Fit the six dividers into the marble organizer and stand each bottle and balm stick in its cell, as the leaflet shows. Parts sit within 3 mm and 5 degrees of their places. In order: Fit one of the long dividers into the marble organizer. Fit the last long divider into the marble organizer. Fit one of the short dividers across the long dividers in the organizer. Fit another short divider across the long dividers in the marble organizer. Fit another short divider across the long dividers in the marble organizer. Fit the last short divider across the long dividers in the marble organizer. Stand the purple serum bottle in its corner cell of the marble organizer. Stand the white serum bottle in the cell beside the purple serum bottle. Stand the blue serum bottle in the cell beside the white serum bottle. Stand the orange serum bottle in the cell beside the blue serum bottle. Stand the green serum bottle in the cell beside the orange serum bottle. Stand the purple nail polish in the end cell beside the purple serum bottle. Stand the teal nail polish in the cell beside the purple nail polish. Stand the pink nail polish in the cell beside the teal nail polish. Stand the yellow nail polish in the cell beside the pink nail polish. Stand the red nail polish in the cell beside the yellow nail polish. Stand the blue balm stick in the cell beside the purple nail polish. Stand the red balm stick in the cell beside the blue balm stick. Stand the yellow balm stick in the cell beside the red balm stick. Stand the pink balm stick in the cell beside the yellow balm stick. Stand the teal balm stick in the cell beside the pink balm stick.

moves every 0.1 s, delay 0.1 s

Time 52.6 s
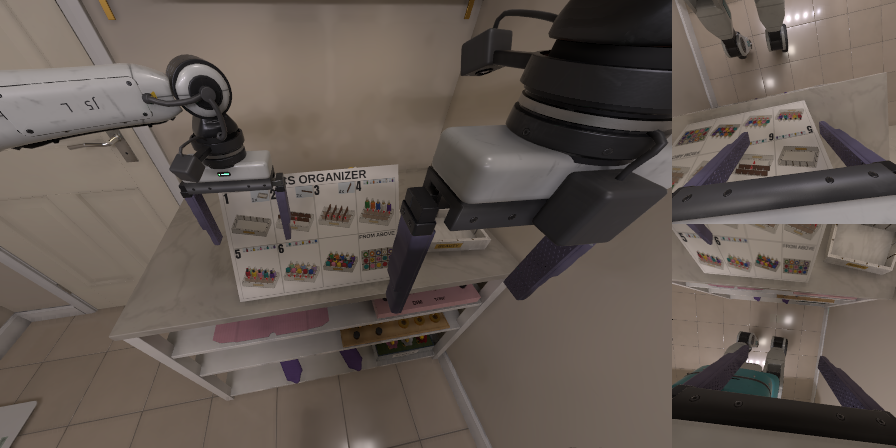C543 R533555282500600500599500511128e607491274 L458582330500600500401500489128e400515282

hold
L500497500
L500491501
L500481503502499500500
L500470506505497501500
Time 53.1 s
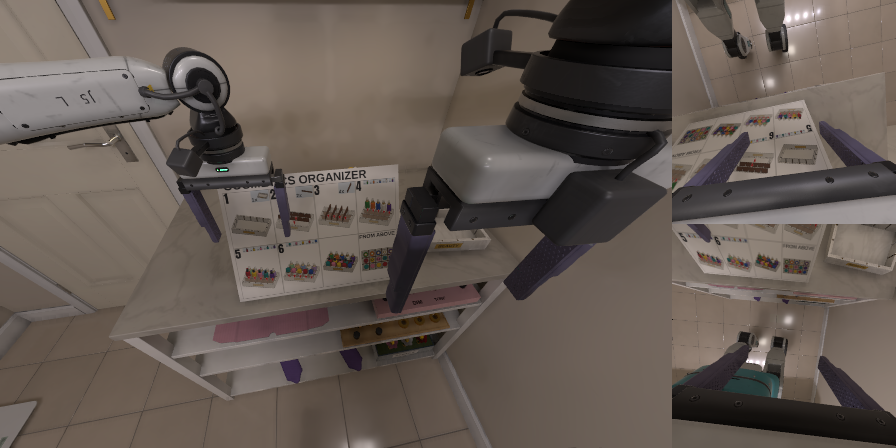C543 R533555282500600500599500511128e607491274 L458580330500600500401500489128e401514282

L499464512508494501500
L499463519512492502500
L498466524514490503500
L498471526515490504500
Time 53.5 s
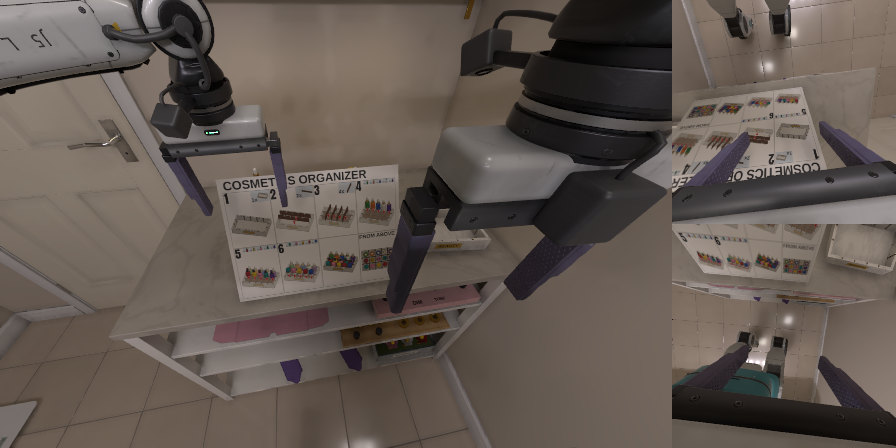C543 R533555282500600500599500511128e607491274 L457564337497599515402500479128e402508280

L497476530515490504500
L497479534515490505500e516485501
L497482538514491505500
L497484543513491505500
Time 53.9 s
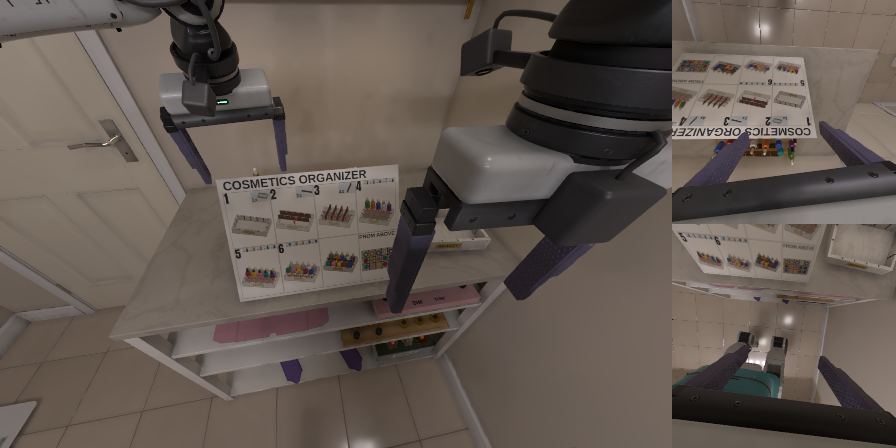C543 R533555282500600500599500511128e607491274 L456553353485592537407500463128e409500280

L497488544510493504500
L498493541506496503500
L498497536504498502500
L499499530
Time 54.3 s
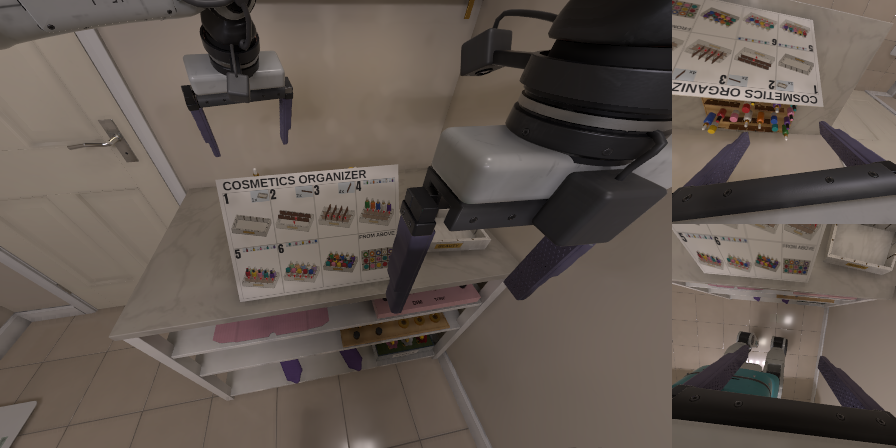C543 R533555282500600500599500511128e607491274 L455549370478587544410500456128e420501285

L499500524
L500501519
L500501514
L500500509
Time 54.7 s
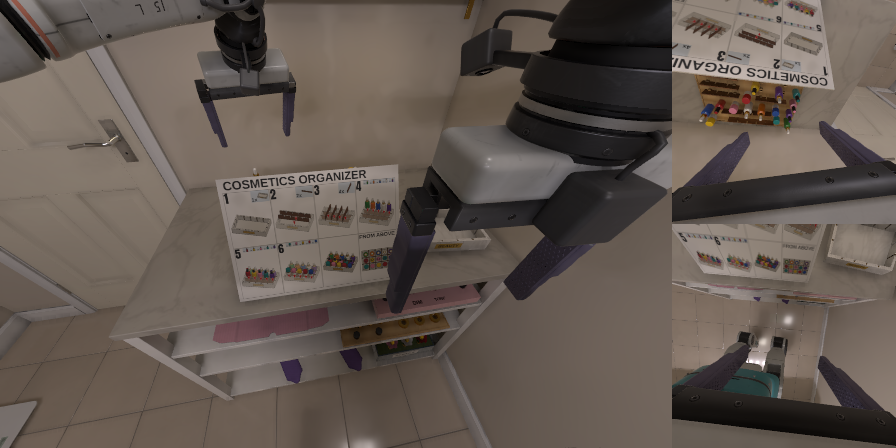C543 R533555282500600500599500511128e607491274 L455549379478587545410500456128e427504288

L500500505
hold
hold
hold
R500498500 L500501500
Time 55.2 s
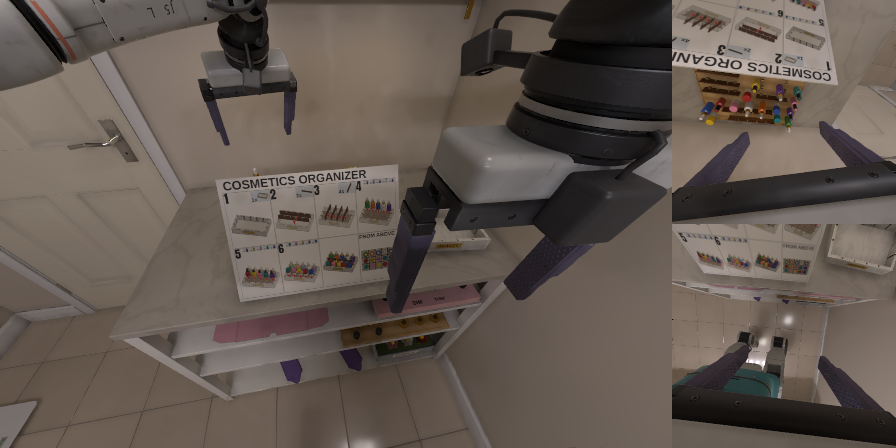C543 R533555282500600500599500511128e607491274 L455550380478587545410500456128e429504289

R500495500e500495500 Le498496500
R500490500e500489500 Le496492501
R500486500e500485500 Le495490501
R500485500e500484500 Le495490502
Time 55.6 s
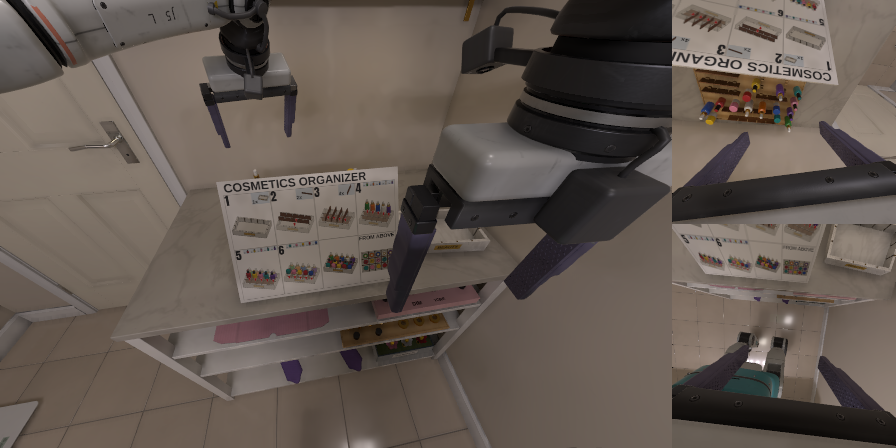C543 R533555282500600500599500511128e607490274 L455553380478586545410500456128e427505289

R500485500e500484500 L500500500e495490502
R500487500e500487501 Le496491501
R500491500e500491500 L499500500
R500496500
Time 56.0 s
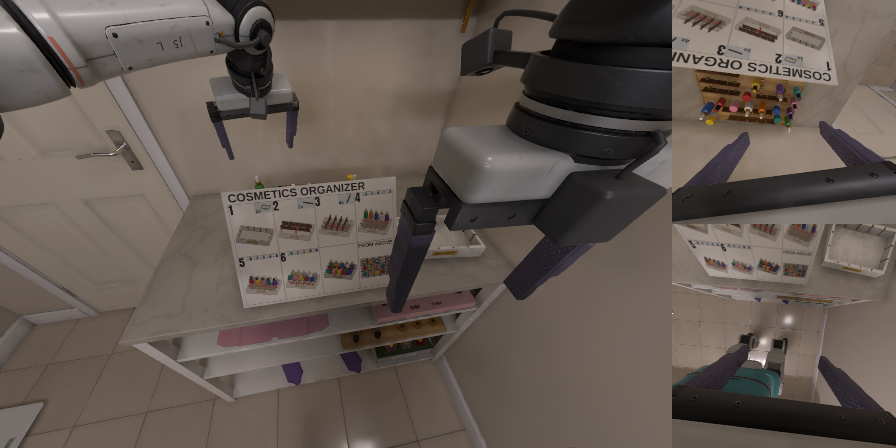C543 R533556282500600500599500511128e607491274 L455559380478586545410500456128e426507289

hold
hold
hold
hold
L499499500 B500500499
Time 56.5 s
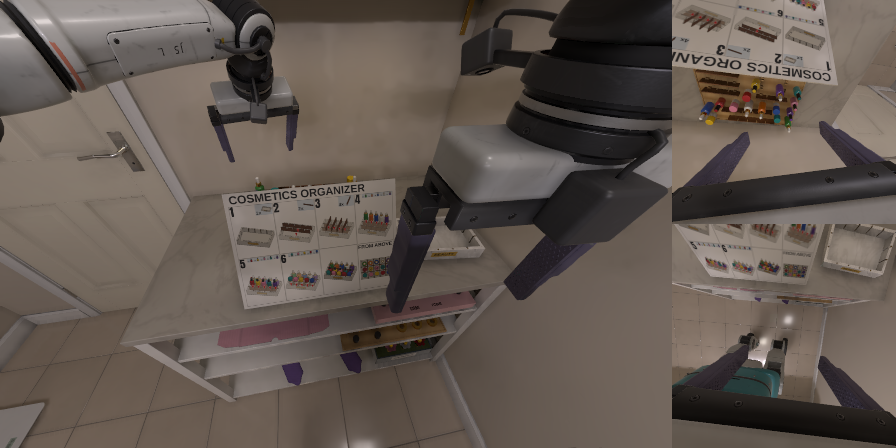C543 R533555282500600500599500511128e607491274 L455559380478587545410500456128e426508289

R501500500 L498499500 B500500497
L497500499 B500500495
R502500499500501500500 L496500499500499500500 B500500493
R502500499 L494500498 B500500491
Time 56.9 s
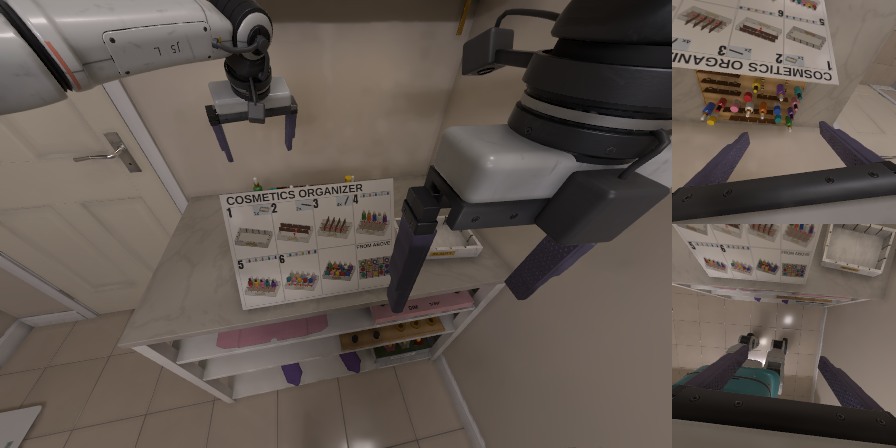C543 R533555282500600500599500511128e607491274 L454559380478587545410500456128e425507289

R503500499500501500500 L492500498500498500500 B500500489
R502500499500501500500 L490500497 B500500487
R502500499500501500500 L488500496500498500500 B500500485
R502500499500501500500 L486500495500497500500 B500500484
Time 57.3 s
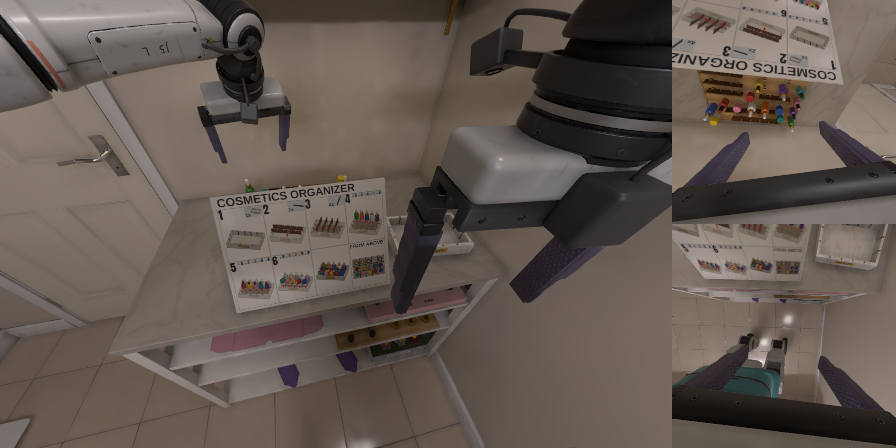C543 R534555282500600500600500509128e608491274 L450559379477586544411500454128e422507288

R502500499 L484500495500497500500 B500500482
R502500499500501500500 L483500494500497500500 B500500481
R502500499 L481500493500497500500 B500500480
L479500492500496500500 B500500479
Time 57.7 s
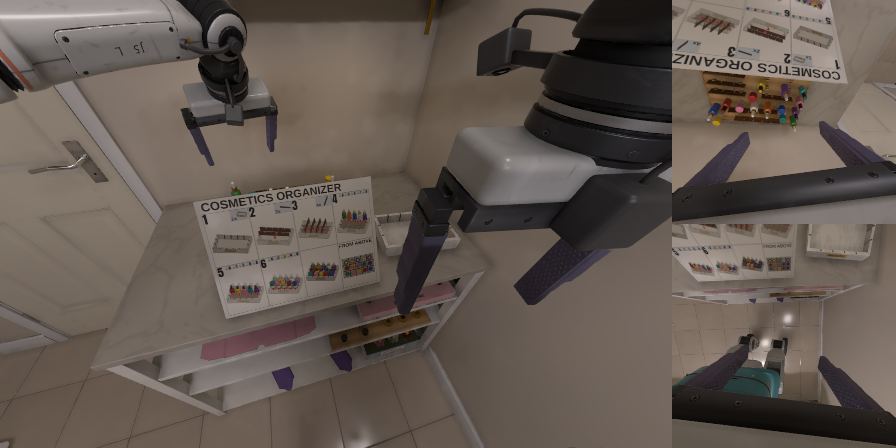C543 R535555281500600500600500507128e610492272 L442559376474586543414500449128e415506286

R501500499 L478500492500496500500 B500500478
R501500499500501500500 L477500491499496500500 B500500477
L476500490499496500500 B500500476
R501500500 L475500489500495500500 B500500476
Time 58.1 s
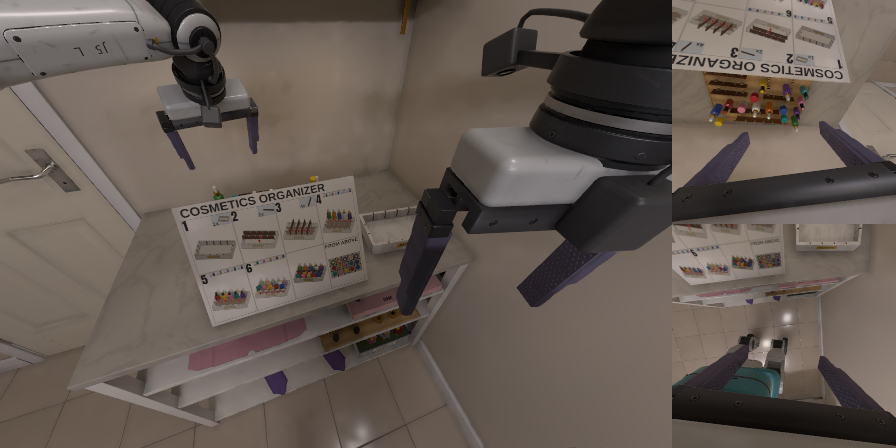C543 R535555281500600500600500507128e609492273 L433559373472587542417500445128e409506283

L475500488500495500500 B500500476
L475500487500496500500 B500500476
L475500487500496500500 B500500477
L475500487500495500500 B500500477
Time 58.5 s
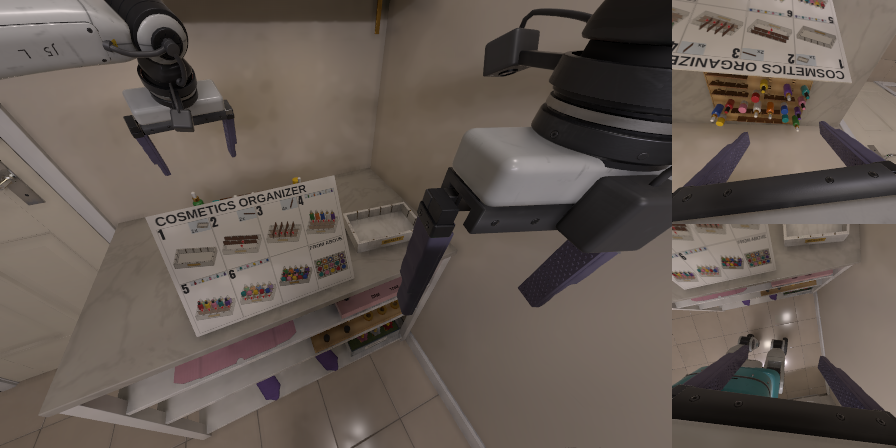C543 R536555281500600500600500506128e610492273 L422559367470586540421500439128e401506278

L475500487499495500500 B500500478
R499500500 L477500487499495500500 B500500478
L478500486500495500500 B500500479
R499499500500499500500 L478500486500496500500 B500500481
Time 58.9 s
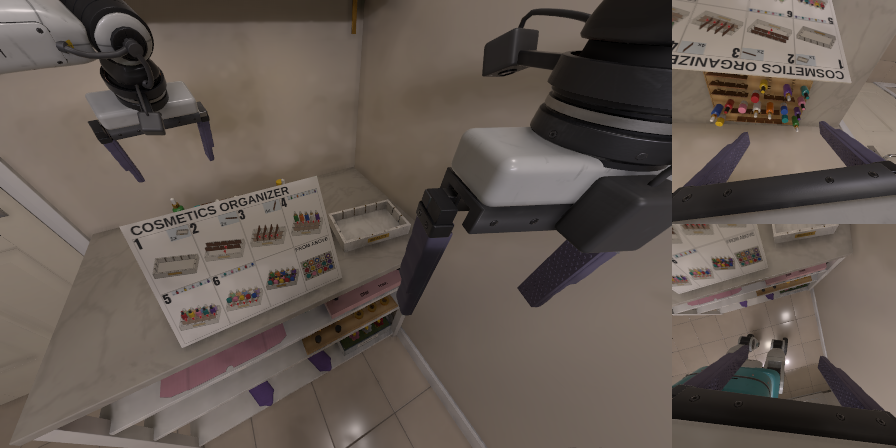C543 R535555281500600500600500507128e610492273 L412559362467587537425500433128e394506273

R499499501 L479500487500496500500 B500500483
R498500501 L480500487500496500500e489498488 B500500484
L482500488500496500500 B500500485
R499500501500499500500 L485499489500497500500 B500500487
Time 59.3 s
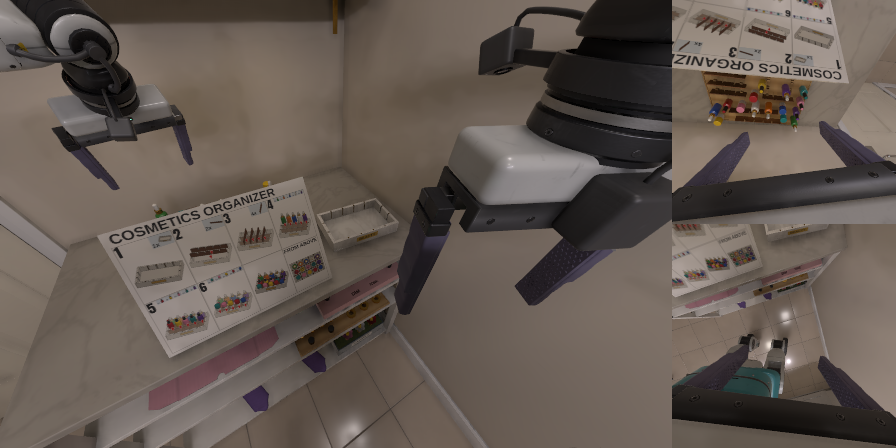C543 R535555281500600500600500507128e609492272 L402559355464586535430500429128e387506267

R498500501 L486500490499497500500 B500500489
R498500501 L487500491 B500500490
R498500501500499500500 L489500492500498500500 B500500492
R498500501 L491500493500498500500 B500500495
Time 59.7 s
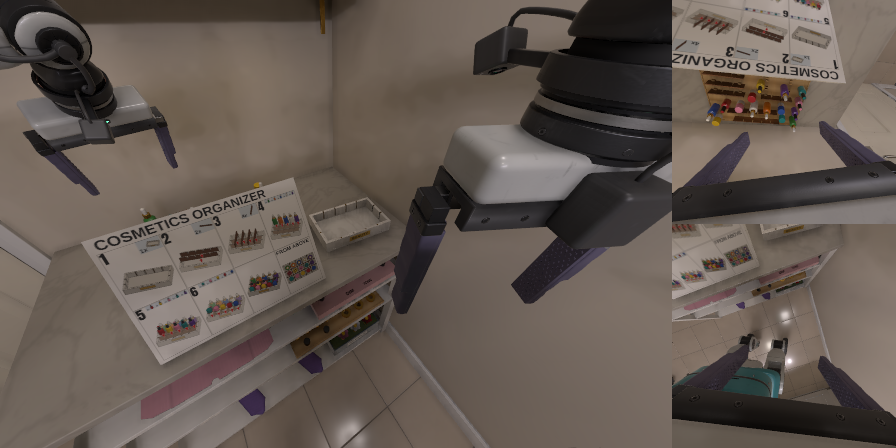C543 R534555282500600500600500509128e609491273 L396559351463587534432500426128e384507263

R497500501500499500500 L493500494500498500500 B500500498
R497500501 L494500495
R498500501500499500500 L495500496500499500500
L497500498
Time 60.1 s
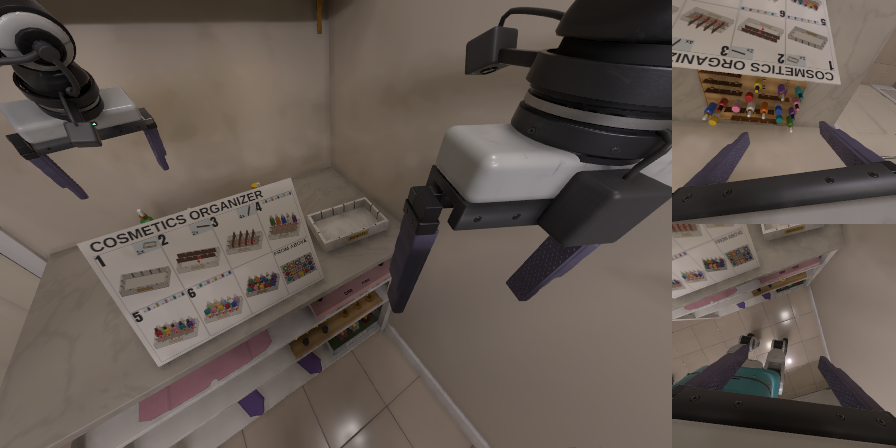C543 R533555282500600500599500510128e608491273 L394559349463587533434500425128e382507261

hold
R500500500
hold
R499500500 L499500499
hold
L500500500
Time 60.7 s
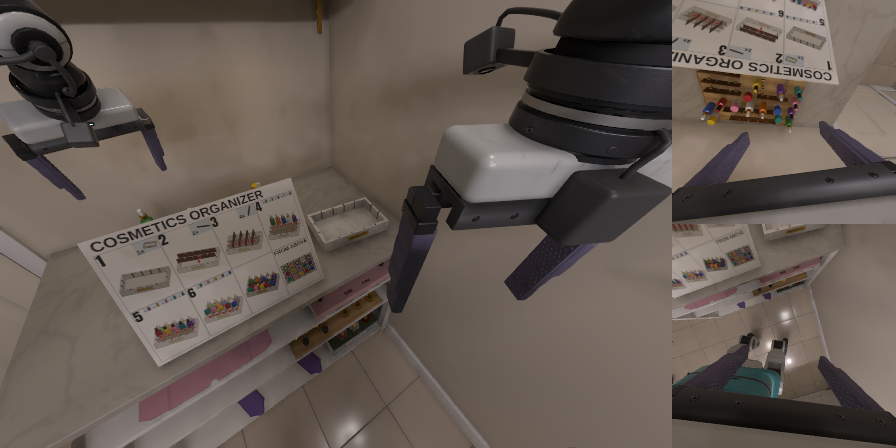C543 R533555282500600500599500511128e608491273 L393559348463587533434500425128e382508261

hold
L500500500 B501500498
B506500490
B516500476
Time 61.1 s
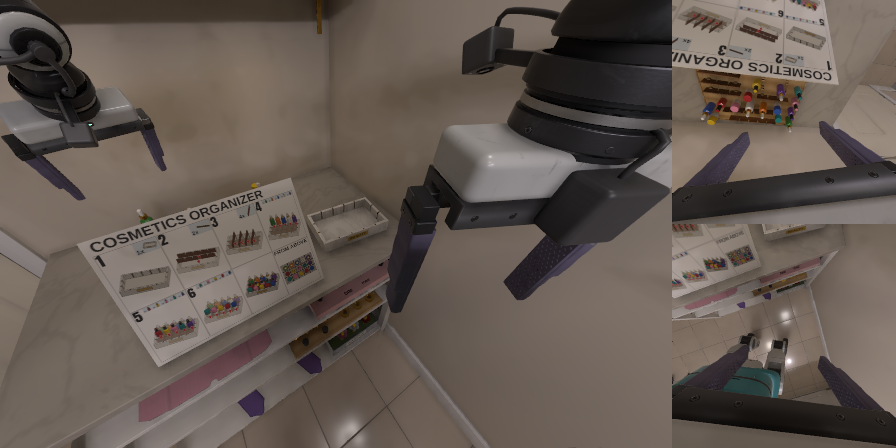C543 R533555282500600500599500510128e607491274 L393559348463587533434500425128e382508261

L501501502 B526499460
B534498447
L502501503 B539498438
R501500500 B543498432
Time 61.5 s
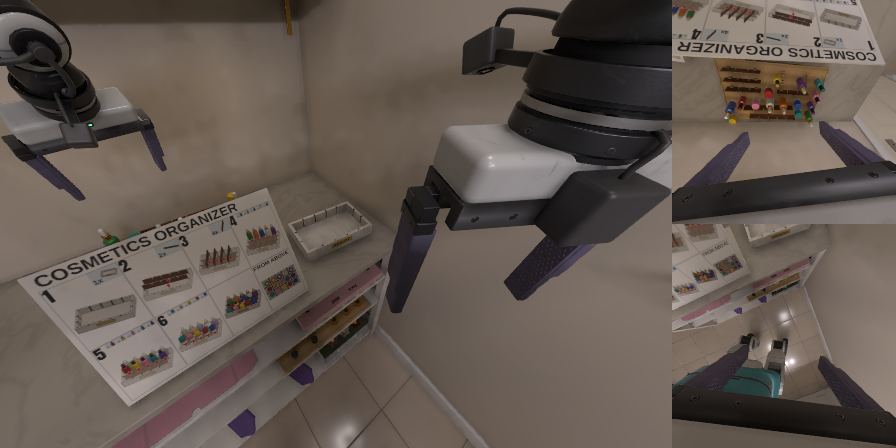C543 R533555282500600500599500510128e608491273 L393559349463587533434500425128e382508261

R501500500 B545497429
B544497430
B541497435
B536498443
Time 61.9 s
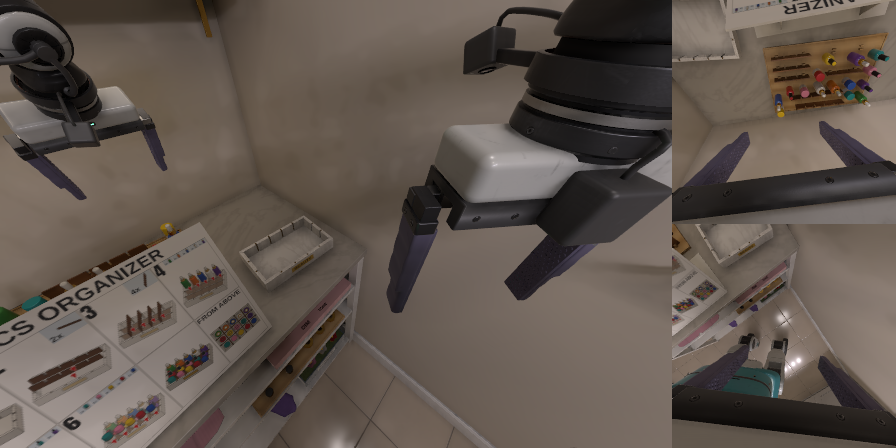C543 R533555282500600500599500510128e608491273 L393559349463587533434500425128e382507261

B529498454
B520499467
L499499498 B511500482
R499499498
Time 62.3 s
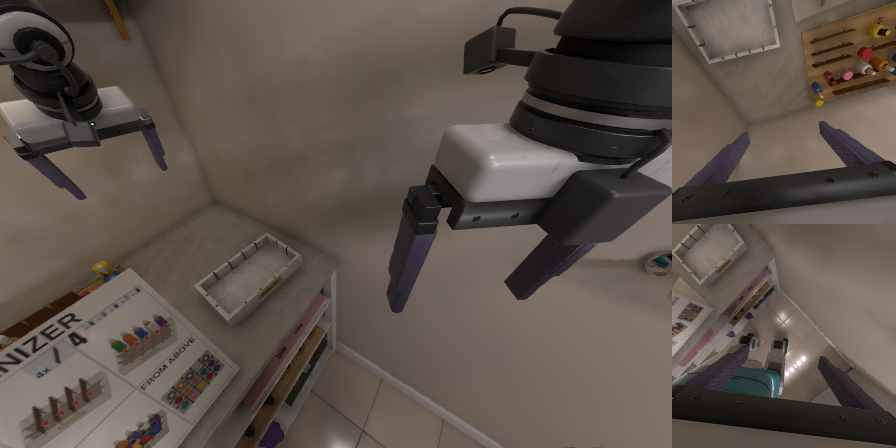C543 R533555282500600500599501510128e608491273 L393559349462587532434500425128e382507261

L498499497
hold
hold
hold
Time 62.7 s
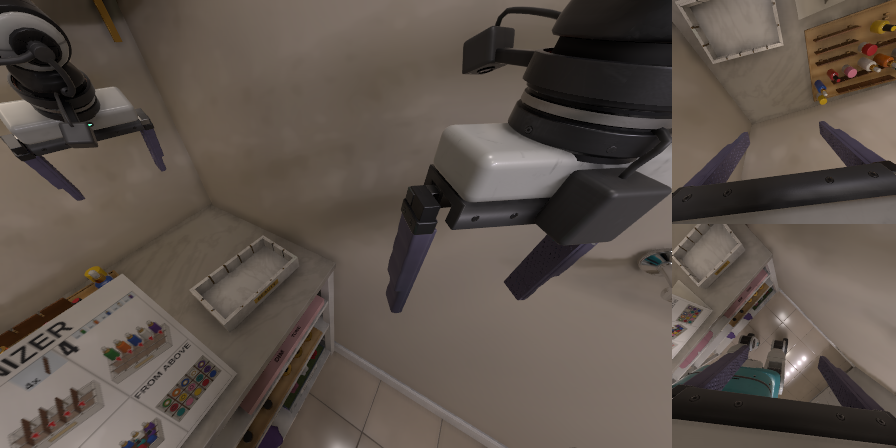C543 R533555282500600500599500510128e608491274 L393559348463587533434500425128e382508261

hold
hold
L497494498500500500460
L493490495500498500460
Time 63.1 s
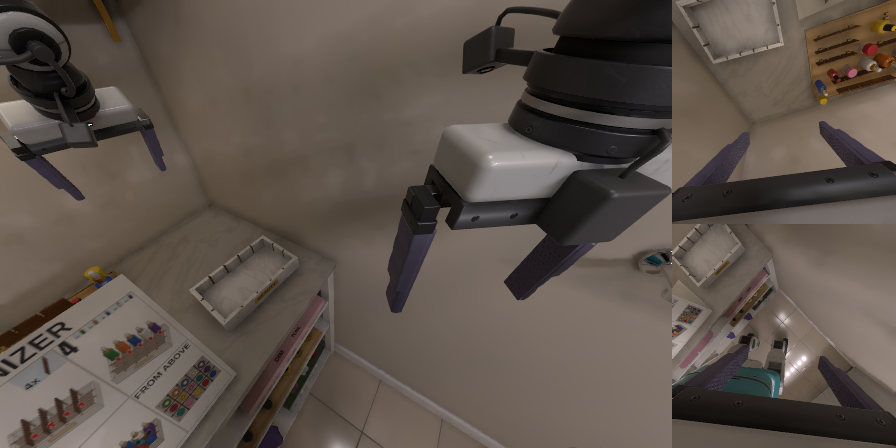C543 R533555282500600500599500511128e607491273 L393559348463587533434500425128e382508261

L484494488499492498460
L476502482497486496500
L474510480497483496500
L476514481497482496460
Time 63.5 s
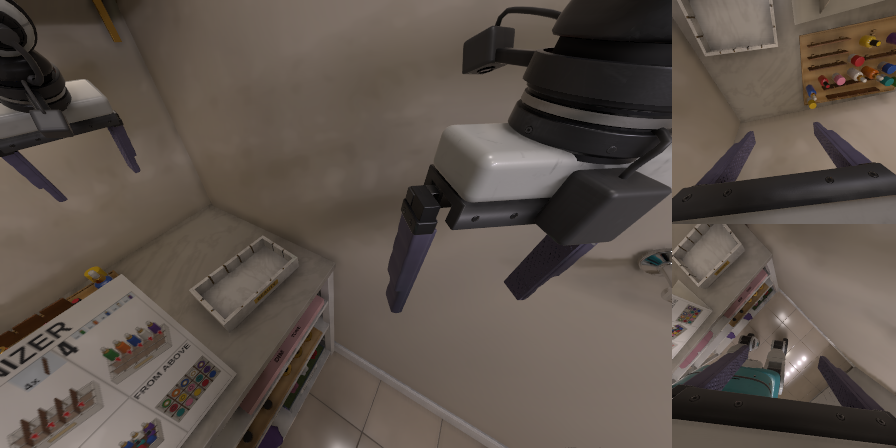C543 R533555282500600500599500511128e608491273 L385558343462589525446501416096e380508258

L478515483497482496460
L480515484498483495460
L480516483498483495466
L481516484498483495500
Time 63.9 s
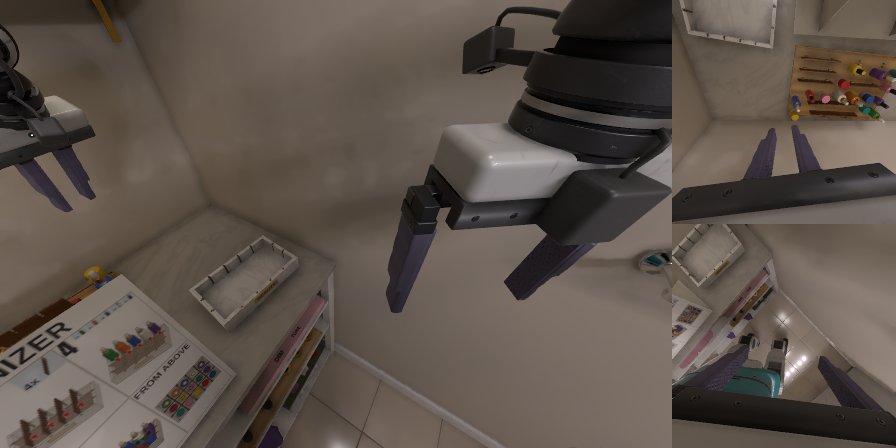C543 R533555282500600500599500511128e607491273 L375565334464593511473500404014e377512256

L482516485499482495500
L482516485499482495500
L482516486500483495500
L483516486500483495500
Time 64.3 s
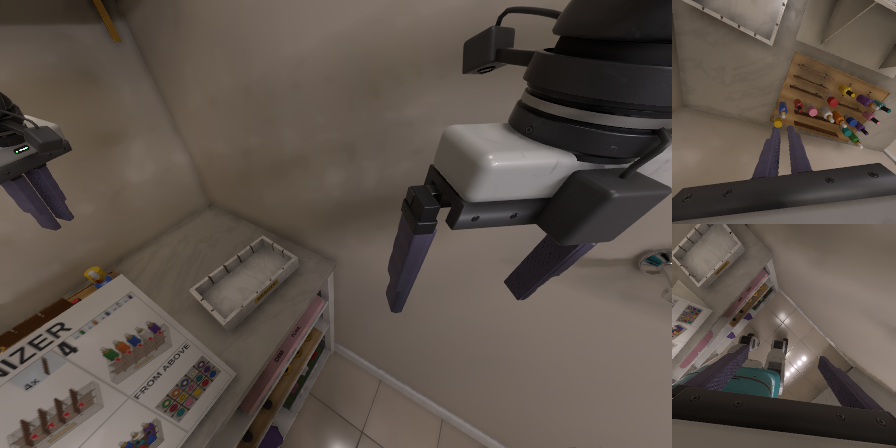C543 R533555282500600500599500511128e607491273 L368571328469595501496500400014e375514254

L483516486500483495500
L483516487501483495500
L484516487501483495500e495505492
L483517487501482495500
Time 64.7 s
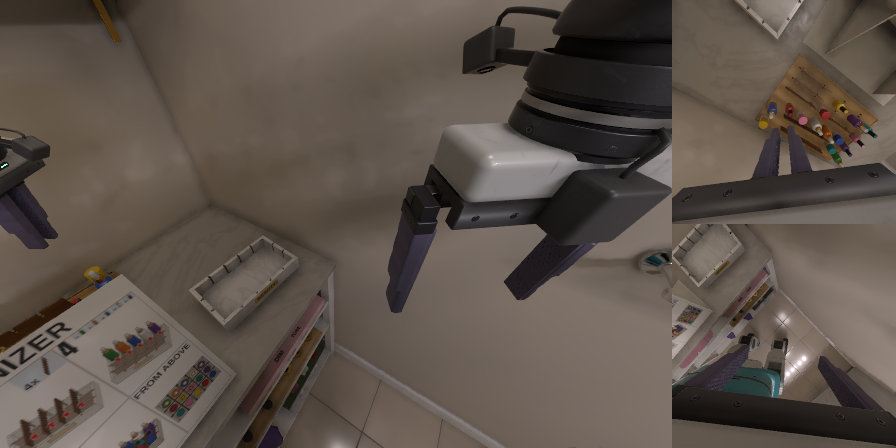C543 R533555282500600500599500510128e608491273 L359579321478597494526500403014e372519250

L483517487502482496500
L483518487502483496500
L483518487503483495500
L482518487503483495500
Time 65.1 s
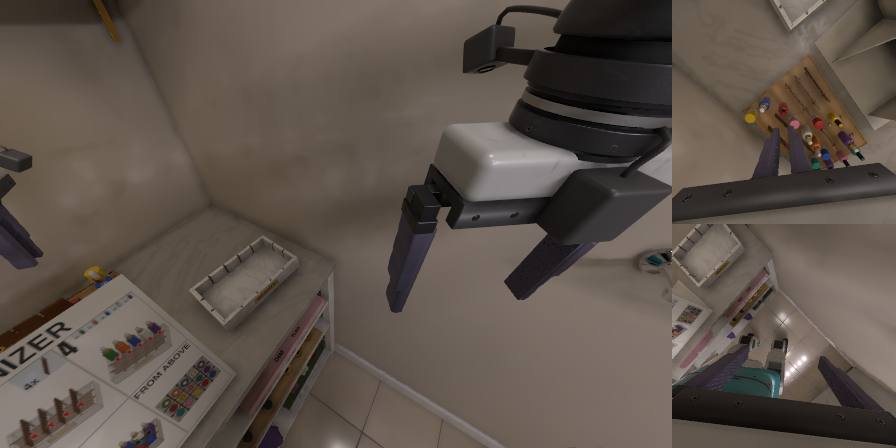C543 R533555282500600500599500510128e608491273 L353586317486599493547500412014e370521247

L481519487503483496500
L481521487503483496500
L480524486503483497500
L479526486503482497500
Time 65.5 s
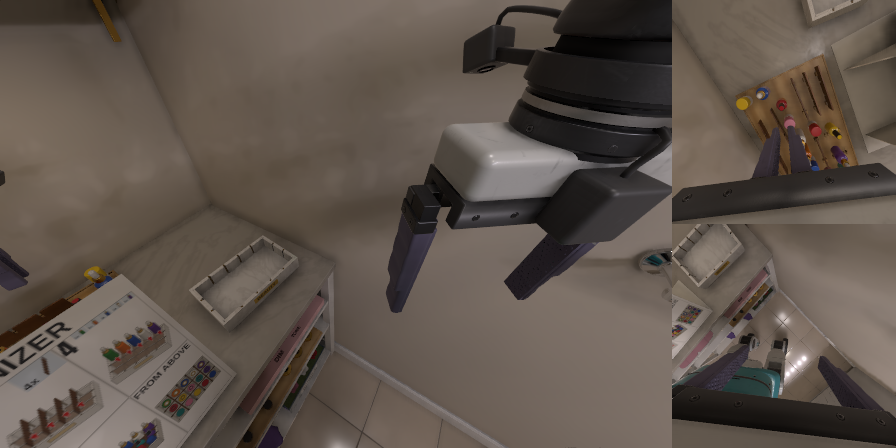C543 R533555282500600500599500511128e608491273 L343596310495600495571500430014e367527241

L478529486504482497500
L477534485504484497500
L477539485503489498500
L479541486502494499500
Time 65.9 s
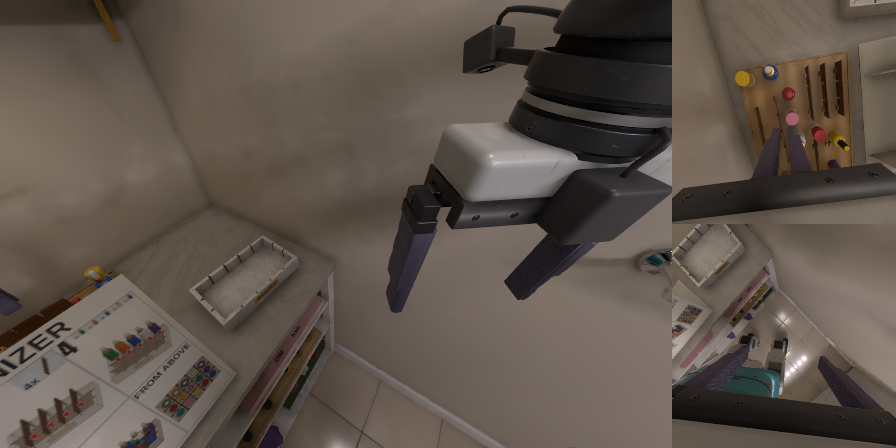C543 R533555282500600500599500511128e608491273 L335609304500600499585499447014e365531238

L486538491501497500500
L493532495
L497522499
L499513500e500501503
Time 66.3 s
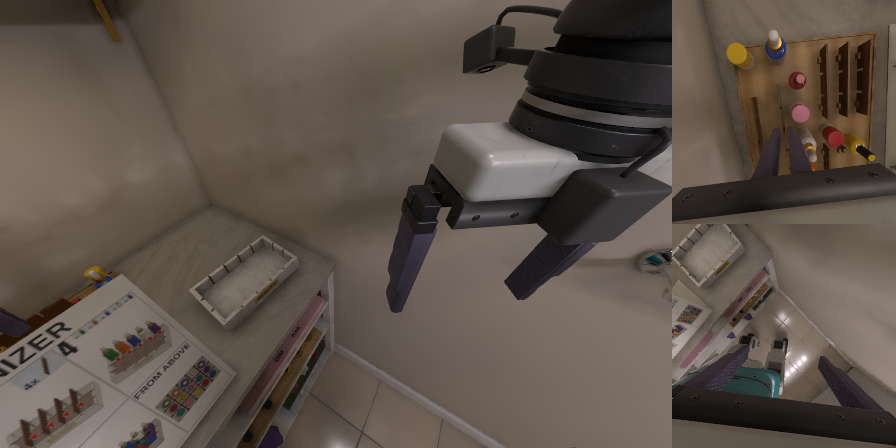C543 R533555282500600500599500510128e608491273 L330624301500600499587499450014e365536238

L500506500e500498501
hold
hold
hold
L500508500
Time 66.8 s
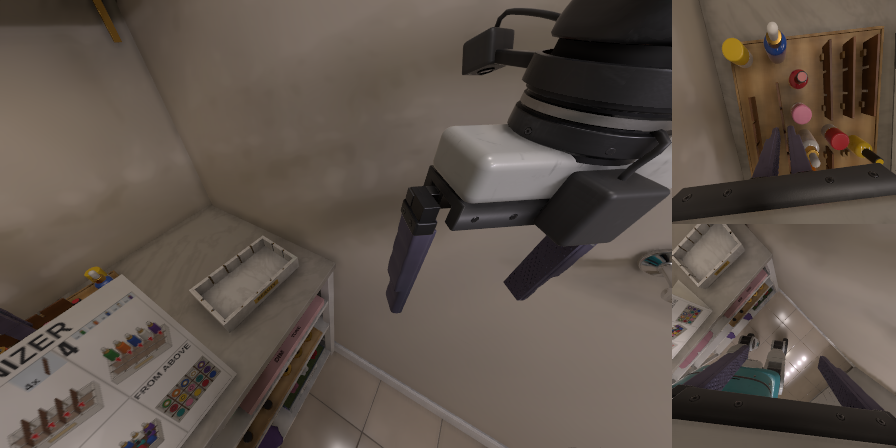C543 R533555282500600500599500511128e608491273 L329627301500600500587500450014e366537239

L501515500
L501519500
L500517500
L500510500
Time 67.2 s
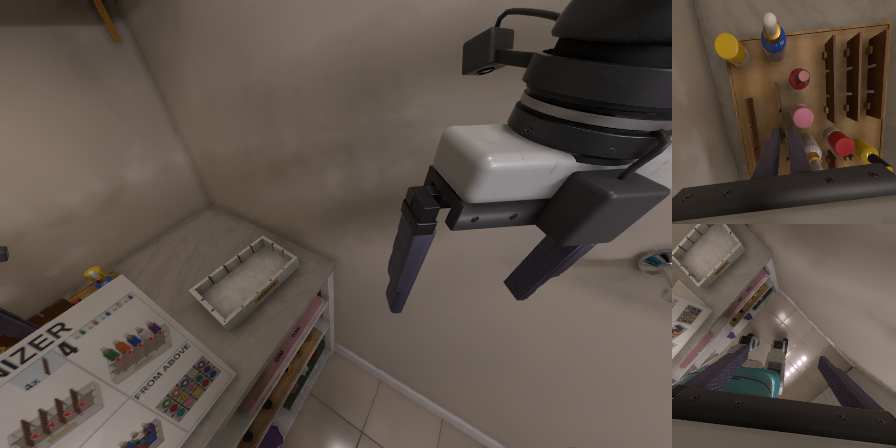C543 R533555282500600500599500511128e608491273 L330633301500600500587500450014e366539241

L500503500501500500500
hold
L500500500500500500485
hold
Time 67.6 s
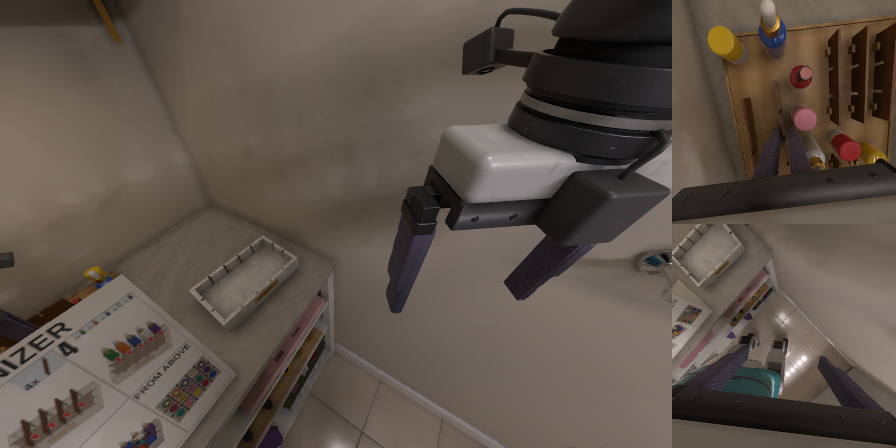C543 R533555282500600500599500511128e607491273 L330635300500600500587500450014e366539241

L500500500
hold
hold
hold
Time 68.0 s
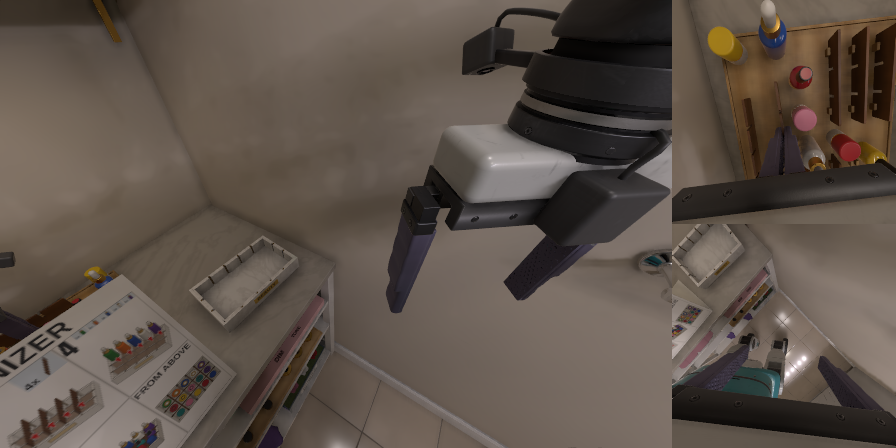C543 R533555282500600500599500511128e608491273 L330635301500600500587500450003e366539241

L500495500
L500488500
L500477500
L501466500
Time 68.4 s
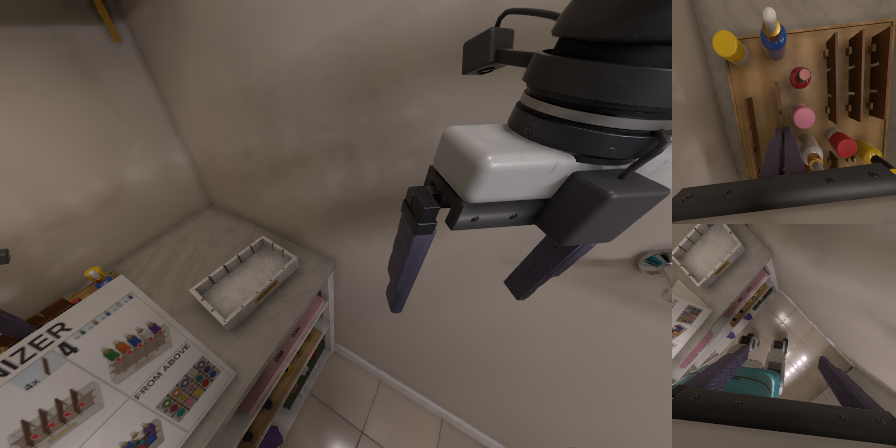C543 R533555282500600500599500510128e608491273 L330631301500600500587500450003e366539240

L502457501
L504452502
L514455506
L526462511
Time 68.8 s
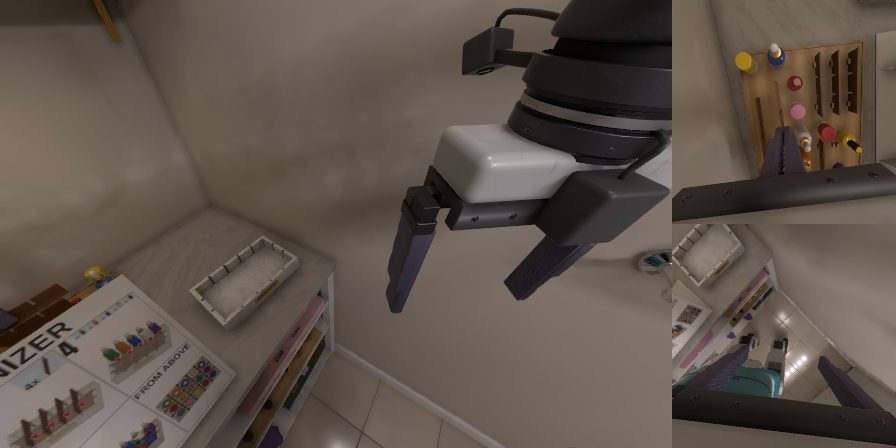C543 R533555282500600500599500510128e607491273 L332610302500600501587500450003e365533234

L537475517499501500500
L544488520499502500500e503490508
L547497522e503493513
L547501522500501500500e504495515
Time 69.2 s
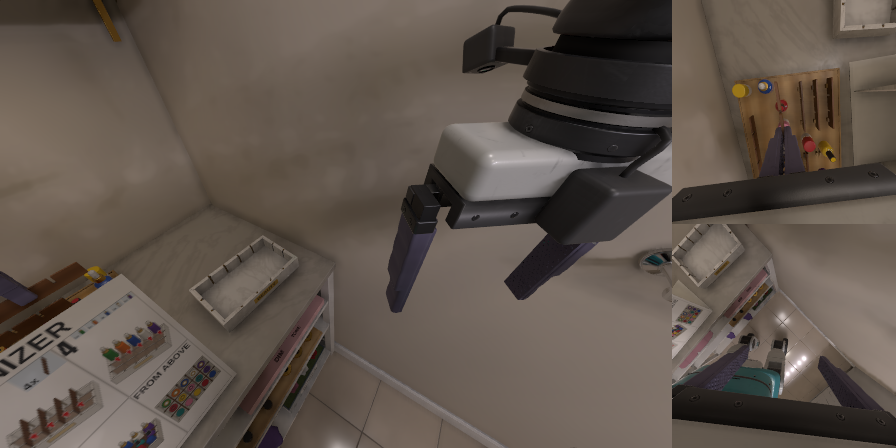C543 R533555282500600500599500510128e607490273 L348603309499600500586501449003e365529235

L548504521499502500500
L548504521
L548503522500502499500
L547503522
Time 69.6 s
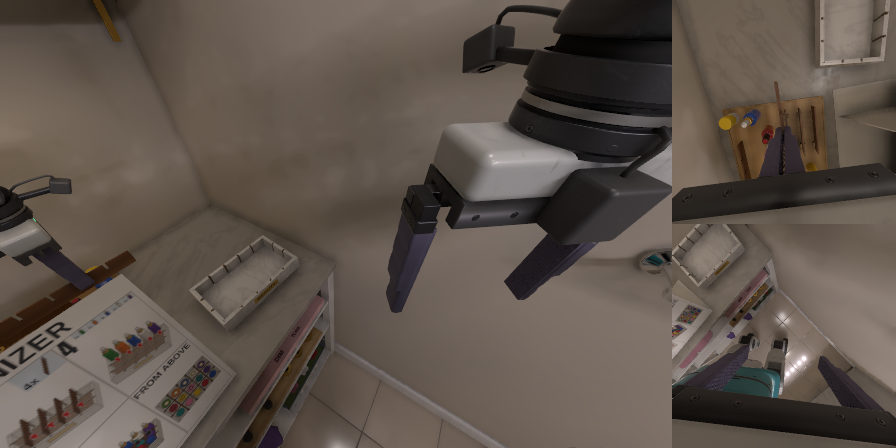C543 R533555282500600500599500510128e607491273 L371604319499600499584500446003e368527246

L547503522500502500500
L547503522
L547503522499502500500e518494531
L547503521e520494531
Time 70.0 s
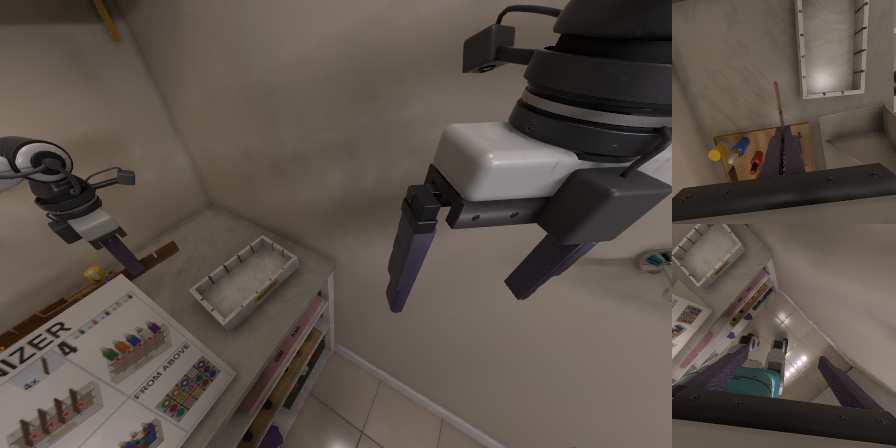C543 R533555282500600500599500510128e607491273 L392606329498600498583500444003e375526259

L547503521500502500500e522496531
L547503521
L547503522500501500500
L547503522500501500500
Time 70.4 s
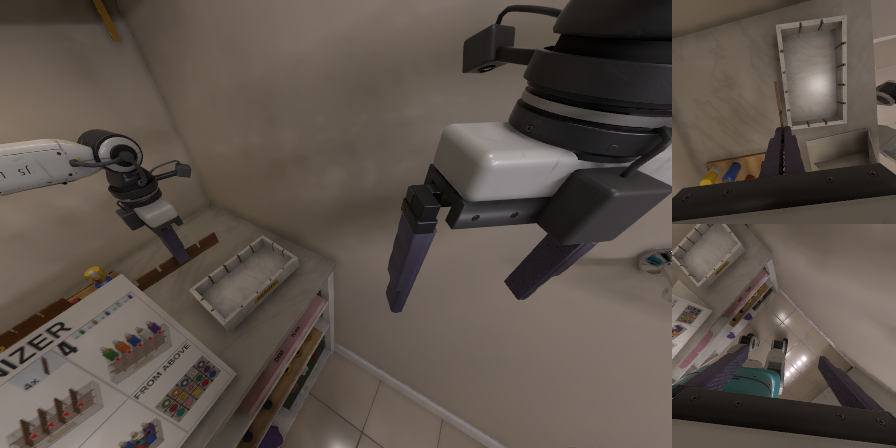C543 R533555282500600500599500511128e607491273 L412607338498600497582500443003e386525272

L545504521500502500500
L541506519
L536509516
L530513514
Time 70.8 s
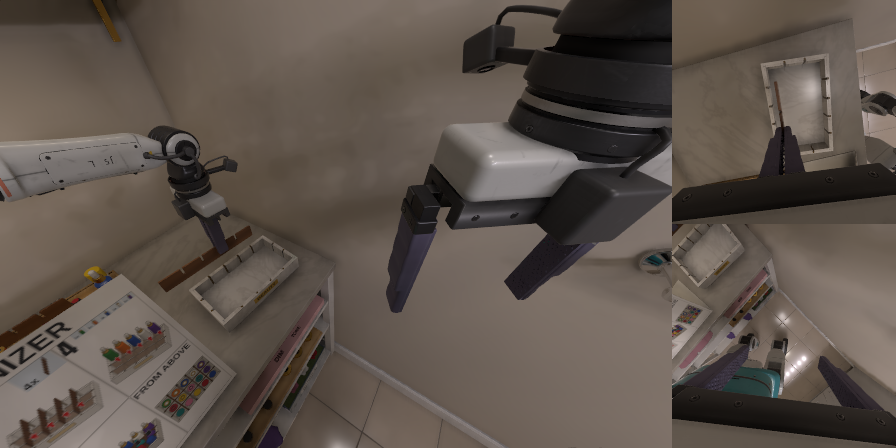C543 R533555282500600500599500511128e607491273 L429609346498600497581500441003e396526281

L521517510
L512519506
L505519503
L501516501
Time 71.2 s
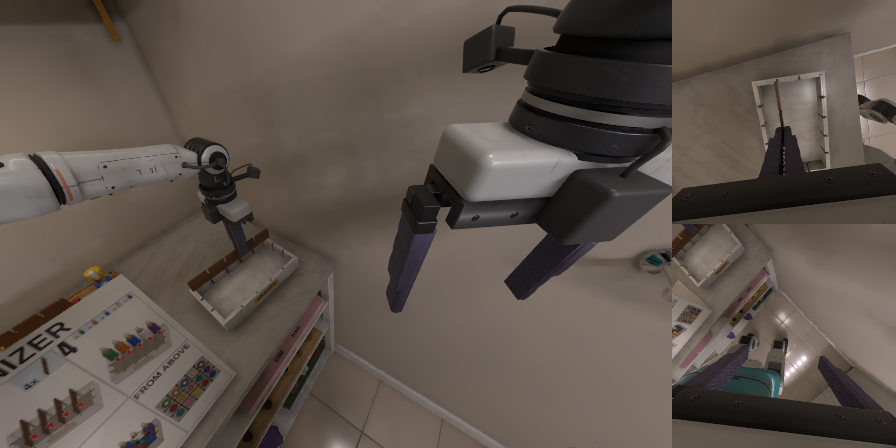C543 R533555282500600500599500511128e607491273 L437617350498600497581500441003e404531287

L500511500
L500506500
hold
hold
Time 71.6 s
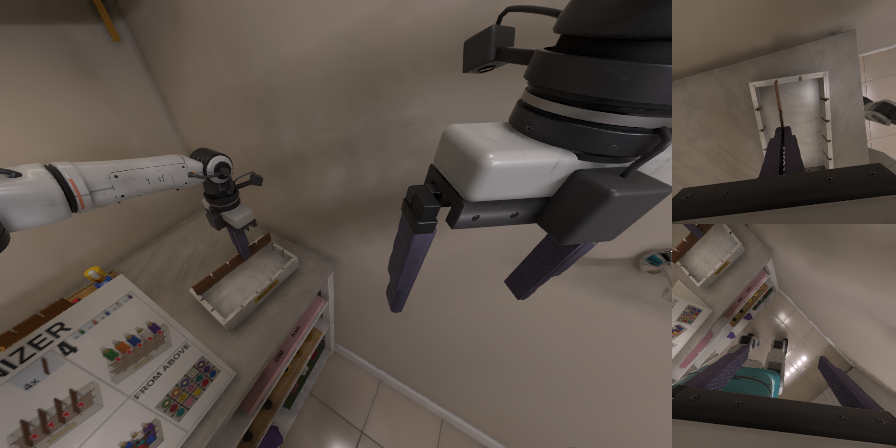C543 R533555282500600500599500511128e607491273 L437621350498600497581500441003e405533288

hold
L500505500
L500510501
L500512501
L500509501
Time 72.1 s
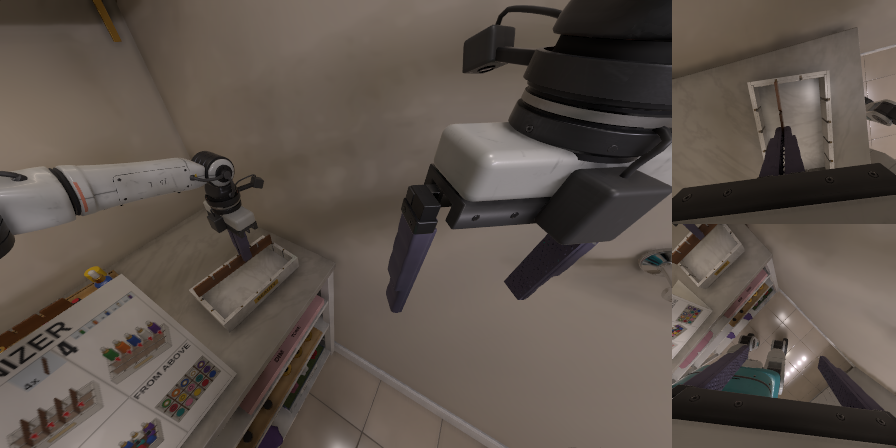C543 R533555282500600500599500510128e607491273 L437624350498600497581500441003e405535288

L501505501
L502502502
L502502502
L501503500502501499500
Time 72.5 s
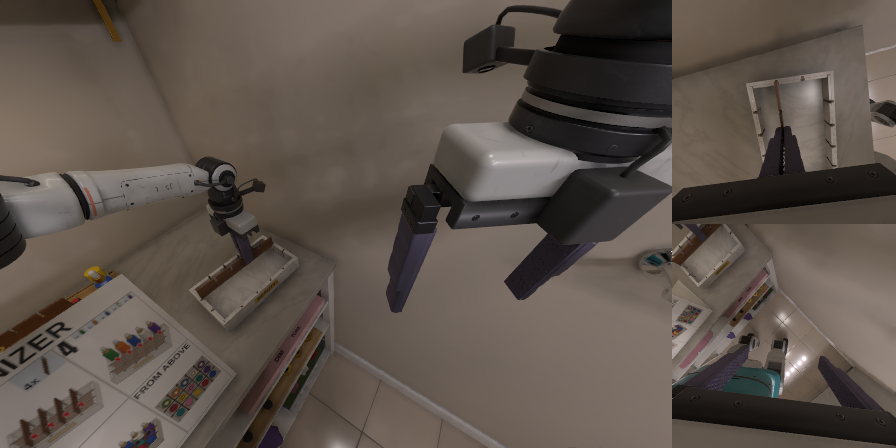C543 R533555282500600500599500510128e607491273 L437626350498600497581500441003e406536288

L500504500503501498500
L500504499502500498500
hold
L500501500
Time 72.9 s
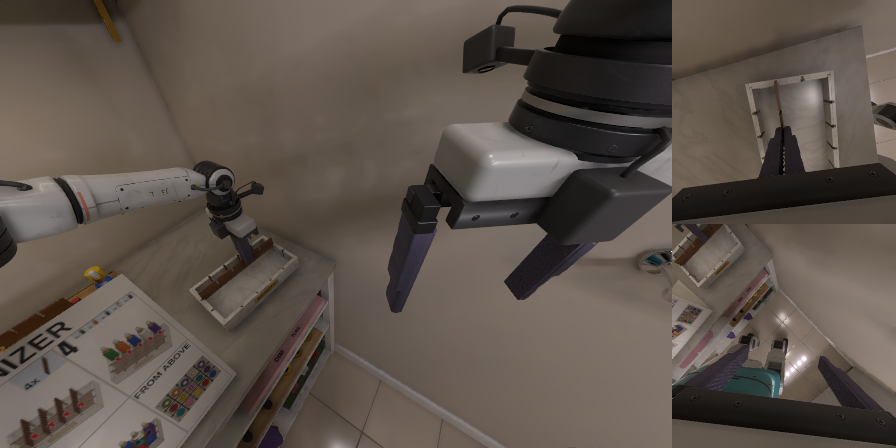C543 R533555282500600500599500511128e608491273 L437627350500600500581500441003e404537287

hold
hold
L500506500
L499512499e502502501
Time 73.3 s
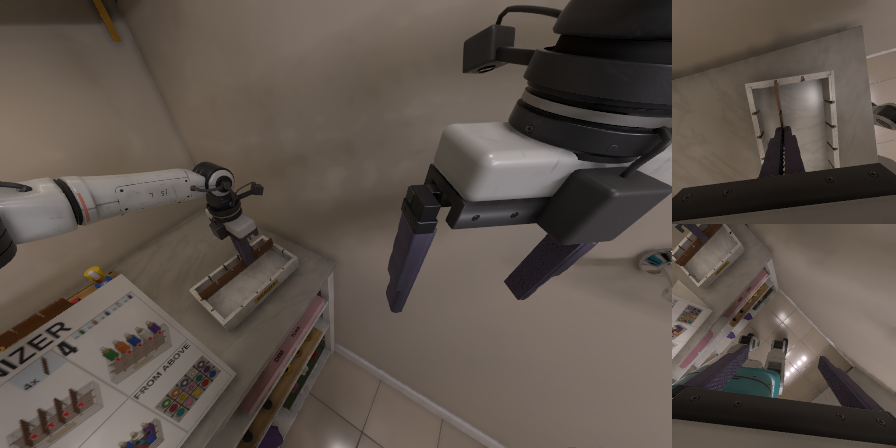C543 R533555282500600500599500510128e607491273 L437628350500600500581500441003e404537287

L499514499
L500512500
L500510500
L500506500
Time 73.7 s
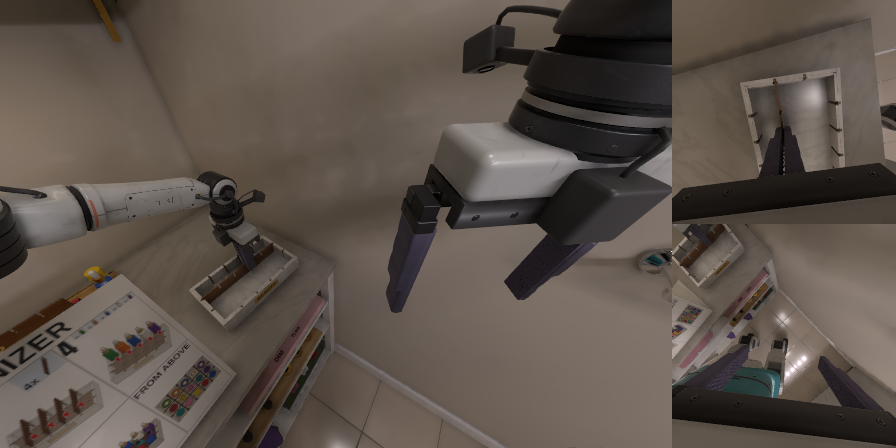C543 R533555282500600500599500511128e607491273 L437634350500600500581500441003e405539288

hold
hold
L500501500500500500510
hold
hold
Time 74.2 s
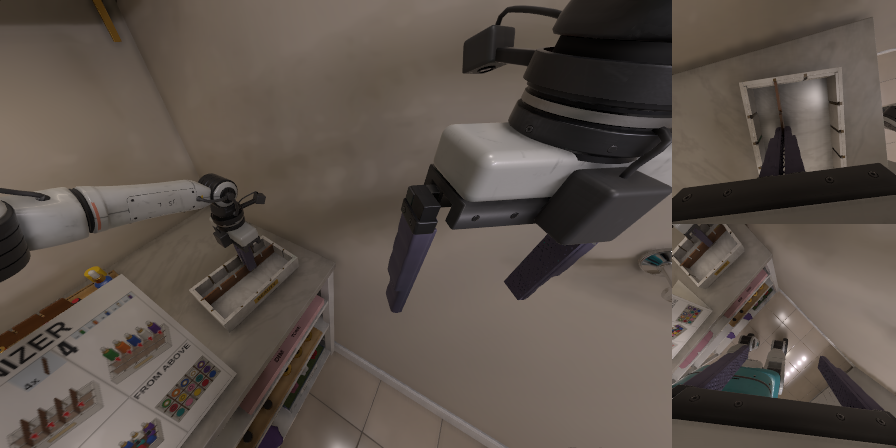C543 R533555282500600500599500511128e607491273 L437634350500600500581500441004e405539288

hold
L500500500
hold
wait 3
L500491500
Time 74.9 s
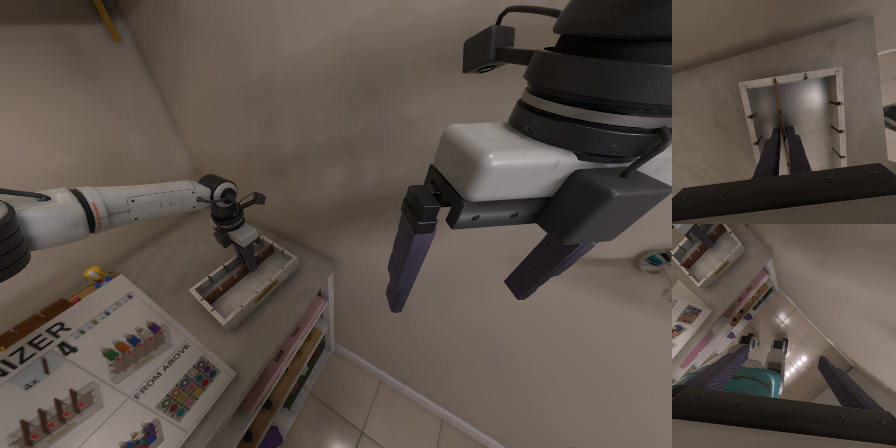C543 R533555282500600500599500510128e607491273 L437635350500600500581500441013e405540288

L500481500
L499468500
L496461498499500500508
L481465492500500501500
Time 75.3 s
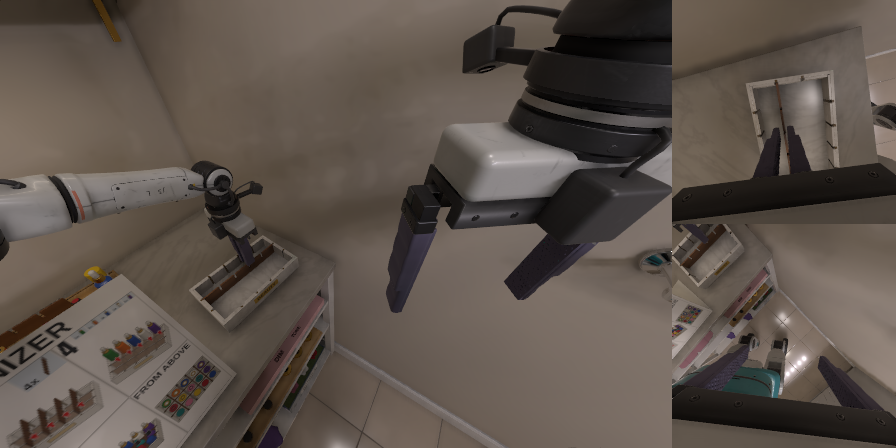C543 R533555282500600500599500511128e607491273 L437624350500600500581500441013e403535287

L465477485
L454487481501499501500
L450493480501499502500
L448497479501499503500
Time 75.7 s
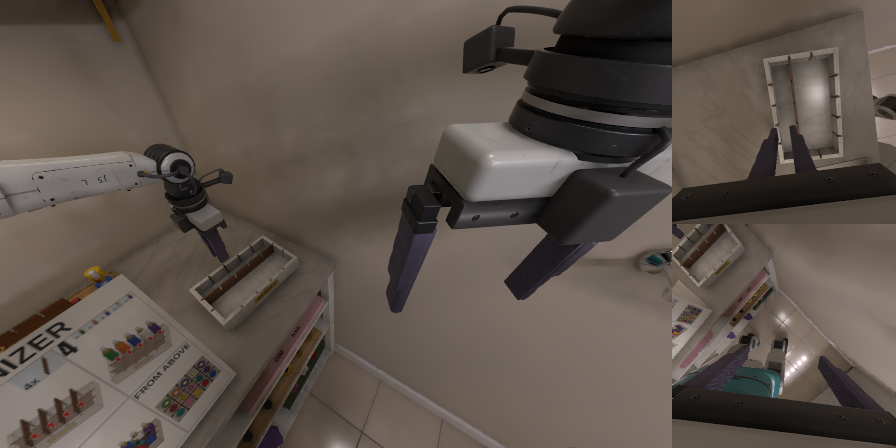C543 R533555282500600500599500511128e608491273 L418615343498600502581503442021e388528276

L448499479501499503500
L448500479501500503500e475497470
L449500480501499503500e477498468
L449501480502499503500e479501469
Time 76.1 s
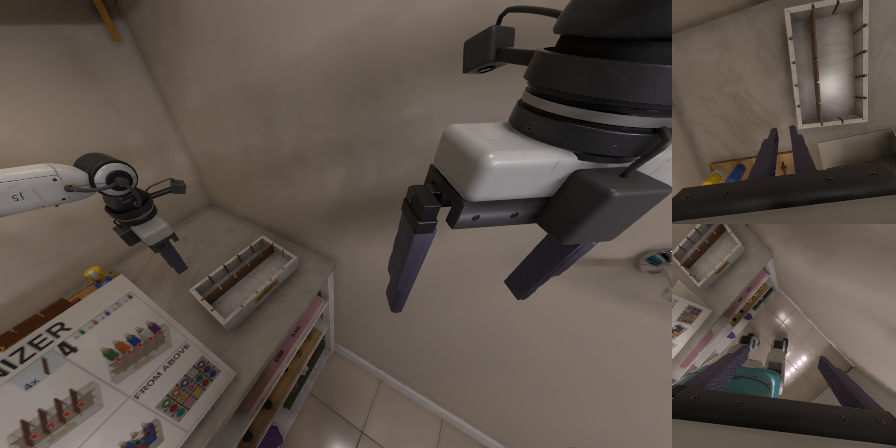C543 R533555282500600500599500510128e608491273 L396615333494600505582508443021e376528262

L448501479502499503500e481503469
L448501479502499503500e483503468
L448501479502499503500
L448501479501499503500
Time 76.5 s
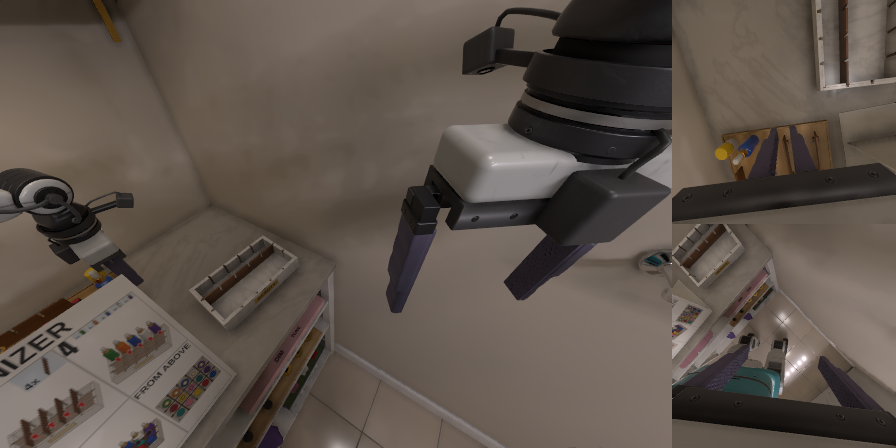C543 R533555282500600500599500511128e608491273 L376615326490599508582512444021e370529251

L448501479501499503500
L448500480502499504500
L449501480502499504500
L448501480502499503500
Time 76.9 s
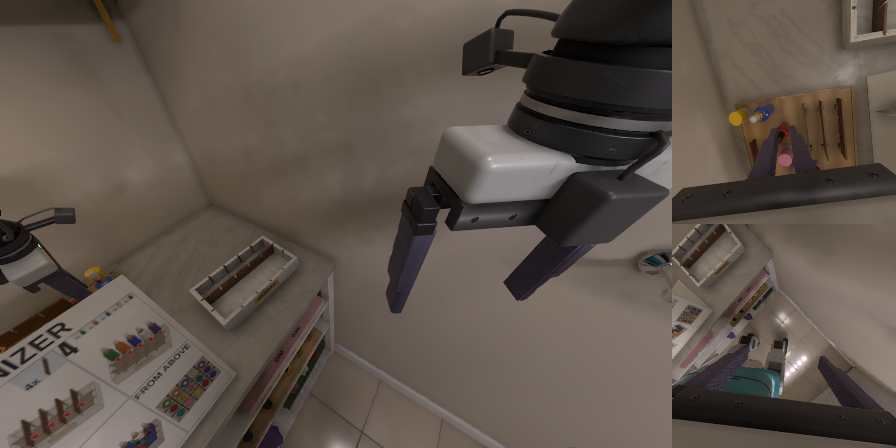C543 R533555282500600500599500511128e608491273 L353616316486598510582518445021e365532238

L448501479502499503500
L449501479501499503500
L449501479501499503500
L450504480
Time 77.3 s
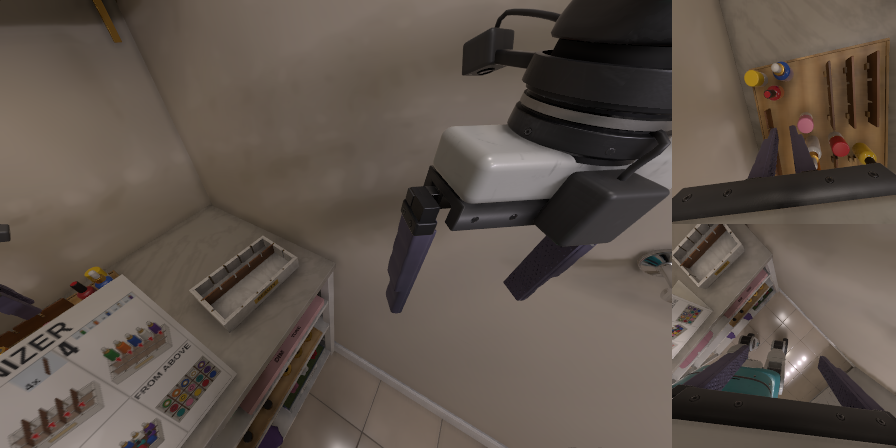C543 R533555282500600500599500510128e608491273 L331616307482598512582522447021e364534229

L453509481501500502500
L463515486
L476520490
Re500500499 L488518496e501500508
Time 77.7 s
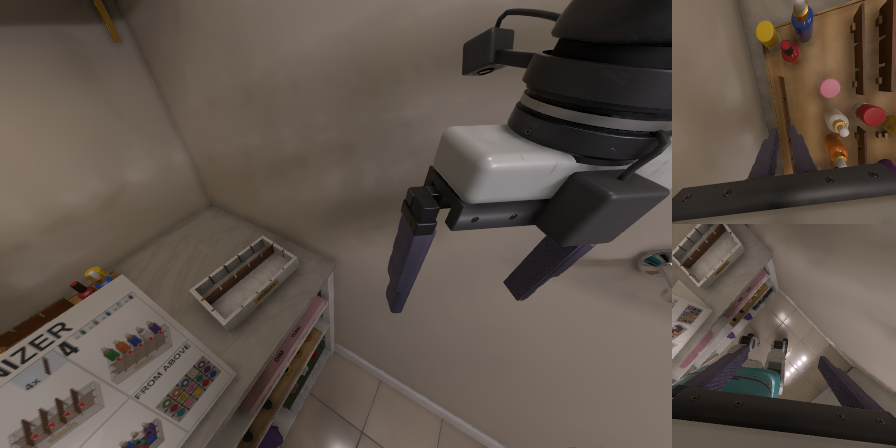C543 R533555282500600500599500511128e608491273 L313621300480597513582524447021e364536228

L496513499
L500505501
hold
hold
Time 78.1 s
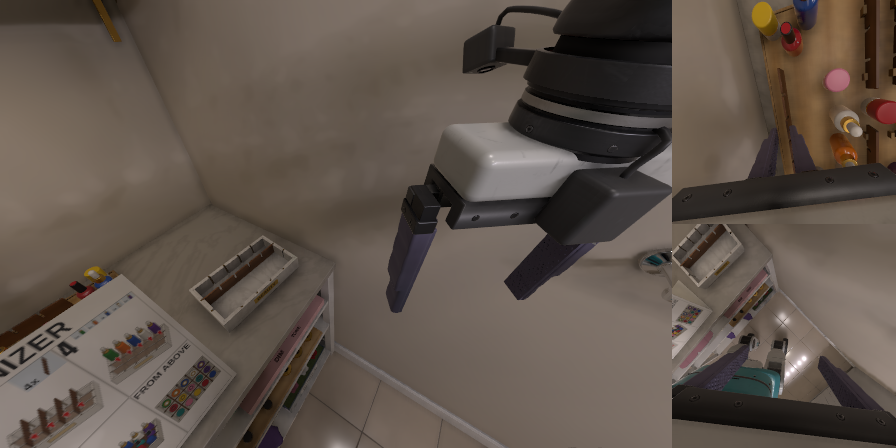C543 R533555282500600500599500510128e607491273 L311625299480597513581524447021e364536231

L500500500
L500502500
L500509500500499500500
L501517500
L501521499
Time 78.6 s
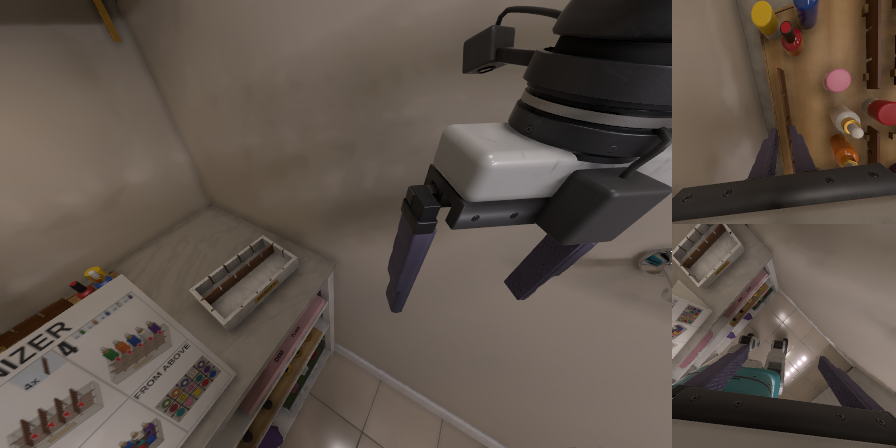C543 R533555282500600500599500511128e607491273 L311628299480597513582524448021e364537232

L500520500
L500512500
hold
hold
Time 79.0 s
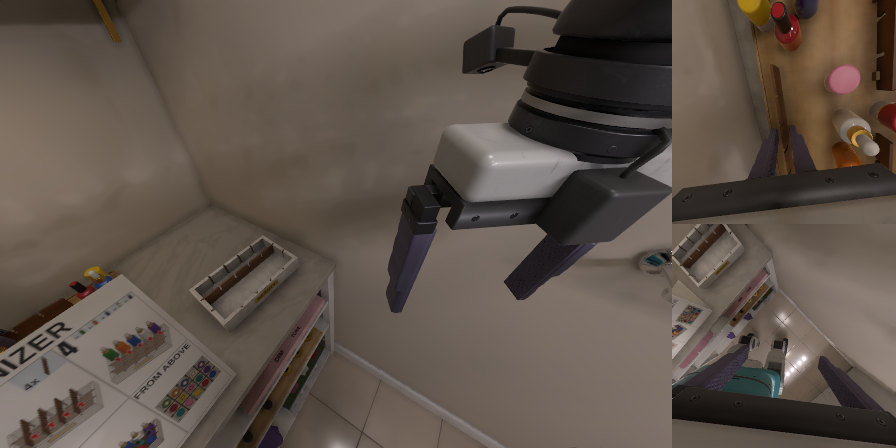C543 R533555282500600500599500511128e608491273 L311635299479597513582524448021e365539234

L500500500500500500479
L500500500
hold
hold
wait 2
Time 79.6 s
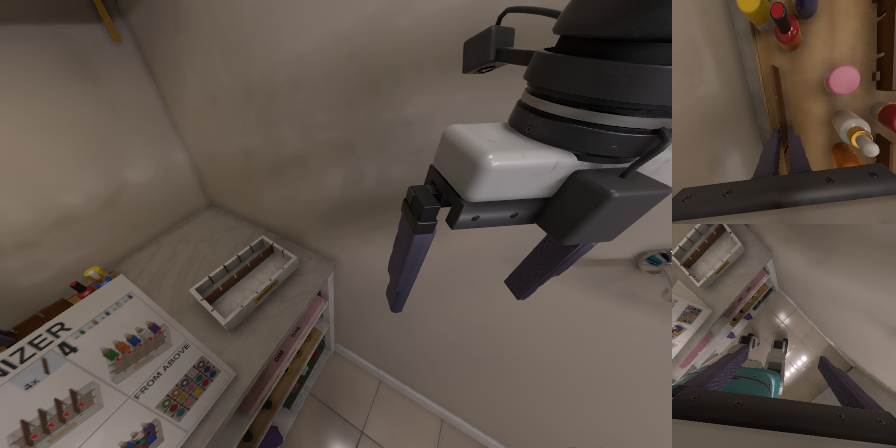C543 R533555282500600500599500510128e607491273 L311635299479597513582524448003e364539234

hold
hold
L500495500
L500487500
L500476500
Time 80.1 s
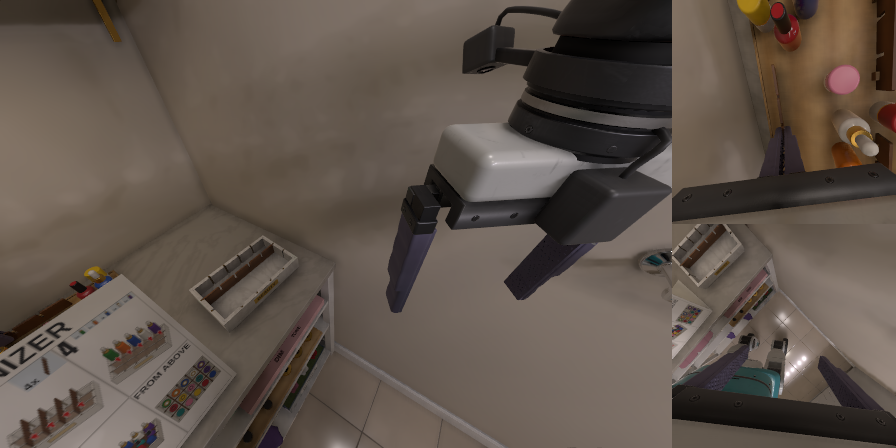C543 R533555282500600500599500510128e608491273 L311634299479597513582524448003e364538234

L501466500
L506458502
L514454506
L526459511
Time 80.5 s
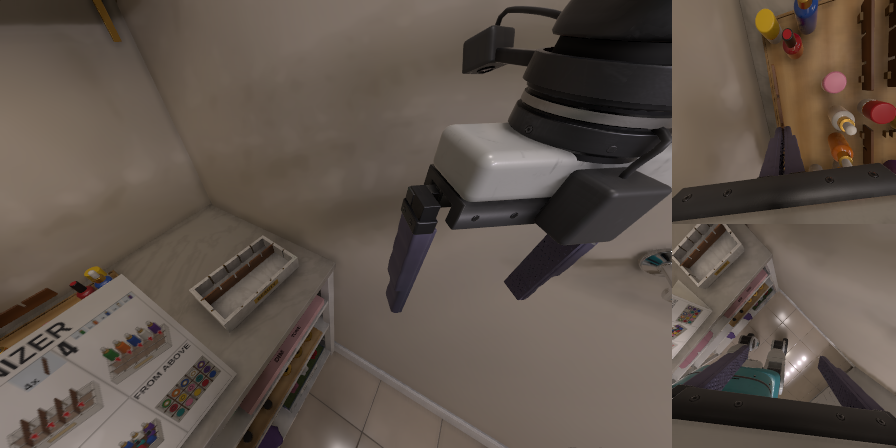C543 R533555282500600500599500510128e607491273 L312620299479597513582524448003e364535228

L536467515499500499500
L543477518498501497500
L547486519497501496500
L549493520496501496500e503491518
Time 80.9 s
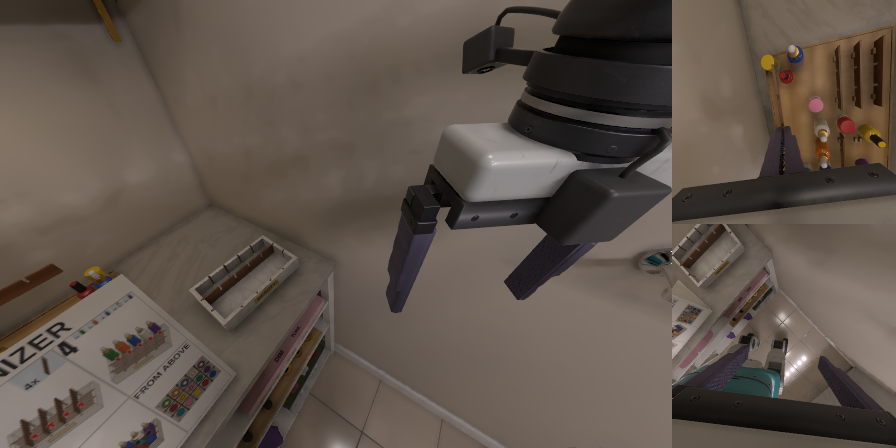C543 R533555282500600500599500510128e607491273 L326605305481597512582523447003e363533226

L550497520496501496500e504490521
L551499520497502496500e505489522
L551502519497502495500
L551502519496501495500
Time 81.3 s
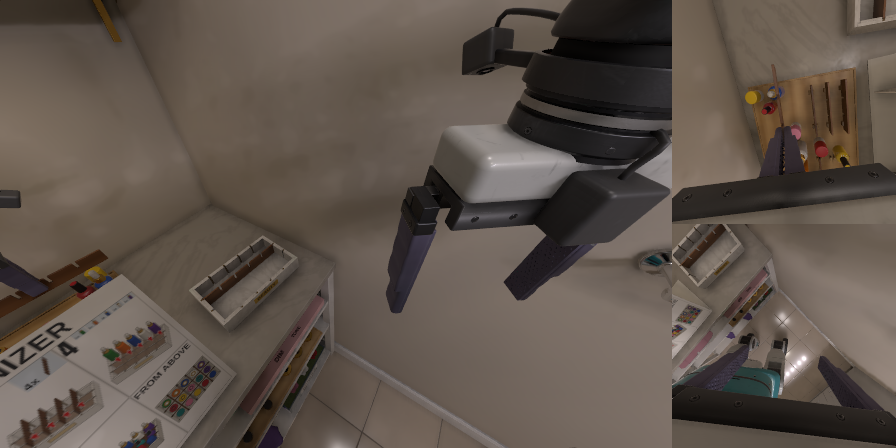C543 R533555282500600500599500510128e607491273 L348603314486599507582516445003e365529235

L551502519496501495500
L551502519497502496500
L551501518497502496500
L551501517497501496500
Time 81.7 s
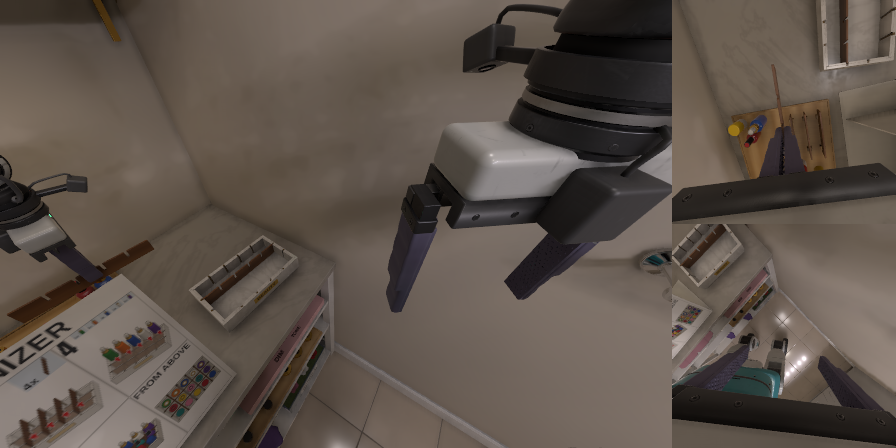C543 R533555282500600500599500510128e607490273 L373604323493600501581506442003e370526250

L551502516497501496500
L551502516e517493528
L551501515499500499500
L551501514499500499500
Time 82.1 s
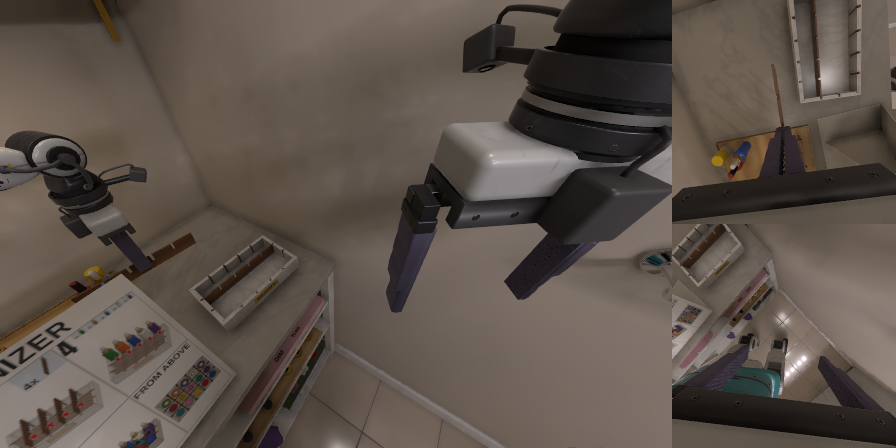C543 R533555282500600500599500511128e607490273 L393605329497600497581501441003e376524260

L552503513
L552503512
L551504510
L549507507
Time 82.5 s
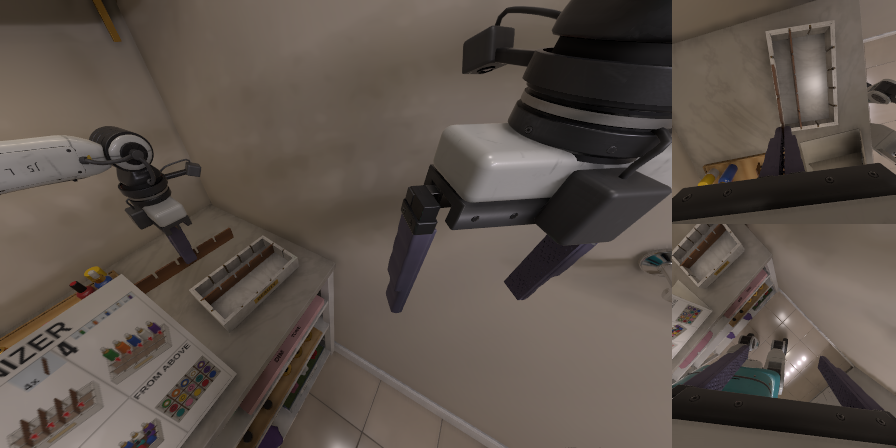C543 R533555282500600500599500511128e607491273 L415606335497600496581500441003e385524271

L546509506
L541513504e521502517
L534516502
L523520501
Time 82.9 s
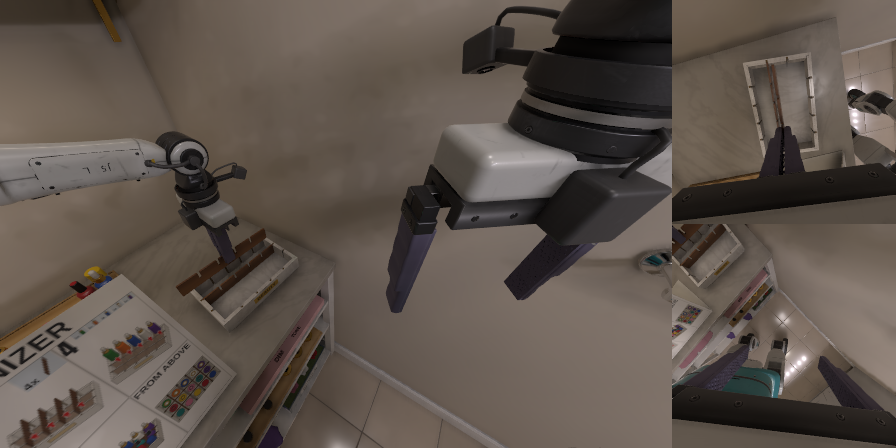C543 R533555282500600500599500511128e607490273 L435610338497600496581500441003e395525281

L513522500
L506520500
L502516500
L500511500
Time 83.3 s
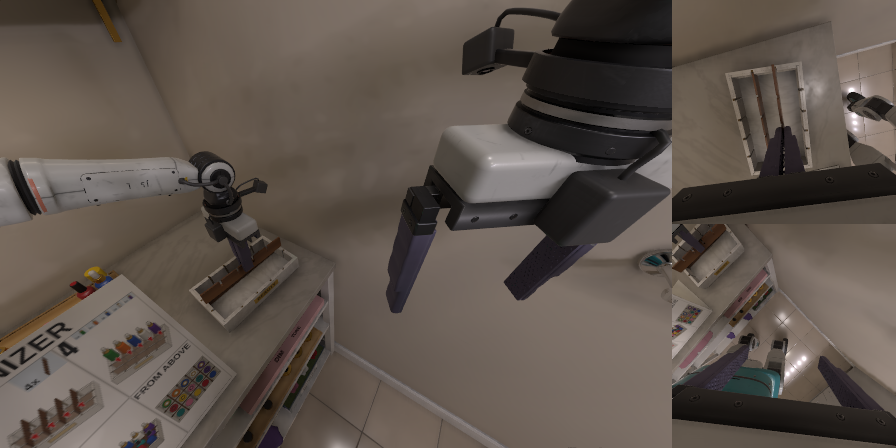C543 R533555282500600500599500511128e607491273 L443619338498600496581500441003e400529284

L499507500
L499503500
hold
hold
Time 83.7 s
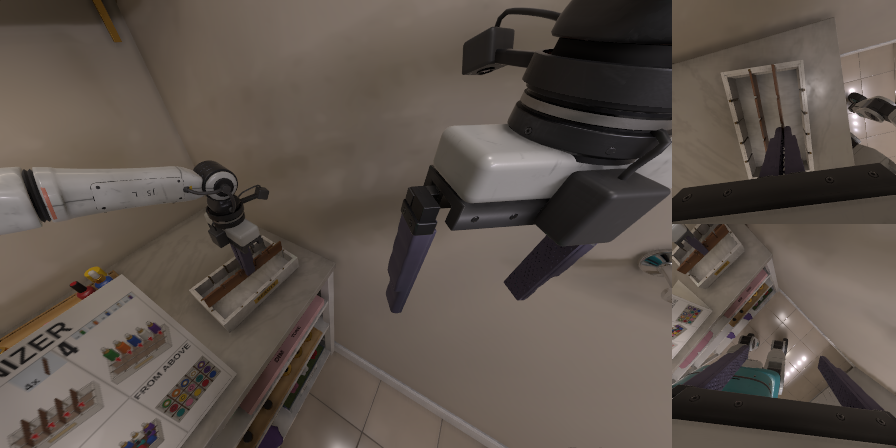C543 R533555282500600500599500511128e608491273 L443622338498600497581500441003e400531285

hold
L500503501
L500506501
L501508501
L501508500
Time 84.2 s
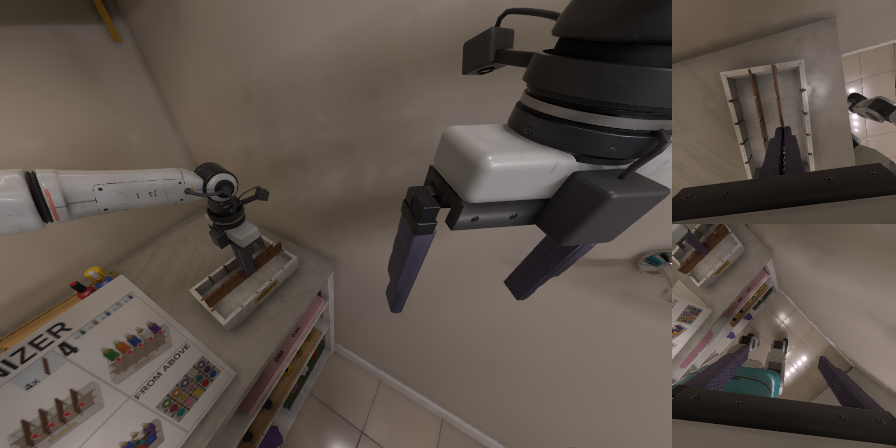C543 R533555282500600500599500510128e607491273 L442624338498600497581500441003e400532285

L501505501
L501502502
L501502502501500499500
L501504500502500498500
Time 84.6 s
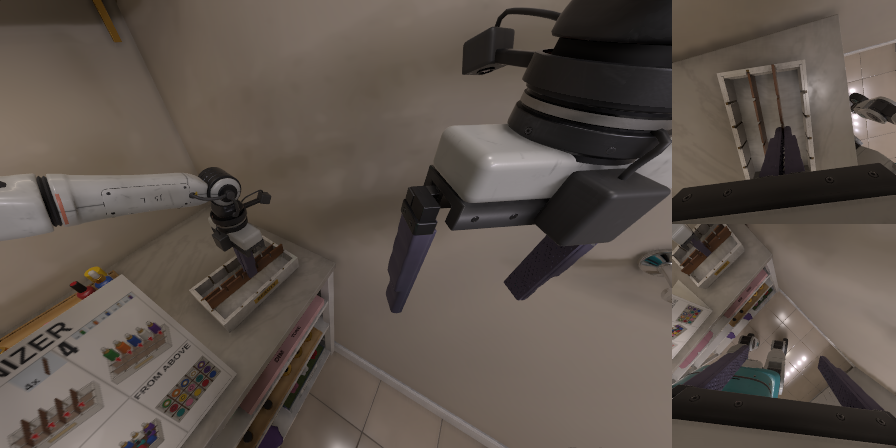C543 R533555282500600500599500510128e607491273 L443626339498600497581500441003e401533285

L500505500503500498500
L500505499
L500503499501500500500
hold
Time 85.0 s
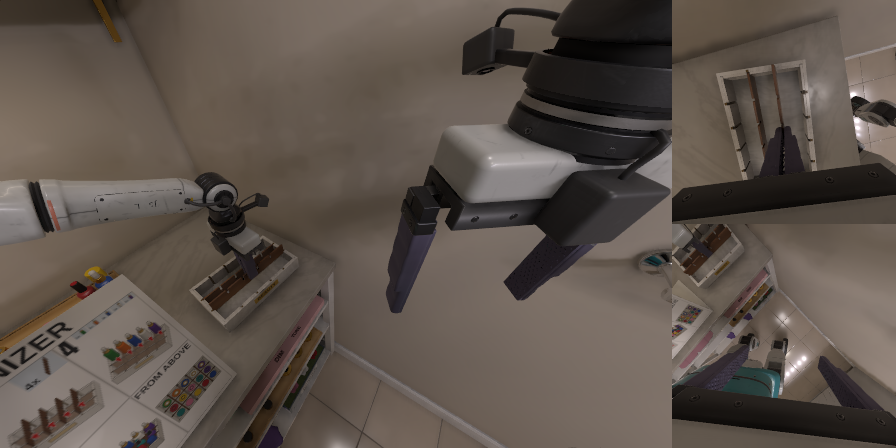C543 R533555282500600500599500511128e608491273 L443628339500600500581500441003e399533284

L500500500
hold
L500501500
L500506500
L499511500
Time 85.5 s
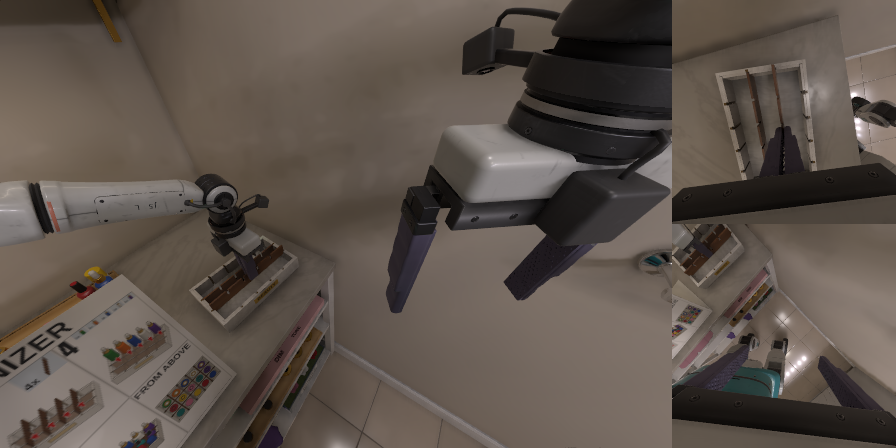C543 R533555282500600500599500510128e607491273 L443628339500600500581500441003e399533284

L499514500
L500513500
L500510500
L500505500
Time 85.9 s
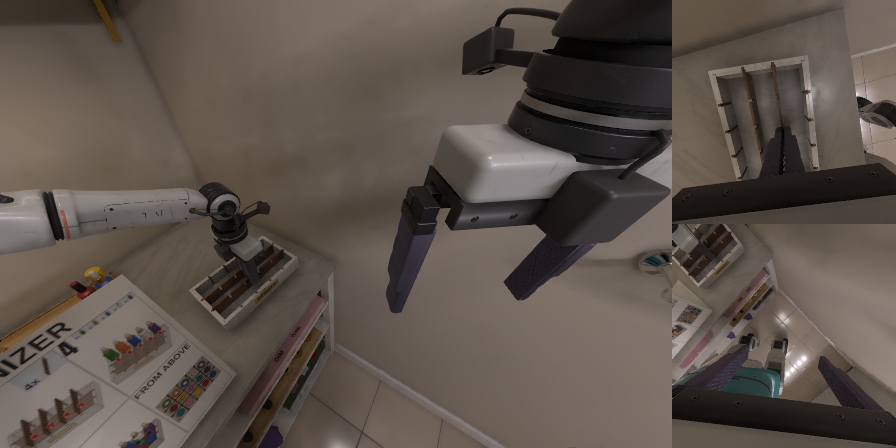C543 R533555282500600500599500511128e608491273 L443633338500600500581500441003e399536285

L500502500
hold
hold
L500502500500500500511
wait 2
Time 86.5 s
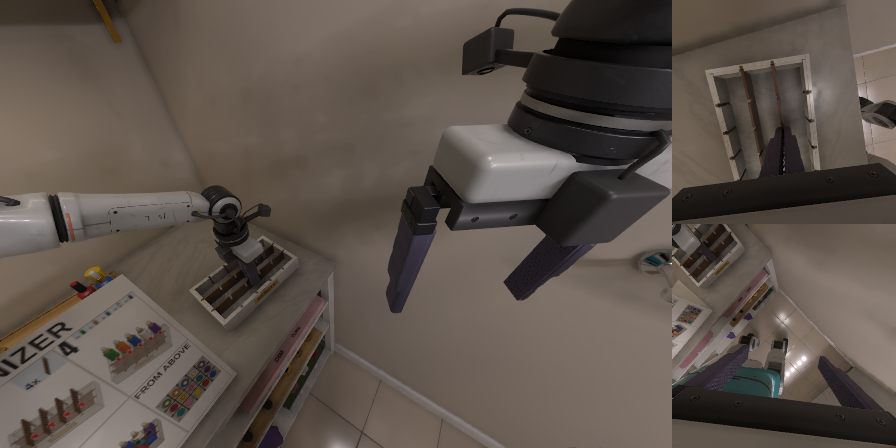C543 R533555282500600500599500511128e607491273 L443634339500600500581500441003e400537285

hold
hold
hold
hold
hold
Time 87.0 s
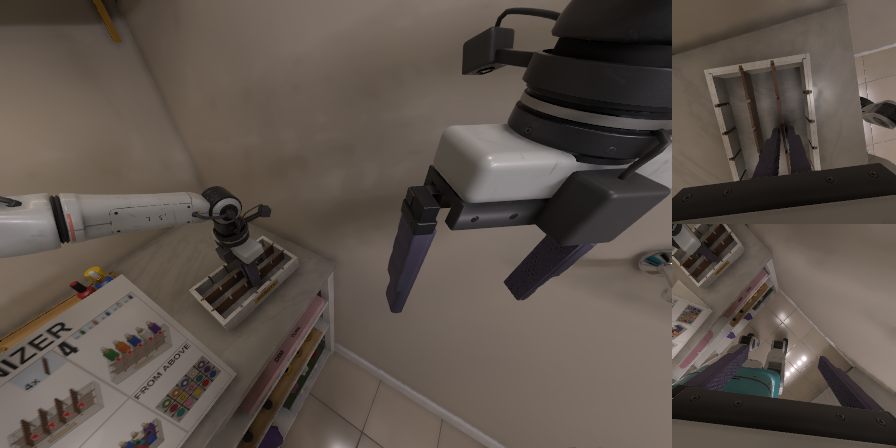C543 R533555282500600500599500510128e607491273 L443635338500600500581500441014e400537285

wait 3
L500492500
L500482500
L499469500
L495460500e492477493
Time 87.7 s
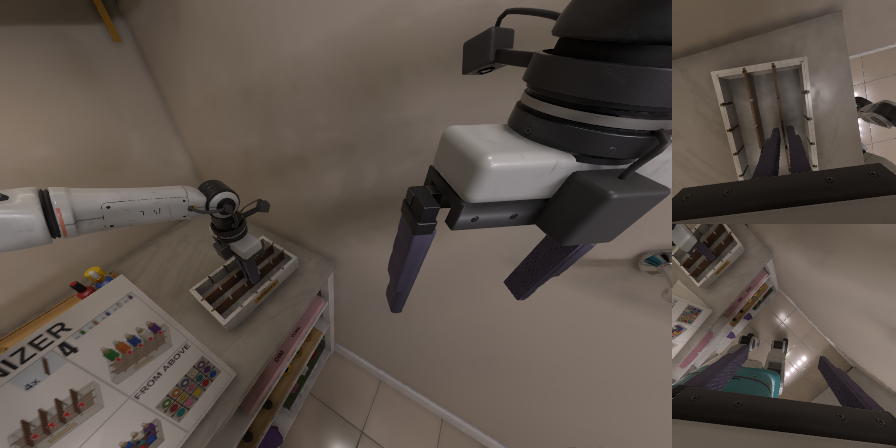C543 R533555282500600500599500511128e607491273 L443627338500600500581500441014e398533284

L482460499e487477489
L469469498
L457483498
L451495497
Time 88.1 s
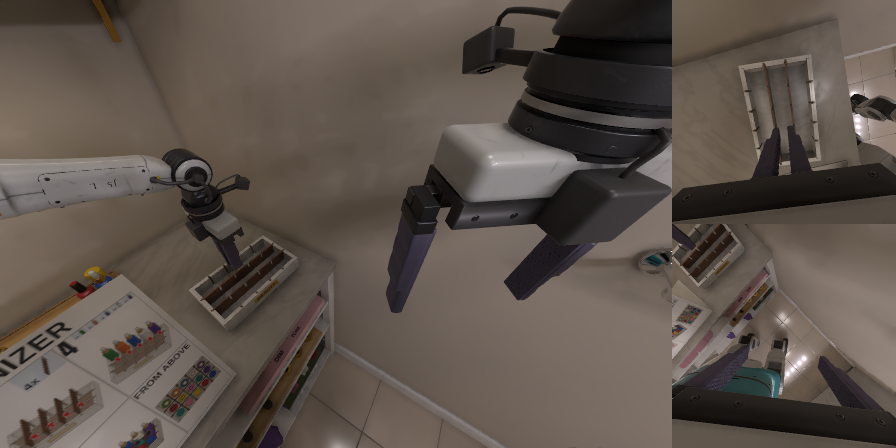C543 R533555282500600500599500511128e607491273 L433614338500600501581501441014e393527280

L448500496499497500500
L448500494500495500500
L449500491500496500500
L450500487500497500500
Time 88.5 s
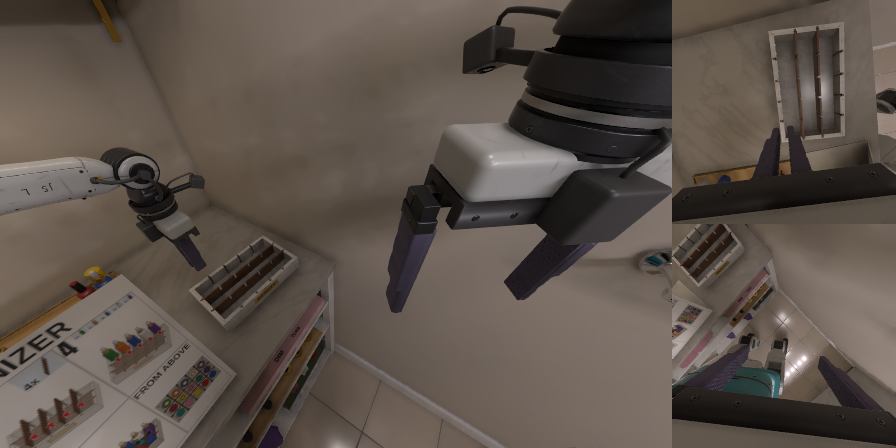C543 R533555282500600500599500510128e608491273 L411614336500600500583500445014e383527270

L453500481e480499472
L455500475
L459501470
L463502465
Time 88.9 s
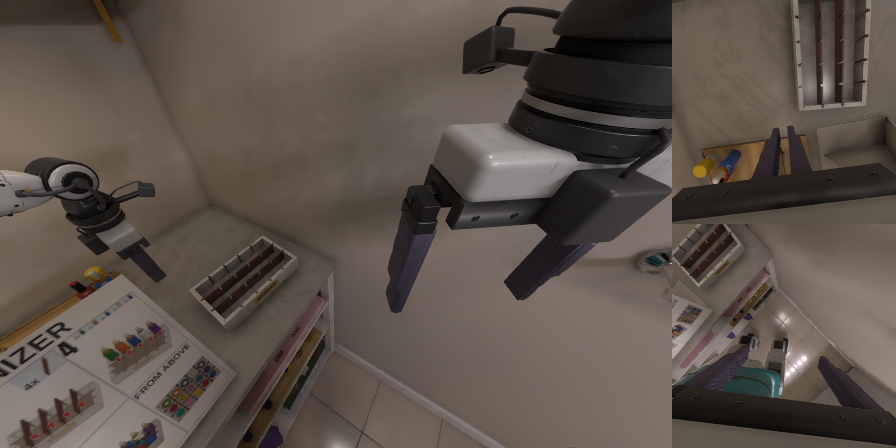C543 R533555282500600500599500510128e607491273 L390614327501600501584500446014e374528257

L466504462
L468506461
L470511461
L474516464
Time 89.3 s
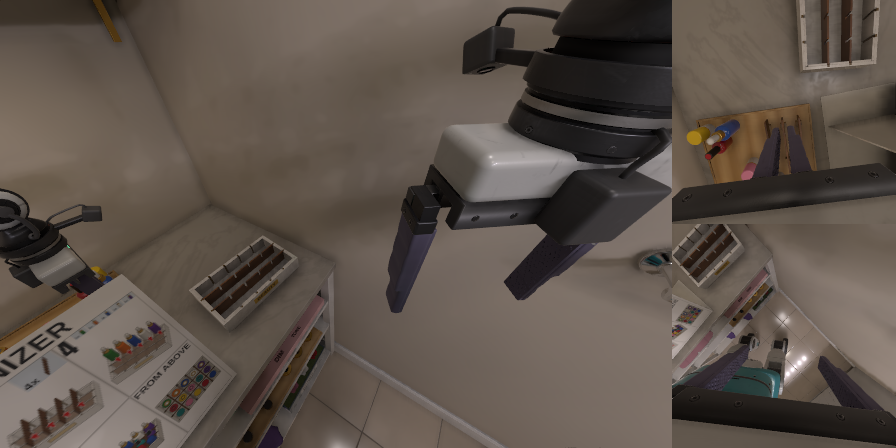C543 R533555282500600500599500510128e608491273 L376616310501600501584500446014e366531239

L482520474
L489522485
L495518494
L498513498
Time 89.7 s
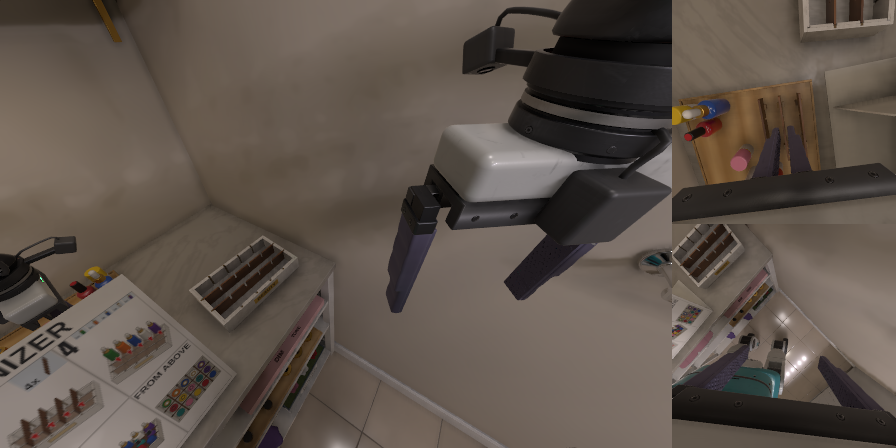C543 R533555282500600500599500510128e608491273 L369625300501600500584500446014e364535228

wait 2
L500500500
hold
L500501500
L500507500
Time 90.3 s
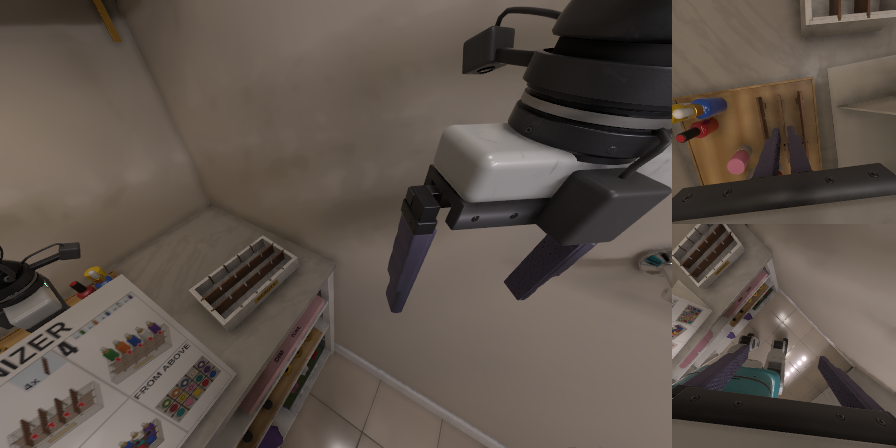C543 R533555282500600500599500511128e607491273 L368627300500600500584500446014e364535229

L500515500500500501500
L500518500
L500517500
L500510500
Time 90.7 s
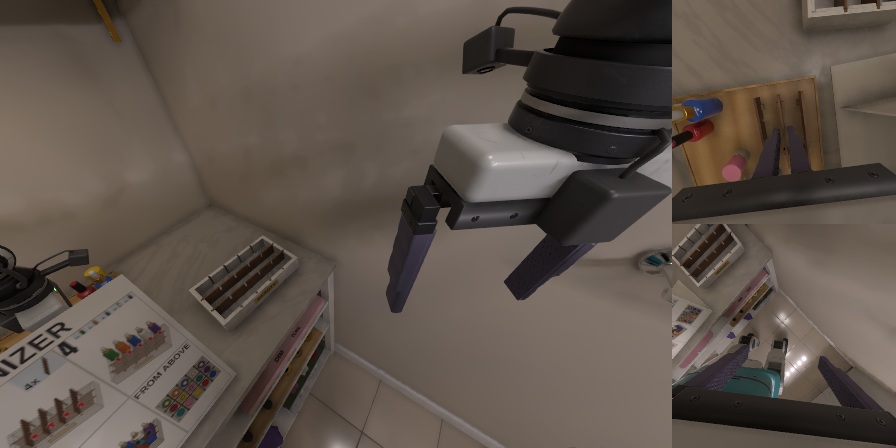C543 R533555282500600500599500511128e607491273 L368632300500600500584500446014e364536231

L500504500
hold
L500500500500501500486
hold
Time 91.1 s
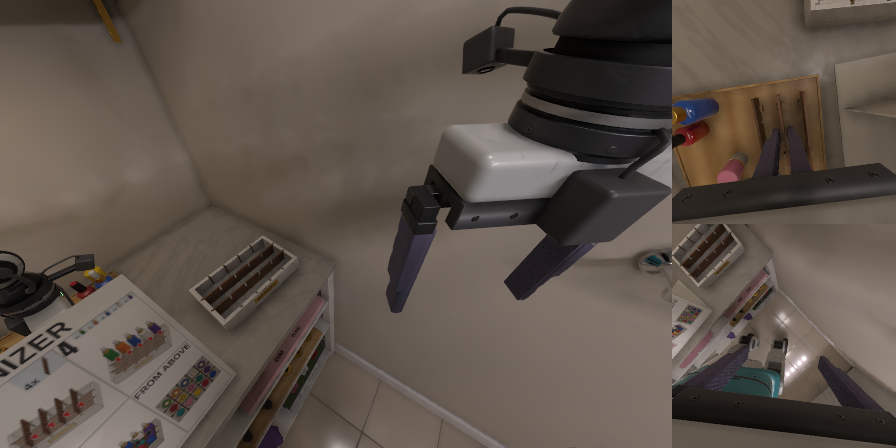C543 R533555282500600500599500511128e607491273 L368635300499600500584500446014e364537232

hold
hold
hold
hold
L500495500
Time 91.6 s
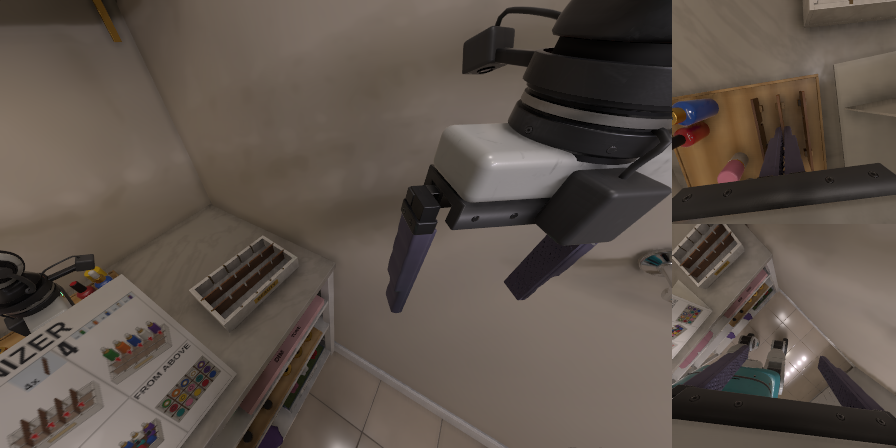C543 R533555282500600500599500511128e607491273 L368635300500600500584500446003e364537232

L501488500
L502477502
Re500500500 L504469506500498500500e500492499
L512469517499493500500
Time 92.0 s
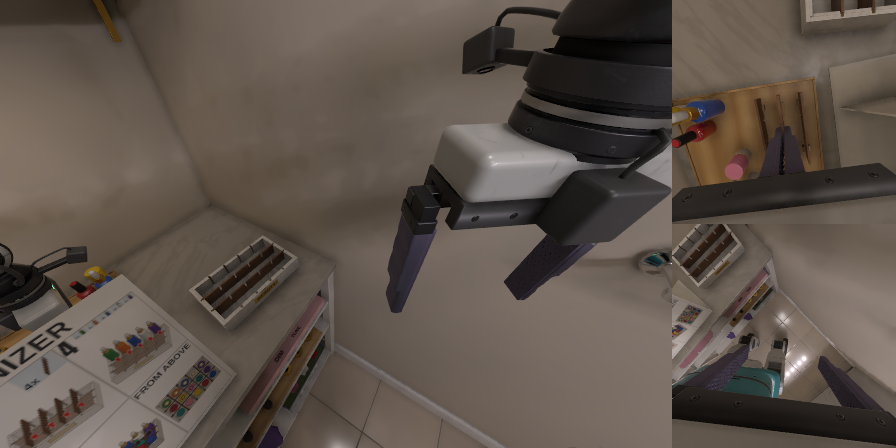C543 R533555282500600500599500510128e608491273 L369626301500600501584501446003e364535230

L520473529499488500500
L524481534499485500500
L525487533500483500500
L525492529499482500500
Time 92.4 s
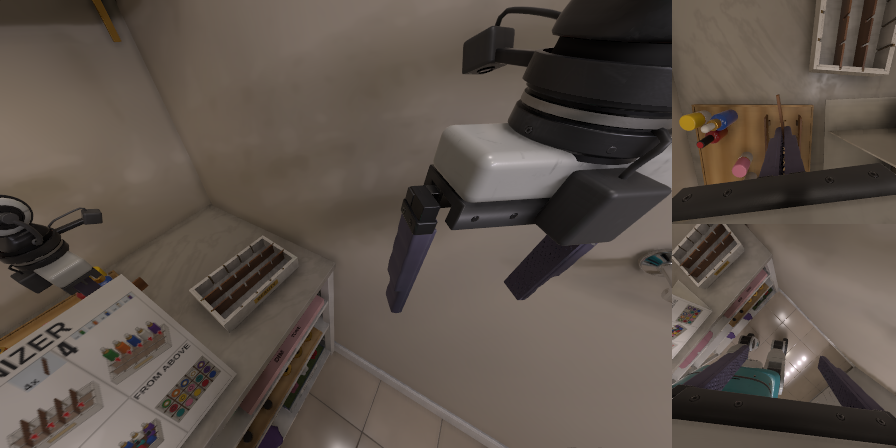C543 R533555282500600500599500510128e607491273 L378617313500600499593500463003e366531239

L525494527500482500500
L526495525500483500500
L526496523500483500500e514493526
L526497521500482500500
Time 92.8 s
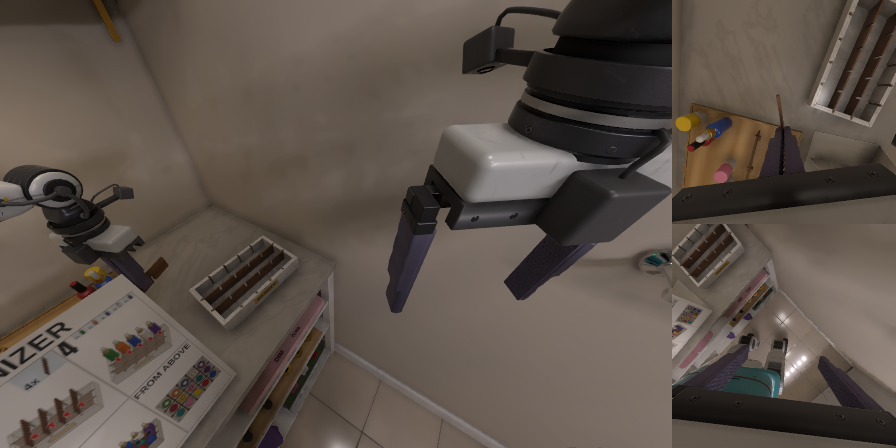C543 R533555282500600500599500510128e607491273 L390614325500600498600500492003e373528256

L526497520500482500500
L526498519499483500500
L527498519499483500500
L527498518500482500500
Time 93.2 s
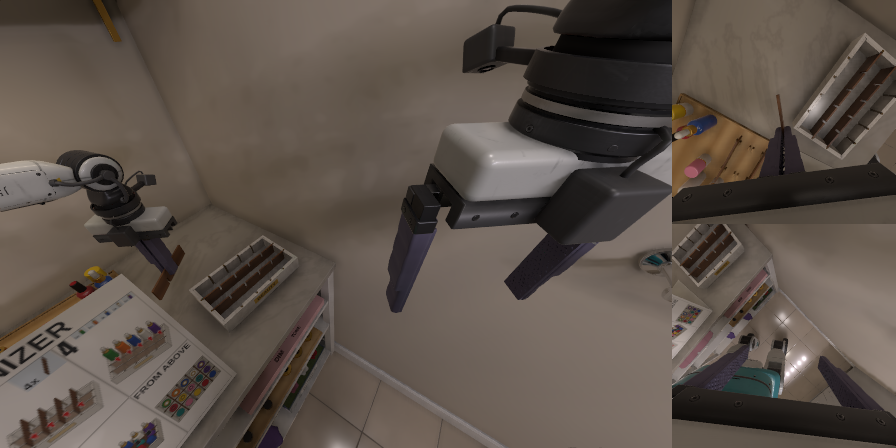C543 R533555282500600500599500511128e607490273 L400614333500600497599500515003e378527264

L528497517500482500500
L529497516500482499500
L530498516500482499500
L531498515500482499500
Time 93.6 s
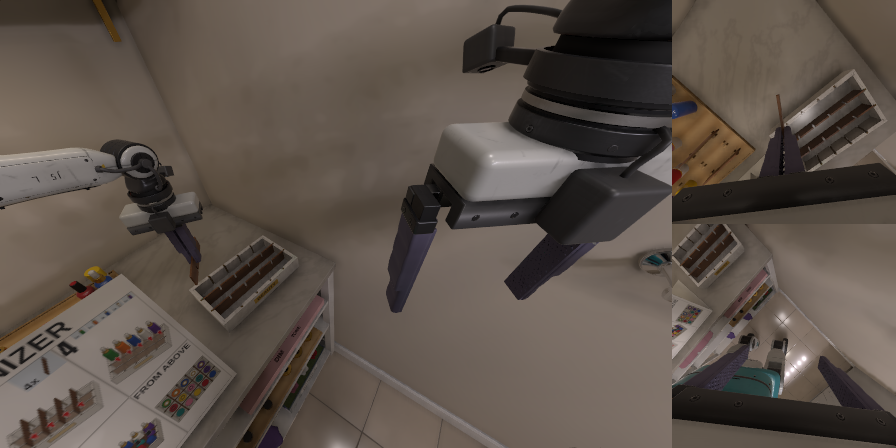C543 R533555282500600500599500511128e607490273 L413612340502600496591500542003e386527273

L532498515499483500500
L533497515499483500500e524497518
L535497515500482499500e524496517
L537498515500482499500
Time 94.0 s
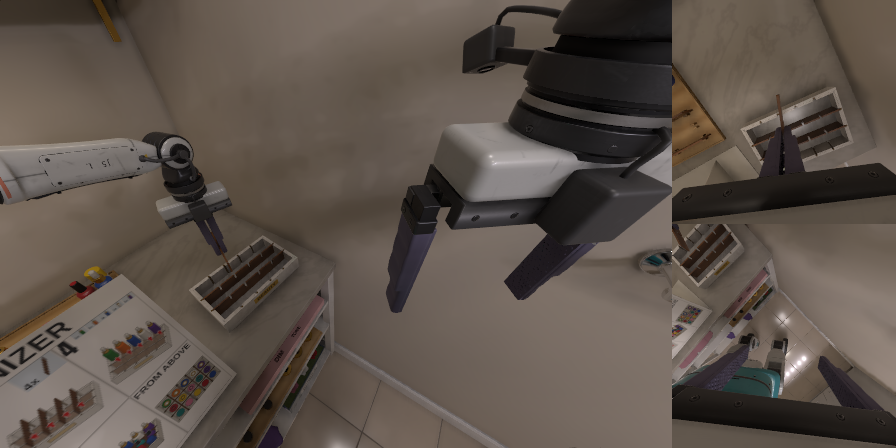C543 R533555282500600500599500511128e607491273 L429611348504600496574500567003e398526283

L538500515500484499500
L537504514500488500500
L532508513500492500500
L523513509500496500500
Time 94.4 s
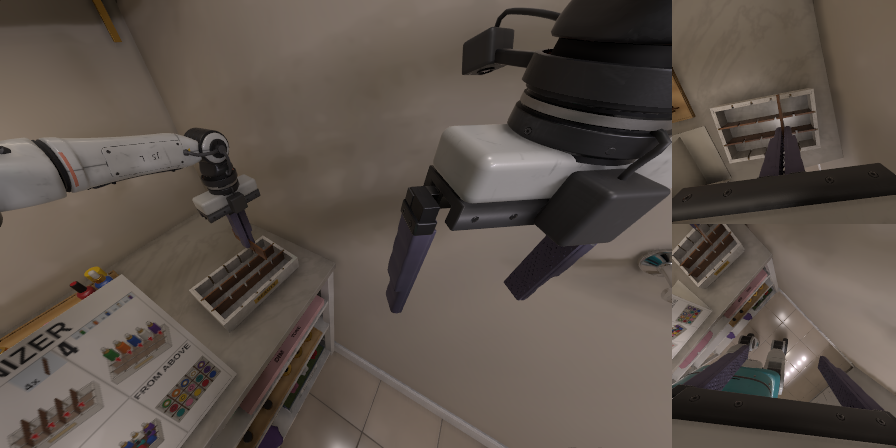C543 R533555282500600500599500511128e607491273 L444613354505600496560500580003e411529290

L514518506
L506519503
L502516501
L500510501
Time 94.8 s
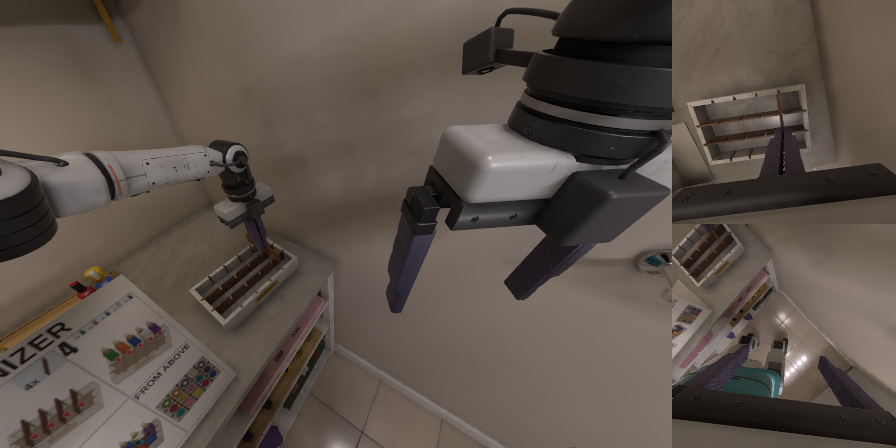C543 R533555282500600500599500511128e607491273 L448620355505600496559500580003e415532292

L500506500
L500503500
hold
hold
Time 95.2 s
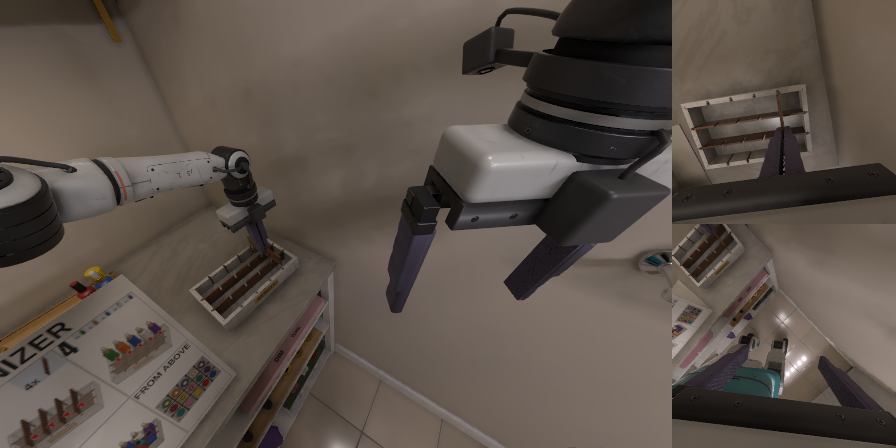C543 R533555282500600500599500511128e607491273 L448622355505600496560500580003e415534292

hold
L499503500
L498506500500499500500
L499508500
L499508500
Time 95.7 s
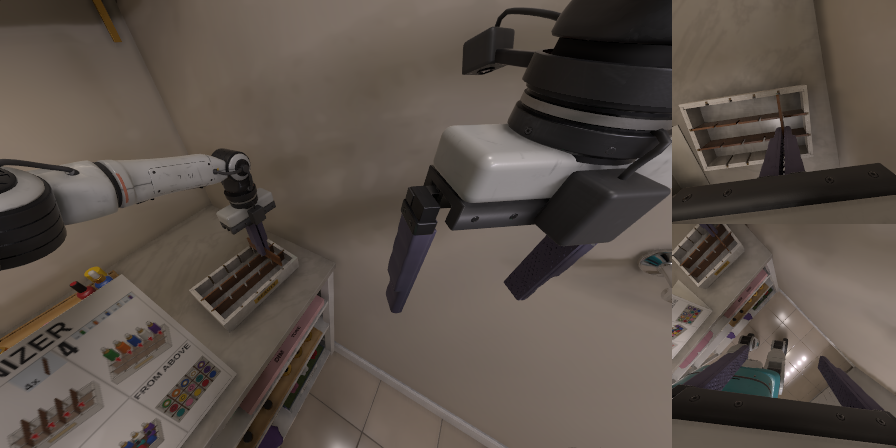C543 R533555282500600500599500510128e607491273 L448624355505600496559500581003e415535292

L499506501
L498503501
L499502501501500501500
L499504500503500503500
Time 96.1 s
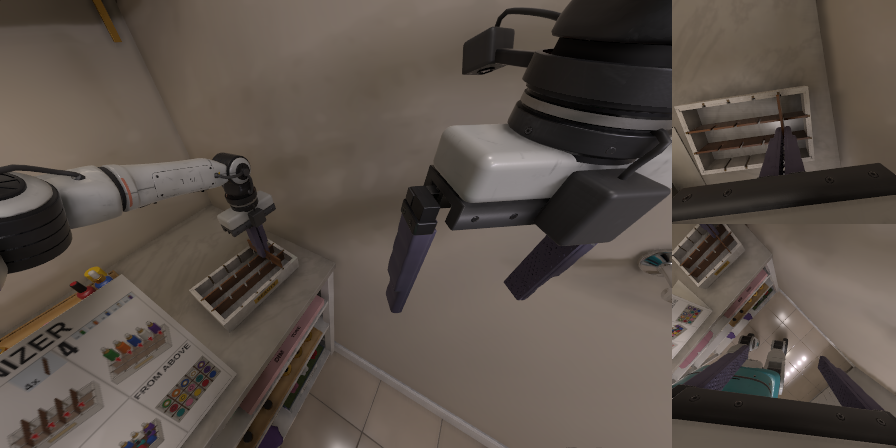C543 R533555282500600500599500510128e607491273 L448626356504600497559500581003e416536292

L500505500503500503500
L500505500502500503500
L500503500
hold
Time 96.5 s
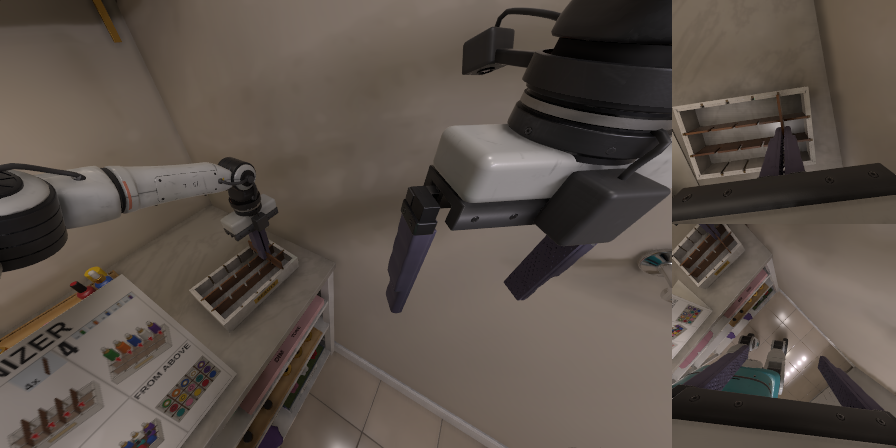C543 R533555282500600500599500510128e607491273 L448628356500600500559500581003e415536292

L500501500
hold
hold
hold
L500506500
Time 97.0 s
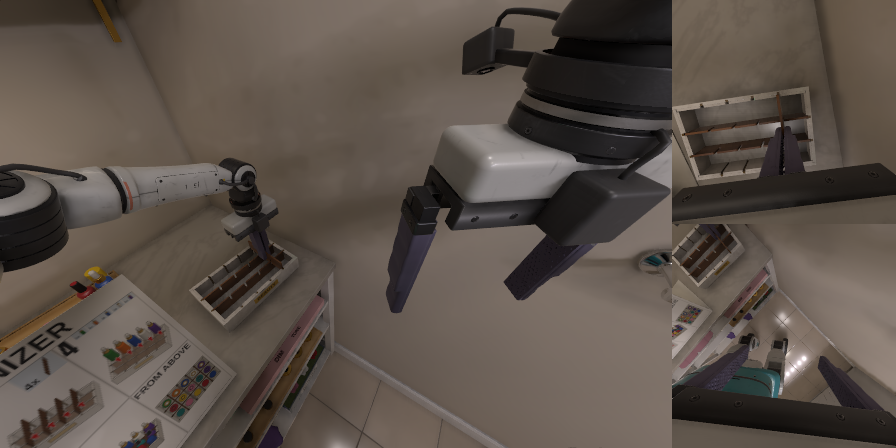C543 R533555282500600500599500511128e607491273 L448628356500600500559500581003e415536292

L500512500
L500514500
L500513500
L500510499
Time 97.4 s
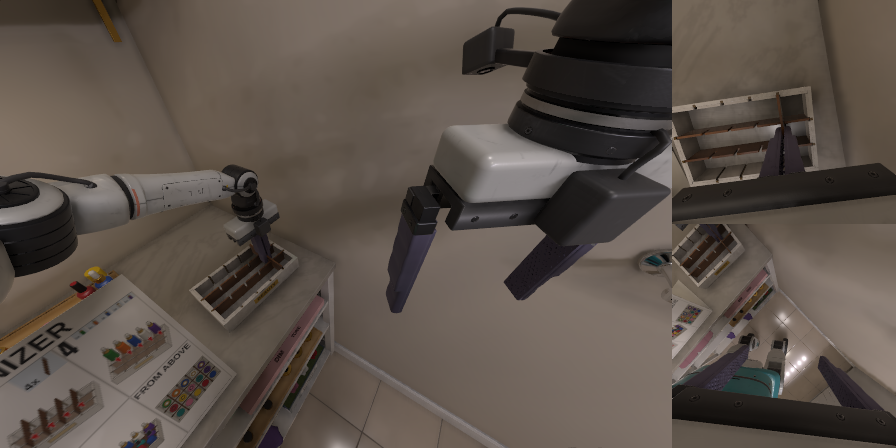C543 R533555282500600500599500511128e607491273 L448633356500600500559500581003e417539293

L500505500
L500502500
hold
hold
L500501500500500500511
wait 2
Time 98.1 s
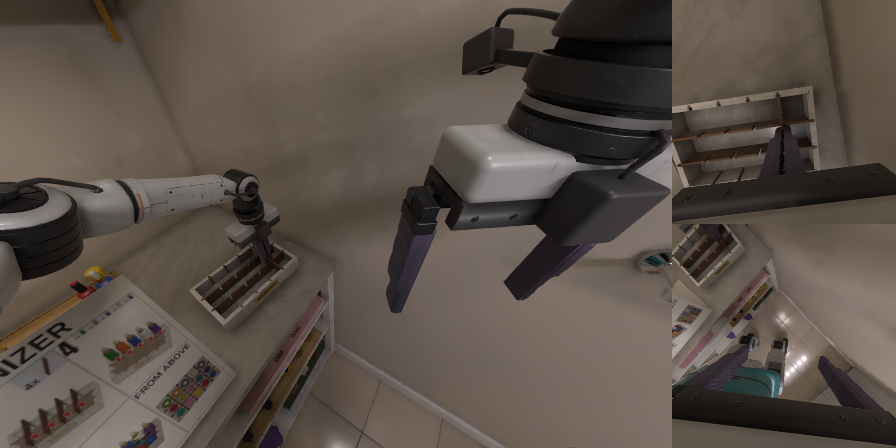C543 R533555282500600500599500511128e607491273 L448635356500600500559500581003e417540293

hold
hold
hold
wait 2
L500492500
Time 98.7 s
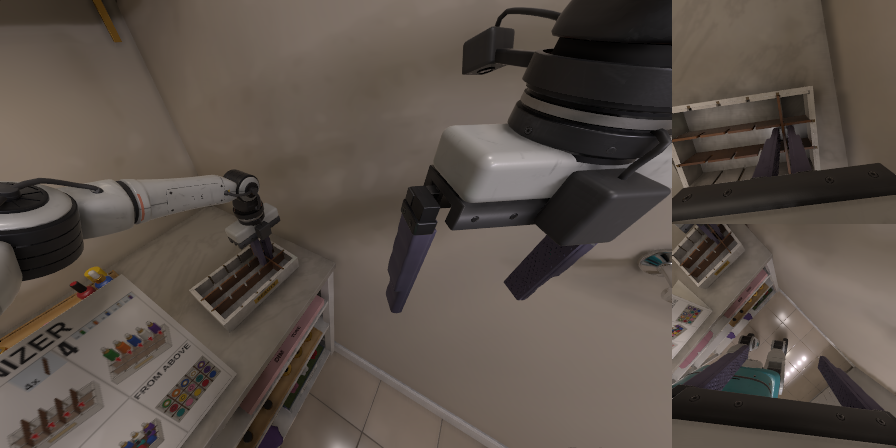C543 R533555282500600500599500510128e607491273 L448635356500600500559500581014e417540293

L500483500
L499468499
L496459497500501500500
L485460493500505500500
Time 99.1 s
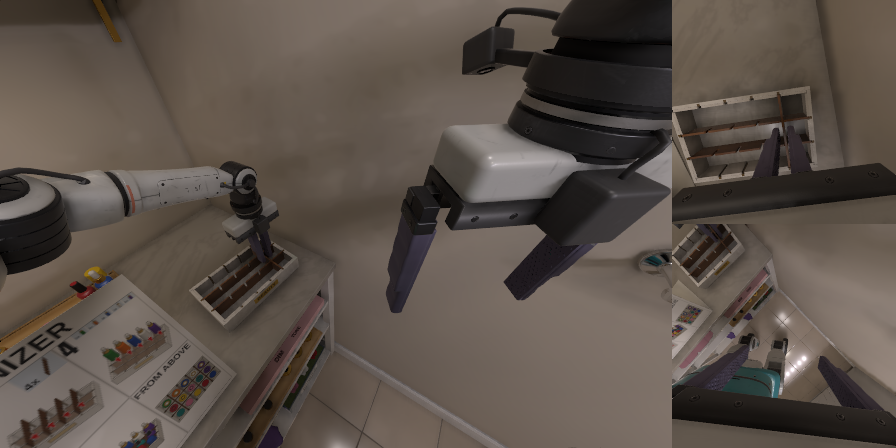C543 R533555282500600500599500511128e607491273 L447625355500600500559499581014e413532291

L472470487500509500500
L464484484499513500500
L463495482499516500500
L464500482500518500500e471494481
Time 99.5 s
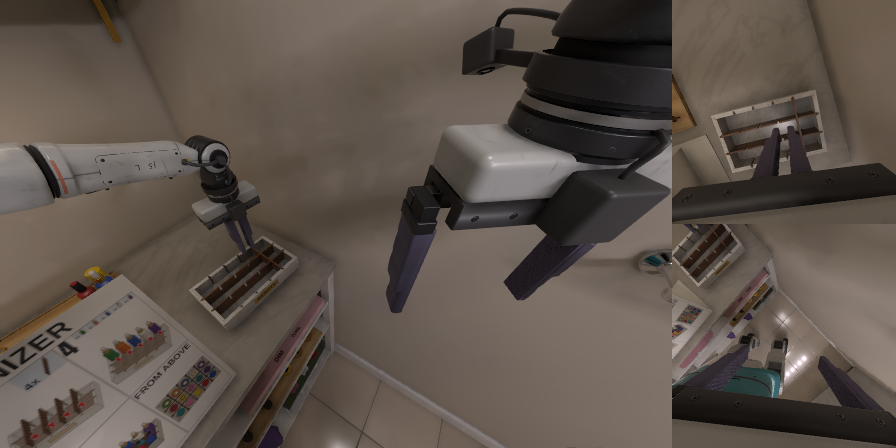C543 R533555282500600500599500511128e608491273 L437614351500600501569499573014e403527286

L465500483500518500500
L467499484499517500500
L468500484499517501500
L469500484500518501500
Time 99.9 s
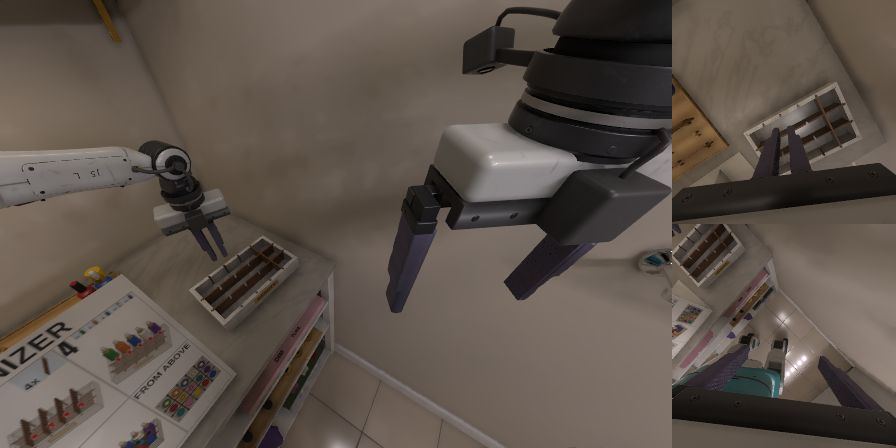C543 R533555282500600500599500511128e608491273 L422614343501600500585499552014e391525278

L470500484500518500500
L471500485500517500500
L471500485500517500500
L471500484499518500500
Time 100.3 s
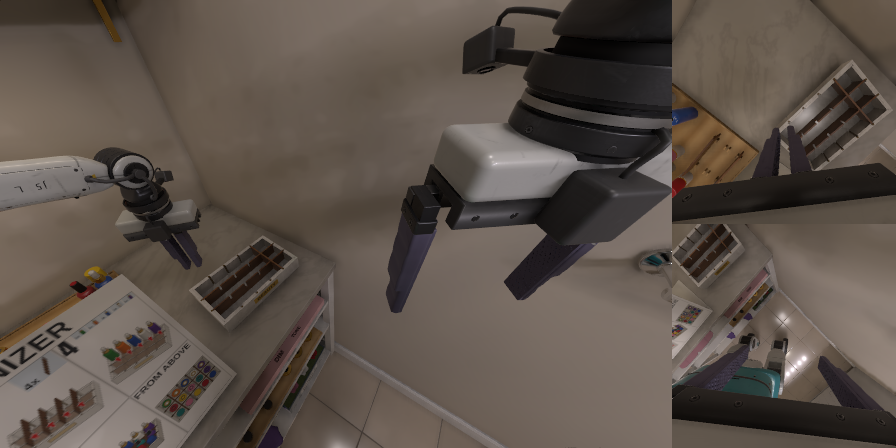C543 R533555282500600500599500510128e608491273 L409614336500600501596500528014e382526269

L471500483499518500500
L471500483500518500500
L471500483500517500500
L471500483500517501500
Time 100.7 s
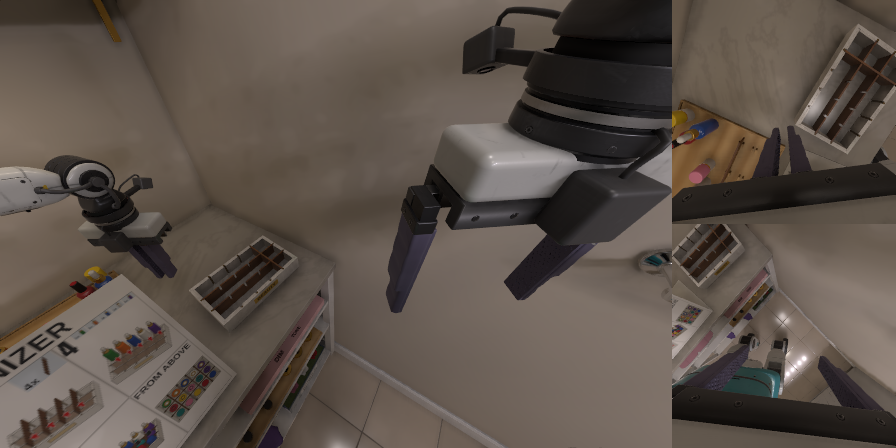C543 R533555282500600500599500510128e607491273 L396614329501600500600499501014e375527259

L470500482500518501500
L469501481500518500500e489502477
L469502480499518500500e490502476
L467504478499517500500e491504477
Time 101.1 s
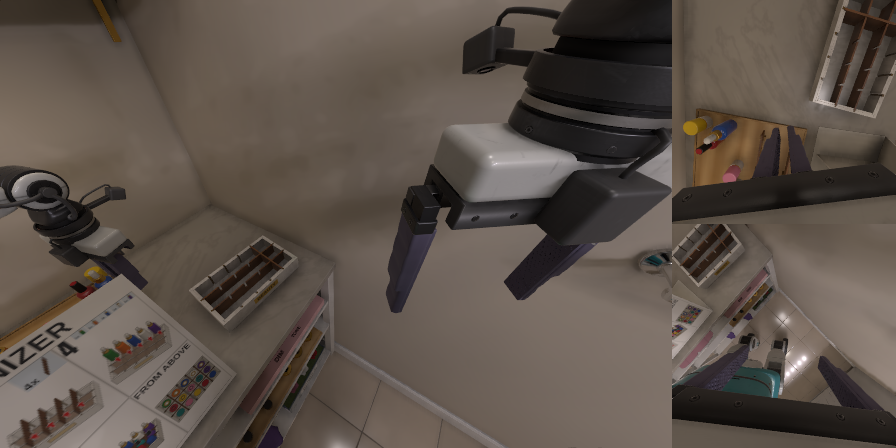C543 R533555282500600500599500511128e608490273 L381614320500600501596500471014e368529246

L465506477500517500500e491506475
L464510476500515500500e492507475
L466515476500512501500
L474521481500507501500
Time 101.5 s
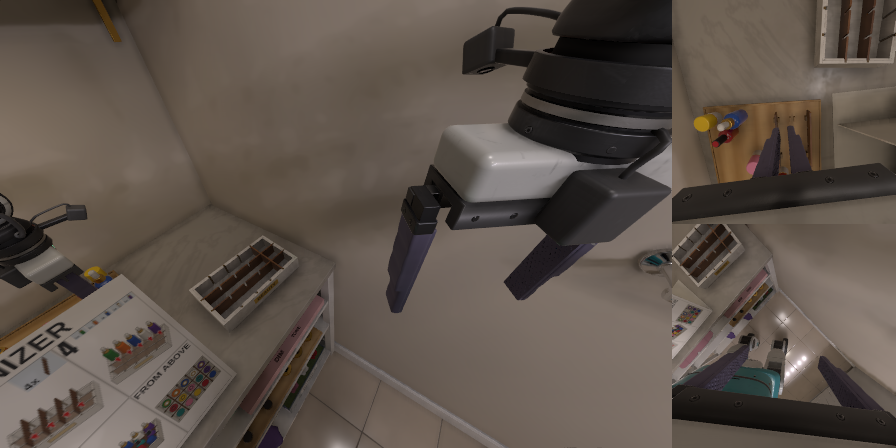C543 R533555282500600500599500511128e608491273 L368617311501600500587500451014e366531238

L484523489
L492518495
L498512499
hold
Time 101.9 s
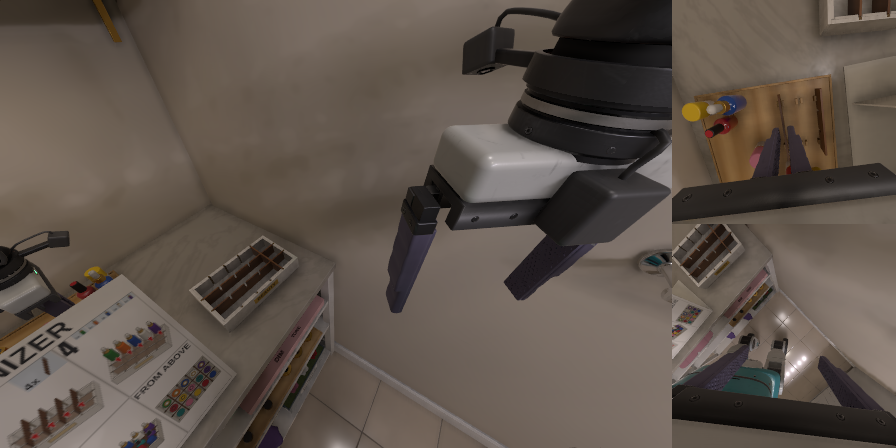C543 R533555282500600500599500510128e608491273 L360626305500600500584500446014e365534234

hold
L500500500
hold
L500502500
L500508500
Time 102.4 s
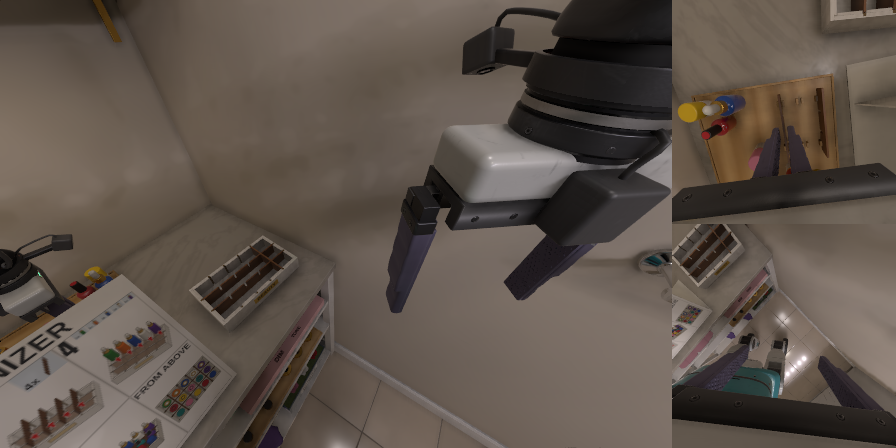C543 R533555282500600500599500510128e607491273 L360627305500600500584500446014e365534234

L500515500
L500518500
L500517500
L500510500
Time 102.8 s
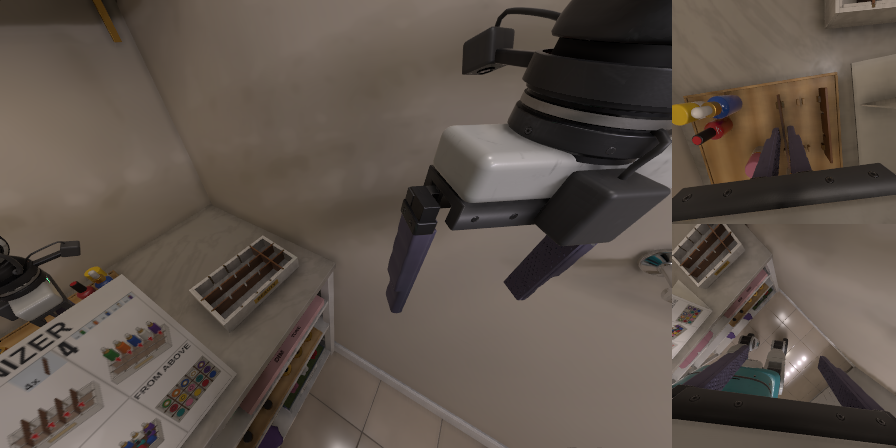C543 R533555282500600500599500511128e607491273 L360632305500600500584500446014e365535236

hold
L500500500
L500500500500500500486
hold
hold
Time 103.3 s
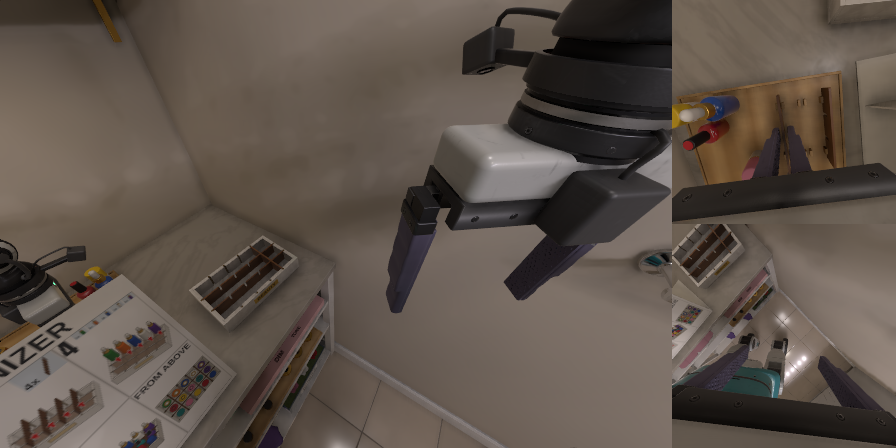C543 R533555282500600500599500511128e607491273 L360635305500600500584500446014e365536237

hold
hold
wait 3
L500494500
L500486500
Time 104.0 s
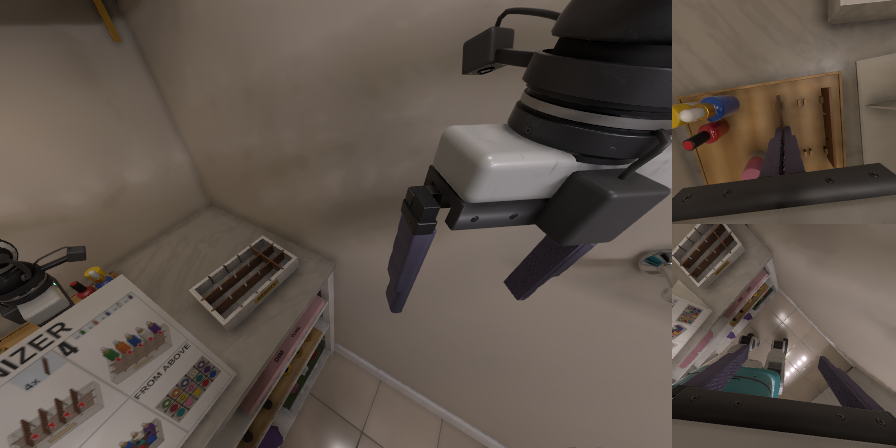C543 R533555282500600500599500511128e608491273 L360635305500600500584500446003e365536237

L503475502
L507467505499498500500
L518468512499493500500
L529475520499486500500e505489517
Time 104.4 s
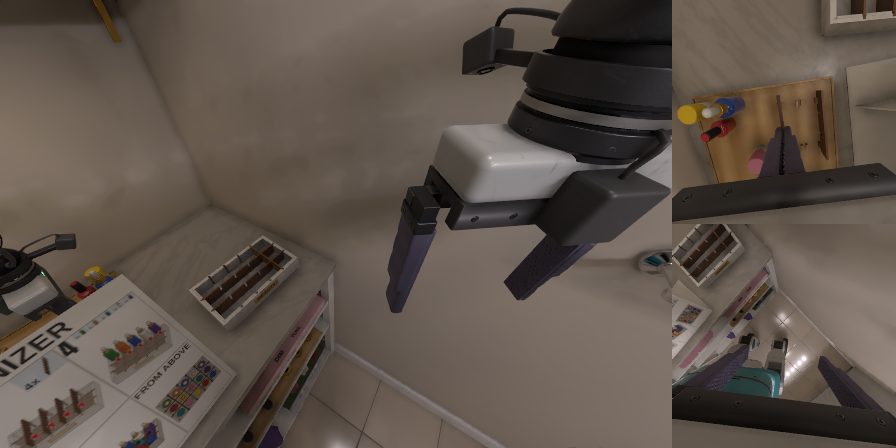C543 R533555282500600500599500510128e608491273 L361625306500600500585500447003e365534235

L534485523499483500500e507489524
L533493522499482500500e509491527
L531497520499481500500
L529496520500481500500
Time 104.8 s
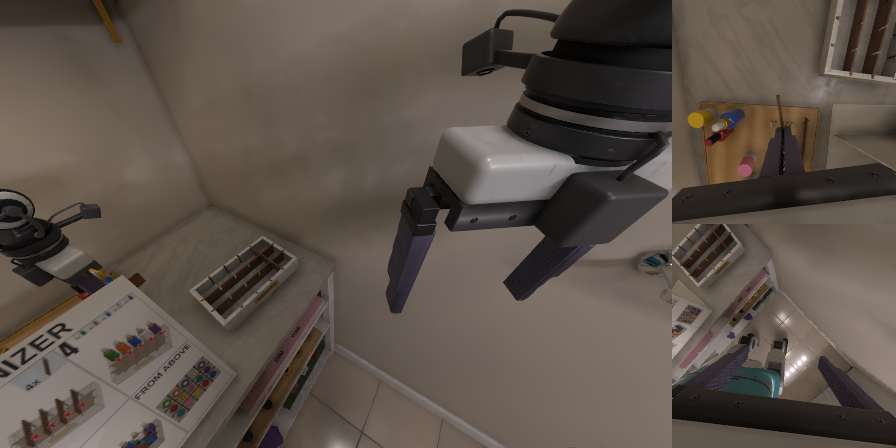C543 R533555282500600500599500511128e607491273 L375618315500600499595500468003e367530244

L529496519500481500500
L528497517500481500500
L528497516500481500500
L528497516499482499500
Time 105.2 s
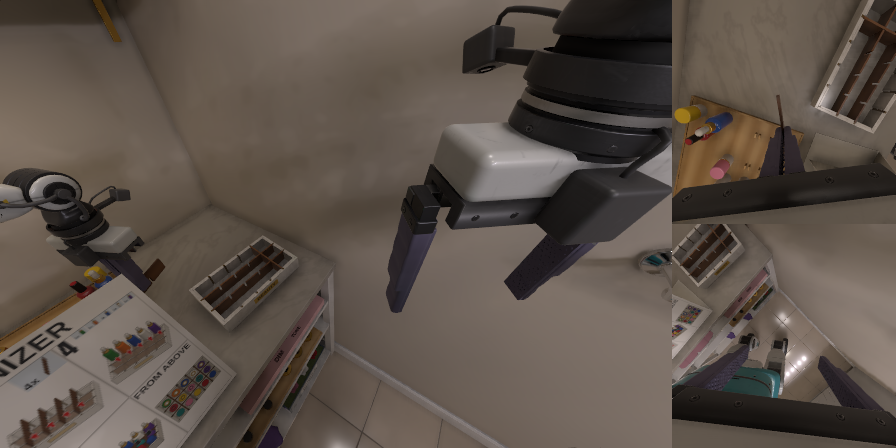C543 R533555282500600500599500510128e607491273 L389616324500600498600500500003e373528256

L528497515499482499500
L528496514500481500500
L529496514500481500500
L530496514499481499500e516495520
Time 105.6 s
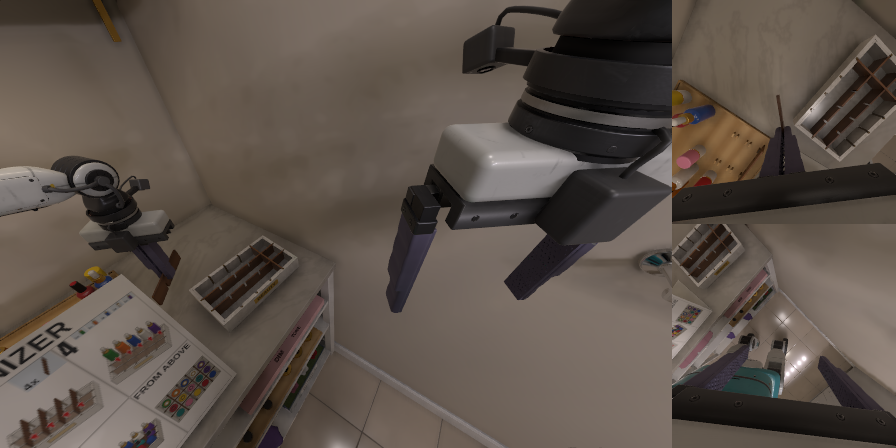C543 R533555282500600500599500511128e607491273 L401614331501600497596500528003e379527265

L530497513499481499500e517494520
L530497513500482500500
L532496513500482500500
L534496513499481499500
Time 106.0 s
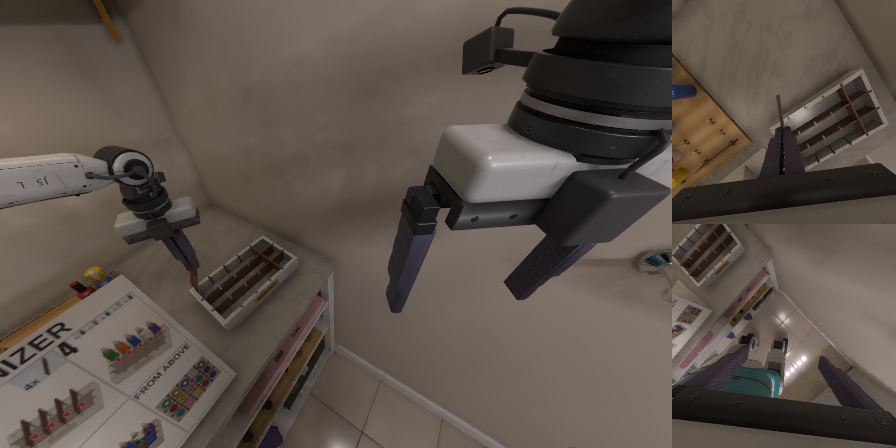C543 R533555282500600500599500511128e607491273 L413613336502600496586500551003e385525271

L535497513499481499500
L537498513500482499500
L538501513500484499500
L536505512500487500500
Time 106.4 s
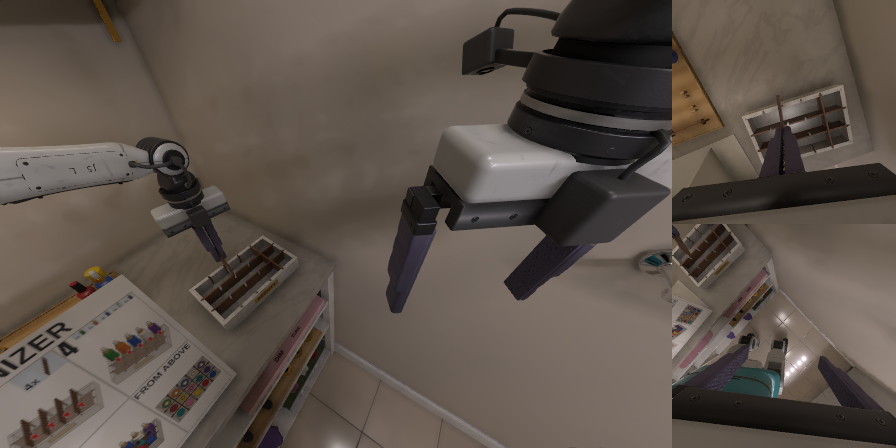C543 R533555282500600500599500511128e607491273 L430612342505600496566500575003e396525281

L528511510500493500500
L519517507
L509519503
L503517501
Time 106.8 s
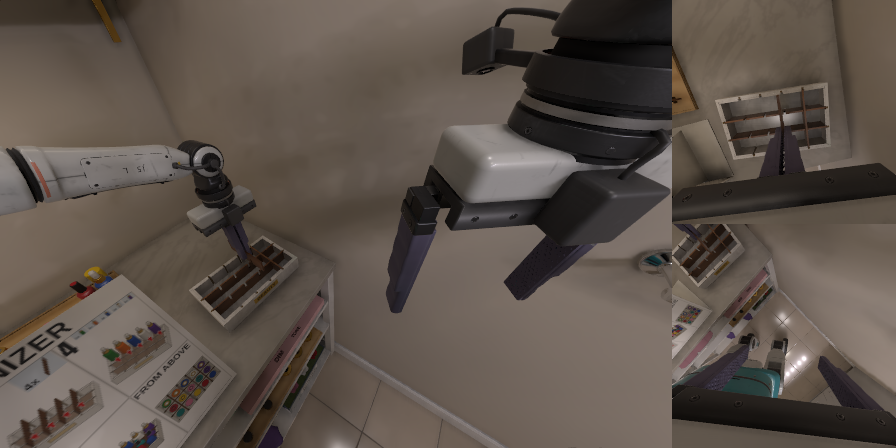C543 R533555282500600500599500511128e607491273 L441616346505600496559500580003e402527286

L500512500
L500508500
hold
L499500500500499500500
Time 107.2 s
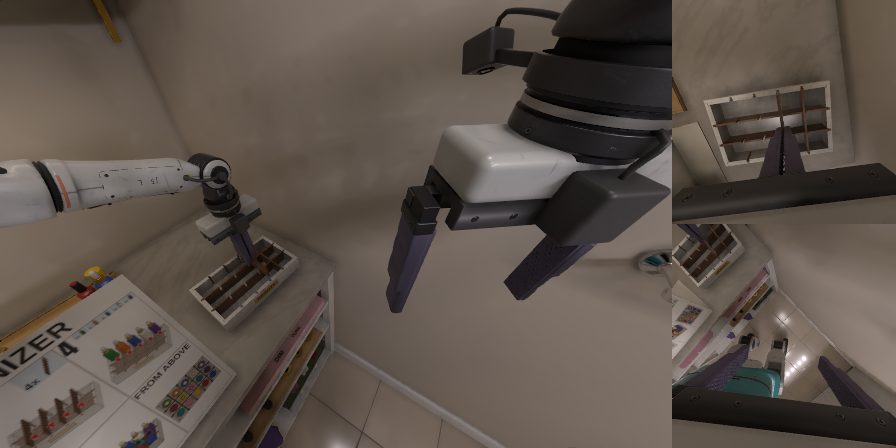C543 R533555282500600500599500511128e607491273 L442622346505600496560500580003e403530287

hold
L500500500500500500500
L500501500
L499503500
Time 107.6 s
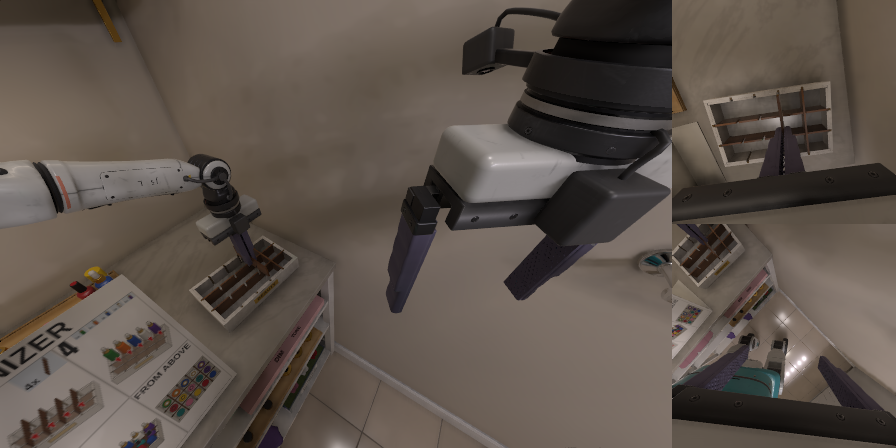C543 R533555282500600500599500510128e607491273 L441622346505600496559500581003e403530287

L499506500
L499508500
L500508500
L499505501
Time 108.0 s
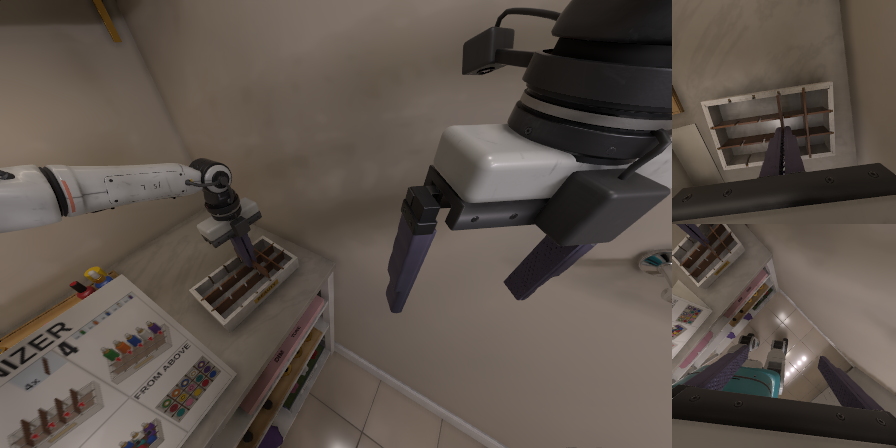C543 R533555282500600500599500510128e608491273 L441625346505600496559500581003e403532287

L498503502
L498502501501500502500
L499504501502500503500
L500505500503500504500
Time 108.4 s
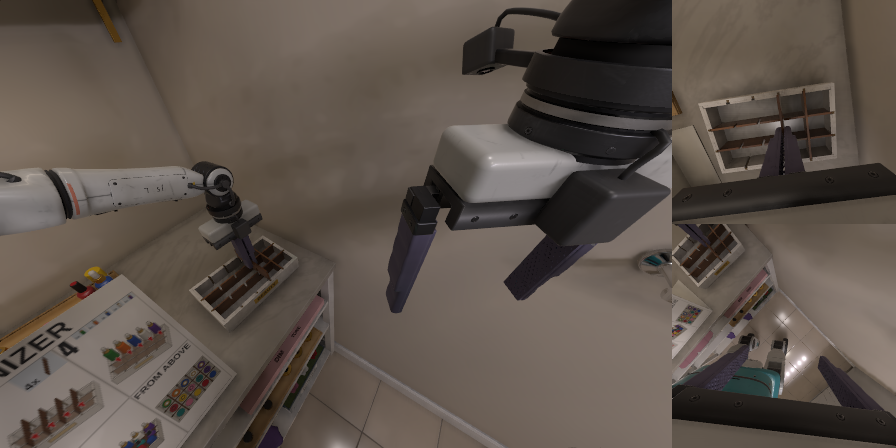C543 R533555282500600500599500510128e607491273 L441626346504600497559500581003e404533287

L500505500503499503500
L500503500
L500501500500500501500
hold
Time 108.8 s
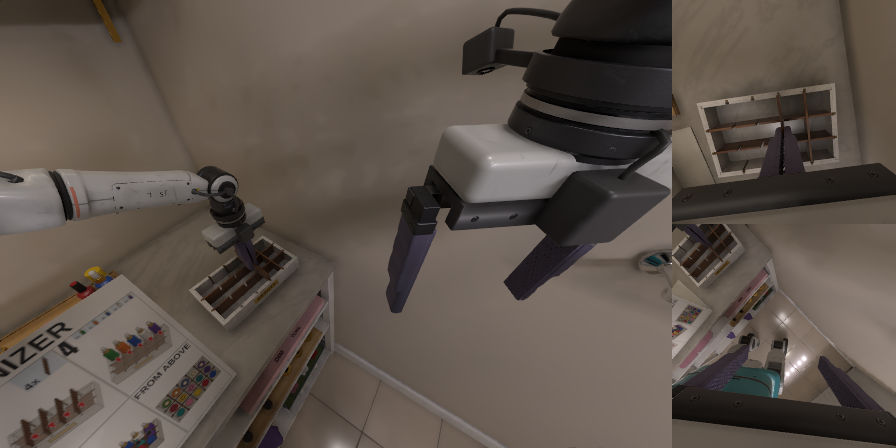C543 R533555282500600500599500511128e607491273 L441628346500600500559499581003e404532287

L500501500500500500500
hold
L500506499
L500511500
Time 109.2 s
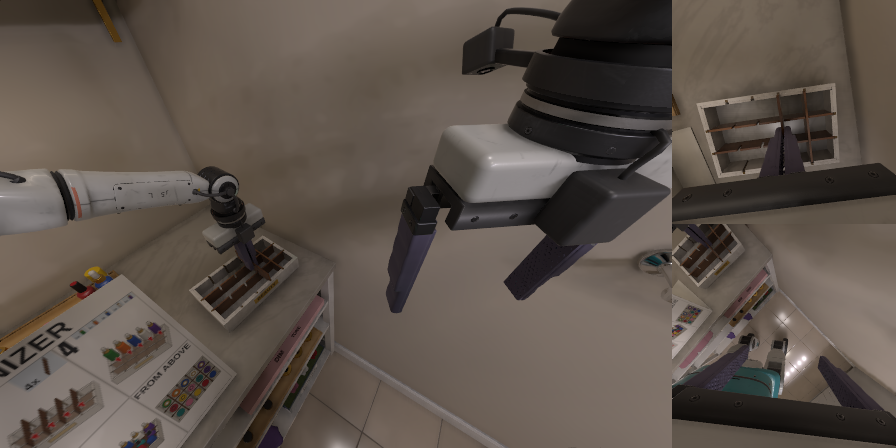C543 R533555282500600500599500511128e607491273 L441628346500600500559500581003e404532287

L500514500
L500513500
L500510500
L500505500
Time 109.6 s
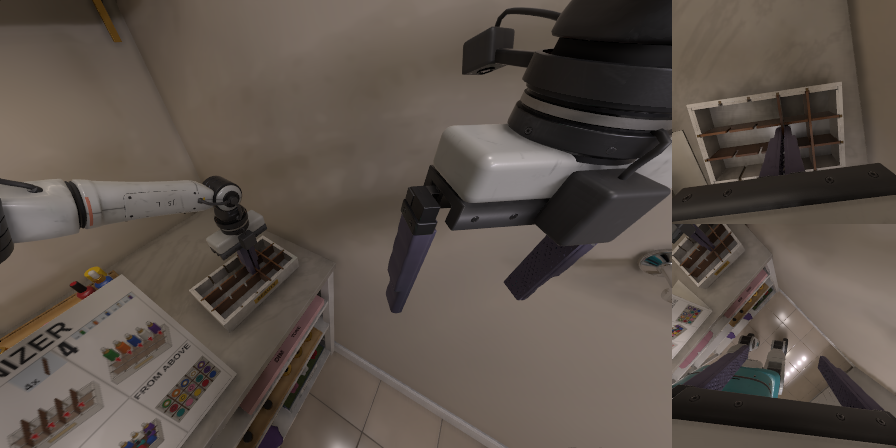C543 R533555282500600500599500511128e607491273 L441634346500600500559500581003e405535288

L500502500
hold
hold
L500501500500500500511
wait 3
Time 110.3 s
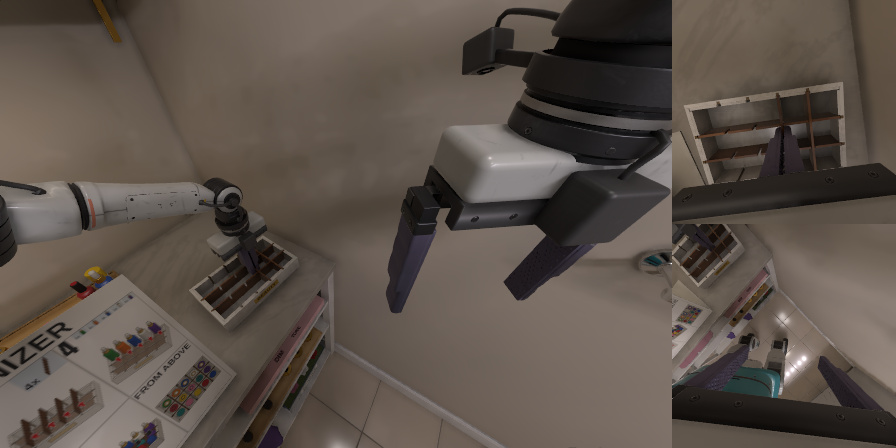C543 R533555282500600500599500511128e607491273 L441635346500600500559500581003e405536288

L500501500
hold
hold
hold
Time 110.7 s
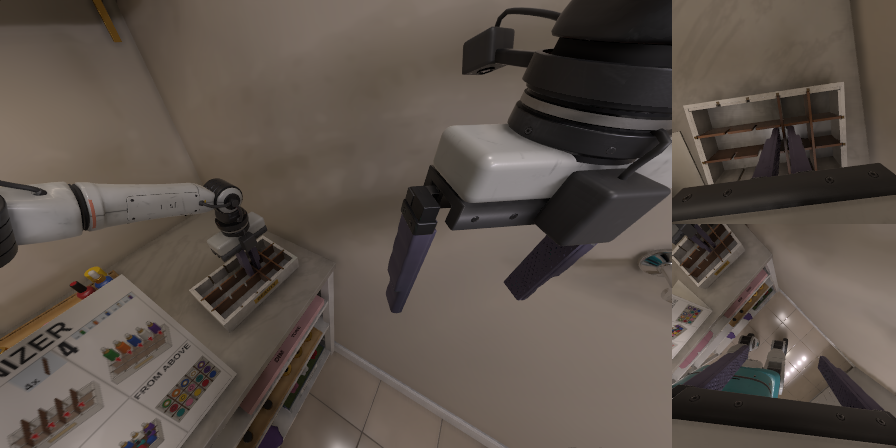C543 R533555282500600500599500510128e607491273 L441635346500600500559500581014e405536288

hold
L500491500e500492500
L500480500
L499468500
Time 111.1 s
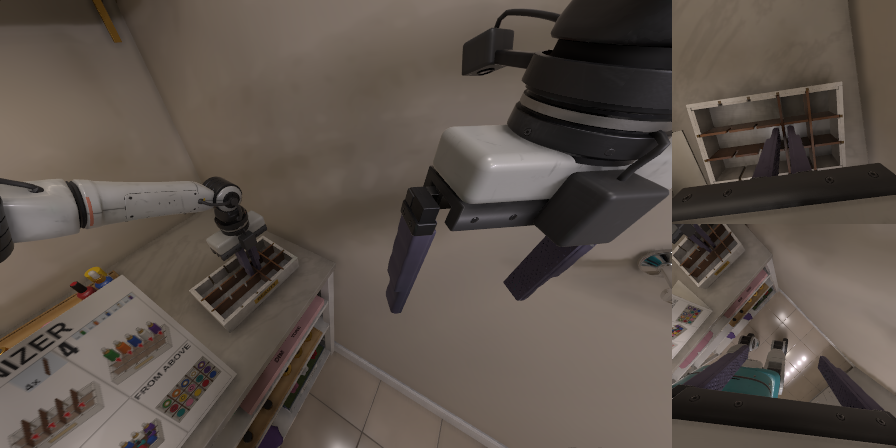C543 R533556282500600500599500511128e608491273 L441633346500600500559500581014e405535288

L496461498
L482465492500504500500
L466476484499508500500
L455487480499511500500
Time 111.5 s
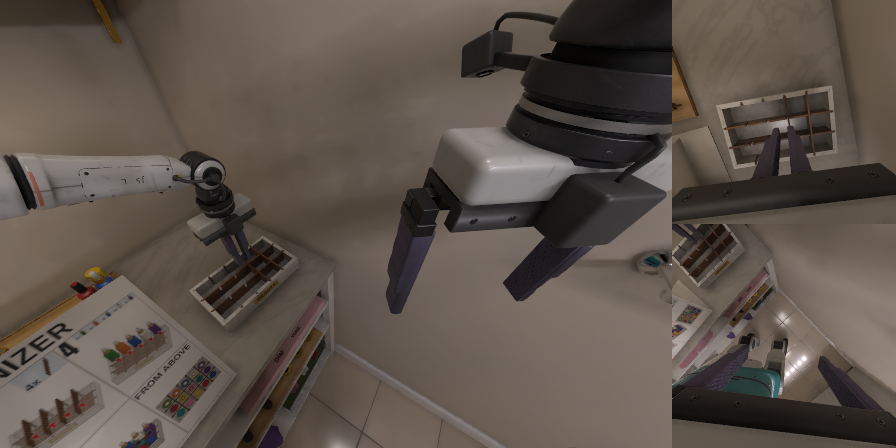C543 R533556282500600500599500510128e607491273 L433617343500600500563500577014e396525282

L451494478500514500500
L450498476500517500500
L451499476499518500500e471499468
L452500476499519501500
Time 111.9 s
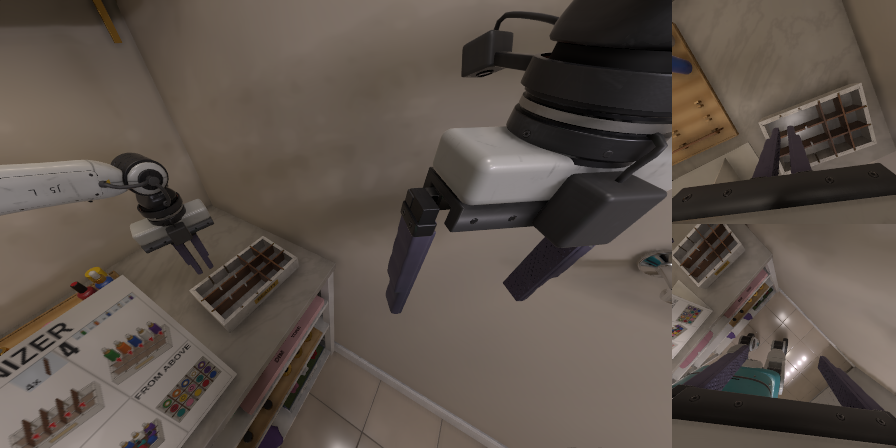C543 R533555282500600500599500510128e608491273 L412615333500600501580499560014e382524268

L454501476500519501500
L455501475500519500500
L456501474499519500500
L458501473499519501500
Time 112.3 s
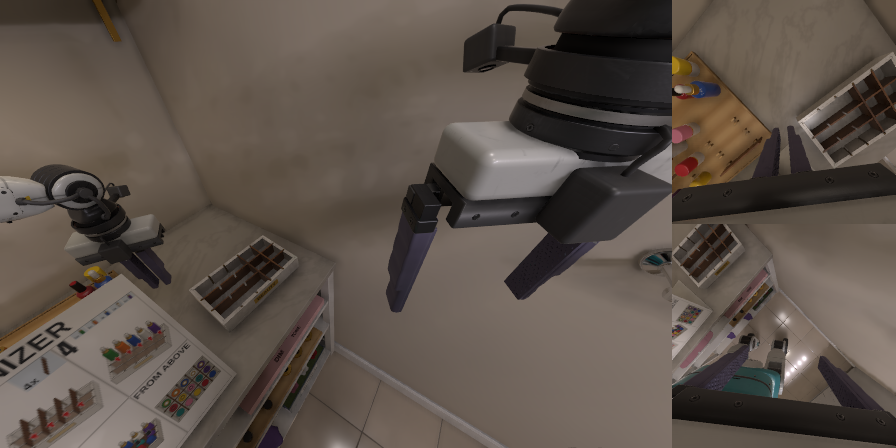C543 R533555282500600500599500510128e608491273 L392615322500600501594499535014e371526253

L461502472500519500500
L462502471500518500500
L462501469499518501500
L463501468499519501500
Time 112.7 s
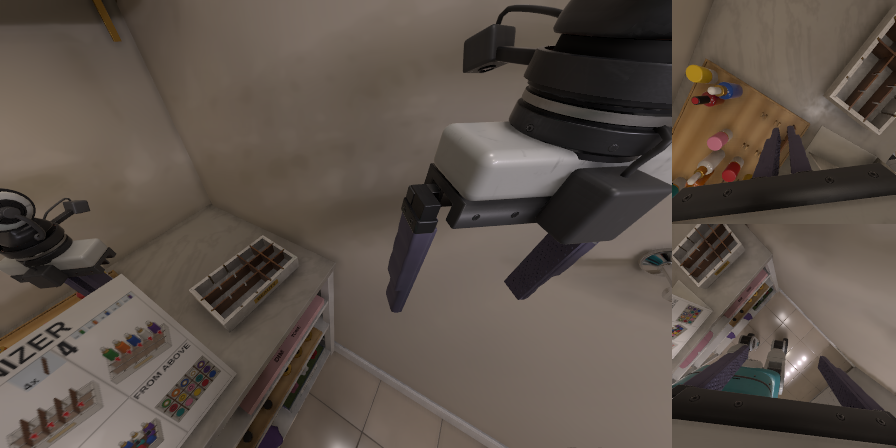C543 R533555282500600500599500511128e608491273 L375616309500600500600500508014e365530237

L464501466500519500500
L465501464500519500500
L464501462500519500500
L464501461500519500500
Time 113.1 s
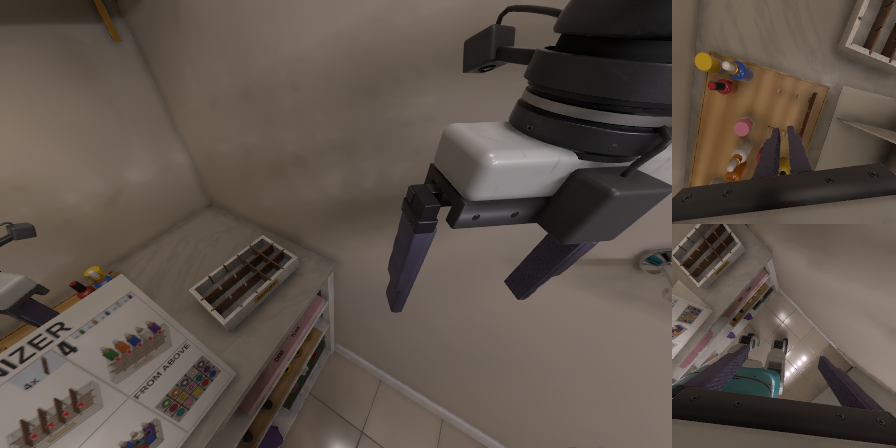C543 R533555282500600500599500511128e608491273 L362616295500600501598500482014e363534223

L464502459499518501500
L464502458499518501500
L464502458499517500500
L465505459499513500500
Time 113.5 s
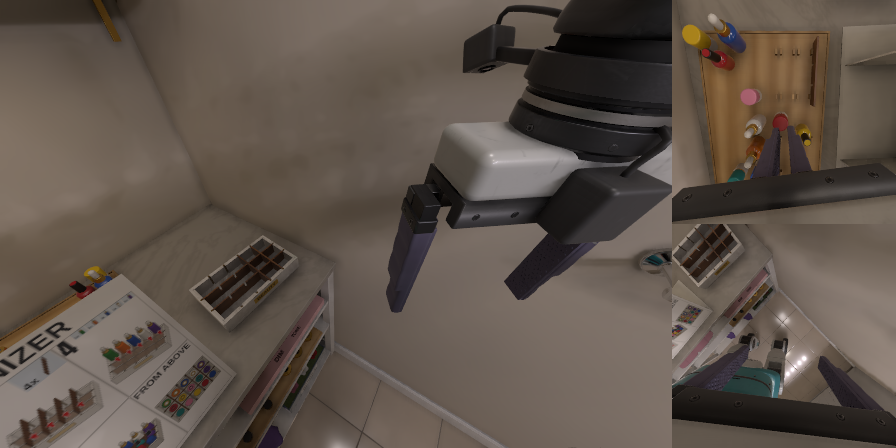C543 R533555282500600500599500510128e607491273 L344617275500600500589500454014e365542203

L467510462500510501500
L474516470500506501500
L483520480e503505492
L492518491e501503498
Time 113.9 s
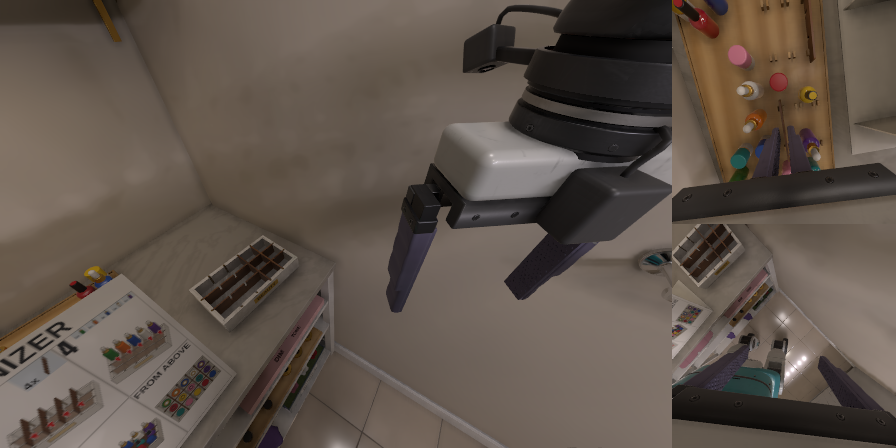C543 R533555282500600500599500510128e607491273 L333622263500600501584500446014e367544197

L497513498e500502501
hold
L500501500
hold
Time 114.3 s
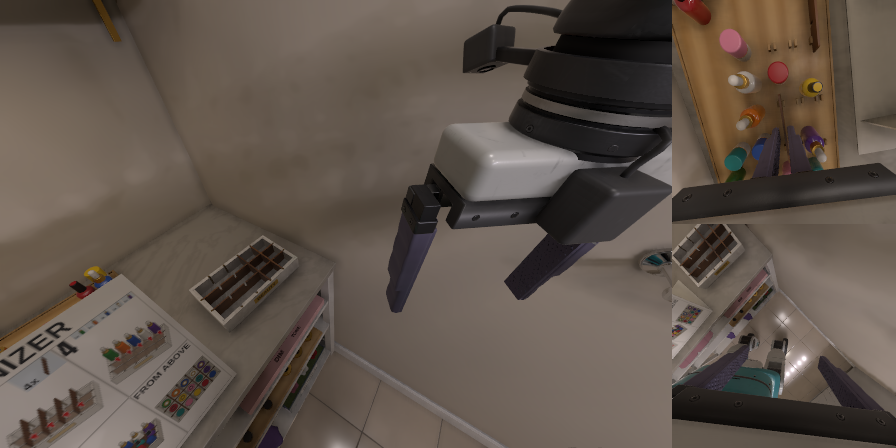C543 R533555282500600500599500510128e607491273 L332627261500600500584500446014e367545196

hold
L500508500
L501516500
L500519500
L500517500
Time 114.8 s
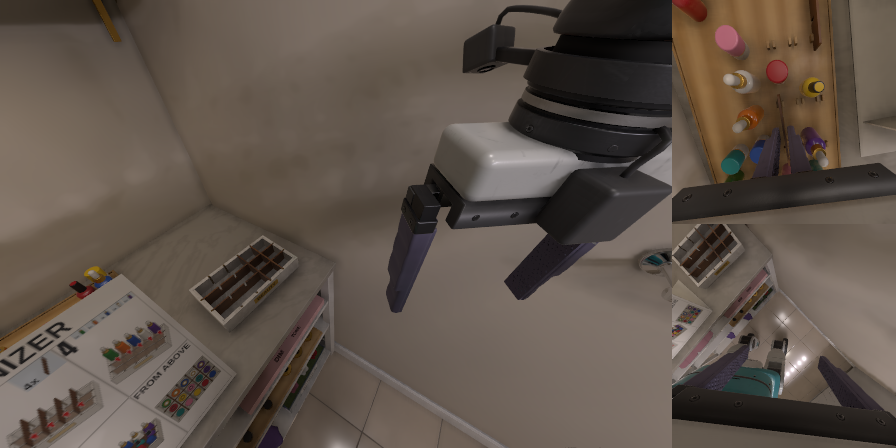C543 R533555282500600500599500511128e607491273 L332630261500600500584500446014e366544197

L500510500
hold
hold
L500500500500500500486
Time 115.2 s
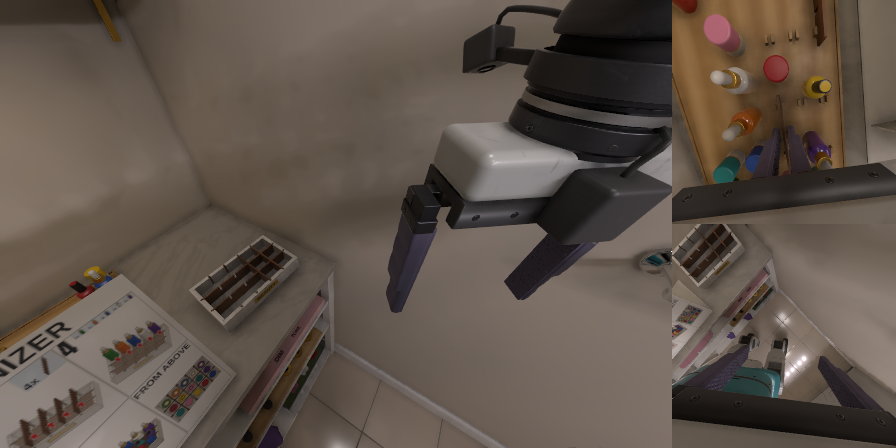C543 R533555282500600500599500511128e607491273 L332635261500600500584500446014e366544198

hold
hold
hold
hold
hold
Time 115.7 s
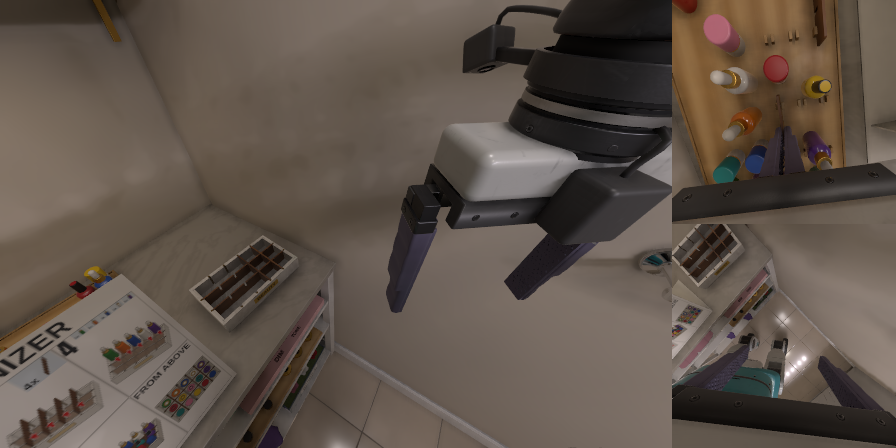C543 R533555282500600500599500510128e607491273 L332635261500600500584500446003e366544198

hold
hold
L500495500
L500487500
L500476500
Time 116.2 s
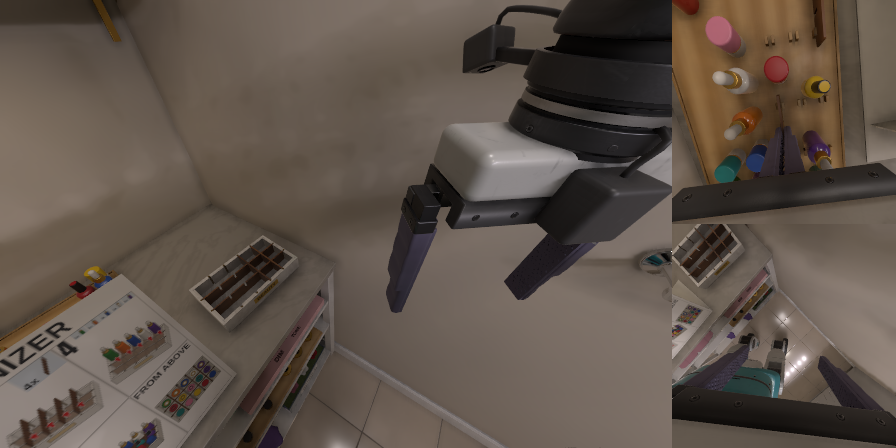C543 R533555282500600500599500510128e608491273 L332633261500600500584500446003e366544198

L502466502
L508460509499498500500
L515460517499496500500
L524468528499492500500
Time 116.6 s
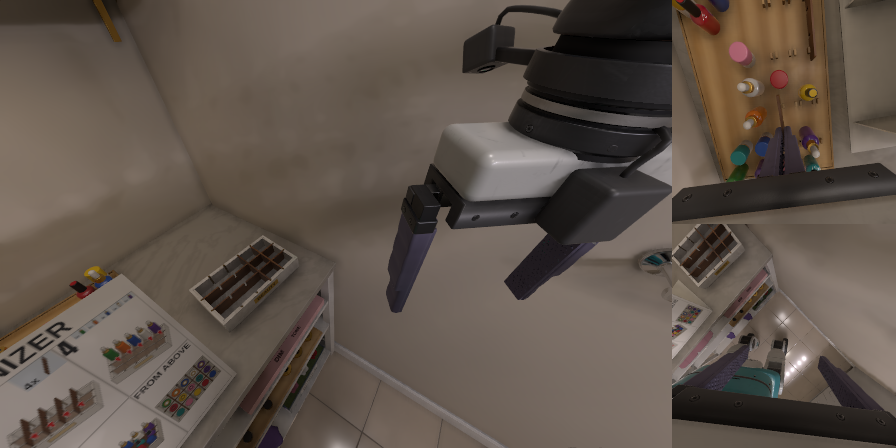C543 R533555282500600500599500510128e607491273 L334618264499600500585501448003e367544196

L530478536499487500500
L532487540499484500500
L533492541500483499500
L533496540500482499500
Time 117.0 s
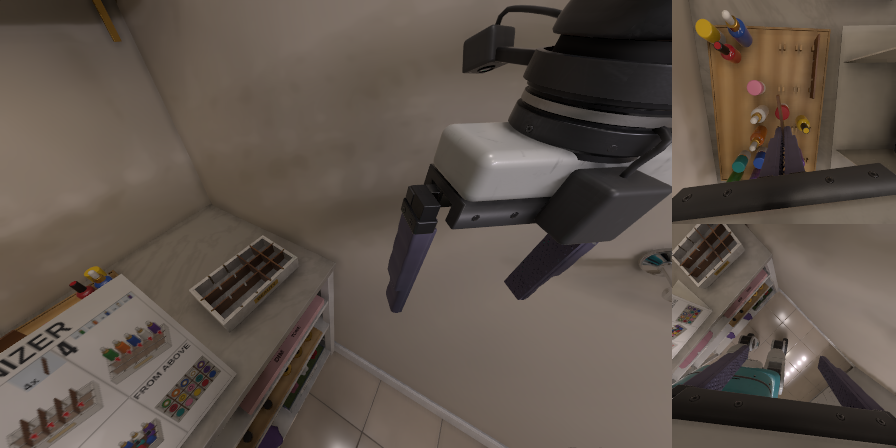C543 R533555282500600500599500510128e607490273 L349609281500600498595500468003e364539209

L531499539500481500500
L530500537500481500500
L530500536500482500500e503488536
L529500536500482500500e504486538
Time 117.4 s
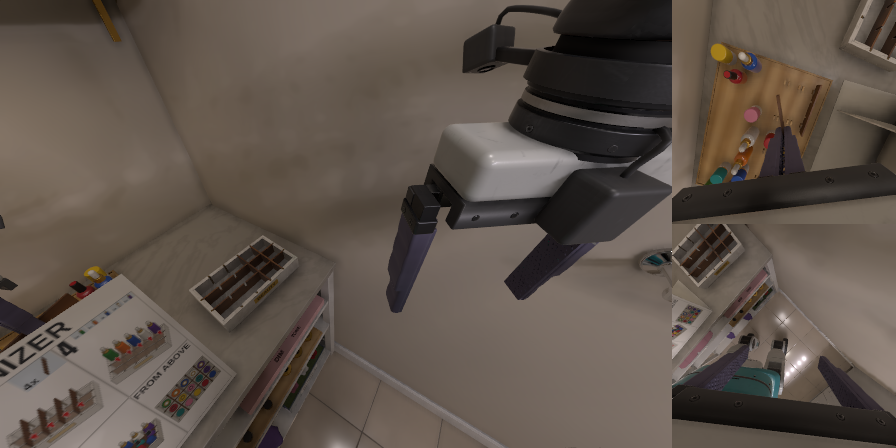C543 R533555282500600500599500511128e607490273 L362609298500600497600500496003e363534225

L529500535500482500500
L530501533500481500500
L531501533500481500500
L532500531500482499500
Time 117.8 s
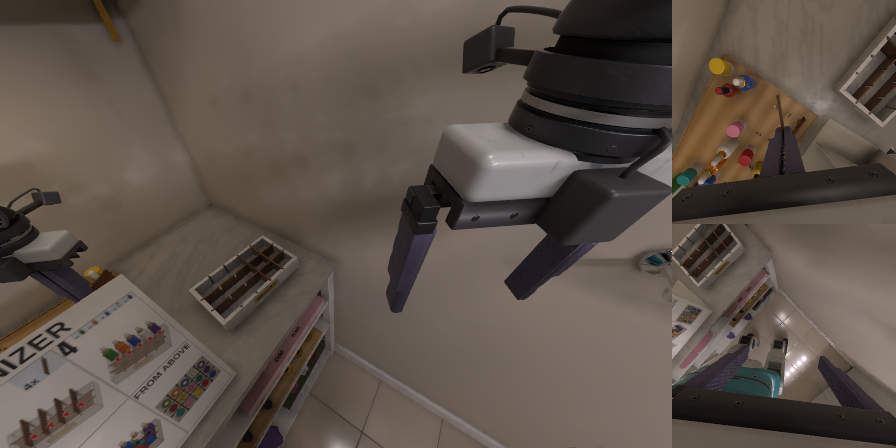C543 R533555282500600500599500511128e607490273 L375609313501600496597500524003e367529242

L533500530500482499500
L535500528500482500500
L538501527499482500500
L542501524499482499500
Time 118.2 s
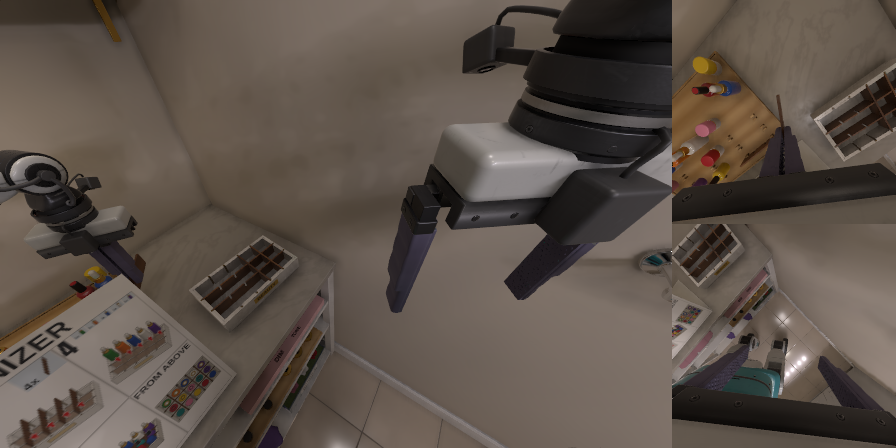C543 R533555282500600500599500510128e607490273 L391609325502600496587500549003e373528256

L545500521500482499500
L548500518500482500500e519494526
L550500515500482500500e520494525
L550501512500483499500e519497522
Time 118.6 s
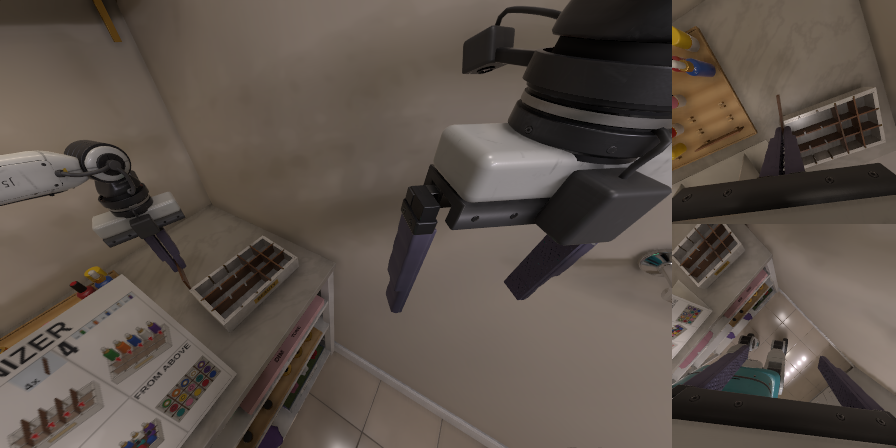C543 R533555282500600500599500511128e607491273 L409610333503600496573501568003e379527265

L548503509500486499500e519498520
L542506506500491499500
L536510504500495499500
L526516502
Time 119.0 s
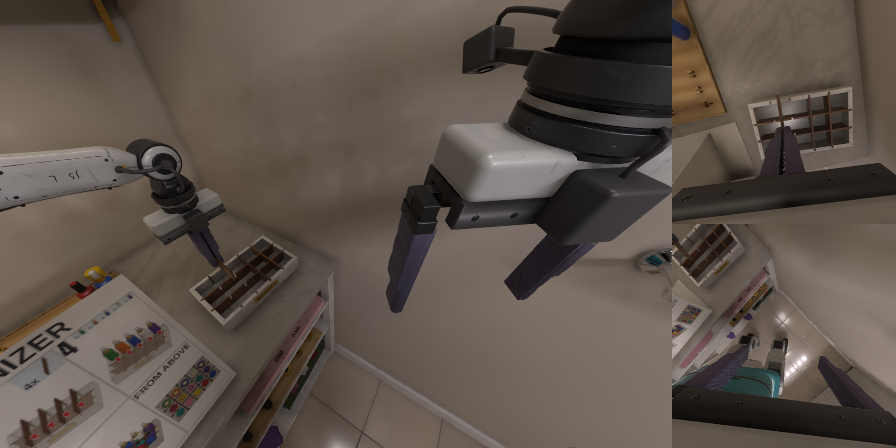C543 R533555282500600500599500511128e607490273 L430612336505600496559500581003e389526276

L517520501500499500500
L508519501
L502516501
L499511500
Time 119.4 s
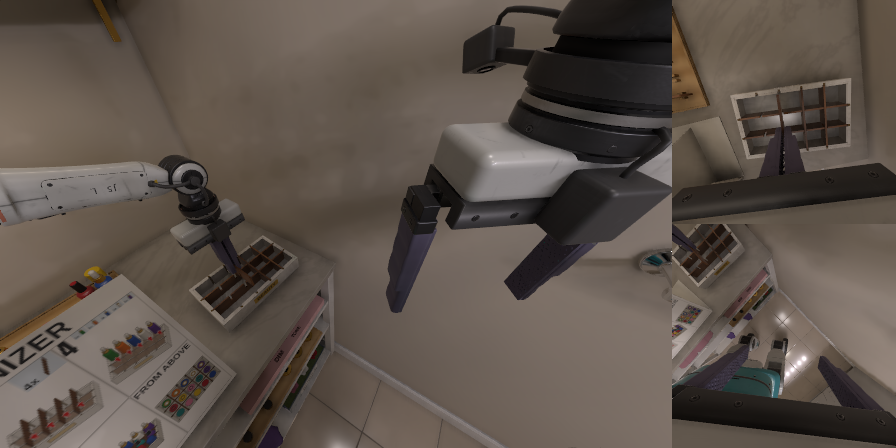C543 R533555282500600500599500511128e607491273 L435620337505600496558500581003e392530279

L499507499
L500503500
hold
hold
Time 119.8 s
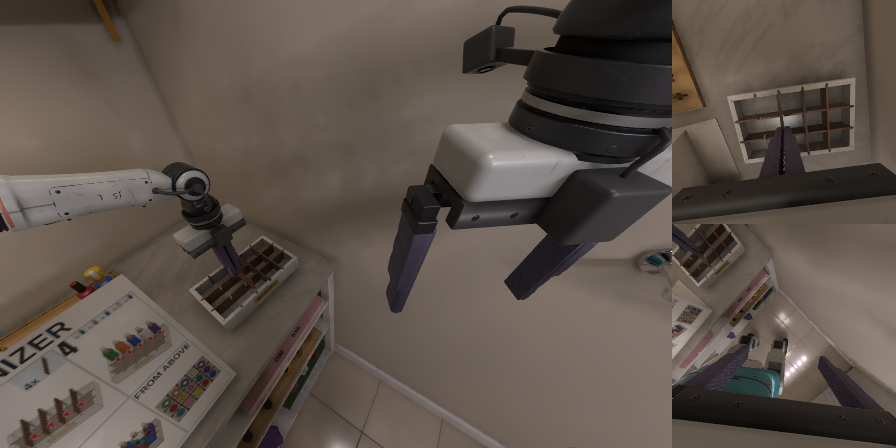C543 R533555282500600500599500511128e607491273 L435622337505600496559500581003e392531279

hold
L499503500
L499507500
L499509500500501500500
L500508501
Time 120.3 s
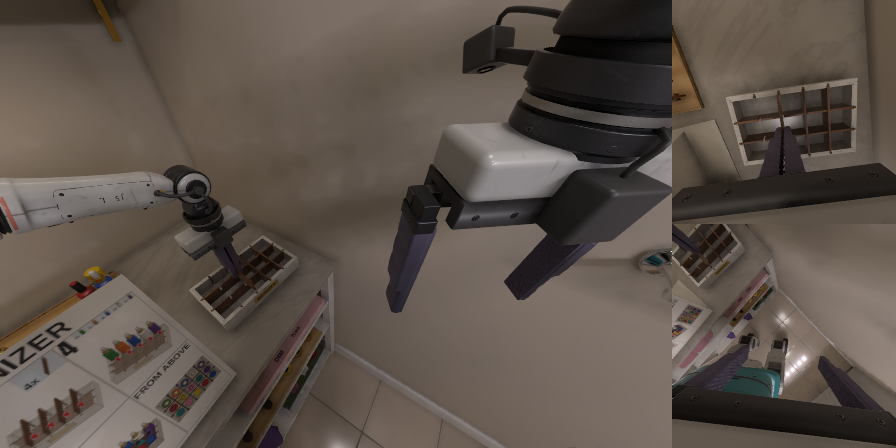C543 R533555282500600500599500510128e607491273 L435624337505600496559500581003e393532280

L499505501
L497502502
L498502501501500501500
L500503500503500503500
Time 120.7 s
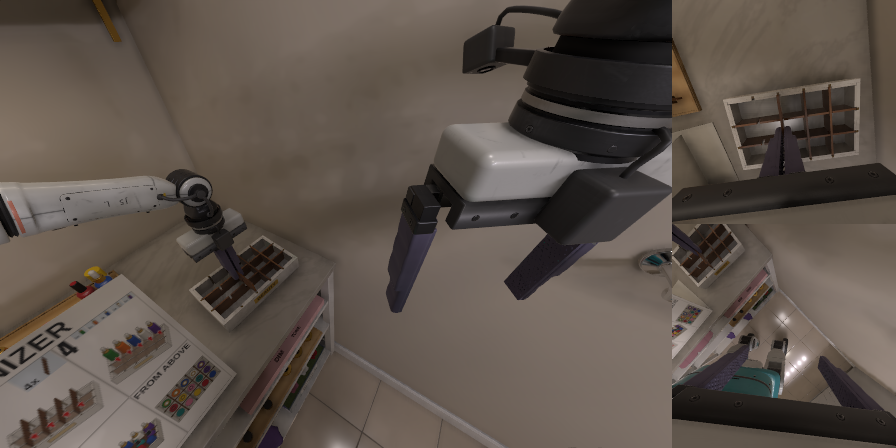C543 R533555282500600500599500510128e607491273 L434626337505600496559500581003e393533280

L500505500503500504500
L501505500502500503500
hold
hold
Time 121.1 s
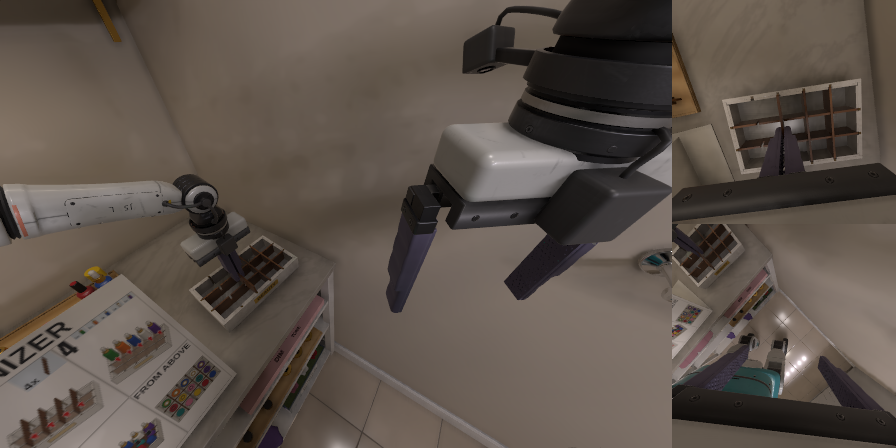C543 R533555282500600500599500510128e607491273 L434628337500600500559500581003e393533280

hold
L500506500
L500512499
L500515500
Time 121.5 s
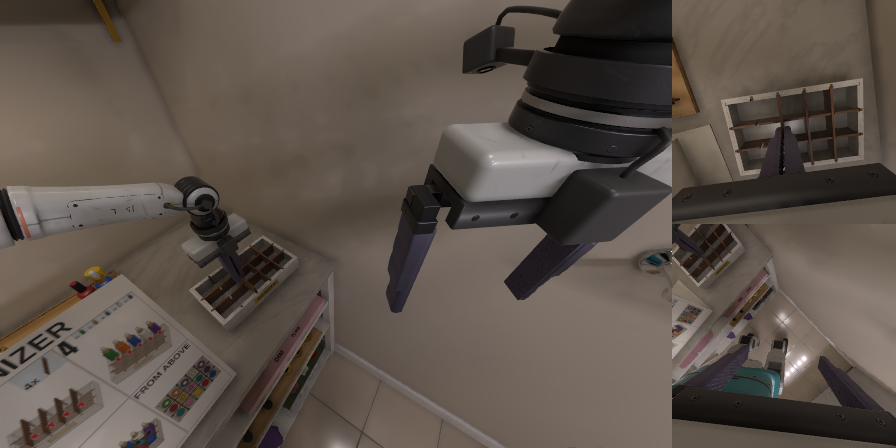C543 R533555282500600500599500511128e607491273 L434629337500600500559500581003e394533281

L500514500
L500509500
L500505500
hold
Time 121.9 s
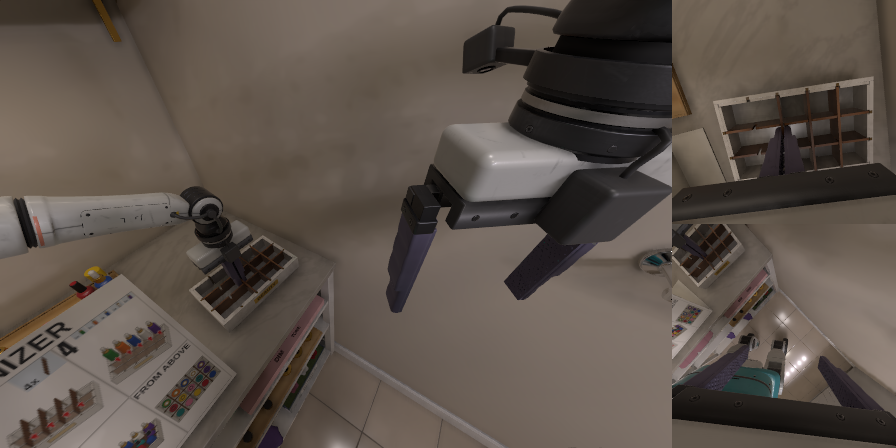C543 R533555282500600500599500511128e607491273 L434634337500600500559500581003e394536281

hold
hold
L500502500500500500511
hold
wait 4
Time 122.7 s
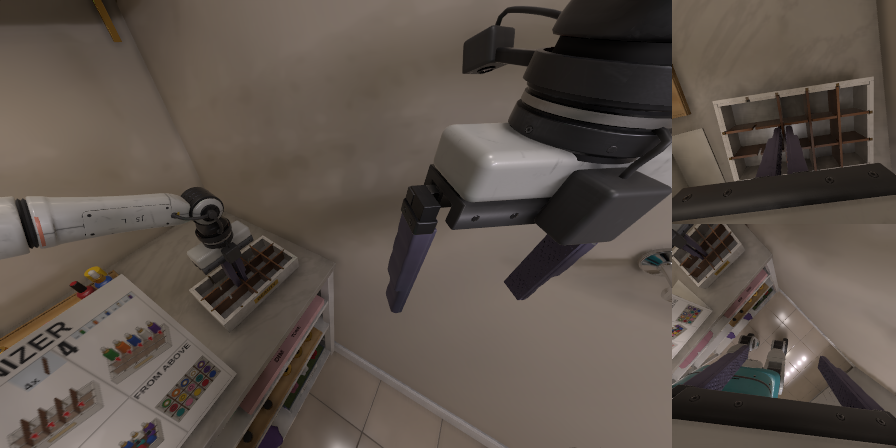C543 R533555282500600500599500511128e607491273 L434635337500600500559500581014e394536281

hold
hold
L500491500
L500481500
L500468500
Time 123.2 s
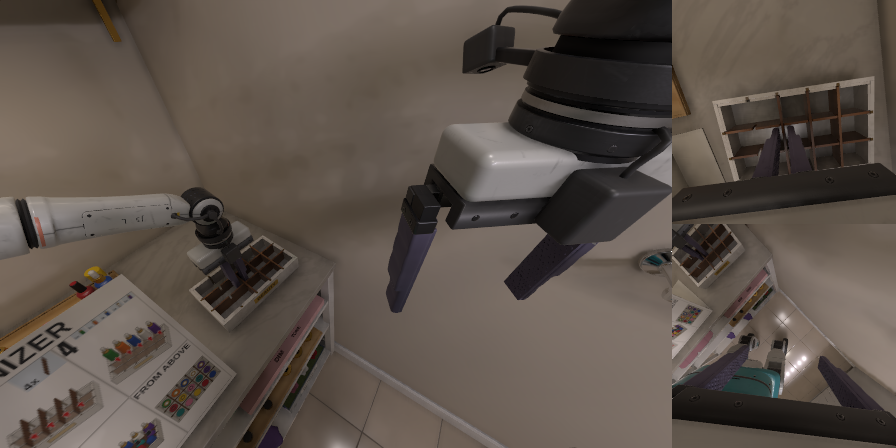C543 R533555282500600500599500510128e608491273 L434632337500600500559500581014e394534281

L497461499500501500500e494479494
L484466498500506500500e489480489
L470478498499511500500
L465489497499515500500
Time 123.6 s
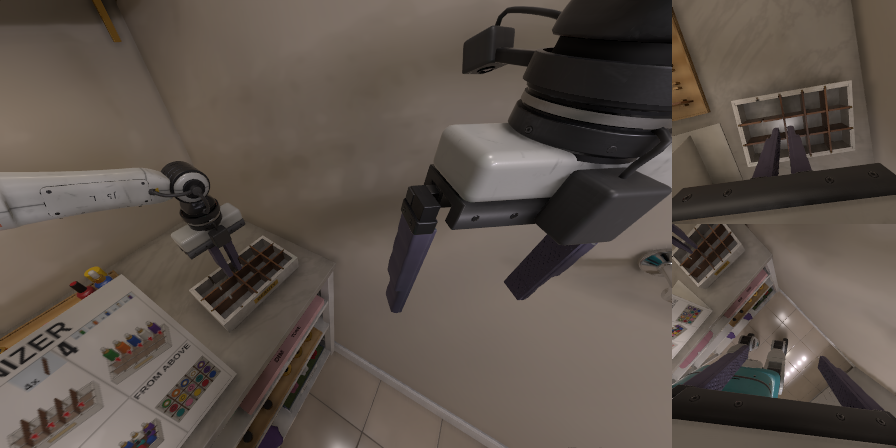C543 R533555282500600500599500511128e607491273 L429618337500600501564500577014e389527276

L465494497500517500500
L467497496500518500500
L469498495500519500500
L470500494500519501500
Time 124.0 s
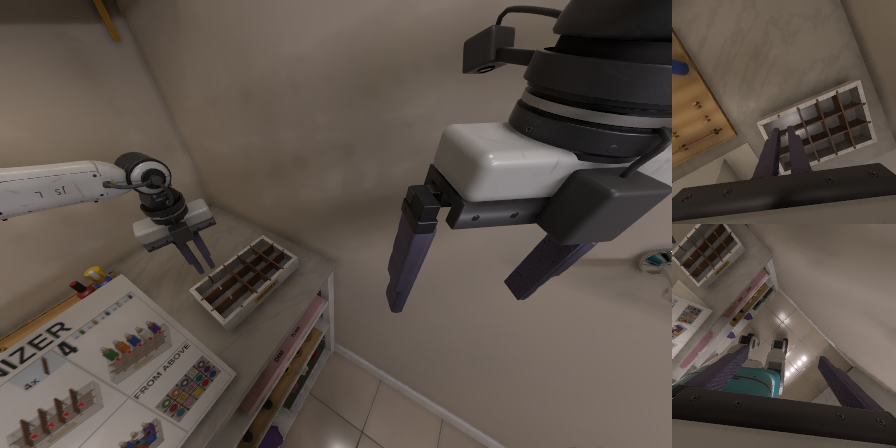C543 R533555282500600500599500511128e607491273 L415615335501600500582499558014e382528269

L471500494500519501500
L473500492500518500500
L474501491500518500500
L474501490500519500500
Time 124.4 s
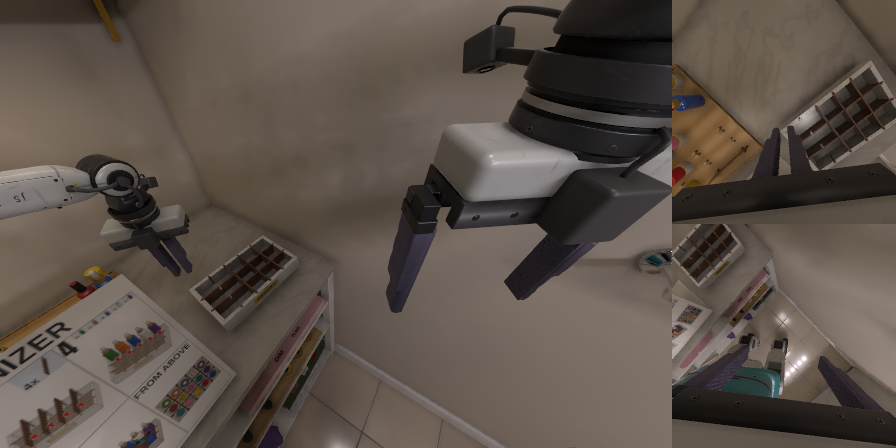C543 R533555282500600500599500510128e607491273 L404615332500600500593500536014e378529264

L475501489500519500500
L476501487500518500500
L477501484500518501500
L479501482500519501500
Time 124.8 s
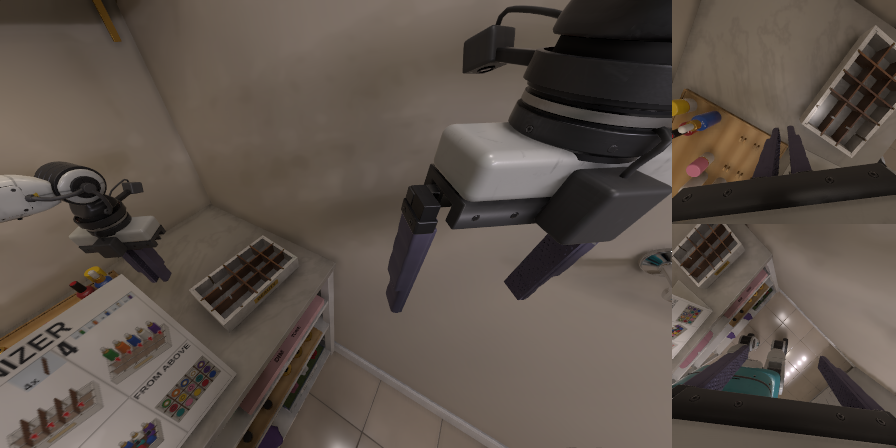C543 R533555282500600500599500510128e608491273 L393616327500600500600500509014e373530257

L480501479500519500500
L483501476500518500500
L485501474499518500500
L486502472499519500500
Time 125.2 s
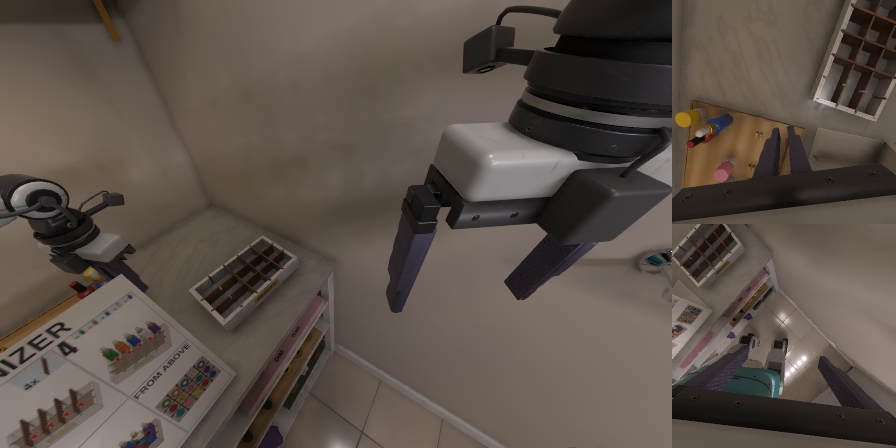C543 R533555282500600500599500510128e608491273 L384616318500600501598500481014e368531246

L488503469500519500500
L490506465500518500500
L491509464500516500500
L493516469499510500500
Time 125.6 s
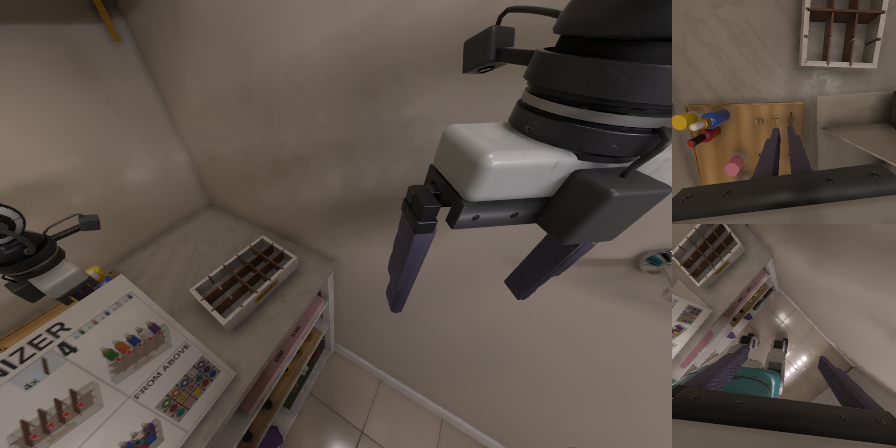C543 R533555282500600500599500510128e608491273 L379618305500600501589500454014e364534233

L496521478
L498519488
L499513496
L500506499500500500500
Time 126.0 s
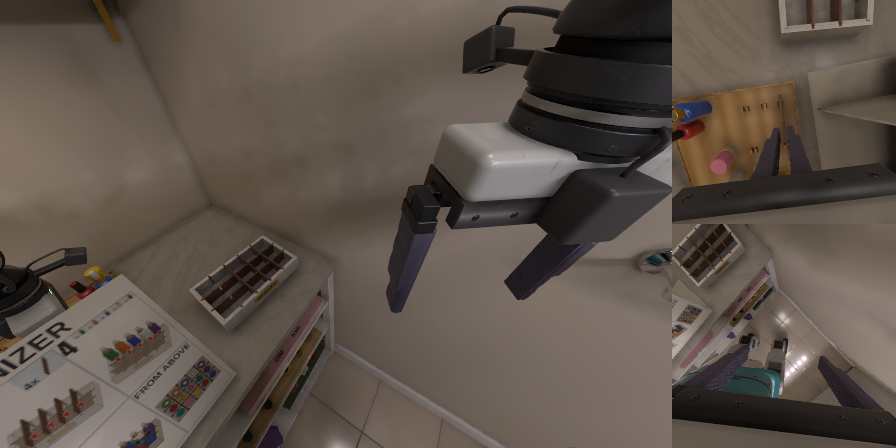C543 R533555282500600500599500510128e608491273 L377625295500600500584500446014e363536224

hold
hold
L500508500
L500516500
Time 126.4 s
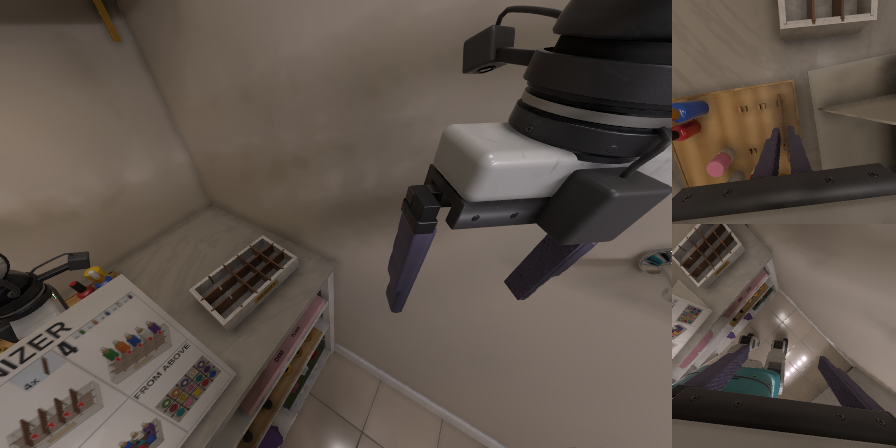C543 R533555282500600500599500511128e607491273 L377627295500600500584500446014e363537225

L500519500e500499508
L500517500e500499508
L500511500e499500504
Le500501500
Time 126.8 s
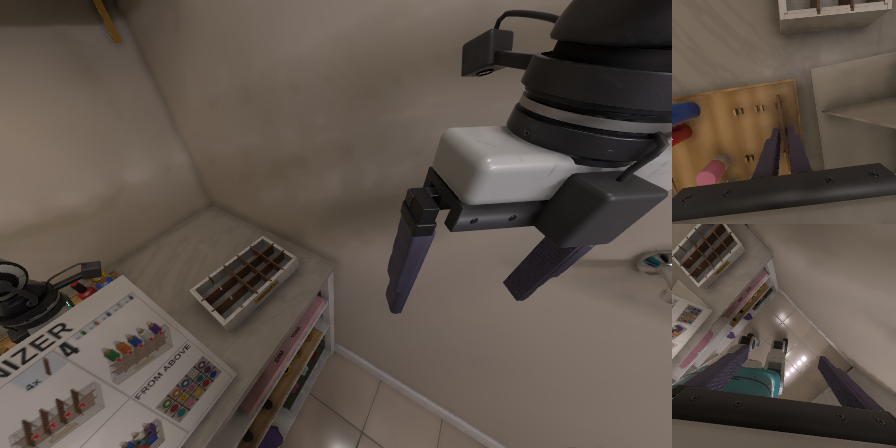C543 R533556282500600500599500511128e607491273 L377635294500600500584500446014e363537227

hold
L500499500500500500486
hold
hold
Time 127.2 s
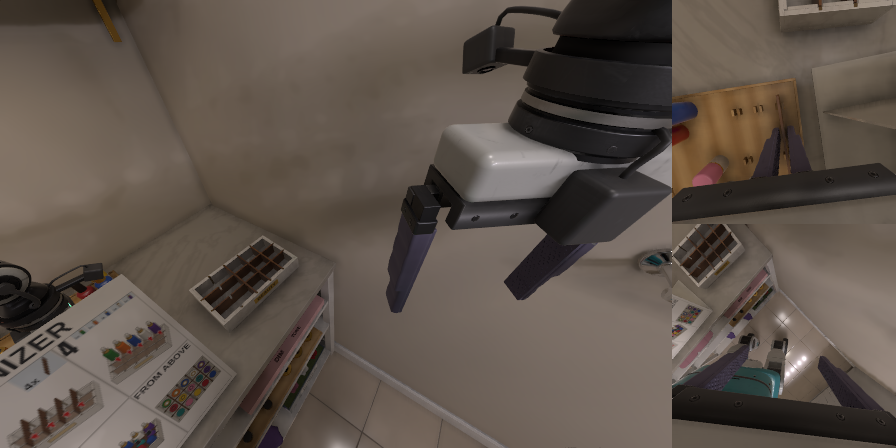C543 R533555282500600500599500510128e607491273 L377635295500600500584500446014e363537227

hold
hold
hold
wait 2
L500494500
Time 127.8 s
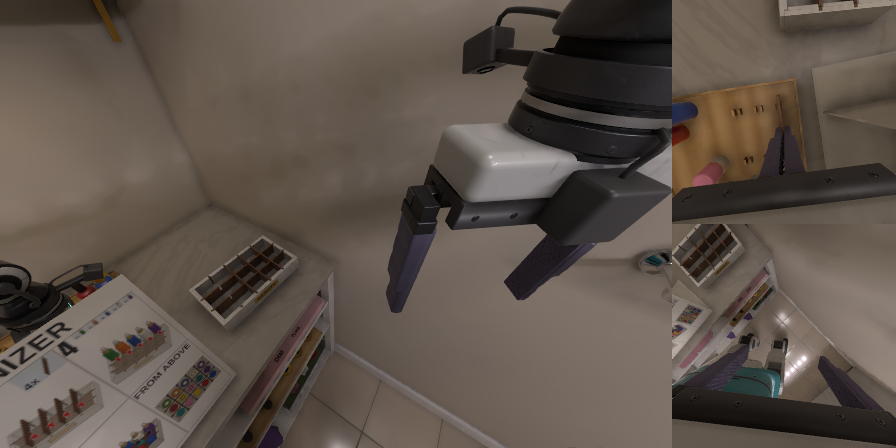C543 R533555282500600500599500511128e607491273 L377635295500600500584500446003e363537227

L500487500
L500476502
L501468506500499500500
L504469518499492500500
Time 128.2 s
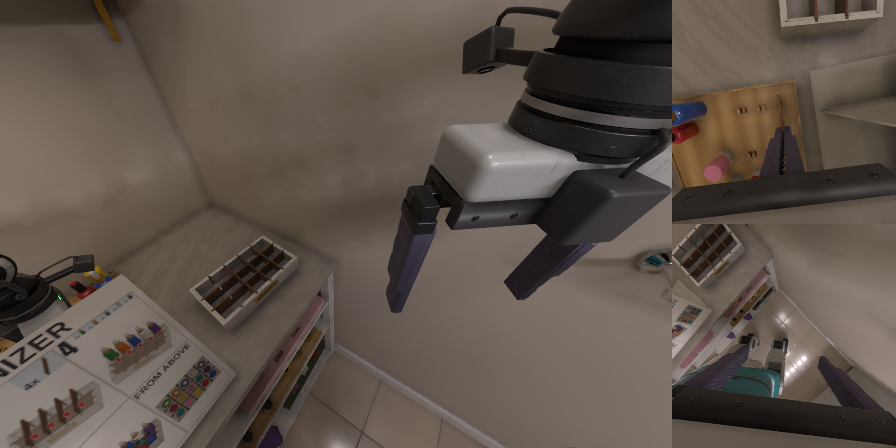C543 R533555282500600500599500511128e608491273 L377627295500600500584500446003e363536225

L506476530499486500500
L509485534499483500500e506490534
L510491531499482501500e508489534
L511494528500481501500
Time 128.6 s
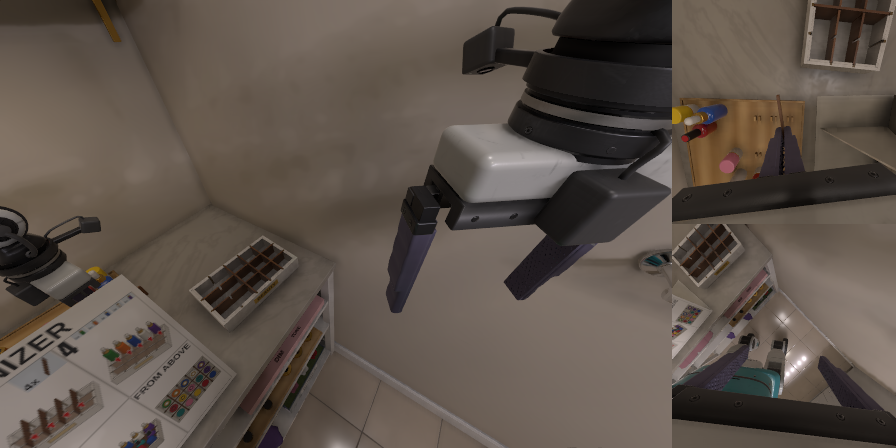C543 R533555282500600500599500511128e607491273 L380618307500600499594499465003e365533235

L513495526500481500500
L514495524500482500500
L515495523500482500500
L516495522500482500500
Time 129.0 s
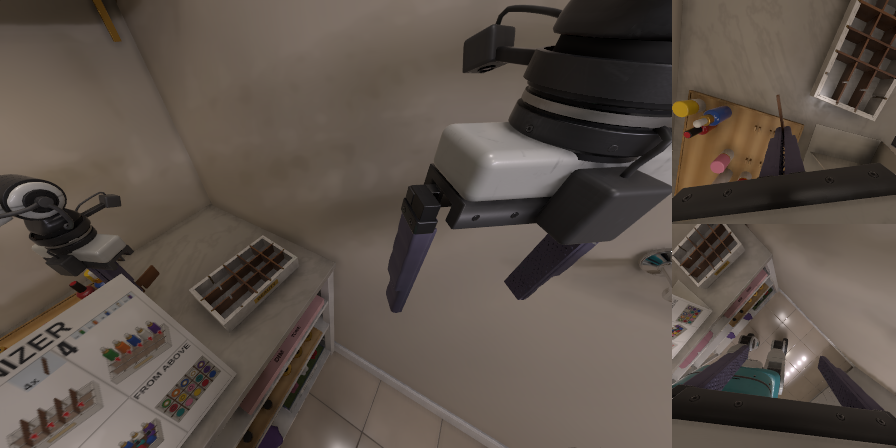C543 R533555282500600500599500510128e607490273 L386615320500600498600500496003e370530250

L517495520499482500500
L518495518499481500500
L519495518500481500500
L520495517500482500500
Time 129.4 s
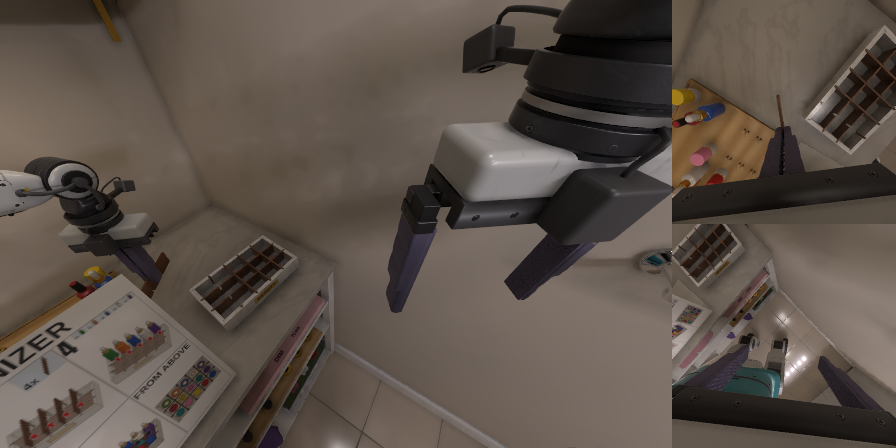C543 R533555282500600500599500511128e607490273 L393613327501600497598500521003e374529257

L522495515500482500500
L524496512499482500500
L525496510499481499500e512494515
L527497508500481499500
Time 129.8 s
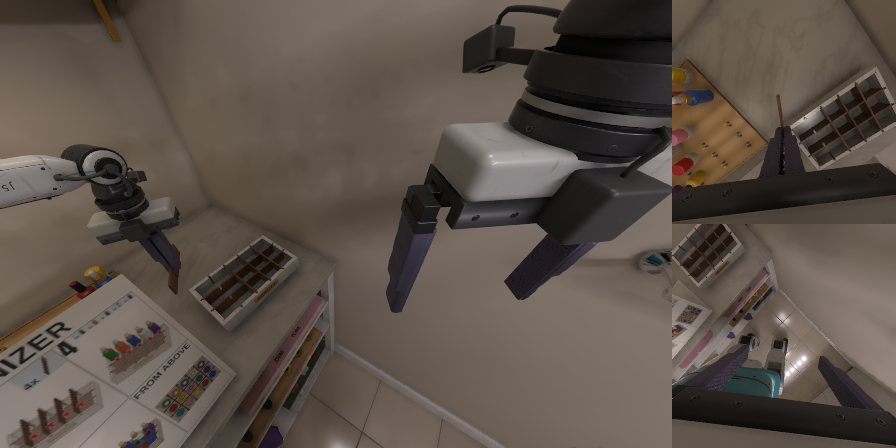C543 R533555282500600500599500511128e607491273 L403611333502600496588500547003e379528265

L528497505500482499500
L530498499499482499500
L532499494499482499500
L532503489500483500500
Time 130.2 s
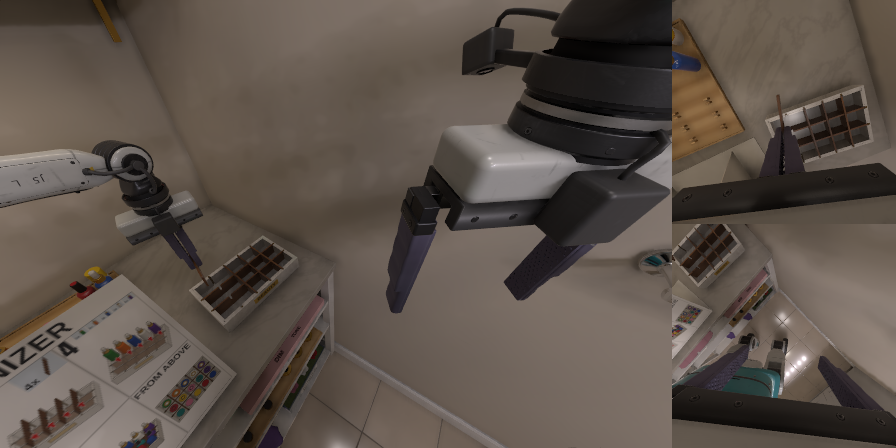C543 R533555282500600500599500511128e607491273 L418611334504600496569500572003e383526270

L530507485500486500500
L522514486499492499500
L514520489
L506520494
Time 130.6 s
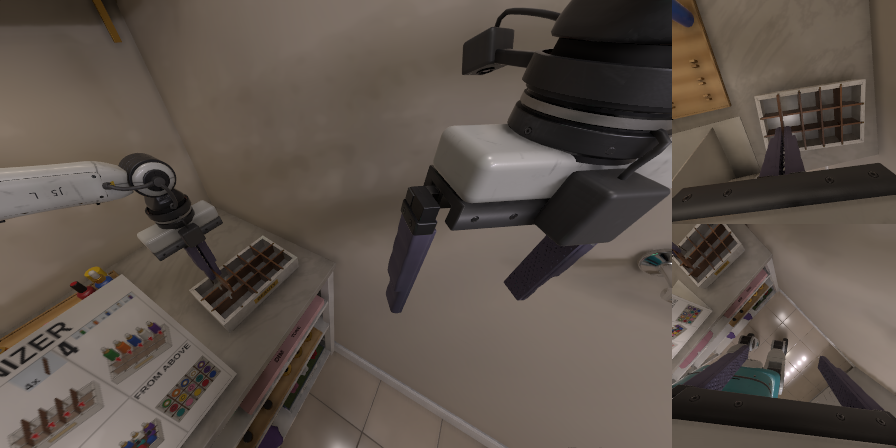C543 R533555282500600500599500510128e607491273 L427615329505600496559500581003e384526271

L501517498
L500512500
L500508500
hold
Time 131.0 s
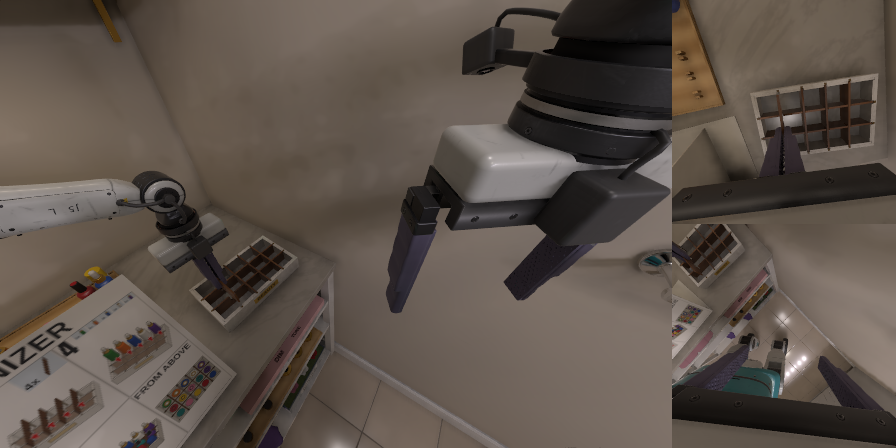C543 R533555282500600500599500510128e608491273 L428622328506600496559500581003e384529272

hold
hold
L499503500
L499507500
L499509500
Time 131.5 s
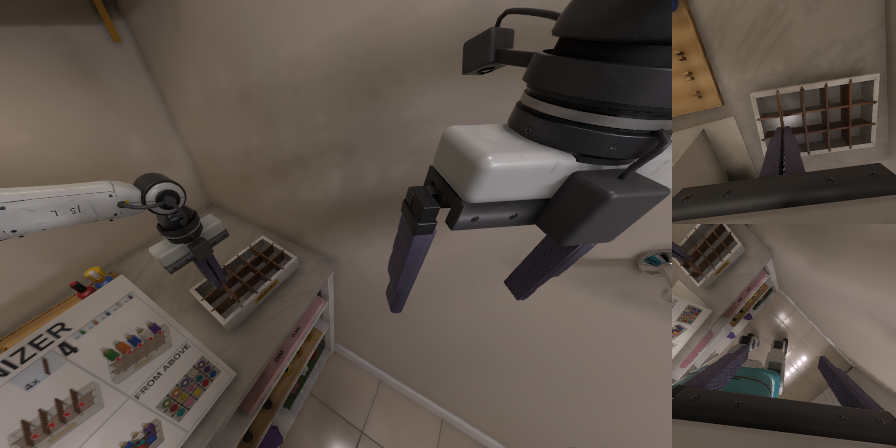C543 R533555282500600500599500510128e607491273 L428623328505600496559500580003e384530272

L500508501
L499505501
L498502502
L498502501502499502500e502496502
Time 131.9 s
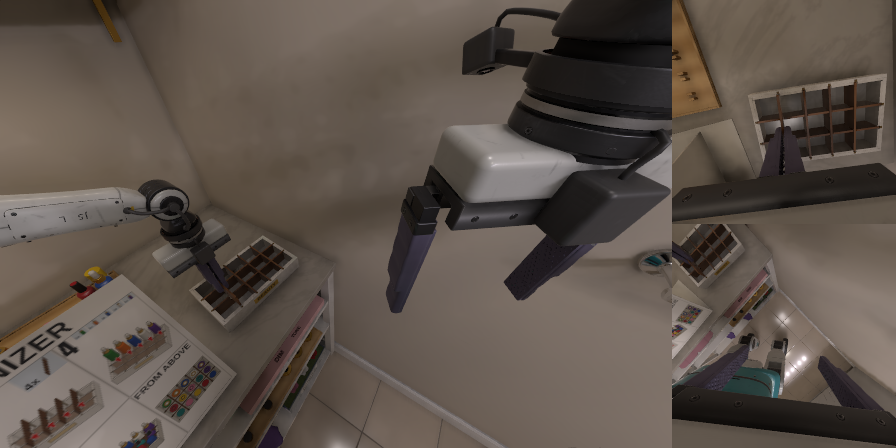C543 R533555282500600500599500510128e607491273 L427626328505600496559500580003e385532272

L500503501503499504500
L500505500503500504500
L500505500502500503500
L500504499
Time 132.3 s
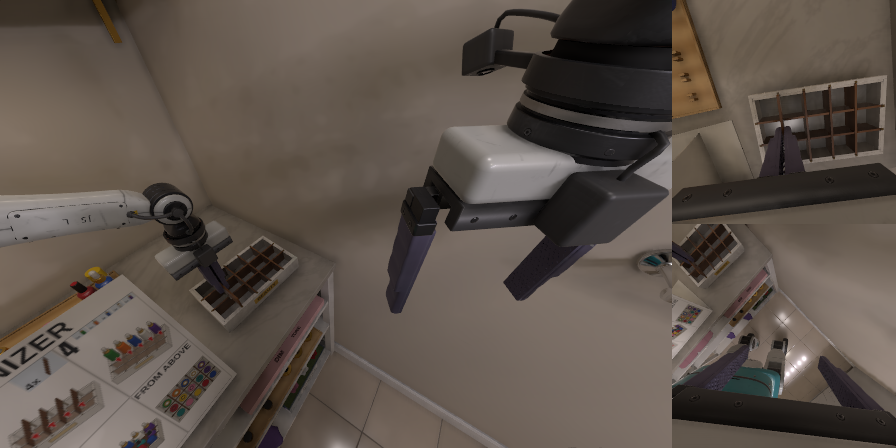C543 R533555282500600500599500511128e607491273 L427628328501600500559500581003e385530273

hold
hold
hold
L500506500
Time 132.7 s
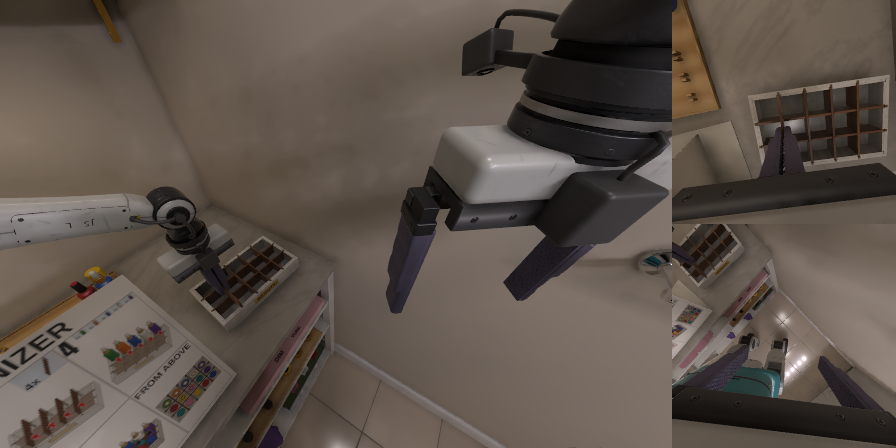C543 R533555282500600500599500511128e607491273 L427628328500600500559500581003e385530273

L500512500
L500514500
L500513500
L500509500
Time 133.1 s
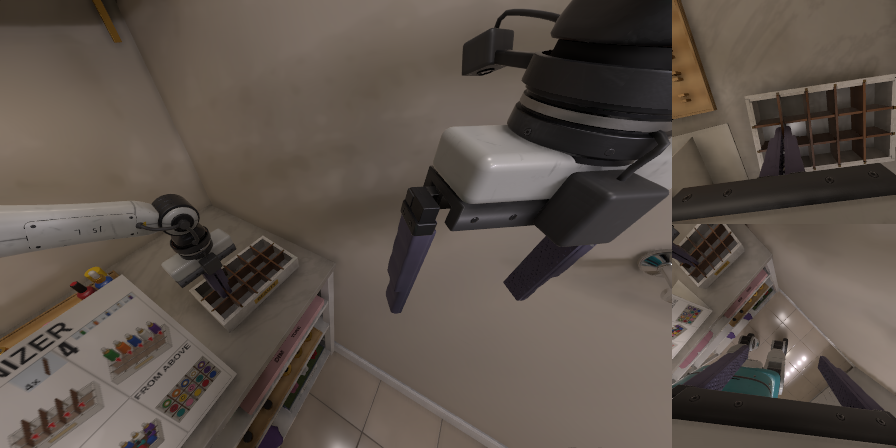C543 R533555282500600500599500511128e607491273 L427634328500600500559500581003e386533274

L500505500
L501502500
hold
hold
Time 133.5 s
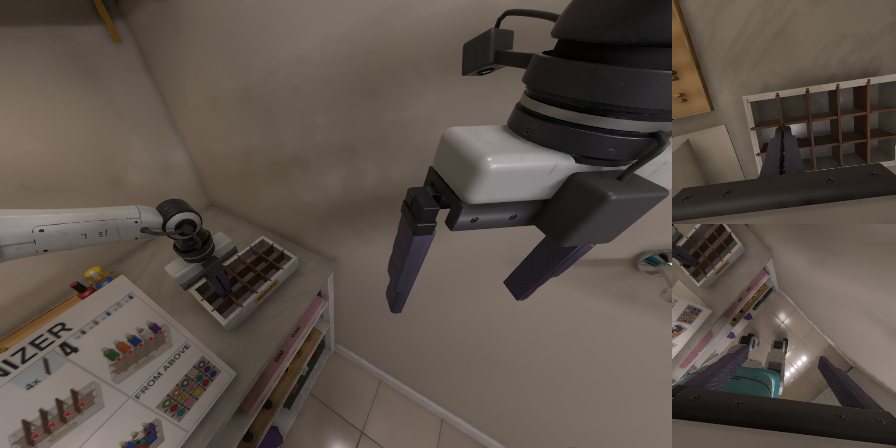C543 R533555282500600500599500511128e607491273 L427635328499600500559500581003e386534275

L500501500500500499511
hold
hold
hold
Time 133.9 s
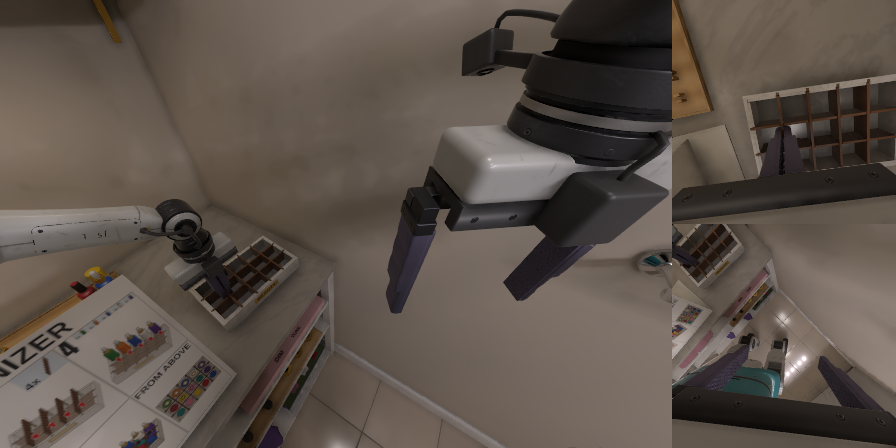C543 R533555282500600500599500511128e607491273 L427635328500600501559500581003e386534274

hold
hold
hold
hold
L500492500
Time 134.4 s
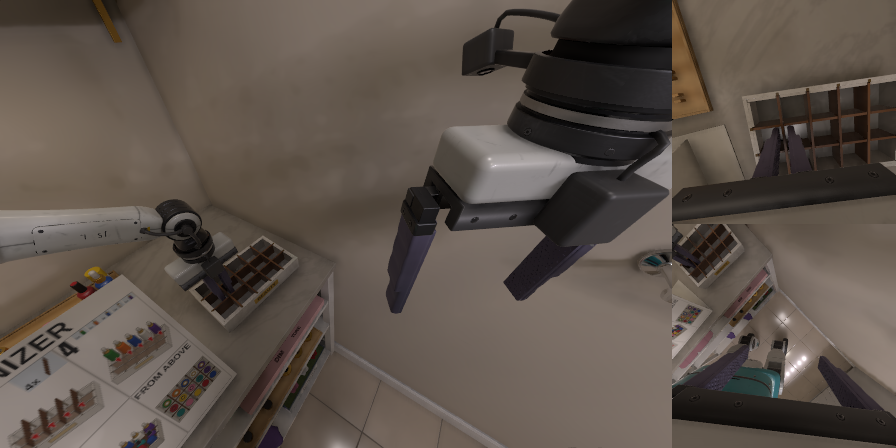C543 R533555282500600500599500510128e607491273 L427635328500600500559500581014e386534274

L500483500
L499469501
L496459502500500500522
L486459510499498500500
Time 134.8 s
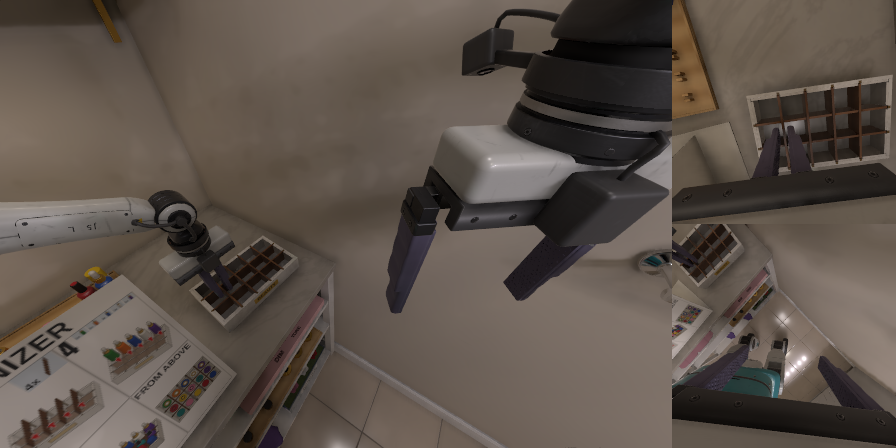C543 R533555282500600500599500510128e607491273 L427625328500600501559499581014e384529272

L475466517499495499500
L462479516499491499500
L454489510498488498500e491497488
L451493499498486498500
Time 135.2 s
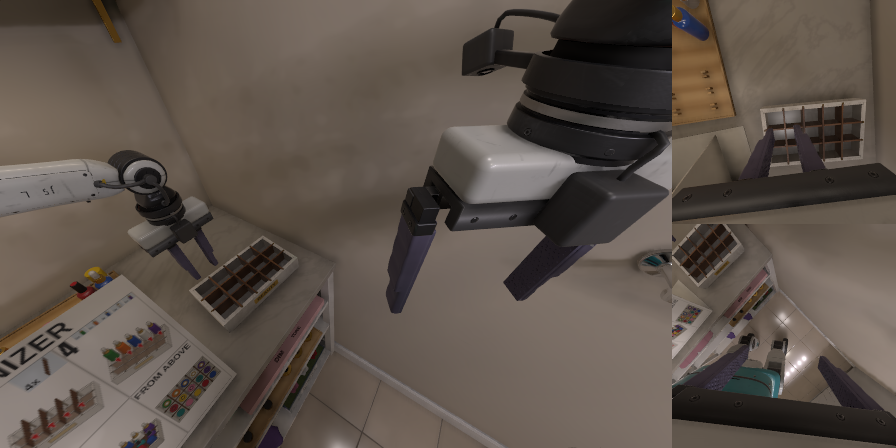C543 R533555282500600500599500511128e607491273 L417613333501600500552499585036e382526269

L452493489499485498500
L454494479499484498500
L457494472499484497500
L461494467499483497500
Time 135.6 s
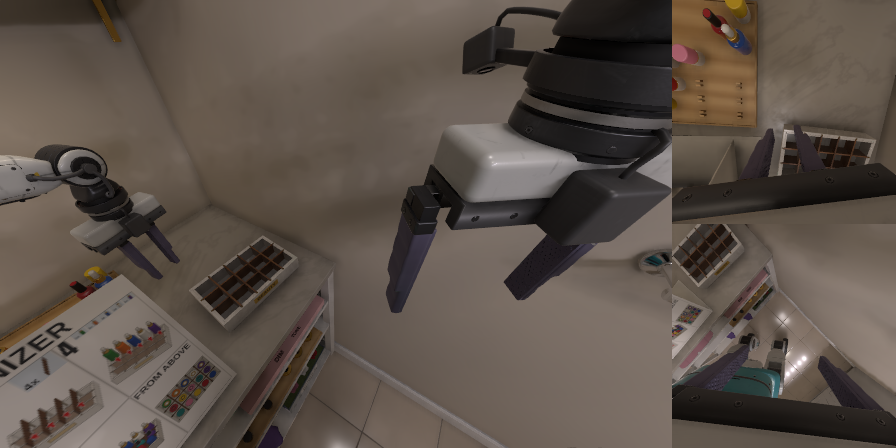C543 R533555282500600500599500511128e607491273 L396610329506600498532500595036e375526259

L464493465499483497500
L466493463499483497500
L468493461499483497500
L469494460500483497500
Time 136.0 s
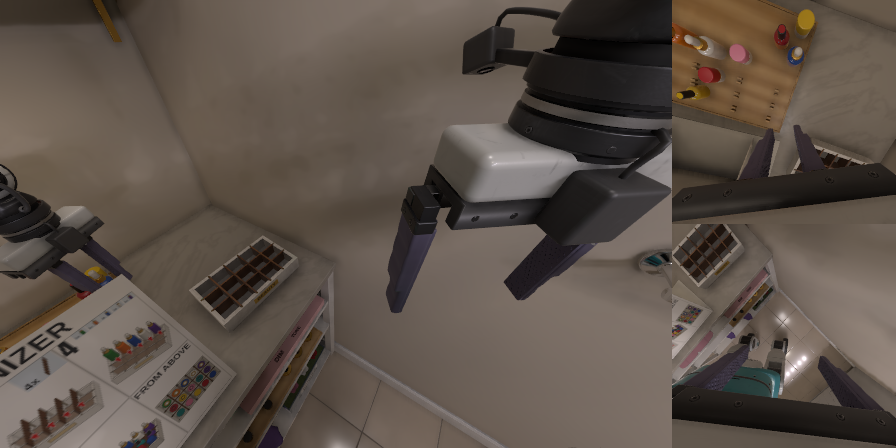C543 R533555282500600500599500510128e608491273 L378606312512599500503500600036e365530235

L470493459500483497500
L471493458500484497500
L473493458500485497500
L474494458500485497500
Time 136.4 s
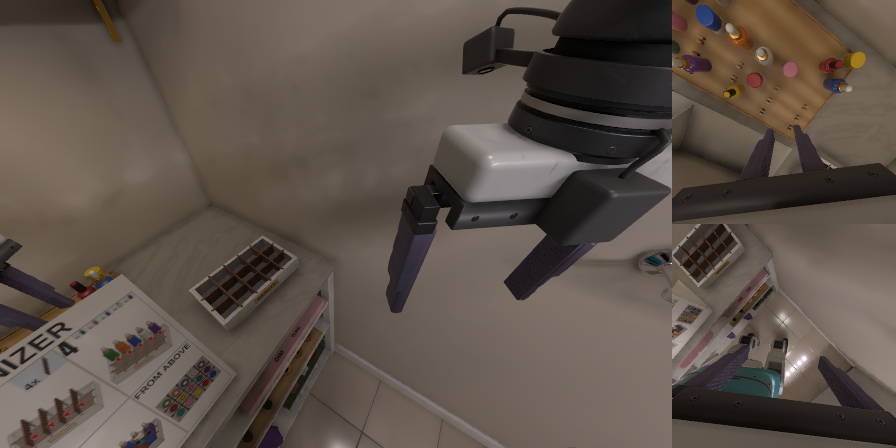C543 R533555282500600500599500510128e608491273 L365603294516599505478499598036e363537214

L474494457500486498500e506521461
L474494457500487498500e508522465
L475495456500490498500e510520467
L474497455499494499500e510516473
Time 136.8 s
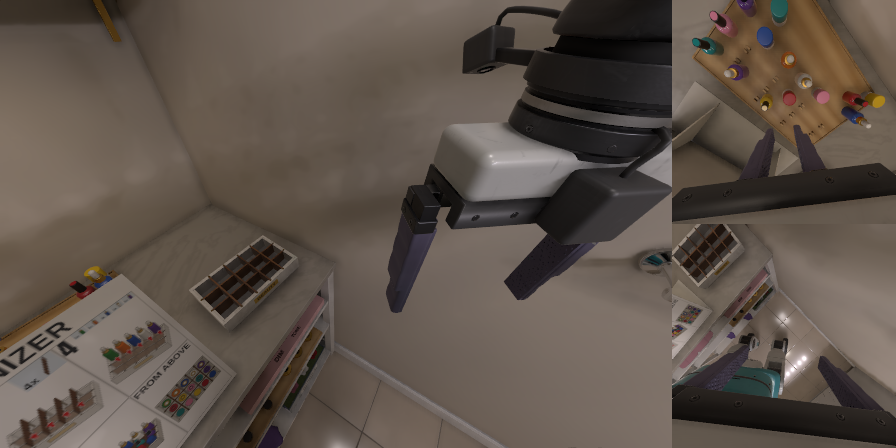C543 R533555282500600500599500511128e608491273 L354600275518598509459499591036e367546197

L474500455
L476505458e510503476
L477510461500500500500e509496477
L482516471e506494484
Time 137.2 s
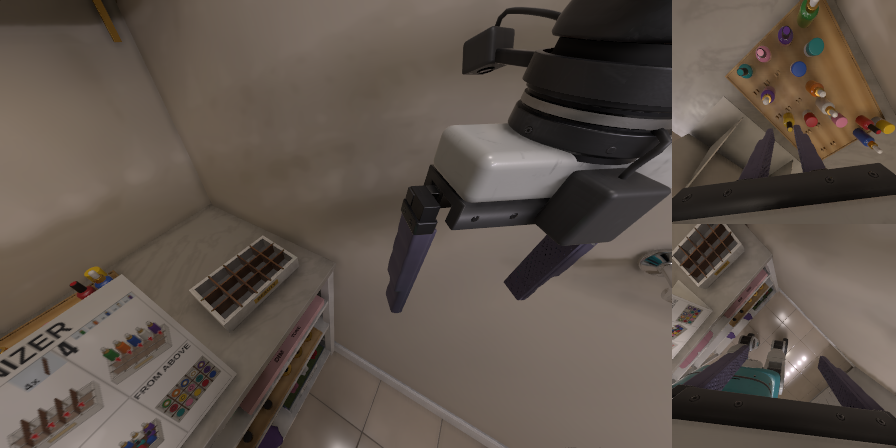C543 R533555282500600500599500511128e608491273 L343602256519598510455500590036e371549186

L489520482e504495490
L495517492e502499496
L498512498
L500506500
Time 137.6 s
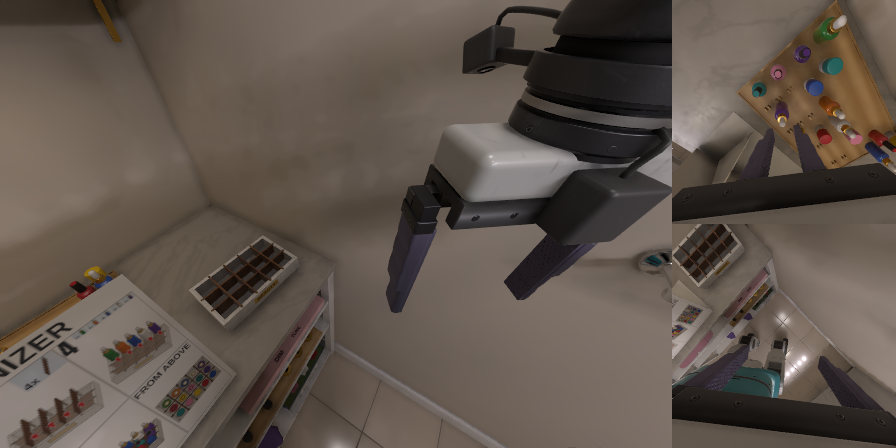C543 R533555282500600500599500511128e608491273 L339608249519598510455500590036e372548184

L500502500
hold
hold
L500506499
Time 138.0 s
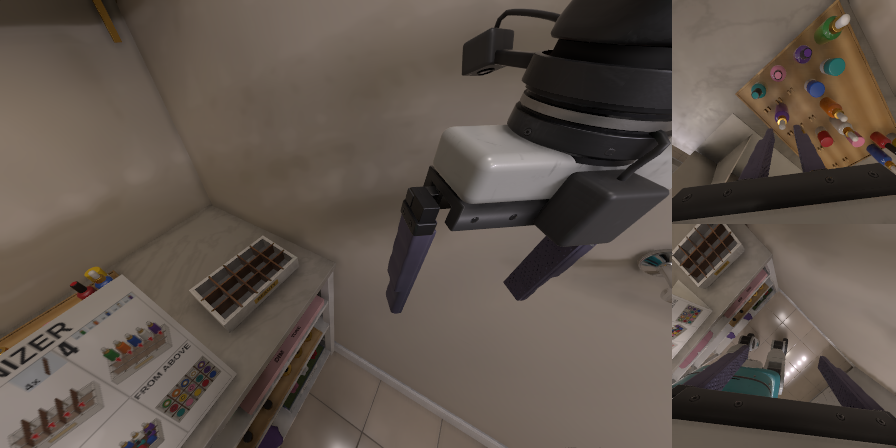C543 R533555282500600500599500511128e607491273 L339610249519598510455500589036e372548184

L500514498499500500500
L500521498
L500524499
L500522500e500504501
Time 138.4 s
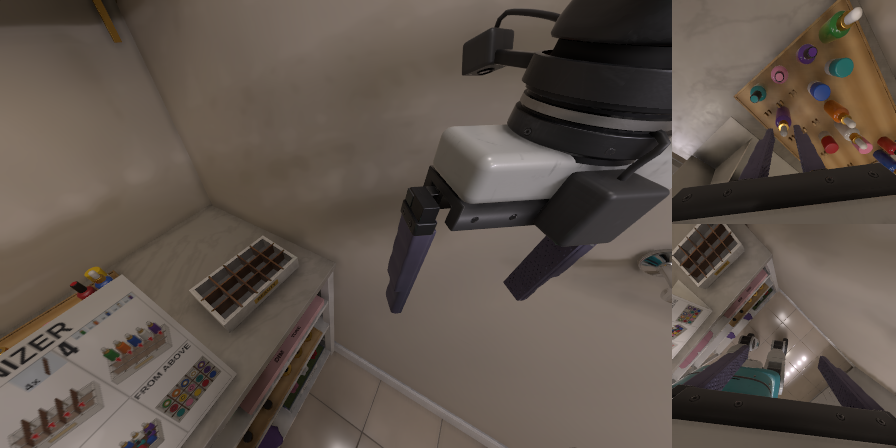C543 R533555282500600500599500511128e607491273 L339617249519598509455501590036e372548184

L500516500
L500508500
L500503500
hold
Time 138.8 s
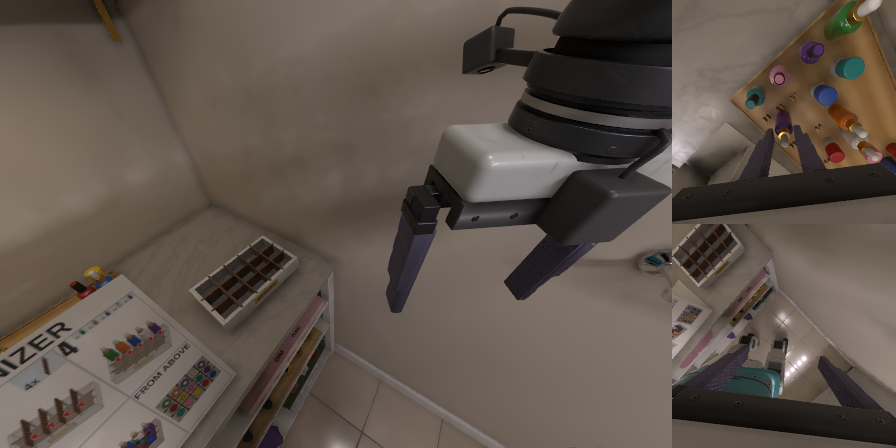C543 R533555282500600500599500510128e608491273 L339622249519598509455500590036e372549184

L500500500500500500464
hold
hold
hold
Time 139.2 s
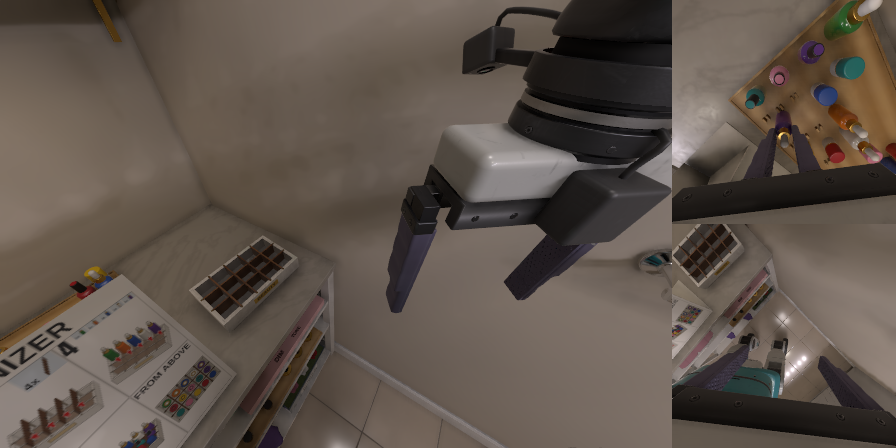C543 R533555282500600500599500510128e607491273 L339623249519598509455500589020e372549184

hold
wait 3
L500494500
L500487500
L501476502
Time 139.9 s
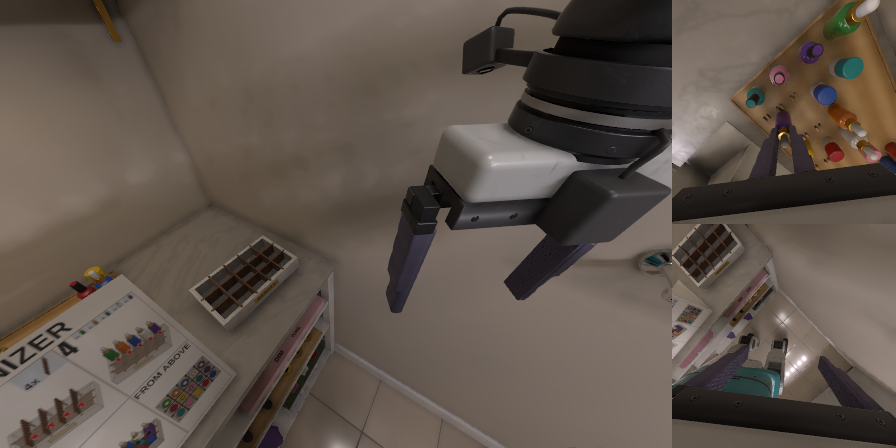C543 R533555282500600500599500511128e608491273 L339621249519598509455500589020e372549184

L504467505e499498501
L510461514e497497505
L516460524e494495511
L523468533e491495518
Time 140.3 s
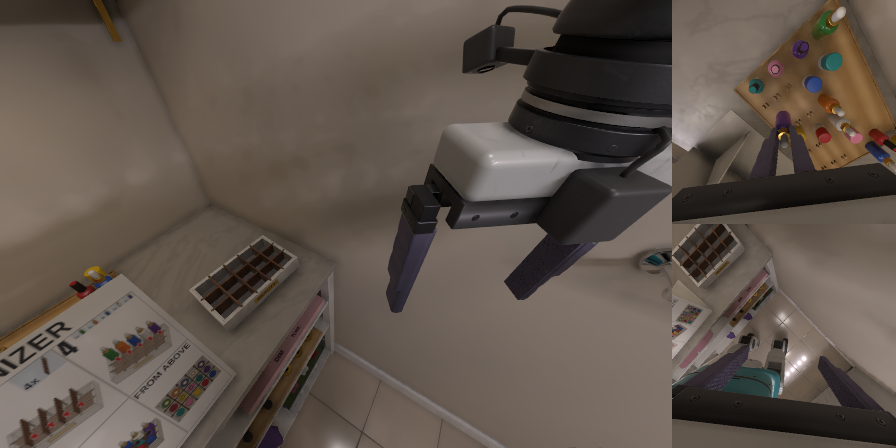C543 R533555282500600500599500510128e607491273 L342606253518598509455500589020e372547184

L528478539
L530486542
L530492543
L530497543
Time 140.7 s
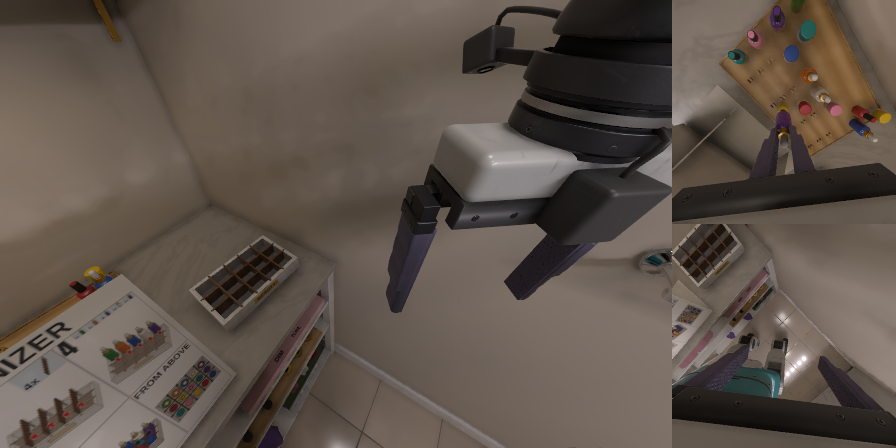C543 R533555282500600500599500511128e607491273 L354597270518598508455501589020e368544193

L531499544
L531500544
L531501544501501500500
L531501544501503500500
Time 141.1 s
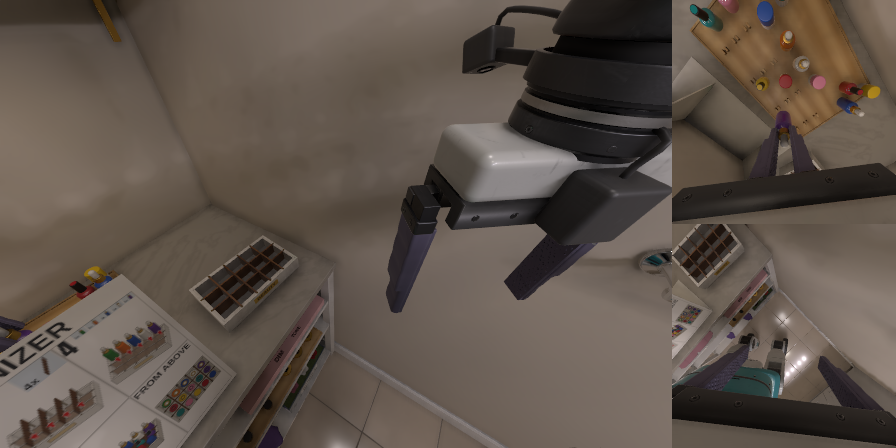C543 R533555282500600500599500511128e607491273 L367597289519598508456501590020e364539207

L531501544501505500500
L531501543501505500500
L531501542501505500500e505487543
L533501542501504500500e508486544
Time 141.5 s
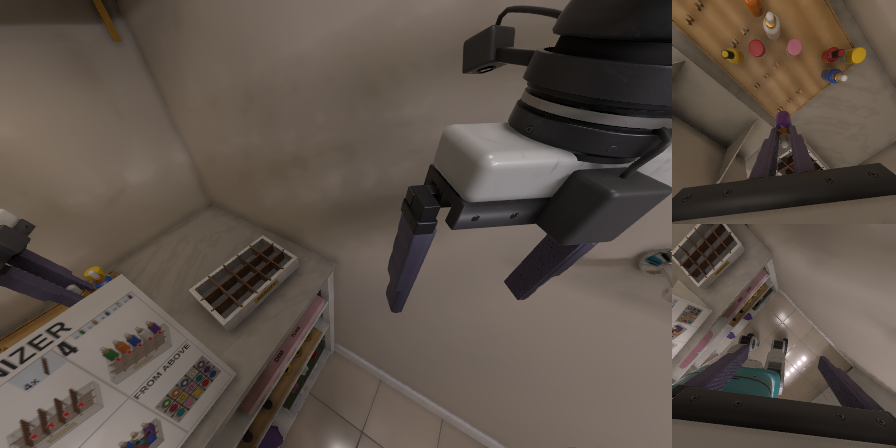C543 R533555282500600500599500511128e607490273 L381598308519598507462500592020e363534226

L534500542501502500500
L535501540
L535501539
L537501538
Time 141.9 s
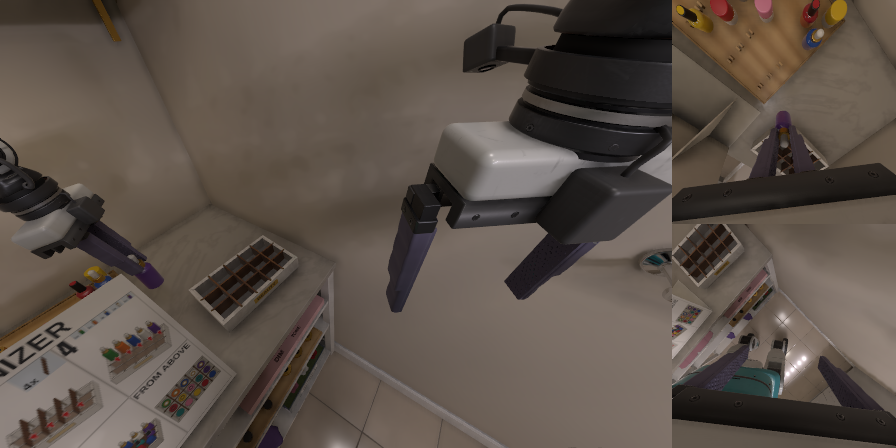C543 R533555282500600500599500510128e607490273 L398598328519598507464500593020e370528250

L538501538
L539501537
L540501535
L541501535
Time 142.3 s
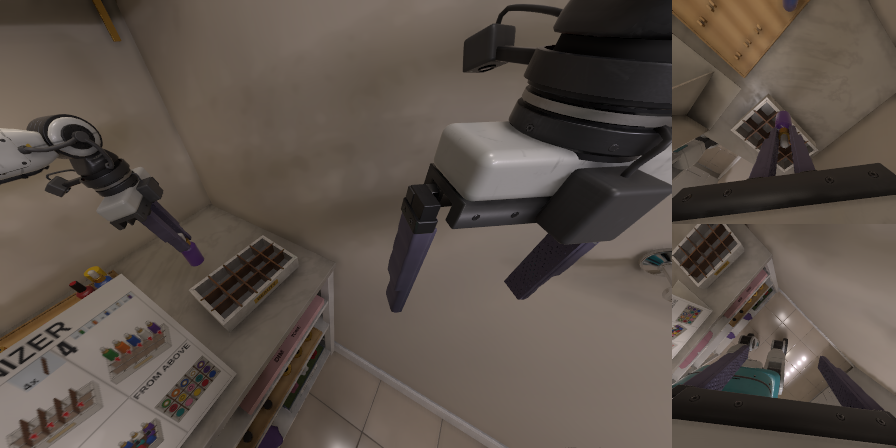C543 R533555282500600500599500511128e607490273 L415599344519598507465500594020e381527267

L541501534
L541502534
L540504533
L536508530
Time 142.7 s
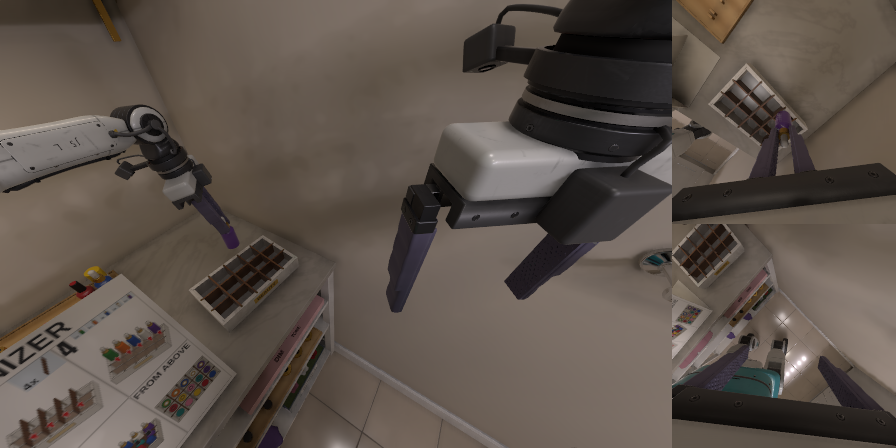C543 R533555282500600500599500511128e607490273 L431600357519598507465500594020e393528279

L531513525
L520518517
L510520509
L503516503
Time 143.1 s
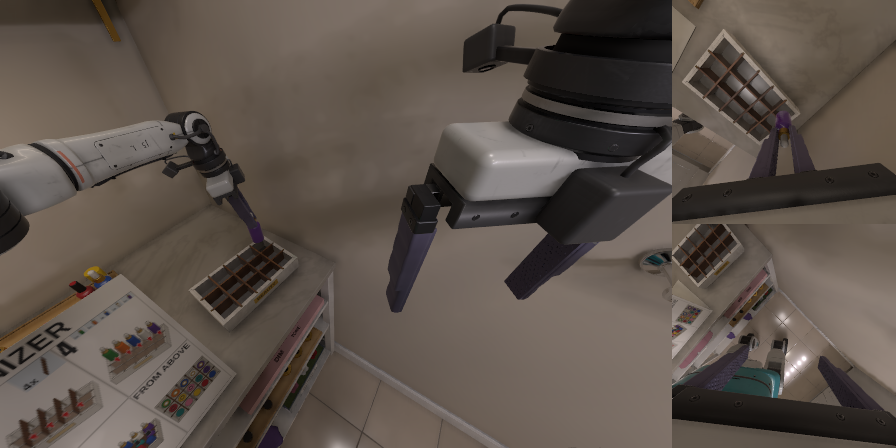C543 R533555282500600500599500511128e607490273 L442606366519598507464500593020e408532289

L500510501
L499505500
hold
hold
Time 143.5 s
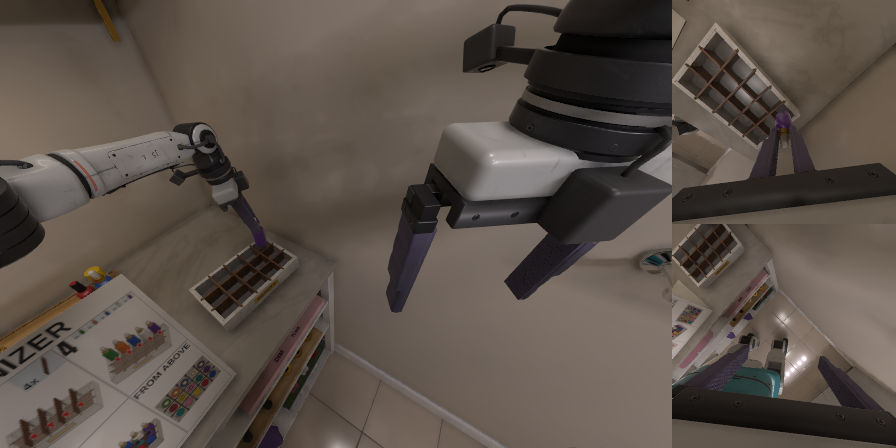C543 R533555282500600500599500511128e607490273 L443610367519598508464500593020e410535290

hold
L500505500499501500500
L500513500
L500521500
L500524500
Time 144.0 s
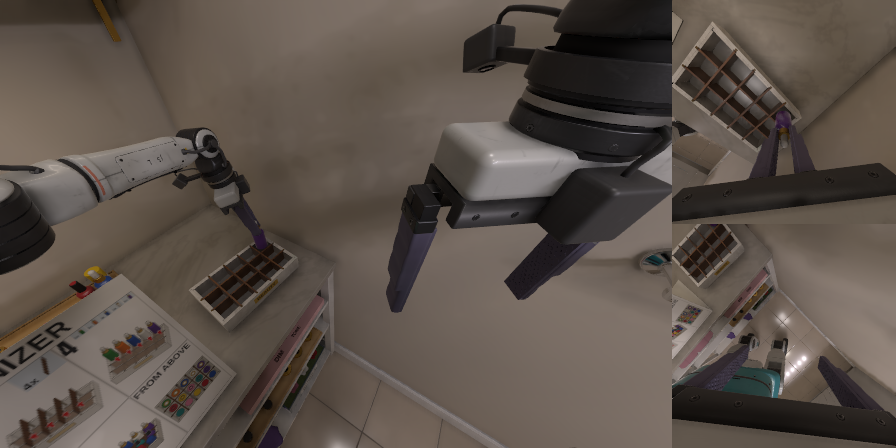C543 R533555282500600500599500510128e607490273 L442616367519598507465501594020e411538291

L500520500
L500513500500500500511
L500506500
hold
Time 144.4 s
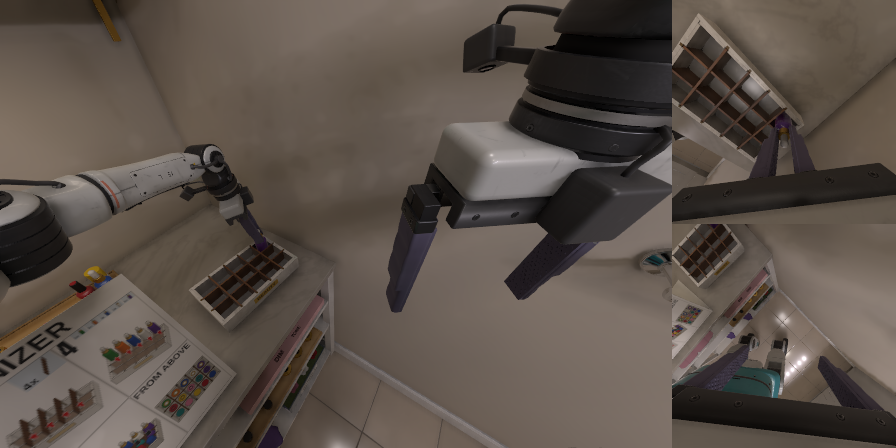C543 R533555282500600500599500510128e607490273 L443622367519598506465501594023e412541291

hold
hold
hold
L500492500
L499482499
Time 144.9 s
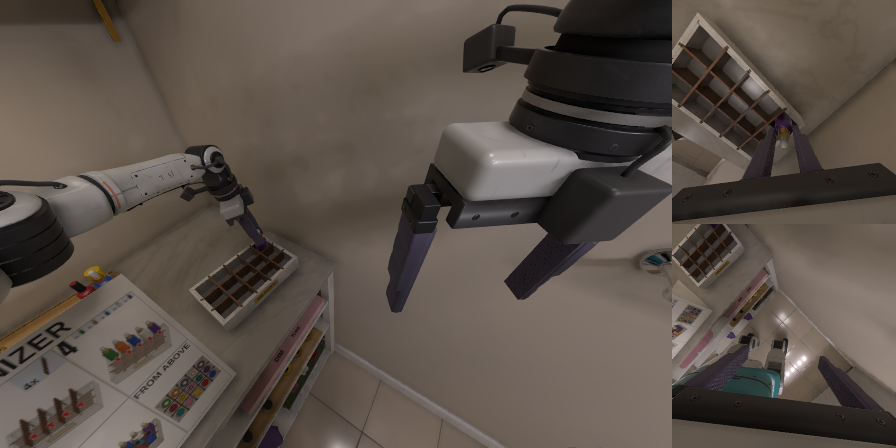C543 R533555282500600500599500510128e607491273 L443621367519598506465501594031e412541291

L496468497e490479497
L492460494500501500505
L480465485500504501500
L468479475499507502500
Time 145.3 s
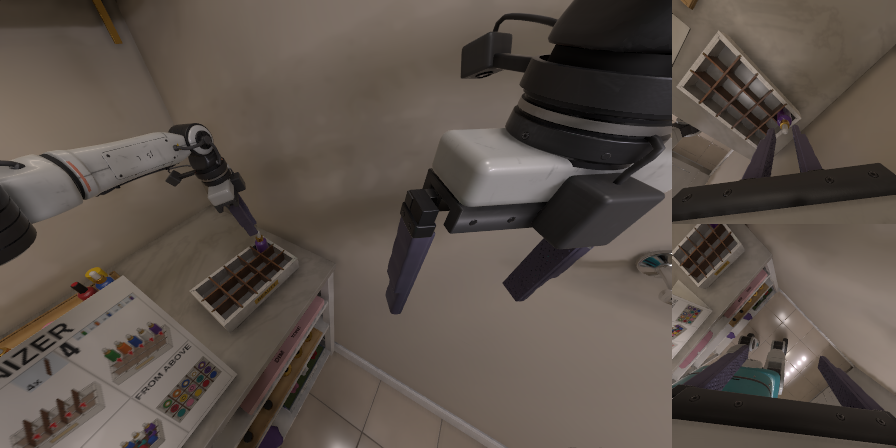C543 R533556282500600500599500511128e607491273 L440609365519598507467500594033e408535289

L459490470498510503500
L457496468498513504500
L456498467499514504500
L456498468499515505500
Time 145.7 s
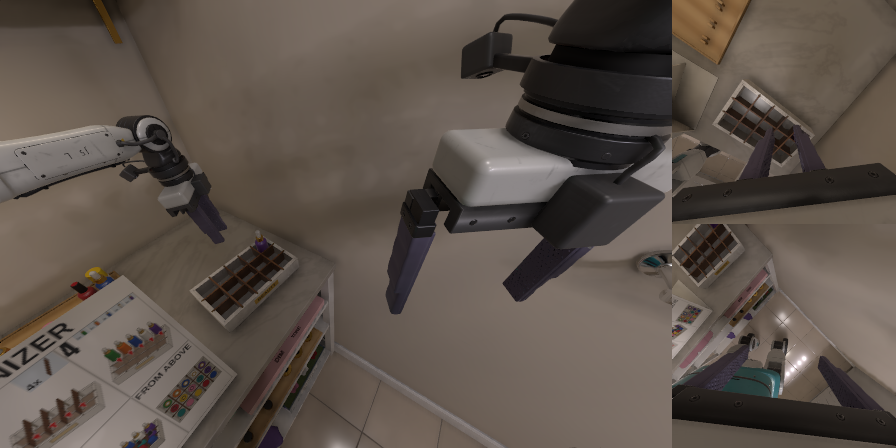C543 R533556282500600500599500511128e608491273 L422604352515599502482500598036e393530280

L456499467499515505500
L456499468499515505500
L456499468500516505500
L456499469500516506500
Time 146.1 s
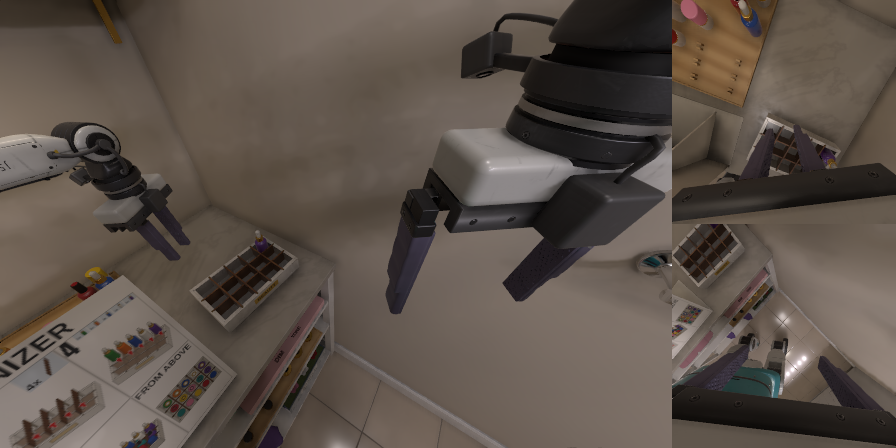C543 R533556282500600500599500510128e608491273 L403604338507600500505500600036e380528267

L456498469500516506500e480498466
L456498469501517506500e481498464
L456498469501517505500
L456498469501516505500
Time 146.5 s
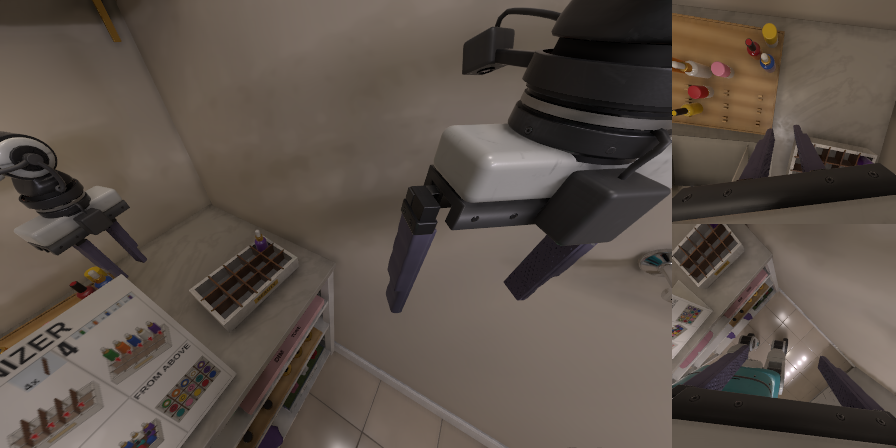C543 R533555282499600500599501510128e607491273 L381602322498600501533499594036e369528248

L456499469502515505500
L456498470502515505500
L456498470502515505500
L457499470502515504500
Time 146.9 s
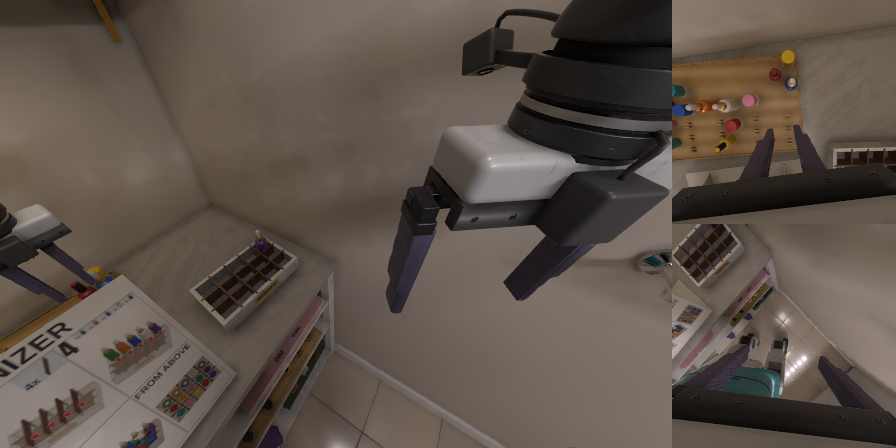C543 R533555282500600500599500511128e608491273 L364602311492600505552500586036e365531235

L457499470502514504500
L457499470502512504500
L458502470502510503500
L461507472502507502500
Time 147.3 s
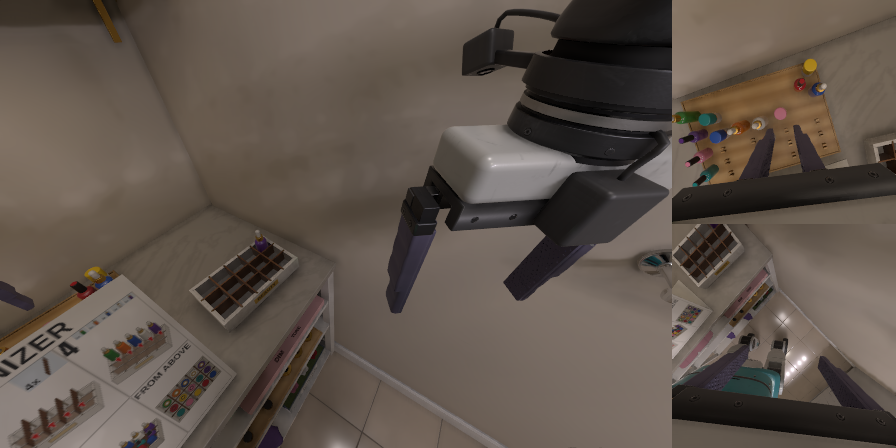C543 R533555282500600500599500510128e608491273 L343602296489599511569500573036e363537214

L470514479501504501500
L481519487
L491517493
L497512498
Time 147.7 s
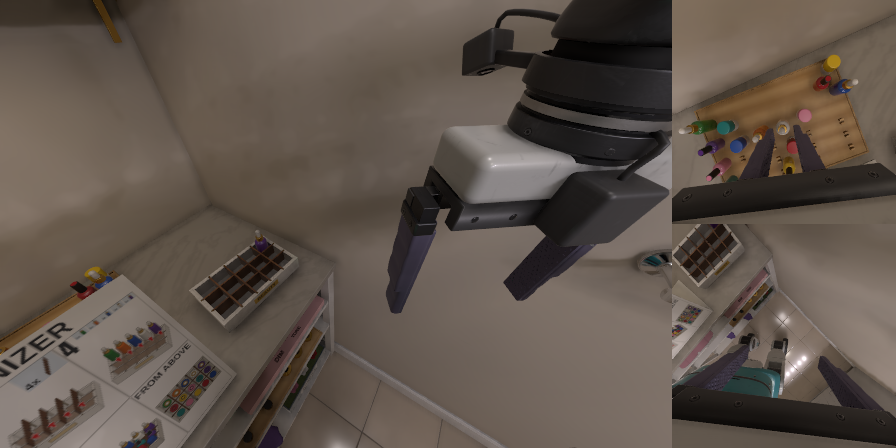C543 R533555282500600500599500510128e608491273 L334608289488599513571499570036e364538209

L500506500
hold
hold
hold
L500506499
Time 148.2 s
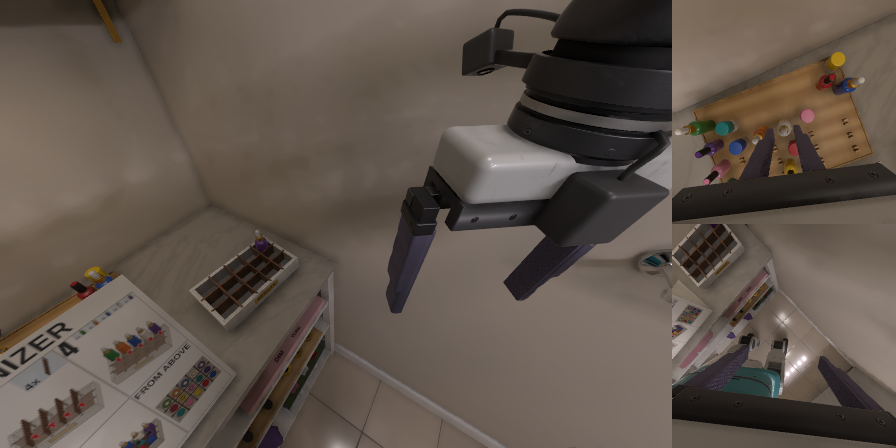C543 R533555282500600500599500511128e607491273 L334610289488598513571500570036e364538209

L501514499e501503500
L501521499e501503501
L500524500e500502503
L500522500
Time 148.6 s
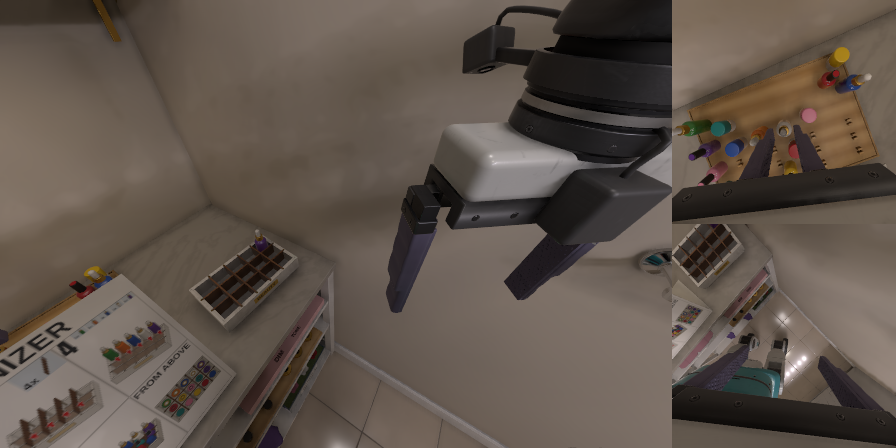C543 R533555282500600500599500510128e607491273 L334615289488599512571500570036e364539209

L500516500
L500508500
hold
L500500500
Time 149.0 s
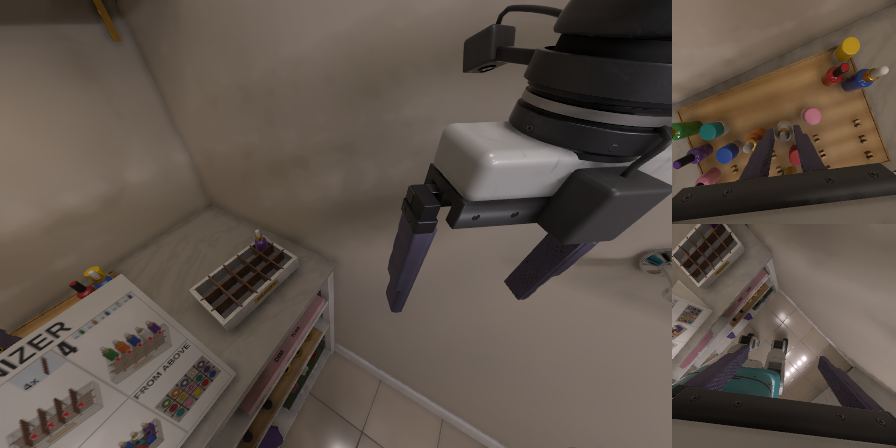C543 R533555282500600500599500510128e607490273 L334622289488598513571500570036e363539210

L500500500500500501464
hold
hold
hold
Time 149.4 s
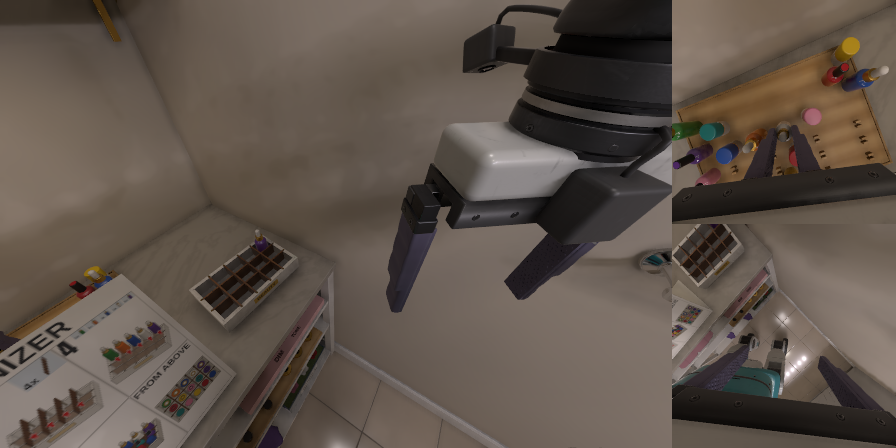C543 R533555282500600500599500510128e607490273 L334622289487598513571500570020e363539210

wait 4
L500495500
L500488500
L502476502
L505467503
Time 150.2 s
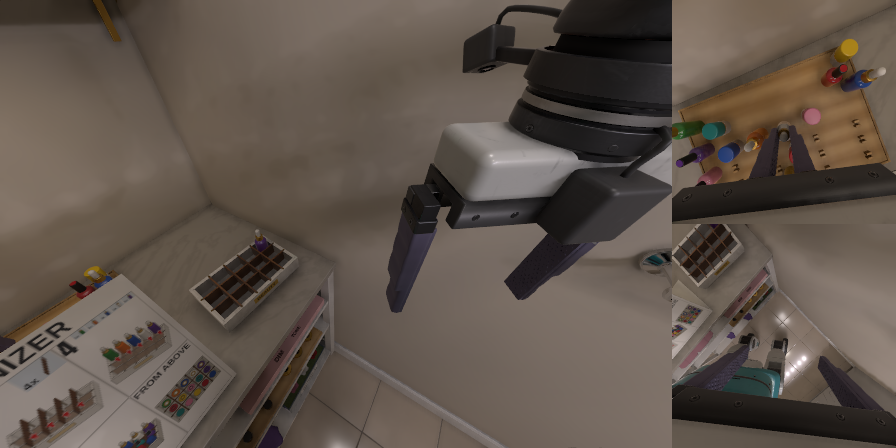C543 R533555282500600500599500511128e608491273 L334620289487598513571500570020e364539209

L515463510500502499500
L525464517499504499500
L535473524499506500500
L541485528500507500500
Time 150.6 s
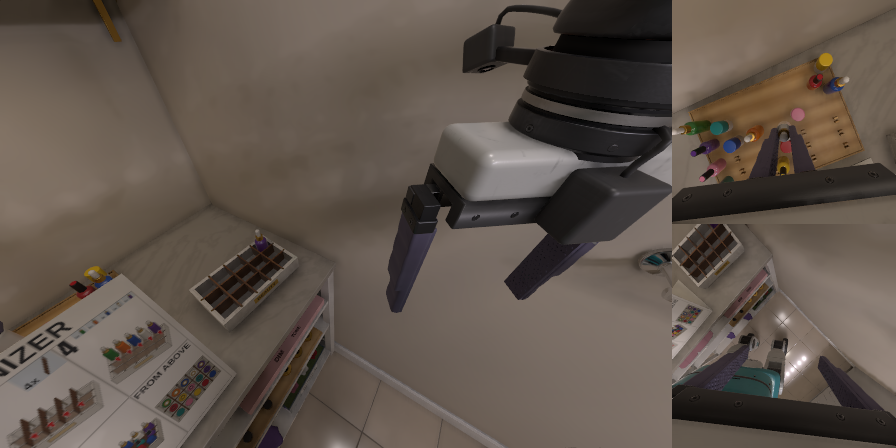C543 R533555282500600500599500510128e607491273 L342603294488598513574500567020e363537213

L543493530500509500500
L544496530500510500500
L544497530500510500500e502488528
L544497531501511499500e504485530
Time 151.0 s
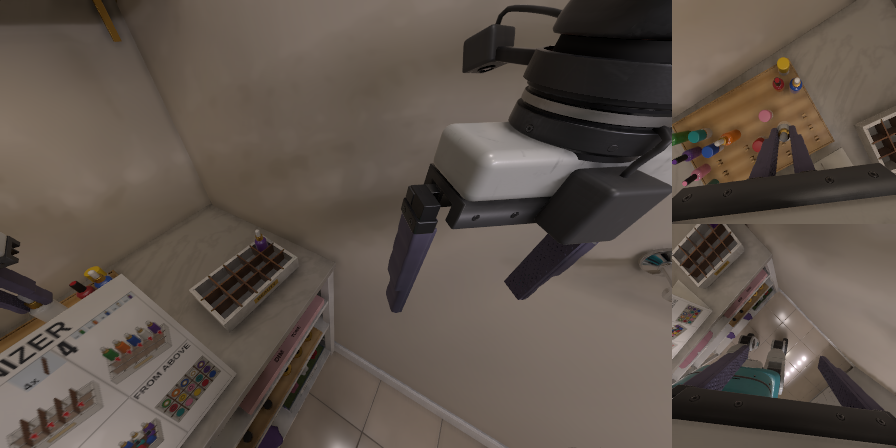C543 R533555282500600500599500510128e607490273 L359600305489598514581501558020e363535221

L544497531501511499500e505487533
L544497530500511500500
L545498529500511500500
L544498530501512500500
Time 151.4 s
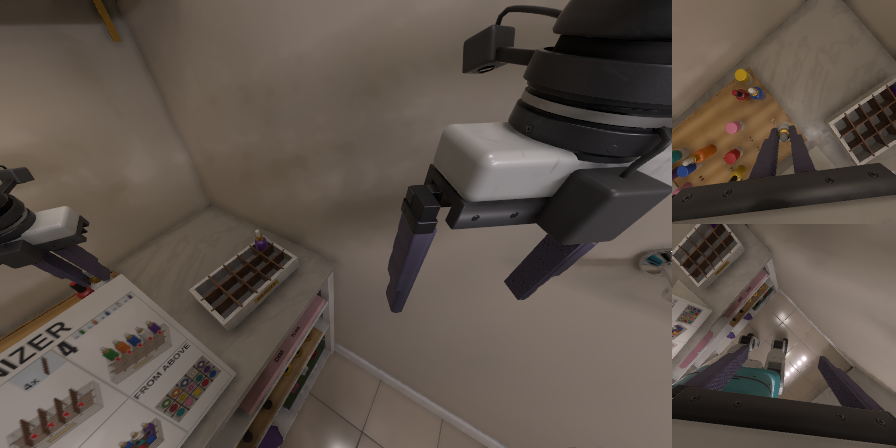C543 R533555282500600500599500510128e607490273 L380599320492598515591501542020e366528240

L544497530501512499500
L544497530500511499500
L544497530500511500500
L544497530501511500500e521492535
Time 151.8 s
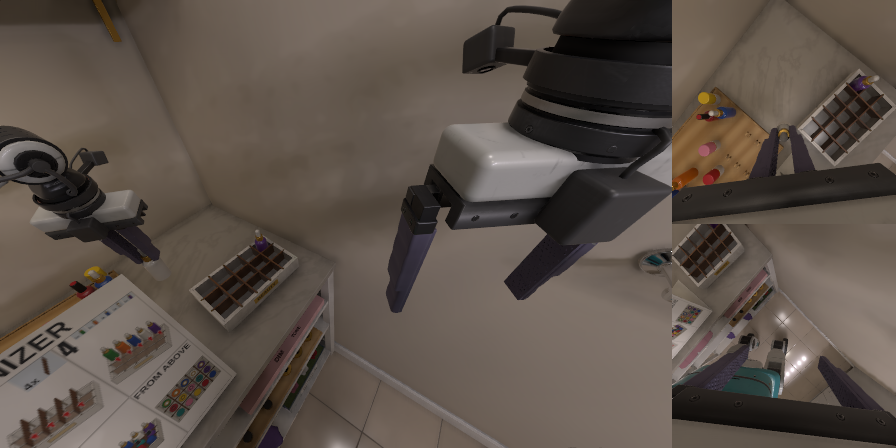C543 R533555282500600500599500511128e607490273 L400598333495599516597500526020e373525256

L544498530501510500500e525492536
L543500530501509500500
L544503530501509500500
L543506529500508499500
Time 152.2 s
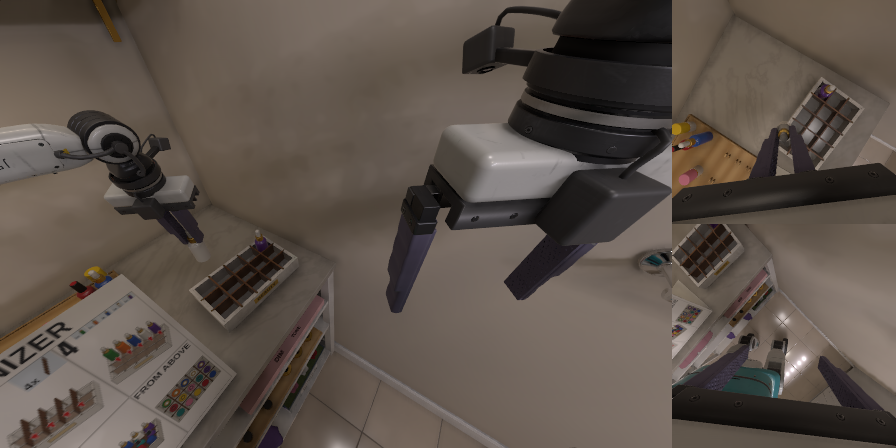C543 R533555282500600500599500511128e607490273 L419598347497598518599501511020e385524272

L538511526500505499500
L530517521501502500500
L519520514
L509521507
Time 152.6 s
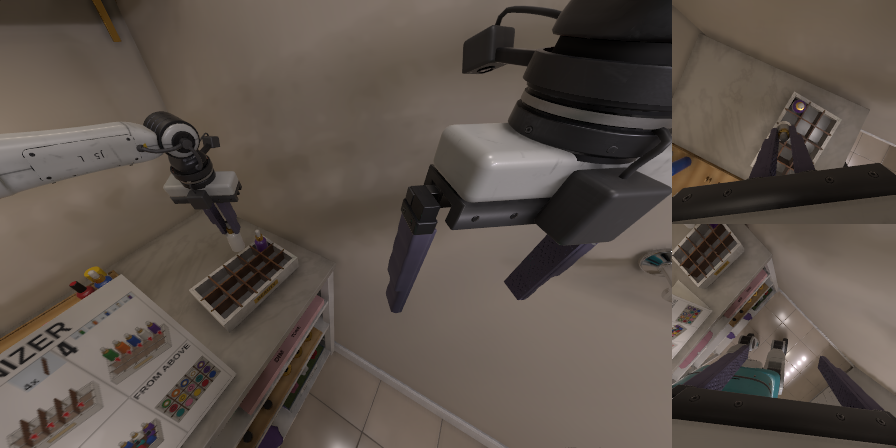C543 R533555282500600500599500511128e607490273 L433603356499599517600500505020e395526281

L503517502
L500510500
L500504500
hold
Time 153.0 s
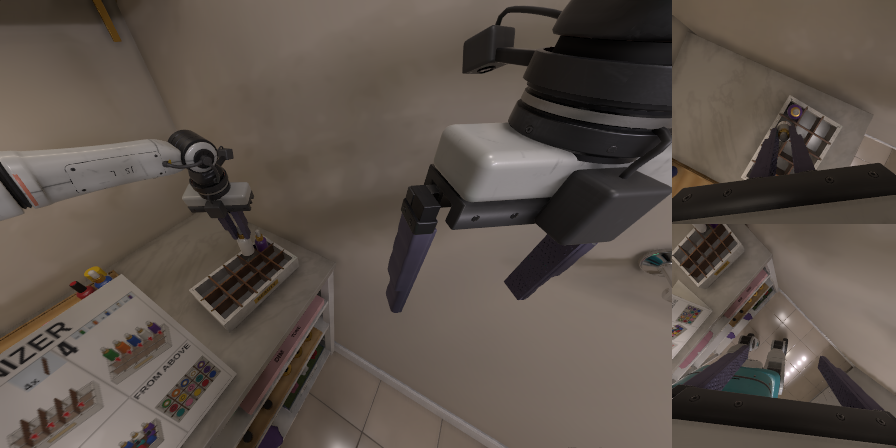C543 R533555282500600500599500511128e608491273 L436610358499598518600500505020e398530283

hold
L500506499500501499500
L499513499
L499520499
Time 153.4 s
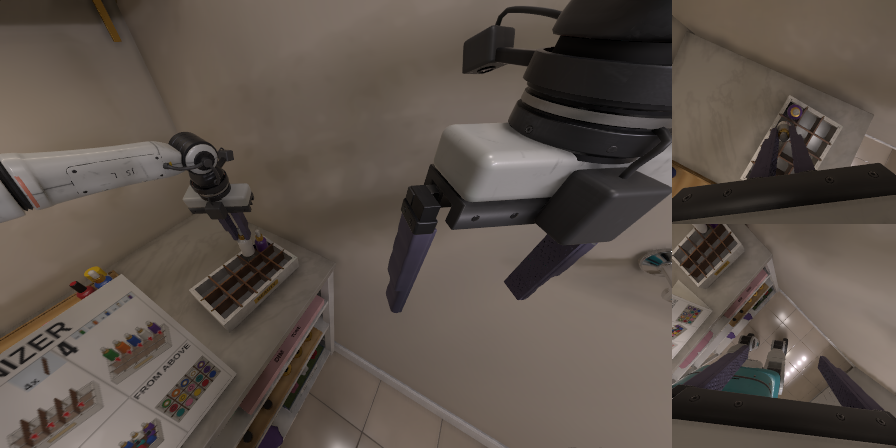C543 R533555282500600500599500511128e607491273 L436612358500598518600499504020e397531283

L500524500
L500520500
L500513500500500500511
L500506500
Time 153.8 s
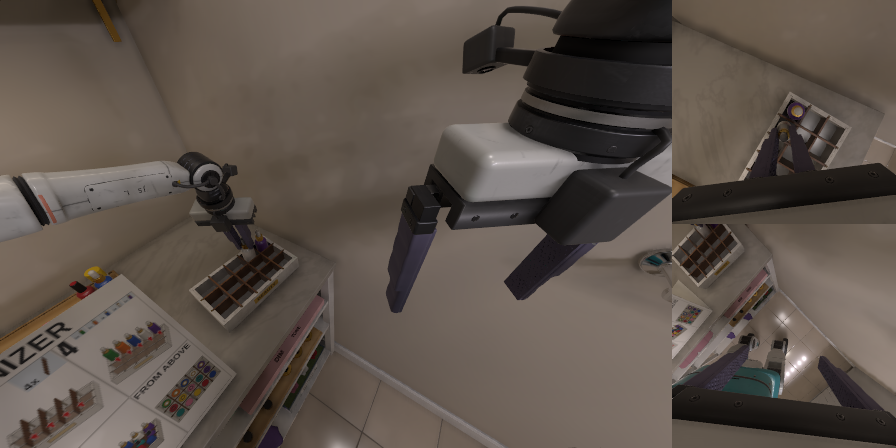C543 R533555282500600500599500510128e607491273 L435621358500598518600499504020e398536284

hold
hold
hold
L500500500
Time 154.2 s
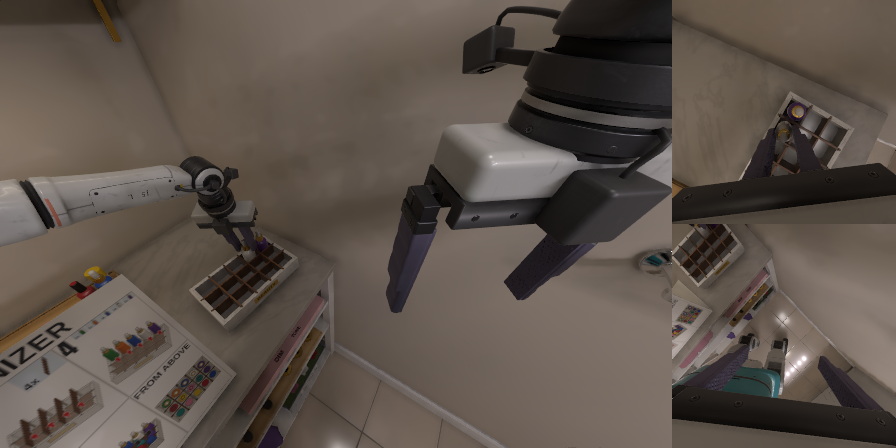C543 R533555282500600500599500510128e607491273 L435622358500598518600499504031e398536284

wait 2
L500492500
L500482500e498489498
L500468500e497480496
L498458499500500500505
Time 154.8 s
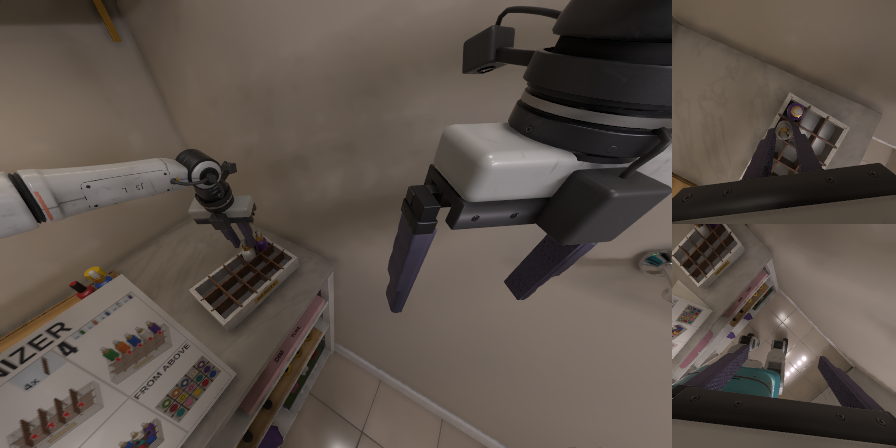C543 R533555282500600500599500510128e607491273 L435614358500598518600499504031e397531283

L489455497
L478461494499500500500
L464477489498500500500
L455492486497500500500
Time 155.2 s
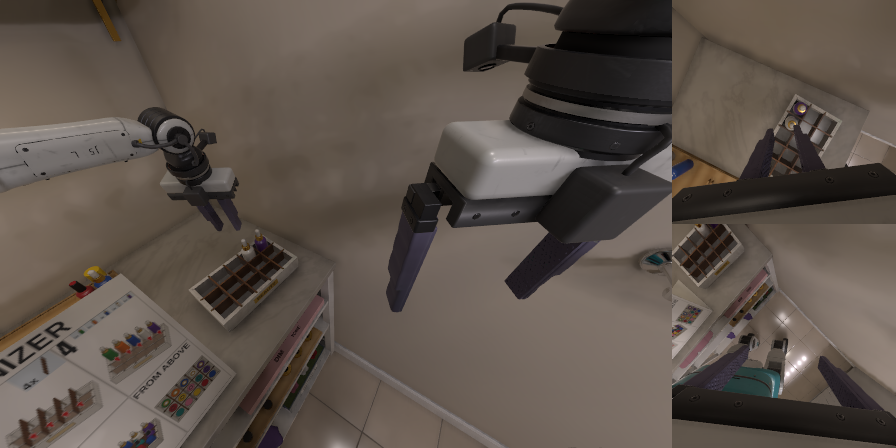C543 R533555282500600500599500511128e607490273 L426598355500599517600499504036e391524278

L450500485496500500500
L449502484496500500500
L449502484496500500500
L449502484496500500500
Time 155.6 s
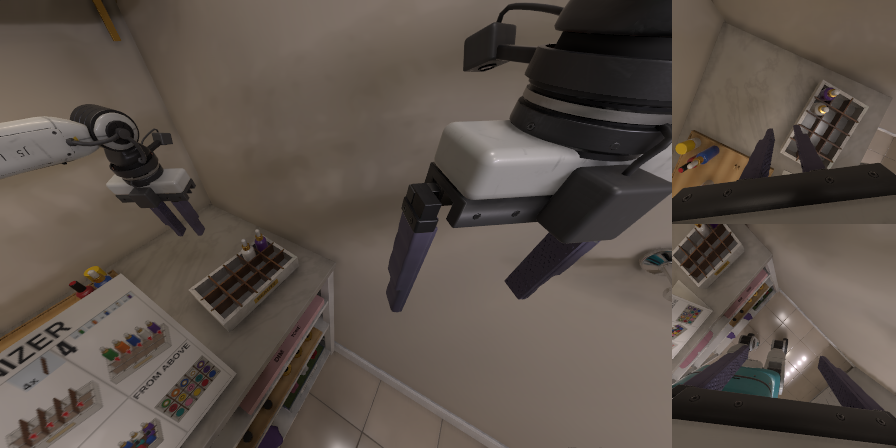C543 R533555282500600500599500511128e607490273 L404598348501599512600499504036e382526269

L449502485496500500500
L450502485496500501500
L450502484496500501500e492499489
L450502484496499501500
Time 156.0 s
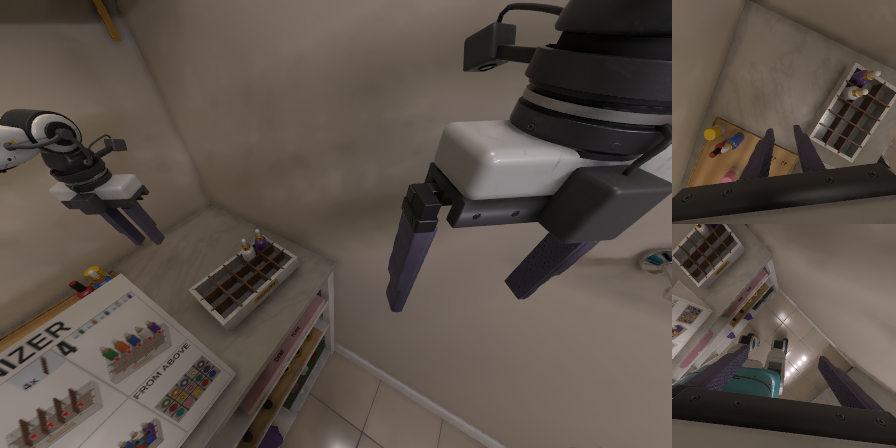C543 R533555282500600500599500511128e608491273 L385599342501600507600499504036e378527264

L449502485497499500500
L450504485497500500500
L451507485497500501500
L456510486
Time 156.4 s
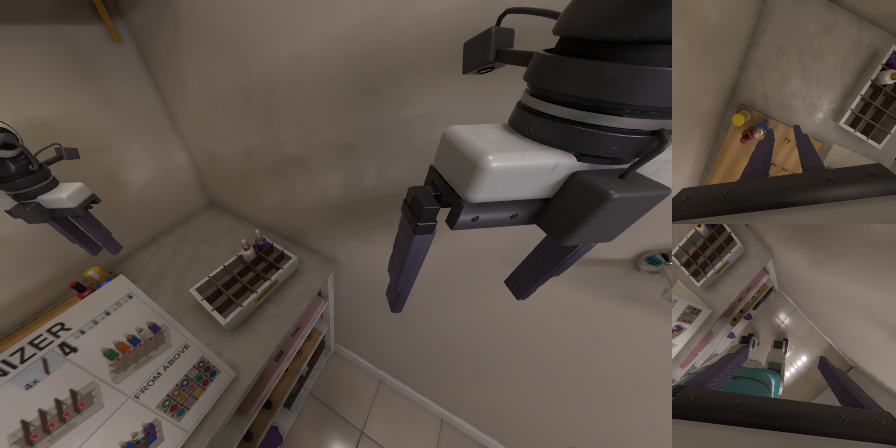C543 R533555282500600500599500511128e608491273 L360601335501600501600499505036e376529261

L466516490499500501500
L478520494
L490517498
L497512500
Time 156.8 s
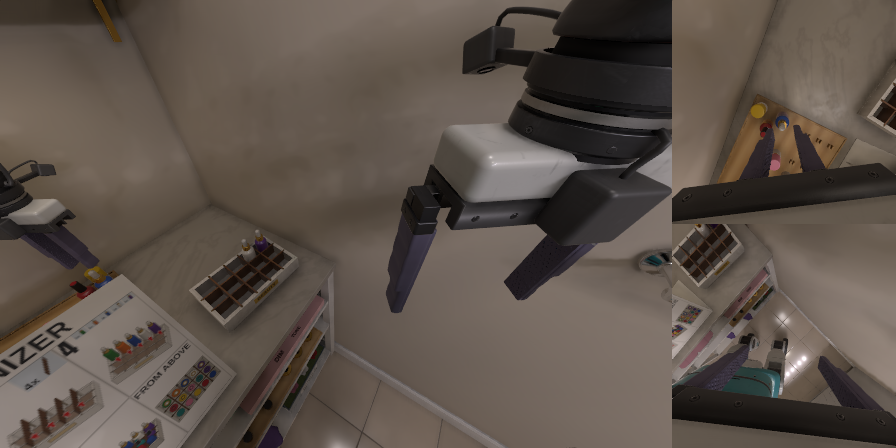C543 R533555282500600500599500510128e608491273 L350609331500600500600500505036e376533261

L500506501
hold
hold
hold
L499506500
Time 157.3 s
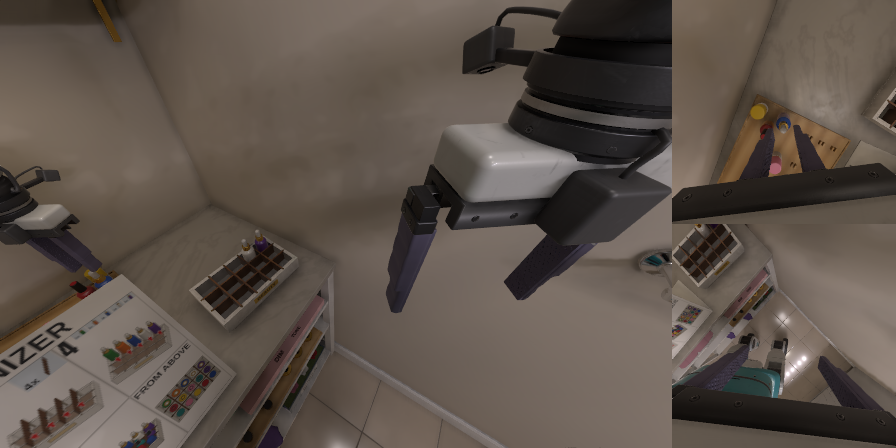C543 R533555282500600500599500510128e607491273 L350610332500600500600500504036e376534262

L499513500
L500520500
L500523500
L500522500
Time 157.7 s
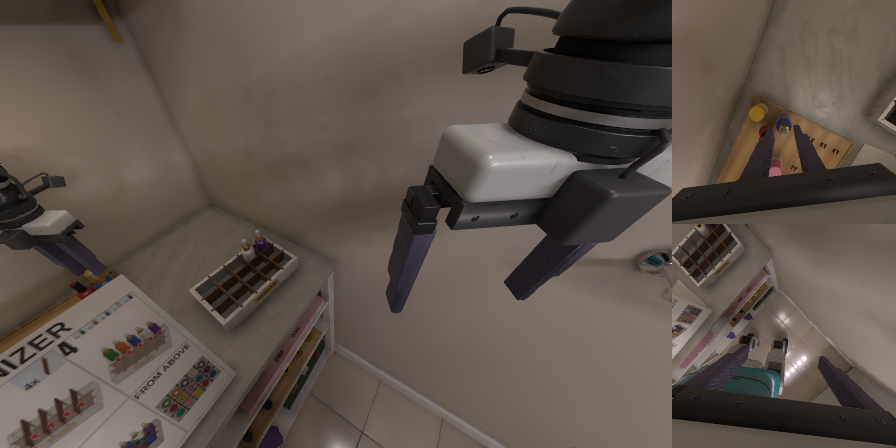C543 R533555282500600500599500511128e607491273 L350617332500600500600500504036e376537263

L500516500
L500508500
hold
hold
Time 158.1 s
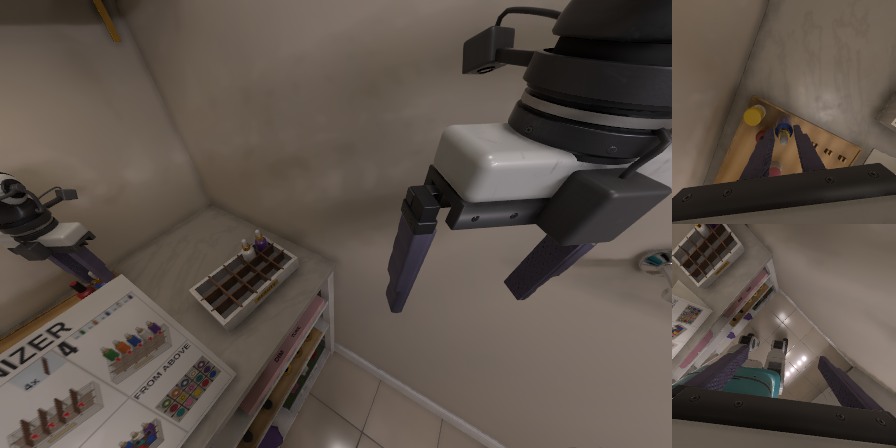C543 R533555282500600500599500511128e607491273 L350622332500600500600500505036e377540263

L500500500500500500464
hold
hold
hold
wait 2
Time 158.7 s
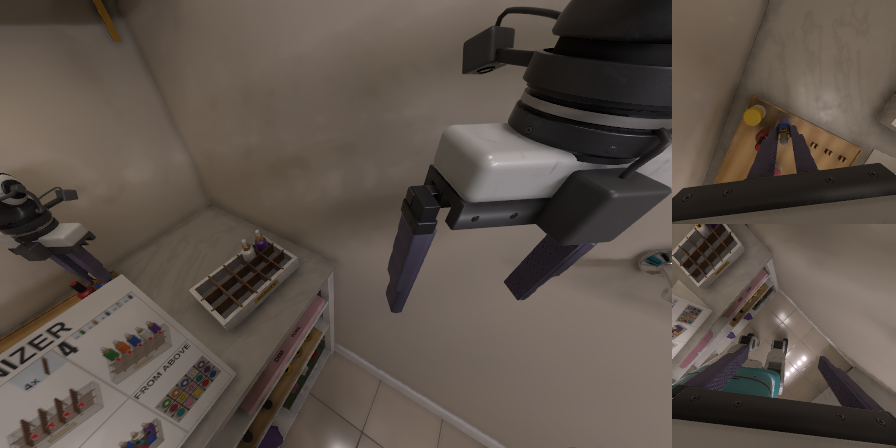C543 R533555282500600500599500510128e607491273 L350623332500600500600500505020e377540263

hold
hold
L500494500
L500487500
L502475500
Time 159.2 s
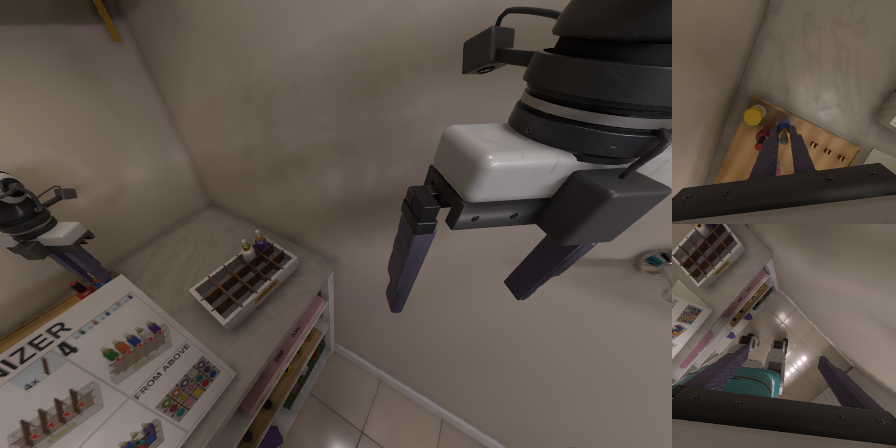C543 R533555282500600500599500510128e608491273 L350621332500600500600500504020e377539263

L506466501
L521465504
L537470508
L546480510e502484501
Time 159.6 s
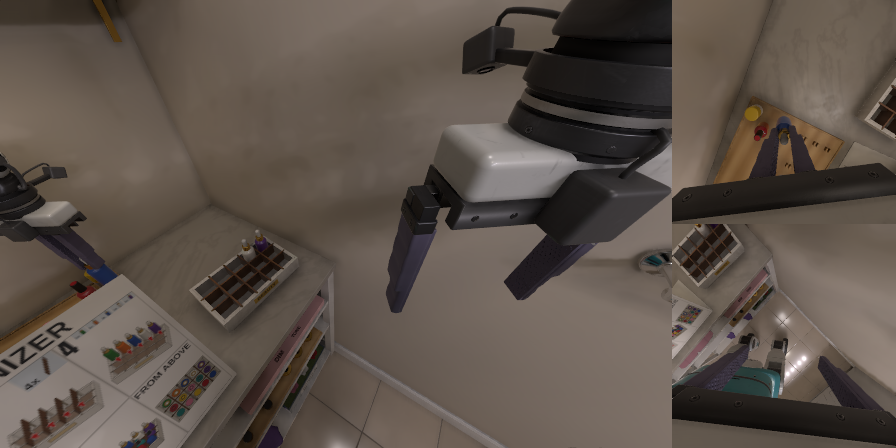C543 R533555282500600500599500510128e608491273 L358606333499600500600501505020e375532260

L551489511e504490505
L553495511e506494508
L553497511
L553497511
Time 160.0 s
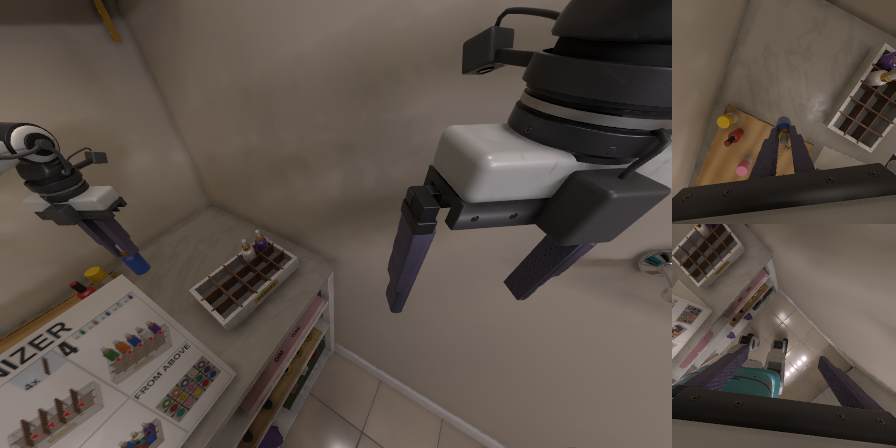C543 R533555282500600500599500511128e607491273 L378603338499600500600501505020e377529262

L554496512
L554496511
L553497511
L553498511
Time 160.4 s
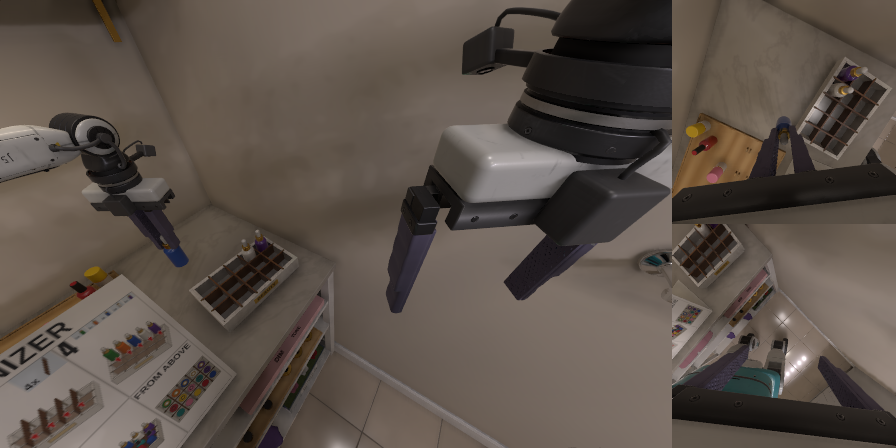C543 R533555282500600500599500511128e607491273 L404601343499600500600501505020e384527271

L552500511
L548504510e522498519
L541509509e521500517
L527515506e515506513
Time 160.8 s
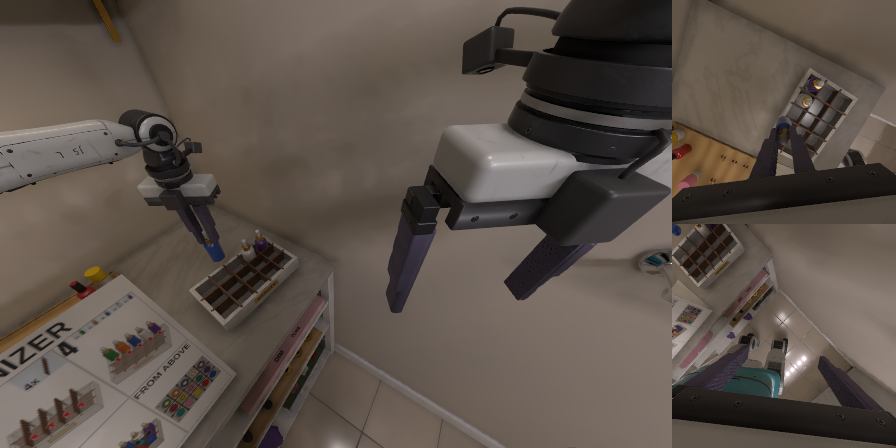C543 R533555282500600500599500510128e607490273 L423602347499600500600501504020e391526278

L514520503e508508507
L505517501
L501511500
hold
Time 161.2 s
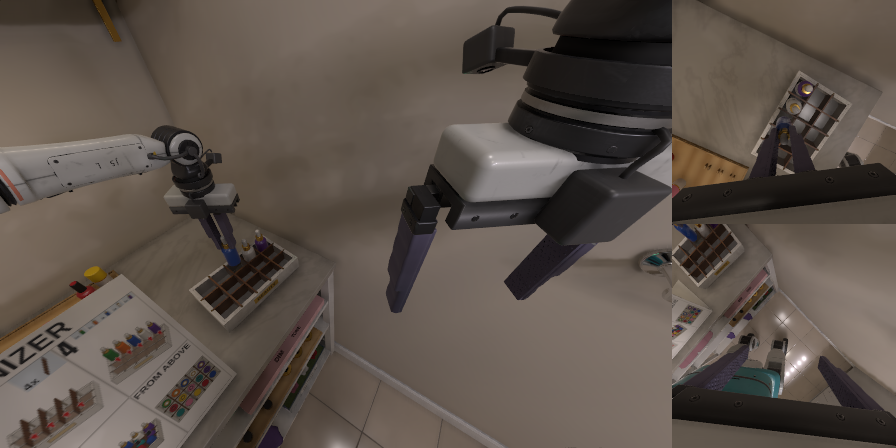C543 R533555282500600500599500511128e608491273 L429610348500600500600500505020e396529282

L500501500
hold
hold
L499506500
L499513500500500499500
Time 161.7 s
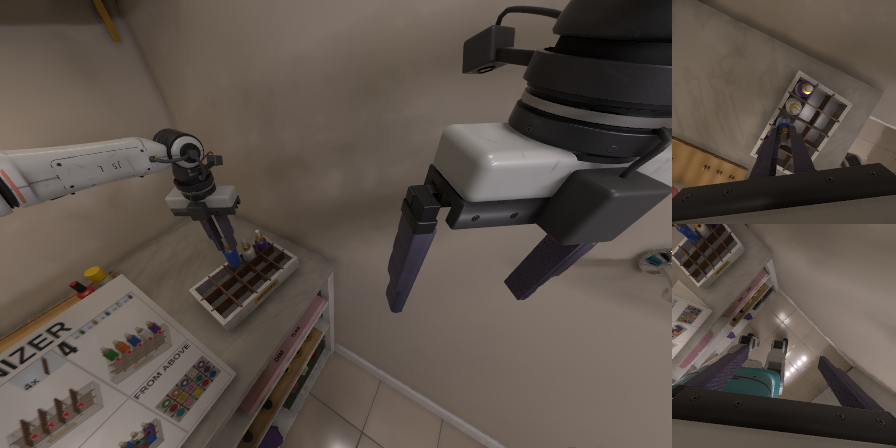C543 R533555282500600500599500510128e607491273 L429611348500600500600500505020e396529282

L499521500
L499524501
L500520500
L501513500500500500511
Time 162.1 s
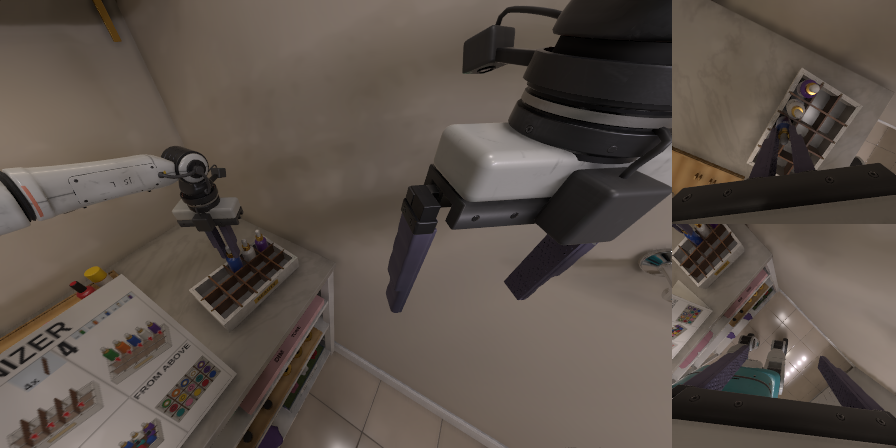C543 R533555282500600500599500510128e608491273 L429620348501600500600499505020e396534283

L500506500
hold
hold
hold
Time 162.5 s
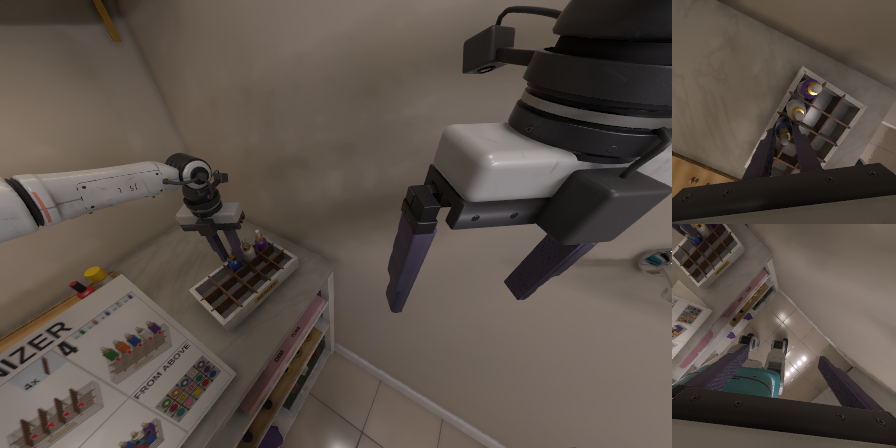C543 R533555282500600500599500510128e607491273 L429622349501600500600499504031e397535283

hold
L500492500
L500482500
L500467500
L499456498500500500505
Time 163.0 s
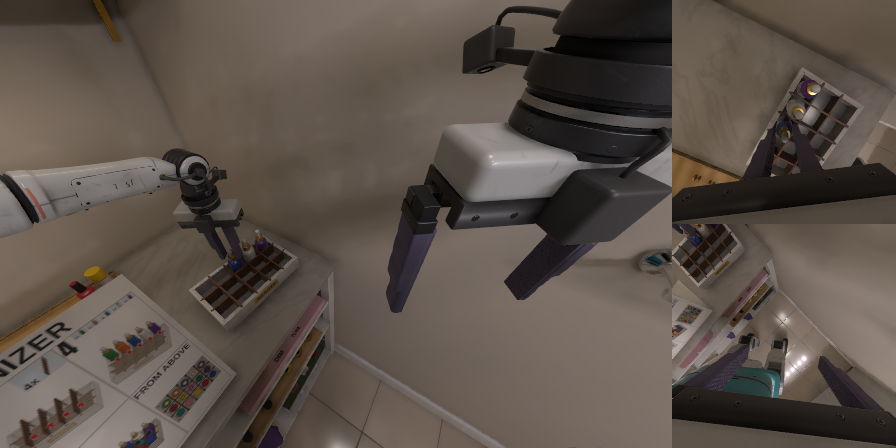C543 R533555282500600500599500510128e607491273 L428617348501600500600499504031e396532282

L490455493
L480462486
L468478478
L460492473
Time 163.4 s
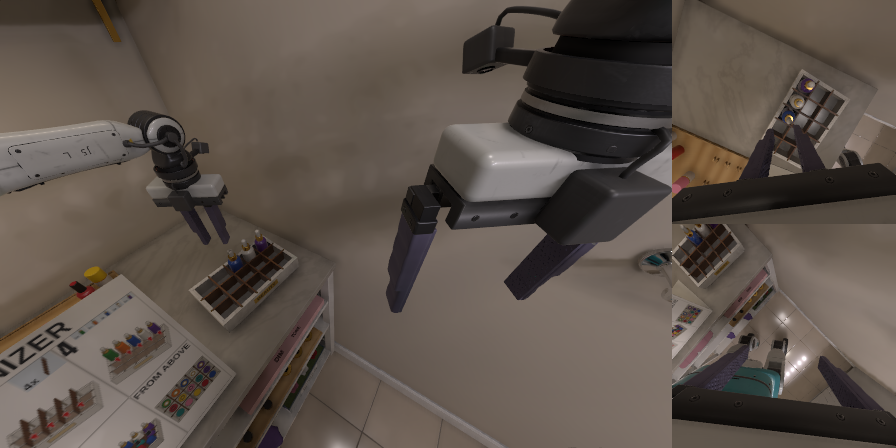C543 R533555282500600500599500511128e607491273 L422599344501600501600499504036e388525275

L456500470e469497465
L456501470e472499465
L456502470
L456502470
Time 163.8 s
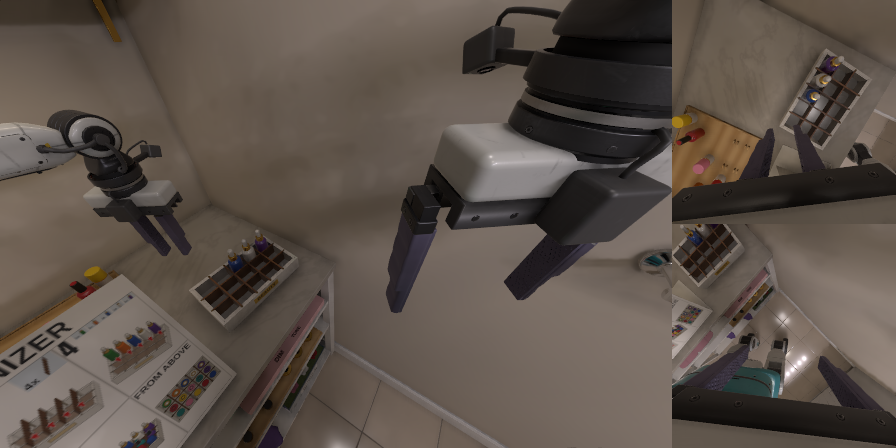C543 R533555282500600500599500511128e608491273 L404599331501600501600499505036e375525259

L456501470499500501500
L456501470
L457501470
L457501469
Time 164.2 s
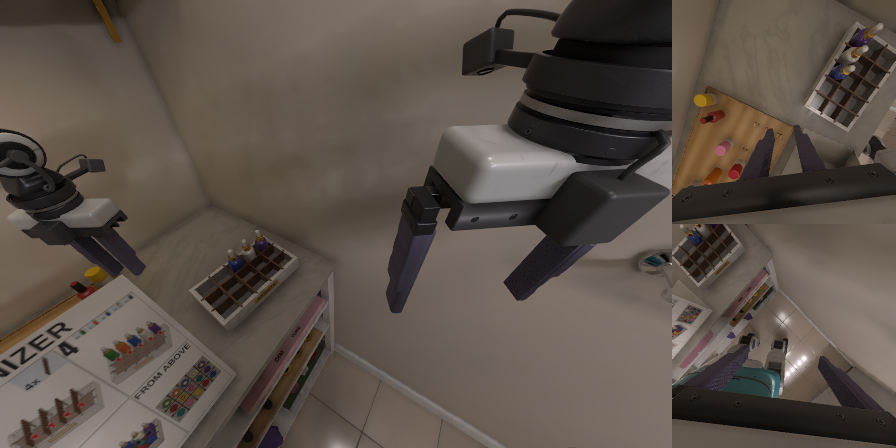C543 R533555282500600500599500511128e608491273 L387599320500600500600500504036e369528247

L456501469
L456501470
L456501470
L457501470
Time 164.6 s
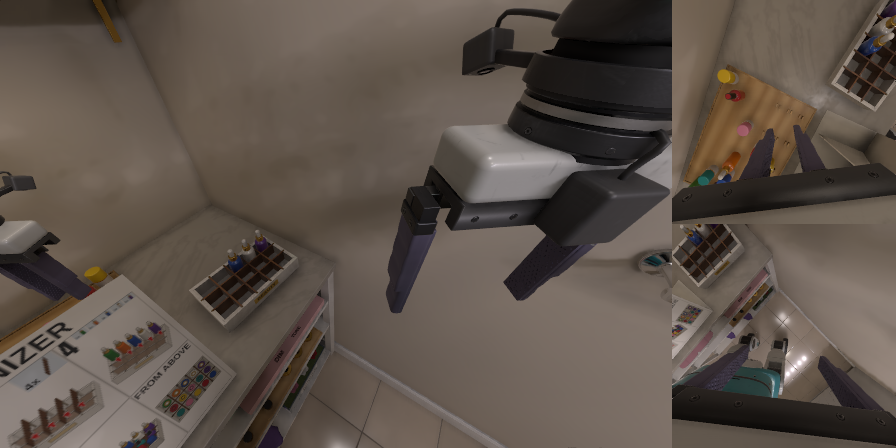C543 R533555282500600500599500510128e608491273 L365600305501600500600499504036e364533228

L457502470
L457502469
L457501469
L457502470
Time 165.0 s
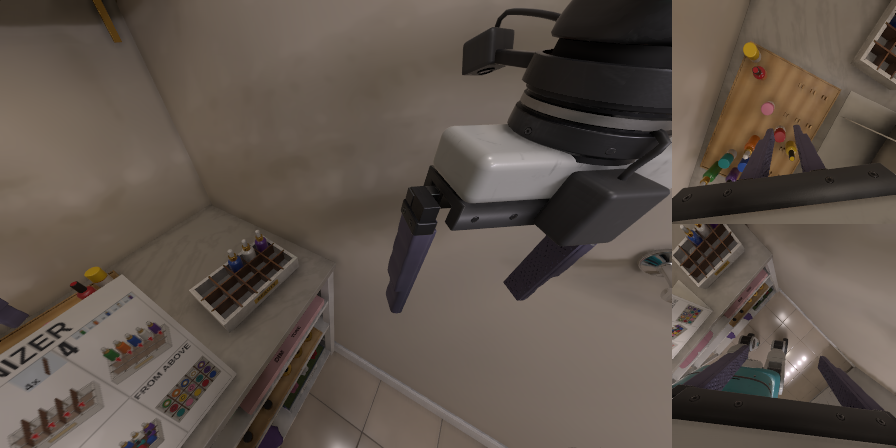C543 R533555282500600500599500510128e608491273 L349600293501600500600499504036e363535219

L458506471
L461510473
L470516479
L481520487
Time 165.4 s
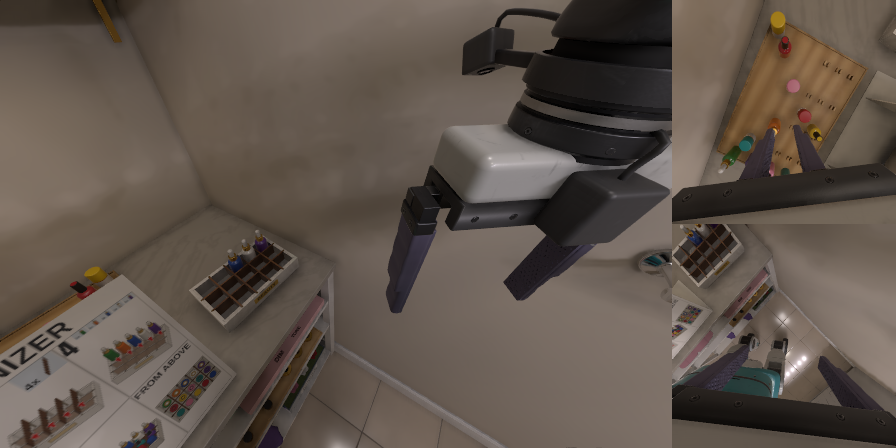C543 R533555282500600500599500511128e608491273 L329604279501600500600499504036e363537212

L491517494
L498512498
L500506500
hold
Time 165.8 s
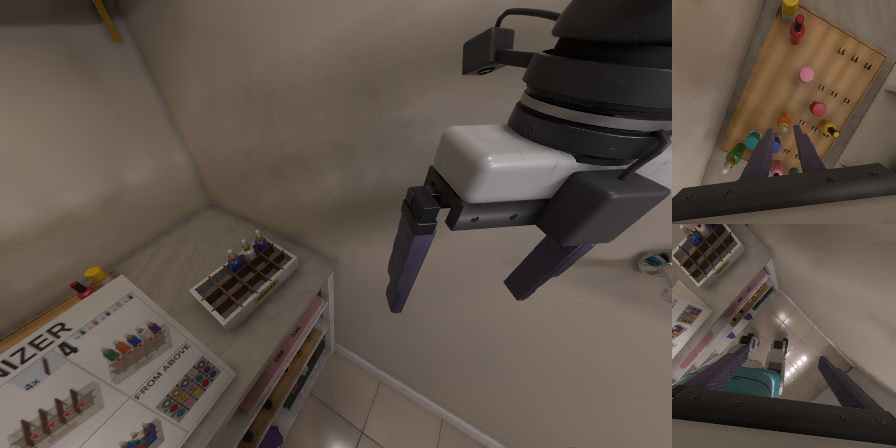C543 R533555282500600500599500510128e607491273 L326610277500600500600500504036e363537212

hold
L500506500
L500513500
L500520500
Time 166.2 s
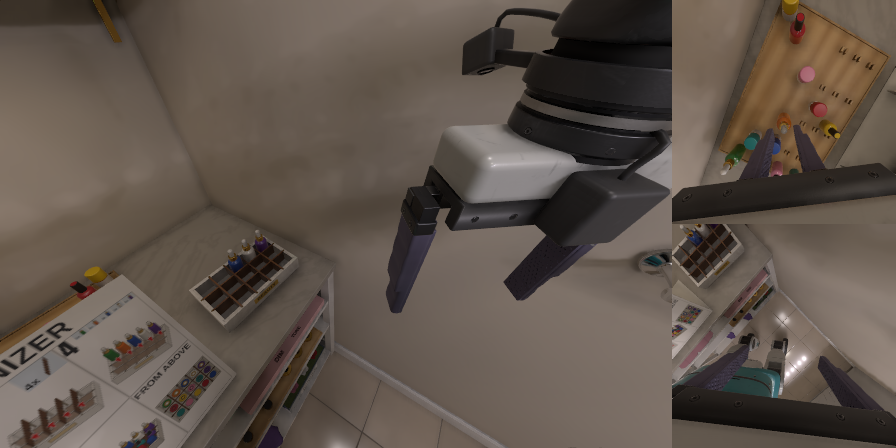C543 R533555282500600500599500510128e607491273 L326611277500600500600500504036e363537212

L500523500
L500521500
L500516500
L500508500
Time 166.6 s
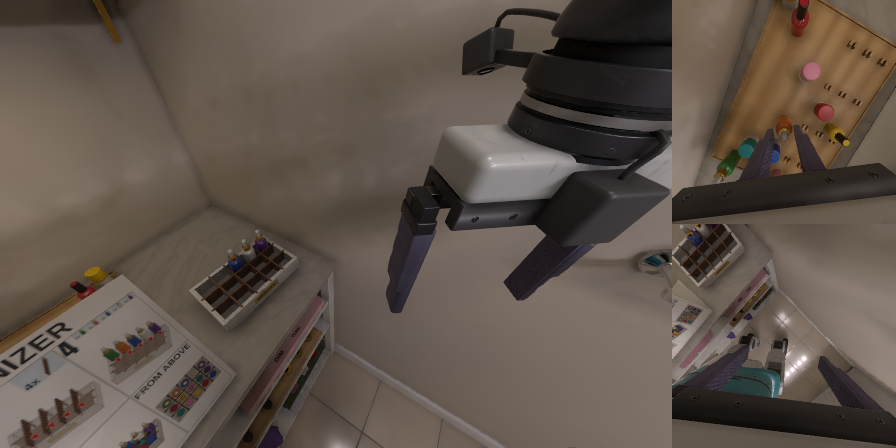C543 R533555282500600500599500511128e608491273 L326621277500600500600500504036e363538214

hold
hold
L500500500500500501464
hold
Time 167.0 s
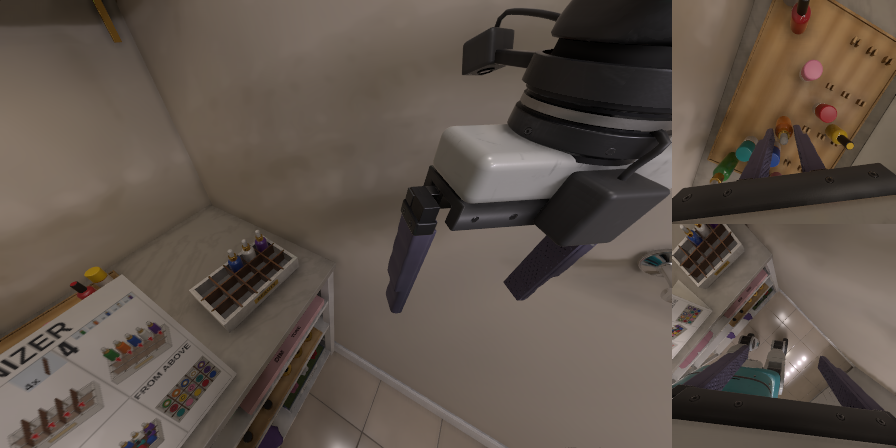C543 R533555282500600500599500511128e607491273 L326623276500600500600500504036e363538214

hold
hold
hold
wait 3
L500494500
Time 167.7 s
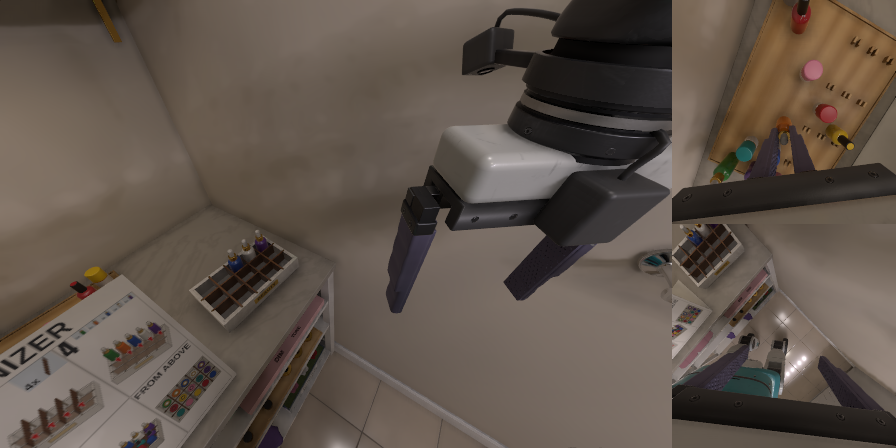C543 R533555282500600500599500510128e607491273 L326623276499600500600501504020e363538214

L500487500
L502475502
L506466504
L516463512
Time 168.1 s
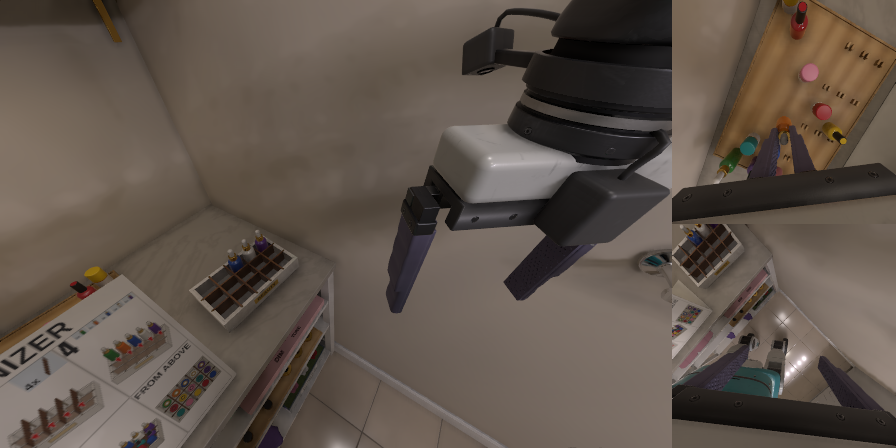C543 R533555282500600500599500510128e608491273 L327613277499600500600501504020e363537212

L527466519
L536476527
L541487530500500499500
L544495532
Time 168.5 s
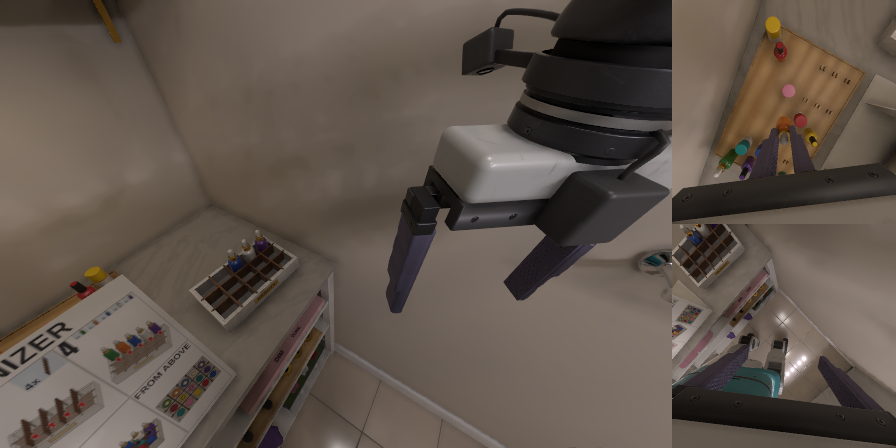C543 R533555282500600500599500510128e607491273 L339602286499600500600501504020e363537214

L544498532
L544499532
L544499532e503493529
L544499532e504492530
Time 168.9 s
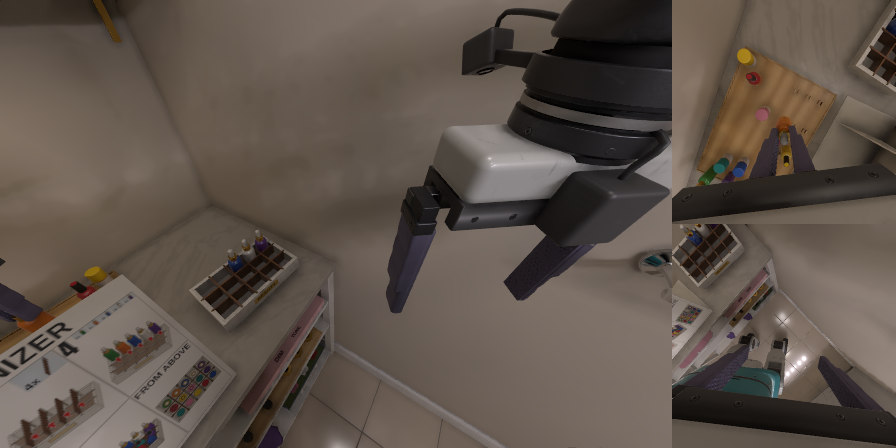C543 R533555282500600500599500511128e607491273 L358602300500600500600500505020e363535224

L544498532e506491532
L545499531e507495533
L545498530e509494533
L545499529
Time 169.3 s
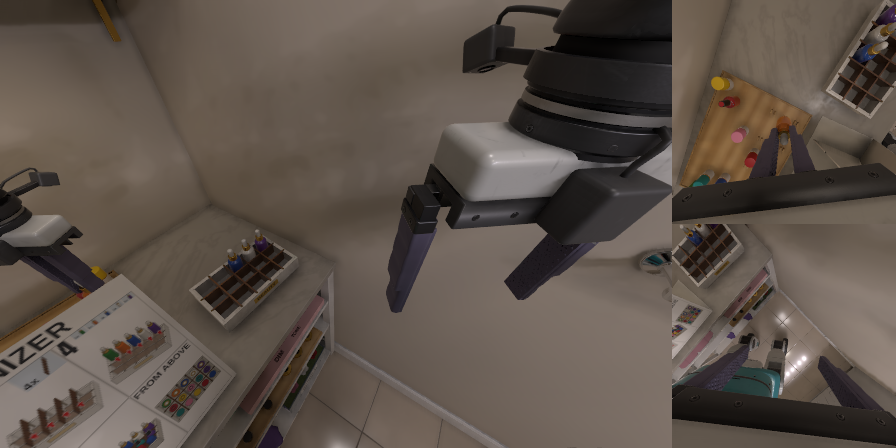C543 R533555282500600500599500511128e607491273 L380601315500600500600500505020e367531242

L545499528
L547499528
L547499527
L547499526
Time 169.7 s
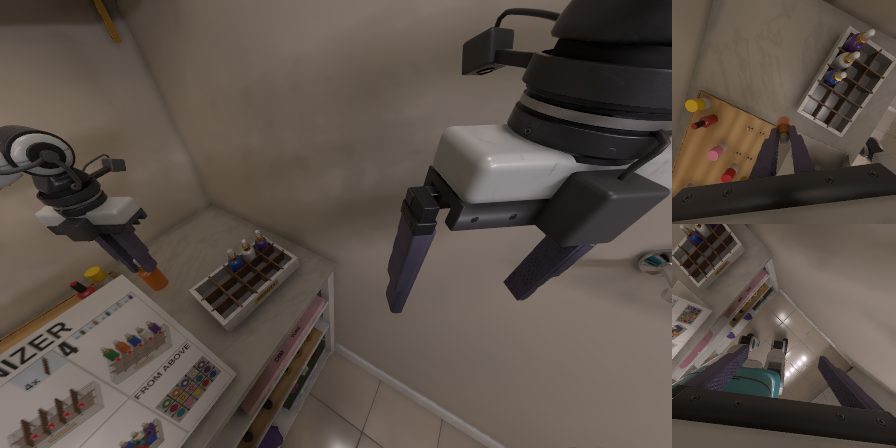C543 R533555282500600500599500511128e607491273 L398601326500600500600500505020e371530254

L547501525
L543506523
L536512519
L524517512
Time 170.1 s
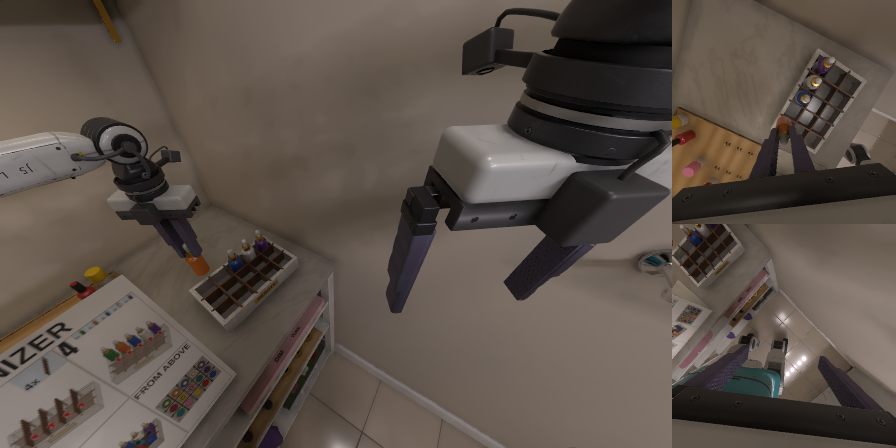C543 R533555282500600500599500511128e607491273 L417602337500600500600500505020e381529269

L513520506
L505516503e504502504
L501511501e501501501
hold
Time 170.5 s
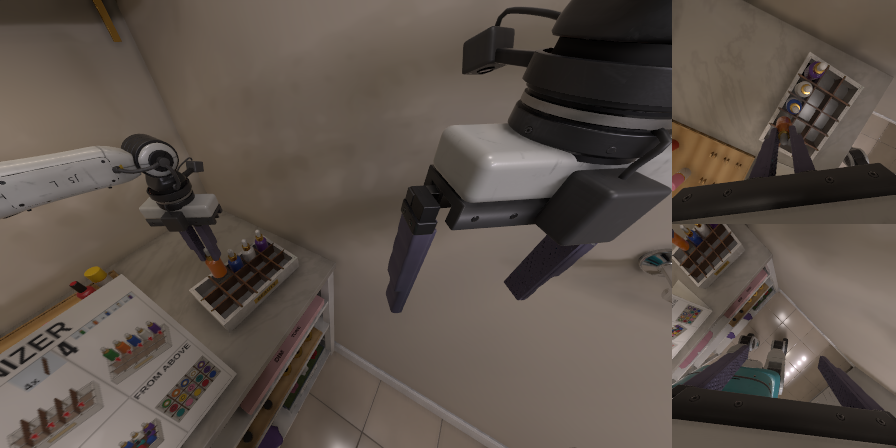C543 R533555282500600500599500511128e607491273 L422610339500600500600500505020e386532274

hold
hold
hold
L499506500
L498513500
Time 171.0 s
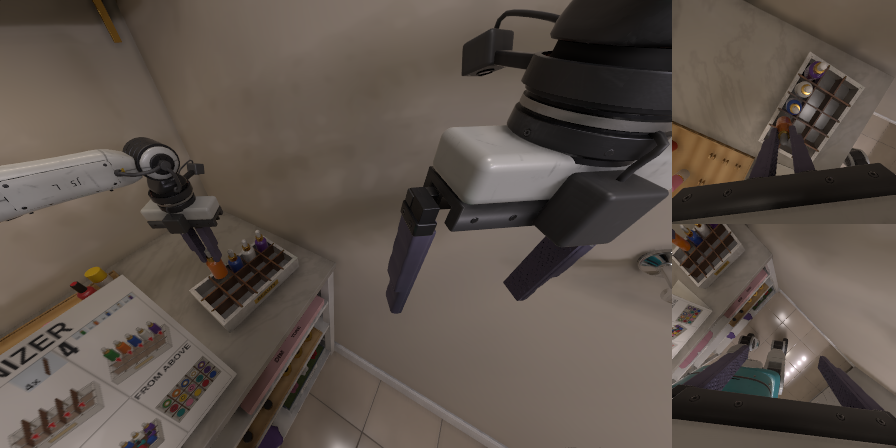C543 R533556282500600500599500511128e607491273 L422611339500600500600500505020e386532274

L499521500
L500524500
L500520500
L500513500500500500511
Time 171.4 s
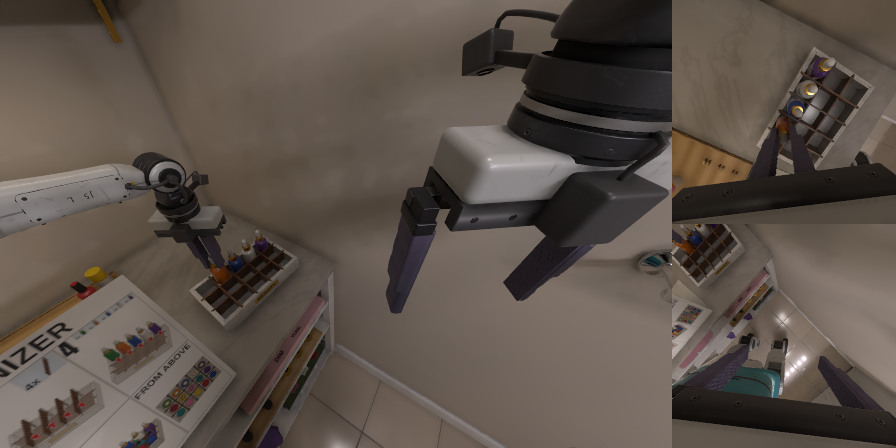C543 R533555282500600500599500510128e608491273 L422619339500600500600500505020e387536275

L500506500
L500502500
hold
hold
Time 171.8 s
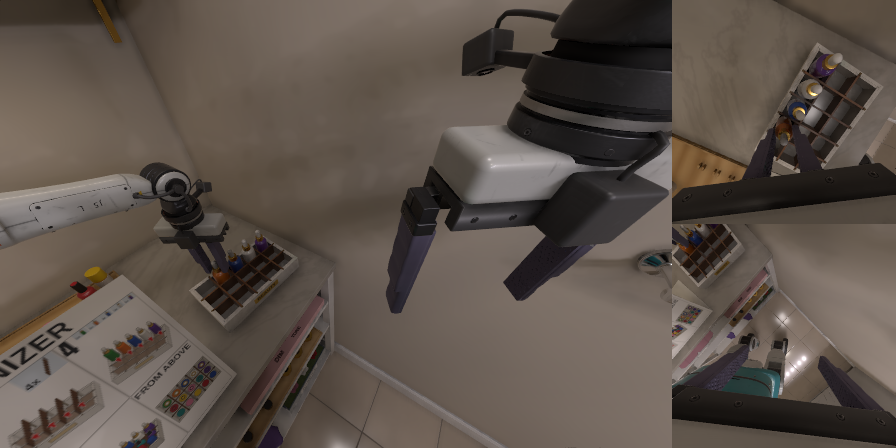C543 R533555282500600500599500510128e608491273 L422622339500600500600500505031e387538275

hold
L500491500
L500481500
L500466500
L498456499500500500505
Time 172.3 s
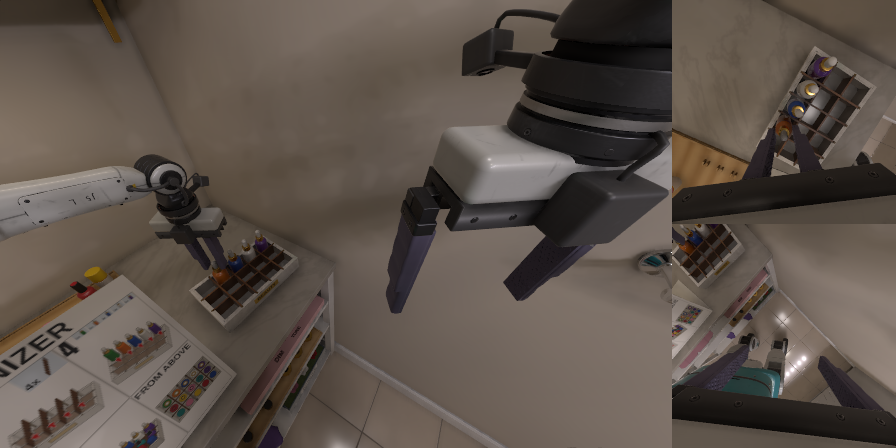C543 R533555282500600500599500510128e607491273 L422617339500600500600500505031e387536275

L489459495499502500500
L477469490498504500500
L464481483497507500500
L455489478497511500500
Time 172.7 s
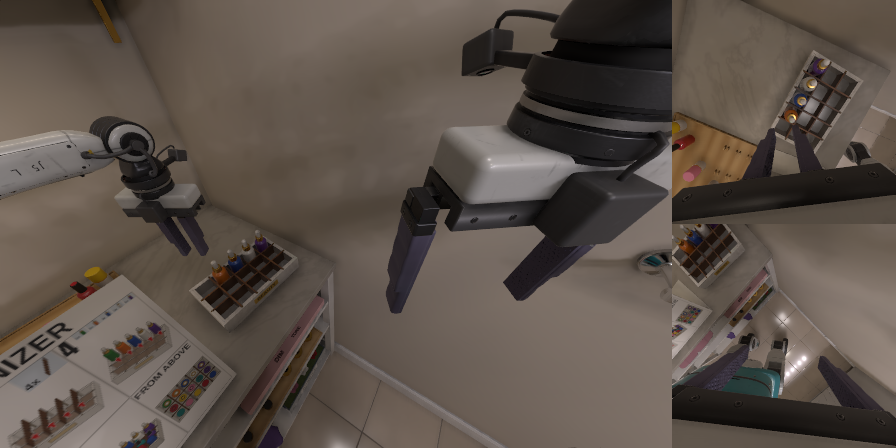C543 R533556282500600500599500511128e607491273 L412600335500600498600500498036e381529268

L451495475496514500500e480497472
L451497474496515501500
L452499472496516501500
L452500472496517501500
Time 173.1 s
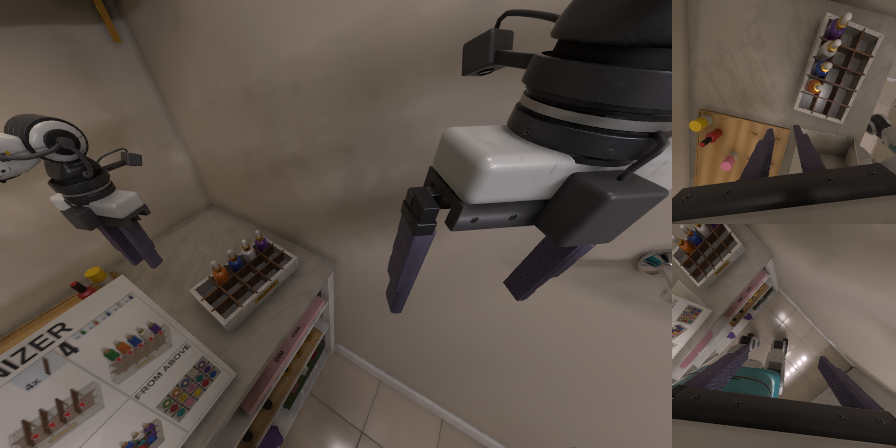C543 R533555282500600500599500511128e608491273 L394599325499600494598500479036e374529259

L451501471495517502500
L452501471495517502500
L453501471495518503500
L454501471496518503500
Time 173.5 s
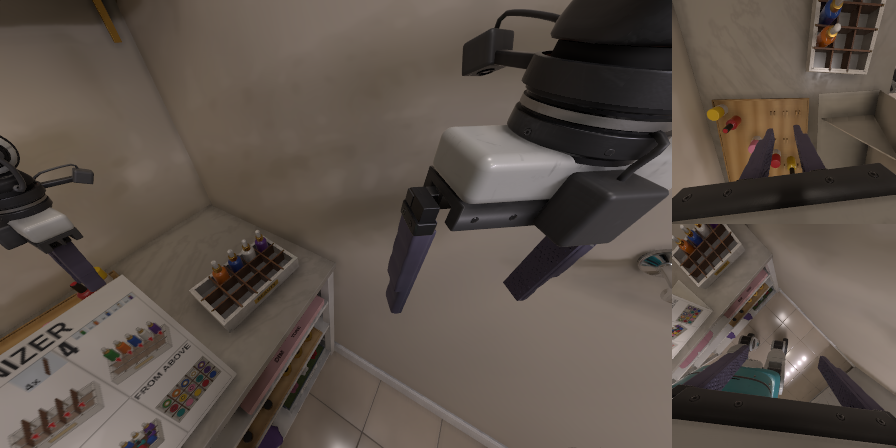C543 R533555282500600500599500510128e608491273 L373599312494599488589500455036e369530247

L454501471496518503500
L454501470496518503500
L455501470496518504500
L455500471496519504500
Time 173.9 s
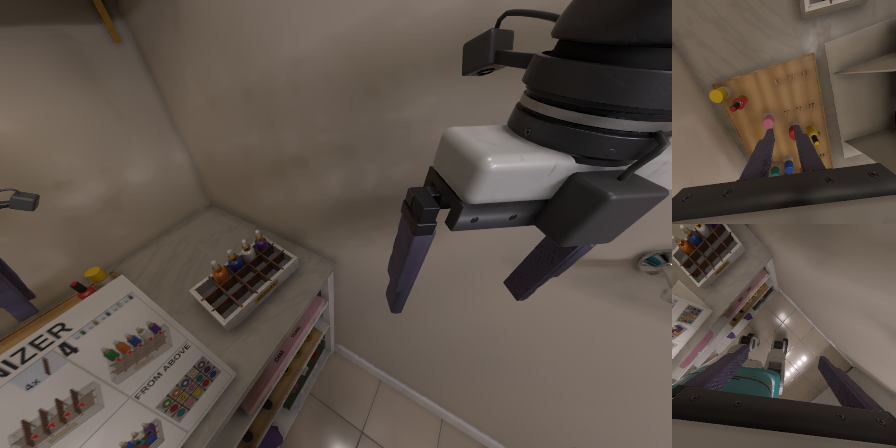C543 R533555282500600500599500510128e608491273 L353599299487598485574500433036e365532236

L454500471497519504500
L454500470497518504500
L454500469497517504500
L454501469498517505500
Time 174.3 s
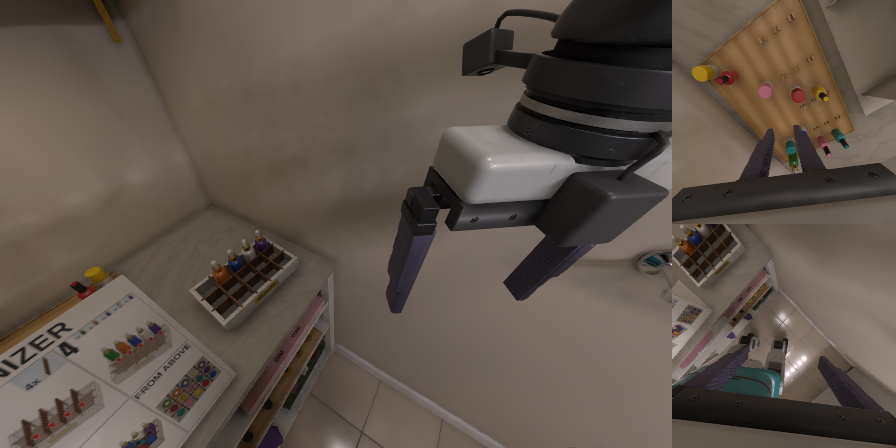C543 R533555282500600500599500511128e608491273 L333599286477596486553500415036e363535224

L454501469498517505500
L454501469498516504500
L454501469498515504500e503507476
Re500501499 L454501469499514504500e503509478
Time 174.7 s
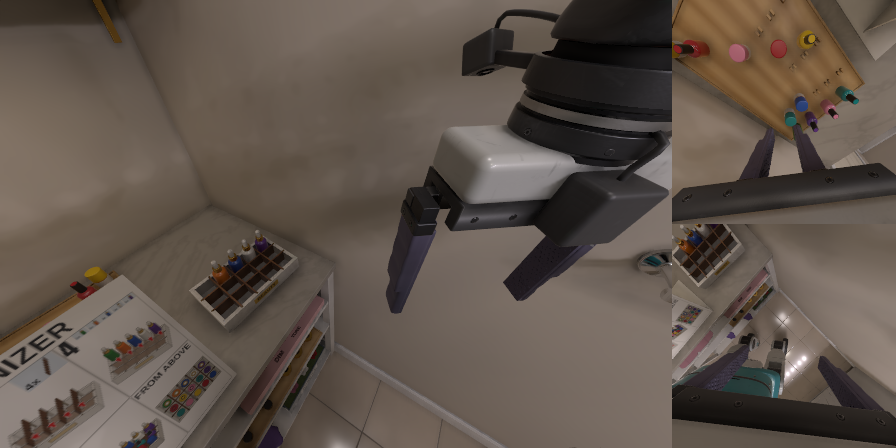C543 R533555282500600500599500510128e608491273 L310600271467594491528500404036e363537209

L456504470499512504500
L459508471500508503500
L469515477500504502500
L479520485
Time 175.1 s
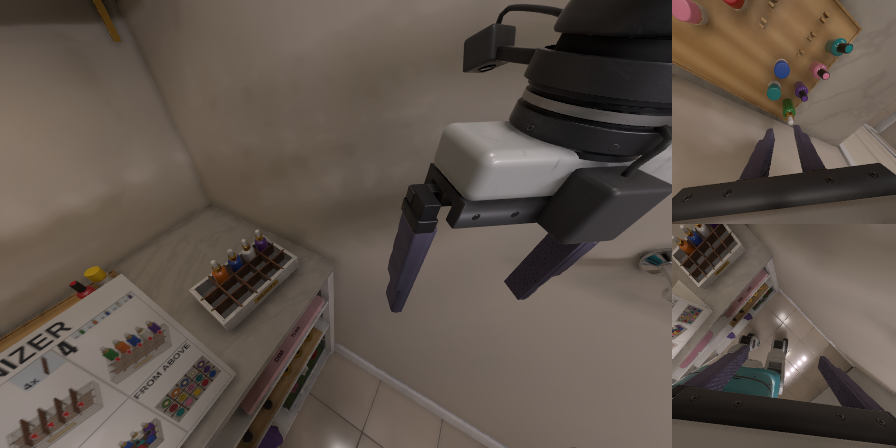C543 R533555282500600500599500510128e608490273 L294602260463593495516501401036e364539204

L490518493
L497513498
L500506500500500500500
L501502501
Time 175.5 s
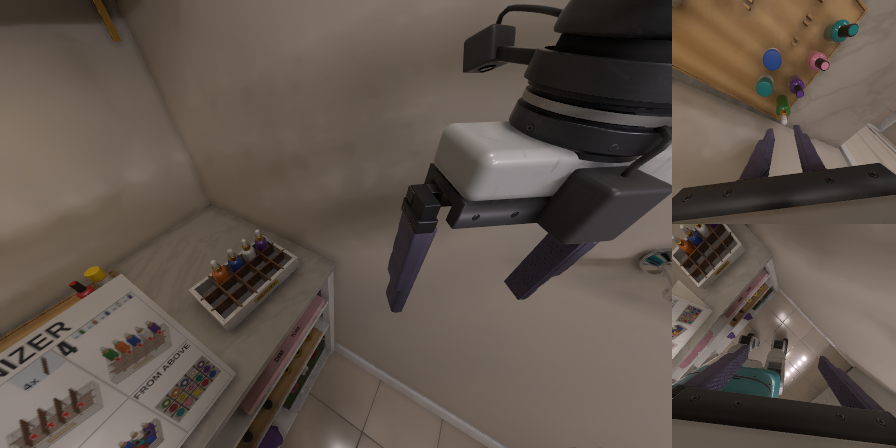C543 R533555282500600500599500510128e607490273 L290609257463593495515500401036e364539204

hold
hold
L501506499
L502514499
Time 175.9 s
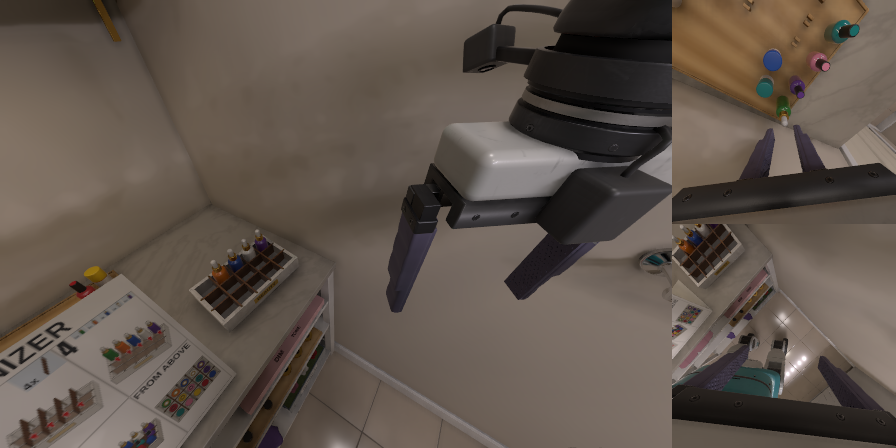C543 R533555282500600500599500510128e607490273 L290609257463593495515500401036e364539204

L502521499
L501525500
L500523500
L500517500
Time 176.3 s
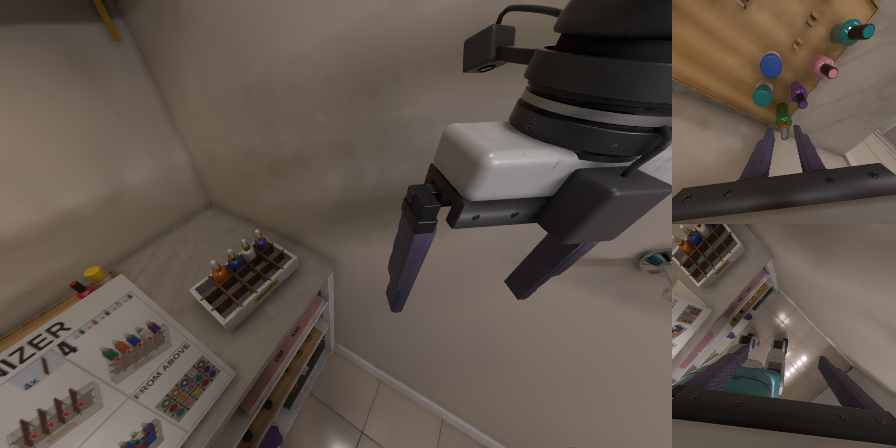C543 R533555282500600500599500511128e607490273 L291619257463593494515500401036e364539205

L500509500
hold
hold
L500500500500500500464
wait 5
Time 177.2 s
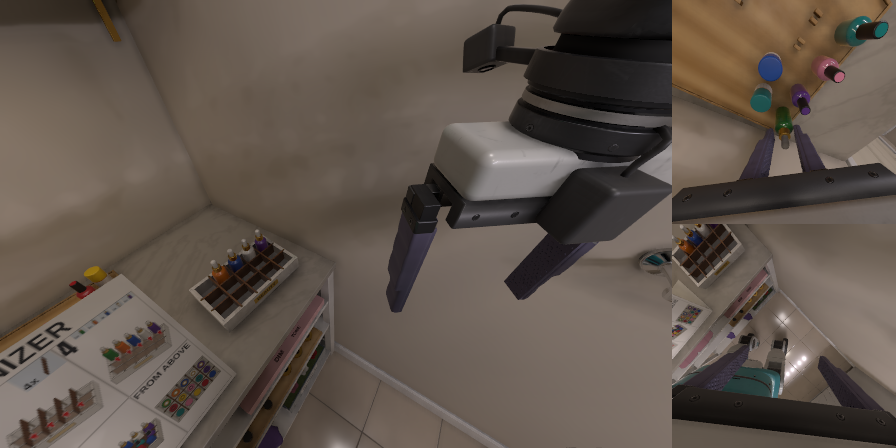C543 R533555282500600500599500510128e607490273 L291622257463593495515500401036e364539207

hold
hold
hold
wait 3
L500494500
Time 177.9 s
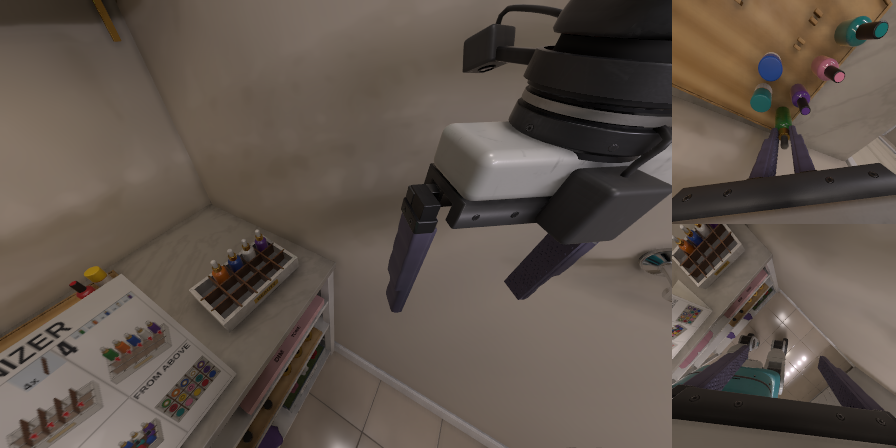C543 R533555282500600500599500511128e607490273 L291622257463593495515500401020e364539206

L500487500
L502476501
L505466504e502503493
L514461510e501504495
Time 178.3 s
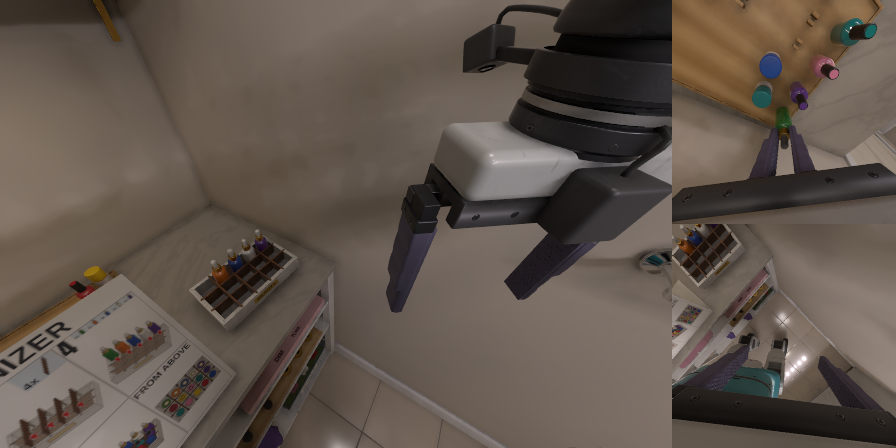C543 R533555282500600500599500510128e608490273 L291617257463593495515500401020e364539205

L523461516e500502498
L531468523
L537478528
L541486531
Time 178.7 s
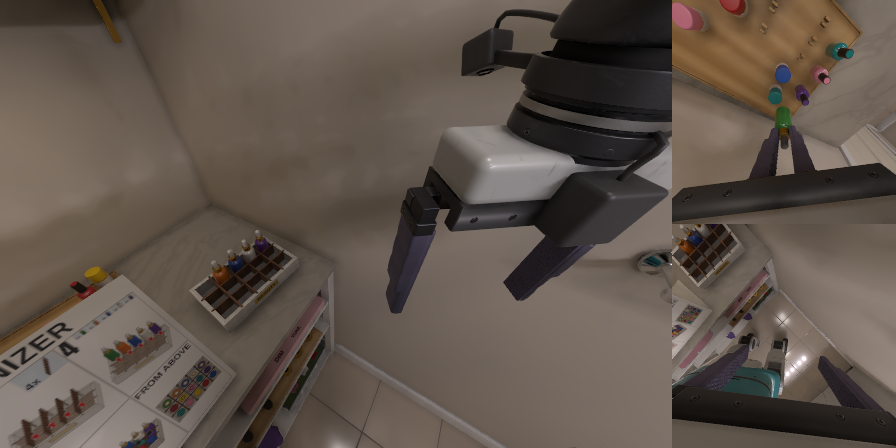C543 R533556282500600500599500511128e607490273 L300601263463593495515500401020e365540203

L543492532
L543497532
L543500532
L543501532
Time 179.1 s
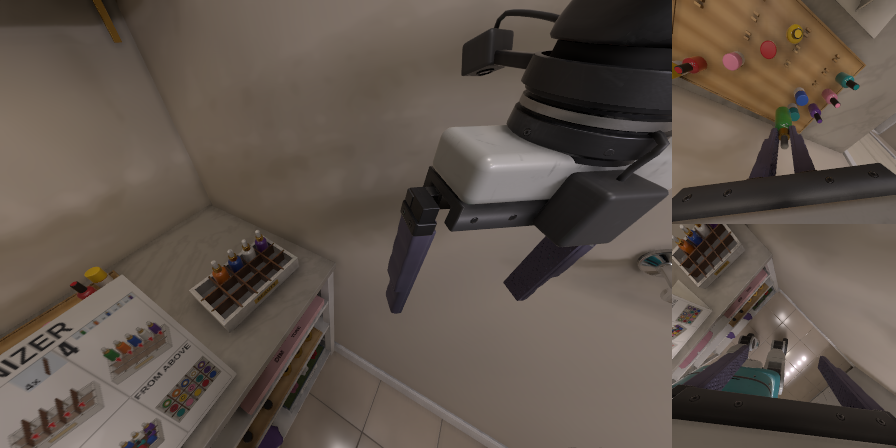C543 R533555282500600500599500511128e607490273 L321597279462592494515500401020e363537211

L543502532
L543502532500499499500
L543502532500497499500
L543501532500495500500e504490538
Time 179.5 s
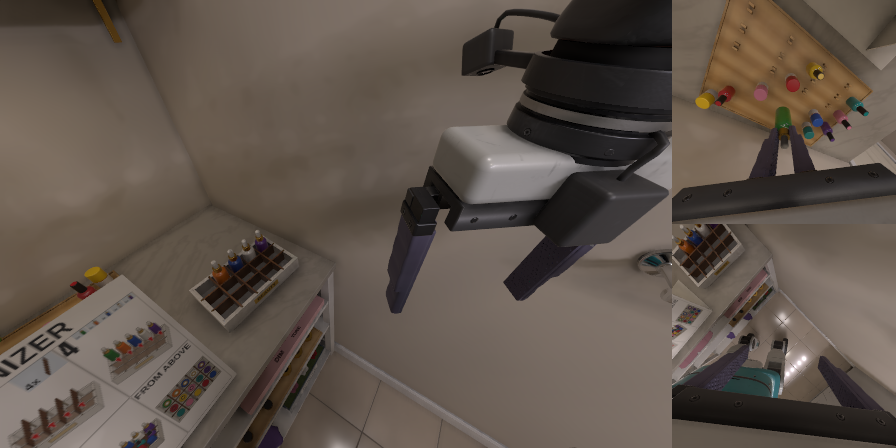C543 R533555282500600500599500511128e607490273 L337598291463593494516500401020e363535220

L543501531500493500500e506489541
L543501531500493500500e509490542
L544502531500493499500
L544501531501493499500
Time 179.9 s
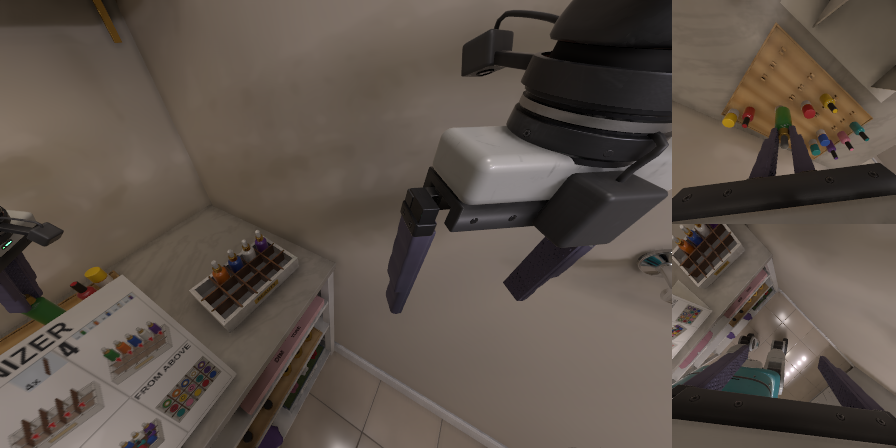C543 R533555282500600500599500510128e607490273 L356598305463592490525500403020e366531238

L544501530501494500500
L544502528500495500500
L546501528500497500500
L547501526
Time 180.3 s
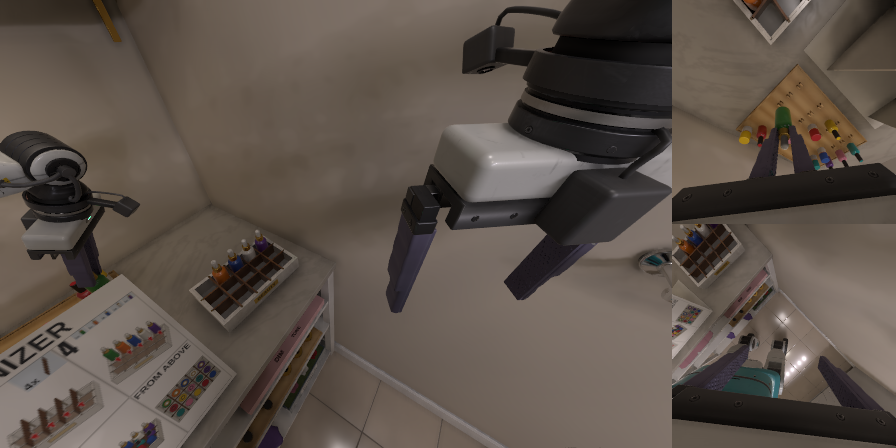C543 R533555282500600500599500510128e607490273 L375599318464593487534500406020e373529257

L548501523
L550503517e525496529
L550504513e525497526
L546508508
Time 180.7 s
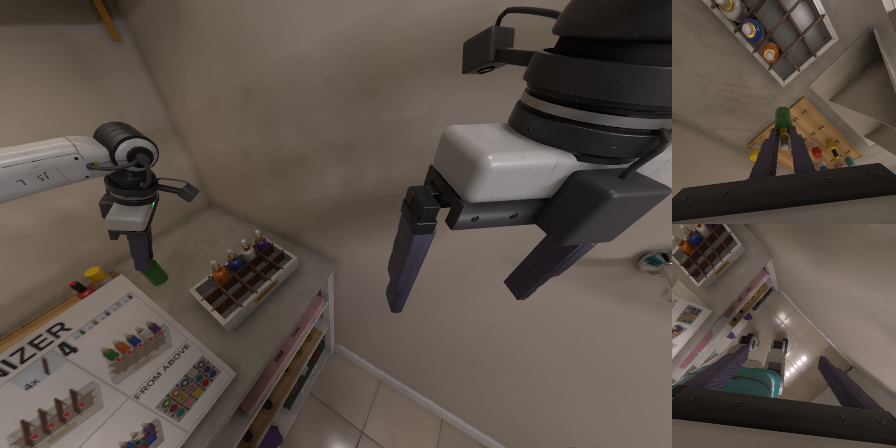C543 R533555282500600500599500511128e607490273 L397600328464592486535500406020e384529272

L539514502
L526518500
L514520499
L505517499
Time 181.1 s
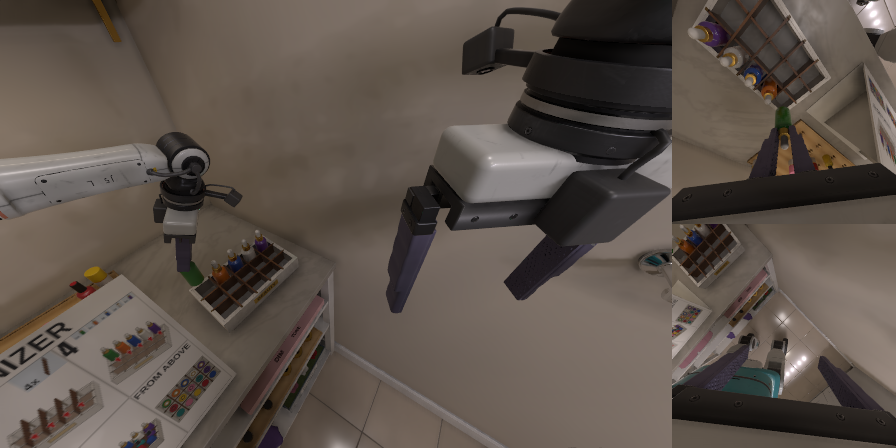C543 R533555282500600500599500511128e607490273 L414606330464592487535500406020e393532280

L501511500
hold
L500501500
hold
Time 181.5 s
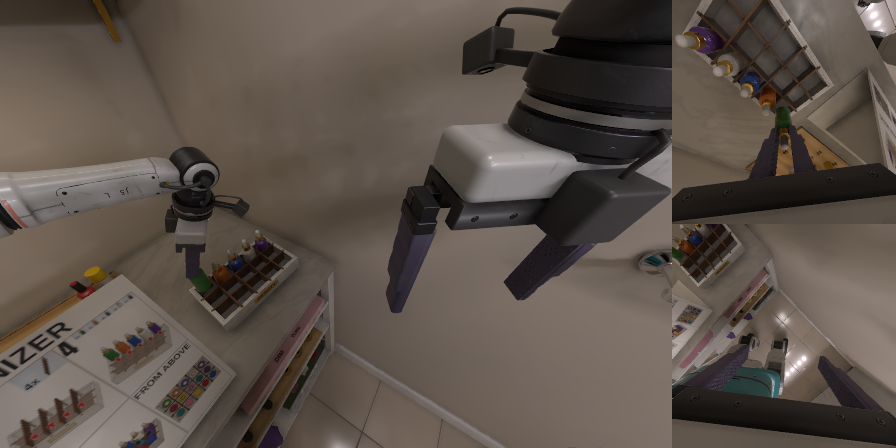C543 R533555282500600500599500511128e607490273 L415610329465593487535500406020e393533280

hold
L500506501501500500500
L500513501
L500520500
L500524500
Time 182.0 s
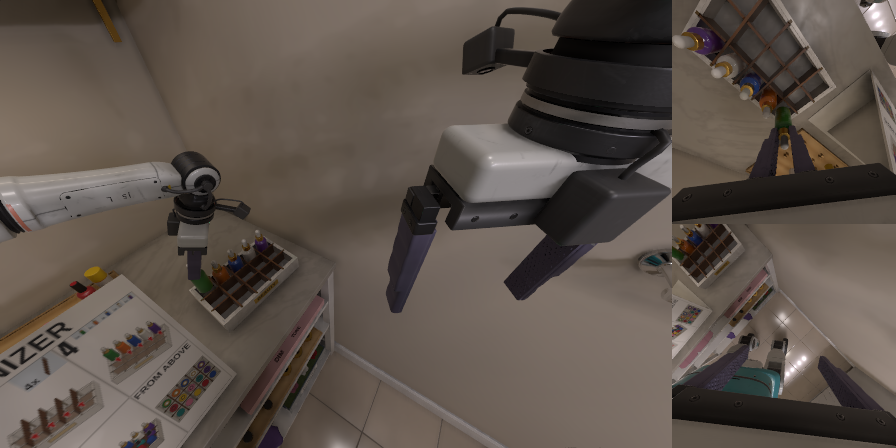C543 R533555282500600500599500510128e607490273 L415613330465593488535501406020e393535280

L500521500
L500513500501500500511
L500506500
L500502500
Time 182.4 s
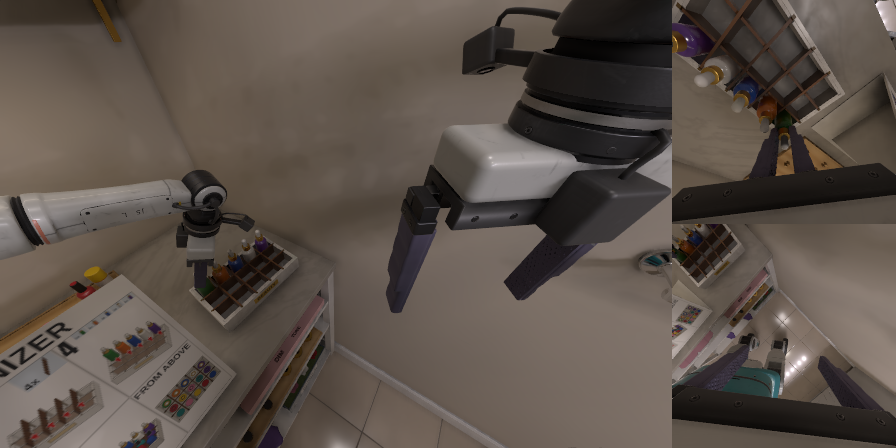C543 R533555282500600500599500510128e607490273 L415622330465593488535501406021e394539281

hold
hold
hold
L500491500
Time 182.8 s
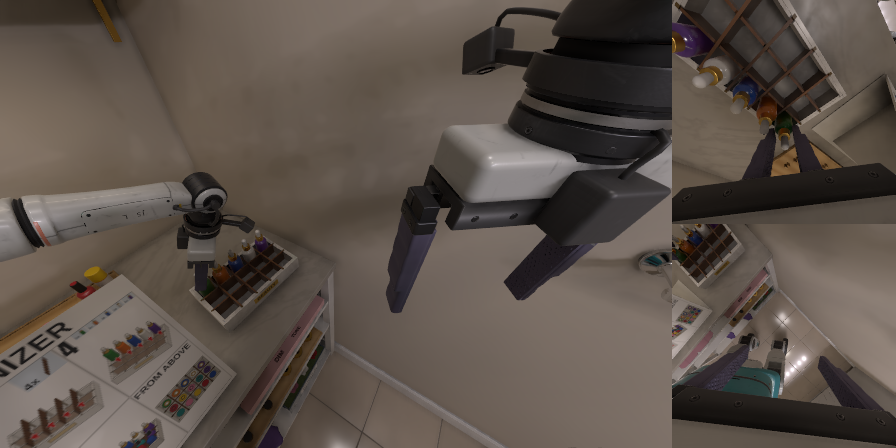C543 R533555282500600500599500510128e607490273 L415622330465593488535501406031e394539281

L500481500
L499468500
L495461500
L478466501
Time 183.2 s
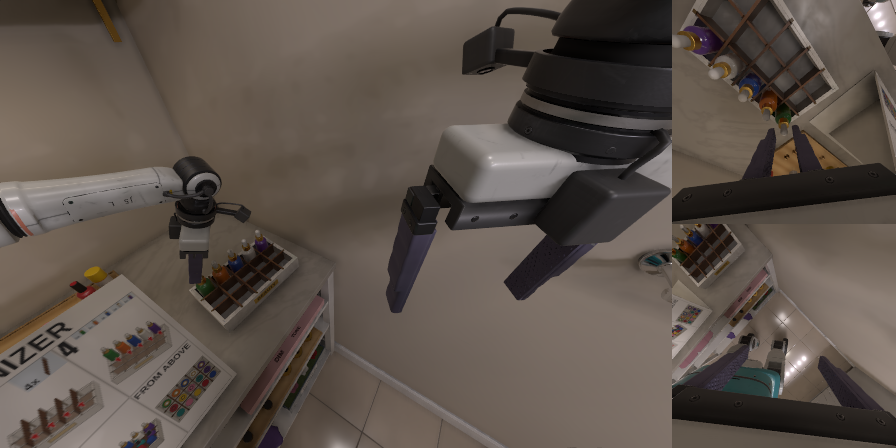C543 R533555282500600500599500510128e607490273 L414612330465593489535502406031e393535280

L462477500
L451489495
L448496490500499499500
L450500483501495497500
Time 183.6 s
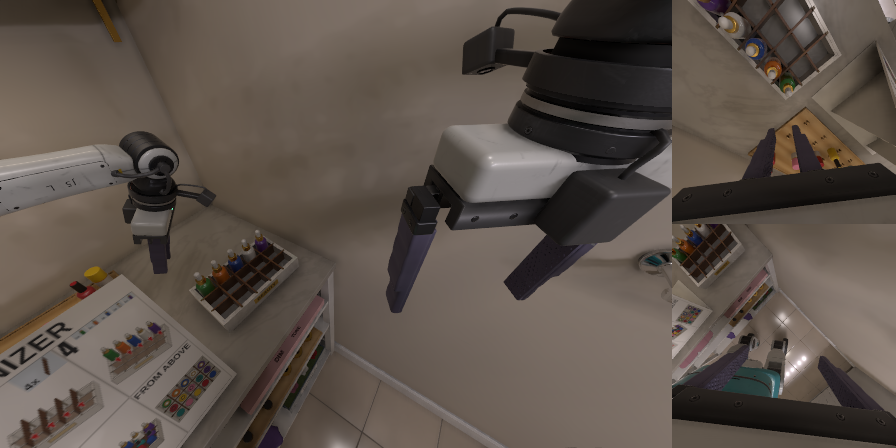C543 R533555282500600500599500511128e608490273 L394604328466593488535501407031e383531270

L453501478502491494500
L456502473503489493500
L457502470504488492500e475502456
L460502468505488492500e478500453
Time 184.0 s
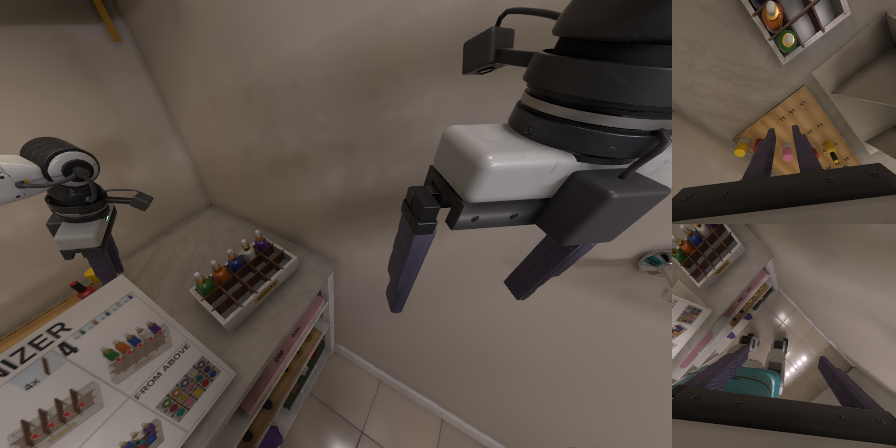C543 R533555282500600500599500511128e608491273 L377604318476596488548501412031e373532257

L461502467506487492500
L462502466506486491500
L463502465506486491500
L464502464507486492500
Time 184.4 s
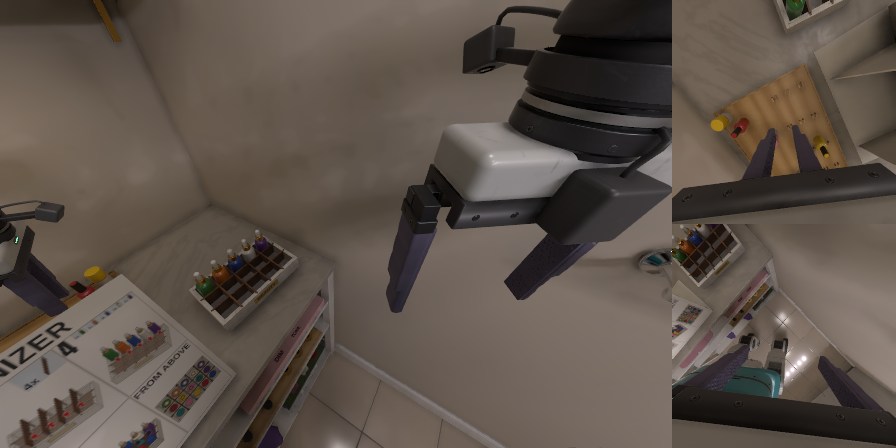C543 R533555282500600500599500510128e608490273 L358605302493600494566500425031e364534231

L464501465508485493500
L464501465508485493500
L463501464508486493500
L463501464509486493500
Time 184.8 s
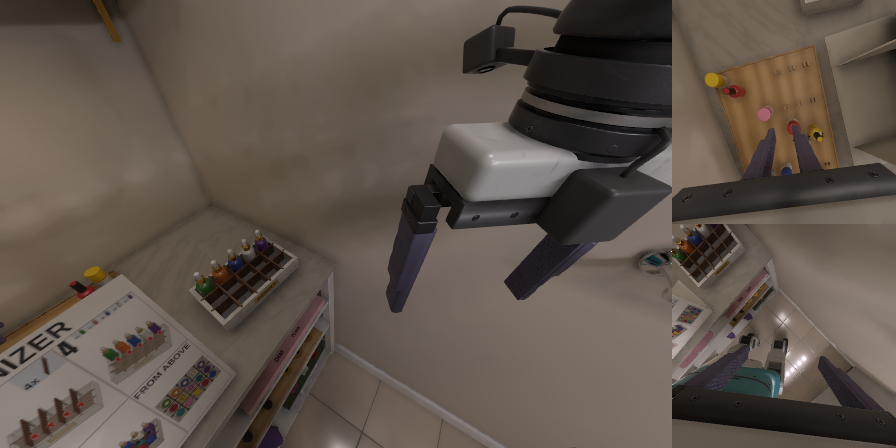C543 R533555282500600500599500510128e607490273 L344605288503600505580501439031e363536215

L463501464509486494500
L463502465508487495500
L463502465508487496500
L462502465509488497500e507507478
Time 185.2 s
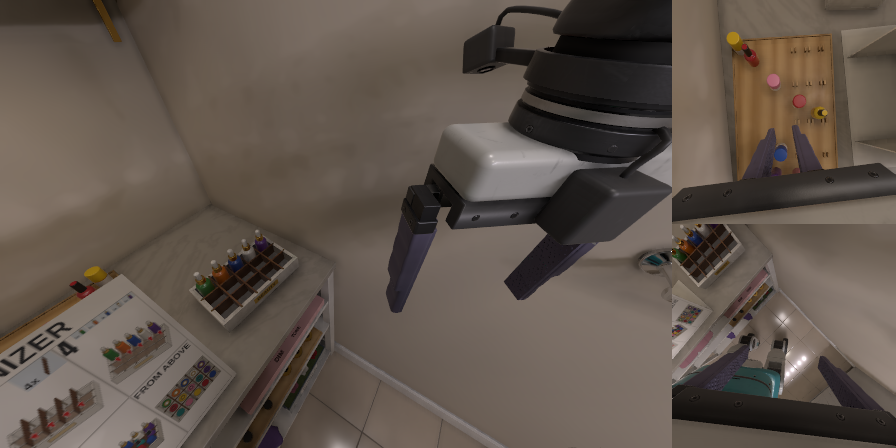C543 R533555282500600500599500510128e608490273 L326606271510597521591500459031e366539197

L462503464508489497500e505509486
L463507466506491498500
L465510468504493499500
L472515473502496500500
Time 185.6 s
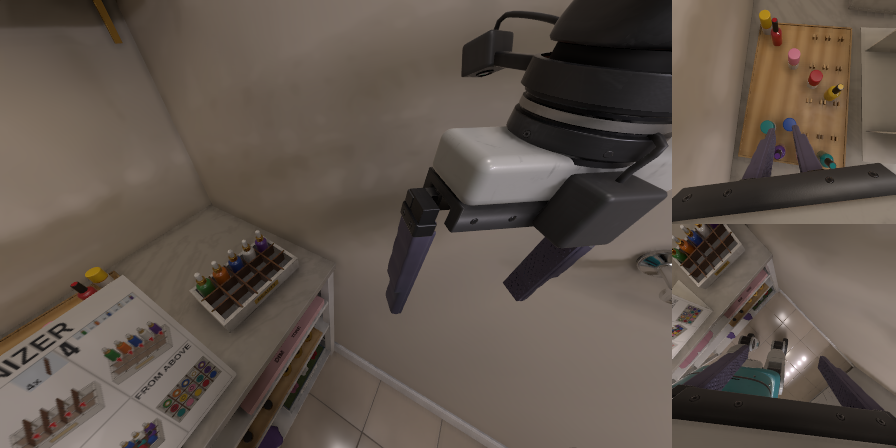C543 R533556282500600500599500511128e608491273 L312609257510594532596500471031e367542194

L480517481
L489516491
L496512497
L499506500
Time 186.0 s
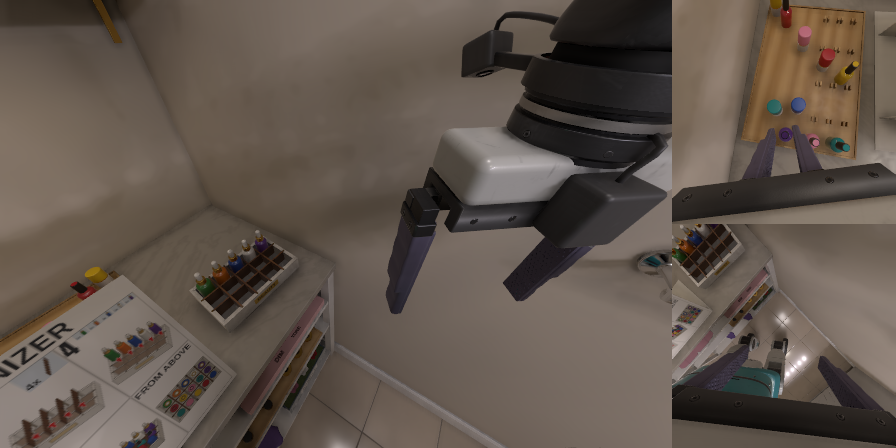C543 R533556282500600500599500511128e608491273 L304615250509594533596500473031e366542197

hold
hold
hold
L500510499
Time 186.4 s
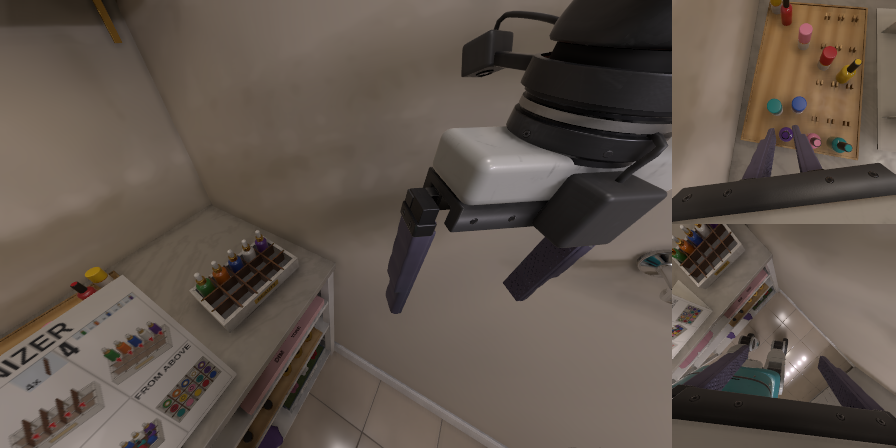C543 R533556282500600500599500510128e607491273 L304616250509594533596500473031e366542198

L500519499
L500523500
L500521500
L500513500
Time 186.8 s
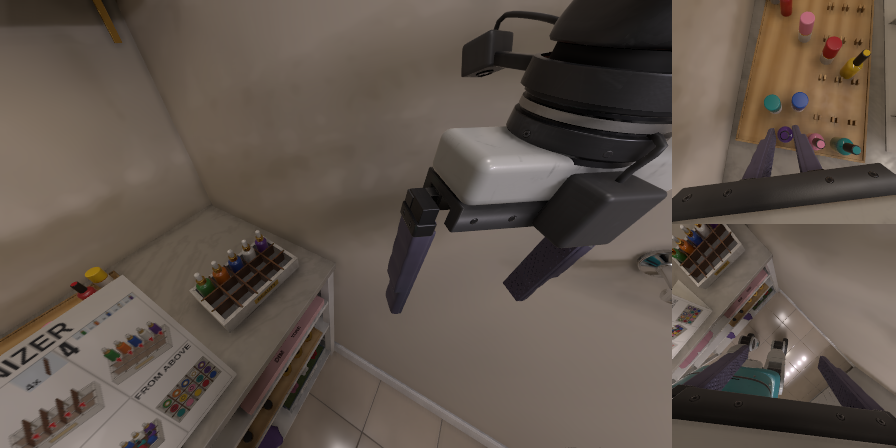C543 R533556282500600500599500511128e608491273 L304624250509594533596500473031e366543199

hold
hold
L500499500500500500469
hold
hold
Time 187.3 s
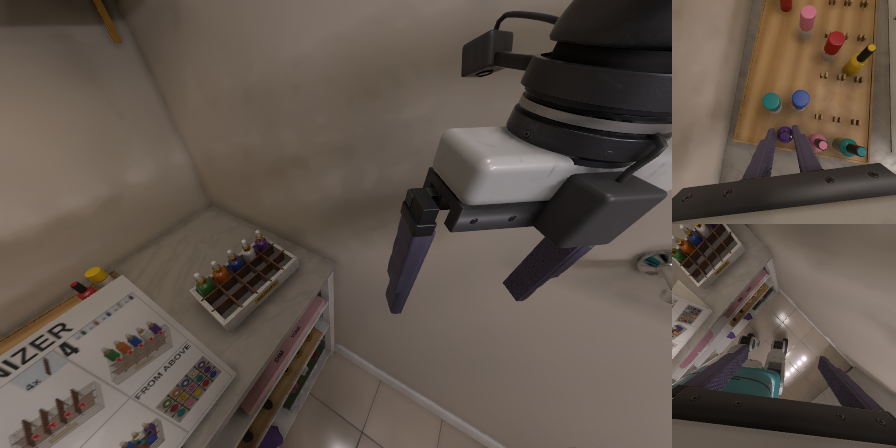C543 R533556282500600500599500510128e607491273 L304626250509594533596500473031e365543201

hold
hold
hold
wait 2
L500495500
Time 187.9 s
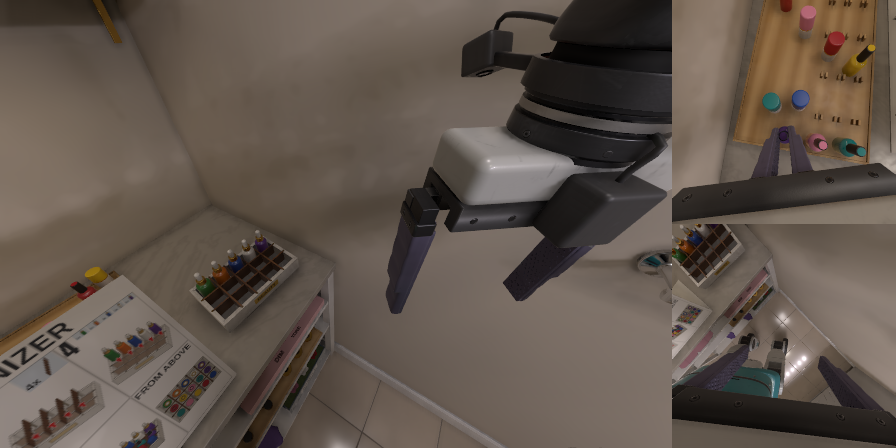C543 R533556282500600500599500510128e608491273 L304626250509594533596500473016e365543201

L500488500
L502476501e501501491
L505466505e504500487
L513462513e503497486
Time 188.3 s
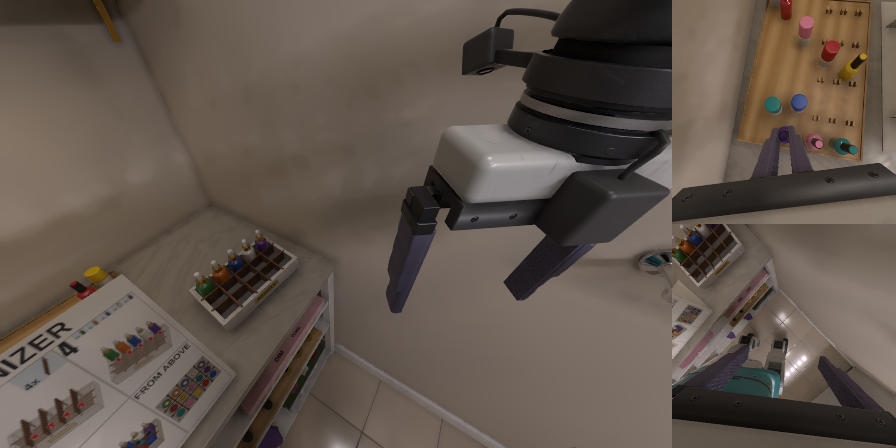C543 R533555282500600500599500510128e608490273 L305616251509594533596500474016e366542197

L522463522e504498487
L530472530
L534482537501499499500
L536491538500494499500
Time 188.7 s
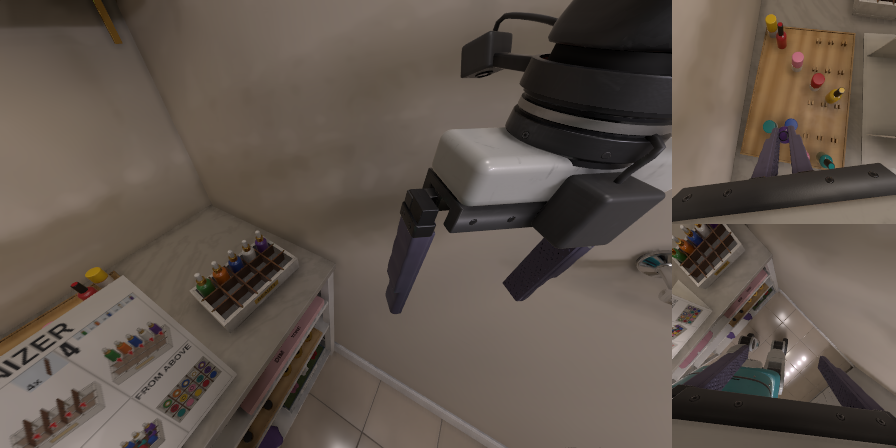C543 R533556282500600500599500511128e607491273 L317604263508594533597500474016e368542192

L536494539500490499500
L536495540501487500500
L536495540501485500500
L536495539501484499500e496501511
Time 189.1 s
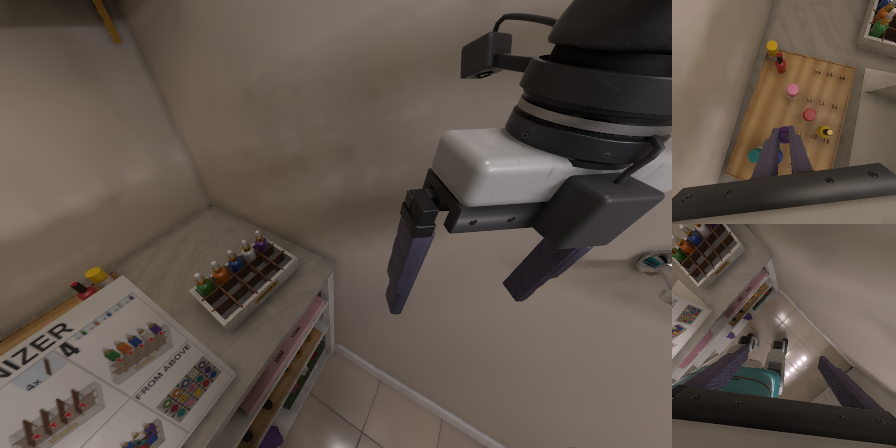C543 R533556282500600500599500511128e607491273 L330602278503594533599501490016e368541191

L536495539501483499500
L535495539501483499500
L536495538500483499500
L537494538500483500500
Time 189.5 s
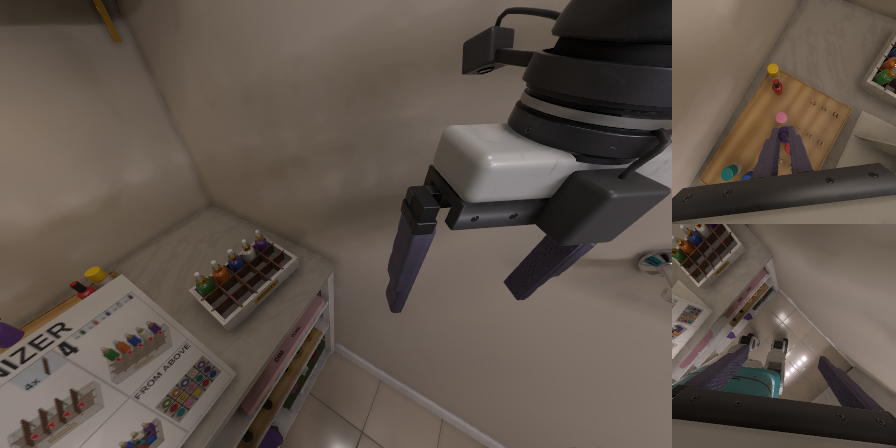C543 R533555282500600500599500510128e607490273 L346600295495594534599500515016e366539197

L537495537500483500500
L538495536501485499500
L539495535501487499500
L540495533500490499500
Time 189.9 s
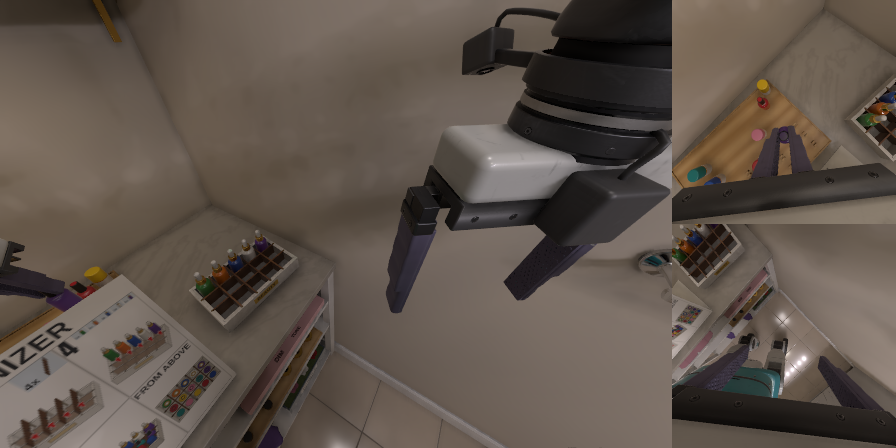C543 R533555282500600500599500511128e607490273 L365597313487594532592500539016e363536217

L542495533500494500500
L543495532500497500500e506492544
L544495530e508490542
L545494529
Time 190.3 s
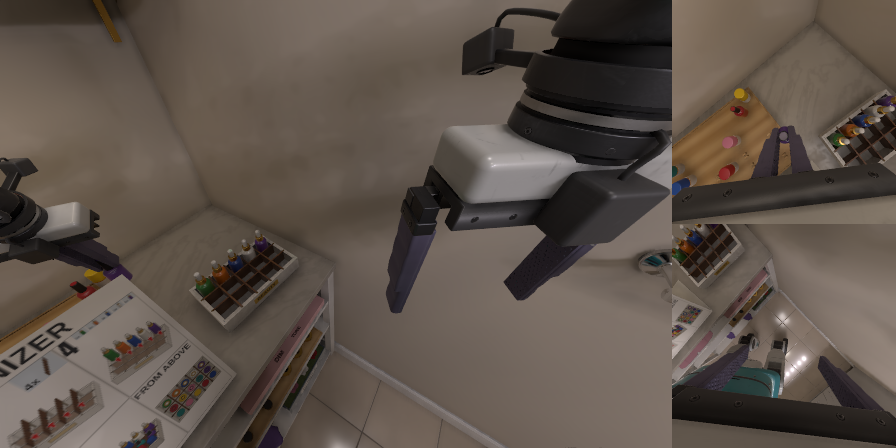C543 R533555282500600500599500511128e607490273 L383595327485594530590500545016e365533237

L545495528
L546495528
L547495527
L547495525
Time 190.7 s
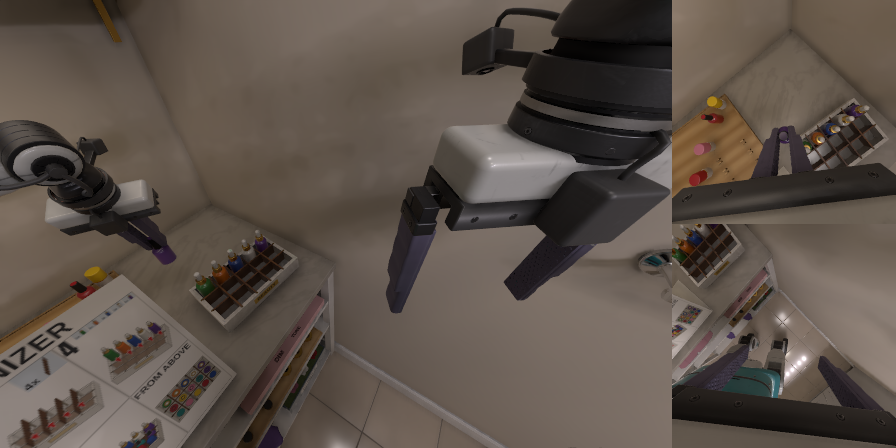C543 R533555282500600500599500511128e607490273 L401593338485594530589500545016e370531251

L548495524
L548496524e529491537
L548497523e532493536
L549500522e534498534
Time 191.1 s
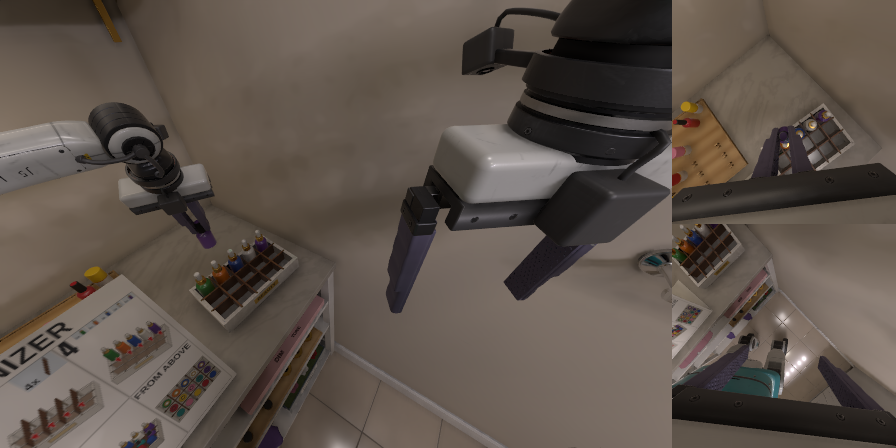C543 R533555282500600500599500511128e607490273 L422591348485594530589500545016e382528269

L549506521e537500532
L547514521e536506528
L543521519e536510525
L533530514
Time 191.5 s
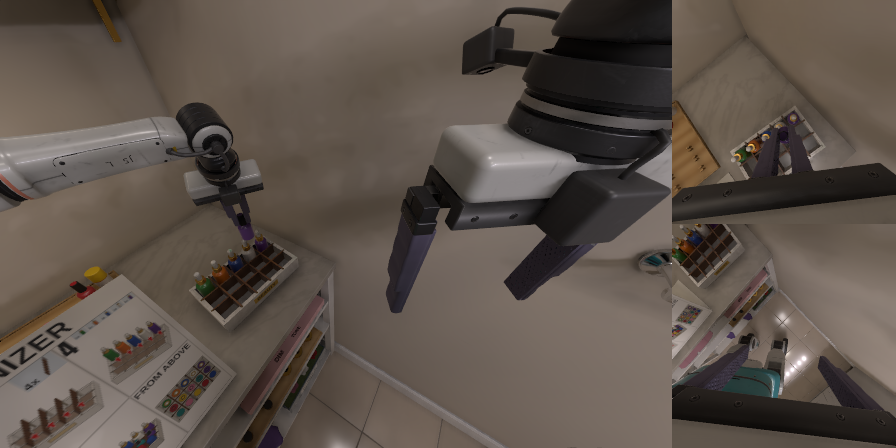C543 R533555282500600500599500510128e607490273 L445597359485594530589500545016e402529286

L521535509
L511532504
L504527502
L501519500
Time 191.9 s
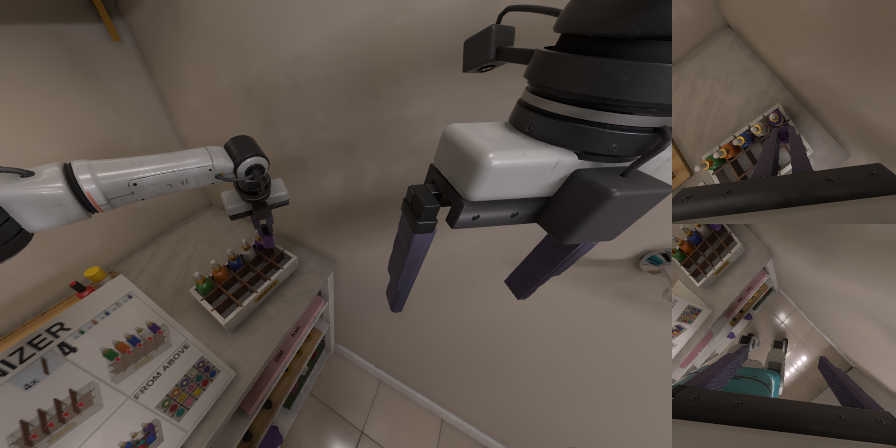C543 R533555282500600500599500511128e607490273 L451610361485594530590500545016e408536289

L499511500
hold
L500501500
hold
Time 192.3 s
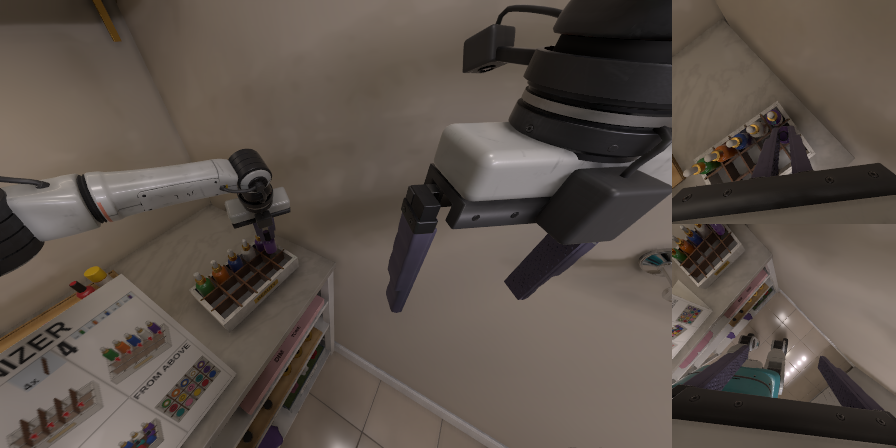C543 R533555282500600500599500511128e607490273 L451613361485594530590500544016e408538289

hold
L499506500
L499513500
L499520500
L500524500
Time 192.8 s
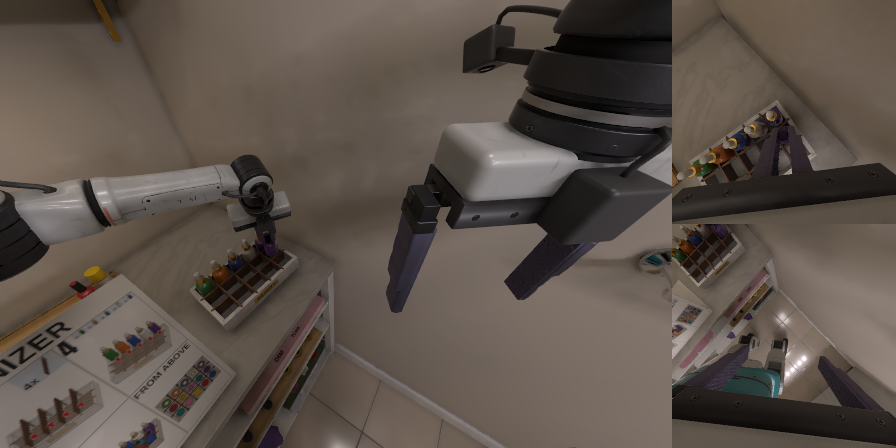C543 R533555282500600500599500510128e607490273 L451617361485594530590500545016e408539289

L501520500
L500513500500500500511
L500506500
hold
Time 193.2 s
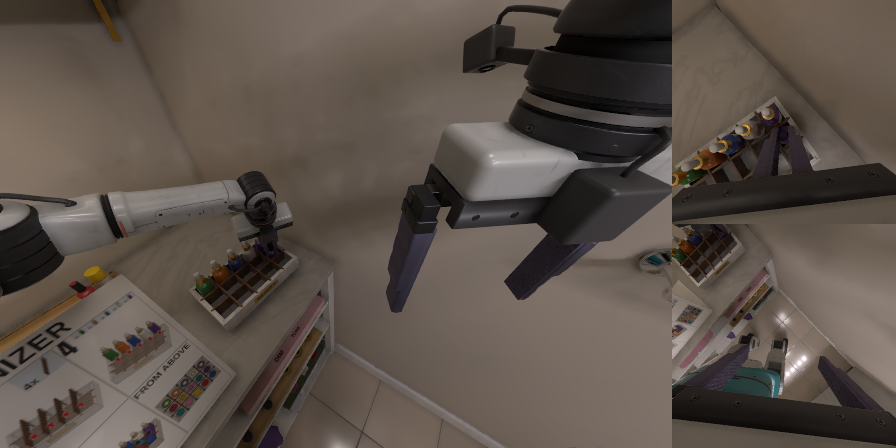C543 R533555282500600500599500510128e607490273 L451625361485594530589500545017e409543289

hold
hold
hold
L500492500
L500481500
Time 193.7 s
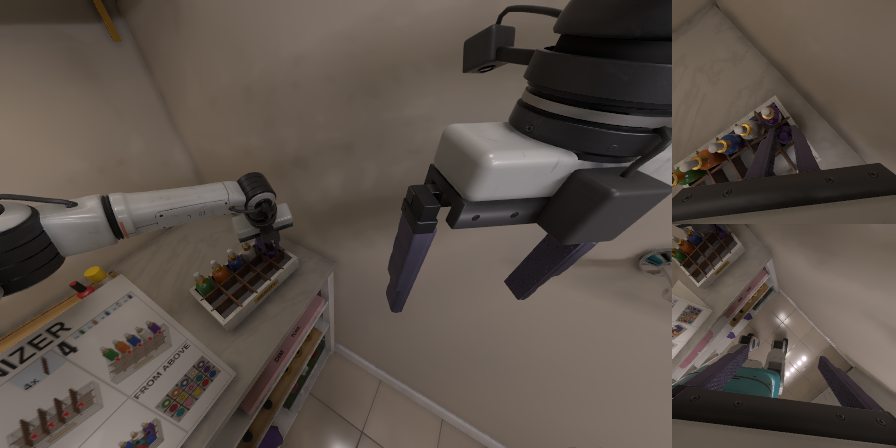C543 R533555282500600500599500511128e607490273 L451625361485594530590500545027e409544289

L500467500
L497458499500500501505
L486462491
L473473483
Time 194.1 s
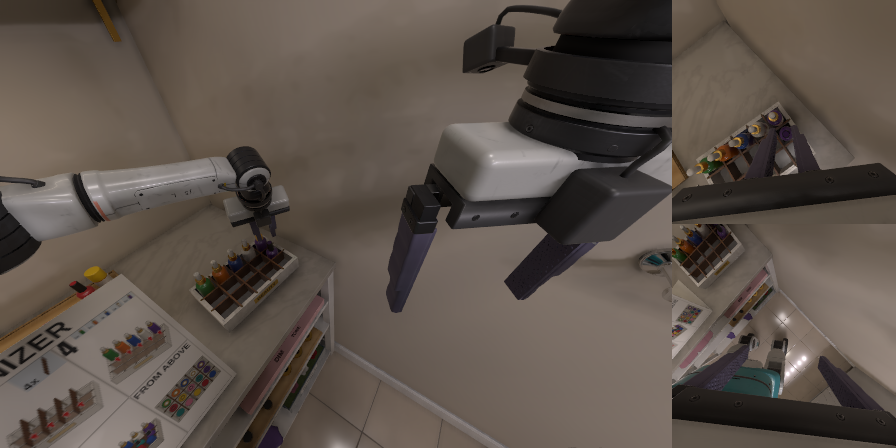C543 R533555282500600500599500511128e607490273 L448608360484594531590501544031e405535288

L462484476e463488477
L456491472499500499500e458492470
L455495469495500497500e461495468
L455498467491500496500
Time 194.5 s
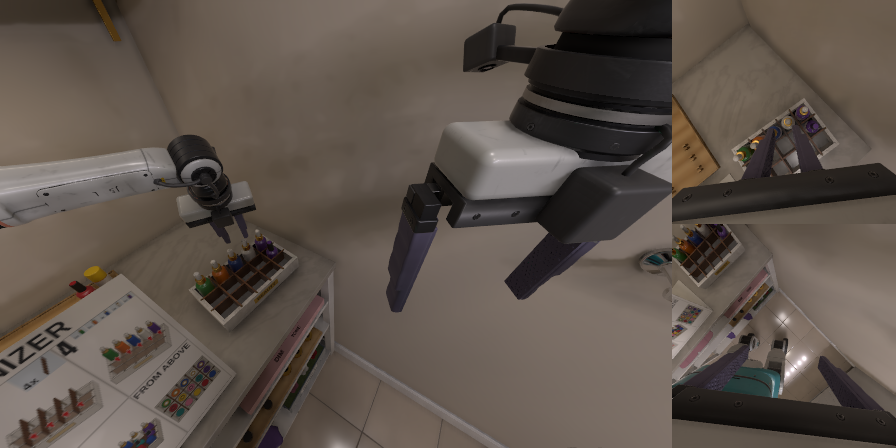C543 R533555282500600500599500511128e608490273 L431603348486595528590500544032e388532275

L456501467487500494500
L457501466485499493500
L456501465485499493500
L457501465486500494500
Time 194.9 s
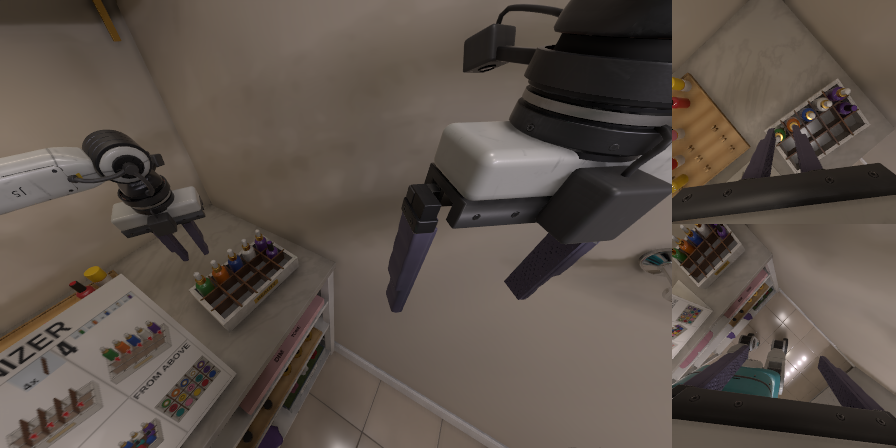C543 R533555282500600500599500511128e608490273 L414603335495599512589500545032e379532265

L457500466491500496500
L457500466496500498500
L457500465
L458500464499500500500
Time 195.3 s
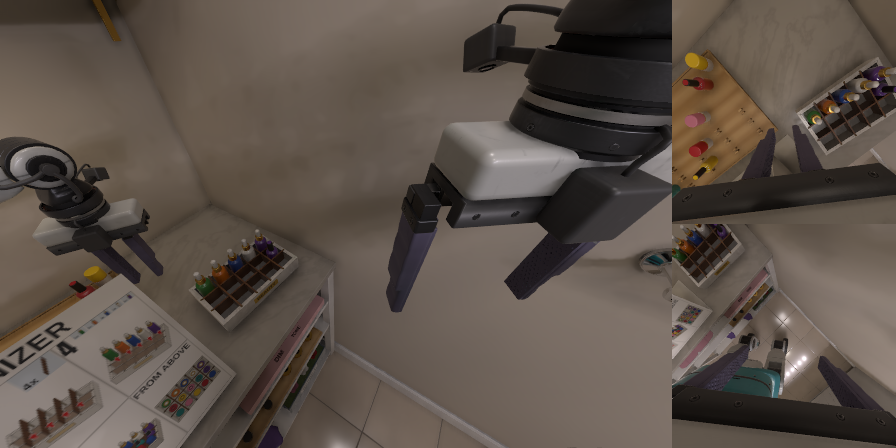C543 R533555282500600500599500510128e608490273 L395603320500600501589499545032e370533251

L460500463
L462500461
L463500459
L465500458
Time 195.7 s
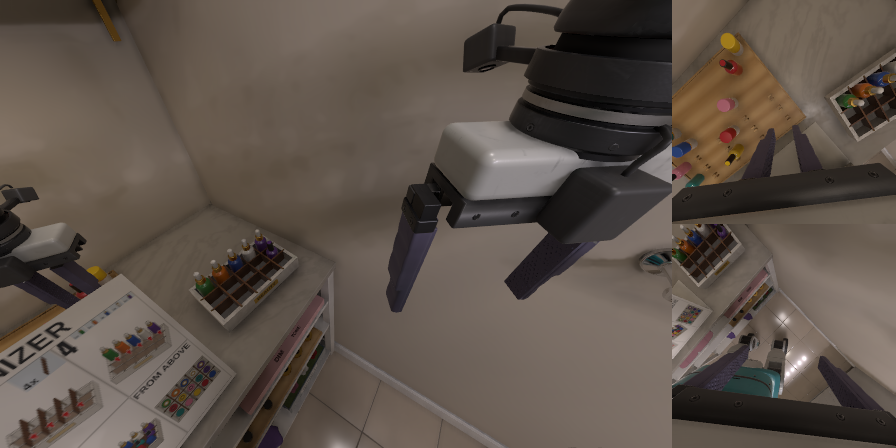C543 R533555282500600500599500510128e608490273 L378603303500600501589499545032e364535231

L466500457
L467500456
L469501455
L469501455
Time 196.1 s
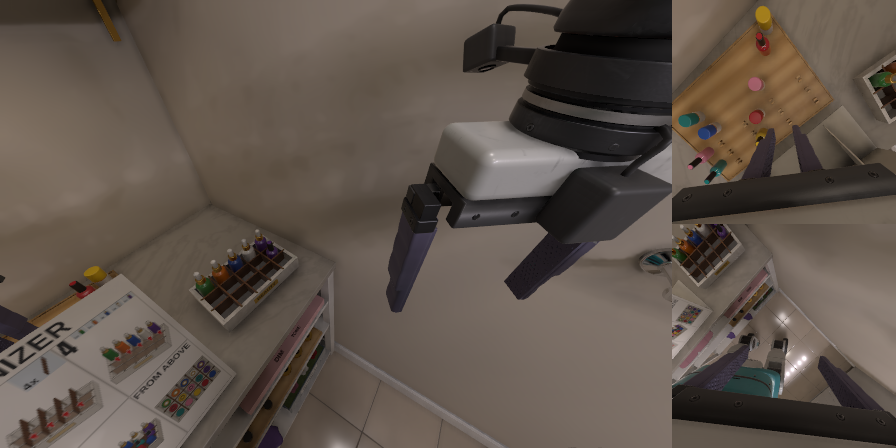C543 R533555282500600500599500510128e608490273 L363603284500600501589499545032e363537211

L469500455e510505461
L469500455e511506464
L470500455e513507465
L470501454
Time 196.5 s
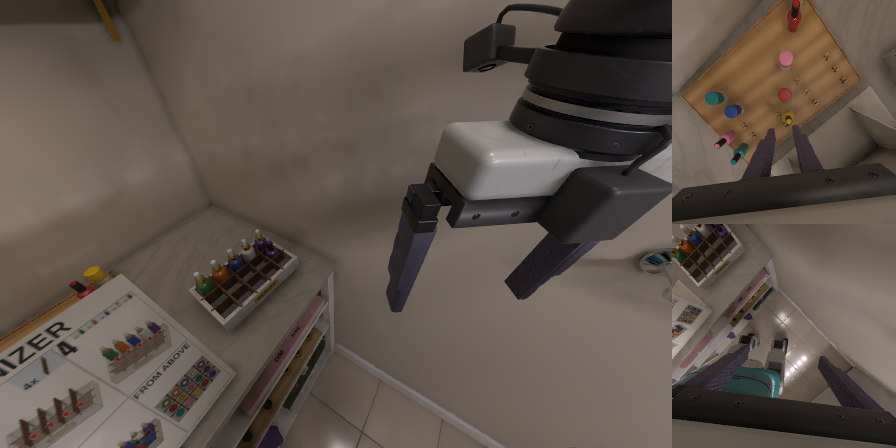C543 R533555282500600500599500511128e607491273 L350603264500600501589499545032e367539193

L470503455
L470506455
L471510456e513504478
L473515460e511506483
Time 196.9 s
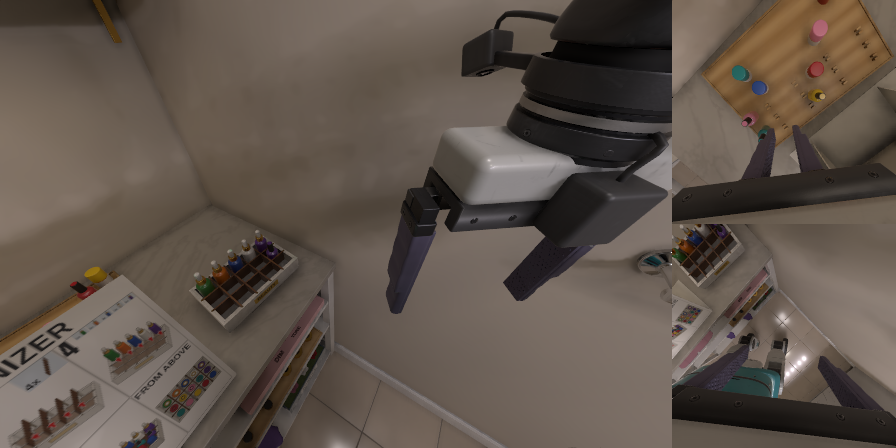C543 R533556282500600500599500511128e607491273 L335607242501600500589499545032e375541178

L479520470
L487523481
L494520490
L498514497
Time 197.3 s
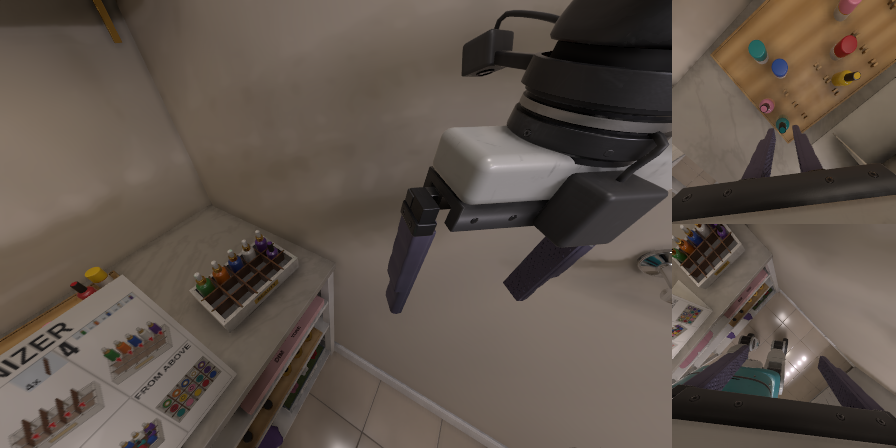C543 R533556282500600500599500510128e608491273 L329616232501600500589499545032e377542175

hold
hold
hold
L500500500
L500502500
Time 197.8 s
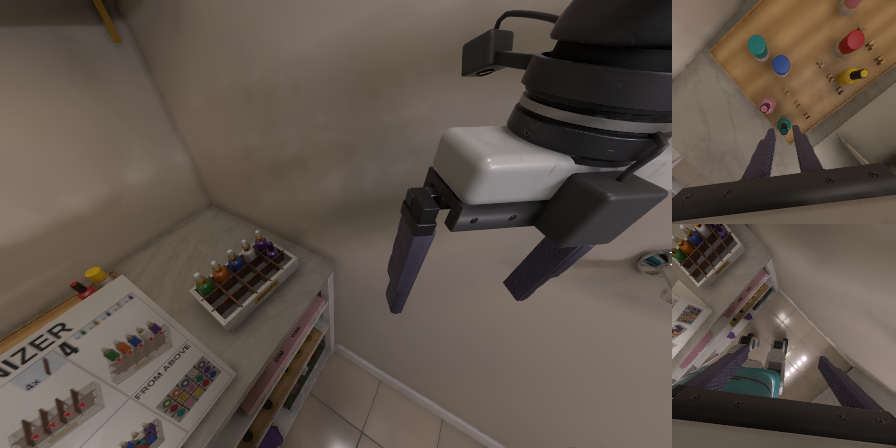C543 R533556282500600500599500510128e607491273 L329617232500600500589500545032e377542175

L501509499
L501517499
L500520499e499505502
L499519500e500506501
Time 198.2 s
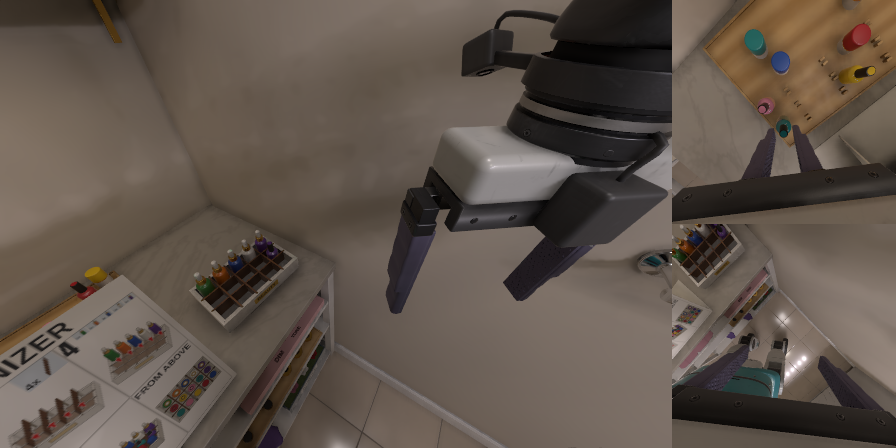C543 R533556282500600500599500511128e607491273 L329623232500600500589500545032e376543175

L500512500
hold
hold
L500500500500500501468
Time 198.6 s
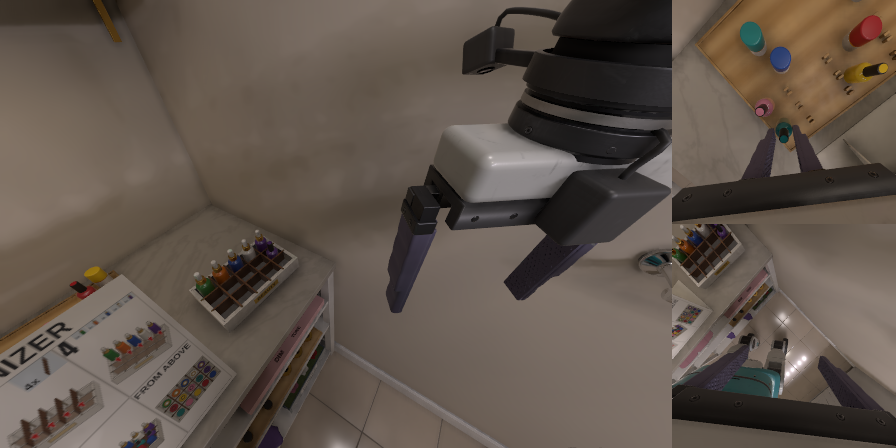C543 R533555282500600500599500510128e607490273 L329626232500600500589500545032e376544176

L500500500
L500500500500500500500
hold
hold
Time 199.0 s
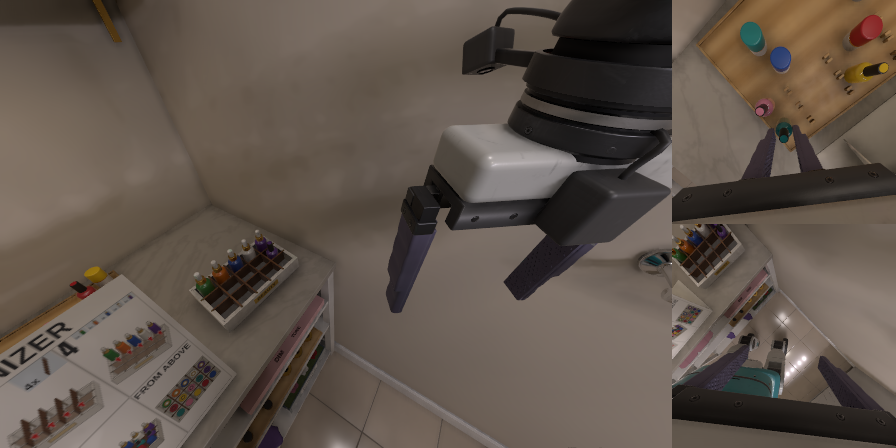C543 R533555282500600500599500511128e607490273 L329626232500600500589500545024e376544176

hold
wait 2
L500494500
L500486501
L502475502
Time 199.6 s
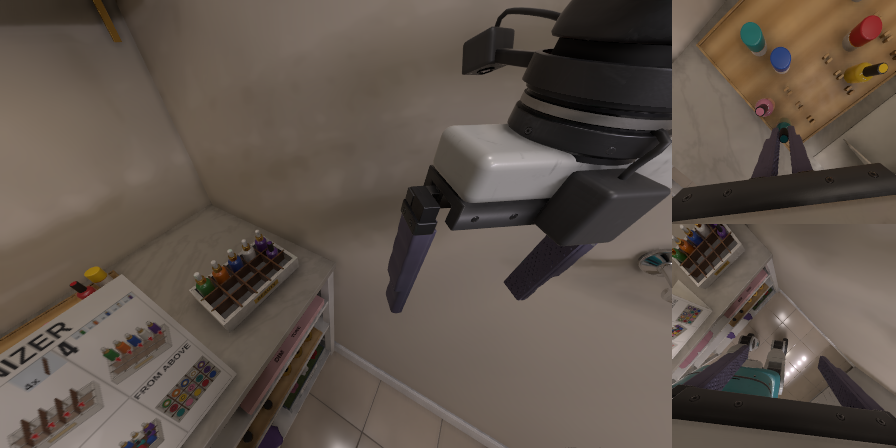C543 R533555282500600500599500511128e608490273 L329625232500600500589500545016e377543175

L504465505
L511462515e497497504
L519464528e494500509
L524471538
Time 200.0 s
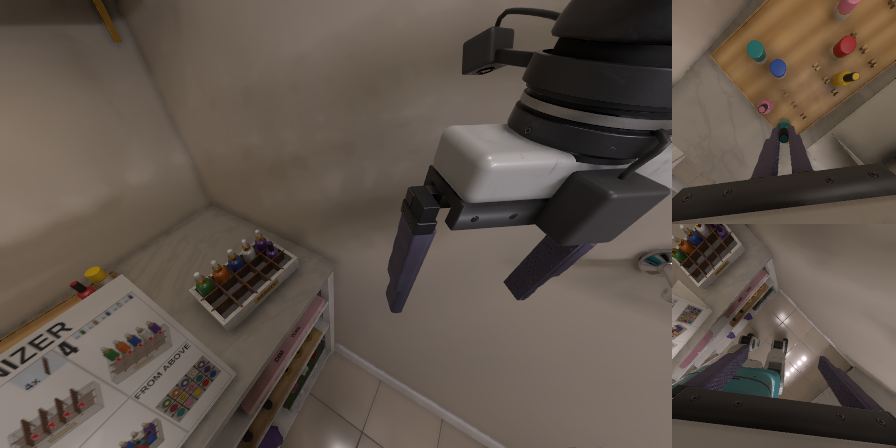C543 R533555282500600500599500510128e607490273 L331612235500600500589500545016e377541175

L527479542
L529486544
L530490545
L530493546
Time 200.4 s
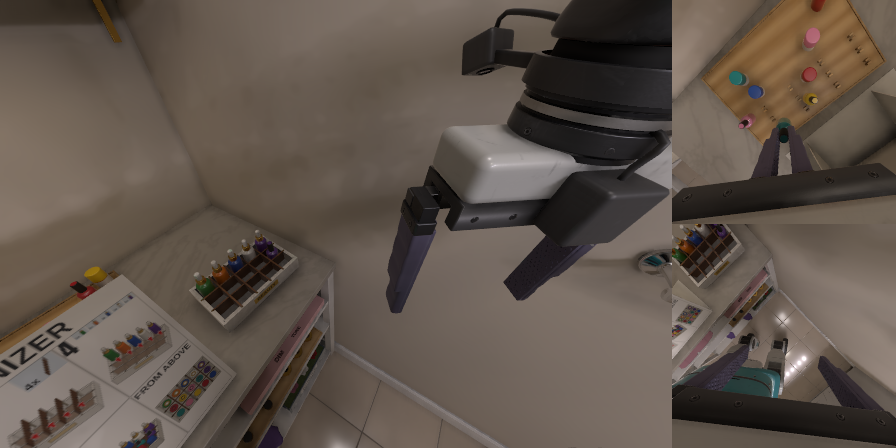C543 R533555282500600500599500511128e607490273 L343602253499600500589501545016e371540184

L530494547
L529495547
L529495546
L530495545
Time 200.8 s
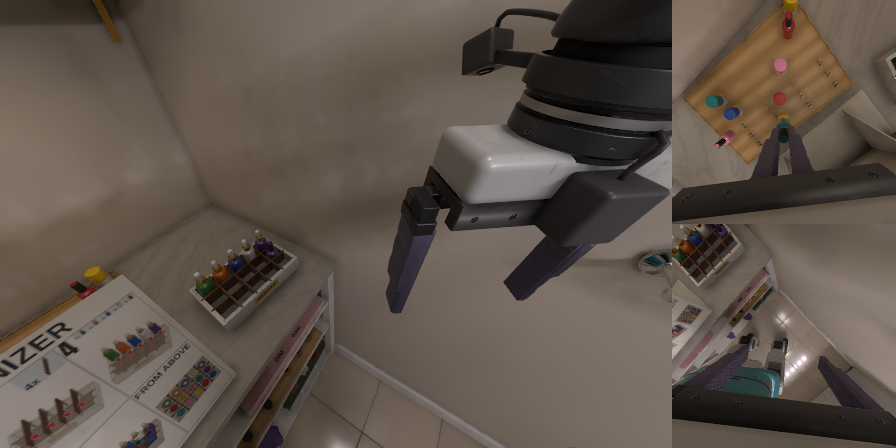C543 R533555282500600500599500511128e607490273 L356599273499600499589501545016e365537199

L531495545
L532495545
L534495544
L535495542e504494544
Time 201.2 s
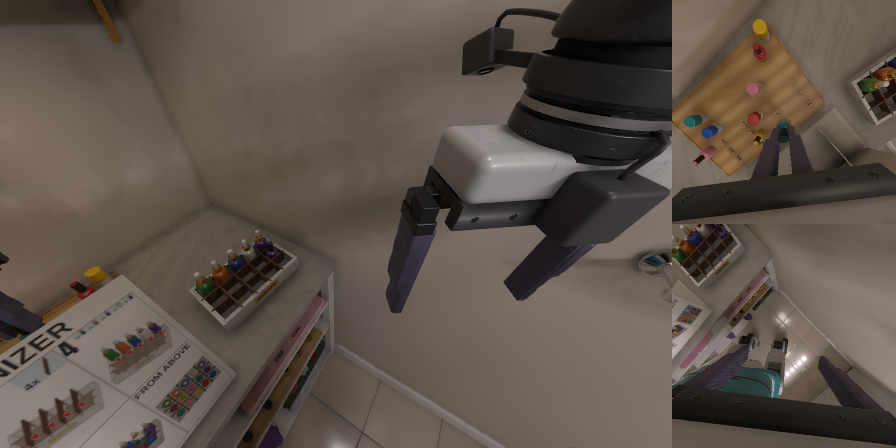C543 R533555282500600500599500511128e607490273 L371597295500600499589501545016e363535224

L536495540e507492544
L538495539e509493543
L540495538e512495543
L542495536e515493542
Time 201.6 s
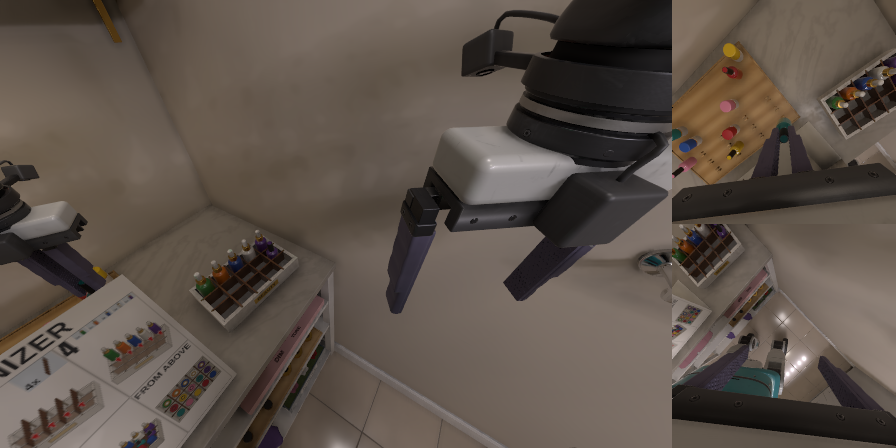C543 R533555282500600500599500510128e607490273 L385595311499600500589501545016e366533239

L543496534
L544495533
L545495532
L545496530
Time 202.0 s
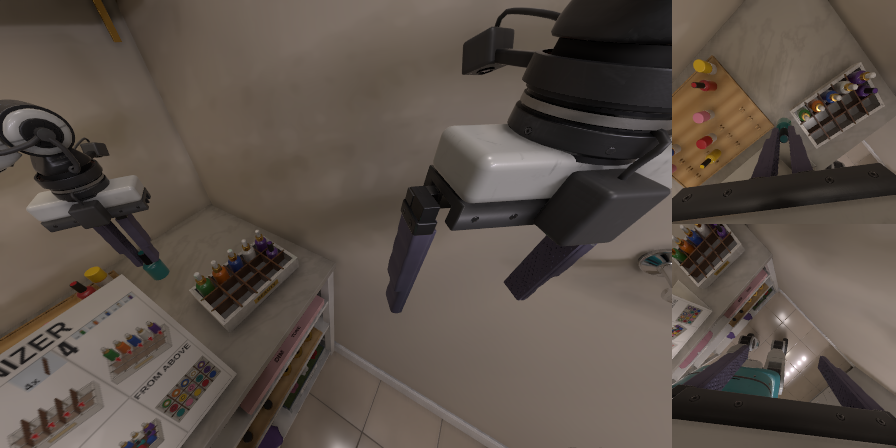C543 R533555282500600500599500510128e607490273 L404593326499600499589501545016e374530258

L546497529
L547500529
L547505528
L545513527
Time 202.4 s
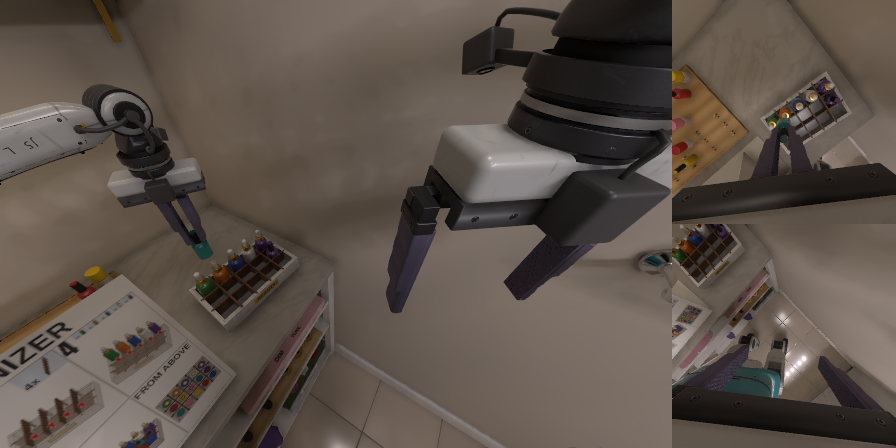C543 R533555282500600500599500511128e607490273 L427592340499600499589501545016e391530278

L541521524
L532530518
L522535512
L512533507
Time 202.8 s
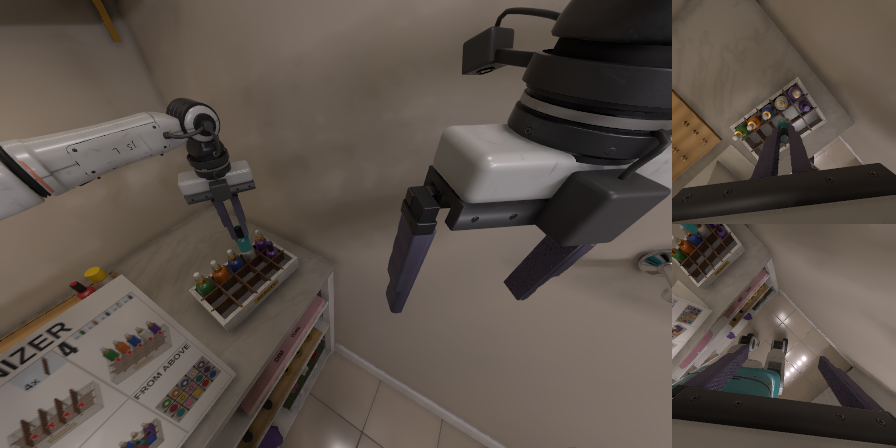C543 R533555282500600500599500511128e607490273 L443602350499600499589501545016e404535287

L505528503
L501519501
L499511500
L499505500
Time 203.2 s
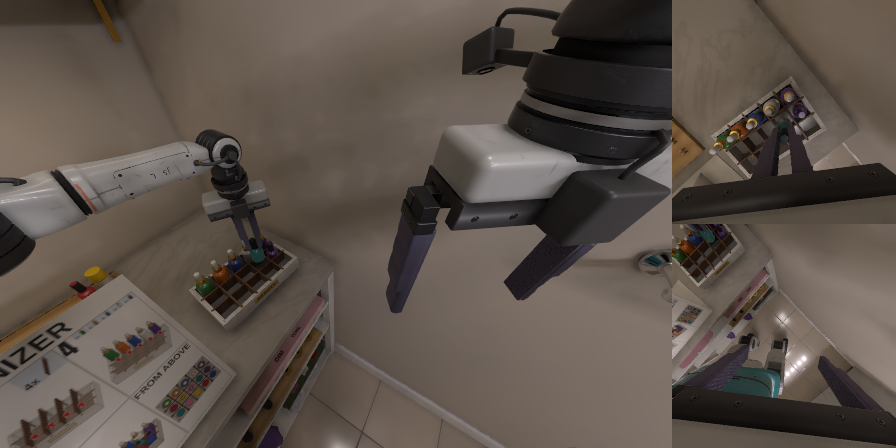C543 R533555282500600500599500511128e607490273 L445613351500600500589500545016e405539288

hold
hold
hold
hold
L500506499
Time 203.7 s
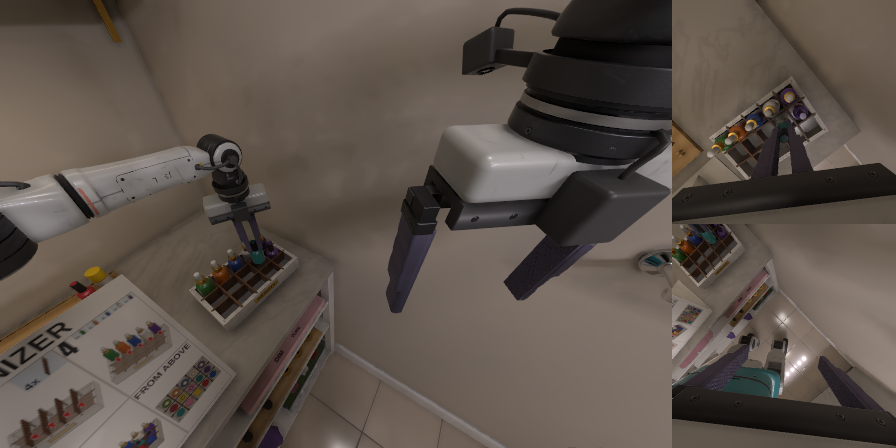C543 R533555282500600500599500510128e607490273 L445614351500600500589500545016e405540288

L500513499
L500521500
L500524500
L500520500
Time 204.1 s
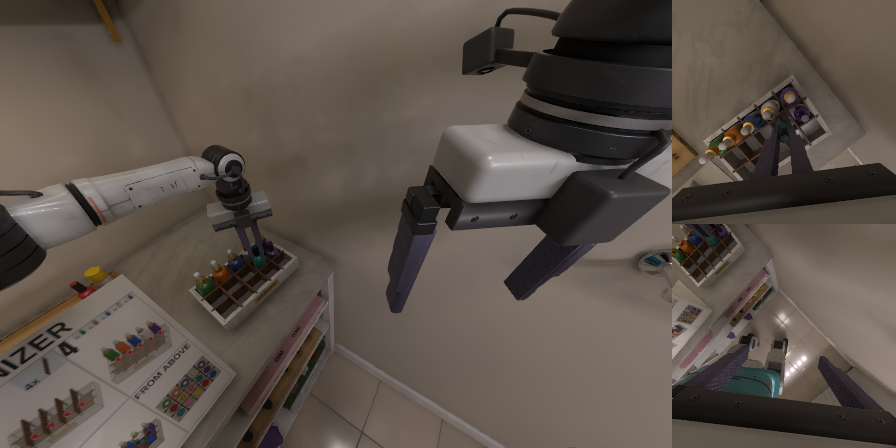C543 R533555282500600500599500510128e607490273 L445621351500600500589501545016e405542288

L500513500500500500511
L500506500
hold
hold
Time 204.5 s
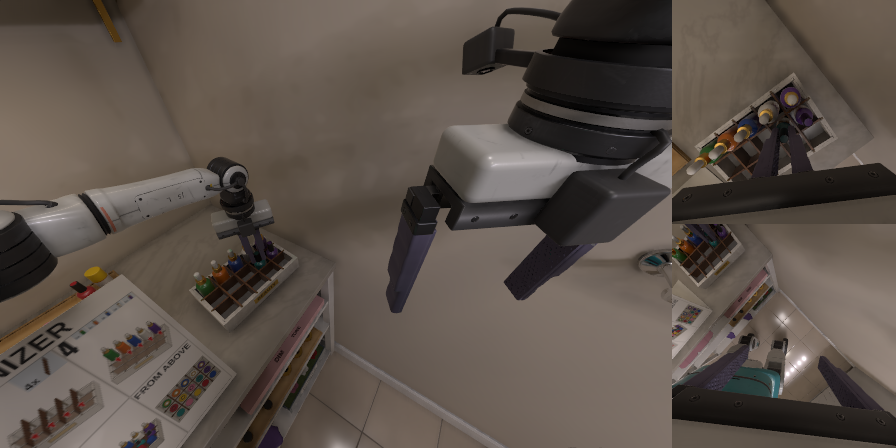C543 R533555282500600500599500510128e607490273 L445626351499600500589501545016e406545288

hold
hold
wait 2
L500493500e499492500
L500483500
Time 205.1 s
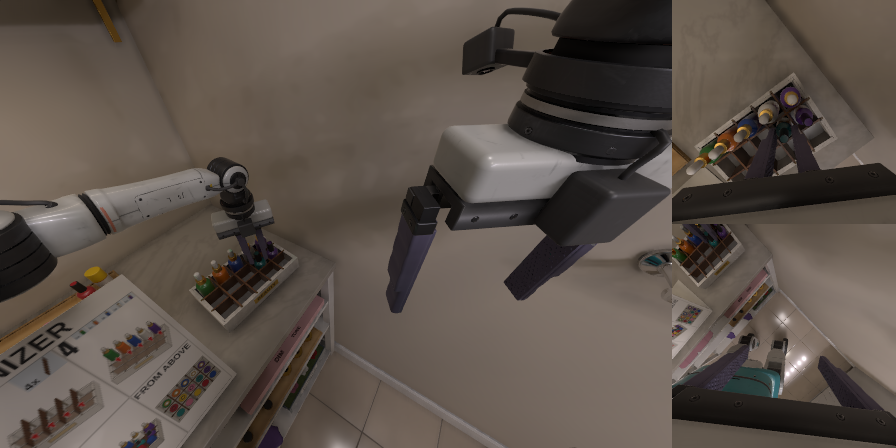C543 R533555282500600500599500511128e607490273 L445625351499600500589501545027e406545288

L500468500
L498460499500500500505
L487463493
L475473485
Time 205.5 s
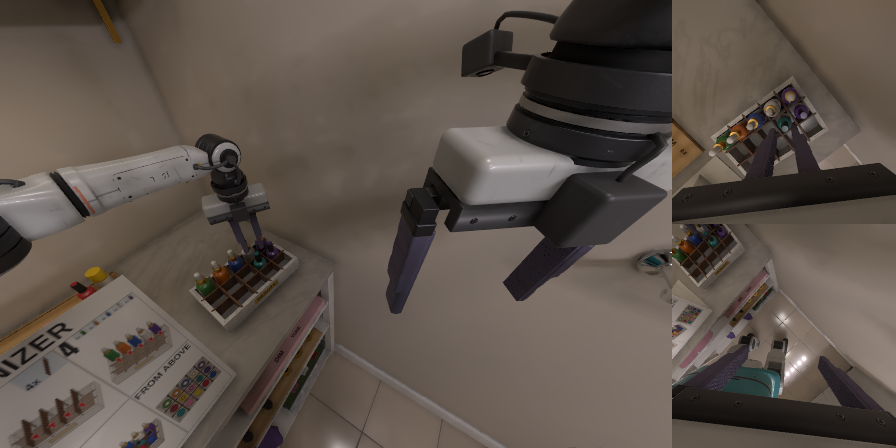C543 R533556282500600500599500511128e607491273 L444612350499600500590500545027e404539287

L464483479
L458490475
L456494473
L456497472
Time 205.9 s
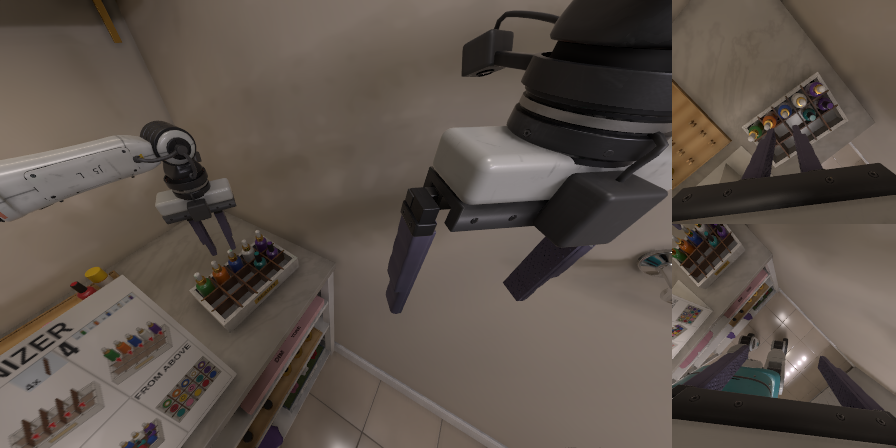C543 R533556282500600500599500511128e608491273 L428605341499600501589500545032e391535278

L455499471
L455500471
L456500471
L457500470
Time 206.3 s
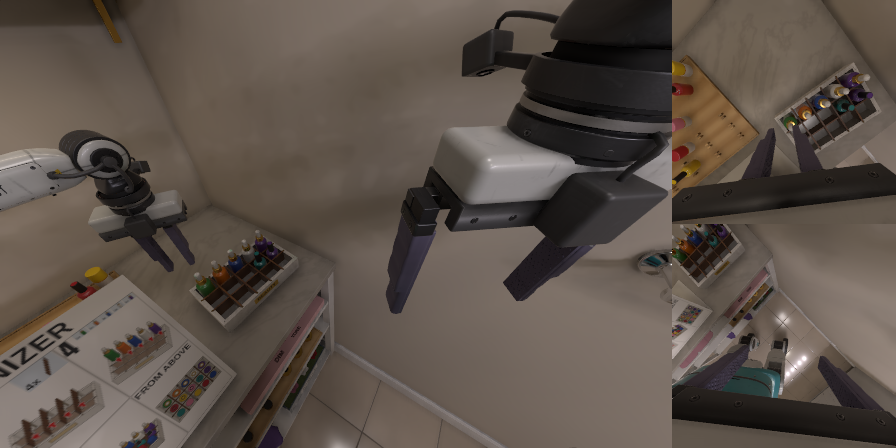C543 R533556282500600500599500510128e608491273 L406604327500600501589500545032e374535258

L457500470
L458500469
L459500468
L460500467
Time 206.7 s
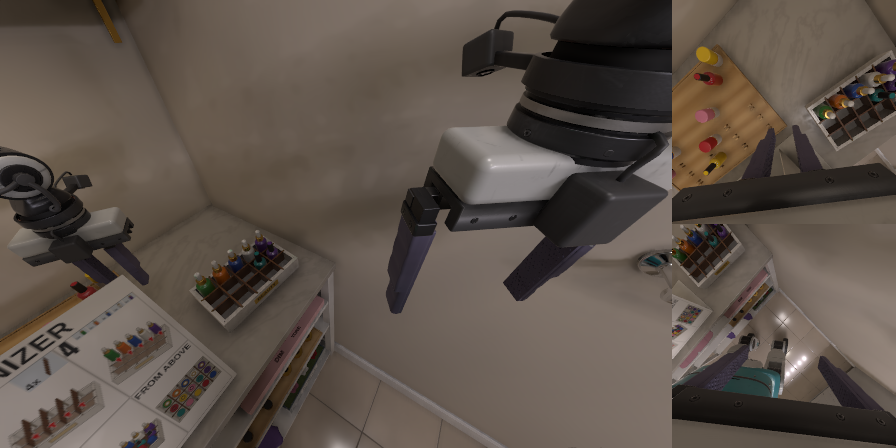C543 R533556282500600500599500510128e608491273 L390604315500600500590500545032e368535245

L460500466
L460500465
L462500464
L463500464
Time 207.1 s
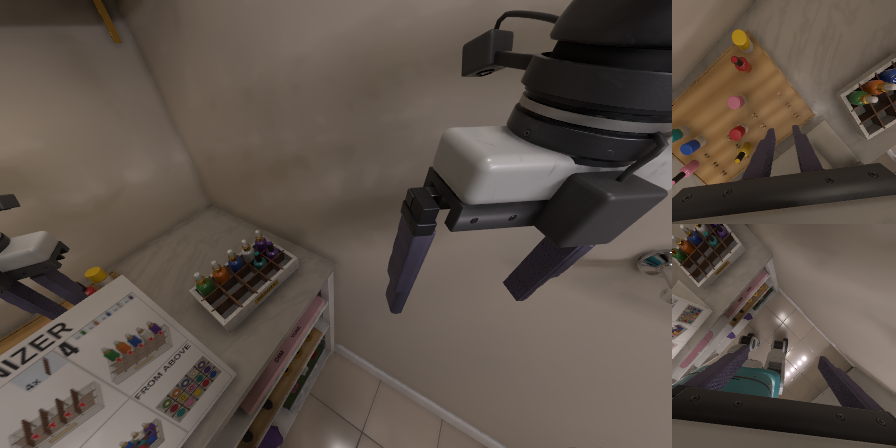C543 R533556282500600500599500510128e608491273 L372604300500600500590500545032e363536227

L463500463
L463500462
L464500462e504503466
Re500501499 L464500462e505505468
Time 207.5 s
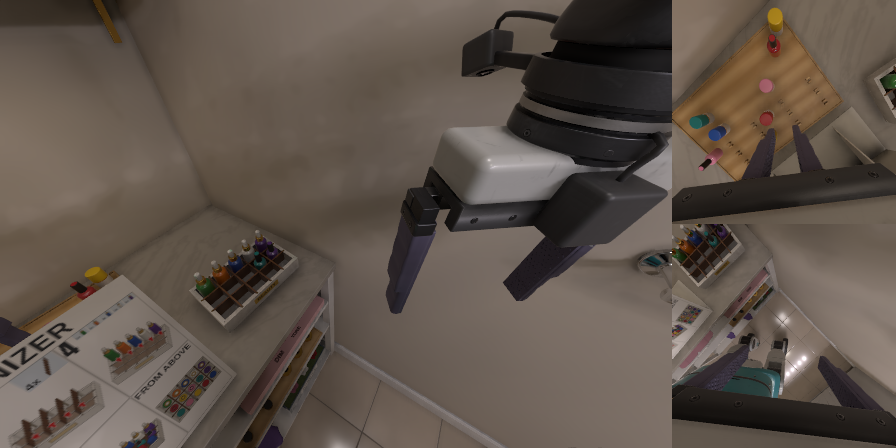C543 R533555282500600500599500510128e607490273 L354604281500600500590500545032e364536206

L465499462e507505471
L465500461500500500500
L464501461
L464502461
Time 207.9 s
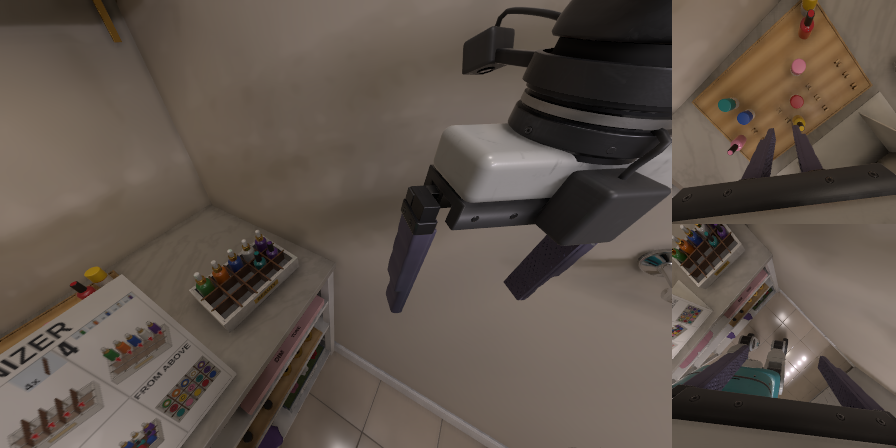C543 R533555282500600500599500510128e607490273 L339604264500600501590500544032e367538194

L465504462
L465506462e506503486
L466510464e505504489
L469515467e503501493
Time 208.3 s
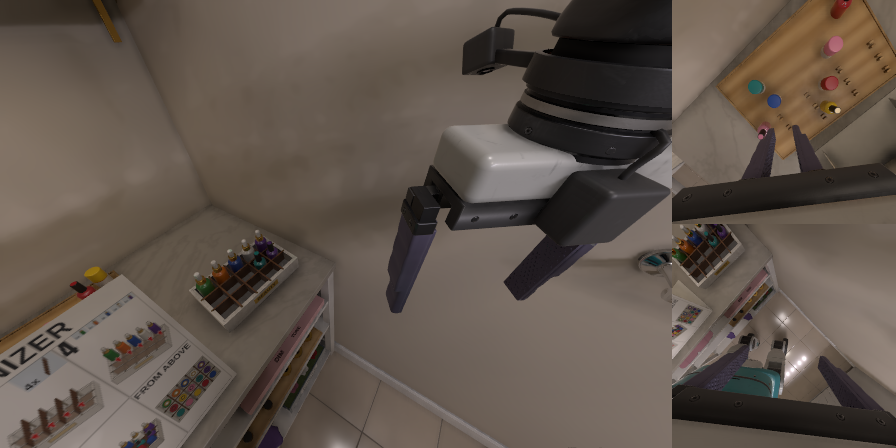C543 R533555282500600500599500511128e607490273 L325606250500600501590499545032e369538189

L477520476e501502498
L486523485
L493519494
L498512498
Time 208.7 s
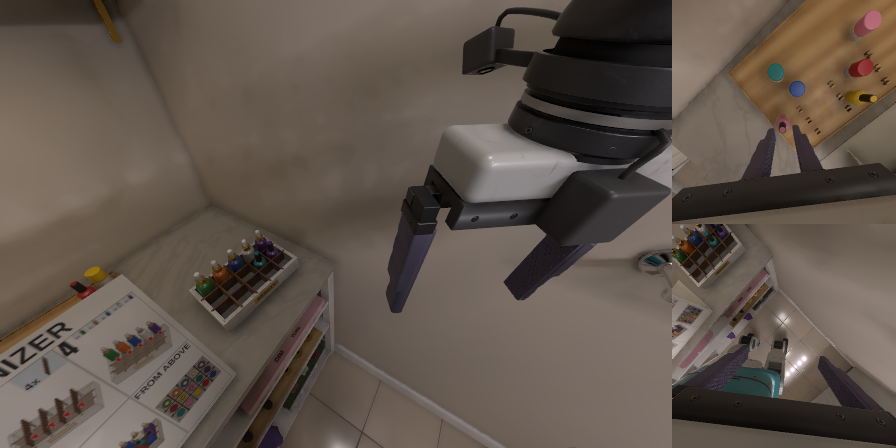C543 R533555282500600500599500511128e608490273 L317615240500600500590500545032e370539187

L501505501
hold
L500500500
hold
L500502500
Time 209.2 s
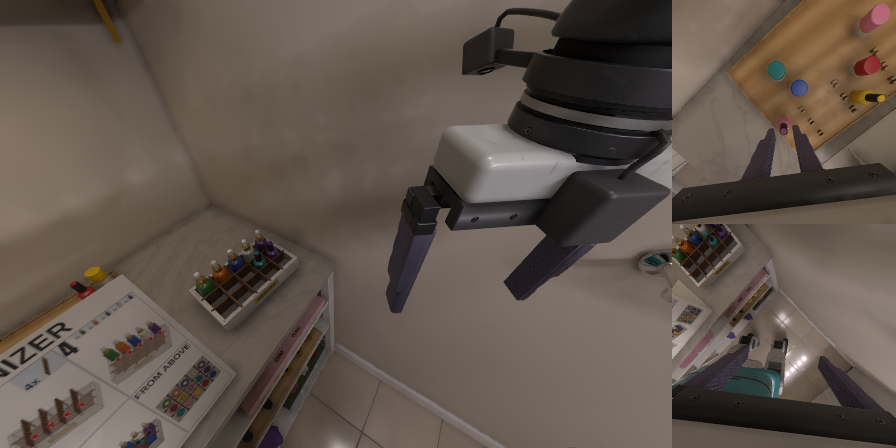C543 R533555282500600500599500510128e607490273 L317617240500600500590500544032e370539187

L501509500
L501516499
L501520499
L500519500
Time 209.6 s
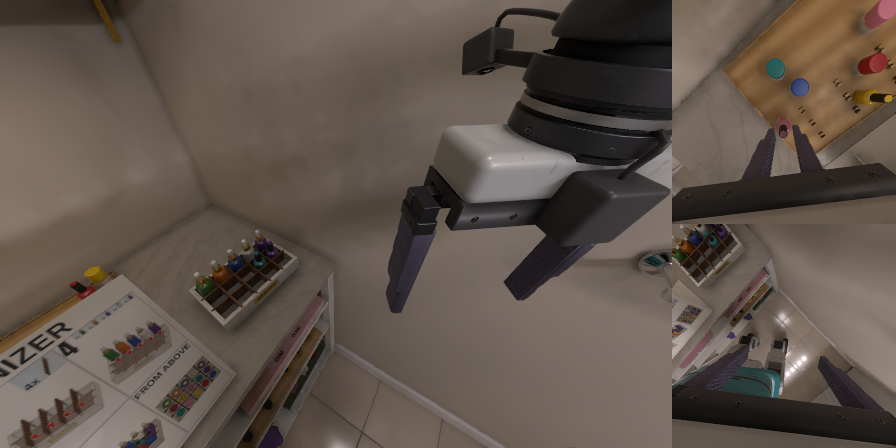C543 R533555282500600500599500511128e607490273 L317622240500600500590500545032e369539188

L500512500
hold
hold
L500500500500500500468
hold
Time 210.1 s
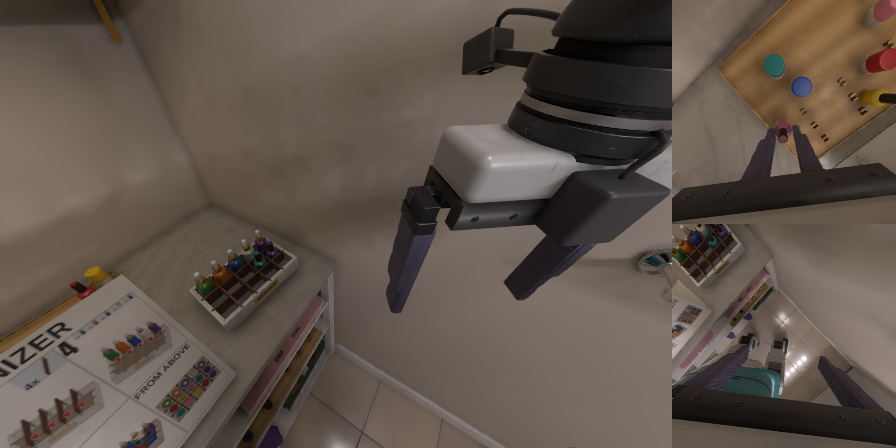C543 R533555282500600500599500511128e607490273 L317626240500600500590500545032e369539189

hold
hold
hold
hold
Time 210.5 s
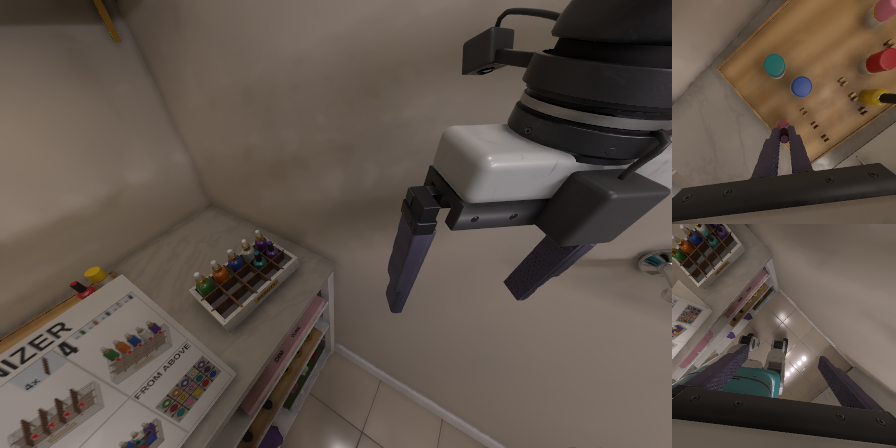C543 R533555282500600500599500510128e607490273 L317626240500600500590500545016e369539189

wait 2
L500494500
L500486500
L502474501e502500495
L505465506e502500495
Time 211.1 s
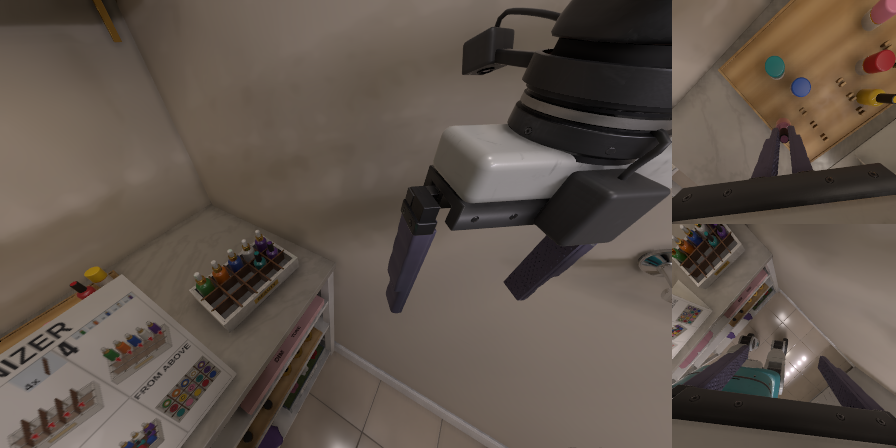C543 R533555282500600500599500510128e608490273 L317623240500600500590500544016e369539188

L515464517e501499498
L526469528e498498504
L532478536e496498509
L535487540e494498514
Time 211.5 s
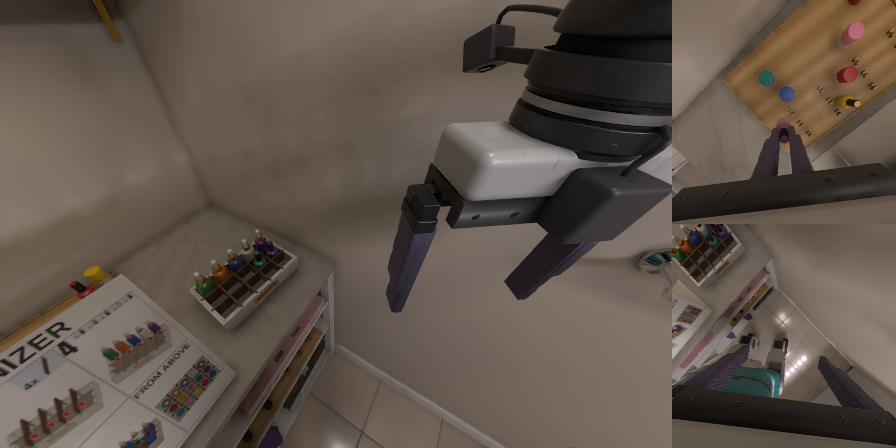C543 R533555282500600500599500511128e607490273 L325607249499600500589501545016e369538189

L536492541e493499518
L537493541
L536493542
L536493542
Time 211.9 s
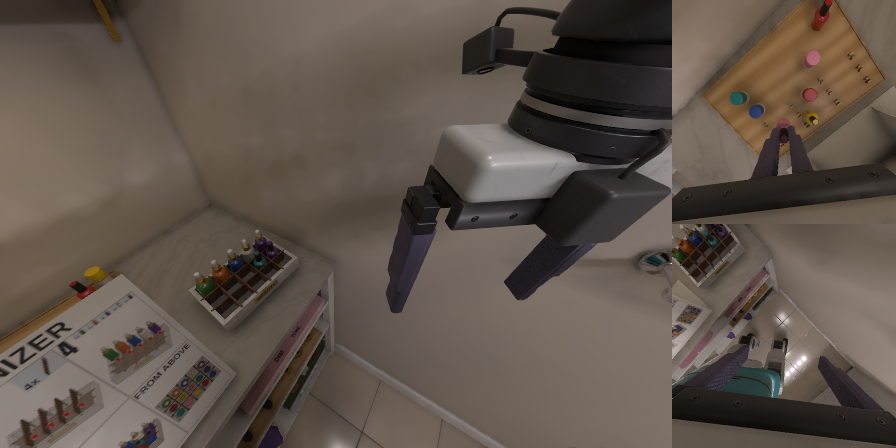C543 R533555282500600500599500511128e607490273 L341604267499600500590501545016e366538198

L537493541
L537494541
L537494541
L537493540
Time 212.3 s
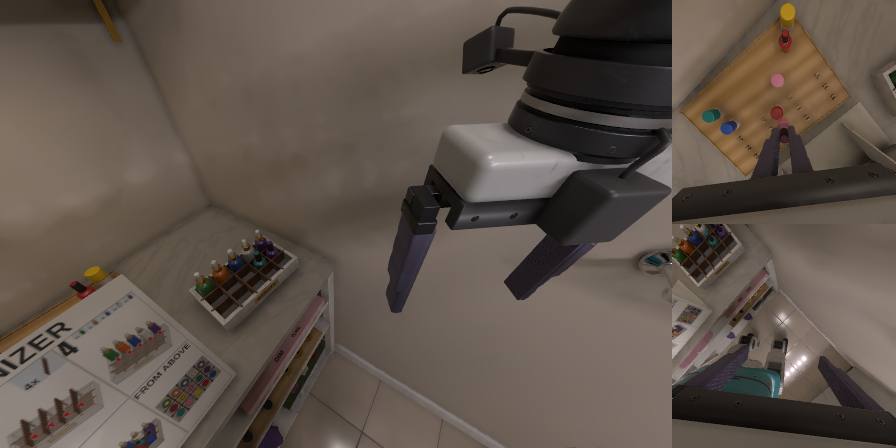C543 R533555282500600500599500510128e607490273 L357601285500600500589500545016e363536212

L539493539
L540493538
Re501500500 L541493537e504493540
L541493535
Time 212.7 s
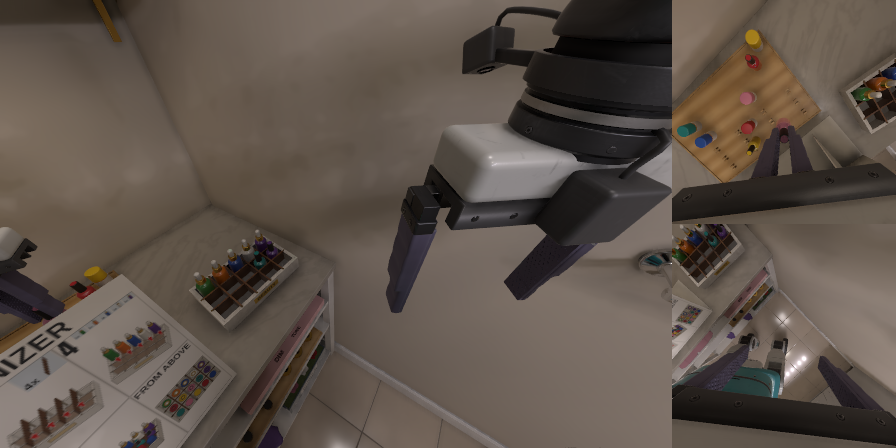C543 R533555282500600500599500510128e607490273 L372598300500600500589500545016e363536225

L542492534
L544493532
L546493531
L546494530
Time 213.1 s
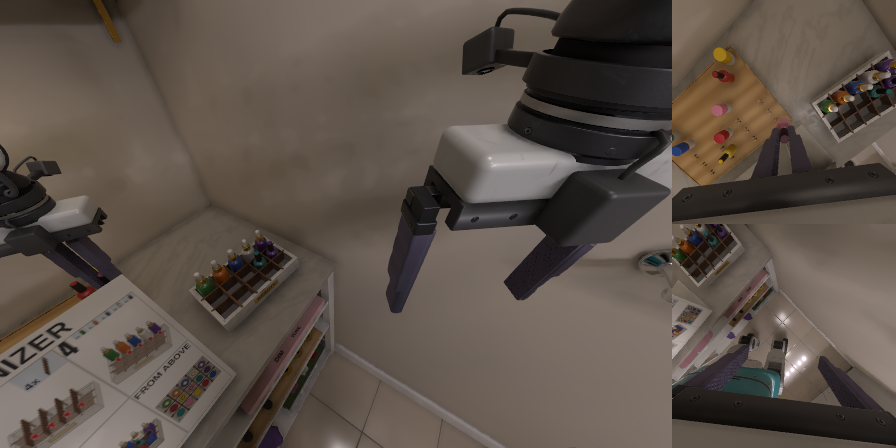C543 R533555282500600500599500510128e607490273 L390595315500600500590500545016e367533244

L547494529
L547495528
L548498527e526494538
L548503526e528496536
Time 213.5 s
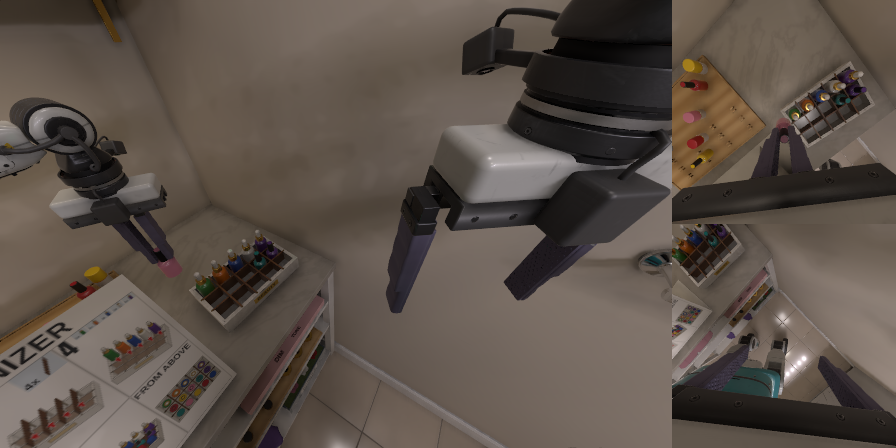C543 R533555282500600500599500511128e607490273 L411593327500600500589501545016e376531261

L547510525e529500533
L544519523
L534528517
L524534512
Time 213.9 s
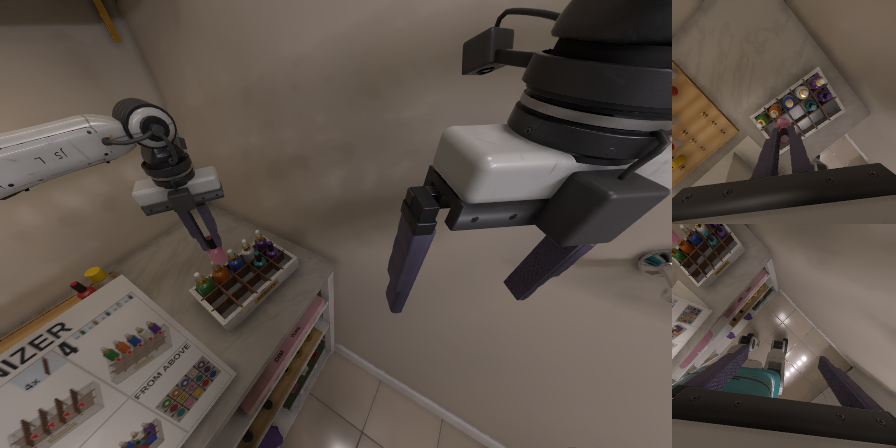C543 R533555282500600500599500510128e607490273 L433599339500600499590501545016e391533279

L513533507
L505528502
L501519501
L500512500
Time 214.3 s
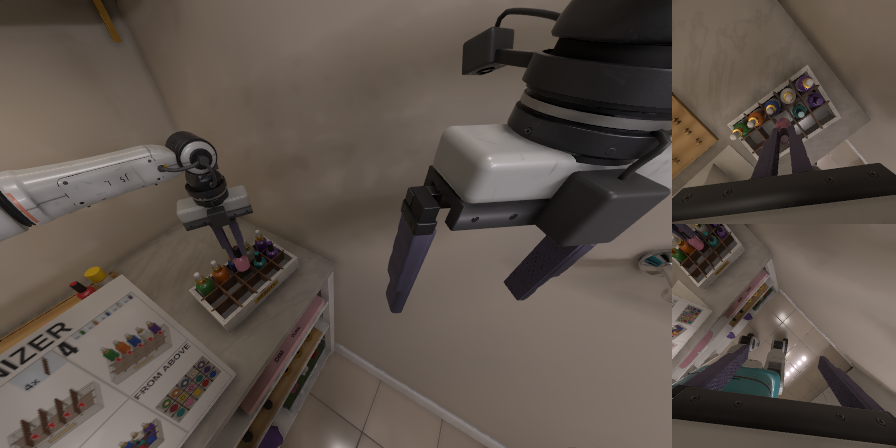C543 R533555282500600500599500511128e607490273 L438611342500600500590500545016e394537281

hold
hold
hold
hold
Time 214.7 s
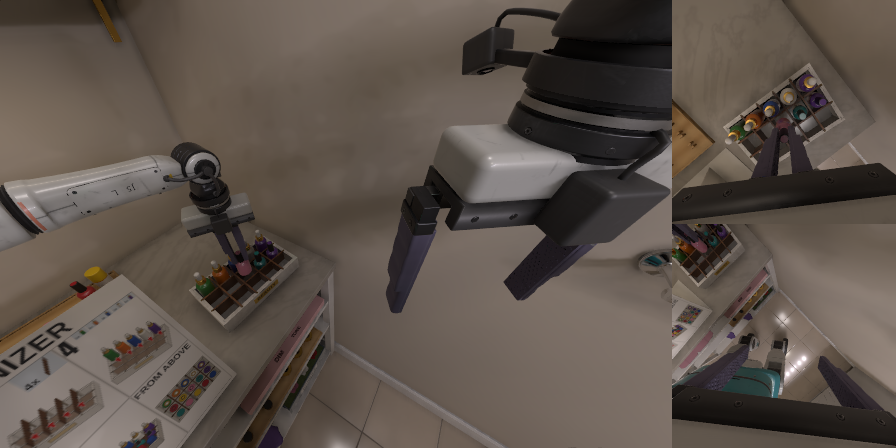C543 R533555282500600500599500511128e607490273 L438614342500600500590500545016e394539281

L500506500500500499500
L499513500501500499500
L499521500
L500524499
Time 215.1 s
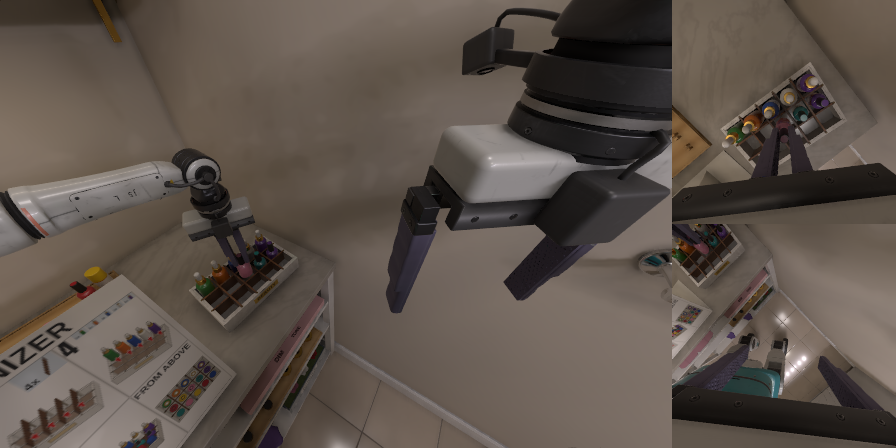C543 R533555282500600500599500510128e607490273 L438618342501600501590499545016e394540281

L501521500
L500514500500500500511
L500506500
hold
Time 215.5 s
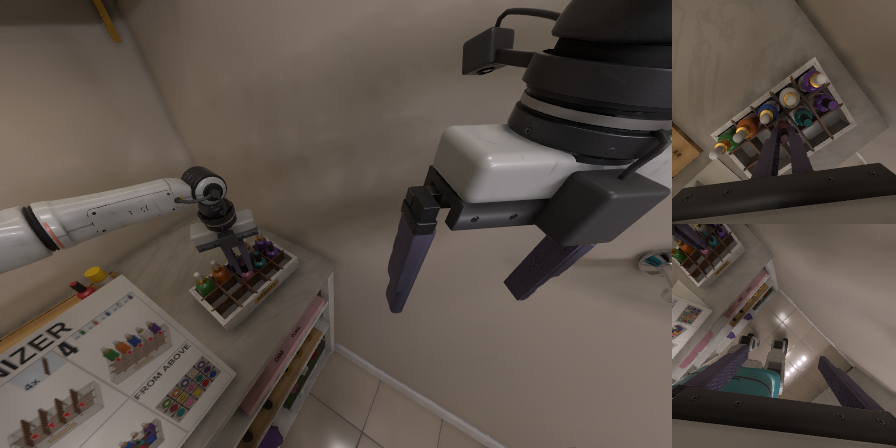C543 R533555282500600500599500510128e607490273 L438626342501600501590499545016e395544281

hold
hold
hold
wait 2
L500493500
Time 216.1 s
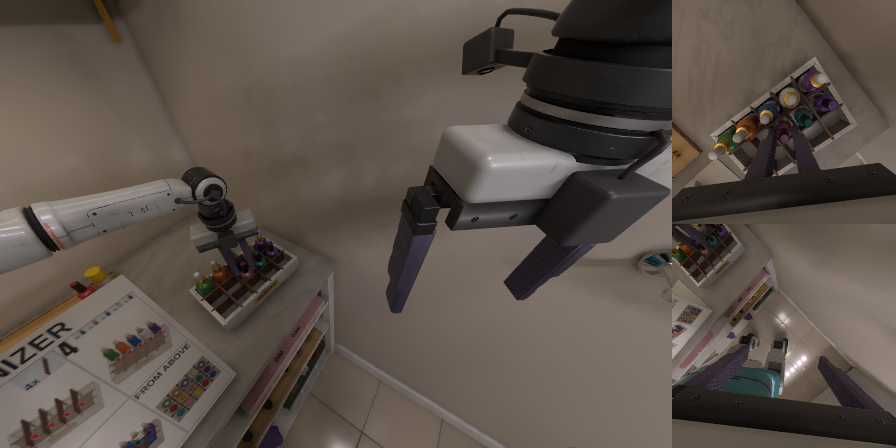C543 R533555282500600500599500510128e607490273 L438626342501600501590499545027e395544281

L500483500
L499468500
L496458498500500500505
L486459493
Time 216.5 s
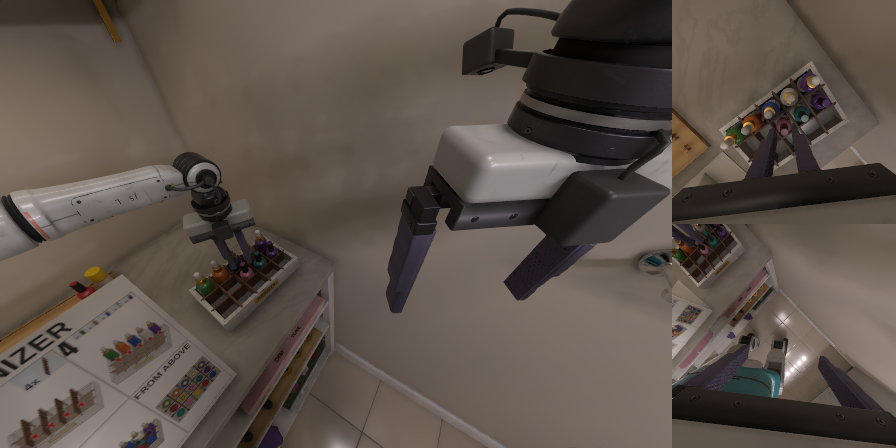C543 R533555282500600500599500510128e607490273 L437613341501600501590499545027e393539280

L473468487
L462483482
L456495478
L454501476
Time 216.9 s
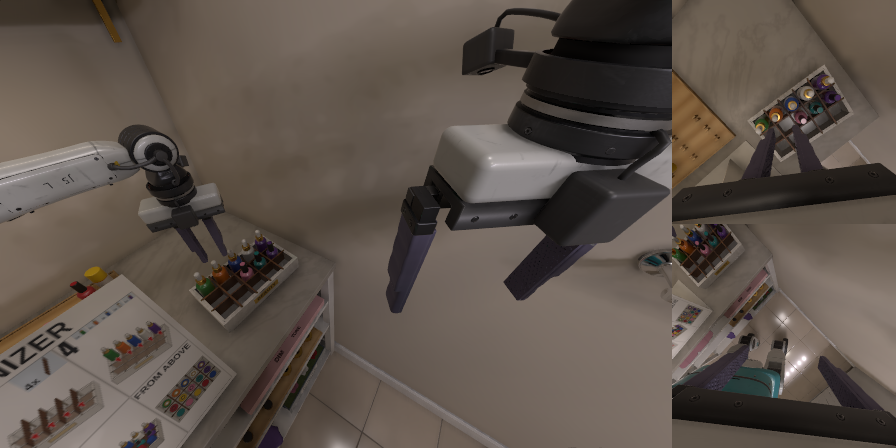C543 R533555282500600500599500511128e607490273 L425604335501600501589499545032e385535273

L454502476e475498466
L454502475e477498465
L455502474e479500463
L455502473e482501463
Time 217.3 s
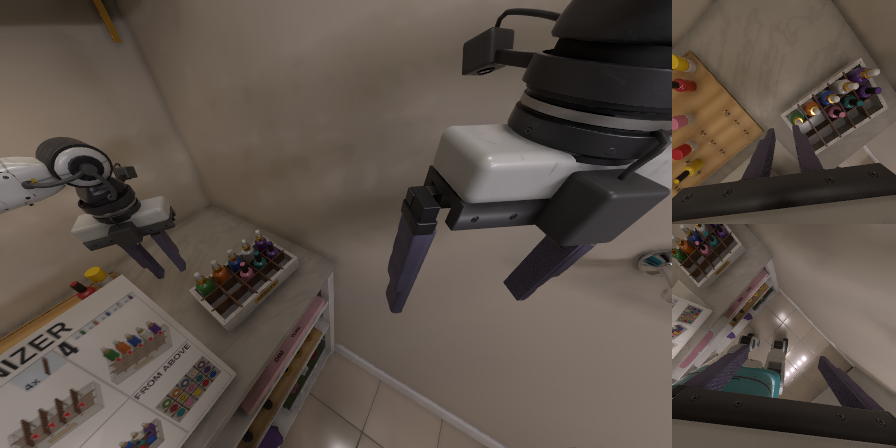C543 R533555282500600500599500511128e607490273 L402605323501600501589498545032e371535253

L456502471e484501462
L459502469
L460502467
L463501464
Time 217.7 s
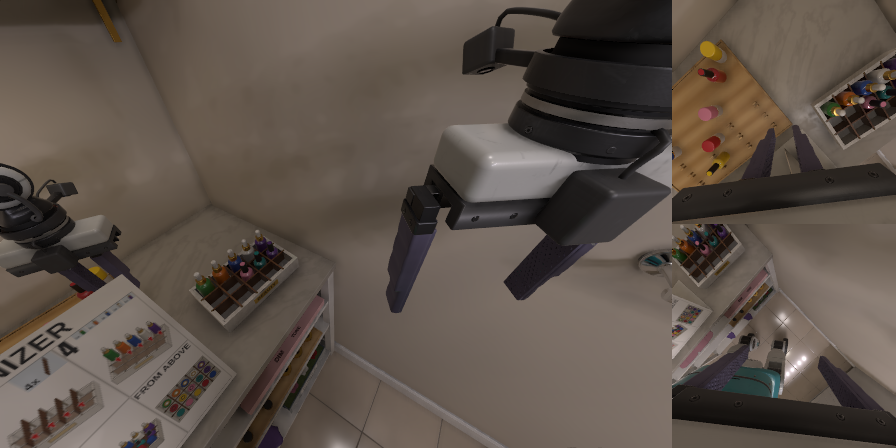C543 R533555282500600500599500510128e608490273 L384606309501600501590498545032e365536236

L465501461
L468502459
L469502458
L470501458
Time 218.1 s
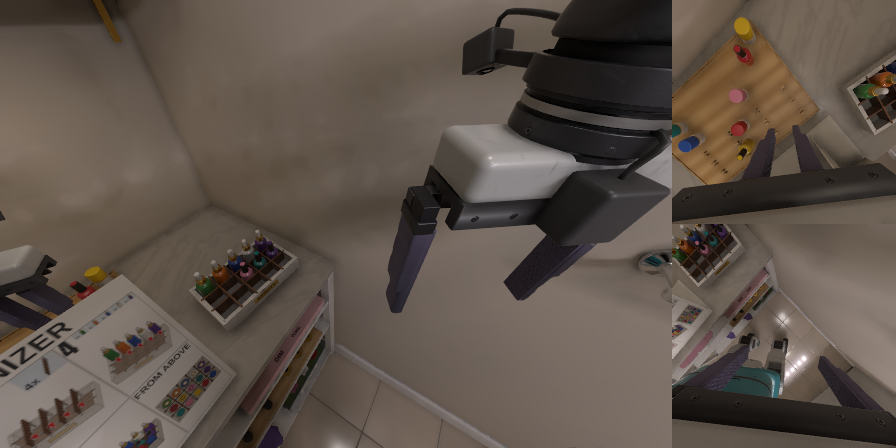C543 R533555282500600500599500510128e608490273 L369607292501600501590499545032e363537216

L471502457499500501500
L473506458
L475511462
Re501500500 L481517471e506503477
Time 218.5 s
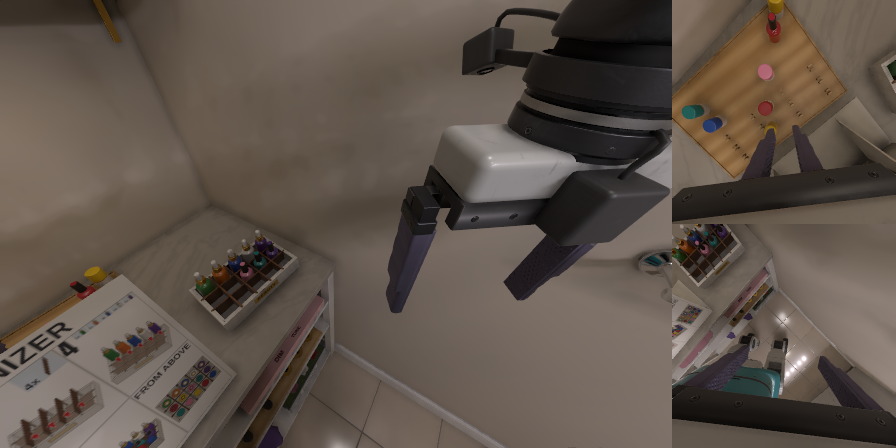C543 R533555282500600500599500510128e607490273 L359608276500600501590499545032e365536202

L487520482
L494517492
L498512497
L500506500
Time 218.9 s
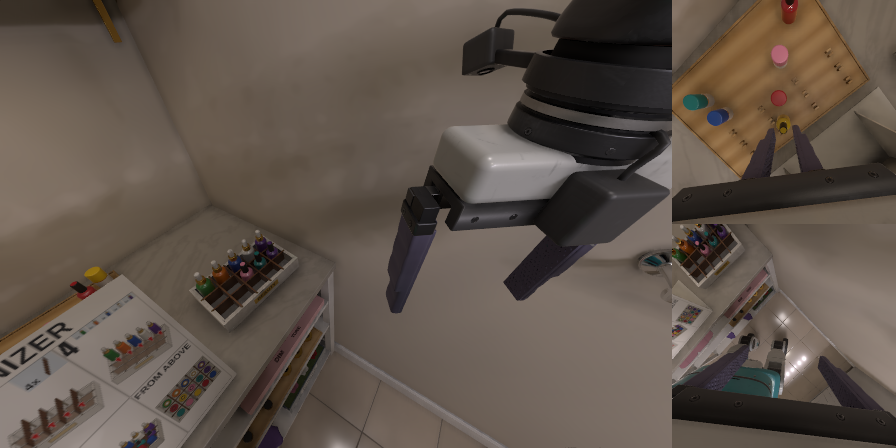C543 R533555282500600500599500510128e607490273 L354616269500600501590499545032e367537195

hold
hold
hold
L500509500
L500517499
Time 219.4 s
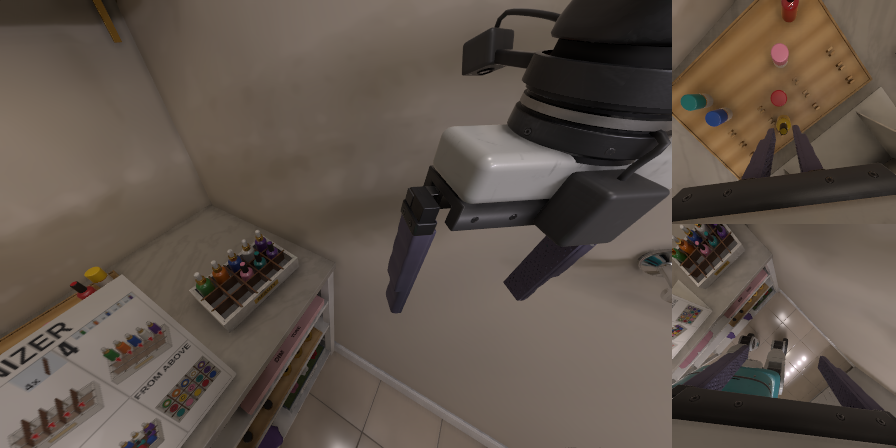C543 R533555282500600500599500510128e607490273 L354617269500600500590500545032e366537196

L500521499499500500500
L500519500
L499512500
hold
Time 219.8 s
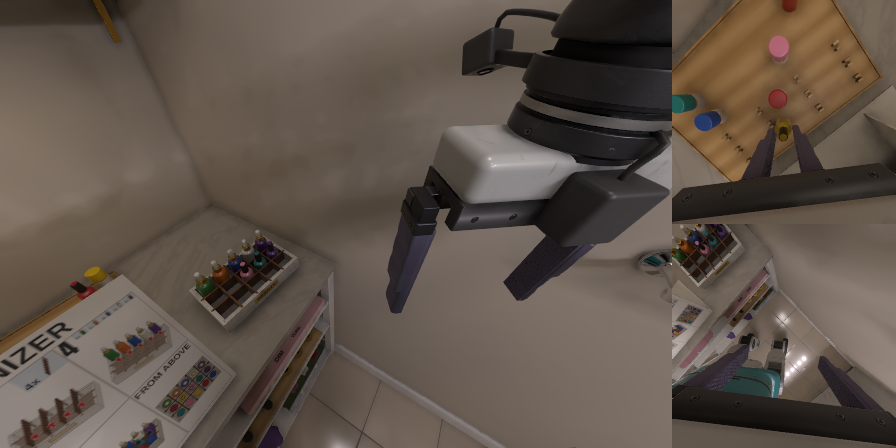C543 R533555282500600500599500511128e607490273 L354625269500600499590500544032e366537198

hold
L501499500500500500468
hold
hold
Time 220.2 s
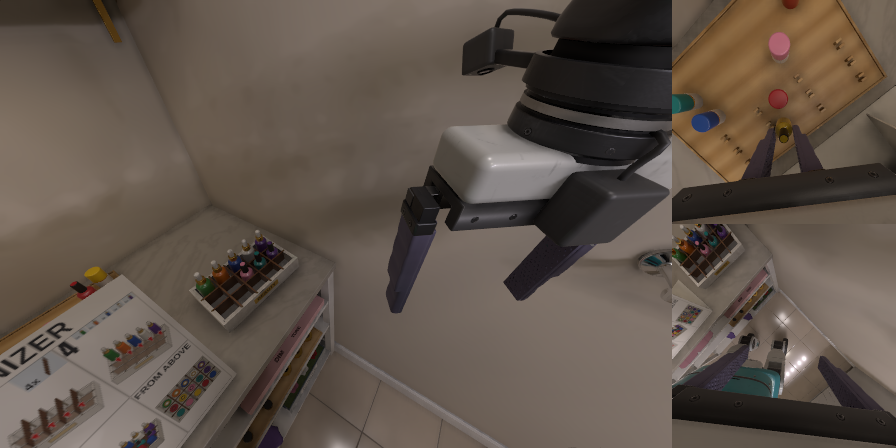C543 R533555282500600500599500511128e607490273 L354626269500600499590500545032e366537198

hold
hold
hold
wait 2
L500495501
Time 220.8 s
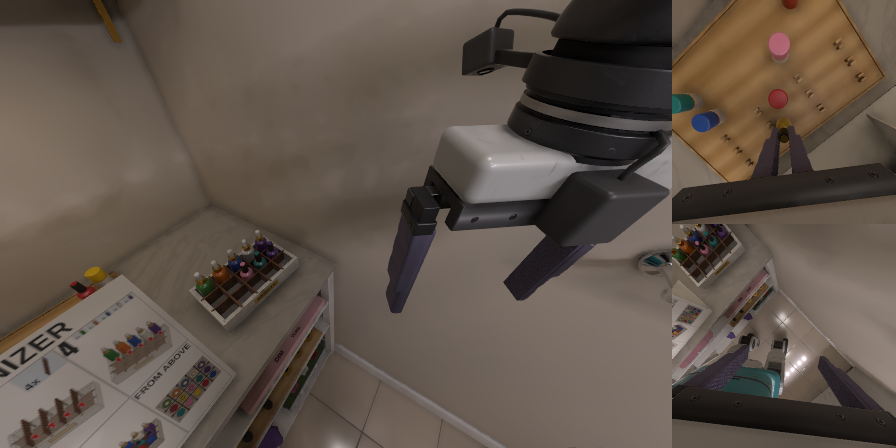C543 R533555282500600500599500510128e607490273 L354626269500600499590500545016e366537198

L500487501
L501476501
L502466504
L509462514
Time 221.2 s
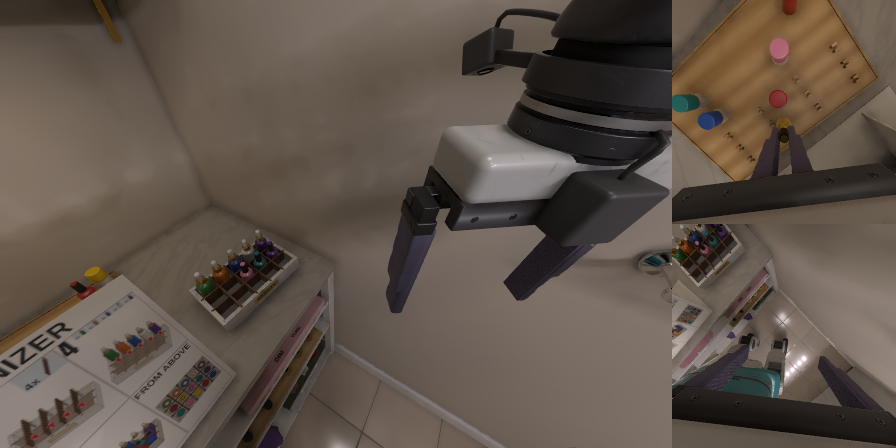C543 R533555282500600500599500510128e608490273 L354620269500600500590500545016e366536197

L517463526500500500500
L522470536
L525478541
L528484543
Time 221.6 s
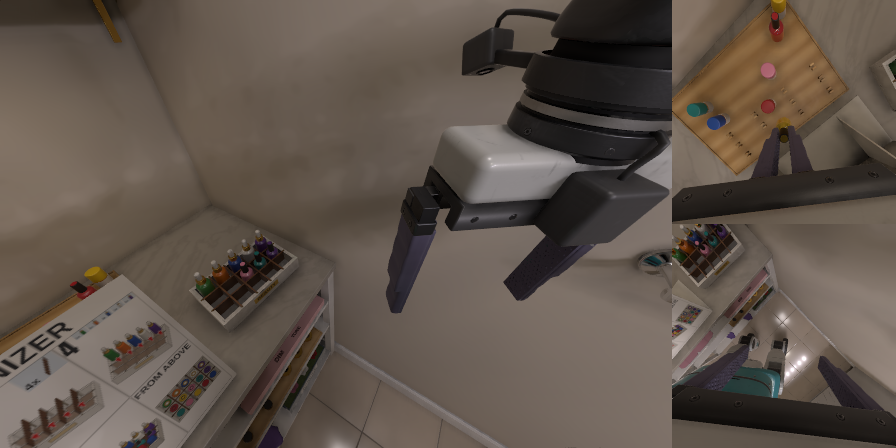C543 R533555282500600500599500510128e607490273 L362604281500600500590500545016e364536209

L530488543
L531491543
Re499500500 L532493542e503495545
L535495540
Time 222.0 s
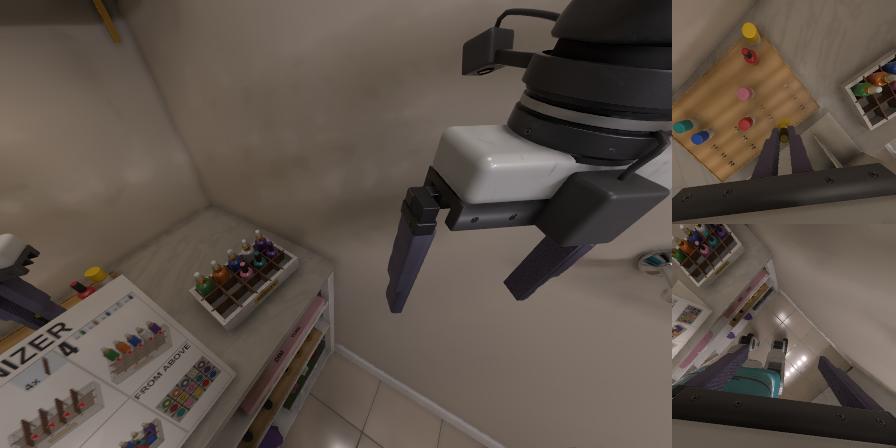C543 R533555282500600500599500511128e607490273 L373599298500600499590500545016e363536224

L538494538
L541495533
L543494530
L546494527
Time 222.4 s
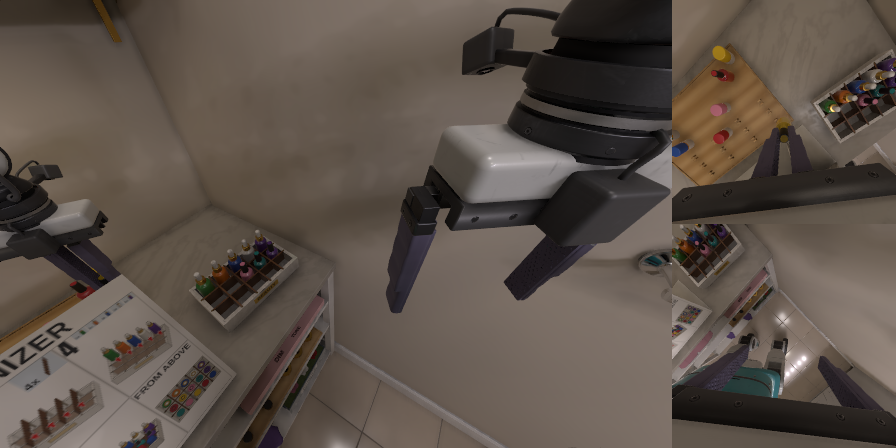C543 R533555282500600500599500511128e607490273 L392597316500600499589501545016e368534247

L548495525
L549496522
L549497520e521496533
L548505517e523497532
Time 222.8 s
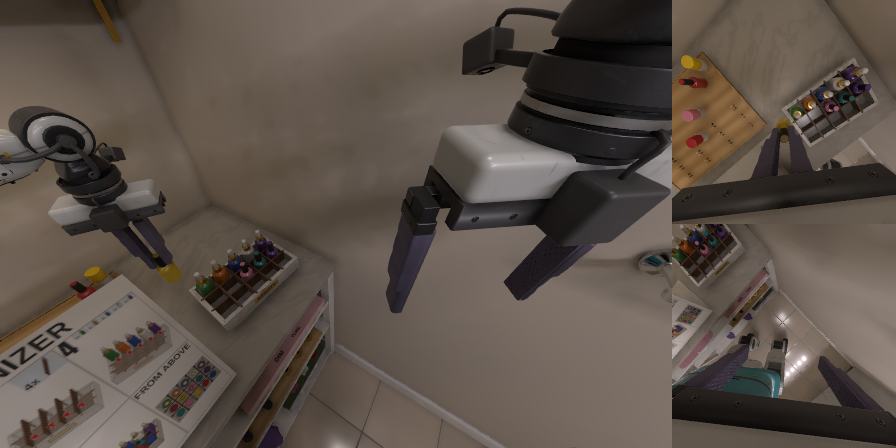C543 R533555282500600500599500510128e607490273 L410595325500600499589501545016e375533260

L545514515
L533526510500500499500
L520534506
L509533503
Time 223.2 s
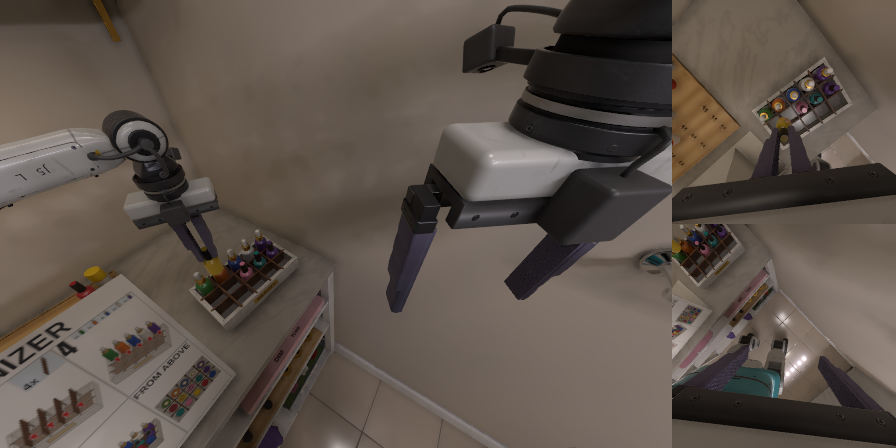C543 R533555282500600500599500510128e607490273 L429600331500600499589501545016e384534272

L503527501
L500519500
L499511500
L499504500
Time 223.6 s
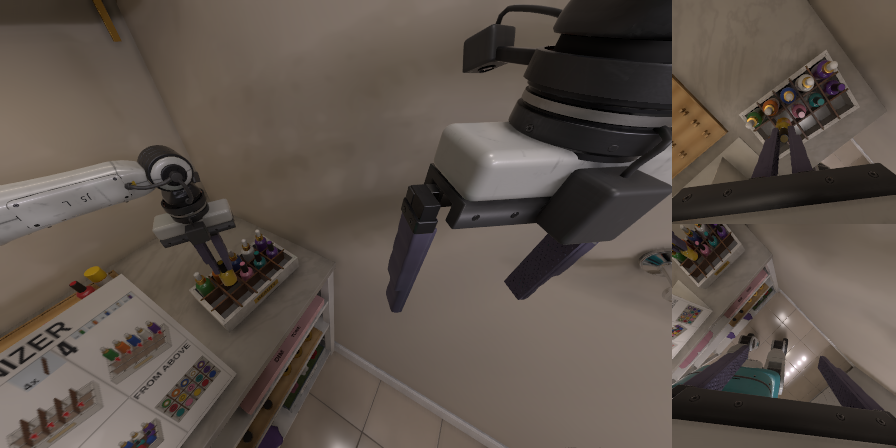C543 R533555282500600500599500511128e607490273 L431613332500600499589500545016e385539273

L500501500
hold
hold
L500506500
L499513500
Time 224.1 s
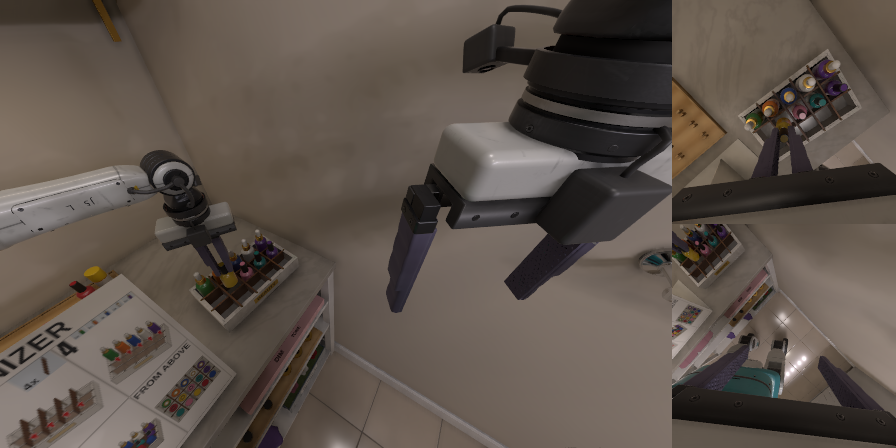C543 R533555282500600500599500510128e607490273 L431614332500600499589500545016e385539273

L499520499
L500524500
L500520500501500500500
L500513500501500500511
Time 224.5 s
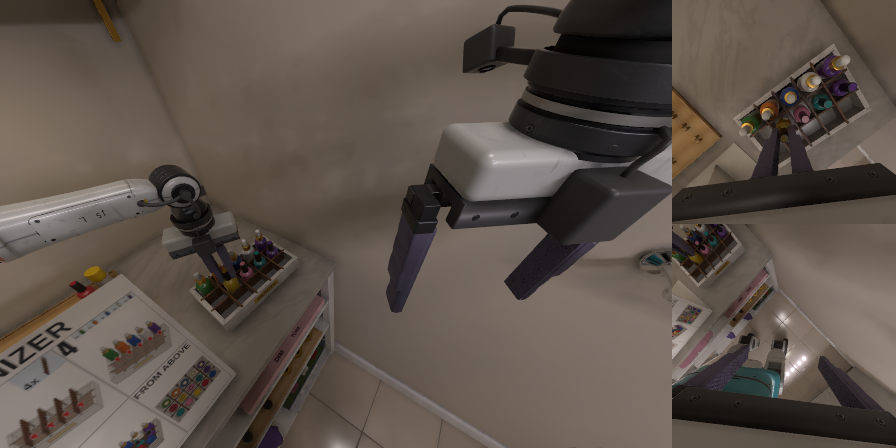C543 R533555282500600500599500510128e607490273 L431623332500600499589500545016e386544273

L500506500
L500502500
hold
hold
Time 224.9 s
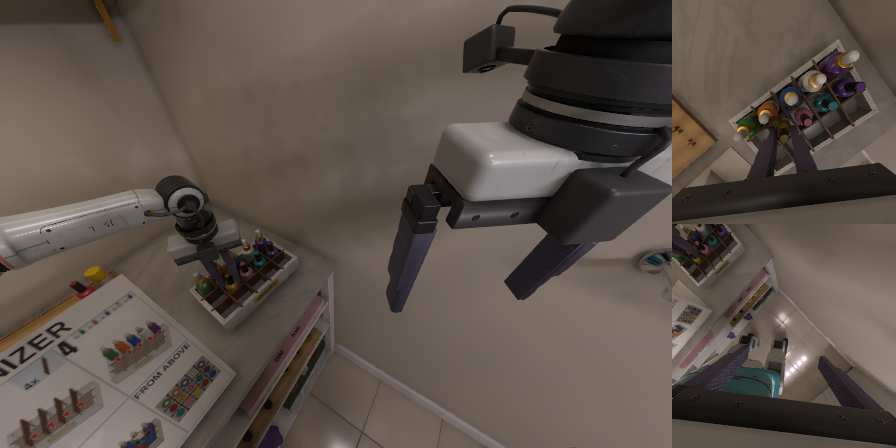C543 R533555282500600500599500510128e607490273 L431625332500600500589500545027e386544273

hold
L500492500
L500482500
L499467500
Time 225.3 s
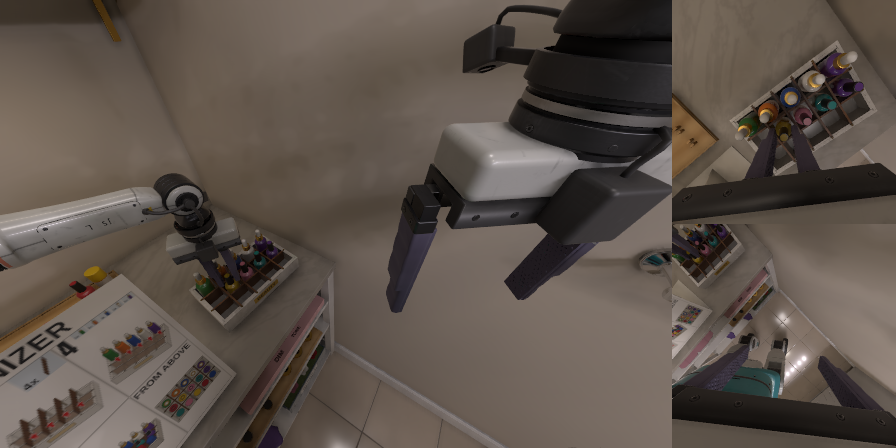C543 R533555282500600500599500510128e607490273 L431622332501600500589499545027e386543273

L495457500500500500505e496478498
L482460499499503500500
L468470498499507500500
L456485497500511500500
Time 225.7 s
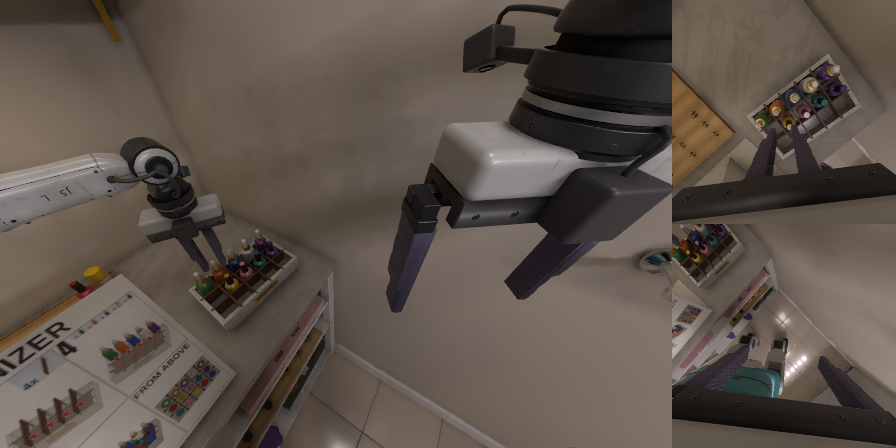C543 R533555282500600500599500511128e607490273 L426606332500600500591500542027e383536271

L449497497500515500500
L446502497500517500500
L447502497500517500500
L448502497500518501500
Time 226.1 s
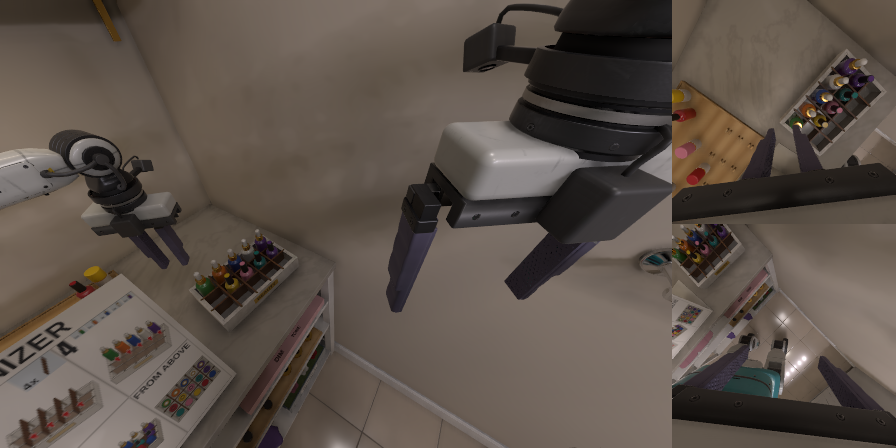C543 R533555282500600500599500511128e607490273 L404605331501600500598499521032e376536262

L449502497500518501500
L450502497500518501500
L451502497500519501500
L450502497500519500500
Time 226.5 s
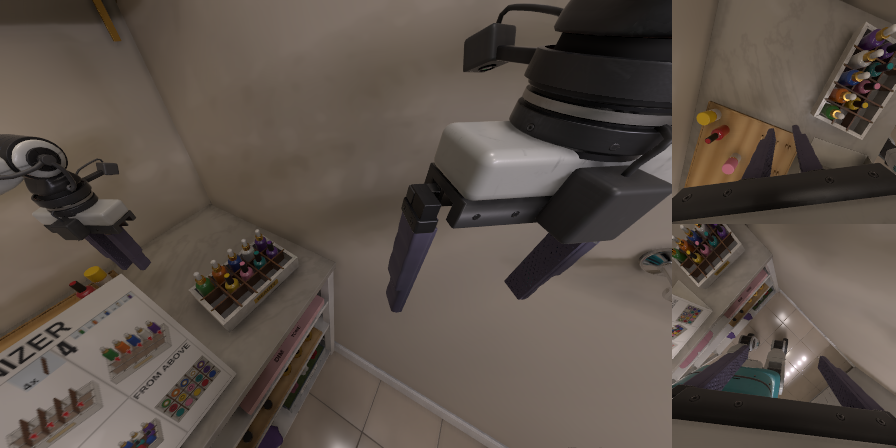C543 R533555282500600500599500510128e607490273 L382605329500600500600500494032e372536255

L449503498500518500500
L447504498501517501500e499498499
L447505497501517501500
L449507497500515501500
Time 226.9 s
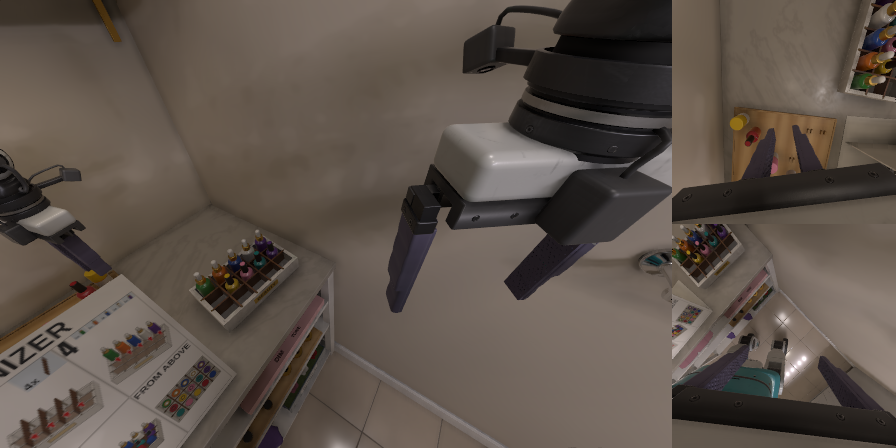C543 R533555282500600500599500511128e607490273 L356608328501600500594499465032e372537254

L453511498500512501500
L463516499500507501500
L474518499501503501500
L487516500
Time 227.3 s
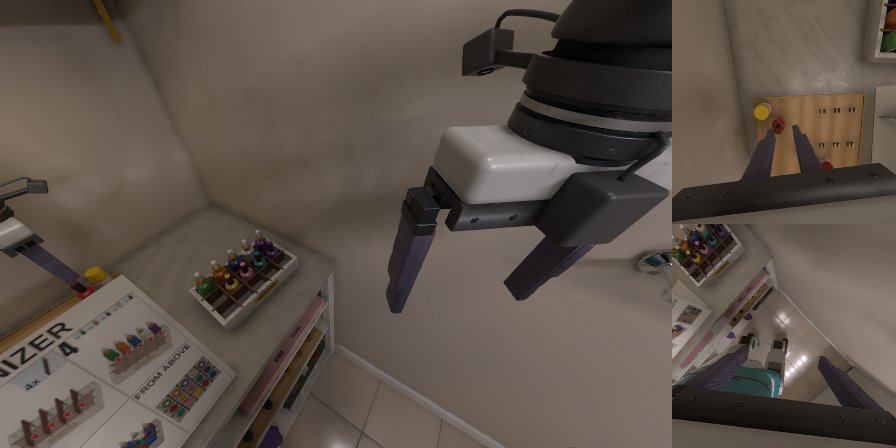C543 R533555282500600500599500511128e608490273 L341613327501600500589499454032e375539260

L495512501
hold
hold
hold
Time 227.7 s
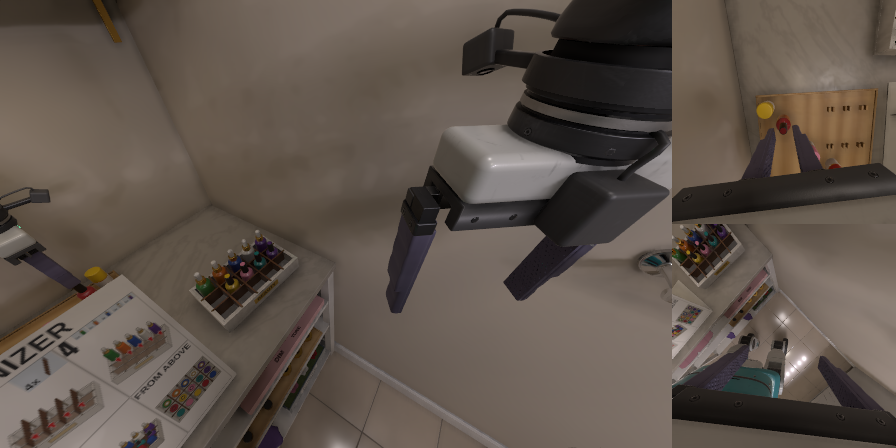C543 R533555282500600500599500510128e607490273 L339617327500600500589500454032e376542262

L500500500
L500502500
L499509501499500500500
L499517501
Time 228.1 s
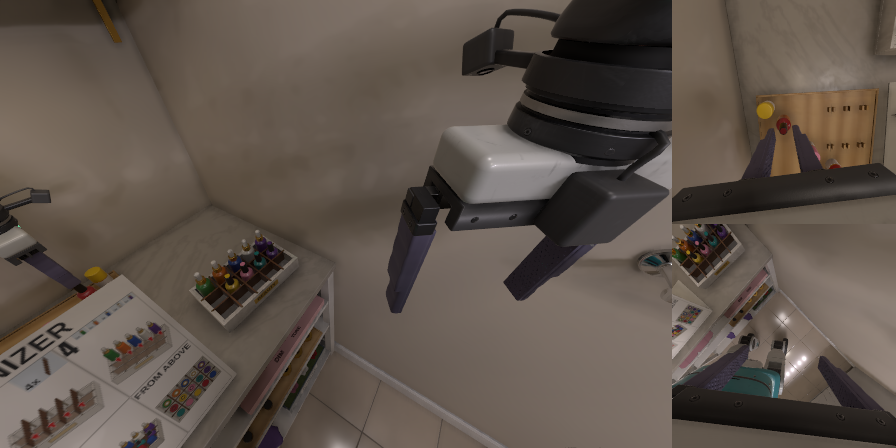C543 R533555282500600500599500510128e607490273 L338618327500600500589500454032e377542263

L500521501
L500520500
L500512500
hold
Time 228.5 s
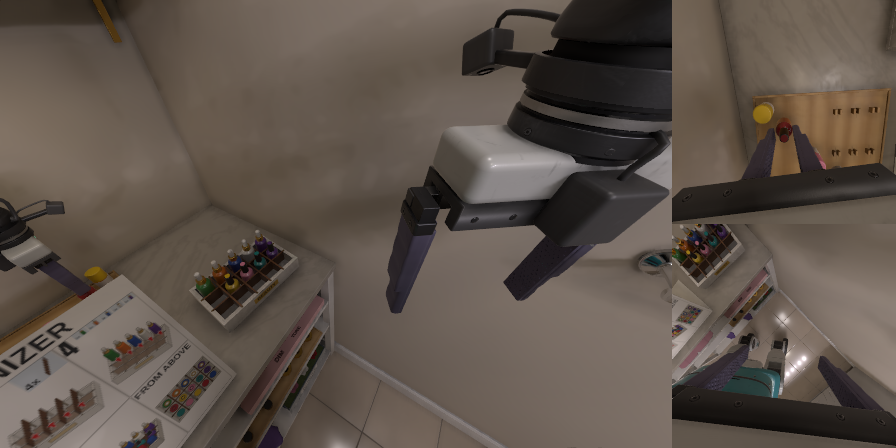C543 R533555282500600500599500511128e608490273 L338626327500600500589500454032e379546266

L500500500
L500500500500500500468
hold
hold
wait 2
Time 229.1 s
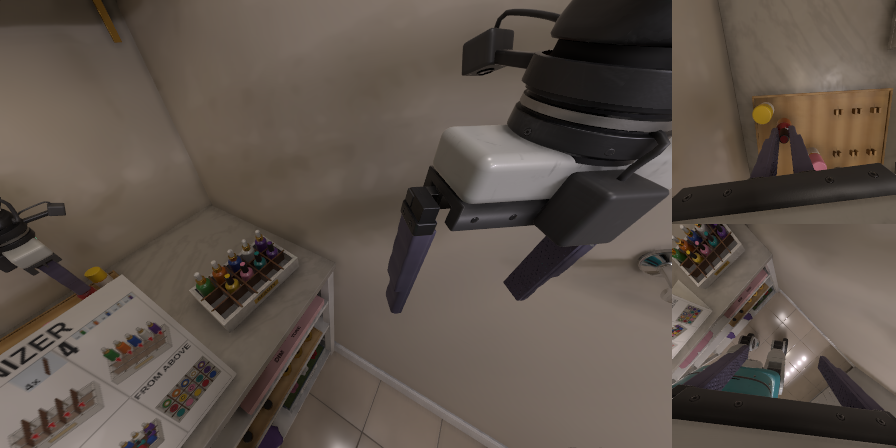C543 R533555282500600500599500511128e607490273 L338626327500600500589500454016e380546266

hold
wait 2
L500495500
L500488500
L502476500
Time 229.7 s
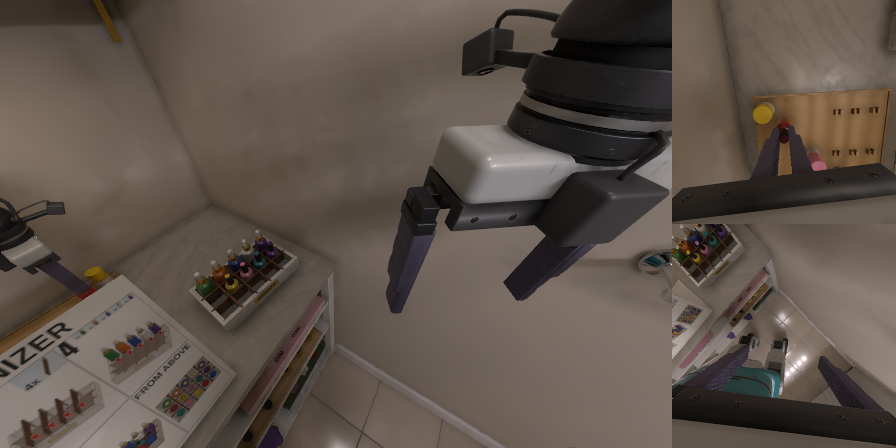C543 R533555282500600500599500511128e608490273 L338625327500600500589500454016e379546266

L507467501
L521465502
L535468504
L544473505
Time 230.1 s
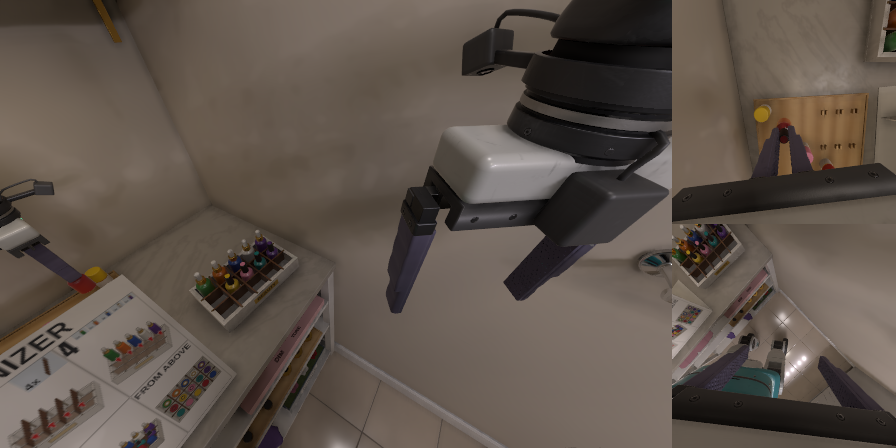C543 R533555282500600500599500510128e608490273 L344611328500600500589500454016e375540260

L548478506
L550483507
L551485507
L552487505e502493503
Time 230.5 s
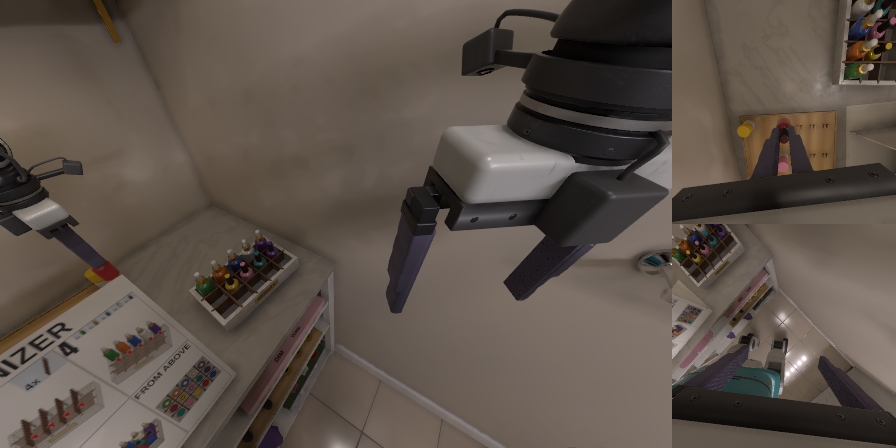C543 R533555282500600500599500510128e607490273 L365602331499600500589501454016e372536256

L552488503e503492504
L552488501
L552489499
L552488497
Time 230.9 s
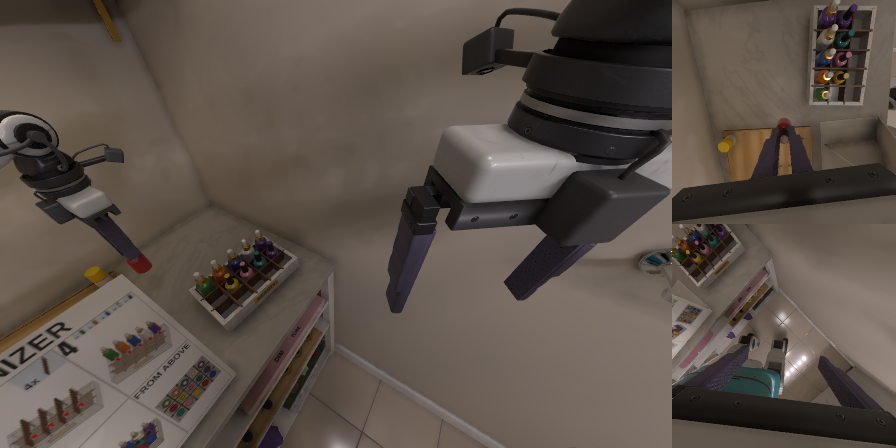C543 R533555282500600500599500510128e607490273 L391596332499600500589500454016e374533258

L551489494500501499500
L551490490500504499500
L549495487500507500500
L545508486500507500500
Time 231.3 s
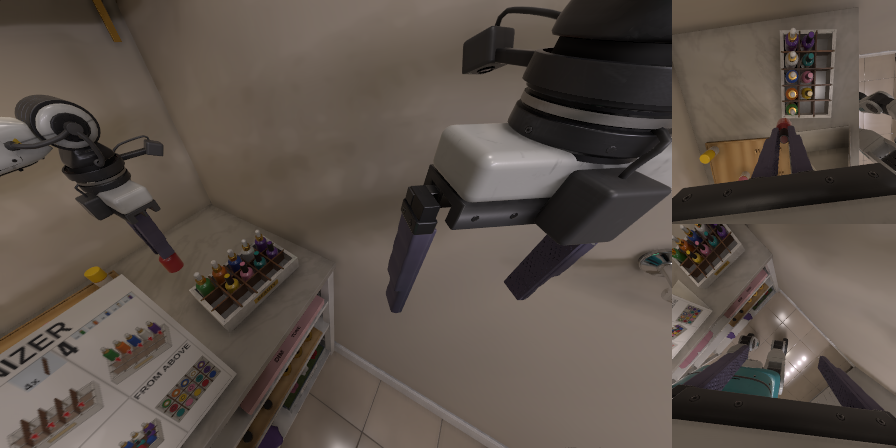C543 R533555282500600500599500510128e607490273 L410592328500600500587500451016e376532261

L539521486499505499500
L525532490499503499500
L512537495e501511502
L504534498e500509500
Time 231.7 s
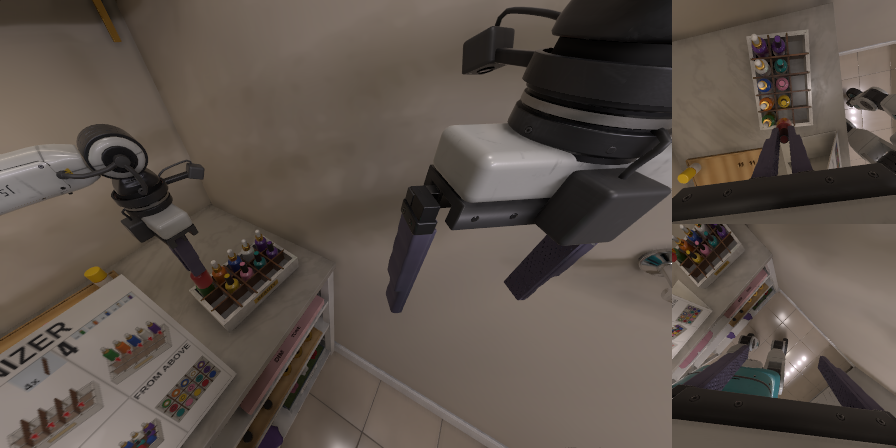C543 R533555282500600500599500511128e607490273 L424605323500600499583500445016e378536265

L501527500
L500518500
L499510500
L499505500
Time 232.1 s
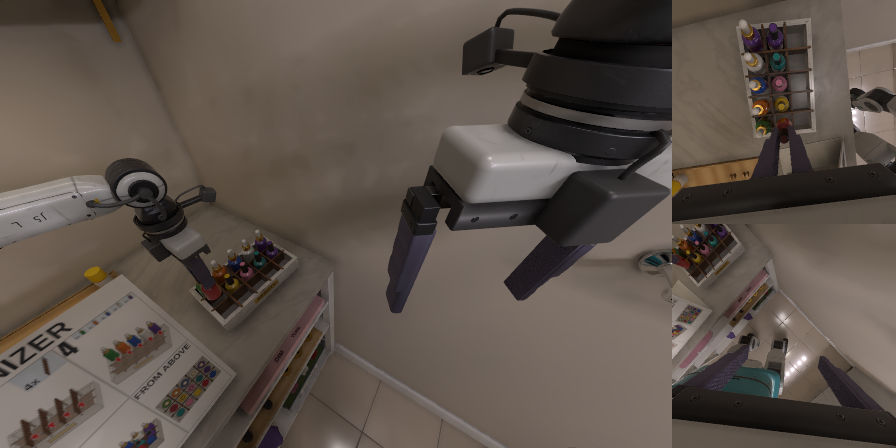C543 R533555282500600500599500511128e607490273 L425613323500600500583500445016e378538265

hold
hold
L500499500
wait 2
L500506500
L500513500501500500500
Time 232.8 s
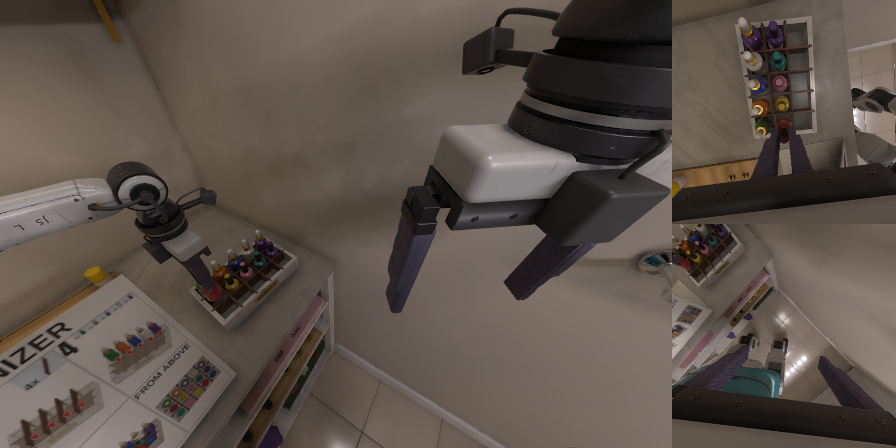C543 R533555282500600500599500510128e607490273 L424614323500600500583500445016e378539265

L500521500
L500524500
L500520500
L500514500500500501511
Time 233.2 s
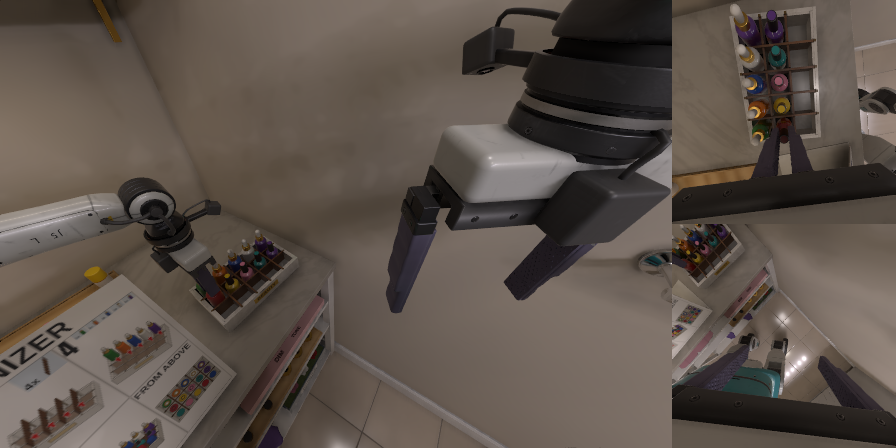C543 R533555282500600500599500510128e607490273 L424622323500600500583500445016e378542265

hold
L500502500500500500500
hold
hold
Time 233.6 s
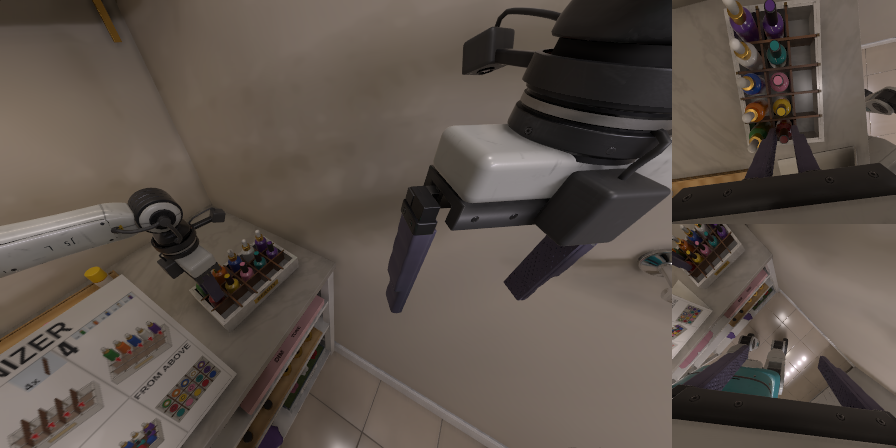C543 R533555282500600500599500510128e607490273 L424626323499600500583501445027e379544265

hold
L500492500
L500482500
L500468500
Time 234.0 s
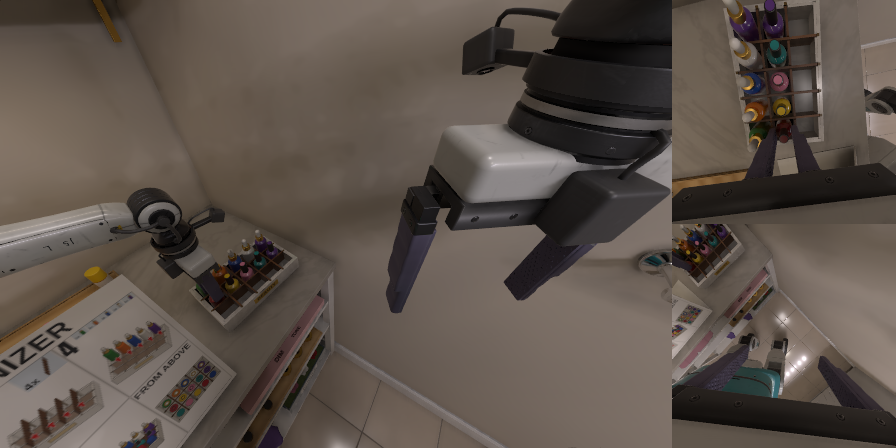C543 R533555282500600500599500511128e607490273 L424625323499600500583501445027e379543265

L500457500
L498455502
L492462504500500500521
L478474512
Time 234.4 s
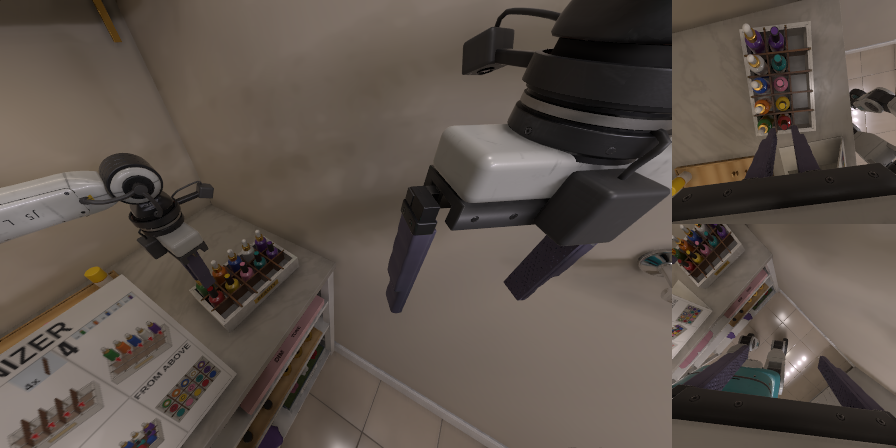C543 R533555282500600500599500510128e607490273 L424608324499600501583501445027e378537264

L463484519e498492497
L454493518e497495496
L450498514e495497492
L449501506501503499500
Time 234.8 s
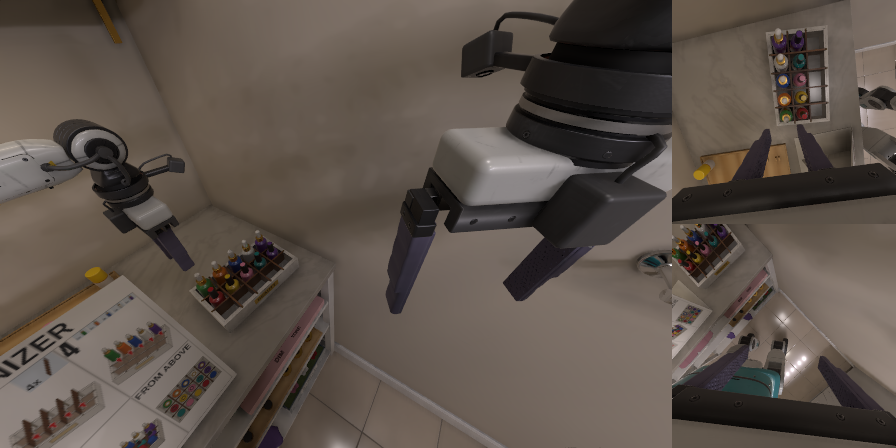C543 R533556282500600500599500511128e607490273 L410600330500600501583500445048e376534262

L449502499503508498500
L450503490504512498500
L453504483505514497500
L456504477505515496500
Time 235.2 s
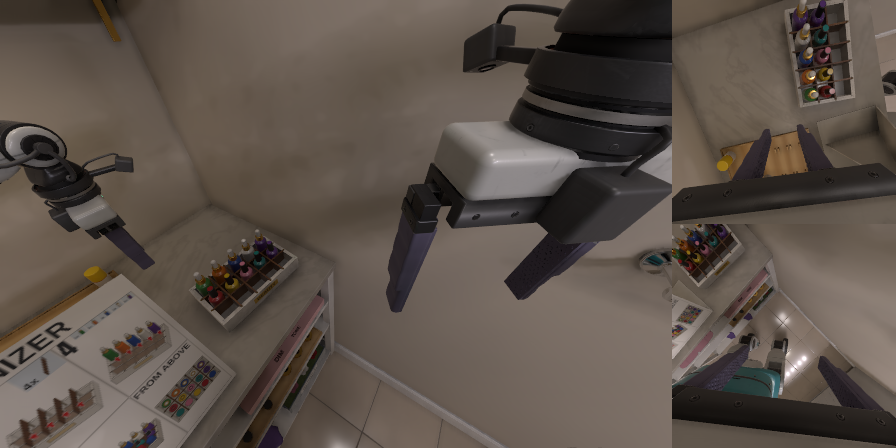C543 R533555282500600500599500510128e608490273 L388600330503600503577500436048e371534254

L459504472504516495500
L461504468504516495500
L463504466503514496500
L464504464502508498500
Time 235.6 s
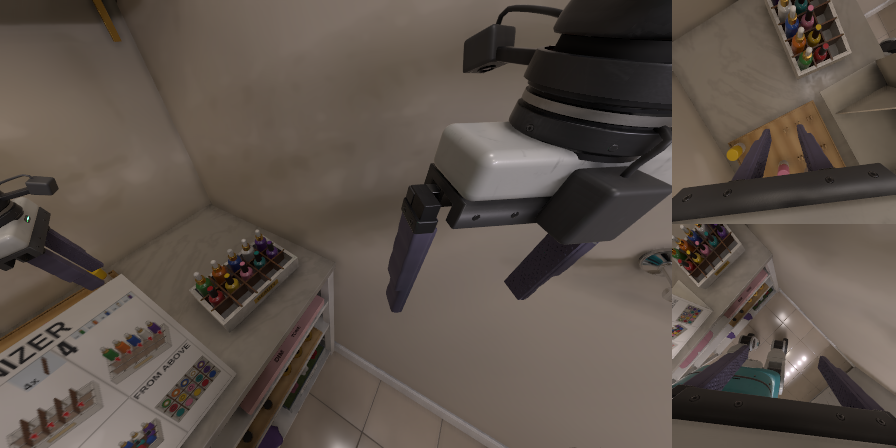C543 R533555282500600500599500511128e608490273 L370602318512599509560500420048e365536237

L465504462501503499500
L465504461500501500500
L466504461
L466504461
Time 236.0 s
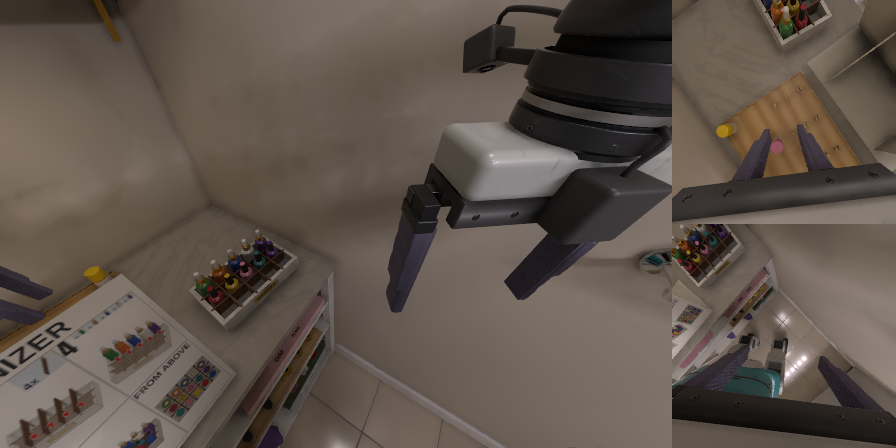C543 R533555282500600500599500510128e608490273 L354604302515598510554501416048e363537222

L466504461
L465504461
L465504461
L465505461
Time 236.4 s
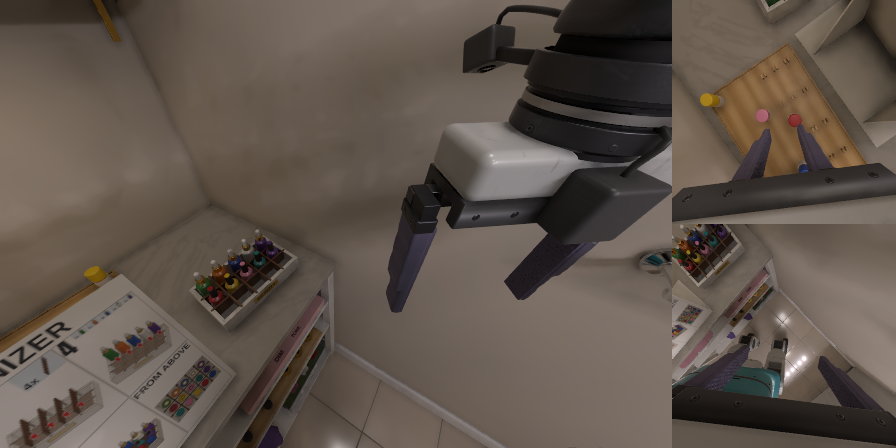C543 R533555282500600500599500510128e607490273 L337606282515598510554500416048e364536209

L465508463
L467514466
L471521470
L479525480
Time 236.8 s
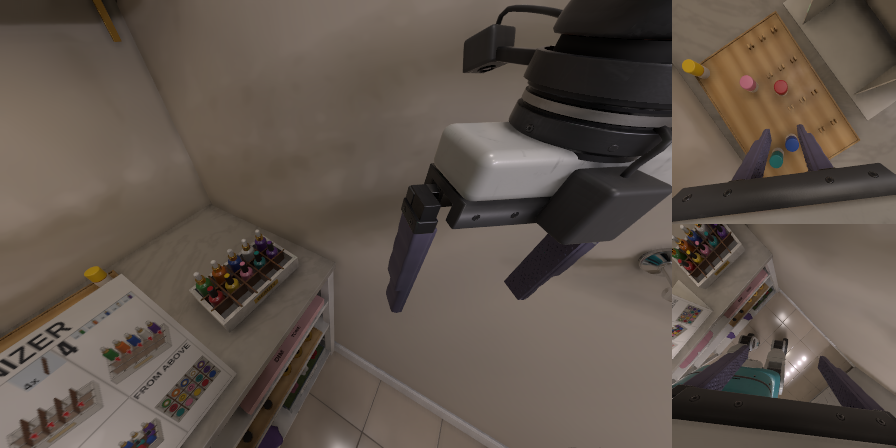C543 R533555282500600500599500511128e607490273 L324609268515598510554500416048e364536206

L488526490
L496521496
L499513499
L500506500
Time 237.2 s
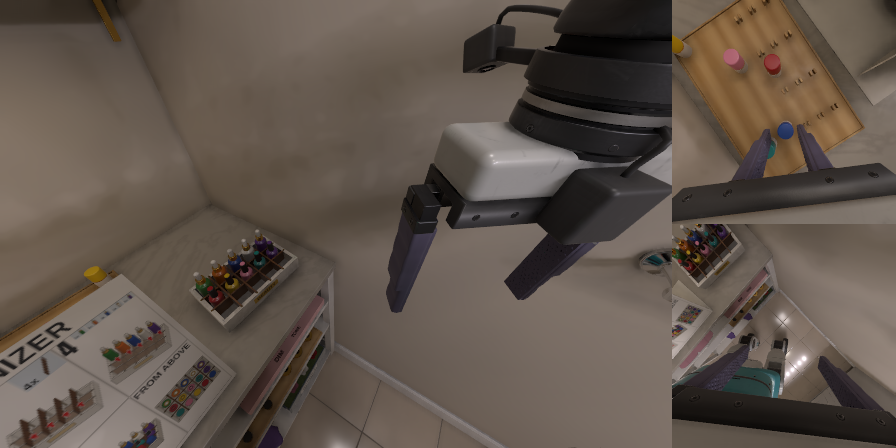C543 R533555282500600500599500511128e608490273 L318620262515598510554500416048e364536208

hold
hold
hold
L500506499
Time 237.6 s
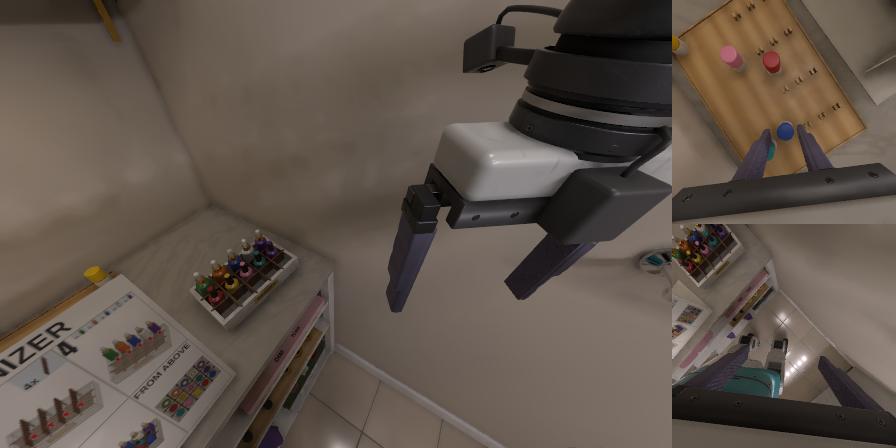C543 R533555282500600500599500510128e607490273 L318621262515598510554500416048e364536209

L500512498
L500515499
L500514500
L500508500
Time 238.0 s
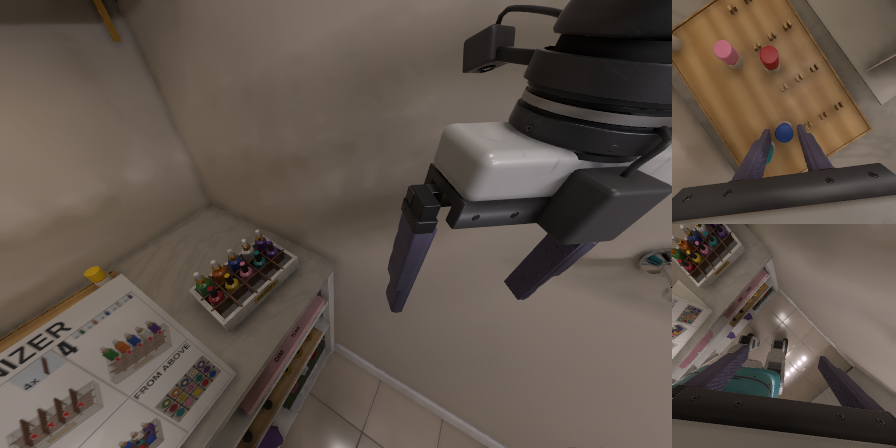C543 R533555282500600500599500511128e607490273 L318627262515598510554500416048e363537210

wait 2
L500500500500500500460
L500500500500500500460
L500500500500500500460
hold
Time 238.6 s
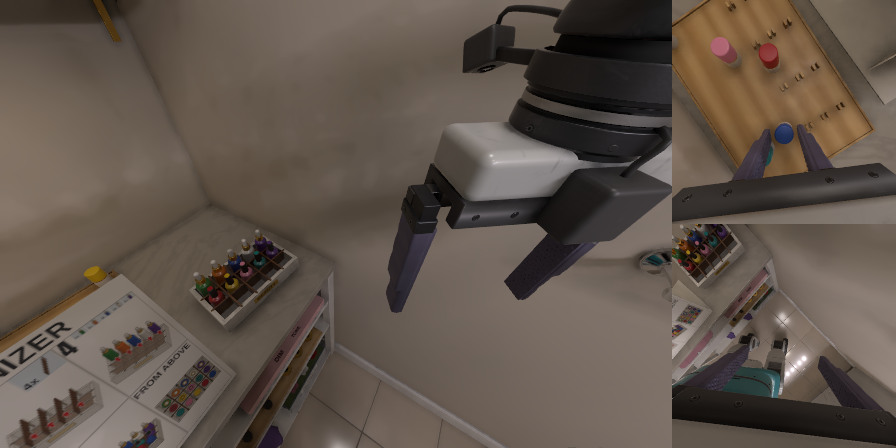C543 R533555282500600500599500510128e607490273 L318627262515598510554500416048e363537210

hold
L500500500500500500468
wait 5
L500495500
L501487500
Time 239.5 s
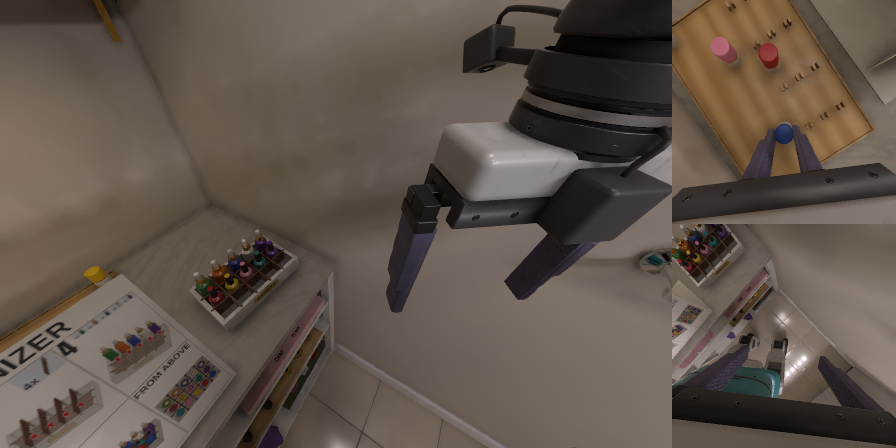C543 R533555282500600500599500511128e607490273 L318627262515598510554500416031e363537210

L502475502
L506465505500501500500
L517464513500504500500
Re500499500 L529468522500507500500e501501494
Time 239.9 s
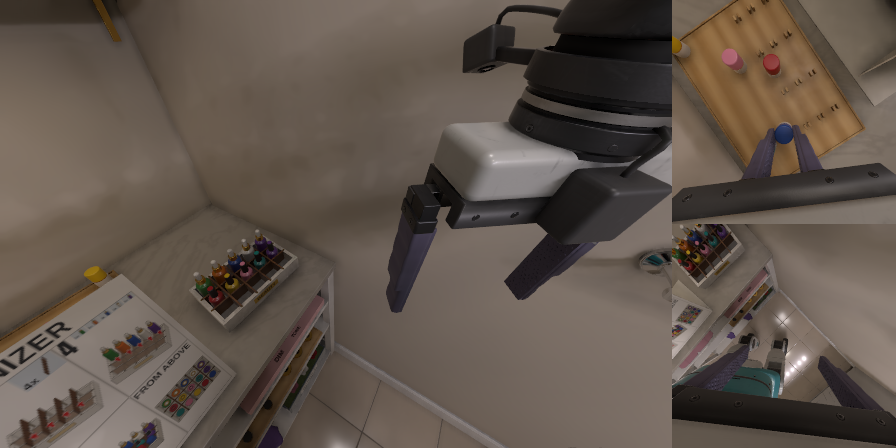C543 R533555282500600500599500510128e607490273 L319617263514598510554500416031e364536207

L538478529499511499500
L542486533500514499500
L543492534500517499500
L543493534500518499500
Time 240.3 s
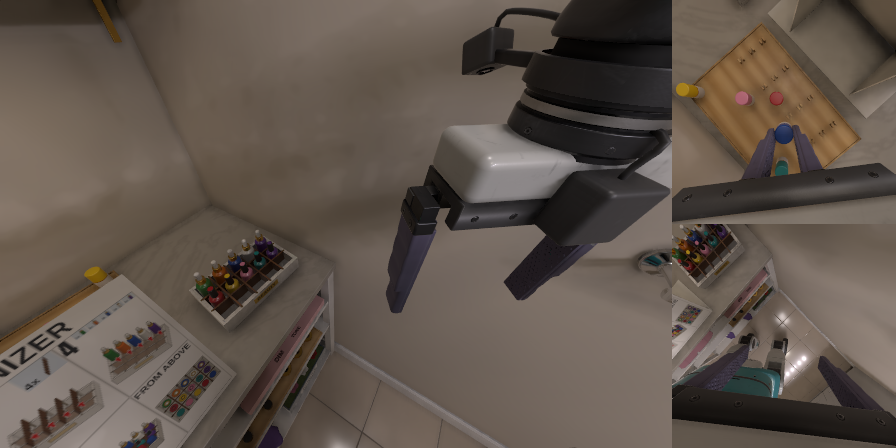C543 R533555282500600500599500511128e607490273 L337607276516599506537500407031e364536208

L543494534500519500500
L543494533500518500500
L543494533500517499500
L543494533500516499500
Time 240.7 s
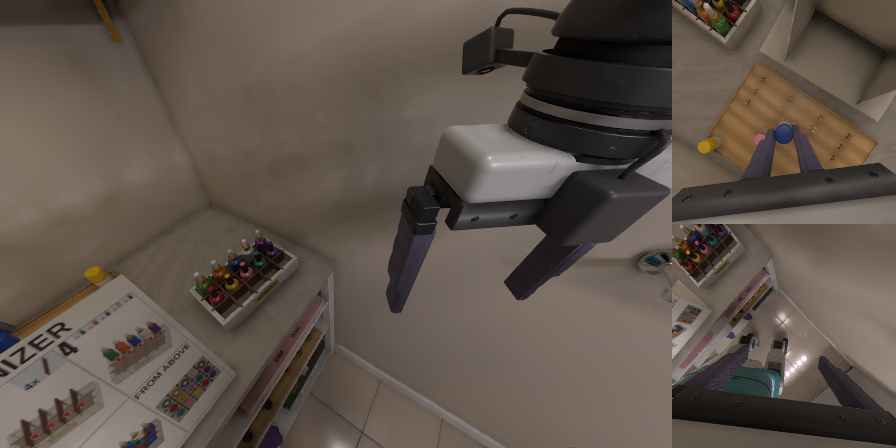C543 R533555282500600500599500511128e607490273 L355604291517599501510500401031e363537219

L543494534501512499500
Re501500500 L543493534501507500500e503497532
L543493533500503500500
L544493534
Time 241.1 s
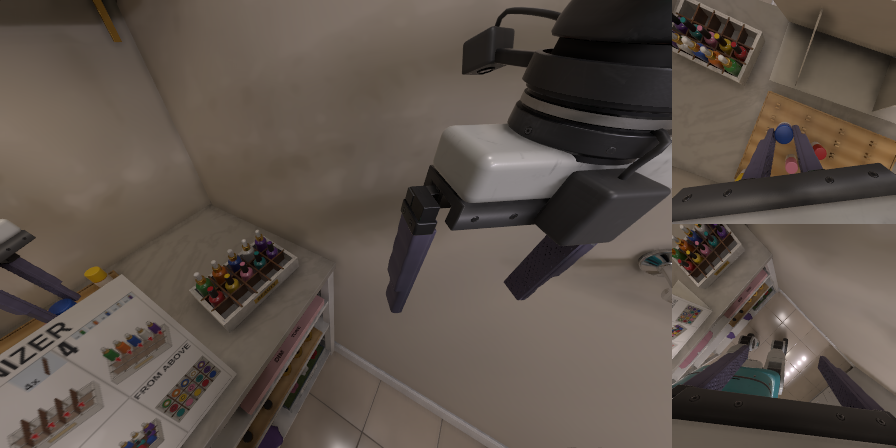C543 R533555282500600500599500511128e608490273 L374601306517599499494500400031e364536233

L544495533
L544494532
L545493531
L546493531
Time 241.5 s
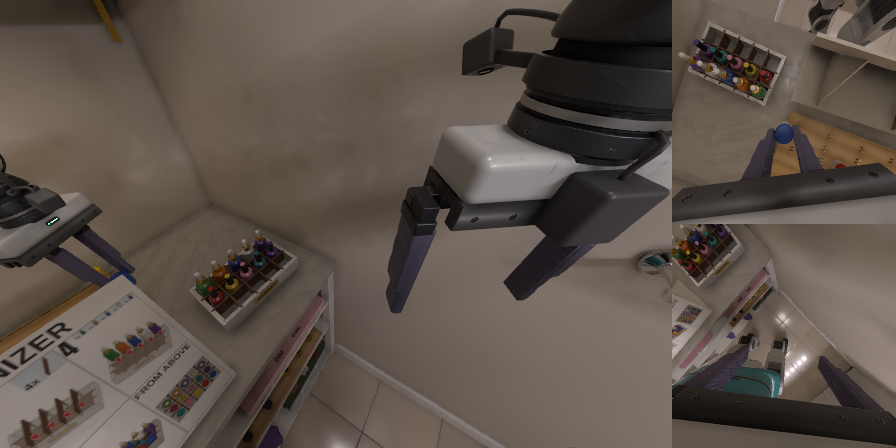C543 R533555282500600500599500510128e607490273 L391599318517599498494499400031e368536245

L546494529e518494534
L547494528
L548493527
L548493526
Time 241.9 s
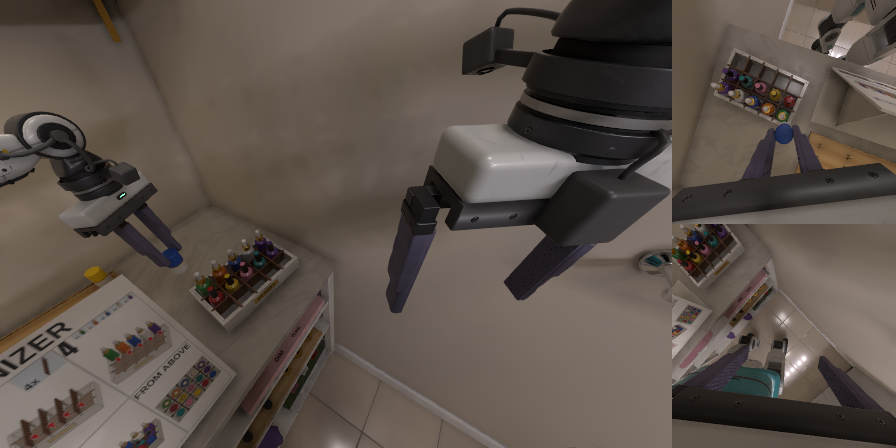C543 R533555282500600500599500510128e607490273 L414596332517599498494499400031e378534265

L548494525
L549496524
L550499523
L550503521
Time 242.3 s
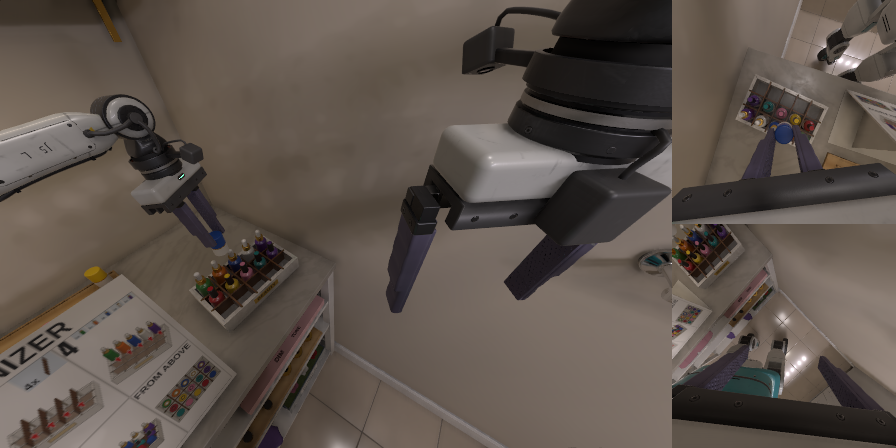C543 R533555282500600500599500511128e607490273 L435594343517599498494499400031e392533279

L549511519
L546520518
L536529514
L524534509
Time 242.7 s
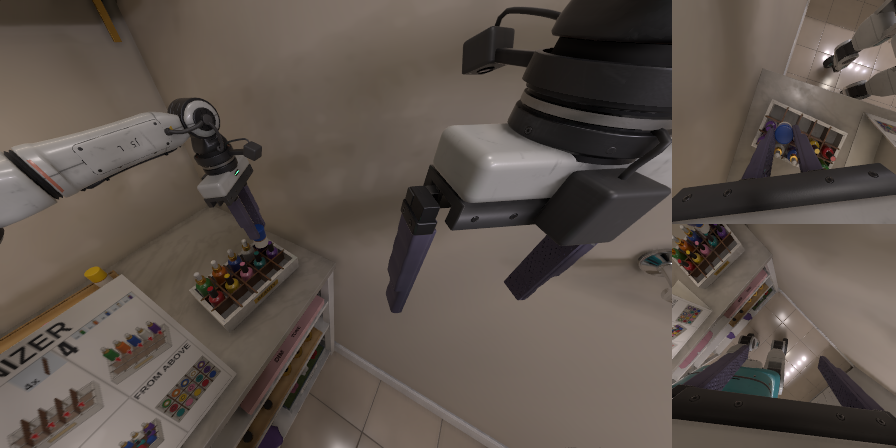C543 R533555282500600500599500510128e607490273 L456600351517599498494499400031e407537289

L513533505
L505528502
L501520501
L500512500
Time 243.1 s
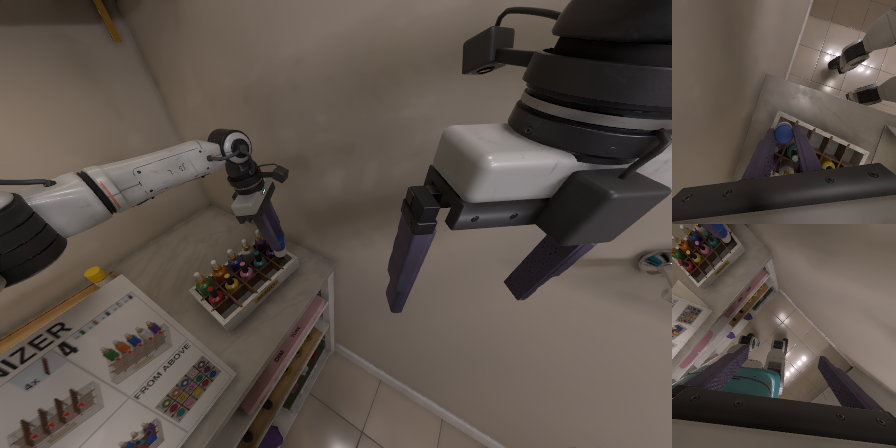C543 R533555282500600500599500511128e607490273 L461614353517599499494500400031e410543290

L500505500
hold
hold
L500506499
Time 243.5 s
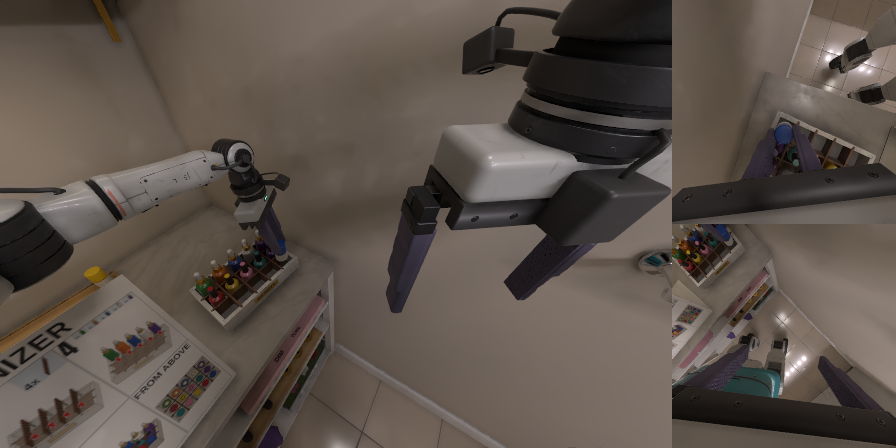C543 R533555282500600500599500511128e607490273 L461616353517599499494500400031e411543290

L499513500501500500500
L499521500
L500524500
L501520500
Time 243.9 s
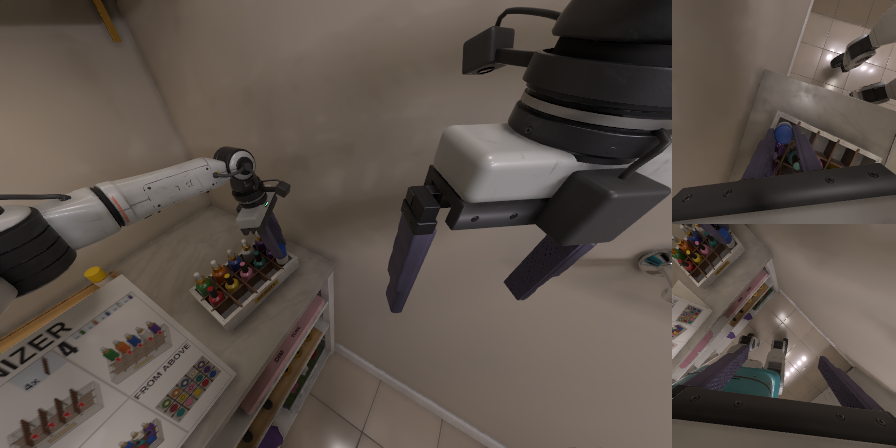C543 R533555282500600500599500510128e607490273 L461622353517599500494501400031e411547290

L500513500500500500510
L500506500500500500509
hold
hold
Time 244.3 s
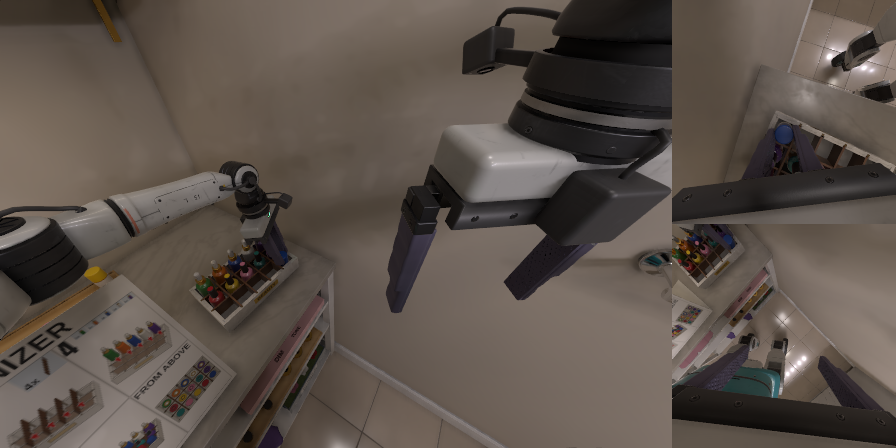C543 R533555282500600500599500510128e607490273 L461627353517599499494500400035e411549290

hold
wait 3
L500492500
L499481500
L496467499
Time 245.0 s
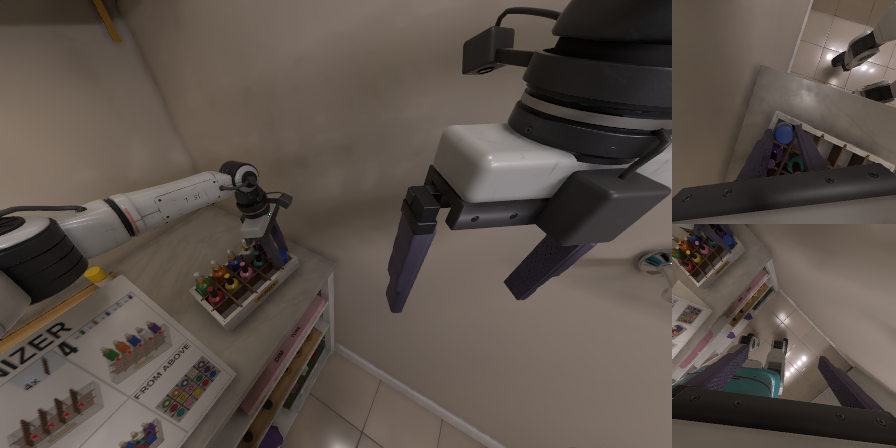C543 R533555282500600500599500510128e607490273 L461626353517599500494501400040e411548290

L490459496500500500507e485477495
L475466491e475481489
L460480486e467489483
L452492482e463494478
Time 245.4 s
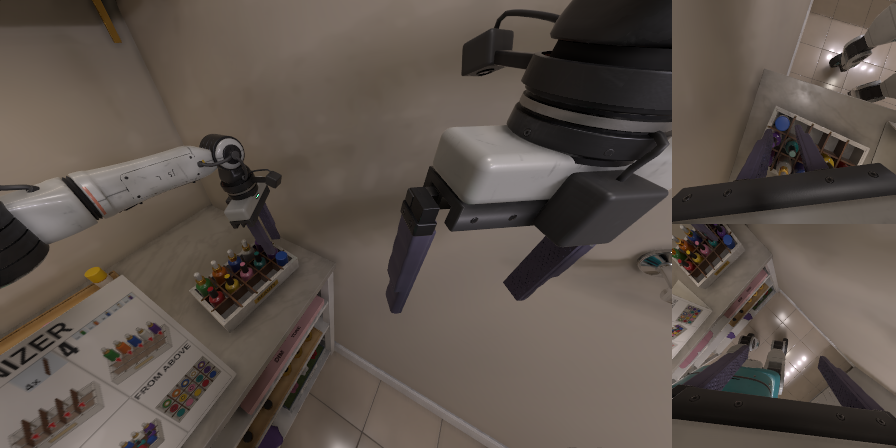C543 R533556282500600500599500511128e607491273 L453611351517599500494501400047e400541285

L450498481
L450499480
L450499479
L451500478
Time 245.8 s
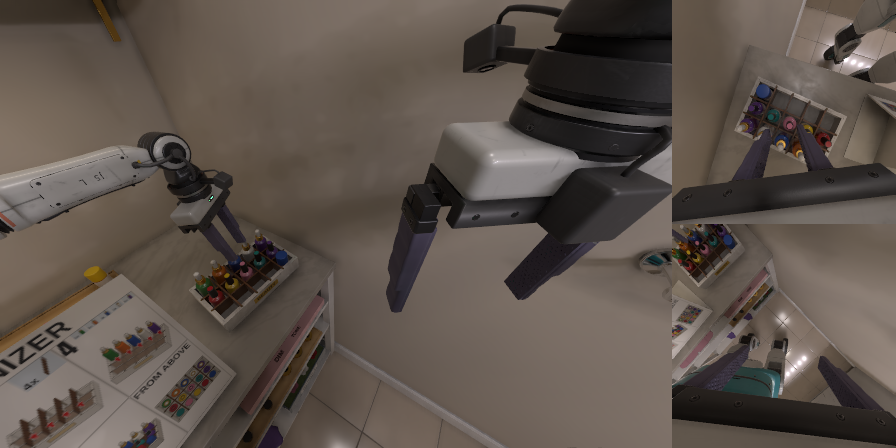C543 R533555282500600500599500510128e607490273 L434609343517598500494501400047e388539276

L451500477
L452500475
L453500474
L453500472
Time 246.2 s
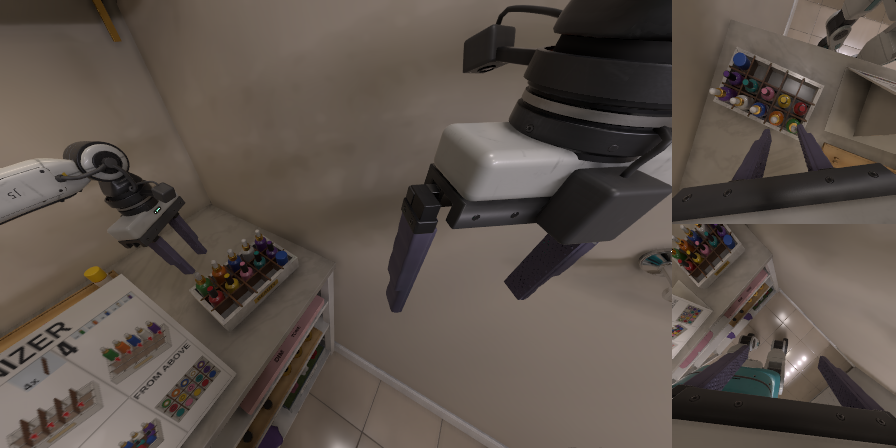C543 R533555282500600500599500511128e607490273 L413608333517598500494501400047e376539262

L454500470500500501500
L455500469500500503500
L456500468499500505500
L457500466499500505500
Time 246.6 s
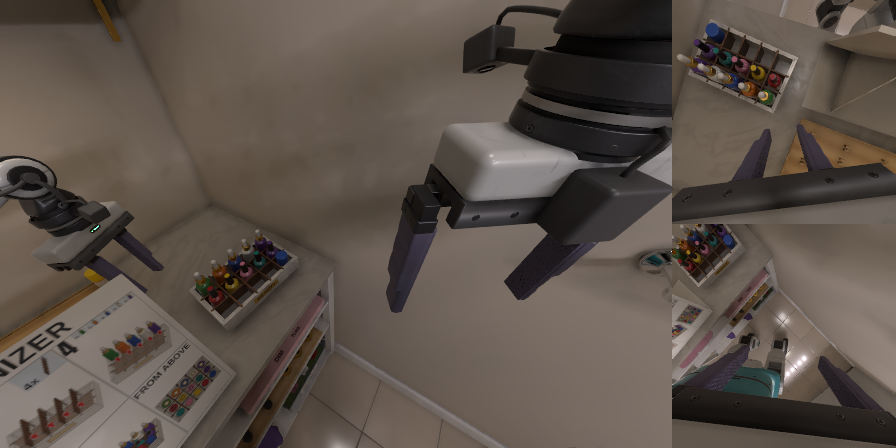C543 R533555282500600500599500510128e608490273 L390608319515599501494501400047e367538242

L457500465500500506500
L457501464500500506500
L458502464499500506500
L458503464499500505500
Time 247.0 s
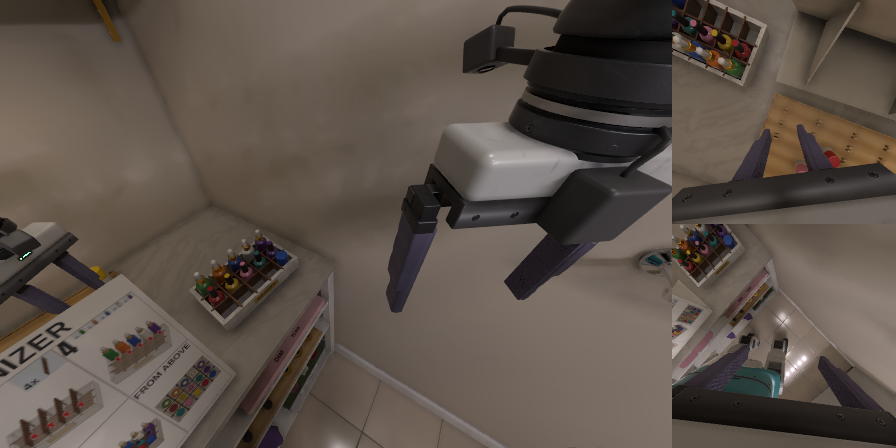C543 R533555282500600500599500510128e608490273 L374609305507600501494501400047e364538230

L458505465500500505500
L460510467500500504500
L464515470
L472521477
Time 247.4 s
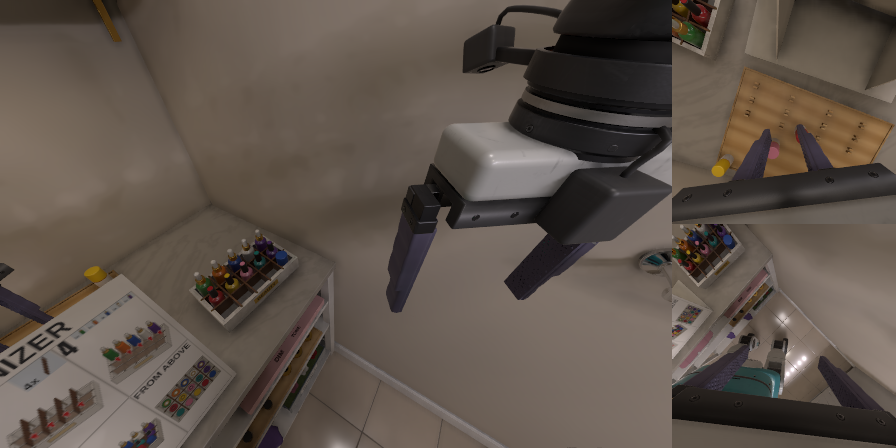C543 R533555282500600500599500510128e607490273 L356611290501600501494501400047e363537215

L482523486
L492519493
L498513498
L500506500
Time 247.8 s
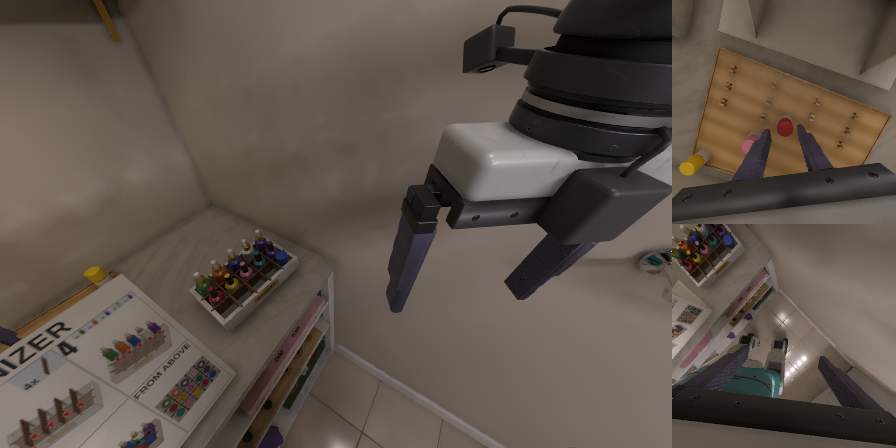C543 R533555282500600500599500510128e608490273 L347621283501600500494500400047e363537211

hold
L500500500
hold
L500501500
L500506500
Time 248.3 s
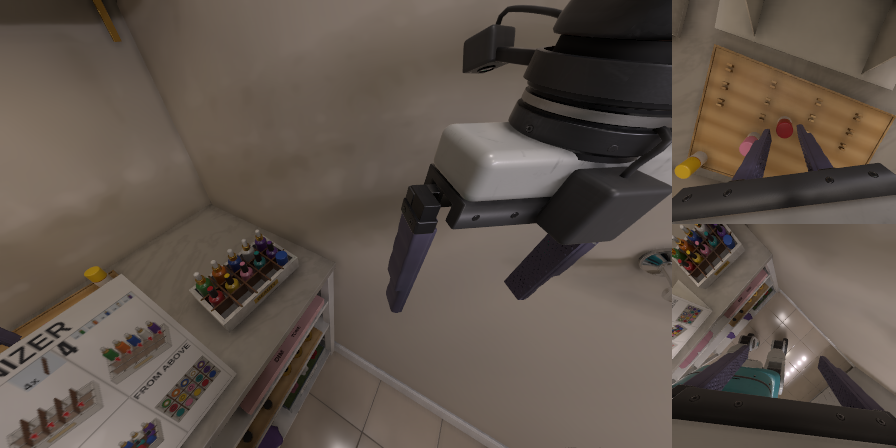C543 R533555282500600500599500510128e607490273 L347622283500600500494500400047e363537211

L499511499
L499514499
L500513499
L500508500
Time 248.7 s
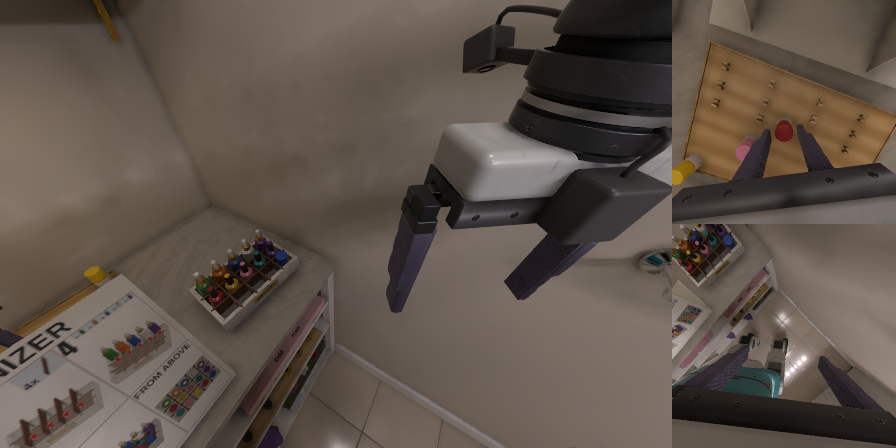C543 R533555282500600500599500511128e607490273 L347627282500600500494500400047e363537212

hold
L500500500
L500500500500500500460
L500500500500500500460
L500500500500500500460
hold
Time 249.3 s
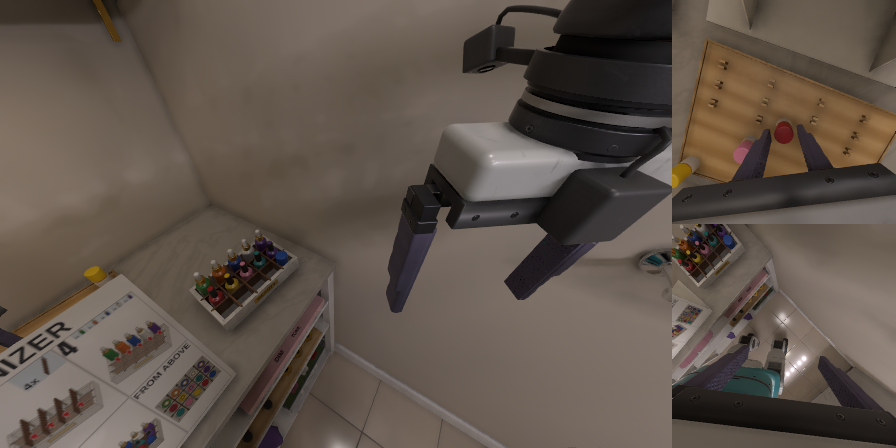C543 R533555282500600500599500510128e607490273 L347628282500600500494500400047e363537213

L500499500500500500460
L500499500500500500490
L500500500500500500490
L500500500500500500490
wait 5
L500495500
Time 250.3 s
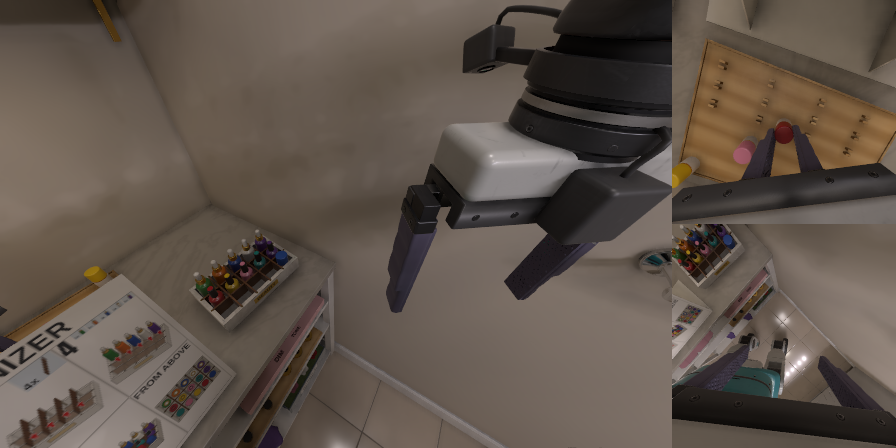C543 R533555282500600500599500511128e607490273 L347628282500600500494500400031e363537213

L500487500
L501476502
L504467504
L512462513
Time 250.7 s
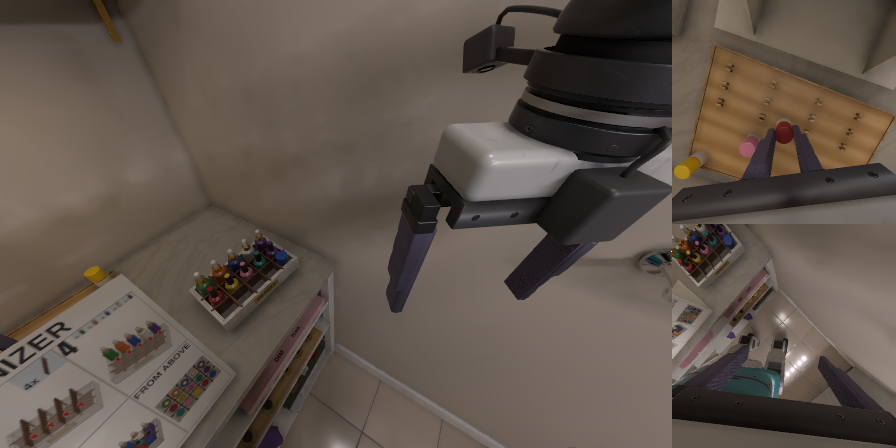C543 R533555282500600500599500510128e607490273 L347620283500600500494500400031e363537211

L519462523499499500500
L526470532
L531481537500498500500e499500533
Re500498501 L534488539500497500500e501497537
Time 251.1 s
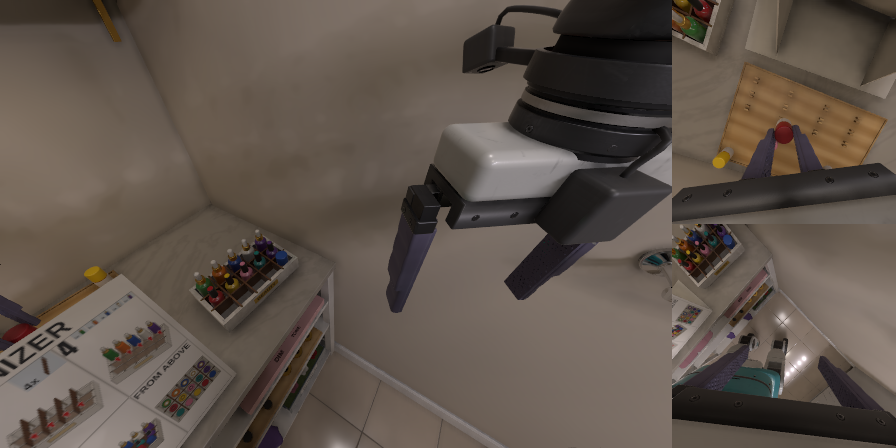C543 R533555282500600500599500511128e607490273 L358605296500600500496500400031e363537221

L536492539500497500500
L537493539501498500500
L538493538501497500500
L540493535501497500500
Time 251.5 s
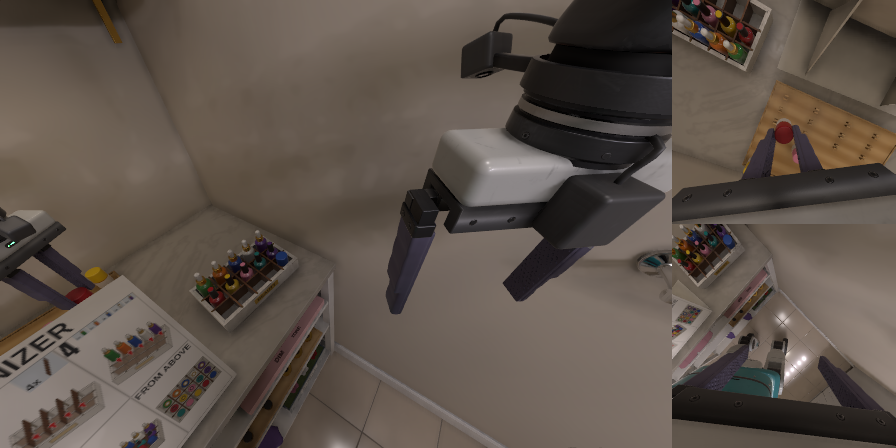C543 R533556282500600500599500511128e607490273 L372603311500600500500500400031e364537234

Re500501500 L542493533500497499500e512496537
L543493531500497499500
L545492528501497500500
L547493525501497500500
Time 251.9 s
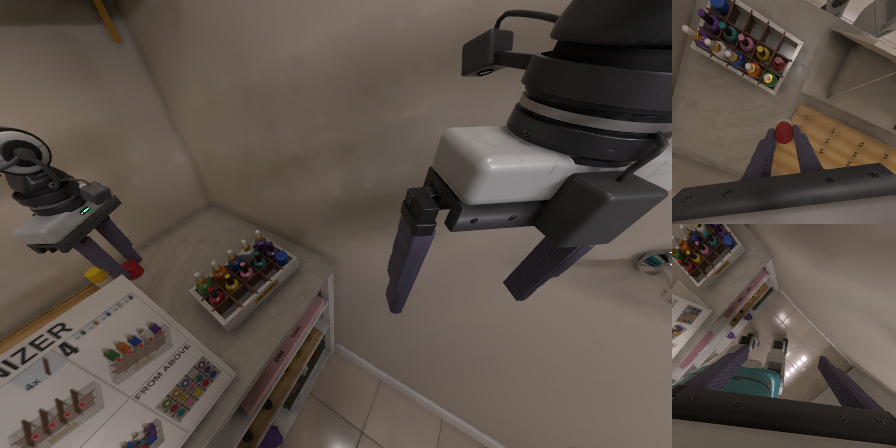C543 R533556282500600500599500510128e607490273 L391599325500600500505500400031e370536251

L548493523500497500500
L548493521500497499500
L549493519501497499500
L550494517501497500500
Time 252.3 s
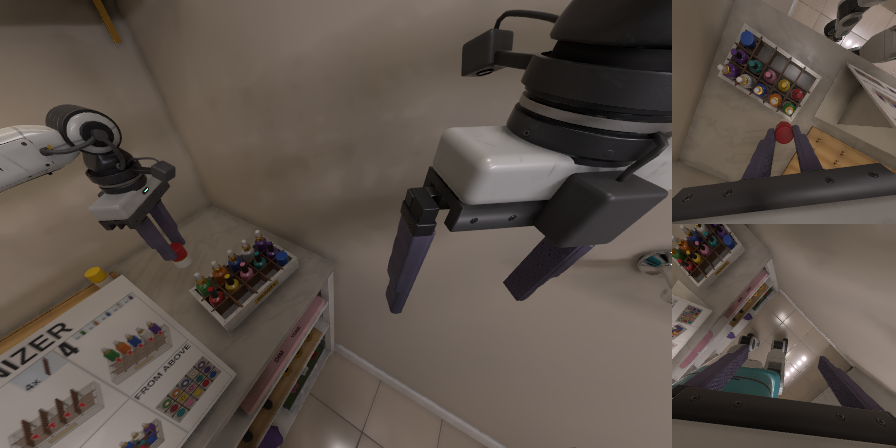C543 R533556282500600500599500510128e607490273 L412596335500600500509500400031e378535265

L551495515500497500500e527493528
L552499513500497500500
L552503511
L550512509501499499500
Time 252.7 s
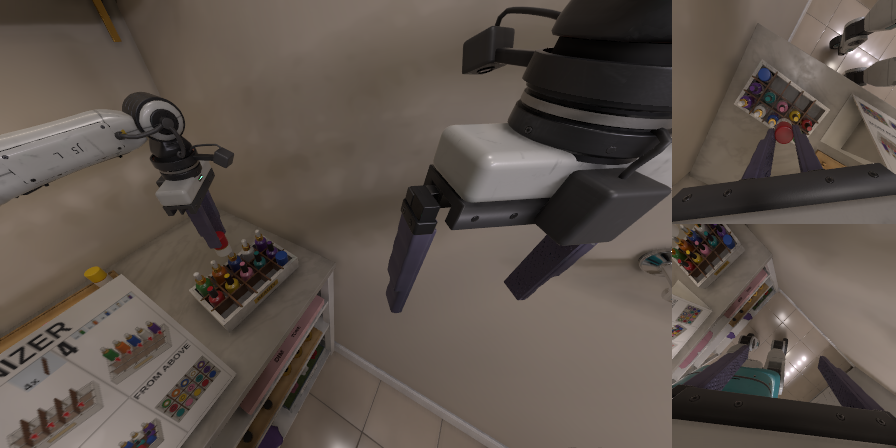C543 R533555282500600500599500510128e607490273 L437595341500600500514500401031e394532280

L546520508501499499500
L535529505
L523534503
L512532501
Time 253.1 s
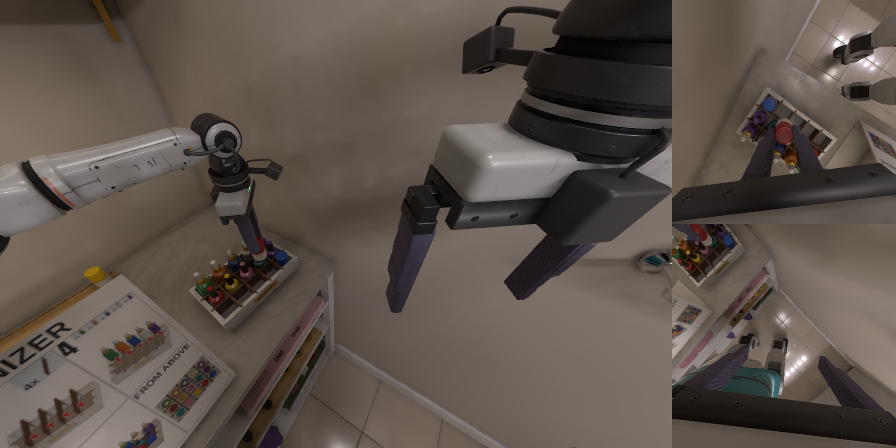C543 R533555282500600500599500511128e607490273 L452605344500600500515500401031e402536286

L505526501
L501518500
L500511500500500500500
L500504500
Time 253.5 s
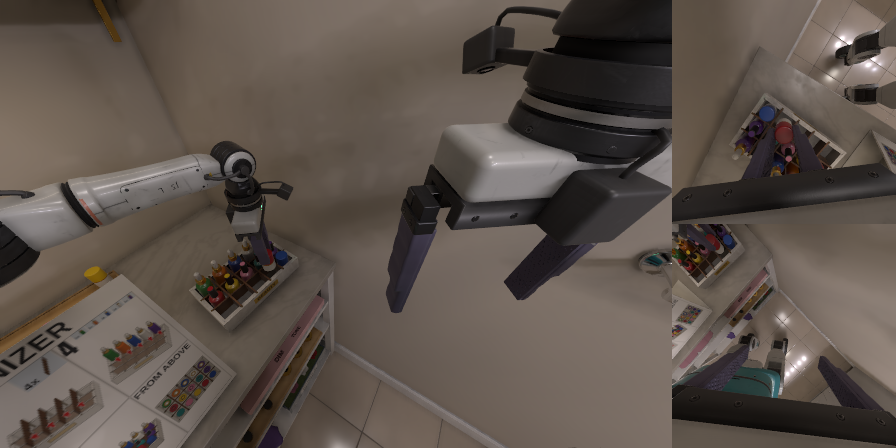C543 R533555282500600500599500511128e607490273 L454615344500600501515500401031e404542287

L500501500
hold
hold
L500506500
L500513500
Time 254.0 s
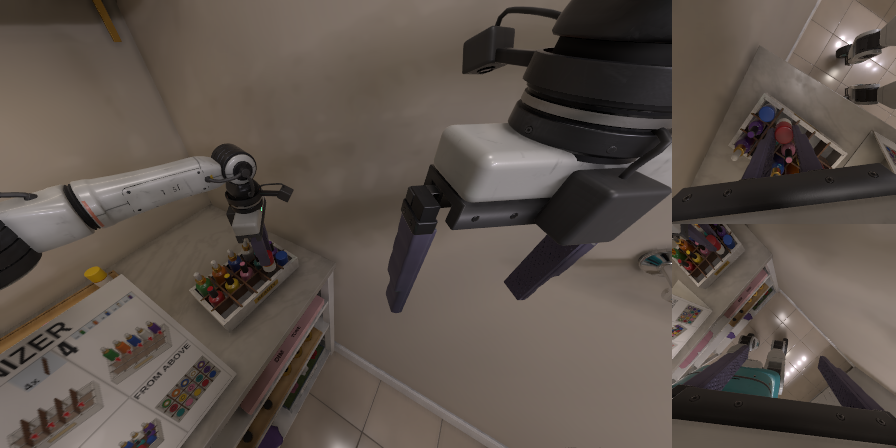C543 R533555282500600500599500510128e607490273 L454616344500600501515501401031e404542287

L500521500
L500524500
L500520500
L500513500500500500510
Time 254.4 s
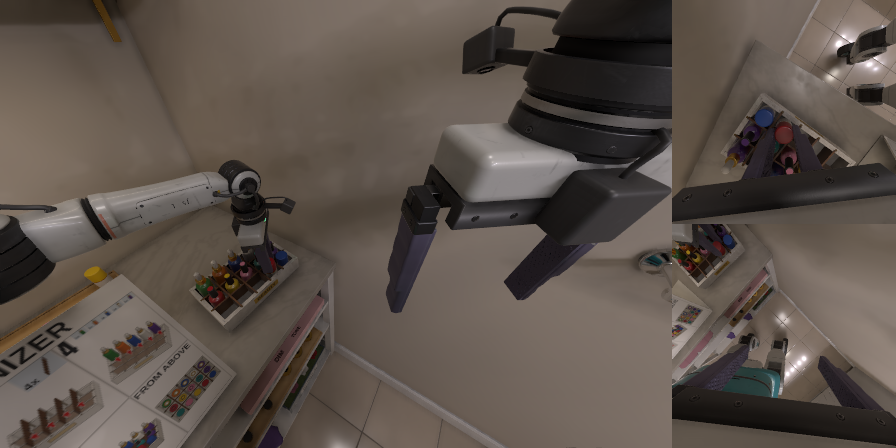C543 R533555282500600500599500510128e607490273 L454626344500600500515500401031e406547287

L500506500500500500509
hold
hold
hold
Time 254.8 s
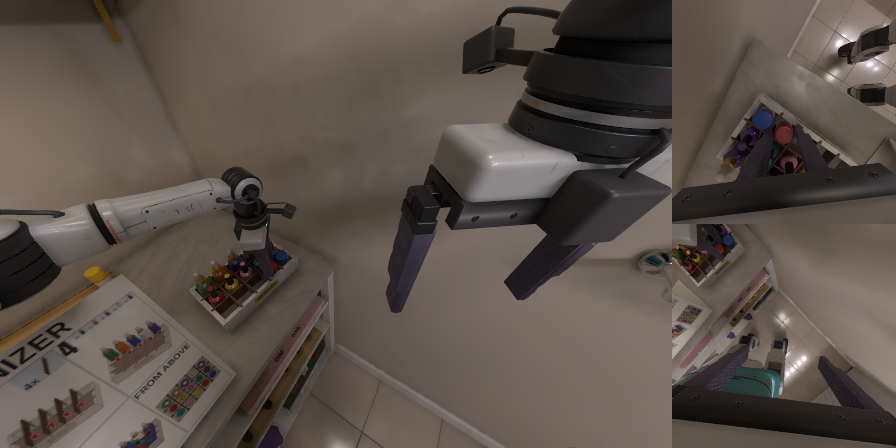C543 R533555282500600500599500510128e607490273 L454627344500600500515500401040e406548287

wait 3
L500493500
L499483500
L498470500
L494463500500500500507
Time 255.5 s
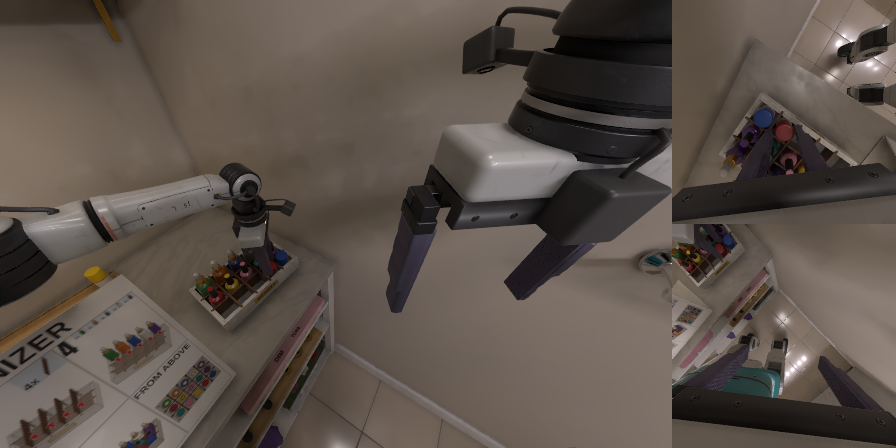C543 R533555282500600500599500511128e607490273 L454622344500600500515500401040e405544287

L479468499500501501500
L463477498499501503500
L451487498499502504500
L448494498499503505500
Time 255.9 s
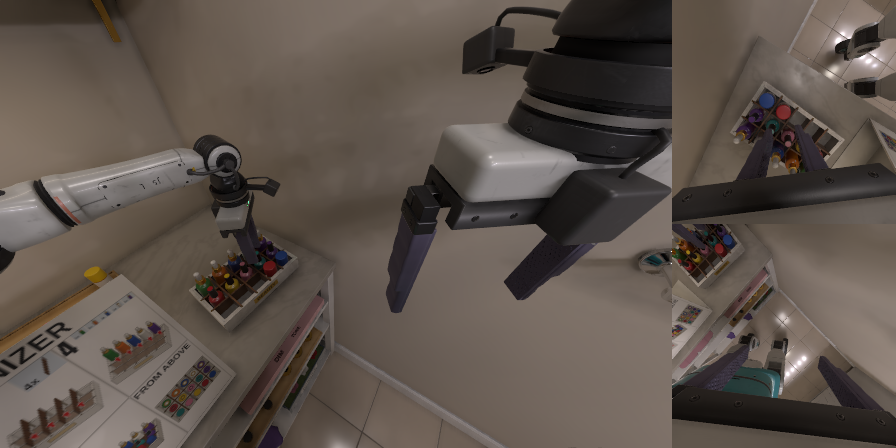C543 R533555282500600500599500511128e607490273 L445610344498600500514501401047e399540285

L446498498499503505500
L446499499499503506500
L445500498499503506500
L446500498500503506500
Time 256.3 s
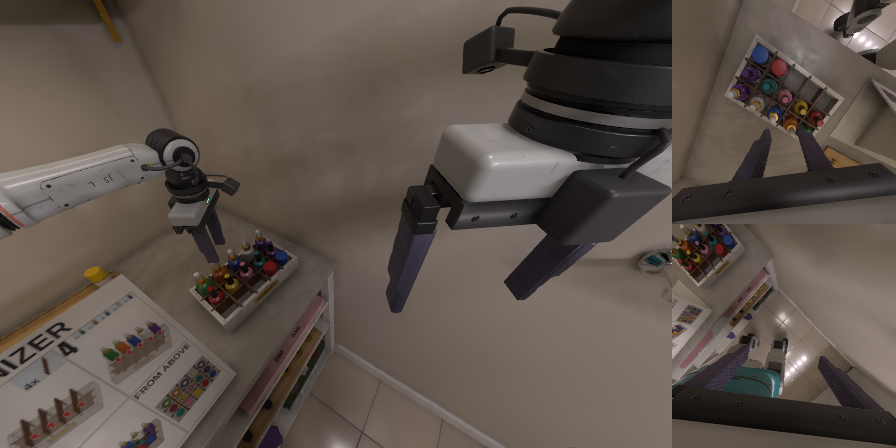C543 R533555282500600500599500511128e608490273 L422609343491600499509500400047e391538278

L446499498500503507500
L446499499500503507500
L446499499499503507500
L446499498499503507500e489496489
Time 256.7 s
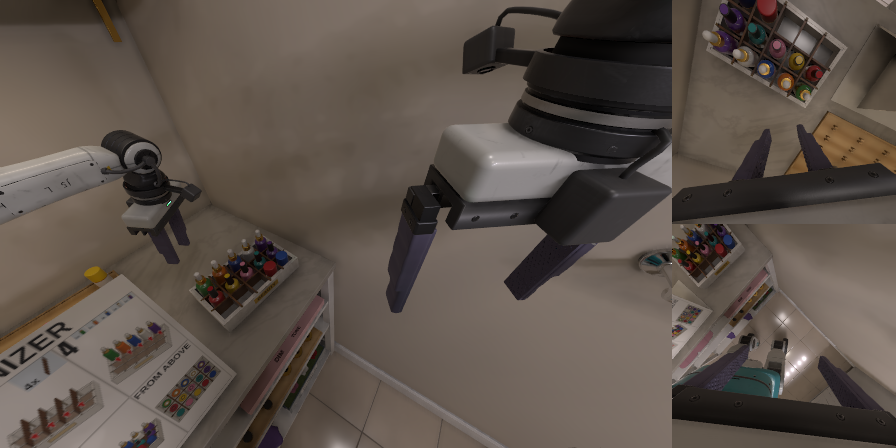C543 R533555282500600500599500510128e608490273 L398608342482598500505501400047e384537272

L446499498500503506500e490496488
L446499498500503506500e491498488
L446500499500503506500e493500491
L447500499500503506500e494500493
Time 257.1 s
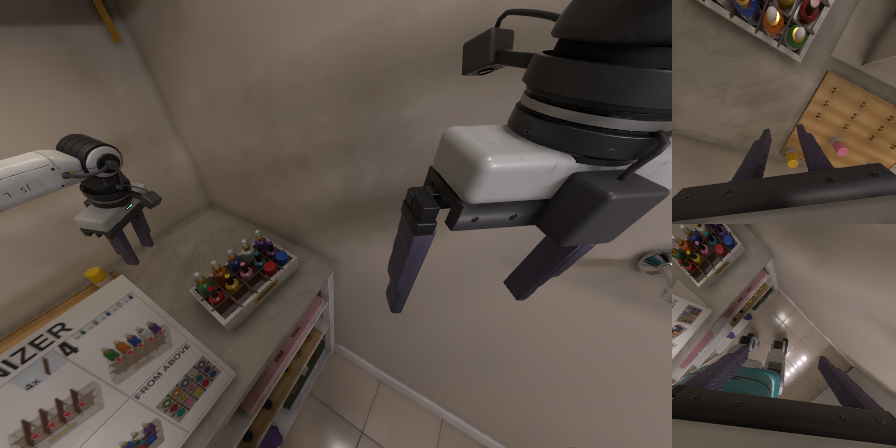C543 R533555282500600500599500511128e608491273 L371608341472596500499500400047e379536267

L447503499501503506500
L447506498501503506500
L449510498500502504500
L455514499500501503500
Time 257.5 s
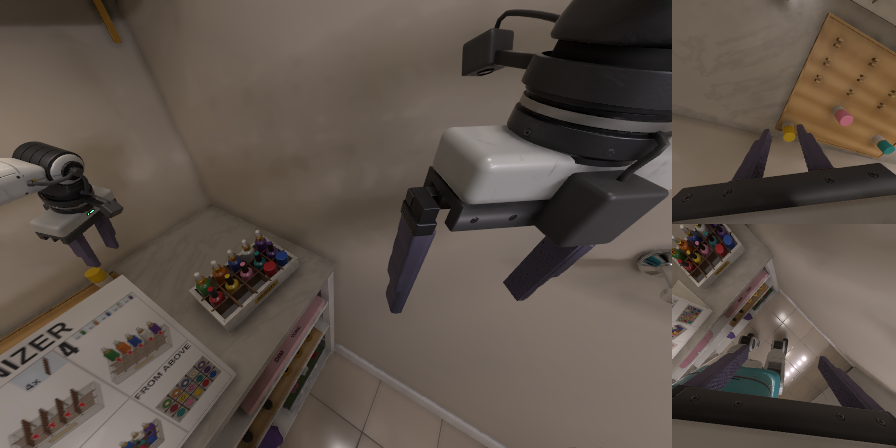C543 R533556282500600500599500511128e608491273 L348610340465593502495500400047e378538265

L468519500
L481522500
L491519500
L498513501
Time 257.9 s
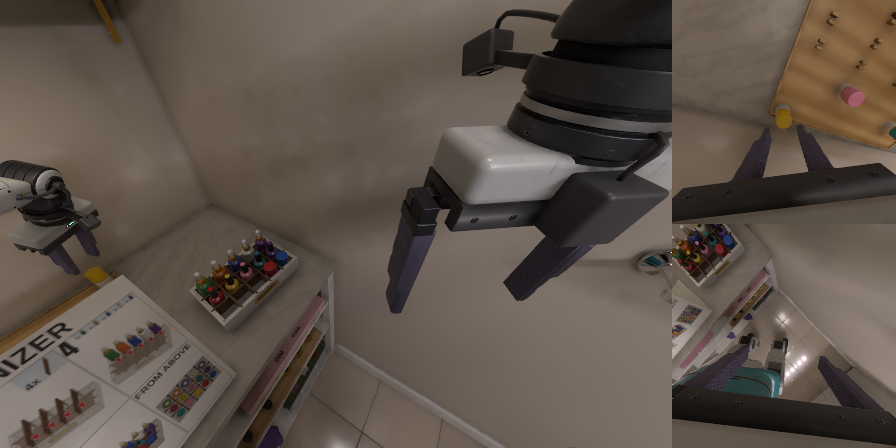C543 R533556282500600500599500511128e608491273 L336617340463593502494500400047e380542267

hold
L500501500
hold
L500500500
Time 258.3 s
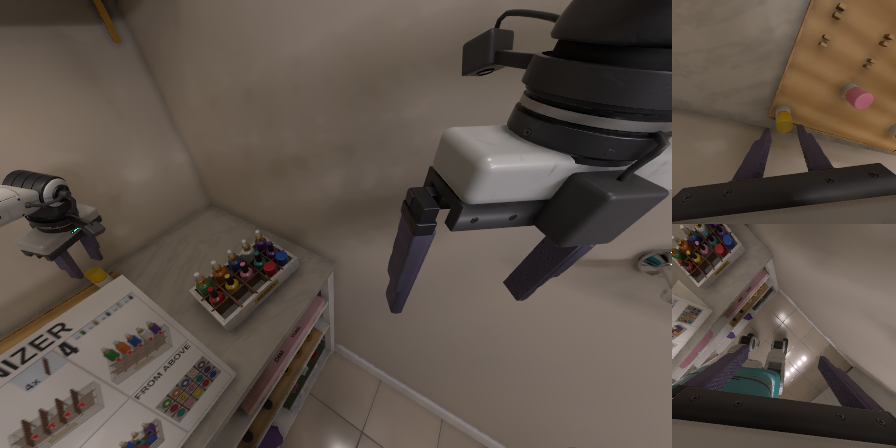C543 R533556282500600500599500510128e607491273 L335621340463593502494500400047e381543268

L500501500
L499507500
L498514499
L499517499500501500500
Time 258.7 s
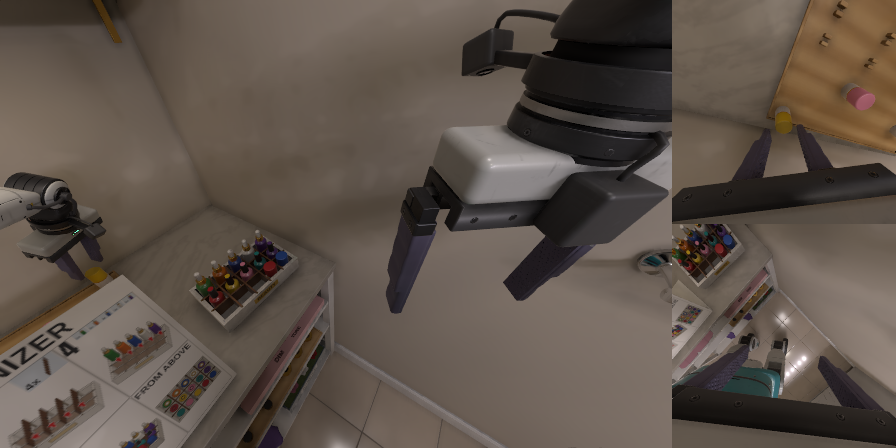C543 R533556282500600500599500510128e607491273 L335623340463593502494500400047e381544268

L500515500
L500509500
hold
L500500500
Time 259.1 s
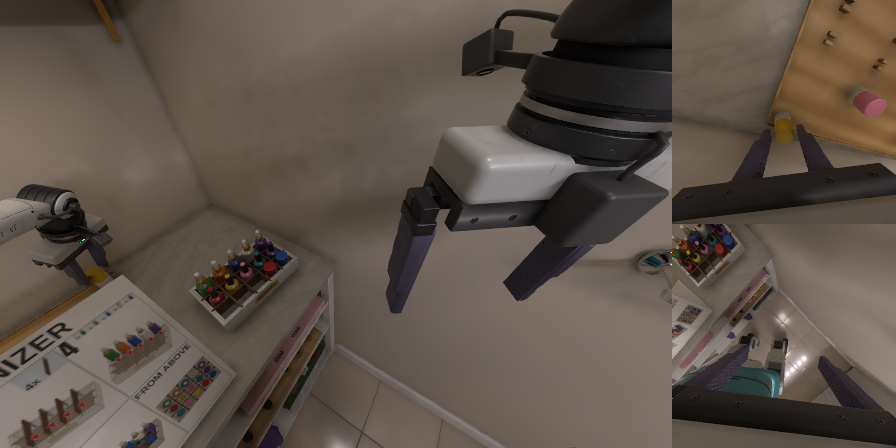C543 R533556282500600500599500511128e607491273 L335628340463593503494500400047e382547269

L500500500500500500460
L500500500500500500460
L500500500500500500460
hold
L500500500500500500467
hold
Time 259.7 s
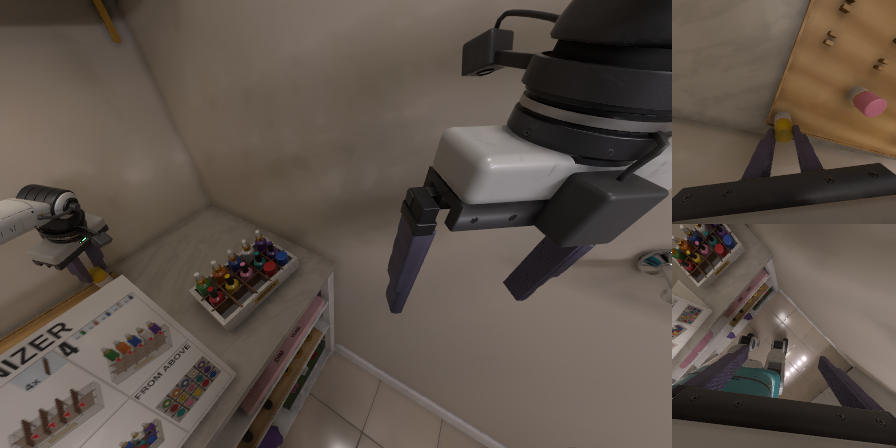C543 R533556282500600500599500511128e607491273 L335628340463593503494500400032e382547269

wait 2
L500495500
L501488500
L501477500
L504468500
L517464499500499500500
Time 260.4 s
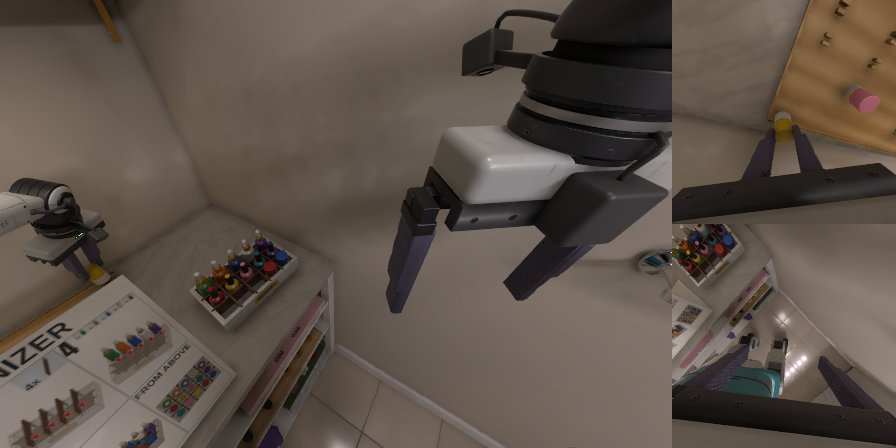C543 R533556282500600500599500510128e608491273 L335623340463593503493500400032e381544267

L531466498500498500500
L541473498499497500500
L547482498499496500500
L551488498499495500500
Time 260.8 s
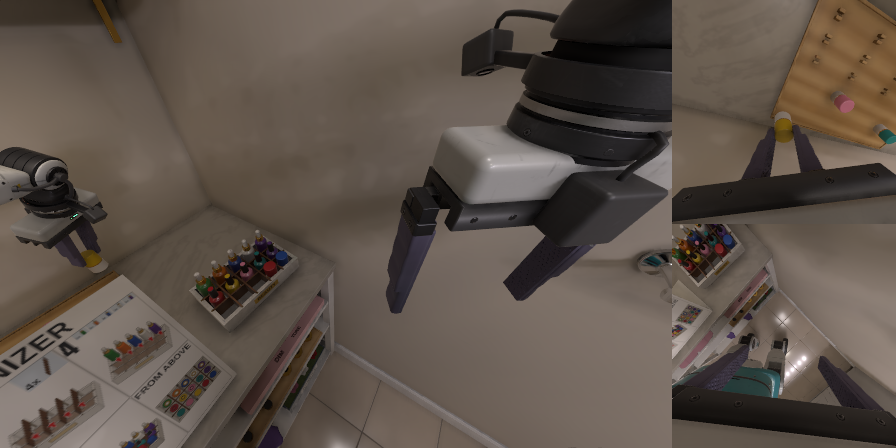C543 R533556282500600500599500510128e607491273 L349608339462593502497500400032e377536264

L551491497500495499500
L552491498500495499500e507493509
L552491498499495499500e510491512
L552492498499495499500e512496515
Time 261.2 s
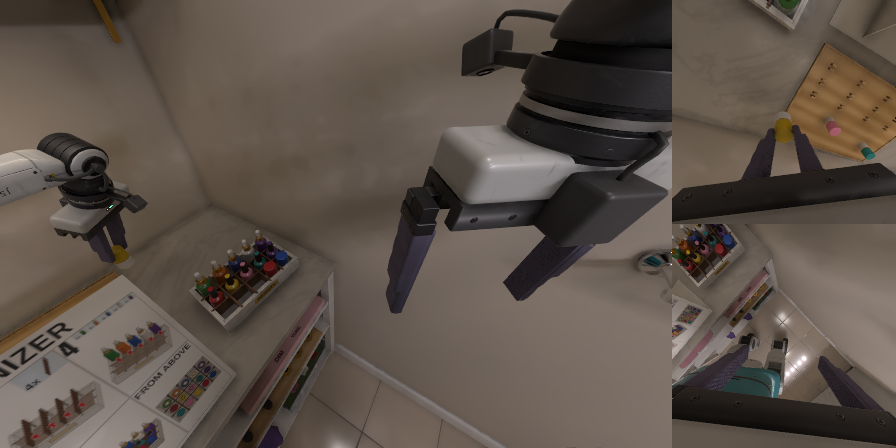C543 R533556282500600500599500510128e607490273 L369604338462593500503501400032e379535265

L551492497500495500500e512497514
L551492497500495500500
L552491498500495499500
L552491498499495499500
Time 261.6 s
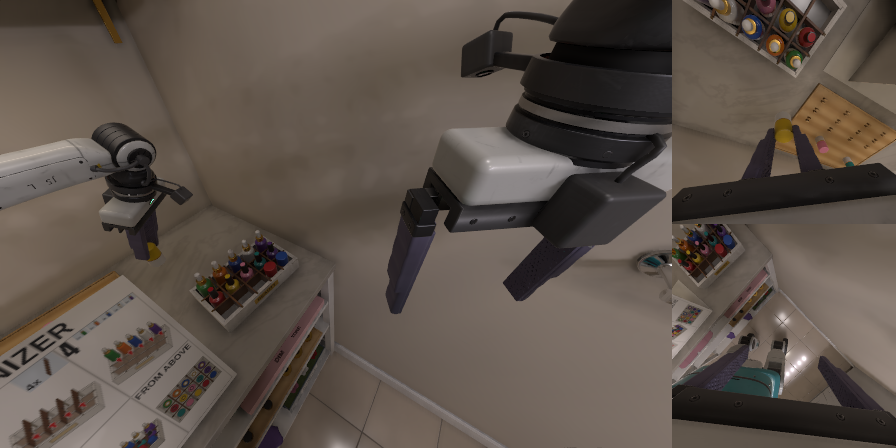C543 R533556282500600500599500511128e608491273 L391600337462593497511501401032e384533272

L551492497499495500500
L552493497500495500500e525490519
L552494498500495499500e527485518
L551497498500496499500e529486518
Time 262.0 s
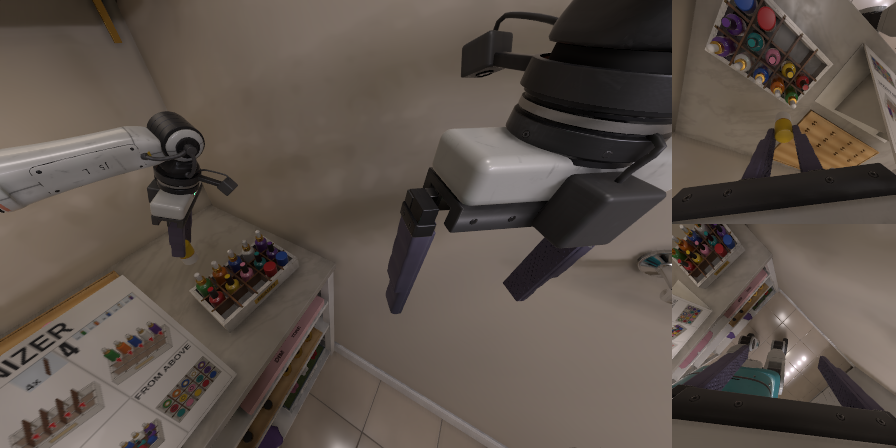C543 R533555282500600500599500510128e608490273 L414596336463593493518500402032e394530280

L551503498500496500500e532491518
L549512498500497500500
L544520499500498499500
L533528499500499499500
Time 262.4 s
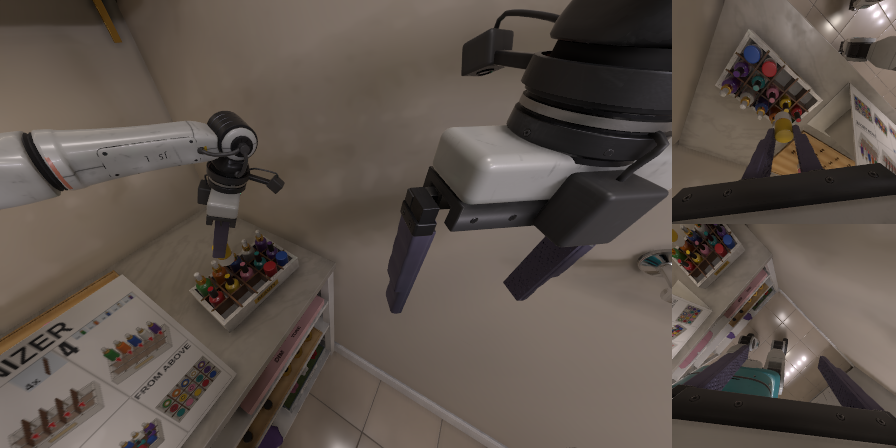C543 R533555282500600500599500510128e607490273 L436598335463593491524500403032e408527289

L521532499
L511530500
L504525500
L501517500
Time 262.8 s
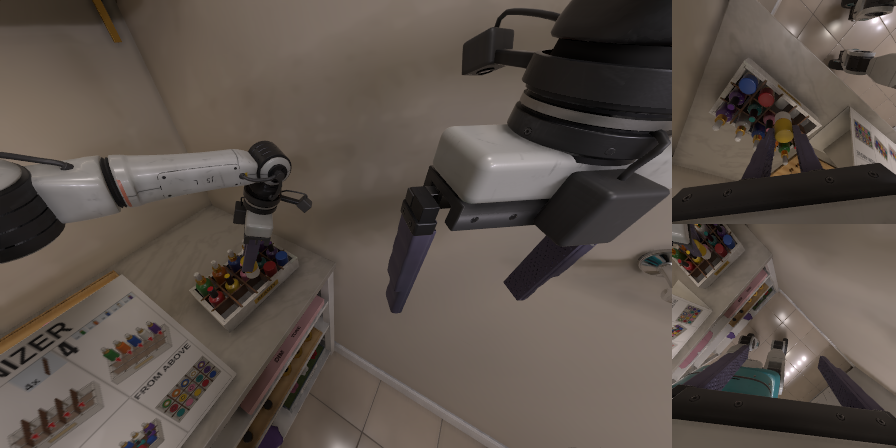C543 R533555282500600500599500511128e607490273 L446610335464593490525500403032e416534292

L500510500
L500504500
hold
L500500500
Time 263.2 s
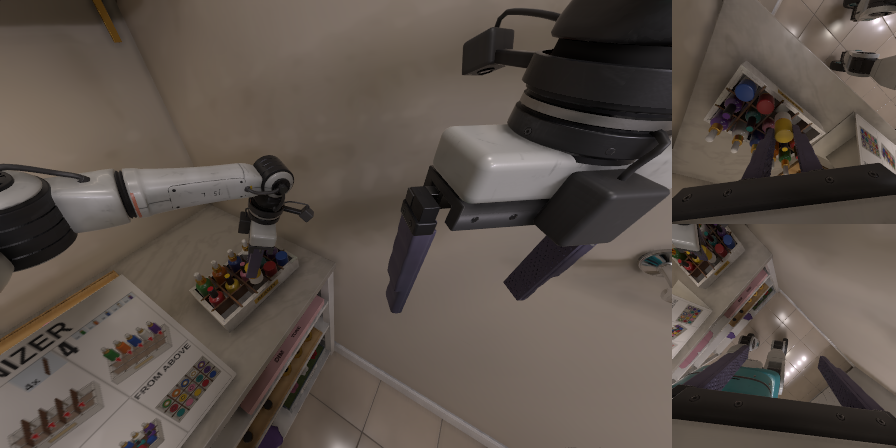C543 R533555282500600500599500511128e607490273 L447616335464593491525500403032e416536292

hold
L500501500
L499506500
L499513500
L499520500
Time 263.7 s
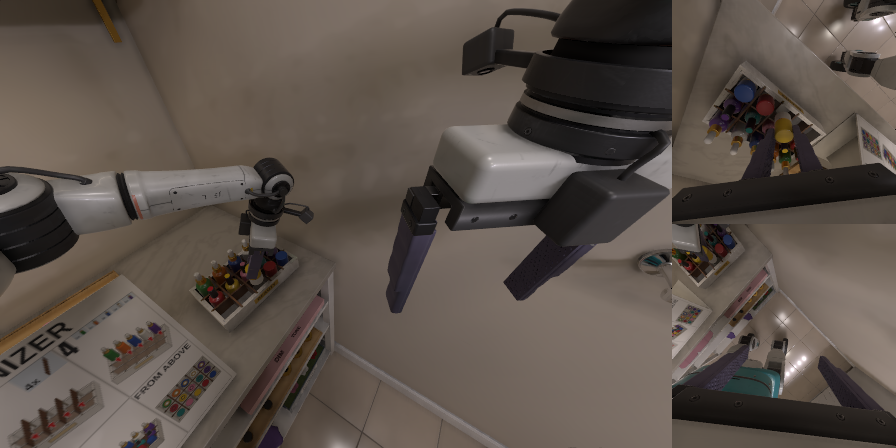C543 R533555282500600500599500510128e607490273 L446618335464593490525500403032e416537292

L500524500501500500500
L500520500
L500513500500500500510
L500507500500500500509
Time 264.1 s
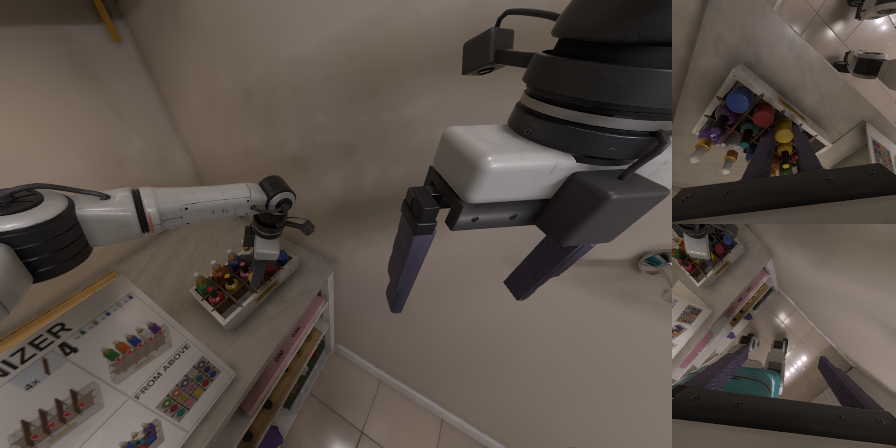C543 R533555282500600500599500510128e607490273 L446627335464593491525500403032e417542293

hold
hold
hold
hold
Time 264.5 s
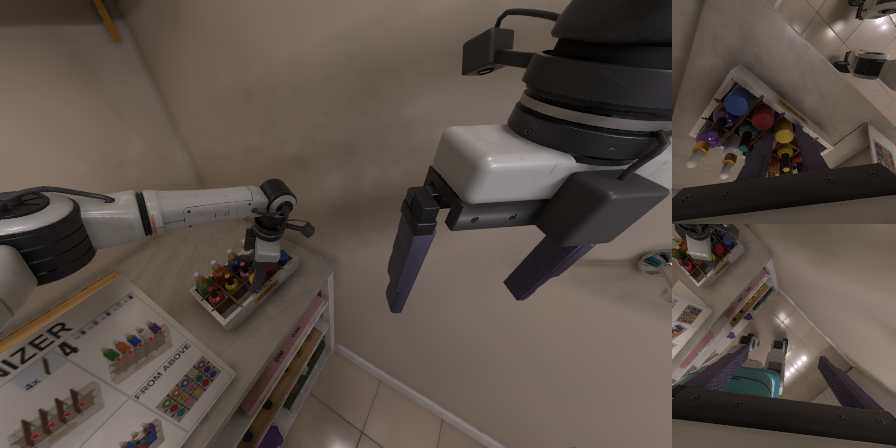C543 R533555282500600500599500510128e607490273 L446628335464593491525500403041e417543293

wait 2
L500491500
L500481500
L499467500
L496457500500500500507
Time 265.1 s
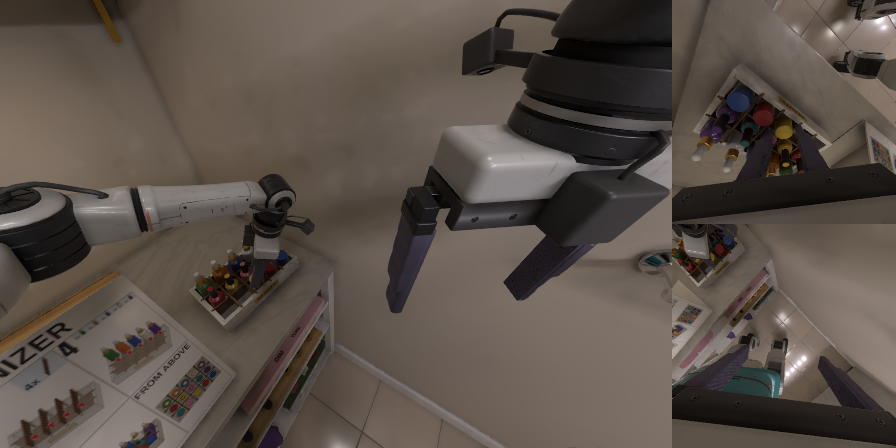C543 R533555282500600500599500511128e607490273 L446622334464593491525500403041e416538292

L484459499
L470468498
L457482498
L450494498
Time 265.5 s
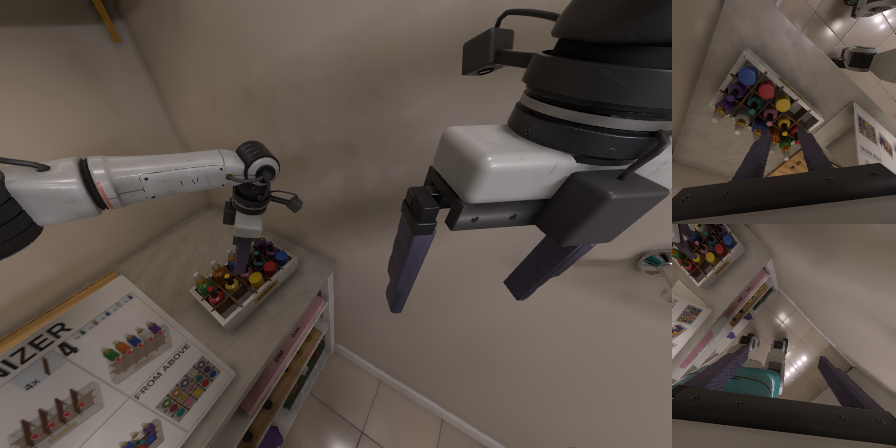C543 R533555282500600500599500511128e607491273 L439607334464593492525501403048e409532290

L447501497500500499500
L448502496500500498500
L448502495501501495500
L449502494502502493500
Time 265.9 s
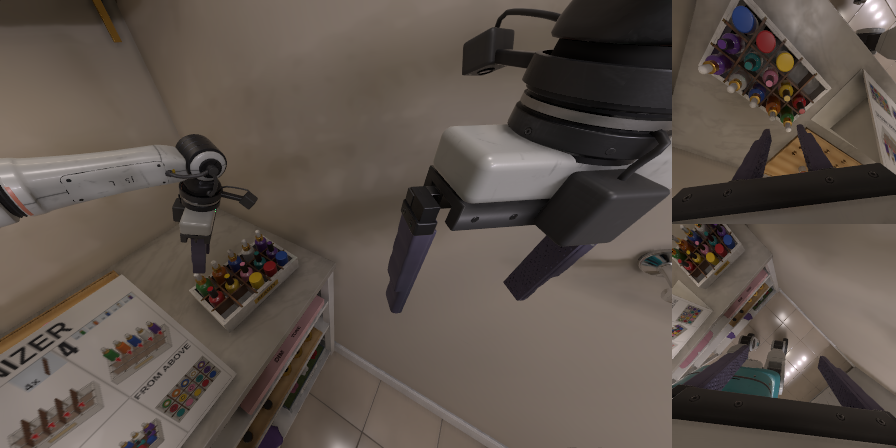C543 R533555282500600500599500511128e608491273 L415606333467594492524500403048e390531277

L450502491502503492500
L451502489502503491500
L452502486502502491500e471501460
L453502483502502491500e475500460
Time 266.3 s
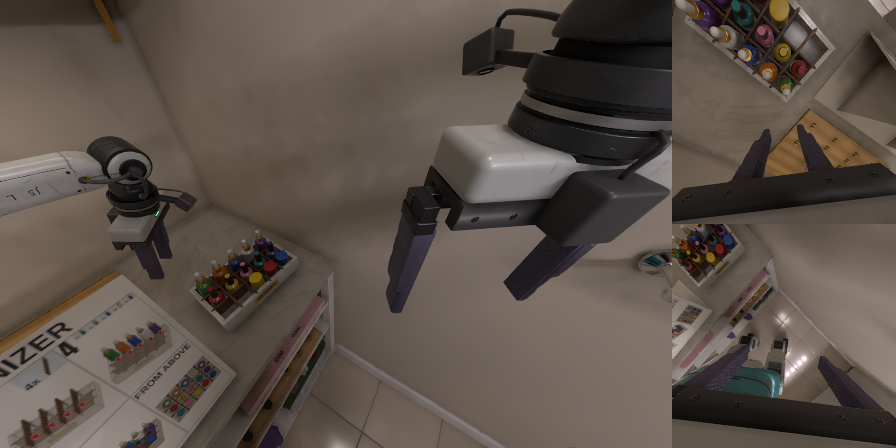C543 R533555282500600500599500511128e608491273 L395607329478597496521500402048e378532265

L454502480501503491500
L454502479501503491500
L455502478501502492500
L455503476501502493500
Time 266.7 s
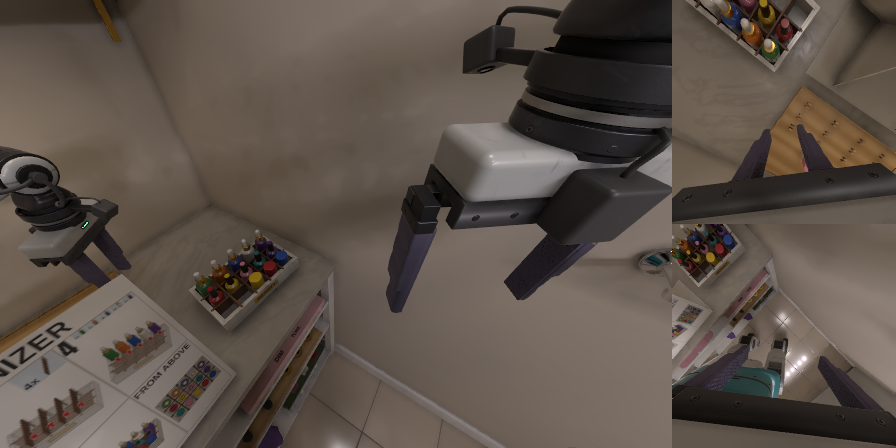C543 R533555282500600500599500511128e608490273 L375607321492600499517500401048e369533248

L455505476501501495500
L454508476501501497500
L456512477
L460516479
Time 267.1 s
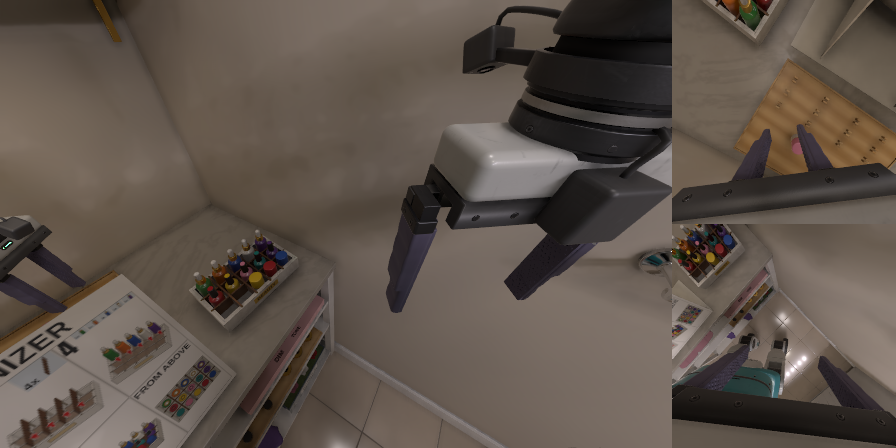C543 R533555282500600500599500510128e608490273 L353610309501600501515500401048e364536234

L471521484
L482523490
L491519496
L497513499
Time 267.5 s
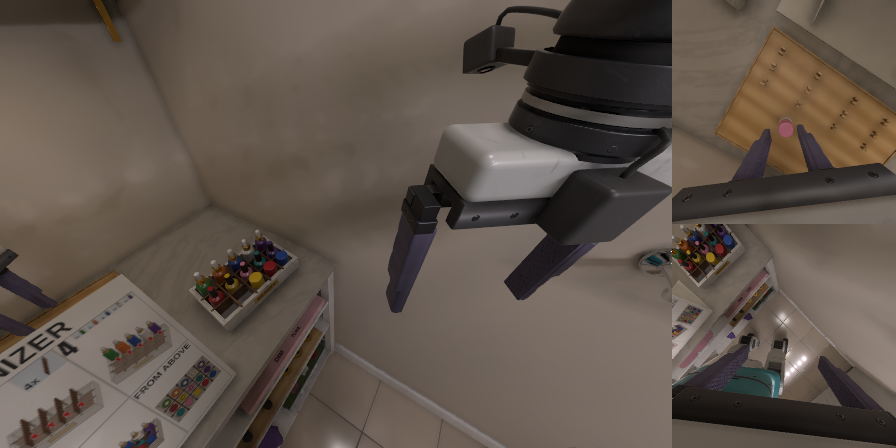C543 R533555282500600500599500510128e608490273 L341619303500600500515500401048e364538233

L500506500
hold
hold
hold
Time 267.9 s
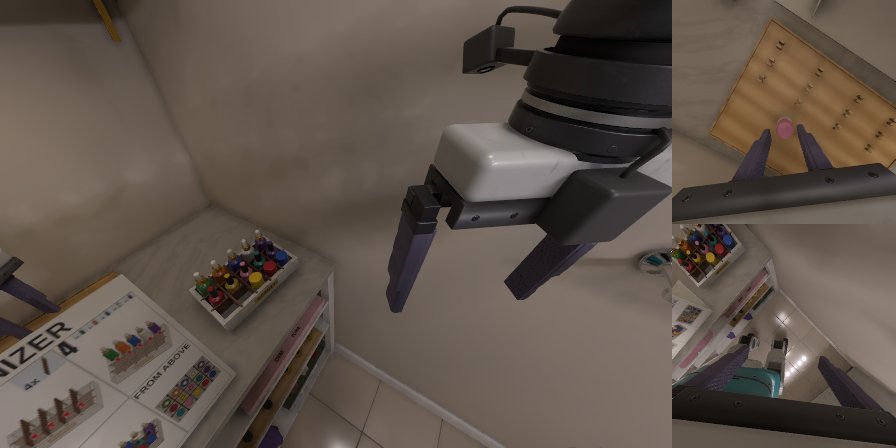C543 R533555282500600500599500510128e607490273 L341622303500600500515500401048e364538233

L500506500
L501512499
L501514499
L500513499
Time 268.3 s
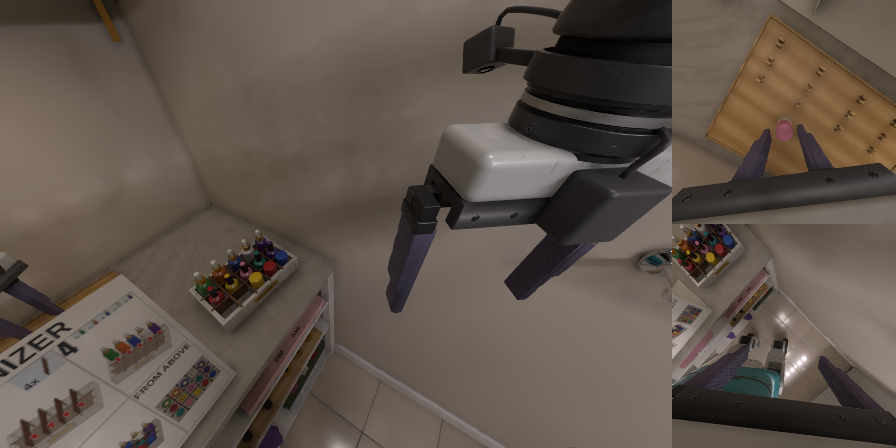C543 R533555282500600500599500511128e607490273 L341625303500600500515500401048e364539233

L500508500
L500503500
hold
L500500500499500500460
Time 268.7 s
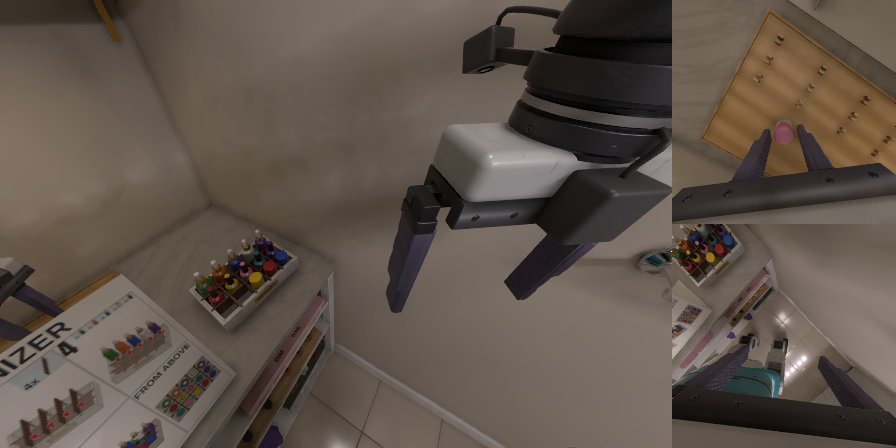C543 R533555282500600500599500511128e607490273 L341628303500600500515500401048e364539234

L500500500499500500460
L500500500500500500460
hold
hold
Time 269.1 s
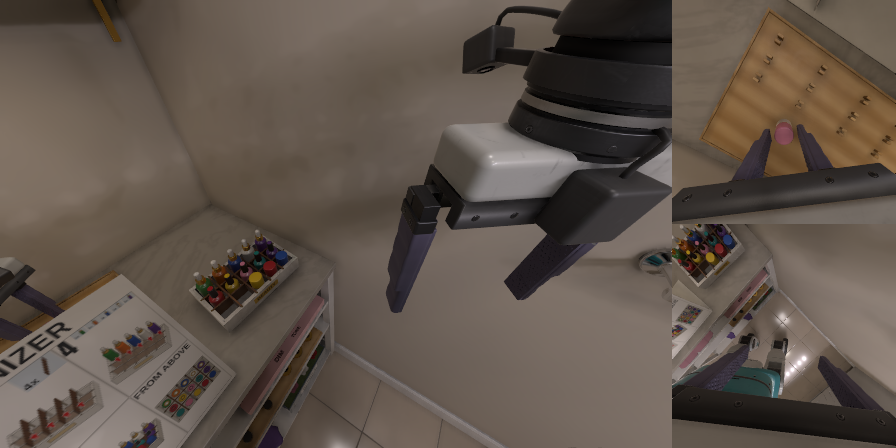C543 R533555282500600500599500511128e607490273 L341628303500600500515500401032e365540234

L500500500500500500468
hold
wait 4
L500494500
L501487500
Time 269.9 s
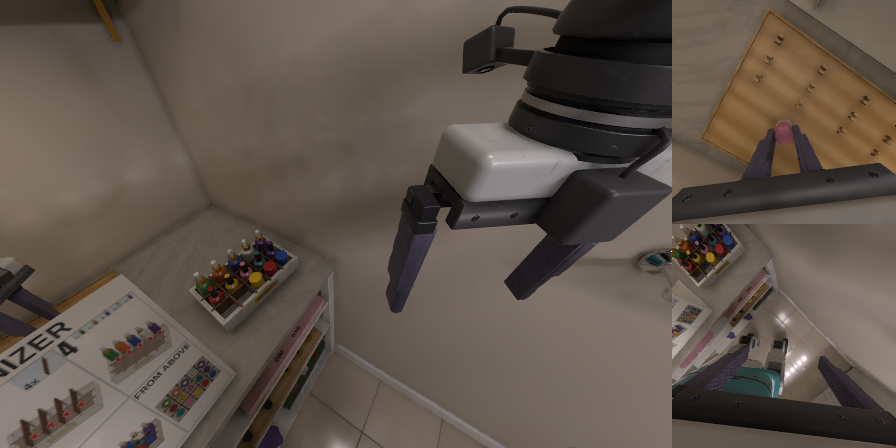C543 R533555282500600500599500510128e607490273 L341628303500600500515500401031e365540234

L502476501
L505466503e498490496
L517463509e500490500
L531466516e502492506
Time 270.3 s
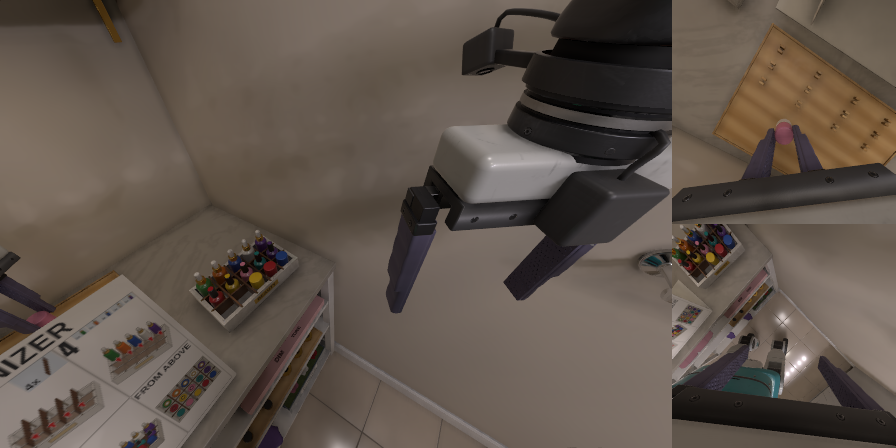C543 R533556282500600500599500511128e607491273 L345615305500600500515500401031e364537233

L540475521e503494512
L545482523e504494517
L547488523e505495520
L547490523e507494524
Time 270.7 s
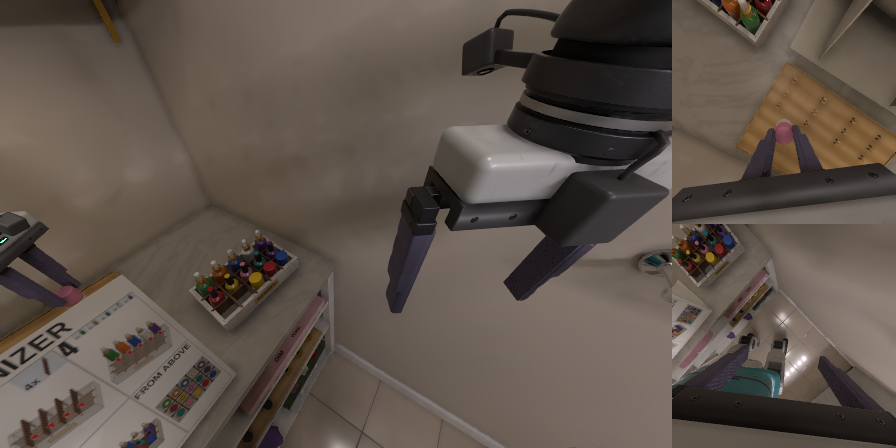C543 R533555282500600500599500510128e607490273 L364605314499600500515500401031e366534239

L548490524e508496525
L548490523e510495527
L549491522
L549490521
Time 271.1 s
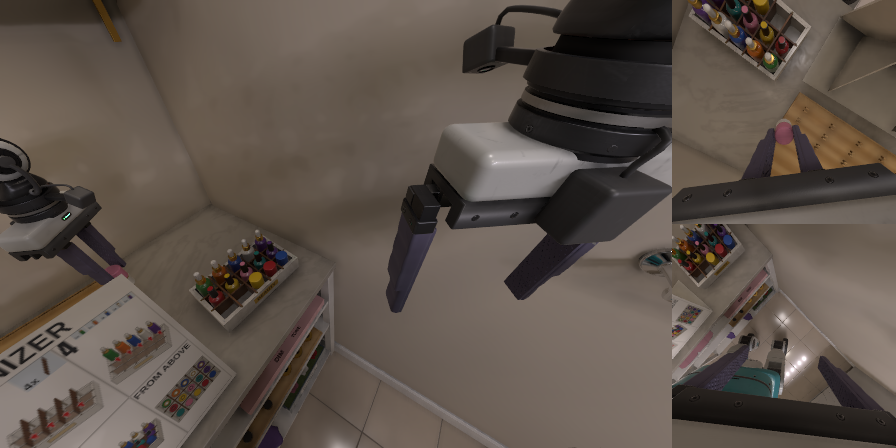C543 R533555282500600500599500510128e607490273 L385601324499600500515500401031e370531251

L550490520
L550491518
L551491515
L552492511
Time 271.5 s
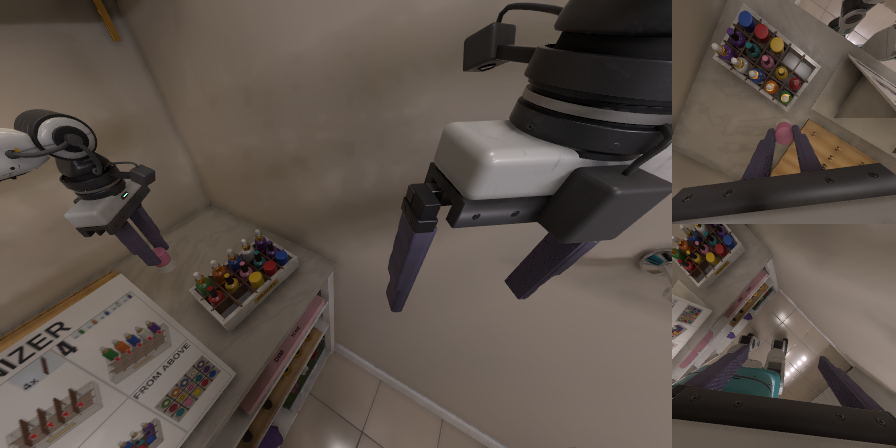C543 R533555282500600500599500510128e607490273 L407596332499600500515500401031e377529263

L553496504
L553501496e515496518
L549509488e511499513
L544517483e509502510
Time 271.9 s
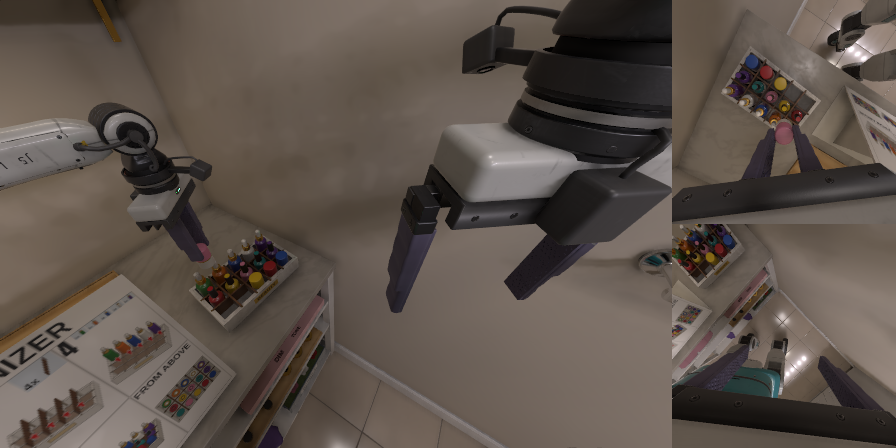C543 R533555282500600500599500511128e607491273 L427597332499600500515500401031e383528270

L534526484
L523532489
L512532494
L505527497
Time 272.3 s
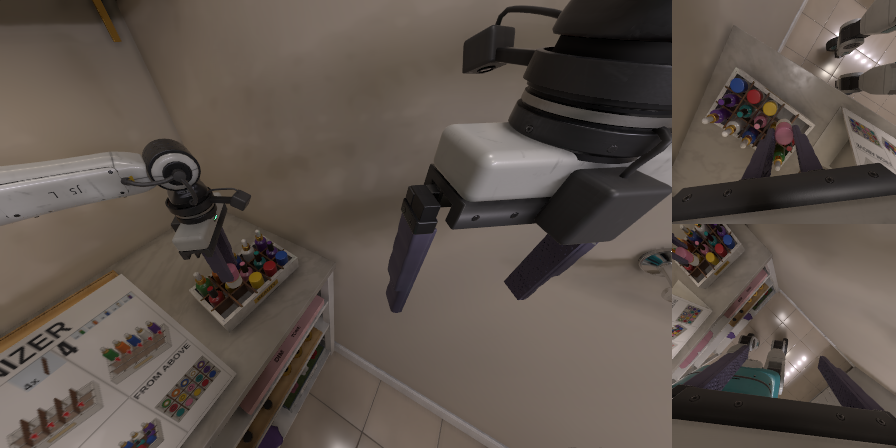C543 R533555282500600500599500510128e607490273 L440608326500600500515500401031e386531274

L501518499
L500511500
L500505501
hold
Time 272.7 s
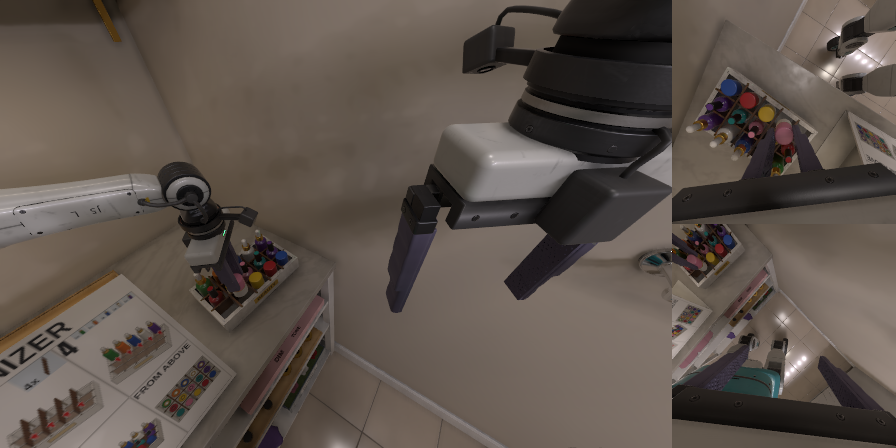C543 R533555282500600500599500511128e607490273 L440616325500600500515500401031e387535275

hold
hold
L500506500
L500513500
L500520500
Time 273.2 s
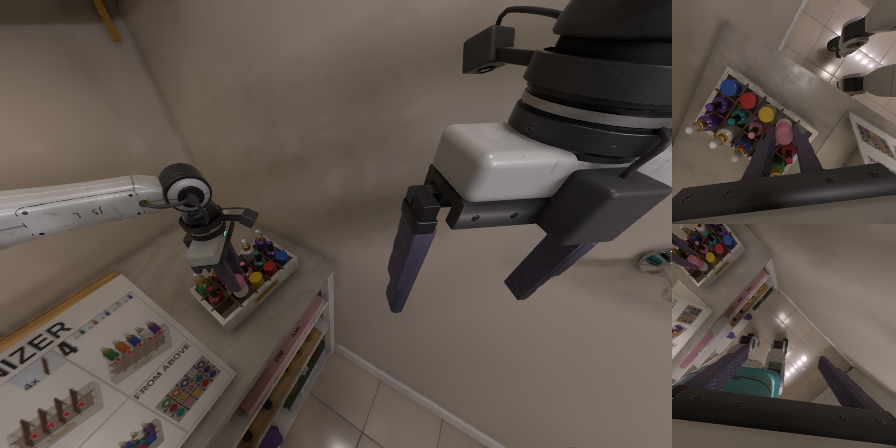C543 R533555282500600500599500511128e607490273 L440617326500600500515500401031e387535275

L500523500
L500521500
L500514500500500500510
L500506500500500500509
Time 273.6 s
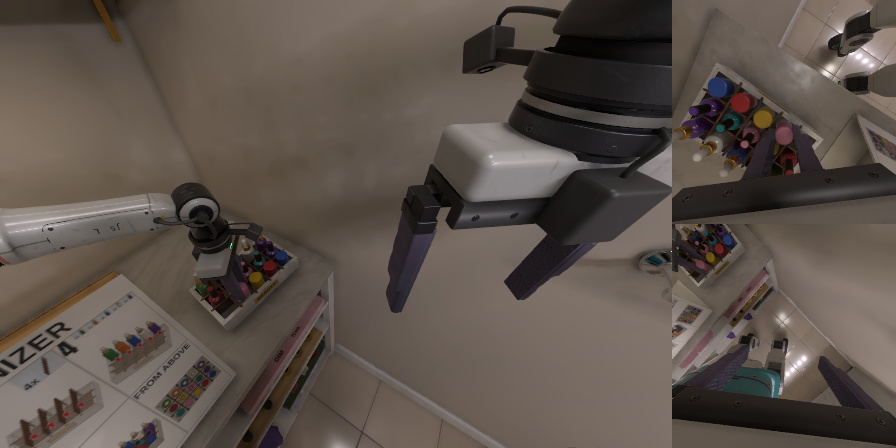C543 R533555282500600500599500510128e607490273 L441626325500600500515500401031e388539276

hold
hold
L500500500
hold
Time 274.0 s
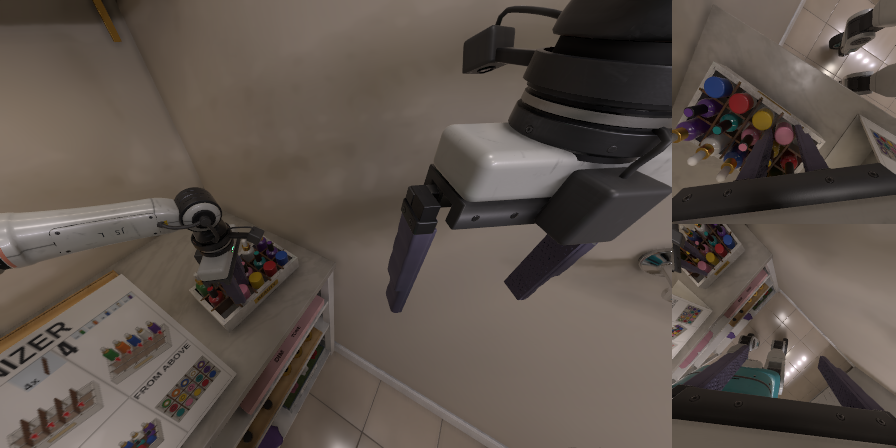C543 R533555282500600500599500510128e607490273 L441627326500600500515500401040e388540276

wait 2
L500492500
L500482500
L499469501
L494462503500500500507
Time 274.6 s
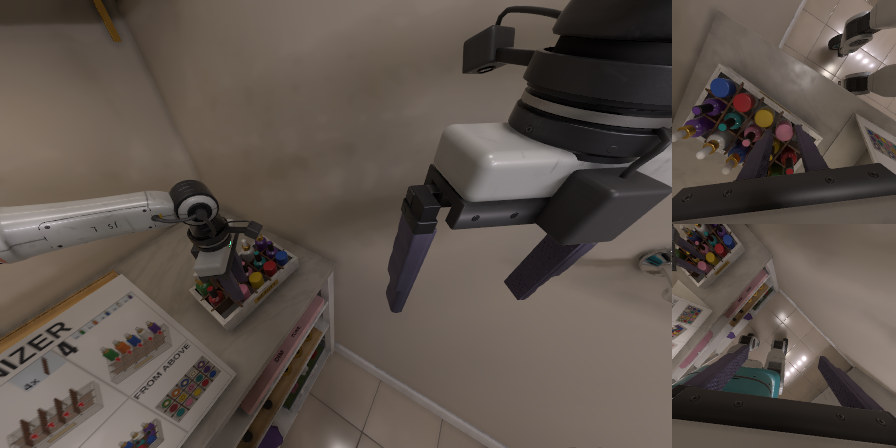C543 R533555282500600500599500511128e607490273 L440620326500600500515500401040e387537275

L480467511
L464478517e491488490
L453488518
L449494513
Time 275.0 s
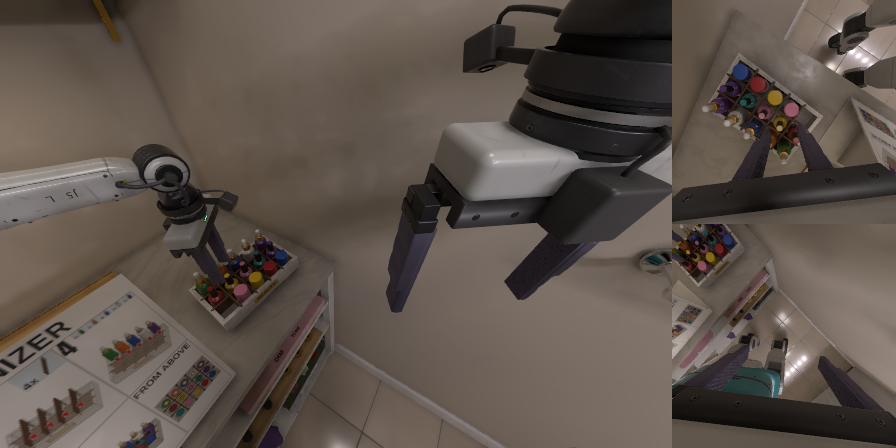C543 R533555282500600500599500510128e607490273 L427609332500600500515500401047e383532271

L447498506
L446500500
L446501493500500503500
L446500488500500506500
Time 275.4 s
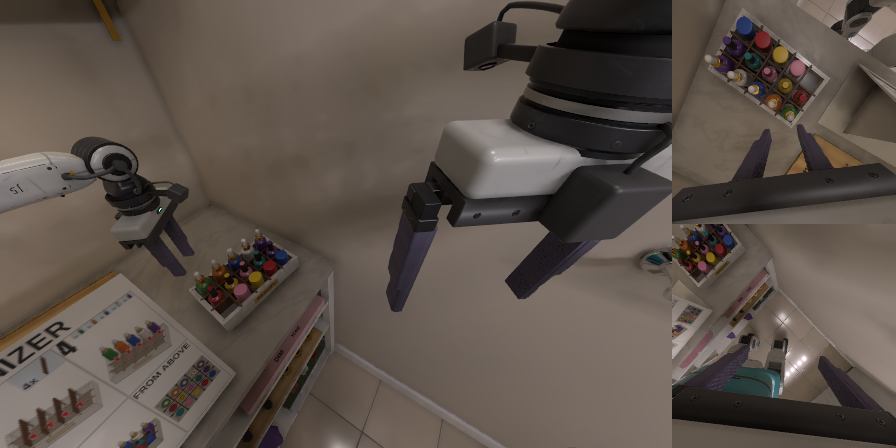C543 R533555282500600500599500511128e608490273 L403608332499600500515500401047e377533263

L446499483499500511500e488495481
L446499479498500515500
L447499477497500517500
L447499474497499518500
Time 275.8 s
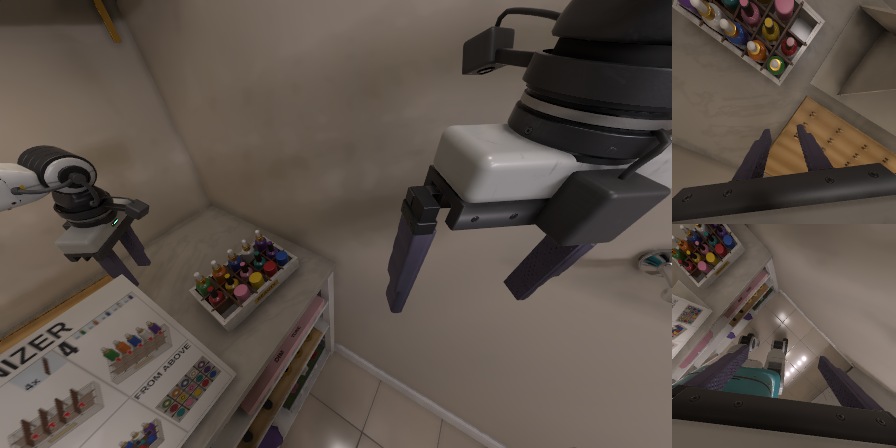C543 R533555282500600500599500511128e607490273 L383609325483599498514500401047e372532256

L449498472498499515500
L452498470498500511500
L454499468499500506500
L456500468
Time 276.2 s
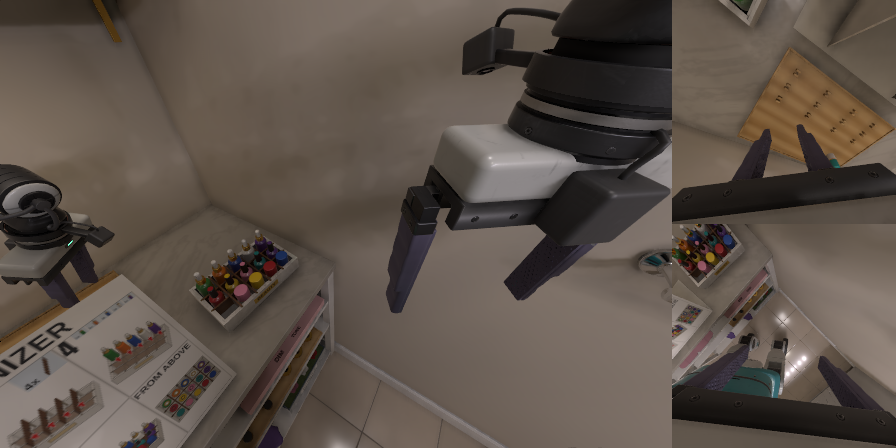C543 R533555282500600500599500511128e607490273 L361608312464593495515500401047e368533246

L457500468500500501500
L458499467
L458499466
L458500466
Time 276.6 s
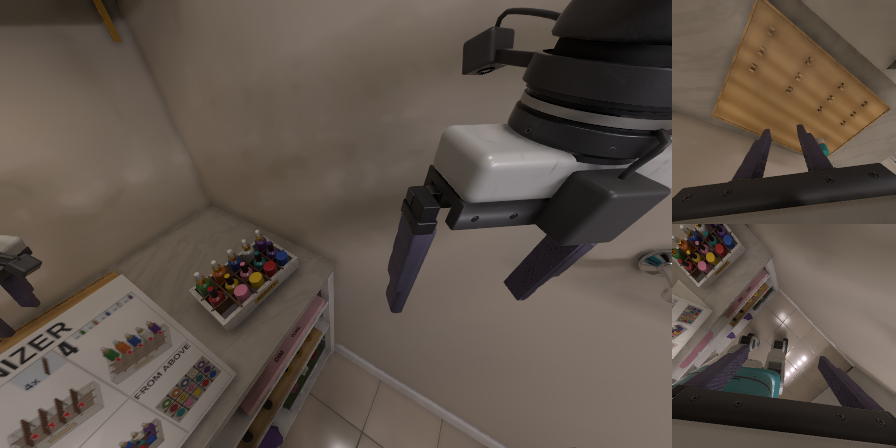C543 R533555282500600500599500510128e608490273 L342608298463593495515501401047e364535229

L458501466
L459501466
L458503465
L458506466
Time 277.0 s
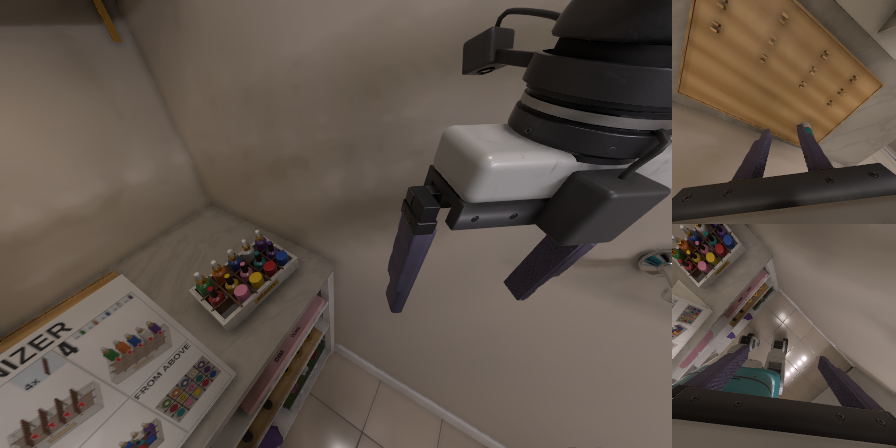C543 R533555282500600500599500510128e607490273 L321608281463593495515501401047e363537211

L460510468
L463514471e502505488
L472520479
L482523487
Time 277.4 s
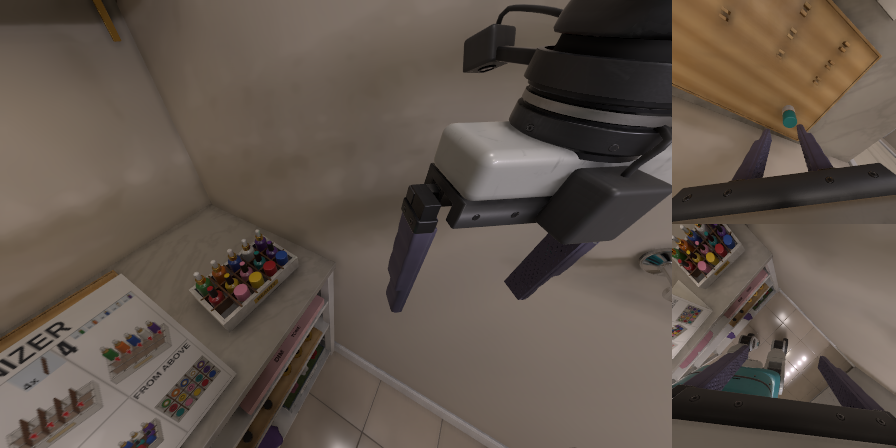C543 R533555282500600500599500510128e607490273 L307613269463593495515500401047e364538206

L492518494
L498513498
hold
L500502500
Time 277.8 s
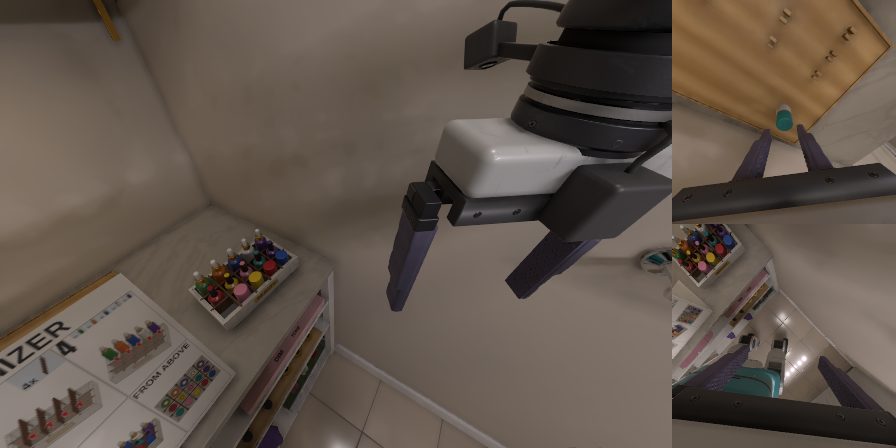C543 R533554282500600500599500510128e607490273 L304620267463593495515500401047e364538206

hold
hold
L501507499
L501514499499500500500
L501516499
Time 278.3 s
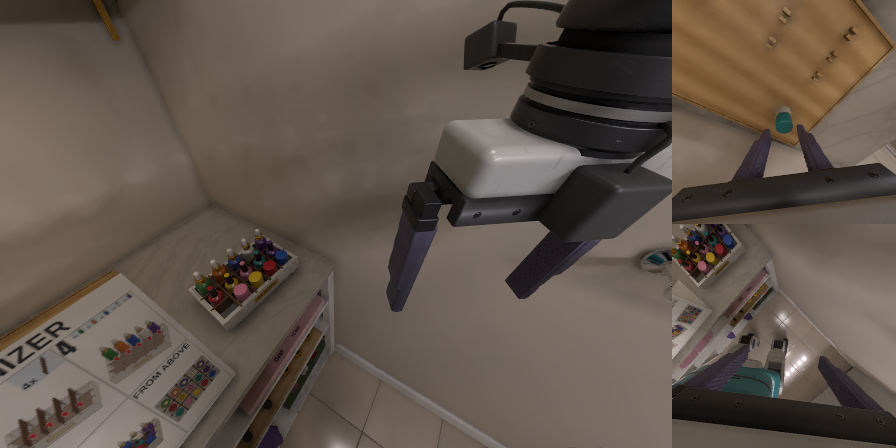C543 R533555282500600500599500511128e607490273 L304623266463593494515500401047e364538208

L500515500
L500509500
hold
hold
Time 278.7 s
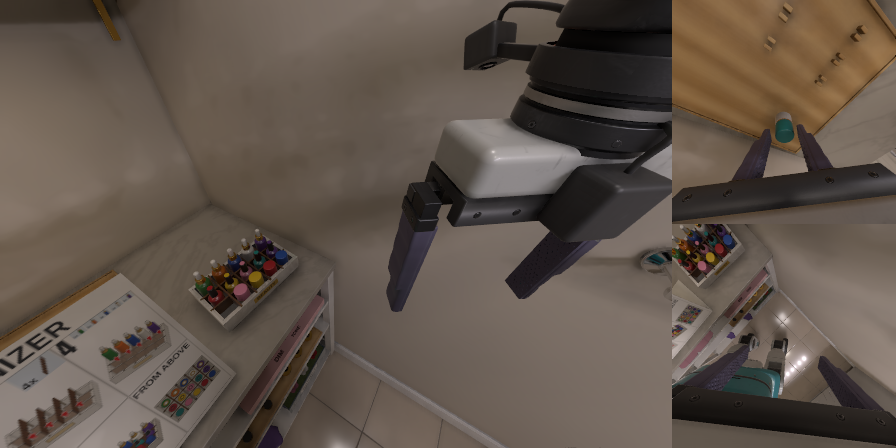C543 R533555282500600500599500511128e607490273 L304627266463593494515500401047e364538209

L500500499500500500460
L500500500500500500460
L500500500500500500460
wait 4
L500500500500500500460
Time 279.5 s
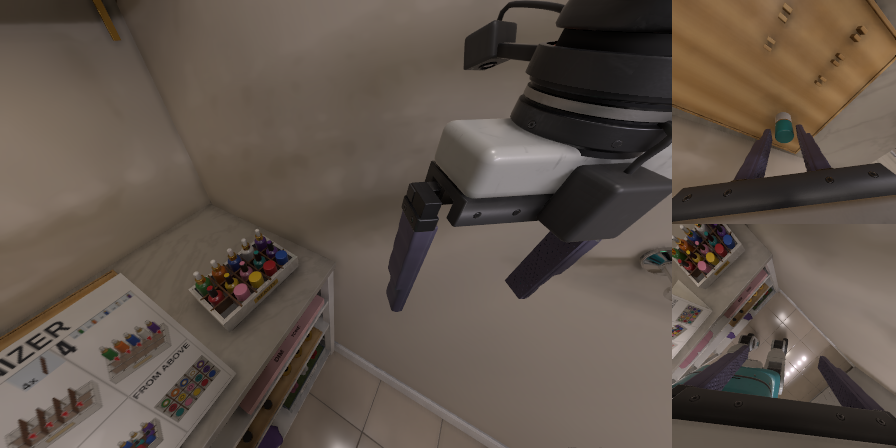C543 R533555282500600500599500511128e607490273 L304627266463593494515500401034e364538209

L500500500500500500490
L500500500500500500490
L500500500500500500490
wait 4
L500494500
L500487500
L501476502
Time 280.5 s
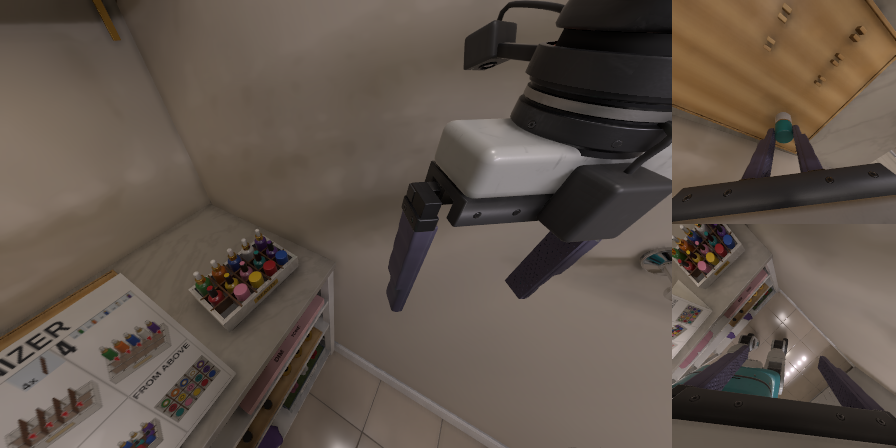C543 R533555282500600500599500510128e607490273 L304625266463593494515500401032e364538208

L505468504
L517469514
L529476524
L537484532
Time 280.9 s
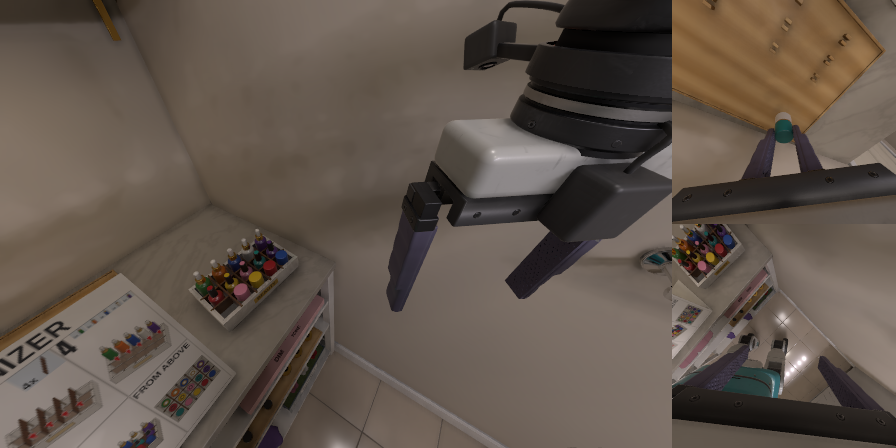C543 R533554282500600500599500510128e607490273 L307614269463593494515500401032e364538206

L541490534
L541492534
L541492534
L541492534
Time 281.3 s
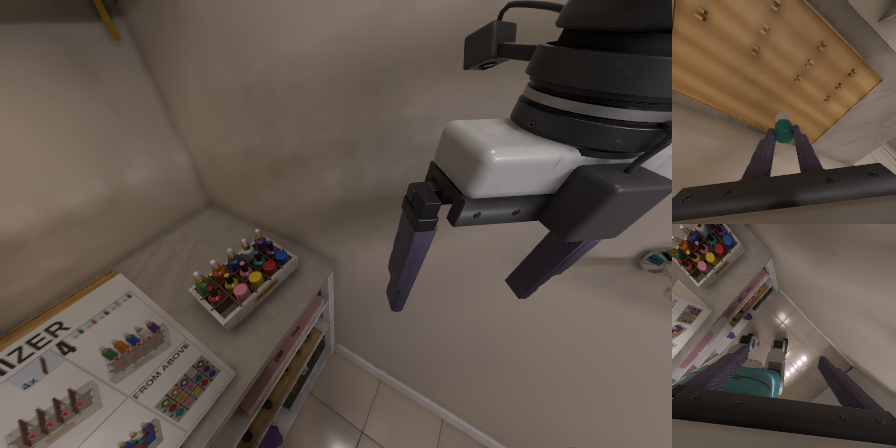C543 R533555282500600500599500510128e607490273 L327608285462592494515500401032e363537217

L541493533
L541493533
Re500500500 L542492533e504493535
L542492533
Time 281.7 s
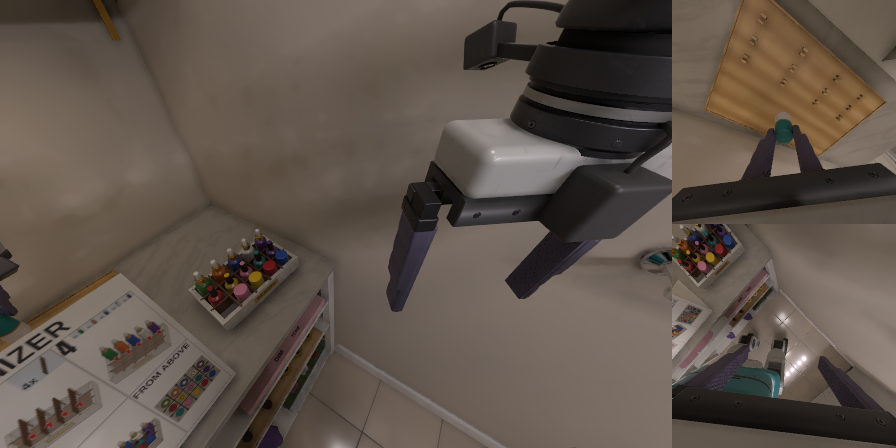C543 R533555282500600500599500511128e607490273 L342605298463593494515500401032e363536227

L542491533501499500500
L542492532500497499500
L542492531500496499500
L544493530501496500500
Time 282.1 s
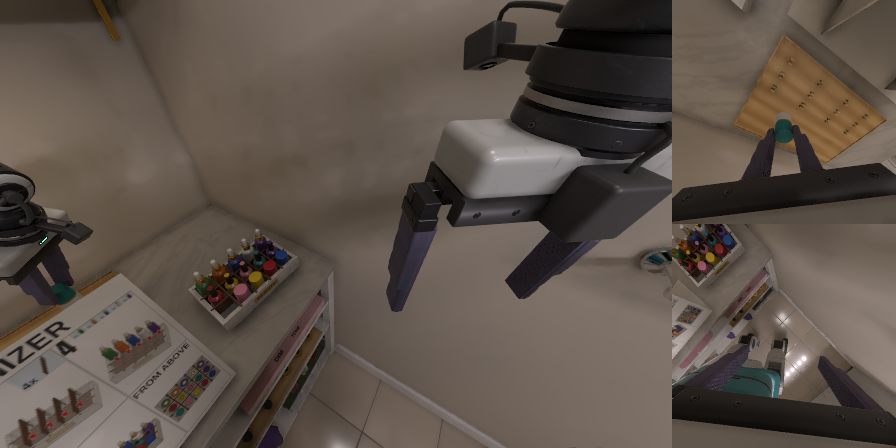C543 R533555282500600500599500511128e607490273 L361602312463593493517500401032e367534244

L545493528501496500500
L546492525500496500500
L547491523500497500500e525493537
L549492519
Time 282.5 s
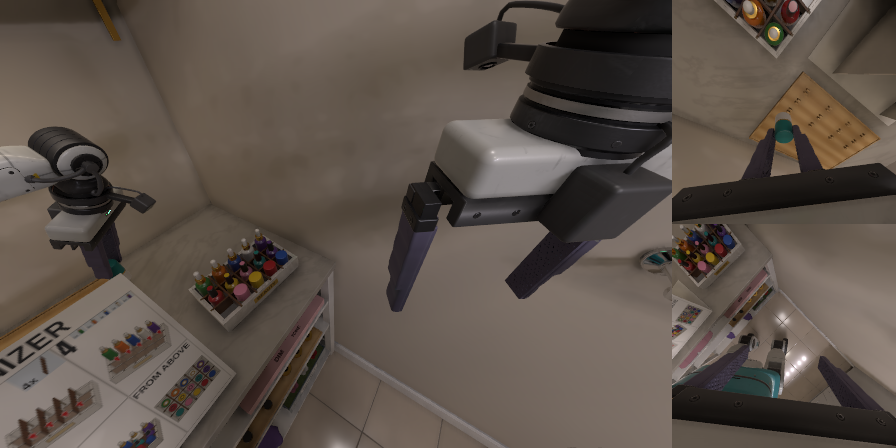C543 R533555282500600500599500511128e607490273 L380598324463593491524500403032e376532261

L551492514
L552493507e523491524
L552494499e522486520
L552497490e519484515
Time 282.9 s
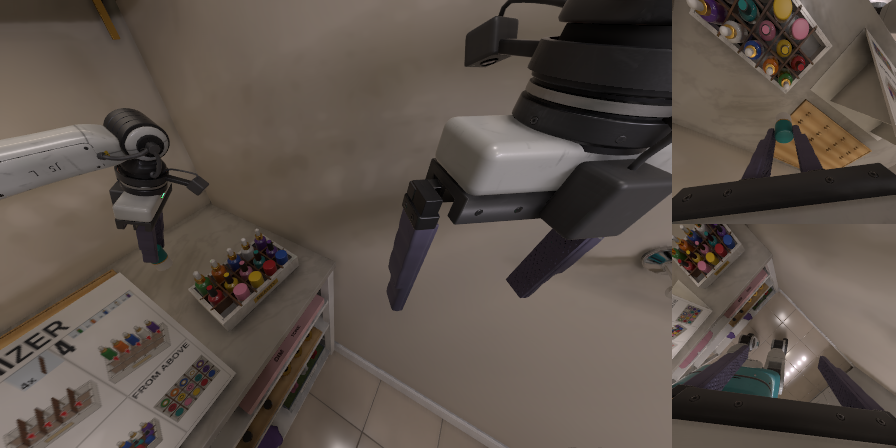C543 R533554282500600500599500511128e607490273 L405595330463593491525500403032e389527276

L549503482e516490512
L545511477500499499500e513497510
L539519474
L529528478
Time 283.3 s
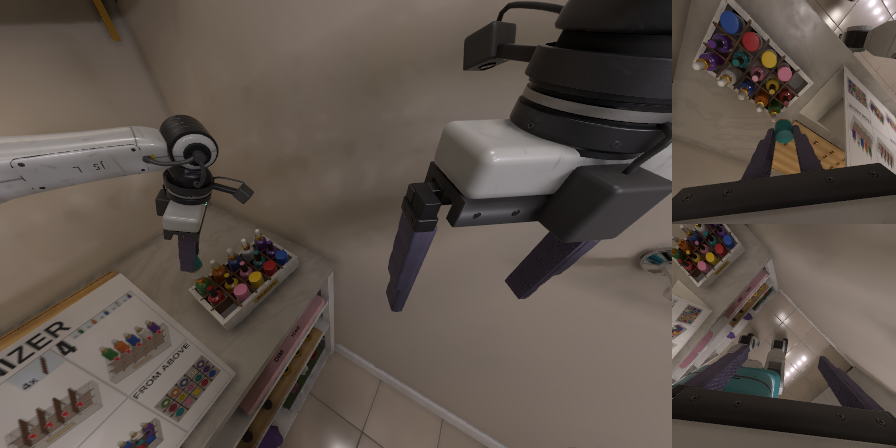C543 R533555282500600500599500510128e607490273 L424596324463593491525501403032e394525280

L519534484
L509532491
L504527496
L501518499
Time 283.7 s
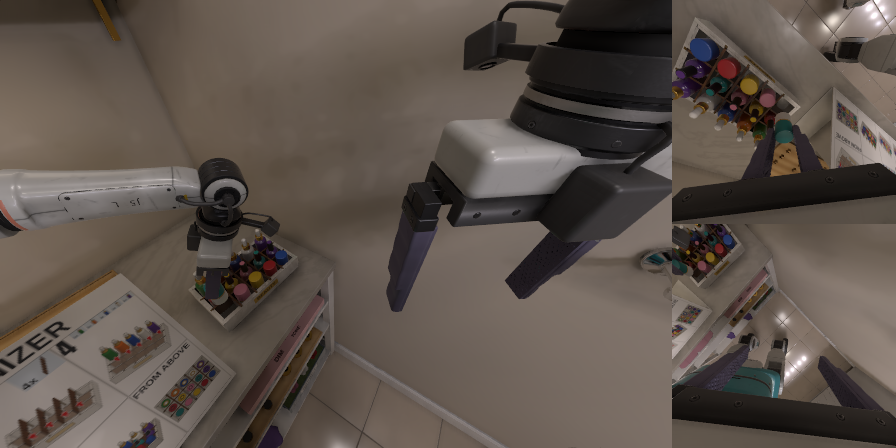C543 R533555282500600500599500510128e607490273 L433611316464593491525500403032e397532283

L500511500
L500505501
hold
hold
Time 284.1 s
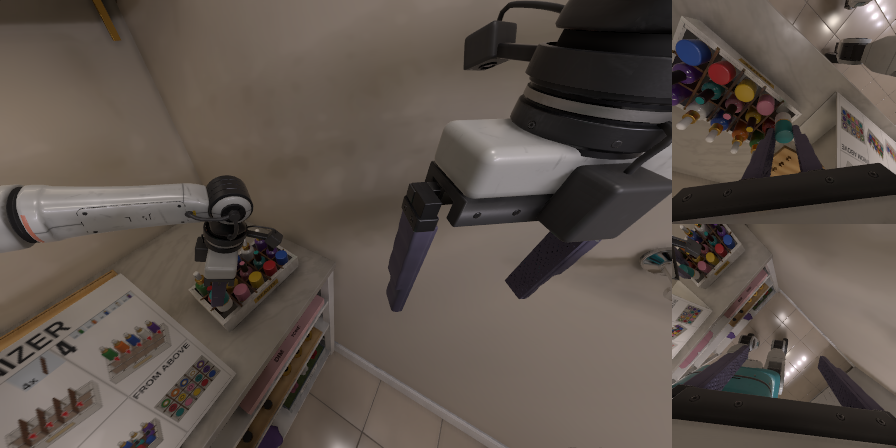C543 R533555282500600500599500511128e607490273 L433615316464593491525500403032e397534283

hold
L499506500
L499513500
L499520499500500501500
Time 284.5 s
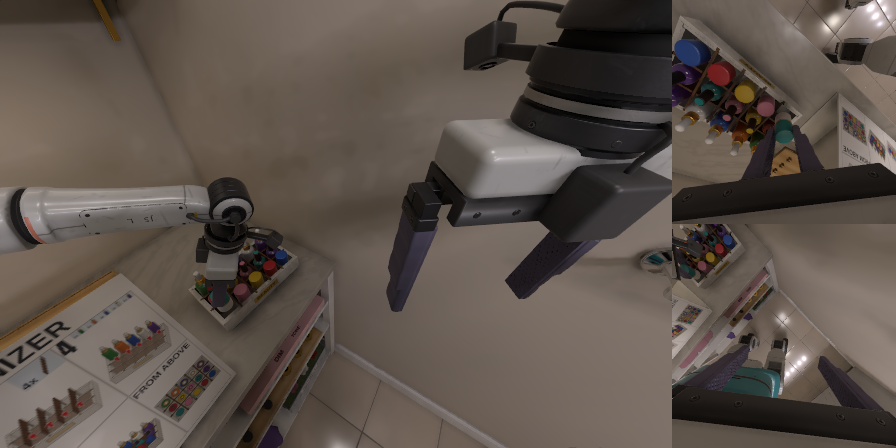C543 R533555282500600500599500510128e607490273 L433618316464593491525500403032e397535283

L500524500
L500520500
L500514500500500499510
L500507500501500500509
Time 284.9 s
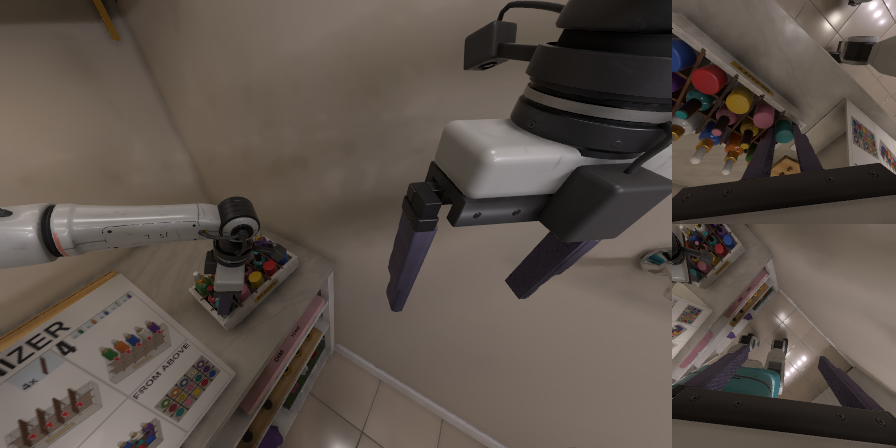C543 R533555282500600500599500510128e607490273 L433626316463593491525500403032e398539284

hold
hold
hold
hold
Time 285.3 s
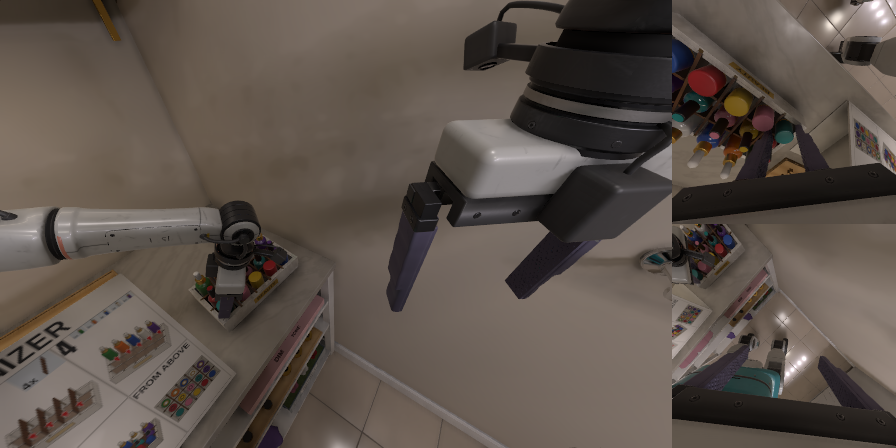C543 R533555282500600500599500510128e607490273 L433627316463592491525501403041e398540284

hold
hold
L500491500
L500481500
L500467500
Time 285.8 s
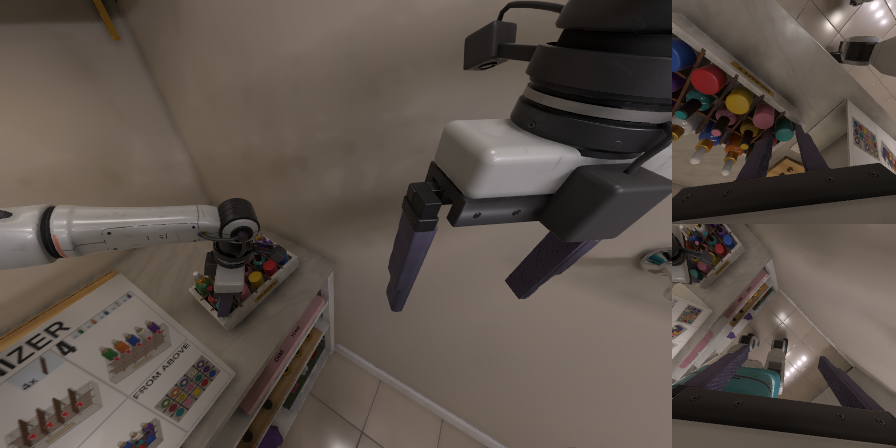C543 R533555282500600500599500511128e607490273 L433623316463593491525501403041e398538283

L500455500
L500449501499500500500
L500450502499500499540
L500454507500500496540
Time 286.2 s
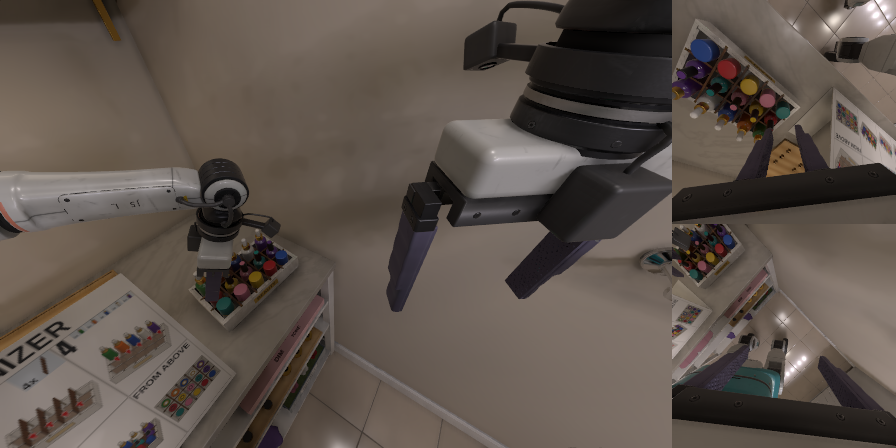C543 R533555282500600500599500510128e607490273 L433602317464593491525501403041e396528282

L500461511502500492540e491481490
L500474516503500487540
L501486519504500484540
L500495520504500483540
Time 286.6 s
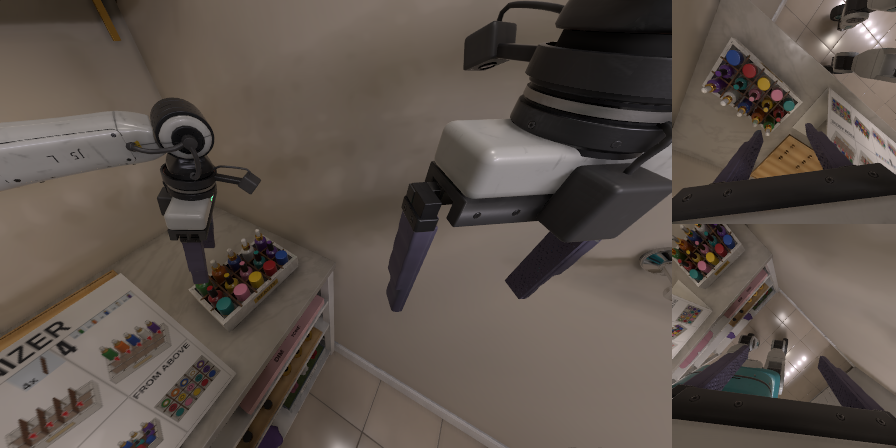C543 R533555282500600500599500511128e607490273 L433590322478597495525500403081e392523278

L500499520504500483540
L500504517503500488540
L500509512502500494526
L500509507501500497500
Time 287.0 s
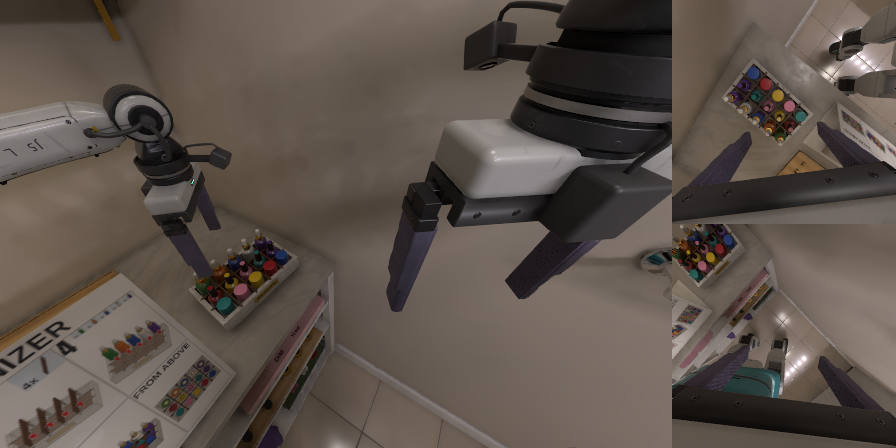C543 R533555282500600500599500510128e608490273 L434591330499600499525500403127e386526273

L500507503
L500503500
hold
hold
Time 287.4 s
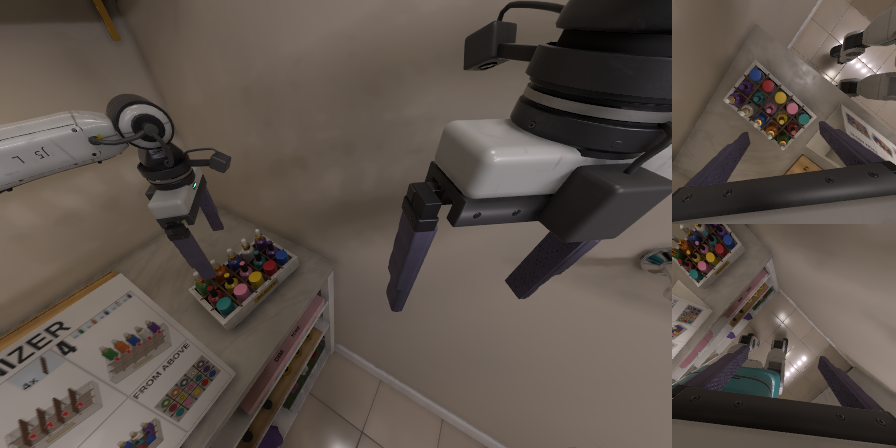C543 R533555282500600500599500510128e607490273 L433593331500600500525500403127e386528273

hold
hold
hold
hold
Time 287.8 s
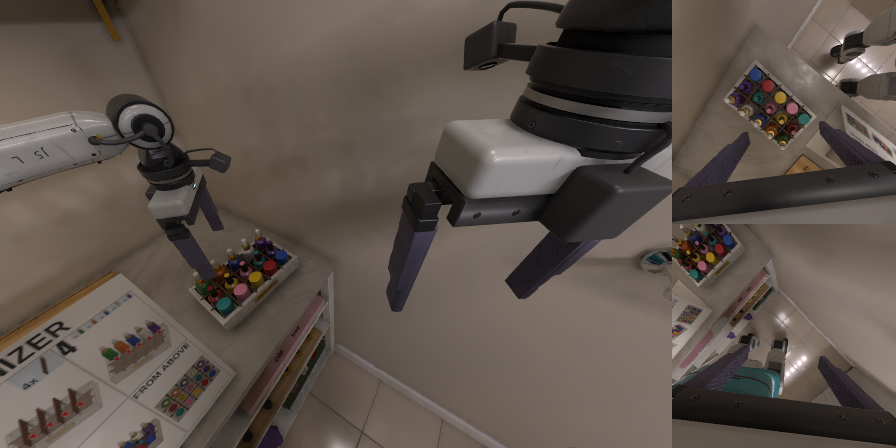C543 R533555282500600500599500510128e607490273 L433593331500600500525500403127e385528273

hold
hold
hold
hold
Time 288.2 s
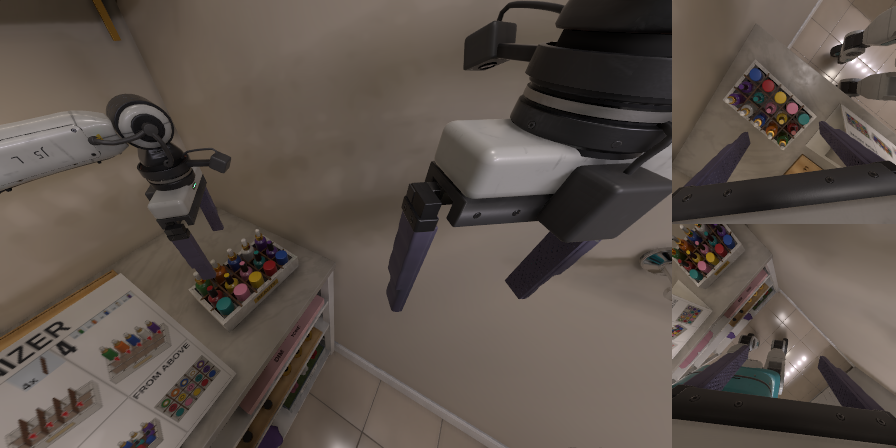C543 R533555282500600500599500511128e607490273 L433593331500600500525500403127e385528273

done
